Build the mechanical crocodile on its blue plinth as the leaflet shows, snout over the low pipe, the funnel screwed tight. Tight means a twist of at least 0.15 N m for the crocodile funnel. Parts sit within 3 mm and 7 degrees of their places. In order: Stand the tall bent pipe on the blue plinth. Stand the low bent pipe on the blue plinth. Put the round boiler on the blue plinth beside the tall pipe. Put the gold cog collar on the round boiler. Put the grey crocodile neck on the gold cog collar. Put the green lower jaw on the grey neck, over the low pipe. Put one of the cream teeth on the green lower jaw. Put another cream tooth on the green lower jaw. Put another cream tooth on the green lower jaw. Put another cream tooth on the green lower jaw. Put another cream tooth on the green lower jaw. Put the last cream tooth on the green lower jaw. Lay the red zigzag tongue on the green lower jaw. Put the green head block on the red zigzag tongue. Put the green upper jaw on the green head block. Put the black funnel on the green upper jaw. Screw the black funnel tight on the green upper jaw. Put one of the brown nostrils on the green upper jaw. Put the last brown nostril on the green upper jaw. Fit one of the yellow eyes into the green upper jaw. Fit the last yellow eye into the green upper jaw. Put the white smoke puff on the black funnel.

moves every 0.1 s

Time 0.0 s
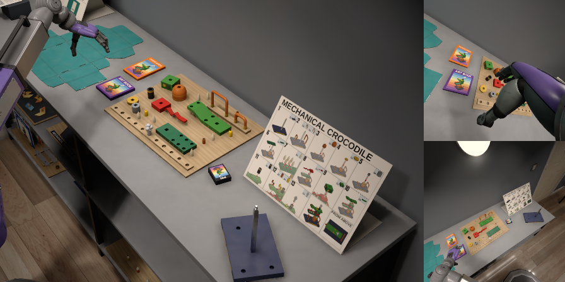C541 R390752673500600500593500537093t515490622i521603619m504605623r487605619l472601598e359709636

R500499499
R500497499
R500493499e500494501
R500486499e500487501
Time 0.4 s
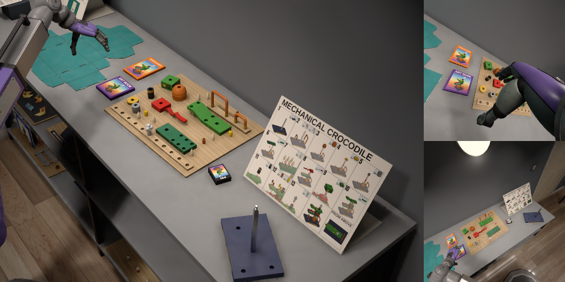C541 R390750673500600500593500537093t515490622i521603619m504605623r487605619l472601598e359708636

R500479499e500480501
R500473499e499474501
R500468498e500471501
R500469498e500472501
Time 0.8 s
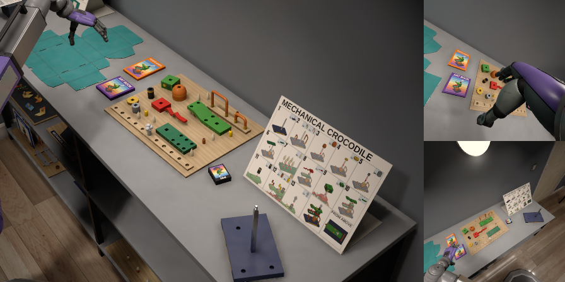C541 R390739673500600500593500537093t515490622i521603619m504605623r487605619l472601598e359698636

R500474499e500475501
R500476499e499477501
R500477499e499478501
R500476499e499477501
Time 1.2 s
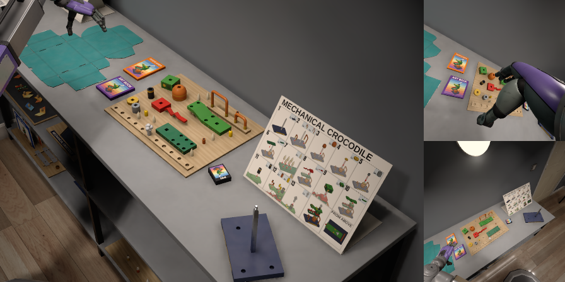C541 R390730673500600500593500537093t515490622i521603619m504605623r487605619l472601598e359688636

R500475499e500476501
R500474499e499475501
R500475499e499476501
R500476499e499477501
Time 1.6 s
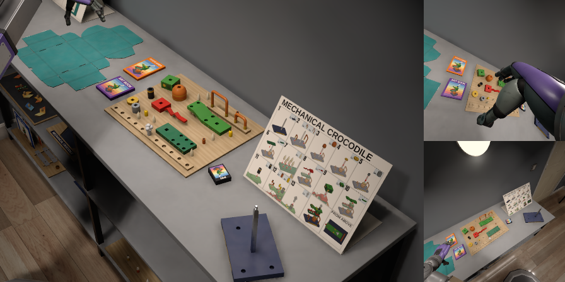C541 R390720673500600500593500537093t515490622i521603619m504605623r487605619l472601598e359679636

R500478498e499479500
R500482498e500483500
R500489499e499489501
hold
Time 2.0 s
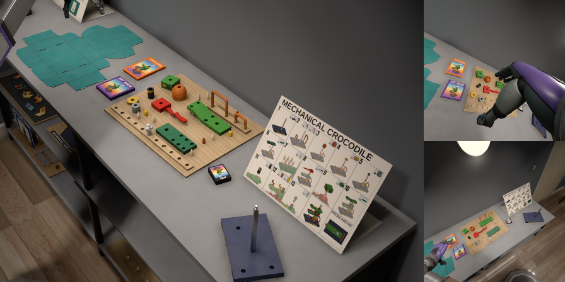C541 R390714673500600500593500537093t515490622i521603619m504605623r487605619l472601598e359672636

hold
hold
hold
hold
hold
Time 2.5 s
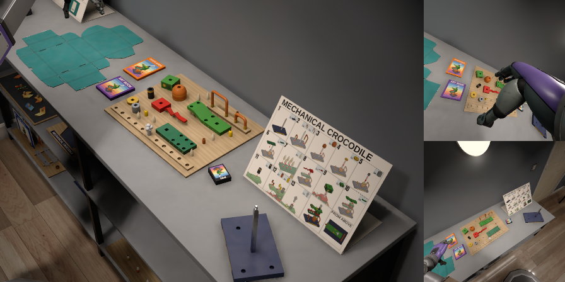C541 R390714673500600500593500537093t515490622i521603619m504605623r487605619l472601598e359672636

B506496508
B518487523
R502499498 B531478540
B541472552
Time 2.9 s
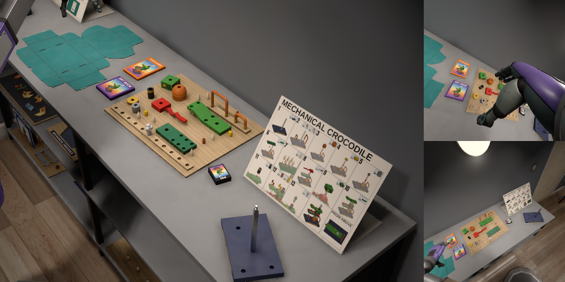C541 R387714676500600500590500544093t515490622i521603619m504605623r487605619l472601598e359672636

B547469560
B548469560
B543471555
B534477544
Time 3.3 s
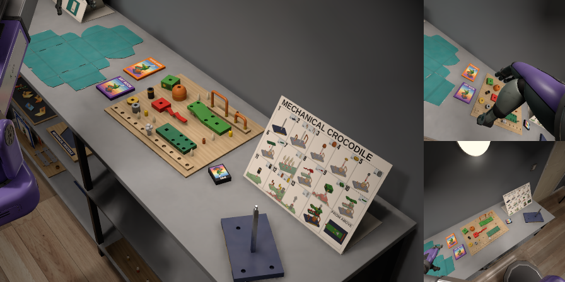C541 R381715682500600500582500558093t515490622i521603619m504605623r487605619l472601598e359672639

B521485528
hold
hold
hold
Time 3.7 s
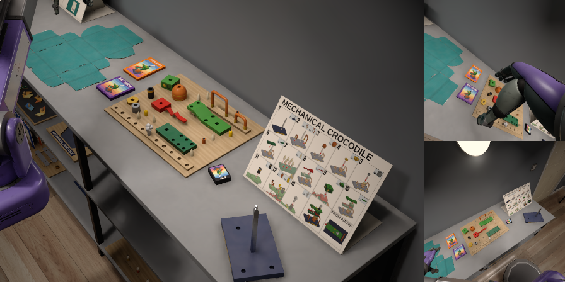C541 R378714684500600500580500560093t515490622i521603619m504605623r487605619l472601598e358672640

hold
hold
hold
hold
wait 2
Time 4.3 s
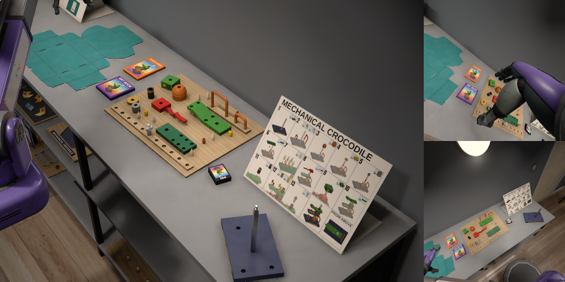C541 R379714683500600500580500560093t515490622i521603619m504605623r487605619l472601598e359672639

Ri501500500m501500500r500487503l500496502
Ri502500500r500461499l501477507
Ri502500500m502500500r502436478l506450499
Rr503445462l509442479
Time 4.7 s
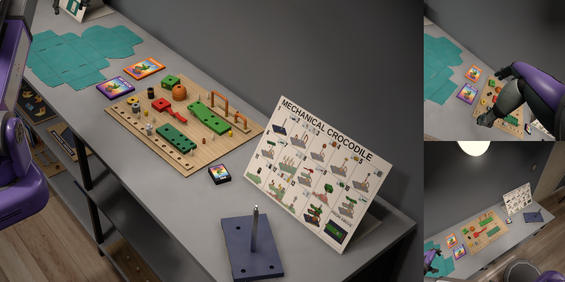C541 R379714683500600500580500560093t515490622i523603619m506605623r489551611l475564604e358672639

Rr503468462l508456468
Rr501489477l505480475
Rr501497491l502495490
Rt500501500m500499500r501498496l502499494
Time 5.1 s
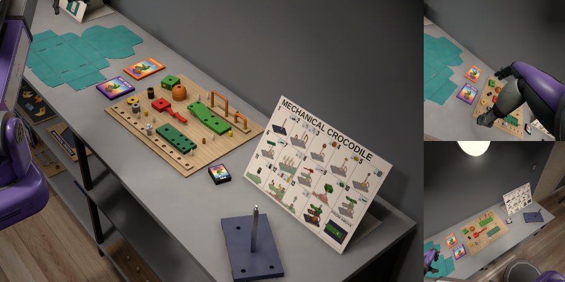C541 R379714683500600500580500560093t515490622i523603619m506605623r491532580l480533575e358672639

R505497498l502499498
R512494496i500499500l502500497
R525501493t500501500l501500498
R538512490t500509502i500496502m500495501r500500498l501500498
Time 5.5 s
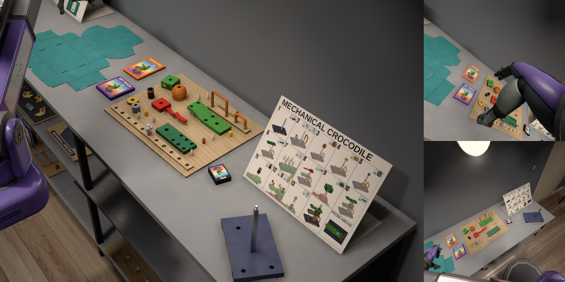C541 R385715682500600500580500560093t515492622i523602619m506604623r492531578l481532571e362671638

R548521488500499500500t500502500i500499501m500498500r499500500
R551524488t500503500i500498501m500496500
R553524488t500501499i500497501m500497500
R553524487t500503499i500496501m500496499
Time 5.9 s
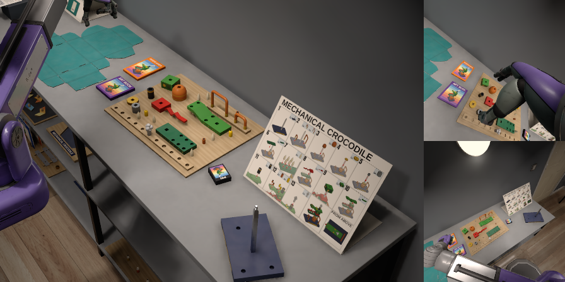C541 R405724678500600500579501561088t515497622i523599621m506599623r491531578l481532570e379679634

R552523487t500503499i500496501m500496499
R552524487501499500500t500504500i500497501m500496500
R551524488t500505500i500495501m500494500
R551524487500499499500t500505500i500493501m500494500
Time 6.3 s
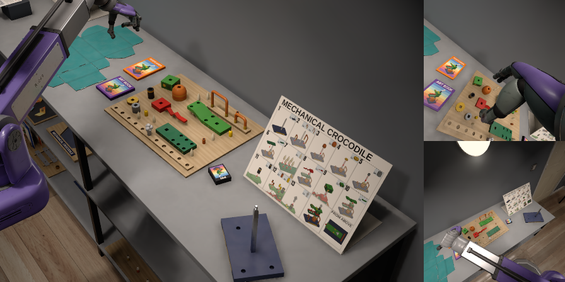C541 R426735673499600500578501562077t515502622i523593622m506593623r491531578l481532570e397688629

R552523487t500504500i500493501m500495500
R552523487t500504500i500494501m500495500
R552524487i500495500m500495500
R552524487501499500500t500504500i500495500m500495500
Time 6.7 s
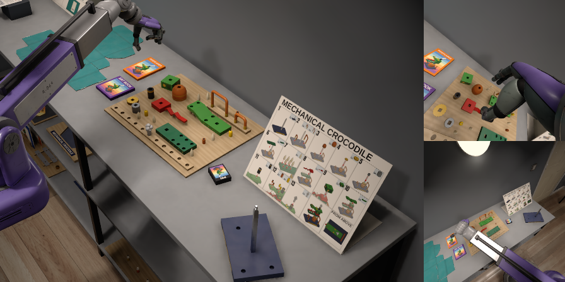C541 R447745668500600500578500562065t516506622i523585623m506587623r491531578l481532570e414696626

R552523487i501495500m500495500
R552524487t499504500i501496500m500495500
R551524487500500499500t499506500i500496500m500495500
R551524487t500504500i500496500m500495500
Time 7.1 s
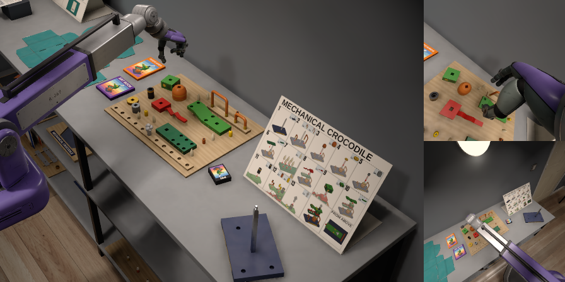C541 R467755663499600500577500563054t515512622i524580623m506580623r491531578l481532570e432705622

R551523487t500506500i500495500m500495500
R551524487500499500500t500504500i500495500m500495500
R551524487t500506500i500495500m500495500
R550524487t500503500i500496500m500496500
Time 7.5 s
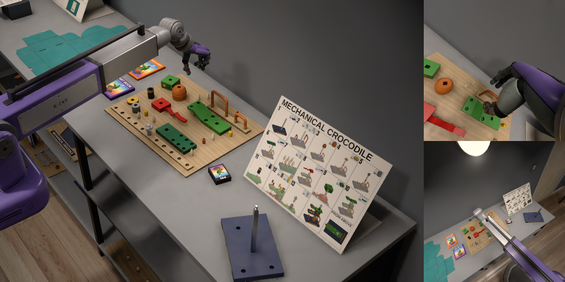C541 R488765659499600500577501564042t515518622i524574623m506574623r491531578l481532570e451713619

R548524488501500499500t500505500i500496500m500496500
R544524488t500503500i500496500m500496500
R536522491t500504500
R527521492t500504500
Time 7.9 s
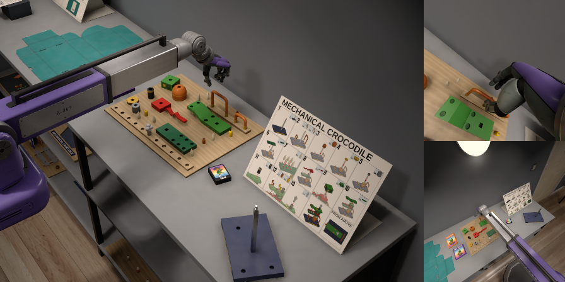C541 R504775655499600500576500564033t515522622i524570623m506570623r491531578l481532570e467722617

R516517495t500502500i500501500
R506515497t500508498i499496499m500496499r501500497l501500499
R501508499t500501500i500501500m501500500r500500499l501501500
R500503499t500501500i500501500
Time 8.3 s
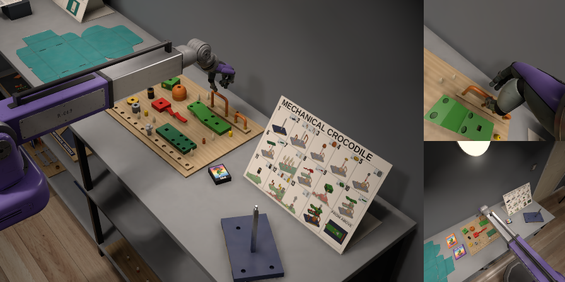C541 R507780654500600500577500564027t515526621i523569622m506568622r491531577l482532570e470728616

R499499499500499500500t500506499i500499500m500498499r500500499l501500499
Rt500500501i500500501m500501500r500500501l500500501
Rt500503499i500499500m500498500r500500499l500500501
Rt500497501i500501500m500502501r500500501
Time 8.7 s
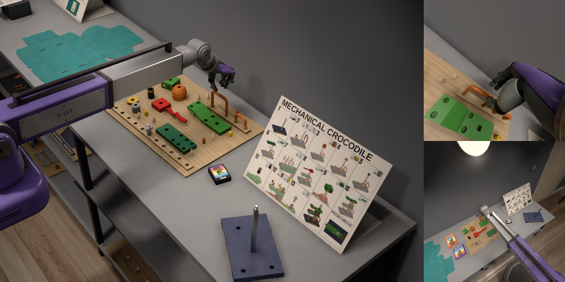C541 R507780654500600500576500565025t515529621i523569623m506568622r491531578l481532570e471728616

hold
hold
R500497498r500500499
Rt500499500r500500499
hold
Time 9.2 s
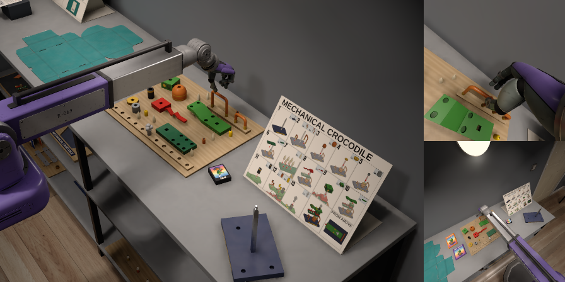C541 R507780654500600500576500565028t515526622i523569623m506569623r491531578l482532570e471727616

hold
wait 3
R499505500
R499512502
R499516502
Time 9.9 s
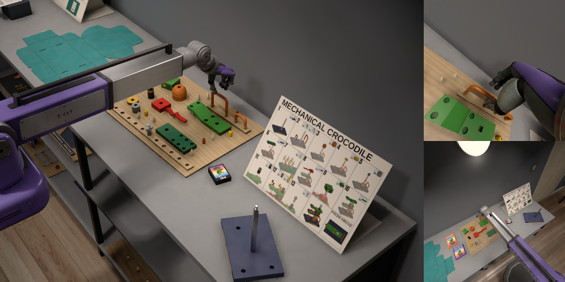C541 R507783655500600500576500565029t515526622i523569623m506569623r491531578l482532570e471729616

R499516501
R499513500
R499510499t500502500i500499500m500498500
R499506499t500505500i500496500m500495500
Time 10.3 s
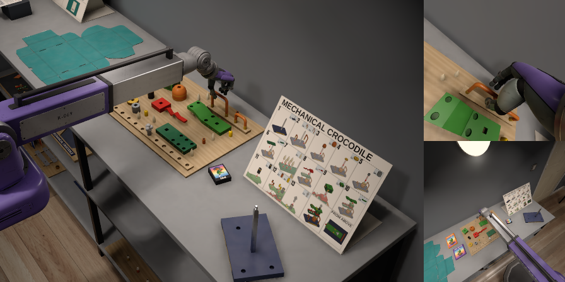C541 R507789655500600500576500565027t515527622i523569623m506568623r491531578l482532570e471734617

R500503499t500505500
R500500499t500505500i500496500m500495500
Rt500504500i500496500m500495500
Rt500504500i500496500m500495500
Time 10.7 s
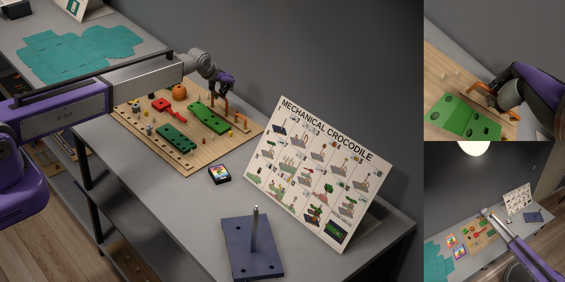C541 R507789655500600500576500565015t515533622i523564623m506562623r491531578l482532570e471735617

Rt500504500i500495499m500495500
Rt500504500i500495499m500495500
Rt500504500m500495500
Rt500499500i500499500m500500499
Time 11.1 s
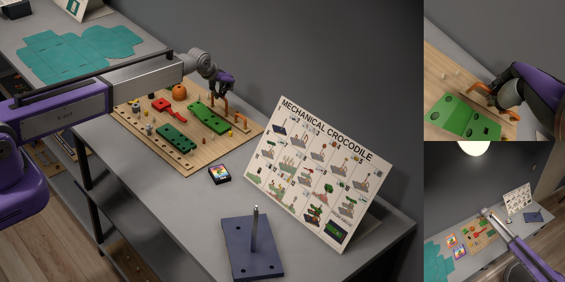C541 R507789655500600500576500565009t515535623i524559622m506558624r491531578l482532570e471735617

Rm500501499
Ri500498499
Ri500496499
Ri500499499
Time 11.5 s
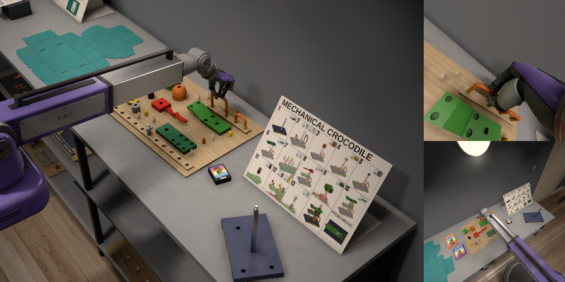C541 R507789655500600500576500565010t515533622i524557622m506559623r491531578l482532570e471735617

Rt500505498i500505501m500499499
Rt501512496i499503500m500496498r500499497l501500498
R499492498t501516495i499498500m499493498r500499496l502499496
R499482498t501514495i499495499m499492497r500499496
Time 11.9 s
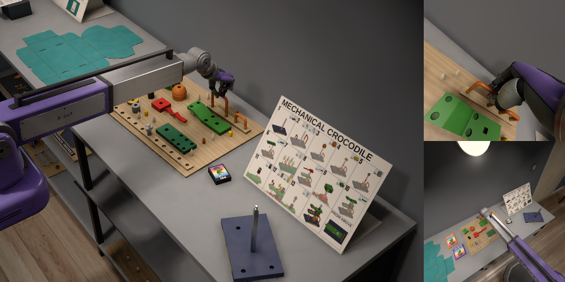C541 R507788655500600500576500565007t515538621i523560622m506559623r491531576l482532567e470735617

R501475488t501512496m499490496r500499496l502499496
R503477471500498500500i499494498r500499496l502499496
R504482454500496500500r500499496l501499496
R504487445500495500500r500499496l501499496
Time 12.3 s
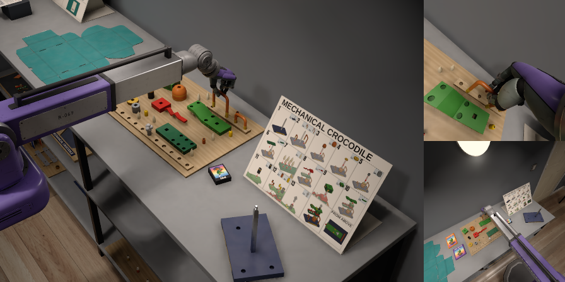C541 R508780643500600500574500568006t516538622i523560622m506558622r492529572l484530562e471728608

R505489443500495500500i500495499r500499496
R505489443500495500500t500513495r500499496l501500497
R506489443500495500500r500499496
R506490443500495500500
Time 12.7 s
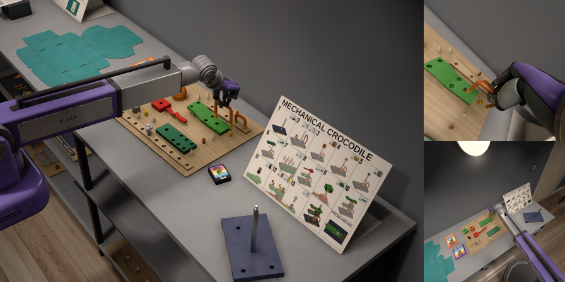C541 R510776621500600501569499573006t516537622i524560622m506558622r492528568l484530558e472724586

R507491443500495500500r500500496l500501499
R508492443499495500500
R510493443499494501500
R511495443499494501500
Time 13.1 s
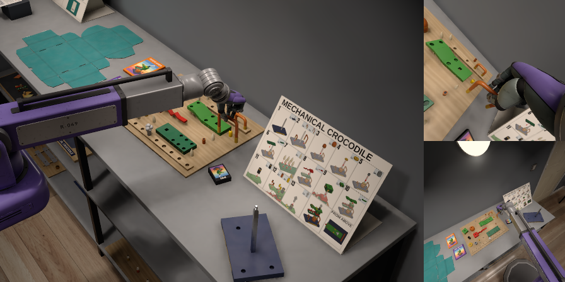C541 R513773598500600500563500578006t516537622i524560622m506558622r492528566l483531557e475722566

R512496444500494500500
R512497444500494500500
R513497444500493500500
R514498444499493500500
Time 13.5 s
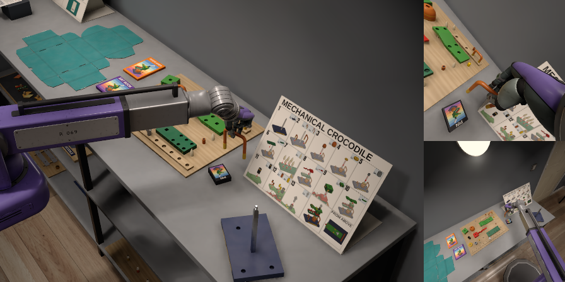C541 R518772576500600501555499583006t516537622i524560622m506558622r492528565l483531557e481721546

R515499445499493500500
R516500444499493501500
R516500445500493501500
R516501445500493500500
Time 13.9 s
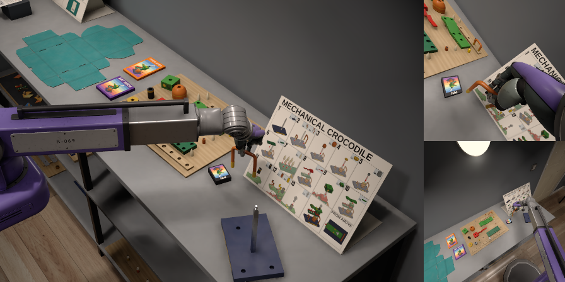C541 R525772554500600501547500588006t516537622i524560622m506558622r492528565l483531557e489721527

R516501445500493500500t499512495r500501498
R516502446499493500500
R517502445499492500500
R517503445499492500500
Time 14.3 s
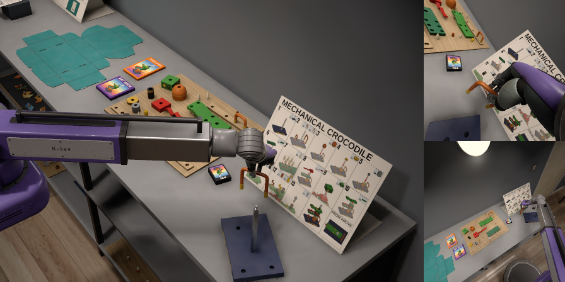C541 R532774532500600500537500593006t515537622i524559622m506558622r492529565l483531557e498722507

R518503446500493500500
R518503447500493500500
R518503446499492500500
R517503446499492500500
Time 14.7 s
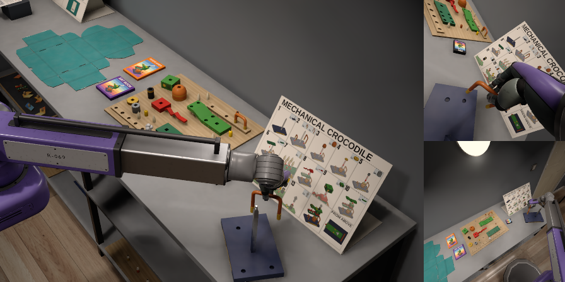C541 R539775510500600500527499596006t515537622i524559622m506558622r492529565l483531557e508723488

R515504445499491500500
R513504445500491500500
R509505445500489500500
R502506445499488500500
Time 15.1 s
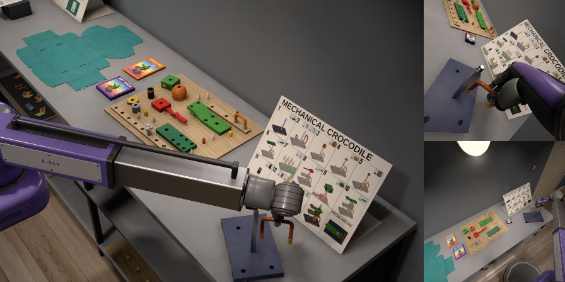C541 R543777488501600501513499599006t515537622i524559622m506558622r492529565l483531557e518725468

R490507451499486500500
R474507463499484501500
R466507477500485501500
R466507487500487500500
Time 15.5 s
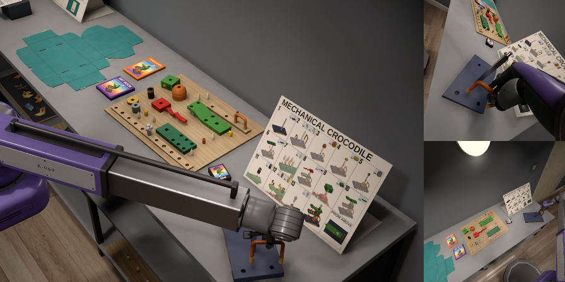C541 R534781474500600501493499600006t515537622i524559622m506558622r492529565l483531557e517728455

R474508493499491500500
R485509497499495500500
R493508500
hold
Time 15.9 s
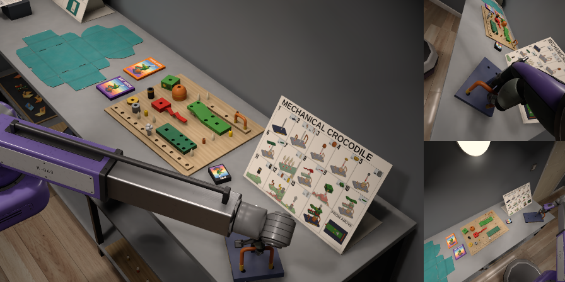C541 R528784473501600500487500599006t515537622i524559622m506558622r492529565l483531557e512731454

hold
Rt499511496i499494499r499500498
hold
hold
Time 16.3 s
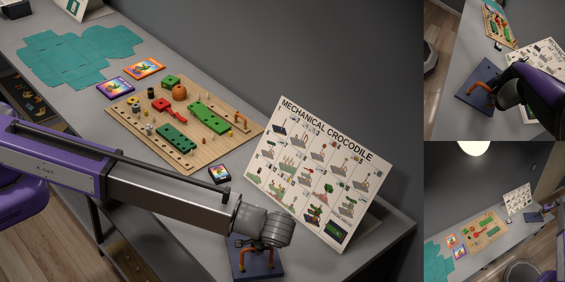C541 R528784473500600500487500599006t515537622i523558622m506558622r492529565l483531557e512731454

hold
R500500501
hold
hold
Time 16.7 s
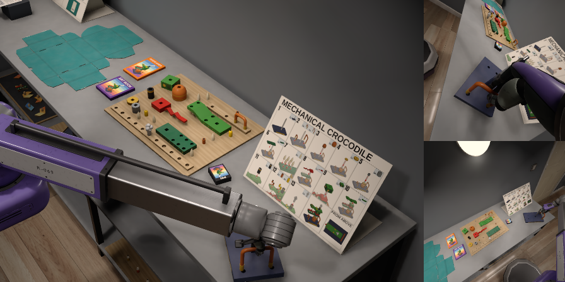C541 R529785473500600500487500599006t515537622i523558622m506558622r492529565l483531557e512732454

R499499501
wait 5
R500499500500499500500
R501499501500498501500
R502499501499498501500
R502500501499497500500
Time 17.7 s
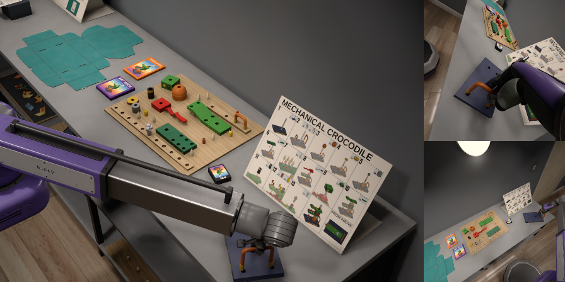C541 R529785473499600500485500599006t515537622i523558622m506558622r492529565l483531557e514732455

R502501500
R501503500t501512496i499496499r500500498
R500504500
R499505501
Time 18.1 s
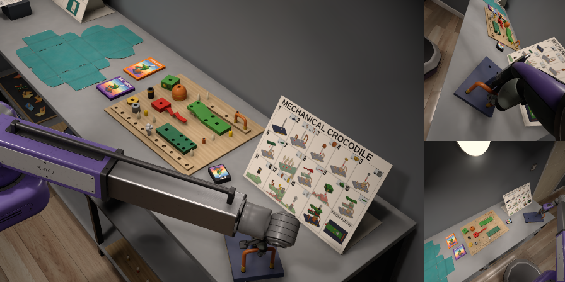C541 R530786473500600499483501599006t515536622i523558622m506557622r492529565l483531557e515733455

R499505501
R499506500
R499505500t501514495i499494498m500492496
Rt501506498i499494498m500497499
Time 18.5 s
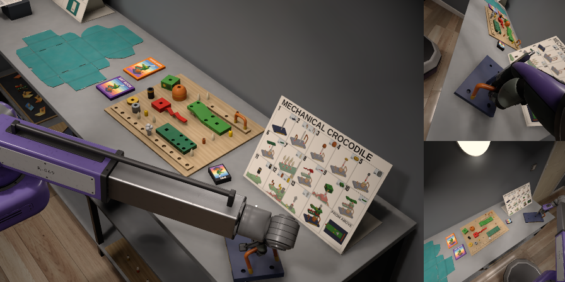C541 R530788473500600499483501599000t515544620i522555621m506552620r492529565l483531557e515735455

Rt502510496i500496499m500497500
hold
Ri500496499
Rt501507497l501500500
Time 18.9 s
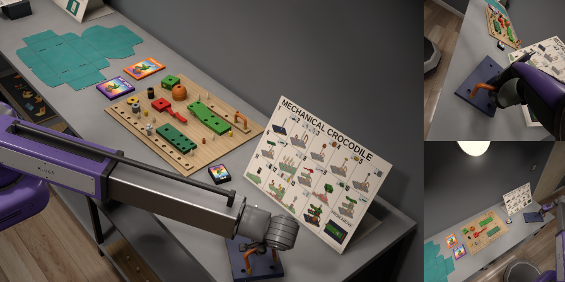C541 R530788473500600499483501599000t516544620i523555621m506552621r492529565l483531557e515735455

Rt500502499i499499499m500499499r500500499l501500500
R499498500t500499500i500501500m500501500r500500501l500500501
Rr500500501l500500501
Ri500501501m500501500r500500499
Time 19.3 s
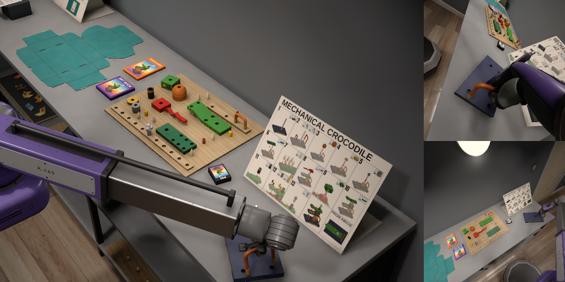C541 R530788473500600499483501599000t516543620i523556621m506553621r492529565l483531557e514735455

Rt500499500i500502501m500502500r500500499
Rt500497500i500504501m500504500
Rt500491500i500507501m500508501r500500503l500500503
Rt500491501m500507501r499501506l500500505
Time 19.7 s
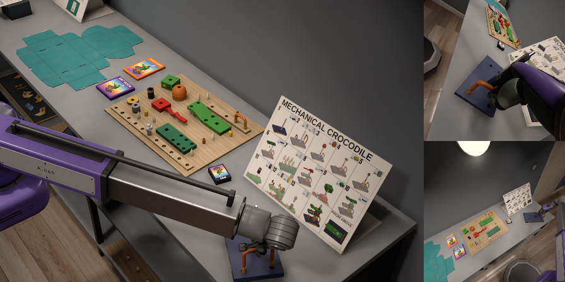C541 R530788473500600499483501599005t516539620i523560622m506557621r492529566l483531557e514735455

Rm500506501l500500507
Rt500496501i501501500l500501508
Rr500501503
R502494501500501500500t500498500i500502500m500502500r500501503l500501503
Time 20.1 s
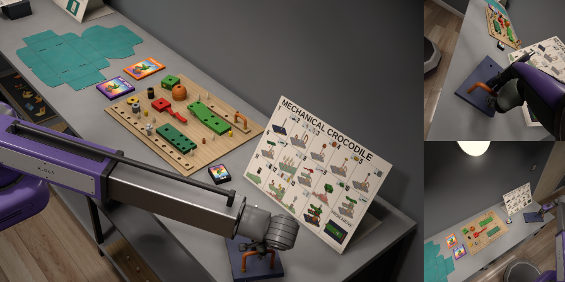C541 R530788473500600499483501599016t515532622i524563623m506563622r492530573l482531565e514735455

R508486503500503500500t500498500i500502500r500501503l500501502
R518479508500507500500t500496500i500504500m500504500r500501503l500501502
R529477515500513500500r500501503l500501502
R529480528500518500500t500496500i500503500m500503500l500501502
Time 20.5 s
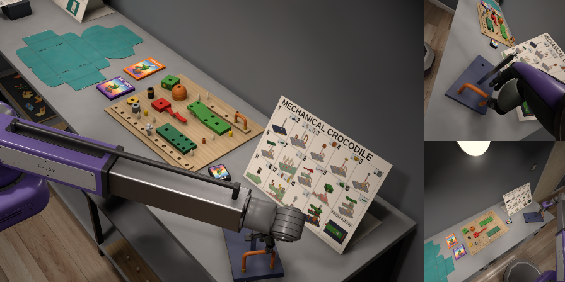C541 R536781476499600499492501600023t515529622i524567623m506567622r492531577l482532568e519729457

R518485543500519500500i500502500m500502500l500500503
R503490554500518499500i500502500m500502500
R494493559500516499500
R489496560500515499500
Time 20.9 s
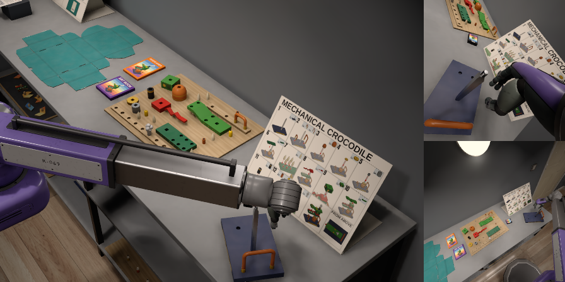C541 R541777495499600499517501599028t515526622i524569623m506569622r492532578l482532570e516725473

R486497559500514499500
R484498558501513499500
R484499557501512499500
R484499557501512500500
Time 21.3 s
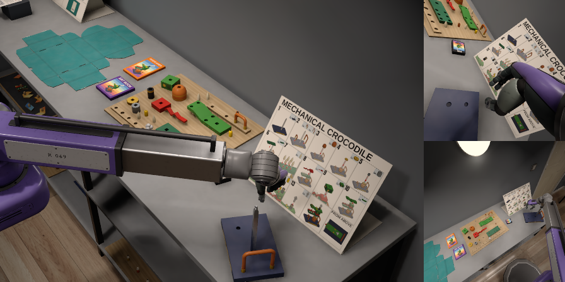C541 R536777519499600499535501594028t515526622i524569623m506569622r492532578l482532570e505724494

R484499557500512500500
R484499557500513500500
R485500556500512499500
R486500557501512499500
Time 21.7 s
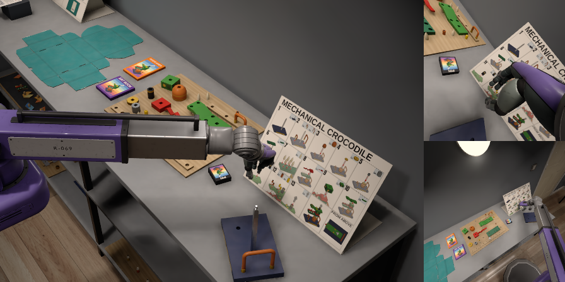C541 R530777542499600499551501586028t515526622i524569623m506569622r492532578l482532570e494724515

R486500557501511499500
R488500557501510500500
R489500558500509500500
R491501558500508500500
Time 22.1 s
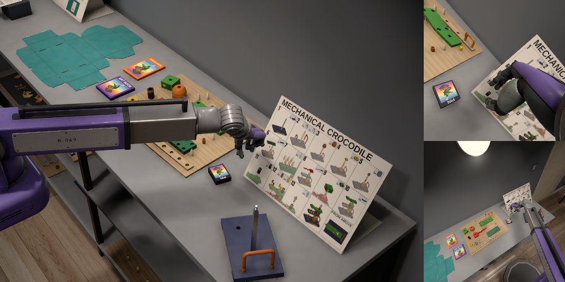C541 R525777565499600499563501578028t515526622i524569623m506569622r492532578l482532570e487725536

R492502559500508499500
R494503558501507499500
R496504557501506499500
R498505557501505500500
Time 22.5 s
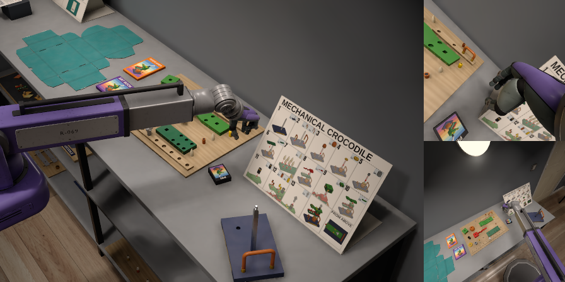C541 R523779588499600499570501571028t515526622i524569623m506569622r492532578l482532570e483726557

R499505558500504500500
R500506558500503499500
R501506557501503499500
R502507555501503499500
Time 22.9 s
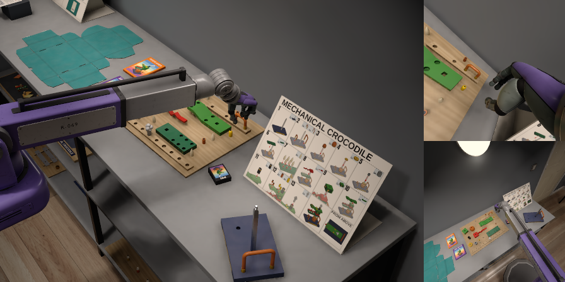C541 R523781612500600499574501568028t515526622i524569623m506569622r492532578l482532570e484728578

R502508553501503500500
R502510545
R503512536501501500500
R504512523501501499500
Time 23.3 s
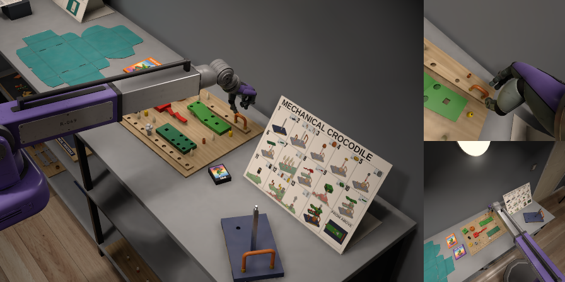C541 R525786631499600499576501565028t515526622i524569623m506569622r492532578l482532570e486732596

R502512511
R500510503
R499505500500500500500
hold
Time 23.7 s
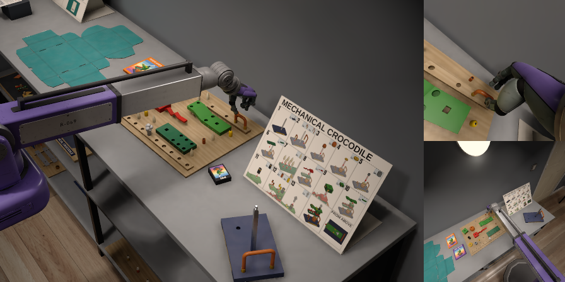C541 R525790634500600500576500565028t515526622i524569623m506569622r492532578l482532570e486736599

R500498499
hold
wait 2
R500499498
R500498497
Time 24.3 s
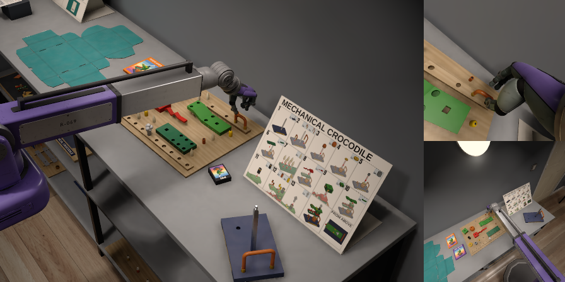C541 R526790634500600500576500565028t515526622i524569623m506569622r492532578l482532570e487736599

hold
hold
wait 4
R500507499
R500515500
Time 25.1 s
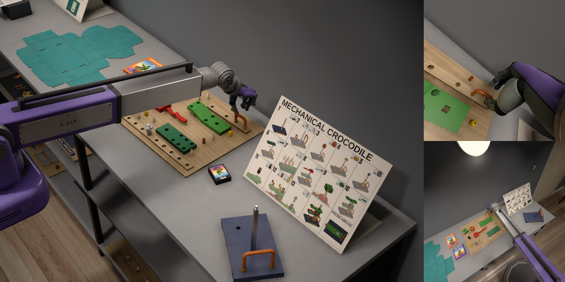C541 R526791634500600500576500565028t515526622i524569623m506569622r492532578l482532570e487737598

R500518500
R499515499t500501500i500499500m500499500
R499509498t500504500i500496500m500496500
R499503499
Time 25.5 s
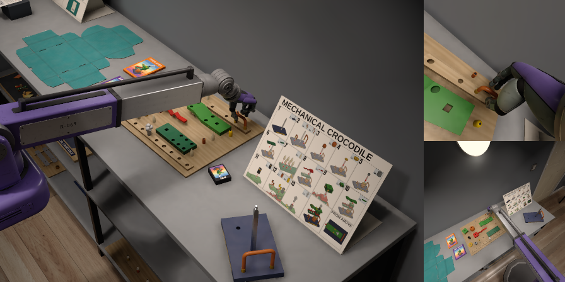C541 R526797634500600500576500565026t515527622i524568623m506568622r492532578l482532570e487742599

R500500499t500504500i500496500m500496500
Rt500503501i500496500m500496501
R500499499t500503501i500496500m500496501
Rt500504500i500495499m500495500
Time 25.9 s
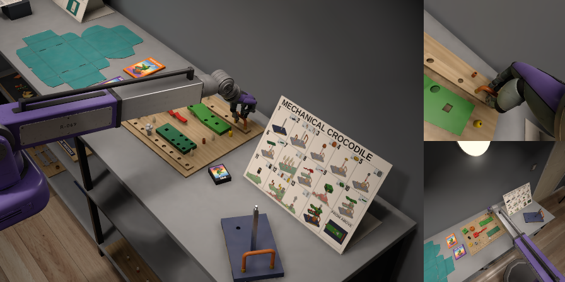C541 R526798634500600500576500565016t515532622i524563623m506563623r492532578l482532570e487743599

Rt500505500i500495499m500494500
Rt500505500m500494500
Rt500504500i500499500m500495500
Rt500499499m500500499
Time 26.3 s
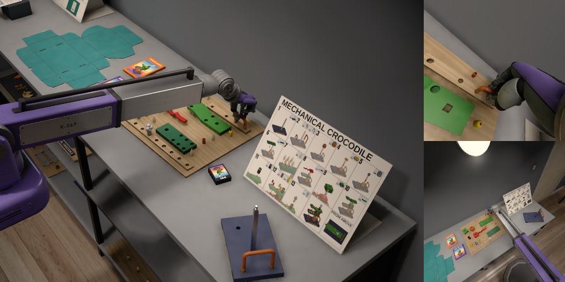C541 R526798634500600500576500565008t515535623i524559622m506558624r492532578l482532570e487743599

Ri500498500
Ri500495499
hold
Rt500502500i500499500
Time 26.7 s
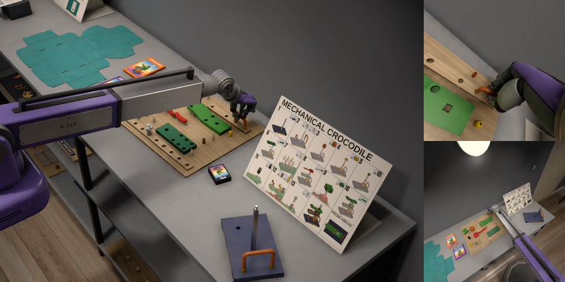C541 R526798634500600500576500565010t515533622i524556621m506558623r492532578l482532570e487743599

Rt501509498i499499500m500497499r500499498l501500499
R499493498t501515495i498496499m500494498r500499496l501499497
R500483495500502500500t501516494i498493498m500493497l502499496
R500477483500508499500i499492498r500499496l502499496
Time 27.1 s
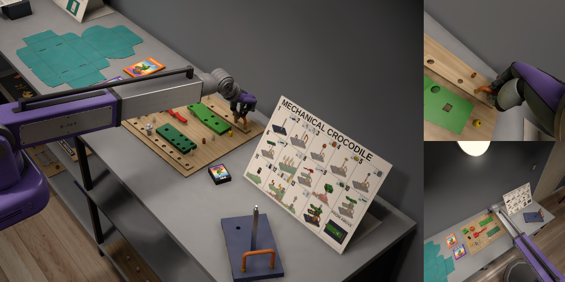C541 R526795633500600500577500564006t515536622i523556622m507557622r492531576l482531567e487741598

R500478464500517500500m499493497r500499496l502500496
R499482449500525500500r500499496l501499496
R499482443500528500500r500499496l501499496
R499482442500529500500t502515494r500499496l501499496
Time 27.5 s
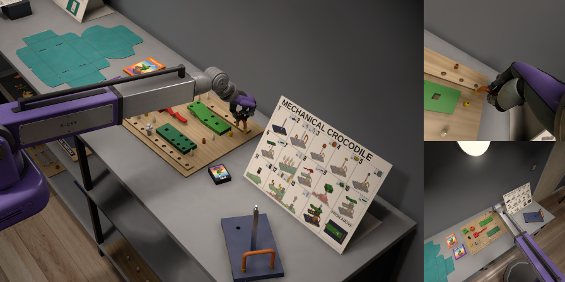C541 R526787616500600500592500539006t515536622i524555621m506557622r492530571l484530562e481734588

R500482441499529500500r500499496
R500483441499530500500r500499496
R500485441499530500500r500499496l500501499
R500487440499530500500
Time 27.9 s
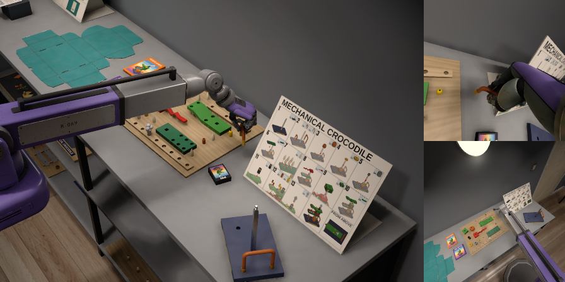C541 R525781593500600501600500500006t515536622i524555621m506557622r492528568l484530559e476728577

R500490439499530500500
R499493439499530500500t503515495r500500497l500501499
R499496439499531500500
R500499439499531500500
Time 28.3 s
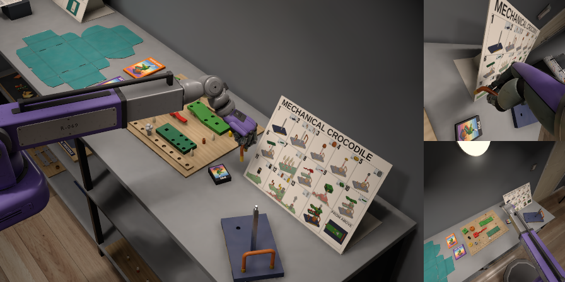C541 R525778569500600501591500459006t515535622i524555621m506557622r492528565l483531557e476726566

R500502439499531500500
R500505439499530501500t502515494r500501498
R500508439499530501500
R499510440499530501500
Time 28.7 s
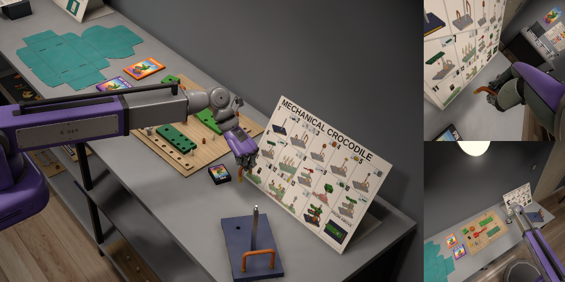C541 R525780546500600501567501426006t515536622i524556621m506557622r492529564l483531556e480727554

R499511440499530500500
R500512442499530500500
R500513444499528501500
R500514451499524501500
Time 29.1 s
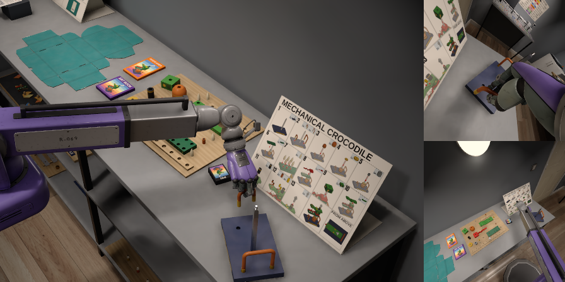C541 R525785523501600501533501406006t515536622i524556621m506557622r493529564l483531556e488731541

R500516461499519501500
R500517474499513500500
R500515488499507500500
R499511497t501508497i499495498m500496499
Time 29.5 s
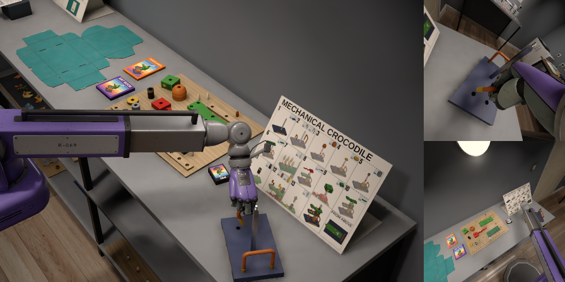C541 R525791512500600500514500401000t516544619i523552620m506552620r493529564l483531556e493737534

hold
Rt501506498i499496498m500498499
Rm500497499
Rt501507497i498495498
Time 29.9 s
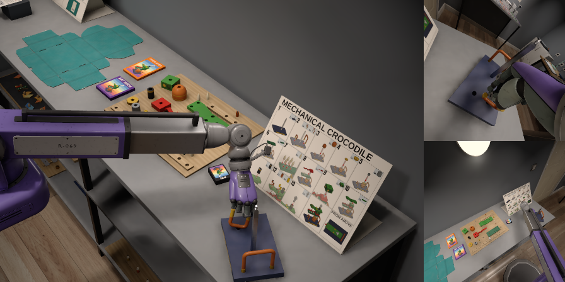C541 R525793512500600500514500401000t516544619i524552620m506551621r493529564l483531556e493738534

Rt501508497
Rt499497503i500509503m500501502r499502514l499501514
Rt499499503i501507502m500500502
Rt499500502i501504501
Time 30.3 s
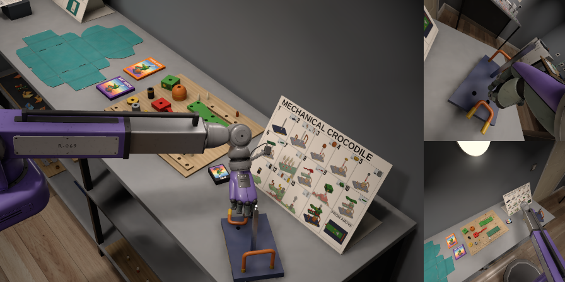C541 R525793512500600500514500401000t516543621i524558622m506552623r492530575l482531567e493738534

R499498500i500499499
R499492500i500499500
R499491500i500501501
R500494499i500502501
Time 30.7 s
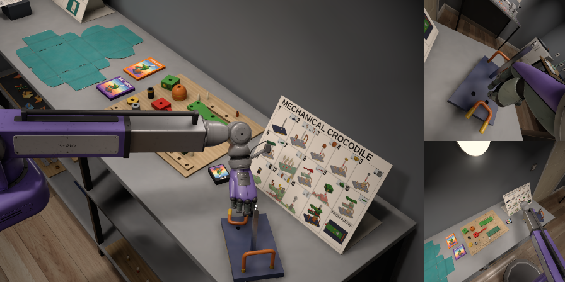C541 R525790512500600500513500401000t516543622i524558622m506552623r492531578l482532570e493736534

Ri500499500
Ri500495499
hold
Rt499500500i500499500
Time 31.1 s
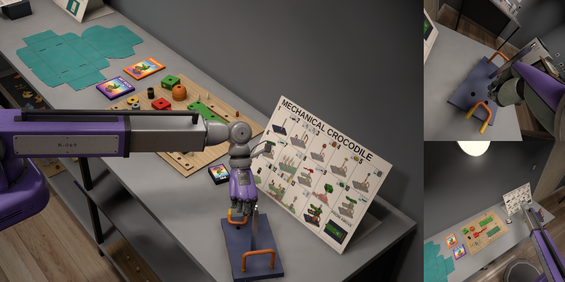C541 R525790512500600500514500401000t516543622i524555621m506552623r492531578l482532570e493736534

Rt499490502i500512502m500498498
Rt499478504i499528503m499488485
Rt498459502i494538499m499485473
Rt501462500i493533496m500489472
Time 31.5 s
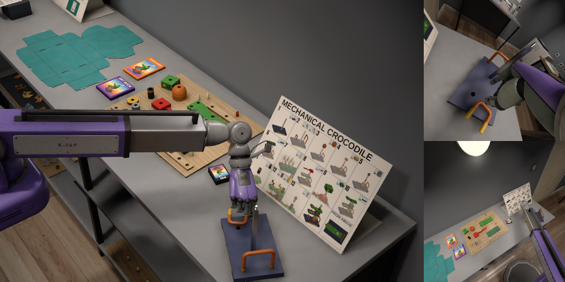C541 R525790512500600500514500401024t514522626i523581624m505540609r492531578l482532570e493736534

Rt501471497i494521495m501496478
Rt501483497i496510497
Rt500490497
Rt500496498i499502499
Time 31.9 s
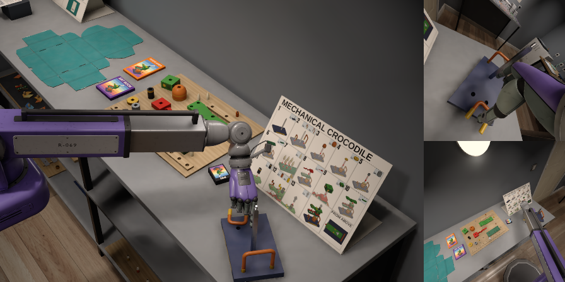C541 R525790512500600500514500401063t515491623i516602619m506536587r492531578l482532570e493736534

R499497500500498500500t500500499i499500500
R499492500500495500500i500499500
R499491500500488501500t500502500i500497501
R498496500500480501500t500504501r500500499
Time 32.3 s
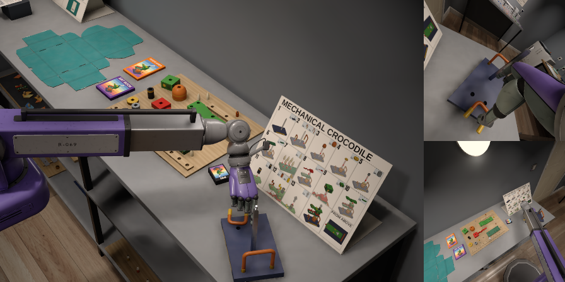C541 R525788512499600500521500402062t515492622i515602619m506536587r492531578l482532570e491734534

R497502500500472501500t500508502i500494502m500499497r500500497l501500498
R497505501499469501500t500502500i500501500m501500500r500500499l500501501
R497505501499467502500t500502499i500499500m500500501
R497505501499467501500i500497501r500500501
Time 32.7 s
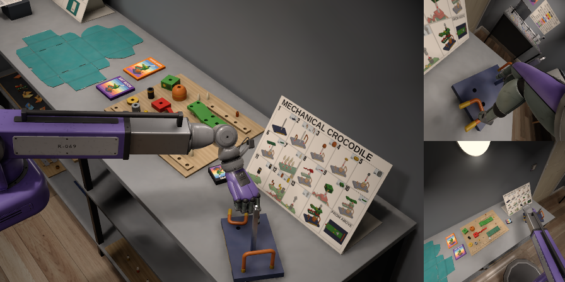C541 R524790512497600498558500419056t515496623i515599620m507536586r492531578l482532570e482735529

R497505501499467501500t500503499
R496505501499467501500t500505500i500493502
R497505501499467501500t500505500i500494500
R497506501499467500500t500505500i500496500
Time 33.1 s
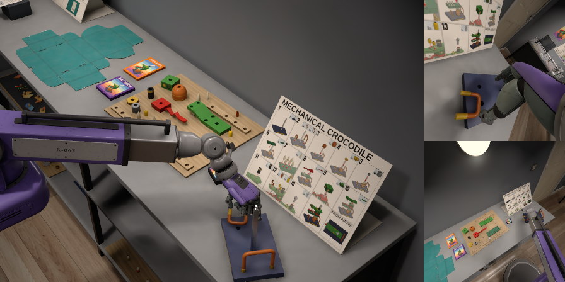C541 R523792513497600495588500453048t516501622i515592622m506536587r492531578l482533570e474737522

R497506501499467500500t500505497i500496495
R496506501499467500500i500495493
R496505501499467500500t500505493i500495493
R497505501499466500500i500495493
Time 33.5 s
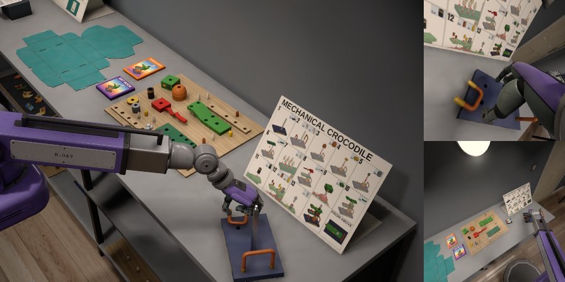C541 R522795513499600491600500496039t516507618i515585615m506536587r492531578l482533570e470739513

R497505501499467500500t499506491i500496493
R497506501499467500500t500506492i501496493
R496506501499467499500t501506493i501496494
R496506500499467499500t501505496i501495497
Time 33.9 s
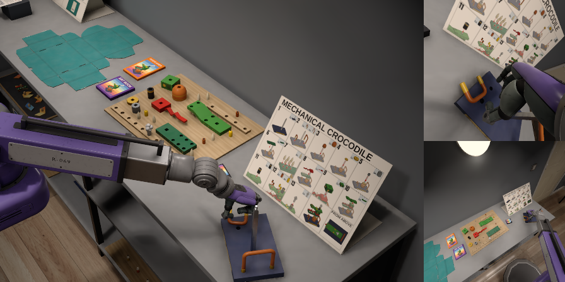C541 R521797513504599489591501541028t516515608i516580607m506536587r492531578l482533570e470741505

R497506501499467499500t500505498i500495499
R497506501499466499500t500505498
R497505501499467499500t501504498i501495500
R497505500500469499500t501504498i501494499
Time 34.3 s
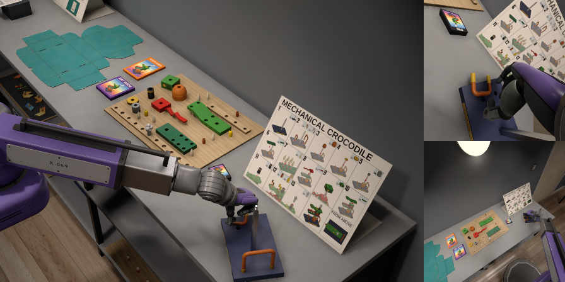C541 R520799514511599490564501577020t516521605i517575606m506536587r492531578l482533570e475743497

R497504501500472499500t501504499
R498504500500476500500t500505499i500495499
R498503501500482500500i500496500
R498502500500487500500t500503500
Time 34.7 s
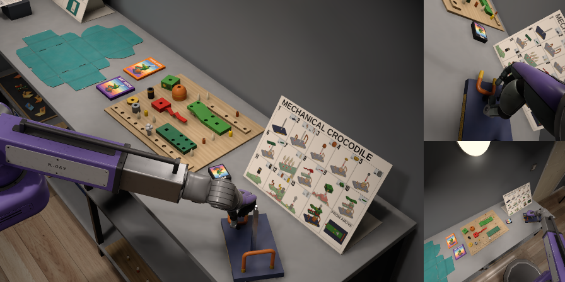C541 R519801514515599493536501593011t517526604i517568605m506536587r492531578l482533570e481745493

R498500500500492500500t500503500
Rt500499500i500498500m500500499
Rt501502499i501495498m500499497r500499497l501499498
R500500500t500501500i500499500m500501500r500500499l501500500
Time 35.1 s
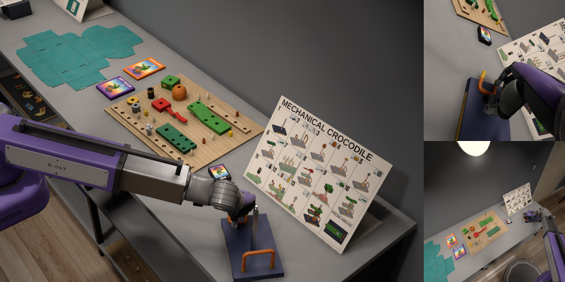C541 R519801514516599494529501596008t517527604i518565605m506536586r492531578l482532570e482745492

Rt500501500i500501500m500501501l500500501
hold
hold
hold
R499500501
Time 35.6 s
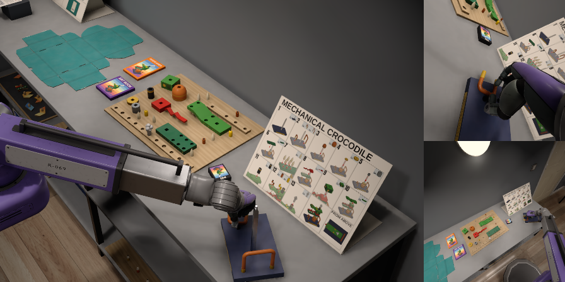C541 R519802514515599494529501596008t517528604i518566605m506537587r492531578l481532571e483745492

hold
hold
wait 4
R499507499501499499500
R499514499502499498500
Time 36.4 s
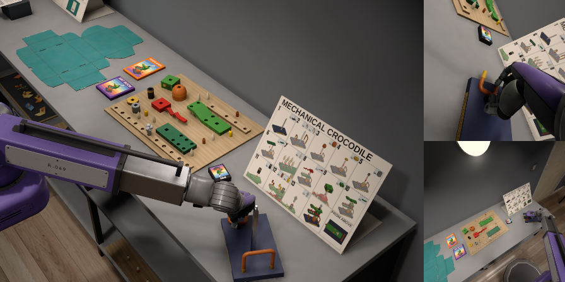C541 R519804514516599495528500596008t517528604i518566605m506537587r492531578l481532571e482746492

R499517499
R499514500
R499508500
hold
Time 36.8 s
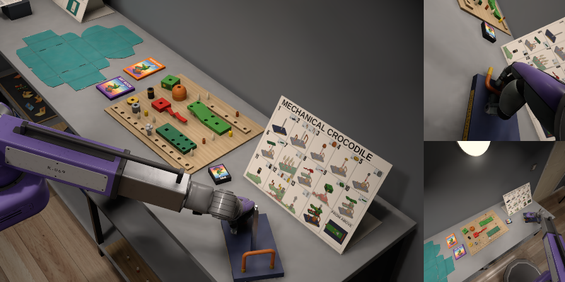C541 R519809514517598496528499596008t517528604i518566605m506537587r492531578l481532571e482752491

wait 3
R500500500
R500501500
hold
hold
R499501500
hold
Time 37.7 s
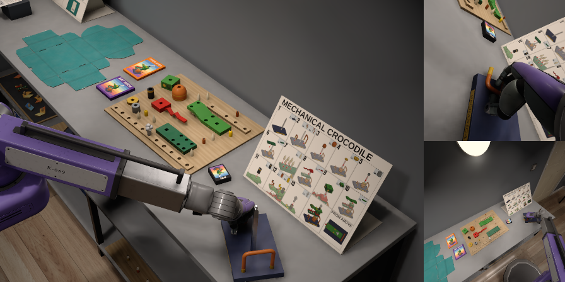C541 R519809514517598496528499596008t517528604i518566605m506537587r492531578l481532571e482752491

R500499500
Ri499501501
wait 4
Ri500499500
Rt500504500i500496499
Rt500505500i500495499
Ri500495499
Ri500496499
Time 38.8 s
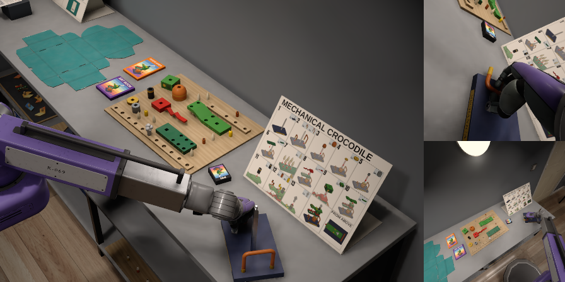C541 R519809514517598496528499596002t517533604i518562604m506537587r492531578l481532571e482752491

Rt500502500i500496499
Rt500502500i500496499
Rt500503500i500496499
Rt500503500i500496499
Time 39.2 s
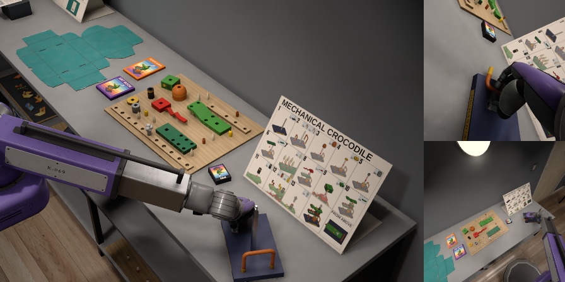C541 R519809514517598496528499596000t517535604i519558603m506537587r492531578l481532571e482752491

R499500499t500500499i500499500
Rt501502498i501498499m500499497r500499497l501500498
R499501500t501503498i501497498m500498496r500499496l502499496
Rt501504498i501496498m500498496r500499496
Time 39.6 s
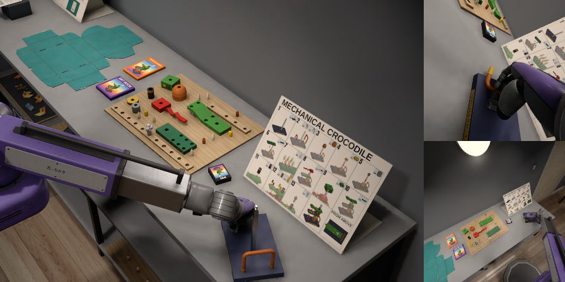C541 R519809514517598496528499596000t518536603i520557603m506536584r492531576l482532568e482752491

Rt500503499m500498496r500499496l502499496
R500500500m500498496r500499496l502500496
Rm500499496r500499496l501500496
Rm500499496r500499496l501500497
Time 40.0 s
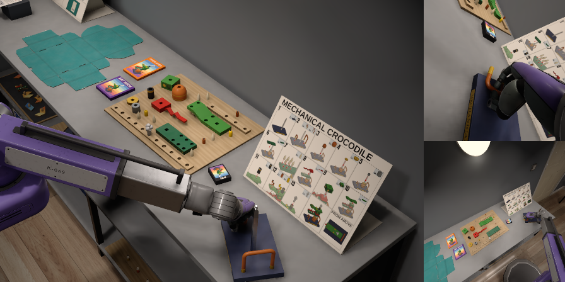C541 R519809514517598496528499596000t518537603i520557603m506533580r492529572l483531563e482752491

Rm501499496r500499496l500500497
Rm501499496r500499496
hold
Rm500500497r500500497l501500499
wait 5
R500499500t500503498i500495497m500500499r499501498
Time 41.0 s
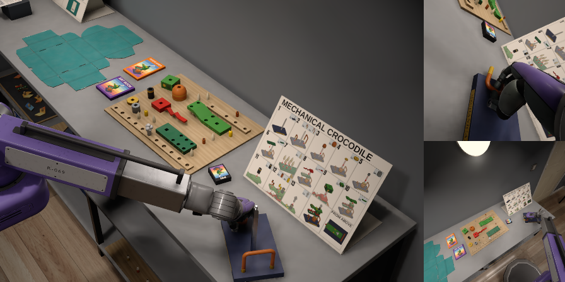C541 R519809514517598496528499596000t518537604i520557603m507533573r492528567l483531559e482752491

R500498500t501504498i501494497m500500498l500500499
R500496500r500500497
R499494500i501494497m500500498r500500497
R499491500t500505497
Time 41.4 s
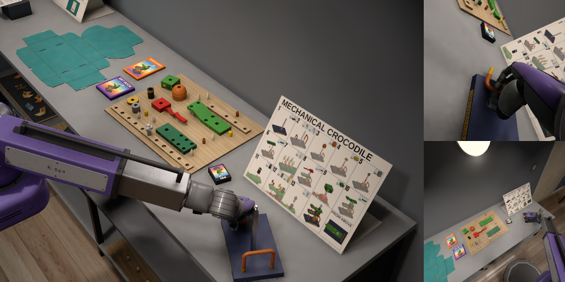C541 R519807514517598496528499596000t518537604i519556603m507533571r492529565l483531557e482751491

R499491500
R500493500
hold
hold
hold
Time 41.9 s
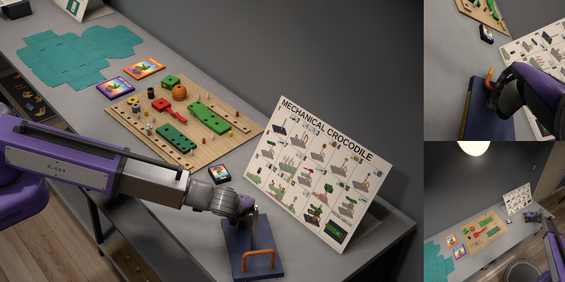C541 R519805514517598496528499596000t518537604i519556603m507533570r492529564l483531557e482749491

R500489500498500500500
R500480501496499501500
R501480501487498502500
R503487501478496504500
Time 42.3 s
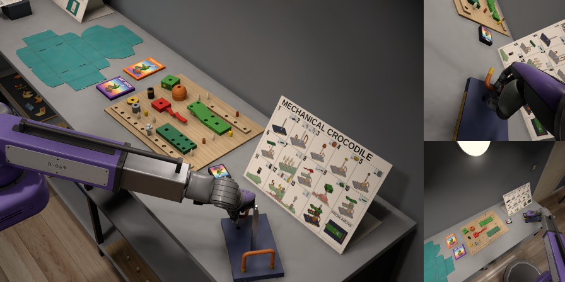C541 R519800514516598489527506596000t518537604i519556603m507533570r492529564l483531557e483743494

R505491502472495504500
R506491501470495504500
R505492501469495503500
R505491501469495503500
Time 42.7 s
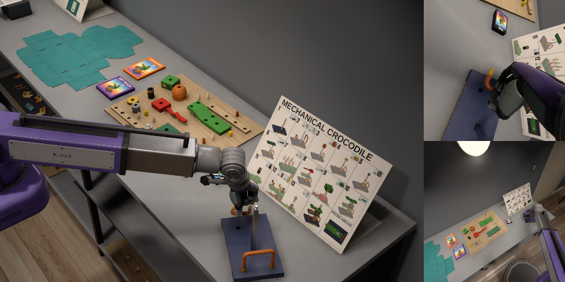C541 R521796513512587453519544588000t518537604i519556603m507533570r492529564l483531557e488735511

R504492501469495501500
R504493501468494500500
R503494501468494499500
R504494500468494499500
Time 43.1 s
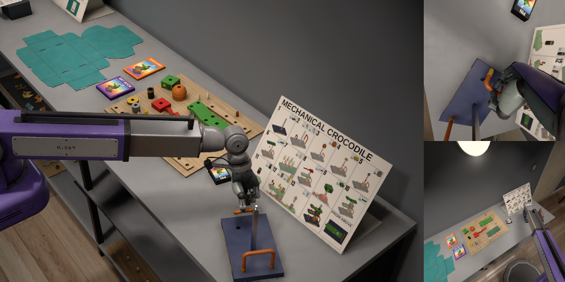C541 R523793512516561422513577563000t518537604i519556603m507533570r492529564l483531557e490736529

R503495499469495498500
R504496499469495497500
R503497499470494496500
R503499499472494495500
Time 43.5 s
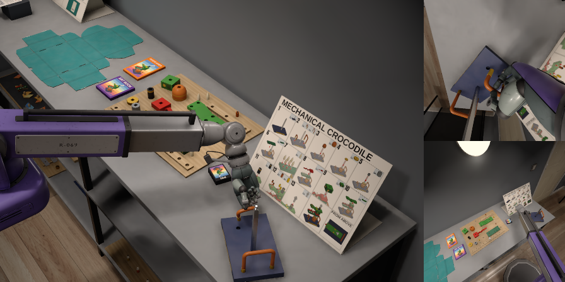C541 R525790510524524406513595527000t518537604i519556603m507533570r492529564l483531557e489745544

R502504498477495495500
R501508498482497496500
R500511499490498498500
R500512500
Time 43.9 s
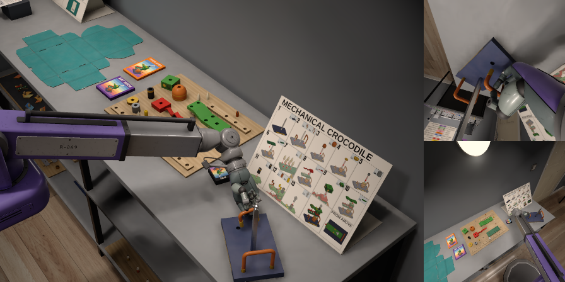C541 R526791510529498404517599503000t518537604i519556603m507533570r492529564l483531557e487757550

hold
R499503499
hold
hold
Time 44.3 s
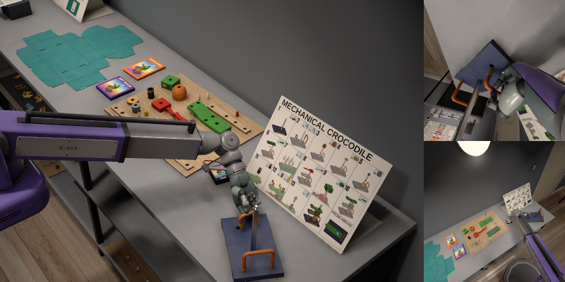C541 R526794510529498404517599503000t518537604i519556603m507533570r492529564l483531557e487759550

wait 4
R500499499
R501499498 B500502500
R503499496 B500504500
R504499495 B500507500
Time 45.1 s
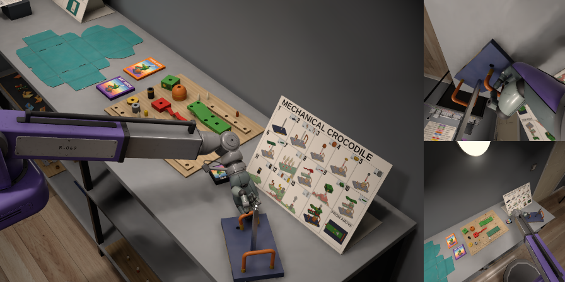C541 R526794510529498404517599503000t518537604i519556603m507533570r492529564l483531557e487759550

R505499493 B500509500
R505499492 B500510500
R507499490 B500512500
R508499488 B500514500
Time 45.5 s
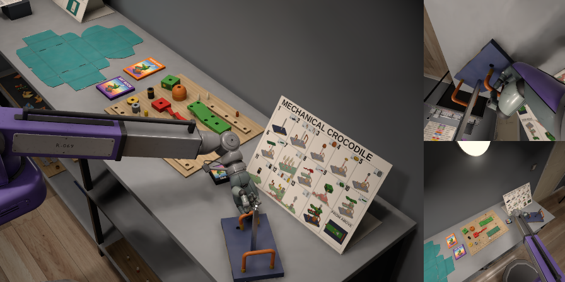C541 R526794510529498404517599503000t518537604i519556603m507533570r492529564l483531557e487759551

R509499488 B500515500
R509499487 B499515499
R510500487 B499516499
R509499486 B500517500
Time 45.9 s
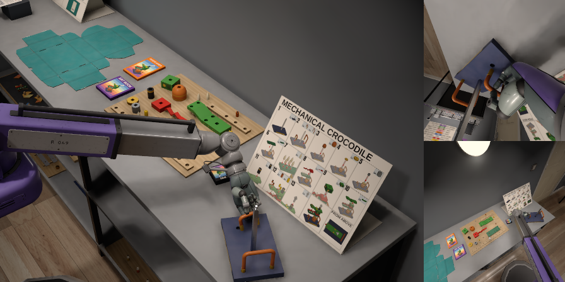C541 R526794509529498404517599503000t518537604i519556603m507533570r492529564l483531557e487759551

R509499487 B500517500
R510499487t499506496l501500500 B500517500
R510499487 B500516500
R509499487 B500515500
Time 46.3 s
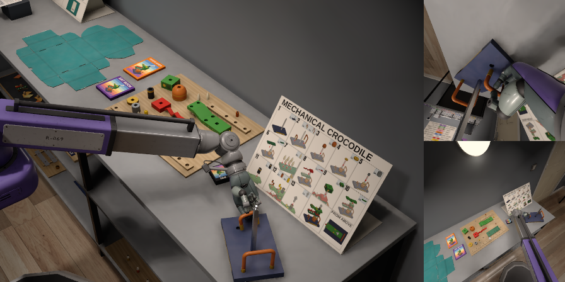C541 R526794509529498404517599503000t517537604i519556603m507533570r492529564l483531557e487759553

R508499488 B500513500
R507499490 B500512500
R506499492 B500511500
R504499493 B499509500
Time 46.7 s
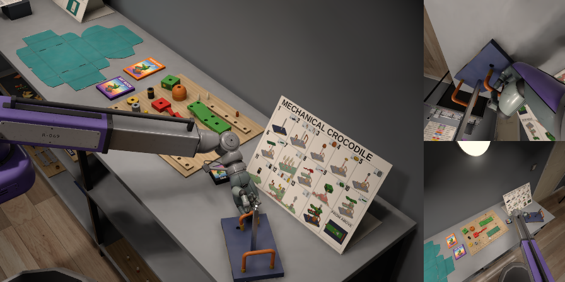C541 R526794510529498404517599503000t517537604i519556603m507533570r492529564l483531557e487759553

R503499494 B500506500
B500504499
R501500498
hold
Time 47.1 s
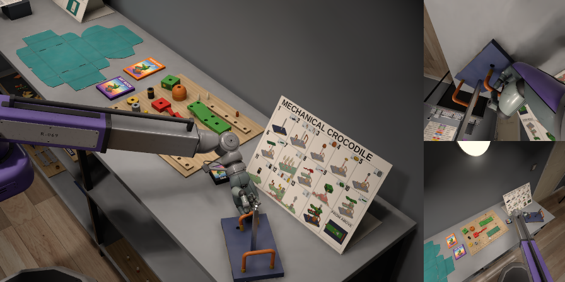C541 R526794509529498404517599503000t517537604i519556603m507533570r492529564l483531557e486759553

hold
hold
hold
R500499500500503502500
R500499501500505505500
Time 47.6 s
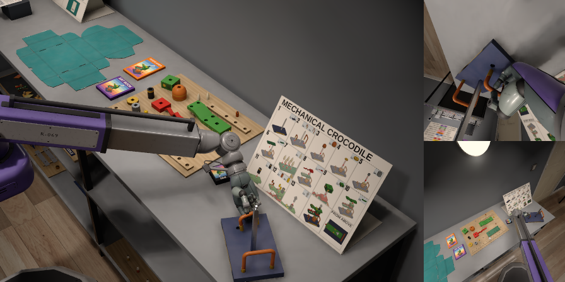C541 R526794509527499404515599503000t517537604i519556603m507533570r492529564l483531557e487759553

R500498502500508507500
R500498502500509508500
R500498501500509508500
R500499500500508507500
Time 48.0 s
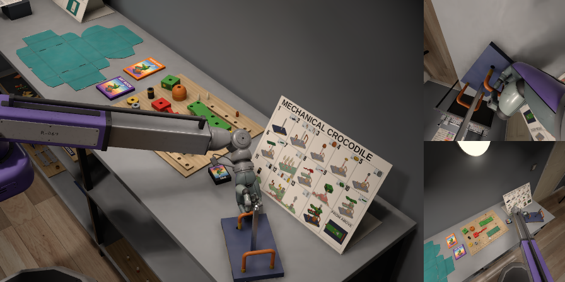C541 R526793510516501401504600502000t517537604i519556603m507533570r492529564l483531557e495758555

R500499500500506504500
R500499500500504503500
hold
hold
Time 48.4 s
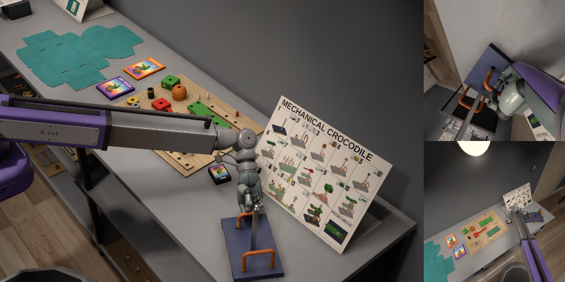C541 R526793510511501401501600502000t517537604i519556603m507533570r492529564l483531557e500758555

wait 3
R499499500
hold
hold
R499499500500501500500
R499500500501503499500
R499501500501505498500
R499501500501505498500
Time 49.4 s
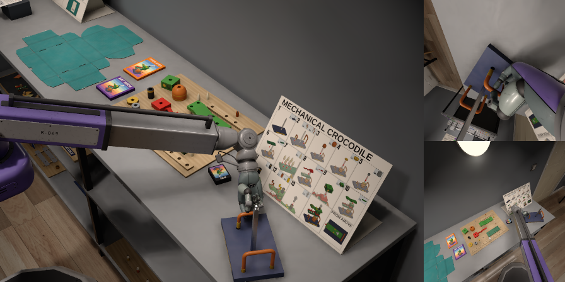C541 R525794510508502400502600502000t517537604i519556603m507533570r492529564l483531557e501758555

R499502500500504499500
R499503500
R499505500
R499505500
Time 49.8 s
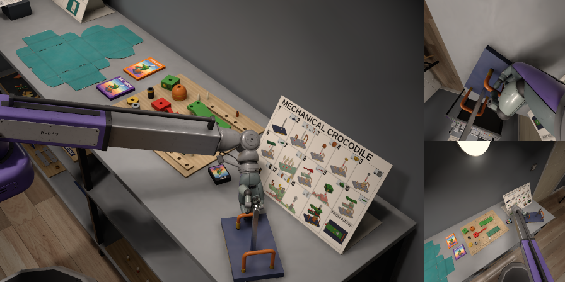C541 R525795510504502400503600502000t517537604i519556603m507533570r492529564l483531557e502760555

R499505500
R499505500t501506496i501495498
R499499500
hold
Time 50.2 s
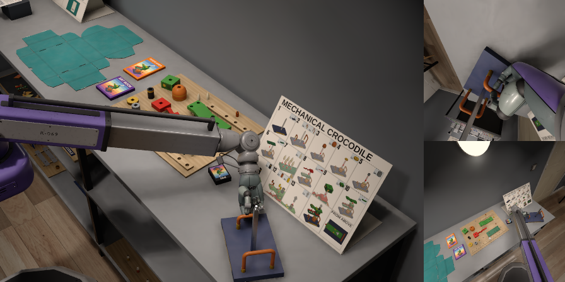C541 R525796510504503400503600503000t517537605i519556604m507533570r492529564l483531557e502760555

hold
hold
hold
hold
R500495499
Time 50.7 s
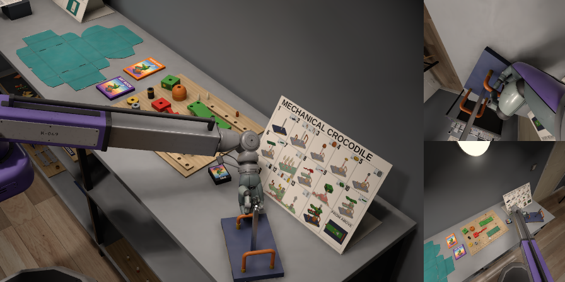C541 R525796510504502400503600502000t517537605i519556604m507533570r492529564l483531557e502760556

R500493499
R499493499
R499497500
hold
hold
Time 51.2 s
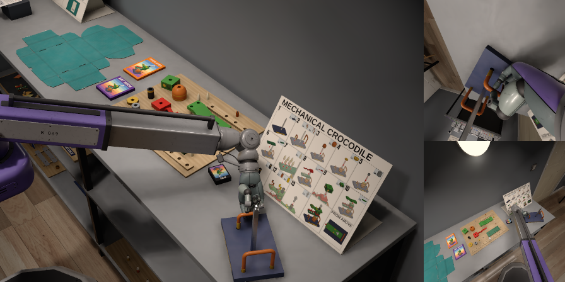C541 R525794510504502400503600502000t517537604i519556604m507533570r492529564l483531557e502759556

hold
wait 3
R500499499 B500501500
R502499496 B500504500
R504499493 B500507500
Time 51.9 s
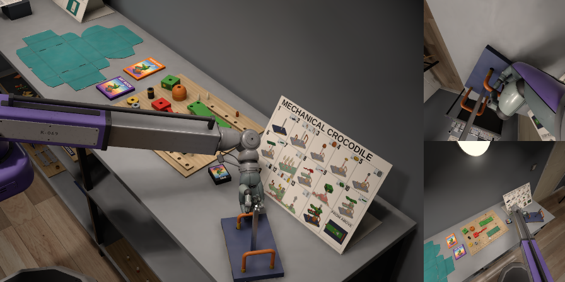C541 R525795510504502400503600502000t517537604i519556604m507533570r492529564l483531557e502759556

R505498492 B500510500
R506498491 B500512500
R507499490 B500513500
R506499491 B500512500
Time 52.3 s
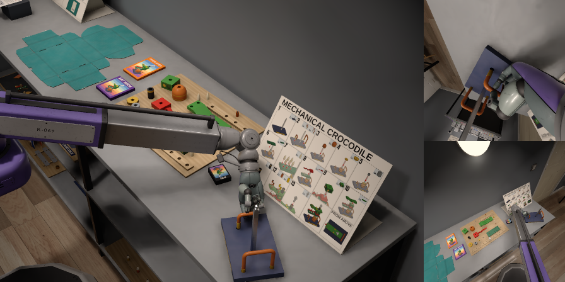C541 R525794510504502400503600502000t517537604i519556604m507533570r492529564l483531557e502759556

R504499493 B500509500
R502499496
hold
hold
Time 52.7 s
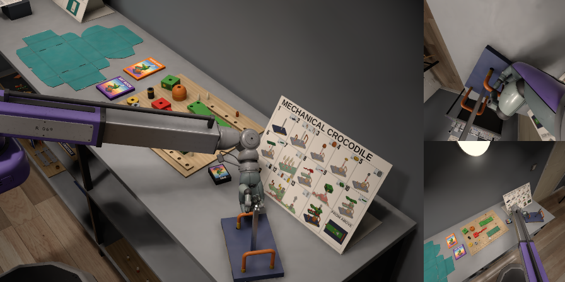C541 R525794510504502400503600502000t517537604i519556604m507533570r492529564l483531557e502759556

hold
hold
R499498500501500501500
R498497501
R498497500501501501500
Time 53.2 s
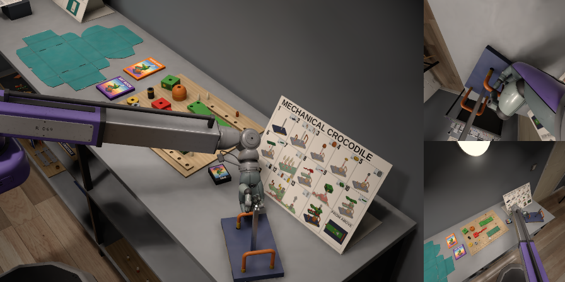C541 R525794510504503400502600503000t517537604i519556604m507533570r492529564l483531557e502758556

R499498500
hold
hold
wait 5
R500500499
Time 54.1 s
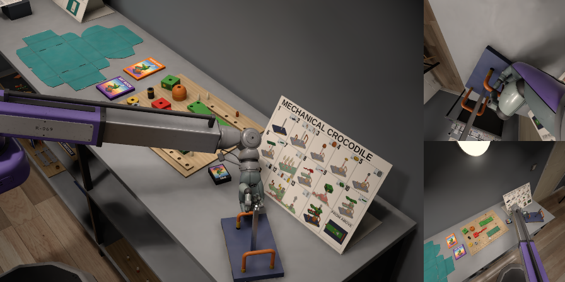C541 R525794510503503400502600503000t517537604i519556604m507533570r492529564l483531557e503758556

R500502499501500500500
R500504499
R499505500
R499505500
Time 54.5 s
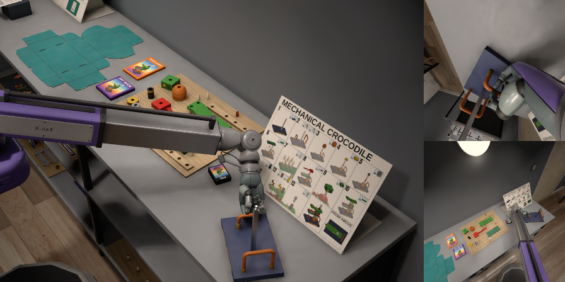C541 R525796510503504400502600504000t517537605i519556604m507533570r492529564l483531557e503759556

R499505500
R499499499
Rt501507494i501497498
hold
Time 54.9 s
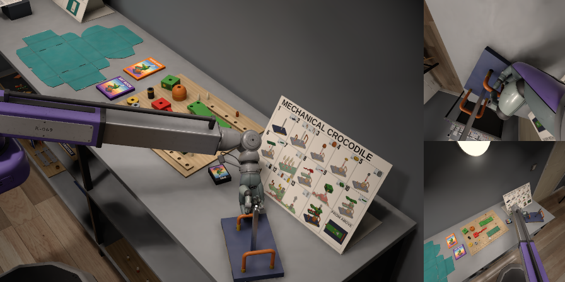C541 R525796510503504400502600504000t518537605i520556604m507533570r492529564l483531557e503759556

hold
R499499500
Ri500496498
R499498500
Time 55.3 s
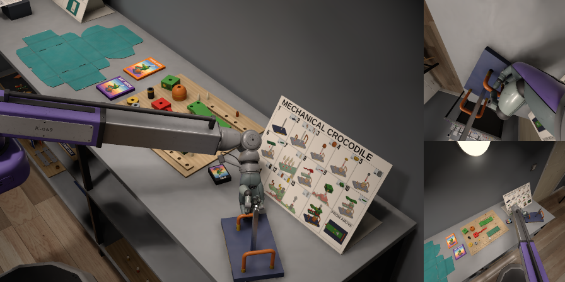C541 R525796510503504400502600504000t518537605i520556603m507533570r492529564l483531557e503759556

R499496500
R500494500
hold
hold
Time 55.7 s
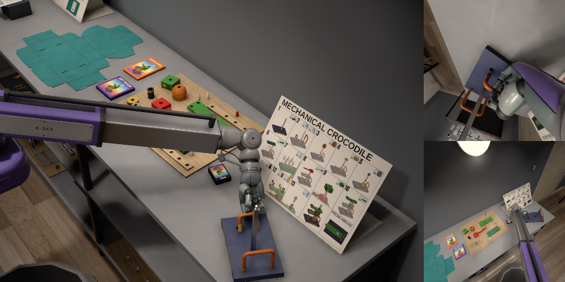C541 R525794510503504400502600504000t518538604i519557604m507533570r492529564l483531557e503758556

hold
hold
hold
hold
R499498499504500501500
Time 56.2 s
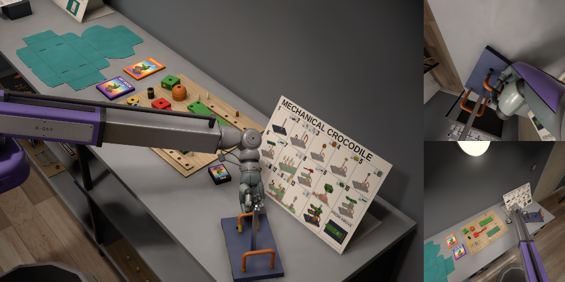C541 R525794510503504400501600504000t518538604i519557604m507533570r492529564l483531557e503758556

R499498499508500502500
R499497500512500503500
R499496500513500503500
R499495499513501503500
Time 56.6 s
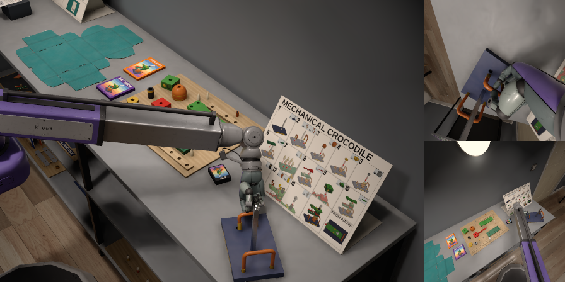C541 R525794510503520402498598520000t518538603i519557604m507533570r492529564l483531557e504752552

R499497499511501503500t500505497i501494496
R499498499508500503500
R499498499506500502500
hold
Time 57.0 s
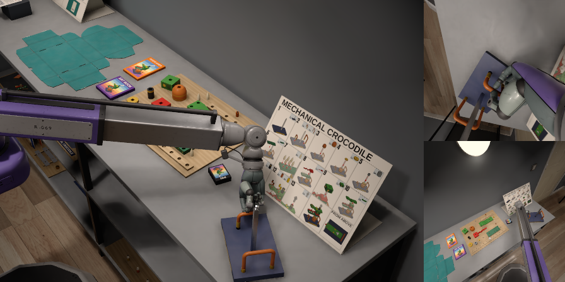C541 R525794510501531405494595531000t517538604i519557604m507533570r492529564l483531557e505747548

hold
hold
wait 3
R500500500499501499500
R500501500498503498500
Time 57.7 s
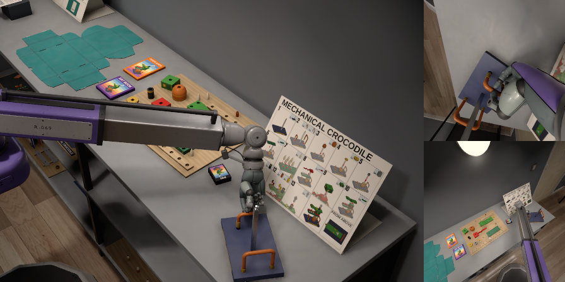C541 R525794510501530405495595530000t517538604i519557604m507533570r492529564l483531557e505747547

R500503500497503498500
R500504500
R500505500
R499505500
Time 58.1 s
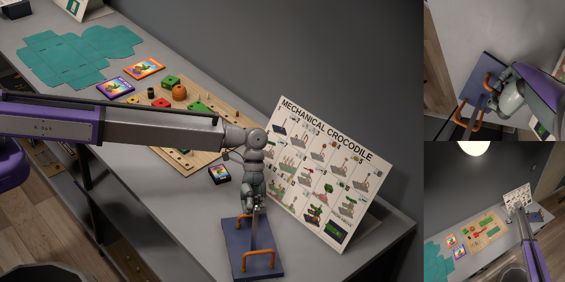C541 R525796510499528404497596528000t518537604i519556604m507533570r492529564l483531557e506750548

R499505500
R499497500
hold
hold
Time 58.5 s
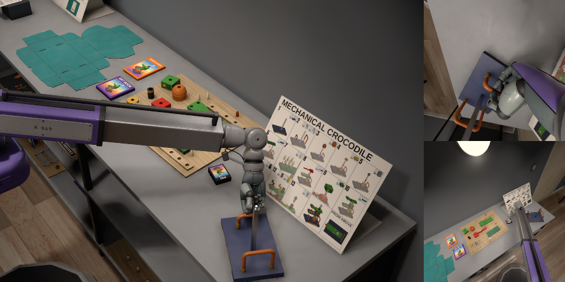C541 R525796510499528404497596528000t517537604i519556604m507533570r492529564l483531557e506750548

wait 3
R500497500
R500495500
hold
hold
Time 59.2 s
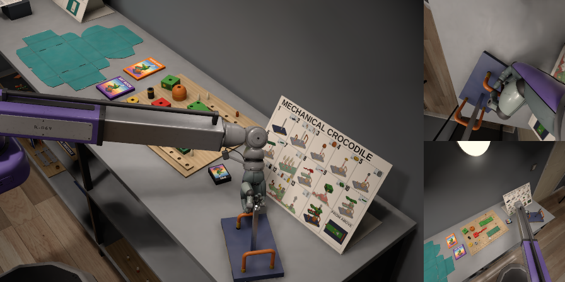C541 R525795510499528404497596528000t517537604i519556604m507533570r492529564l483531557e506749548

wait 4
R498499499500501500500
hold
R499499499500501500500
R499500500
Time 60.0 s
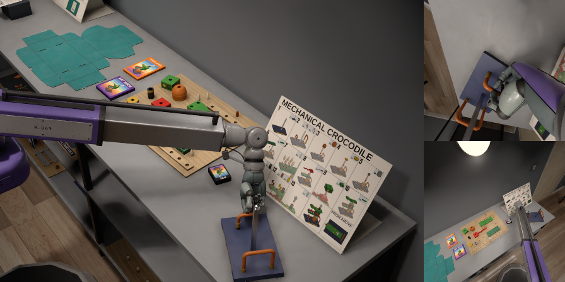C541 R525795510498528404497596528000t517537604i519556604m507533570r492529564l483531557e506749548

hold
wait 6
R500499499
hold
hold
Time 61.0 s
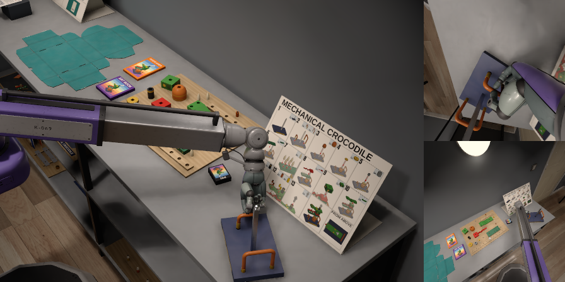C541 R525795510498528404497596528000t517537604i519556604m507533570r492529564l483531557e506749548

R499500500
hold
R499500500
R500500500
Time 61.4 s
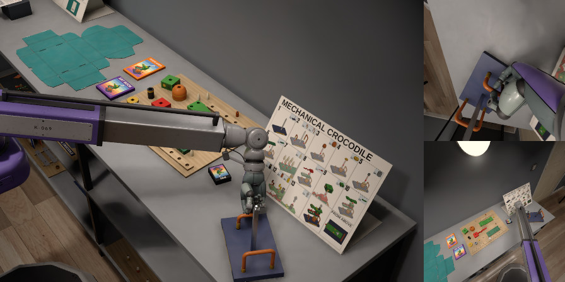C541 R525795510498528404497596528000t517537604i519556604m507533570r492529564l483531557e506750548

hold
R499501500
R499501499
R499502499
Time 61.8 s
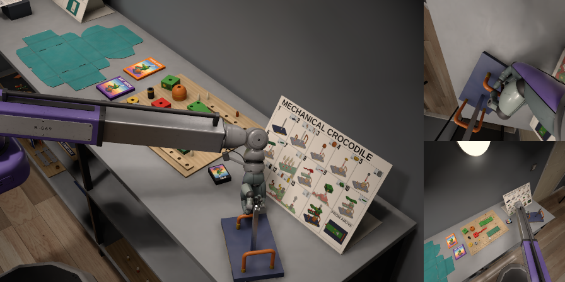C541 R525796510498528404497596528000t517537604i519556604m507533570r492529564l483531557e506750548

R499502500
R499503500
R499502500
R499502499
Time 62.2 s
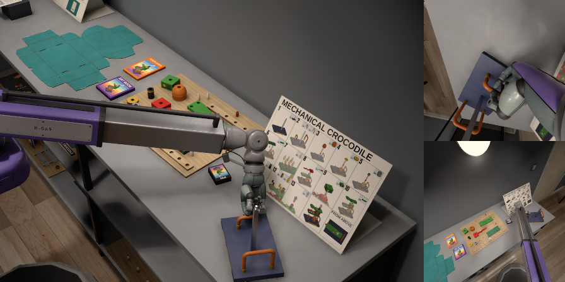C541 R525798510498528404497596528000t517537604i519556604m507533570r492529564l483531557e506751548

R499501500
hold
hold
hold
Rt500503498i500497498
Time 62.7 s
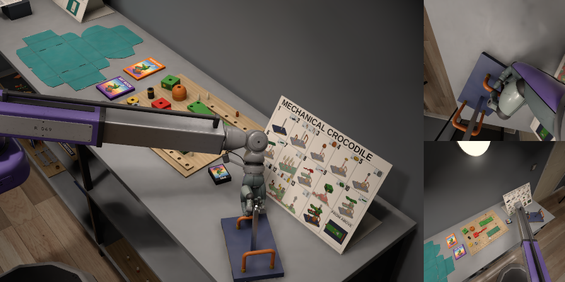C541 R525798510498528404497596528000t517537604i519556604m507533570r492529564l483531557e506752548

Rt499500500i500499500r500501500
R499498500t500499500i500501500r500501500
Rr500499500
Rt501498500i500502500m500500501r500499500l500500501
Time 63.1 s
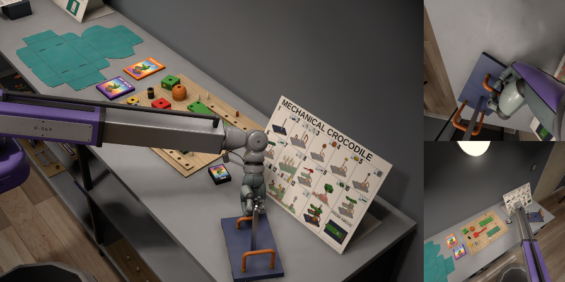C541 R525798510498528404497596528000t517536604i519557604m507533570r493529565l483531557e506752548

R500499499t500498500i499502501
Rt500495500i499506501m500502505r499501504l500499504
Rt500492501i499509501m499502507r499501506l500501509
R499499500t500494501i499507501m499501506l500501506
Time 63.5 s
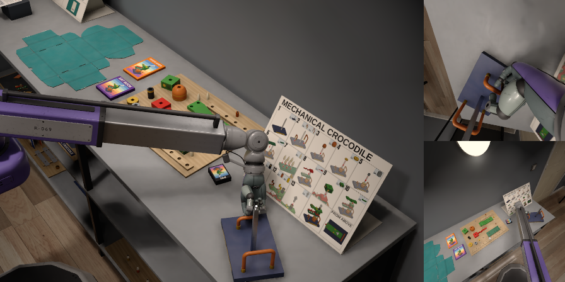C541 R525798510498528404497596528004t517530605i518564605m507534576r492529570l482530563e507752548

Rt500497500m499502509r500501503l500501504
Rt500500499i499503500r500501503l500501502
R499499502i499503500m500501503r500501503l500501502
R499498506i499503500m500501503r499501503l500501502
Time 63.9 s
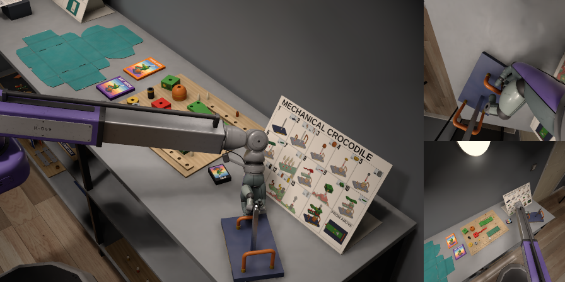C541 R525797510498528404497596528007t517529604i518566605m506535583r492531574l482532565e506751548

R499498510i499503500r499501504l500501505
R500497510l500501505
R500497507i500499500m500500502
Rm500500502
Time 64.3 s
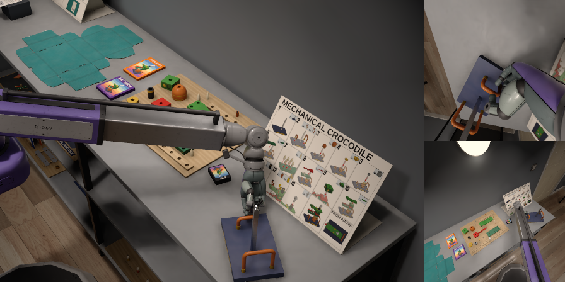C541 R526797514498528404497596528008t517529604i518568605m506536586r491532578l482532570e507751551

hold
hold
R495498512502502497500
R491497524505505494500
R487496539507508490500
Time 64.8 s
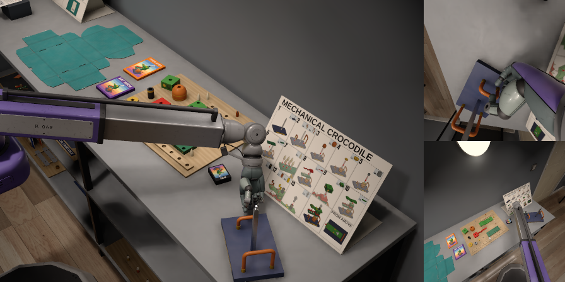C541 R524797519496531405502595531008t517529604i518567605m506536587r491532578l482532570e505749554

R485496545508510488500
R483496552510511487500
R481495553511512487500
R480495555511513487500
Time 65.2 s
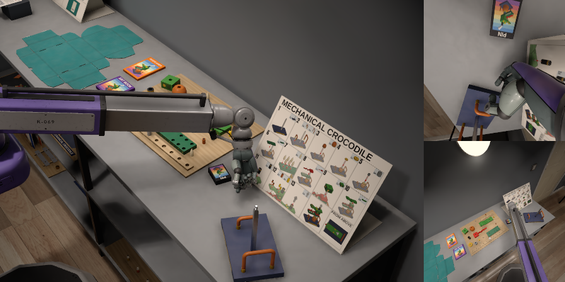C541 R518796539489544411523589540008t517529604i518567605m506536587r491532578l482532570e496744566

R480495555511514488500
R480496554511514489500
R480496554511514489500
R479496554511514488500
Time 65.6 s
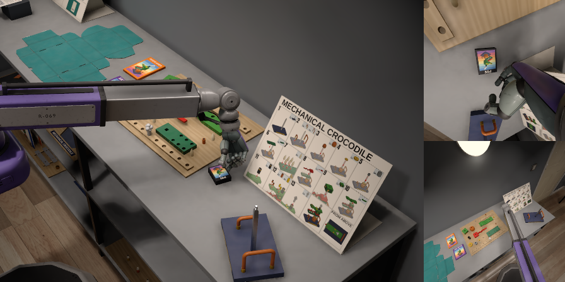C541 R510795561481558421545577546008t517529604i518567605m506536587r491532578l482532570e486739579

R480495554511515489500
R480495554512515489500
R480495553512515489500
R479495553512515490500
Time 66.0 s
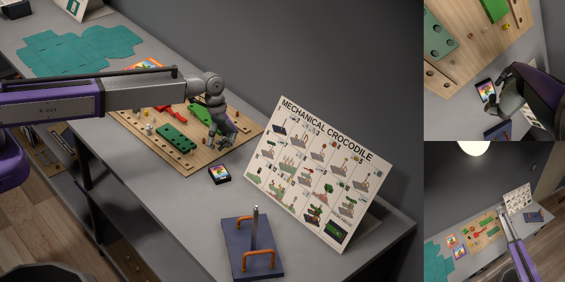C541 R502794583477572435565561545008t517529604i518567605m506536587r491532578l482532570e475736591

R480495553512516490500
R481496554512516490500
R480496553513516490500
R480496553513516490500
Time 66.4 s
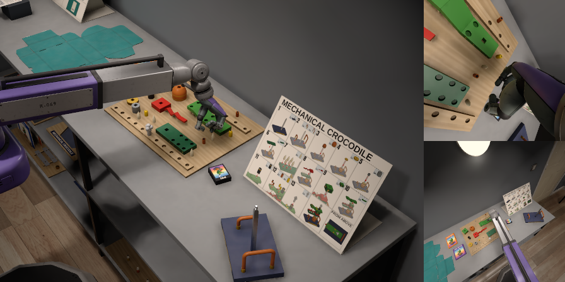C541 R494793606476585453582544537008t517529604i518567605m506536587r491532578l482532570e464733604

R480495553514517491500
R480495553514517491500
R480495552514517491500
R480495552515516491500
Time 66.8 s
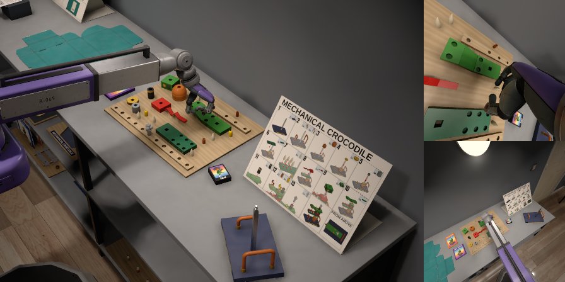C541 R487791628479594475594527523008t517529604i518567605m506536587r491532578l482532570e452732616

R481495552516516491500
R480495552516516492500
R480496553516516492500
R480496553517516492500
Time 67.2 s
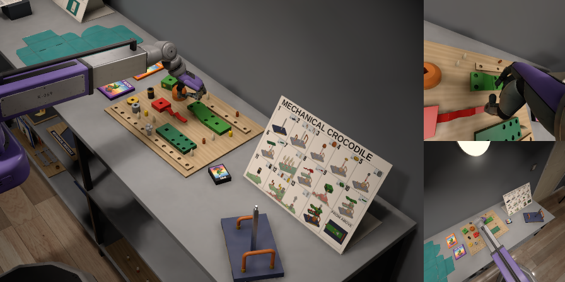C541 R479790651488599499599512506008t517529604i518567605m506536587r491532578l482532570e440733629

R480496552518515492500
R480495549517514493500
R481496546516512493500
R484498539514510494500
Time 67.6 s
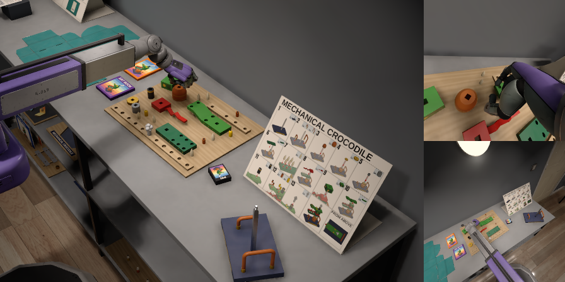C541 R472789672500597522599503488008t517529604i518567605m506536587r491532578l482532570e428736642

R487500531512508496500
R491504519508505498500
R496507509
R498506502
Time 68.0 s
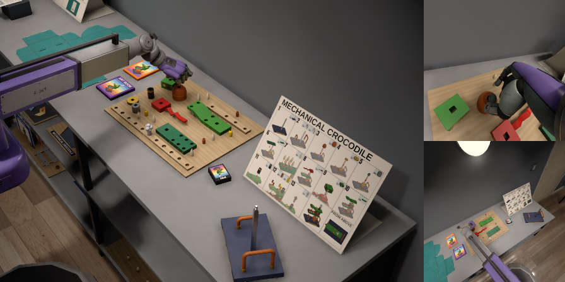C541 R469790682506594533598500480008t517529604i518567605m506536587r491532578l482532570e423740648

hold
hold
hold
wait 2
R501498498
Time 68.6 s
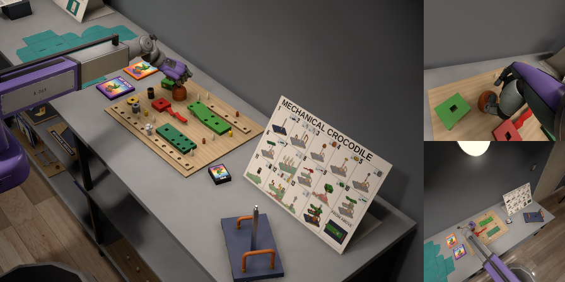C541 R469791682506594533598501480008t517529604i518567605m506536587r491532578l482532570e423740648

R501498497
hold
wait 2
Rt500499501i500501502m500501501
Rt501494507i499509509m499506511
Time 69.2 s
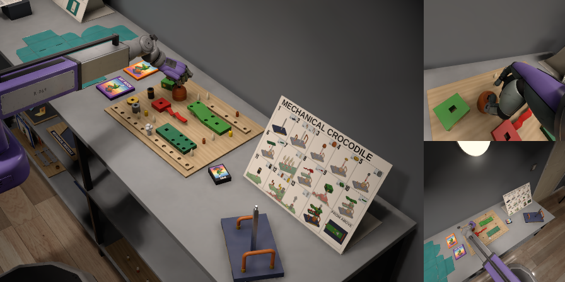C541 R469791682506594533598501480009t517528605i518568607m506537587r491532578l482532570e423740647

Rt502481515i501522514m498525528
Rt500470516i504530511m498544533
Rt499471510i507526504m500554523
Rt499479504m502540510
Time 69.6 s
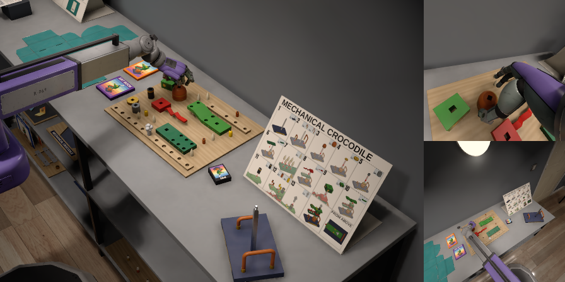C541 R469791682506594533598501480082t518497622i522600620m505587623r491532578l482532570e423740647

Rt497490500m502525501
Rm501513500
Ri500501500m500507499
R500500499t499503500i500498501m500495499
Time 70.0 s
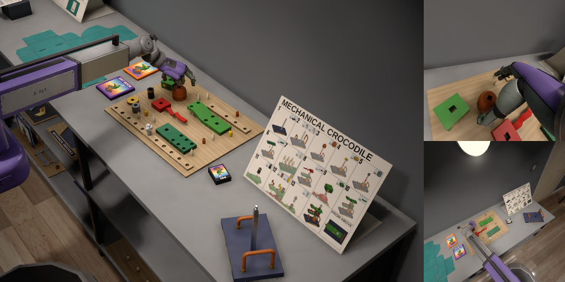C541 R469791682506594533598501480093t515491622i524604619m506604623r491532578l482532570e423740647

R500503499t500506500i500494502m500490499
R500504499t500509500i500491503m500488500
Rt500510500i500492502m500495500
Rt500505500i500493502m500496500
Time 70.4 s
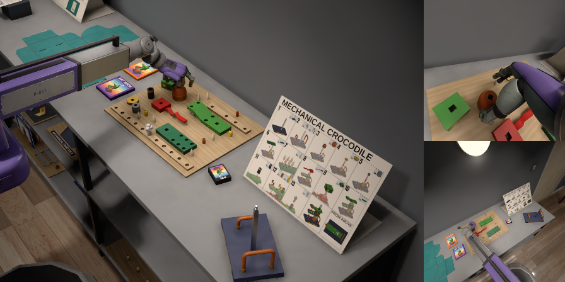C541 R469792682506594533598501480077t515501622i524594622m506593623r491532578l482532570e423741647

Rt500505500i500498501
Rt500501500i500497500m500499500
Rt500504500i500496500m500498500r500499499l501500500
Rt500501500i500499500m500499500l500500501
hold
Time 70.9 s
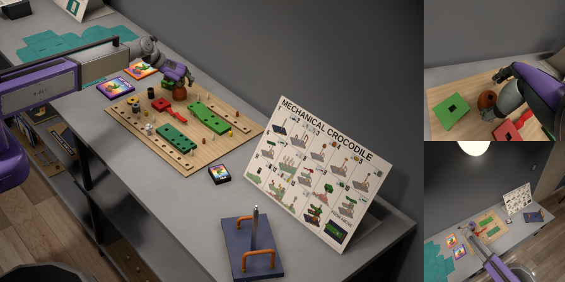C541 R469792682506594533598501480071t515504622i524591622m506590623r491531578l481532570e423741647

Rl500500501
Ri500499500
Ri500499500
hold
Ri500501500
R499504498
R499511497
R499518497
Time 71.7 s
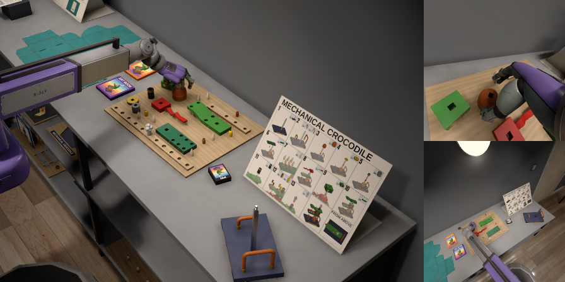C541 R469796681506594533598501480071t515504622i524591622m506590623r491531578l481532570e423743647

R500519497
R500518498
R500516498
R500511499t500503500i500492501m500496500
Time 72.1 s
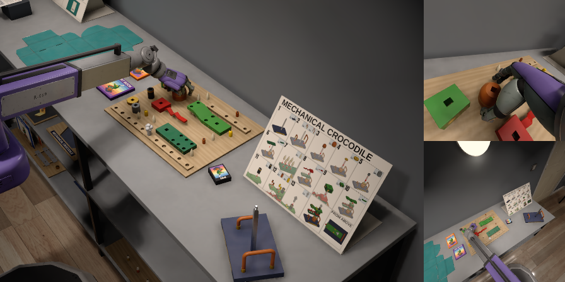C541 R469803681506594533598501480071t515504622i524591622m506590623r491531578l481532570e423750647

R500505499t500505500i500491501m500495500
Rm500495500
Rt500503500m500495500
R500499498t500502500i500498500m500495500
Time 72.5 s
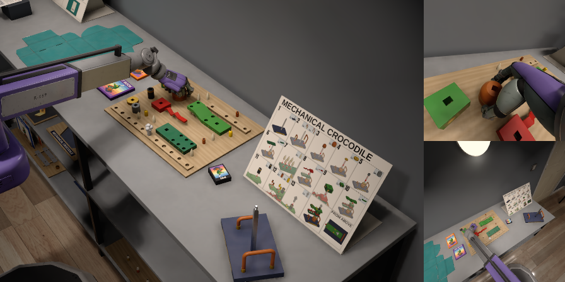C541 R469804681506594533598501480059t516509622i524582623m506584623r491531578l481532570e423751647

Rt500502500m500495500
Rt499504500m500495500
Rt499500500i500498500m500495500
Rm501500500
hold
Rm500501500
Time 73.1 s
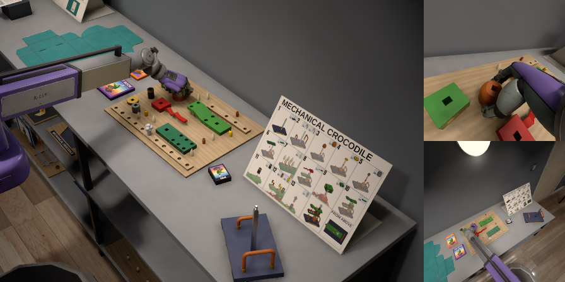C541 R469804681506594533598501480056t515510622i524580623m506580623r491531578l481532570e423751647

R499499499
hold
Rt500502500i500503500
Rt500510499i500499500m500495499r500500498l501500499
Rt501518498i499495500m500491499r501499496l502499496
Rt501522496i499491499m500488497
Rr500499496l502499496
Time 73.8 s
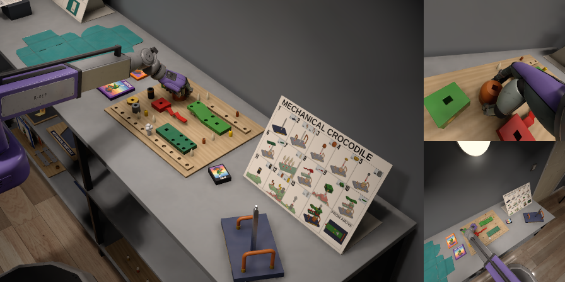C541 R468804681506594533598501480051t515513622i524580623m506580623r492530575l483531566e423751647

Rt501521496i499490499m500487497r500499496l501499496
R501497498r500499496l501499496
R503490494r500499496l501500496
R506481487r500499496l501500497
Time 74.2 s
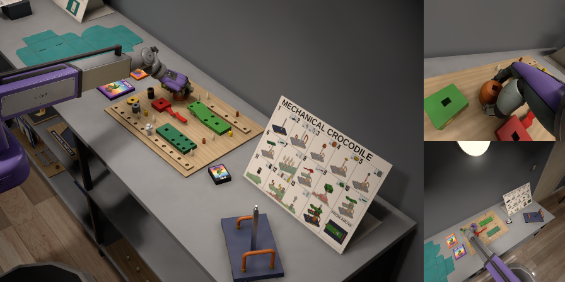C541 R469802680506594533598500480051t515513622i524579623m506580623r492529571l484530561e423750646

R511474473r500499496l501500497
R517472461r500499496
R521471453
R522471451r500500496l500501499
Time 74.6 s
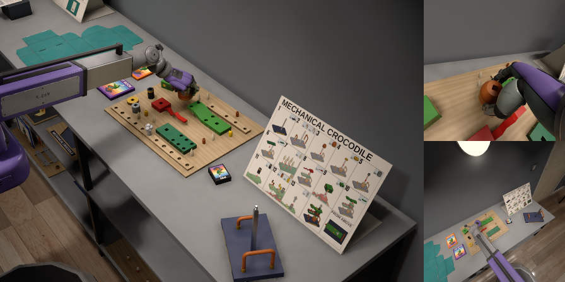C541 R476791665506594533598501480051t515513622i524579623m506580623r492528567l484530558e427742634

R522470451500501499500
R522471451
R522472450500501500500
R521474449500502500500
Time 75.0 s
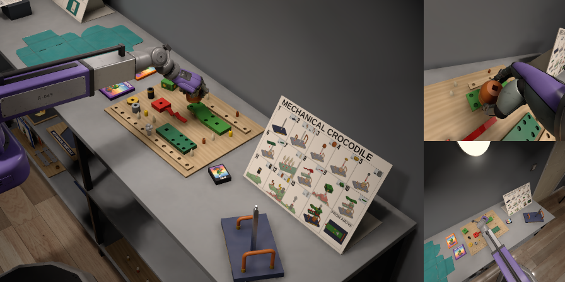C541 R485781645506594533598501479051t515513622i524579623m506580623r492528566l483531557e434732617

R520475448500504500500
R519477448500505500500
R519478447500507500500
R518480446500508500500
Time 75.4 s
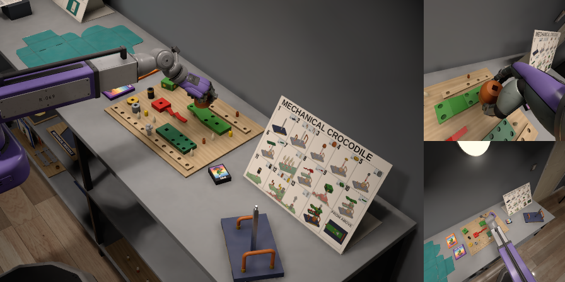C541 R492772625509594533596501472051t515513622i524579623m506580623r492528565l483531557e439724601

R518481445500509499500
R517483444499510499500
R516486444499512500500
R515487443499514500500
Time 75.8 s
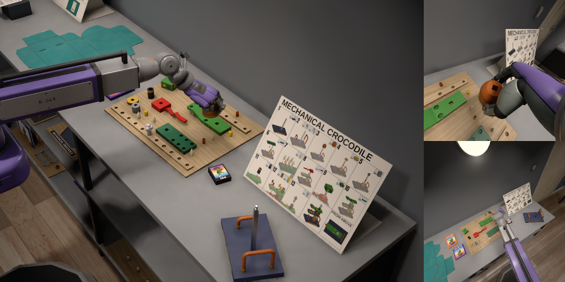C541 R499766602514594531591501458051t515513622i524579623m506580623r492528565l483531557e443719586

R514487443500515500500
R513489443500515500500
R514490443499515500500
R514490443499515500500
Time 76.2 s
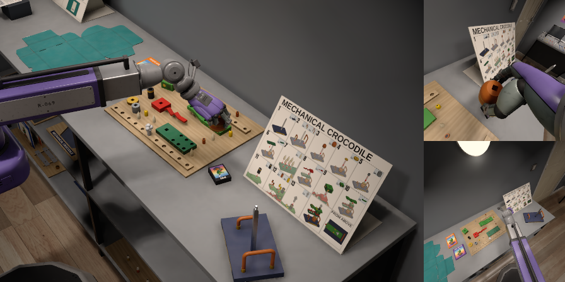C541 R505761580520594528581501441051t515513622i524579623m506580623r492528565l483531557e446715572

R514489443499515499500
R513489443499515499500
R514490444499515500500
R514490444500515500500
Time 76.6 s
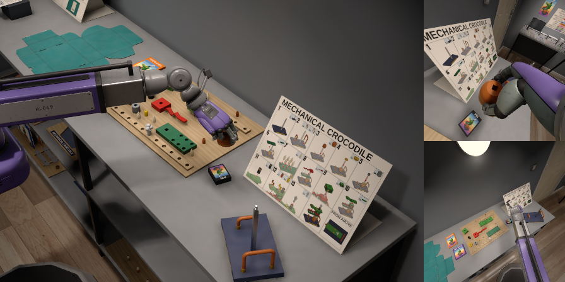C541 R511758557525594523567501426051t515513622i524579623m506580623r492528565l483531557e452712560

R514489443500516500500
R514489442499516500500
R514490444499515500500
R514490444499515500500
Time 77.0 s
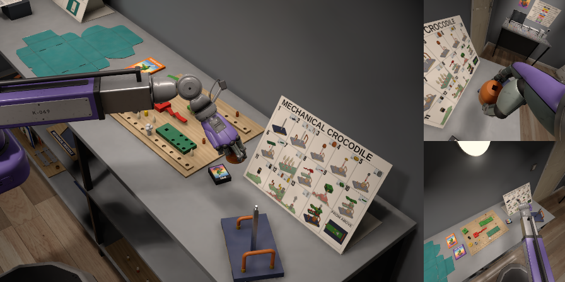C541 R516754534529594518550501414051t515513622i524579623m506580623r492528565l483531557e459709546

R514489444499515499500
R514489444499516499500
R514490443499516500500
R514491443500515500500
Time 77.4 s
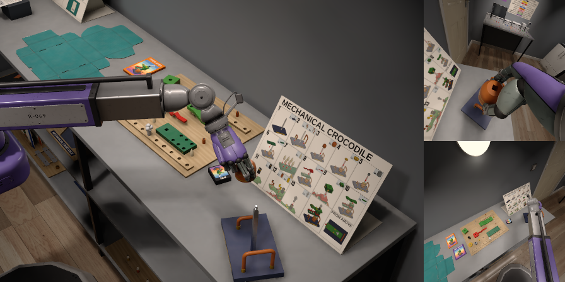C541 R522750511532594511531501405051t515513622i524579623m506580623r492528565l483531557e468706533

R514492446500514500500
R513494450499514500500
R510498458499512500500
R507503468499509499500
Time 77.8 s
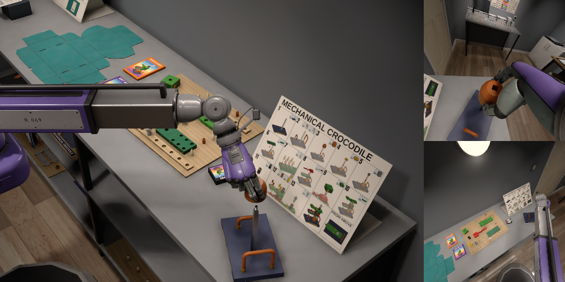C541 R527749492533594505514501401051t515513622i524579623m506580623r492528565l483531557e477704520

R504508482
R501511494t500521495i500491499r500501498l501500500
R499508500500500500500
R499502501
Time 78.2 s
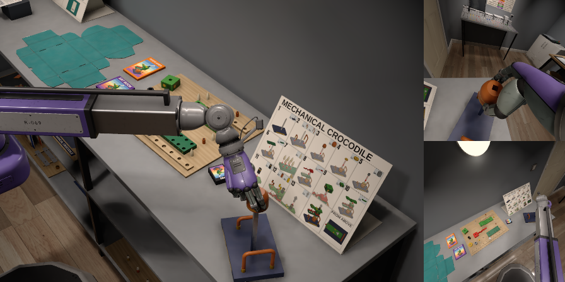C541 R528753488534594504511500401051t514514622i524579623m507580623r492529565l484531557e479708517

hold
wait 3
R498499501
R498499502
hold
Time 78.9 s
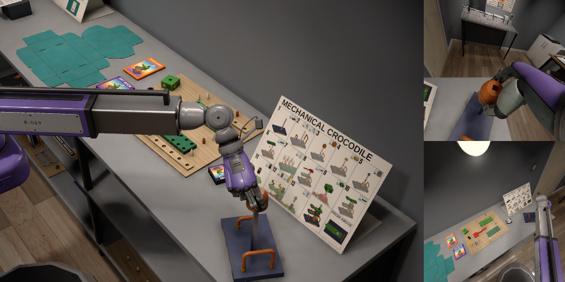C541 R528753489534594504511500401051t514514622i524579623m507580623r492529565l484531557e479708517

Rt502521495m499486497r499500498
hold
hold
hold
hold
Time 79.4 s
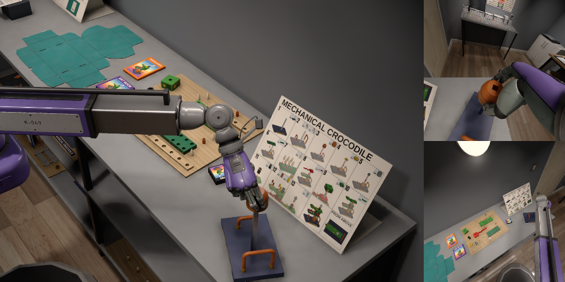C541 R528753489534594504511500401051t515514622i524580623m506580623r492529565l484531556e479708517

hold
R499499500500501501500
R499499500501502504500
R499500500501502504500
R499502500
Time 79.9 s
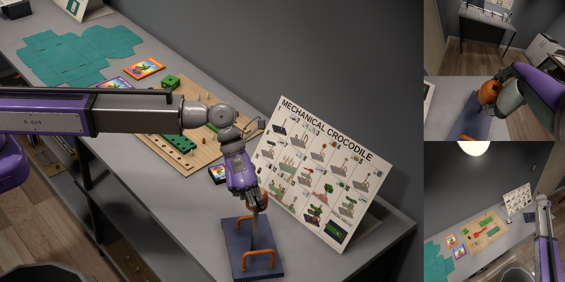C541 R528753489530595504509502400051t515514622i524580623m506580623r492529565l484531556e481707517

R499505500500501501500
R499505500
R499505500
R499505500
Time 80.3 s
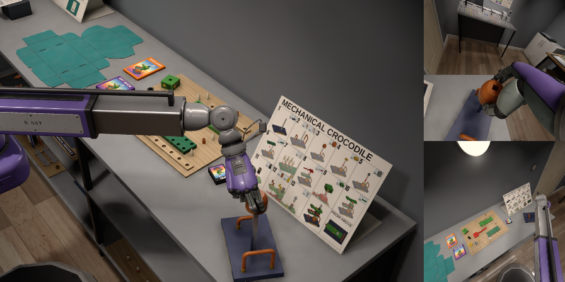C541 R527755489530595504509502400051t515514622i524580623m506580623r492529565l484531556e482709517

R499505500
R499505500
R499505500
R499505500
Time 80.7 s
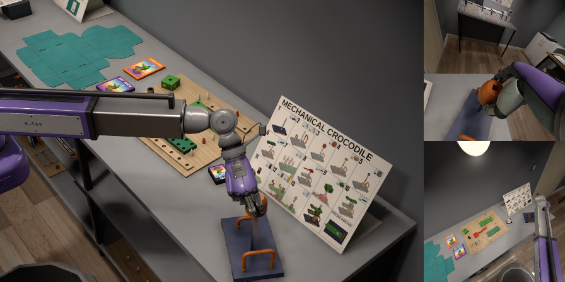C541 R527758489530595504509502400051t515514622i524580623m506580623r492529565l484531556e482711517

R499503501
hold
R499499500
hold
hold
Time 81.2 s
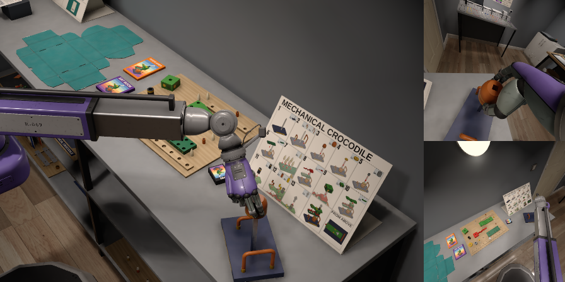C541 R527759489530595504509502400051t515514622i524580623m506580623r492529565l484531556e482712517

R499508500
R499519500
R499528500
R499531500
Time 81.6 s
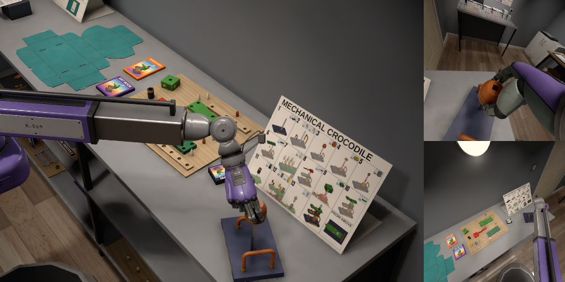C541 R527766489530595504509502400051t515514622i524580623m506580623r492529565l484531556e482718517

R499533500
R499534500
R499533500
R499532500
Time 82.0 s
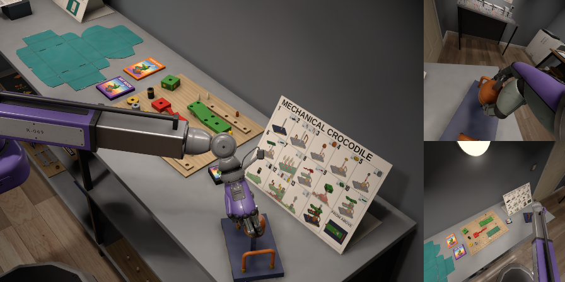C541 R528780489530595504509502400051t515514622i524580623m506580623r492529565l484531556e482730517

R499533500
R499532500
R499531500
R499529500
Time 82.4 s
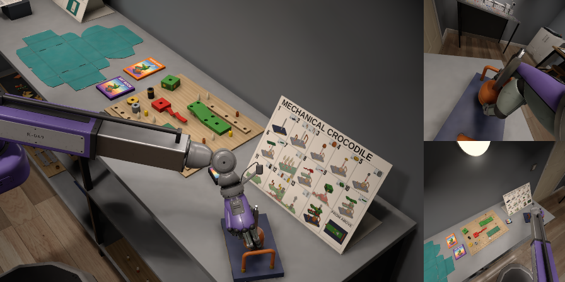C541 R527793489530595504509502400051t515514622i524580623m506580623r492529565l484531556e482741517

R499523500
R499515500
R499507500
hold
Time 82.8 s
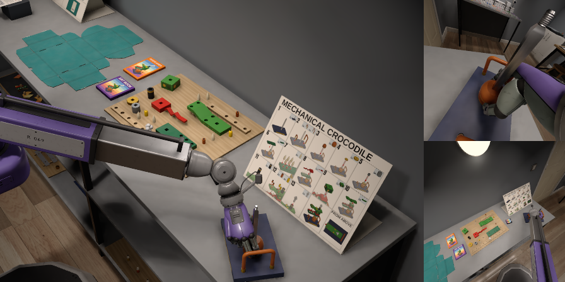C541 R527801489530595504509502400051t515514622i524580623m506580623r492529565l484531556e482748517

hold
hold
R499498500t501511498i499495500m500493499r500500499l500500501
Rt501500500i500501500m501500500r500500501l501500500
Rt500499500m500501500r499500500l501500500
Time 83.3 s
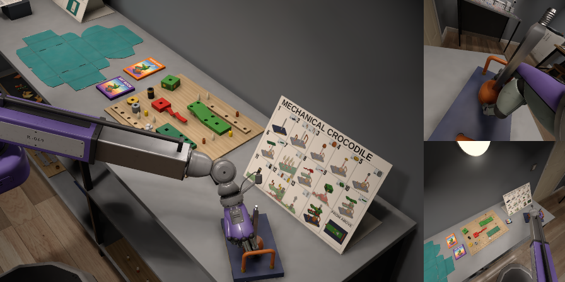C541 R527801489530595504509502400054t516513622i524581623m506582623r492528565l484531556e482748517

R499498500r500500499l501500500
Rt500499500i500501500m499500500r500500499l499500500
R499497500t500499500m500501500l500500501
R499489500t500495500i500505500m500505500r500500501
R499479500i500505500m500506499r500501506l500500506
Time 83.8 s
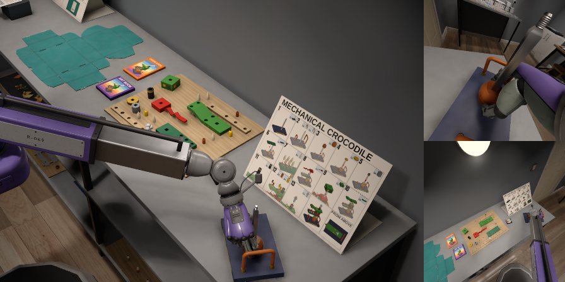C541 R527799489530595504509502400058t515510622i524583623m506583623r492528565l483531556e482746517

R500467500t500497500m500504500l500500505
R500458500l499501509
R499452500r499501503l500501505
R499448500i499500500r499501503
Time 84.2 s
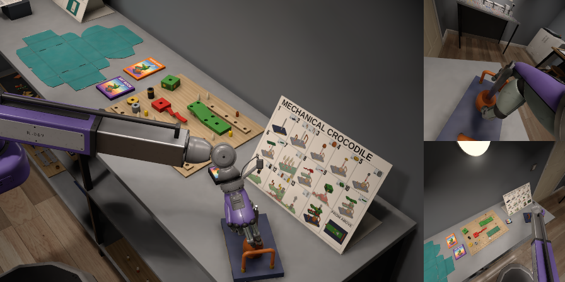C541 R527784489530595504509502400065t515507622i524587623m506587623r492530572l482531565e482733517

R500447500t500501500r499501503l500501502
R500449500r500501503l500501502
R500455500r500501503l500501502
R500461500r500501503l500501502
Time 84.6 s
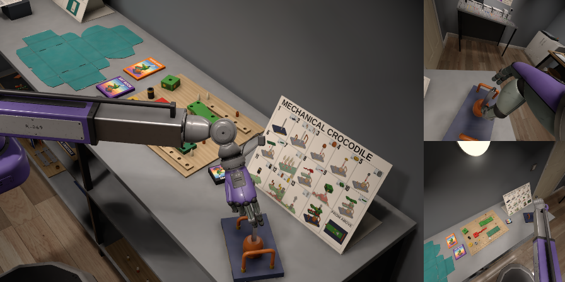C541 R527764489530595504509502400064t515508622i523587623m506587623r491531576l482532567e482716517

R500469500l500500504
R499477500r500500501
R499486500
hold
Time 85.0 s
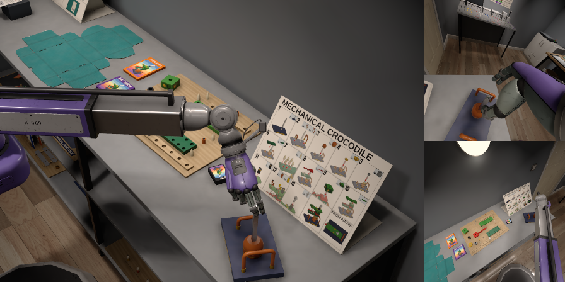C541 R527754489530595504509502400064t515508622i523587623m506587623r491531578l482532570e482708517

hold
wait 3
Rt499498500i499503500m500495499
Rt500493501i497508499m499485497
Rt499487500i494513497m499466484
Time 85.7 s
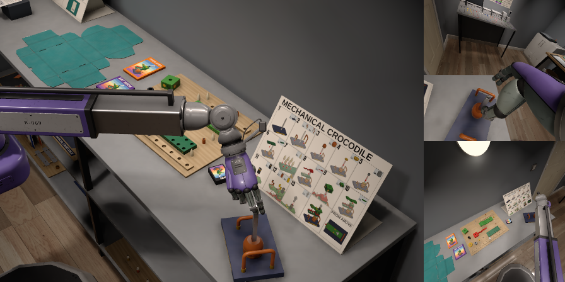C541 R527754489530595504509502400065t515506623i522590622m506581622r491531579l482532570e482708517

Rt500485499i494513496m500460474
Rt500489499i495509497m501469474
Rm501485484
Rm501494492
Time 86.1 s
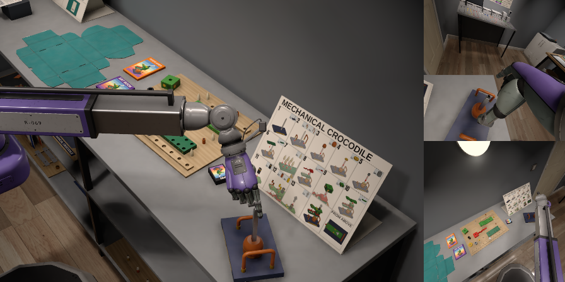C541 R527754489530595504509502400066t515491622i516603619m506540594r491531579l482532570e482708517

Rm500496493
R499498502500499500500m500497494
R497494506500496500500
R493490514500492500500t500502500i500498501
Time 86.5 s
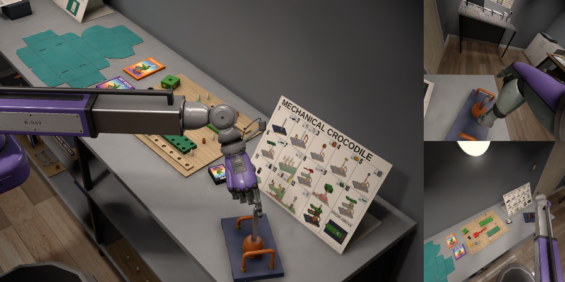C541 R527754490529595505511502401065t515490622i515603618m506536587r491531579l482532570e481708518

R486493528500484500500t500504501i500496501r500500499
R480499540500477499500t500510502i500492503m501499497r500499496l501500498
R476504549500472499500t500502500i500499501m501500500r500500499l500500501
R476505552501470499500t500503500i500498500m500500499r500500499l500500501
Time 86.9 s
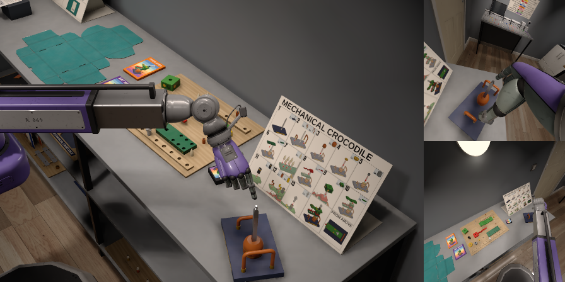C541 R521753504528595512538501407055t515497623i515598620m507536585r491531577l482532569e468707524

R476505553501470500500t500496499i500501500m500501501r500500501
R476505552501470500500t500500499i500499500
R476505553501469499500t500501500i500501500
R476505553501469499500t500509501i500494502m500499497r500499496l501500498
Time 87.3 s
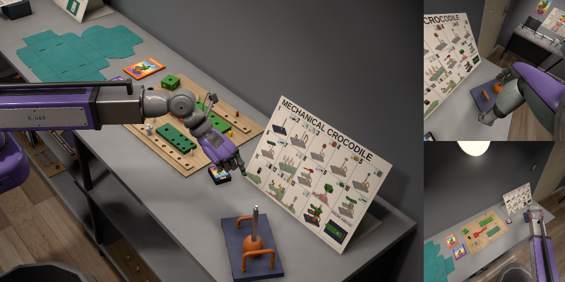C541 R511755526520595523572501431056t515496622i515598620m507536586r491531578l482532570e453709532

R476505553501469500500t500501500i500501500m500500501r500500499l500501501
R476505552501470500500t500502499i500499500
R476505553502469500500t500499499i500498500m500500502
R476506553502469500500t500506501i500490502m500499498r500499498l501500499
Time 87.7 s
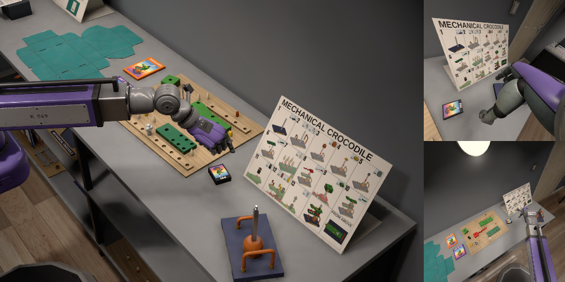C541 R501757547510595529594501466052t515499622i515596621m507536587r491531578l481532570e444711538

R477506554502469500500t500501500i500501500m499500500r500499500l501500500
R477505554502469500500t500503500i500502500r500500501
R477505554501469501500i500501500m500501501r500500501
R476505554501469501500t500502500i500495501r500500499
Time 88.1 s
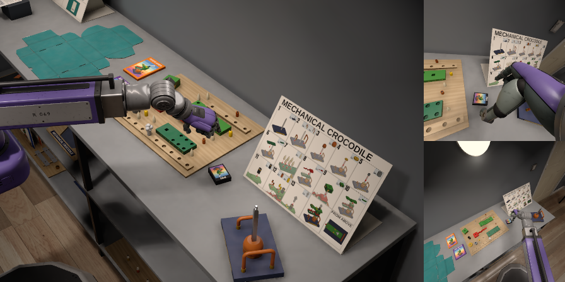C541 R492760569497595531600501507047t515503622i515594621m506536587r491531578l482532570e441713545

R477505555502469501500t500509500i500488502m501499497r500499497l501499498
R477505554502469500500t500501499i500499500m500500501r500500499l500500501
R477506554502469501500t500502499i500499500m500500501
R476506554502470501500t500502500i500495501m500500501l500501501
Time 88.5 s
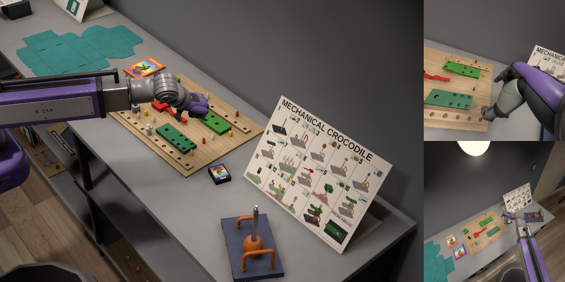C541 R482762590484595528588501547041t515507622i515589622m506536587r492531578l482532570e443715555

R475506555502471501500t500498500i500498500l500501501
R474507554501473501500t500501500i500499500
R473509553501475501500i500499500
R472511551501478501500t500507500i500492501m500500498r500500498l501500499
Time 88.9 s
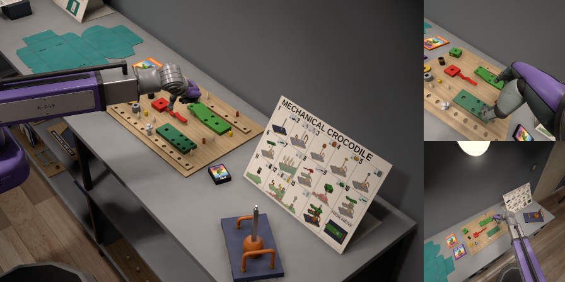C541 R472765612474594520565501576038t515508622i515585623m507536587r491531578l481533570e446718570

R471513550501481501500t500501500i499500500m500501500r499500500l501500500
R470514549501483501500t500501500i500501500r500500501
R468516548501486501500i500503500m500500501r500500501
R466517547501489501500i500501500
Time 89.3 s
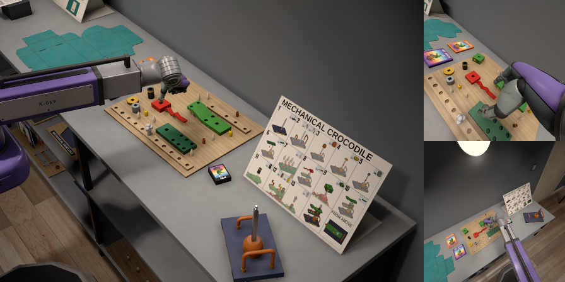C541 R460771631469594514545501589035t515510622i515584623m507537586r491531578l482532570e444723587

R465519545501492501500t500501500i500499500
R465520543501494501500t500506500i500494501m500499498r500499497l501500499
R464522541t500501500i500499500m499500500r500500499l500500501
R463522541t500499500i500502500m500500501
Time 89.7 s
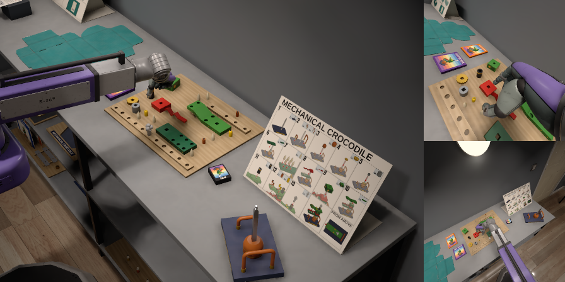C541 R446779649467594512537501593029t515514622i515580623m506536586r491531577l482532570e435730602

R463524540
R464524539
R465524537502500501500
R468523534
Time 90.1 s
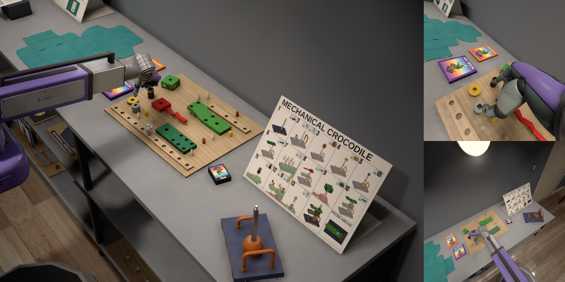C541 R432789665467594512537501593034t515511622i515584623m507536587r491531578l481532571e423738615

R475523527
R481521520
R490518510
R496514503
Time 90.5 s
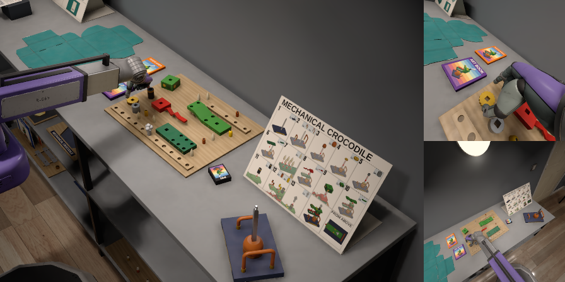C541 R424798674466593513537500593034t515511622i515584623m507536587r491531578l481532571e417746622

R500508499
hold
hold
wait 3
R501499498
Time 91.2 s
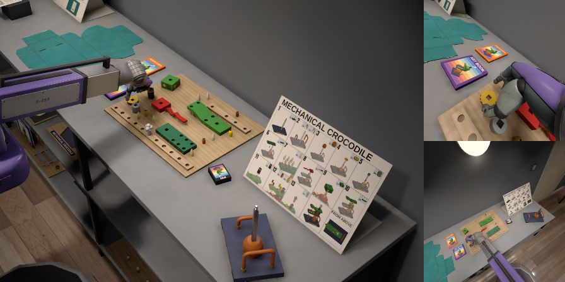C541 R424800674467593513537500593034t515511622i515584623m507536587r491531578l481532571e417748622

hold
hold
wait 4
R499507499
R498515499
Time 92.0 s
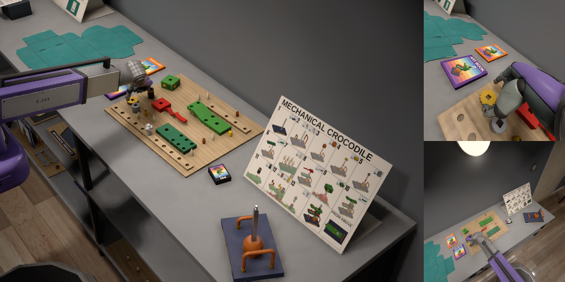C541 R424801674467593513537500593034t515511622i515584623m507536587r491531578l481532571e417748622

R498518499
R499515499t500501500
R500509499t500504500i500496500
hold
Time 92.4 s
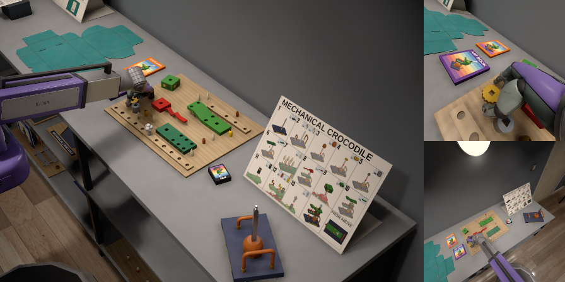C541 R423807674466593513537500593032t515512622i516583623m507536587r491531578l481532571e417754622

Rt500504500
Ri500496500
Ri500495500
Rt500502500
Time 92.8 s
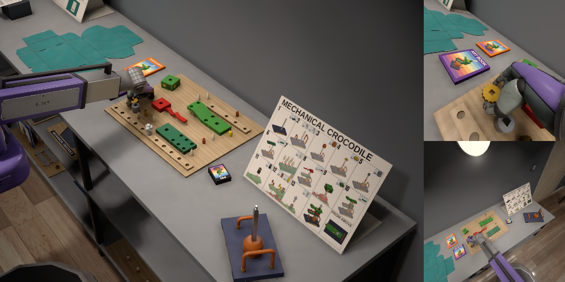C541 R423807674467593513537500593025t515516622i516576623m507536587r491531578l481532571e417754622

Rt500502500i500495500
Rt500502500i500495500
Rt500503500i500495500
Rt500501500i500497500l501500500
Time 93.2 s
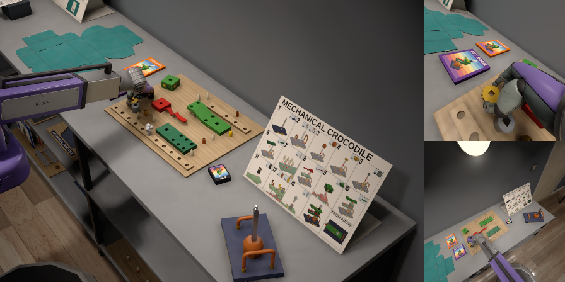C541 R423807674467593513537500593022t515517622i515573623m507536587r491531578l481532571e417754622

Rt500508499i500492499m500499497r500499498l501500498
Rt501514497i501486498m500498496r500499496l502499496
Rt501515496i502485497m500498496r500499496
Rt501518496i502483497m500498496r500499496l502500496
Rm500498496r500499496l502500496
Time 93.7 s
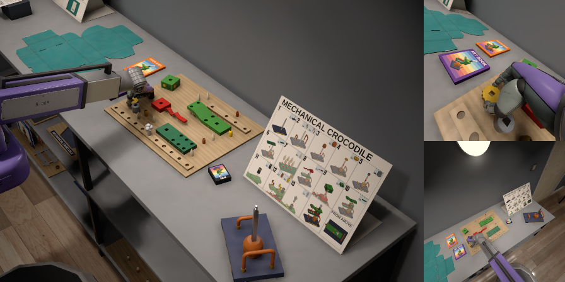C541 R423807674467593513537500593019t515519622i515571623m507534582r492530574l483531565e417754622

R500493498m500498496r500499496l501499496
R500483498m500499496r500499496l501499496
R505473491500501500500m500499496r500499496l501499496
R512469478500502500500m500499496r500499496
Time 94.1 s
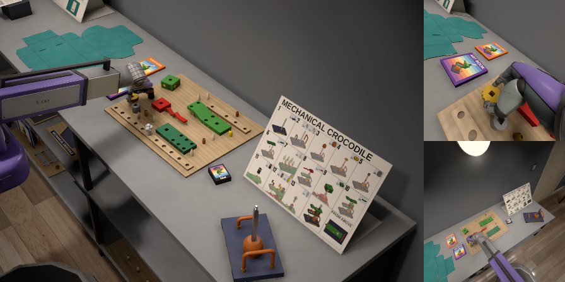C541 R425800672467593513538500593018t515519622i515571623m507532577r492529569l484530560e417749621

R519471465500504500500m500499496r500499496l500500498
R524475457500504500500m500500496r500500496
R526479453500505500500
R527480453500505500500m500500497r500500497l500501499
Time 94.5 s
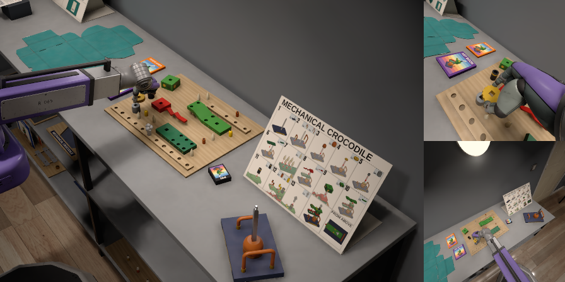C541 R434791655468593516543500590018t515519622i515571623m507532573r492528566l483530558e422740607

R527480452500505500500
R527479452499504500500m500501498r500500497
R527480452499504500500
R527480452500505500500
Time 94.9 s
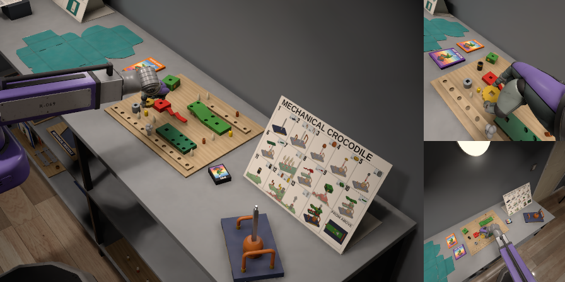C541 R445783636469593518549500587018t515519622i515571623m507533570r492528564l483531557e428734591

R527480452500505500500
R527479452500505500500
R527480453499505500500
R527480453499505500500
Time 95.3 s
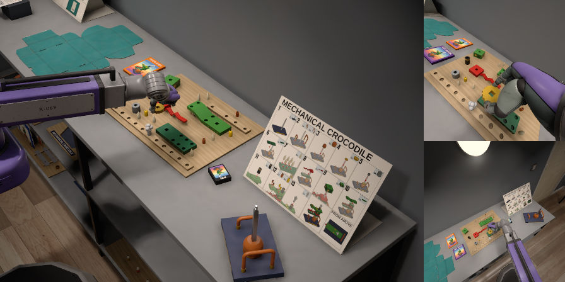C541 R455775617470593520555500583018t515519622i515571623m507533570r492528564l483531557e434727575

R526480453499504500500
R527480452500504500500
R527481452500505500500
R528482452500505500500
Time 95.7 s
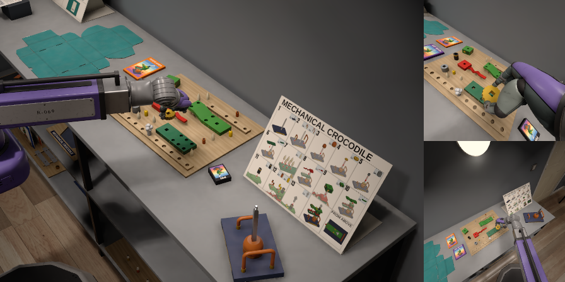C541 R466767599472593522561499579018t515519622i515571623m507533570r492528564l483531557e441721559

R527484452499505500500
R528485451499505500500
R528486451499505500500
R528487450500505500500
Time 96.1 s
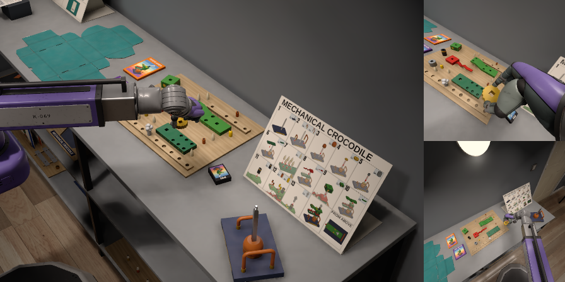C541 R477761579473593524566500575018t515519622i515571623m507533570r492528564l483531557e448716544

R527488451500505500500
R528489450500505500500
R528491450499505500500
R528492451499505500500
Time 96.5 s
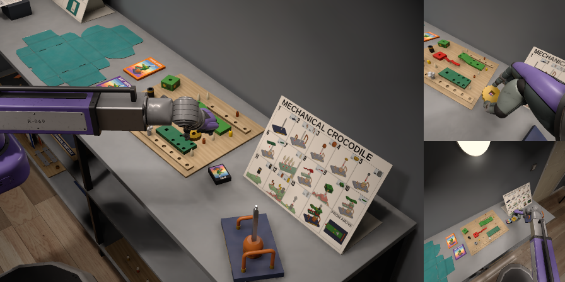C541 R488757559475593526571500570018t515519622i515571623m507533570r492528564l483531557e457713528

R528493451499506500500
R528493450500506500500
R527494450500505500500
R527494450499505500500
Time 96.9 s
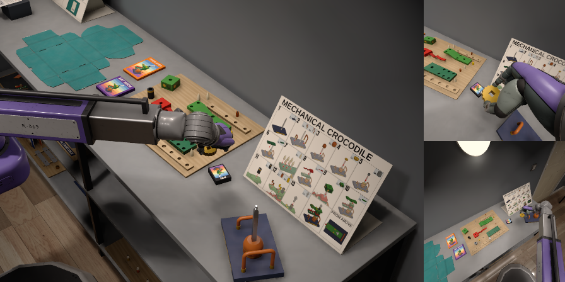C541 R499755539476593528576500565018t515519622i515571623m507533570r492528564l483531557e466711511

R527495451499505500500
R527494451499506499500
R528494451500506499500
R527494451500505500500
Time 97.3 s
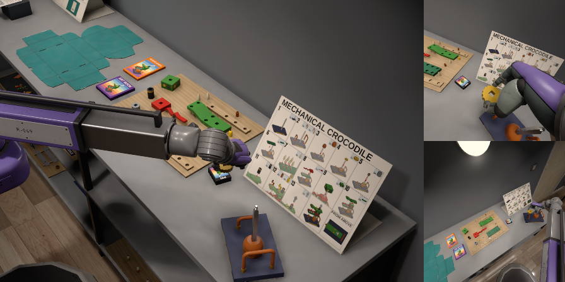C541 R510753520479593530581500559018t515519622i515571623m507533570r492528564l483531557e475709495

R528495450499505500500
R527495450499506500500
R526496453499506499500
R524497455500505499500
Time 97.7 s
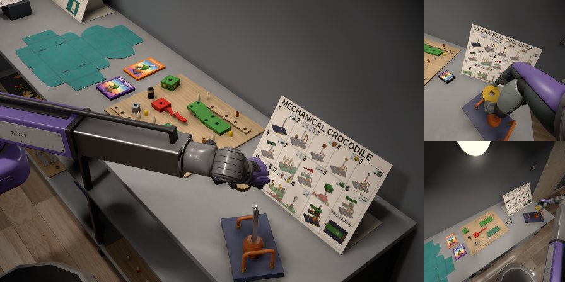C541 R521752500481593531585500552018t515519622i515571623m507533570r492528564l483531557e484707478

R521499461500504499500
R517503469500503500500
R511507479499503500500
R505510490
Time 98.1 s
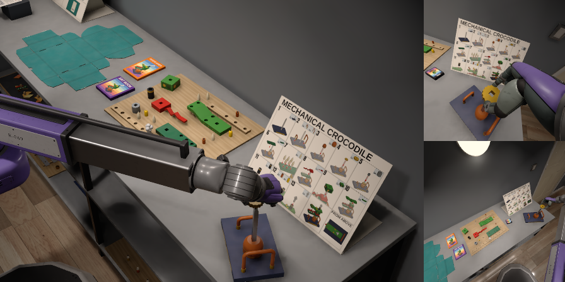C541 R528753488482593531587500549018t515519622i515571623m507533570r492528564l483531557e491708467

R500509498
R499505501
hold
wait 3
R499499502
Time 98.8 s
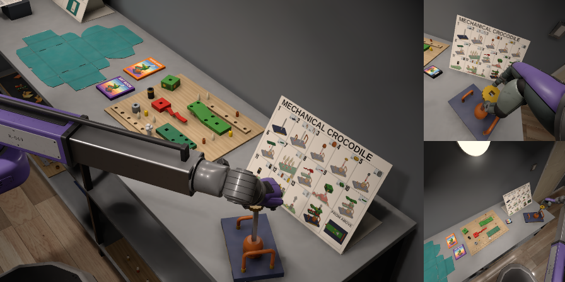C541 R528756488482593531587500549018t515519622i515571623m507533570r492528564l483531557e491710466

R498499502
hold
hold
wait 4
R500499501t500516497
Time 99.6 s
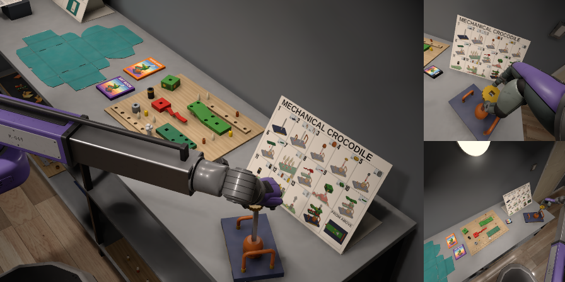C541 R527756489482593531587500549018t515519622i515571623m507533570r492528564l483531557e490710467

R501500502501500499500
R501500503
R501500502
R501501502500499499500
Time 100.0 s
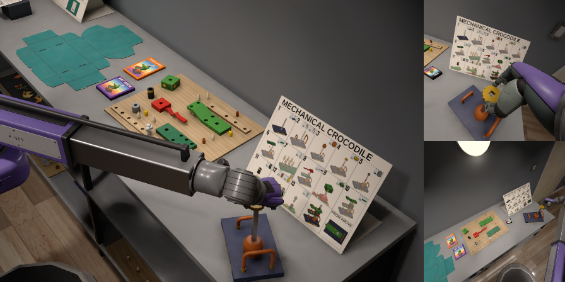C541 R528756489483593532587499549018t514519622i515571623m507533570r492528564l483531557e491711467

R500503501
R499505501
R499505501
R499505501
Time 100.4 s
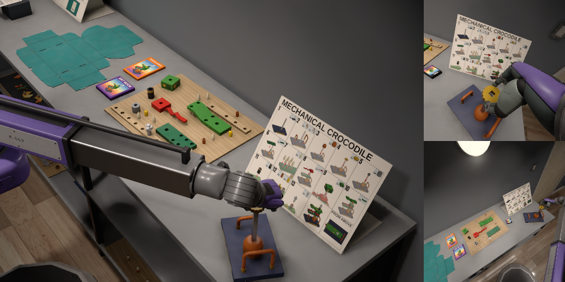C541 R528758489484593532587499549018t514519622i515571623m507533570r492528564l483531557e491713467

R499505500t502517496
R499506500
R499506500
R499505501
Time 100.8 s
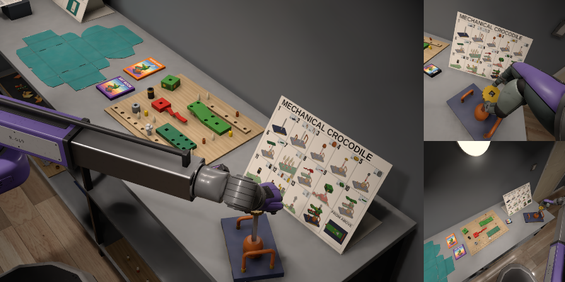C541 R528761489483593532587499549018t514519622i515571623m507533570r492528564l483531557e491715467

R499504501
R499503500
R499501500
hold
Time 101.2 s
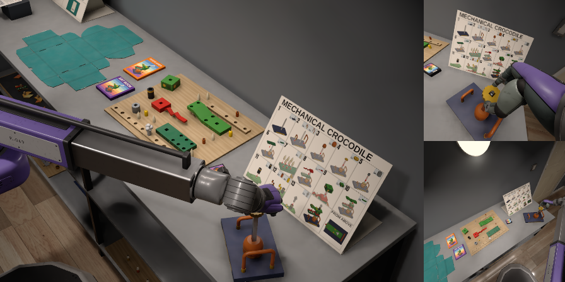C541 R528762489484593532587499549018t514519622i515571623m507533570r492528564l483531557e491717467

hold
R499507501
R499516501
R499524500
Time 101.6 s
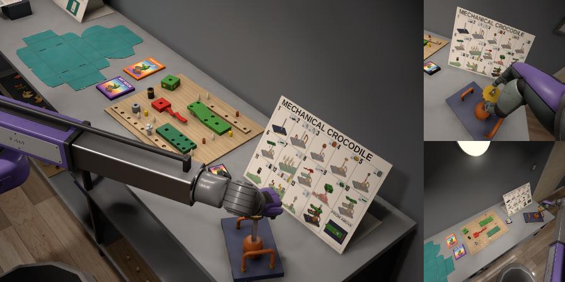C541 R528767489484593532587499549018t514519622i515571623m507533570r492528564l483531557e491719467

R499527500
R499529500
R499529501
R499529501
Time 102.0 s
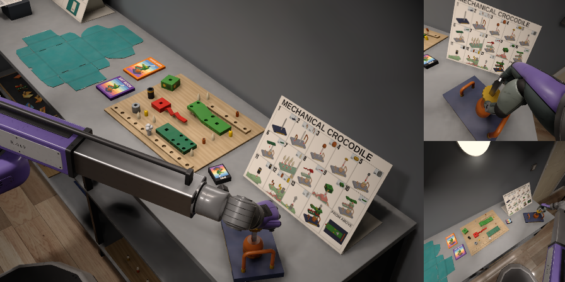C541 R528779489483593532587499549018t514519622i515571623m507533570r492528564l483531557e491730467

R499528501
R499526500
R499523500
R499518500
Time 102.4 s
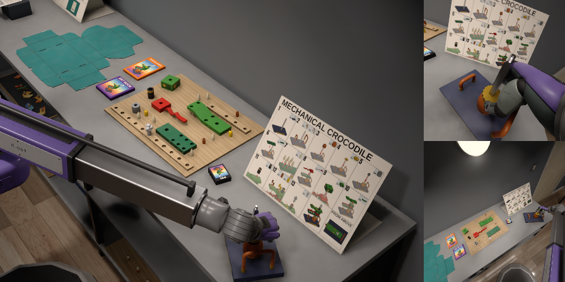C541 R528789489483593532587499549018t514519622i515571623m507533570r492528564l483531557e491739467

R499511501
R499505501
hold
R499499500
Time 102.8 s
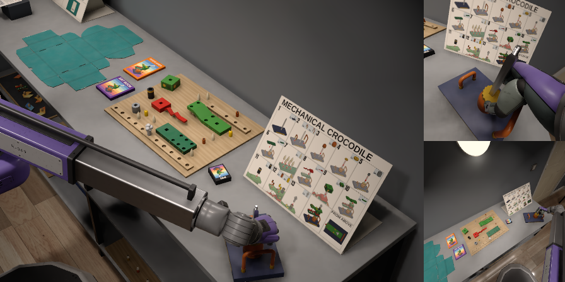C541 R528791489484593532587499549018t514519622i515571623m507533570r492528564l483531557e491742467

Rt503516497
hold
Rt501508499i501491499
Rt499500500i500499500r500500501
R499498501t499499500i500501500r501500500
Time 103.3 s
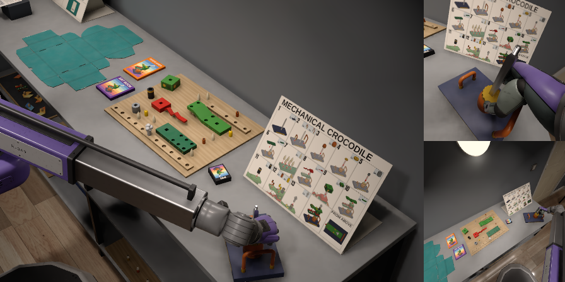C541 R528791489484593532587499549020t515518622i515573623m507533570r492528565l483531557e491742467

Rr500500499
Rt499499500i500501500r500500499
Rt500499500
R499494500t500495500i500505500m500500501r500500501
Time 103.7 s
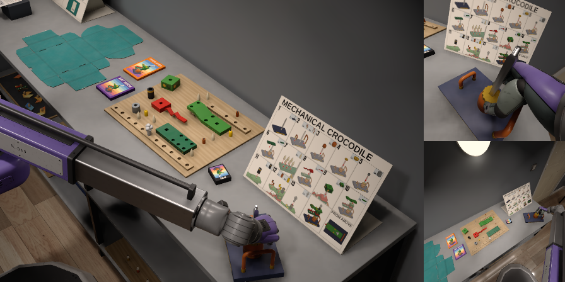C541 R528791489484593532587499549022t514516622i515574623m507533570r493528564l483531557e491742467

R500484500i500507500m500502505r499501505l500500502
R500472500t501497500m500501510r499501506l500500509
R499461501t501500500m500500509r499503507l500500506
R499452501t501502500m499502509r499502507l499501508
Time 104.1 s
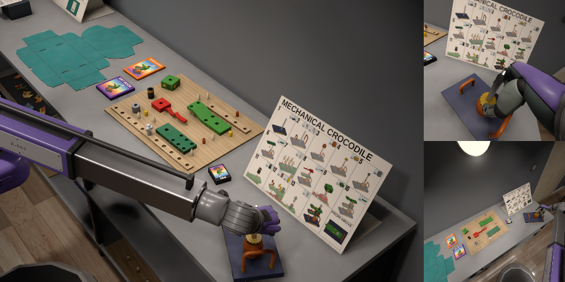C541 R528779489484593532587499549029t515513622i515581623m507533580r492530572l483531563e491734467

R499448501m499503507r500501506l500501506
R499450500l500501506
R499455500m500501503r500500502
R499463500
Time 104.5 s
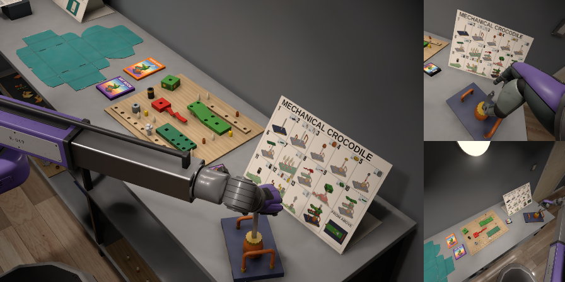C541 R528761489484594531587499549029t515515622i515581623m506536586r492531578l482532569e491717467

R500471500
R499480501l500501501
R499490501
hold
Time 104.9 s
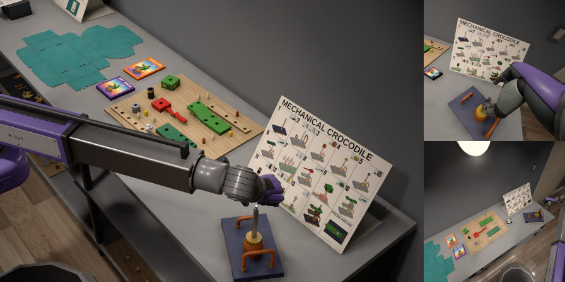C541 R528754489484593532587499549029t515515622i515581623m506536587r491531578l482532570e491709467

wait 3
Rt500499500i500501500m500500501
Rt500494501i502507500m499505509
Rt500486501i503514498m498525528
Rt500480500i506518497m498544533
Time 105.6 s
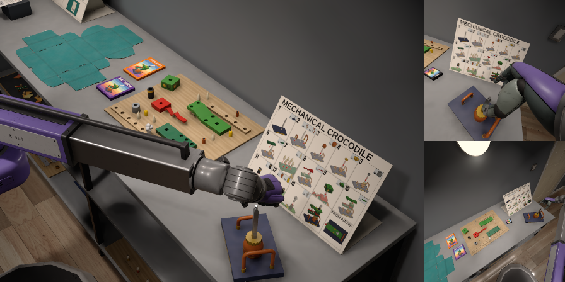C541 R528754489484593532587499549042t515509623i517588623m505543599r491531578l482532570e491710467

Rt500482499i506516496m501555524
Ri505510498m502540510
Rt500495499m502525501
Rm501513500
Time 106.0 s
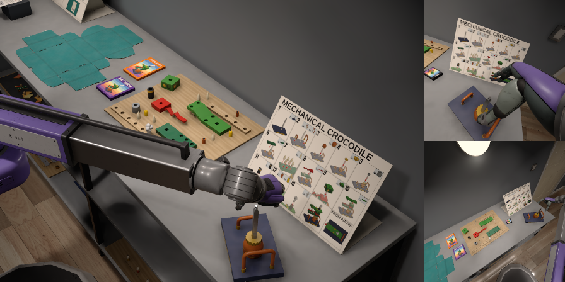C541 R528754489484593532587499549093t515491622i523603619m506598623r491531578l482532570e491710467

hold
R498496503i501499500m500502500
R495492508500499500500
R488493519500496500500t500503500i500497501m500497500
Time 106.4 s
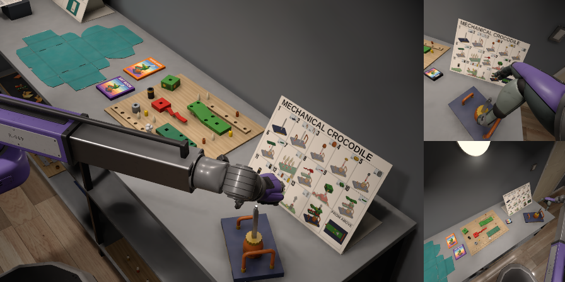C541 R528753491483593532587499550093t515491622i524603619m506604623r491531578l482532570e490708468

R480500532500493500500t500504501i500499500m500499500
R475507543500491500500t500509501i500497501m500496500r500499497l501499498
R472510548500490500500t500502500i500499500m500498500r500501500l500500501
R471510549500489500500t500503499i500497501m500496499
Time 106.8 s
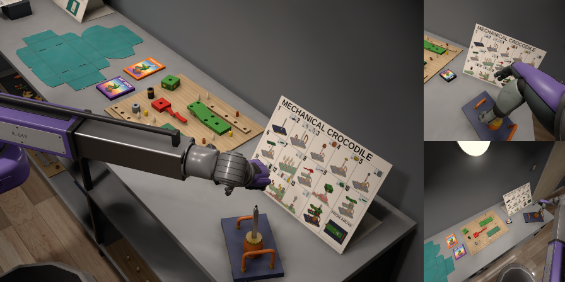C541 R519755506480593529581499559088t515497623i524600620m506601623r491531577l482532569e485710480

R470510549500489500500t500502499i500495502m500496500r500501501
R471510549500490501500t500504500i500492503m500495500
R471510549500490501500t500505500m500494500
R471510548500490500500t500505500i500497501m500495500
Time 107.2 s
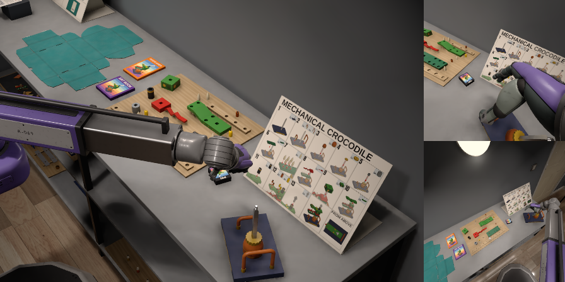C541 R507759525476594526572499570079t515500622i524593622m506595623r491532579l482532571e478714497

R471511548500489500500t500504500i500496501m500495500
R471511549500489500500t500504500i500495501m500495500
R471511549500490500500t500503500i500495501m500495500
R471510549501491500500t500503500m500495500
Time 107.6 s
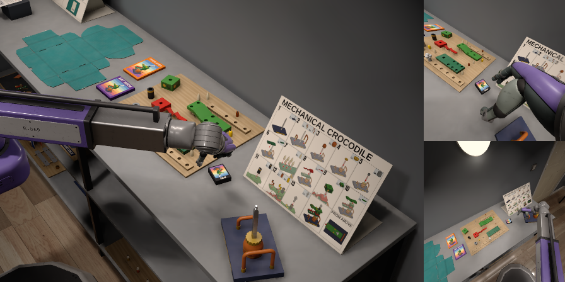C541 R496764545473594521561499580068t515505622i524588623m506589623r491532579l482532571e471718513

R471510548501492501500t500503500i500498500m500495500
R471510548500492500500t500506500m500495500
R471511548500494500500t500503500i500498500m500495500
R471511548500495500500t500503500i500497500m500495500
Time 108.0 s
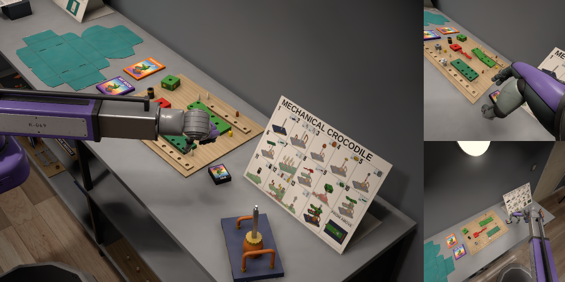C541 R484769564471594518552500586059t515510622i524585623m506583623r491532579l482532571e463721530

R471510548t500502500i500497500
R470510548501498500500t500503500i500497500m500497500
R470510548t500503500i500498500
R471511548501501500500t500503500i500497500m500498500
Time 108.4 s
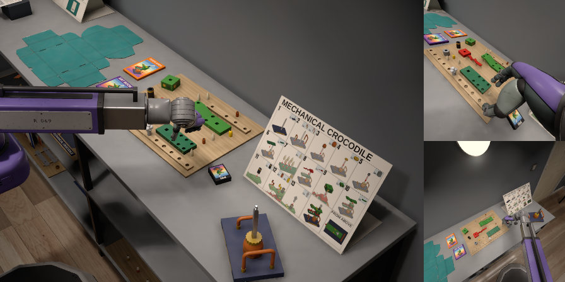C541 R473773584470594517549500587052t515513622i524582623m506579623r491532579l482532571e453725546

R471511548500503500500t500503500
R470511548500504500500t500503500i500498500
R470510548500505500500t499500500i500502500
R471510547501505500500t500503500i500499500m500497500r500499498l501500499
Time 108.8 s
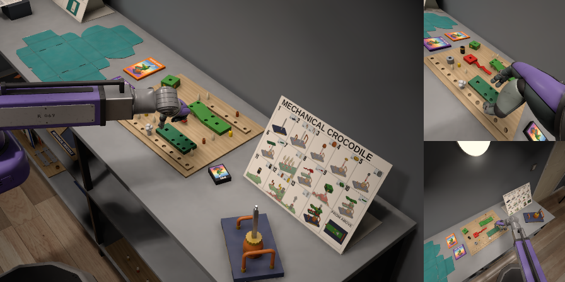C541 R461778603470594518553500585047t515516622i524580623m506578623r491532579l482532571e440729562

R471510547501506500500t500499500i500501500m500501500r500499499l501500500
R471511547501506499500t500501500i500498500m500501500
R471511547500507499500i500501500m500501500
R471511547500506500500t500507499i500498500m500496499r500500498l500500499
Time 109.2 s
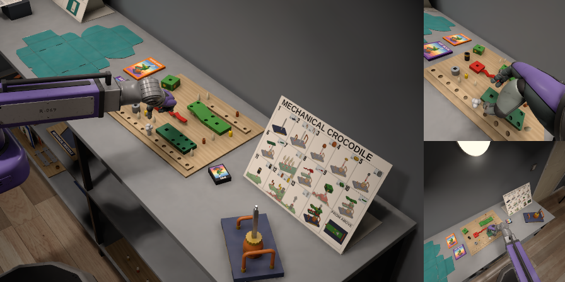C541 R450782622473594520559500581047t515517622i524579623m506578623r492531578l482532570e428732577

R471510547500506500500t500501500i500500499m501500500r499500500l500500501
R471511547501506500500t500501500i500501500m501500500
R470512548501507500500t500497500i500499500m500502500
R472512546501507500500
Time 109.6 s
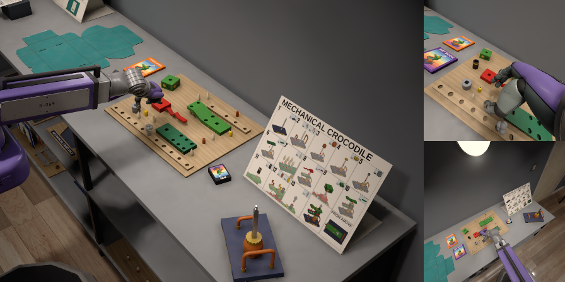C541 R438787642474594522566500575044t515519622i524580623m507577623r491531578l481532571e416736593

R474512543501506500500r501500499
R478513536501505500500
R483514528500504500500
R489515518
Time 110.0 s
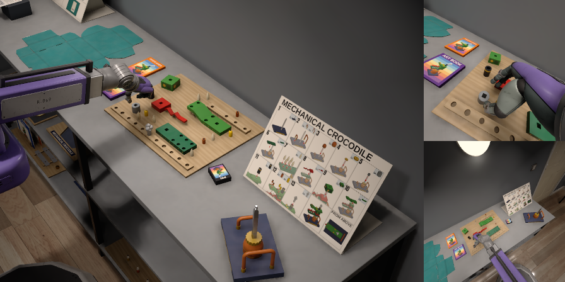C541 R429793657476594524571501570045t515518622i524578623m506577622r492531578l482532571e407740606

R495514508
R499510501
hold
hold
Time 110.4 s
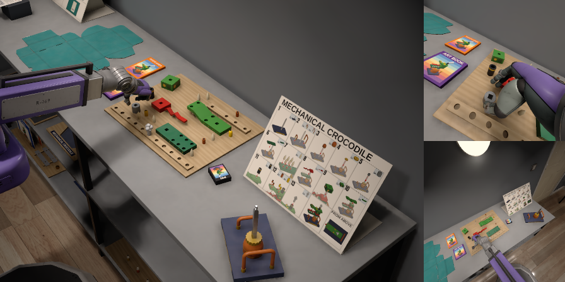C541 R428797660476594524572501570045t515518622i524578623m506577622r492531578l482532571e406744608

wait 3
R501500498
R501500497
hold
hold
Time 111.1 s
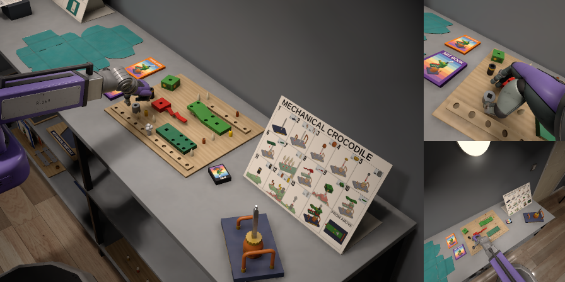C541 R428797659476594524571500570045t515518622i524578623m506577622r492531578l482532571e407744607

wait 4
R500502499501497499500
R501505500501495499500
R501509500500493500500
R501511500500494500500
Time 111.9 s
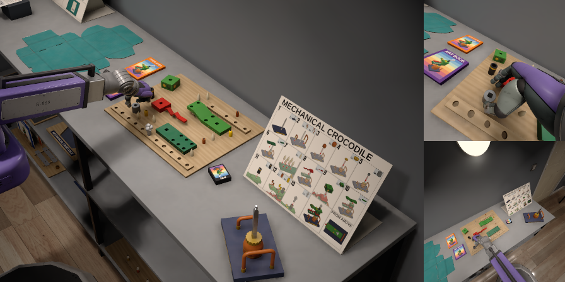C541 R428800659475594523567500574045t515518622i524578623m506577622r492531578l482532571e408746607

R500513499500496500500
R500512499500498500500t500501500i500498500m500499500
R500508499t500504500i500495500m500496500
R500504499i500495500
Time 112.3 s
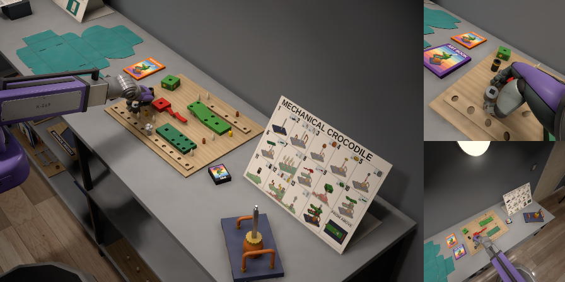C541 R428804659474594522564500577042t515519622i524576623m506576622r492531578l482532571e410750608

Rt500504500i500494500m500496500
Rt500503500i500494500m500496500
Rt500503500i500494500m500496500
Rt500503500i500494500m500496500
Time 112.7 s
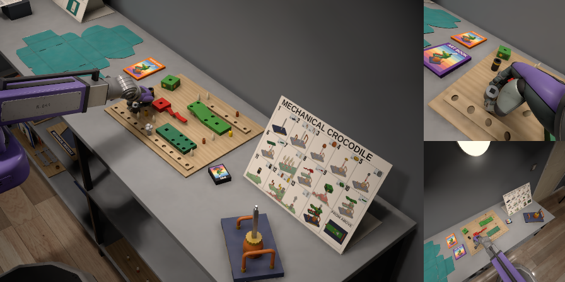C541 R428805659474594522564500577032t515523622i524568623m506571622r492531578l482532571e410751608

Rt500504500i500494499m500496500
Rt500499500i500498499m500496500
Ri500499500m500496501
Ri500501500m500496500
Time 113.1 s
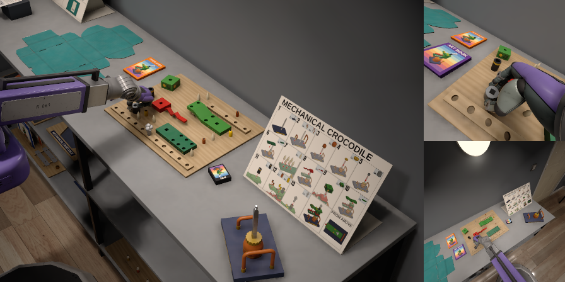C541 R428805659474594522564500577029t515522622i524566623m506566623r492531578l482532571e410751608

Rm500498500
Rt500509498i499497499m500498498l501500499
Rt501515497i499494499m500496498r500499496l501499497
Rt500510498i499496499m500497498l502499496
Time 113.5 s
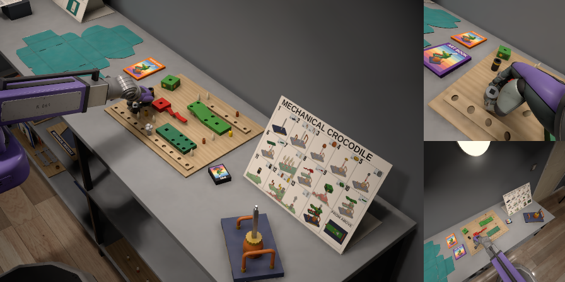C541 R428805659474594522564500577026t515524622i524565623m506566623r492531577l482531569e410751608

Rt500509498i499495499m500495498r500499496l502499496
R500492499t501511497i499493499m499493498r500499496l502500496
R500481499t501512497r500499496l501499496
R504471492t501513497m500493498r500499496l501499496
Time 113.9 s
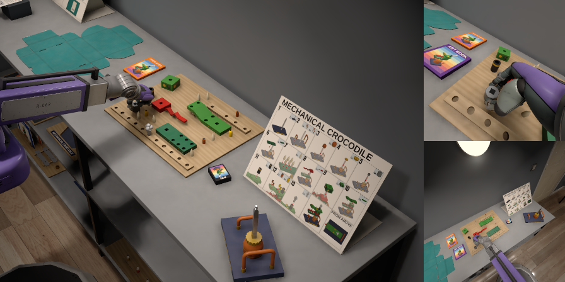C541 R428802659474594522564500577026t515525622i523565623m506565623r492530573l483530564e410748607

R511466480500499500500i499493498r500499496l501499496
R519468467500498500500t501514496r500499496l501500497
R525474457501497500500t501516495i499492498m500492497r500499496
R529479452501497500500t501518495i499491498m499491497r500499496l500501499
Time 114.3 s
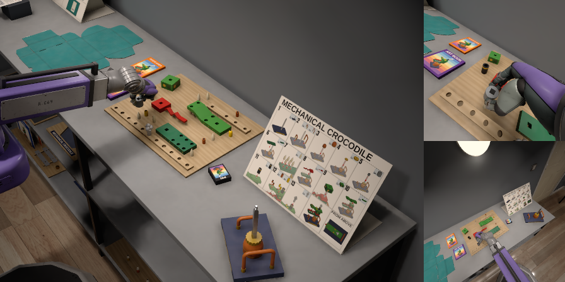C541 R435790648474594522563499578025t515525622i523565623m507565623r492529568l484530560e414738598

R530481451500497500500r500500496l500501499
R529481452499497501500l500501499
R529481451499497501500r499500497l500501499
R530481451500497500500
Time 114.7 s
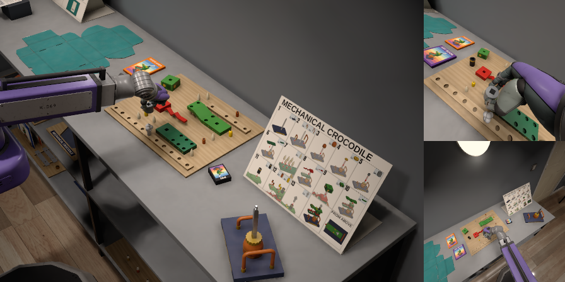C541 R446782629473594521559500580025t515525622i524565623m506565623r492529565l483531557e425732582

R529481451500497500500
R529481451500497500500
R529482451499497500500
R530481451499497500500
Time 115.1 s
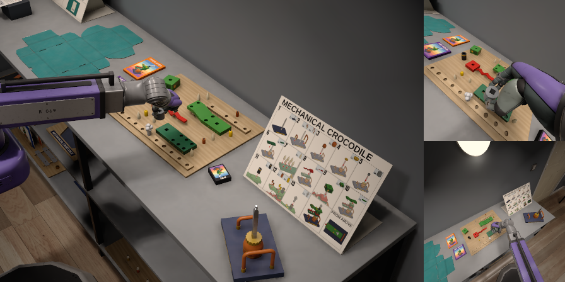C541 R458775609472594520556499583025t515525622i524565623m506565623r492528565l483531557e435726566

R529481452499497500500
R529481452500497500500
R529482451500497500500
R530482451
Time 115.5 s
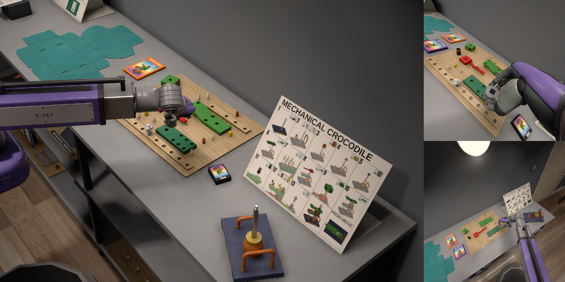C541 R469768590472594519553499585025t515525622i524565623m506565623r492528565l483531557e447721551

R530483451499499500500
R530484451499500500500
R529485450499502501500
R529486450499504501500
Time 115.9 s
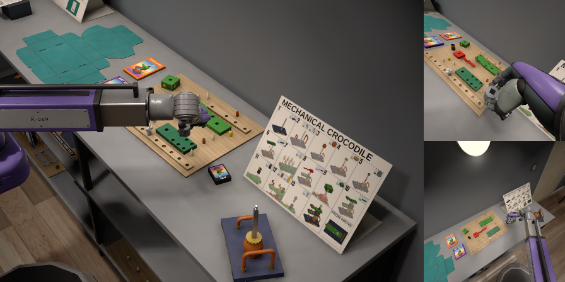C541 R481761570471594519553499585025t515525622i524565623m506565623r492528565l483531557e458715535

R529487450500506500500
R529488450500507500500
R529489449500509500500
R529491449499511500500
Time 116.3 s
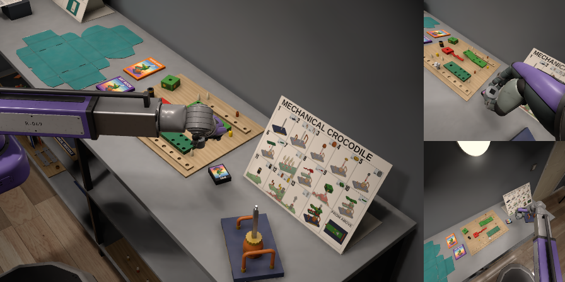C541 R492756550473594522561499579025t515525622i524565623m506565623r492528565l483531557e467711518

R529492449499513499500
R529493449499514500500
R528494449500516500500
R528495449500517500500
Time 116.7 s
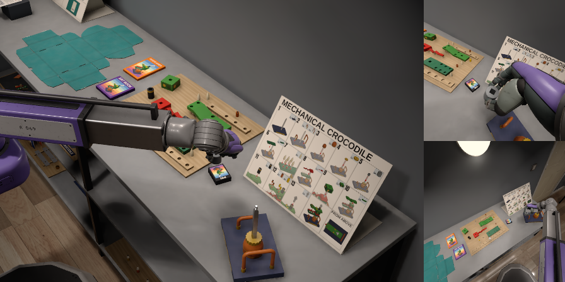C541 R504754530477594526575500566025t515525622i524565623m506565623r492528565l483531557e473709501

R528495449499517499500
R529495449499517499500
R529495450499517500500
R528496451499517500500
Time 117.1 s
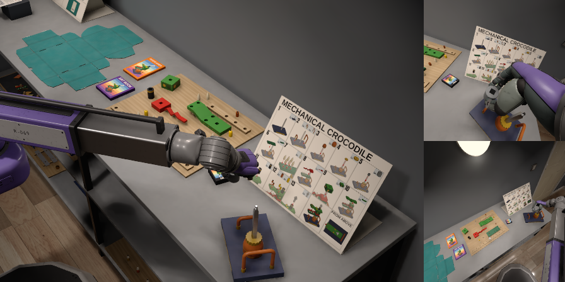C541 R516752509484594531588500547025t515525622i524565623m506565623r492528565l483531557e477707486

R526496454499516499500
R523497459500515499500
R519499466500513499500
R514503476499509500500
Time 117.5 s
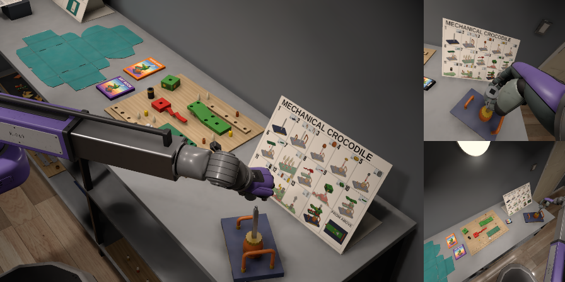C541 R526751492490594534596500528025t515525622i524565623m506565623r492528565l483531557e482707474

R507506487499505500500
R503506495
hold
hold
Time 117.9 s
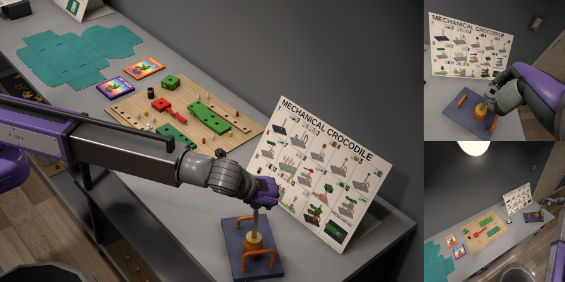C541 R528753488492594534597500524025t515525622i524565623m506565623r492528565l483531557e483708471

R499500501
hold
Rt500517495r500501498
hold
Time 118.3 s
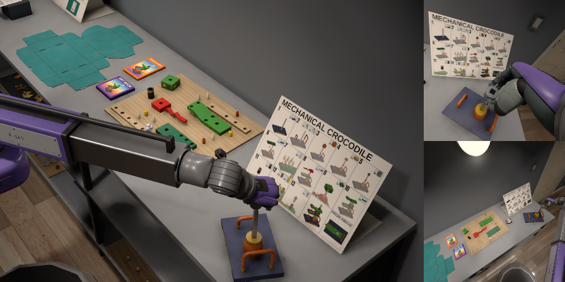C541 R528754488492594533597500524025t515525622i524565623m506565623r492529565l483531557e483709471

R498499502
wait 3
R499499501
hold
hold
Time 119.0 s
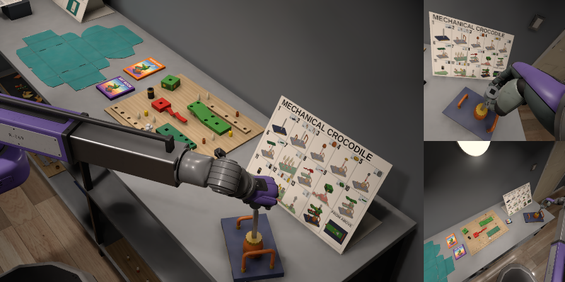C541 R528754489492594533597500524025t514525622i524564623m506565623r492529564l483531557e482709472

hold
R500499501
R501499502499500499500
R501501502498500499500
R500503502
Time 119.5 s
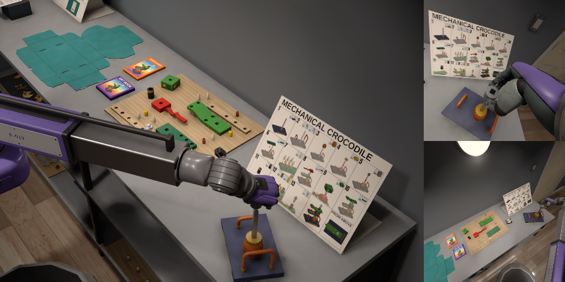C541 R528754489492594532597500524025t514525622i524564623m506565623r492529564l483531557e483709473

R499505501
R499505500
R499505500
R500505500
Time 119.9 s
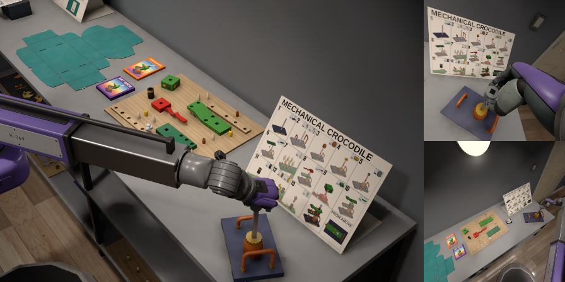C541 R528757489492594532597500524025t514525622i524564623m506565623r492529564l483531557e483711473

R499505501
R499505501
R499505501
R500505500
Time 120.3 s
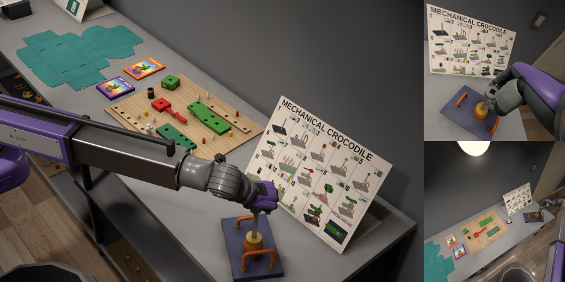C541 R528759489492594532597500524025t514525622i524564623m506565623r492529564l483531557e483713473

R499504500
hold
hold
R499499501
hold
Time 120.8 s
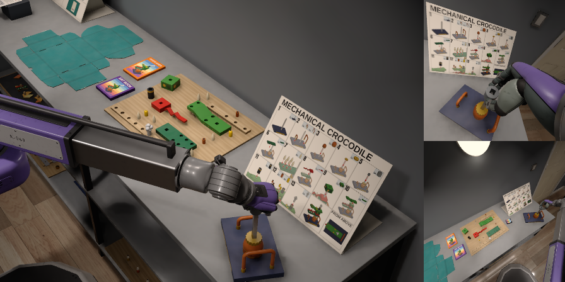C541 R528760489493594532597500524025t514525622i524564623m506565623r492529564l483531557e483714473

R499501501
R499508501t502517495i498491498
R499517501
R499526501
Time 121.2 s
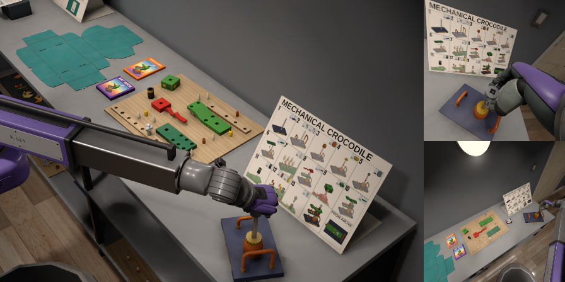C541 R528763489493595532597500524025t514525622i523565623m506565623r492529564l483531557e483717473

R499530501
R499532501
R499531501
R499531501
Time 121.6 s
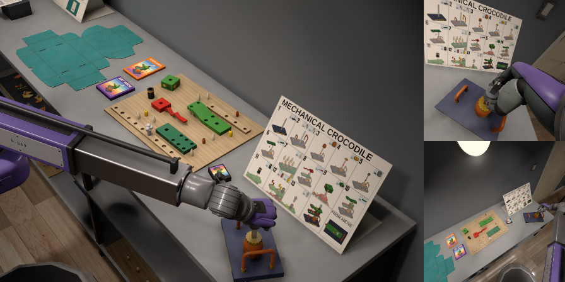C541 R528776489492594532597500524025t514525622i523565623m506565623r492529564l483531557e483728473

R499528501
R499522501
R499514501
R499507501
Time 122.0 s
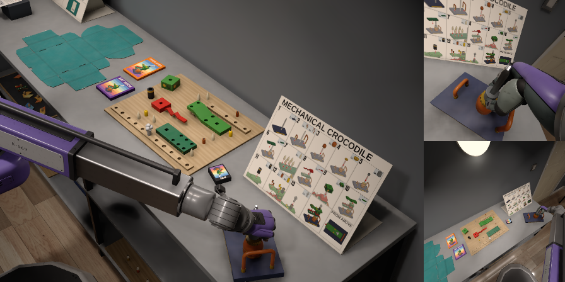C541 R528786489492594532597500524025t514525622i523565623m506565623r492529564l483531557e483736473

hold
hold
Rt502513496i500493498m500493497r500500499
Rt501504499i500498499m500498499
R499498501t500499500i500501500m500501500r499500500l499500500
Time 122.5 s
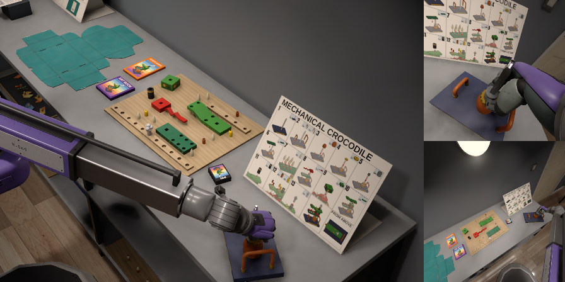C541 R528786489492594532597500524026t514524622i523565623m506566623r492529564l483531557e483736473

Rr499500500l499500500
Rt500499500i499501500m500501500r500500499l501500500
Rm500501500r501500500l501500500
Rt500497500i500503500m500503500
Rt501495500i500507500m500507500r500500503l500500502
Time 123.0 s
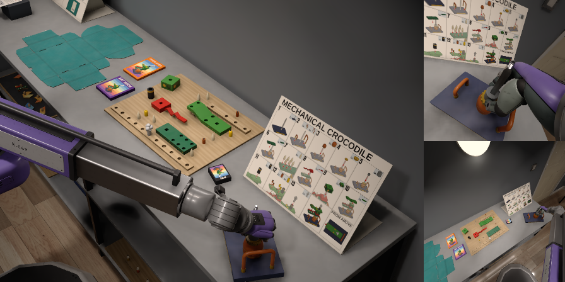C541 R528786489492594532597500524032t514522622i523568623m506569623r492529564l482531556e483736473

Rt501496500i501507500r499501506l500500508
Rt501499500l500501510
Rt500502500m501501500l500500505
R500493500t500502500r500500505l500500505
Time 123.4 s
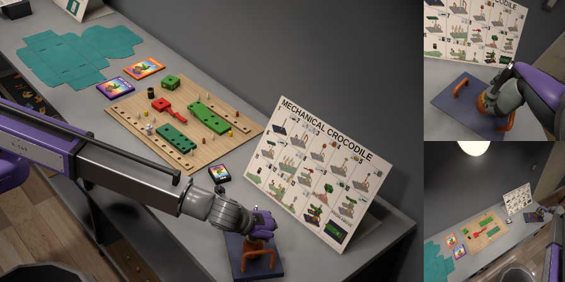C541 R528786489492594532597500524039t515520622i523574623m506574623r492530571l482531564e483736473

R500483500r500500505l500501506
R500469501t500498500i500502500m500502500
R500458502499499500500r500501503l500501502
R500452509498497499500t500497500i500503500m500504500l500501502
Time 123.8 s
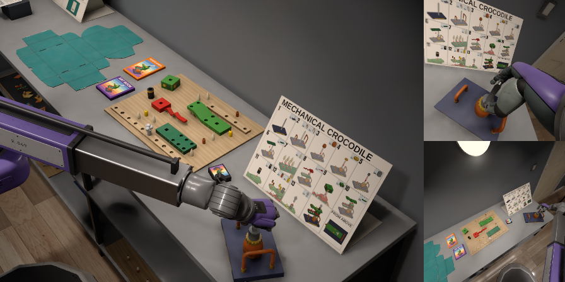C541 R529773490492595531597500525042t515519622i523576623m506576623r492531577l482532569e483727473

R499453518496496499500t500494500i500506500m500506500
R494464531495495499500t500497500i500503500m500503500
R486482542495495499500t500495500i500505500m500504500
R480498550497495499500i500503500
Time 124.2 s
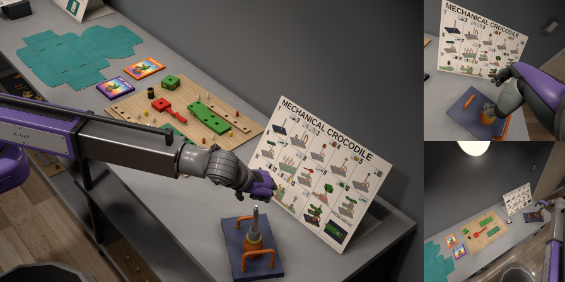C541 R525762503492597524595500531052t514514622i523581623m506581623r492531578l481532570e481714484

R477506552497495499500t501494500i500506500m500506500
R476509552497495499500t501495500i500505500m500505500
R475510550498495499500
R475511550498496499500t500498500
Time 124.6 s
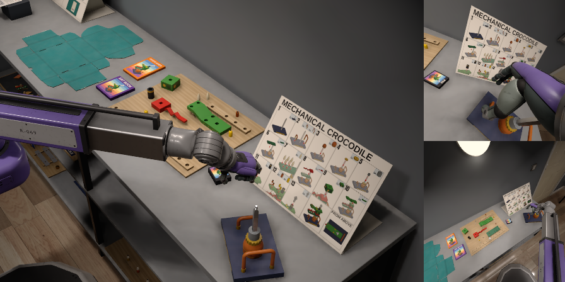C541 R516766523492598520593500537063t515509622i524587623m507586623r492531578l481532570e472716502

R475512550498496499500
R475513550498496499500
R475513550498495499500
R474513549498495499500
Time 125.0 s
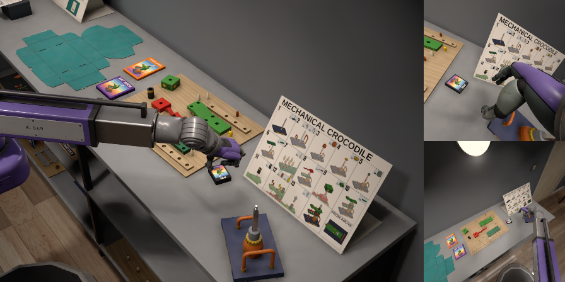C541 R506771543493598516590500543063t515508622i524587623m507586623r492531578l481532570e463720520

R474513548497496498500
R474514548497496498500
R473515549497495499500
R473515547497495499500
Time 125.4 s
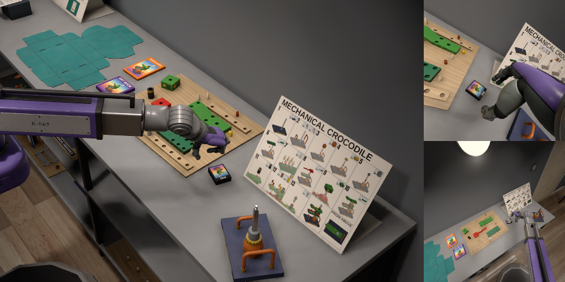C541 R496777562494599511588500548064t515508622i524587623m507586623r492531578l481532570e453725537

R473516547497495498500
R473516547497496498500
R473516547497495498500
R473516547498495498500
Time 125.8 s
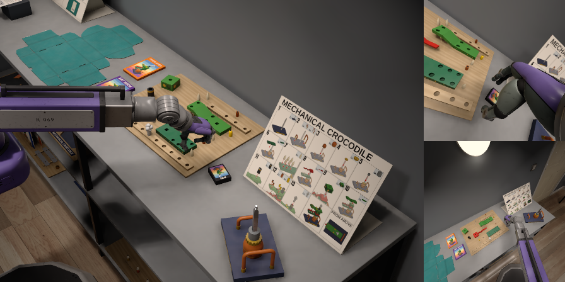C541 R486784581496600506584500554064t515508622i524587623m507586623r492531578l481532570e443730553

R474516548498495498500
R474516548498495498500
R475516548498494498500
R476515546498494499500
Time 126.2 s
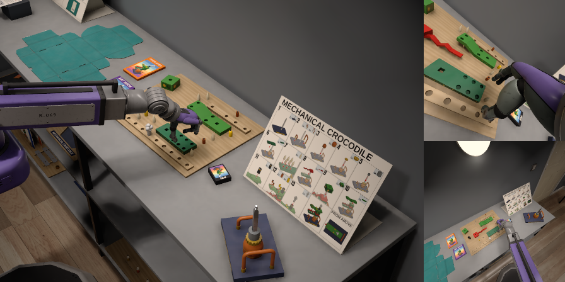C541 R476791600499600502580500560064t515508622i524587623m507586623r492531578l481532570e434735569

R478514544499495499500
R481513538499496499500
R484513531499496499500
R489512522
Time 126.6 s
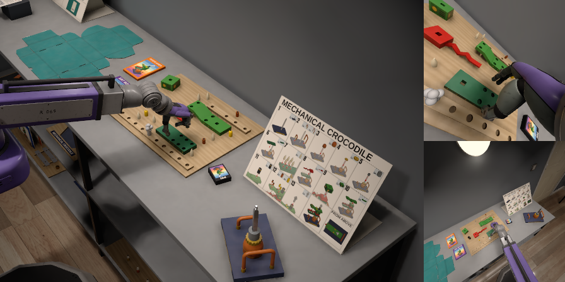C541 R469796615500600499577500564064t515508622i524587623m507586623r492531578l481532570e429739582

R495510511
R498508504501499500500
R499504500
hold
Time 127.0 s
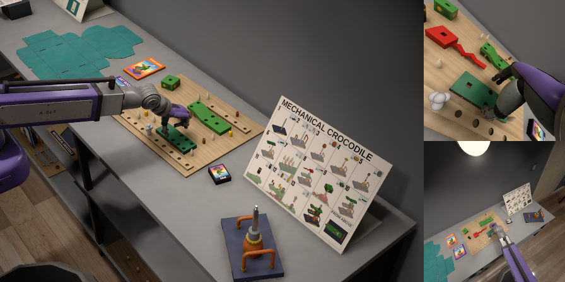C541 R468799617500600500576500565064t515508622i524587623m507586623r492531578l481532570e428742584

hold
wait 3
R501500498
hold
hold
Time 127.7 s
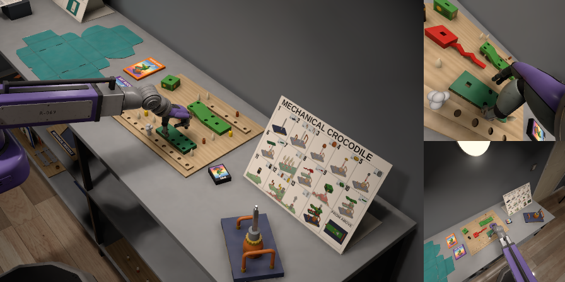C541 R468799617500600500576500565064t515508622i524587623m507586623r492531578l481532570e428743584

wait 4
R499507499500501500500
R498514500
R499517500
R499515499t500501500i500497500m500498500
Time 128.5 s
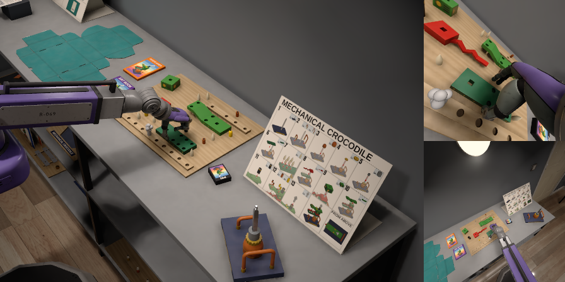C541 R468804617500600500577500564064t515508622i524587623m507586623r492531578l481532570e428746584

R500509499t500504500i500494500m500495500
Rt500504500i500494500
Rt500504500i500494500m500495500
R500500499t500498500i500494500m500495500
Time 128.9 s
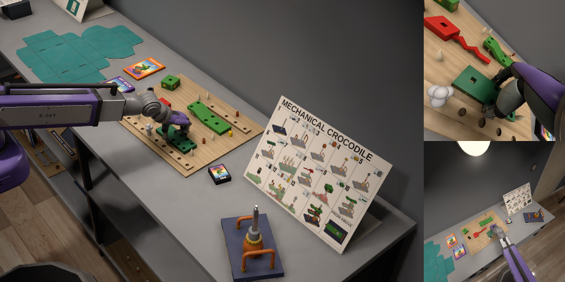C541 R468806617500600500577500564056t515511622i524581623m506581623r492531578l481532570e428748584

Rt500499500i500499500m500499500
Rt501516498i499493500m500493498r500500498l501500499
Rt502532494i499487499m499487497r500499496l502499496
Rt503541488i498480497m499481494r500499496
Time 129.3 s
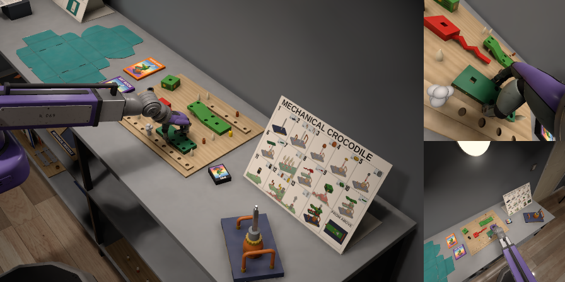C541 R468806617500600500577500564053t515512622i523580623m506580623r492531576l482532568e428748584

Rr500499496l502499496
Rt503540487i498477496m500479494r500499496l502499496
Rr500499496l501499496
Rr500499496l501499496
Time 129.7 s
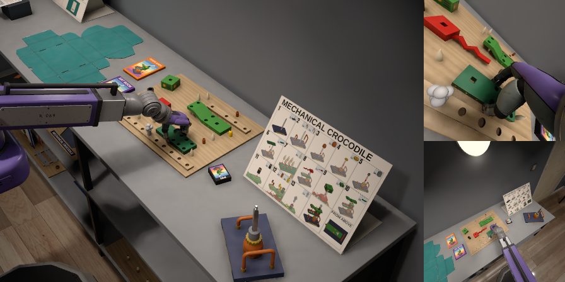C541 R468806617500600500577500564052t515513623i523579623m507580623r492529572l484530562e428748584

Rr500499496l501500497
Rr500499496l501500497
Rr500499496l500500498
hold
Rr500500496l500501499
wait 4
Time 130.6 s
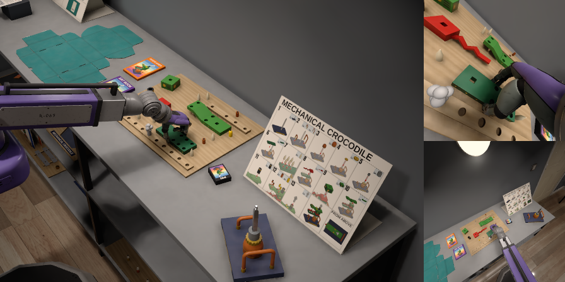C541 R468806617500600500577500564052t515513623i523579623m507580623r492528565l483531557e428748584

R499489500
R500478499
R502466493500497500500
R505463483500494500500
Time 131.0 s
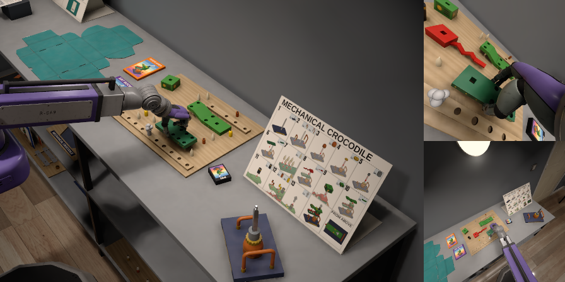C541 R468797615500600500575500566052t515513623i523579623m507580623r492528565l483531557e428742583

R510472468500488500500
R514487456500483500500
R517497449500479500500
R518500447500479500500
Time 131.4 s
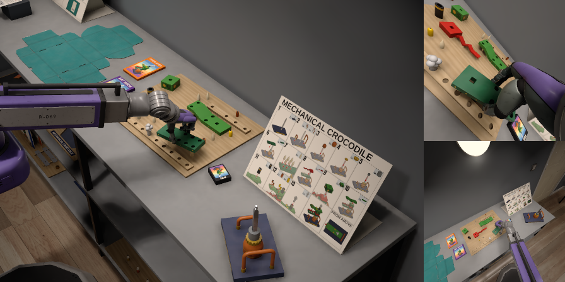C541 R474792598500600500557500582052t515513623i523579623m507580623r492528565l483531557e436737568

R517501447500479500500
R517502447500479500500
R517502448500479500500
R518502447499479501500
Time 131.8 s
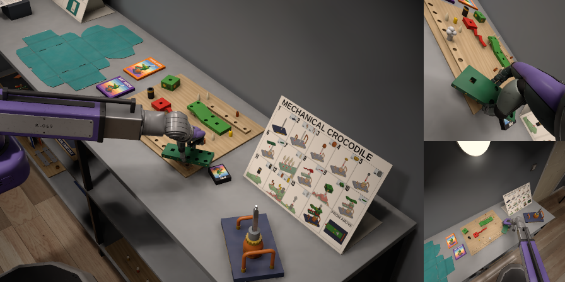C541 R481793577501600501531499595052t515513623i523579623m507580623r492528565l483531557e449738549

R517502447499479501500
R517502448499479501500
R517504448499479500500
R517506448499480500500
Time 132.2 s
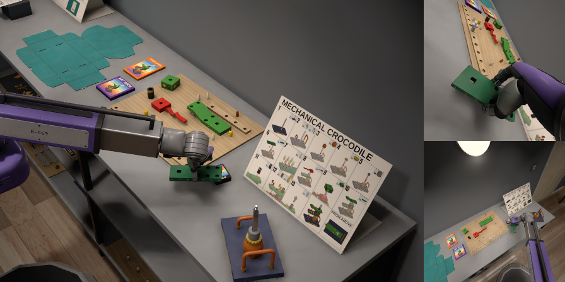C541 R487795556501600500503499600052t515513623i523579623m507580623r492528565l483531557e464739531

R516509452499481500500
R513512459499483501500
R509518472499489501500
R504522485499494501500
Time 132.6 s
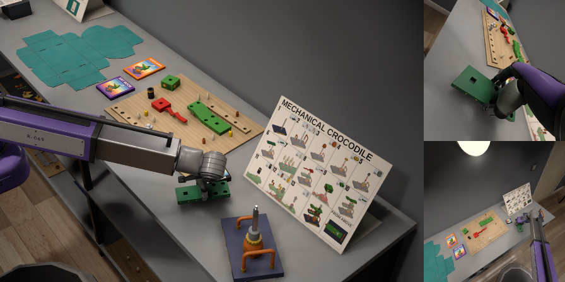C541 R492801542500600501483499599052t515513623i523579623m507580623r492528565l483531557e475744518

R501520495
R500514499
R500506500
hold
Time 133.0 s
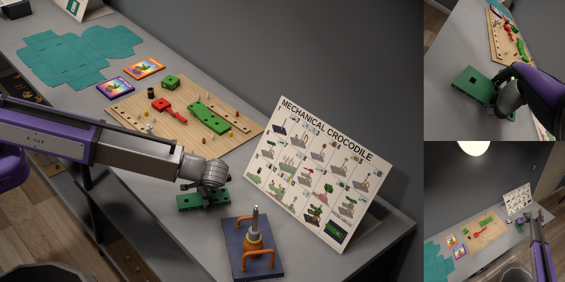C541 R492806541500600500482500598052t515513623i523579623m507580623r492528565l483531557e477750517

R499499501
hold
R499499500
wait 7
R499499501
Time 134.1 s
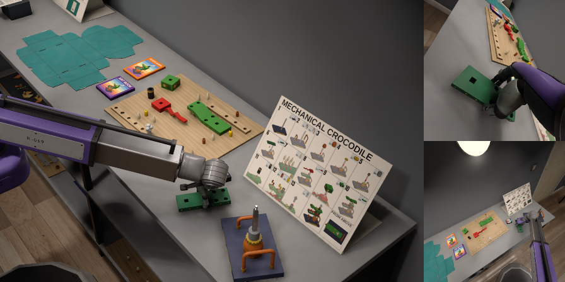C541 R492806541500600500482500598052t515513623i523579623m507580623r492528565l483531557e477750517

hold
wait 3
R499500500499500500500
R499501500
R500502501499500500500
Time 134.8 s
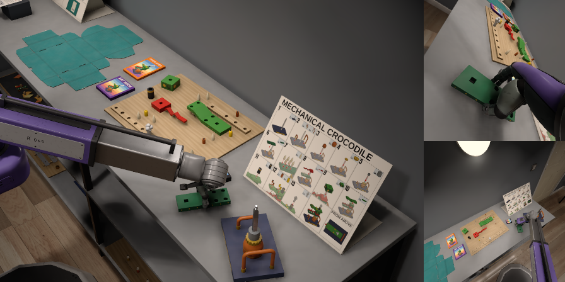C541 R492807542500600499482501598052t515513623i523579623m507580623r492528565l483531557e477750518

R500503500499500500500
R499503500
R499502500
hold
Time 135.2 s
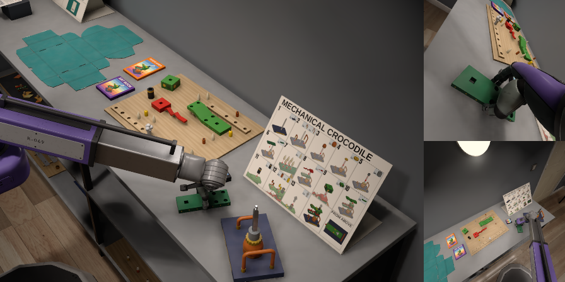C541 R492808542500600498482502598052t515513623i523579623m507580623r492528565l483531557e477751518

hold
R499499500t504540486i499478497m498479495r499501498l501500500
hold
Rt503531492i499483498m499484497
Rt501511499i499494500m500494499r500499500l500500501
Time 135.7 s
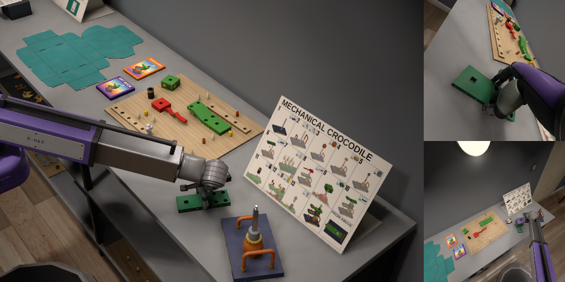C541 R492808542500600498482502598052t515513623i524580623m506580623r492529565l483531557e477751518

Rt500499500i499500500m501500499
Rt500499500
Ri500501500m501501500
Rt500500499
Rt500498500i500503500m500503500
Rt500494500i500506500m500506500r500500503l500500503
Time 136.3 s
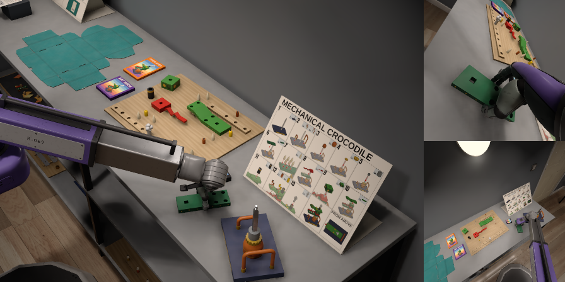C541 R492808542500600498482502598058t515510622i523582623m507583623r492528565l483531557e477751519

Rt500495500i500506500r500501506l500500505
Rt500498500i500503500m499503500l500501509
R500499500t500501500r499503507l500501506
Rt500502500
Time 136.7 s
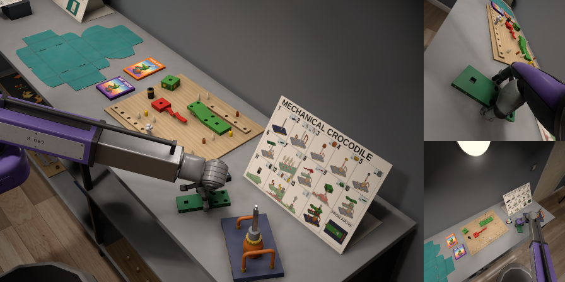C541 R492808542500600498482502598067t515506623i523588623m506588623r492529573l483531565e477751519

Rr499502505l500501502
R499499500l500501502
R499495500500502500500l500501505
R500488500500505500500
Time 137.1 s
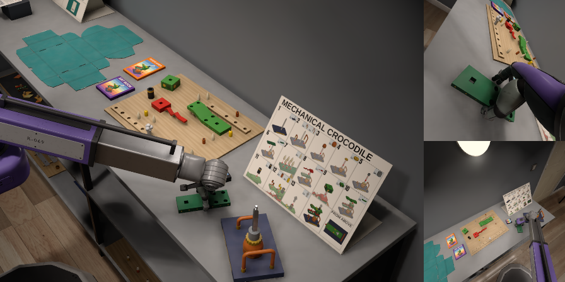C541 R492808542500600498483502598066t515507622i523588623m506588623r491531578l482532568e477751519

R502484499500512501500l500500502
R504485499500521501500l500500502
R505487499500529502500i500501500m500501500l500500501
R505488499501532502500
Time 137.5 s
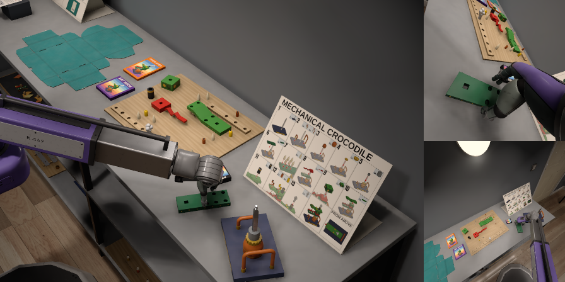C541 R494802541497600498509502600066t515507622i523588623m506588623r491531579l482532570e472746517

R504488499501532502500t500499500m500501500
R504488499501532501500
R505487499501532501500i500501500m500501500
R505487499501533501500
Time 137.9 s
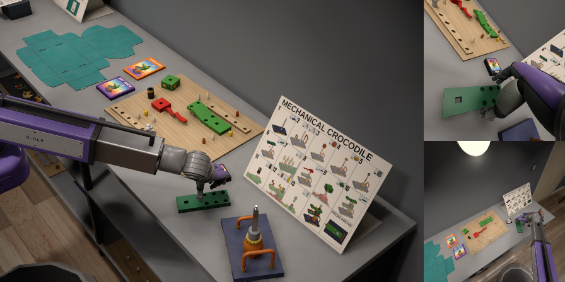C541 R496798541494600502551501586067t515506622i523589623m506589623r491531579l482532570e463742517

R504488499501532501500t500499500i500501500m500501500
R503489499501532501500
R501491499501533500500i500501500m500501500
R500492499502533500500
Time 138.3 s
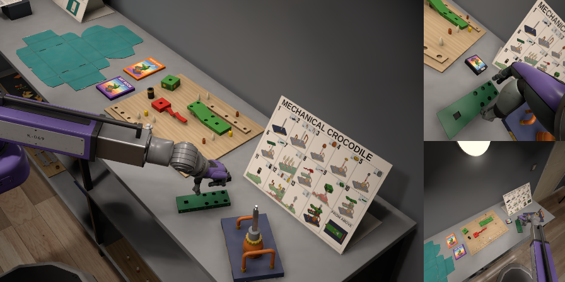C541 R497793541494600506583501555069t515506623i524589623m506590623r491531579l482532570e455738522

R498494498502533500500t500499500
R496496498502532500500
R493498499501532500500
R492499499501533500500
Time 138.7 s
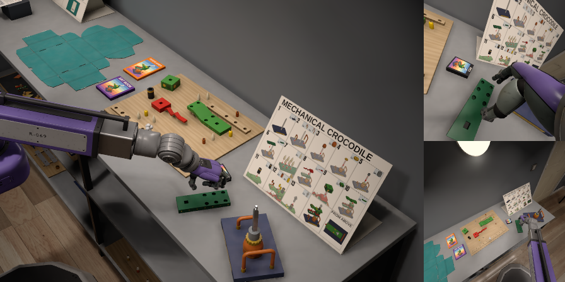C541 R496792540498599512599501513070t515505623i524590623m506590623r491531579l482532570e446737528

R491501499501532499500
R489504498501532499500
R486506499501532499500
R484508499501533499500
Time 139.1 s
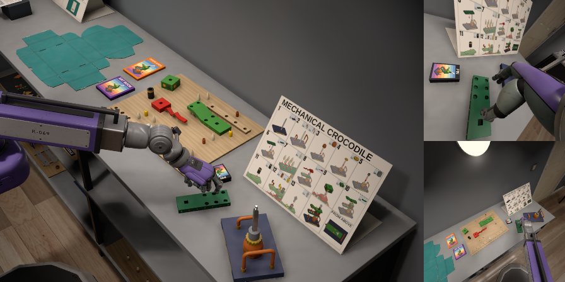C541 R492793540504599514595500469070t515505623i524590623m506590623r491531579l482532570e438738537

R483508498501533499500
R483509498501533499500
R483510498501532499500
R483510499501533499500
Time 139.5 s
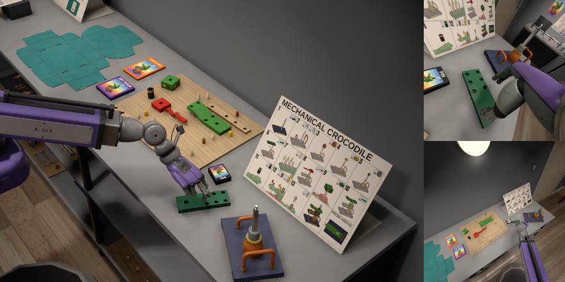C541 R486797539513598513572500431070t515505623i524590623m506590623r491531579l482532570e433741546

R483509499500532499500
R484509499500530499500
R485509499500527500500
R488507499500523500500
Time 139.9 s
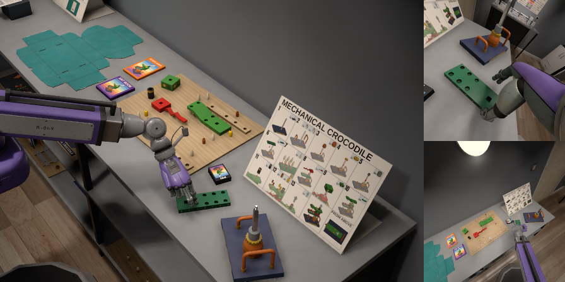C541 R480800539519598508538500407070t515505623i524590623m506590623r491531579l482532570e433744554

R491505499499517500500
R493503499499512500500
R496502499500508500500
R498501500
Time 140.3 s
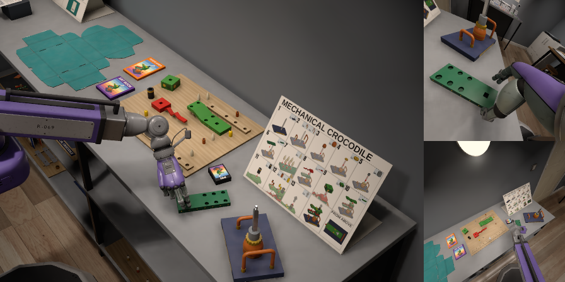C541 R477802538521598504520500402070t515505623i524590623m506590623r491531579l482532570e434746557

hold
hold
hold
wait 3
R500508499
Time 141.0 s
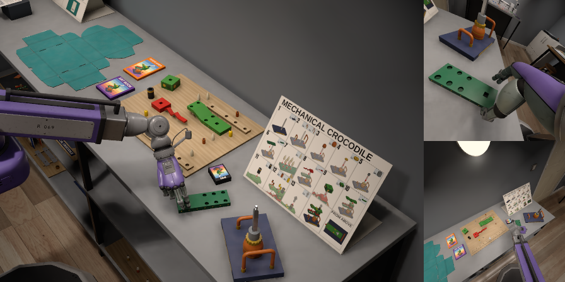C541 R477802539521598504519500402070t515505623i524590623m506590623r491531579l482532570e434746557

R499515499
R499518500500501500500
R499515500t500502499i500499500m500498500
R500510500t500506499i500496500m500495500
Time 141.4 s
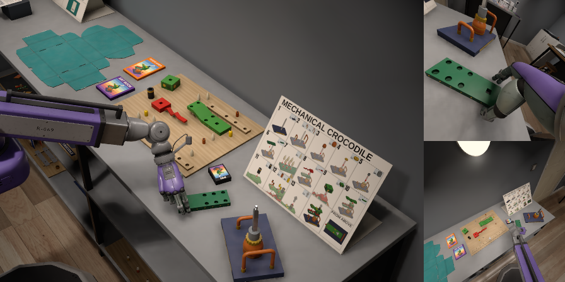C541 R477808539521598504518500402070t515505622i524590623m506590623r491531579l482532570e435751558

Rt500505500i500495500
Ri500494500m500495500
Rt500502500i500494500m500495500
Ri500494500m500495500
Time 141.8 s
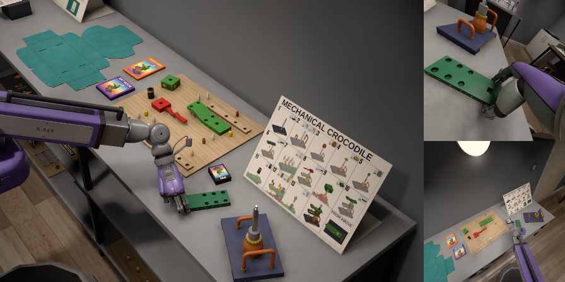C541 R477809538521598504518500402058t515510622i523583623m506583623r491531579l482532570e435752558

Rt500502500i500494500m500495500
Rt500498500i500499500m500495500
Rt500507499i500497500m500497499
Rt501523496i499489499m500490497r500499496l501500498
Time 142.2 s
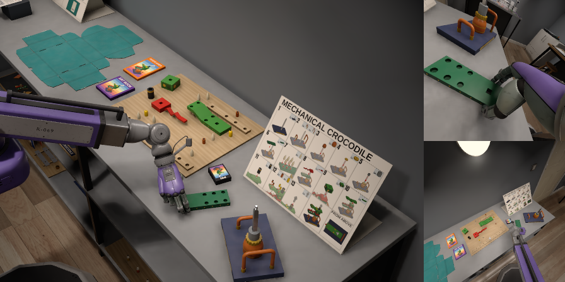C541 R477809538521598504518500402054t515511622i524580623m506580623r491531578l482532570e435752558

Rt502537490i499482498m500484495l501499496
Rt503539488i498478497m500480494r501499496l502499496
Rt503539488i498477497m499478494r501499496l501499496
Rr500499496l501499496
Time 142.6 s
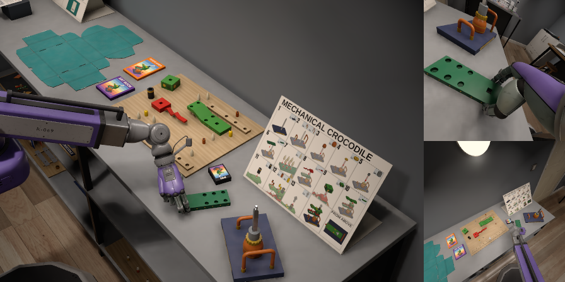C541 R477809538521598504518500402052t515513622i524580623m506580623r492530574l483531564e435752558

Rt503539487r500499496l501499496
Ri498477496r500499496l501500496
Rr500499496l501500497
Rr500499496l500500497
Rr500499496
hold
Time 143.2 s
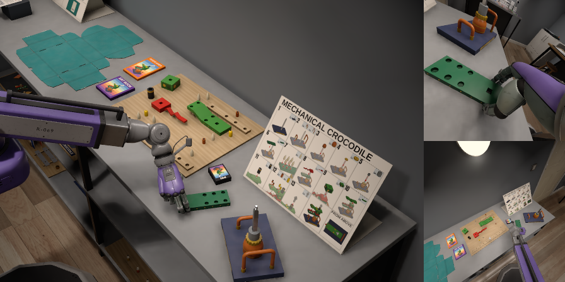C541 R477809538521598504518500402052t515513623i523580623m506580623r492528567l483530558e435752558

Rr500500496l500501499
hold
hold
R500489500
R501477499500499500500
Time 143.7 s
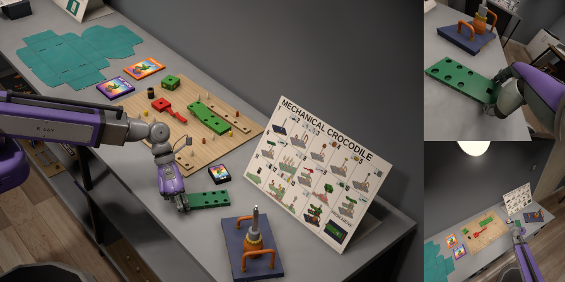C541 R477807539521598504518500402052t515513623i523580623m506580623r492528565l483531557e435751558

R508467495500492500500
R516464490500486499500
R522462487500481499500
R524461486500479499500
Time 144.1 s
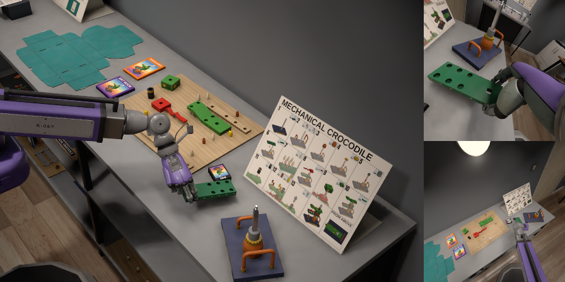C541 R484793535519598508537500407052t515513623i523580623m506580623r492528565l483531557e436740552

R524461486500478498500
R525461486501478498500
R525461486501479498500
R525461486501479498500
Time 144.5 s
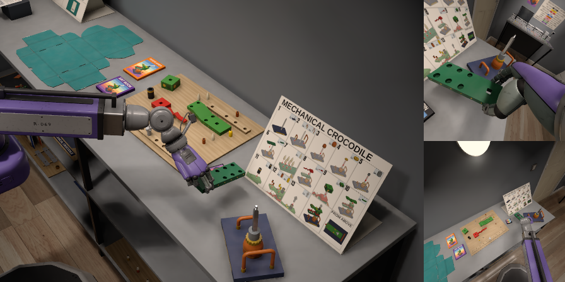C541 R494777530517597514563501422052t515513623i523580623m506580623r492528565l483531557e439728541

R524462484501478498500
R524464482501478498500
R525466480501478498500
R525469478502479498500
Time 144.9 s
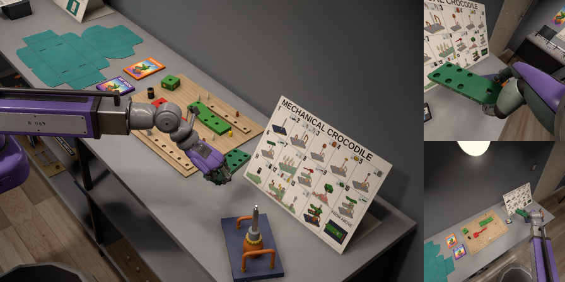C541 R503764523513597520584500445052t515513623i523579623m506580623r492528565l483531557e446717528

R525472475502479498500
R525474472502479498500
R526477469503478498500
R526481465503478498500
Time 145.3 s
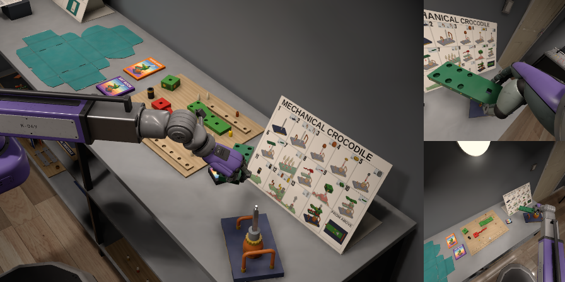C541 R514754512507596526596500472052t515513623i523579623m506580623r492528565l483531557e456709511

R526486460504479499500
R525490457504479499500
R524494457504480499500
R521497461503482499500
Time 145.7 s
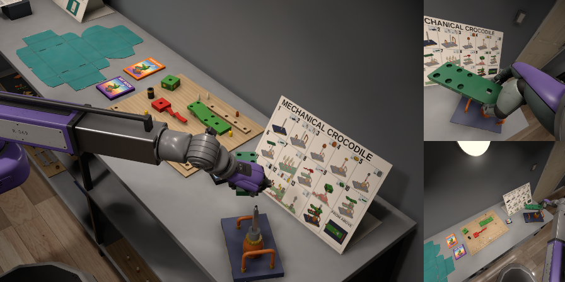C541 R523751495500595532600500500052t515513623i523579623m506580623r492528565l483531557e470706487

R517502468503485500500
R513507476502489500500
R507510487502494500500
R502510496
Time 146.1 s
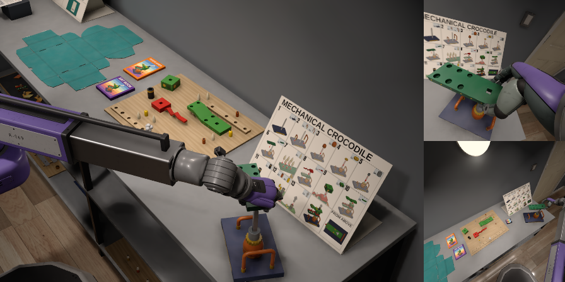C541 R528754487496594534599500514052t515513623i523579623m506580623r492528565l483531557e480708473

R499507501
hold
hold
hold
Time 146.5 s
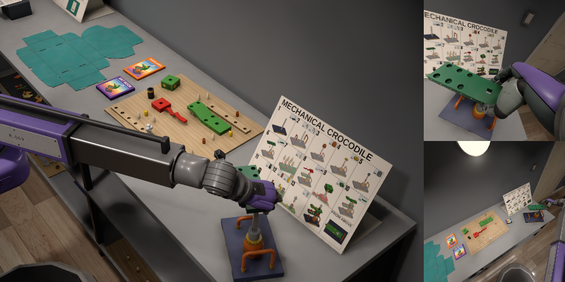C541 R528755487496594534599500514052t515513623i523579623m506580623r492528565l483531557e480710472

hold
hold
R499498501
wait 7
R500499501501499501500
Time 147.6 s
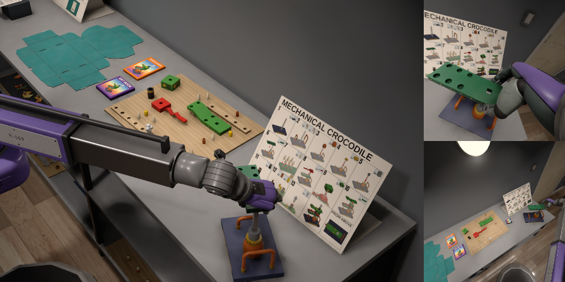C541 R528755487496594534599500514052t515513623i523579623m506580623r492528565l483531557e480710473

R500501501
R500503501
R499504500
R499504500
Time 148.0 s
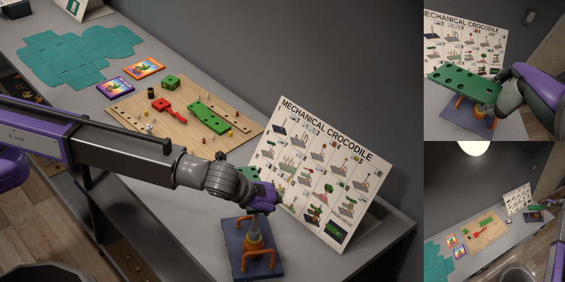C541 R528757487494594535599500515052t515513623i523579623m506580623r492528565l483531557e481711472

R499504500
R499505501
R499505501
R499505501
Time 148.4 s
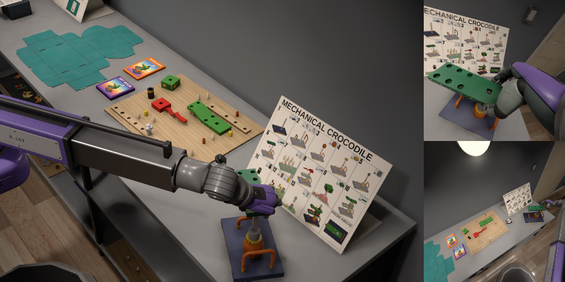C541 R528760487495594535599500515052t515513623i523579623m506580623r492528565l483531557e481714472

R499504500
R499504500
R499503500
hold
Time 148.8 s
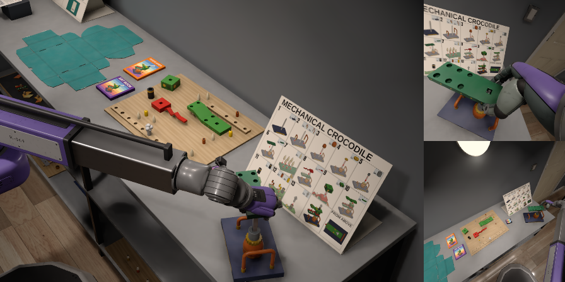C541 R528761487495594535599500515052t515513623i523580623m506580623r492528565l483531557e481715472

hold
R498500501
hold
R498500501
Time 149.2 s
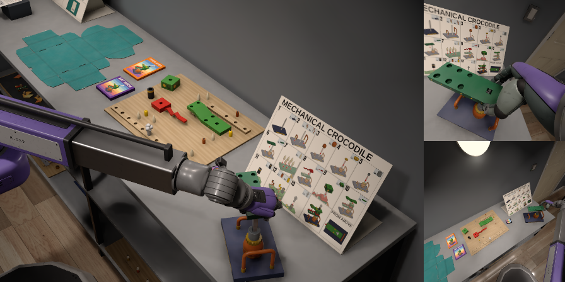C541 R528762487495594535599500514052t515513623i523580623m506580623r492528565l483531557e481715472

R498506501
R498513501
R498518501
R498520501
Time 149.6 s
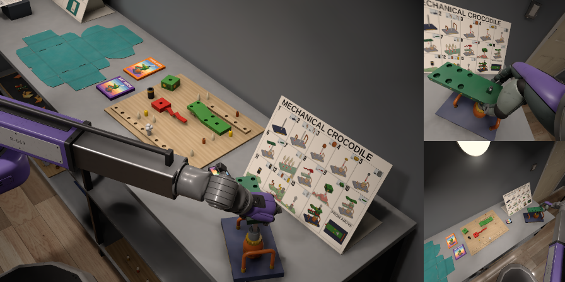C541 R528767487495594535599500515052t514513623i523580623m505580623r492528565l483531557e481719472

R498521501
R498521501
R498520501
R498519501
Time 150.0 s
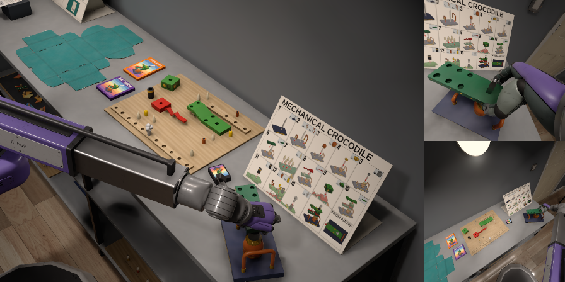C541 R528776487495594535599500515052t514513623i523580623m505580623r492528565l483531557e481727472

R498515501
R498512501t504539486m500479495r500501498
hold
hold
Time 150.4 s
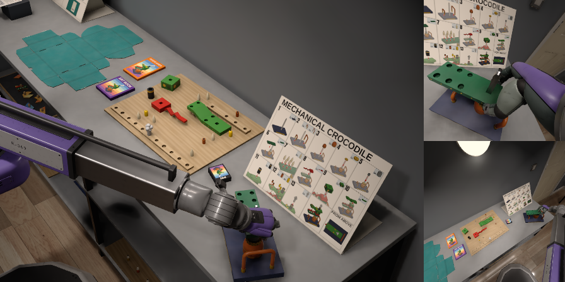C541 R528780487495594535599500514052t515514622i523580623m506580623r492529564l483531556e481732472

hold
Rt503530492i499482498m500483496
Rt501511498i500494500m500494499r500500499
Rt500499500i500501500m500501500r500499500l501500500
Rr499500500l501500500
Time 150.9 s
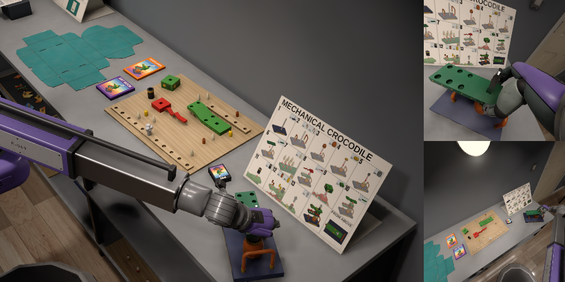C541 R528780487495594535599500514055t514512623i523582623m506582623r492529565l483531556e481732472

Rt500499500r500501500l499500500
Ri499500500m500501500r500501500l499500500
Rt501498500i500502500m500502500
Rt501494500i500506500m500506500r500500503l500500502
Ri501507500m500506500r499500507l500500508
Rt500497500i501504500m500503500r499501510l500500509
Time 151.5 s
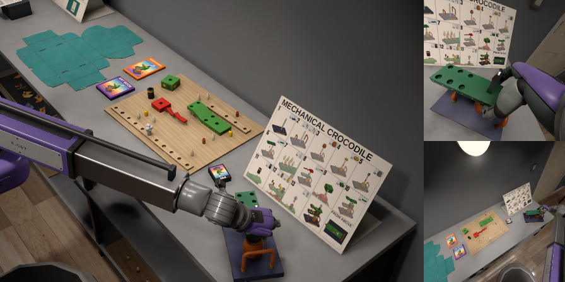C541 R528780487494594535599500515066t515507623i523588623m506588623r492529568l482531559e481732472

Rt500500499i501500500r499502508l500501507
Rt500501499i500498500r500502506l500501507
Rm501499500l500501506
R499492500
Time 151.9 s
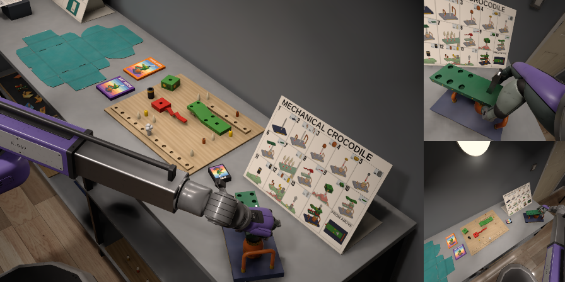C541 R528780487494594535599500515066t515507622i524588623m506588623r492531577l482532569e481732472

R499481500
R499467502t500502500i500498500m500497499
R498455504500499500500t500503500i500497500m500498499
R494453515499496500500t501513499i500492500m500493499r500499497l501500498
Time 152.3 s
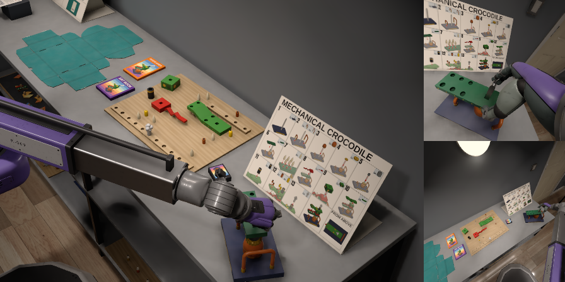C541 R528769488495594535599500515062t515509622i524586623m507586623r492532578l482532570e480722473

R487462530497493500500t500501500i500497500m500498500r499500500l500501501
R481478545496492499500t500501500i500495500m500496500
R479494551495494499500t500501501i500494500m500494501r500500501
R479505555495495499500t500507500i500491500m500491500
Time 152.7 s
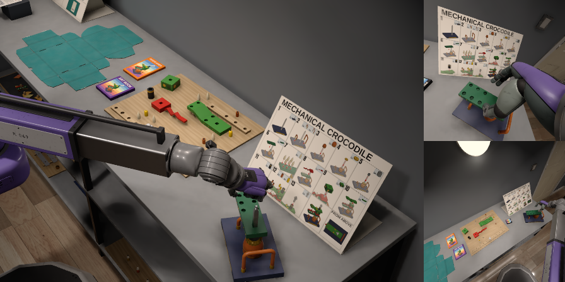C541 R522759503493595529597500524052t515513622i524579623m507580623r491532578l482533570e476712486

R479510556495497499500t500510500i500489500m500489500
R479512555496498499500t500509500i500493500m500490500
R479513554496499499500t500506500i500496500m500495500
R479515555496499498500t500505500i500497500m500496500
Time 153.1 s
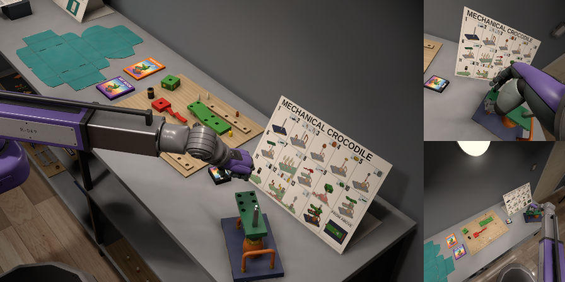C541 R514764524493597522596501527030t515524622i524569623m506568623r491532579l482533571e467715507

R478516554495500498500m500498500
R478517553495501498500t500504500
R478517552495502499500t500505498i500497499m500497499r500500499l501500499
R477518552496502499500t500501500i500499500m499500500l501500500
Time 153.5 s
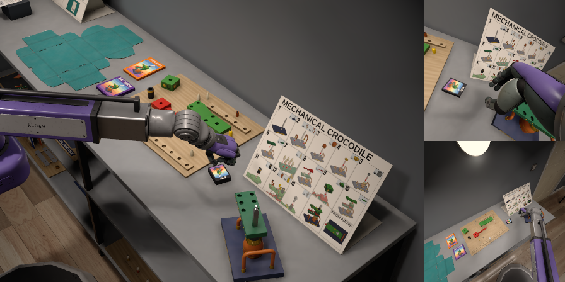C541 R506771546496599515597500525023t515528622i524566623m506566623r491532578l482533570e457721528

R476519551496503499500t499500500i500501500m500501500
R476521550496504499500l500500501
R476521550495505499500i500501500
R475522550495506499500
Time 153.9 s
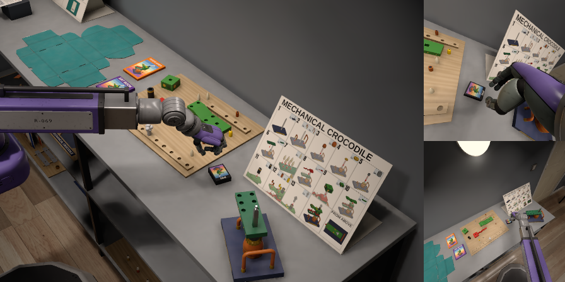C541 R496779566498600509598501520024t515528622i524567623m506567623r492532578l482532570e446727549

R475523549496507499500
R475524547496507499500
R477522544496506499500
R479520539497506499500
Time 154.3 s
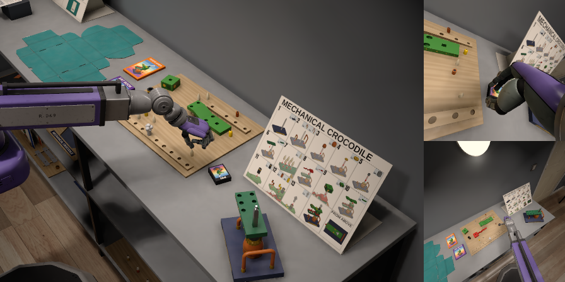C541 R487789585500600503599500511024t515528622i524567623m506567623r492532578l482532570e437734568

R483517532498505500500
R488515523498503500500
R493513513
R497510505500501500500
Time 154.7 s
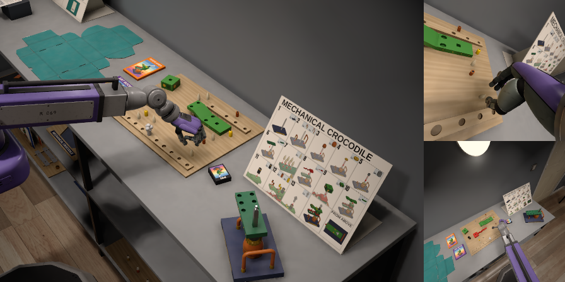C541 R482796595500600500600500506024t515528622i524567623m506567623r492532578l482532570e432740579

hold
hold
hold
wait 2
R500500498
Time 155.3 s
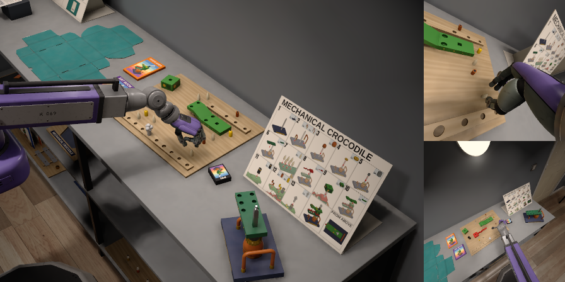C541 R482797595500600500600500505024t515528622i524567623m506567623r492532578l482532570e432741579

hold
hold
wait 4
R500506500
R500512500
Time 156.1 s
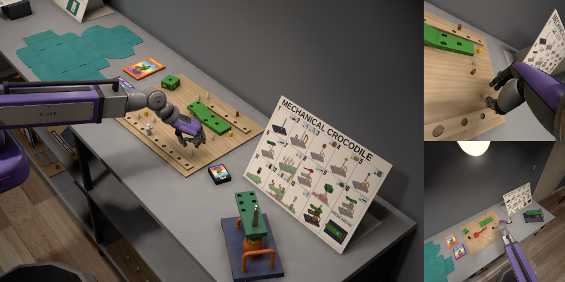C541 R482798595500600500600500505024t515528622i524567623m506567623r492532578l482532570e432741579

R499516500
R499515500
R500513500
R500511500t500501500m500499500
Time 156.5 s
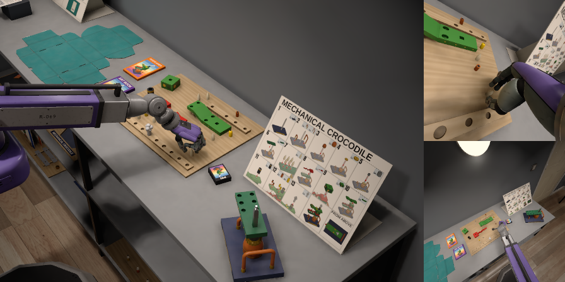C541 R482804595500600500600500505024t515528622i524567623m506567623r492532578l482532570e432747579

R500507499500500501500t500504500i500497500m500496500
hold
Rt500504500i500496500m500496500
Rt500504500i500496500m500496500
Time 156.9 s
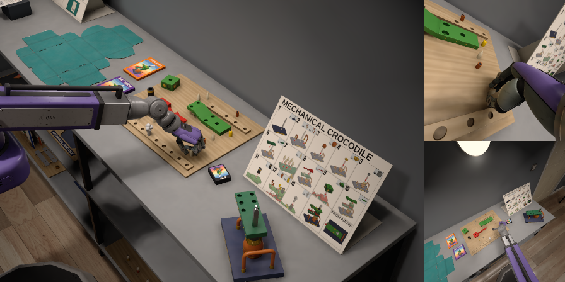C541 R482806595499600500600501505016t515532622i524564623m506563623r492532578l482532570e433748579

Ri500496499m500496500
Rt500503500i500496499m500496500
Rt500503500m500496500
Rt500503500i500500501m500496500
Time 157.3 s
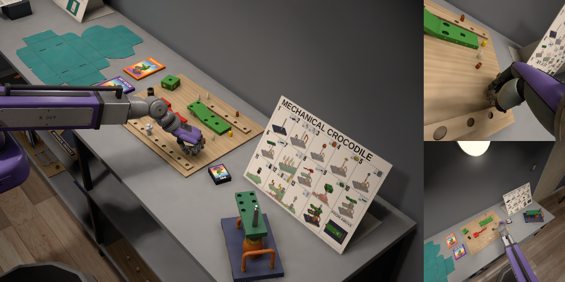C541 R482806595499600500600501505008t515536622i524559622m506558623r492532578l482532570e433748579

Rt500504500m500495500
Rt500499500m500501500
R500500500i500497500m500501500
Ri500496499
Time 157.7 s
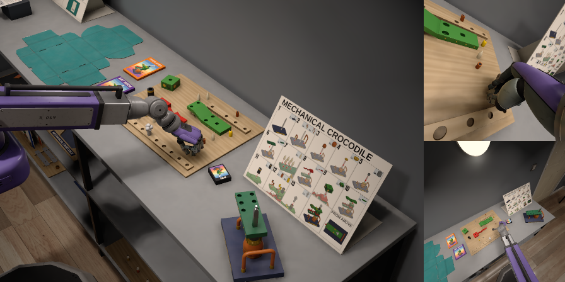C541 R482806595499600500600501505008t515536622i524559622m507558623r492532578l482532570e433748580

Ri500495499
Ri500496499
R500498499t500503499i500501500m500498499
R502490495500501500500t501508498i499500500m500496498r500499498l501500499
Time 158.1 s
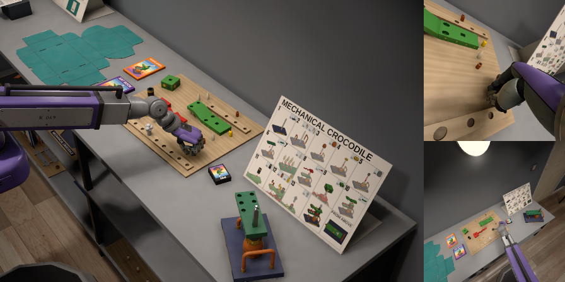C541 R482806595499600500600501505007t515535622i524556621m507558623r492532578l482532570e433748580

R505481489500503499500t501507498i499499500r500499496l501499496
R512474477499506499500t501507498i499496499m499496498l502499496
R517472467499509500500t500507497m499495498r500499496l502499496
R522470460499511500500t500508497i499496499r500499496l502500496
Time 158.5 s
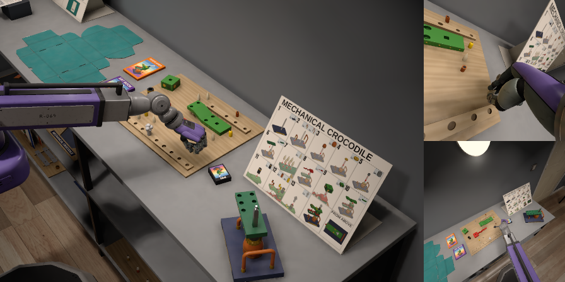C541 R486797587500600499600500498004t515537622i523556621m506556622r492531575l483531566e436741575

R523470458500511500500t501509497i499495499m500495498r500499496l501499496
R524469457499511500500t501511496m500495498r500499496l501499496
R524469456499511500500t501512496i499495499m500494498r500499496l501499496
R524471455499510500500r500499496
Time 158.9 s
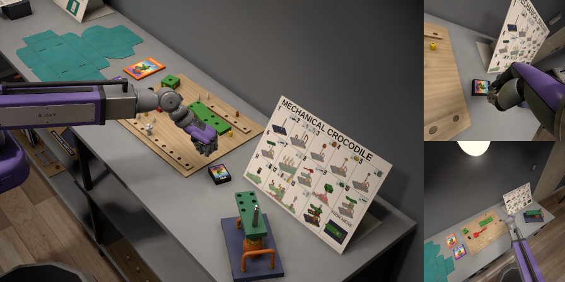C541 R495785570499600499598501483004t515537621i523555621m506556623r492529570l484530561e444731565

R524473455499507500500r500499496l500500498
R525475454499504500500r500499496
R525478453499501500500
R526481452499498500500m499494497r500500497l500501499
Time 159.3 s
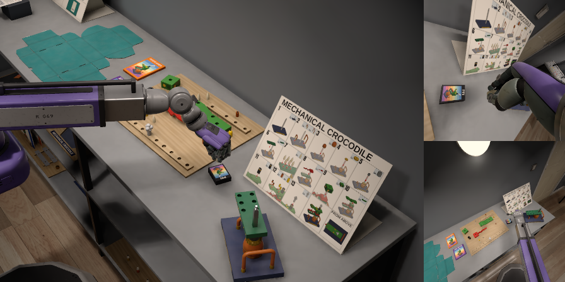C541 R505775552499600499597501476004t515537622i523556621m507556623r492528567l483530558e453723552

R526484452499495500500
R527488450499491499500
R527490449499487499500r500501498
R527493449499484499500
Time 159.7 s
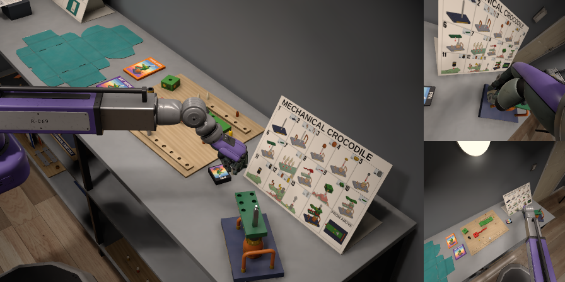C541 R516770532499600498599501488003t515537622i523556621m506556623r492528565l483531557e463719533

R527496450499483500500
R525499452499483500500
R523501456499484499500
R518505464499486499500
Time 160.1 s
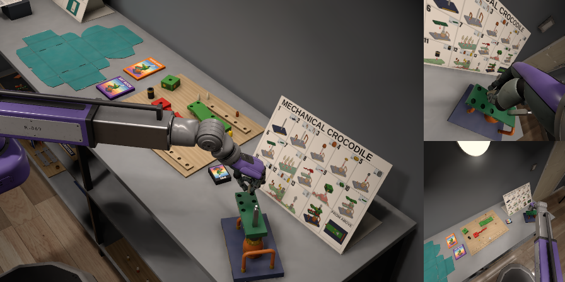C541 R526769513499600496599501511003t515537622i523556621m506556623r492529564l483531557e474718512

R513509474499490499500
R507511485500495500500
R502511494500498500500
R500507500
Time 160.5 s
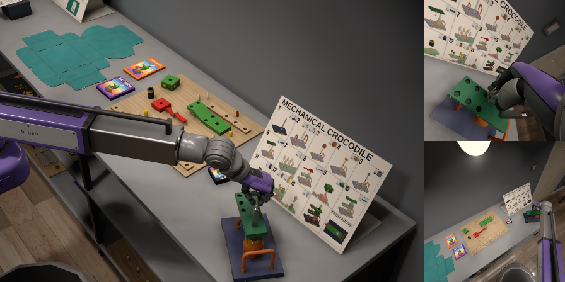C541 R530774506500600496598501520003t515537622i523556621m506556623r492529564l483531557e479722503

Rt499507497i500497499m500497498r499500498l501500500
hold
hold
R499499500
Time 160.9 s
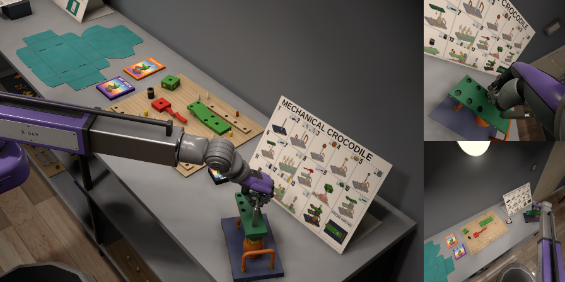C541 R530775506500600496598501521004t514537621i524555621m506557622r492529564l483531556e479723504

hold
R498499501
hold
R499499501
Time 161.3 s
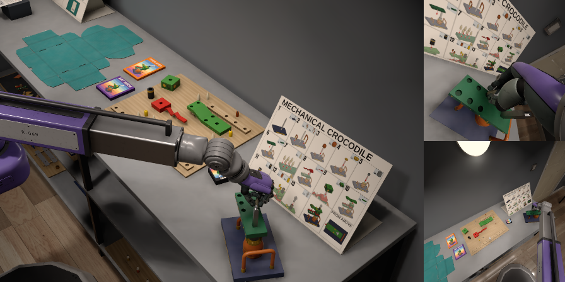C541 R530775506500600496598501521004t513537621i524555621m506557622r492529564l483531556e479723504

hold
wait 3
Rt502507498r500500499
hold
hold
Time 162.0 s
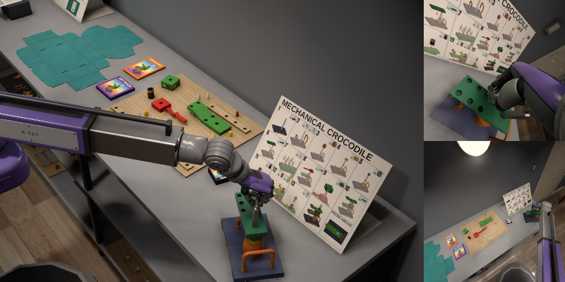C541 R530775506500600496598501521004t514537621i524555621m506556622r492529564l483531556e479723504

R499500500
R498501499501500499500
R498502499502500498500
R499504499
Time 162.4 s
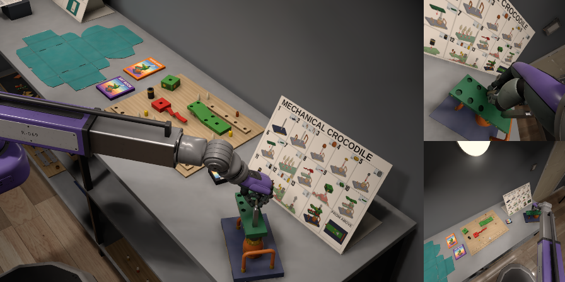C541 R530775506501600497598499521004t514537621i524555621m506556622r492529564l483531556e478723503

R499505500
R499506500
R499504500
hold
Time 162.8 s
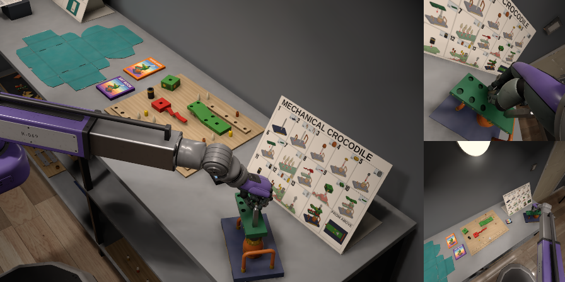C541 R530778506502600498598499521004t514537621i524555621m506556622r492529564l483531556e478726503

hold
hold
Rt500504499i499498500m500498500
R499498500t500501500i500499500m500500499r500500501l500500501
Rt500499500i500501500m500501500r500501500l499500500
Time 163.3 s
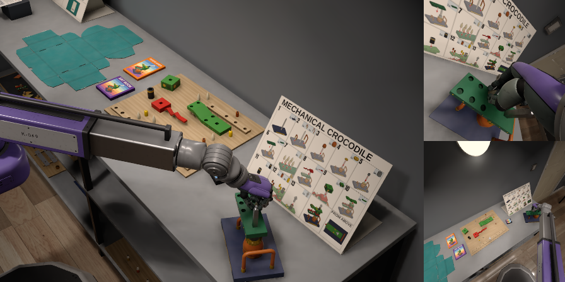C541 R530778506502600497598499521005t514536622i523555621m506557623r492529564l483531556e478726503

Rr500500499l501500500
Rt500499499i500502500m500501500r500500499l501500500
R500499500t500499500m500502500
Rt500495500i500506501m500505500r500500501l500500501
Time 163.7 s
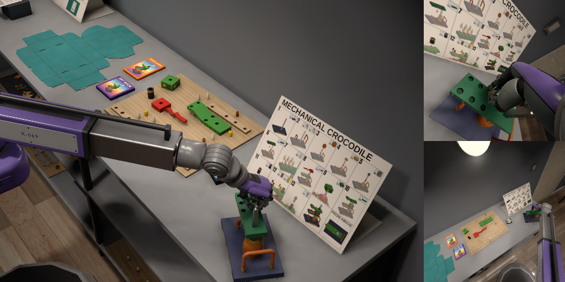C541 R530777506502600498598499521008t514535621i524557622m506559622r492529564l483531556e478726503

Rt501495500i500508501m500506500r499500503l500501505
Rt501497500i500506501r499501510l500499507
Rl500501507
Rr500501505l500500506
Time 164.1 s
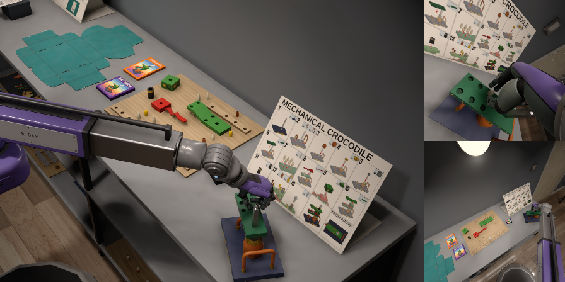C541 R530777506502600498598499521019t515531622i524564623m506564622r492529572l483530563e478726503

R499493500r500502505l500502507
R499482501r500501503l500501502
R496478510t500499500i500501500m500501500r500501503l500501502
R490484527500501500500l500501502
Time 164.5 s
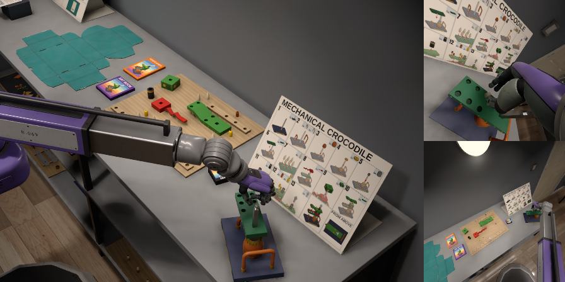C541 R529772507502600498598499520019t515531622i524564623m506565622r492531577l482532567e477721504

R485495543i500501500l500501504
R482504551500502500500l500500503
R481510553500502501500t501499500i500501500m500501500
R481511553501503501500
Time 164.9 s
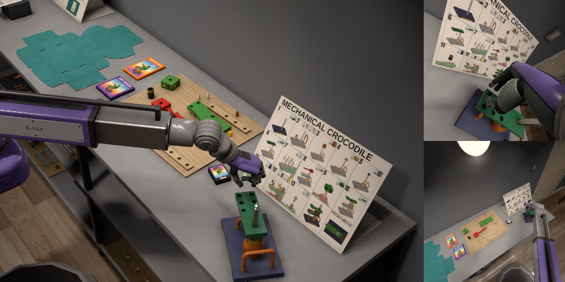C541 R523773525501600497598499518021t515530622i524566623m506566622r492531578l482532570e471722520

R483511554501503500500
R483511554501504500500
R484511554501505500500
R485510554501506500500
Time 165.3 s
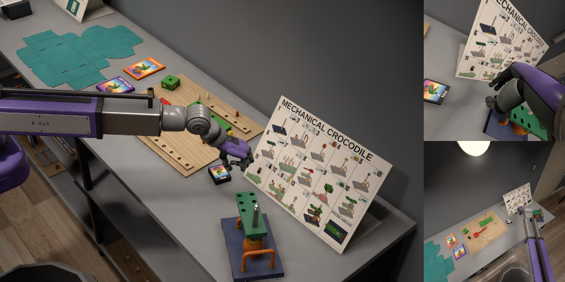C541 R517778547501600498599499512022t515529622i524566623m506566623r492531578l482532571e464725539

R486510554500507500500
R486510554500507501500
R486510554501508501500
R486510554501508500500
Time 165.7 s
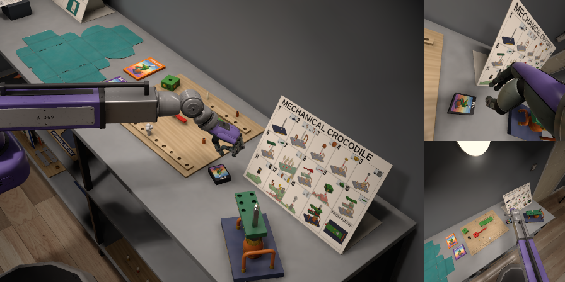C541 R511782569500600498600500502022t515529622i524566623m506566623r492531578l482532571e459729560

R486510555501508500500
R487511554501508500500
R487511554501508500500
R487511554501508500500
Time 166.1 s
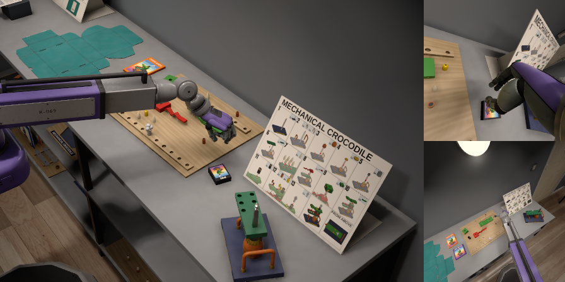C541 R506787591501600499600499491022t515529622i524566623m506566623r492531578l482532571e455733581

R487511552501508500500
R488511549501507500500
R489512542500506501500
R491512534500505501500
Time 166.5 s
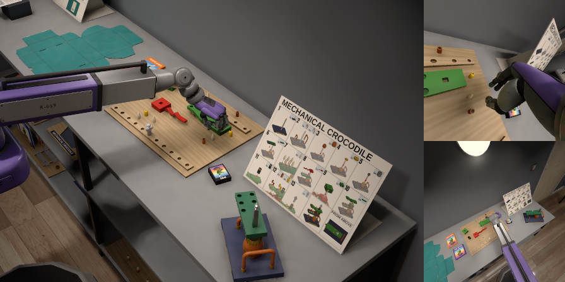C541 R502792610500600499598500480022t515529622i524566623m506566623r492531578l482532571e452737600

R494512523501504500500
R497512511
R499510501
hold
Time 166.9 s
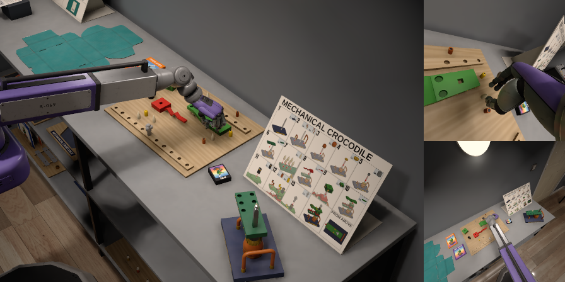C541 R500797617500600500597500477022t515529622i524566623m506566623r492531578l482532571e451741606

hold
R500499499
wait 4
R500499498
hold
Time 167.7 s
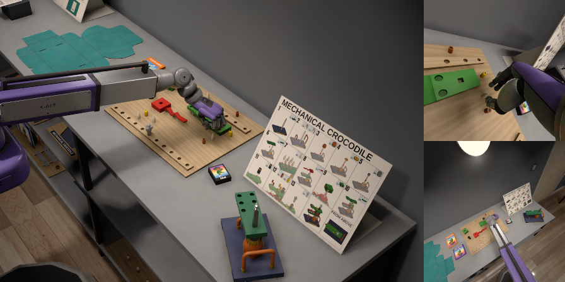C541 R500797617500600500597500477022t515529622i524566623m506566623r492531578l482532571e452742606

hold
hold
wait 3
R500505499
R500512499
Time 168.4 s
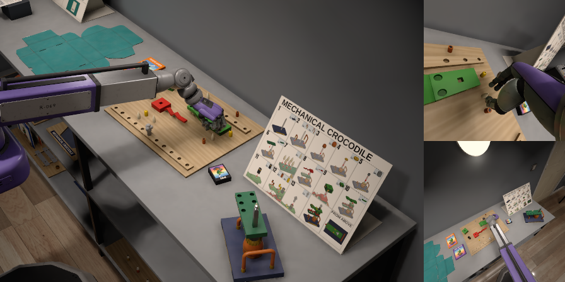C541 R500799616500600500597500477022t515529622i524566623m506566623r492531578l482532571e452742606

R500516499
R499516500
R499513499
R499510499t500501500i500498500m500499500
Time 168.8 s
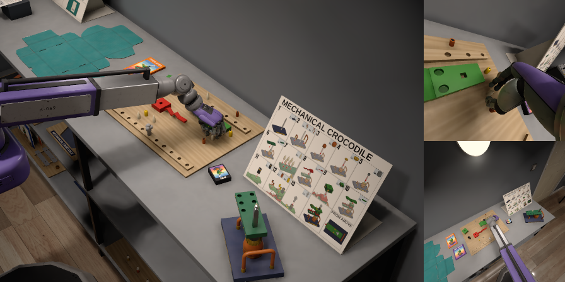C541 R500805616500600500597500477022t515529622i524566623m506566623r492531578l482532571e452748606

R500506499t500504500i500495499m500496500
R499503500i500494499
Rt500504500m500496500
Rt500504500m500496500
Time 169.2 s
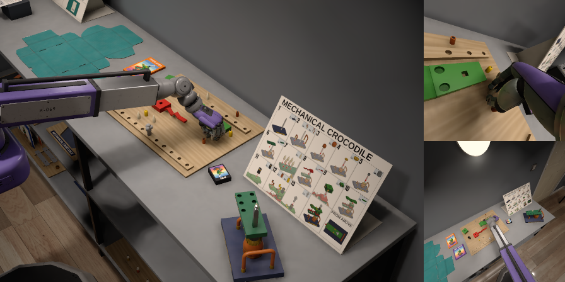C541 R500806617500600500597500477013t516533622i524560622m506562623r492531578l482532571e452750606

R500499499m500496500
Rt499503500m500496500
Rt499503500m500496500
Rt500504500m500496500
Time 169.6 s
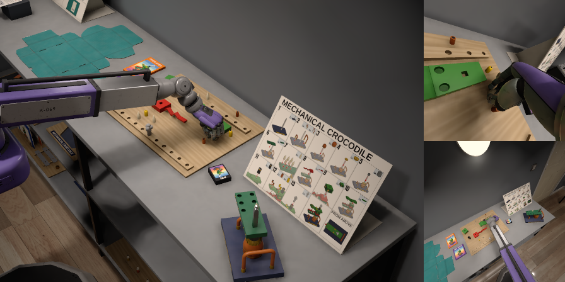C541 R500806616500600500597500477007t515536622i524560622m506557623r492531578l482532571e452750606

Rt500499500m501500500
Rm500501500
Rt500505498i500502500m500497498
Rt501510497i499500500m499494498r500499496l501500497
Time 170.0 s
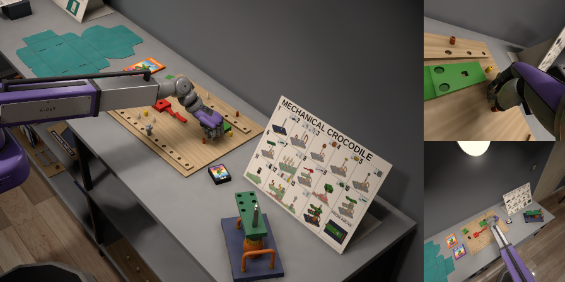C541 R500806616500600500597500477006t515538621i524561622m506556622r492531578l482532570e452750606

Rt501508497i499500500m500496498l502499496
Rt500504499m500498500r500499496
Rt500503499i499495499r500499496l501499496
Rt500505499m500499500r500499496l501499496
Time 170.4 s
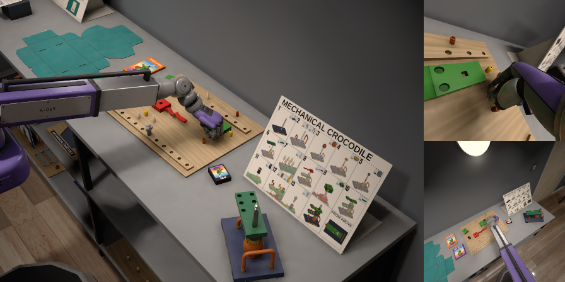C541 R500806616500600500597500477002t515540621i523562623m506554622r492530574l483531565e452750606

Rt500505498r500499496l501499496
Rt500506498i500495499m500499499r500499496l501500496
Rr500499496l501500497
Rr500499496l501500497
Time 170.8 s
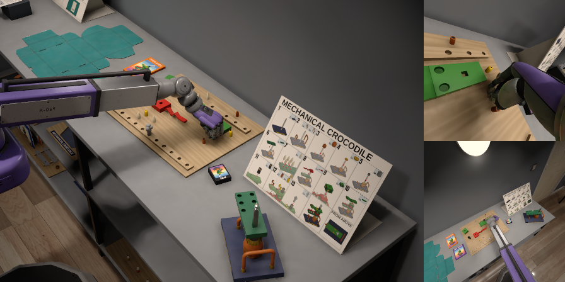C541 R500806616500600500597500477002t515541621i524561623m506554621r492529569l484530560e452750606

R500498498i499495499r500499496l500500498
R501492493500499500500r500500496
R503484486
R507481471499497500500m500498500r499500497l500501499
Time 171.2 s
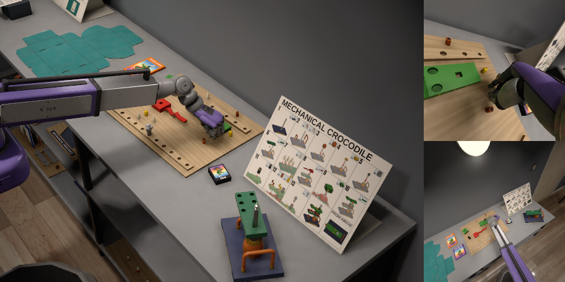C541 R501802613500600500598500478002t515541621i524561623m506554621r492528566l483530558e452747604

R511481458499496500500
R514481448499496500500
R514481446500496500500t501508497i499494498m500498499r500501498
R515481445500496500500t501509497i499493499m500497499
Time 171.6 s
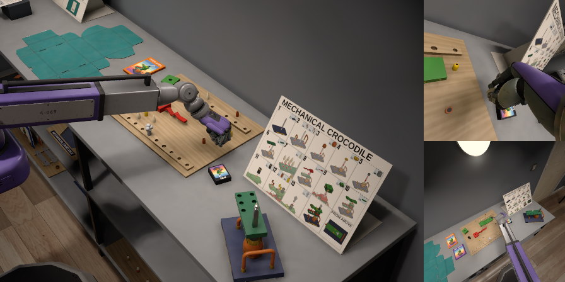C541 R507795593500600499599500484001t515541621i524561622m506553622r492529564l483531557e455741587

R515481445499496500500t501511496i499493498
R514481446499496500500t501510496i498492498
R514481446499496500500t501510496i498491498m500497499
R514481446499496500500m500498499
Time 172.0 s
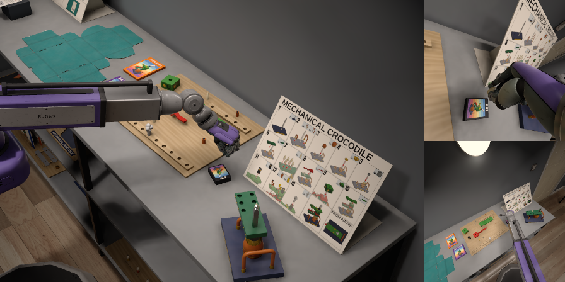C541 R513788571500600498599500490000t515542621i524561623m506551622r492529564l483531557e460734567

R514482445499496500500
R514481446499495499500
R515481445499495499500
R514481446499496500500
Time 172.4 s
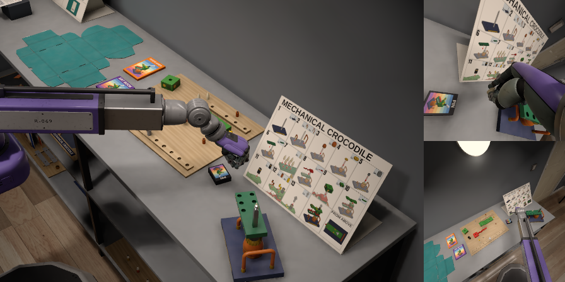C541 R518781550500600497600500497000t515542621i524561622m506551621r492529564l483531557e465729548

R515481446499496500500
R514482446499496500500
R514483446499496500500
R514484448499496499500
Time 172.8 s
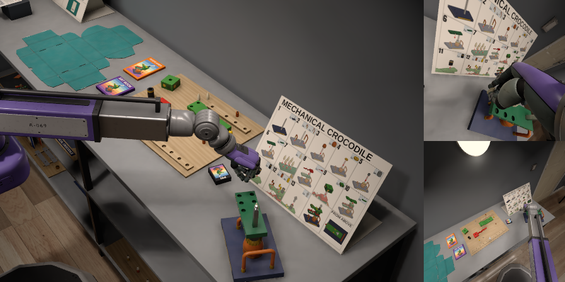C541 R524774528500600496600500502000t515542621i524561622m506551621r492529564l483531557e471723529

R513487452499496499500
R510492459
R508498468500498500500
R504506483t502511496i498491497m500499500
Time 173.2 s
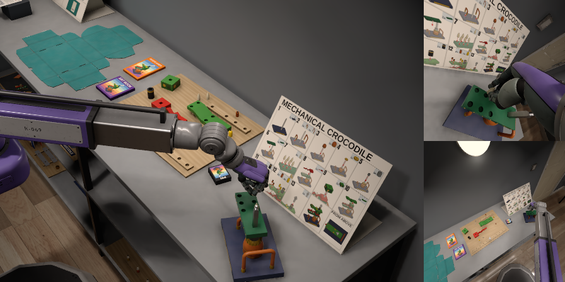C541 R528772513500600496600500506000t515542621i524561623m506551621r492529564l483531557e475720514

R501510493t502509497i498492498m500500501
R499507500t502507498m500501501
Ri499492498
hold
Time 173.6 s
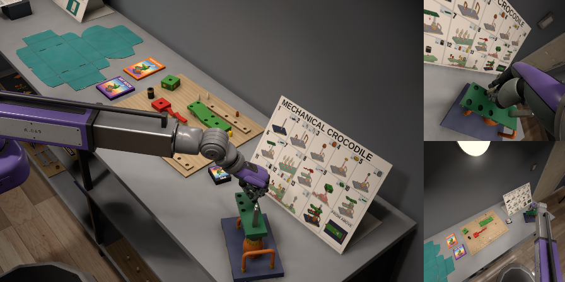C541 R528774512501600496600500506000t515541622i524561623m506552622r492529564l483531557e476723512

hold
hold
hold
R499500501
hold
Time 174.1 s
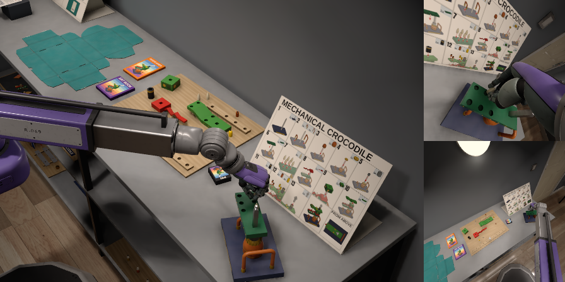C541 R528774512501600496600500506000t515541622i524561623m506552622r492529564l483531557e476723512

hold
R499499501
hold
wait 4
R499499499501499499500
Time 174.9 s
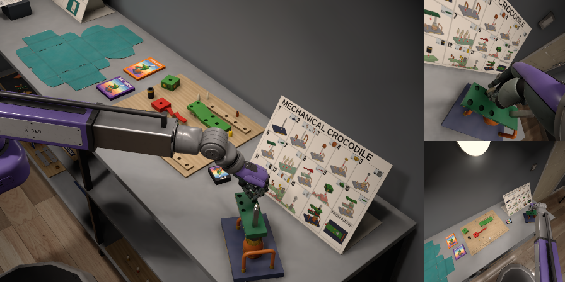C541 R528774513501600496600500506000t515541622i524561623m506552622r492529564l483531557e476723513

R498500499503499497500
R497502498504499496500
R498503499
R499504499
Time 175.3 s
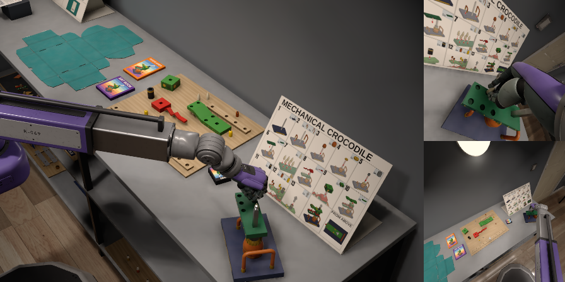C541 R528776512504600500600496508000t515541622i524561623m506552622r492529564l483531557e473725511

R500504500
R499504499
R499504499
R499503500
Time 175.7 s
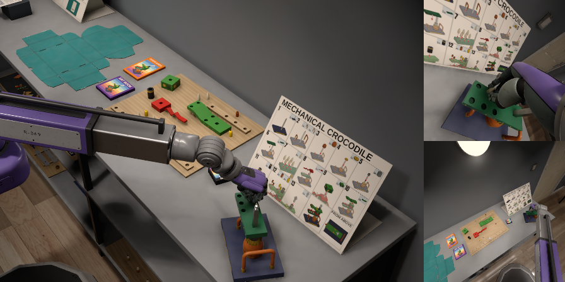C541 R528778512504600500600496508000t515541622i524561623m506552622r492529564l483531557e473726510

hold
hold
hold
Rt501504499i499496499r500500499
Rt500499500i500499500r500500501
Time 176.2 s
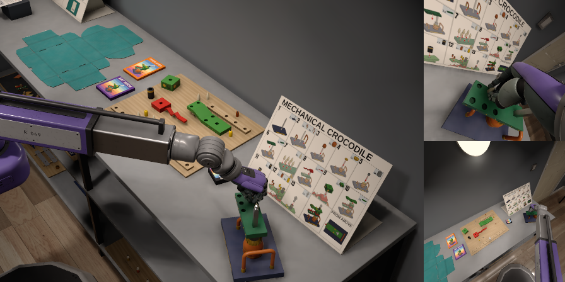C541 R528778512504600500600496508000t515541622i524561623m506552622r492529564l483531557e473727511

R500498500i500501500r499500500
Rm500501500r500500499
Rt500499500i500501500m500502500r500500499
Ri500501500m500503500
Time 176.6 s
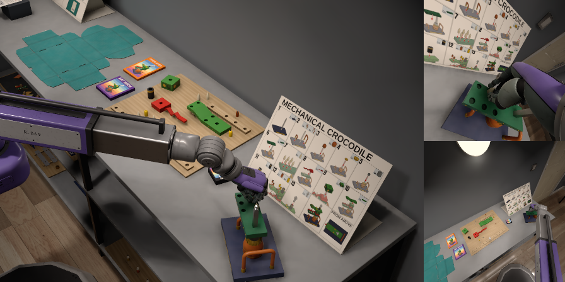C541 R528778512504600500600496508003t515540622i525563623m506553622r492529565l483531557e474726511

Rt500495500i500508500m500506500r500500501l500500501
Rt500492500i500507500m500510500r500500503l499501504
Ri499505500r499501509l500500506
Rt500495500i499500500m500506500l500501509
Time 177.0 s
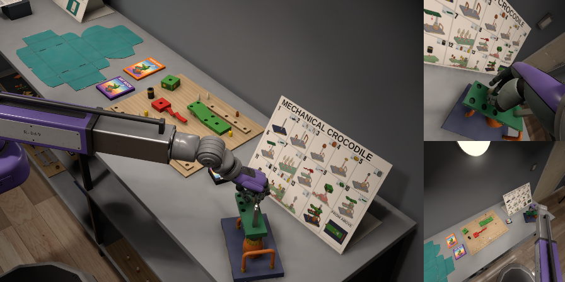C541 R528778512504600500600496508018t515533622i524570623m506562622r492529569l482531560e474726511

Rr499502508l500501507
R499493500i500498500r500501503
R498482500i500497500r500501503l500501502
R493475509500502500500i500497500l500500502
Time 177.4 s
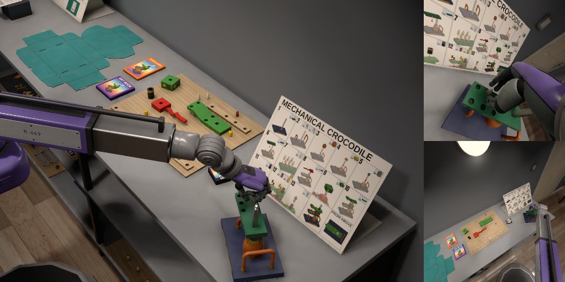C541 R528775512504600500600496508020t515531622i524568623m506565622r491531576l482532567e473724511

R483478524500503500500i500497500l500500504
R474486539500505500500t500499500r500500501
R469493546500506500500l500500502
R467498549500506501500m500501500
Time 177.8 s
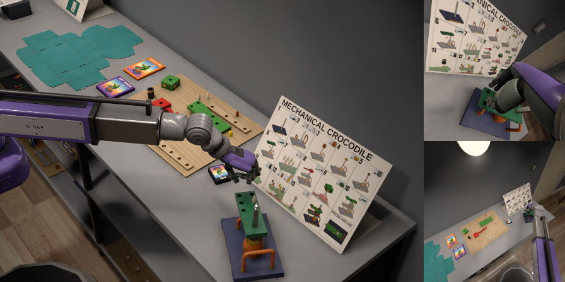C541 R519769525505600500600495501020t515530622i524565623m506565622r491531578l482532570e464719523

R466501549500506501500
R467501550500506501500i500501500
R467501549500506501500
R467500549501506501500
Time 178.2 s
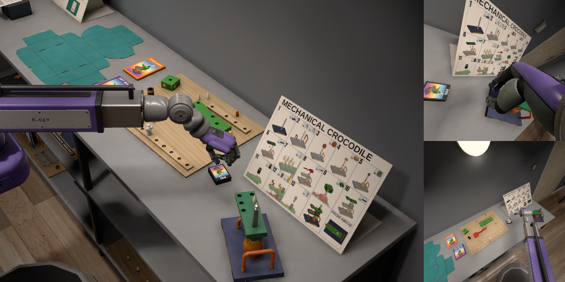C541 R506769545504600499600496493021t515530622i524565623m506566622r491531578l482532570e451719542

R467500549501506501500
R467501549500505501500t500499500
R467502549500505501500
R467503549501504501500
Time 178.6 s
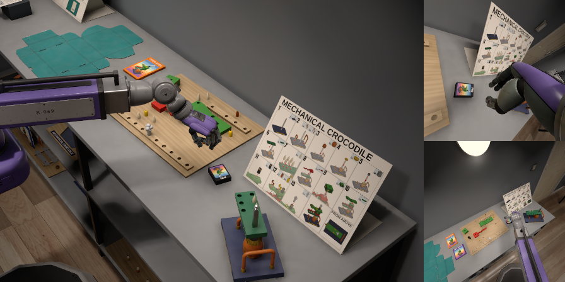C541 R493770565503600499599497485021t514529622i524566623m506566622r491531578l482532570e439719560

R467504549
R468506548i500501500m500501500
R468507549500499501500
R469509548500498501500
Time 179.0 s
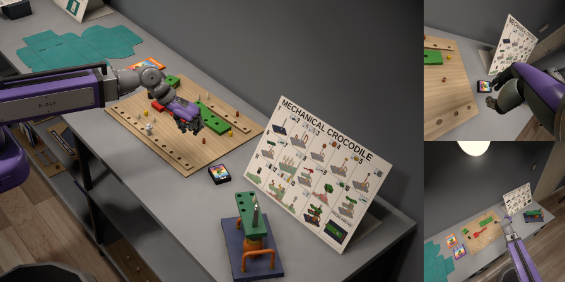C541 R480772584503600499598497483022t514529622i524566623m506566622r491531578l482532570e428721575

R469511549501496501500
R469513548501494501500
R470515547501492502500
R470517547500490502500
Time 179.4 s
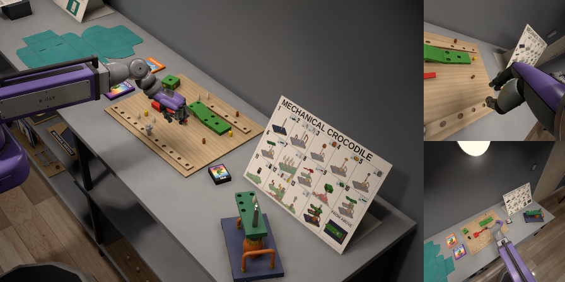C541 R468777604502600499599498490023t514529622i524567623m506566622r491531578l482532570e418725589

R471519546501488501500
R471520547501487501500
R472521546501486501500
R473521545501486501500
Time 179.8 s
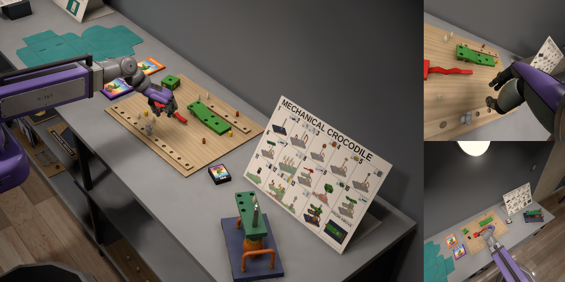C541 R457785623501600499600499507023t514529622i524567623m506566622r491531578l482532570e410731601

R474520542501487501500
R477518538501489501500
R481516531501490501500
R487514522501493501500
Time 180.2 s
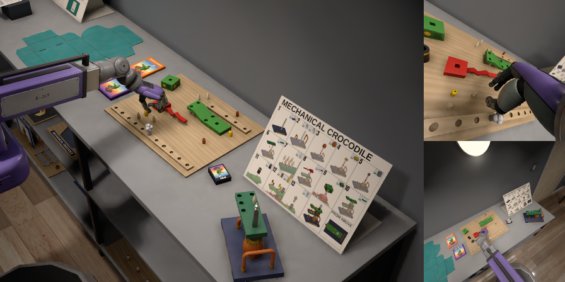C541 R447793639501600499598499522023t514529622i524567623m506566622r491531578l482532570e404737611

R493513512500496501500
R497509504
R499504500501499500500
hold
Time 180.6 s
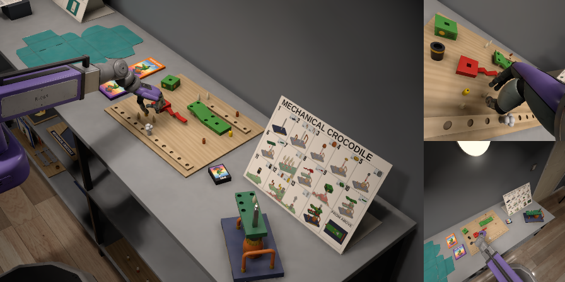C541 R445797642500600499597500526023t514529622i524567623m506566622r491531578l482532570e403741613

hold
hold
hold
R501499498
hold
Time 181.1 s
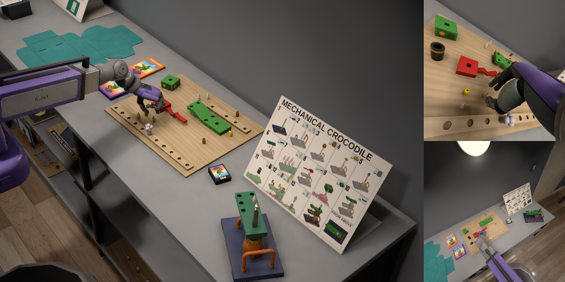C541 R445797642500600500597500526023t514529622i524567623m506566622r491531578l482532570e404741612

R501499498
hold
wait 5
R501506500
R501512501
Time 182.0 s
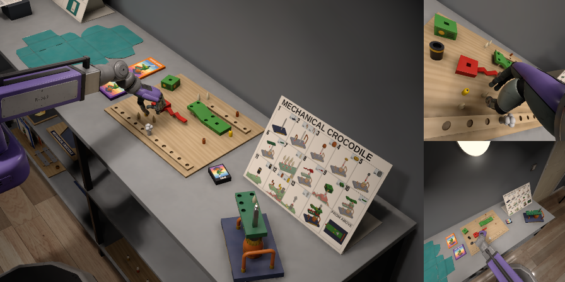C541 R446799642500600500597500526023t514529622i524567623m506566622r491531578l482532570e404741612

R501516501
R500515500
R500514500
R500511500t501502500i500497500m500499500
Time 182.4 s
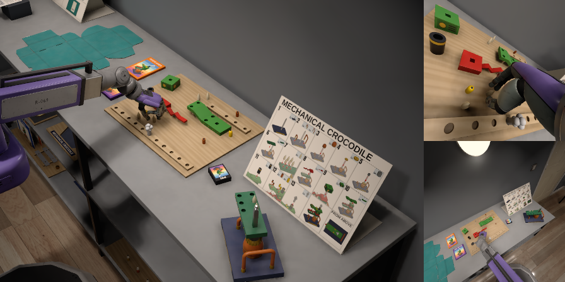C541 R446805643500600500597500526022t514529622i524567623m506566622r491531578l482532570e404747613

R500506499t501505500i500494499m500496500
R500503498i500494499
Rt500504500i500495499m500496500
Rt500504500i500498500m500496500
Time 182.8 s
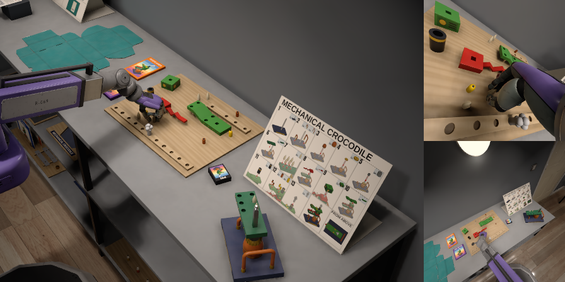C541 R446806642500600500597500526012t515534622i524560622m506562622r491531578l482532570e404748613

Rm500496500
Rt500504500i500499500m500496500
Rt500504500i500497499m500496500
Rt500504500i500495499m500496500
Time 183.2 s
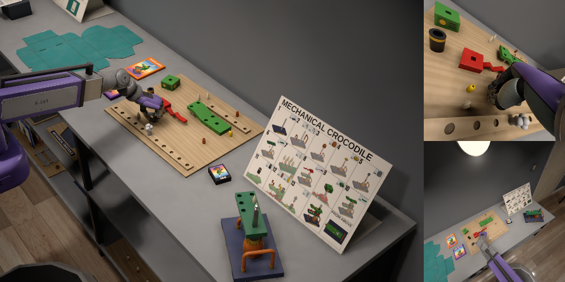C541 R446806642500600500597500526006t515537622i524558622m506558623r491531578l482532570e404748613

Rt500500499i500501500m500501500
Rt500506498i499499500m500499499r500500499l501500500
Rt501511495i499497499m500496497r500499496l501500497
Rt501513495i499493498m500493497l502499496
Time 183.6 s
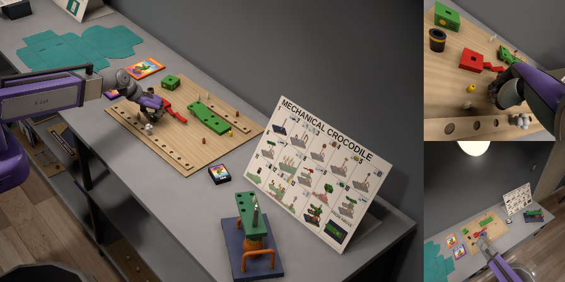C541 R446806642500600500597500526004t516539621i524559622m506557622r491531576l482532568e404748613

Rr500499496
R502494497500501500500r500499496l502500496
R504486493500503500500i498494498r500499496l501499496
R510479485500506500500r500499496l501499496
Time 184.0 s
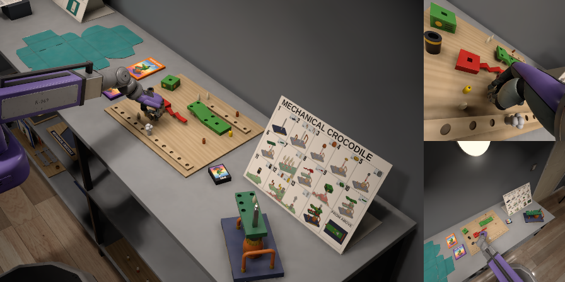C541 R447803641500600500597500523003t516540621i524558622m507557622r492529572l483531563e405747613

R517475474500511500500r500499496l501499496
R524473465499515500500r500499496l501500497
R527472460499517500500r500499496l500500497
R528472458499517500500r500499496
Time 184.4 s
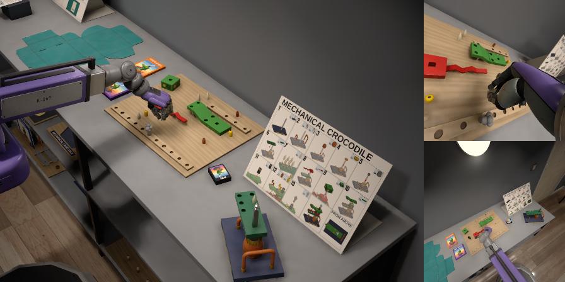C541 R456793627500600500600500504003t516540621i524558622m507557622r492528568l483530559e410738606

R528473458499516500500
R529475457499514500500r500500497l500501499
R529477456499512500500
R530479455499509500500
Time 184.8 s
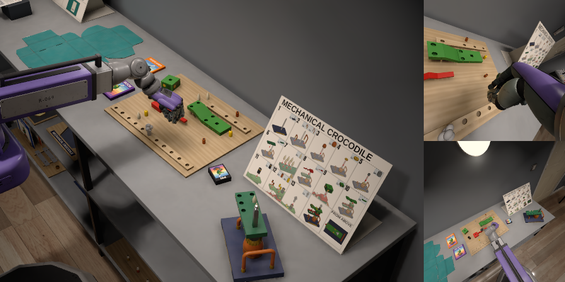C541 R467783610499600499599501485003t516540621i524558622m507557622r492528566l483531557e419730597

R531483455499506499500r500501498
R532485453499504499500
R531487453
R531488453499499500500
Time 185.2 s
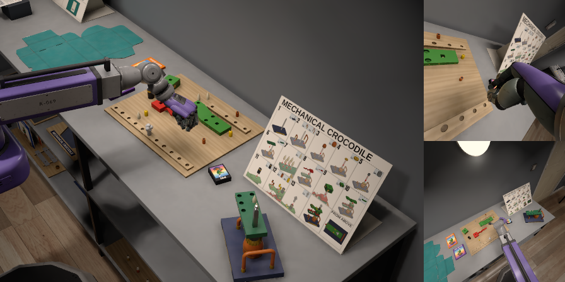C541 R480777592499600499598501481003t516540621i524558622m507557622r492529565l483531557e429725584

R531491454499497500500
R532493453499496499500
R532493453499495499500
R531493452499495499500
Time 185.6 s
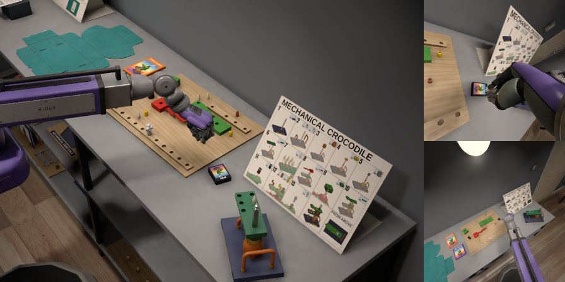C541 R493774573499600498599501487003t516540621i524558622m507557622r492529565l483531557e440722569

R531494452499494500500
R531495453499494500500
R532495453500494499500
R531494453500494499500
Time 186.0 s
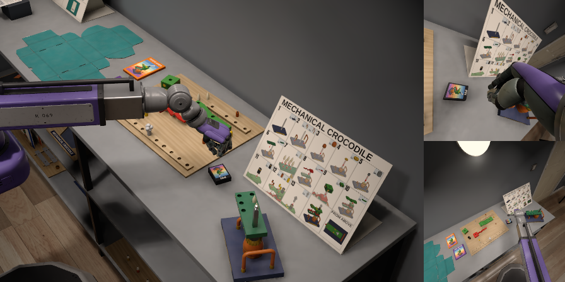C541 R505773554499600497600501496003t516540621i524558622m507557622r492529565l483531557e451721552

R531494452499494499500
R531495452499494500500
R531495453499494500500
R530496455500495499500
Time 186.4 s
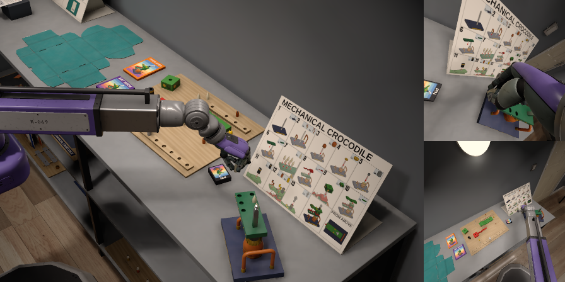C541 R518771535499600496600501504003t516540621i524558622m507557622r492529565l483531557e464719534

R528498458500495499500
R524501464499495499500
R519504470499496500500
R512508480
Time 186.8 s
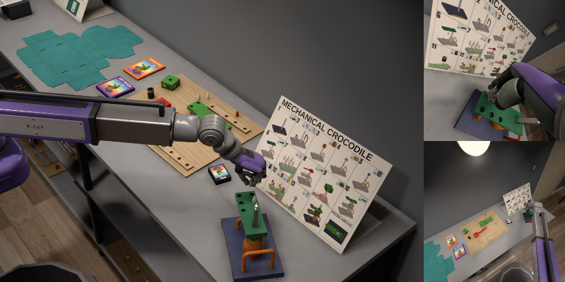C541 R527772522499600496599501510003t516540621i524558622m507557622r492529565l483531557e474720521

R505511491
R501509498
R499505501
hold
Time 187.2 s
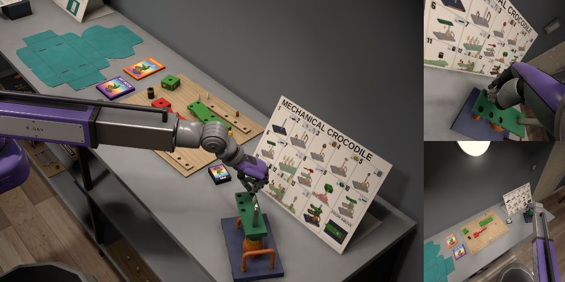C541 R528775520500600496599501510003t516540621i524558622m507557622r492529565l483531557e476723518

hold
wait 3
R498499501
hold
hold
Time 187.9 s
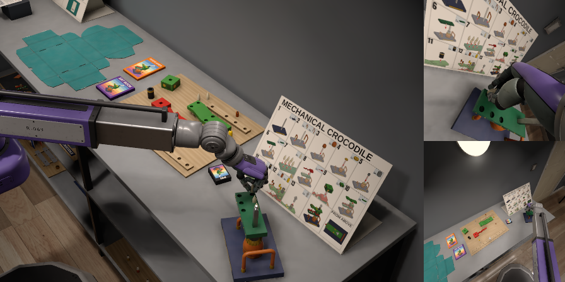C541 R527775521500600496599501510003t516540621i524558622m507557622r492529565l483531557e475723519

hold
hold
Rt501510496m499494497r500500498
hold
hold
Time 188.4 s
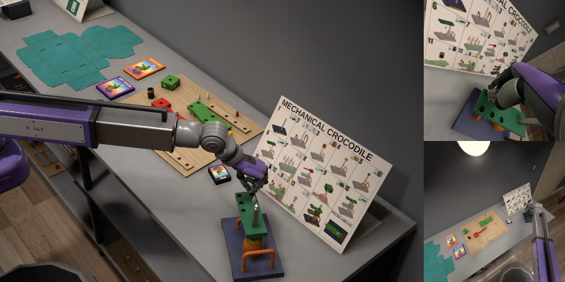C541 R527775521500600496599501510003t516539621i524558622m506556622r492529564l483531557e475723519

R499499500500499498500
R498500499500499496500
R497501498500500496500
R498503499
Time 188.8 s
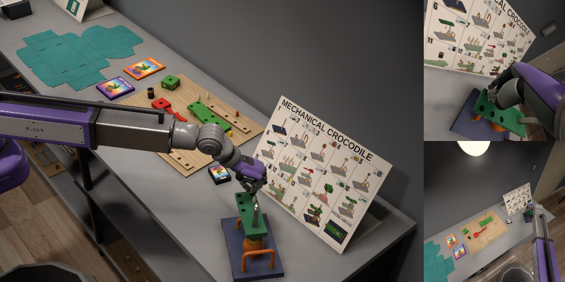C541 R527776520504600496599497511003t516539621i523558622m506556622r492529564l483531557e473724518

R499504500
R500504500
R500504500
R499504499
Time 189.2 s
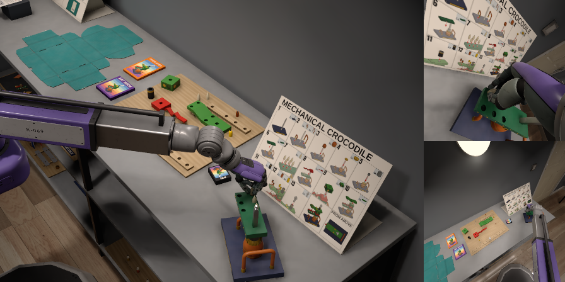C541 R527778520504600496599497511003t516539621i523558622m506556622r492529564l483531557e473726518

R499504500
hold
hold
hold
R499498500t500507497i499495499m500496498
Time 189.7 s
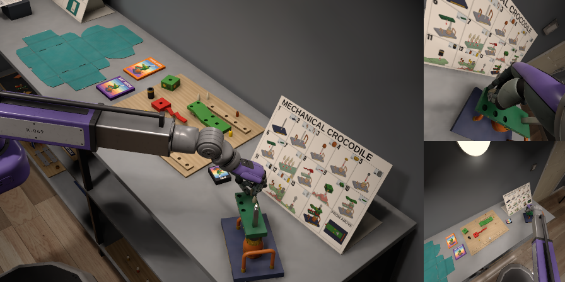C541 R527779520504600496599497511003t516539621i523558622m506556622r492529564l483531557e473727518

Rt500503499i500498499m500499499r500500499
Rt500499500i500501500m500501500r500500499
Rr499500500
Rt500499500i500501500m500501500r499500500
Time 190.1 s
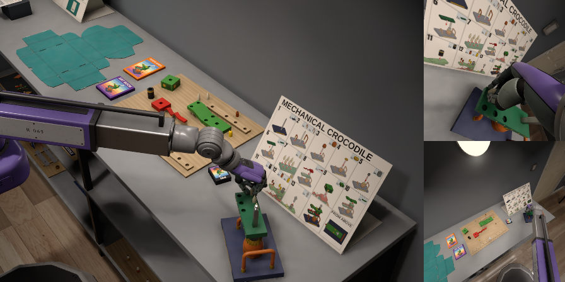C541 R527778520504600496599497511006t516538622i524560622m506558622r492529564l483531557e473727518

Rt500499500i500501500m500501500r500500499
Rt500497500i500503500m500503500r500500499
Ri500503500m500504500
Rt500496500i500503500m500504500r500500503l500500502
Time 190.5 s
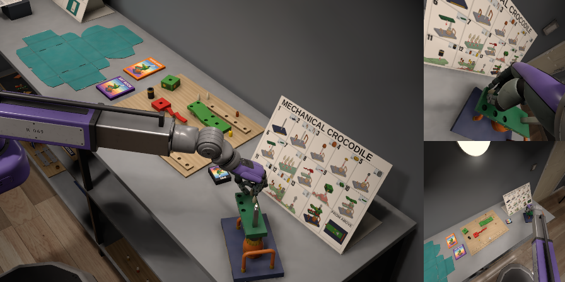C541 R527778520504600496599497511011t515535622i524562622m506561622r492529564l483531557e473727518

Rt500496500i500503500r500499505l500500505
Ri500503501m500502501r499502509l500499507
Rt500498500l500501508
Ri500500501r500501504l500501504
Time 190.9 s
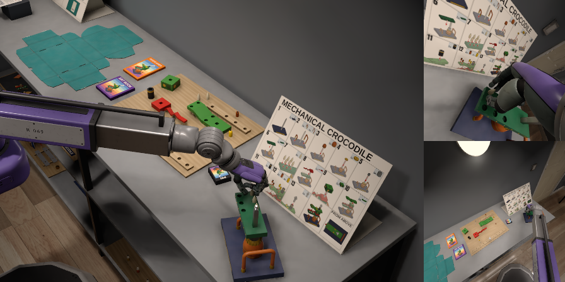C541 R527778520504600496599497511018t515532622i524566623m506564623r491530573l482531564e473727518

Rm500501500r500501503l500501502
Rt500499500i500498500r500501503l500501502
Ri500499500r500501503l500501505
Rl500501505
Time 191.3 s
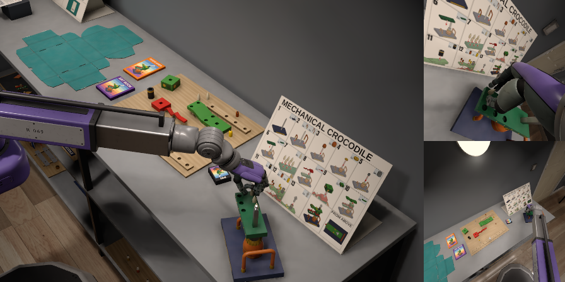C541 R527778520504600496599497511019t515531622i524564623m506565623r492531577l482532567e473727518

hold
R499497500
R499488500
R499478504
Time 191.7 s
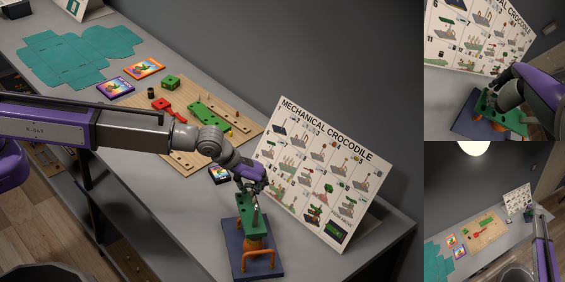C541 R527776520504600496599497511019t515531622i524565623m506565623r492531578l482532570e473725518

R496478520500499500500
R493484537500498500500t500499500i500501500
R491492550500497500500
R490497555m500501500
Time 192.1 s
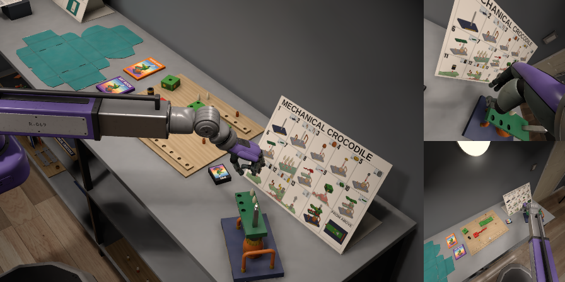C541 R525770535504600496599497513020t515530622i524565623m506565623r492531578l482532570e471720528

R490500557501498501500
R490500557501497501500
R490499557
R489500556501497500500t500499500i500501500
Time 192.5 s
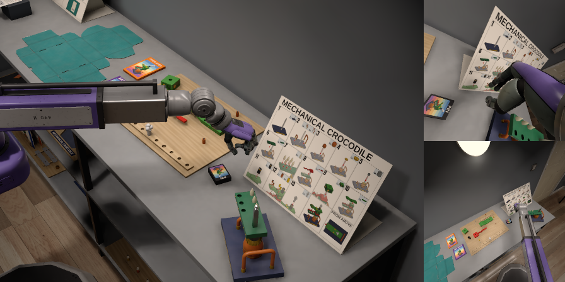C541 R521771558503600496599497516021t515530622i524565623m506566623r492531578l482532570e468720547

R489500555501497500500
R489501556501496501500m500501500
R489501556501496501500
R489502556501496500500
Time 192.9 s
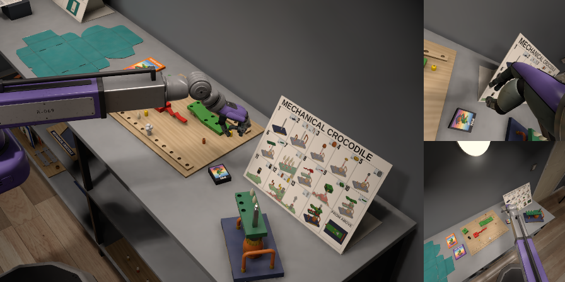C541 R517771581503600497598498521022t515529622i524566623m506566623r492531578l482532570e465720564

R489502555501495500500
R488503555501494501500
R488504555501493501500
R487506555501492500500
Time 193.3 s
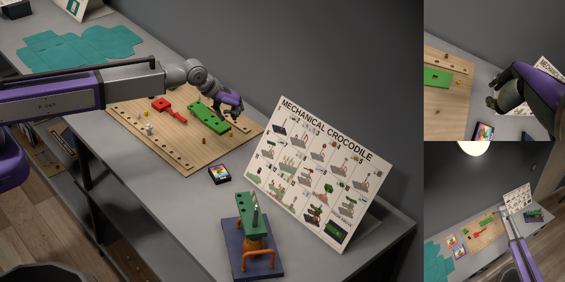C541 R512773603502600497596499529023t515529622i524566623m506567623r492531578l482532570e463721581

R487507555501491500500
R487509555501490501500
R487510554501489501500
R487511554501488501500
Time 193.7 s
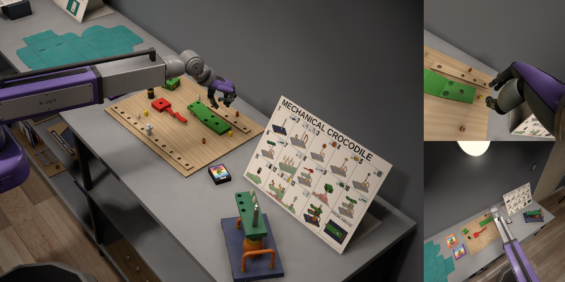C541 R508777626502600498591499542023t515529622i524566623m506567623r492531578l482532570e461725598

R487512552501488500500
R487513553501487501500
R487515552501487501500
R487516552501486501500
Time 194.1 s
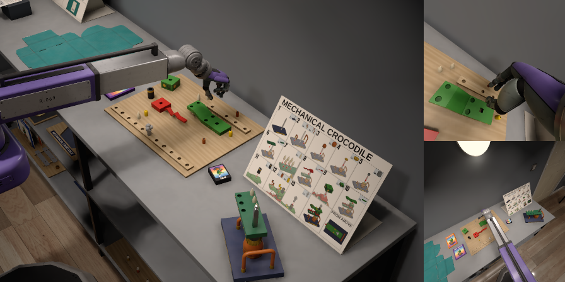C541 R503783647501600498582500557023t515529622i524566623m506567623r492531578l482532570e461729613

R487516551501485500500
R488516551501485500500
R488516549501486501500
R489516544501487501500
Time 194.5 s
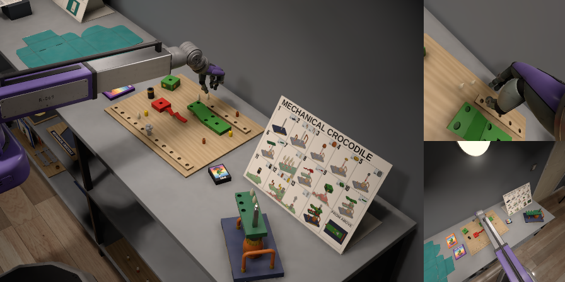C541 R498790668500600499569501573023t515529622i524566623m506567623r492531578l482532570e461735628

R491514536501489500500
R493513529501492500500
R495511517501495500500
R498510507
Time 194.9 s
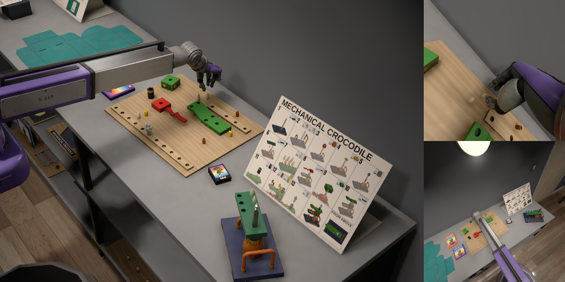C541 R495796678500600499561500579023t515529622i524566623m506567623r492531578l482532570e462741638

R499506501
hold
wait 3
R500499498
hold
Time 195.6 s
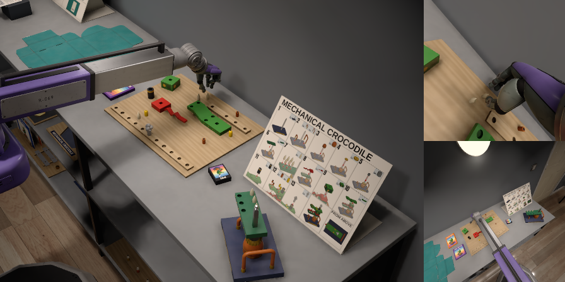C541 R495797679500600500561500579023t515529622i524566623m506567623r492531578l482532570e462742638

R500498498
hold
hold
R500499499
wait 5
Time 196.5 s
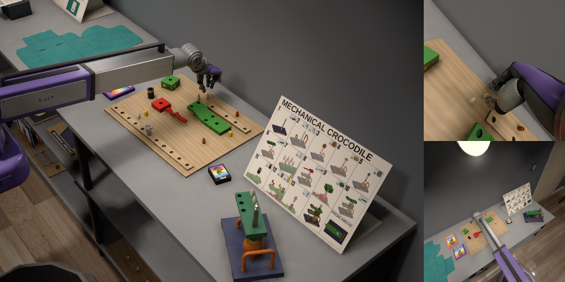C541 R495797678500600500561500579023t515529622i524566623m506567623r492531578l482532570e462742638

R500506499
R501512499
R501516499
R501515499501500501500
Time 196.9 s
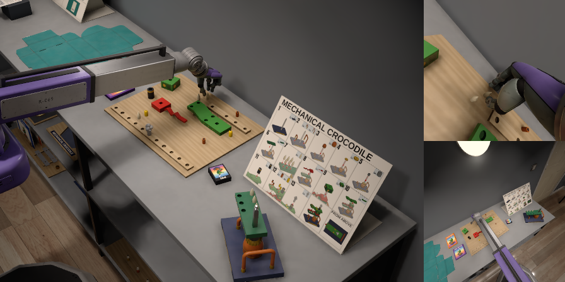C541 R496802678500600500561500579023t515529622i524566623m506567623r492531578l482532570e463746638

R500514499
R500511499t500501500i500495499m500498500
R499506498t500504500i500492498m500495500
R499503498i500494499
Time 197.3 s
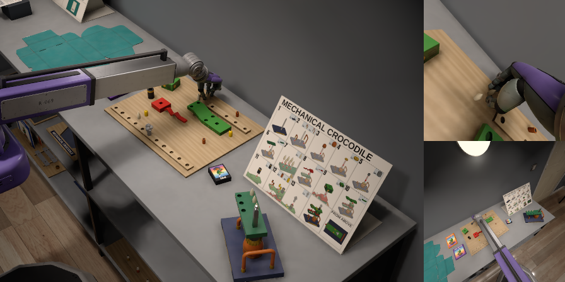C541 R496806678499600500561500579016t515531622i524560622m506563623r492531578l482532570e463750638

Rt500504500i500498500m500495500
Rt500504500m500495500
Ri500498500m500495500
Rt500504500i500495499m500495500
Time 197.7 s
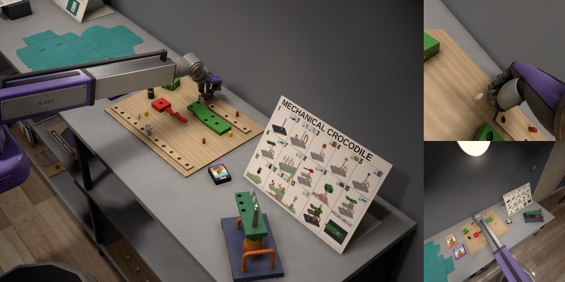C541 R496806678499600500561500579008t515535622i524558622m506557623r492531578l482532570e463751638

Rt500504500m500495500
Rt500499500i500495499m500495500
Rt501503499i499498500m500499499
Rt501509497i499497499m500498498r500499497l501500498
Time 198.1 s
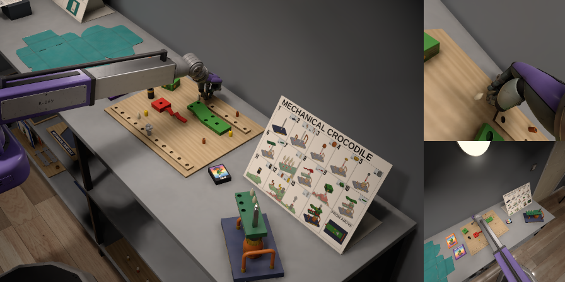C541 R496806678499600500561500579005t515535622i524555621m506554623r492531578l482532570e463751638

Rt502515494i498496499m500496497r500499496l501499496
Ri498494498r500499496
Ri498492497m500494497r500499496l501499496
R500492499t501511496r500499496l502500496
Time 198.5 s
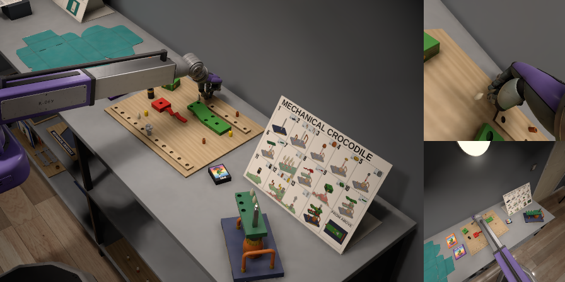C541 R496806678499600500561500579003t515538621i524556621m507554622r492530574l483531565e463751638

R500481499r500499496
R502474489r500499496l501500496
R504473472
R506479455499501500500i499493498r500499496l500499496
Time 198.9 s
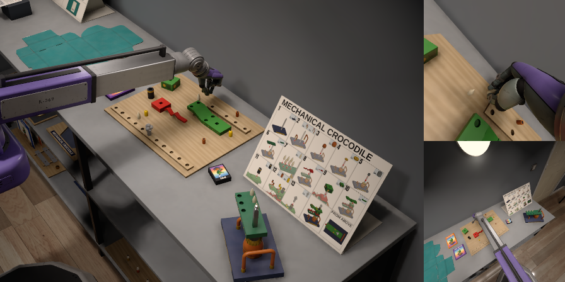C541 R497797672500600500561500579003t515537621i524556621m507554622r492529570l484531560e463743634

R507484446499502500500r500499496l500500497
R509488443
R509489442500502500500r500500497l500500499
R509490442500502500500
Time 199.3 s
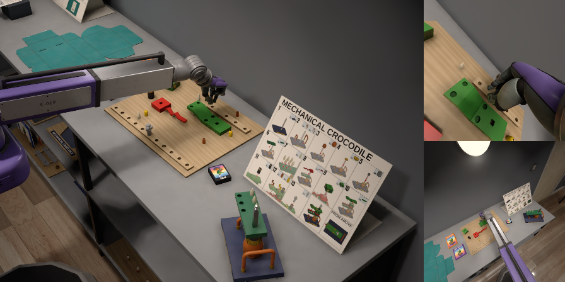C541 R500793649500600500563500578003t515537621i524556621m507554622r492528566l483531557e464739615

R508490442499502500500
R508490442499502500500r500501498
R508490443499502500500
R508490442499502500500
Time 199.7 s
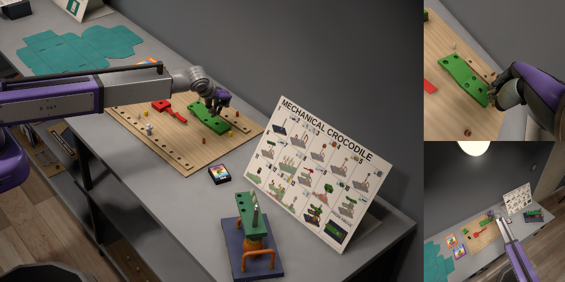C541 R503789626500600499565500576003t515537621i524556621m507554622r492529565l483531557e465735595

R509490442499502500500
R509489442499502500500
R508489443499502500500
R508489442499502500500
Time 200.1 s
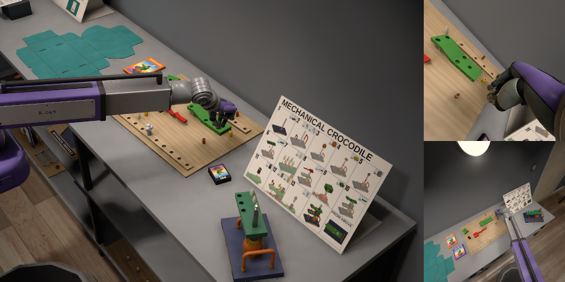C541 R507785603500600499567501574003t515537621i524556621m507554622r492529565l483531557e467732576

R508490443499502500500
R509491443499502500500
R508490443499502500500
R508490442499502500500
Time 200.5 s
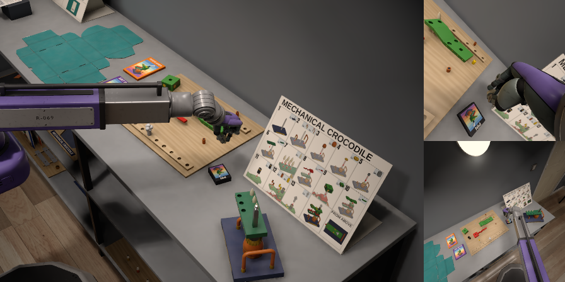C541 R510781580500600498569501572003t515537621i524556621m507554622r492529565l483531557e469729557

R508490443499502500500
R509490443499502500500
R509490443499502500500
R508490443499502500500
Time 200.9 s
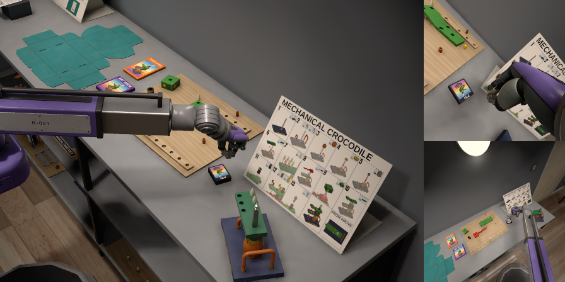C541 R514778558500600498571501570003t515537621i524556621m507554622r492529565l483531557e471725538

R508490443499502500500
R508490443499502500500
R508490443499502500500
R508490443499502500500
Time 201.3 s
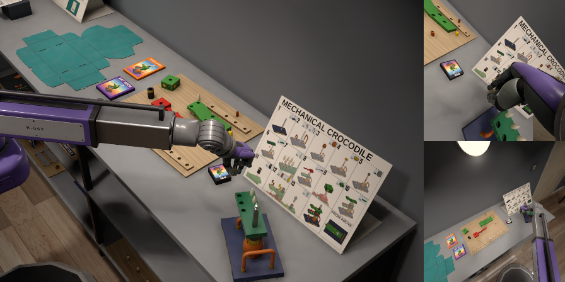C541 R517774535500600497573502568003t515537621i524556621m507554622r492529565l483531557e474722520

R508491443499502500500
R508492444499502500500
R508493448499502500500
R507496455t502512496r499500498
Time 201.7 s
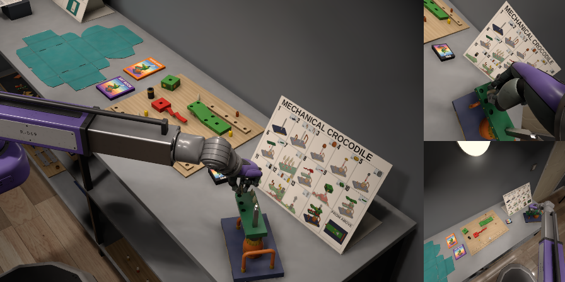C541 R520771513500600496575502566003t515537621i524556621m507554622r492529565l483531557e477720501

R505500463499501500500
R503506475499501500500
R501510488
R500509497
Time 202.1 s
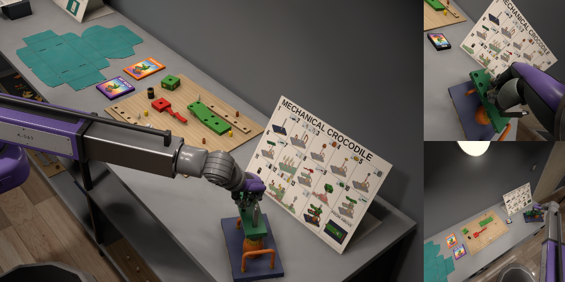C541 R521774504500600496575503566003t516538621i525556621m507554622r492529564l483531557e479721492

R499504500
hold
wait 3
R499499501
R499500502
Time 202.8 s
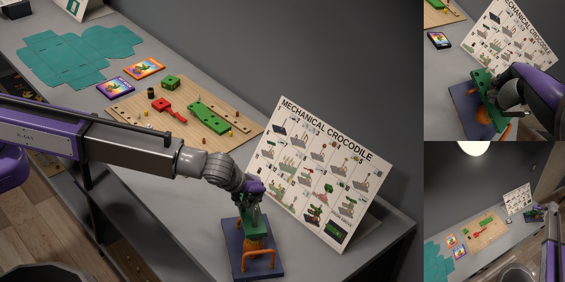C541 R521775504500600496575503566003t516538621i525556621m507554622r492529564l483531557e479722492

hold
hold
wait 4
R499500500
R498501499
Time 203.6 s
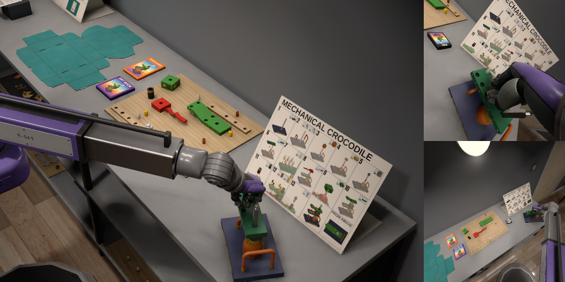C541 R521775504500600496575503566003t516538621i525556621m507554622r492529564l483531557e479723492

R498502499500500501500
R498504499
R499505500
R499505500
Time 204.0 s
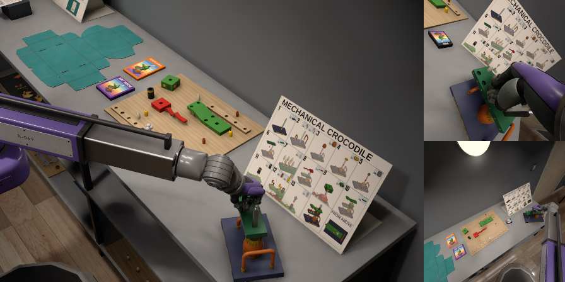C541 R521777504499600496575503566003t516538621i525556621m507554622r492529564l483531557e479724492

R499504500
hold
hold
Rt502512495m499495498
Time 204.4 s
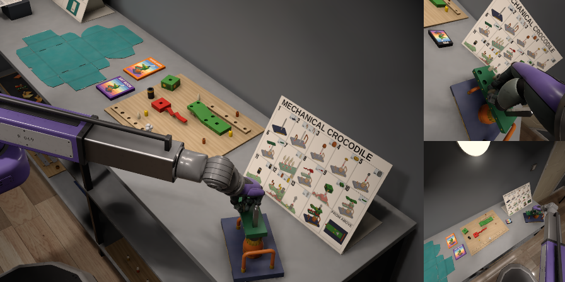C541 R521778504499600496575503566003t516538621i525556621m507554622r492529564l483531557e479725492

hold
Rt501509497i498494499m499497499
R500498500t500503499i499498499m500499499r500500499
Rt500499500i500501500m501500500r499500500
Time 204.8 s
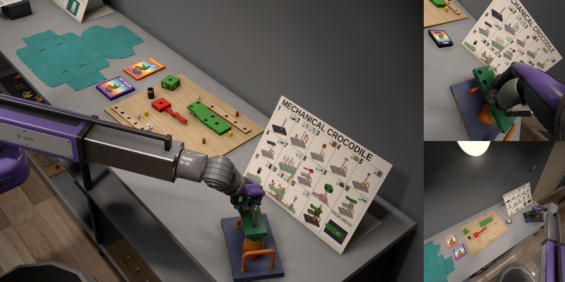C541 R521778504499600496575503566003t516537622i524556622m506555622r492529564l483531557e479725492

Rt500499500m501501500r499500500
Rt500499500i500501500r500500499
Rt500499500i500501500m500501500r500500499
Rt500497500i500503501m500503500
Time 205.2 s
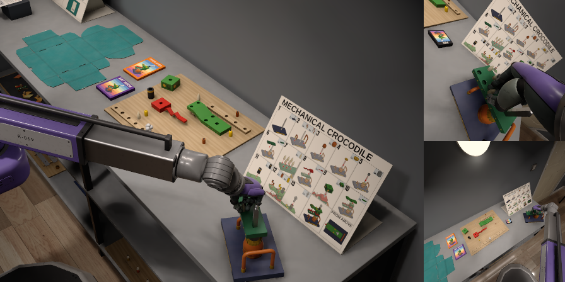C541 R521778504499600496575504566007t516535622i525558622m507556623r492528565l483531557e479725492

Rt500493500i500508501m500509500r500500503l500500503
Rt500495500l500500505
Ri499504500r500502509l500501510
Rt499500500l500501506
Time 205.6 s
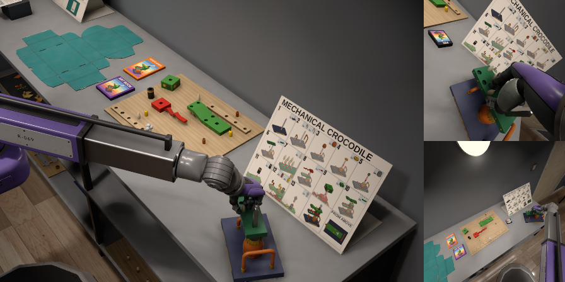C541 R521778504499600496575504566020t515530622i524565623m507565623r492529572l482531564e479725492

Rt500501500r500501505
R499493501r499501503l500501502
R498482502r499501503l500501505
R496478512t500499500r500501503l500501505
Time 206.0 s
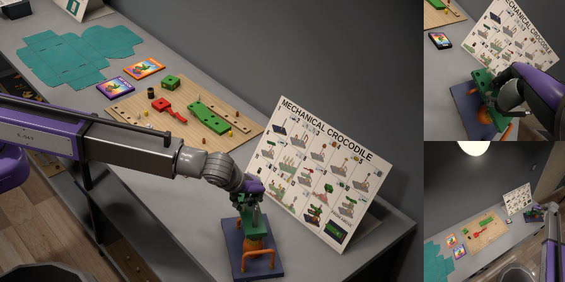C541 R521774504499600496575503566019t515531622i524565623m507565623r491531577l482532568e478722492

R493484530t500499500
R490493546
R488501554501501500500
R487505557m500501500
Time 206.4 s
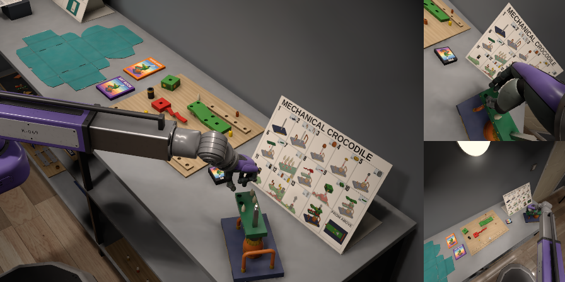C541 R517772522499600496576503565020t515530622i524565623m507565623r492531578l482532570e475719506

R487505557
R487505557t500499500i500501500
R488505556
R488505557501499499500
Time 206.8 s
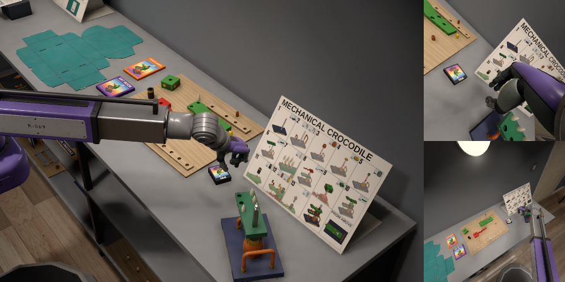C541 R512774545499600496576503565022t515529622i524566623m507566623r492531578l482532570e470721525

R487505557
R487506556501499500500
R487506556501498500500
R487506556m500501500
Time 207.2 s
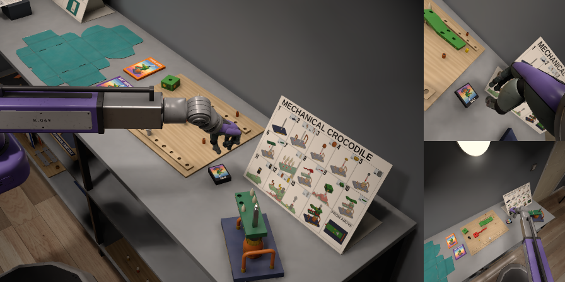C541 R508777568500600497575502566022t515529622i524566623m507566623r492531578l482532570e465724544

R487505557501497500500
R487506556501497500500
R487506556501496500500
R487506556501496500500
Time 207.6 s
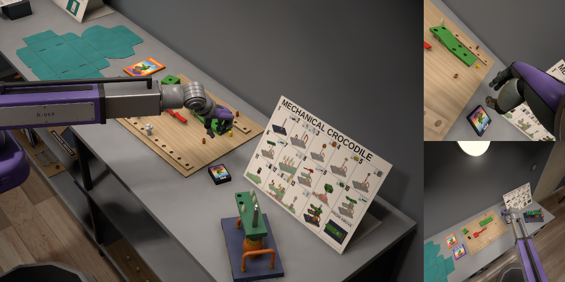C541 R503779591500600497572502570022t515529622i524566623m507567623r492531578l482532570e462726562

R488506556501497500500
R488507556502498500500
R487507556501498500500
R488506556501498500500
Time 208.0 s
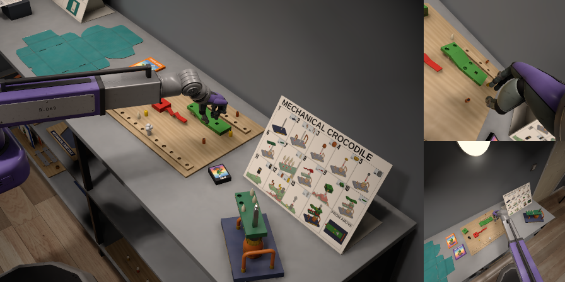C541 R498783613500600497569502572022t515529622i524566623m507567623r492531578l482532570e459729580

R488506556
R489507556
R488507556501500499500
R489507555502501499500
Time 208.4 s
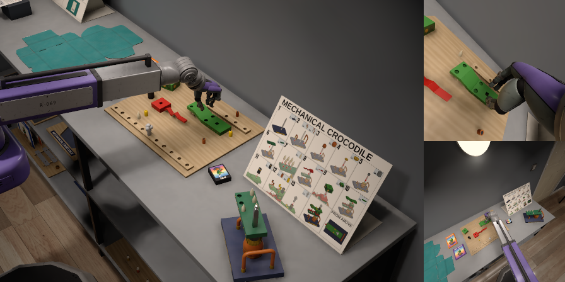C541 R494786636500600498569501572022t515529622i524566623m507567623r492531578l482532570e456731600

R489506556
R489507555501502500500
R489507556
R489508553501502500500
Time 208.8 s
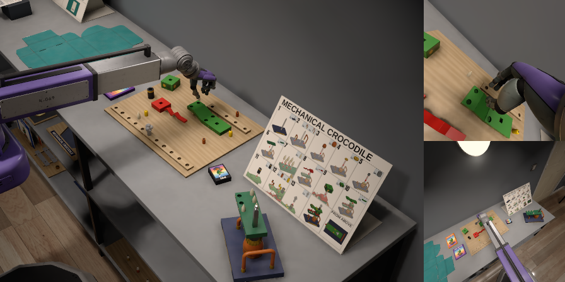C541 R490789659500600499571501571022t515529622i524566623m507567623r492531578l482532570e453734619

R490508551
R491509544501501500500
R493511534501501500500
R495512522
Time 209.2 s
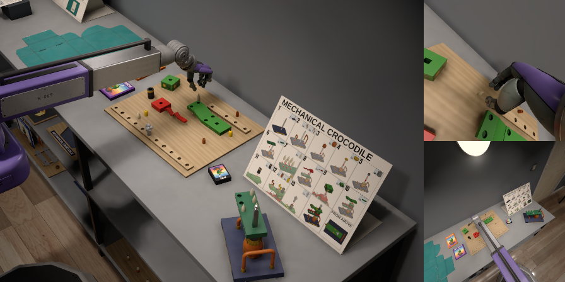C541 R487793676500600499572501569022t515529622i524566623m507567623r492531578l482532570e451738636

R497513510
R499510502
R500504498
hold
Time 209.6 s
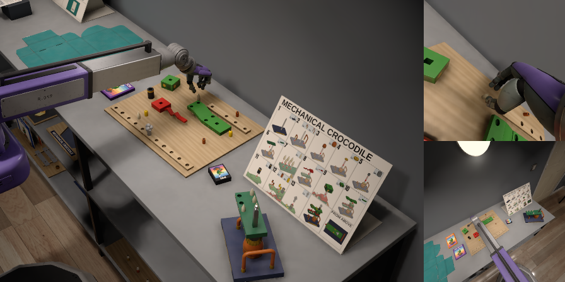C541 R486797677500600500572501569022t515529622i524566623m507567623r492531578l482532570e451742639

hold
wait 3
R500498498
R500498497
hold
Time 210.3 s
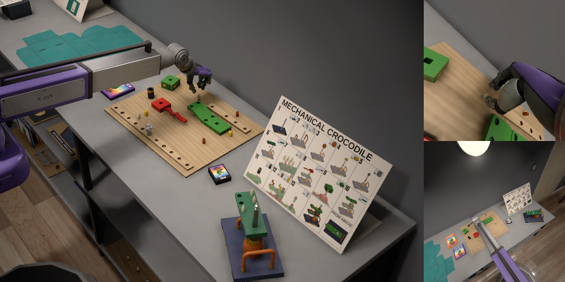C541 R487797677500600500572500569022t515529622i524566623m507567623r492531578l482532570e451742638

hold
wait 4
R500505499
R500512499
R500516500
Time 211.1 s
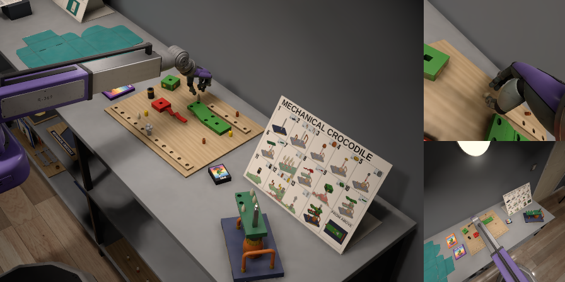C541 R487800677500600500572501569022t515529622i524566623m507567623r492531578l482532570e451744638

R500516499
R500513499
R500510499t500501500m499499500
R499506499t500504500i500497500m499495500
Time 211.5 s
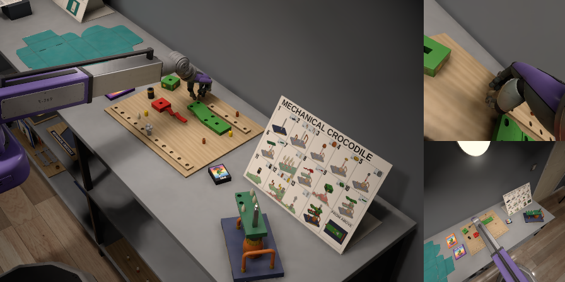C541 R487806677500600500572500569022t515529622i524566623m506566623r492531578l482532570e452749639

R499503499
Rt500504500i500497500m500495500
Rt500504500i500497500m500495500
Rt500504500i500497500m500495500
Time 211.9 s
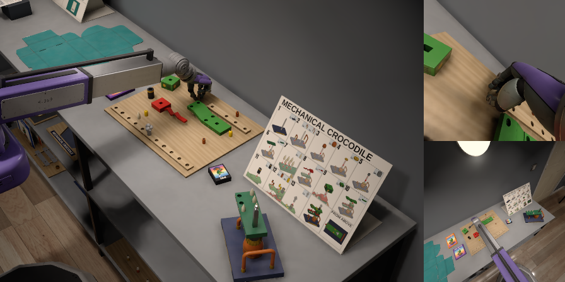C541 R487806677500600500572500569011t515535622i524562623m506559623r492531578l482532570e451750639

Ri500497499m500495500
Rt500503500i500496499m500495500
Rt500499500i500498500m501500500
Ri500500501
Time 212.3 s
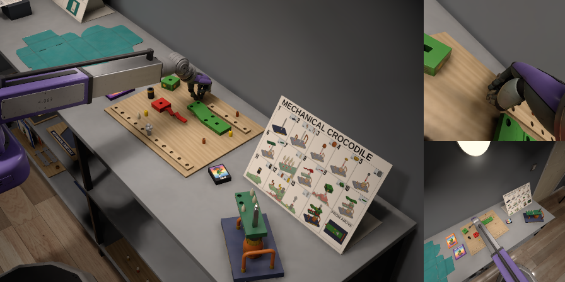C541 R487806677500600500572500569008t515535622i524558622m507557623r492531578l482532570e451750639

Rm500501499
Ri500498500
Ri500496499
Ri500495499
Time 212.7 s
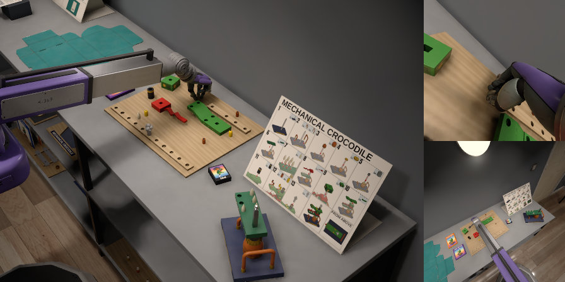C541 R487806677500600500572500569008t515535622i524556622m506558623r492531578l482532570e451750639

Ri500496499
Ri500496499
Rt500505499i499499500m500499500r500500499
Rt500507498i499499500m500497499r500499496l501499497
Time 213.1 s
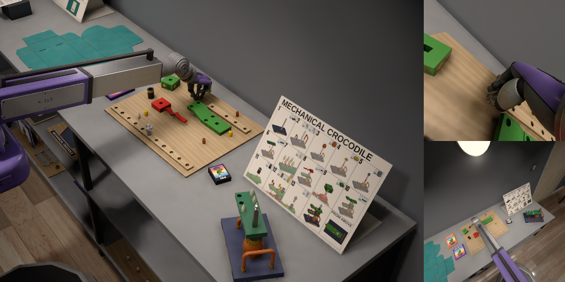C541 R487806677500600500572500569005t515535622i524554621m506558623r492531578l482532570e451750639

Rl501499496
Rt501506498i500498500r500499496
Rt501507497i499497499m500496498r500499496l501499496
R500497499t501508497r500499496l501500496
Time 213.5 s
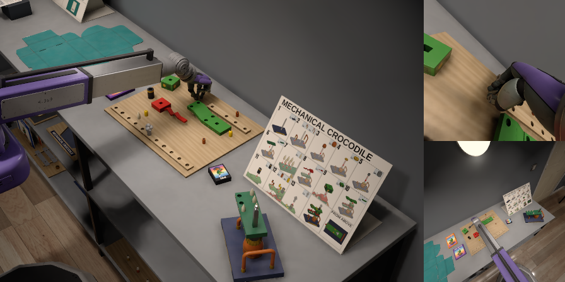C541 R487806677500600500572500569004t515537621i523554621m507557623r492530573l483531564e451750639

R500488498i499496499m499494498r500499496l501500496
R500477495r500499496l501500496
R502470483r500499496l501500496
R506469469r500499496
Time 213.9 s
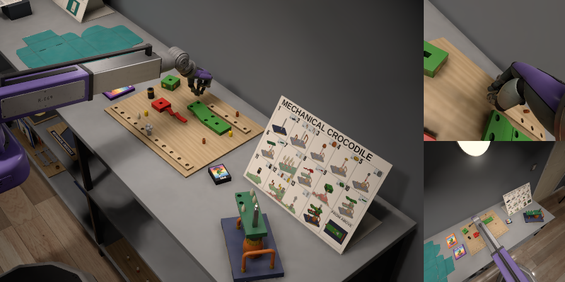C541 R487798673500600500572500569003t515537621i523553621m506556623r492529569l484531559e451744636

R509474456t500508498m500496498r500499496l500500497
R510478449
R510480447t501510497i499496499m500495498r500500497
R510481446499500500500t501512496m500493497
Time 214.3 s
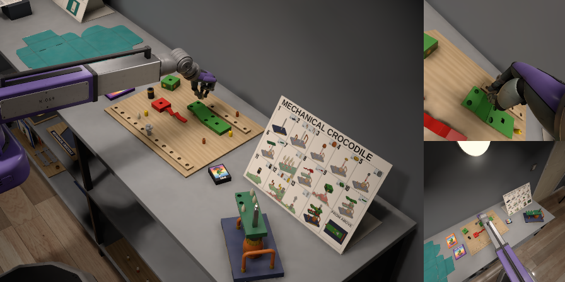C541 R491789654500600500572500569002t515537622i523553621m506557623r492528565l483531557e453736619

R510481446i499495498r500501498
R510480447t501512495m500492496
R510481447m500491496r499501498
R511481446
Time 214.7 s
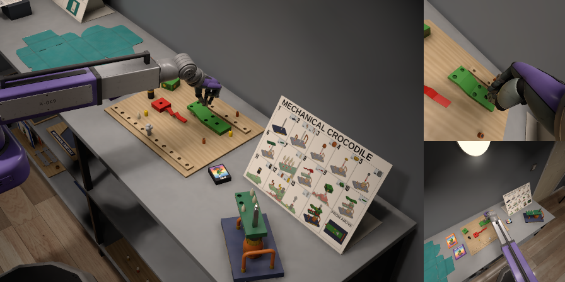C541 R495782633500600500572500569002t515538621i523552620m506557623r492529564l483531556e456730601

R511481446
R510481447499500499500t500510497i499496499m499492497
R510483447t500512496m499491496
R510483446
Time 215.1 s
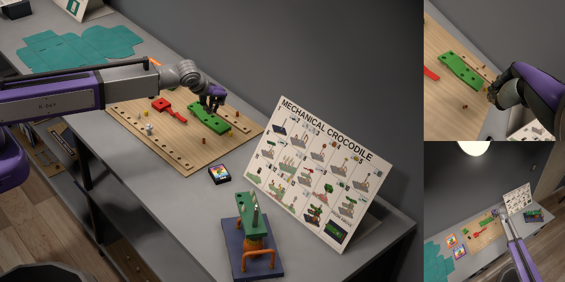C541 R499775611501600499572500569001t515538622i523552620m506557623r492529564l483531556e458724583

R511485445t500510496m500492496
R511487445t499508497i499498499m500493497
R511489446499500500500t499510496i499497499m500492496
R511491445t499509497i500498500m500493497
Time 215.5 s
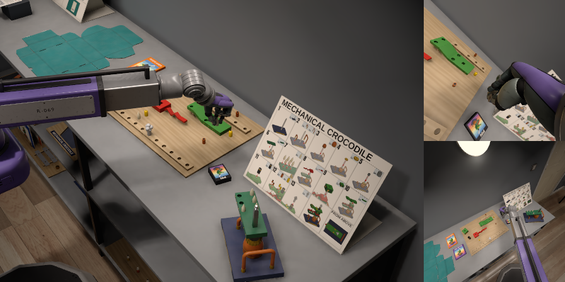C541 R504770590501600499572500569002t515538622i523552620m506557623r492529564l483531556e461719565

R511493444499501500500t500510496i500497499m500492496
R511495444t500509497i500498500
R511497445
R511499445499500500500t499508497i499499500m499493497
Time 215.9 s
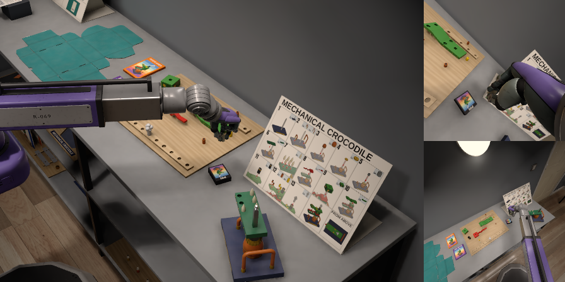C541 R508768567501600498572500569002t515537622i524552620m506557623r492529564l483531556e465717546

R511501445498500500500
R511502445
R511503445
R511503444
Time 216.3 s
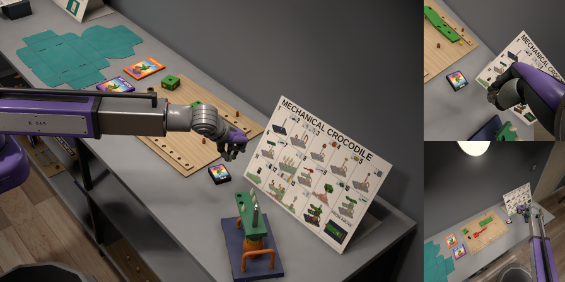C541 R513770545501600497572501569002t515538622i523552620m505557623r492529564l483531556e469718528

R512504445t500509496i500498499m500492496
R511504446499501500500t500509497
R511505448t500510496i499497499
R509504452t499511496m500491496
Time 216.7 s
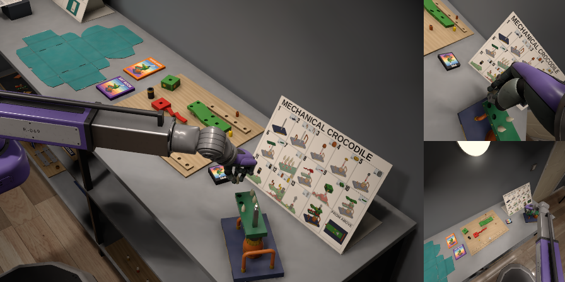C541 R517772524501600497573501568002t515538622i523552620m505556623r492529564l483531556e474720510

R508504460499500500500t499510496m500492496
R506504468t499511496m500491496
R504506481t499510496m500492496
R501508490t499508498i500499500
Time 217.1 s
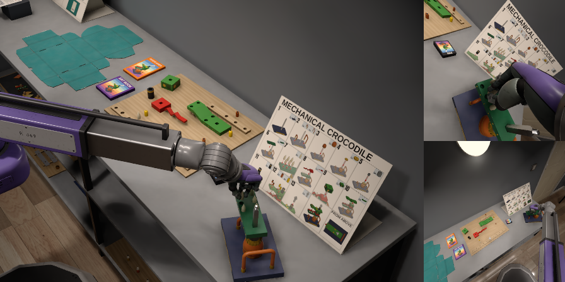C541 R520774512501600497573502569002t515538622i523552620m506557623r492529564l483531556e477722499

hold
Rt499508497
hold
hold
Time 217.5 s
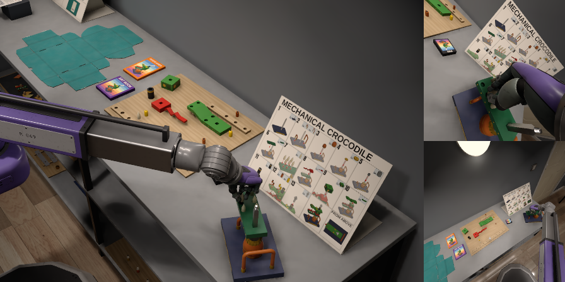C541 R520775512501600496573502568002t515538622i524552620m506557623r492529564l483531556e477723498

hold
hold
R499500501
R499500502
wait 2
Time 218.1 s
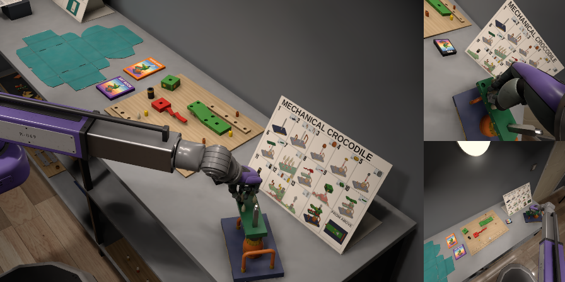C541 R520775512501600496573502568002t515537622i523552620m506557623r492529564l483531556e477723499

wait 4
R499500500499500499500
R499500500496500498500
R498500500495500497500
R498500500494500497500
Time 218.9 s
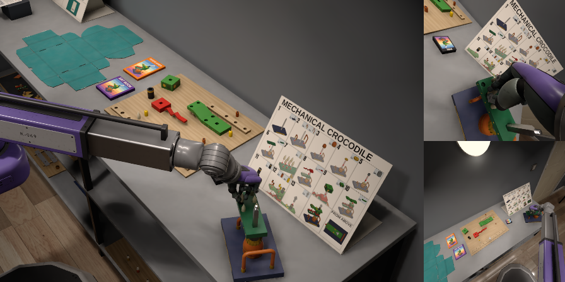C541 R520776512503600492573503568002t515537622i523552620m506557623r492529564l483531556e476723500

R498502500495500497500
R499504500
R499505500
R500505499
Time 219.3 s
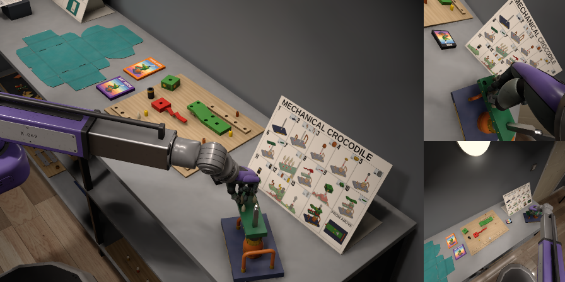C541 R519777512505599488573504568002t515537622i523552620m506557623r492529564l483531556e474724502

R499504500
hold
hold
R500499500
hold
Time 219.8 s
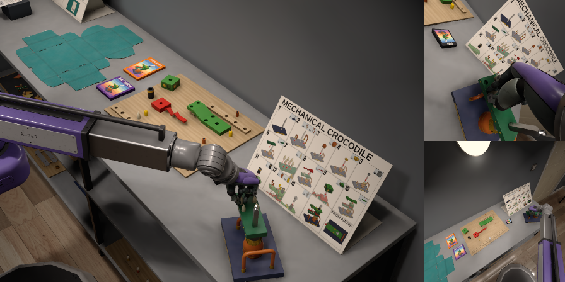C541 R519779512505599488573504568002t515537622i523552620m506557623r492529564l483531556e474725502

Rt499506498m500494497r500500499
R499498500t500502499i500499500m500498499
Rt500499500i500501500m500501500r499500500
Rr499500500
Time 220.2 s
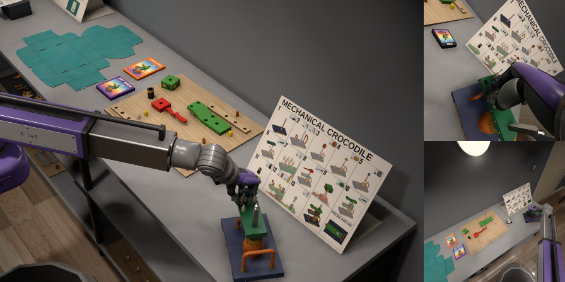C541 R519778512505599488573504568004t515536622i524552620m506558623r492529564l483531556e474725502

Rt500499500m500501500r500500499
Rt500499500i500502501r500500499
Rt500497500i500504501m500503500
Rt500494500i501510502m500507499r500500503l500499504
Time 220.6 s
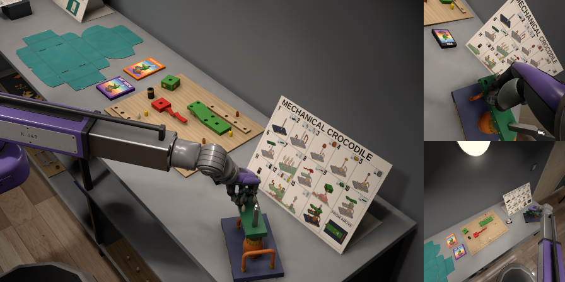C541 R519778512505599488573504568008t515535622i524555621m506560623r492529565l483531556e474725502

Ri500510502r500499505l500500505
Rt500497500m500503500r500502509l500501510
hold
Rr500501504l500500503
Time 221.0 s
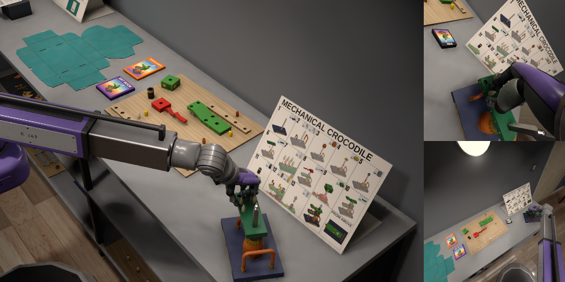C541 R519778512505599488573504568020t515530622i524564623m506565623r492530574l483531565e474725502

R498496503500502500500t500501500r500501503l500501502
R495490508500504500500r499501503l500501502
R488487518501510500500t501500500l500501505
R479489531501516500500t500499500
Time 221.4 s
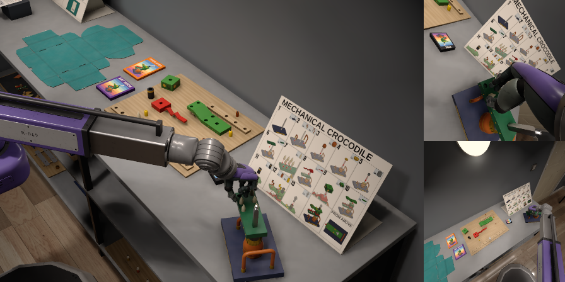C541 R518775515505599488577504563019t515531622i524565623m506565623r491531577l482532568e472722506

R472493542501522500500
R469494546501524500500
R469494548501525500500i500501500m500501500
R469494548501525500500
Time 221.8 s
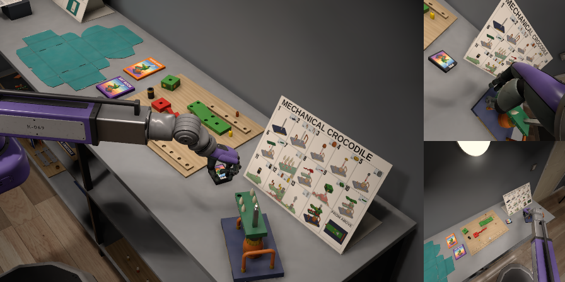C541 R506773532501599489593504536020t515530622i524565623m506565623r491531579l482532570e456720526

R469494548502526500500
R468494548502526500500
R469495547502525500500
R469496548501524500500
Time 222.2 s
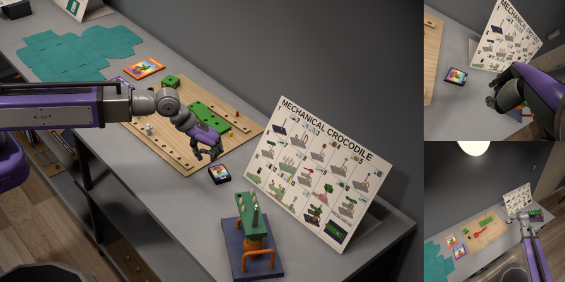C541 R494771552497600491600503502021t515530622i524565623m506566623r491531579l482532570e442719548

R469497547501523500500
R469498548502521500500
R469500548502519499500t500499500i500501500
R469502547501516500500
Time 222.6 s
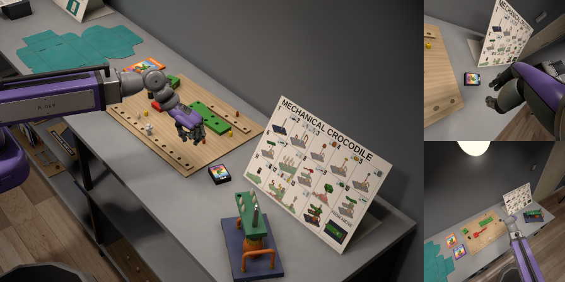C541 R481770571496600494596502472021t515529622i524566623m506566623r491531579l482532570e432719569

R468504547501514500500
R468506547502512500500
R468508547502510500500
R470509546502508500500
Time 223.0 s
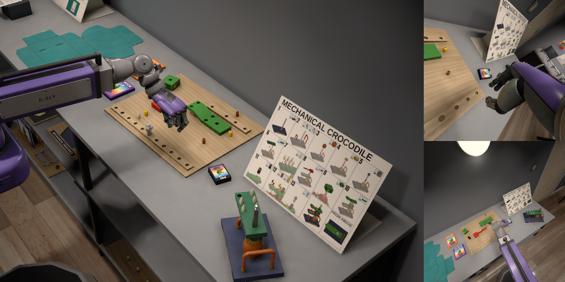C541 R469773590497600496590501456022t515529622i524566623m506566623r491531579l482532570e422720588

R470511546501506500500
R470513546501504500500
R470514546
R469515546502500500500
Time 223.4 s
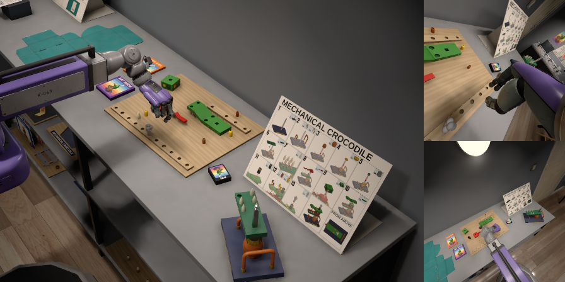C541 R457777609498600496587500450023t515529622i524566623m506566623r491531579l482532570e413725604

R469515545
R470515545502500500500
R470516545
R470517545502500500500
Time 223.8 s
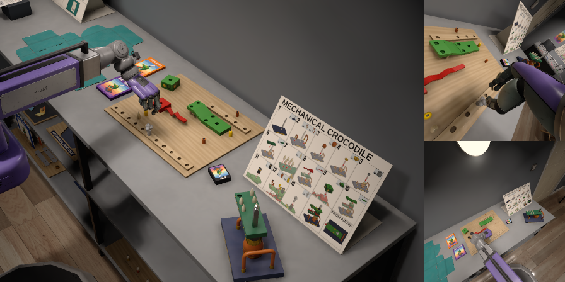C541 R445784627499600498587499450023t515529622i524566623m506566623r491531579l482532570e404730619

R471517543
R473517540
R477516534501500500500
R482516527
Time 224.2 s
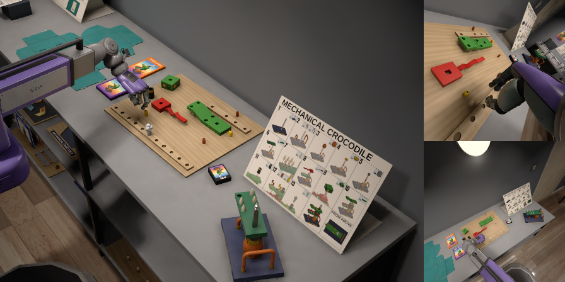C541 R434791644500600499587499450023t515529622i524566623m506566623r491531579l482532570e395736634

R489516516
R495515507
R499510501
R500505499
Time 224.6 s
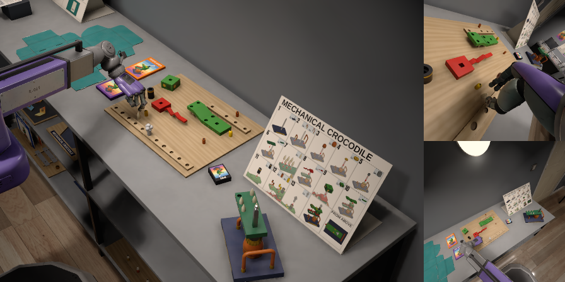C541 R431797649500600499587499450023t515529622i524566623m506566623r491531579l482532570e393741638

hold
hold
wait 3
R501499497
hold
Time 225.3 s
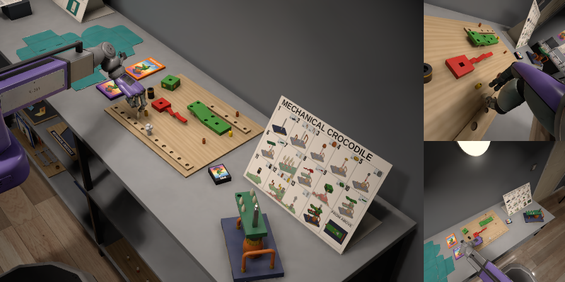C541 R431797648500600499587500450023t515529622i524566623m506566623r491531579l482532570e393741638

hold
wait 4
R500505499501499500500
R501512500
R501516500
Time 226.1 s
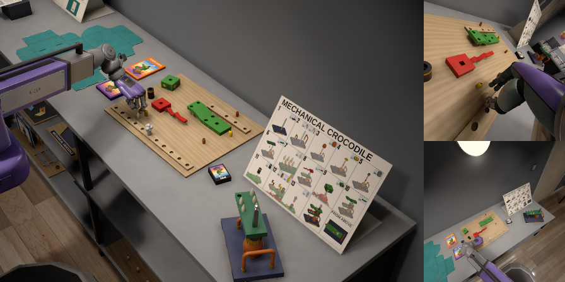C541 R431800648500600500587500451023t515529622i524566623m506566623r491531579l482532570e393743637

R501515500
R500513498
R500511498t500502500i500495499m500498500
R500506499t500505500i500492499m500495500
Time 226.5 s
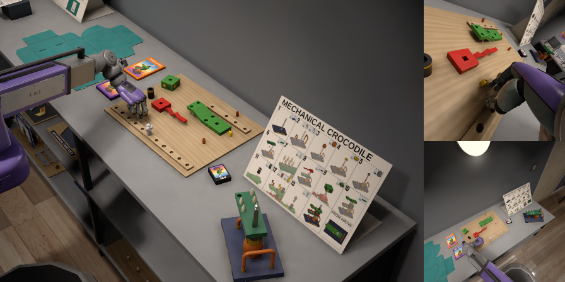C541 R431805648500600500587500451021t515529622i524565623m506566623r491531579l482532570e394748637

R500503499t500505500m500495500
Rt500505500m500495500
Rt500505500i500497499m500495500
Rt500504500i500496499m500495500
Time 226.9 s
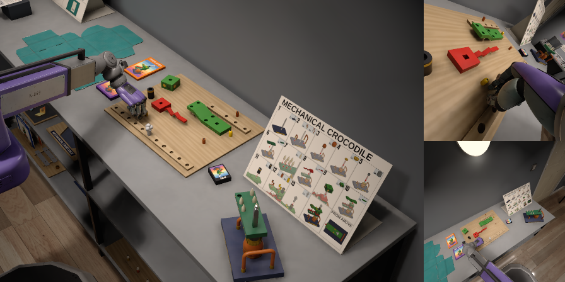C541 R431806648500600500587500451008t515535622i524558622m506559623r491531579l482532570e394749637

Rt500505500m500495500
Rt500500499i500502501m500499500
Rt501505498i500505501m500498499
Rt501510496i499502500m500495497r501499496l500500498
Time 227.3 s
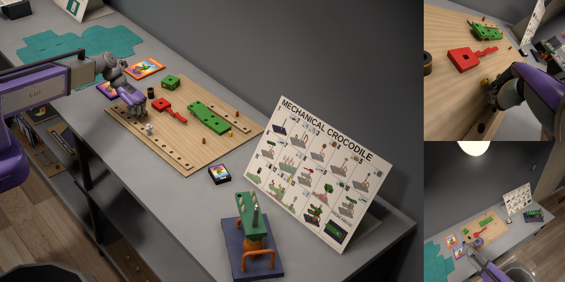C541 R431806648500600500587500451007t515536622i524559622m506557624r491531579l482532570e394749637

Rt500508497m500495497l501499496
Rt500504499m500497499r500499496
Rt500503499i499495499r500499496l501499496
Rt500504499i499494499r500499496l501500496
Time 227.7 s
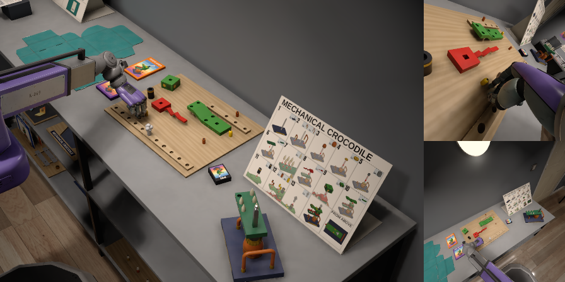C541 R431806648500600500587500451003t516540621i524561622m506554622r492530574l483531565e394749637

R500493499t500505498r500499496l501500496
R501483498t500506498m500499499r500499496l501500496
R506474491500499500500t500507498i499494498m500498499r500499496l501500496
R515472479500497500500r500499496
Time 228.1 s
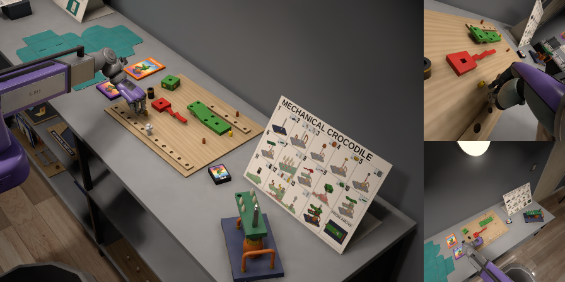C541 R432801647500600500587500452002t515540621i523560622m506553622r492529570l484531560e394744636

R523475467500495500500r500499496l500500498
R529478460500494500500r500500496l500500498
R531481456499493500500t500508497i499493499
R531482456499493500500t501510496i499492498m500497499r500500497
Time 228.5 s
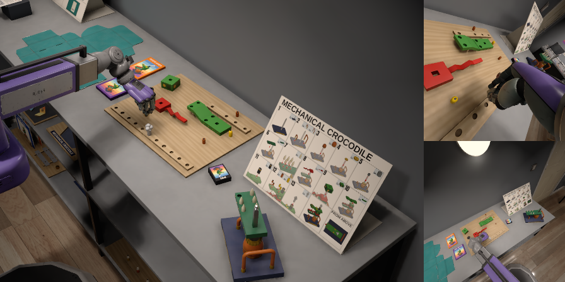C541 R442792633499600500591501459002t515540621i524560622m506553622r492528566l484531557e401736621

R532481455499493499500
R532481456500493499500t501510496r500501497
R532482455500493499500r500501498
R531482456500494499500
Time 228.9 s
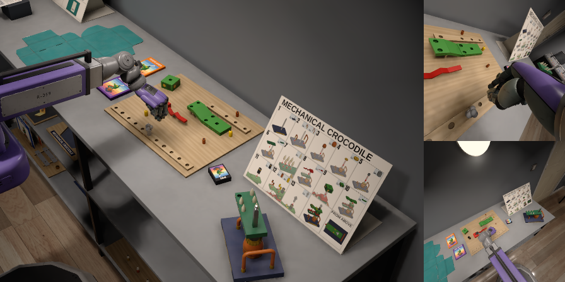C541 R455785615499600500595500468000t515541621i524560622m506552622r492529564l483531556e410730604

R531483455499494499500
R531483456499494499500
R532484455499494499500
R532485454499494499500
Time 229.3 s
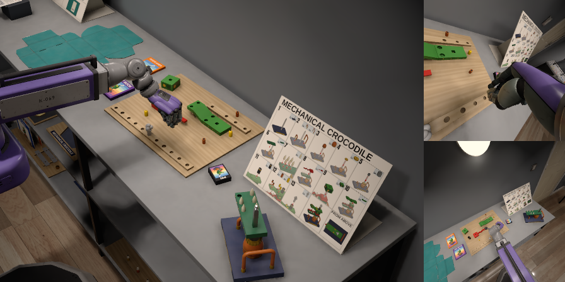C541 R468778598500600499597500476000t515541621i524560622m506552622r492529564l483531556e419725588

R532487454499495499500
R531489453499495499500
R531491453499496499500
R530493453
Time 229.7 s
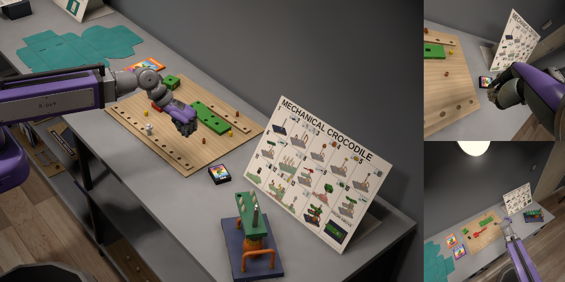C541 R480774579500600498599499483000t515541621i524560622m506552622r492529564l483531556e429722572

R531495452500499499500
R530496452
R530496452i498491498m500499500
R530496452499502500500
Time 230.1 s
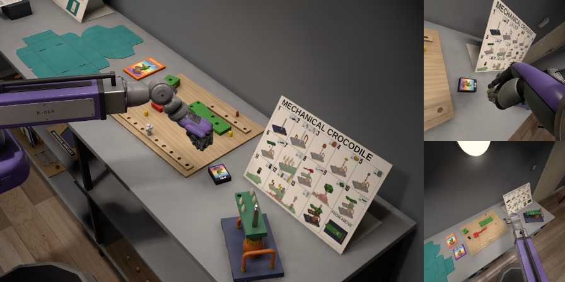C541 R492772560501600498599499485000t515541621i524560622m506552622r492529564l483531556e440721556

R530497453
R530497453498503499500
R530497452498503499500t502511496i498491497m500498499
R530497452499504499500
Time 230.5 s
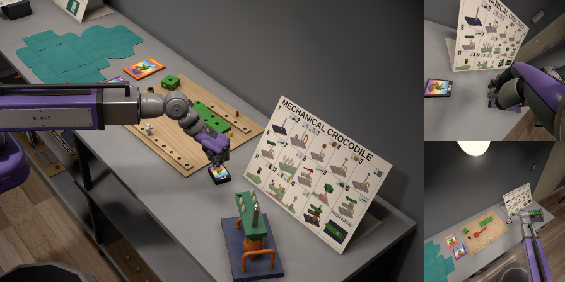C541 R504771541500600497598499481000t515541621i524560622m506552622r492529564l483531556e451720542

R529498453499504499500
R527499456499504499500
R523501463
R518505470499502500500
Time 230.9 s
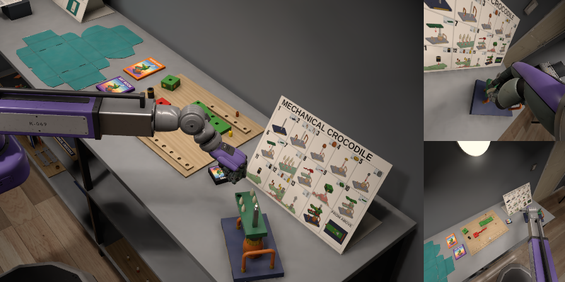C541 R515771524501600496597499477000t515541621i524560622m506552622r492529564l483531556e462720529

R511509481
R505511492500501499500
R501509498500501499500i498489497m500499500
R499505500
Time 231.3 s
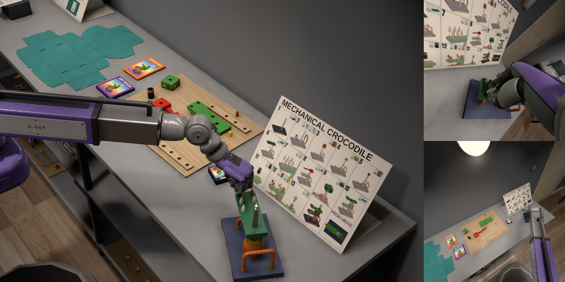C541 R519775519501600496597498475000t515541621i524560622m506552622r492529564l483531556e465723525

hold
hold
hold
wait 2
R499499501
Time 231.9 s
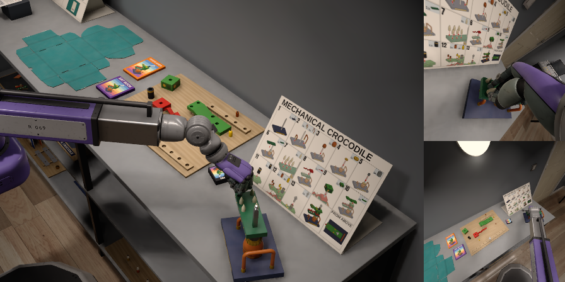C541 R519776519501600496597498475000t515541621i525559622m506552622r492529564l483531556e465724526

hold
hold
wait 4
R498500500499500499500
R496502500498500497500
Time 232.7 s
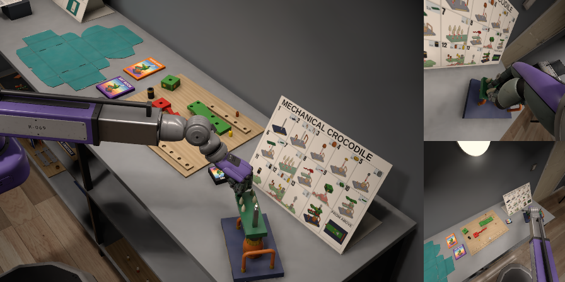C541 R518776519502600495597497475000t515541621i525559622m506552622r492529564l483531556e465724526

R496503500497500497500
R497504500498500498500
R499505500
R499506500
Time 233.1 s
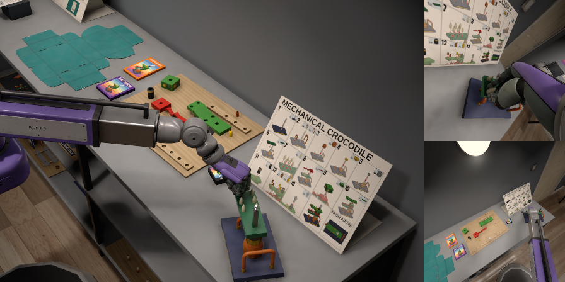C541 R518778519504600493597494475000t515541621i525559622m506552622r492529564l483531556e463726527

R499505500
hold
Rt503510496
hold
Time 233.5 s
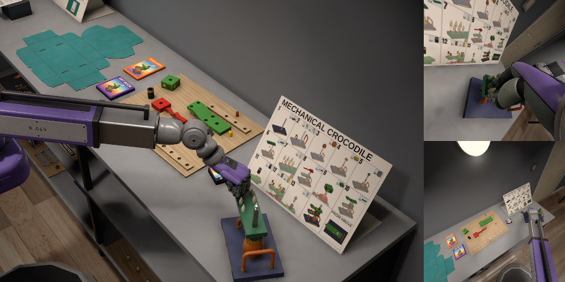C541 R517779519504600493597494475000t515541621i525559622m506552622r492529564l483531556e462728527

hold
R500498500t501505498i498495499m499500500r500500499
Rt499500500i500499500m500501500r500500499
Rt500499500i500501500r499500500
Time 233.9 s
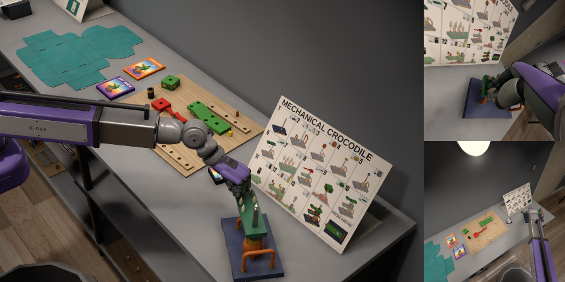C541 R518778519504600493597494475001t515540622i525560622m506552622r492529564l483531556e463727527

Rr499500500
Rt500499500i500501500m500502500r500500499
Ri500501500r500500499
Rt500495499i500505500m500507500r501500500l500500501
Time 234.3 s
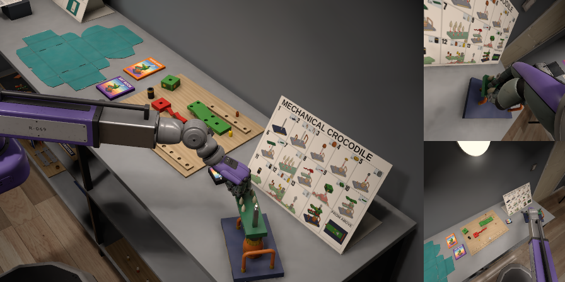C541 R518779519504600493597494475005t515539622i525562623m506554622r492529565l483531556e463727527

Rt500493500i500510500m500513500r500501505l499500505
Rt500493500i499505500m500510501r499501506l500499507
Ri499500500l499501507
Ri499496500r499500503l500501505
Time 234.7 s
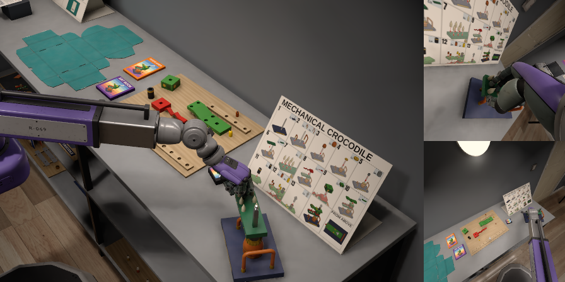C541 R518779519504600493597494475020t515531621i524568623m506565623r492530571l482531563e463727527

R499493500i499496500r500501503
R499482500r500501503l501500505
R495476509500496500500t500497501i500501500m500502500r500501503l500500505
R488479524501490500500i500502500r500501503
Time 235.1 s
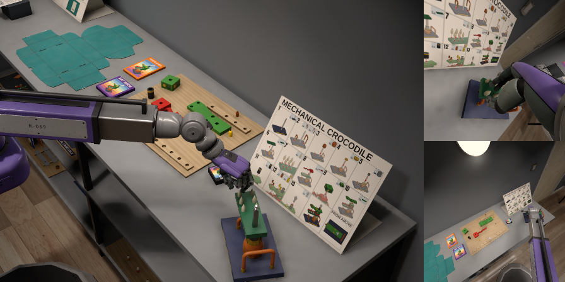C541 R517772521504600493598494479021t515530622i524566623m506566623r492531576l482531568e462723527

R481486539501485500500t500496500i500504500m500503500r500501503
R477493546501481501500t500496500i500504500m500504500l500501502
R476497550501479501500i500502500m500502500
R476499551501479501500t500495500i500504500m500504500
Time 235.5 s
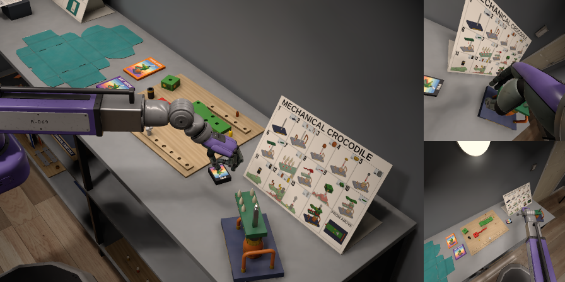C541 R508769540505600495600495504029t515526622i524569623m506570623r492532578l482532570e454719535

R476500552501479501500t500498500i500502500m500502500l500501501
R476500552501479501500t500495500i500505500m500505500
R476500551501479501500t500498500i500502500m500502500
R475500551501479501500t500495500i500504500m500504500
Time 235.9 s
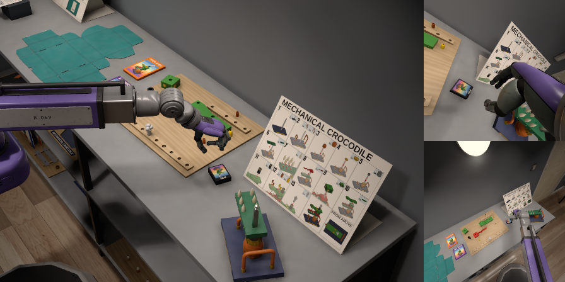C541 R499770560506600496595496532037t515522622i524574623m506574623r492532579l482532570e447719545

R475501551502480501500t500498500i500502500m500501500
R476502552502481501500t500495500i500505500m500505500
R476503551501482501500t500498500i500502500m500502500
R476504551501484501500t501495500i500504500m500505500
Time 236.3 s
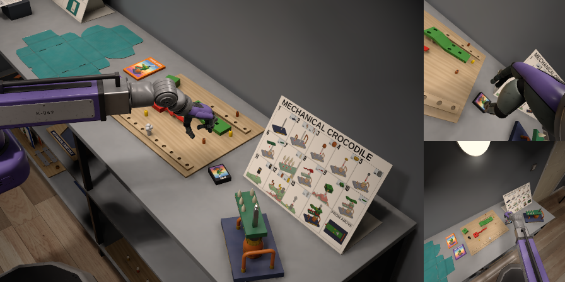C541 R489771581505600498583496555045t514518622i524578623m506578623r492532579l482532570e442720556

R476506551501486502500t501498500i500501500m500501500
R477508551501488502500t500495500i500504500m500504500
R477509551501490501500t500498500m500502500
R477511551501492501500t500495500i500506500m500505500
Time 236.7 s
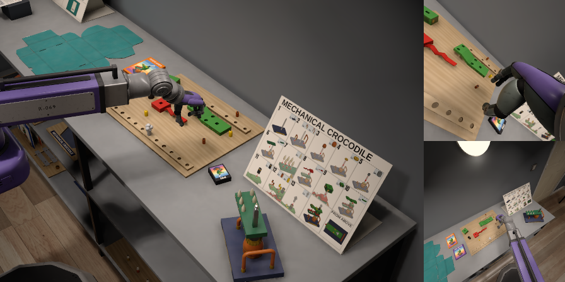C541 R480774602504600499574497567053t515514622i524582623m506581623r492532579l482532570e437722570

R477512551501494501500t500498500i500503500m500503500
R477513550501496501500t500495500i500505500m500505500
R477514549501498501500t500495500i500504500m500505500
R477516549501500502500
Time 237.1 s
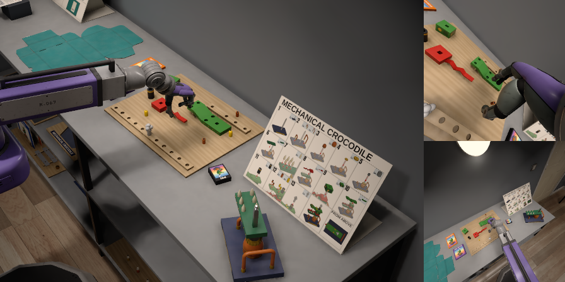C541 R471780622503600500571498571064t515508622i524588623m506587623r492532579l482532570e432726585

R478517549501501501500
R478518549500502501500
R478518548500503501500
R478517548501503501500
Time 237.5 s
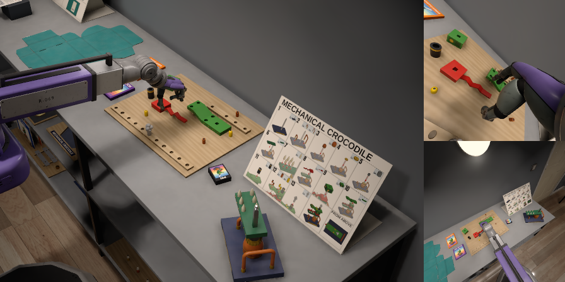C541 R462787642501600499573500568066t515507622i524588623m506588623r492532579l482532570e426732603

R479517546501502501500
R481517543501502501500
R483515537
R486513530501502500500
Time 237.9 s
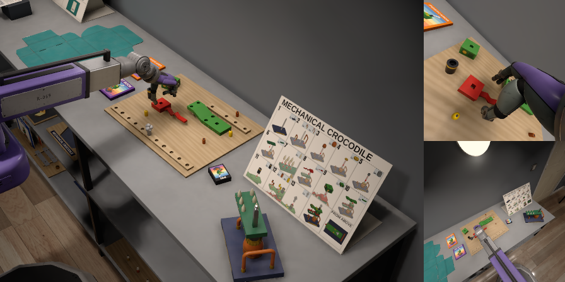C541 R455794659500600500575500566066t515507622i524588623m506588623r492532579l482532570e420738618

R490511522
R494511512
R497508504
hold
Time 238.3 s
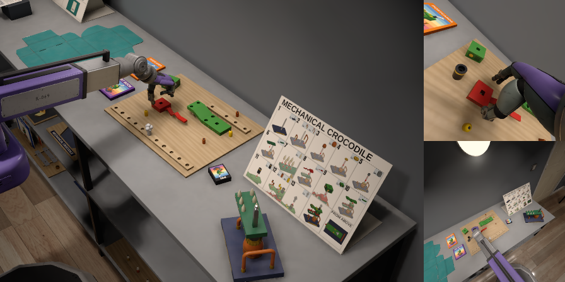C541 R453798664500600500575500566066t515507622i524588623m506588623r492532579l482532570e418742624

R500500499
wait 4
R501499498
R501499497
hold
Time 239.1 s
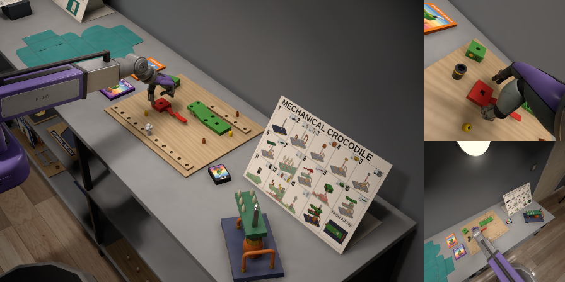C541 R453798663500600500575500566066t515507622i524588623m506588623r492532579l482532570e418742624

hold
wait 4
R501505500
R501511500500501500500
R501515500
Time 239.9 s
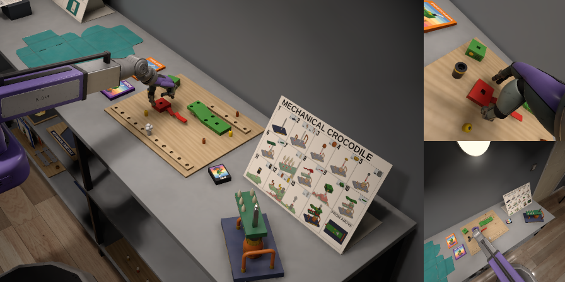C541 R454800663500600500576500565066t515507622i524588623m506588623r492532579l482532570e418744624

R500515499
R500513499
R500510499t500502500i500501500m500498500
R500505499t500505500i500498500m500495500
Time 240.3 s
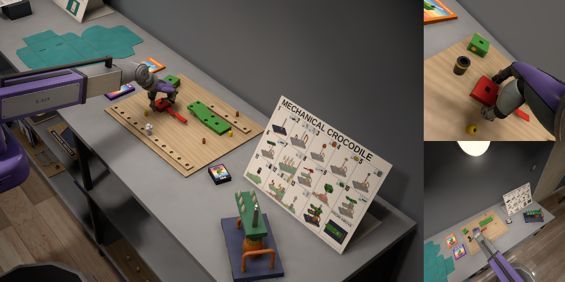C541 R454806664500600500576500565066t515507622i524588623m506588623r492532579l482532570e419749624

R500502498
Ri500496500m500495500
R500500499t500502500i500496500m500495500
Ri500496500m500495500
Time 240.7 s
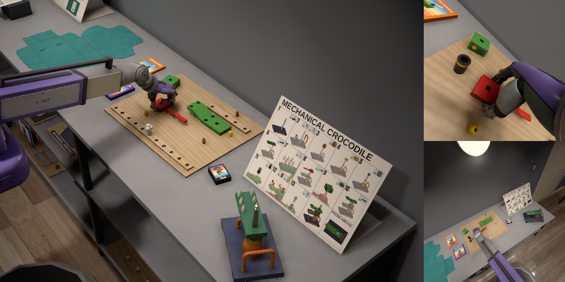C541 R454807663500600500576500565056t515512622i524584623m506582623r492532579l482532570e419750624

Rt500502500i500496500m500495500
Rt500503500i500496500m500499500
Rt500499500i500496500
Ri500496500
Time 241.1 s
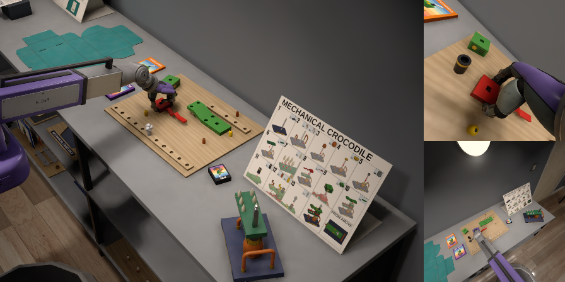C541 R454807663500600500576500565052t515512622i524580623m506580623r492532579l482532570e419750624

Rt500501500i500501500m500498500
Rt501514498i500496500m500493499r500499497l501500499
Rt501525495i499489499m500487497r500499496l501499496
Rt502531492i499484498m500483495r500499496l502499496
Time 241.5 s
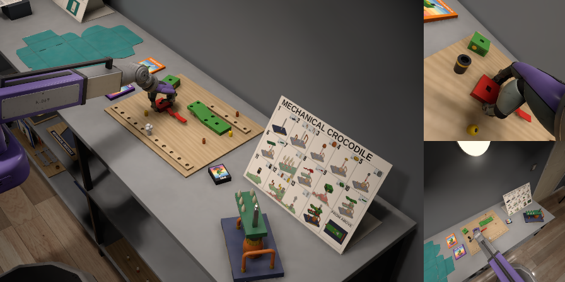C541 R454807663500600500576500565049t516514622i524579623m506579623r492531577l482532569e419750624

Rr500499496l502499496
Rt502531492i498484498m499482495r500499496l502500496
Rt502531491r500499496l501499496
Rr500499496l501499496
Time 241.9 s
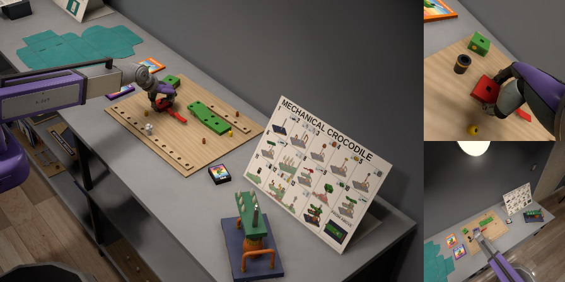C541 R454807663500600500576500565048t515515622i523578623m506578623r492530572l484531563e419750624

Ri499484498r500499496l500499496
Rr500499496
Rr500499496l500500498
Rr500499496l501501498
R501495496500499500500
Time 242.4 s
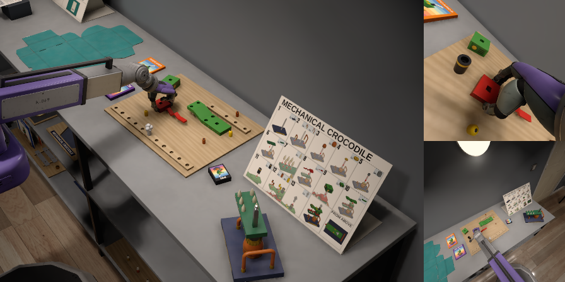C541 R454807663500600500576500565048t515515622i524578623m506578623r492528567l483530558e419750624

R502488490500498500500
R505483477500495500500r500500497
R509482462500492500500
R513484451500489500500
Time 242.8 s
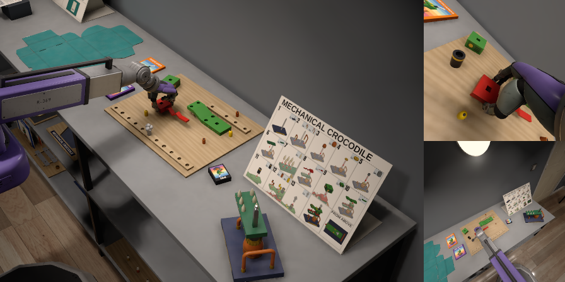C541 R456802655500600500572500570048t515515622i524578623m506578623r492528565l484531557e421745616

R514485446500487500500
R515485444500487500500
R515485444500487501500
R515485444500487501500
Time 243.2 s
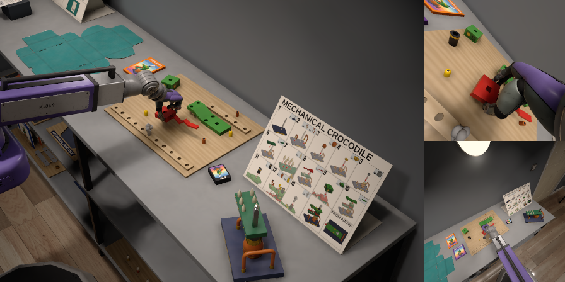C541 R461796634500600500558500581048t515515622i524578623m506578623r492528565l484531557e428740595

R514487444500487500500
R515489443499487500500
R515491443499487500500
R515493443499487500500
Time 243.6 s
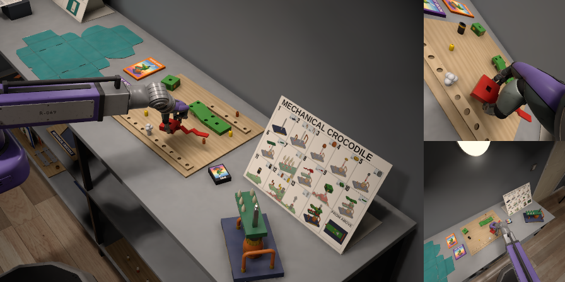C541 R467792611500600500543500590048t515515622i524578623m506578623r492528565l484531557e436737575

R515496442500487500500
R515498442499486500500
R515501442499486501500
R515503442499486501500
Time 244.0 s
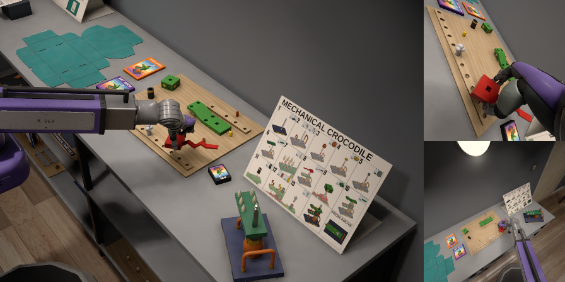C541 R472791589500600501525499597048t515515622i524578623m506578623r492528565l484531557e445736555

R515506443499487501500
R515507443499487500500
R515510444499487500500
R515511443499487500500
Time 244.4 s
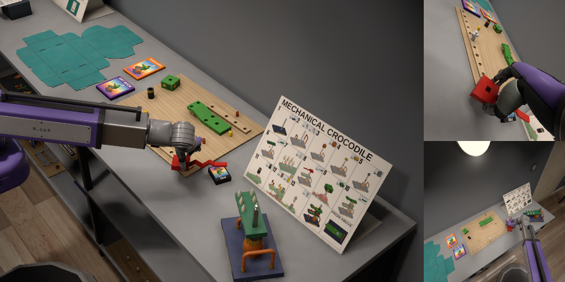C541 R478794566501600501507499600048t515515622i524578623m506578623r492528565l484531557e455739537

R515513443498487501500
R514513445498487501500
R514514448498488501500
R512514455499490500500
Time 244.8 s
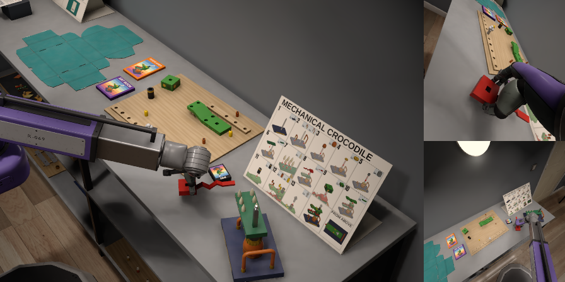C541 R484799545500600501489499599048t515515622i524578623m506578623r492528565l484531557e466743519

R509516464499492500500
R505516477499494500500
R502515490
R501511498
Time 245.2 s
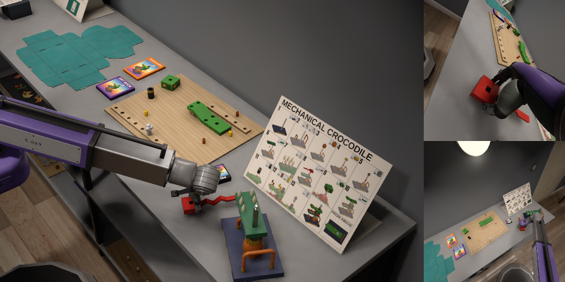C541 R486805534500600501481499598048t515515622i524578623m506578623r492528565l484531557e471749511

R500505500
hold
R499499500
hold
hold
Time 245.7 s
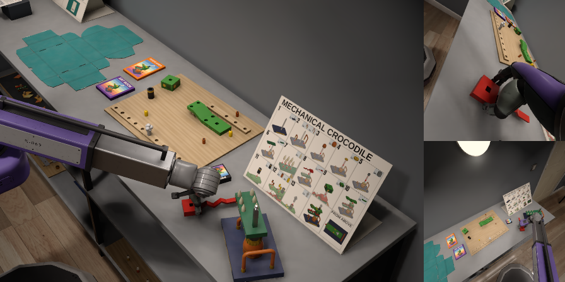C541 R486807534500600500481500598048t515515622i524578623m506578623r492528565l484531557e471750511

hold
R499499501
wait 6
R499500500
R499501500500500499500
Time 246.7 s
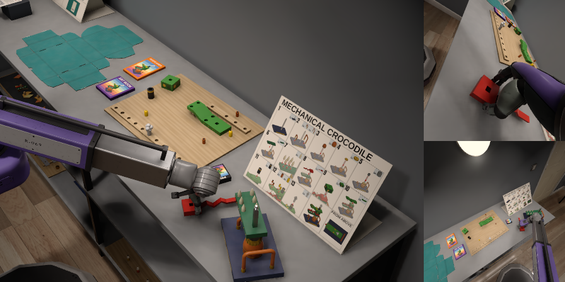C541 R486807534500600500481500598048t515515622i524578623m506578623r492528565l484531557e471750512

R499502500500500498500
R499503500
R499503500
hold
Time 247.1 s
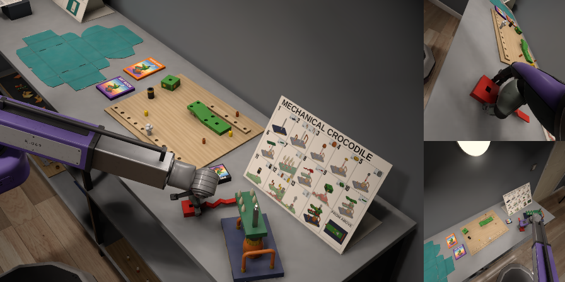C541 R486808534502600500481500598048t515515622i524578623m506578623r492528565l484531557e470751512

hold
hold
Rt501516497i499492499m500491498r500500499
R500498500t500499500i500499500m500499500r500500499l500500499
Ri500501500m500501500r499500500l499500500
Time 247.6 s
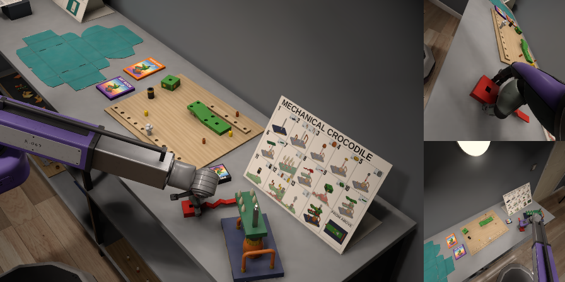C541 R486808534502600500481500598051t515513623i524579623m506579623r492528565l484531556e470751512

Rr499500500l500500501
Rt500500499i500501500m500501500r501500500l501500501
Rt500499500i500501500m500501500r501500500l501500500
Rt500495500i500505500m500505500l500500501
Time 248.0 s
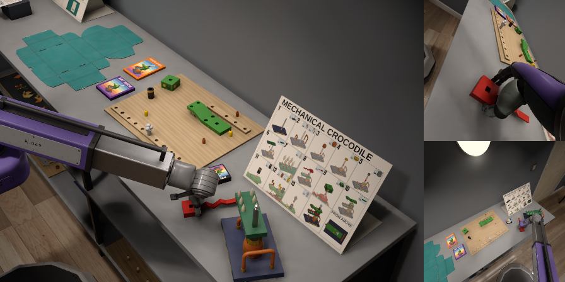C541 R486808534502600500481500598054t515512622i524581623m506581623r493528566l484531557e470751512

Rt500494500i500506500m500506500r499501505l500500503
Rt500497500i500504500m500504500r499501506l499500509
Rt500501500r499500506l499500506
R499500500r499502506l499501508
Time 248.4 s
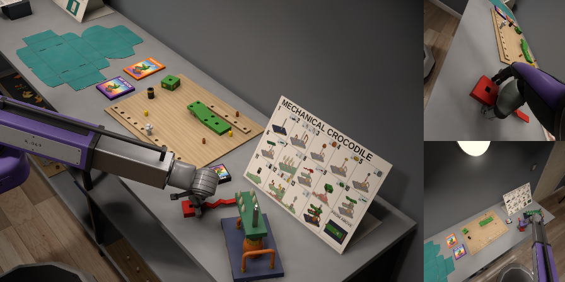C541 R486808534502600500481500598062t515508622i524585623m506585623r492529572l482531564e470751512

Rr499502505
Rr500502504l500501506
R500495500500502500500r500501502l500501502
R500487500500505500500l500501502
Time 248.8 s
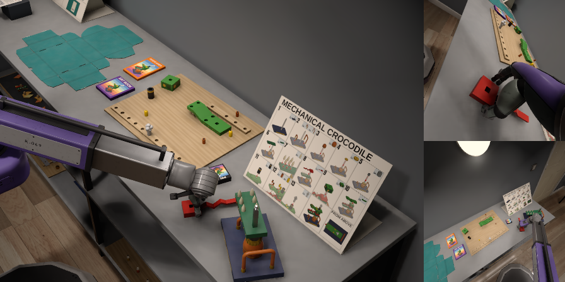C541 R486807534502600500483500599061t515509622i524585623m506585623r491531578l482532569e470751512

R499481500500512500500t500499500i500501500m500501500l500501502
R499480500500521501500
R499481500500529502500i500501500m500502500
R499480500501532502500t500499500
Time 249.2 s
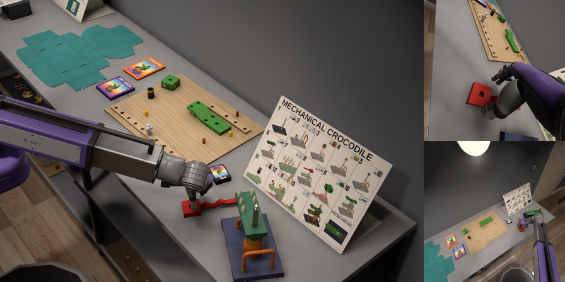C541 R486800534500600500514500599063t515509622i524587623m506587623r491531578l482532570e464744511

R499481500501533501500t500499500i500501500
R499483500500533501500
R499486500500532501500t500499500m500501500
R499488500501532501500
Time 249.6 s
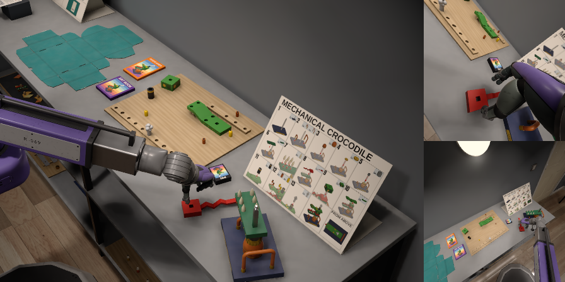C541 R486793534498600501555500583065t515508622i524588623m506588623r491531578l482532570e452738512

R499491500501533500500t500499500i500501500
R499494500501533500500
R499497500501532500500
R499499499501532501500
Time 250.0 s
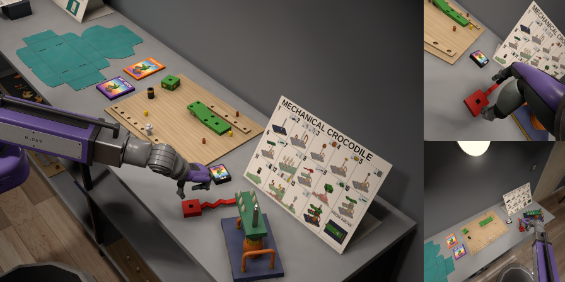C541 R486791534498600504586500550066t515507622i524589623m506588623r491531578l482532570e442736518

R499501500501532501500
R499503500501533500500
R498505500500533500500
R498506500500533500500
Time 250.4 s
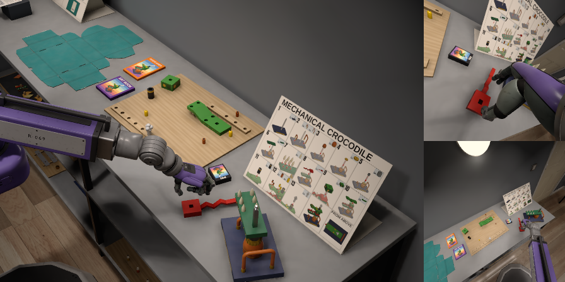C541 R485793534499600507600500507067t515507622i524589623m506588623r491531578l482532570e435737525

R499506500501532500500
R499506500501532499500
R499506500501533499500
R498506500500533500500
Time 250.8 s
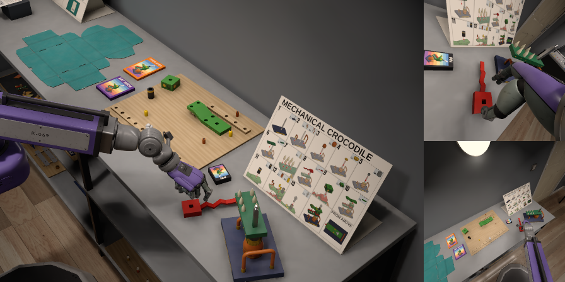C541 R485795534504600509593500463067t515507622i524589623m506588623r491531578l482532570e432739535

R499506500500533500500
R499507500500533500500
R499507500500533499500
R499506499500533499500
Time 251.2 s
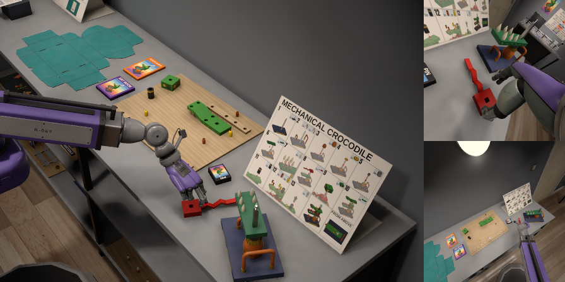C541 R485797534509599508567500426067t515507622i524589623m506588623r491531578l482532570e435741544

R499506500500532499500
R499506500500530500500
R499505500500527500500
R499504500500523500500
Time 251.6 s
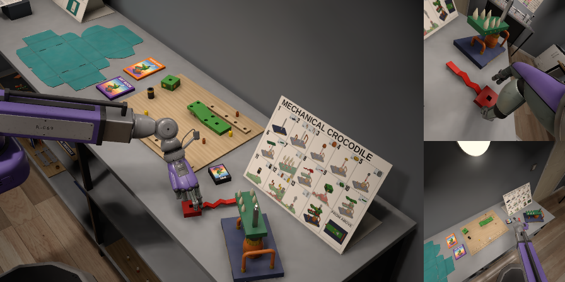C541 R485799534513599505533500406067t515507622i524589623m506588623r491531578l482532570e441743552

R499503500499518500500
R499502500499512500500
R499501499500508500500
hold
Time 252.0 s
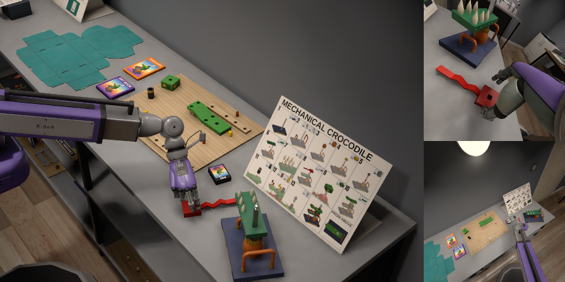C541 R485800534514599502517500402067t515507622i524589623m506588623r491531578l482532570e445745555

R500500500
hold
hold
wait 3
R499506499
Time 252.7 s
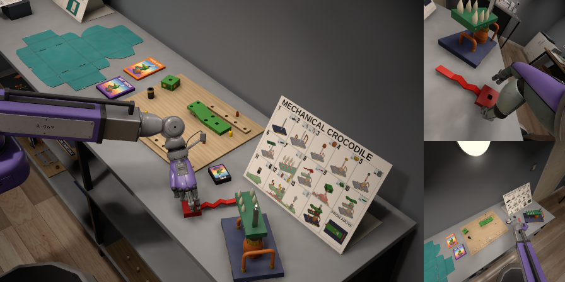C541 R485801534514599502517500402067t515507622i524589623m506588623r491531578l482532570e446745555

R499512499
R499515499
R499515500
R500513500
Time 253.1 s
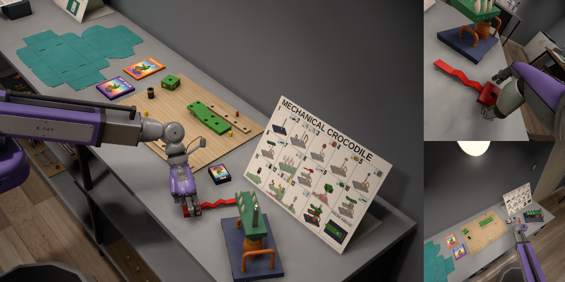C541 R485807534514599502517500402067t515507622i524589623m506588623r491531578l482532570e446749555

R500511500t500503500m500498500
R499506499t500506500i500497500m500495500
R499503499
Ri500496500m500495500
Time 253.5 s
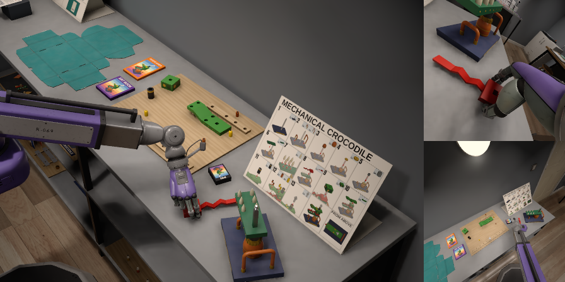C541 R484809534514599502517500402058t515512622i524586623m506584623r491531578l482532570e446752555

Ri500496500m500495500
R500499500i500495500m500495500
Rt500501500i500496500m500494500
Ri500496500m500499500
Rt500498500i500496500
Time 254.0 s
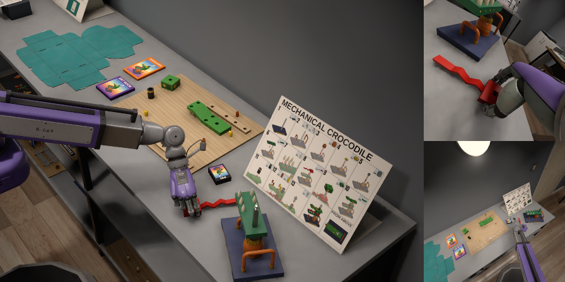C541 R485809534514599502517500402052t515512622i524580623m506579623r491531578l482532570e446752555

Ri500495500
Rt500506499i499498500m500496499
Rt501519497i499493500m500490498r500499497l501500498
Rt502530493i499488499m500485496r500499496l502499496
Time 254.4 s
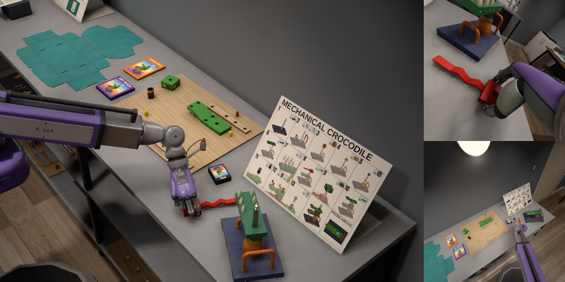C541 R485809534514599502517500402049t515514622i524578623m506578623r491531577l482532569e446752555

Rt502531492i499484498m499484496r500499496
Rt502532491i498482497m499481495r500499496l502499496
Rr500499496l501499496
Rm500482495r500499496l501499496
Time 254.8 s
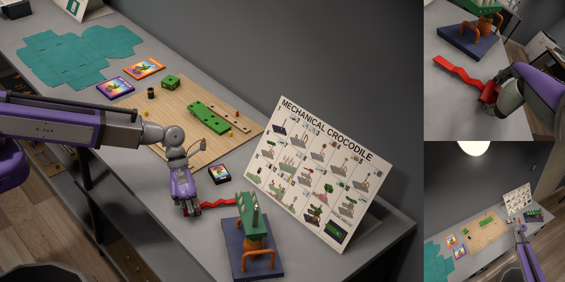C541 R485809534514599502517500402048t515514622i523577623m506577623r492530572l483531563e446752555

Rr500499496l501500496
Rr500499496l501500497
Rr500499496l501500497
Rr500499496
hold
R501494498500498500500r500500496l500501499
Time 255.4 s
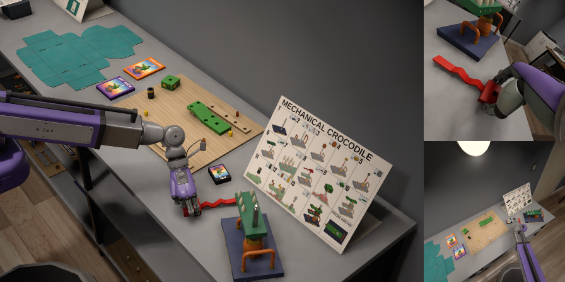C541 R485809534514599502517500402048t515514622i523577623m506577623r492528567l484530558e446752555

R503483496500496500500
R508471492500492500500
R513461486500486500500
R518454480500481500500
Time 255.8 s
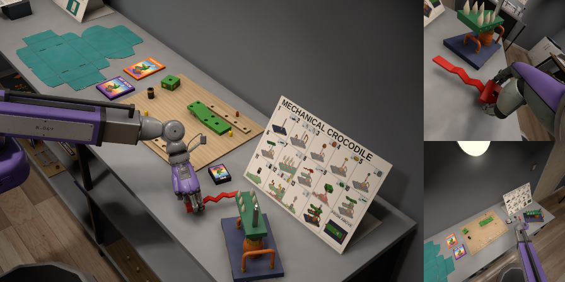C541 R488799531513599504528500404048t515514622i523577623m506577623r492528565l483531557e446744551

R521451478500478500500
R522451478500478499500
R522450478500478499500
R521450477500478499500
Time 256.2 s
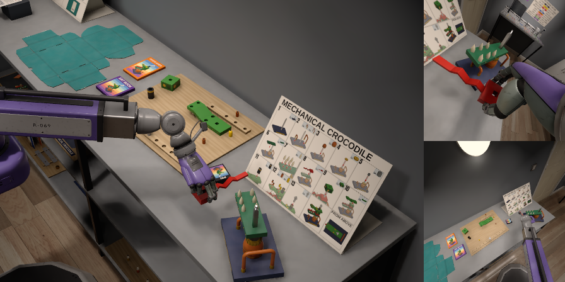C541 R496780523511599508556501417048t515514622i523577623m506577623r492528565l483531557e447728538

R521450477500478499500
R521452477500478499500
R522453478500477499500
R522457478500477499500
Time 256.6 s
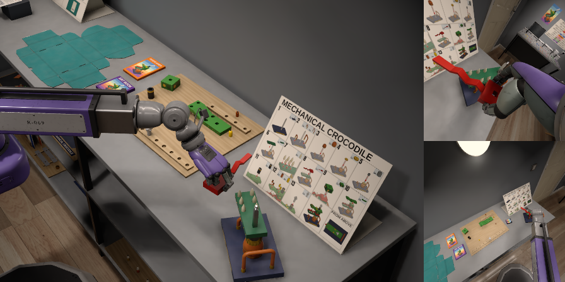C541 R505761514508599511578501438048t515514622i523577623m506577623r492528565l483531557e452712524

R521461478500478500500
R521467477500478500500
R521473478500478499500
R521483478500478499500
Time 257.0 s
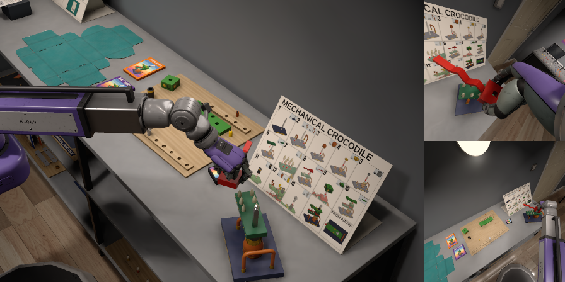C541 R513747505504599513594501465048t515514622i523577623m506577623r492528565l483531557e459701510

R522492478500477499500
R521504479500478500500
R520515480500479500500
R517520482500482500500
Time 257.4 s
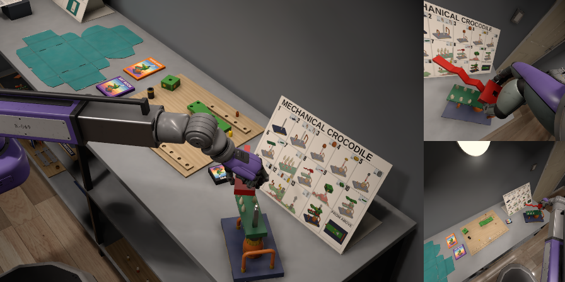C541 R522748496500599513600501495048t515514622i523577623m506577623r492528565l483531557e470701494

R514519485500485499500
R510514489501489499500
R507510493500492500500i499484498r500501498
R504505495500495500500
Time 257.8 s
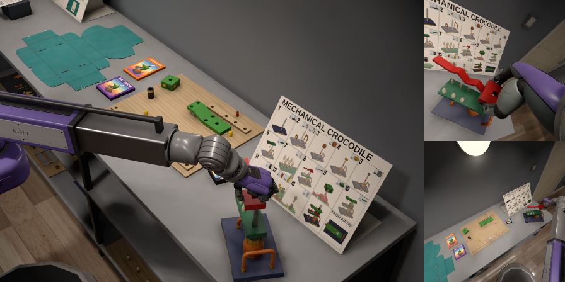C541 R527755491498599514599500512048t515514622i523577623m506577623r492528565l483531557e477706486

hold
R499499500
hold
R499499501
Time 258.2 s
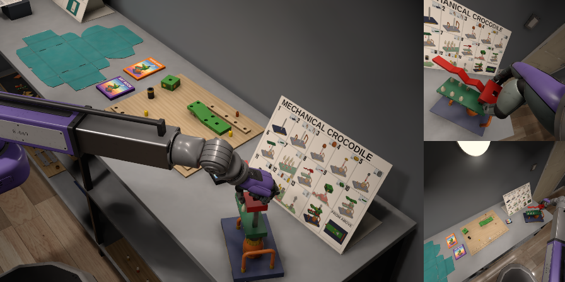C541 R527755491498599514599500514048t515514622i524577623m507577623r492529565l483531557e478707485

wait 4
R500499500
R501501500501500500500
R502503500501499500500
R501504501
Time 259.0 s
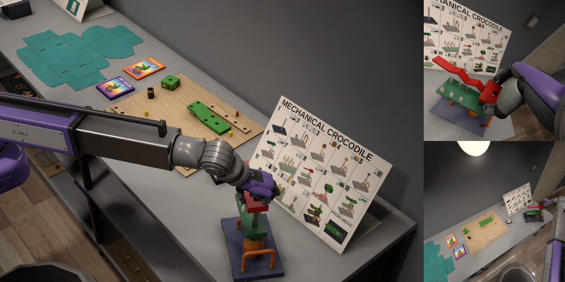C541 R528756491498599514599500514048t515514622i524577623m507577623r492529565l483531557e478708484

R500504501
R499505501
R499505500
R499505500
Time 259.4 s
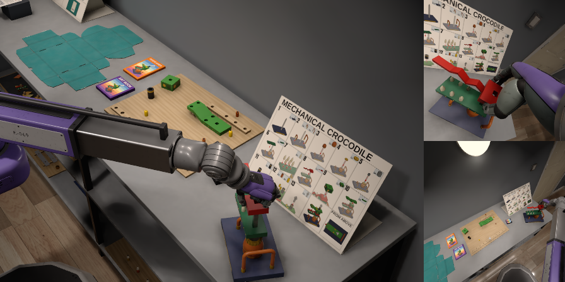C541 R528758491498599515599500515048t515514622i524577623m507577623r492529565l483531557e478710484

R499505500
R499505501
R499505501
R499505501
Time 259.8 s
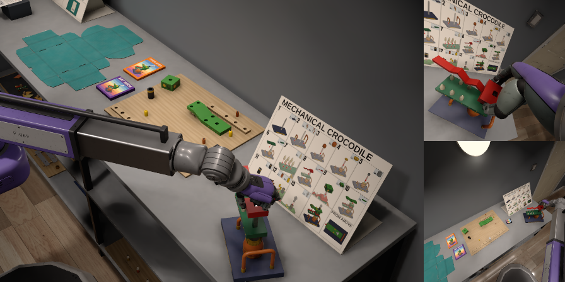C541 R528761491498599515599500515048t515514622i524577623m507577623r492529565l483531557e478712484

R499503500
R499501500
hold
hold
hold
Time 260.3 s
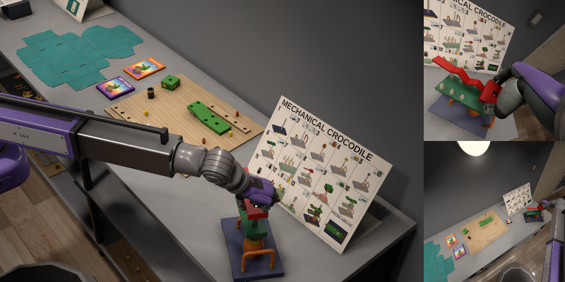C541 R528762491498599515599500515048t515514622i524577623m507577623r492529565l483531557e478713484

R499506501
R499513501
R499520501
R499523500
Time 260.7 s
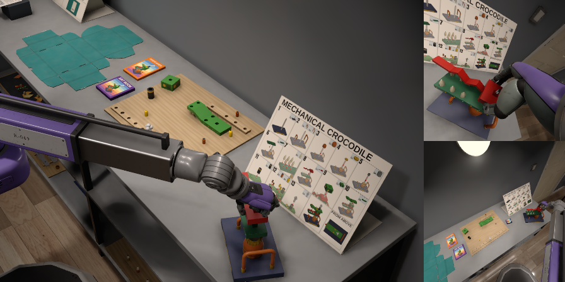C541 R528768491498599515599500515048t515514622i524577623m507577623r492529565l483531557e478717484

R499523500
R499520500
R499514501
R499509501
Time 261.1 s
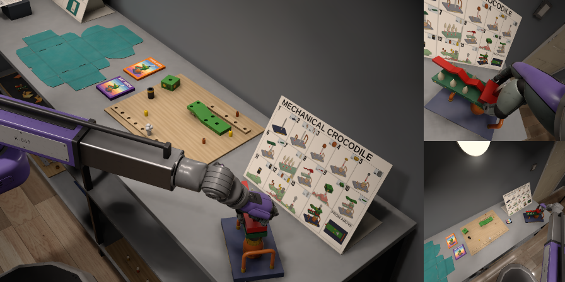C541 R528776491498599515599500515048t515514622i524577623m507577623r492529565l483531557e478724484

R499504501
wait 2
Rt502525494i499488498m499486496
Rt501509499i500496500m500495499r500500499l501500500
Rt500499500i500501500m500501500r500500501l501500500
Rr499500500l500500501
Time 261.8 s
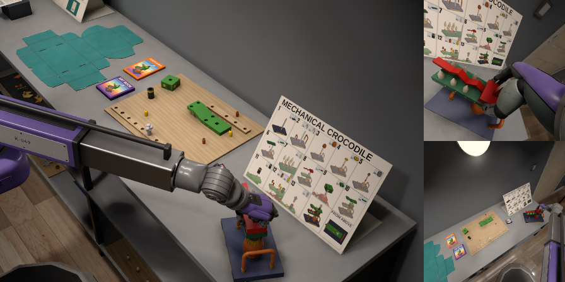C541 R528777491498599514599500515051t515513623i524579623m506579623r492529565l483531556e478725484

Rt500499500r500500499l500500501
R499498500i500501500m500501500r500500499
Rt500497500i500503500m500503500
Rt501495500i500507500m500507500r500500503l500500503
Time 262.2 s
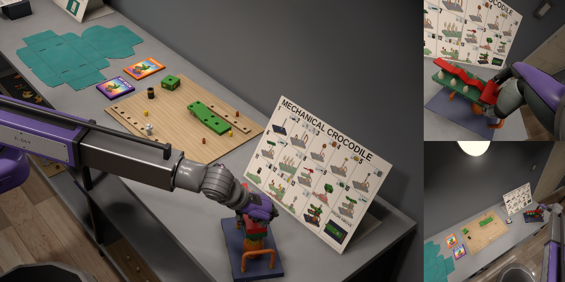C541 R528776491498599515599500515056t515511623i524581623m506581623r492529565l483531557e478725484

Rr499501507l500499506
Rt500499500i500503500m500503500r499501505l500501509
Rr500500503l500500505
Rt500502500r500501503l500500503
Rr500501503l500500502
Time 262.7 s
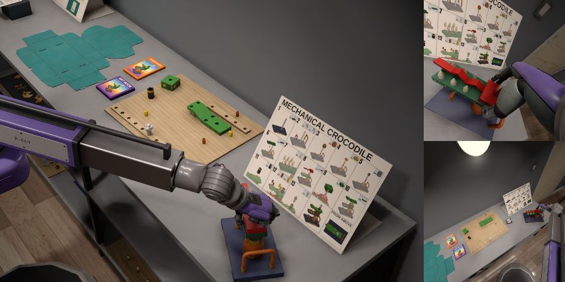C541 R528776491498599515599500515062t515509623i524586623m506586623r492530573l482531565e478725484

R499493501l500501503
R499482501r500501503
R498469505500501500500r500501503l500501502
R495460513500503500500l500501502
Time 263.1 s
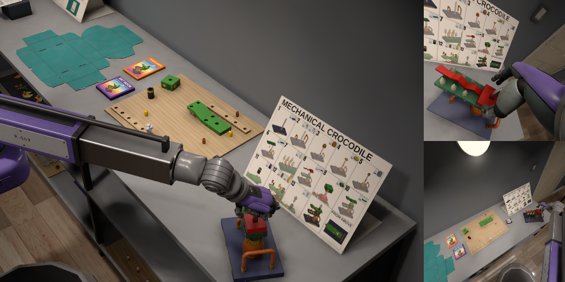C541 R528768492498599515599500514061t515509623i524586623m506586623r492531577l482532568e478720485

R490465528500505500500t500499500i500501500m500501500l500501503
R484479543499507499500
R480493553499509500500t500498500i500502500m500502500l500500502
R479500556499510500500
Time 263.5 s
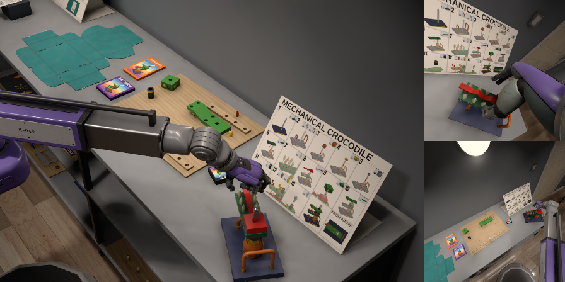C541 R522761509500599514600500503064t515508623i524587623m506587623r492532578l482532570e471712501

R480503556499509500500t500498500m500502500
R480504557499508500500
R480505557499507500500i500501500
R481505556499506500500
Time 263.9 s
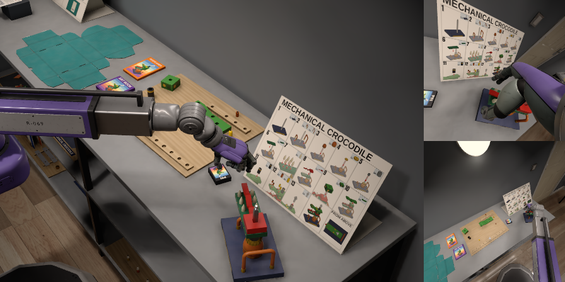C541 R514763532502599512600499492067t515507623i524588623m506588623r492532578l482532570e461713523

R481505556499504500500t500499500i500501500m500501500
R481505556499502501500
R481506557499501501500
R481507557
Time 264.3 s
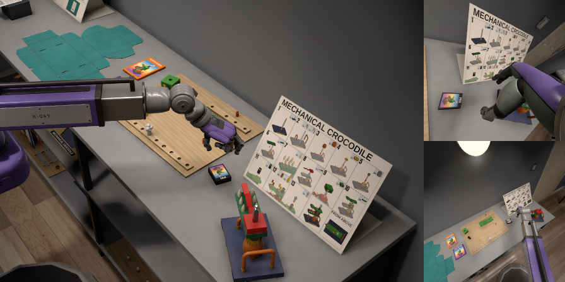C541 R507765555501599510599500488068t515506623i524589623m507589623r492532578l482532570e454715544

R481507557499499500500
R482506555499498500500
R482507555499496500500
R482508556500495501500
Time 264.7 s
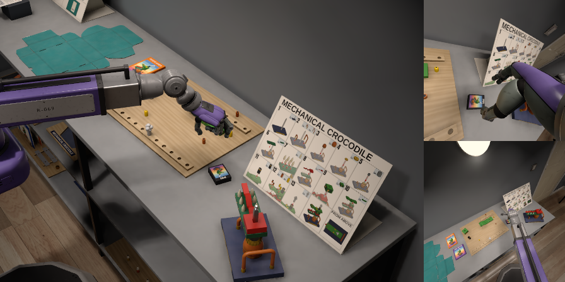C541 R500768577501600508600499492068t515506623i524589623m507589623r492532578l482532570e448718563

R481508555500493501500
R481508556500492500500
R481508555499490500500
R482508556499489500500
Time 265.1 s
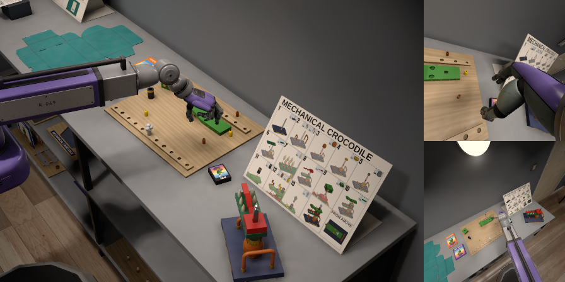C541 R492772600500600506600500503068t515506623i524589623m507589623r492532578l482532570e442721579

R482509555499488500500
R482509554500487500500
R481510555500486500500
R481509555500485500500
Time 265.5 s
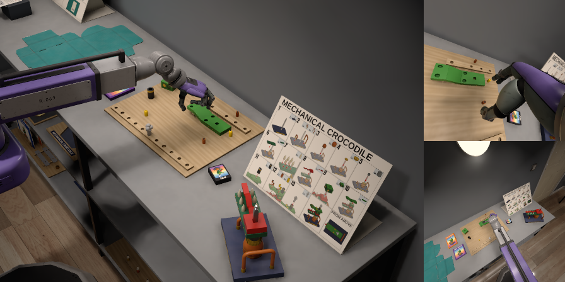C541 R485776622499600505598500521068t515506623i524589623m507589623r492532578l482532570e438724595

R481510555500484500500
R482510554500484500500
R482510554500484500500
R481509554500484500500
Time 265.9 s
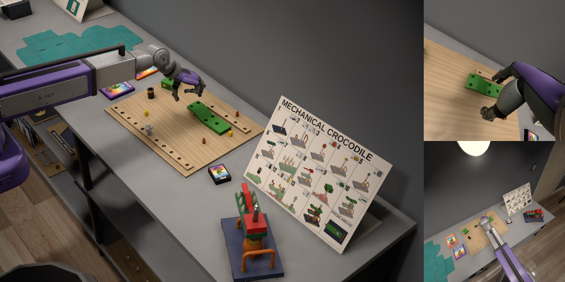C541 R478781644499600503591500542068t515506623i524589623m507589623r492532578l482532570e436727610

R481509554500484500500
R482509555500484500500
R482510555500484500500
R482510555500484500500
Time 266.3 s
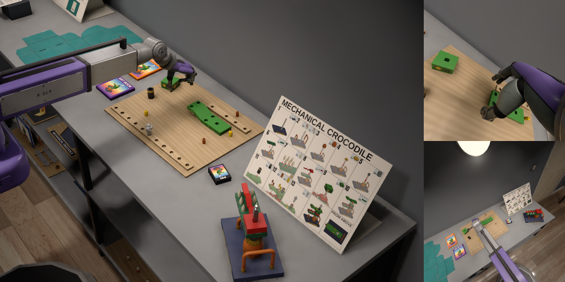C541 R470785667498600501579501561068t515506623i524589623m507589623r492532578l482532570e434731627

R481510554500484499500
R482510554500484499500
R482510552500485499500
R483510550500485500500
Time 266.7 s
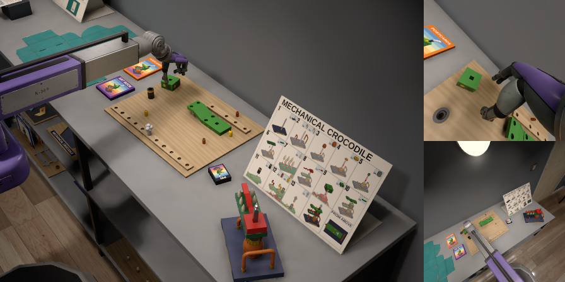C541 R463790688500600499565501576068t515506623i524589623m507589623r492532578l482532570e432735644

R486511544501487500500
R489511536501489500500
R492511524501493500500
R496512510
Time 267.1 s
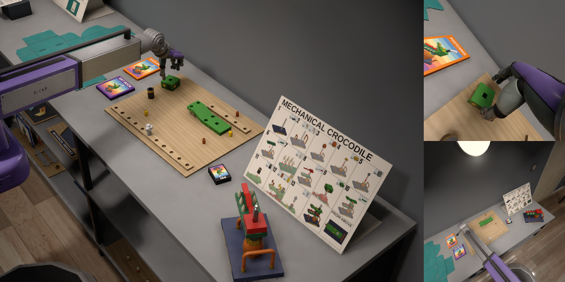C541 R459795702500600499554501584068t515506623i524589623m507589623r492532578l482532570e432739656

R499510501501499500500
hold
hold
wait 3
R501498498
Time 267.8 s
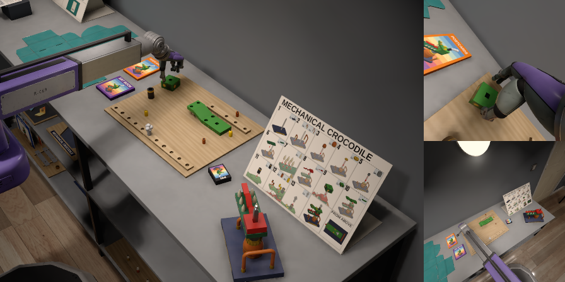C541 R459797702500600500554500584068t515506623i524589623m507589623r492532578l482532570e432742657

hold
hold
R500498498
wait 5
R499507498
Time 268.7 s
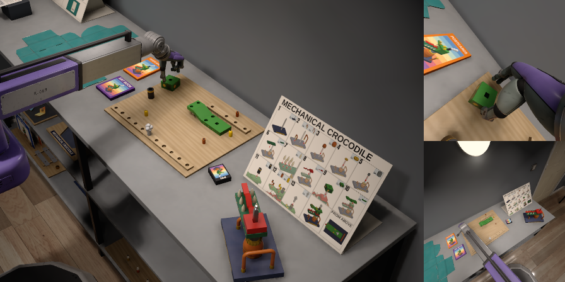C541 R459797702500600500554500584068t515506623i524589623m507589623r492532578l482532570e432742656

R499514497500501500500
R499517498
R499515498t500503500m500499500
R500509499t500506499i500497500m500495499
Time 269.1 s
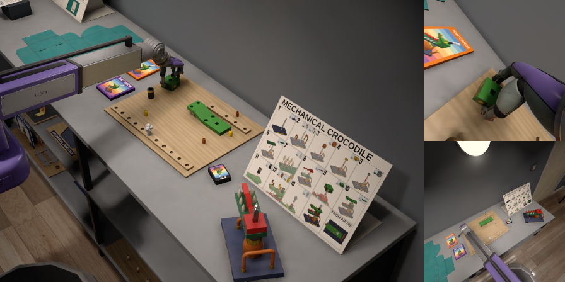C541 R459804701500600500555500584067t515507623i524589623m507589623r492532578l482532570e432747656

R500503499
Ri500496500m500495500
Ri500495500m500495500
Rt500501500i500495500m500495500
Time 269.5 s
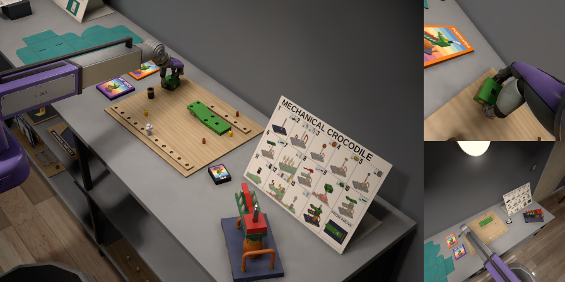C541 R459804702500600500555500584056t515512622i524583623m506582623r492532578l482532570e432748657

Rt500502500i500495500m500495500
Rt500503500i500495500m500501500
Rt500499500i500495500
Rt500505500i499498500m500497500
Rt501515498i499493500m500491499r500499496l501500497
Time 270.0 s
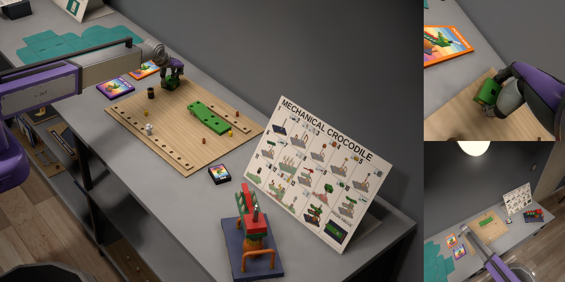C541 R459804702500600500555500584054t515511622i524580623m506581623r492532578l482532570e432748657

Rt502525495i499489499m499487497l501499496
Rt502525495i499488499m499488497r500499496l502499496
Rt502525495i499486499m500486497r500499496l502499496
Rm500487497r500499496l501500496
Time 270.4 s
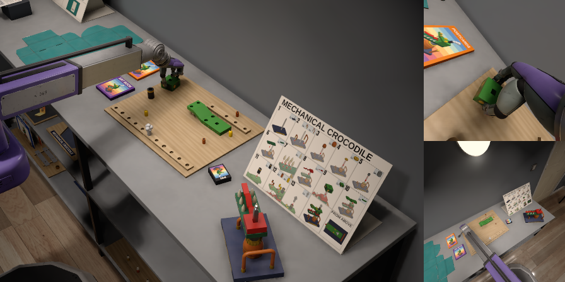C541 R459804702500600500555500584051t515514622i524579623m506579623r492530574l483531565e432748657

Rt502525494r500499496l501499496
Rr500499496l501499496
Rr500499496l501500496
Rr500499496
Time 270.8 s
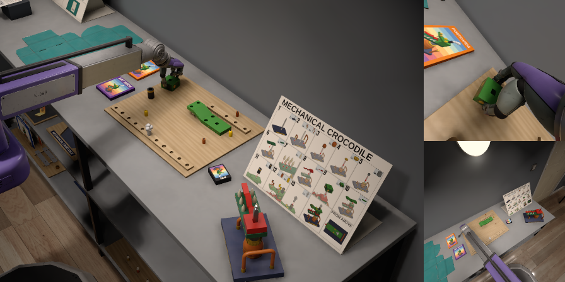C541 R459804702500600500555500584050t515514622i524579623m506579623r492529569l484530559e432748657

Rr500499496
R501495495r500500496l500500498
R503488490500501500500
R507483478500503500500
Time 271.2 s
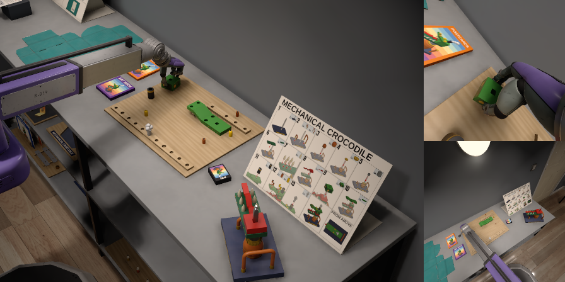C541 R459802699500600500555501583050t515514622i524579623m506580623r492529565l483530557e432747655

R512482464500505499500r499500497
R515483452500505499500
R516484447500506500500
R517485445500506501500
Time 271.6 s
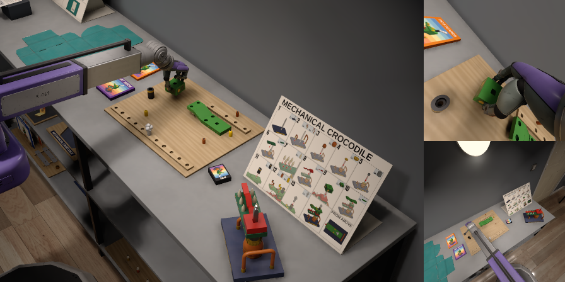C541 R465796681500600500562500579050t515514622i524579623m506579623r492528564l483530556e434741640

R518485445500506500500
R519485444500506500500
R518484445500507500500
R518484445499507500500
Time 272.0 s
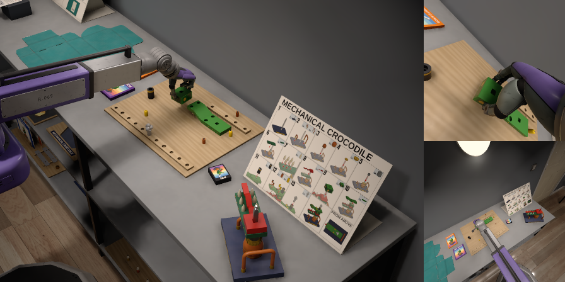C541 R472790659500600501568500573050t515514622i524579623m506579623r492528564l483530556e437736622

R517484445499506500500
R517485445499506500500
R518485445500506500500
R518485446500506500500
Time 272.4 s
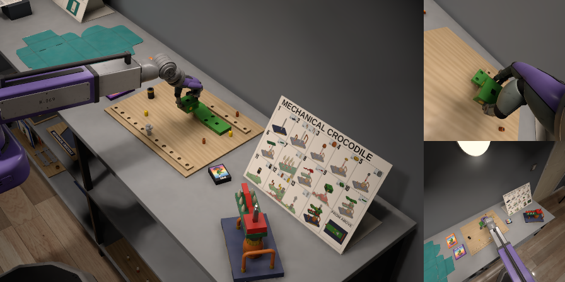C541 R479784637500600501574500567050t515514622i524579623m506579623r492528564l483530556e440731604

R518485445500506500500
R518485445499507500500
R518485445499507500500
R518484446499506500500
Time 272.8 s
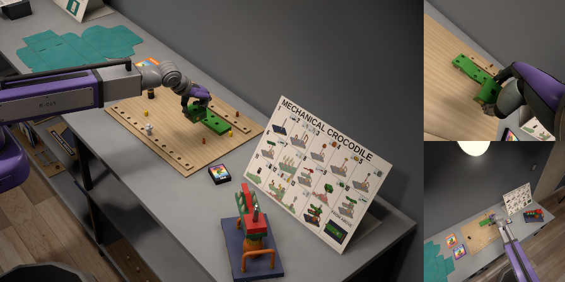C541 R487779616500600500580500560050t515514622i524579623m506579623r492528564l483530556e444727587

R517485445499506500500
R517485445499506499500
R518485445500507499500
R518485446500507500500
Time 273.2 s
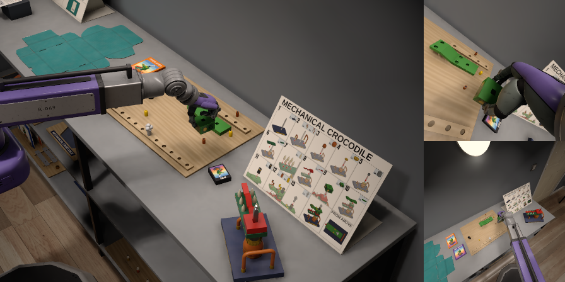C541 R494773594500600501585499553050t515514622i524579623m506579623r492528564l483530556e447722570

R518485446499507500500
R517485446499506500500
R517485445499506500500
R518485446500506500500
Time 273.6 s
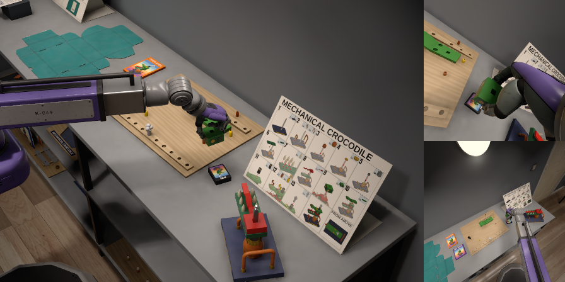C541 R501768572500600500589500546050t515514622i524579623m506579623r492528564l483530556e452717554

R518485446500506500500
R518485446499506500500
R517485446499507500500
R517485446499507500500
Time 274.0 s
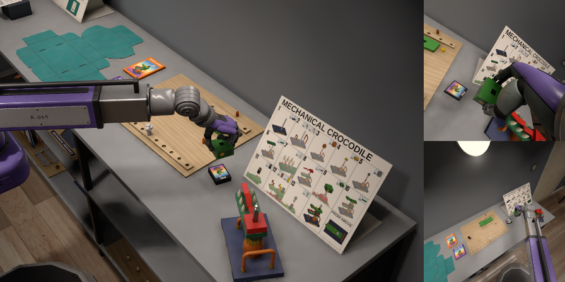C541 R508762550500600500593500537050t515514622i524579623m506579623r492528564l483530556e458713538

R517485446500506499500
R517485446499506499500
R517485446499506500500
R517485447499507500500
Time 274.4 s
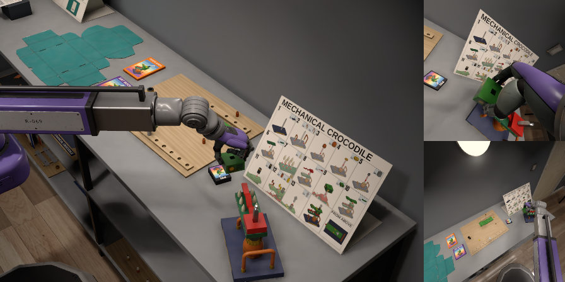C541 R515756529500600500595500530050t515514622i524579623m506579623r492528564l483530556e463708522

R518485446500507500500
R517485446500507500500
R517486446500506500500
R517487448499506499500
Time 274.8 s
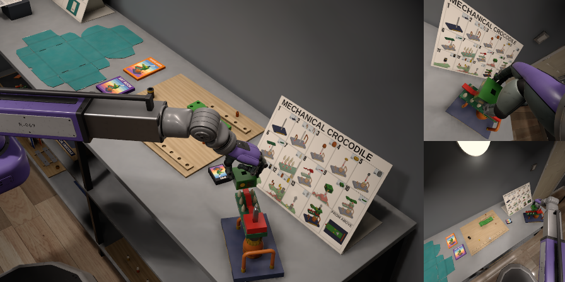C541 R522751507499600501598500521050t515514622i524579623m506579623r492528564l483530556e470703505

R516488450499506499500
R513492456499505500500t501525494
R511498465499504500500
R507505477499503500500
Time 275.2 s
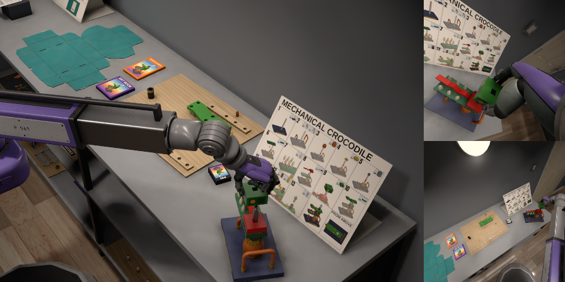C541 R527749490500600500599500514050t515514622i524579623m506580623r492528564l483530556e476701491

R503510489
R500509498
hold
hold
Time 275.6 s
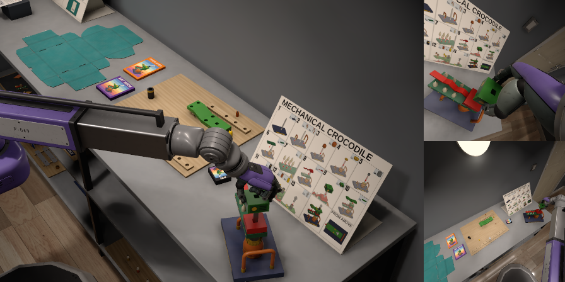C541 R528752489500600500599500514050t515514622i524579623m506580623r492528564l483530556e477704489

hold
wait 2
R498499502
hold
hold
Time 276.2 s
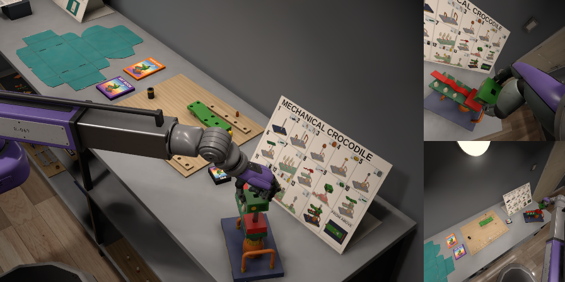C541 R527752489500600500599500514050t515514622i524579623m506580623r492528564l483530556e477704490

R499499501
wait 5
R500499500501500500500
R501501500502500500500
R501503500
R500504500
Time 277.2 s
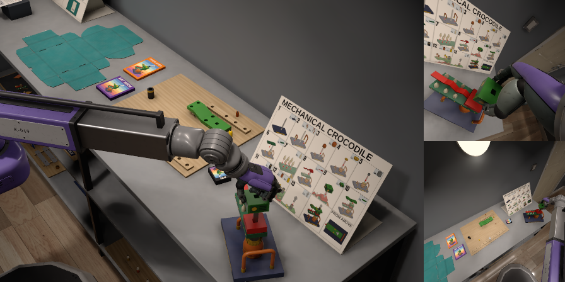C541 R528753489500600501599500514050t515514622i524579623m506580623r492528564l483530556e477705489

R499504500
R499505500
R499505501
R499505501
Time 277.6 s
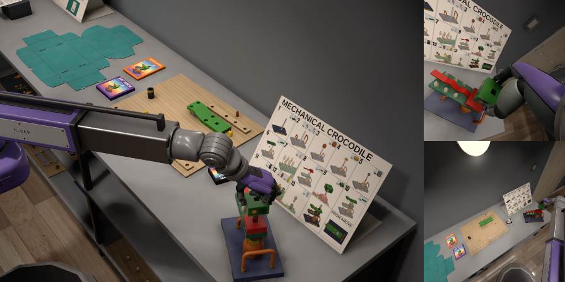C541 R528756489500600501599500514050t515514622i524579623m506580623r492528564l483530556e477707489

R499504501
R499504500
R500504500
R500505500
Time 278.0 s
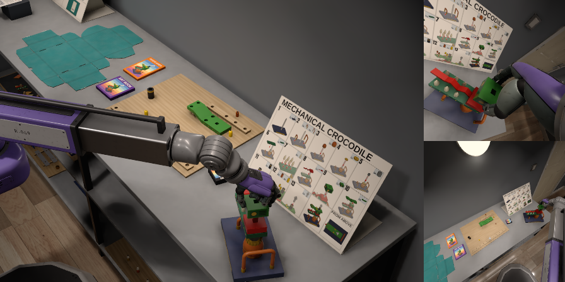C541 R528758489500600501599500514050t515514622i524579623m506580623r492528564l483530556e477709489

R499504500
hold
hold
hold
R499506501
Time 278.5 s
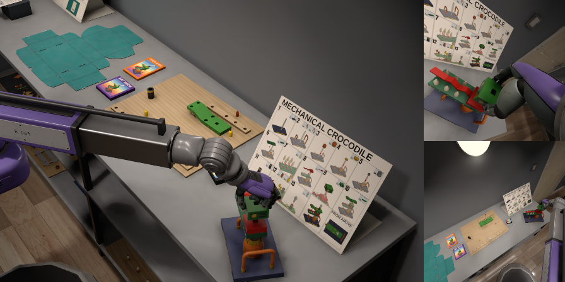C541 R528759489500600501599500514050t515514622i524579623m506580623r492528564l483530556e477710489

R499513501
R499518501
R499517500
R499515500
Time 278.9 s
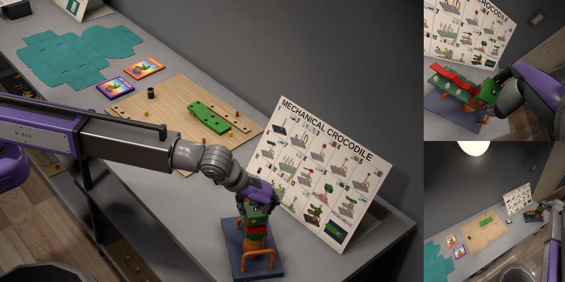C541 R528766489500600501599500514050t515514622i524579623m506580623r492528564l483530556e477715489

R499510500
R499504500
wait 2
Rt501513498i499493500m500494499r500500499
Rt500499500i500499500m500499500r500500501
Ri500501500m500501500r499500500
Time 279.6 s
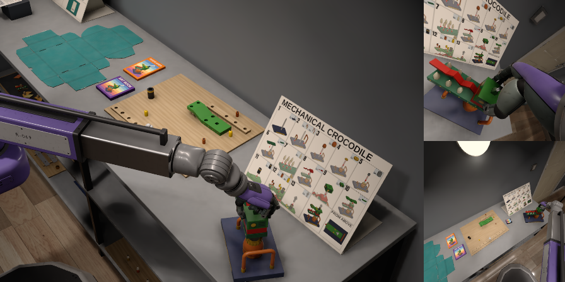C541 R528769489500600501599500514053t515513622i524581623m507581623r492528565l483530556e477718489

Rt500499500r500500499
Ri500501500m500501500r500500499
Rt500499500
Rt500495500i500505500m500505500r499500500l500500501
Ri500505500r500501506l500500505
Rt500497500l500499507
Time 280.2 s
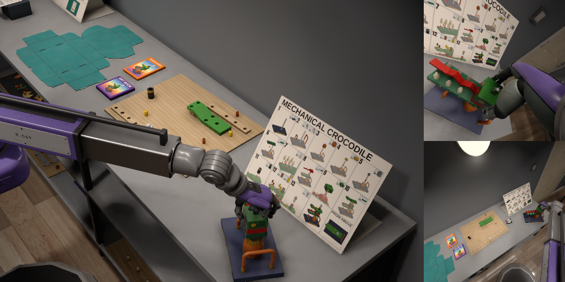C541 R528769489500600501599500514064t515508622i524586623m507586623r492529568l483530559e477718489

Rl500501509
Rt500501500r500501503l500501505
Rr499501503l500501504
Rr499501503
R499492501r500501503l500501502
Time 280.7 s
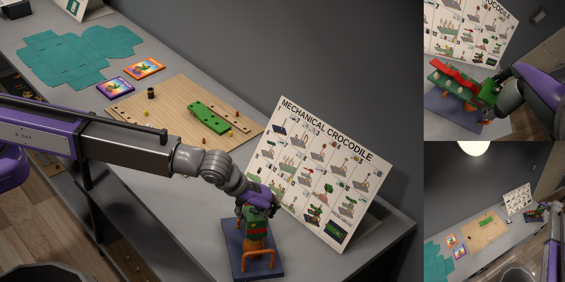C541 R528769489500600501599500514063t515508622i524587623m507587623r491530574l482531566e477718489

R499481502r500501503l500501502
R497477512500499500500r500501503l500501502
R495483530500498500500l500501504
R493492547500497500500l500501503
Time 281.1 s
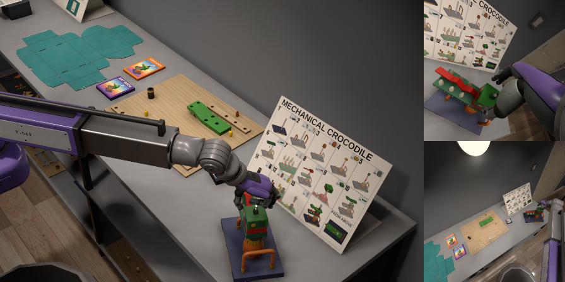C541 R527762494500600501599500515063t515508622i524587623m507587623r491531578l482532569e476712493

R492498555500497500500
R491502557500497500500
R491504558500497500500
R491504557500497500500
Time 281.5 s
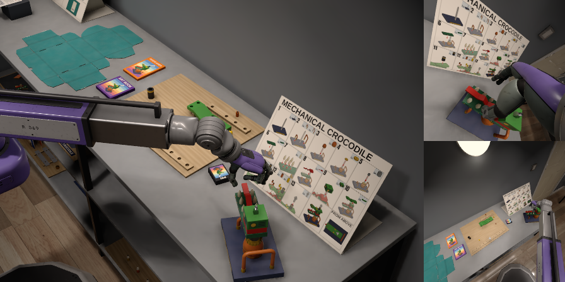C541 R524763517500600501598500519063t515508622i524587623m507587623r491532579l482532570e473712512

R491503557501497500500
R491504557501497500500
R491504557500496500500
R491505556500496500500
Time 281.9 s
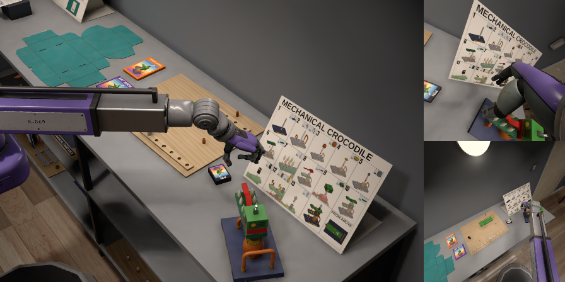C541 R521764540500600501597500523063t515508622i524587623m507587623r491532579l482532570e470714530

R490506556500495500500
R490507556501495500500
R490508556501494500500
R489509556501494500500
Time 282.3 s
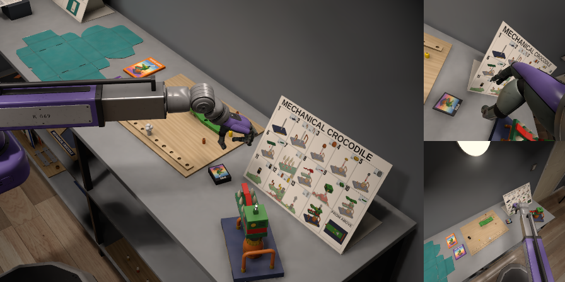C541 R517767562499600501596500530063t515508622i524587623m507587623r491532579l482532570e467717548

R489511556500493500500
R488512555500493500500
R488514554500492500500
R488515554501491500500
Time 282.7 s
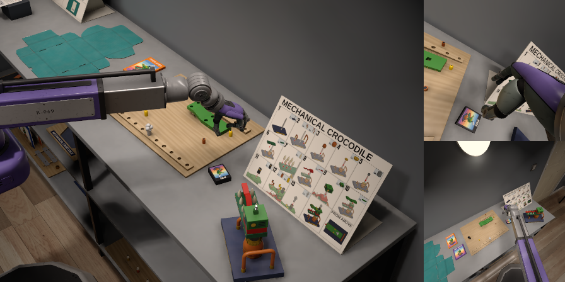C541 R513773585499600500592501539063t515508622i524587623m507587623r491532579l482532570e465721564

R489516554501491499500
R489518553501491499500
R488519552501491500500
R488520552501491500500
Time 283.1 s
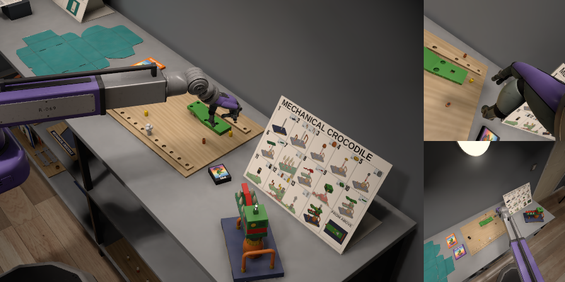C541 R509780607500600500587500550063t515508622i524587623m507587623r491532579l482532570e463727580

R488521551500491500500
R489520550500491500500
R490519546501491500500
R491519540501492500500
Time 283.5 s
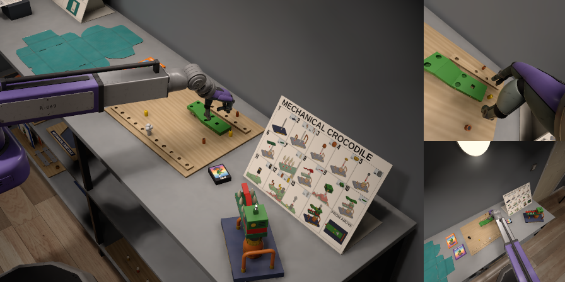C541 R505788627500600500580500560063t515508622i524587623m507587623r491532579l482532570e463735596

R492516533501494500500
R494514523500496500500
R496512512500497500500
R498509504
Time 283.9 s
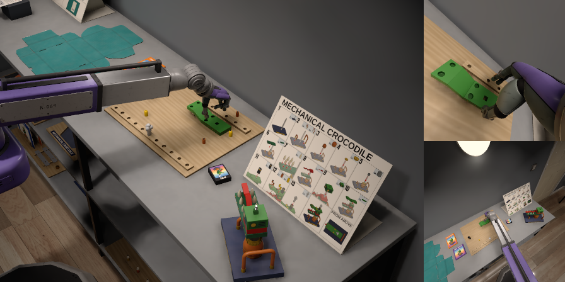C541 R503795637500600499575501566063t515508622i524587623m507587623r491532579l482532570e463740604

hold
hold
R500499499
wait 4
R500499498
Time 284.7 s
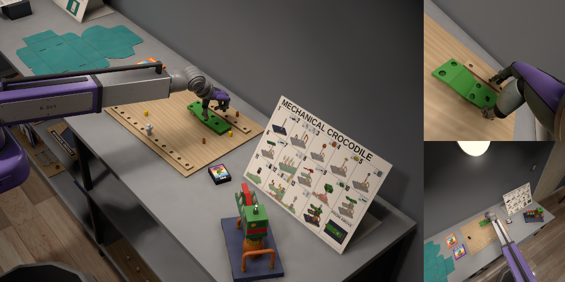C541 R503796638500600500575500566063t515508622i524587623m507587623r491532579l482532570e463741604

hold
hold
hold
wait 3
R499506499
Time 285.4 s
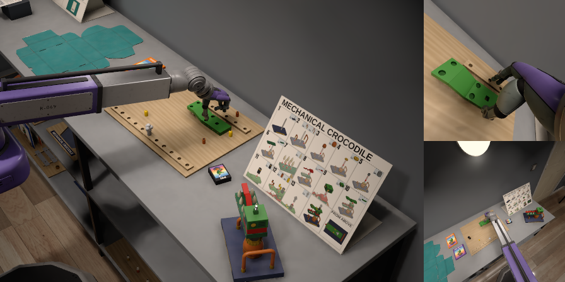C541 R503796637500600500575500566063t515508622i524587623m507587623r491532579l482532570e463741604

R499514499501501499500
R499519500
R499519500
R499516499
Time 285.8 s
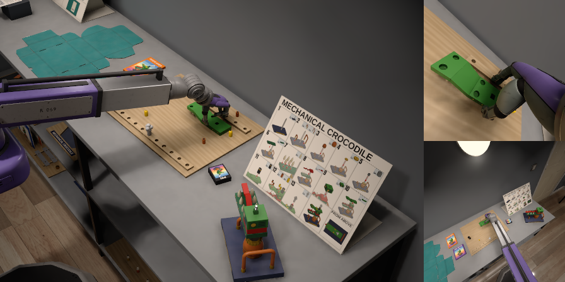C541 R502804637501600500576499565063t515508622i524587623m507587623r491532579l482532570e462747604

R499513499t500502500i500502500m500498500
R500507499t500505500i500499500m500495500
R500503499
Ri500497500m500495500
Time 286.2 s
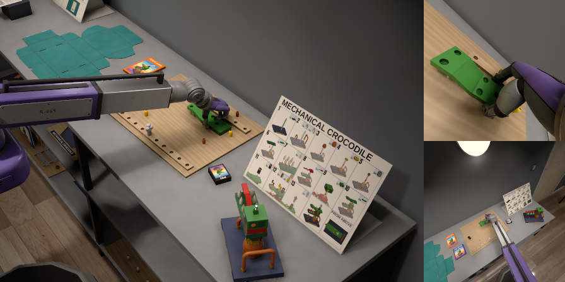C541 R503807637501600500576499565057t515512622i524586623m507582623r491532579l482532570e462751604

Ri500497500m500495500
Rt500497500i500497500m500499500
Ri500497500
Ri500497500m500501500
Ri500497500
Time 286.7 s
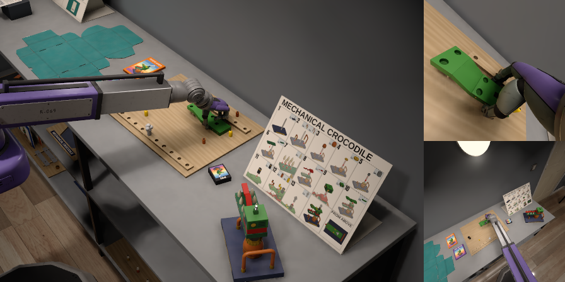C541 R503807637501600500576499565057t515510622i524582623m507582623r491532579l482532570e462751604

Ri500497500
hold
Rt500510499i499499500m500495499r500499499
Rt502525495i499491499m499488497r500499496l501499497
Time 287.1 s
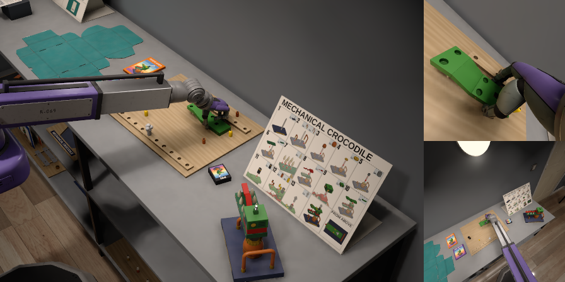C541 R503807637501600500576499565053t515512622i524580623m507580623r491531578l482532570e462751604

Rt503537489i498484498m499481495l501499496
Rt504538488i498480497m499480494r500499496l502499496
Rt503538488i498478497m499478494r500499496l502500496
Rr500499496l501500496
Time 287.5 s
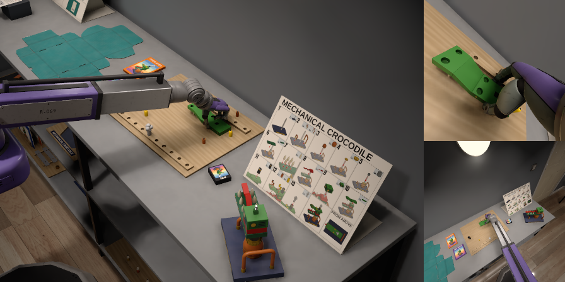C541 R503807637501600500576499565050t515515622i523580623m506579623r492530574l483531564e462751604

Rm500478494r500499496l501499496
Rt503538487i499479497r500499496l501499496
Rr500499496l501500496
hold
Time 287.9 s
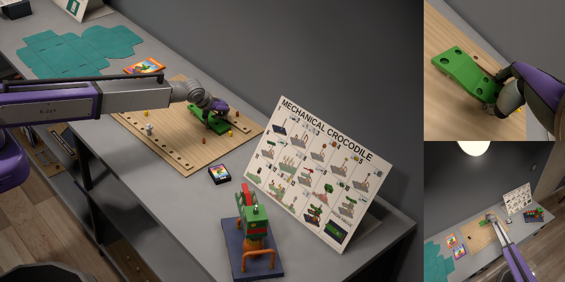C541 R503807637500600500576499565050t515515622i524579623m507579623r492529569l484531559e462751604

R499499500500500500500r500499496l500500498
hold
Rr500500496l500500499
R500499499
hold
R500493499
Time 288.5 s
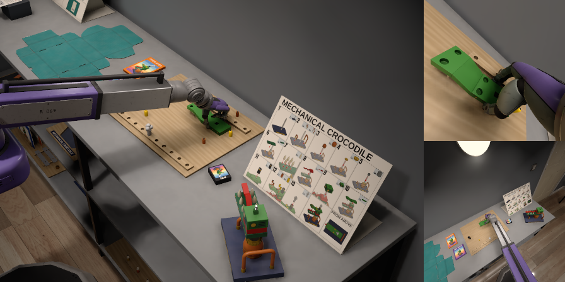C541 R503807637500600500576500565050t515515622i524579623m507579623r492528566l483531557e463751604

R499482499r500500497
R501472490500502500500
R504468474501506500500
R507471458501509501500
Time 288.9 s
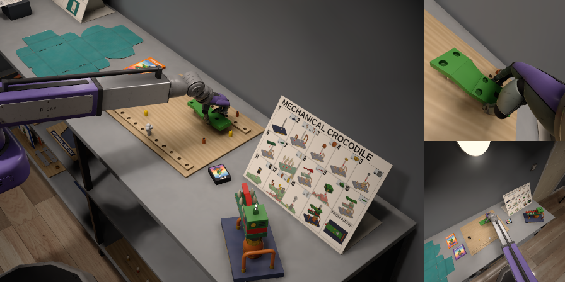C541 R503799633500600500578500563050t515515622i524579623m507579623r492528565l483531556e462743601

R509475449501511501500
R509479446500512501500
R509481445500513500500
R509480444500513500500
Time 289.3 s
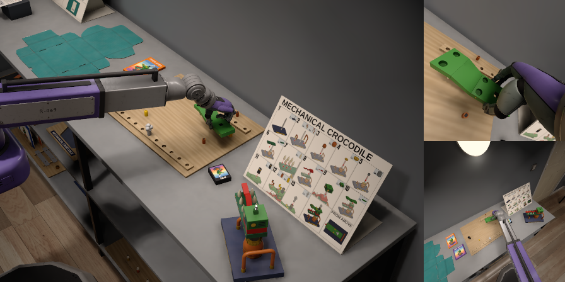C541 R507790613500600501587500549050t515515622i524579623m507579623r492528565l483531556e462736585

R509480444501512500500
R509480444501512500500
R509480444500512501500
R509480445500511501500
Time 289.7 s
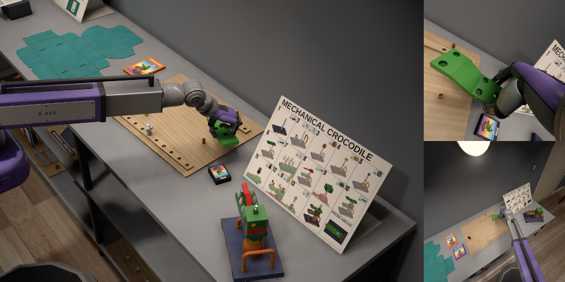C541 R510783591500600503594499534050t515515622i524579623m507579623r492528565l483531556e462730569

R510481444500510500500
R510480444500509500500
R509480445500508500500
R509480445501507500500
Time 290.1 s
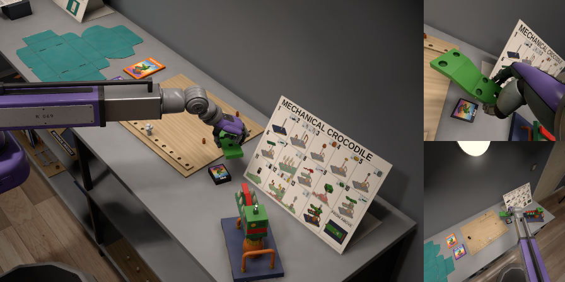C541 R514775568499600504598500522050t515515622i524579623m507579623r492528565l483531556e463723553

R509480445501506500500
R509481444501505500500
R509480445500503500500
R509480445500502500500
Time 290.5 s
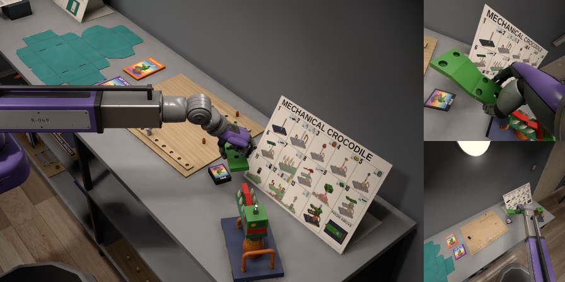C541 R518768546500600505599499515050t515515622i524579623m507579623r492528565l483531556e466717535

R509480445
R509480445501501500500
R509481445
R509481445
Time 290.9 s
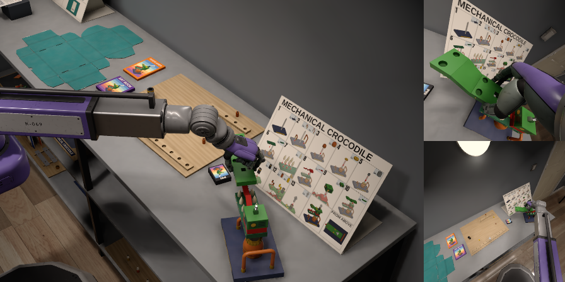C541 R522760524500600506599500514050t515515622i524579623m507579623r492528565l483531556e470711517

R509481445
R508482446
R508483448501500500500
R507488455
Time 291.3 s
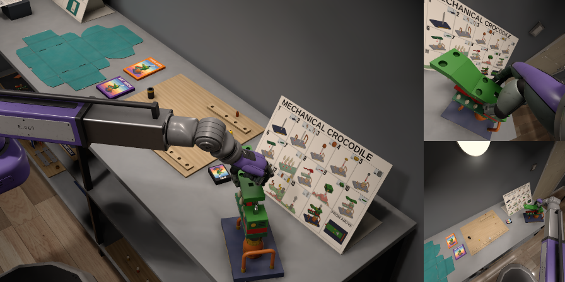C541 R525754503500600507599499514050t515515622i524579623m507579623r492528565l483531556e474705498

R506495463
R504502476
R501508488t504539486
R499509498
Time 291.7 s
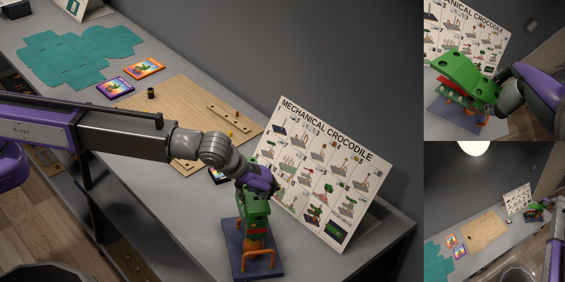C541 R527754492499600507599500514050t515515622i524579623m507579623r492528565l483531556e476706488

hold
hold
hold
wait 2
R499498501
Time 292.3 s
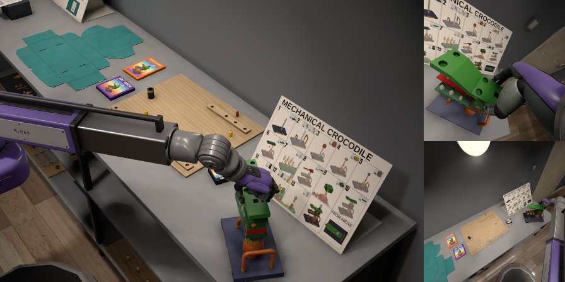C541 R527756492500600507599499514050t515515622i524579623m507579623r492528565l483531556e476707488

R499498502
hold
hold
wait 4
R500499500501500501500
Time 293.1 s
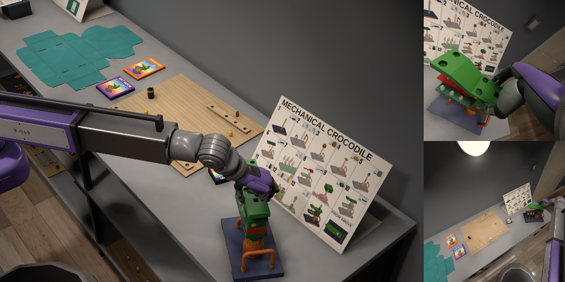C541 R527756492500600507599500514050t515515622i524579623m507579623r492528565l483531556e476707489

R501499500
R502501500501499501500
R501502500
R500504500
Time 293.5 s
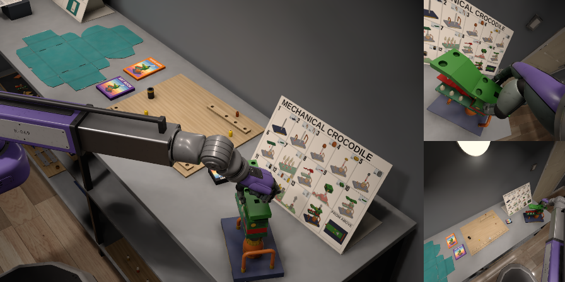C541 R528757492498600508599501515050t515515622i524579623m507579623r492528565l483531556e478708488

R499504500
R499504500
R499504500
R499504500
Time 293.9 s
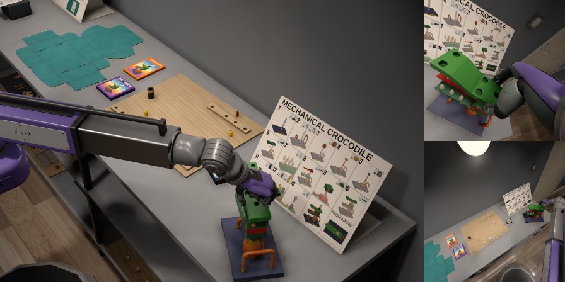C541 R528759492498600508599501515050t515515622i524579623m507579623r492528565l483531556e478709488

R499505500
R499504501t505538486
R499504501
R499504501
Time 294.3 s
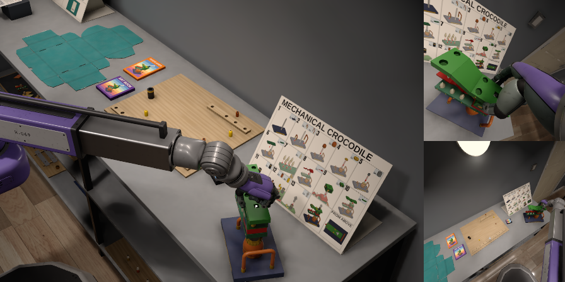C541 R528761492498600508599501515050t516515622i524579623m507579623r492528565l483531556e478711488

R499504500
R499504500
R499504500
R499503500
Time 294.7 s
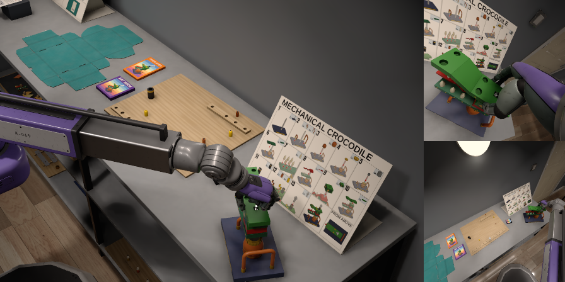C541 R528764492498600508599501515050t516515622i524580623m507579623r492528565l483531556e478713488

hold
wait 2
Rt501520495i499489499m499489497r500500499
Rt500499500i500499500m500499500r499500500l499500500
Ri500501500m500501500r499500500l500500499
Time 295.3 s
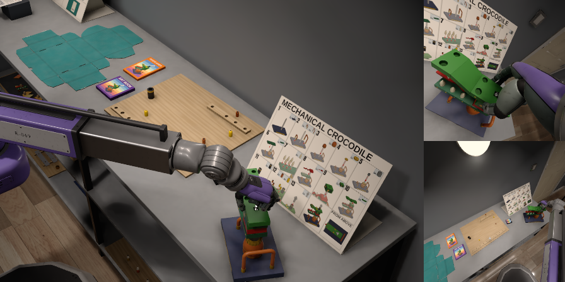C541 R528764492498600508599501515051t516514622i524581623m506580623r492528565l483531556e478714488

Rr500500499l501500500
Rt500500499i500501500m500501500r501500500l501500500
Ri500501500m500501500
Rt500496500i500505500m500505500l500500501
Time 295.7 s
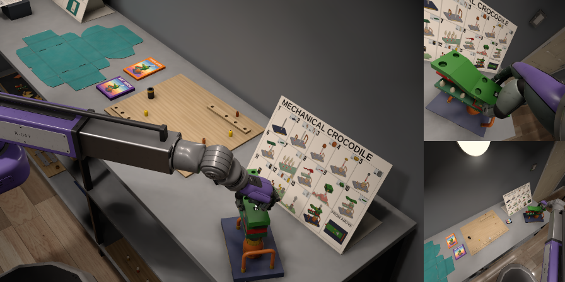C541 R528764492498600508599501515055t516512622i524582623m507582623r493528565l483531556e478714488

Rt499492500i500507500m500507500r499501506l500499505
Rt499494500i500505500m500505500l499500507
Rt499499500i500501500m500501500r499500506l500500508
Rt499502500i500498500r499502507l499502508
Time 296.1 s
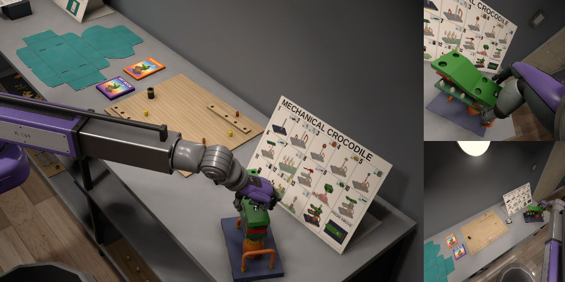C541 R528764492498600508599501515067t515506622i524588623m507588623r492529571l483530562e478714488

hold
Rt500502500r500502504l500501505
R499493501r500501502
R498482502l500501502
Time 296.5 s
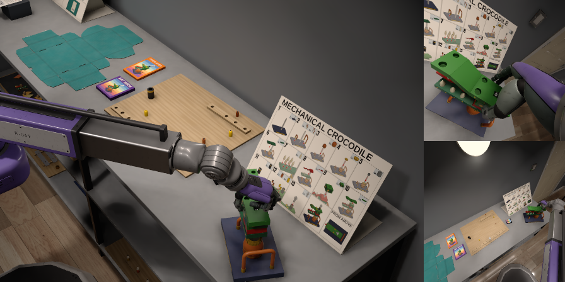C541 R528763492498600508599501515063t515508622i524586623m507587623r491531578l482531569e478713488

R493475511499503500500l500501502
R485477527499507500500t500505500i499497500m500497500r500500499l500501501
R478484542499510500500t500501500i500499500m500499500r500500499l500500501
R474489550500511500500t500501500i500499500m500499500
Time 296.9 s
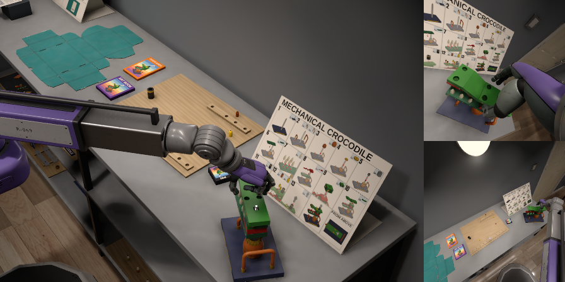C541 R523755501499600507600501507059t515511622i524585623m507585623r491531578l482532570e472706498

R473492552500512500500t501511499i500495500m499494499r500499498l501500499
R473494552499512500500t500499500i500499500m500499500r500499500l500500501
R472494552499512500500t500501500i500497500m500496500r500500501
R472494553499512500500t500499500i500499500m500500501r500500501
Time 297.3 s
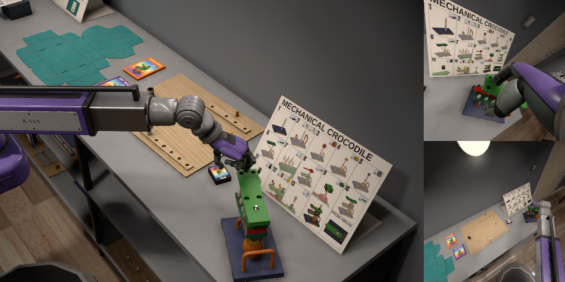C541 R512752522500600506599500490054t515513622i524582623m506583623r491531578l482532570e459704520

R473494553500511500500t500509499i500494500m500494499r500500498l501500499
R474496552500509501500t500499500i500499500m500499500r500500499l501501500
R474499552500506501500t499500500i500497500m500496500
R473501553500504501500t500500501i500498500
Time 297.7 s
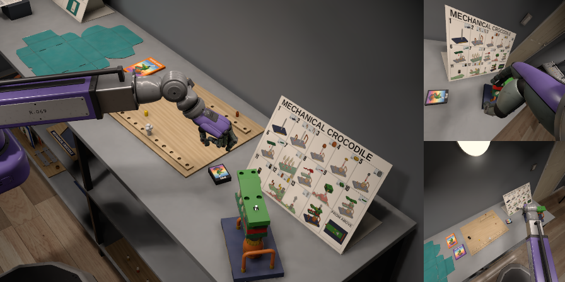C541 R502751543501600506597500477048t515516622i524579623m506579623r491531578l482532570e449703541

R474503553i500497500m500497500l500500501
R475505552500500500500t500503500
R475507552499498500500t500507498i500495499m500495499r500500498l501500500
R475508552499496501500t500499500i500499500m500499500r500500499l500500501
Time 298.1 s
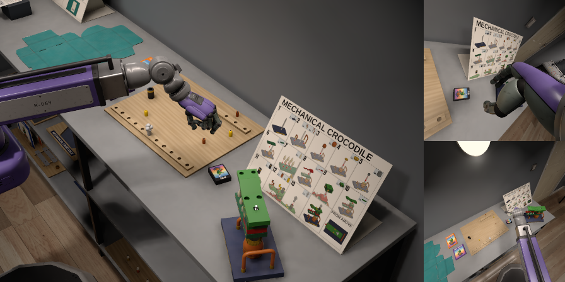C541 R492753564501600504597500476041t515520622i524575623m506575623r491531578l482532570e439705559

R475510552500493501500t500501500
R476512552501491501500t500499501
R477514551500489500500
R478516551500487500500
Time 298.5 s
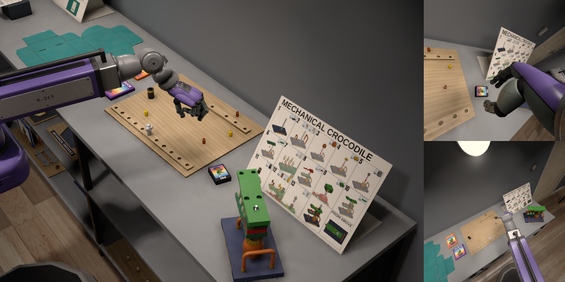C541 R482758585500600504599500487040t515520622i524575623m506575623r491531578l481532570e431709573

R478517550500486500500
R477517551501485501500
R477517551500485501500
R478516550500486500500
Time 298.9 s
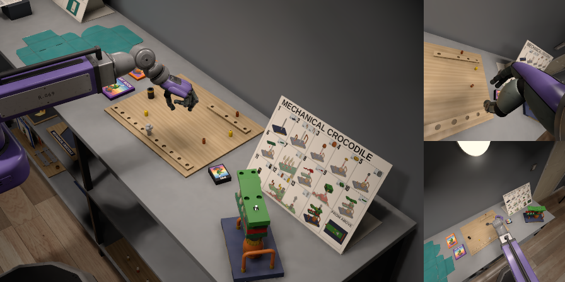C541 R474765605500600503600500506040t515520622i524575623m506575623r491531578l481532570e425715586

R478517550500486500500
R478517551501486500500
R478517551501486500500
R478516550500486500500
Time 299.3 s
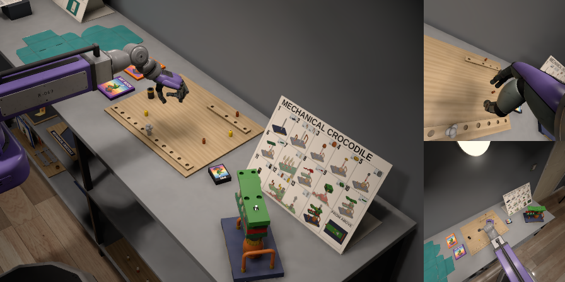C541 R465772626500600502597500525040t515520622i524575623m506575623r491531578l481532570e419720599

R478517550500485500500
R478517551500485500500
R478517551501486500500
R478517550501486500500
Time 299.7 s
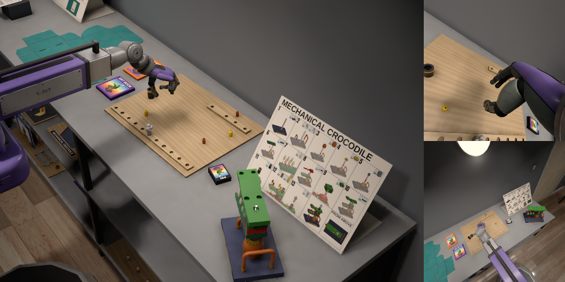C541 R456779647500600501590500543040t515520622i524575623m506575623r491531578l481532570e415726613

R478517550501486500500
R478516550500486500500
R479517549500486500500
R481516546501487500500
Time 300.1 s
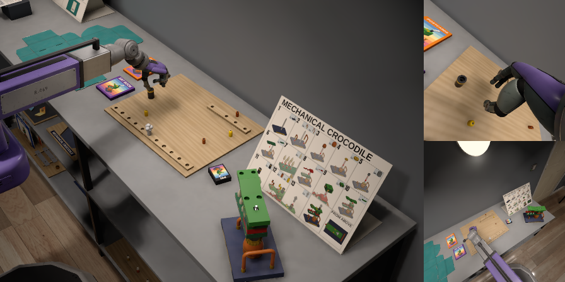C541 R447786667500600500580500559040t515520622i524575623m506575623r491531578l481532570e411732628

R483515541501488500500
R485513534501490500500
R490511524500493500500
R495510513
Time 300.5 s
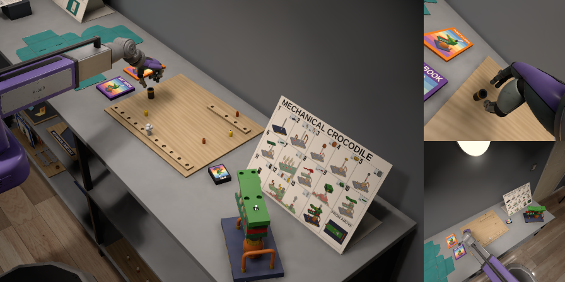C541 R441792681500600500572500570040t515520622i524575623m506575623r491531578l481532570e409737639

R499508504501498500500
R500504500
hold
hold
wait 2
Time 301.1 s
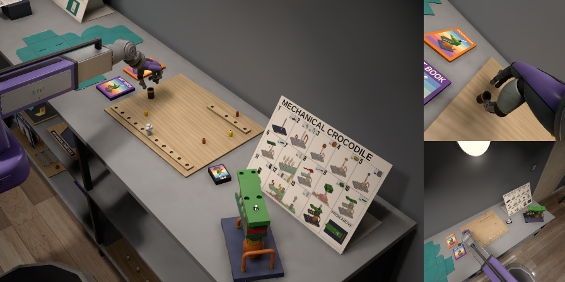C541 R440794683500600500570500571040t515520622i524575623m506575623r491531578l481532570e409739640

R501499498
R501499497
hold
hold
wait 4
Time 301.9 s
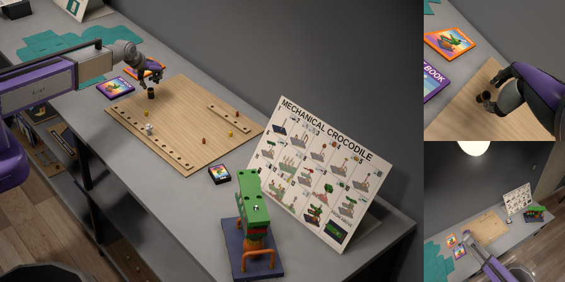C541 R441795682500600500570500571040t515520622i524575623m506575623r491531578l481532570e410740639

R499507498
R499515497
R499519498
R500516499t500503500i500497500m500499500
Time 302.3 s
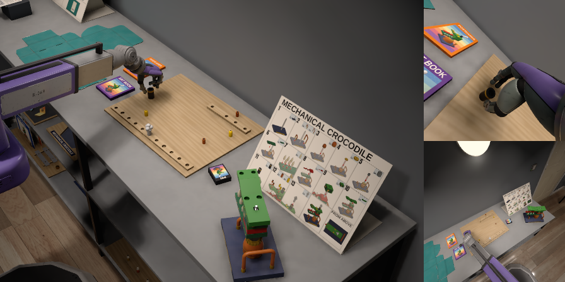C541 R440801682500600500570500571040t515520622i524575623m506575623r491531578l481532570e409744639

R500510499t500506500i500494500m500495500
R500504499i500494500
Rt500505500i500494500m500495500
Rt500505500i500494500m500495500
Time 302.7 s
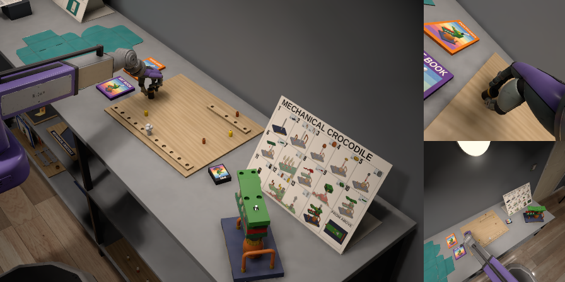C541 R440803682500600500570500571027t515527622i524568623m506570623r491531578l481532570e409746639

Rt500505500i500494500m500495500
Rt500505499i500494499m500495500
Rt500505499i500494499m500495500
Rt500500499i500499500m500498500
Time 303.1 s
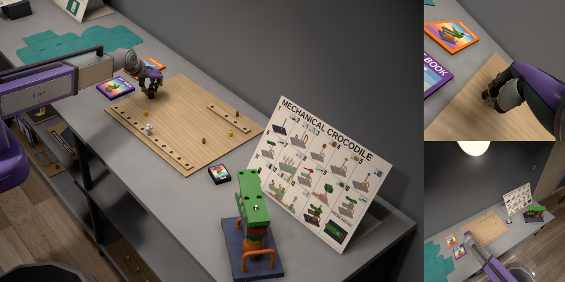C541 R440803682500600500570500571019t515529622i524563623m506565623r491531578l481532570e409746639

Rt500505498i499498500m500499499l501500500
Rt501511497i499496499m500497498r500499496l501500497
Rt501514496i499494499m500495498l502499496
Rr500499496
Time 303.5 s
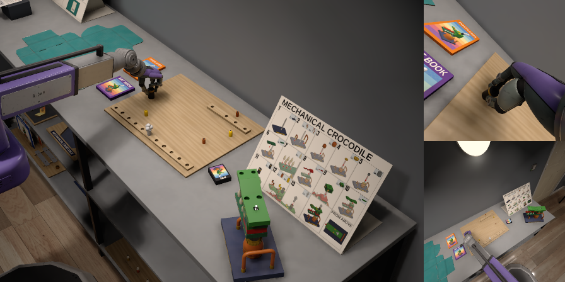C541 R440803682500600500570500571018t515531622i524563623m507565623r491531575l482531567e409746639

Ri499493499m499494498r500499496l502500496
Rr500499496l502500496
Rr500499496l501500496
R502494495m500494498r500499496l501499496
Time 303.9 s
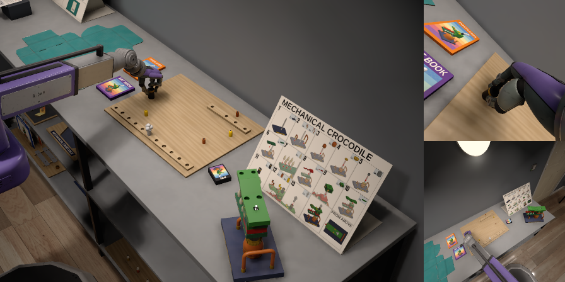C541 R440803682500600500570500571018t515531622i524562623m506565623r492529571l483531562e409746639

R504487490
R509481479r500499496l501500497
R515479466
R520479455r500500496l500501498
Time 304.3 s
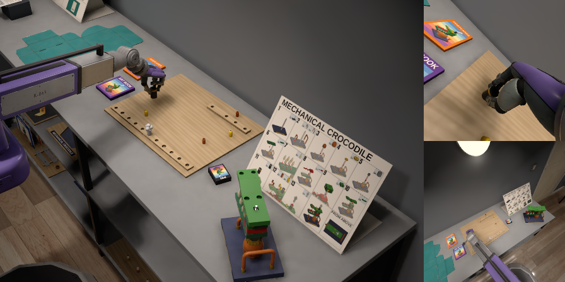C541 R445796672500600501570499571018t515531622i524562623m506565623r492528567l483530558e412741632

R522479450
R523479449
R523479448r500500497
R524480448
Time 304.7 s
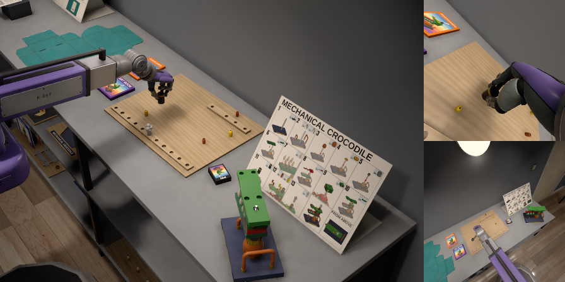C541 R454788652500600501570499571018t515531622i524562623m506565623r492529565l483531557e418734614

R523480449
R523479449
R523479448
R524479448
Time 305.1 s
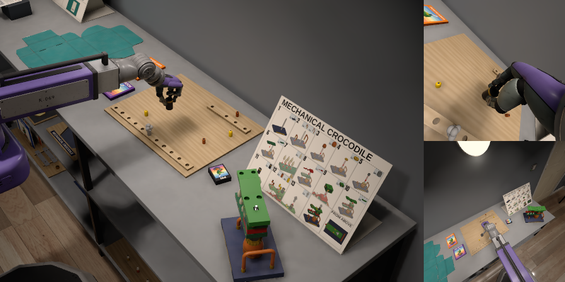C541 R463780632500600501570499571018t515531622i524562623m506565623r492529565l483531557e425727597

R524480448
R524479449
R523480449
R523480449
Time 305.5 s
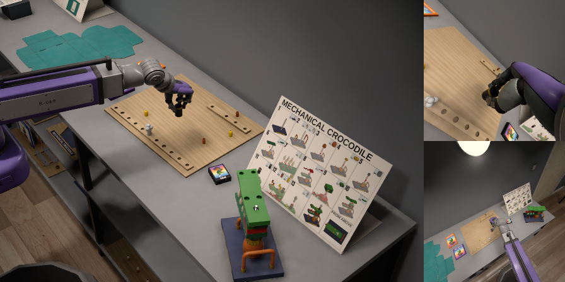C541 R472772611500600501570499571018t515531622i524562623m506565623r492529565l483531557e432721580

R523480448
R523479449
R523479449
R523480449t502511497l501500500
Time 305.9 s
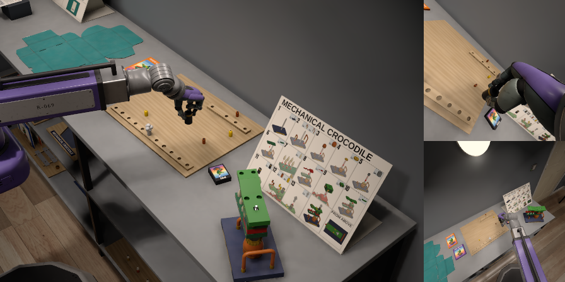C541 R481764591500600501570499571018t515531622i524562623m506565623r492529565l483531557e439715564

R523480448
R523480449
R523480448
R523481449499501501500
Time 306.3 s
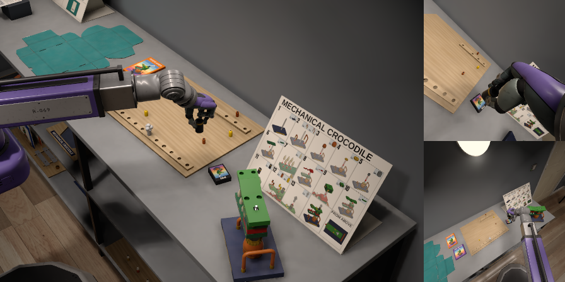C541 R491756570500600501570499571018t515530622i524562623m506564623r492529564l483531556e448708547

R524482448
R524484448499501500500
R523485448
R523487447500502500500
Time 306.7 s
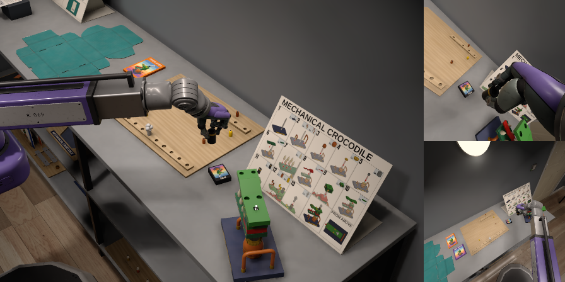C541 R500749550500600501571500570018t515530622i524562623m506564623r492529564l483531556e457702530

R524489447500503500500
R524491447499503500500
R524492447499503500500
R524494447499503500500
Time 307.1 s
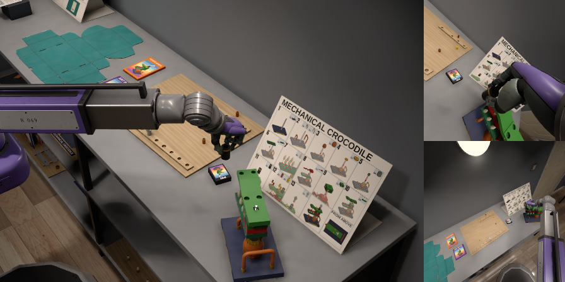C541 R510746528499600501574500567018t515530622i524562623m506564623r492529564l483531556e466699513

R524495447499503499500
R524497447499504499500
R524498446500504500500
R523500448500504500500
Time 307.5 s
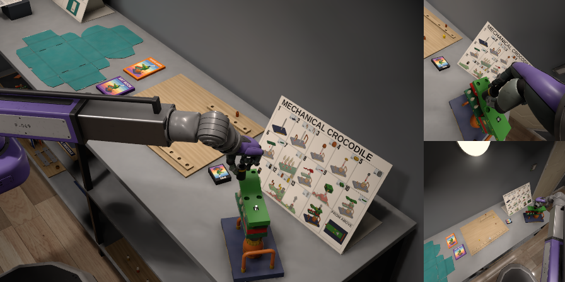C541 R520745506499600501577500564018t515530622i524562623m506564623r492529564l483531556e476698495

R522501450500504500500
R519503456499504499500
R515506465
R509510478
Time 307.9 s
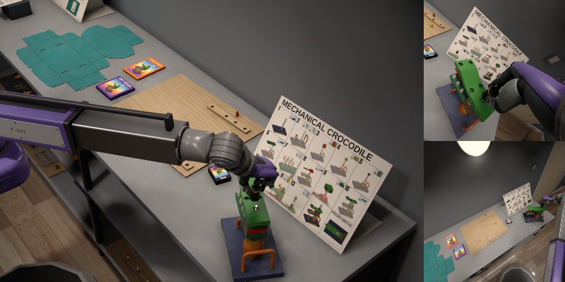C541 R527748490500600500580500561018t515530622i524562623m506564623r492529564l483531556e483699480

R504512490499501500500
R500510498
hold
hold
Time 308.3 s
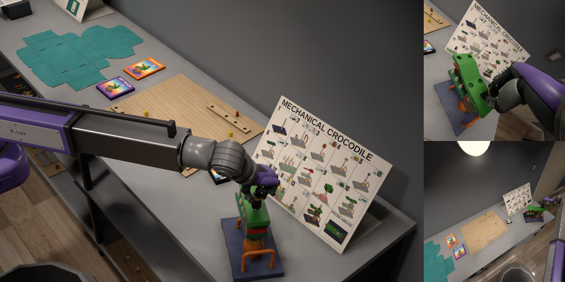C541 R528751488500600500580500560018t515530622i524562623m506564623r492529564l483531556e484703478

R499499501
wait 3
R499499501
R498499502
hold
hold
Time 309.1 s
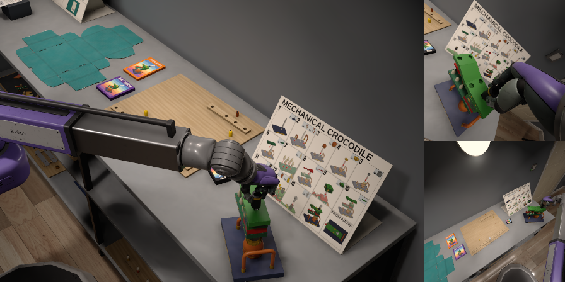C541 R527751489500600500580500560018t515530622i524562623m506564623r492529564l483531556e484703478

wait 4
R500499501501500500500
R500500502501500499500
R500501503501500499500
R500503502
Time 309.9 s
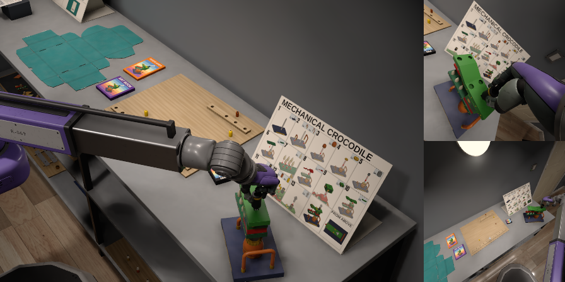C541 R528752489501600501580499560018t515530622i524562623m506564623r492529564l483531556e484703478

R500504501
R499505500
R499504501
R499504501
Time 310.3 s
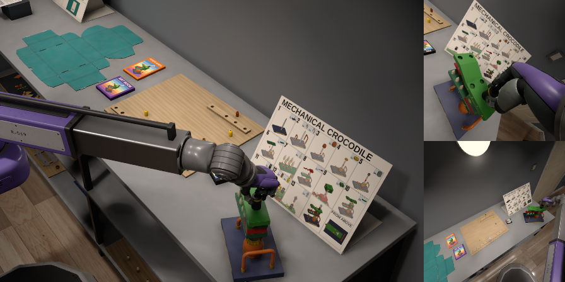C541 R528754490501600501580499560018t515530622i524562623m506564623r492529564l483531556e484705478

R499503501
R499502500
hold
hold
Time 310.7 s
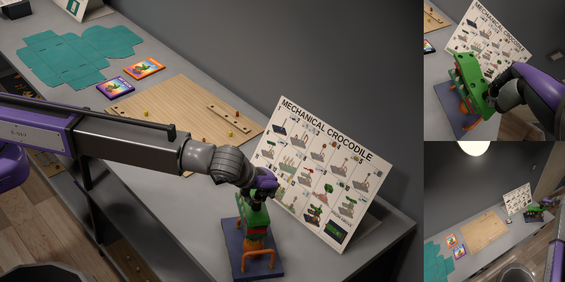C541 R528755490501600501580499560018t515530622i524561623m506564623r492529564l483531556e484706478

R499500501500520500500t502519493i498492498m500492497l500500502
R499500501500541500500t503526489i498488497m500488495
R499500501500553500500t504527488i498487496l501500501
R500500501499555500500t504527489i498486496m499486494l501500500
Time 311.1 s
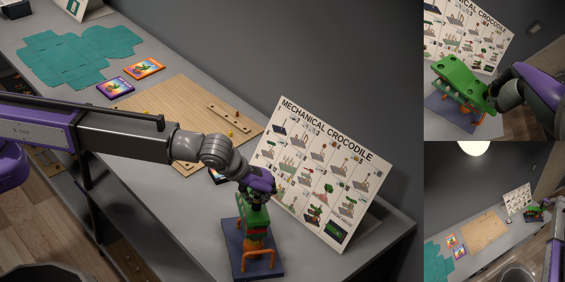C541 R528755490500600501599500511016t514532622i524561623m507564623r492529564l483531557e477706488

R500500501499554500500
R500500501499554500500
R500500501499554500500
R500500501499555500500
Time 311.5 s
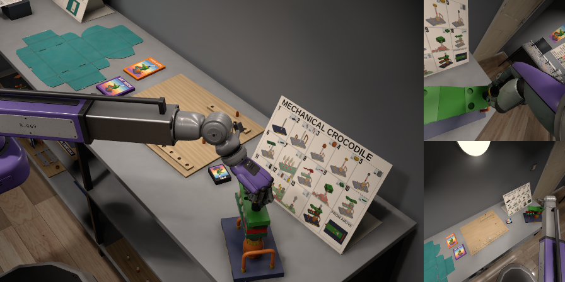C541 R528755490500600501581500441016t514532622i524561623m506564623r492529564l483531557e477706505

R500500501498554500500
R499500500498555500500
R499500500499554501500
R499500500499555501500t504520492i498489497m500489495
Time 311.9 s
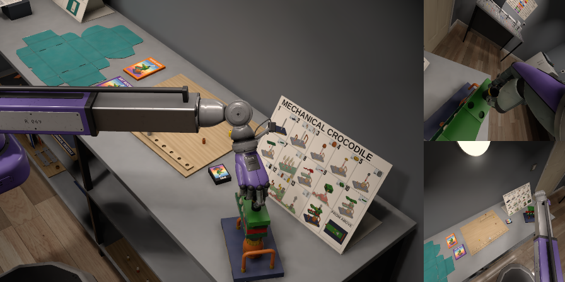C541 R528755489501600500520500402016t515532622i524561623m506564623r492529564l483531557e491706518

R499500500499555501500t501507498i499496499m500496499r500500499
R499500500500552501500t499500500i500501500m500501500r500500501
R499499501500535501500t499500500r499500500
R499499500501513501500t499500500m500501500r500500499
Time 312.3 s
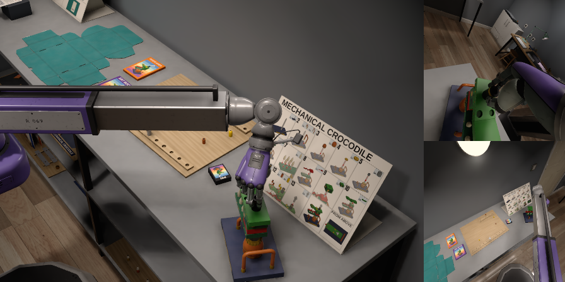C541 R528755489500600499463500407020t514530622i525563623m506566623r492528565l483531557e509706519

R498499501501482500500t500499499i499500500r500500499
R498498500501457500500t500497499i499502500m500502499
R498498501500442500500t501493499i500508500m500507499r500500503l500500503
R499498501500439500500t501494500i499509500m500507500r500499505l500500505
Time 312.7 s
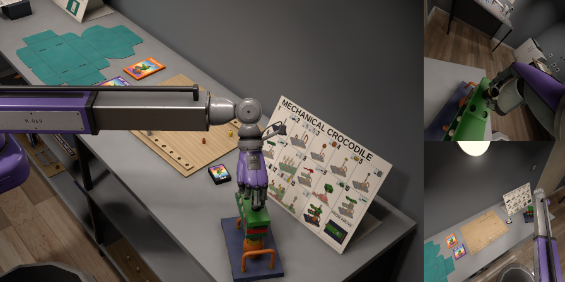C541 R528755490499600501519501402029t514525621i524568623m506571622r492528566l483531558e497706519

R499499501500438499500t501497501i499505500m500503501r499502509l499501510
R499499500500438498500m500499501r499502507l500500506
R499498499500438498500i500498500r499501504
R498498499501439498500t500501500m500498500r500501503l500500504
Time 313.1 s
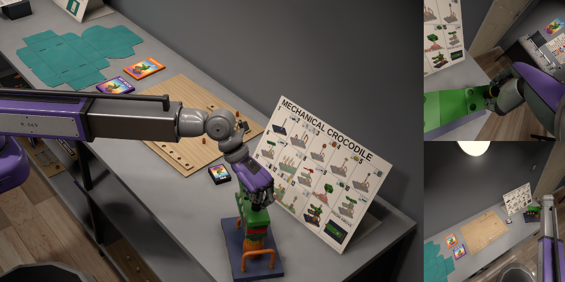C541 R528755490498600500586501450032t515524622i523571623m506571623r491530574l482531565e479706508

R499498499501440498500r500501503
R499499499501439498500t500502500i500498500m500498500r500502503l500502505
R500499499501438499500t500505500i500495500m500495500
R500498499501439499500t500505500i500495500m500494500l500501502
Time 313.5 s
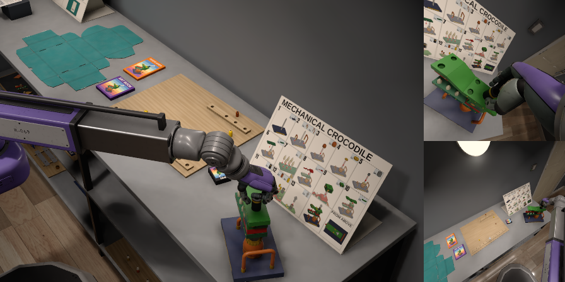C541 R528755490499600499595501530025t515527622i524567623m506568623r491532578l482532570e478706489

R500498499502439499500t500505500i500494500m500494500
R499498499502442499500t500505500i500494500m500494500
R500499499502463500500t500500499i500495499m500494499
R500499500501487500500t499500499i500495499m500499499
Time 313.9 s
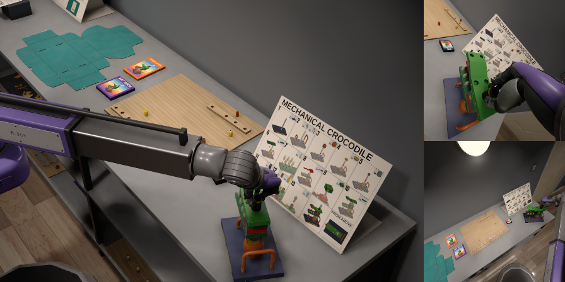C541 R528755490500600500559500581019t517528622i524562623m506563624r491532578l482532570e490706475

R499499500501501500500t499509497i499498499m500496498r500499499
R499499500500508500500t500520494i499494499m500492497r500499496l501500497
R500499500500525500500t501528489i498489497m500487494l501499496
R500499501500545500500t502528488i498487496m499485493r500499496l502499496
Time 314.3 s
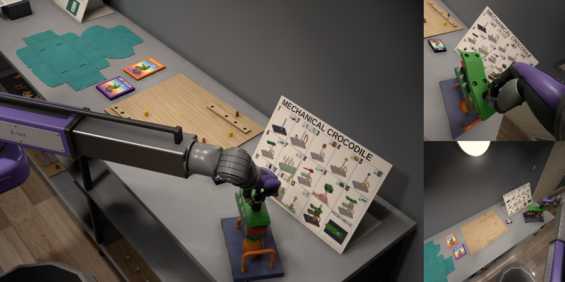C541 R528755490500600500576500565016t516531622i524561622m507563623r492531575l482532567e487706476

R499499501500556500500r500499496l502499496
R499499500499559500500r500499496l502500496
R500499500499559500500t502526489r500499496l501499496
R500499500499559500500r500499496l501499496
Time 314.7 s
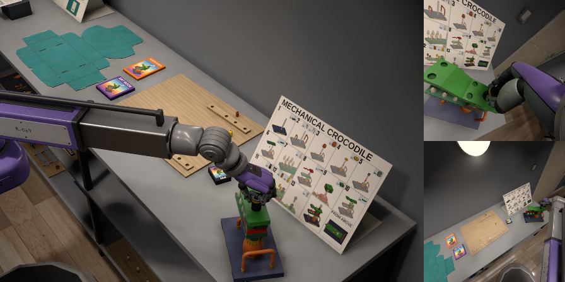C541 R528755490499600501599501490016t516531622i524561622m505563623r492530571l484530562e476706493

R499499500499558500500
R499499500498559500500r500499496l500500498
R499499500498560500500
R499499500499559501500i498487496m500484493r500499496l500501499
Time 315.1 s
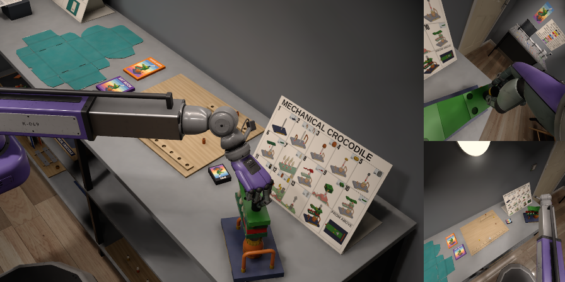C541 R528755490501600501561501421016t516532622i524561622m505563623r492529568l483530559e481706511

R499499500499559501500
R499499500499559501500t502519492i498490497m500488495l500500499
R498499500499560501500t500507498i499497499m500496498r500501500l500500501
R498498500500556502500t500499500i500501500m499500500r500500501
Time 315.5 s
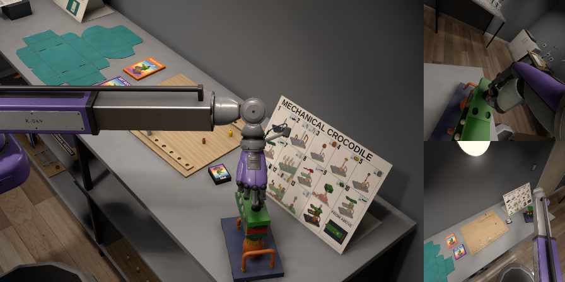C541 R528755489502600501485501401017t516531622i524562622m506564623r492529567l483530558e500706519

R498498501500537502500m499501500
Ri499500500r500500501
R498499501500503501500t500499500i499501500m500500499
Rt500497500i500503500m500502500
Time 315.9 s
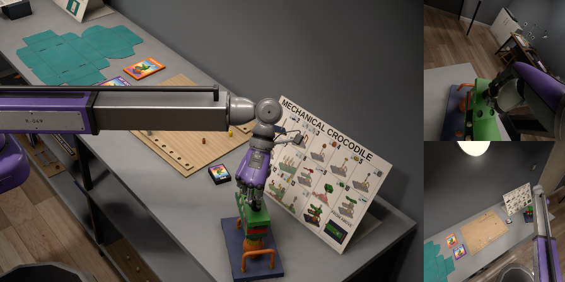C541 R528755489500600500463500407021t516529622i524564623m505566623r492529568l483531559e509706519

Rt500493500i500507500m500506500r500501503l500500504
Rt499495500i500508500m501505500l500500506
R499499500500502500500i499505500m501503499r499500505l500500504
R499499500500493500500i500501500m501500499r499500504l500500505
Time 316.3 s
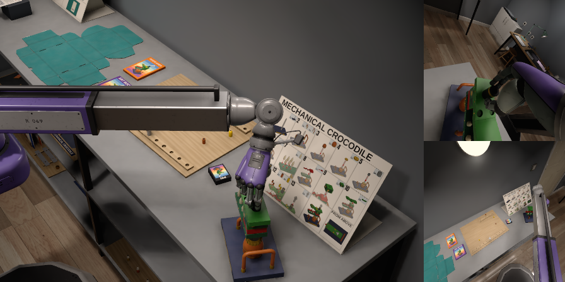C541 R528755490500600500462500407032t515524622i524572623m506571623r492529573l483530563e510706519

R499499500500470500500i500499500m500499500r499501503l499502506
R498498500500449500500r500501503
R498498500500440499500r500501502l500502504
R498498500500439499500r500501502
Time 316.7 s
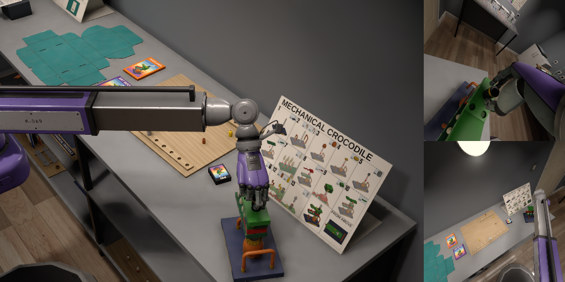C541 R528755490499600501528501404032t515524622i524571623m506570623r491530577l482532569e495706518

R498499500500439499500
R498499500500438499500l500500502
R499499500501439498500
R499498499501439498500l500500501
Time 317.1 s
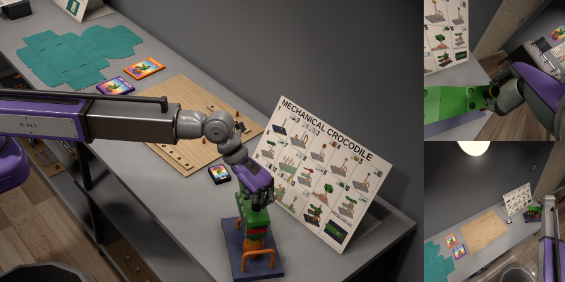C541 R528755490498600500590502457032t515524622i524571623m506570623r491531579l482532570e478706506

R499498499501440498500
R499498499501439498500t500503500i500498500m500497500
R499499499501439499500t500505500i500496500m500495500
R499499499501439499500m500495500
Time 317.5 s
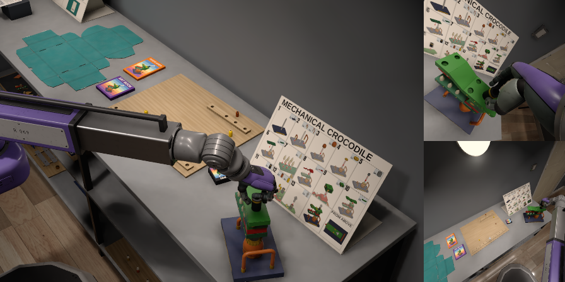C541 R528755490499600499593501538025t515527622i524568623m506567623r491531579l482532570e479706487

R500499499502439500500t500504500i500496500m500495500
R500499499502450500500t500504500i500496500m500495500
R500499499502473500500t499499500i500496500m500494500
R499499500501493500500i500496500m500500499
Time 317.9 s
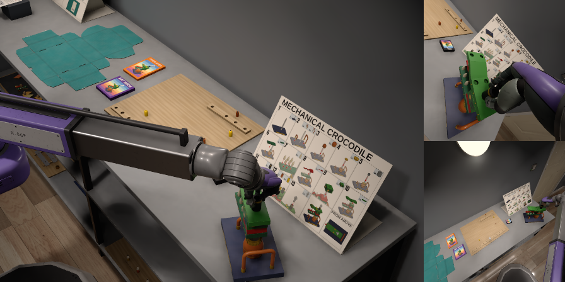C541 R528755490500600500559500580021t515527622i524564623m506563624r491531579l482532570e491706474

R499499501501502500500i500496499m500501499
R499499500500514500500i500498500
R499499501500534501500t501510497i499497499m500493498r500500498l501500499
R498499501500551501500t502517495i498494499m500489497r500499496l501499496
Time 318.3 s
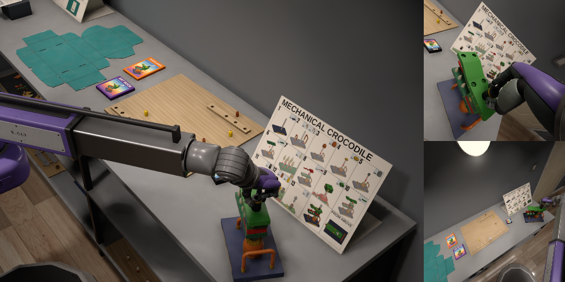C541 R528755490499600500581501559019t514528622i524562623m506562623r491531578l482532570e486706477

R499499501500558500500t503519494i498492498m500489497l502499496
R499499501499559499500t504521493i498490498m499488496r500499496l502499496
R499499502499559499500t504522492i498488497m499487495r500499496l502500496
R499499502499559500500t504524490i498487496m499486493r500499496l501499496
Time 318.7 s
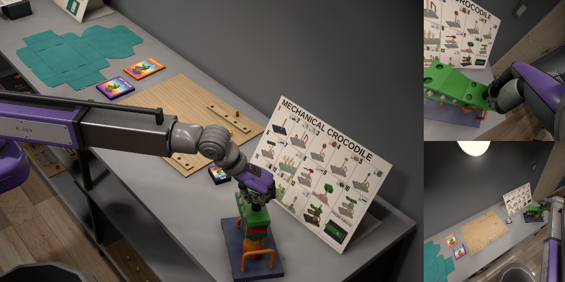C541 R528755490499600501598501482017t514530622i523562623m506562623r492530573l484531564e476706494

R499499501499559500500t504525489i498486496m500485493r500499496l501499496
R499499501499559500500r500499496l500499496
R499499501498559500500r500499496
R500499501498560501500t504524490r500499496
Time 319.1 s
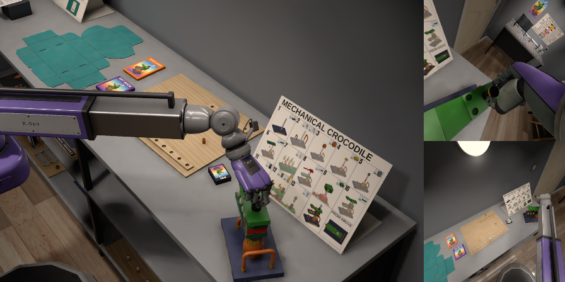C541 R528755489500600501555501417017t514531621i523563623m506562623r492529569l484530559e482706511

R500499501499560501500r500499496l500501499
R500499501499559501500t502514495i499492498m499491496r500500498
R500499501499559501500t500501500i500499500m500499500r500501501l500500501
R500499501500550501500t500499500i500501500m500501500
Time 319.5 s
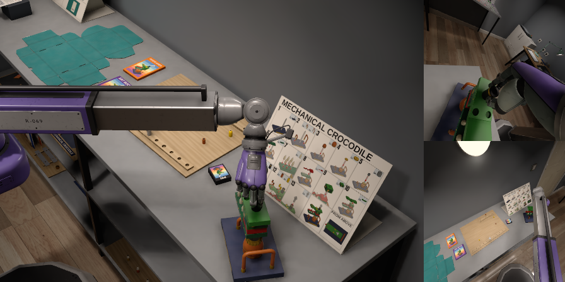C541 R528755489501600500478500403019t514529622i524564623m506563624r492529568l483530559e502706519

R500499501500531501500r500500502
R499499501500502501500t501500500i500501500m500500499
R499499501500471501500t501499500i500501500
R498499501500450501500t501496499i500505499m500503499
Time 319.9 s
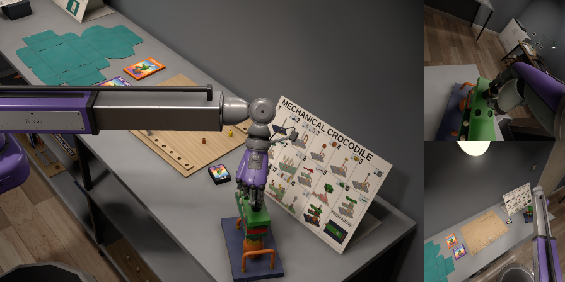C541 R528755489500600501487501401023t514528622i524566623m506565623r492529570l483530559e505706519

R498498501500441500500t500495500i500510500m500507500r500501504l500501505
R499498501500439499500t500497500i500506499m500507499r500502506l499501507
R499499500500439499500i500502500m500504500r500501503l500500504
R499499499500439499500i500498500m500499500r499502504l499502506
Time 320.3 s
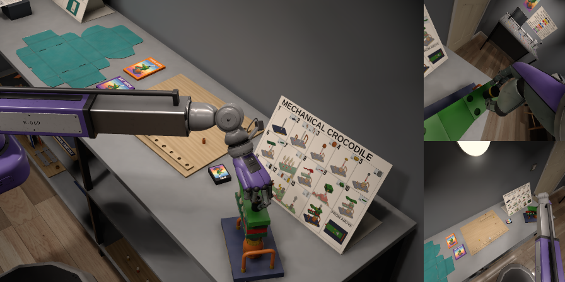C541 R528755490498600500564501423033t514524622i524572623m506572623r492530575l483530565e485706514

R499499499501439499500t501500500l500502505
R499498499501438498500m500499500l500501503
R499498499501439498500r500500501l500501502
R499498499501439498500t500502500i500497500m500497500l500500502
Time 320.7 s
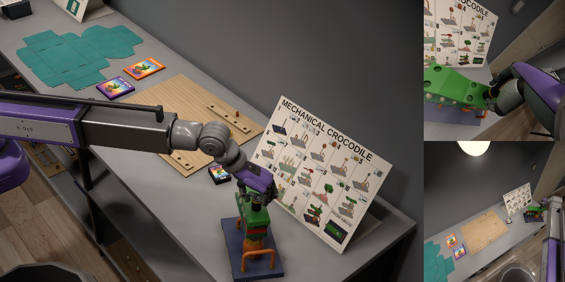C541 R528755490499600499600501497031t515524622i524571623m506571623r491531578l482532569e476706497

R499499499501439499500t500504500i500495500m500495500
R499499499502438500500i500495500m500495500
R500499500502439500500t500504500i500495500m500495500
R500499499502450500500t500503500i500495499m500495500
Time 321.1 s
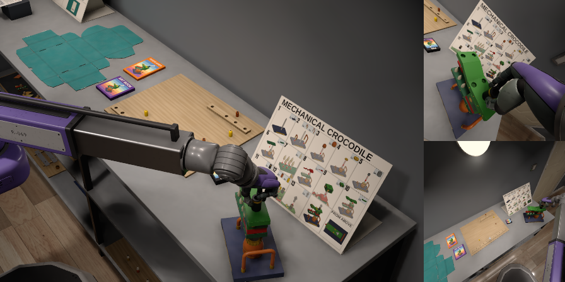C541 R528755490500600499570501572022t515528622i524564623m506565623r491531579l482532570e485706478

R500499499502473500500t500499500i500495499m500495500
R499499500501493500500i500496499m500501500
R499499500501503500500t500504499i499501500m500498499
R499499500500514500500t501515496i499496499m500492497r500499496l501500498
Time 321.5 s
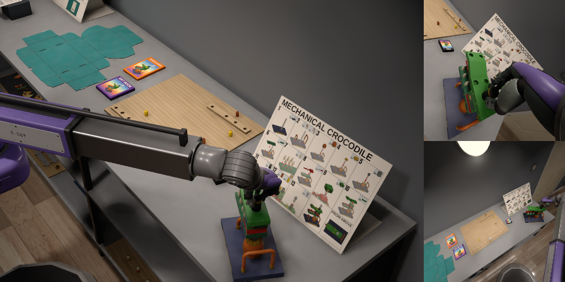C541 R528755490500600500562500578020t515528622i524562622m506564623r491531579l482532570e490706474

R499499501500533500500t502520493i498493498m499489495l501499496
R499499501500550500500t501518494i499491498m499489496r500499496l502499496
R499499501500558500500t502520493i498491498m499488496r500499496l502499496
R499498501500559500500t502522491i498490497m500487494r500499496l501500496
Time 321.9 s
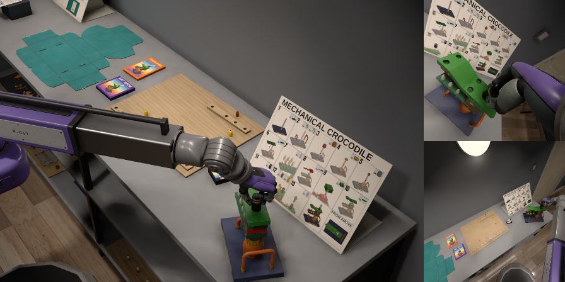C541 R528755490499600501597501523017t515530621i523561622m505563623r491530574l484531564e480706485

R499499502499560500500t503524490i498488496m500486493r500499496l501499496
R499499501499560500500r500499496l501499496
R499499501499560500500r500499496
R499499501499559500500m499485494r500499496l500500498
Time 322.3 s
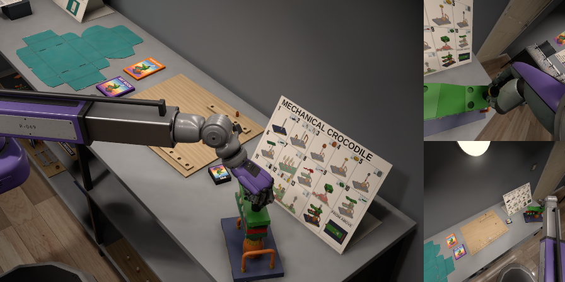C541 R528755489500600502583501445016t514531621i524561622m506563623r492529570l484530560e477706503

R500498501498559500500r500499496
R500498501498559501500
R500499501499560501500r500500496l500501499
R500499501499560501500t502513496i499493499m501492497r500500498
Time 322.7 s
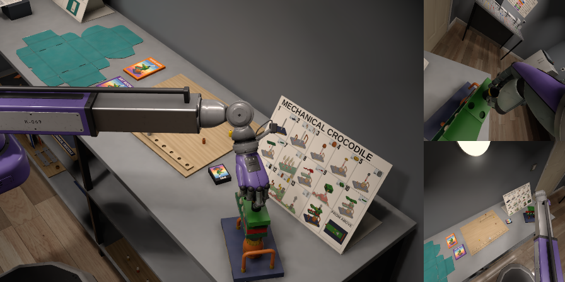C541 R528755489501600501518501402016t514531621i524561622m505563623r492528567l483530558e492706517

R499498501499559501500t500501500i500499500m500499500r500500501l500500501
R499498501499549501500t500499500i500500499m500501500l500500501
R500499501500528501500i499500500
R499499501t501499499i499501499m500500499l500500501
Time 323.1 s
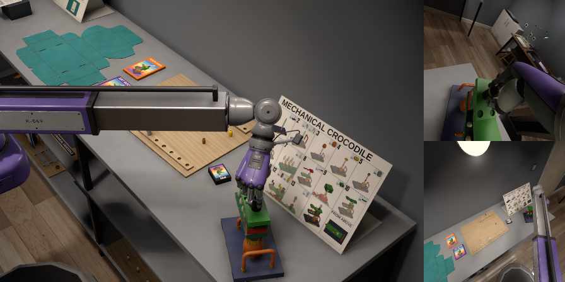C541 R528755489501600500464500407020t514530621i524563623m505566624r492528568l483530558e509706519

Ri500502500m500500499
R499499501500500501500t500496500i500505499m500503499
Rt500495501i500507500m500506500r500501503l500501504
R499499500500501500500i499508500m501505500l500501505
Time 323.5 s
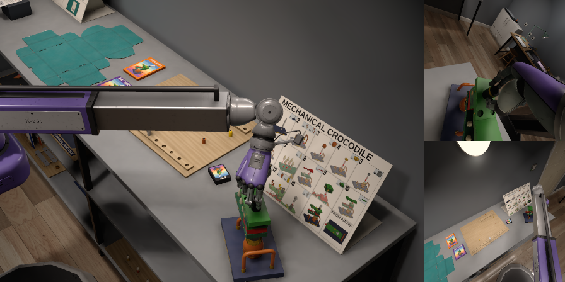C541 R528755490500600500463500407029t514526621i524570623m505570623r492529570l483531561e510706519

R498499500500502500500i499503500m501502500r500501503
R498499500500487500500r500501503l499501508
R499499500500463500500i500498500r500501503
R498498500500445500500t501500500r500501503l500501506
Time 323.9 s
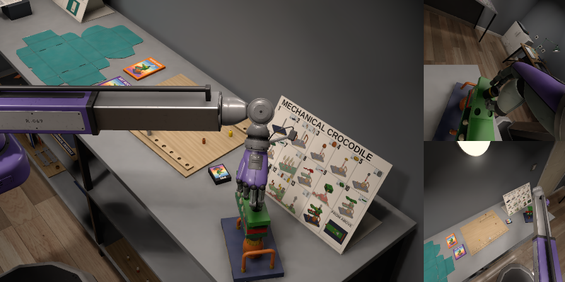C541 R528756490499600501492501400032t514524622i523571623m506571623r492530575l482531568e504706519

R498498500500439499500r500501503
R498498500500438499500r499501502
R499498500500439499500
R499498500500439499500
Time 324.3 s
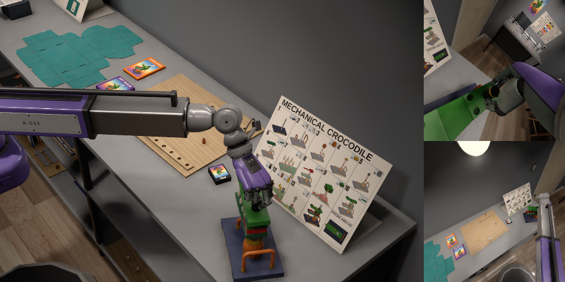C541 R528755490498600500569501428032t515524622i524570623m506571623r491531578l482532570e484706513

R498499499501439498500
R498499499501439498500
R499499499501439498500i500502500
R500498499501438498500t500504500i500498500m500496500
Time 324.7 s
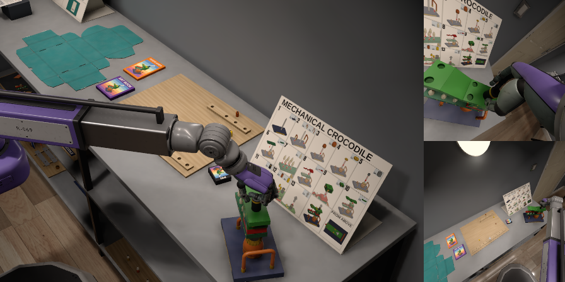C541 R528755490499600499600501503032t515524622i524571623m506571623r491531578l482532570e476706495

R499498498501438499500t500505500m500495500
R499498498502439499500m500495500
R499499499502439500500t500504500i500497500m500495500
R500499500502456500500t500504500m500495500
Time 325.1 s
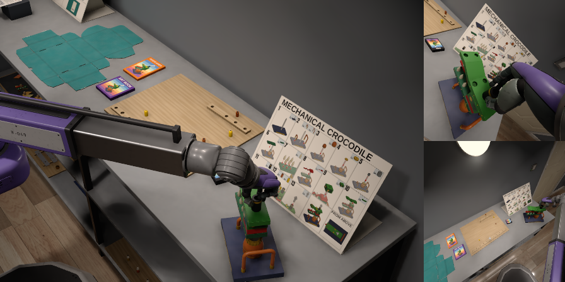C541 R528755490500600499566501576022t516529622i524567623m506564623r491531578l482532570e487706477

Rt500499500i500497500m500495500
R500499500501498500500i500497501m500501500
R500499500500504500500i500497500
R499499500500520500500i500495500
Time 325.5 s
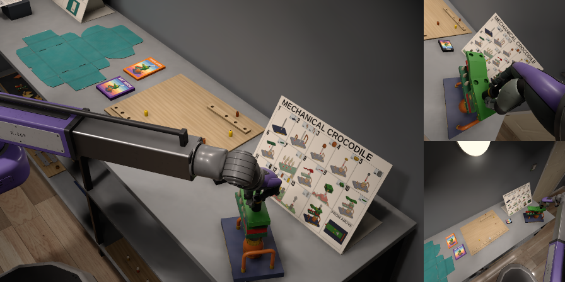C541 R528755490500600500563500578022t516527622i524564623m506564623r491531578l482532570e490706474

R499499501500540500500i500495499
R498499502500554500500
R499499501499558500500t500508498m500496499
R499499500499559499500t501518494i499494498m500490496r500499496l501500497
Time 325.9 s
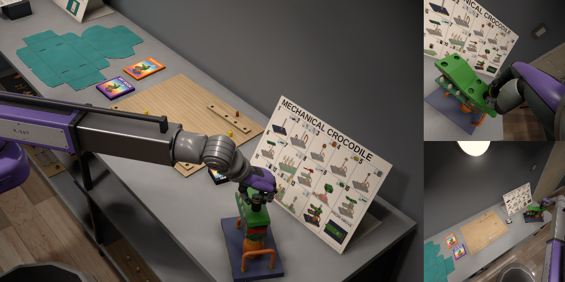C541 R528755490498600501599501517019t515529622i524561622m506565623r491531578l482532570e479706486

R500499500499560499500t503527490i498489497m500485494l502499496
R500499500499559499500i497488497r500499496
R500498500499559500500t503524490m499485493r500499496l502500496
R500499500498560500500r500499496l502500496
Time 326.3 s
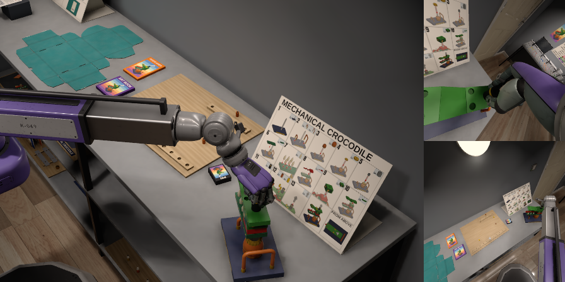C541 R528755490500600502580501440016t516531621i523560622m506565623r491530573l483531565e478706505

R499499499498560501500m499484493r500499496l501500496
R498498499498559501500r500499496l501499496
R498498499499560501500t502521491i498490497m500486494
R498499500499560501500t500510497i499495499m500494498r500500499l501500500
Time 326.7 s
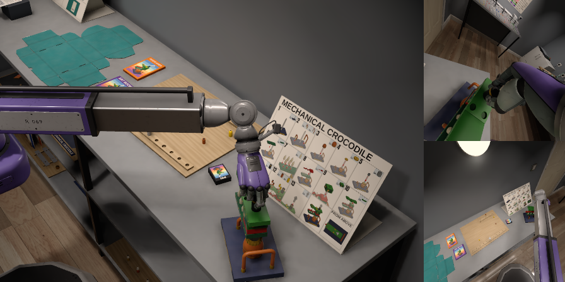C541 R529756489501600501512501401016t516531621i523560622m506565623r492529570l483530560e493706518

R497499500499559501500t499500500i500501500m499500500r500501502l500501502
R497498501499545501500m499501500
R497498501500524501500t500499500
R497499501500491501500i499500500m500500499l500500501
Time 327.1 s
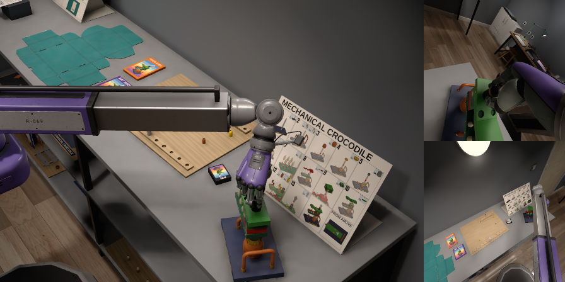C541 R528755489501600500462501407020t516529622i524563623m505567623r492530572l483531562e510706519

R498499501500462501500t500498499i499501500m500501499
R498499501500445500500t500495500i499508501m501506500r500500501l500500502
R498498501500439500500i500512500m501506500r500501503l500500504
R498498501500437499500t499497500i500508499m501503500l499501506
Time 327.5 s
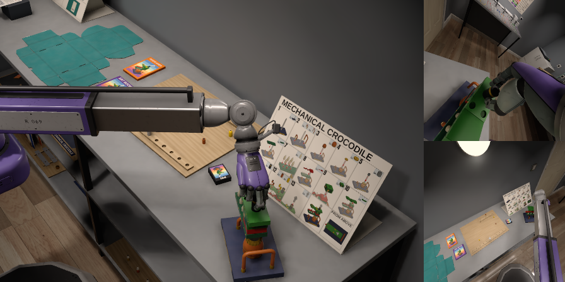C541 R528756490499600501533501406032t516525622i523572624m506572623r492530574l483531565e494706518

R499498500500437499500t499499500i501502499m500499500r500501503l499501506
R499498499500439498500i500497499r500501503
R499498499500438498500
R498498499501438498500l500501502
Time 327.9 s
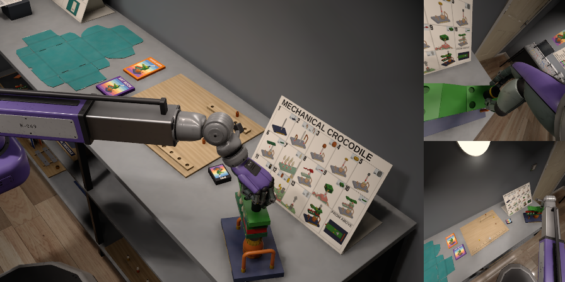C541 R528756490498600500593502462031t515525622i523571623m506571623r492531578l482532569e478706505

R499498499501438498500i500501500m500499500
R499498498501438498500t500503500i500498500m500496500
R500498498501438498500t500504500i500496500m500495500
R500498498501438499500m500495500
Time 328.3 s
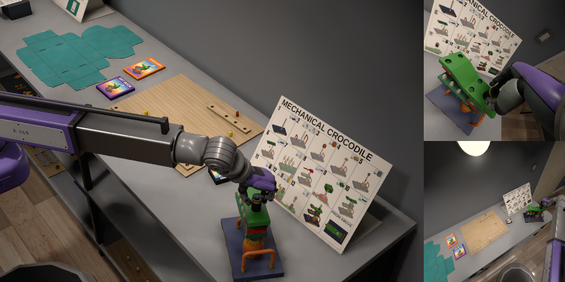C541 R528755490499600500590501544025t515527622i523568623m506566623r492532578l482532570e480706485

R500499499501440499500t500504500i500496500m500495500
R500499499501456499500i500496500m500495500
Rt500499500i500496500m500495500
R500498500501497500500i500496500m500500499
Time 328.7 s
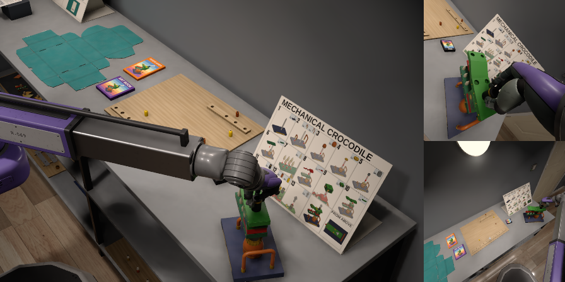C541 R528755490500600500559500581021t516527622i523563623m506563624r492532578l482532570e491706474

R500499500501504500500i500496499m500500499
R499499500500520500500i500496499
R499499500499540500500t499502500i500501500
R498499501499554500500t500510498i499497500m500495499r500499498l501500499
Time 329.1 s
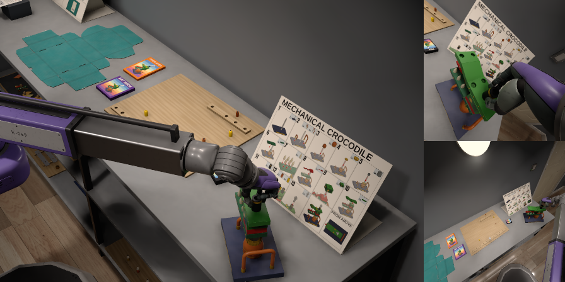C541 R528756490499600500584501554021t515527622i523562623m506564623r492532578l482532570e485706478

R499499500499559499500t501517495i499493499m500491497r500499496l501499496
R499499500499559499500t503524491i498488497m499486494l502499496
R499499501499559499500t503524490i498487496m499484493r500499496l502499496
R499499501499559499500r500499496l502500496
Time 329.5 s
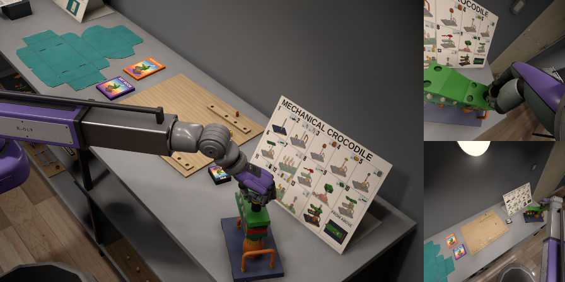C541 R528756490499600501597501477016t515531621i523560622m506564623r492530574l483531565e476706496

R499499500499559500500r500499496l501499496
R499498500499559500500r500499496l501499496
R499498500498559501500r500499496l501499496
R499499501498559501500r500499496
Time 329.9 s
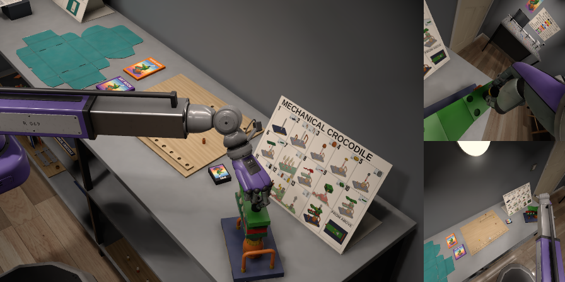C541 R528756489500600501550501413016t516531621i523561622m507564623r492529569l484530560e484706513

R499498501499560501500t501520492i498489497m499486494
R499498501499560501500t500509497i499495499m499493498r500500499l500500501
R499499501499559501500t500499500i500499500m500500499r500501502
R499498501499543502500i500500499m500501500
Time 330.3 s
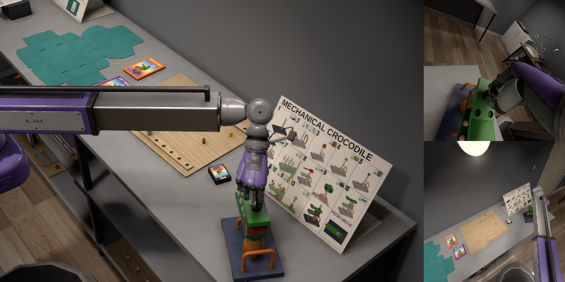C541 R528756489501600500473500404019t516530621i524562623m507565623r492529569l484530560e504706519

R499498501500521502500t500499500i500501500
Ri500501500m500500499
R498499501500501500500t500498500i500504500m500501499
Rt500495500i500506499m500505499r500500501l500500502
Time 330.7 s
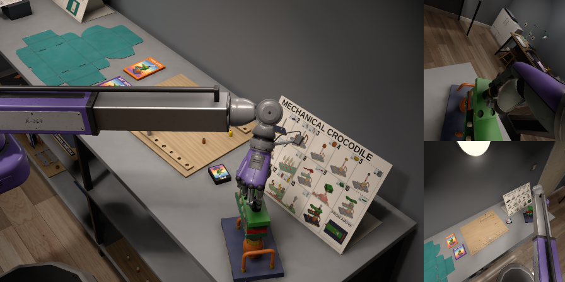C541 R528756489500600500463500407023t516528621i524565623m507568623r492530570l484530560e510706519

Ri500507499r499501503l500500504
Rm500503500l499501507
R499499500500502500500t499499500i500502500r499501503l499501505
R499499500500498500500m499499500r500501503
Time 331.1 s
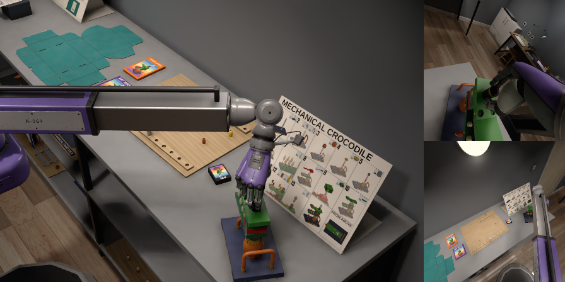C541 R528756490500600500462500408032t515524621i524571622m507572623r491531575l482530566e510706519

R499499500501477500500r500501503l500501503
R499499501501454500500
R498498501500442500500r500500502l500501502
R498498500499439499500l500501502
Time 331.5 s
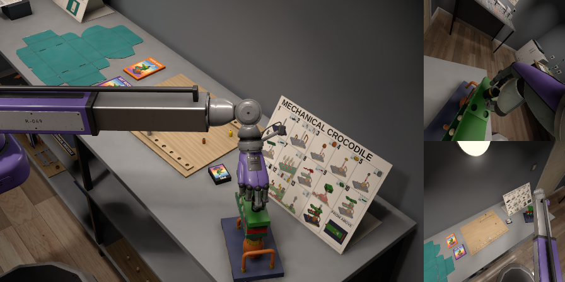C541 R528756490499600501521501402031t515524621i524571622m506571623r491532578l482531569e497706519

R498498500500439499500l500501502
R498499500500438498500l500501502
R499499500501438498500
R498498499501439498500
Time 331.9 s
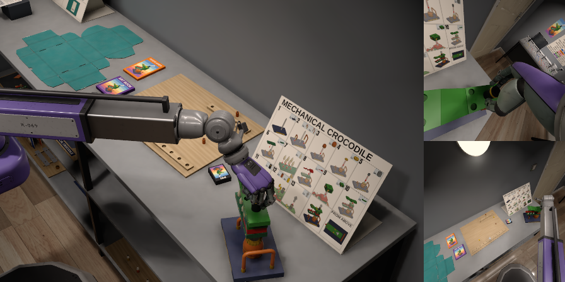C541 R528756490498600500587502451031t515524621i524571622m506571623r491531579l482532570e479707507

R499498498501440498500
R499498499501439498500t500501500i500502500m500498500
R499499499501439499500t500504500i500499500m500496500
R500498499501439499500m500496500
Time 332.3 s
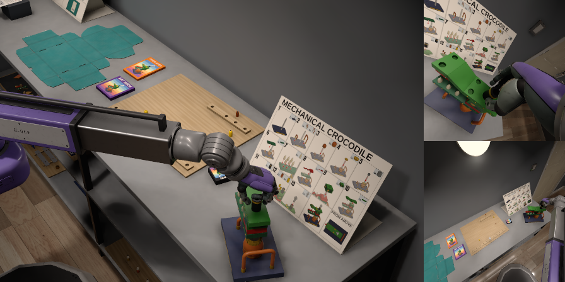C541 R528756490499600499595501532028t515527621i524571622m506568623r491531579l482532570e478706488

R500499499501438499500t500504500m500496500
R500498499502444499500t500503500m500496500
R499498499502466500500t500498500i500499500m500496500
R500499500501489500500i500499501m500496500
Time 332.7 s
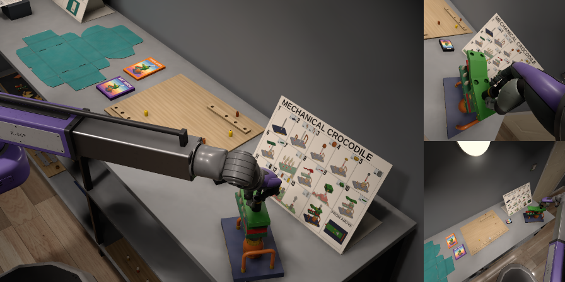C541 R528755490500600500559500580025t515527622i524569622m506563623r491531579l482532570e490706474

R499499501501501501500t499499500m500495500
R499499501501509500500i500498500m500501500
R499499500500527500500i500494500
R499500501500546500500i500494500
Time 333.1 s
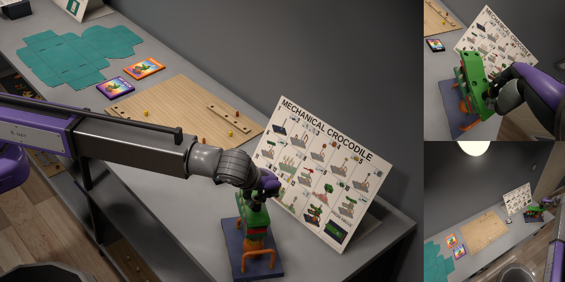C541 R528756490500600500577500564024t515526622i524566623m506564623r491531579l482532570e487707476

R498499501500557500500i500495500
R499498501499559500500i500494499
R499498501499559500500i500495499
R500499500499559500500t501507498i499497499m500496498r500500499
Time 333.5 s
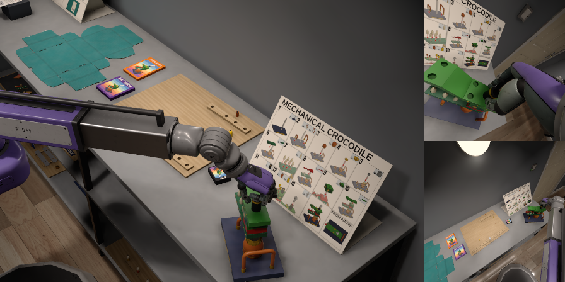C541 R528756490499600502599501489022t515526622i524561623m506565623r491531579l482532570e477706493

R500499500498559499500t502517495i498493498m500491497r500499496l501499497
R500498500498560500500t503525490i497488496m500486494l501499496
R499498500498560500500t502523491i498487496m499485494r500499496l502499496
R499498499498559500500r500499496l502500496
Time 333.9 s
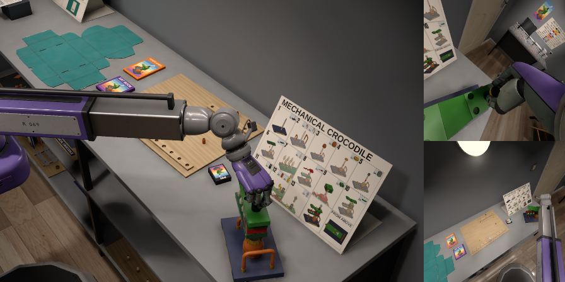C541 R528756490500600502560501420016t516532621i524560622m506565623r492530575l483531566e482706511

R499498499498560500500r500499496l502500496
R498498499499560501500t501515495i498491498m500489496r500499498l501500498
R498498500499559501500t500504499i499498500m500497499r500500501l500500502
R498498500499555501500t500499500i499500500m500501500r500501502l499500502
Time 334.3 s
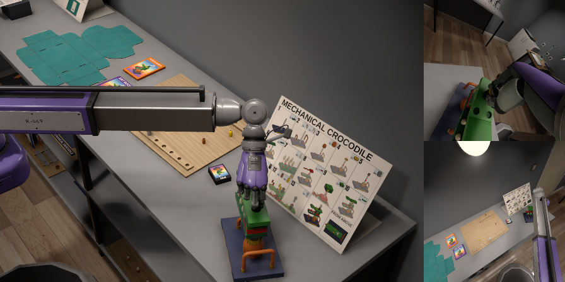C541 R529756489501600500484501401017t516531621i524561623m506565623r492530574l483531564e501706519

R498498501500537501500i500501500l499500502
R498498501500512501500t499499500m500501500
R497498501500479501500i500501499l500500501
R498499501500454501500t500497499i500505500m500503499
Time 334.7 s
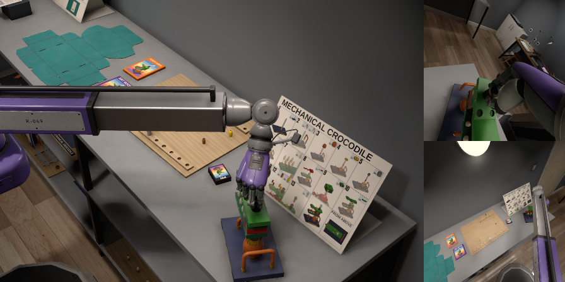C541 R528756489500600500480500402021t516530621i524564623m506567623r492531575l483531565e507706519

R498499501500441500500t500496500i500507500
R499499501500438499500t500497500i500505499
R499498500500438499500i500501499r500500501l500501502
R498498500500438499500t500499501i499500500r500500502
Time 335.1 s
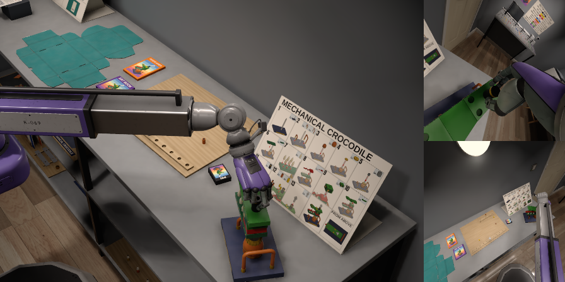C541 R528756490498600501559502419028t516526621i524569622m506570623r492531575l483531566e487707515

R499498500500438498500t500499501i500501501l500501502
R499498499500438498500t500499501r500501502l500501502
R499498498500439498500i500501500m501501500l500501502
R499498498501438498500t499502500i500497500m501499500l500500503
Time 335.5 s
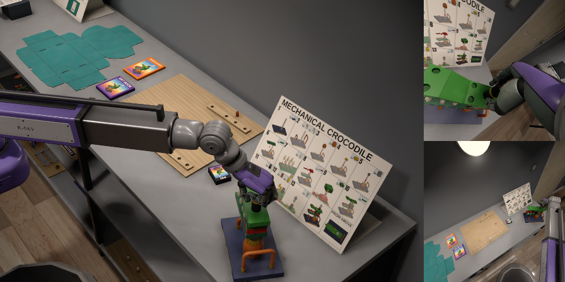C541 R528756490498600500600502490030t515525622i524570623m506571623r492532578l482532569e476707498

R499498499501438498500t500505500i500493500m500496500
R500498499501438498500i500494500m500496500l500500502
R500498499501438499500t500505500i500493499m500496500
R500498498501444499500t500499500i500494499m500496500
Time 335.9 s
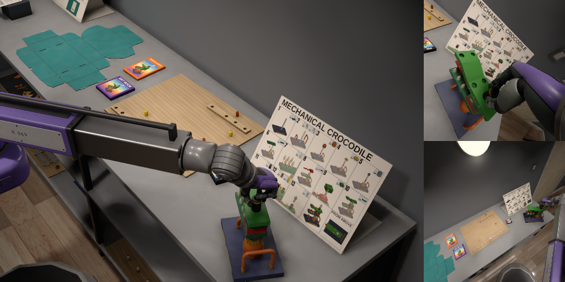C541 R528756490499600499574501568020t516529623i524562623m506566623r492532578l482532570e484706480

R501498499502466499500m500496500
R501499499501488500500i500502500m500496500
R500499500500501500500m500495500
R499499500500509500500t499503499i499499500m500500499
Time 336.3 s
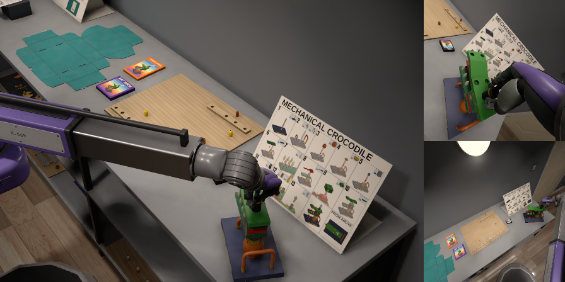C541 R528756490500600500561500579022t516526622i524563623m506562623r492532578l482532570e491707474

R499499500500527500500t500514496i499493499m500495498r500499498l500500499
R499499500500546500500t501521493i498489498m499492496r500499496l501499496
R499499501500557500500t502518495i499491498l502499496
R499499501499560499500t504519494i498491498m499490496r500499496l502499496
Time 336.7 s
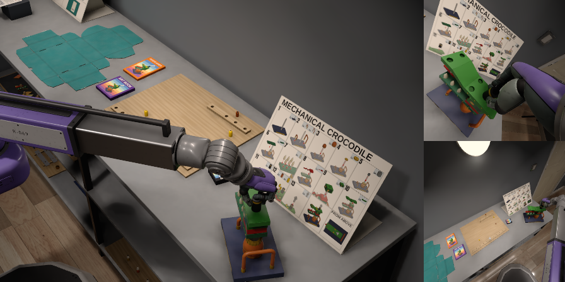C541 R528756490499600501596501528017t514529622i524560622m506563623r492531575l483531566e480707484

R500499501499559499500t505521492i498490497m500489495r500499496l502499496
R499499500499559499500t505523491i498489497m500487495r500499496l501499496
R499499500499559500500t506525489i498487496m500486493r500499496l501499496
R499499501498559500500r500499496
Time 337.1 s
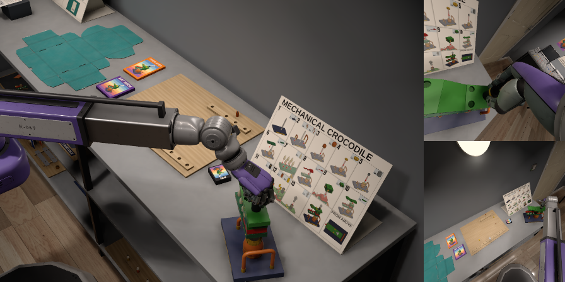C541 R528756490500600502587501450016t515531621i524560622m507563623r492530571l484530561e477707502

R500499501498559501500t505524490m499485493r500499496l500500498
R500498501499559501500r500499496l500500498
R500498500499560501500
R499499500499560501500t504517494i498491498m499489496
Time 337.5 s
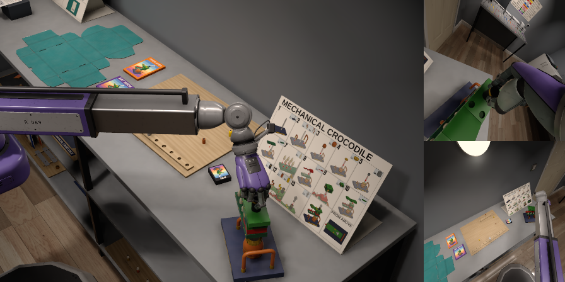C541 R528756489500600501523501403016t514531621i525560622m507564623r492528568l484530559e490706516

R499499501499559501500t501505499i499497500m500497499r500500501l500500501
R499498501499554501500t500499500i500501500m500501500
R499498501499535501500
Rt501499499i500501500m500500499
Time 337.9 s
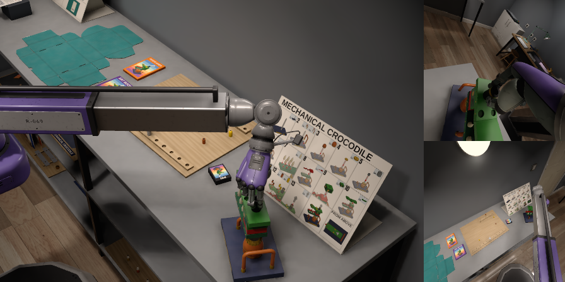C541 R528756489501600500464500407020t514529622i525562623m508567623r492528569l483530559e509706519

Rt501499500i500501500
Rt500497500i500503500m500501499
R499499501t500494501i500509500m499505500r500501503l500500503
R499499501500501501500t500496500i500511499m499506499l499502506
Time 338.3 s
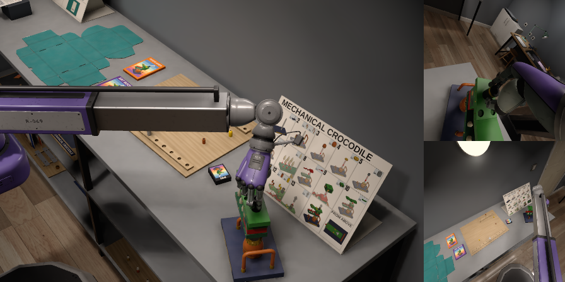C541 R528756490500600500463500407029t514525622i525568623m507570623r492529570l483530561e510707519

R499499501500503500500i499507499m499504500r499501503l500501506
R499499500500490500500i499501500m499500500r499501503l500501504
R499499500501467500500m500498501r499501503
R498499500500448500500r500501503l500501502
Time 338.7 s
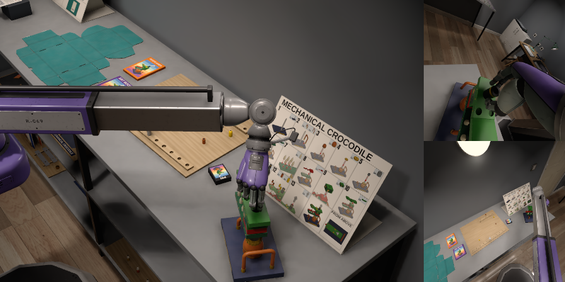C541 R528756490499600501488501401032t515524621i524571623m506571623r491530575l482531566e506707519

R498498500500440499500m500499500r500501503l500501502
R498498500500438499500l500501502
R498498500500439499500l500501504
R498499500500438498500r500500501
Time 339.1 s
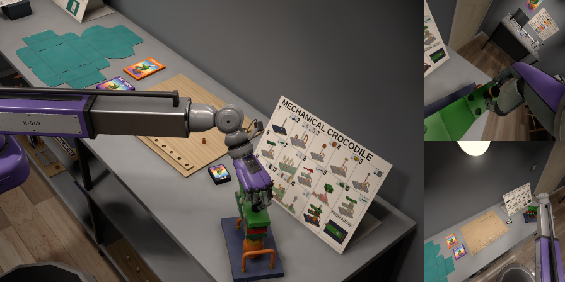C541 R528756490498600500566501425031t515524621i524571623m506571623r491531578l482532569e485707514

R499499499501438498500
R499498499501439498500
R499498499501439498500
R499498499501439498500t500502500i500497500m500497500
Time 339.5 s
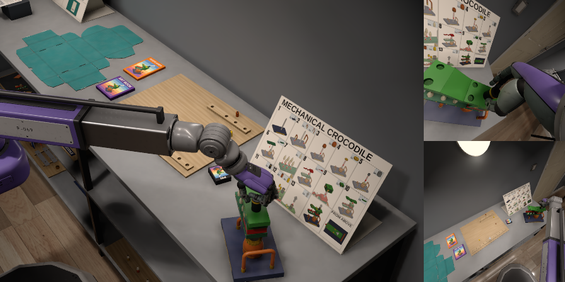C541 R528756490499600500600501499031t515524621i524571623m506571623r491531579l482532570e476707496

R499498498501439499500t500504500i500495500m500495500
R499498499501438499500i500495500
R500499499501438499500t500503501i500495500m500495500
R500499499502452499500t500503501i500495500m500495500
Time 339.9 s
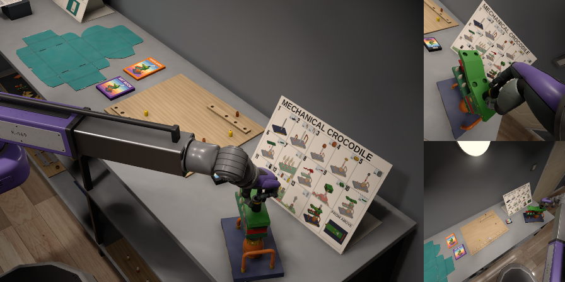C541 R528756490500600499568501573023t515527622i524565623m506564623r491531579l482532570e486707478

Rt500499500i500495499m500495500
R499498500501495501500i500495499m500495500
R499499501500503501500t500507498i499499500m500498499
R499499500500511500500t501518495i499495499m500494497r500499497l501500498
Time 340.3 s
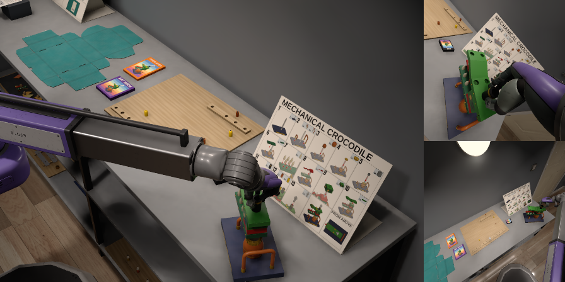C541 R528756490500600500562500579020t515527622i524562623m506562623r491531578l482532570e491707474

R499499500500522500500t503527491i498490498m499490495r500499496l501499496
R499499501500530500500i498489497m499489495r500499496l502499496
R499499502500534500500t504525490i498488496m499487494r500499496l502499496
R500499501500534499500t504527489i498488497m499485494r500499496l501499496
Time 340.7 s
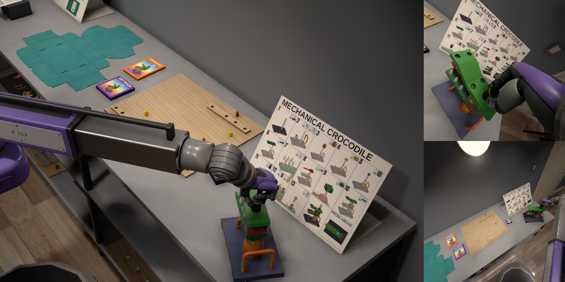C541 R528756490499600501588500547017t514530622i524560622m506562623r492530574l484531565e483707480

R500498501500534499500t505528488m499485493r500499496l501499496
R499498501499534500500r500499496l501499496
R499499501499535500500r500499496
R500499500499535500500
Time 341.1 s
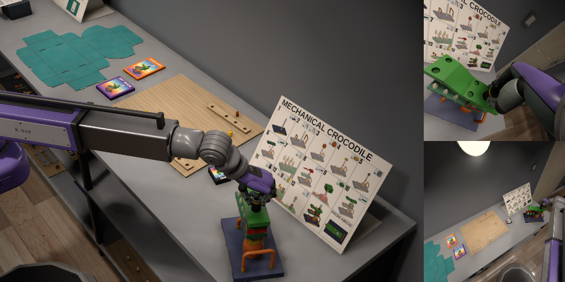C541 R528756490500600501600500502016t513530622i524560622m505562623r492529570l484529560e477707491

R499498500499534500500t507527489r500499496l500501499
R499498500499534500500
R499499501499534500500m500484493r500500496l500501499
R499499501499534500500
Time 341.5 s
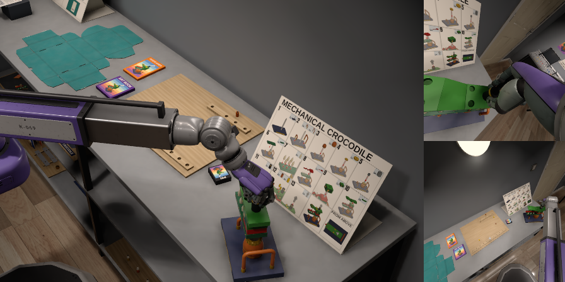C541 R528756490500600501590500457016t513530622i524560622m506563623r492528567l484530558e477707502

R499498501500535500500t508527489r500500497l500501499
R499498501500535500500
R499499501499535500500
R499499501499534501500t508527488r500501498
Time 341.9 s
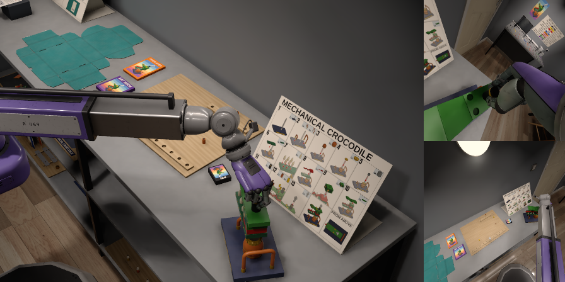C541 R528756489501600501560500420016t514530622i524560622m506563623r492528565l483531557e482707512

R499498501499534501500
R499498501500535501500
R499499501500535501500
R499498502500535501500
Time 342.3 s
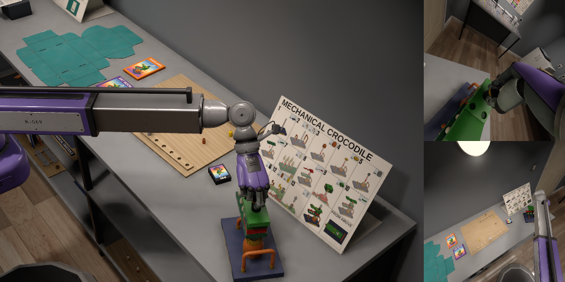C541 R528756489501600500517500402016t515531622i524560622m506563623r492529565l483531557e493707518

R498498502500535501500t507526489i497489496m499482491r499500498
R498499502500535501500t503513495i499494498m500491496r500500499
R498499501500535501500t500499500i500499500m500499500r501500500
R498498501500528501500i500499500m500499500r501500500
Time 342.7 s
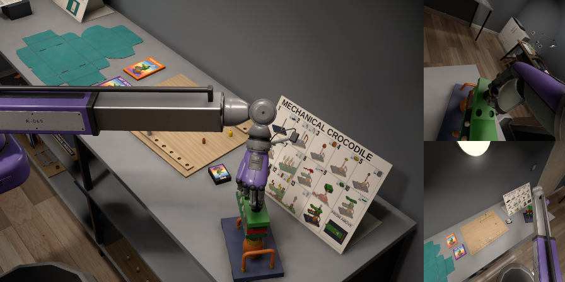C541 R529756489501600500471500404018t513530622i525561623m507566624r493529565l483531557e506707519

Rt501499500i499500500m499499499
R498499502501505501500t501499500i499500500m499499499r499500500
Rt501499500i500501500
Rt501495500i500504500m500503499r499500501
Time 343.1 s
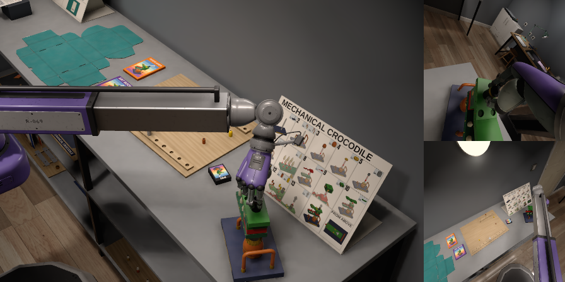C541 R529756489500600500463500407021t515529622i525563623m506567624r492529565l483531557e510706519

Rt500494500i500513501m500506499r500500503l499501504
R498499501500501501500t500496500i500514500r500500503l499500508
Ri499507499m500502499r499502508l499500510
R499499500500484500500i499499499m500499500l500500506
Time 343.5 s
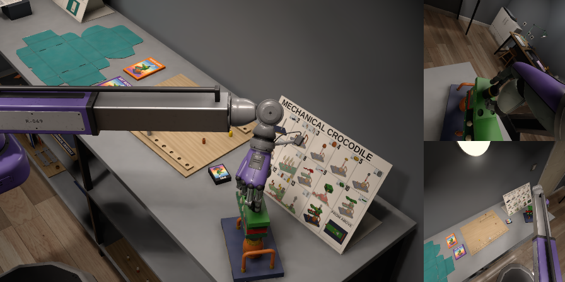C541 R528756490500600500463500407035t515524622i524575624m506572623r492530572l482531565e510707519

R499499500500460499500i499495499r499502506
R498498500500444499500l500501502
R498498500500439500500i500498500r500501503l500501502
R498498500500439499500l500501502
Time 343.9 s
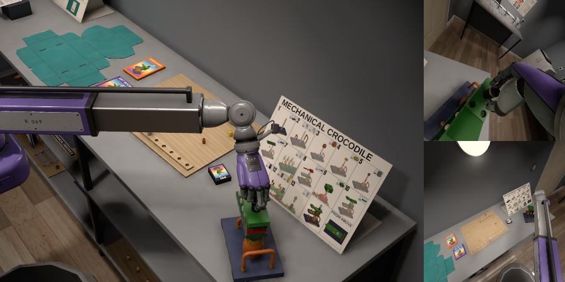C541 R528756490499600501536501407032t515524622i524571623m506571623r491531577l482532568e493707518

R498498500500438499500l500500503
R498498500500438498500
R499499499501439498500
R499499499501439498500
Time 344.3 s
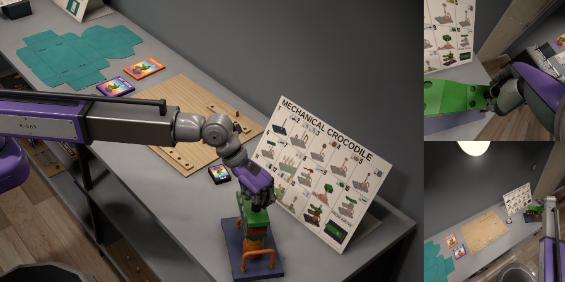C541 R528756490499600500594501465032t515524622i524571623m506571623r491532578l482532570e478707504

R499498499501439499500i500499500m500499500
R499498499501439499500t500504500i500495500m500495500
R499498498501439499500
R500499498502438499500t500504500i500495500m500495500
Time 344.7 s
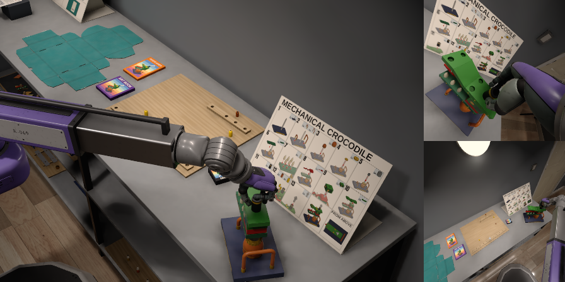C541 R528756490499600499589501545025t515527622i524566623m506567623r491532578l481532570e480706485

R500499499502440499500t500504500i500495500m500495500
R500498500502458499500t500504500i500495499m500495500
R500498500501483500500t500499500i500495499m500495500
R499499500501499500500m500495500
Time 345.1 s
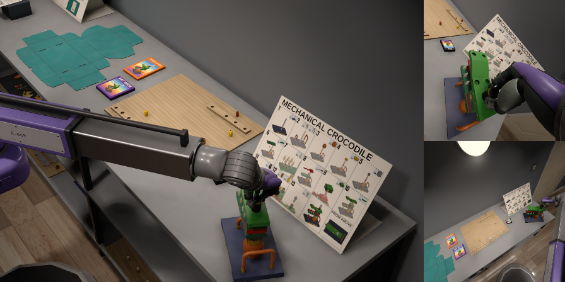C541 R528756490500600500560500580020t516526622i524561622m506562623r491532578l481532570e491707474

R500499500500504500500t499505499i500501500m500498499
R499499500500514500500t500517495i499497499m500494497r500499497l501500498
R499499500500525500500t502526491i498492498m500489495r500499496l502499496
R499499501500532500500t501521493i499493499m500491496r500499496
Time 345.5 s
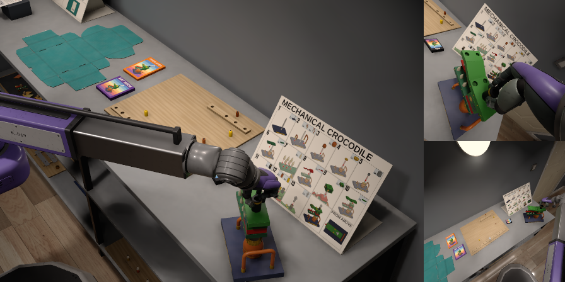C541 R528756490500600500577500564017t514529622i523560622m507562623r492531575l482531567e487707477

R499499501500534500500t503522492i499492498m499488494r500499496l502500496
R500499501500534500500t506522492m499487494r500499496l502500496
R500499500499535500500t509524491i498493498m498484493r500499496l501499496
R500498500499535500500t511526489i498492498m498482492r500499496l501499496
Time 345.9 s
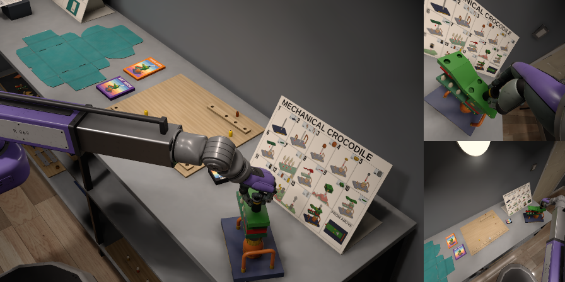C541 R528756490499600501598501522016t510530622i524559622m506563623r492530572l483530562e479707486

R499498500499535499500t512526489m499483492r500499496l500499496
R500499501499534499500i498491497r500499496
R500499501500534500500t513526489r500499496l500500498
R500498501500527500500r500500496
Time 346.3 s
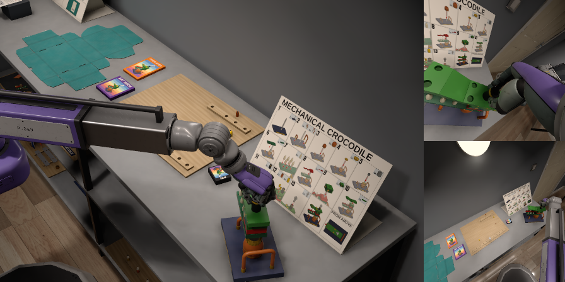C541 R528756490500600501597500477015t509531621i524558622m507563623r492528567l483530558e476707497

R499498500499520500500t515526489r500500496l501501499
R499499500500495500500
Rt518526488m498481491r500500497l500501499
hold
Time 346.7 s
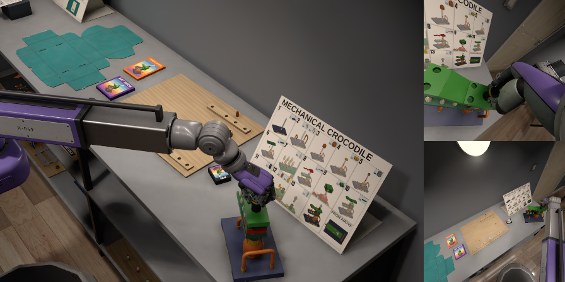C541 R528756490500600501598500478015t510531621i525558622m505563623r492529565l483531556e476707498

hold
Rt517526488i497491497m501483492
Rt512518494i498494498m501489495
Rt503504499i499498500m500497499r500500499
R500498500t499500500i500501500m499500500r500500501
Rt500499500i500501500m499501500r500500501
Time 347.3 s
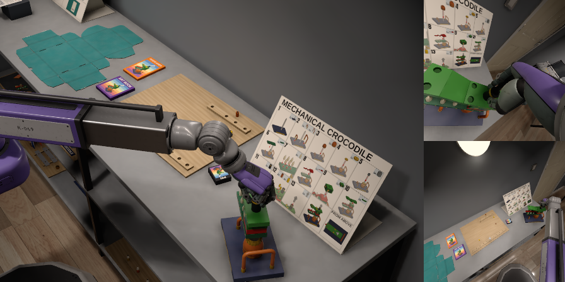C541 R528756490500600501598500478017t510529622i525559622m504564624r492529564l483531556e476707498

Ri500502500r499500500
Rt501500499m500501499r500500499
Rt501497499i501506500m500504500
Rt503493500i500510500m501507500r500500503l500500504
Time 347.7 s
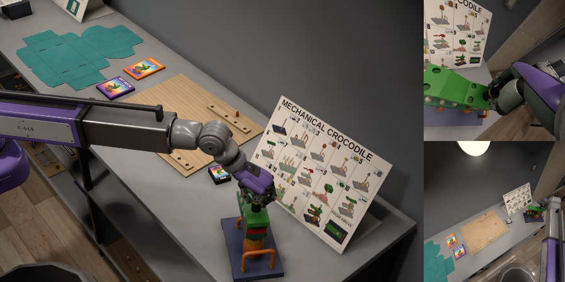C541 R528756490500600501597500478022t510527621i525562622m504566623r492529565l483531556e476707498

Rt505494500i499511500m502506500r500501507l500500508
Rt504497501i499506501r499501505l500501510
Rt502500501i499501501r500500503l500500505
Rt501501500i499499500r500501503l500500505
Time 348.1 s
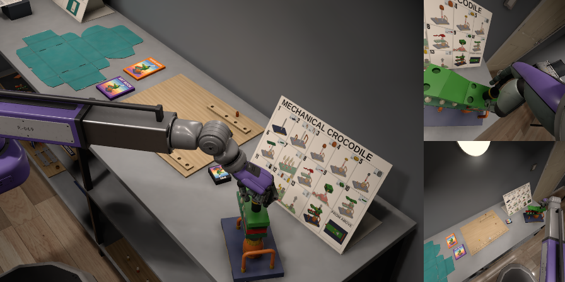C541 R528756490500600501597500478035t514522622i524572623m506572623r492529572l482531564e476707498

Rr500501503l500501506
R499499501t501501500r499501503
R499495505500499500500t500497500i500504500m501503500r499501503l500501502
R498490511500497500500t500499500i500502500m501501500r499501502l500501502
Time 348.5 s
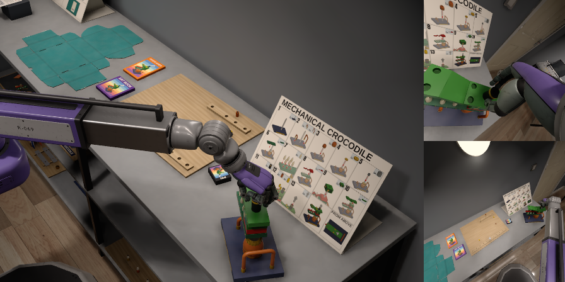C541 R528755491500600501598500478035t515523622i524572623m506573623r491531577l482532569e476706499

R497490524500492500500t500496500i500504500m500504500
R495496539500487500500t500499500i500501500m500501500r500500501
R495501548499485500500t500496500i500504500m500504500
R495502549500485500500t500494500i500506500m500506500
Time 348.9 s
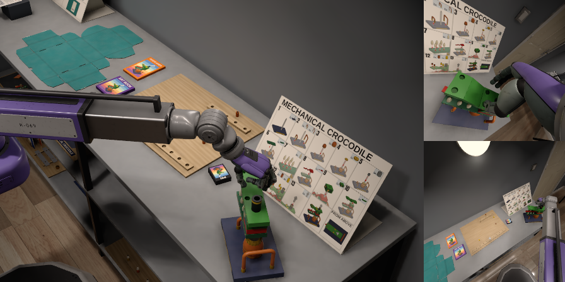C541 R527753504500600500600500493041t515520622i524575623m506576623r491531578l481532570e474705507

R496506541500487500500t500491500i500509500m500509500
R496512531500490500500t500489500i500511500m500510500
R497515518500494500500t500490500i500509500m500509500
R499513507
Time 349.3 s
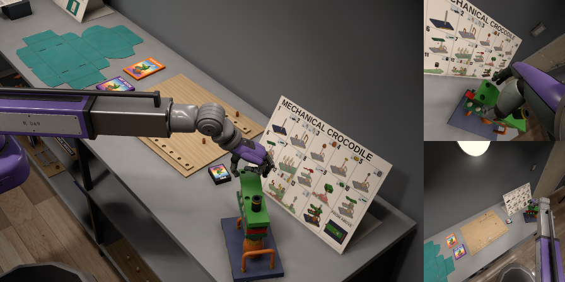C541 R526758517500600499600500507065t515508622i524588623m506587623r491531578l481532570e473708515

R500508500
R499504499
hold
hold
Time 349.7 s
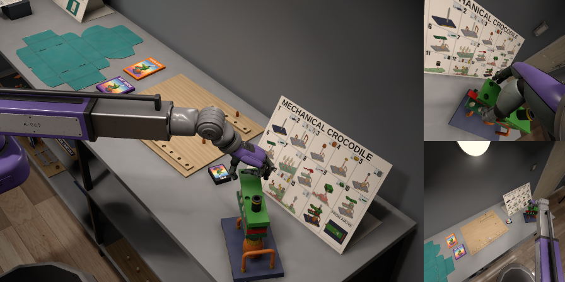C541 R526760517500600500600500507070t515505622i524590623m506590623r491531578l481532570e473710515

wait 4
R497499500
R495499500
R494499499
R494499499
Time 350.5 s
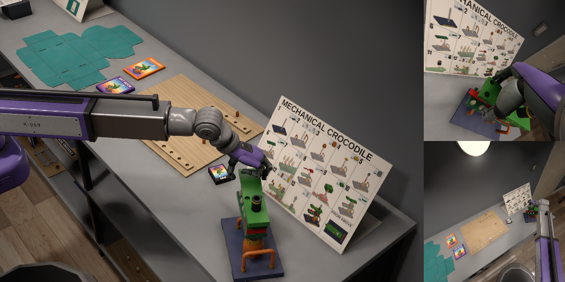C541 R524760517500600500600500507070t515505622i524590623m506590623r491531578l481532570e472710515

R494499500
R494499500
R495499500
R495499500
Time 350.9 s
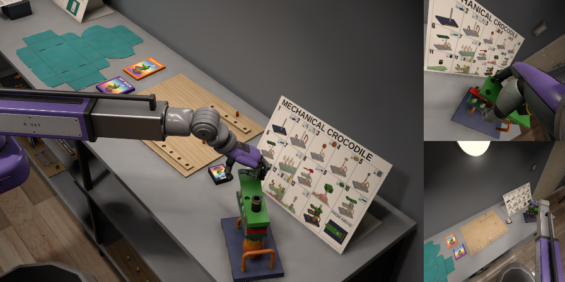C541 R523760517500600500600500507072t515505622i524592622m506591623r491531578l481532570e470710515

R494499500
R494499499
R495499499i500496501m500497500
Rm500496500
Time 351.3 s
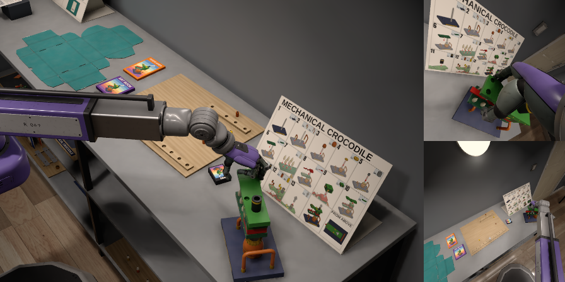C541 R521760517500600500600500507073t515505622i524593622m507593623r491531578l481532570e469710515

R497499500i500494501m499495499
R498499500m499494499
R504499500i499494501
R509499501i499494501m500494500
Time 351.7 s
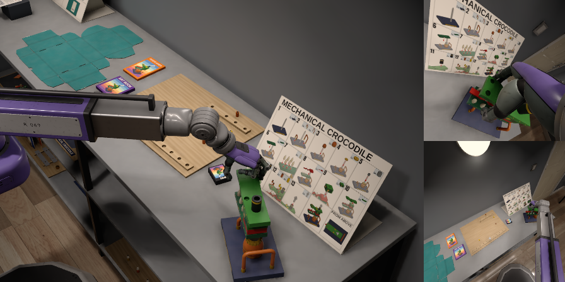C541 R523760517500600500600500508069t515505622i524589623m506589622r491531578l481532570e470710515

R508499501
R505499501i500501500m500500501
Rm500503500
Ri500503499m500503500
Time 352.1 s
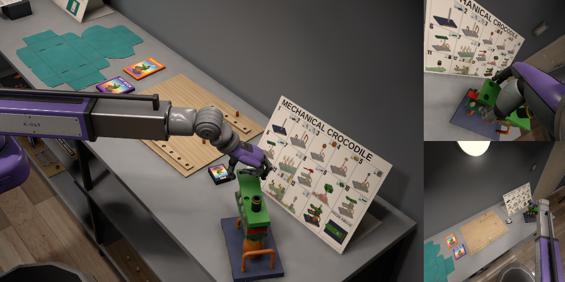C541 R525760517500600500600500507069t515505622i524588623m506589623r491531578l481532570e472710515

hold
hold
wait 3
R499488500
R498477504t500501500m500498500
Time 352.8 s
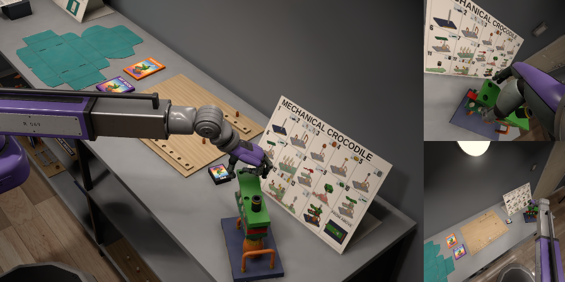C541 R524757517500600500600500507070t515505622i523590623m506590623r491531578l481532570e472709515

R492477520t500504500i500497500m500495500
R486487538500499500500t500506500i500495500m500494500
R482497551t500508500i500492500m500495500
R481503555t500510500m500494500
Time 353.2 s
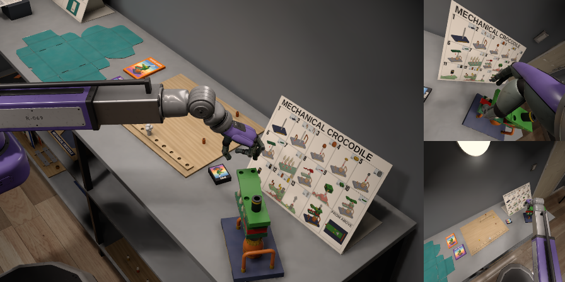C541 R519753533500600500600500508056t515512622i523583623m506583623r491531578l481532570e468704526

R480507555501499500500t500508500i500493500m500492500
R480510555501498500500t500506500i500494500m500494500
R480513554500497500500t500505500i500492500m500495500
R481516554500497500500t500505500m500495500
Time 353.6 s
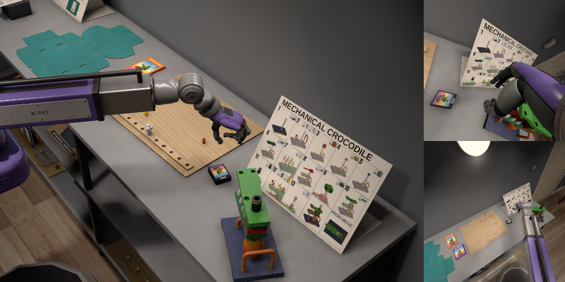C541 R512758555500600499599500511040t515520622i523574623m506576623r491531578l481532570e460708543

R481520553501497500500t500506500i500495500
R482523551501497501500t500506500i500495500m500496500
R483526549501496501500t500503500i500495500m500496500
R483528548500495500500t500504500i500496500m500496500
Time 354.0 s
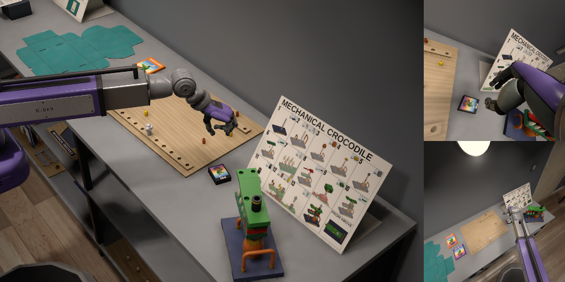C541 R505768575500600500599500515029t515526622i523568623m506570623r491531578l481532570e454715560

R483531547500495500500t500501500i500499500m501500500
R483532546501495500500t500508498i500496499m500497499r500500498l501500499
R484533546501495500500t500501500i500499500m500499500r500500499l501500500
R484533544501495500500t500502499i500499500
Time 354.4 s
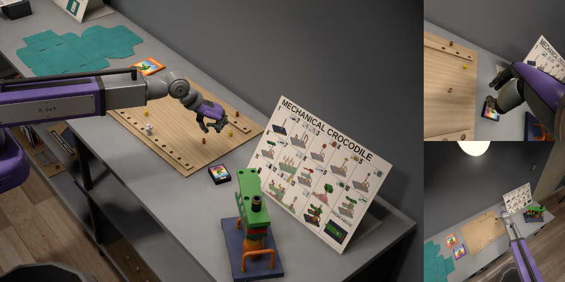C541 R498781594500600500598500522022t515530621i523566623m506568622r491531578l482532570e449726574

R484533542500496500500t501508498i500496500m500496499r500499497l501500498
R486531538501496500500t500499500i500501500m500501500r500500501l500500501
R488527533501496500500m500500501r500500501
R490523525501497500500m500501501
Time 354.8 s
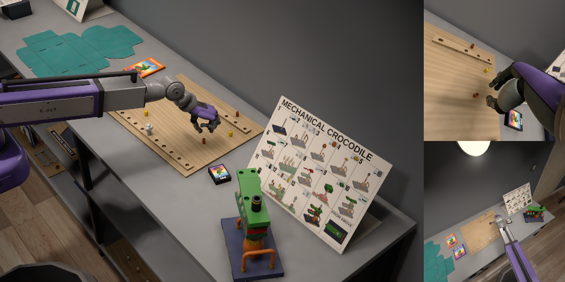C541 R493793609500600500596500527022t515530621i523566623m506568623r491531578l481532570e446737586

R494518515t500497501
R497514506
R499507501r500500499
hold
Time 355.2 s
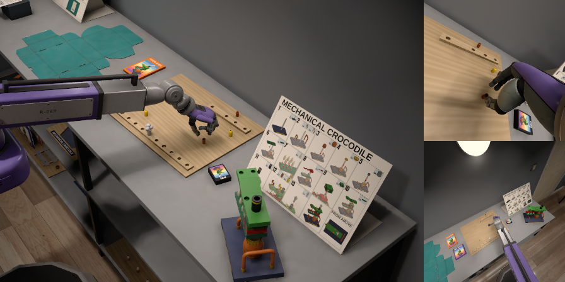C541 R492798612500600500596500528024t515528622i523567623m506567623r491531578l481532571e445742589

R500499499
hold
hold
hold
hold
R500499498
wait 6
R499508499500499500500
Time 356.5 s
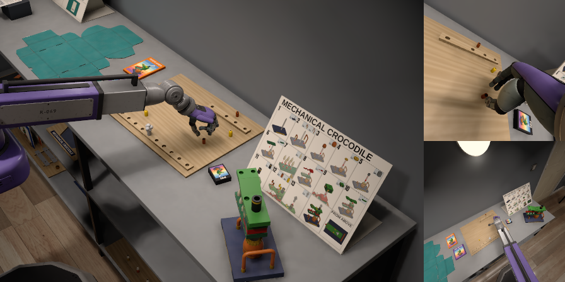C541 R493798612500600500596500528024t515528622i523567623m506567623r491531578l481532571e445742589

R498516499
R498519500
R499516500t500502500m500498500
R499510499t500505500i500496500m500495500
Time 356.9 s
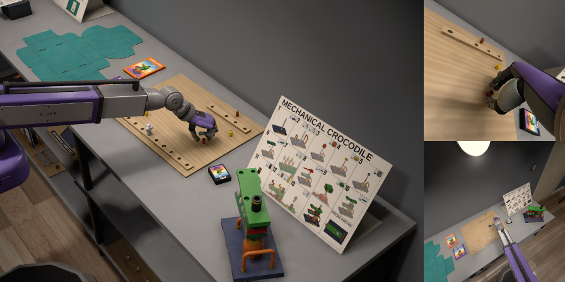C541 R492805612500600500596500529024t515528622i523567623m506567623r491531578l481532571e445748589

R500504499t500505500m500495500
Rt500505500i500496500m500495500
Rt500504500i500496500m500495500
Rt500504500i500496499m500495500
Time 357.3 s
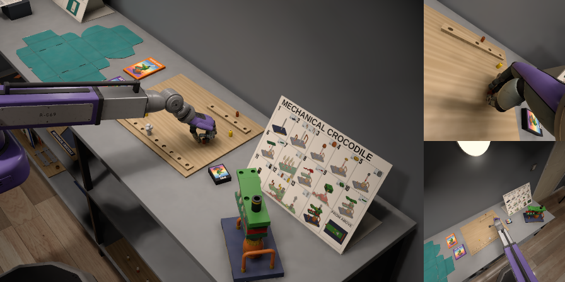C541 R492806612500600500596500529012t515534622i523562623m506560623r491531578l481532571e445749589

Rt500504500i500496499m500495500
Rt500504500m500495500
Rt500499500i501500500m500499500
Ri500501500
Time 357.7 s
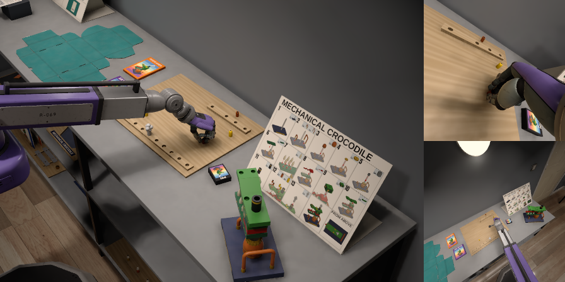C541 R492806612500600500596500529007t516536623i524559622m506557624r491531578l481532571e445749589

hold
hold
hold
Rt500506498i500503500m500496498l501500500
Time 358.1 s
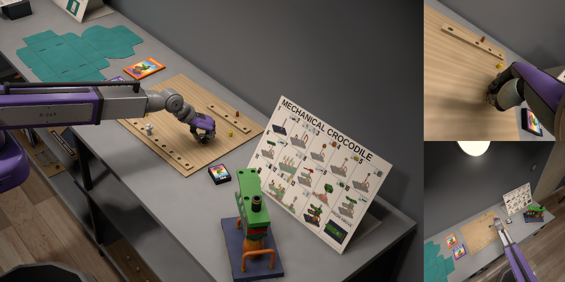C541 R492806612500600500596500529008t516535622i523560622m506557623r491531578l481532571e445749589

Rt500509497i500501500m500495498r500499496l501500497
Rt500507498i500501501l502499496
Rr500499496
Rt500504499i499497500r500499496l502499496
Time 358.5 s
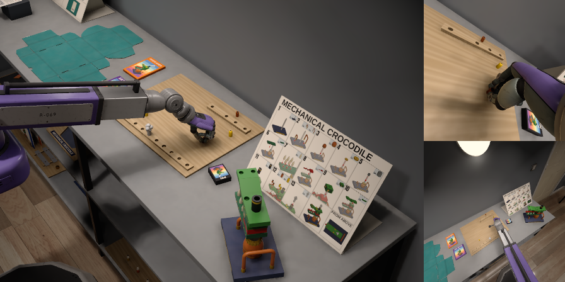C541 R492806612500600500596500529003t516540621i524563623m506553622r492530575l483531566e445749589

Ri499495499r500499496l501499496
Rt500505498r500499496l501500496
R501494497t501507498i499494499m500498500r500499496l501500496
R502486492r500499496l501500497
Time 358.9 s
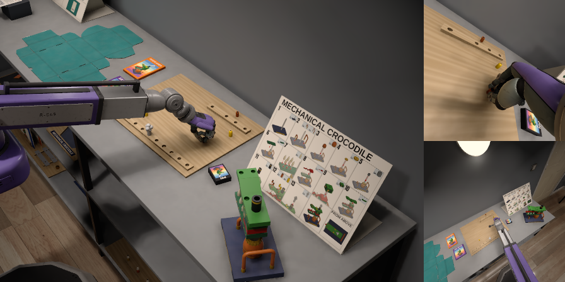C541 R492805611500600500596500529001t516540621i523562623m506552622r492529570l483530561e445749589

R506478481500501500500r500499496l501500497
R512474468500502500500t501508497i499494498m500498499r500499496
R516472458500503500500r500500496l500501498
R518470453500503500500
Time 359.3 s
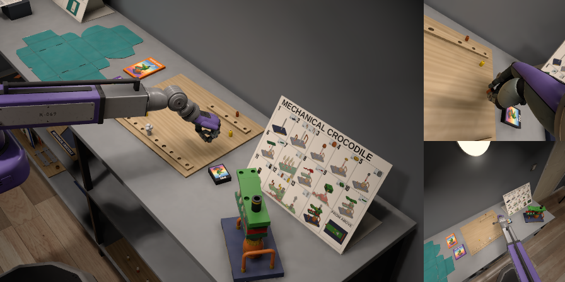C541 R497795598500600500597500526001t516541621i523561622m507552622r492528566l483531558e448741580

R518470451499503500500t501509497i499493499r500500497
R519470451499503500500t501510496i499492498m499497499r500500497
R518470452500503500500t501511496i499491498
R518470452500503500500r500501498
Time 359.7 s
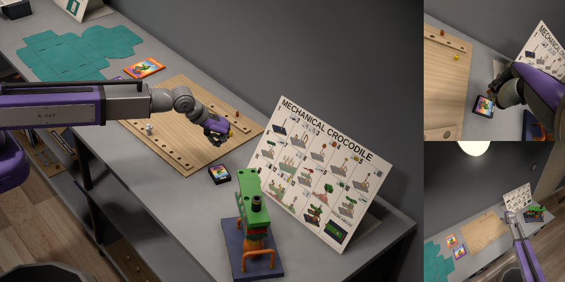C541 R504783579500600501597500522000t515542621i524561623m506550622r492528564l483531557e454731565

R518470452i498491498
R518471452499503500500t502510496m500496498l501500500
R518470452499503500500
R518470453500503500500
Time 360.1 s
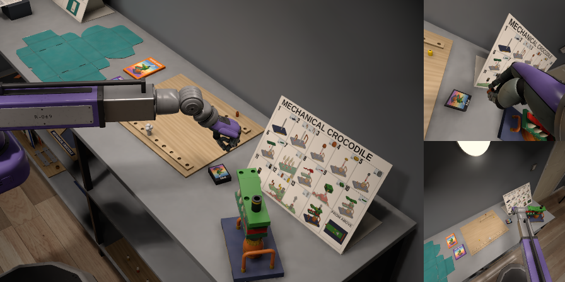C541 R512771560499600500598501519000t515541621i523561623m506549621r492529564l483531556e460721550

R518470452500503500500t502509496i499492498m500498499
R518471452500503500500t503511496m500497499
R519470452499503499500t502510496m500498499
R519471452499503499500t502511496m500497499
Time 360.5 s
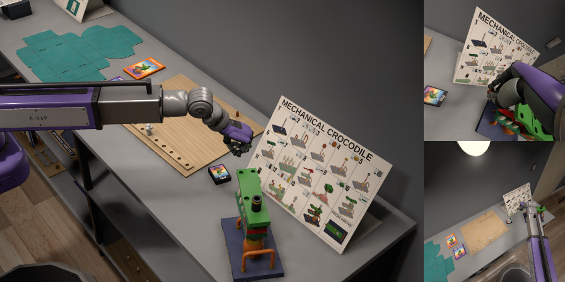C541 R519759541500600500599500515000t515541621i524560622m506548621r492529564l483531556e466711535

R518472453499503500500t502512495i498492498
R516475455500503500500
R515479459
R512487467500502500500t502511496m500499499
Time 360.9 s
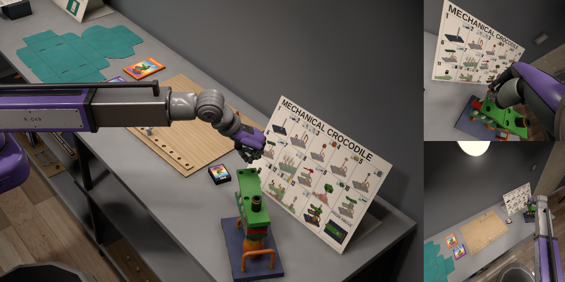C541 R526751524500600500599500512000t516541622i523560622m506548621r492529564l483531556e473703520

R508496478t502512495m499498499
R503506489t502510496i499493498m500499499
R500509497t502508497i499494498m500501500
Rm501500500
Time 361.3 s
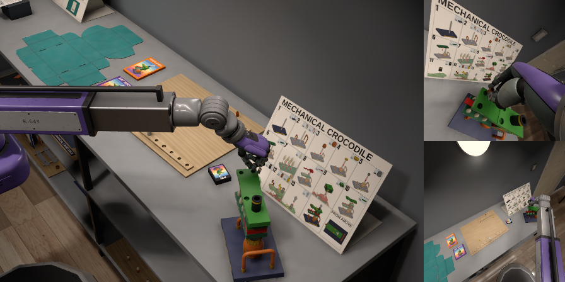C541 R527752519499600500599501511000t516541621i524561622m506548621r492529564l483531556e476704515

Ri499493498m500499500
hold
hold
hold
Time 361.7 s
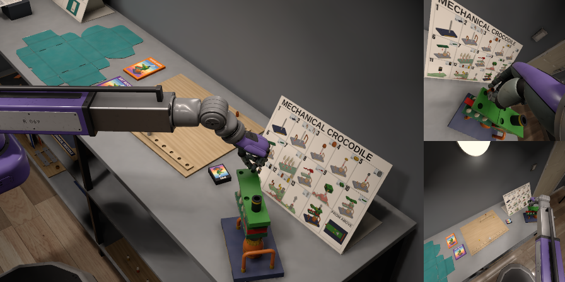C541 R527752519499600500599500511000t516541622i524561622m506548621r492529564l483531556e475704516

hold
R499500501
hold
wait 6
R499499500502500500500
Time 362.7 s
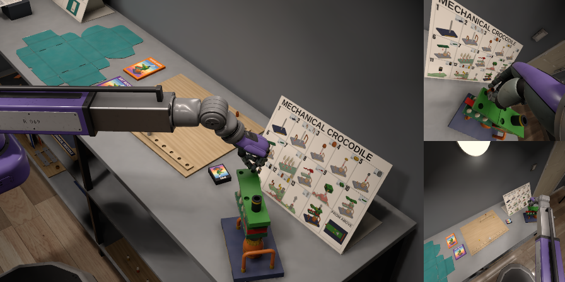C541 R527753520499600500599500511000t516541621i524561622m506548621r492529564l483531556e475704516

R499499500504500501500
R499500499505501501500
R499501499504501501500
R499503500
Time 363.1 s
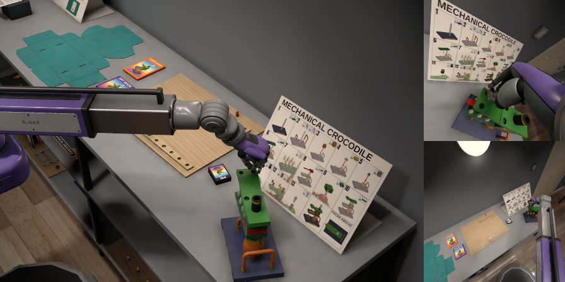C541 R527753519498600506599501510000t516541621i524561622m506548621r492529564l483531556e476704514

R499505501
R499505500
R499505500
R499505500
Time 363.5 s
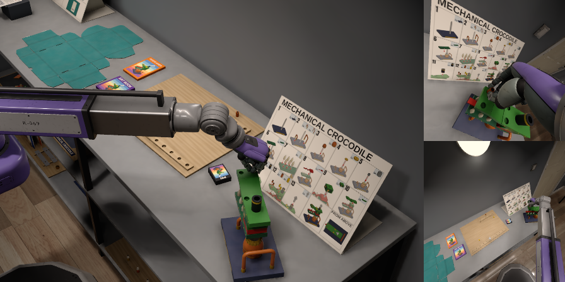C541 R527755520498600506599501510000t516541622i524561622m506548621r492529564l483531556e476706513

R499505500
hold
hold
Rt501507498
hold
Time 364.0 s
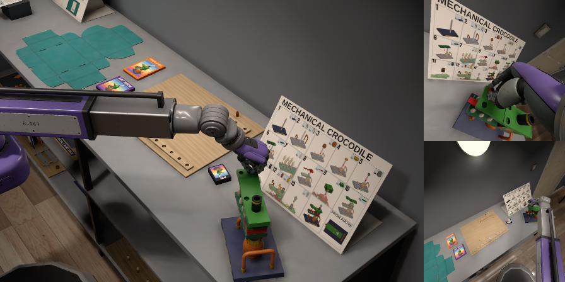C541 R527756519498600506599501510000t517541622i524561622m506548621r492529564l483531556e476707513

Rt500505498i499494499
R500499500t500502499i499498500m500499500r500500499
Rt500499500i500500499m500501500r500500501
Ri500501500r499500500
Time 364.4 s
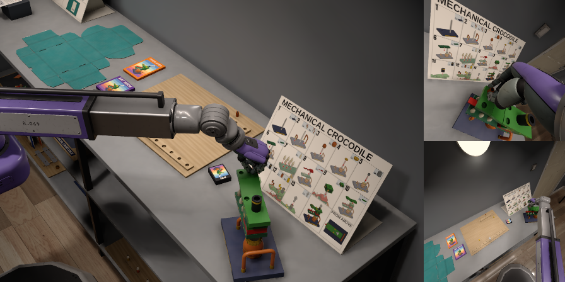C541 R527756519498600506599501510000t517540622i524562623m506548621r493529565l483531556e476707513

R499499500t500499500i500502500m500502500r500500499
Rt500499500i500503500m500502500r500500499
Rt500497499i500503499m500504500
Rt499492500i500506500m500510501r500500503l500499503
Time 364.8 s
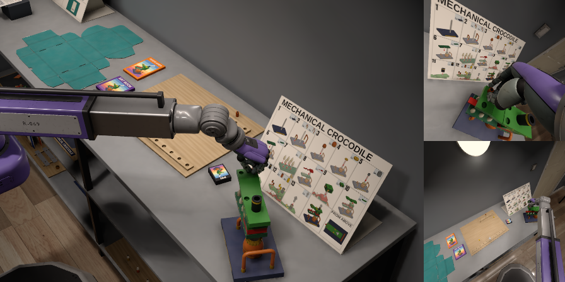C541 R527756519498600506599501510006t517538621i524565623m506552621r493529565l483531556e476707513

Rm500513501r500499505l499500505
Rr499501509l499501510
Rt499497500m500506501l500501509
Ri499499500r499502506l500501505
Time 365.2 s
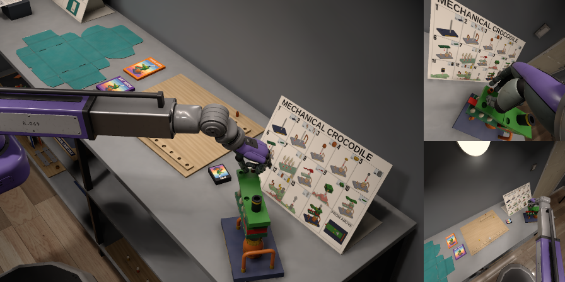C541 R527756519498600506599501510020t515531622i524570623m506563622r492530574l482531566e476707513

R499493501i499498500r499502504l500501502
R499482501i500497500l500501502
R499481511i500496500m500501500r500501502l500501504
R498491529500499500500
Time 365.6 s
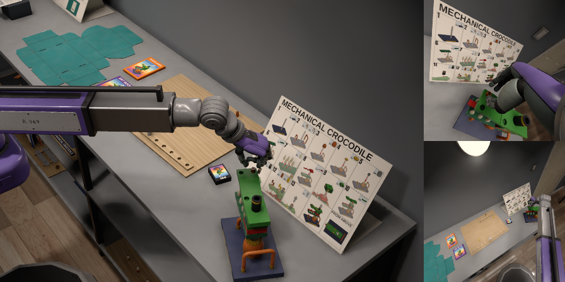C541 R527751522498600506599501510020t515531622i524566623m506565623r491531578l482532569e476703515

R498504545l500500502
R497513551499498499500l500500501
R497517552t500499500
R497519553499498500500
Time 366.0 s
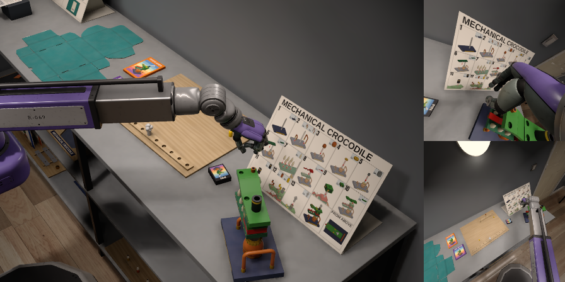C541 R526756542499600505599501512020t515530622i524565623m506565623r491532578l482532570e475707531

R497519553i500501500m500501500
R498518553500498500500
R497518553500498499500
R497518553
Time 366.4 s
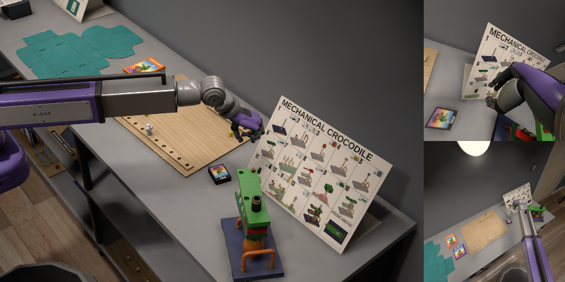C541 R526764564499600504599501515021t515530622i524566623m506566623r491532578l482532570e475713548

R497519554500499499500
R497519553499499500500
R497518553499498500500t500499500
R497518553
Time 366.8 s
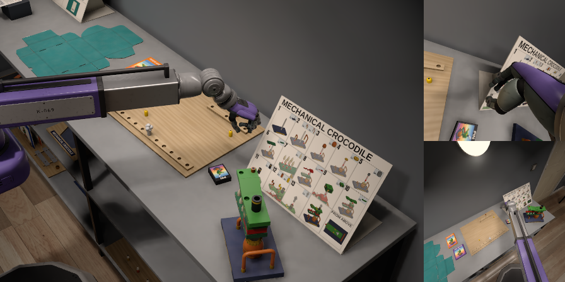C541 R525772585499600502599501516022t515529622i524566623m506566623r491532578l482532570e474720567

R497518553500499499500
R497518552500499499500
R496519553
R497518553500499500500
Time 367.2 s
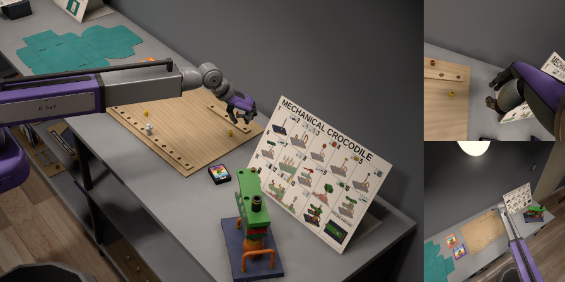C541 R524780607499600502598501517022t515529622i524566623m506566623r491532578l482532570e474727585

R497517552500500499500
R497518552499501499500
R497518552499503500500
R498517552500504500500
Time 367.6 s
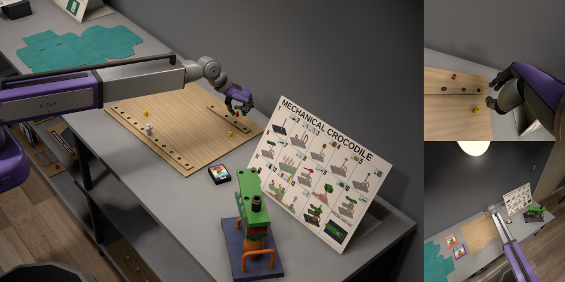C541 R523787628499600500599501515022t515529622i524566623m506566623r491532578l482532570e475733605

R499516551500506499500
R500516548500507499500
R500514541500506500500
R499513533500505500500
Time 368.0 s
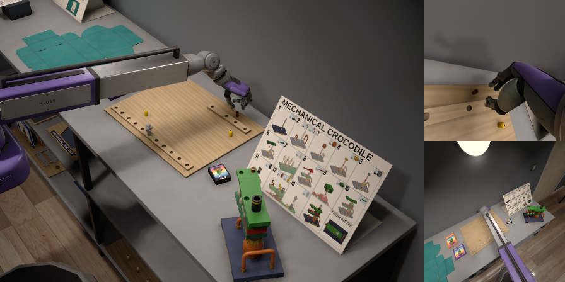C541 R524794646500600500600500507022t515529622i524566623m506566623r491532578l482532570e476739625

R499512523500504499500
R500512512
R500509503
hold
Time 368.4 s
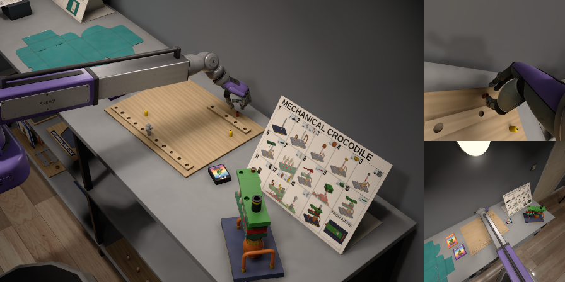C541 R524799651500600500600500504022t515529622i524566623m506566623r491532578l482532570e476744632

hold
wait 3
R500498498
hold
hold
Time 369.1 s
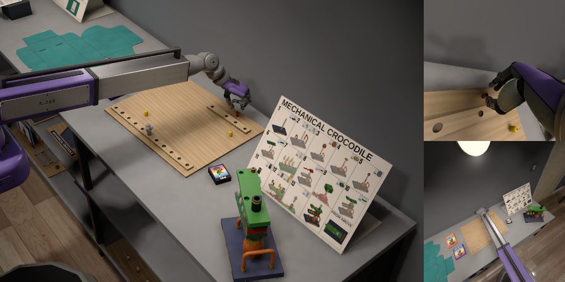C541 R524799651501600500600499504022t515529622i524566623m506566623r491532578l482532570e476744632

hold
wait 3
R499507500500500501500
R498514500
R499518500
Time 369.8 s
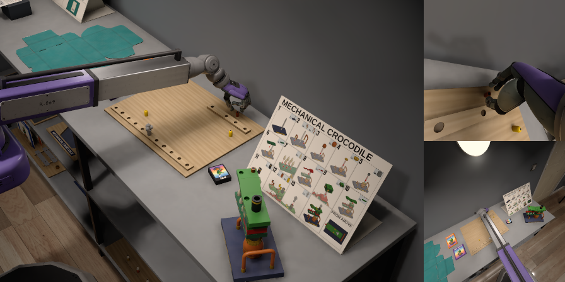C541 R523802651500600500600500504022t515529622i524566623m506566623r491532578l482532570e476746632

R499515499t500501500i500497500m500498500
R499509499t500504500i500494499m500495500
R500503499
Rt500504500i500496499m500495500
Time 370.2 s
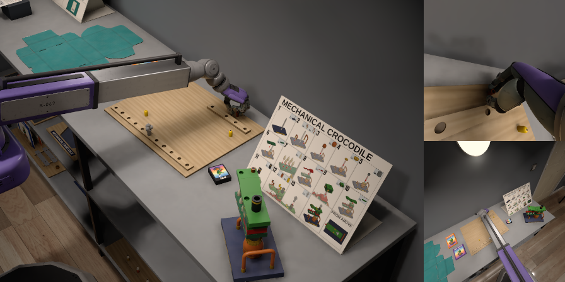C541 R523806651500600500600500504014t515532622i524560622m506561623r491532578l482532570e476750632

R500499499t500504500m500495500
Rm500495500
Rt500504500m500495500
Rt500504500m500495500
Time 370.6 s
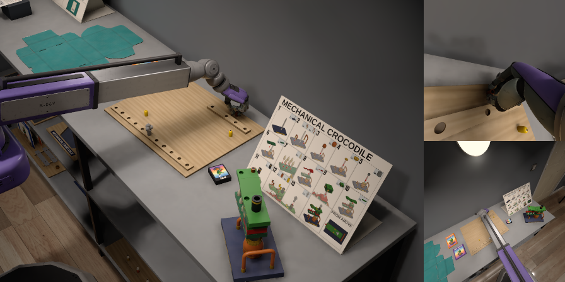C541 R523806651500600500600500504007t515536622i524559622m506556623r491532578l482532570e476750632

Rt500499500m500499500
Rt500502499i500504501m500499499
Rt501507497i500501500m500497498r500499496l501500498
Rt500506498l501499496
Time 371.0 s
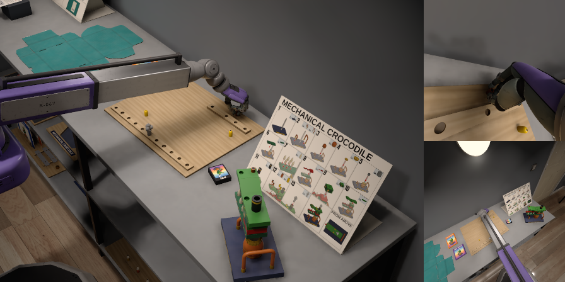C541 R523806651500600500600500504004t516539621i524562622m506553622r491531577l482532569e476750632

Rt500504499r500499496
Ri499497500r500499496l501499496
R499494496t501503499r500499496l501499496
R499485492r500499496l501500496
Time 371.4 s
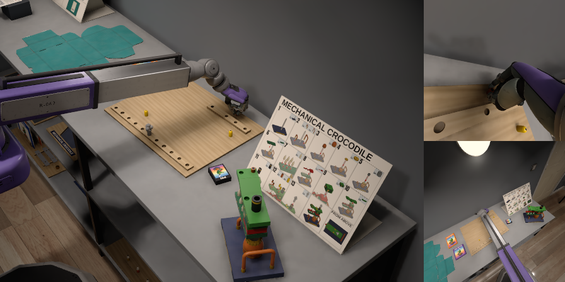C541 R523805650500600500600500504003t515540621i523562623m506552622r492530572l483531563e476750632

R499477481t501505499i499496499m500499500r500499496l501500497
R499472468500499500500t501506498m500498499r500499496l501500497
R499470457i500496499r500499496l501500497
R499468451500499500500t501507498i500495499r500499496l501500497
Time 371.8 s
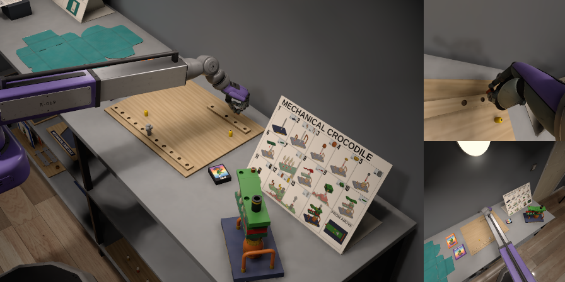C541 R523794637500600500600500505001t515540621i524562623m506551621r492529568l483531559e475741621

R498468451500499500500i499494499m500498500r500500496l500500498
R498468451500498500500t501508497i499493499r500500496
R499467451l500500499
R499468451t501510496i499493498m499498499r500500497
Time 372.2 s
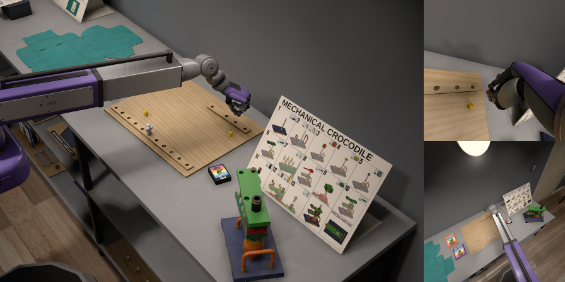C541 R522781618500600500600500507000t515541621i524561623m506550622r492528565l483531557e473730603

R498468450499499500500t502510496
R498469449t502511496i498492498m500497499
R498470448500499500500m500496498
R498472448500499500500t503508497m500497499
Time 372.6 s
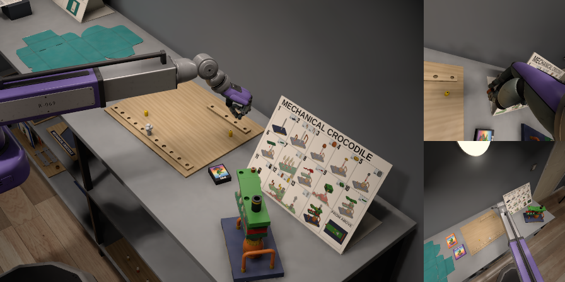C541 R522769598500600500600500508000t515541621i524562623m506549621r492528564l483531556e471719585

R498474448t502507497i499492498
R498475447t502509497
R498477446499499501500t502510496i499491498m500497499
R498479445
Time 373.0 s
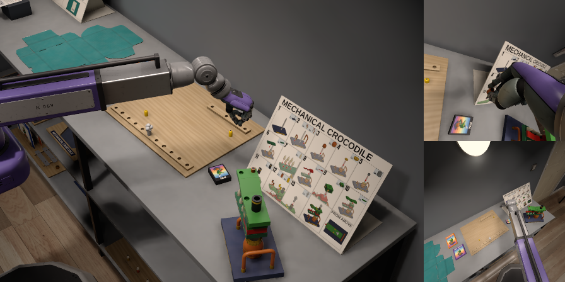C541 R521760577500600499600500510000t515541621i524561623m506548621r492528564l483531556e469711567

R499481445t502511495
R498483444500500500500t502512495m499496498
R498484443
R498486443
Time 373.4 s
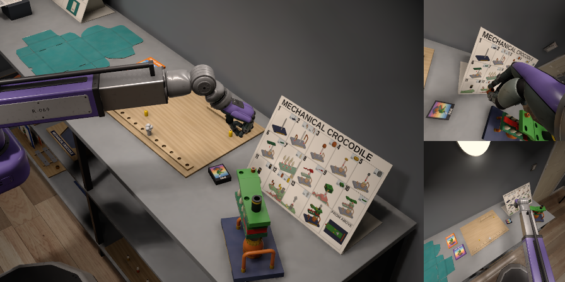C541 R520753554500600500600500510000t515541621i524560622m506547621r492528564l483531556e468705548

R498488443
R498489443
R498490444
R498492447
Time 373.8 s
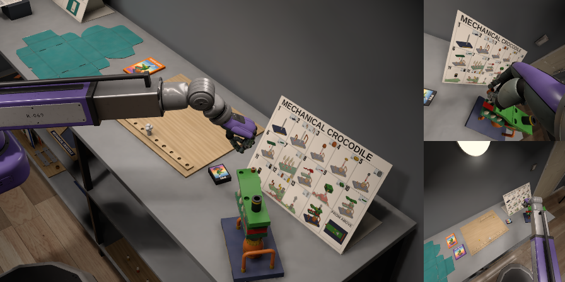C541 R520749532500600500600500510000t515541621i524560622m505547621r492528564l483531556e467702529

R498495454499500500500
R498500463
R499506475
R499510488t503510496i498493498m500498499
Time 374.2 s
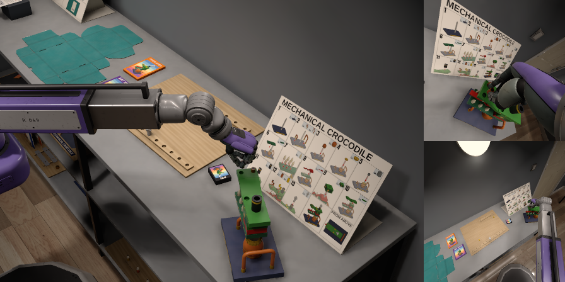C541 R519750518500600499600500510000t515541621i524560622m505547621r492528564l483531556e467702516

R499510497t503509497
Rt502505499i499496499m500501501r500501499l501500501
Rr500501500l501500503
Rt502506498m500501500r499501501
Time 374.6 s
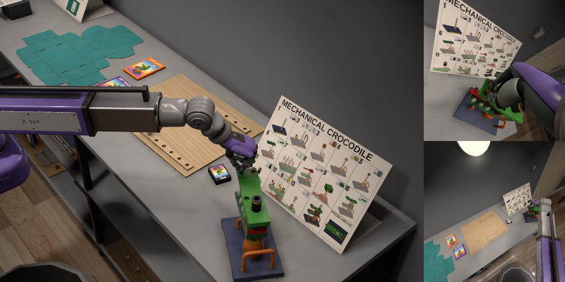C541 R519752518500600499600500510000t515540622i524560622m505548622r492529565l483531557e467704516

Rr499501501l500500504
Rr499500501
hold
R499499501
R499500501
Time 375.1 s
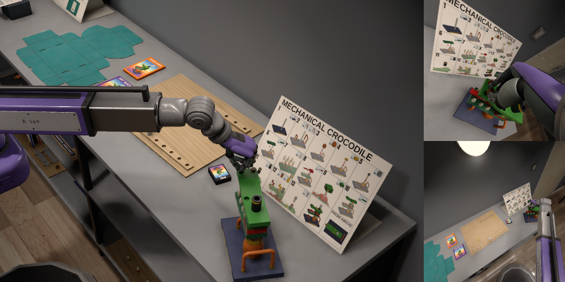C541 R519752518500600499600500510000t515540622i524561623m506548621r492529567l482531560e467704516

hold
hold
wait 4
R499499500501500500500
R499499500503500501500
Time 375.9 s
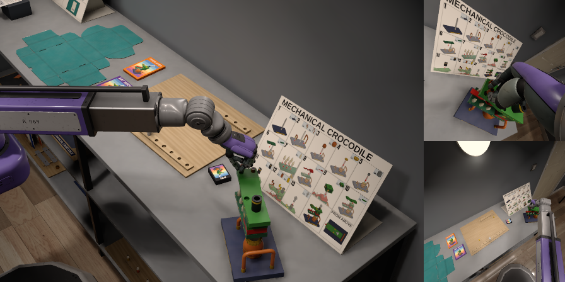C541 R519753518500600500600500510000t515540622i524561623m506548621r492529567l482531560e467704516

R499500500504500502500
R499500500504500502500
R500501500504500501500
R500503500
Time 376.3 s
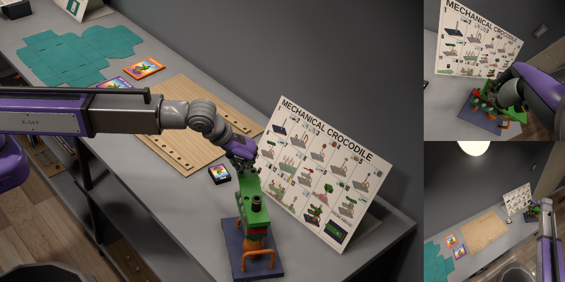C541 R519753519497600505599502510000t515540622i524561623m506548621r492529567l482531560e468704514

R499505500
R499505500
R499505500
R499505500
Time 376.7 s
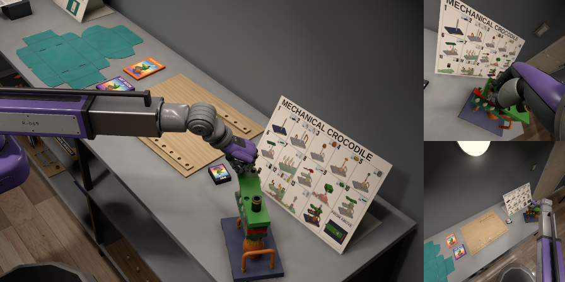C541 R519755519497600505599502510000t515540622i524561623m506548621r492529567l482531560e468706513

R499504500
R500502500
hold
hold
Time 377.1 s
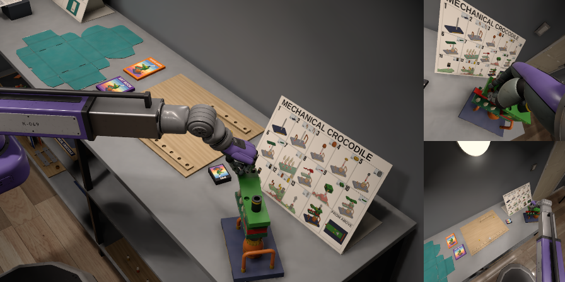C541 R519756519497600505599502510000t515540622i524561623m506548621r492529567l482531560e468707513

Rt503508497i499495499m500499500
Rt502505498i499497499r500500499
R499499500t501502500i500499500m501500500l501500500
R499498500t500499500i500501500m500501500r499500500l500500499
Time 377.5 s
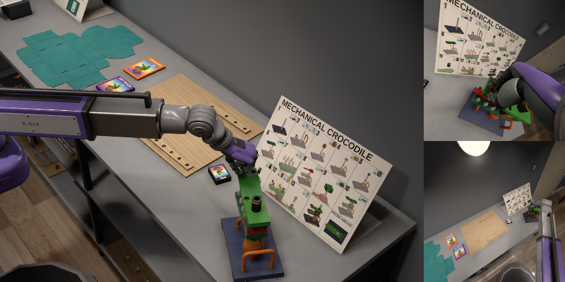C541 R519756519497600505599502510000t516539622i524561623m506548621r492529567l483531560e468707513

Rr499500500l500500501
Rt500499500i500501500m500502500r500500499l500500501
Rt500499500i500501500m500502500r501500500
Rt500497500i500503500m500504500
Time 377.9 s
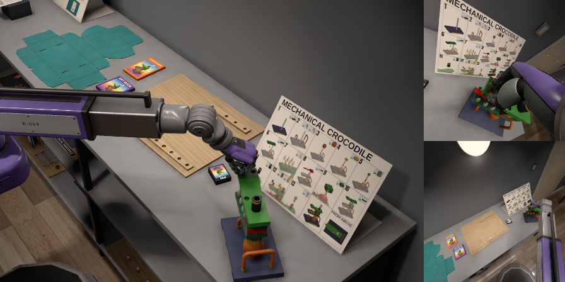C541 R519756519497600505599502510003t515538622i524563623m506550621r492529568l482530560e468707513

Rt500493500i500506500m500510501r500500503l500500502
Rt500493500m500513501l501500505
Ri500502500r500500503l501500506
Rm500506501r500501503l500502507
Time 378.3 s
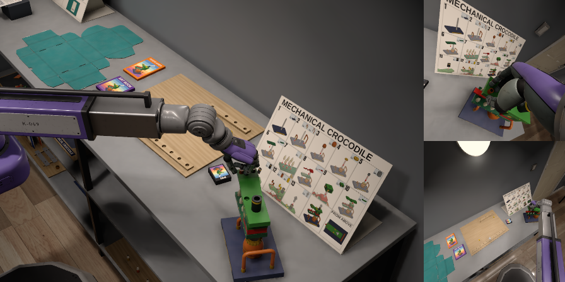C541 R519756519497600505599502510019t515531622i524568623m506563622r492529572l483530564e468707513

Ri499498500r500501503
R499494500i499497500r499501503
R499485501r499501503l500501502
R499482509500501500500t500499500i500499500m501501500r500501503l500501502
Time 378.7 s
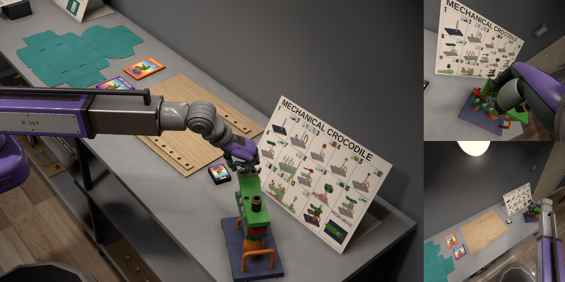C541 R519753519498600505600502510019t515531622i523565623m506564623r491531576l481532569e468705513

R499491526
R498505541499501500500t500498500i500501500m500502500r500500501
R497516549l501500501
R497520550i500502500
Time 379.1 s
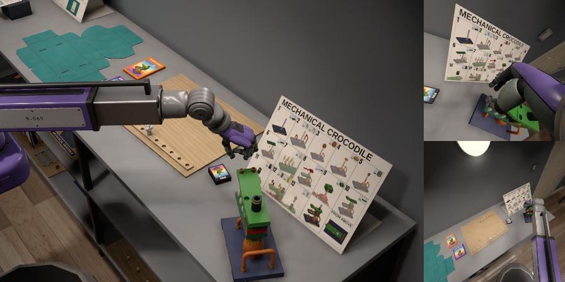C541 R518755535497600504600502508022t515529622i523566623m506566623r491531578l482533570e467705526

R497521550499500499500t500499500m500501500
R497521551t500499500
R496521551500499499500
R496522551500497500500
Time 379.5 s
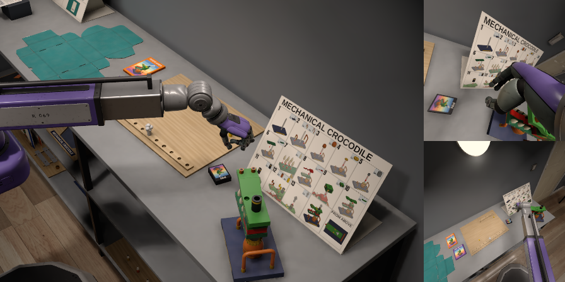C541 R517764555498600503600501509024t515528622i524567623m506567623r491531578l482532570e466713543

R497522550499496500500
R497522550499496500500
R497521551500496499500
R496521550500496499500
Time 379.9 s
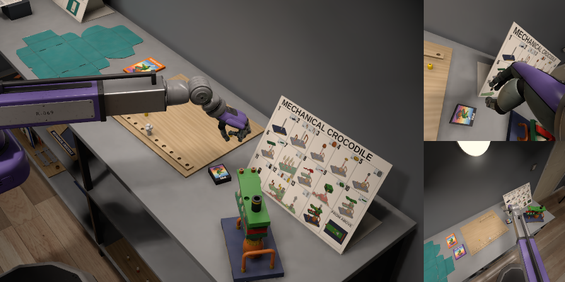C541 R516773576498600502599501515024t515528622i524567623m506567623r491531578l482532570e466721560

R497520550
R498521550
R498521551500500499500
R498521551500501499500
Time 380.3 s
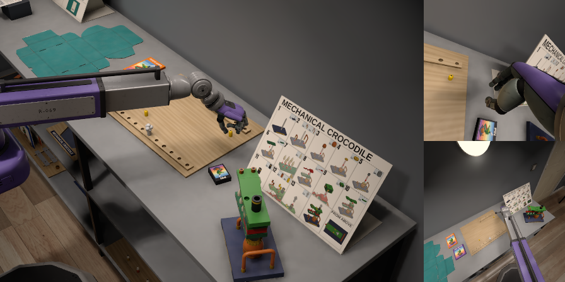C541 R516782596499600501599501516024t515528622i524567623m506567623r491531578l482532570e466728577

R499520551500502499500
R499520549500503500500
R499520544499503500500
R499519537
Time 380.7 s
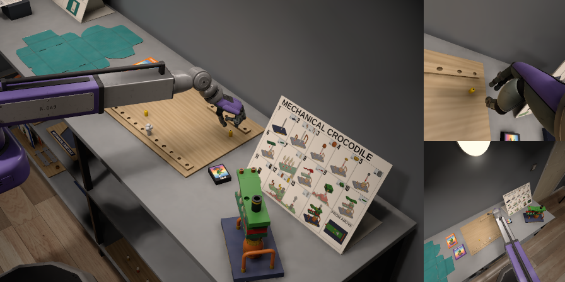C541 R516791615499600500599501512024t515528622i524567623m506567623r491531578l482532570e467735595

R499519529500502499500
R499518519
R499515508
R500510501
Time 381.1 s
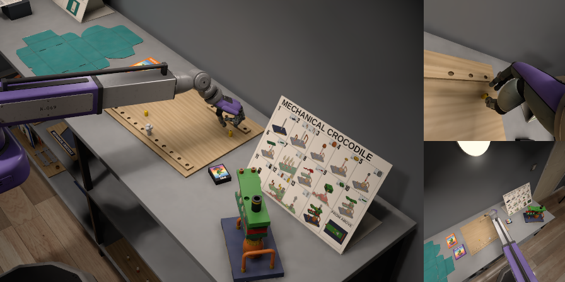C541 R516798622500600500599500511024t515528622i524567623m506567623r491531578l482532570e467742604

hold
hold
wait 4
R500498498
hold
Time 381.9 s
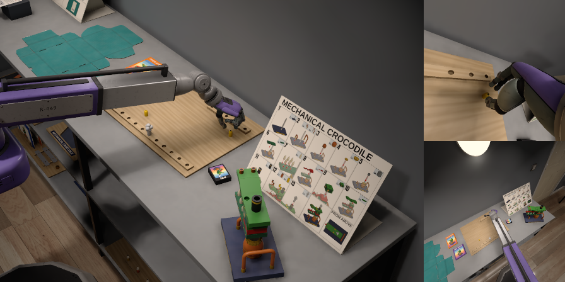C541 R516798622500600500599500511024t515528622i524567623m506567623r491531578l482532570e467743603

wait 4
R499499499
hold
hold
hold
R499508500
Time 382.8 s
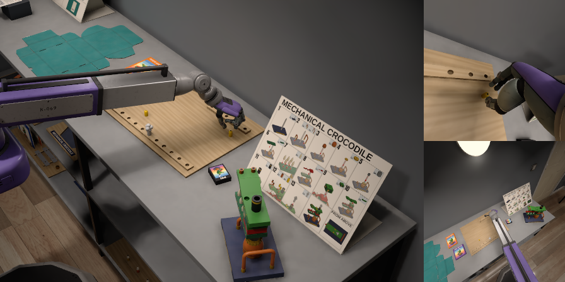C541 R516798622500600500599500511024t515528622i524567623m506567623r491531578l482532570e467743603

R499515500
R499518500
R500515499t500502500i500497500m500498500
R499510499t500506500i500494500m500495500
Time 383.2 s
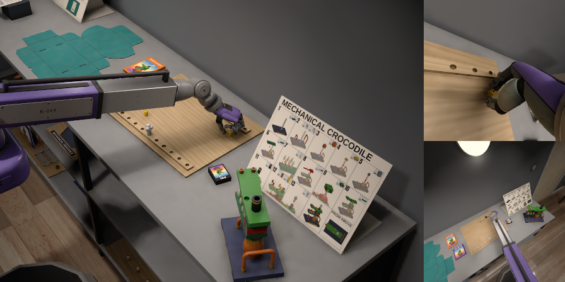C541 R516806622500600500599500511022t515529622i524566623m506566623r491531578l482532570e467749603

Ri500494499m500495500
Rt500505500i500494499m500495500
R500499499t500504500m500495500
Rt500504500m500495500
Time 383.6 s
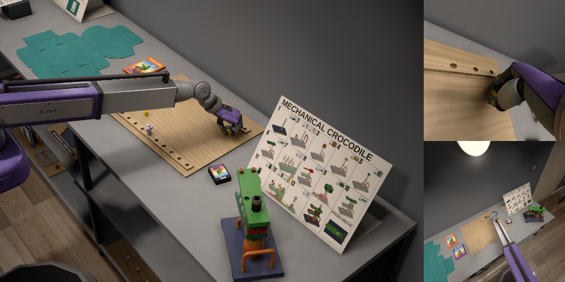C541 R516806622500600500599500511009t515535622i524559622m506559623r491531578l482532570e467750603

Rt500504500i500497500m500495500
Rt500499500i500496499m500499500
Ri500495499m500500499
Rt500506498i500499500m500496498r500500499
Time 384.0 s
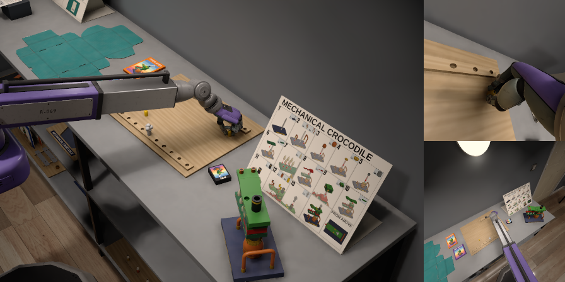C541 R516806622500600500599500511008t515534623i524556621m506558623r491531578l482532570e467750603

Rt501513496i499499500m500494498r500499497l501499498
Rt501514495m500494498r500499496l501499496
Rt501512496i499497499r500499496l502499496
Rt501510496i499496499m499493497r500499496l502499496
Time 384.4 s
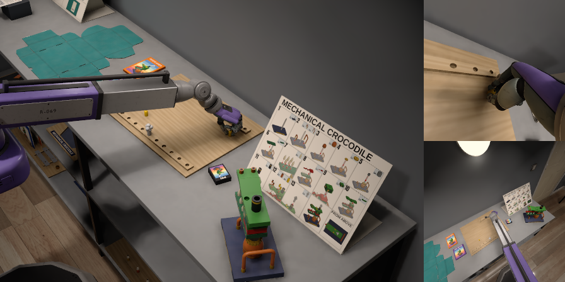C541 R516806622500600500599500511006t516537622i524557622m507558623r492530575l483531566e467750603

R499494497500501500500i499495499r500499496l501500496
R500485492500502500500t500510496r500499496l501499496
R500476482500506500500r500499496l501499496
R500471470500511500500r500499496l501500496
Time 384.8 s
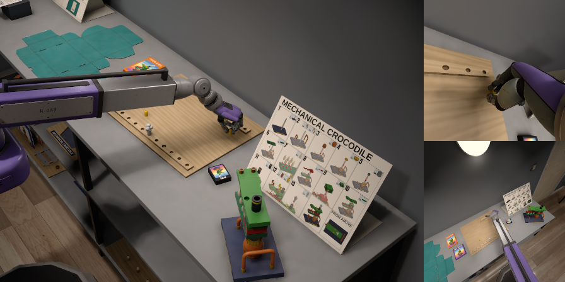C541 R516800617500600500600500505005t515537622i523557622m506558623r492529571l484530561e467746601

R500468460500515500500
R501466454500516500500t501511496m500493497r500499496
R501466453500517500500t501513496m500492497r500500496l500500498
R501465453499517500500t501514495i499495499m500491496r500500496
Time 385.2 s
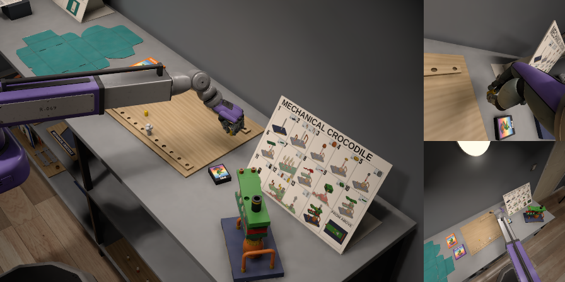C541 R516787600500600501598500483005t516537622i523557622m506558623r492528567l484531557e465735591

R501465453499517500500
R501466452499517500500r500500497
R501466452499517500500
R502467452499515500500
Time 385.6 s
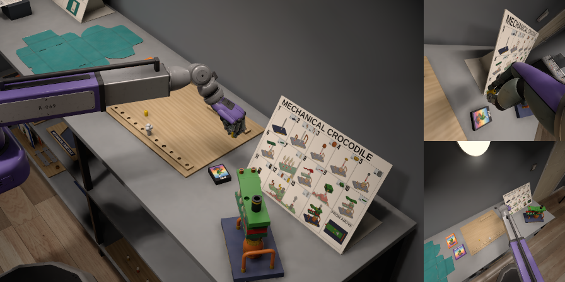C541 R517773581500600500592500461005t516537622i523556622m506557623r492528565l484531556e466723581

R503467451499513500500
R504469450500510500500
R504472450500507500500
R505473449
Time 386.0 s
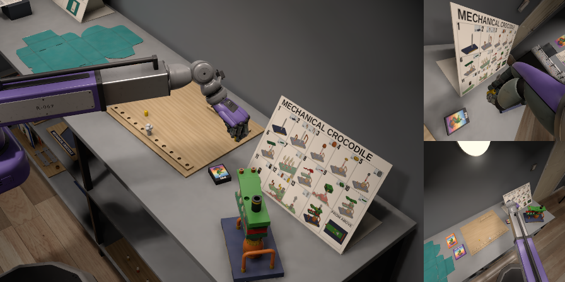C541 R518762561500600500586500450005t516537622i523556622m506557623r492528565l484531556e468713568

R506475448499500500500
R507477447499497500500
R509480447499493500500
R510481446499489500500
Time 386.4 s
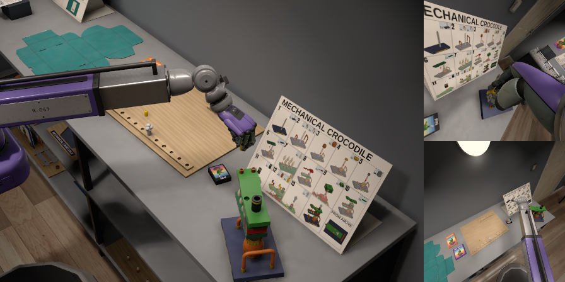C541 R522753540500600500589500455005t516537622i523556622m506557623r492528565l484531556e470705550

R511484445499486500500
R511486445500483500500
R512488444500481499500
R512490444500481499500
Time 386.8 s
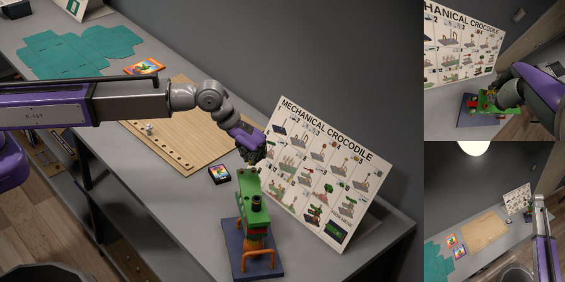C541 R526748518500600499597500478005t516537622i523556622m506557623r492528565l484531556e473701526

R512495446499481499500
R511502450499482500500
R508511462500486500500
R504521479
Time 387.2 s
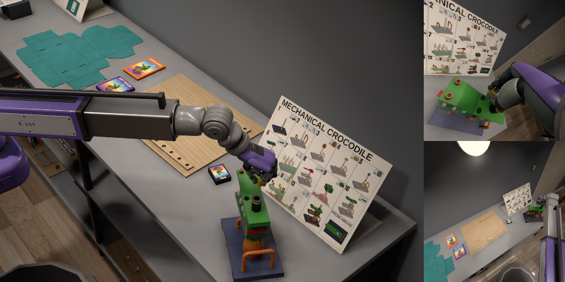C541 R531750500500600499600500500005t516537622i523556622m506557623r492528565l484531556e478701504

R500524493t500513495m499490496r500501498
R499520500
R499512501
hold
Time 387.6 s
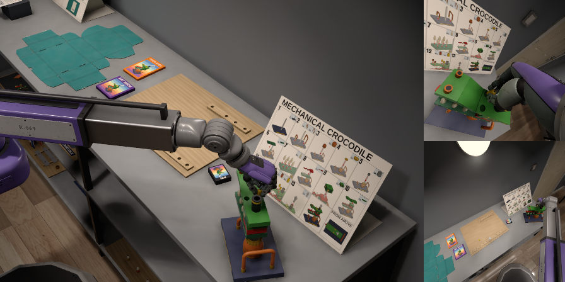C541 R531757500500600499600500500005t516537622i523556622m506557623r492529564l484531556e478708502

hold
R499499500500499500500
hold
hold
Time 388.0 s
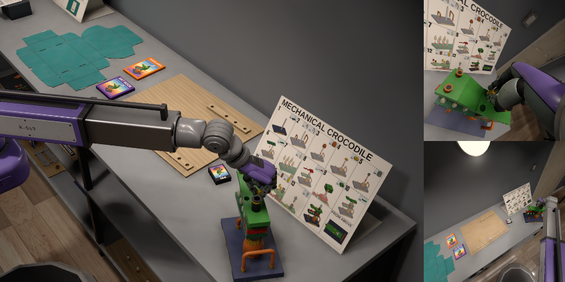C541 R531758500500600499600500501005t516537622i523556622m506557623r492529564l483531556e478708502

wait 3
R499499501
hold
hold
Rt499513495m500490495
hold
hold
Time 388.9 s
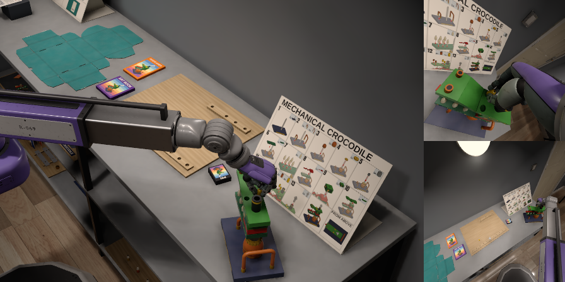C541 R530758500500600499600500501005t515537622i523556622m506557623r492529564l483531556e478708502

hold
hold
Ri500497499
hold
hold
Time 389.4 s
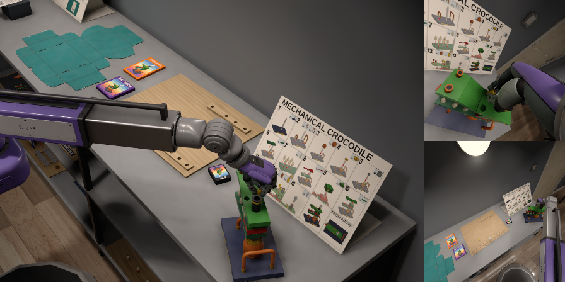C541 R530758500500600499600500501005t515537622i524556621m507557623r492529564l483531556e478708502

R499500501499500500500
R500501502497501500500
R500502502496501500500
R499504501
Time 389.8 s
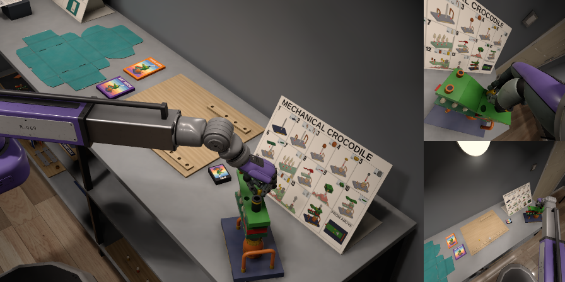C541 R531758500500600496600500500005t515537622i524556621m507557623r492529564l483531556e478709504

R499505500
R499506500
R499504500
hold
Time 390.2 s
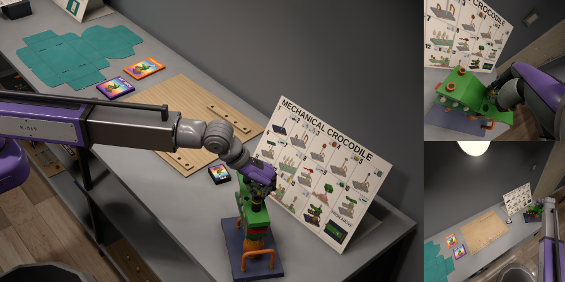C541 R531761500500600495600500500005t515537622i524556621m507557623r492529564l483531556e478711504

hold
Rt499510496i499498499m499492496
Rt500503499i500499500m500497499r500500499
Rt500499500i500501500m500501500r500500501l501500500
Rr499500500l499500500
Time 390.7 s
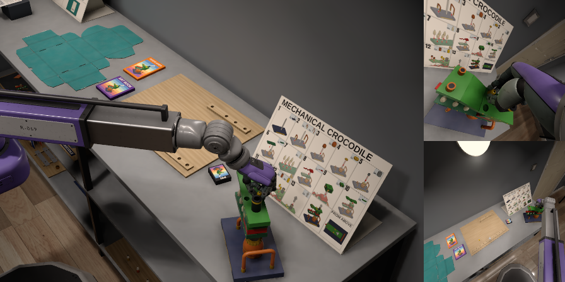C541 R531760500500600495600500500007t515536622i524557622m507558624r493529565l484531556e478711504

Rt500499500i500501500m500501500r500500499l499500500
Rt500499500i500501500r500500499l500500501
Rt500497500i500503501m500503500l501500500
Rt500493500i500508501m500507499r500500503l500500502
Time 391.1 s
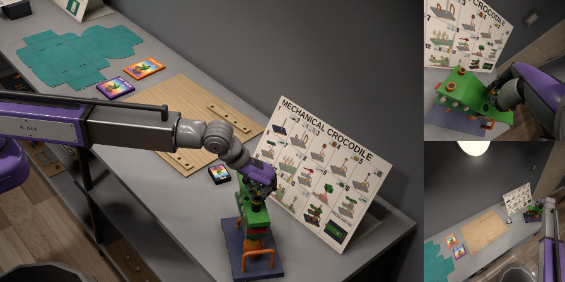C541 R531761500500600495600500500010t515534622i524558622m507560624r492529564l483531556e478711504

Rt500491500i500509501m500508499l500500506
Rt500492499i500505500m500504499r499502509l500501510
Rl500501507
R499492501t499500500r499501504
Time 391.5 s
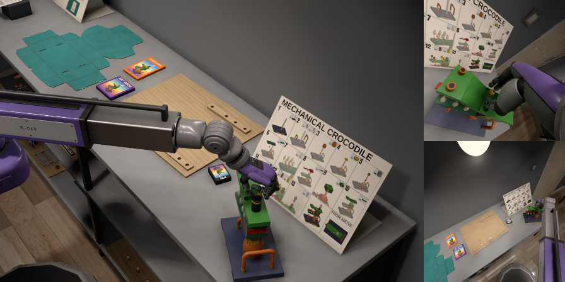C541 R531761500500600495600500500026t515526621i524566623m507567623r492530573l483531564e478711504

R499481501t500503500m500499500r500501503l500501502
R494474509500497500500t500505500i499499500m500498500r500501504l500501505
R485476524500491500500t500501500i500501500m499500500l500501506
R476481538501486500500t500501500i500501500m500499500l500501504
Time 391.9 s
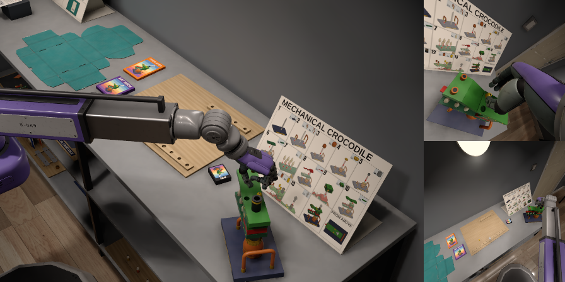C541 R528753504500600495600500505021t515529621i524565623m506565623r492531577l482532569e476704506

R472488546501484500500m500501500
R470492549501482500500
R469494550501482501500
R469494550501482501500t500499500m500501500
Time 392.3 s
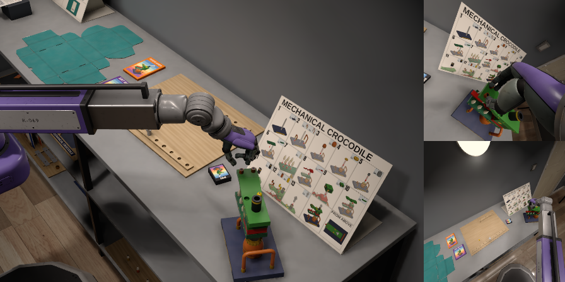C541 R517749523501600496596500528023t515529622i524567623m506566623r492532578l482532570e466701517

R469494550501482501500
R469495551501482500500
R469496551501483500500
R469499550501484501500
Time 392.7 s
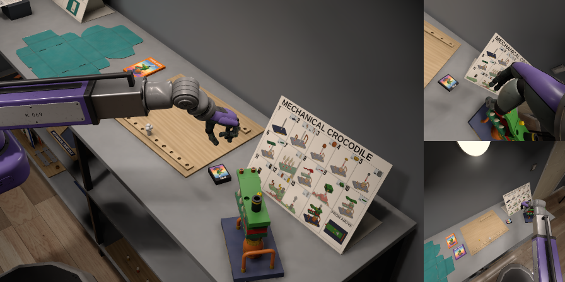C541 R505747543502600497587500550024t515528622i524567623m506567623r492532578l482532570e457700529

R469501550501485501500
R469504550501486501500i500501500m500501500
R469507550501488501500
R469510549501490501500
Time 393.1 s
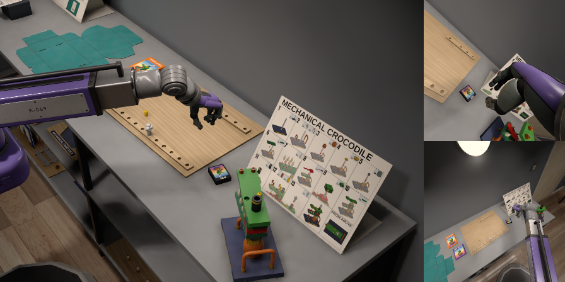C541 R493748563502600497576500565024t515528622i524567623m507567623r492532578l482532570e449701542

R469512549501491501500
R469514548501493501500
R470517548501495501500
R471520546501496500500
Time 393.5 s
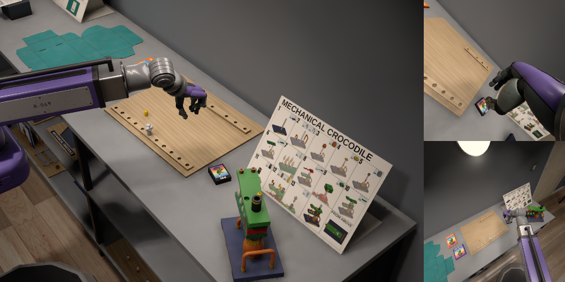C541 R481754583501600498569501572025t515528622i524568623m507568623r492532578l482532570e439706556

R471522545
R471523544501498501500
R471523544
R472524544
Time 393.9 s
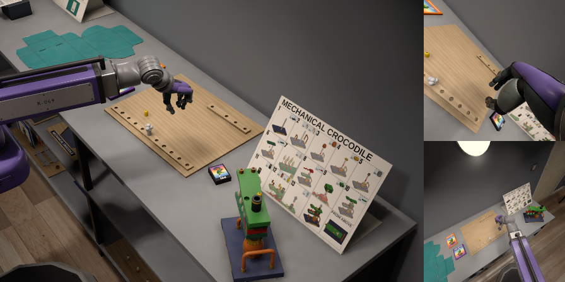C541 R470763601501600498567501574025t515528622i524568623m507568623r492532578l482532570e430713569

R471524545
R472524544501499500500
R472524543
R472524543
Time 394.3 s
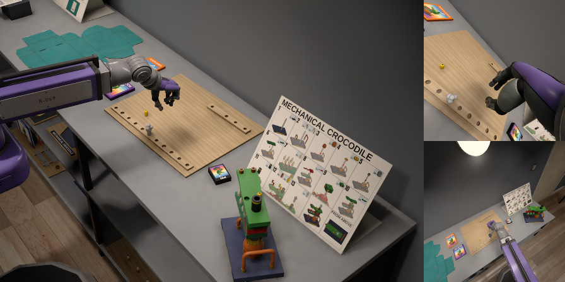C541 R459773619501600498566501575025t515528622i524568623m507568623r492532578l482532570e421721584

R471524543501499500500
R471525544
R472525544501499501500
R473526542501499501500
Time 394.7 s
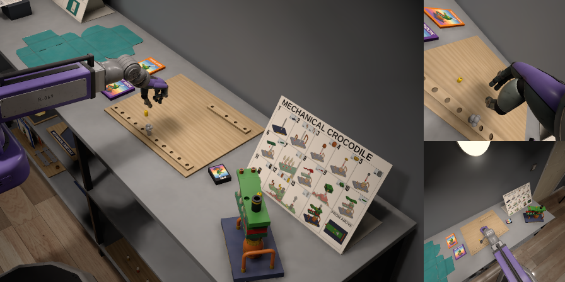C541 R447784637501600498566501576025t515528622i524568623m507568623r492532578l482532570e413730598

R475524538
R478524532
R484522524
R490520516
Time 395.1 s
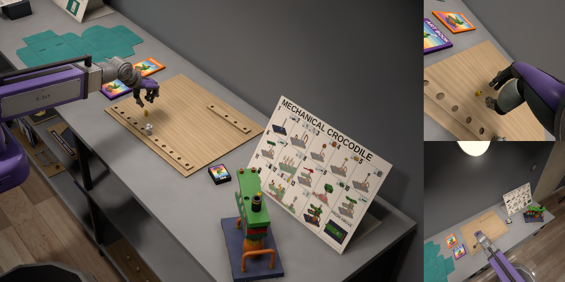C541 R439794650500600499565501576025t515528622i524568623m507568623r492532578l482532570e407738609

R496516507501499500500
R499510501
R500505498
hold
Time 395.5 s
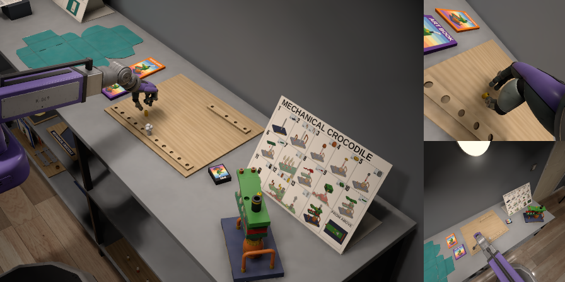C541 R437799653500600499564500576025t515528622i524568623m507568623r492532578l482532570e406742611

hold
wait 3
R501499498
hold
R501499498
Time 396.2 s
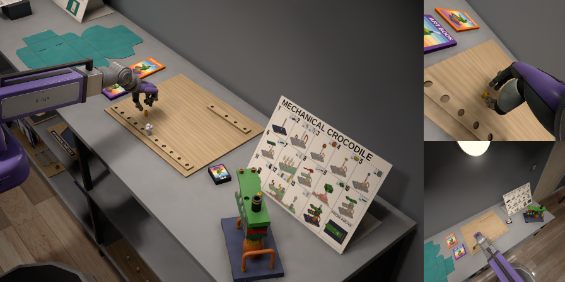C541 R438799652500600500564500576025t515528622i524568623m507568623r492532578l482532570e406742611

hold
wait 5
R499507500
R499514500501501501500
R499517500
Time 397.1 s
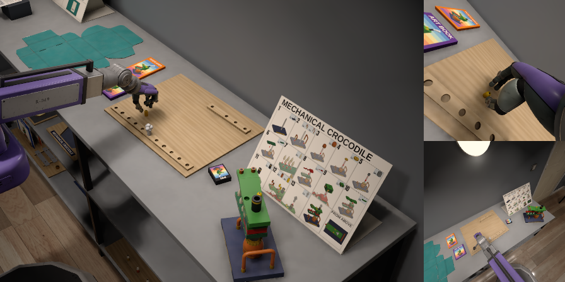C541 R438802652500600500565500576025t515528622i524568623m507568623r492532578l482532570e406744611

R499514499t500501500i500501500m500499500
R499508499t500504500i500497500m500495500
R500503499i500497500
Rt500504500m500495500
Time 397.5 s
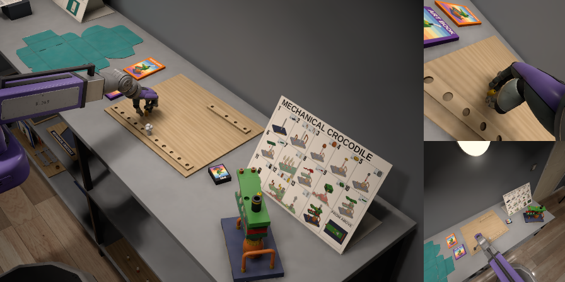C541 R437806653500600500565500576019t515531622i524566623m507564623r492532578l482532570e406748611

Rt500503500i500497500m500495500
Rt500503500i500497500m500495500
Rt500503500i500497500m500495500
Rt500504500i500497500m500495500
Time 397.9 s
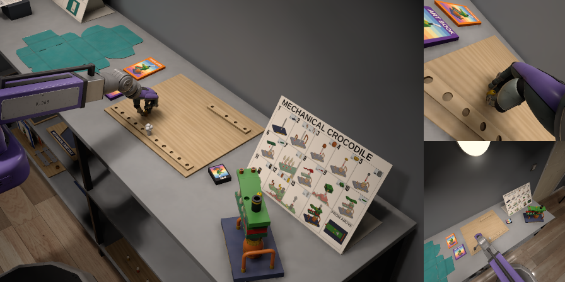C541 R437806653500600500565500576012t515534622i524562623m507559623r492532578l482532570e406748611

Rt500499500i500497500m499500500
Ri500497499m500501499
Ri500495499
Ri500498500
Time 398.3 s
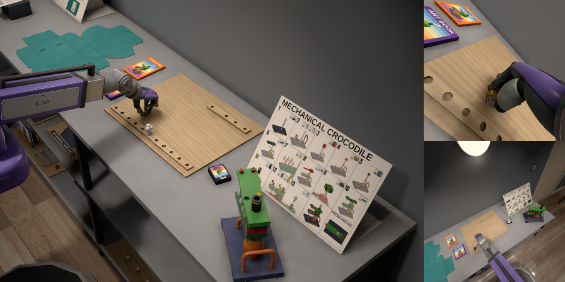C541 R437806653500600500565500576011t515533622i524558622m506559623r492532578l482532570e406748611

Ri500501500
Ri500499500
Ri500495499
hold
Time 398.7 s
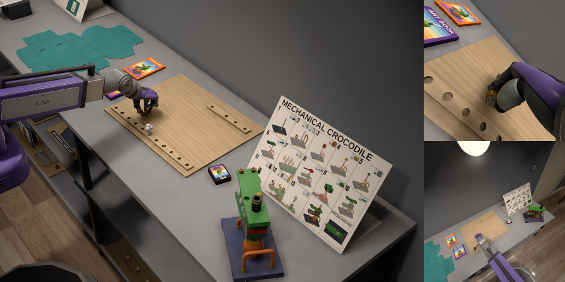C541 R437806653500600500565500576010t515533622i524556622m507559623r492532578l482532570e406748611

Rt500502500i499499500
Rt500508498i499498499m499497499r500499498l500500499
Rt501509498m499496499r500499496l501499496
Rt500507498
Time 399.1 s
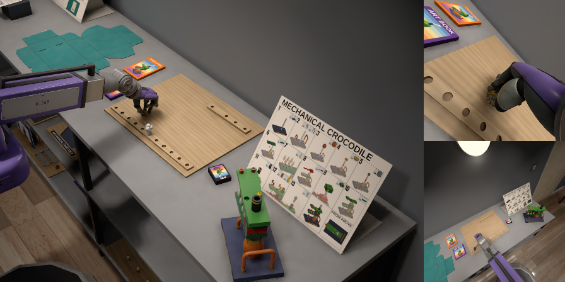C541 R437806653500600500565500576006t515535622i524554621m506559623r492531577l482532568e406748611

Rt501507498i499497499m500495498r500499496l502499496
R500498498t500508497i499496499r500499496l501500496
R502491494500499500500m500494497r500499496l501500496
R506483488500498500500r500499496l501500496
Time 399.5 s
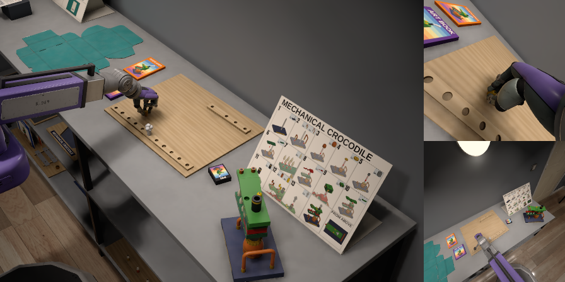C541 R438805652500600500565500576005t515536621i523553621m506558623r492530572l483531563e407747610

R513478477500496500500t500509497r500499496l501500496
R519476466500494500500m500494498r500499496l500500496
R524475458500493500500r500499496l500500497
R525475456500493500500t501511496i499496498m500493497r500500496
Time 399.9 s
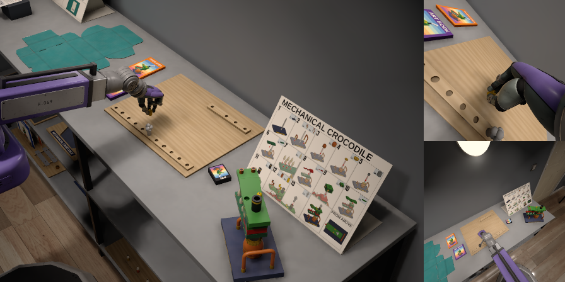C541 R444796640500600500559500581005t515536621i523553621m506559623r492529568l483531558e413739599

R526475455500493500500t501512496m500492497r500500496
R526474454500493500500
R525474455500493500500i499496499r500500497
R525475455499493500500m499491496
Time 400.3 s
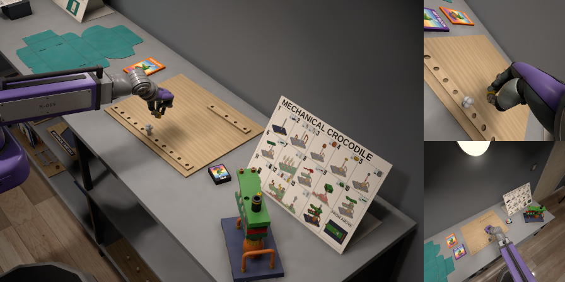C541 R454786622500600501551499586004t515537622i523553620m507559623r492528565l483531557e422731583

R526475455499493500500
R526475454500493500500
R525475455500494500500
R525477454499495500500
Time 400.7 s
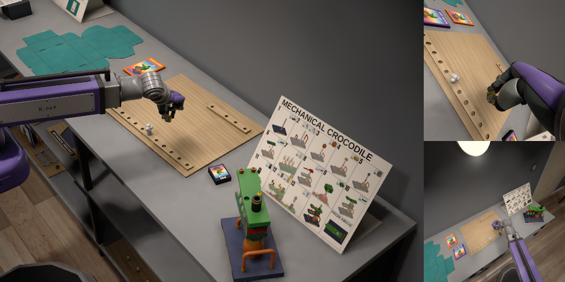C541 R464776604500600501542499591004t515536622i523552620m506558623r492528564l483531557e433723568

R526478454499496500500
R526479453500497500500
R526481453
R526482453
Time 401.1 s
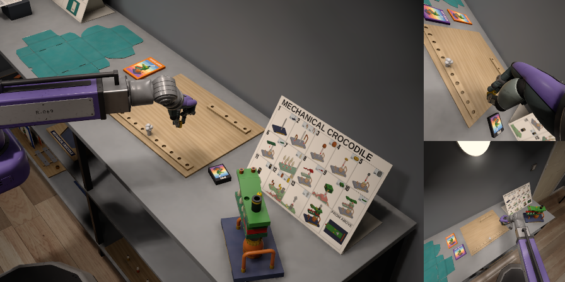C541 R475767586500600501538499592004t515536622i523552620m506558623r492528564l483531557e443717553

R527483452
R527484452499501500500
R527485452499503500500
R526486452499504500500
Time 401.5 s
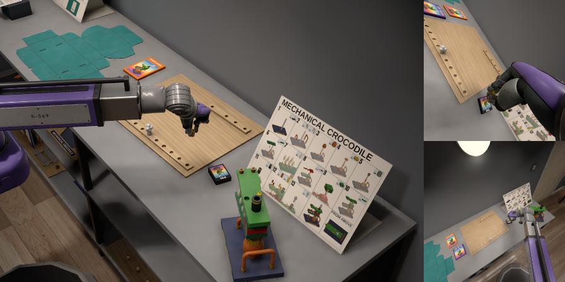C541 R485761567500600501540499592004t515536622i523552620m506558623r492528564l483531557e453712538

R526487451499505500500
R526489451499506500500
R526490451499507500500
R526490451500507500500
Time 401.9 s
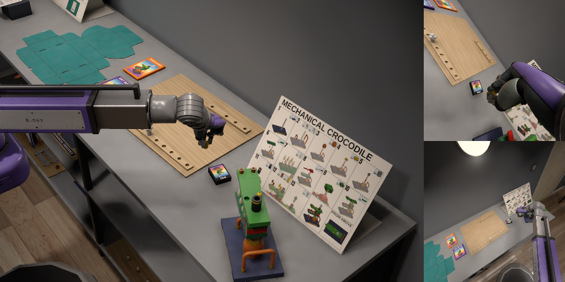C541 R496756547500600501547500588004t515536622i523552620m506558623r492528564l483531557e461708522

R526489451500506500500
R527489451499506499500
R526490451499507499500
R526491451499507500500
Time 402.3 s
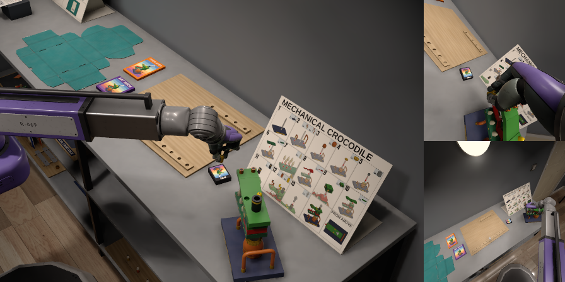C541 R506752527500600501554499584004t515536622i523552620m506558623r492528564l483531557e470704506

R526492451500507500500t500512495i499498499m499490495
R526493452499507500500
R525495454499507499500
R522499459499506499500
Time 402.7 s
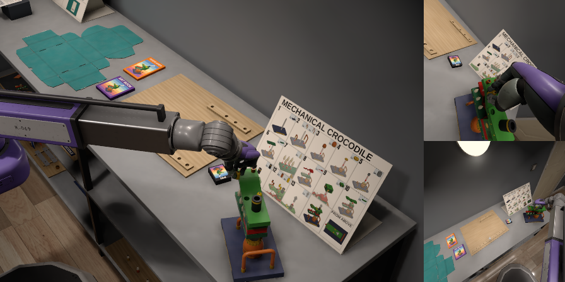C541 R517750508500600500562500578004t515536621i523552620m505558622r492528564l483531557e479702491

R515509470
R509517483500502500500
R503518493t499511496
R500514498
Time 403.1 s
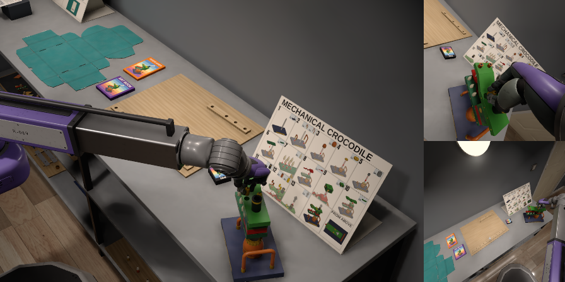C541 R522755499500600501565500576004t515536621i523552620m505558622r492528564l483531557e483707483

R499507500
hold
hold
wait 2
R499499501
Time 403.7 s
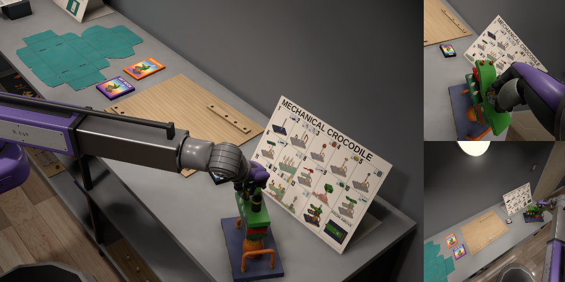C541 R522757499500600501565500576004t515536622i523552620m505558622r492528564l483531557e483708483

R499499502
hold
hold
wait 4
R498500501499500499500
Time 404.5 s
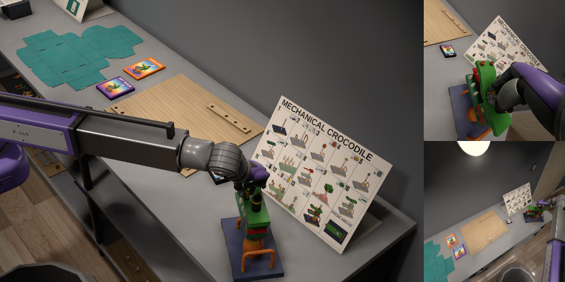C541 R522757499500600501565500576004t515536622i523552620m505558622r492528564l483531557e483708483

R498500502496500497500
R499501502494500496500
R499501502494500496500
R499502502496501497500
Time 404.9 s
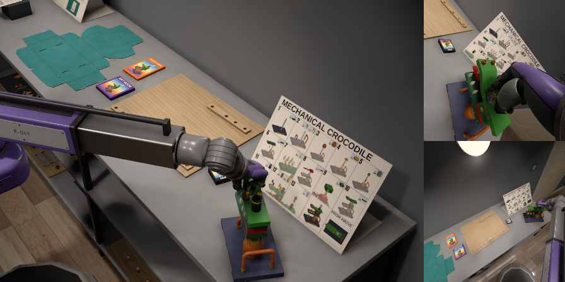C541 R521758499505600493565502576004t515536622i523552620m505558622r492528564l483531557e480708487

R499503501
R499505501499500499500t498511495i500498499
R499505500
R499504501
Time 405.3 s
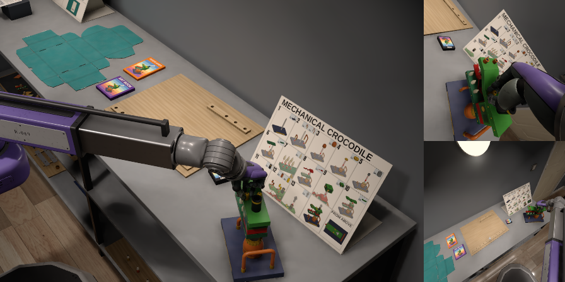C541 R521760500506600492565502576004t514536621i523552620m505558622r492528564l483531557e479710488

Rt498507498i500501500m501493497
Rt499507498
hold
hold
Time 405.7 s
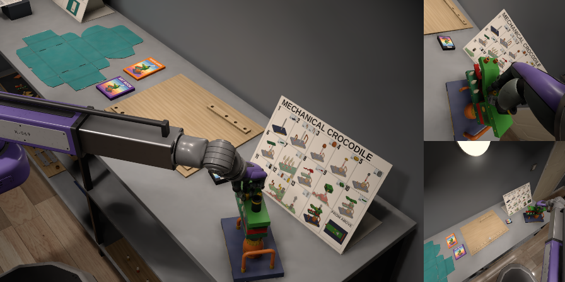C541 R522761500506600492565502576005t513535622i523553621m507558623r492528564l483531557e479710488

Rt500504499m499496499r500500499
R499498500t500501500m499500500r500500501l501500500
Rt500499500m500501500r499500500l500500499
Ri500501500r500500499l499500500
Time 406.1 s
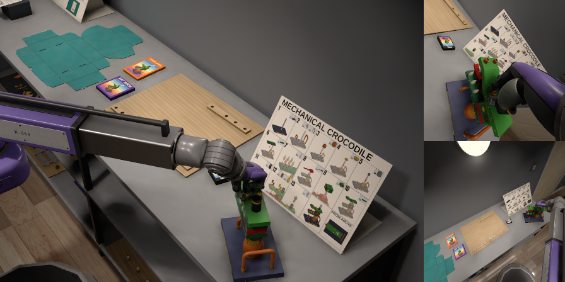C541 R521760500506600492565502576008t513534622i523553621m506560623r492528565l483531556e479710488

Rt500499499m500501499r500500499l500500501
Ri500502501l500500501
Rt500496500i500505502m500505500r500500501
Rt501494500i500510502m500506500r500501505l500499505
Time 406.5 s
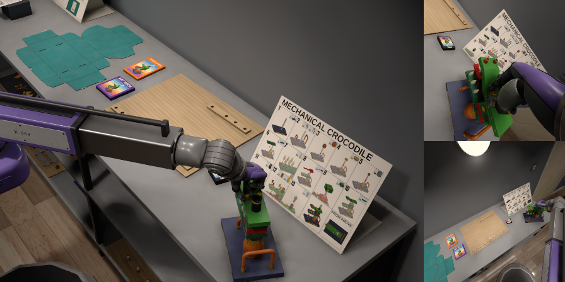C541 R521760500506600492565502576014t513531621i523557622m506563623r492528565l483531557e479710488

Rt501496500i500509501m500504500l500500509
Rt501499500i500507501l500500506
Ri501507500r499502507l500502508
Ri501507500r499502507
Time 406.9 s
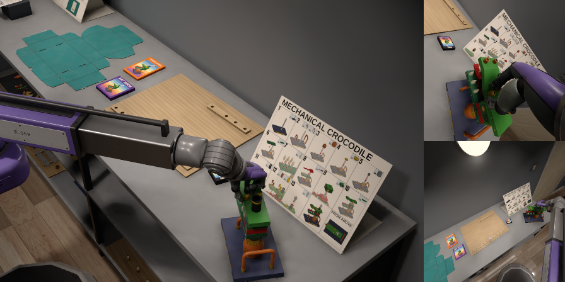C541 R521760499506600492565502576020t514529621i523562622m506566623r492530574l482531566e479710488

Ri501507500l500501506
Ri501507501l500501502
Rt501500500r500500501l500500502
hold
Ri501506501
Ri502507501
R500499501
R500489502
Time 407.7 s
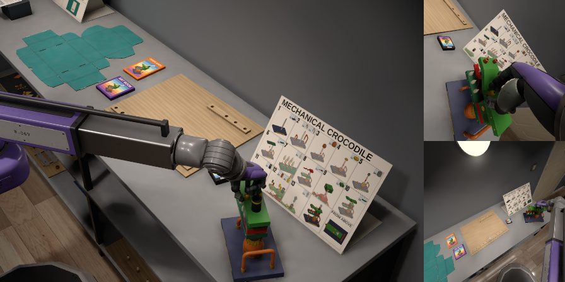C541 R521760499506600492565502576021t515529621i524565622m506566623r491531578l482532570e479710488

R500478506500502500500t500497500i501510501m500503500
R501474521500508501500i500503501
R503476538501514501500i499499500m500503500
R503482551501518500500t500496500i499499499m500505500
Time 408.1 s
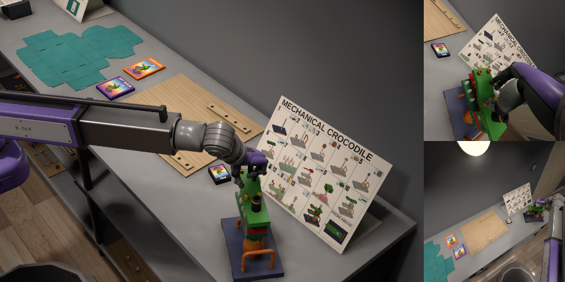C541 R522752507504600492573502569029t515527621i525572624m506568623r491531578l482532570e478703496

R501486556501519500500t500498500i499498499m500502500
R494493558501520500500t500496501i500502500m500504501
R487500557501519500500i500502500m500502500
R479505555501518500500t500495500i500504500m500504500
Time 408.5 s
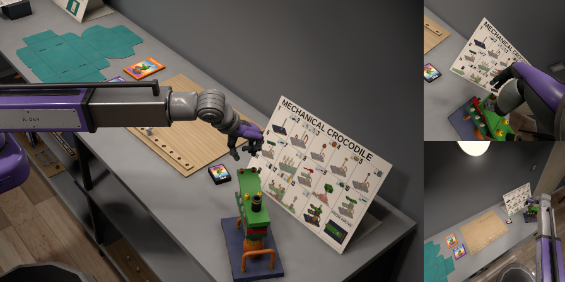C541 R521749529501600493588502547035t515523622i524573623m506573623r491531578l482532570e472700519

R473509552501517500500t500499500i500501500m500501500
R469512548501516500500t500497500i500502500m500503500
R466515546502515500500
R464517543502514500500
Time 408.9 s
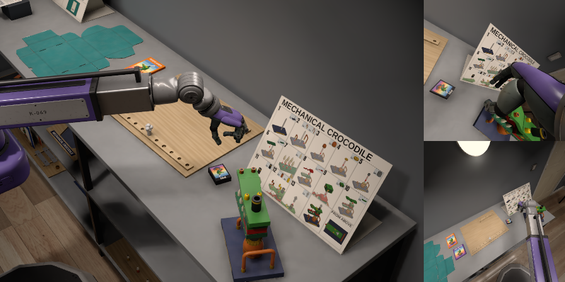C541 R509753549500600494597502526041t515520622i524575623m506576623r491531578l482532570e458705540

R463518542501513500500
R462519542501513500500
R462519541501513500500
R462519540501513500500
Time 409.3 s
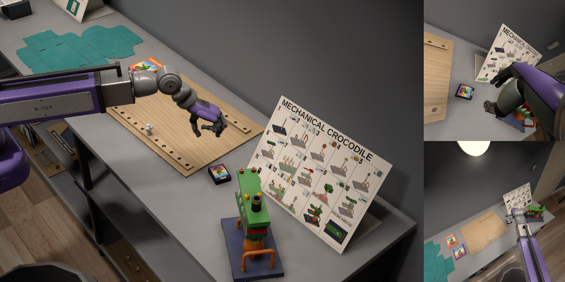C541 R495761566500600496600501507042t515519622i524576623m506576623r491531578l482532570e443711557

R462519540501512500500
R462519540501512500500
R462519540501513500500
R462519541501513500500
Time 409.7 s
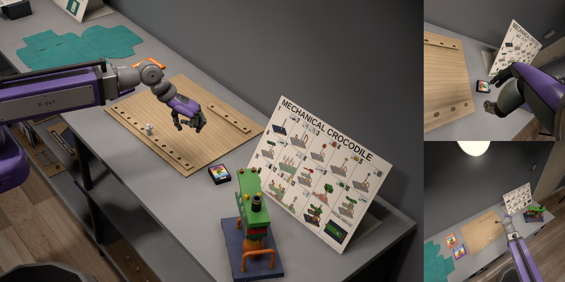C541 R479769583500600496599500490042t515519622i524576623m506576623r491531578l482532570e429718573

R462519540501513500500
R462519540502513500500
R462520540502513500500
R462520541501512501500
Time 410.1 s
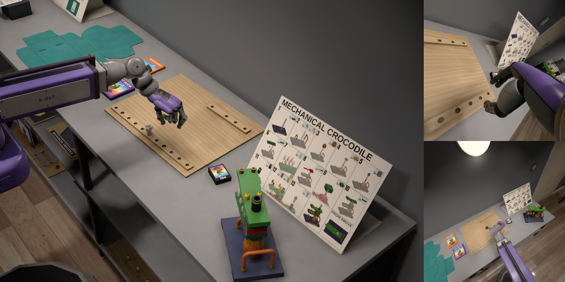C541 R464777599500600498596499472042t515519622i524576623m506576623r491531578l482532570e416724590

R462520540501512501500
R465518538501512500500
R467518535501511500500
R472516529501510501500
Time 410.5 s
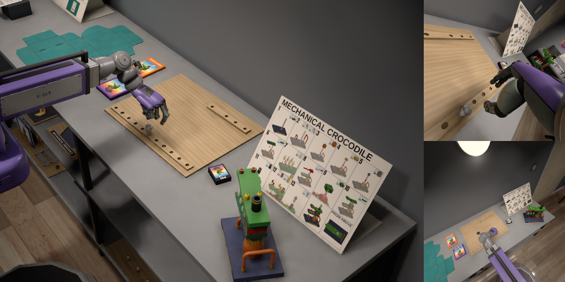C541 R450785615501600499590498457042t515519622i524576623m506576623r491531578l482532570e406731606

R478515523501508501500
R487512514501505501500
R493511507
R497506502
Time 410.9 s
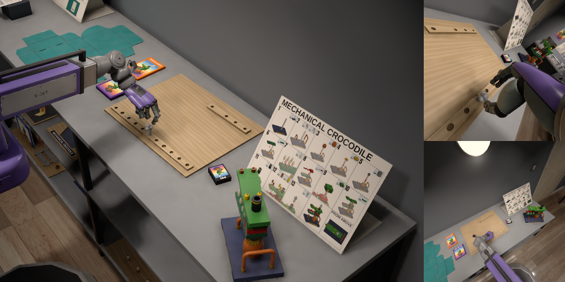C541 R444790622500600499586499450042t515519622i524576623m506576623r491531578l482532570e402735614

hold
hold
hold
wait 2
R501500498
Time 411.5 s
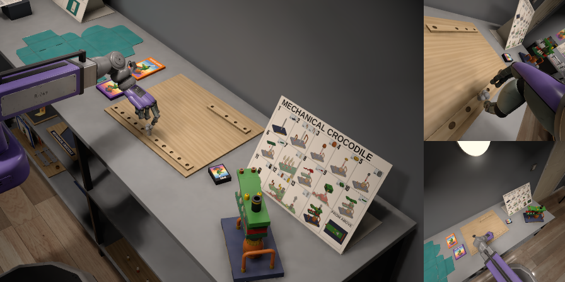C541 R443791622500600500586500450042t515519622i524576623m506576623r491531578l482532570e402736614

hold
hold
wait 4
R501505499
R501511499
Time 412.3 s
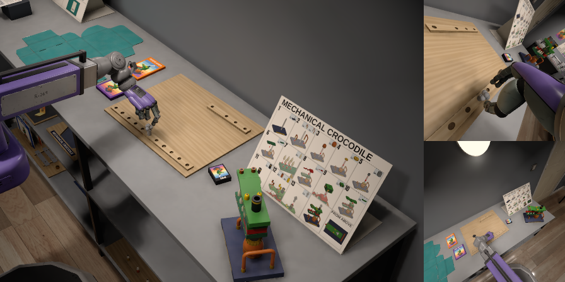C541 R444792622500600500586500450042t515519622i524576623m506576623r491531578l482532570e402736614

R500515499
R500515499
R500513499
R500510498t500503500i500499500m500498500
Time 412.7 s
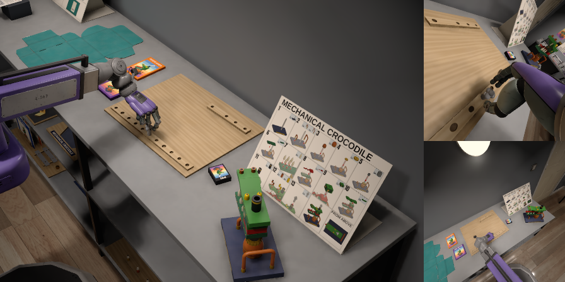C541 R444798622500600500586500450042t515519622i524576623m506576623r491531578l482532570e402741614

R500506498t500506500i500495500m500495500
hold
Rt500505500i500496500m500495500
Rt500505500i500496500m500495500
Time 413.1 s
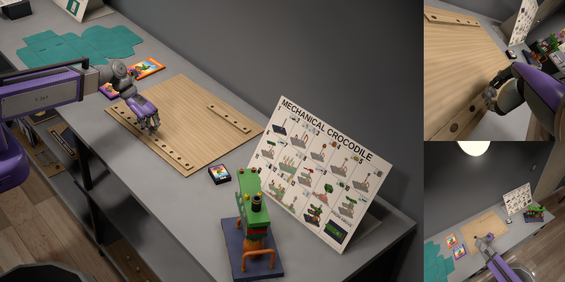C541 R444800622500600500586500450031t515525622i524571623m506571623r491531578l482532570e402743614

Ri500496500m500495500
Rt500505500i500496500m500495500
Rt501500500i499500500m500495500
Rm500495500
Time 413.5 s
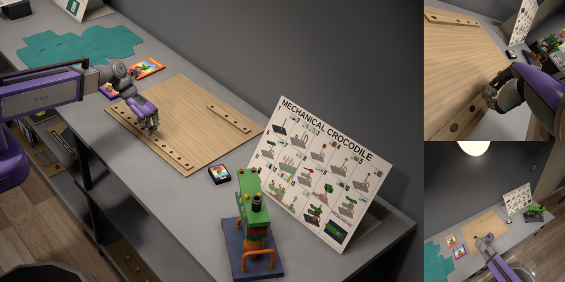C541 R444800622500600500586500450024t515528623i524569623m506565623r491531578l482532570e402743614

Rm500495500
Rt500500499m500495500
Rm500495500
Ri501500500m500495500
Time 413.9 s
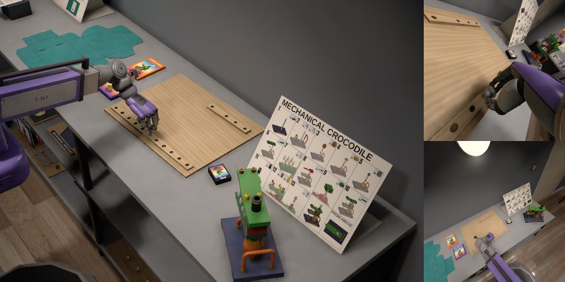C541 R444800622500600500586500450022t515527622i523569623m506559623r491531578l482532570e402743614

Rm500495500
Rm500495500
Rt500502500i500498500m500499499
Rt500507498i499496499m500498498r500499498l501500499
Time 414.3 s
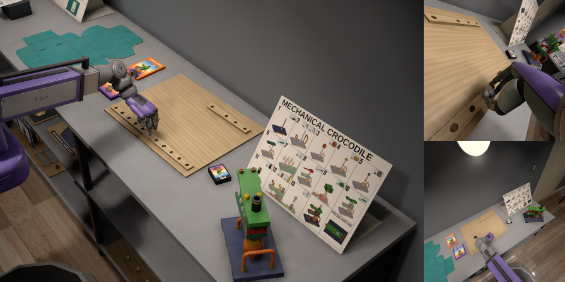C541 R444800622500600500586500450020t515527622i524568623m506554623r491531578l482532570e402743614

Rt500508498i499496499m500498498r500499496l502499496
Rt500505499
Rt500505499m499496499r500499496l502499496
Rt501507498i500497499m499496498r500499496l501499496
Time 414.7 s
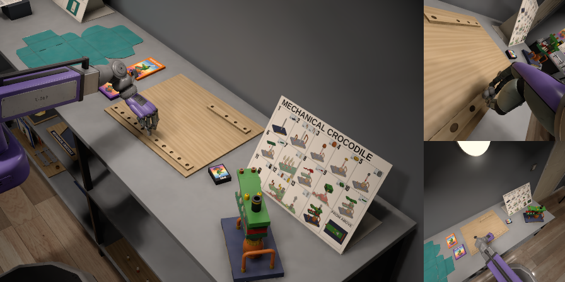C541 R444800622500600500586500450017t515529621i523566622m506555622r492530575l483531566e402743614

R500498499500501500500t501508498i500497500m500495498r500499496l501499496
R501489498t501509498i500496500r500499496l501500497
R504479493r500499496l501500497
R512476479500502500500t500510498i499495499m499494498r500499496
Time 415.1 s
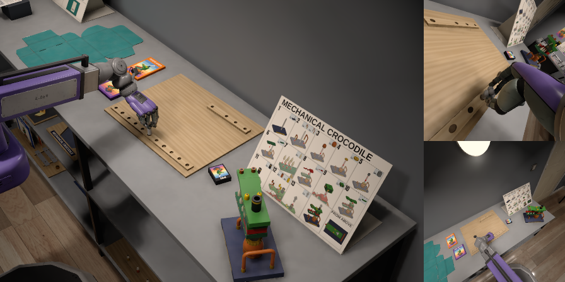C541 R444796621500600500586500449016t516529621i524566623m507554623r492529570l484530561e403740613

R521478465500504500500i499495499r500499496l500500498
R527480457500505500500t500511497i499495499m499493497r500499496
R529479455500506500500t501513496i499494499r500500496l500501499
R529479454500506499500t501514496m500493497l500501499
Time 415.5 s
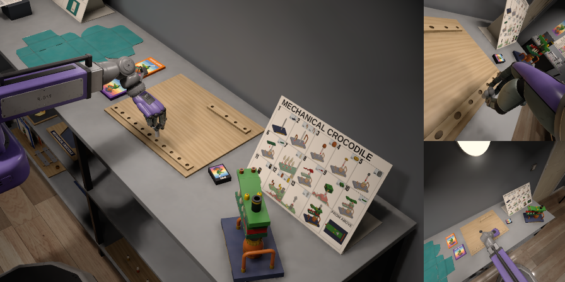C541 R454787606499600500583501444015t515529622i523565623m506554623r492528567l483530558e411732602

R530479453500506499500r500500497l500501499
R529479453500506499500r500500497
R529478453499506500500m499492496
R529478453499505500500
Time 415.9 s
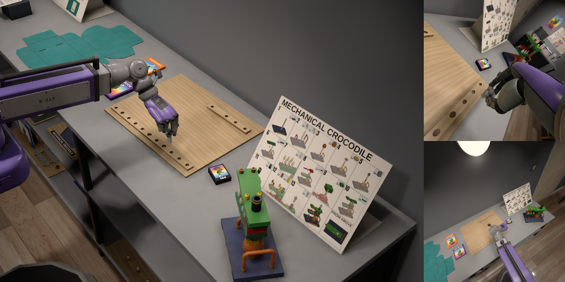C541 R465779587500600500578501437015t515530622i523565623m507554623r492528564l483531557e421726588

R529479454499505499500
R529479454500506499500
R529479454500506499500
R530479453499506500500
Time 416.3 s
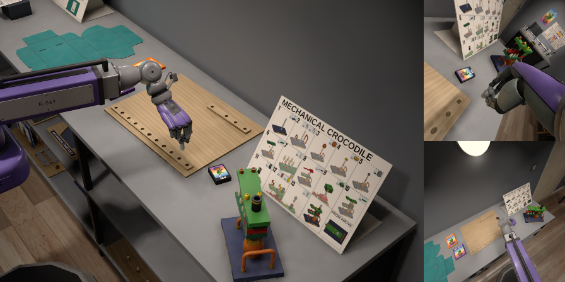C541 R477771569500600501573501432015t515530622i523565623m507554623r492528564l483531557e431719575

R529479454499506499500
R529479454499506499500
R529478454500505499500
R529479454499505500500
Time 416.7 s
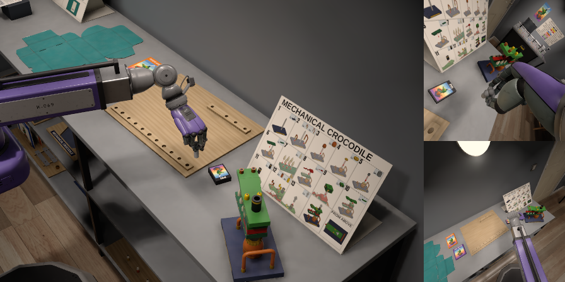C541 R489762550500600501567501426015t515530622i523565623m507554623r492528564l483531557e443712562

R529478453499506500500
R528479454499506499500
R529478454500506499500
R528479455500505499500
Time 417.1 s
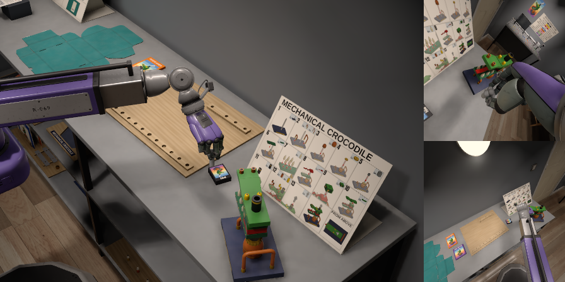C541 R500754532500600501561501421015t515530622i523565623m507554623r492528564l483531557e455705548

R529479455499505500500
R529479454499506500500
R529479454499506499500
R528479454500506499500
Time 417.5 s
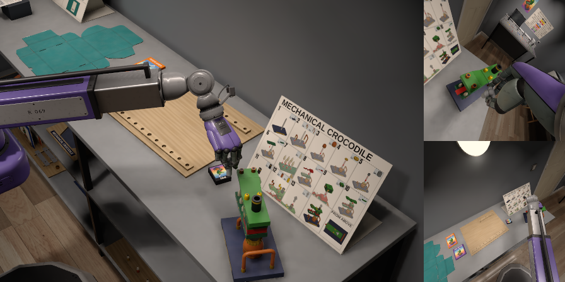C541 R512745513499600500555501417015t515530622i523565623m507554623r492528564l483531557e469698534

R528480455500505499500
R527482457499505500500
R525484458499505499500
R521490465499505499500
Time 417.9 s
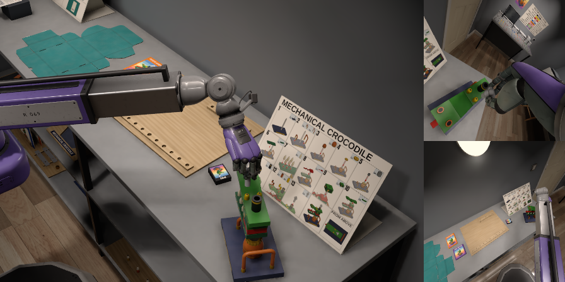C541 R523738496500600500549501413015t515530622i523565623m507554623r492528564l483531557e482692520

R516497474
R509505486499502500500
R502509495
R499507500
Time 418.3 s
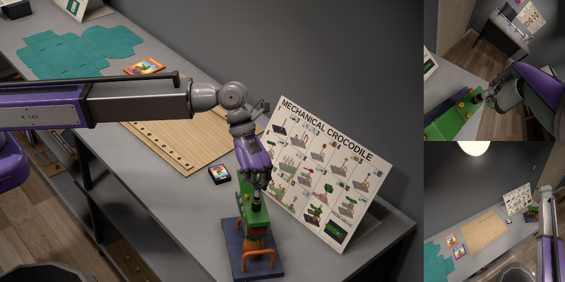C541 R528740488499600500546500411015t515530622i523565623m507554623r492528564l483531557e487693515

R499502501500500499500
hold
R499499500
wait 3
R498499501
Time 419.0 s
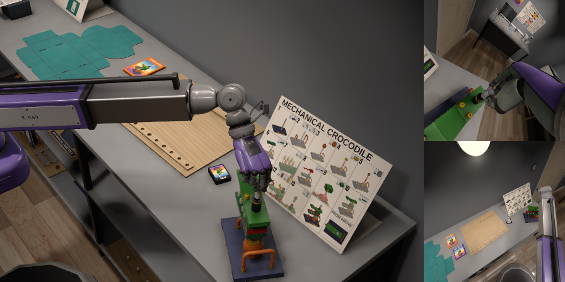C541 R528741488500600500546500411015t515530622i523565623m507554623r492528564l483531557e486694515

hold
R498499501
hold
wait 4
R499499500502497500500
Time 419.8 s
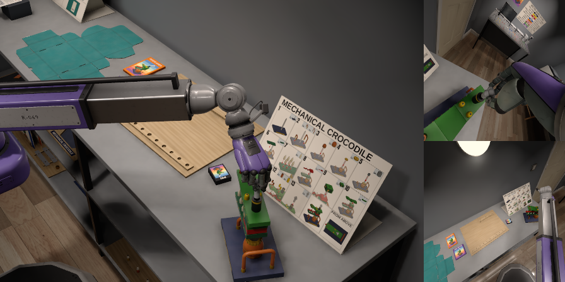C541 R527741489500600500546500411015t515530622i523565623m507554623r492528564l483531557e486694515

R500499499503494500500
R500499498505491501500
R500499498505490501500t501514495i500495499m499493497r500501498
R500499499505490501500
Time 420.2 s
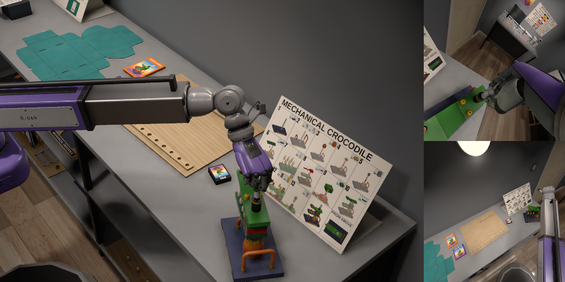C541 R527741488499600505555505417015t515530622i523565623m506554623r492528564l483531557e485693511

R500499499504492500500
R500499499504494500500
R500499499503496500500
hold
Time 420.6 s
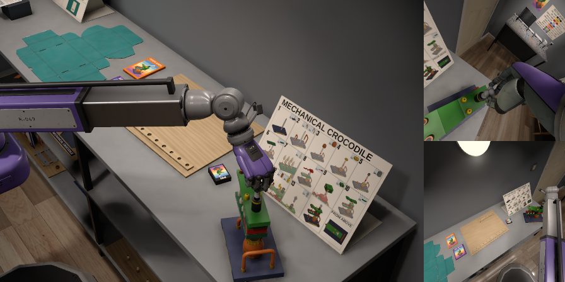C541 R528741488498599510563510423015t515530622i524565623m506554623r493529563l483531557e484692507

R499499500500499500500
hold
hold
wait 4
R499499501500498500500
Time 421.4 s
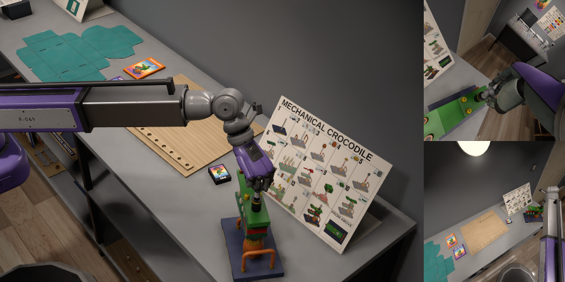C541 R528741488497599510563510423015t515530622i524565623m506554623r493529563l483531557e484692506

R499499500500496500500
R499499500501493499500
R499499499501492499500
R499499499501492499500
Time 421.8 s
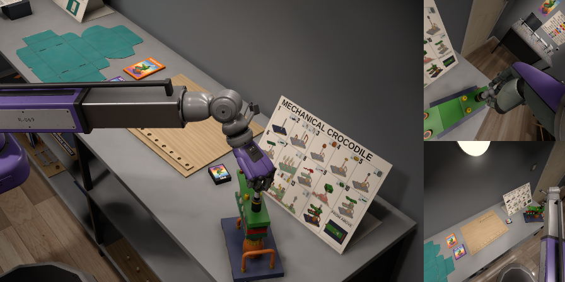C541 R528741488497599511569510429015t515530622i524565623m506554623r493529563l483531557e483692505

R499499499501493499500
R499499500501492498500
R499500500501492498500
R499501500501494499500
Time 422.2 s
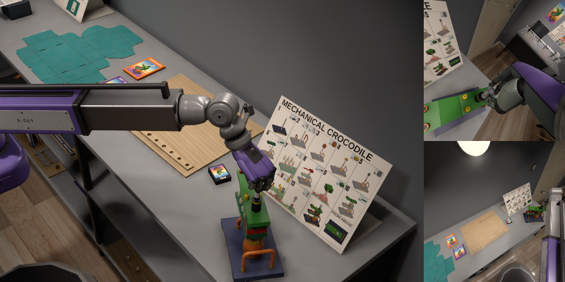C541 R528741488498599512577509437015t515530622i524565623m506554623r493529563l483531557e481692502

R500503500
R499504500500499500500
R499505500
R499504500
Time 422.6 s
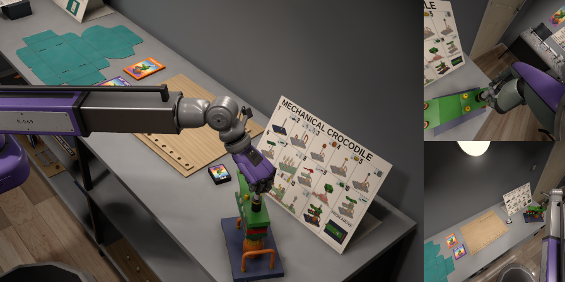C541 R528743488497599512579509439015t515530622i524565623m506554623r493529563l483531557e480694501

R499504500
R499505500
R499505500
R499504500
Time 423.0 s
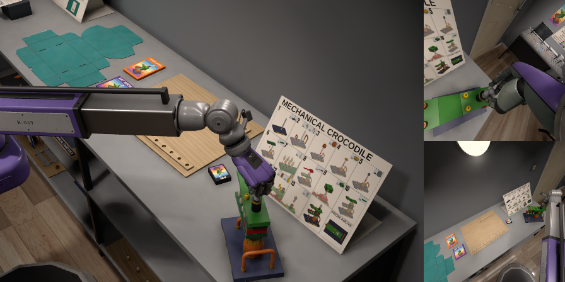C541 R528745488497599512578509439015t515530622i524565623m506554623r493529563l483531557e480696501

hold
hold
hold
Rt500507498i499497499m500497498r500500499
Rt500499500i500499500m500499500r500500501
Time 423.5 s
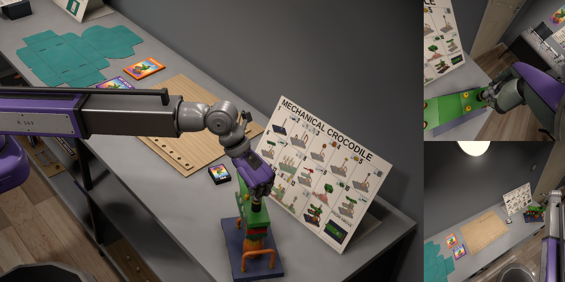C541 R528746488498599512578509439015t515530622i524566623m506554623r493529563l483531557e480696501

Ri500501500m500501500r499500500
Rr500500499
Rt500500499i500501500m500501500r500500499
Rt500499500i500502500m500501500
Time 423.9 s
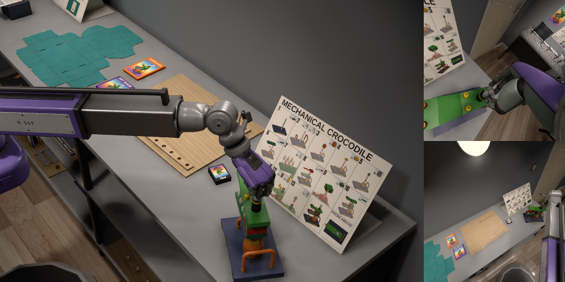C541 R528746488498599512578509439018t515528622i524567623m506556624r493529564l483531557e480696501

Rt500495500i500505500m500505500r500500501
Rt500493500i500508500m500511499r499501507l500501504
Rt500493500i500507500m500515499r499500505l500500506
Rt500497500i500504500m500512499r499499506l500501509
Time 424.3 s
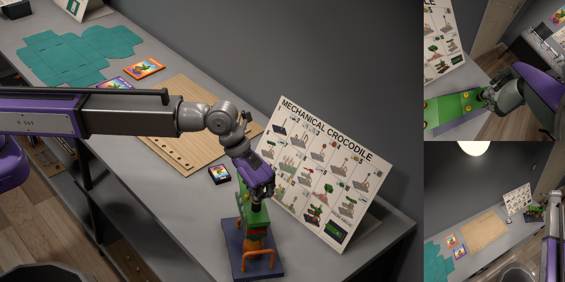C541 R528746488498599512578509439033t515522622i524574623m506566623r492529569l483531560e480696501

Ri499500500m500507500r499502507l500500505
Rt500501500i500498500
Rr500502505l500501502
R499498501l500501505
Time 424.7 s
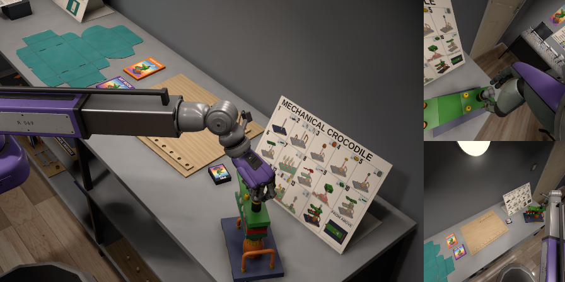C541 R528746488498599512578509439037t515522622i524574623m506573623r491531576l482532566e480696501

R499493501i500499500l500501505
R499486500
R500476500
R500468500
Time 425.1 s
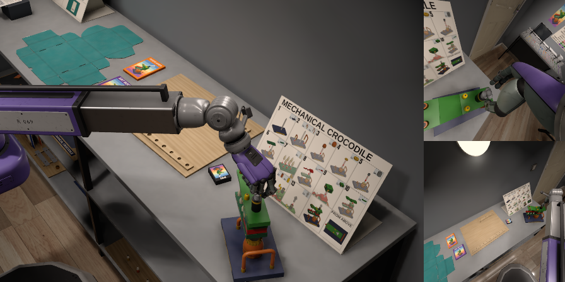C541 R528741488498599512578509439036t515522622i524573623m506573623r492531578l482532570e480692501

R499463500
R499465500
R499469500
R499475500
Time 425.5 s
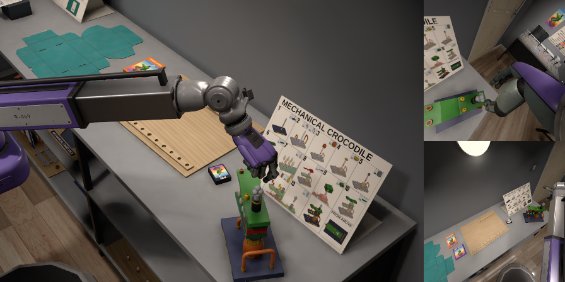C541 R528727488498599512578509439036t515522622i524573623m506573623r492531578l482532570e481681501

R499483500
R499491500
hold
hold
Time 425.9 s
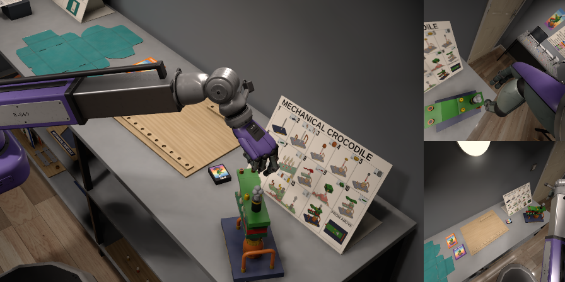C541 R528723488498599512578509439036t515522622i524573623m506573623r492531578l482532570e481677501

hold
hold
hold
hold
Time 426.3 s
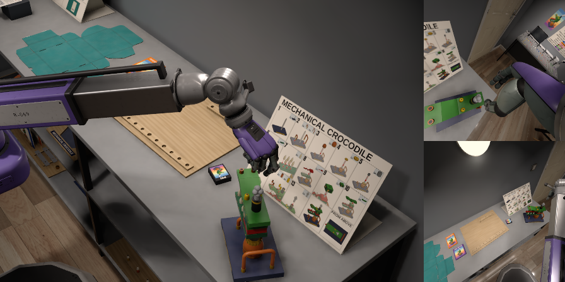C541 R528723488498599512578509439036t515522622i524573623m506573623r492531578l482532570e481677501

hold
hold
hold
hold
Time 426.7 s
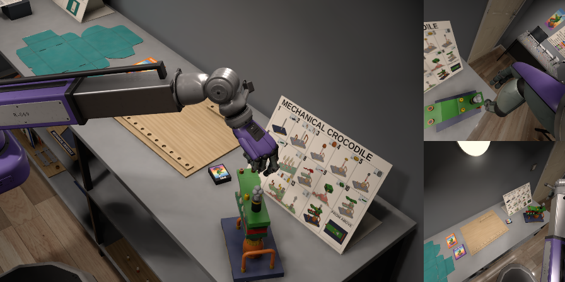C541 R528723488498599512578509439036t515522622i524573623m506573623r492531578l482532570e481677501

done
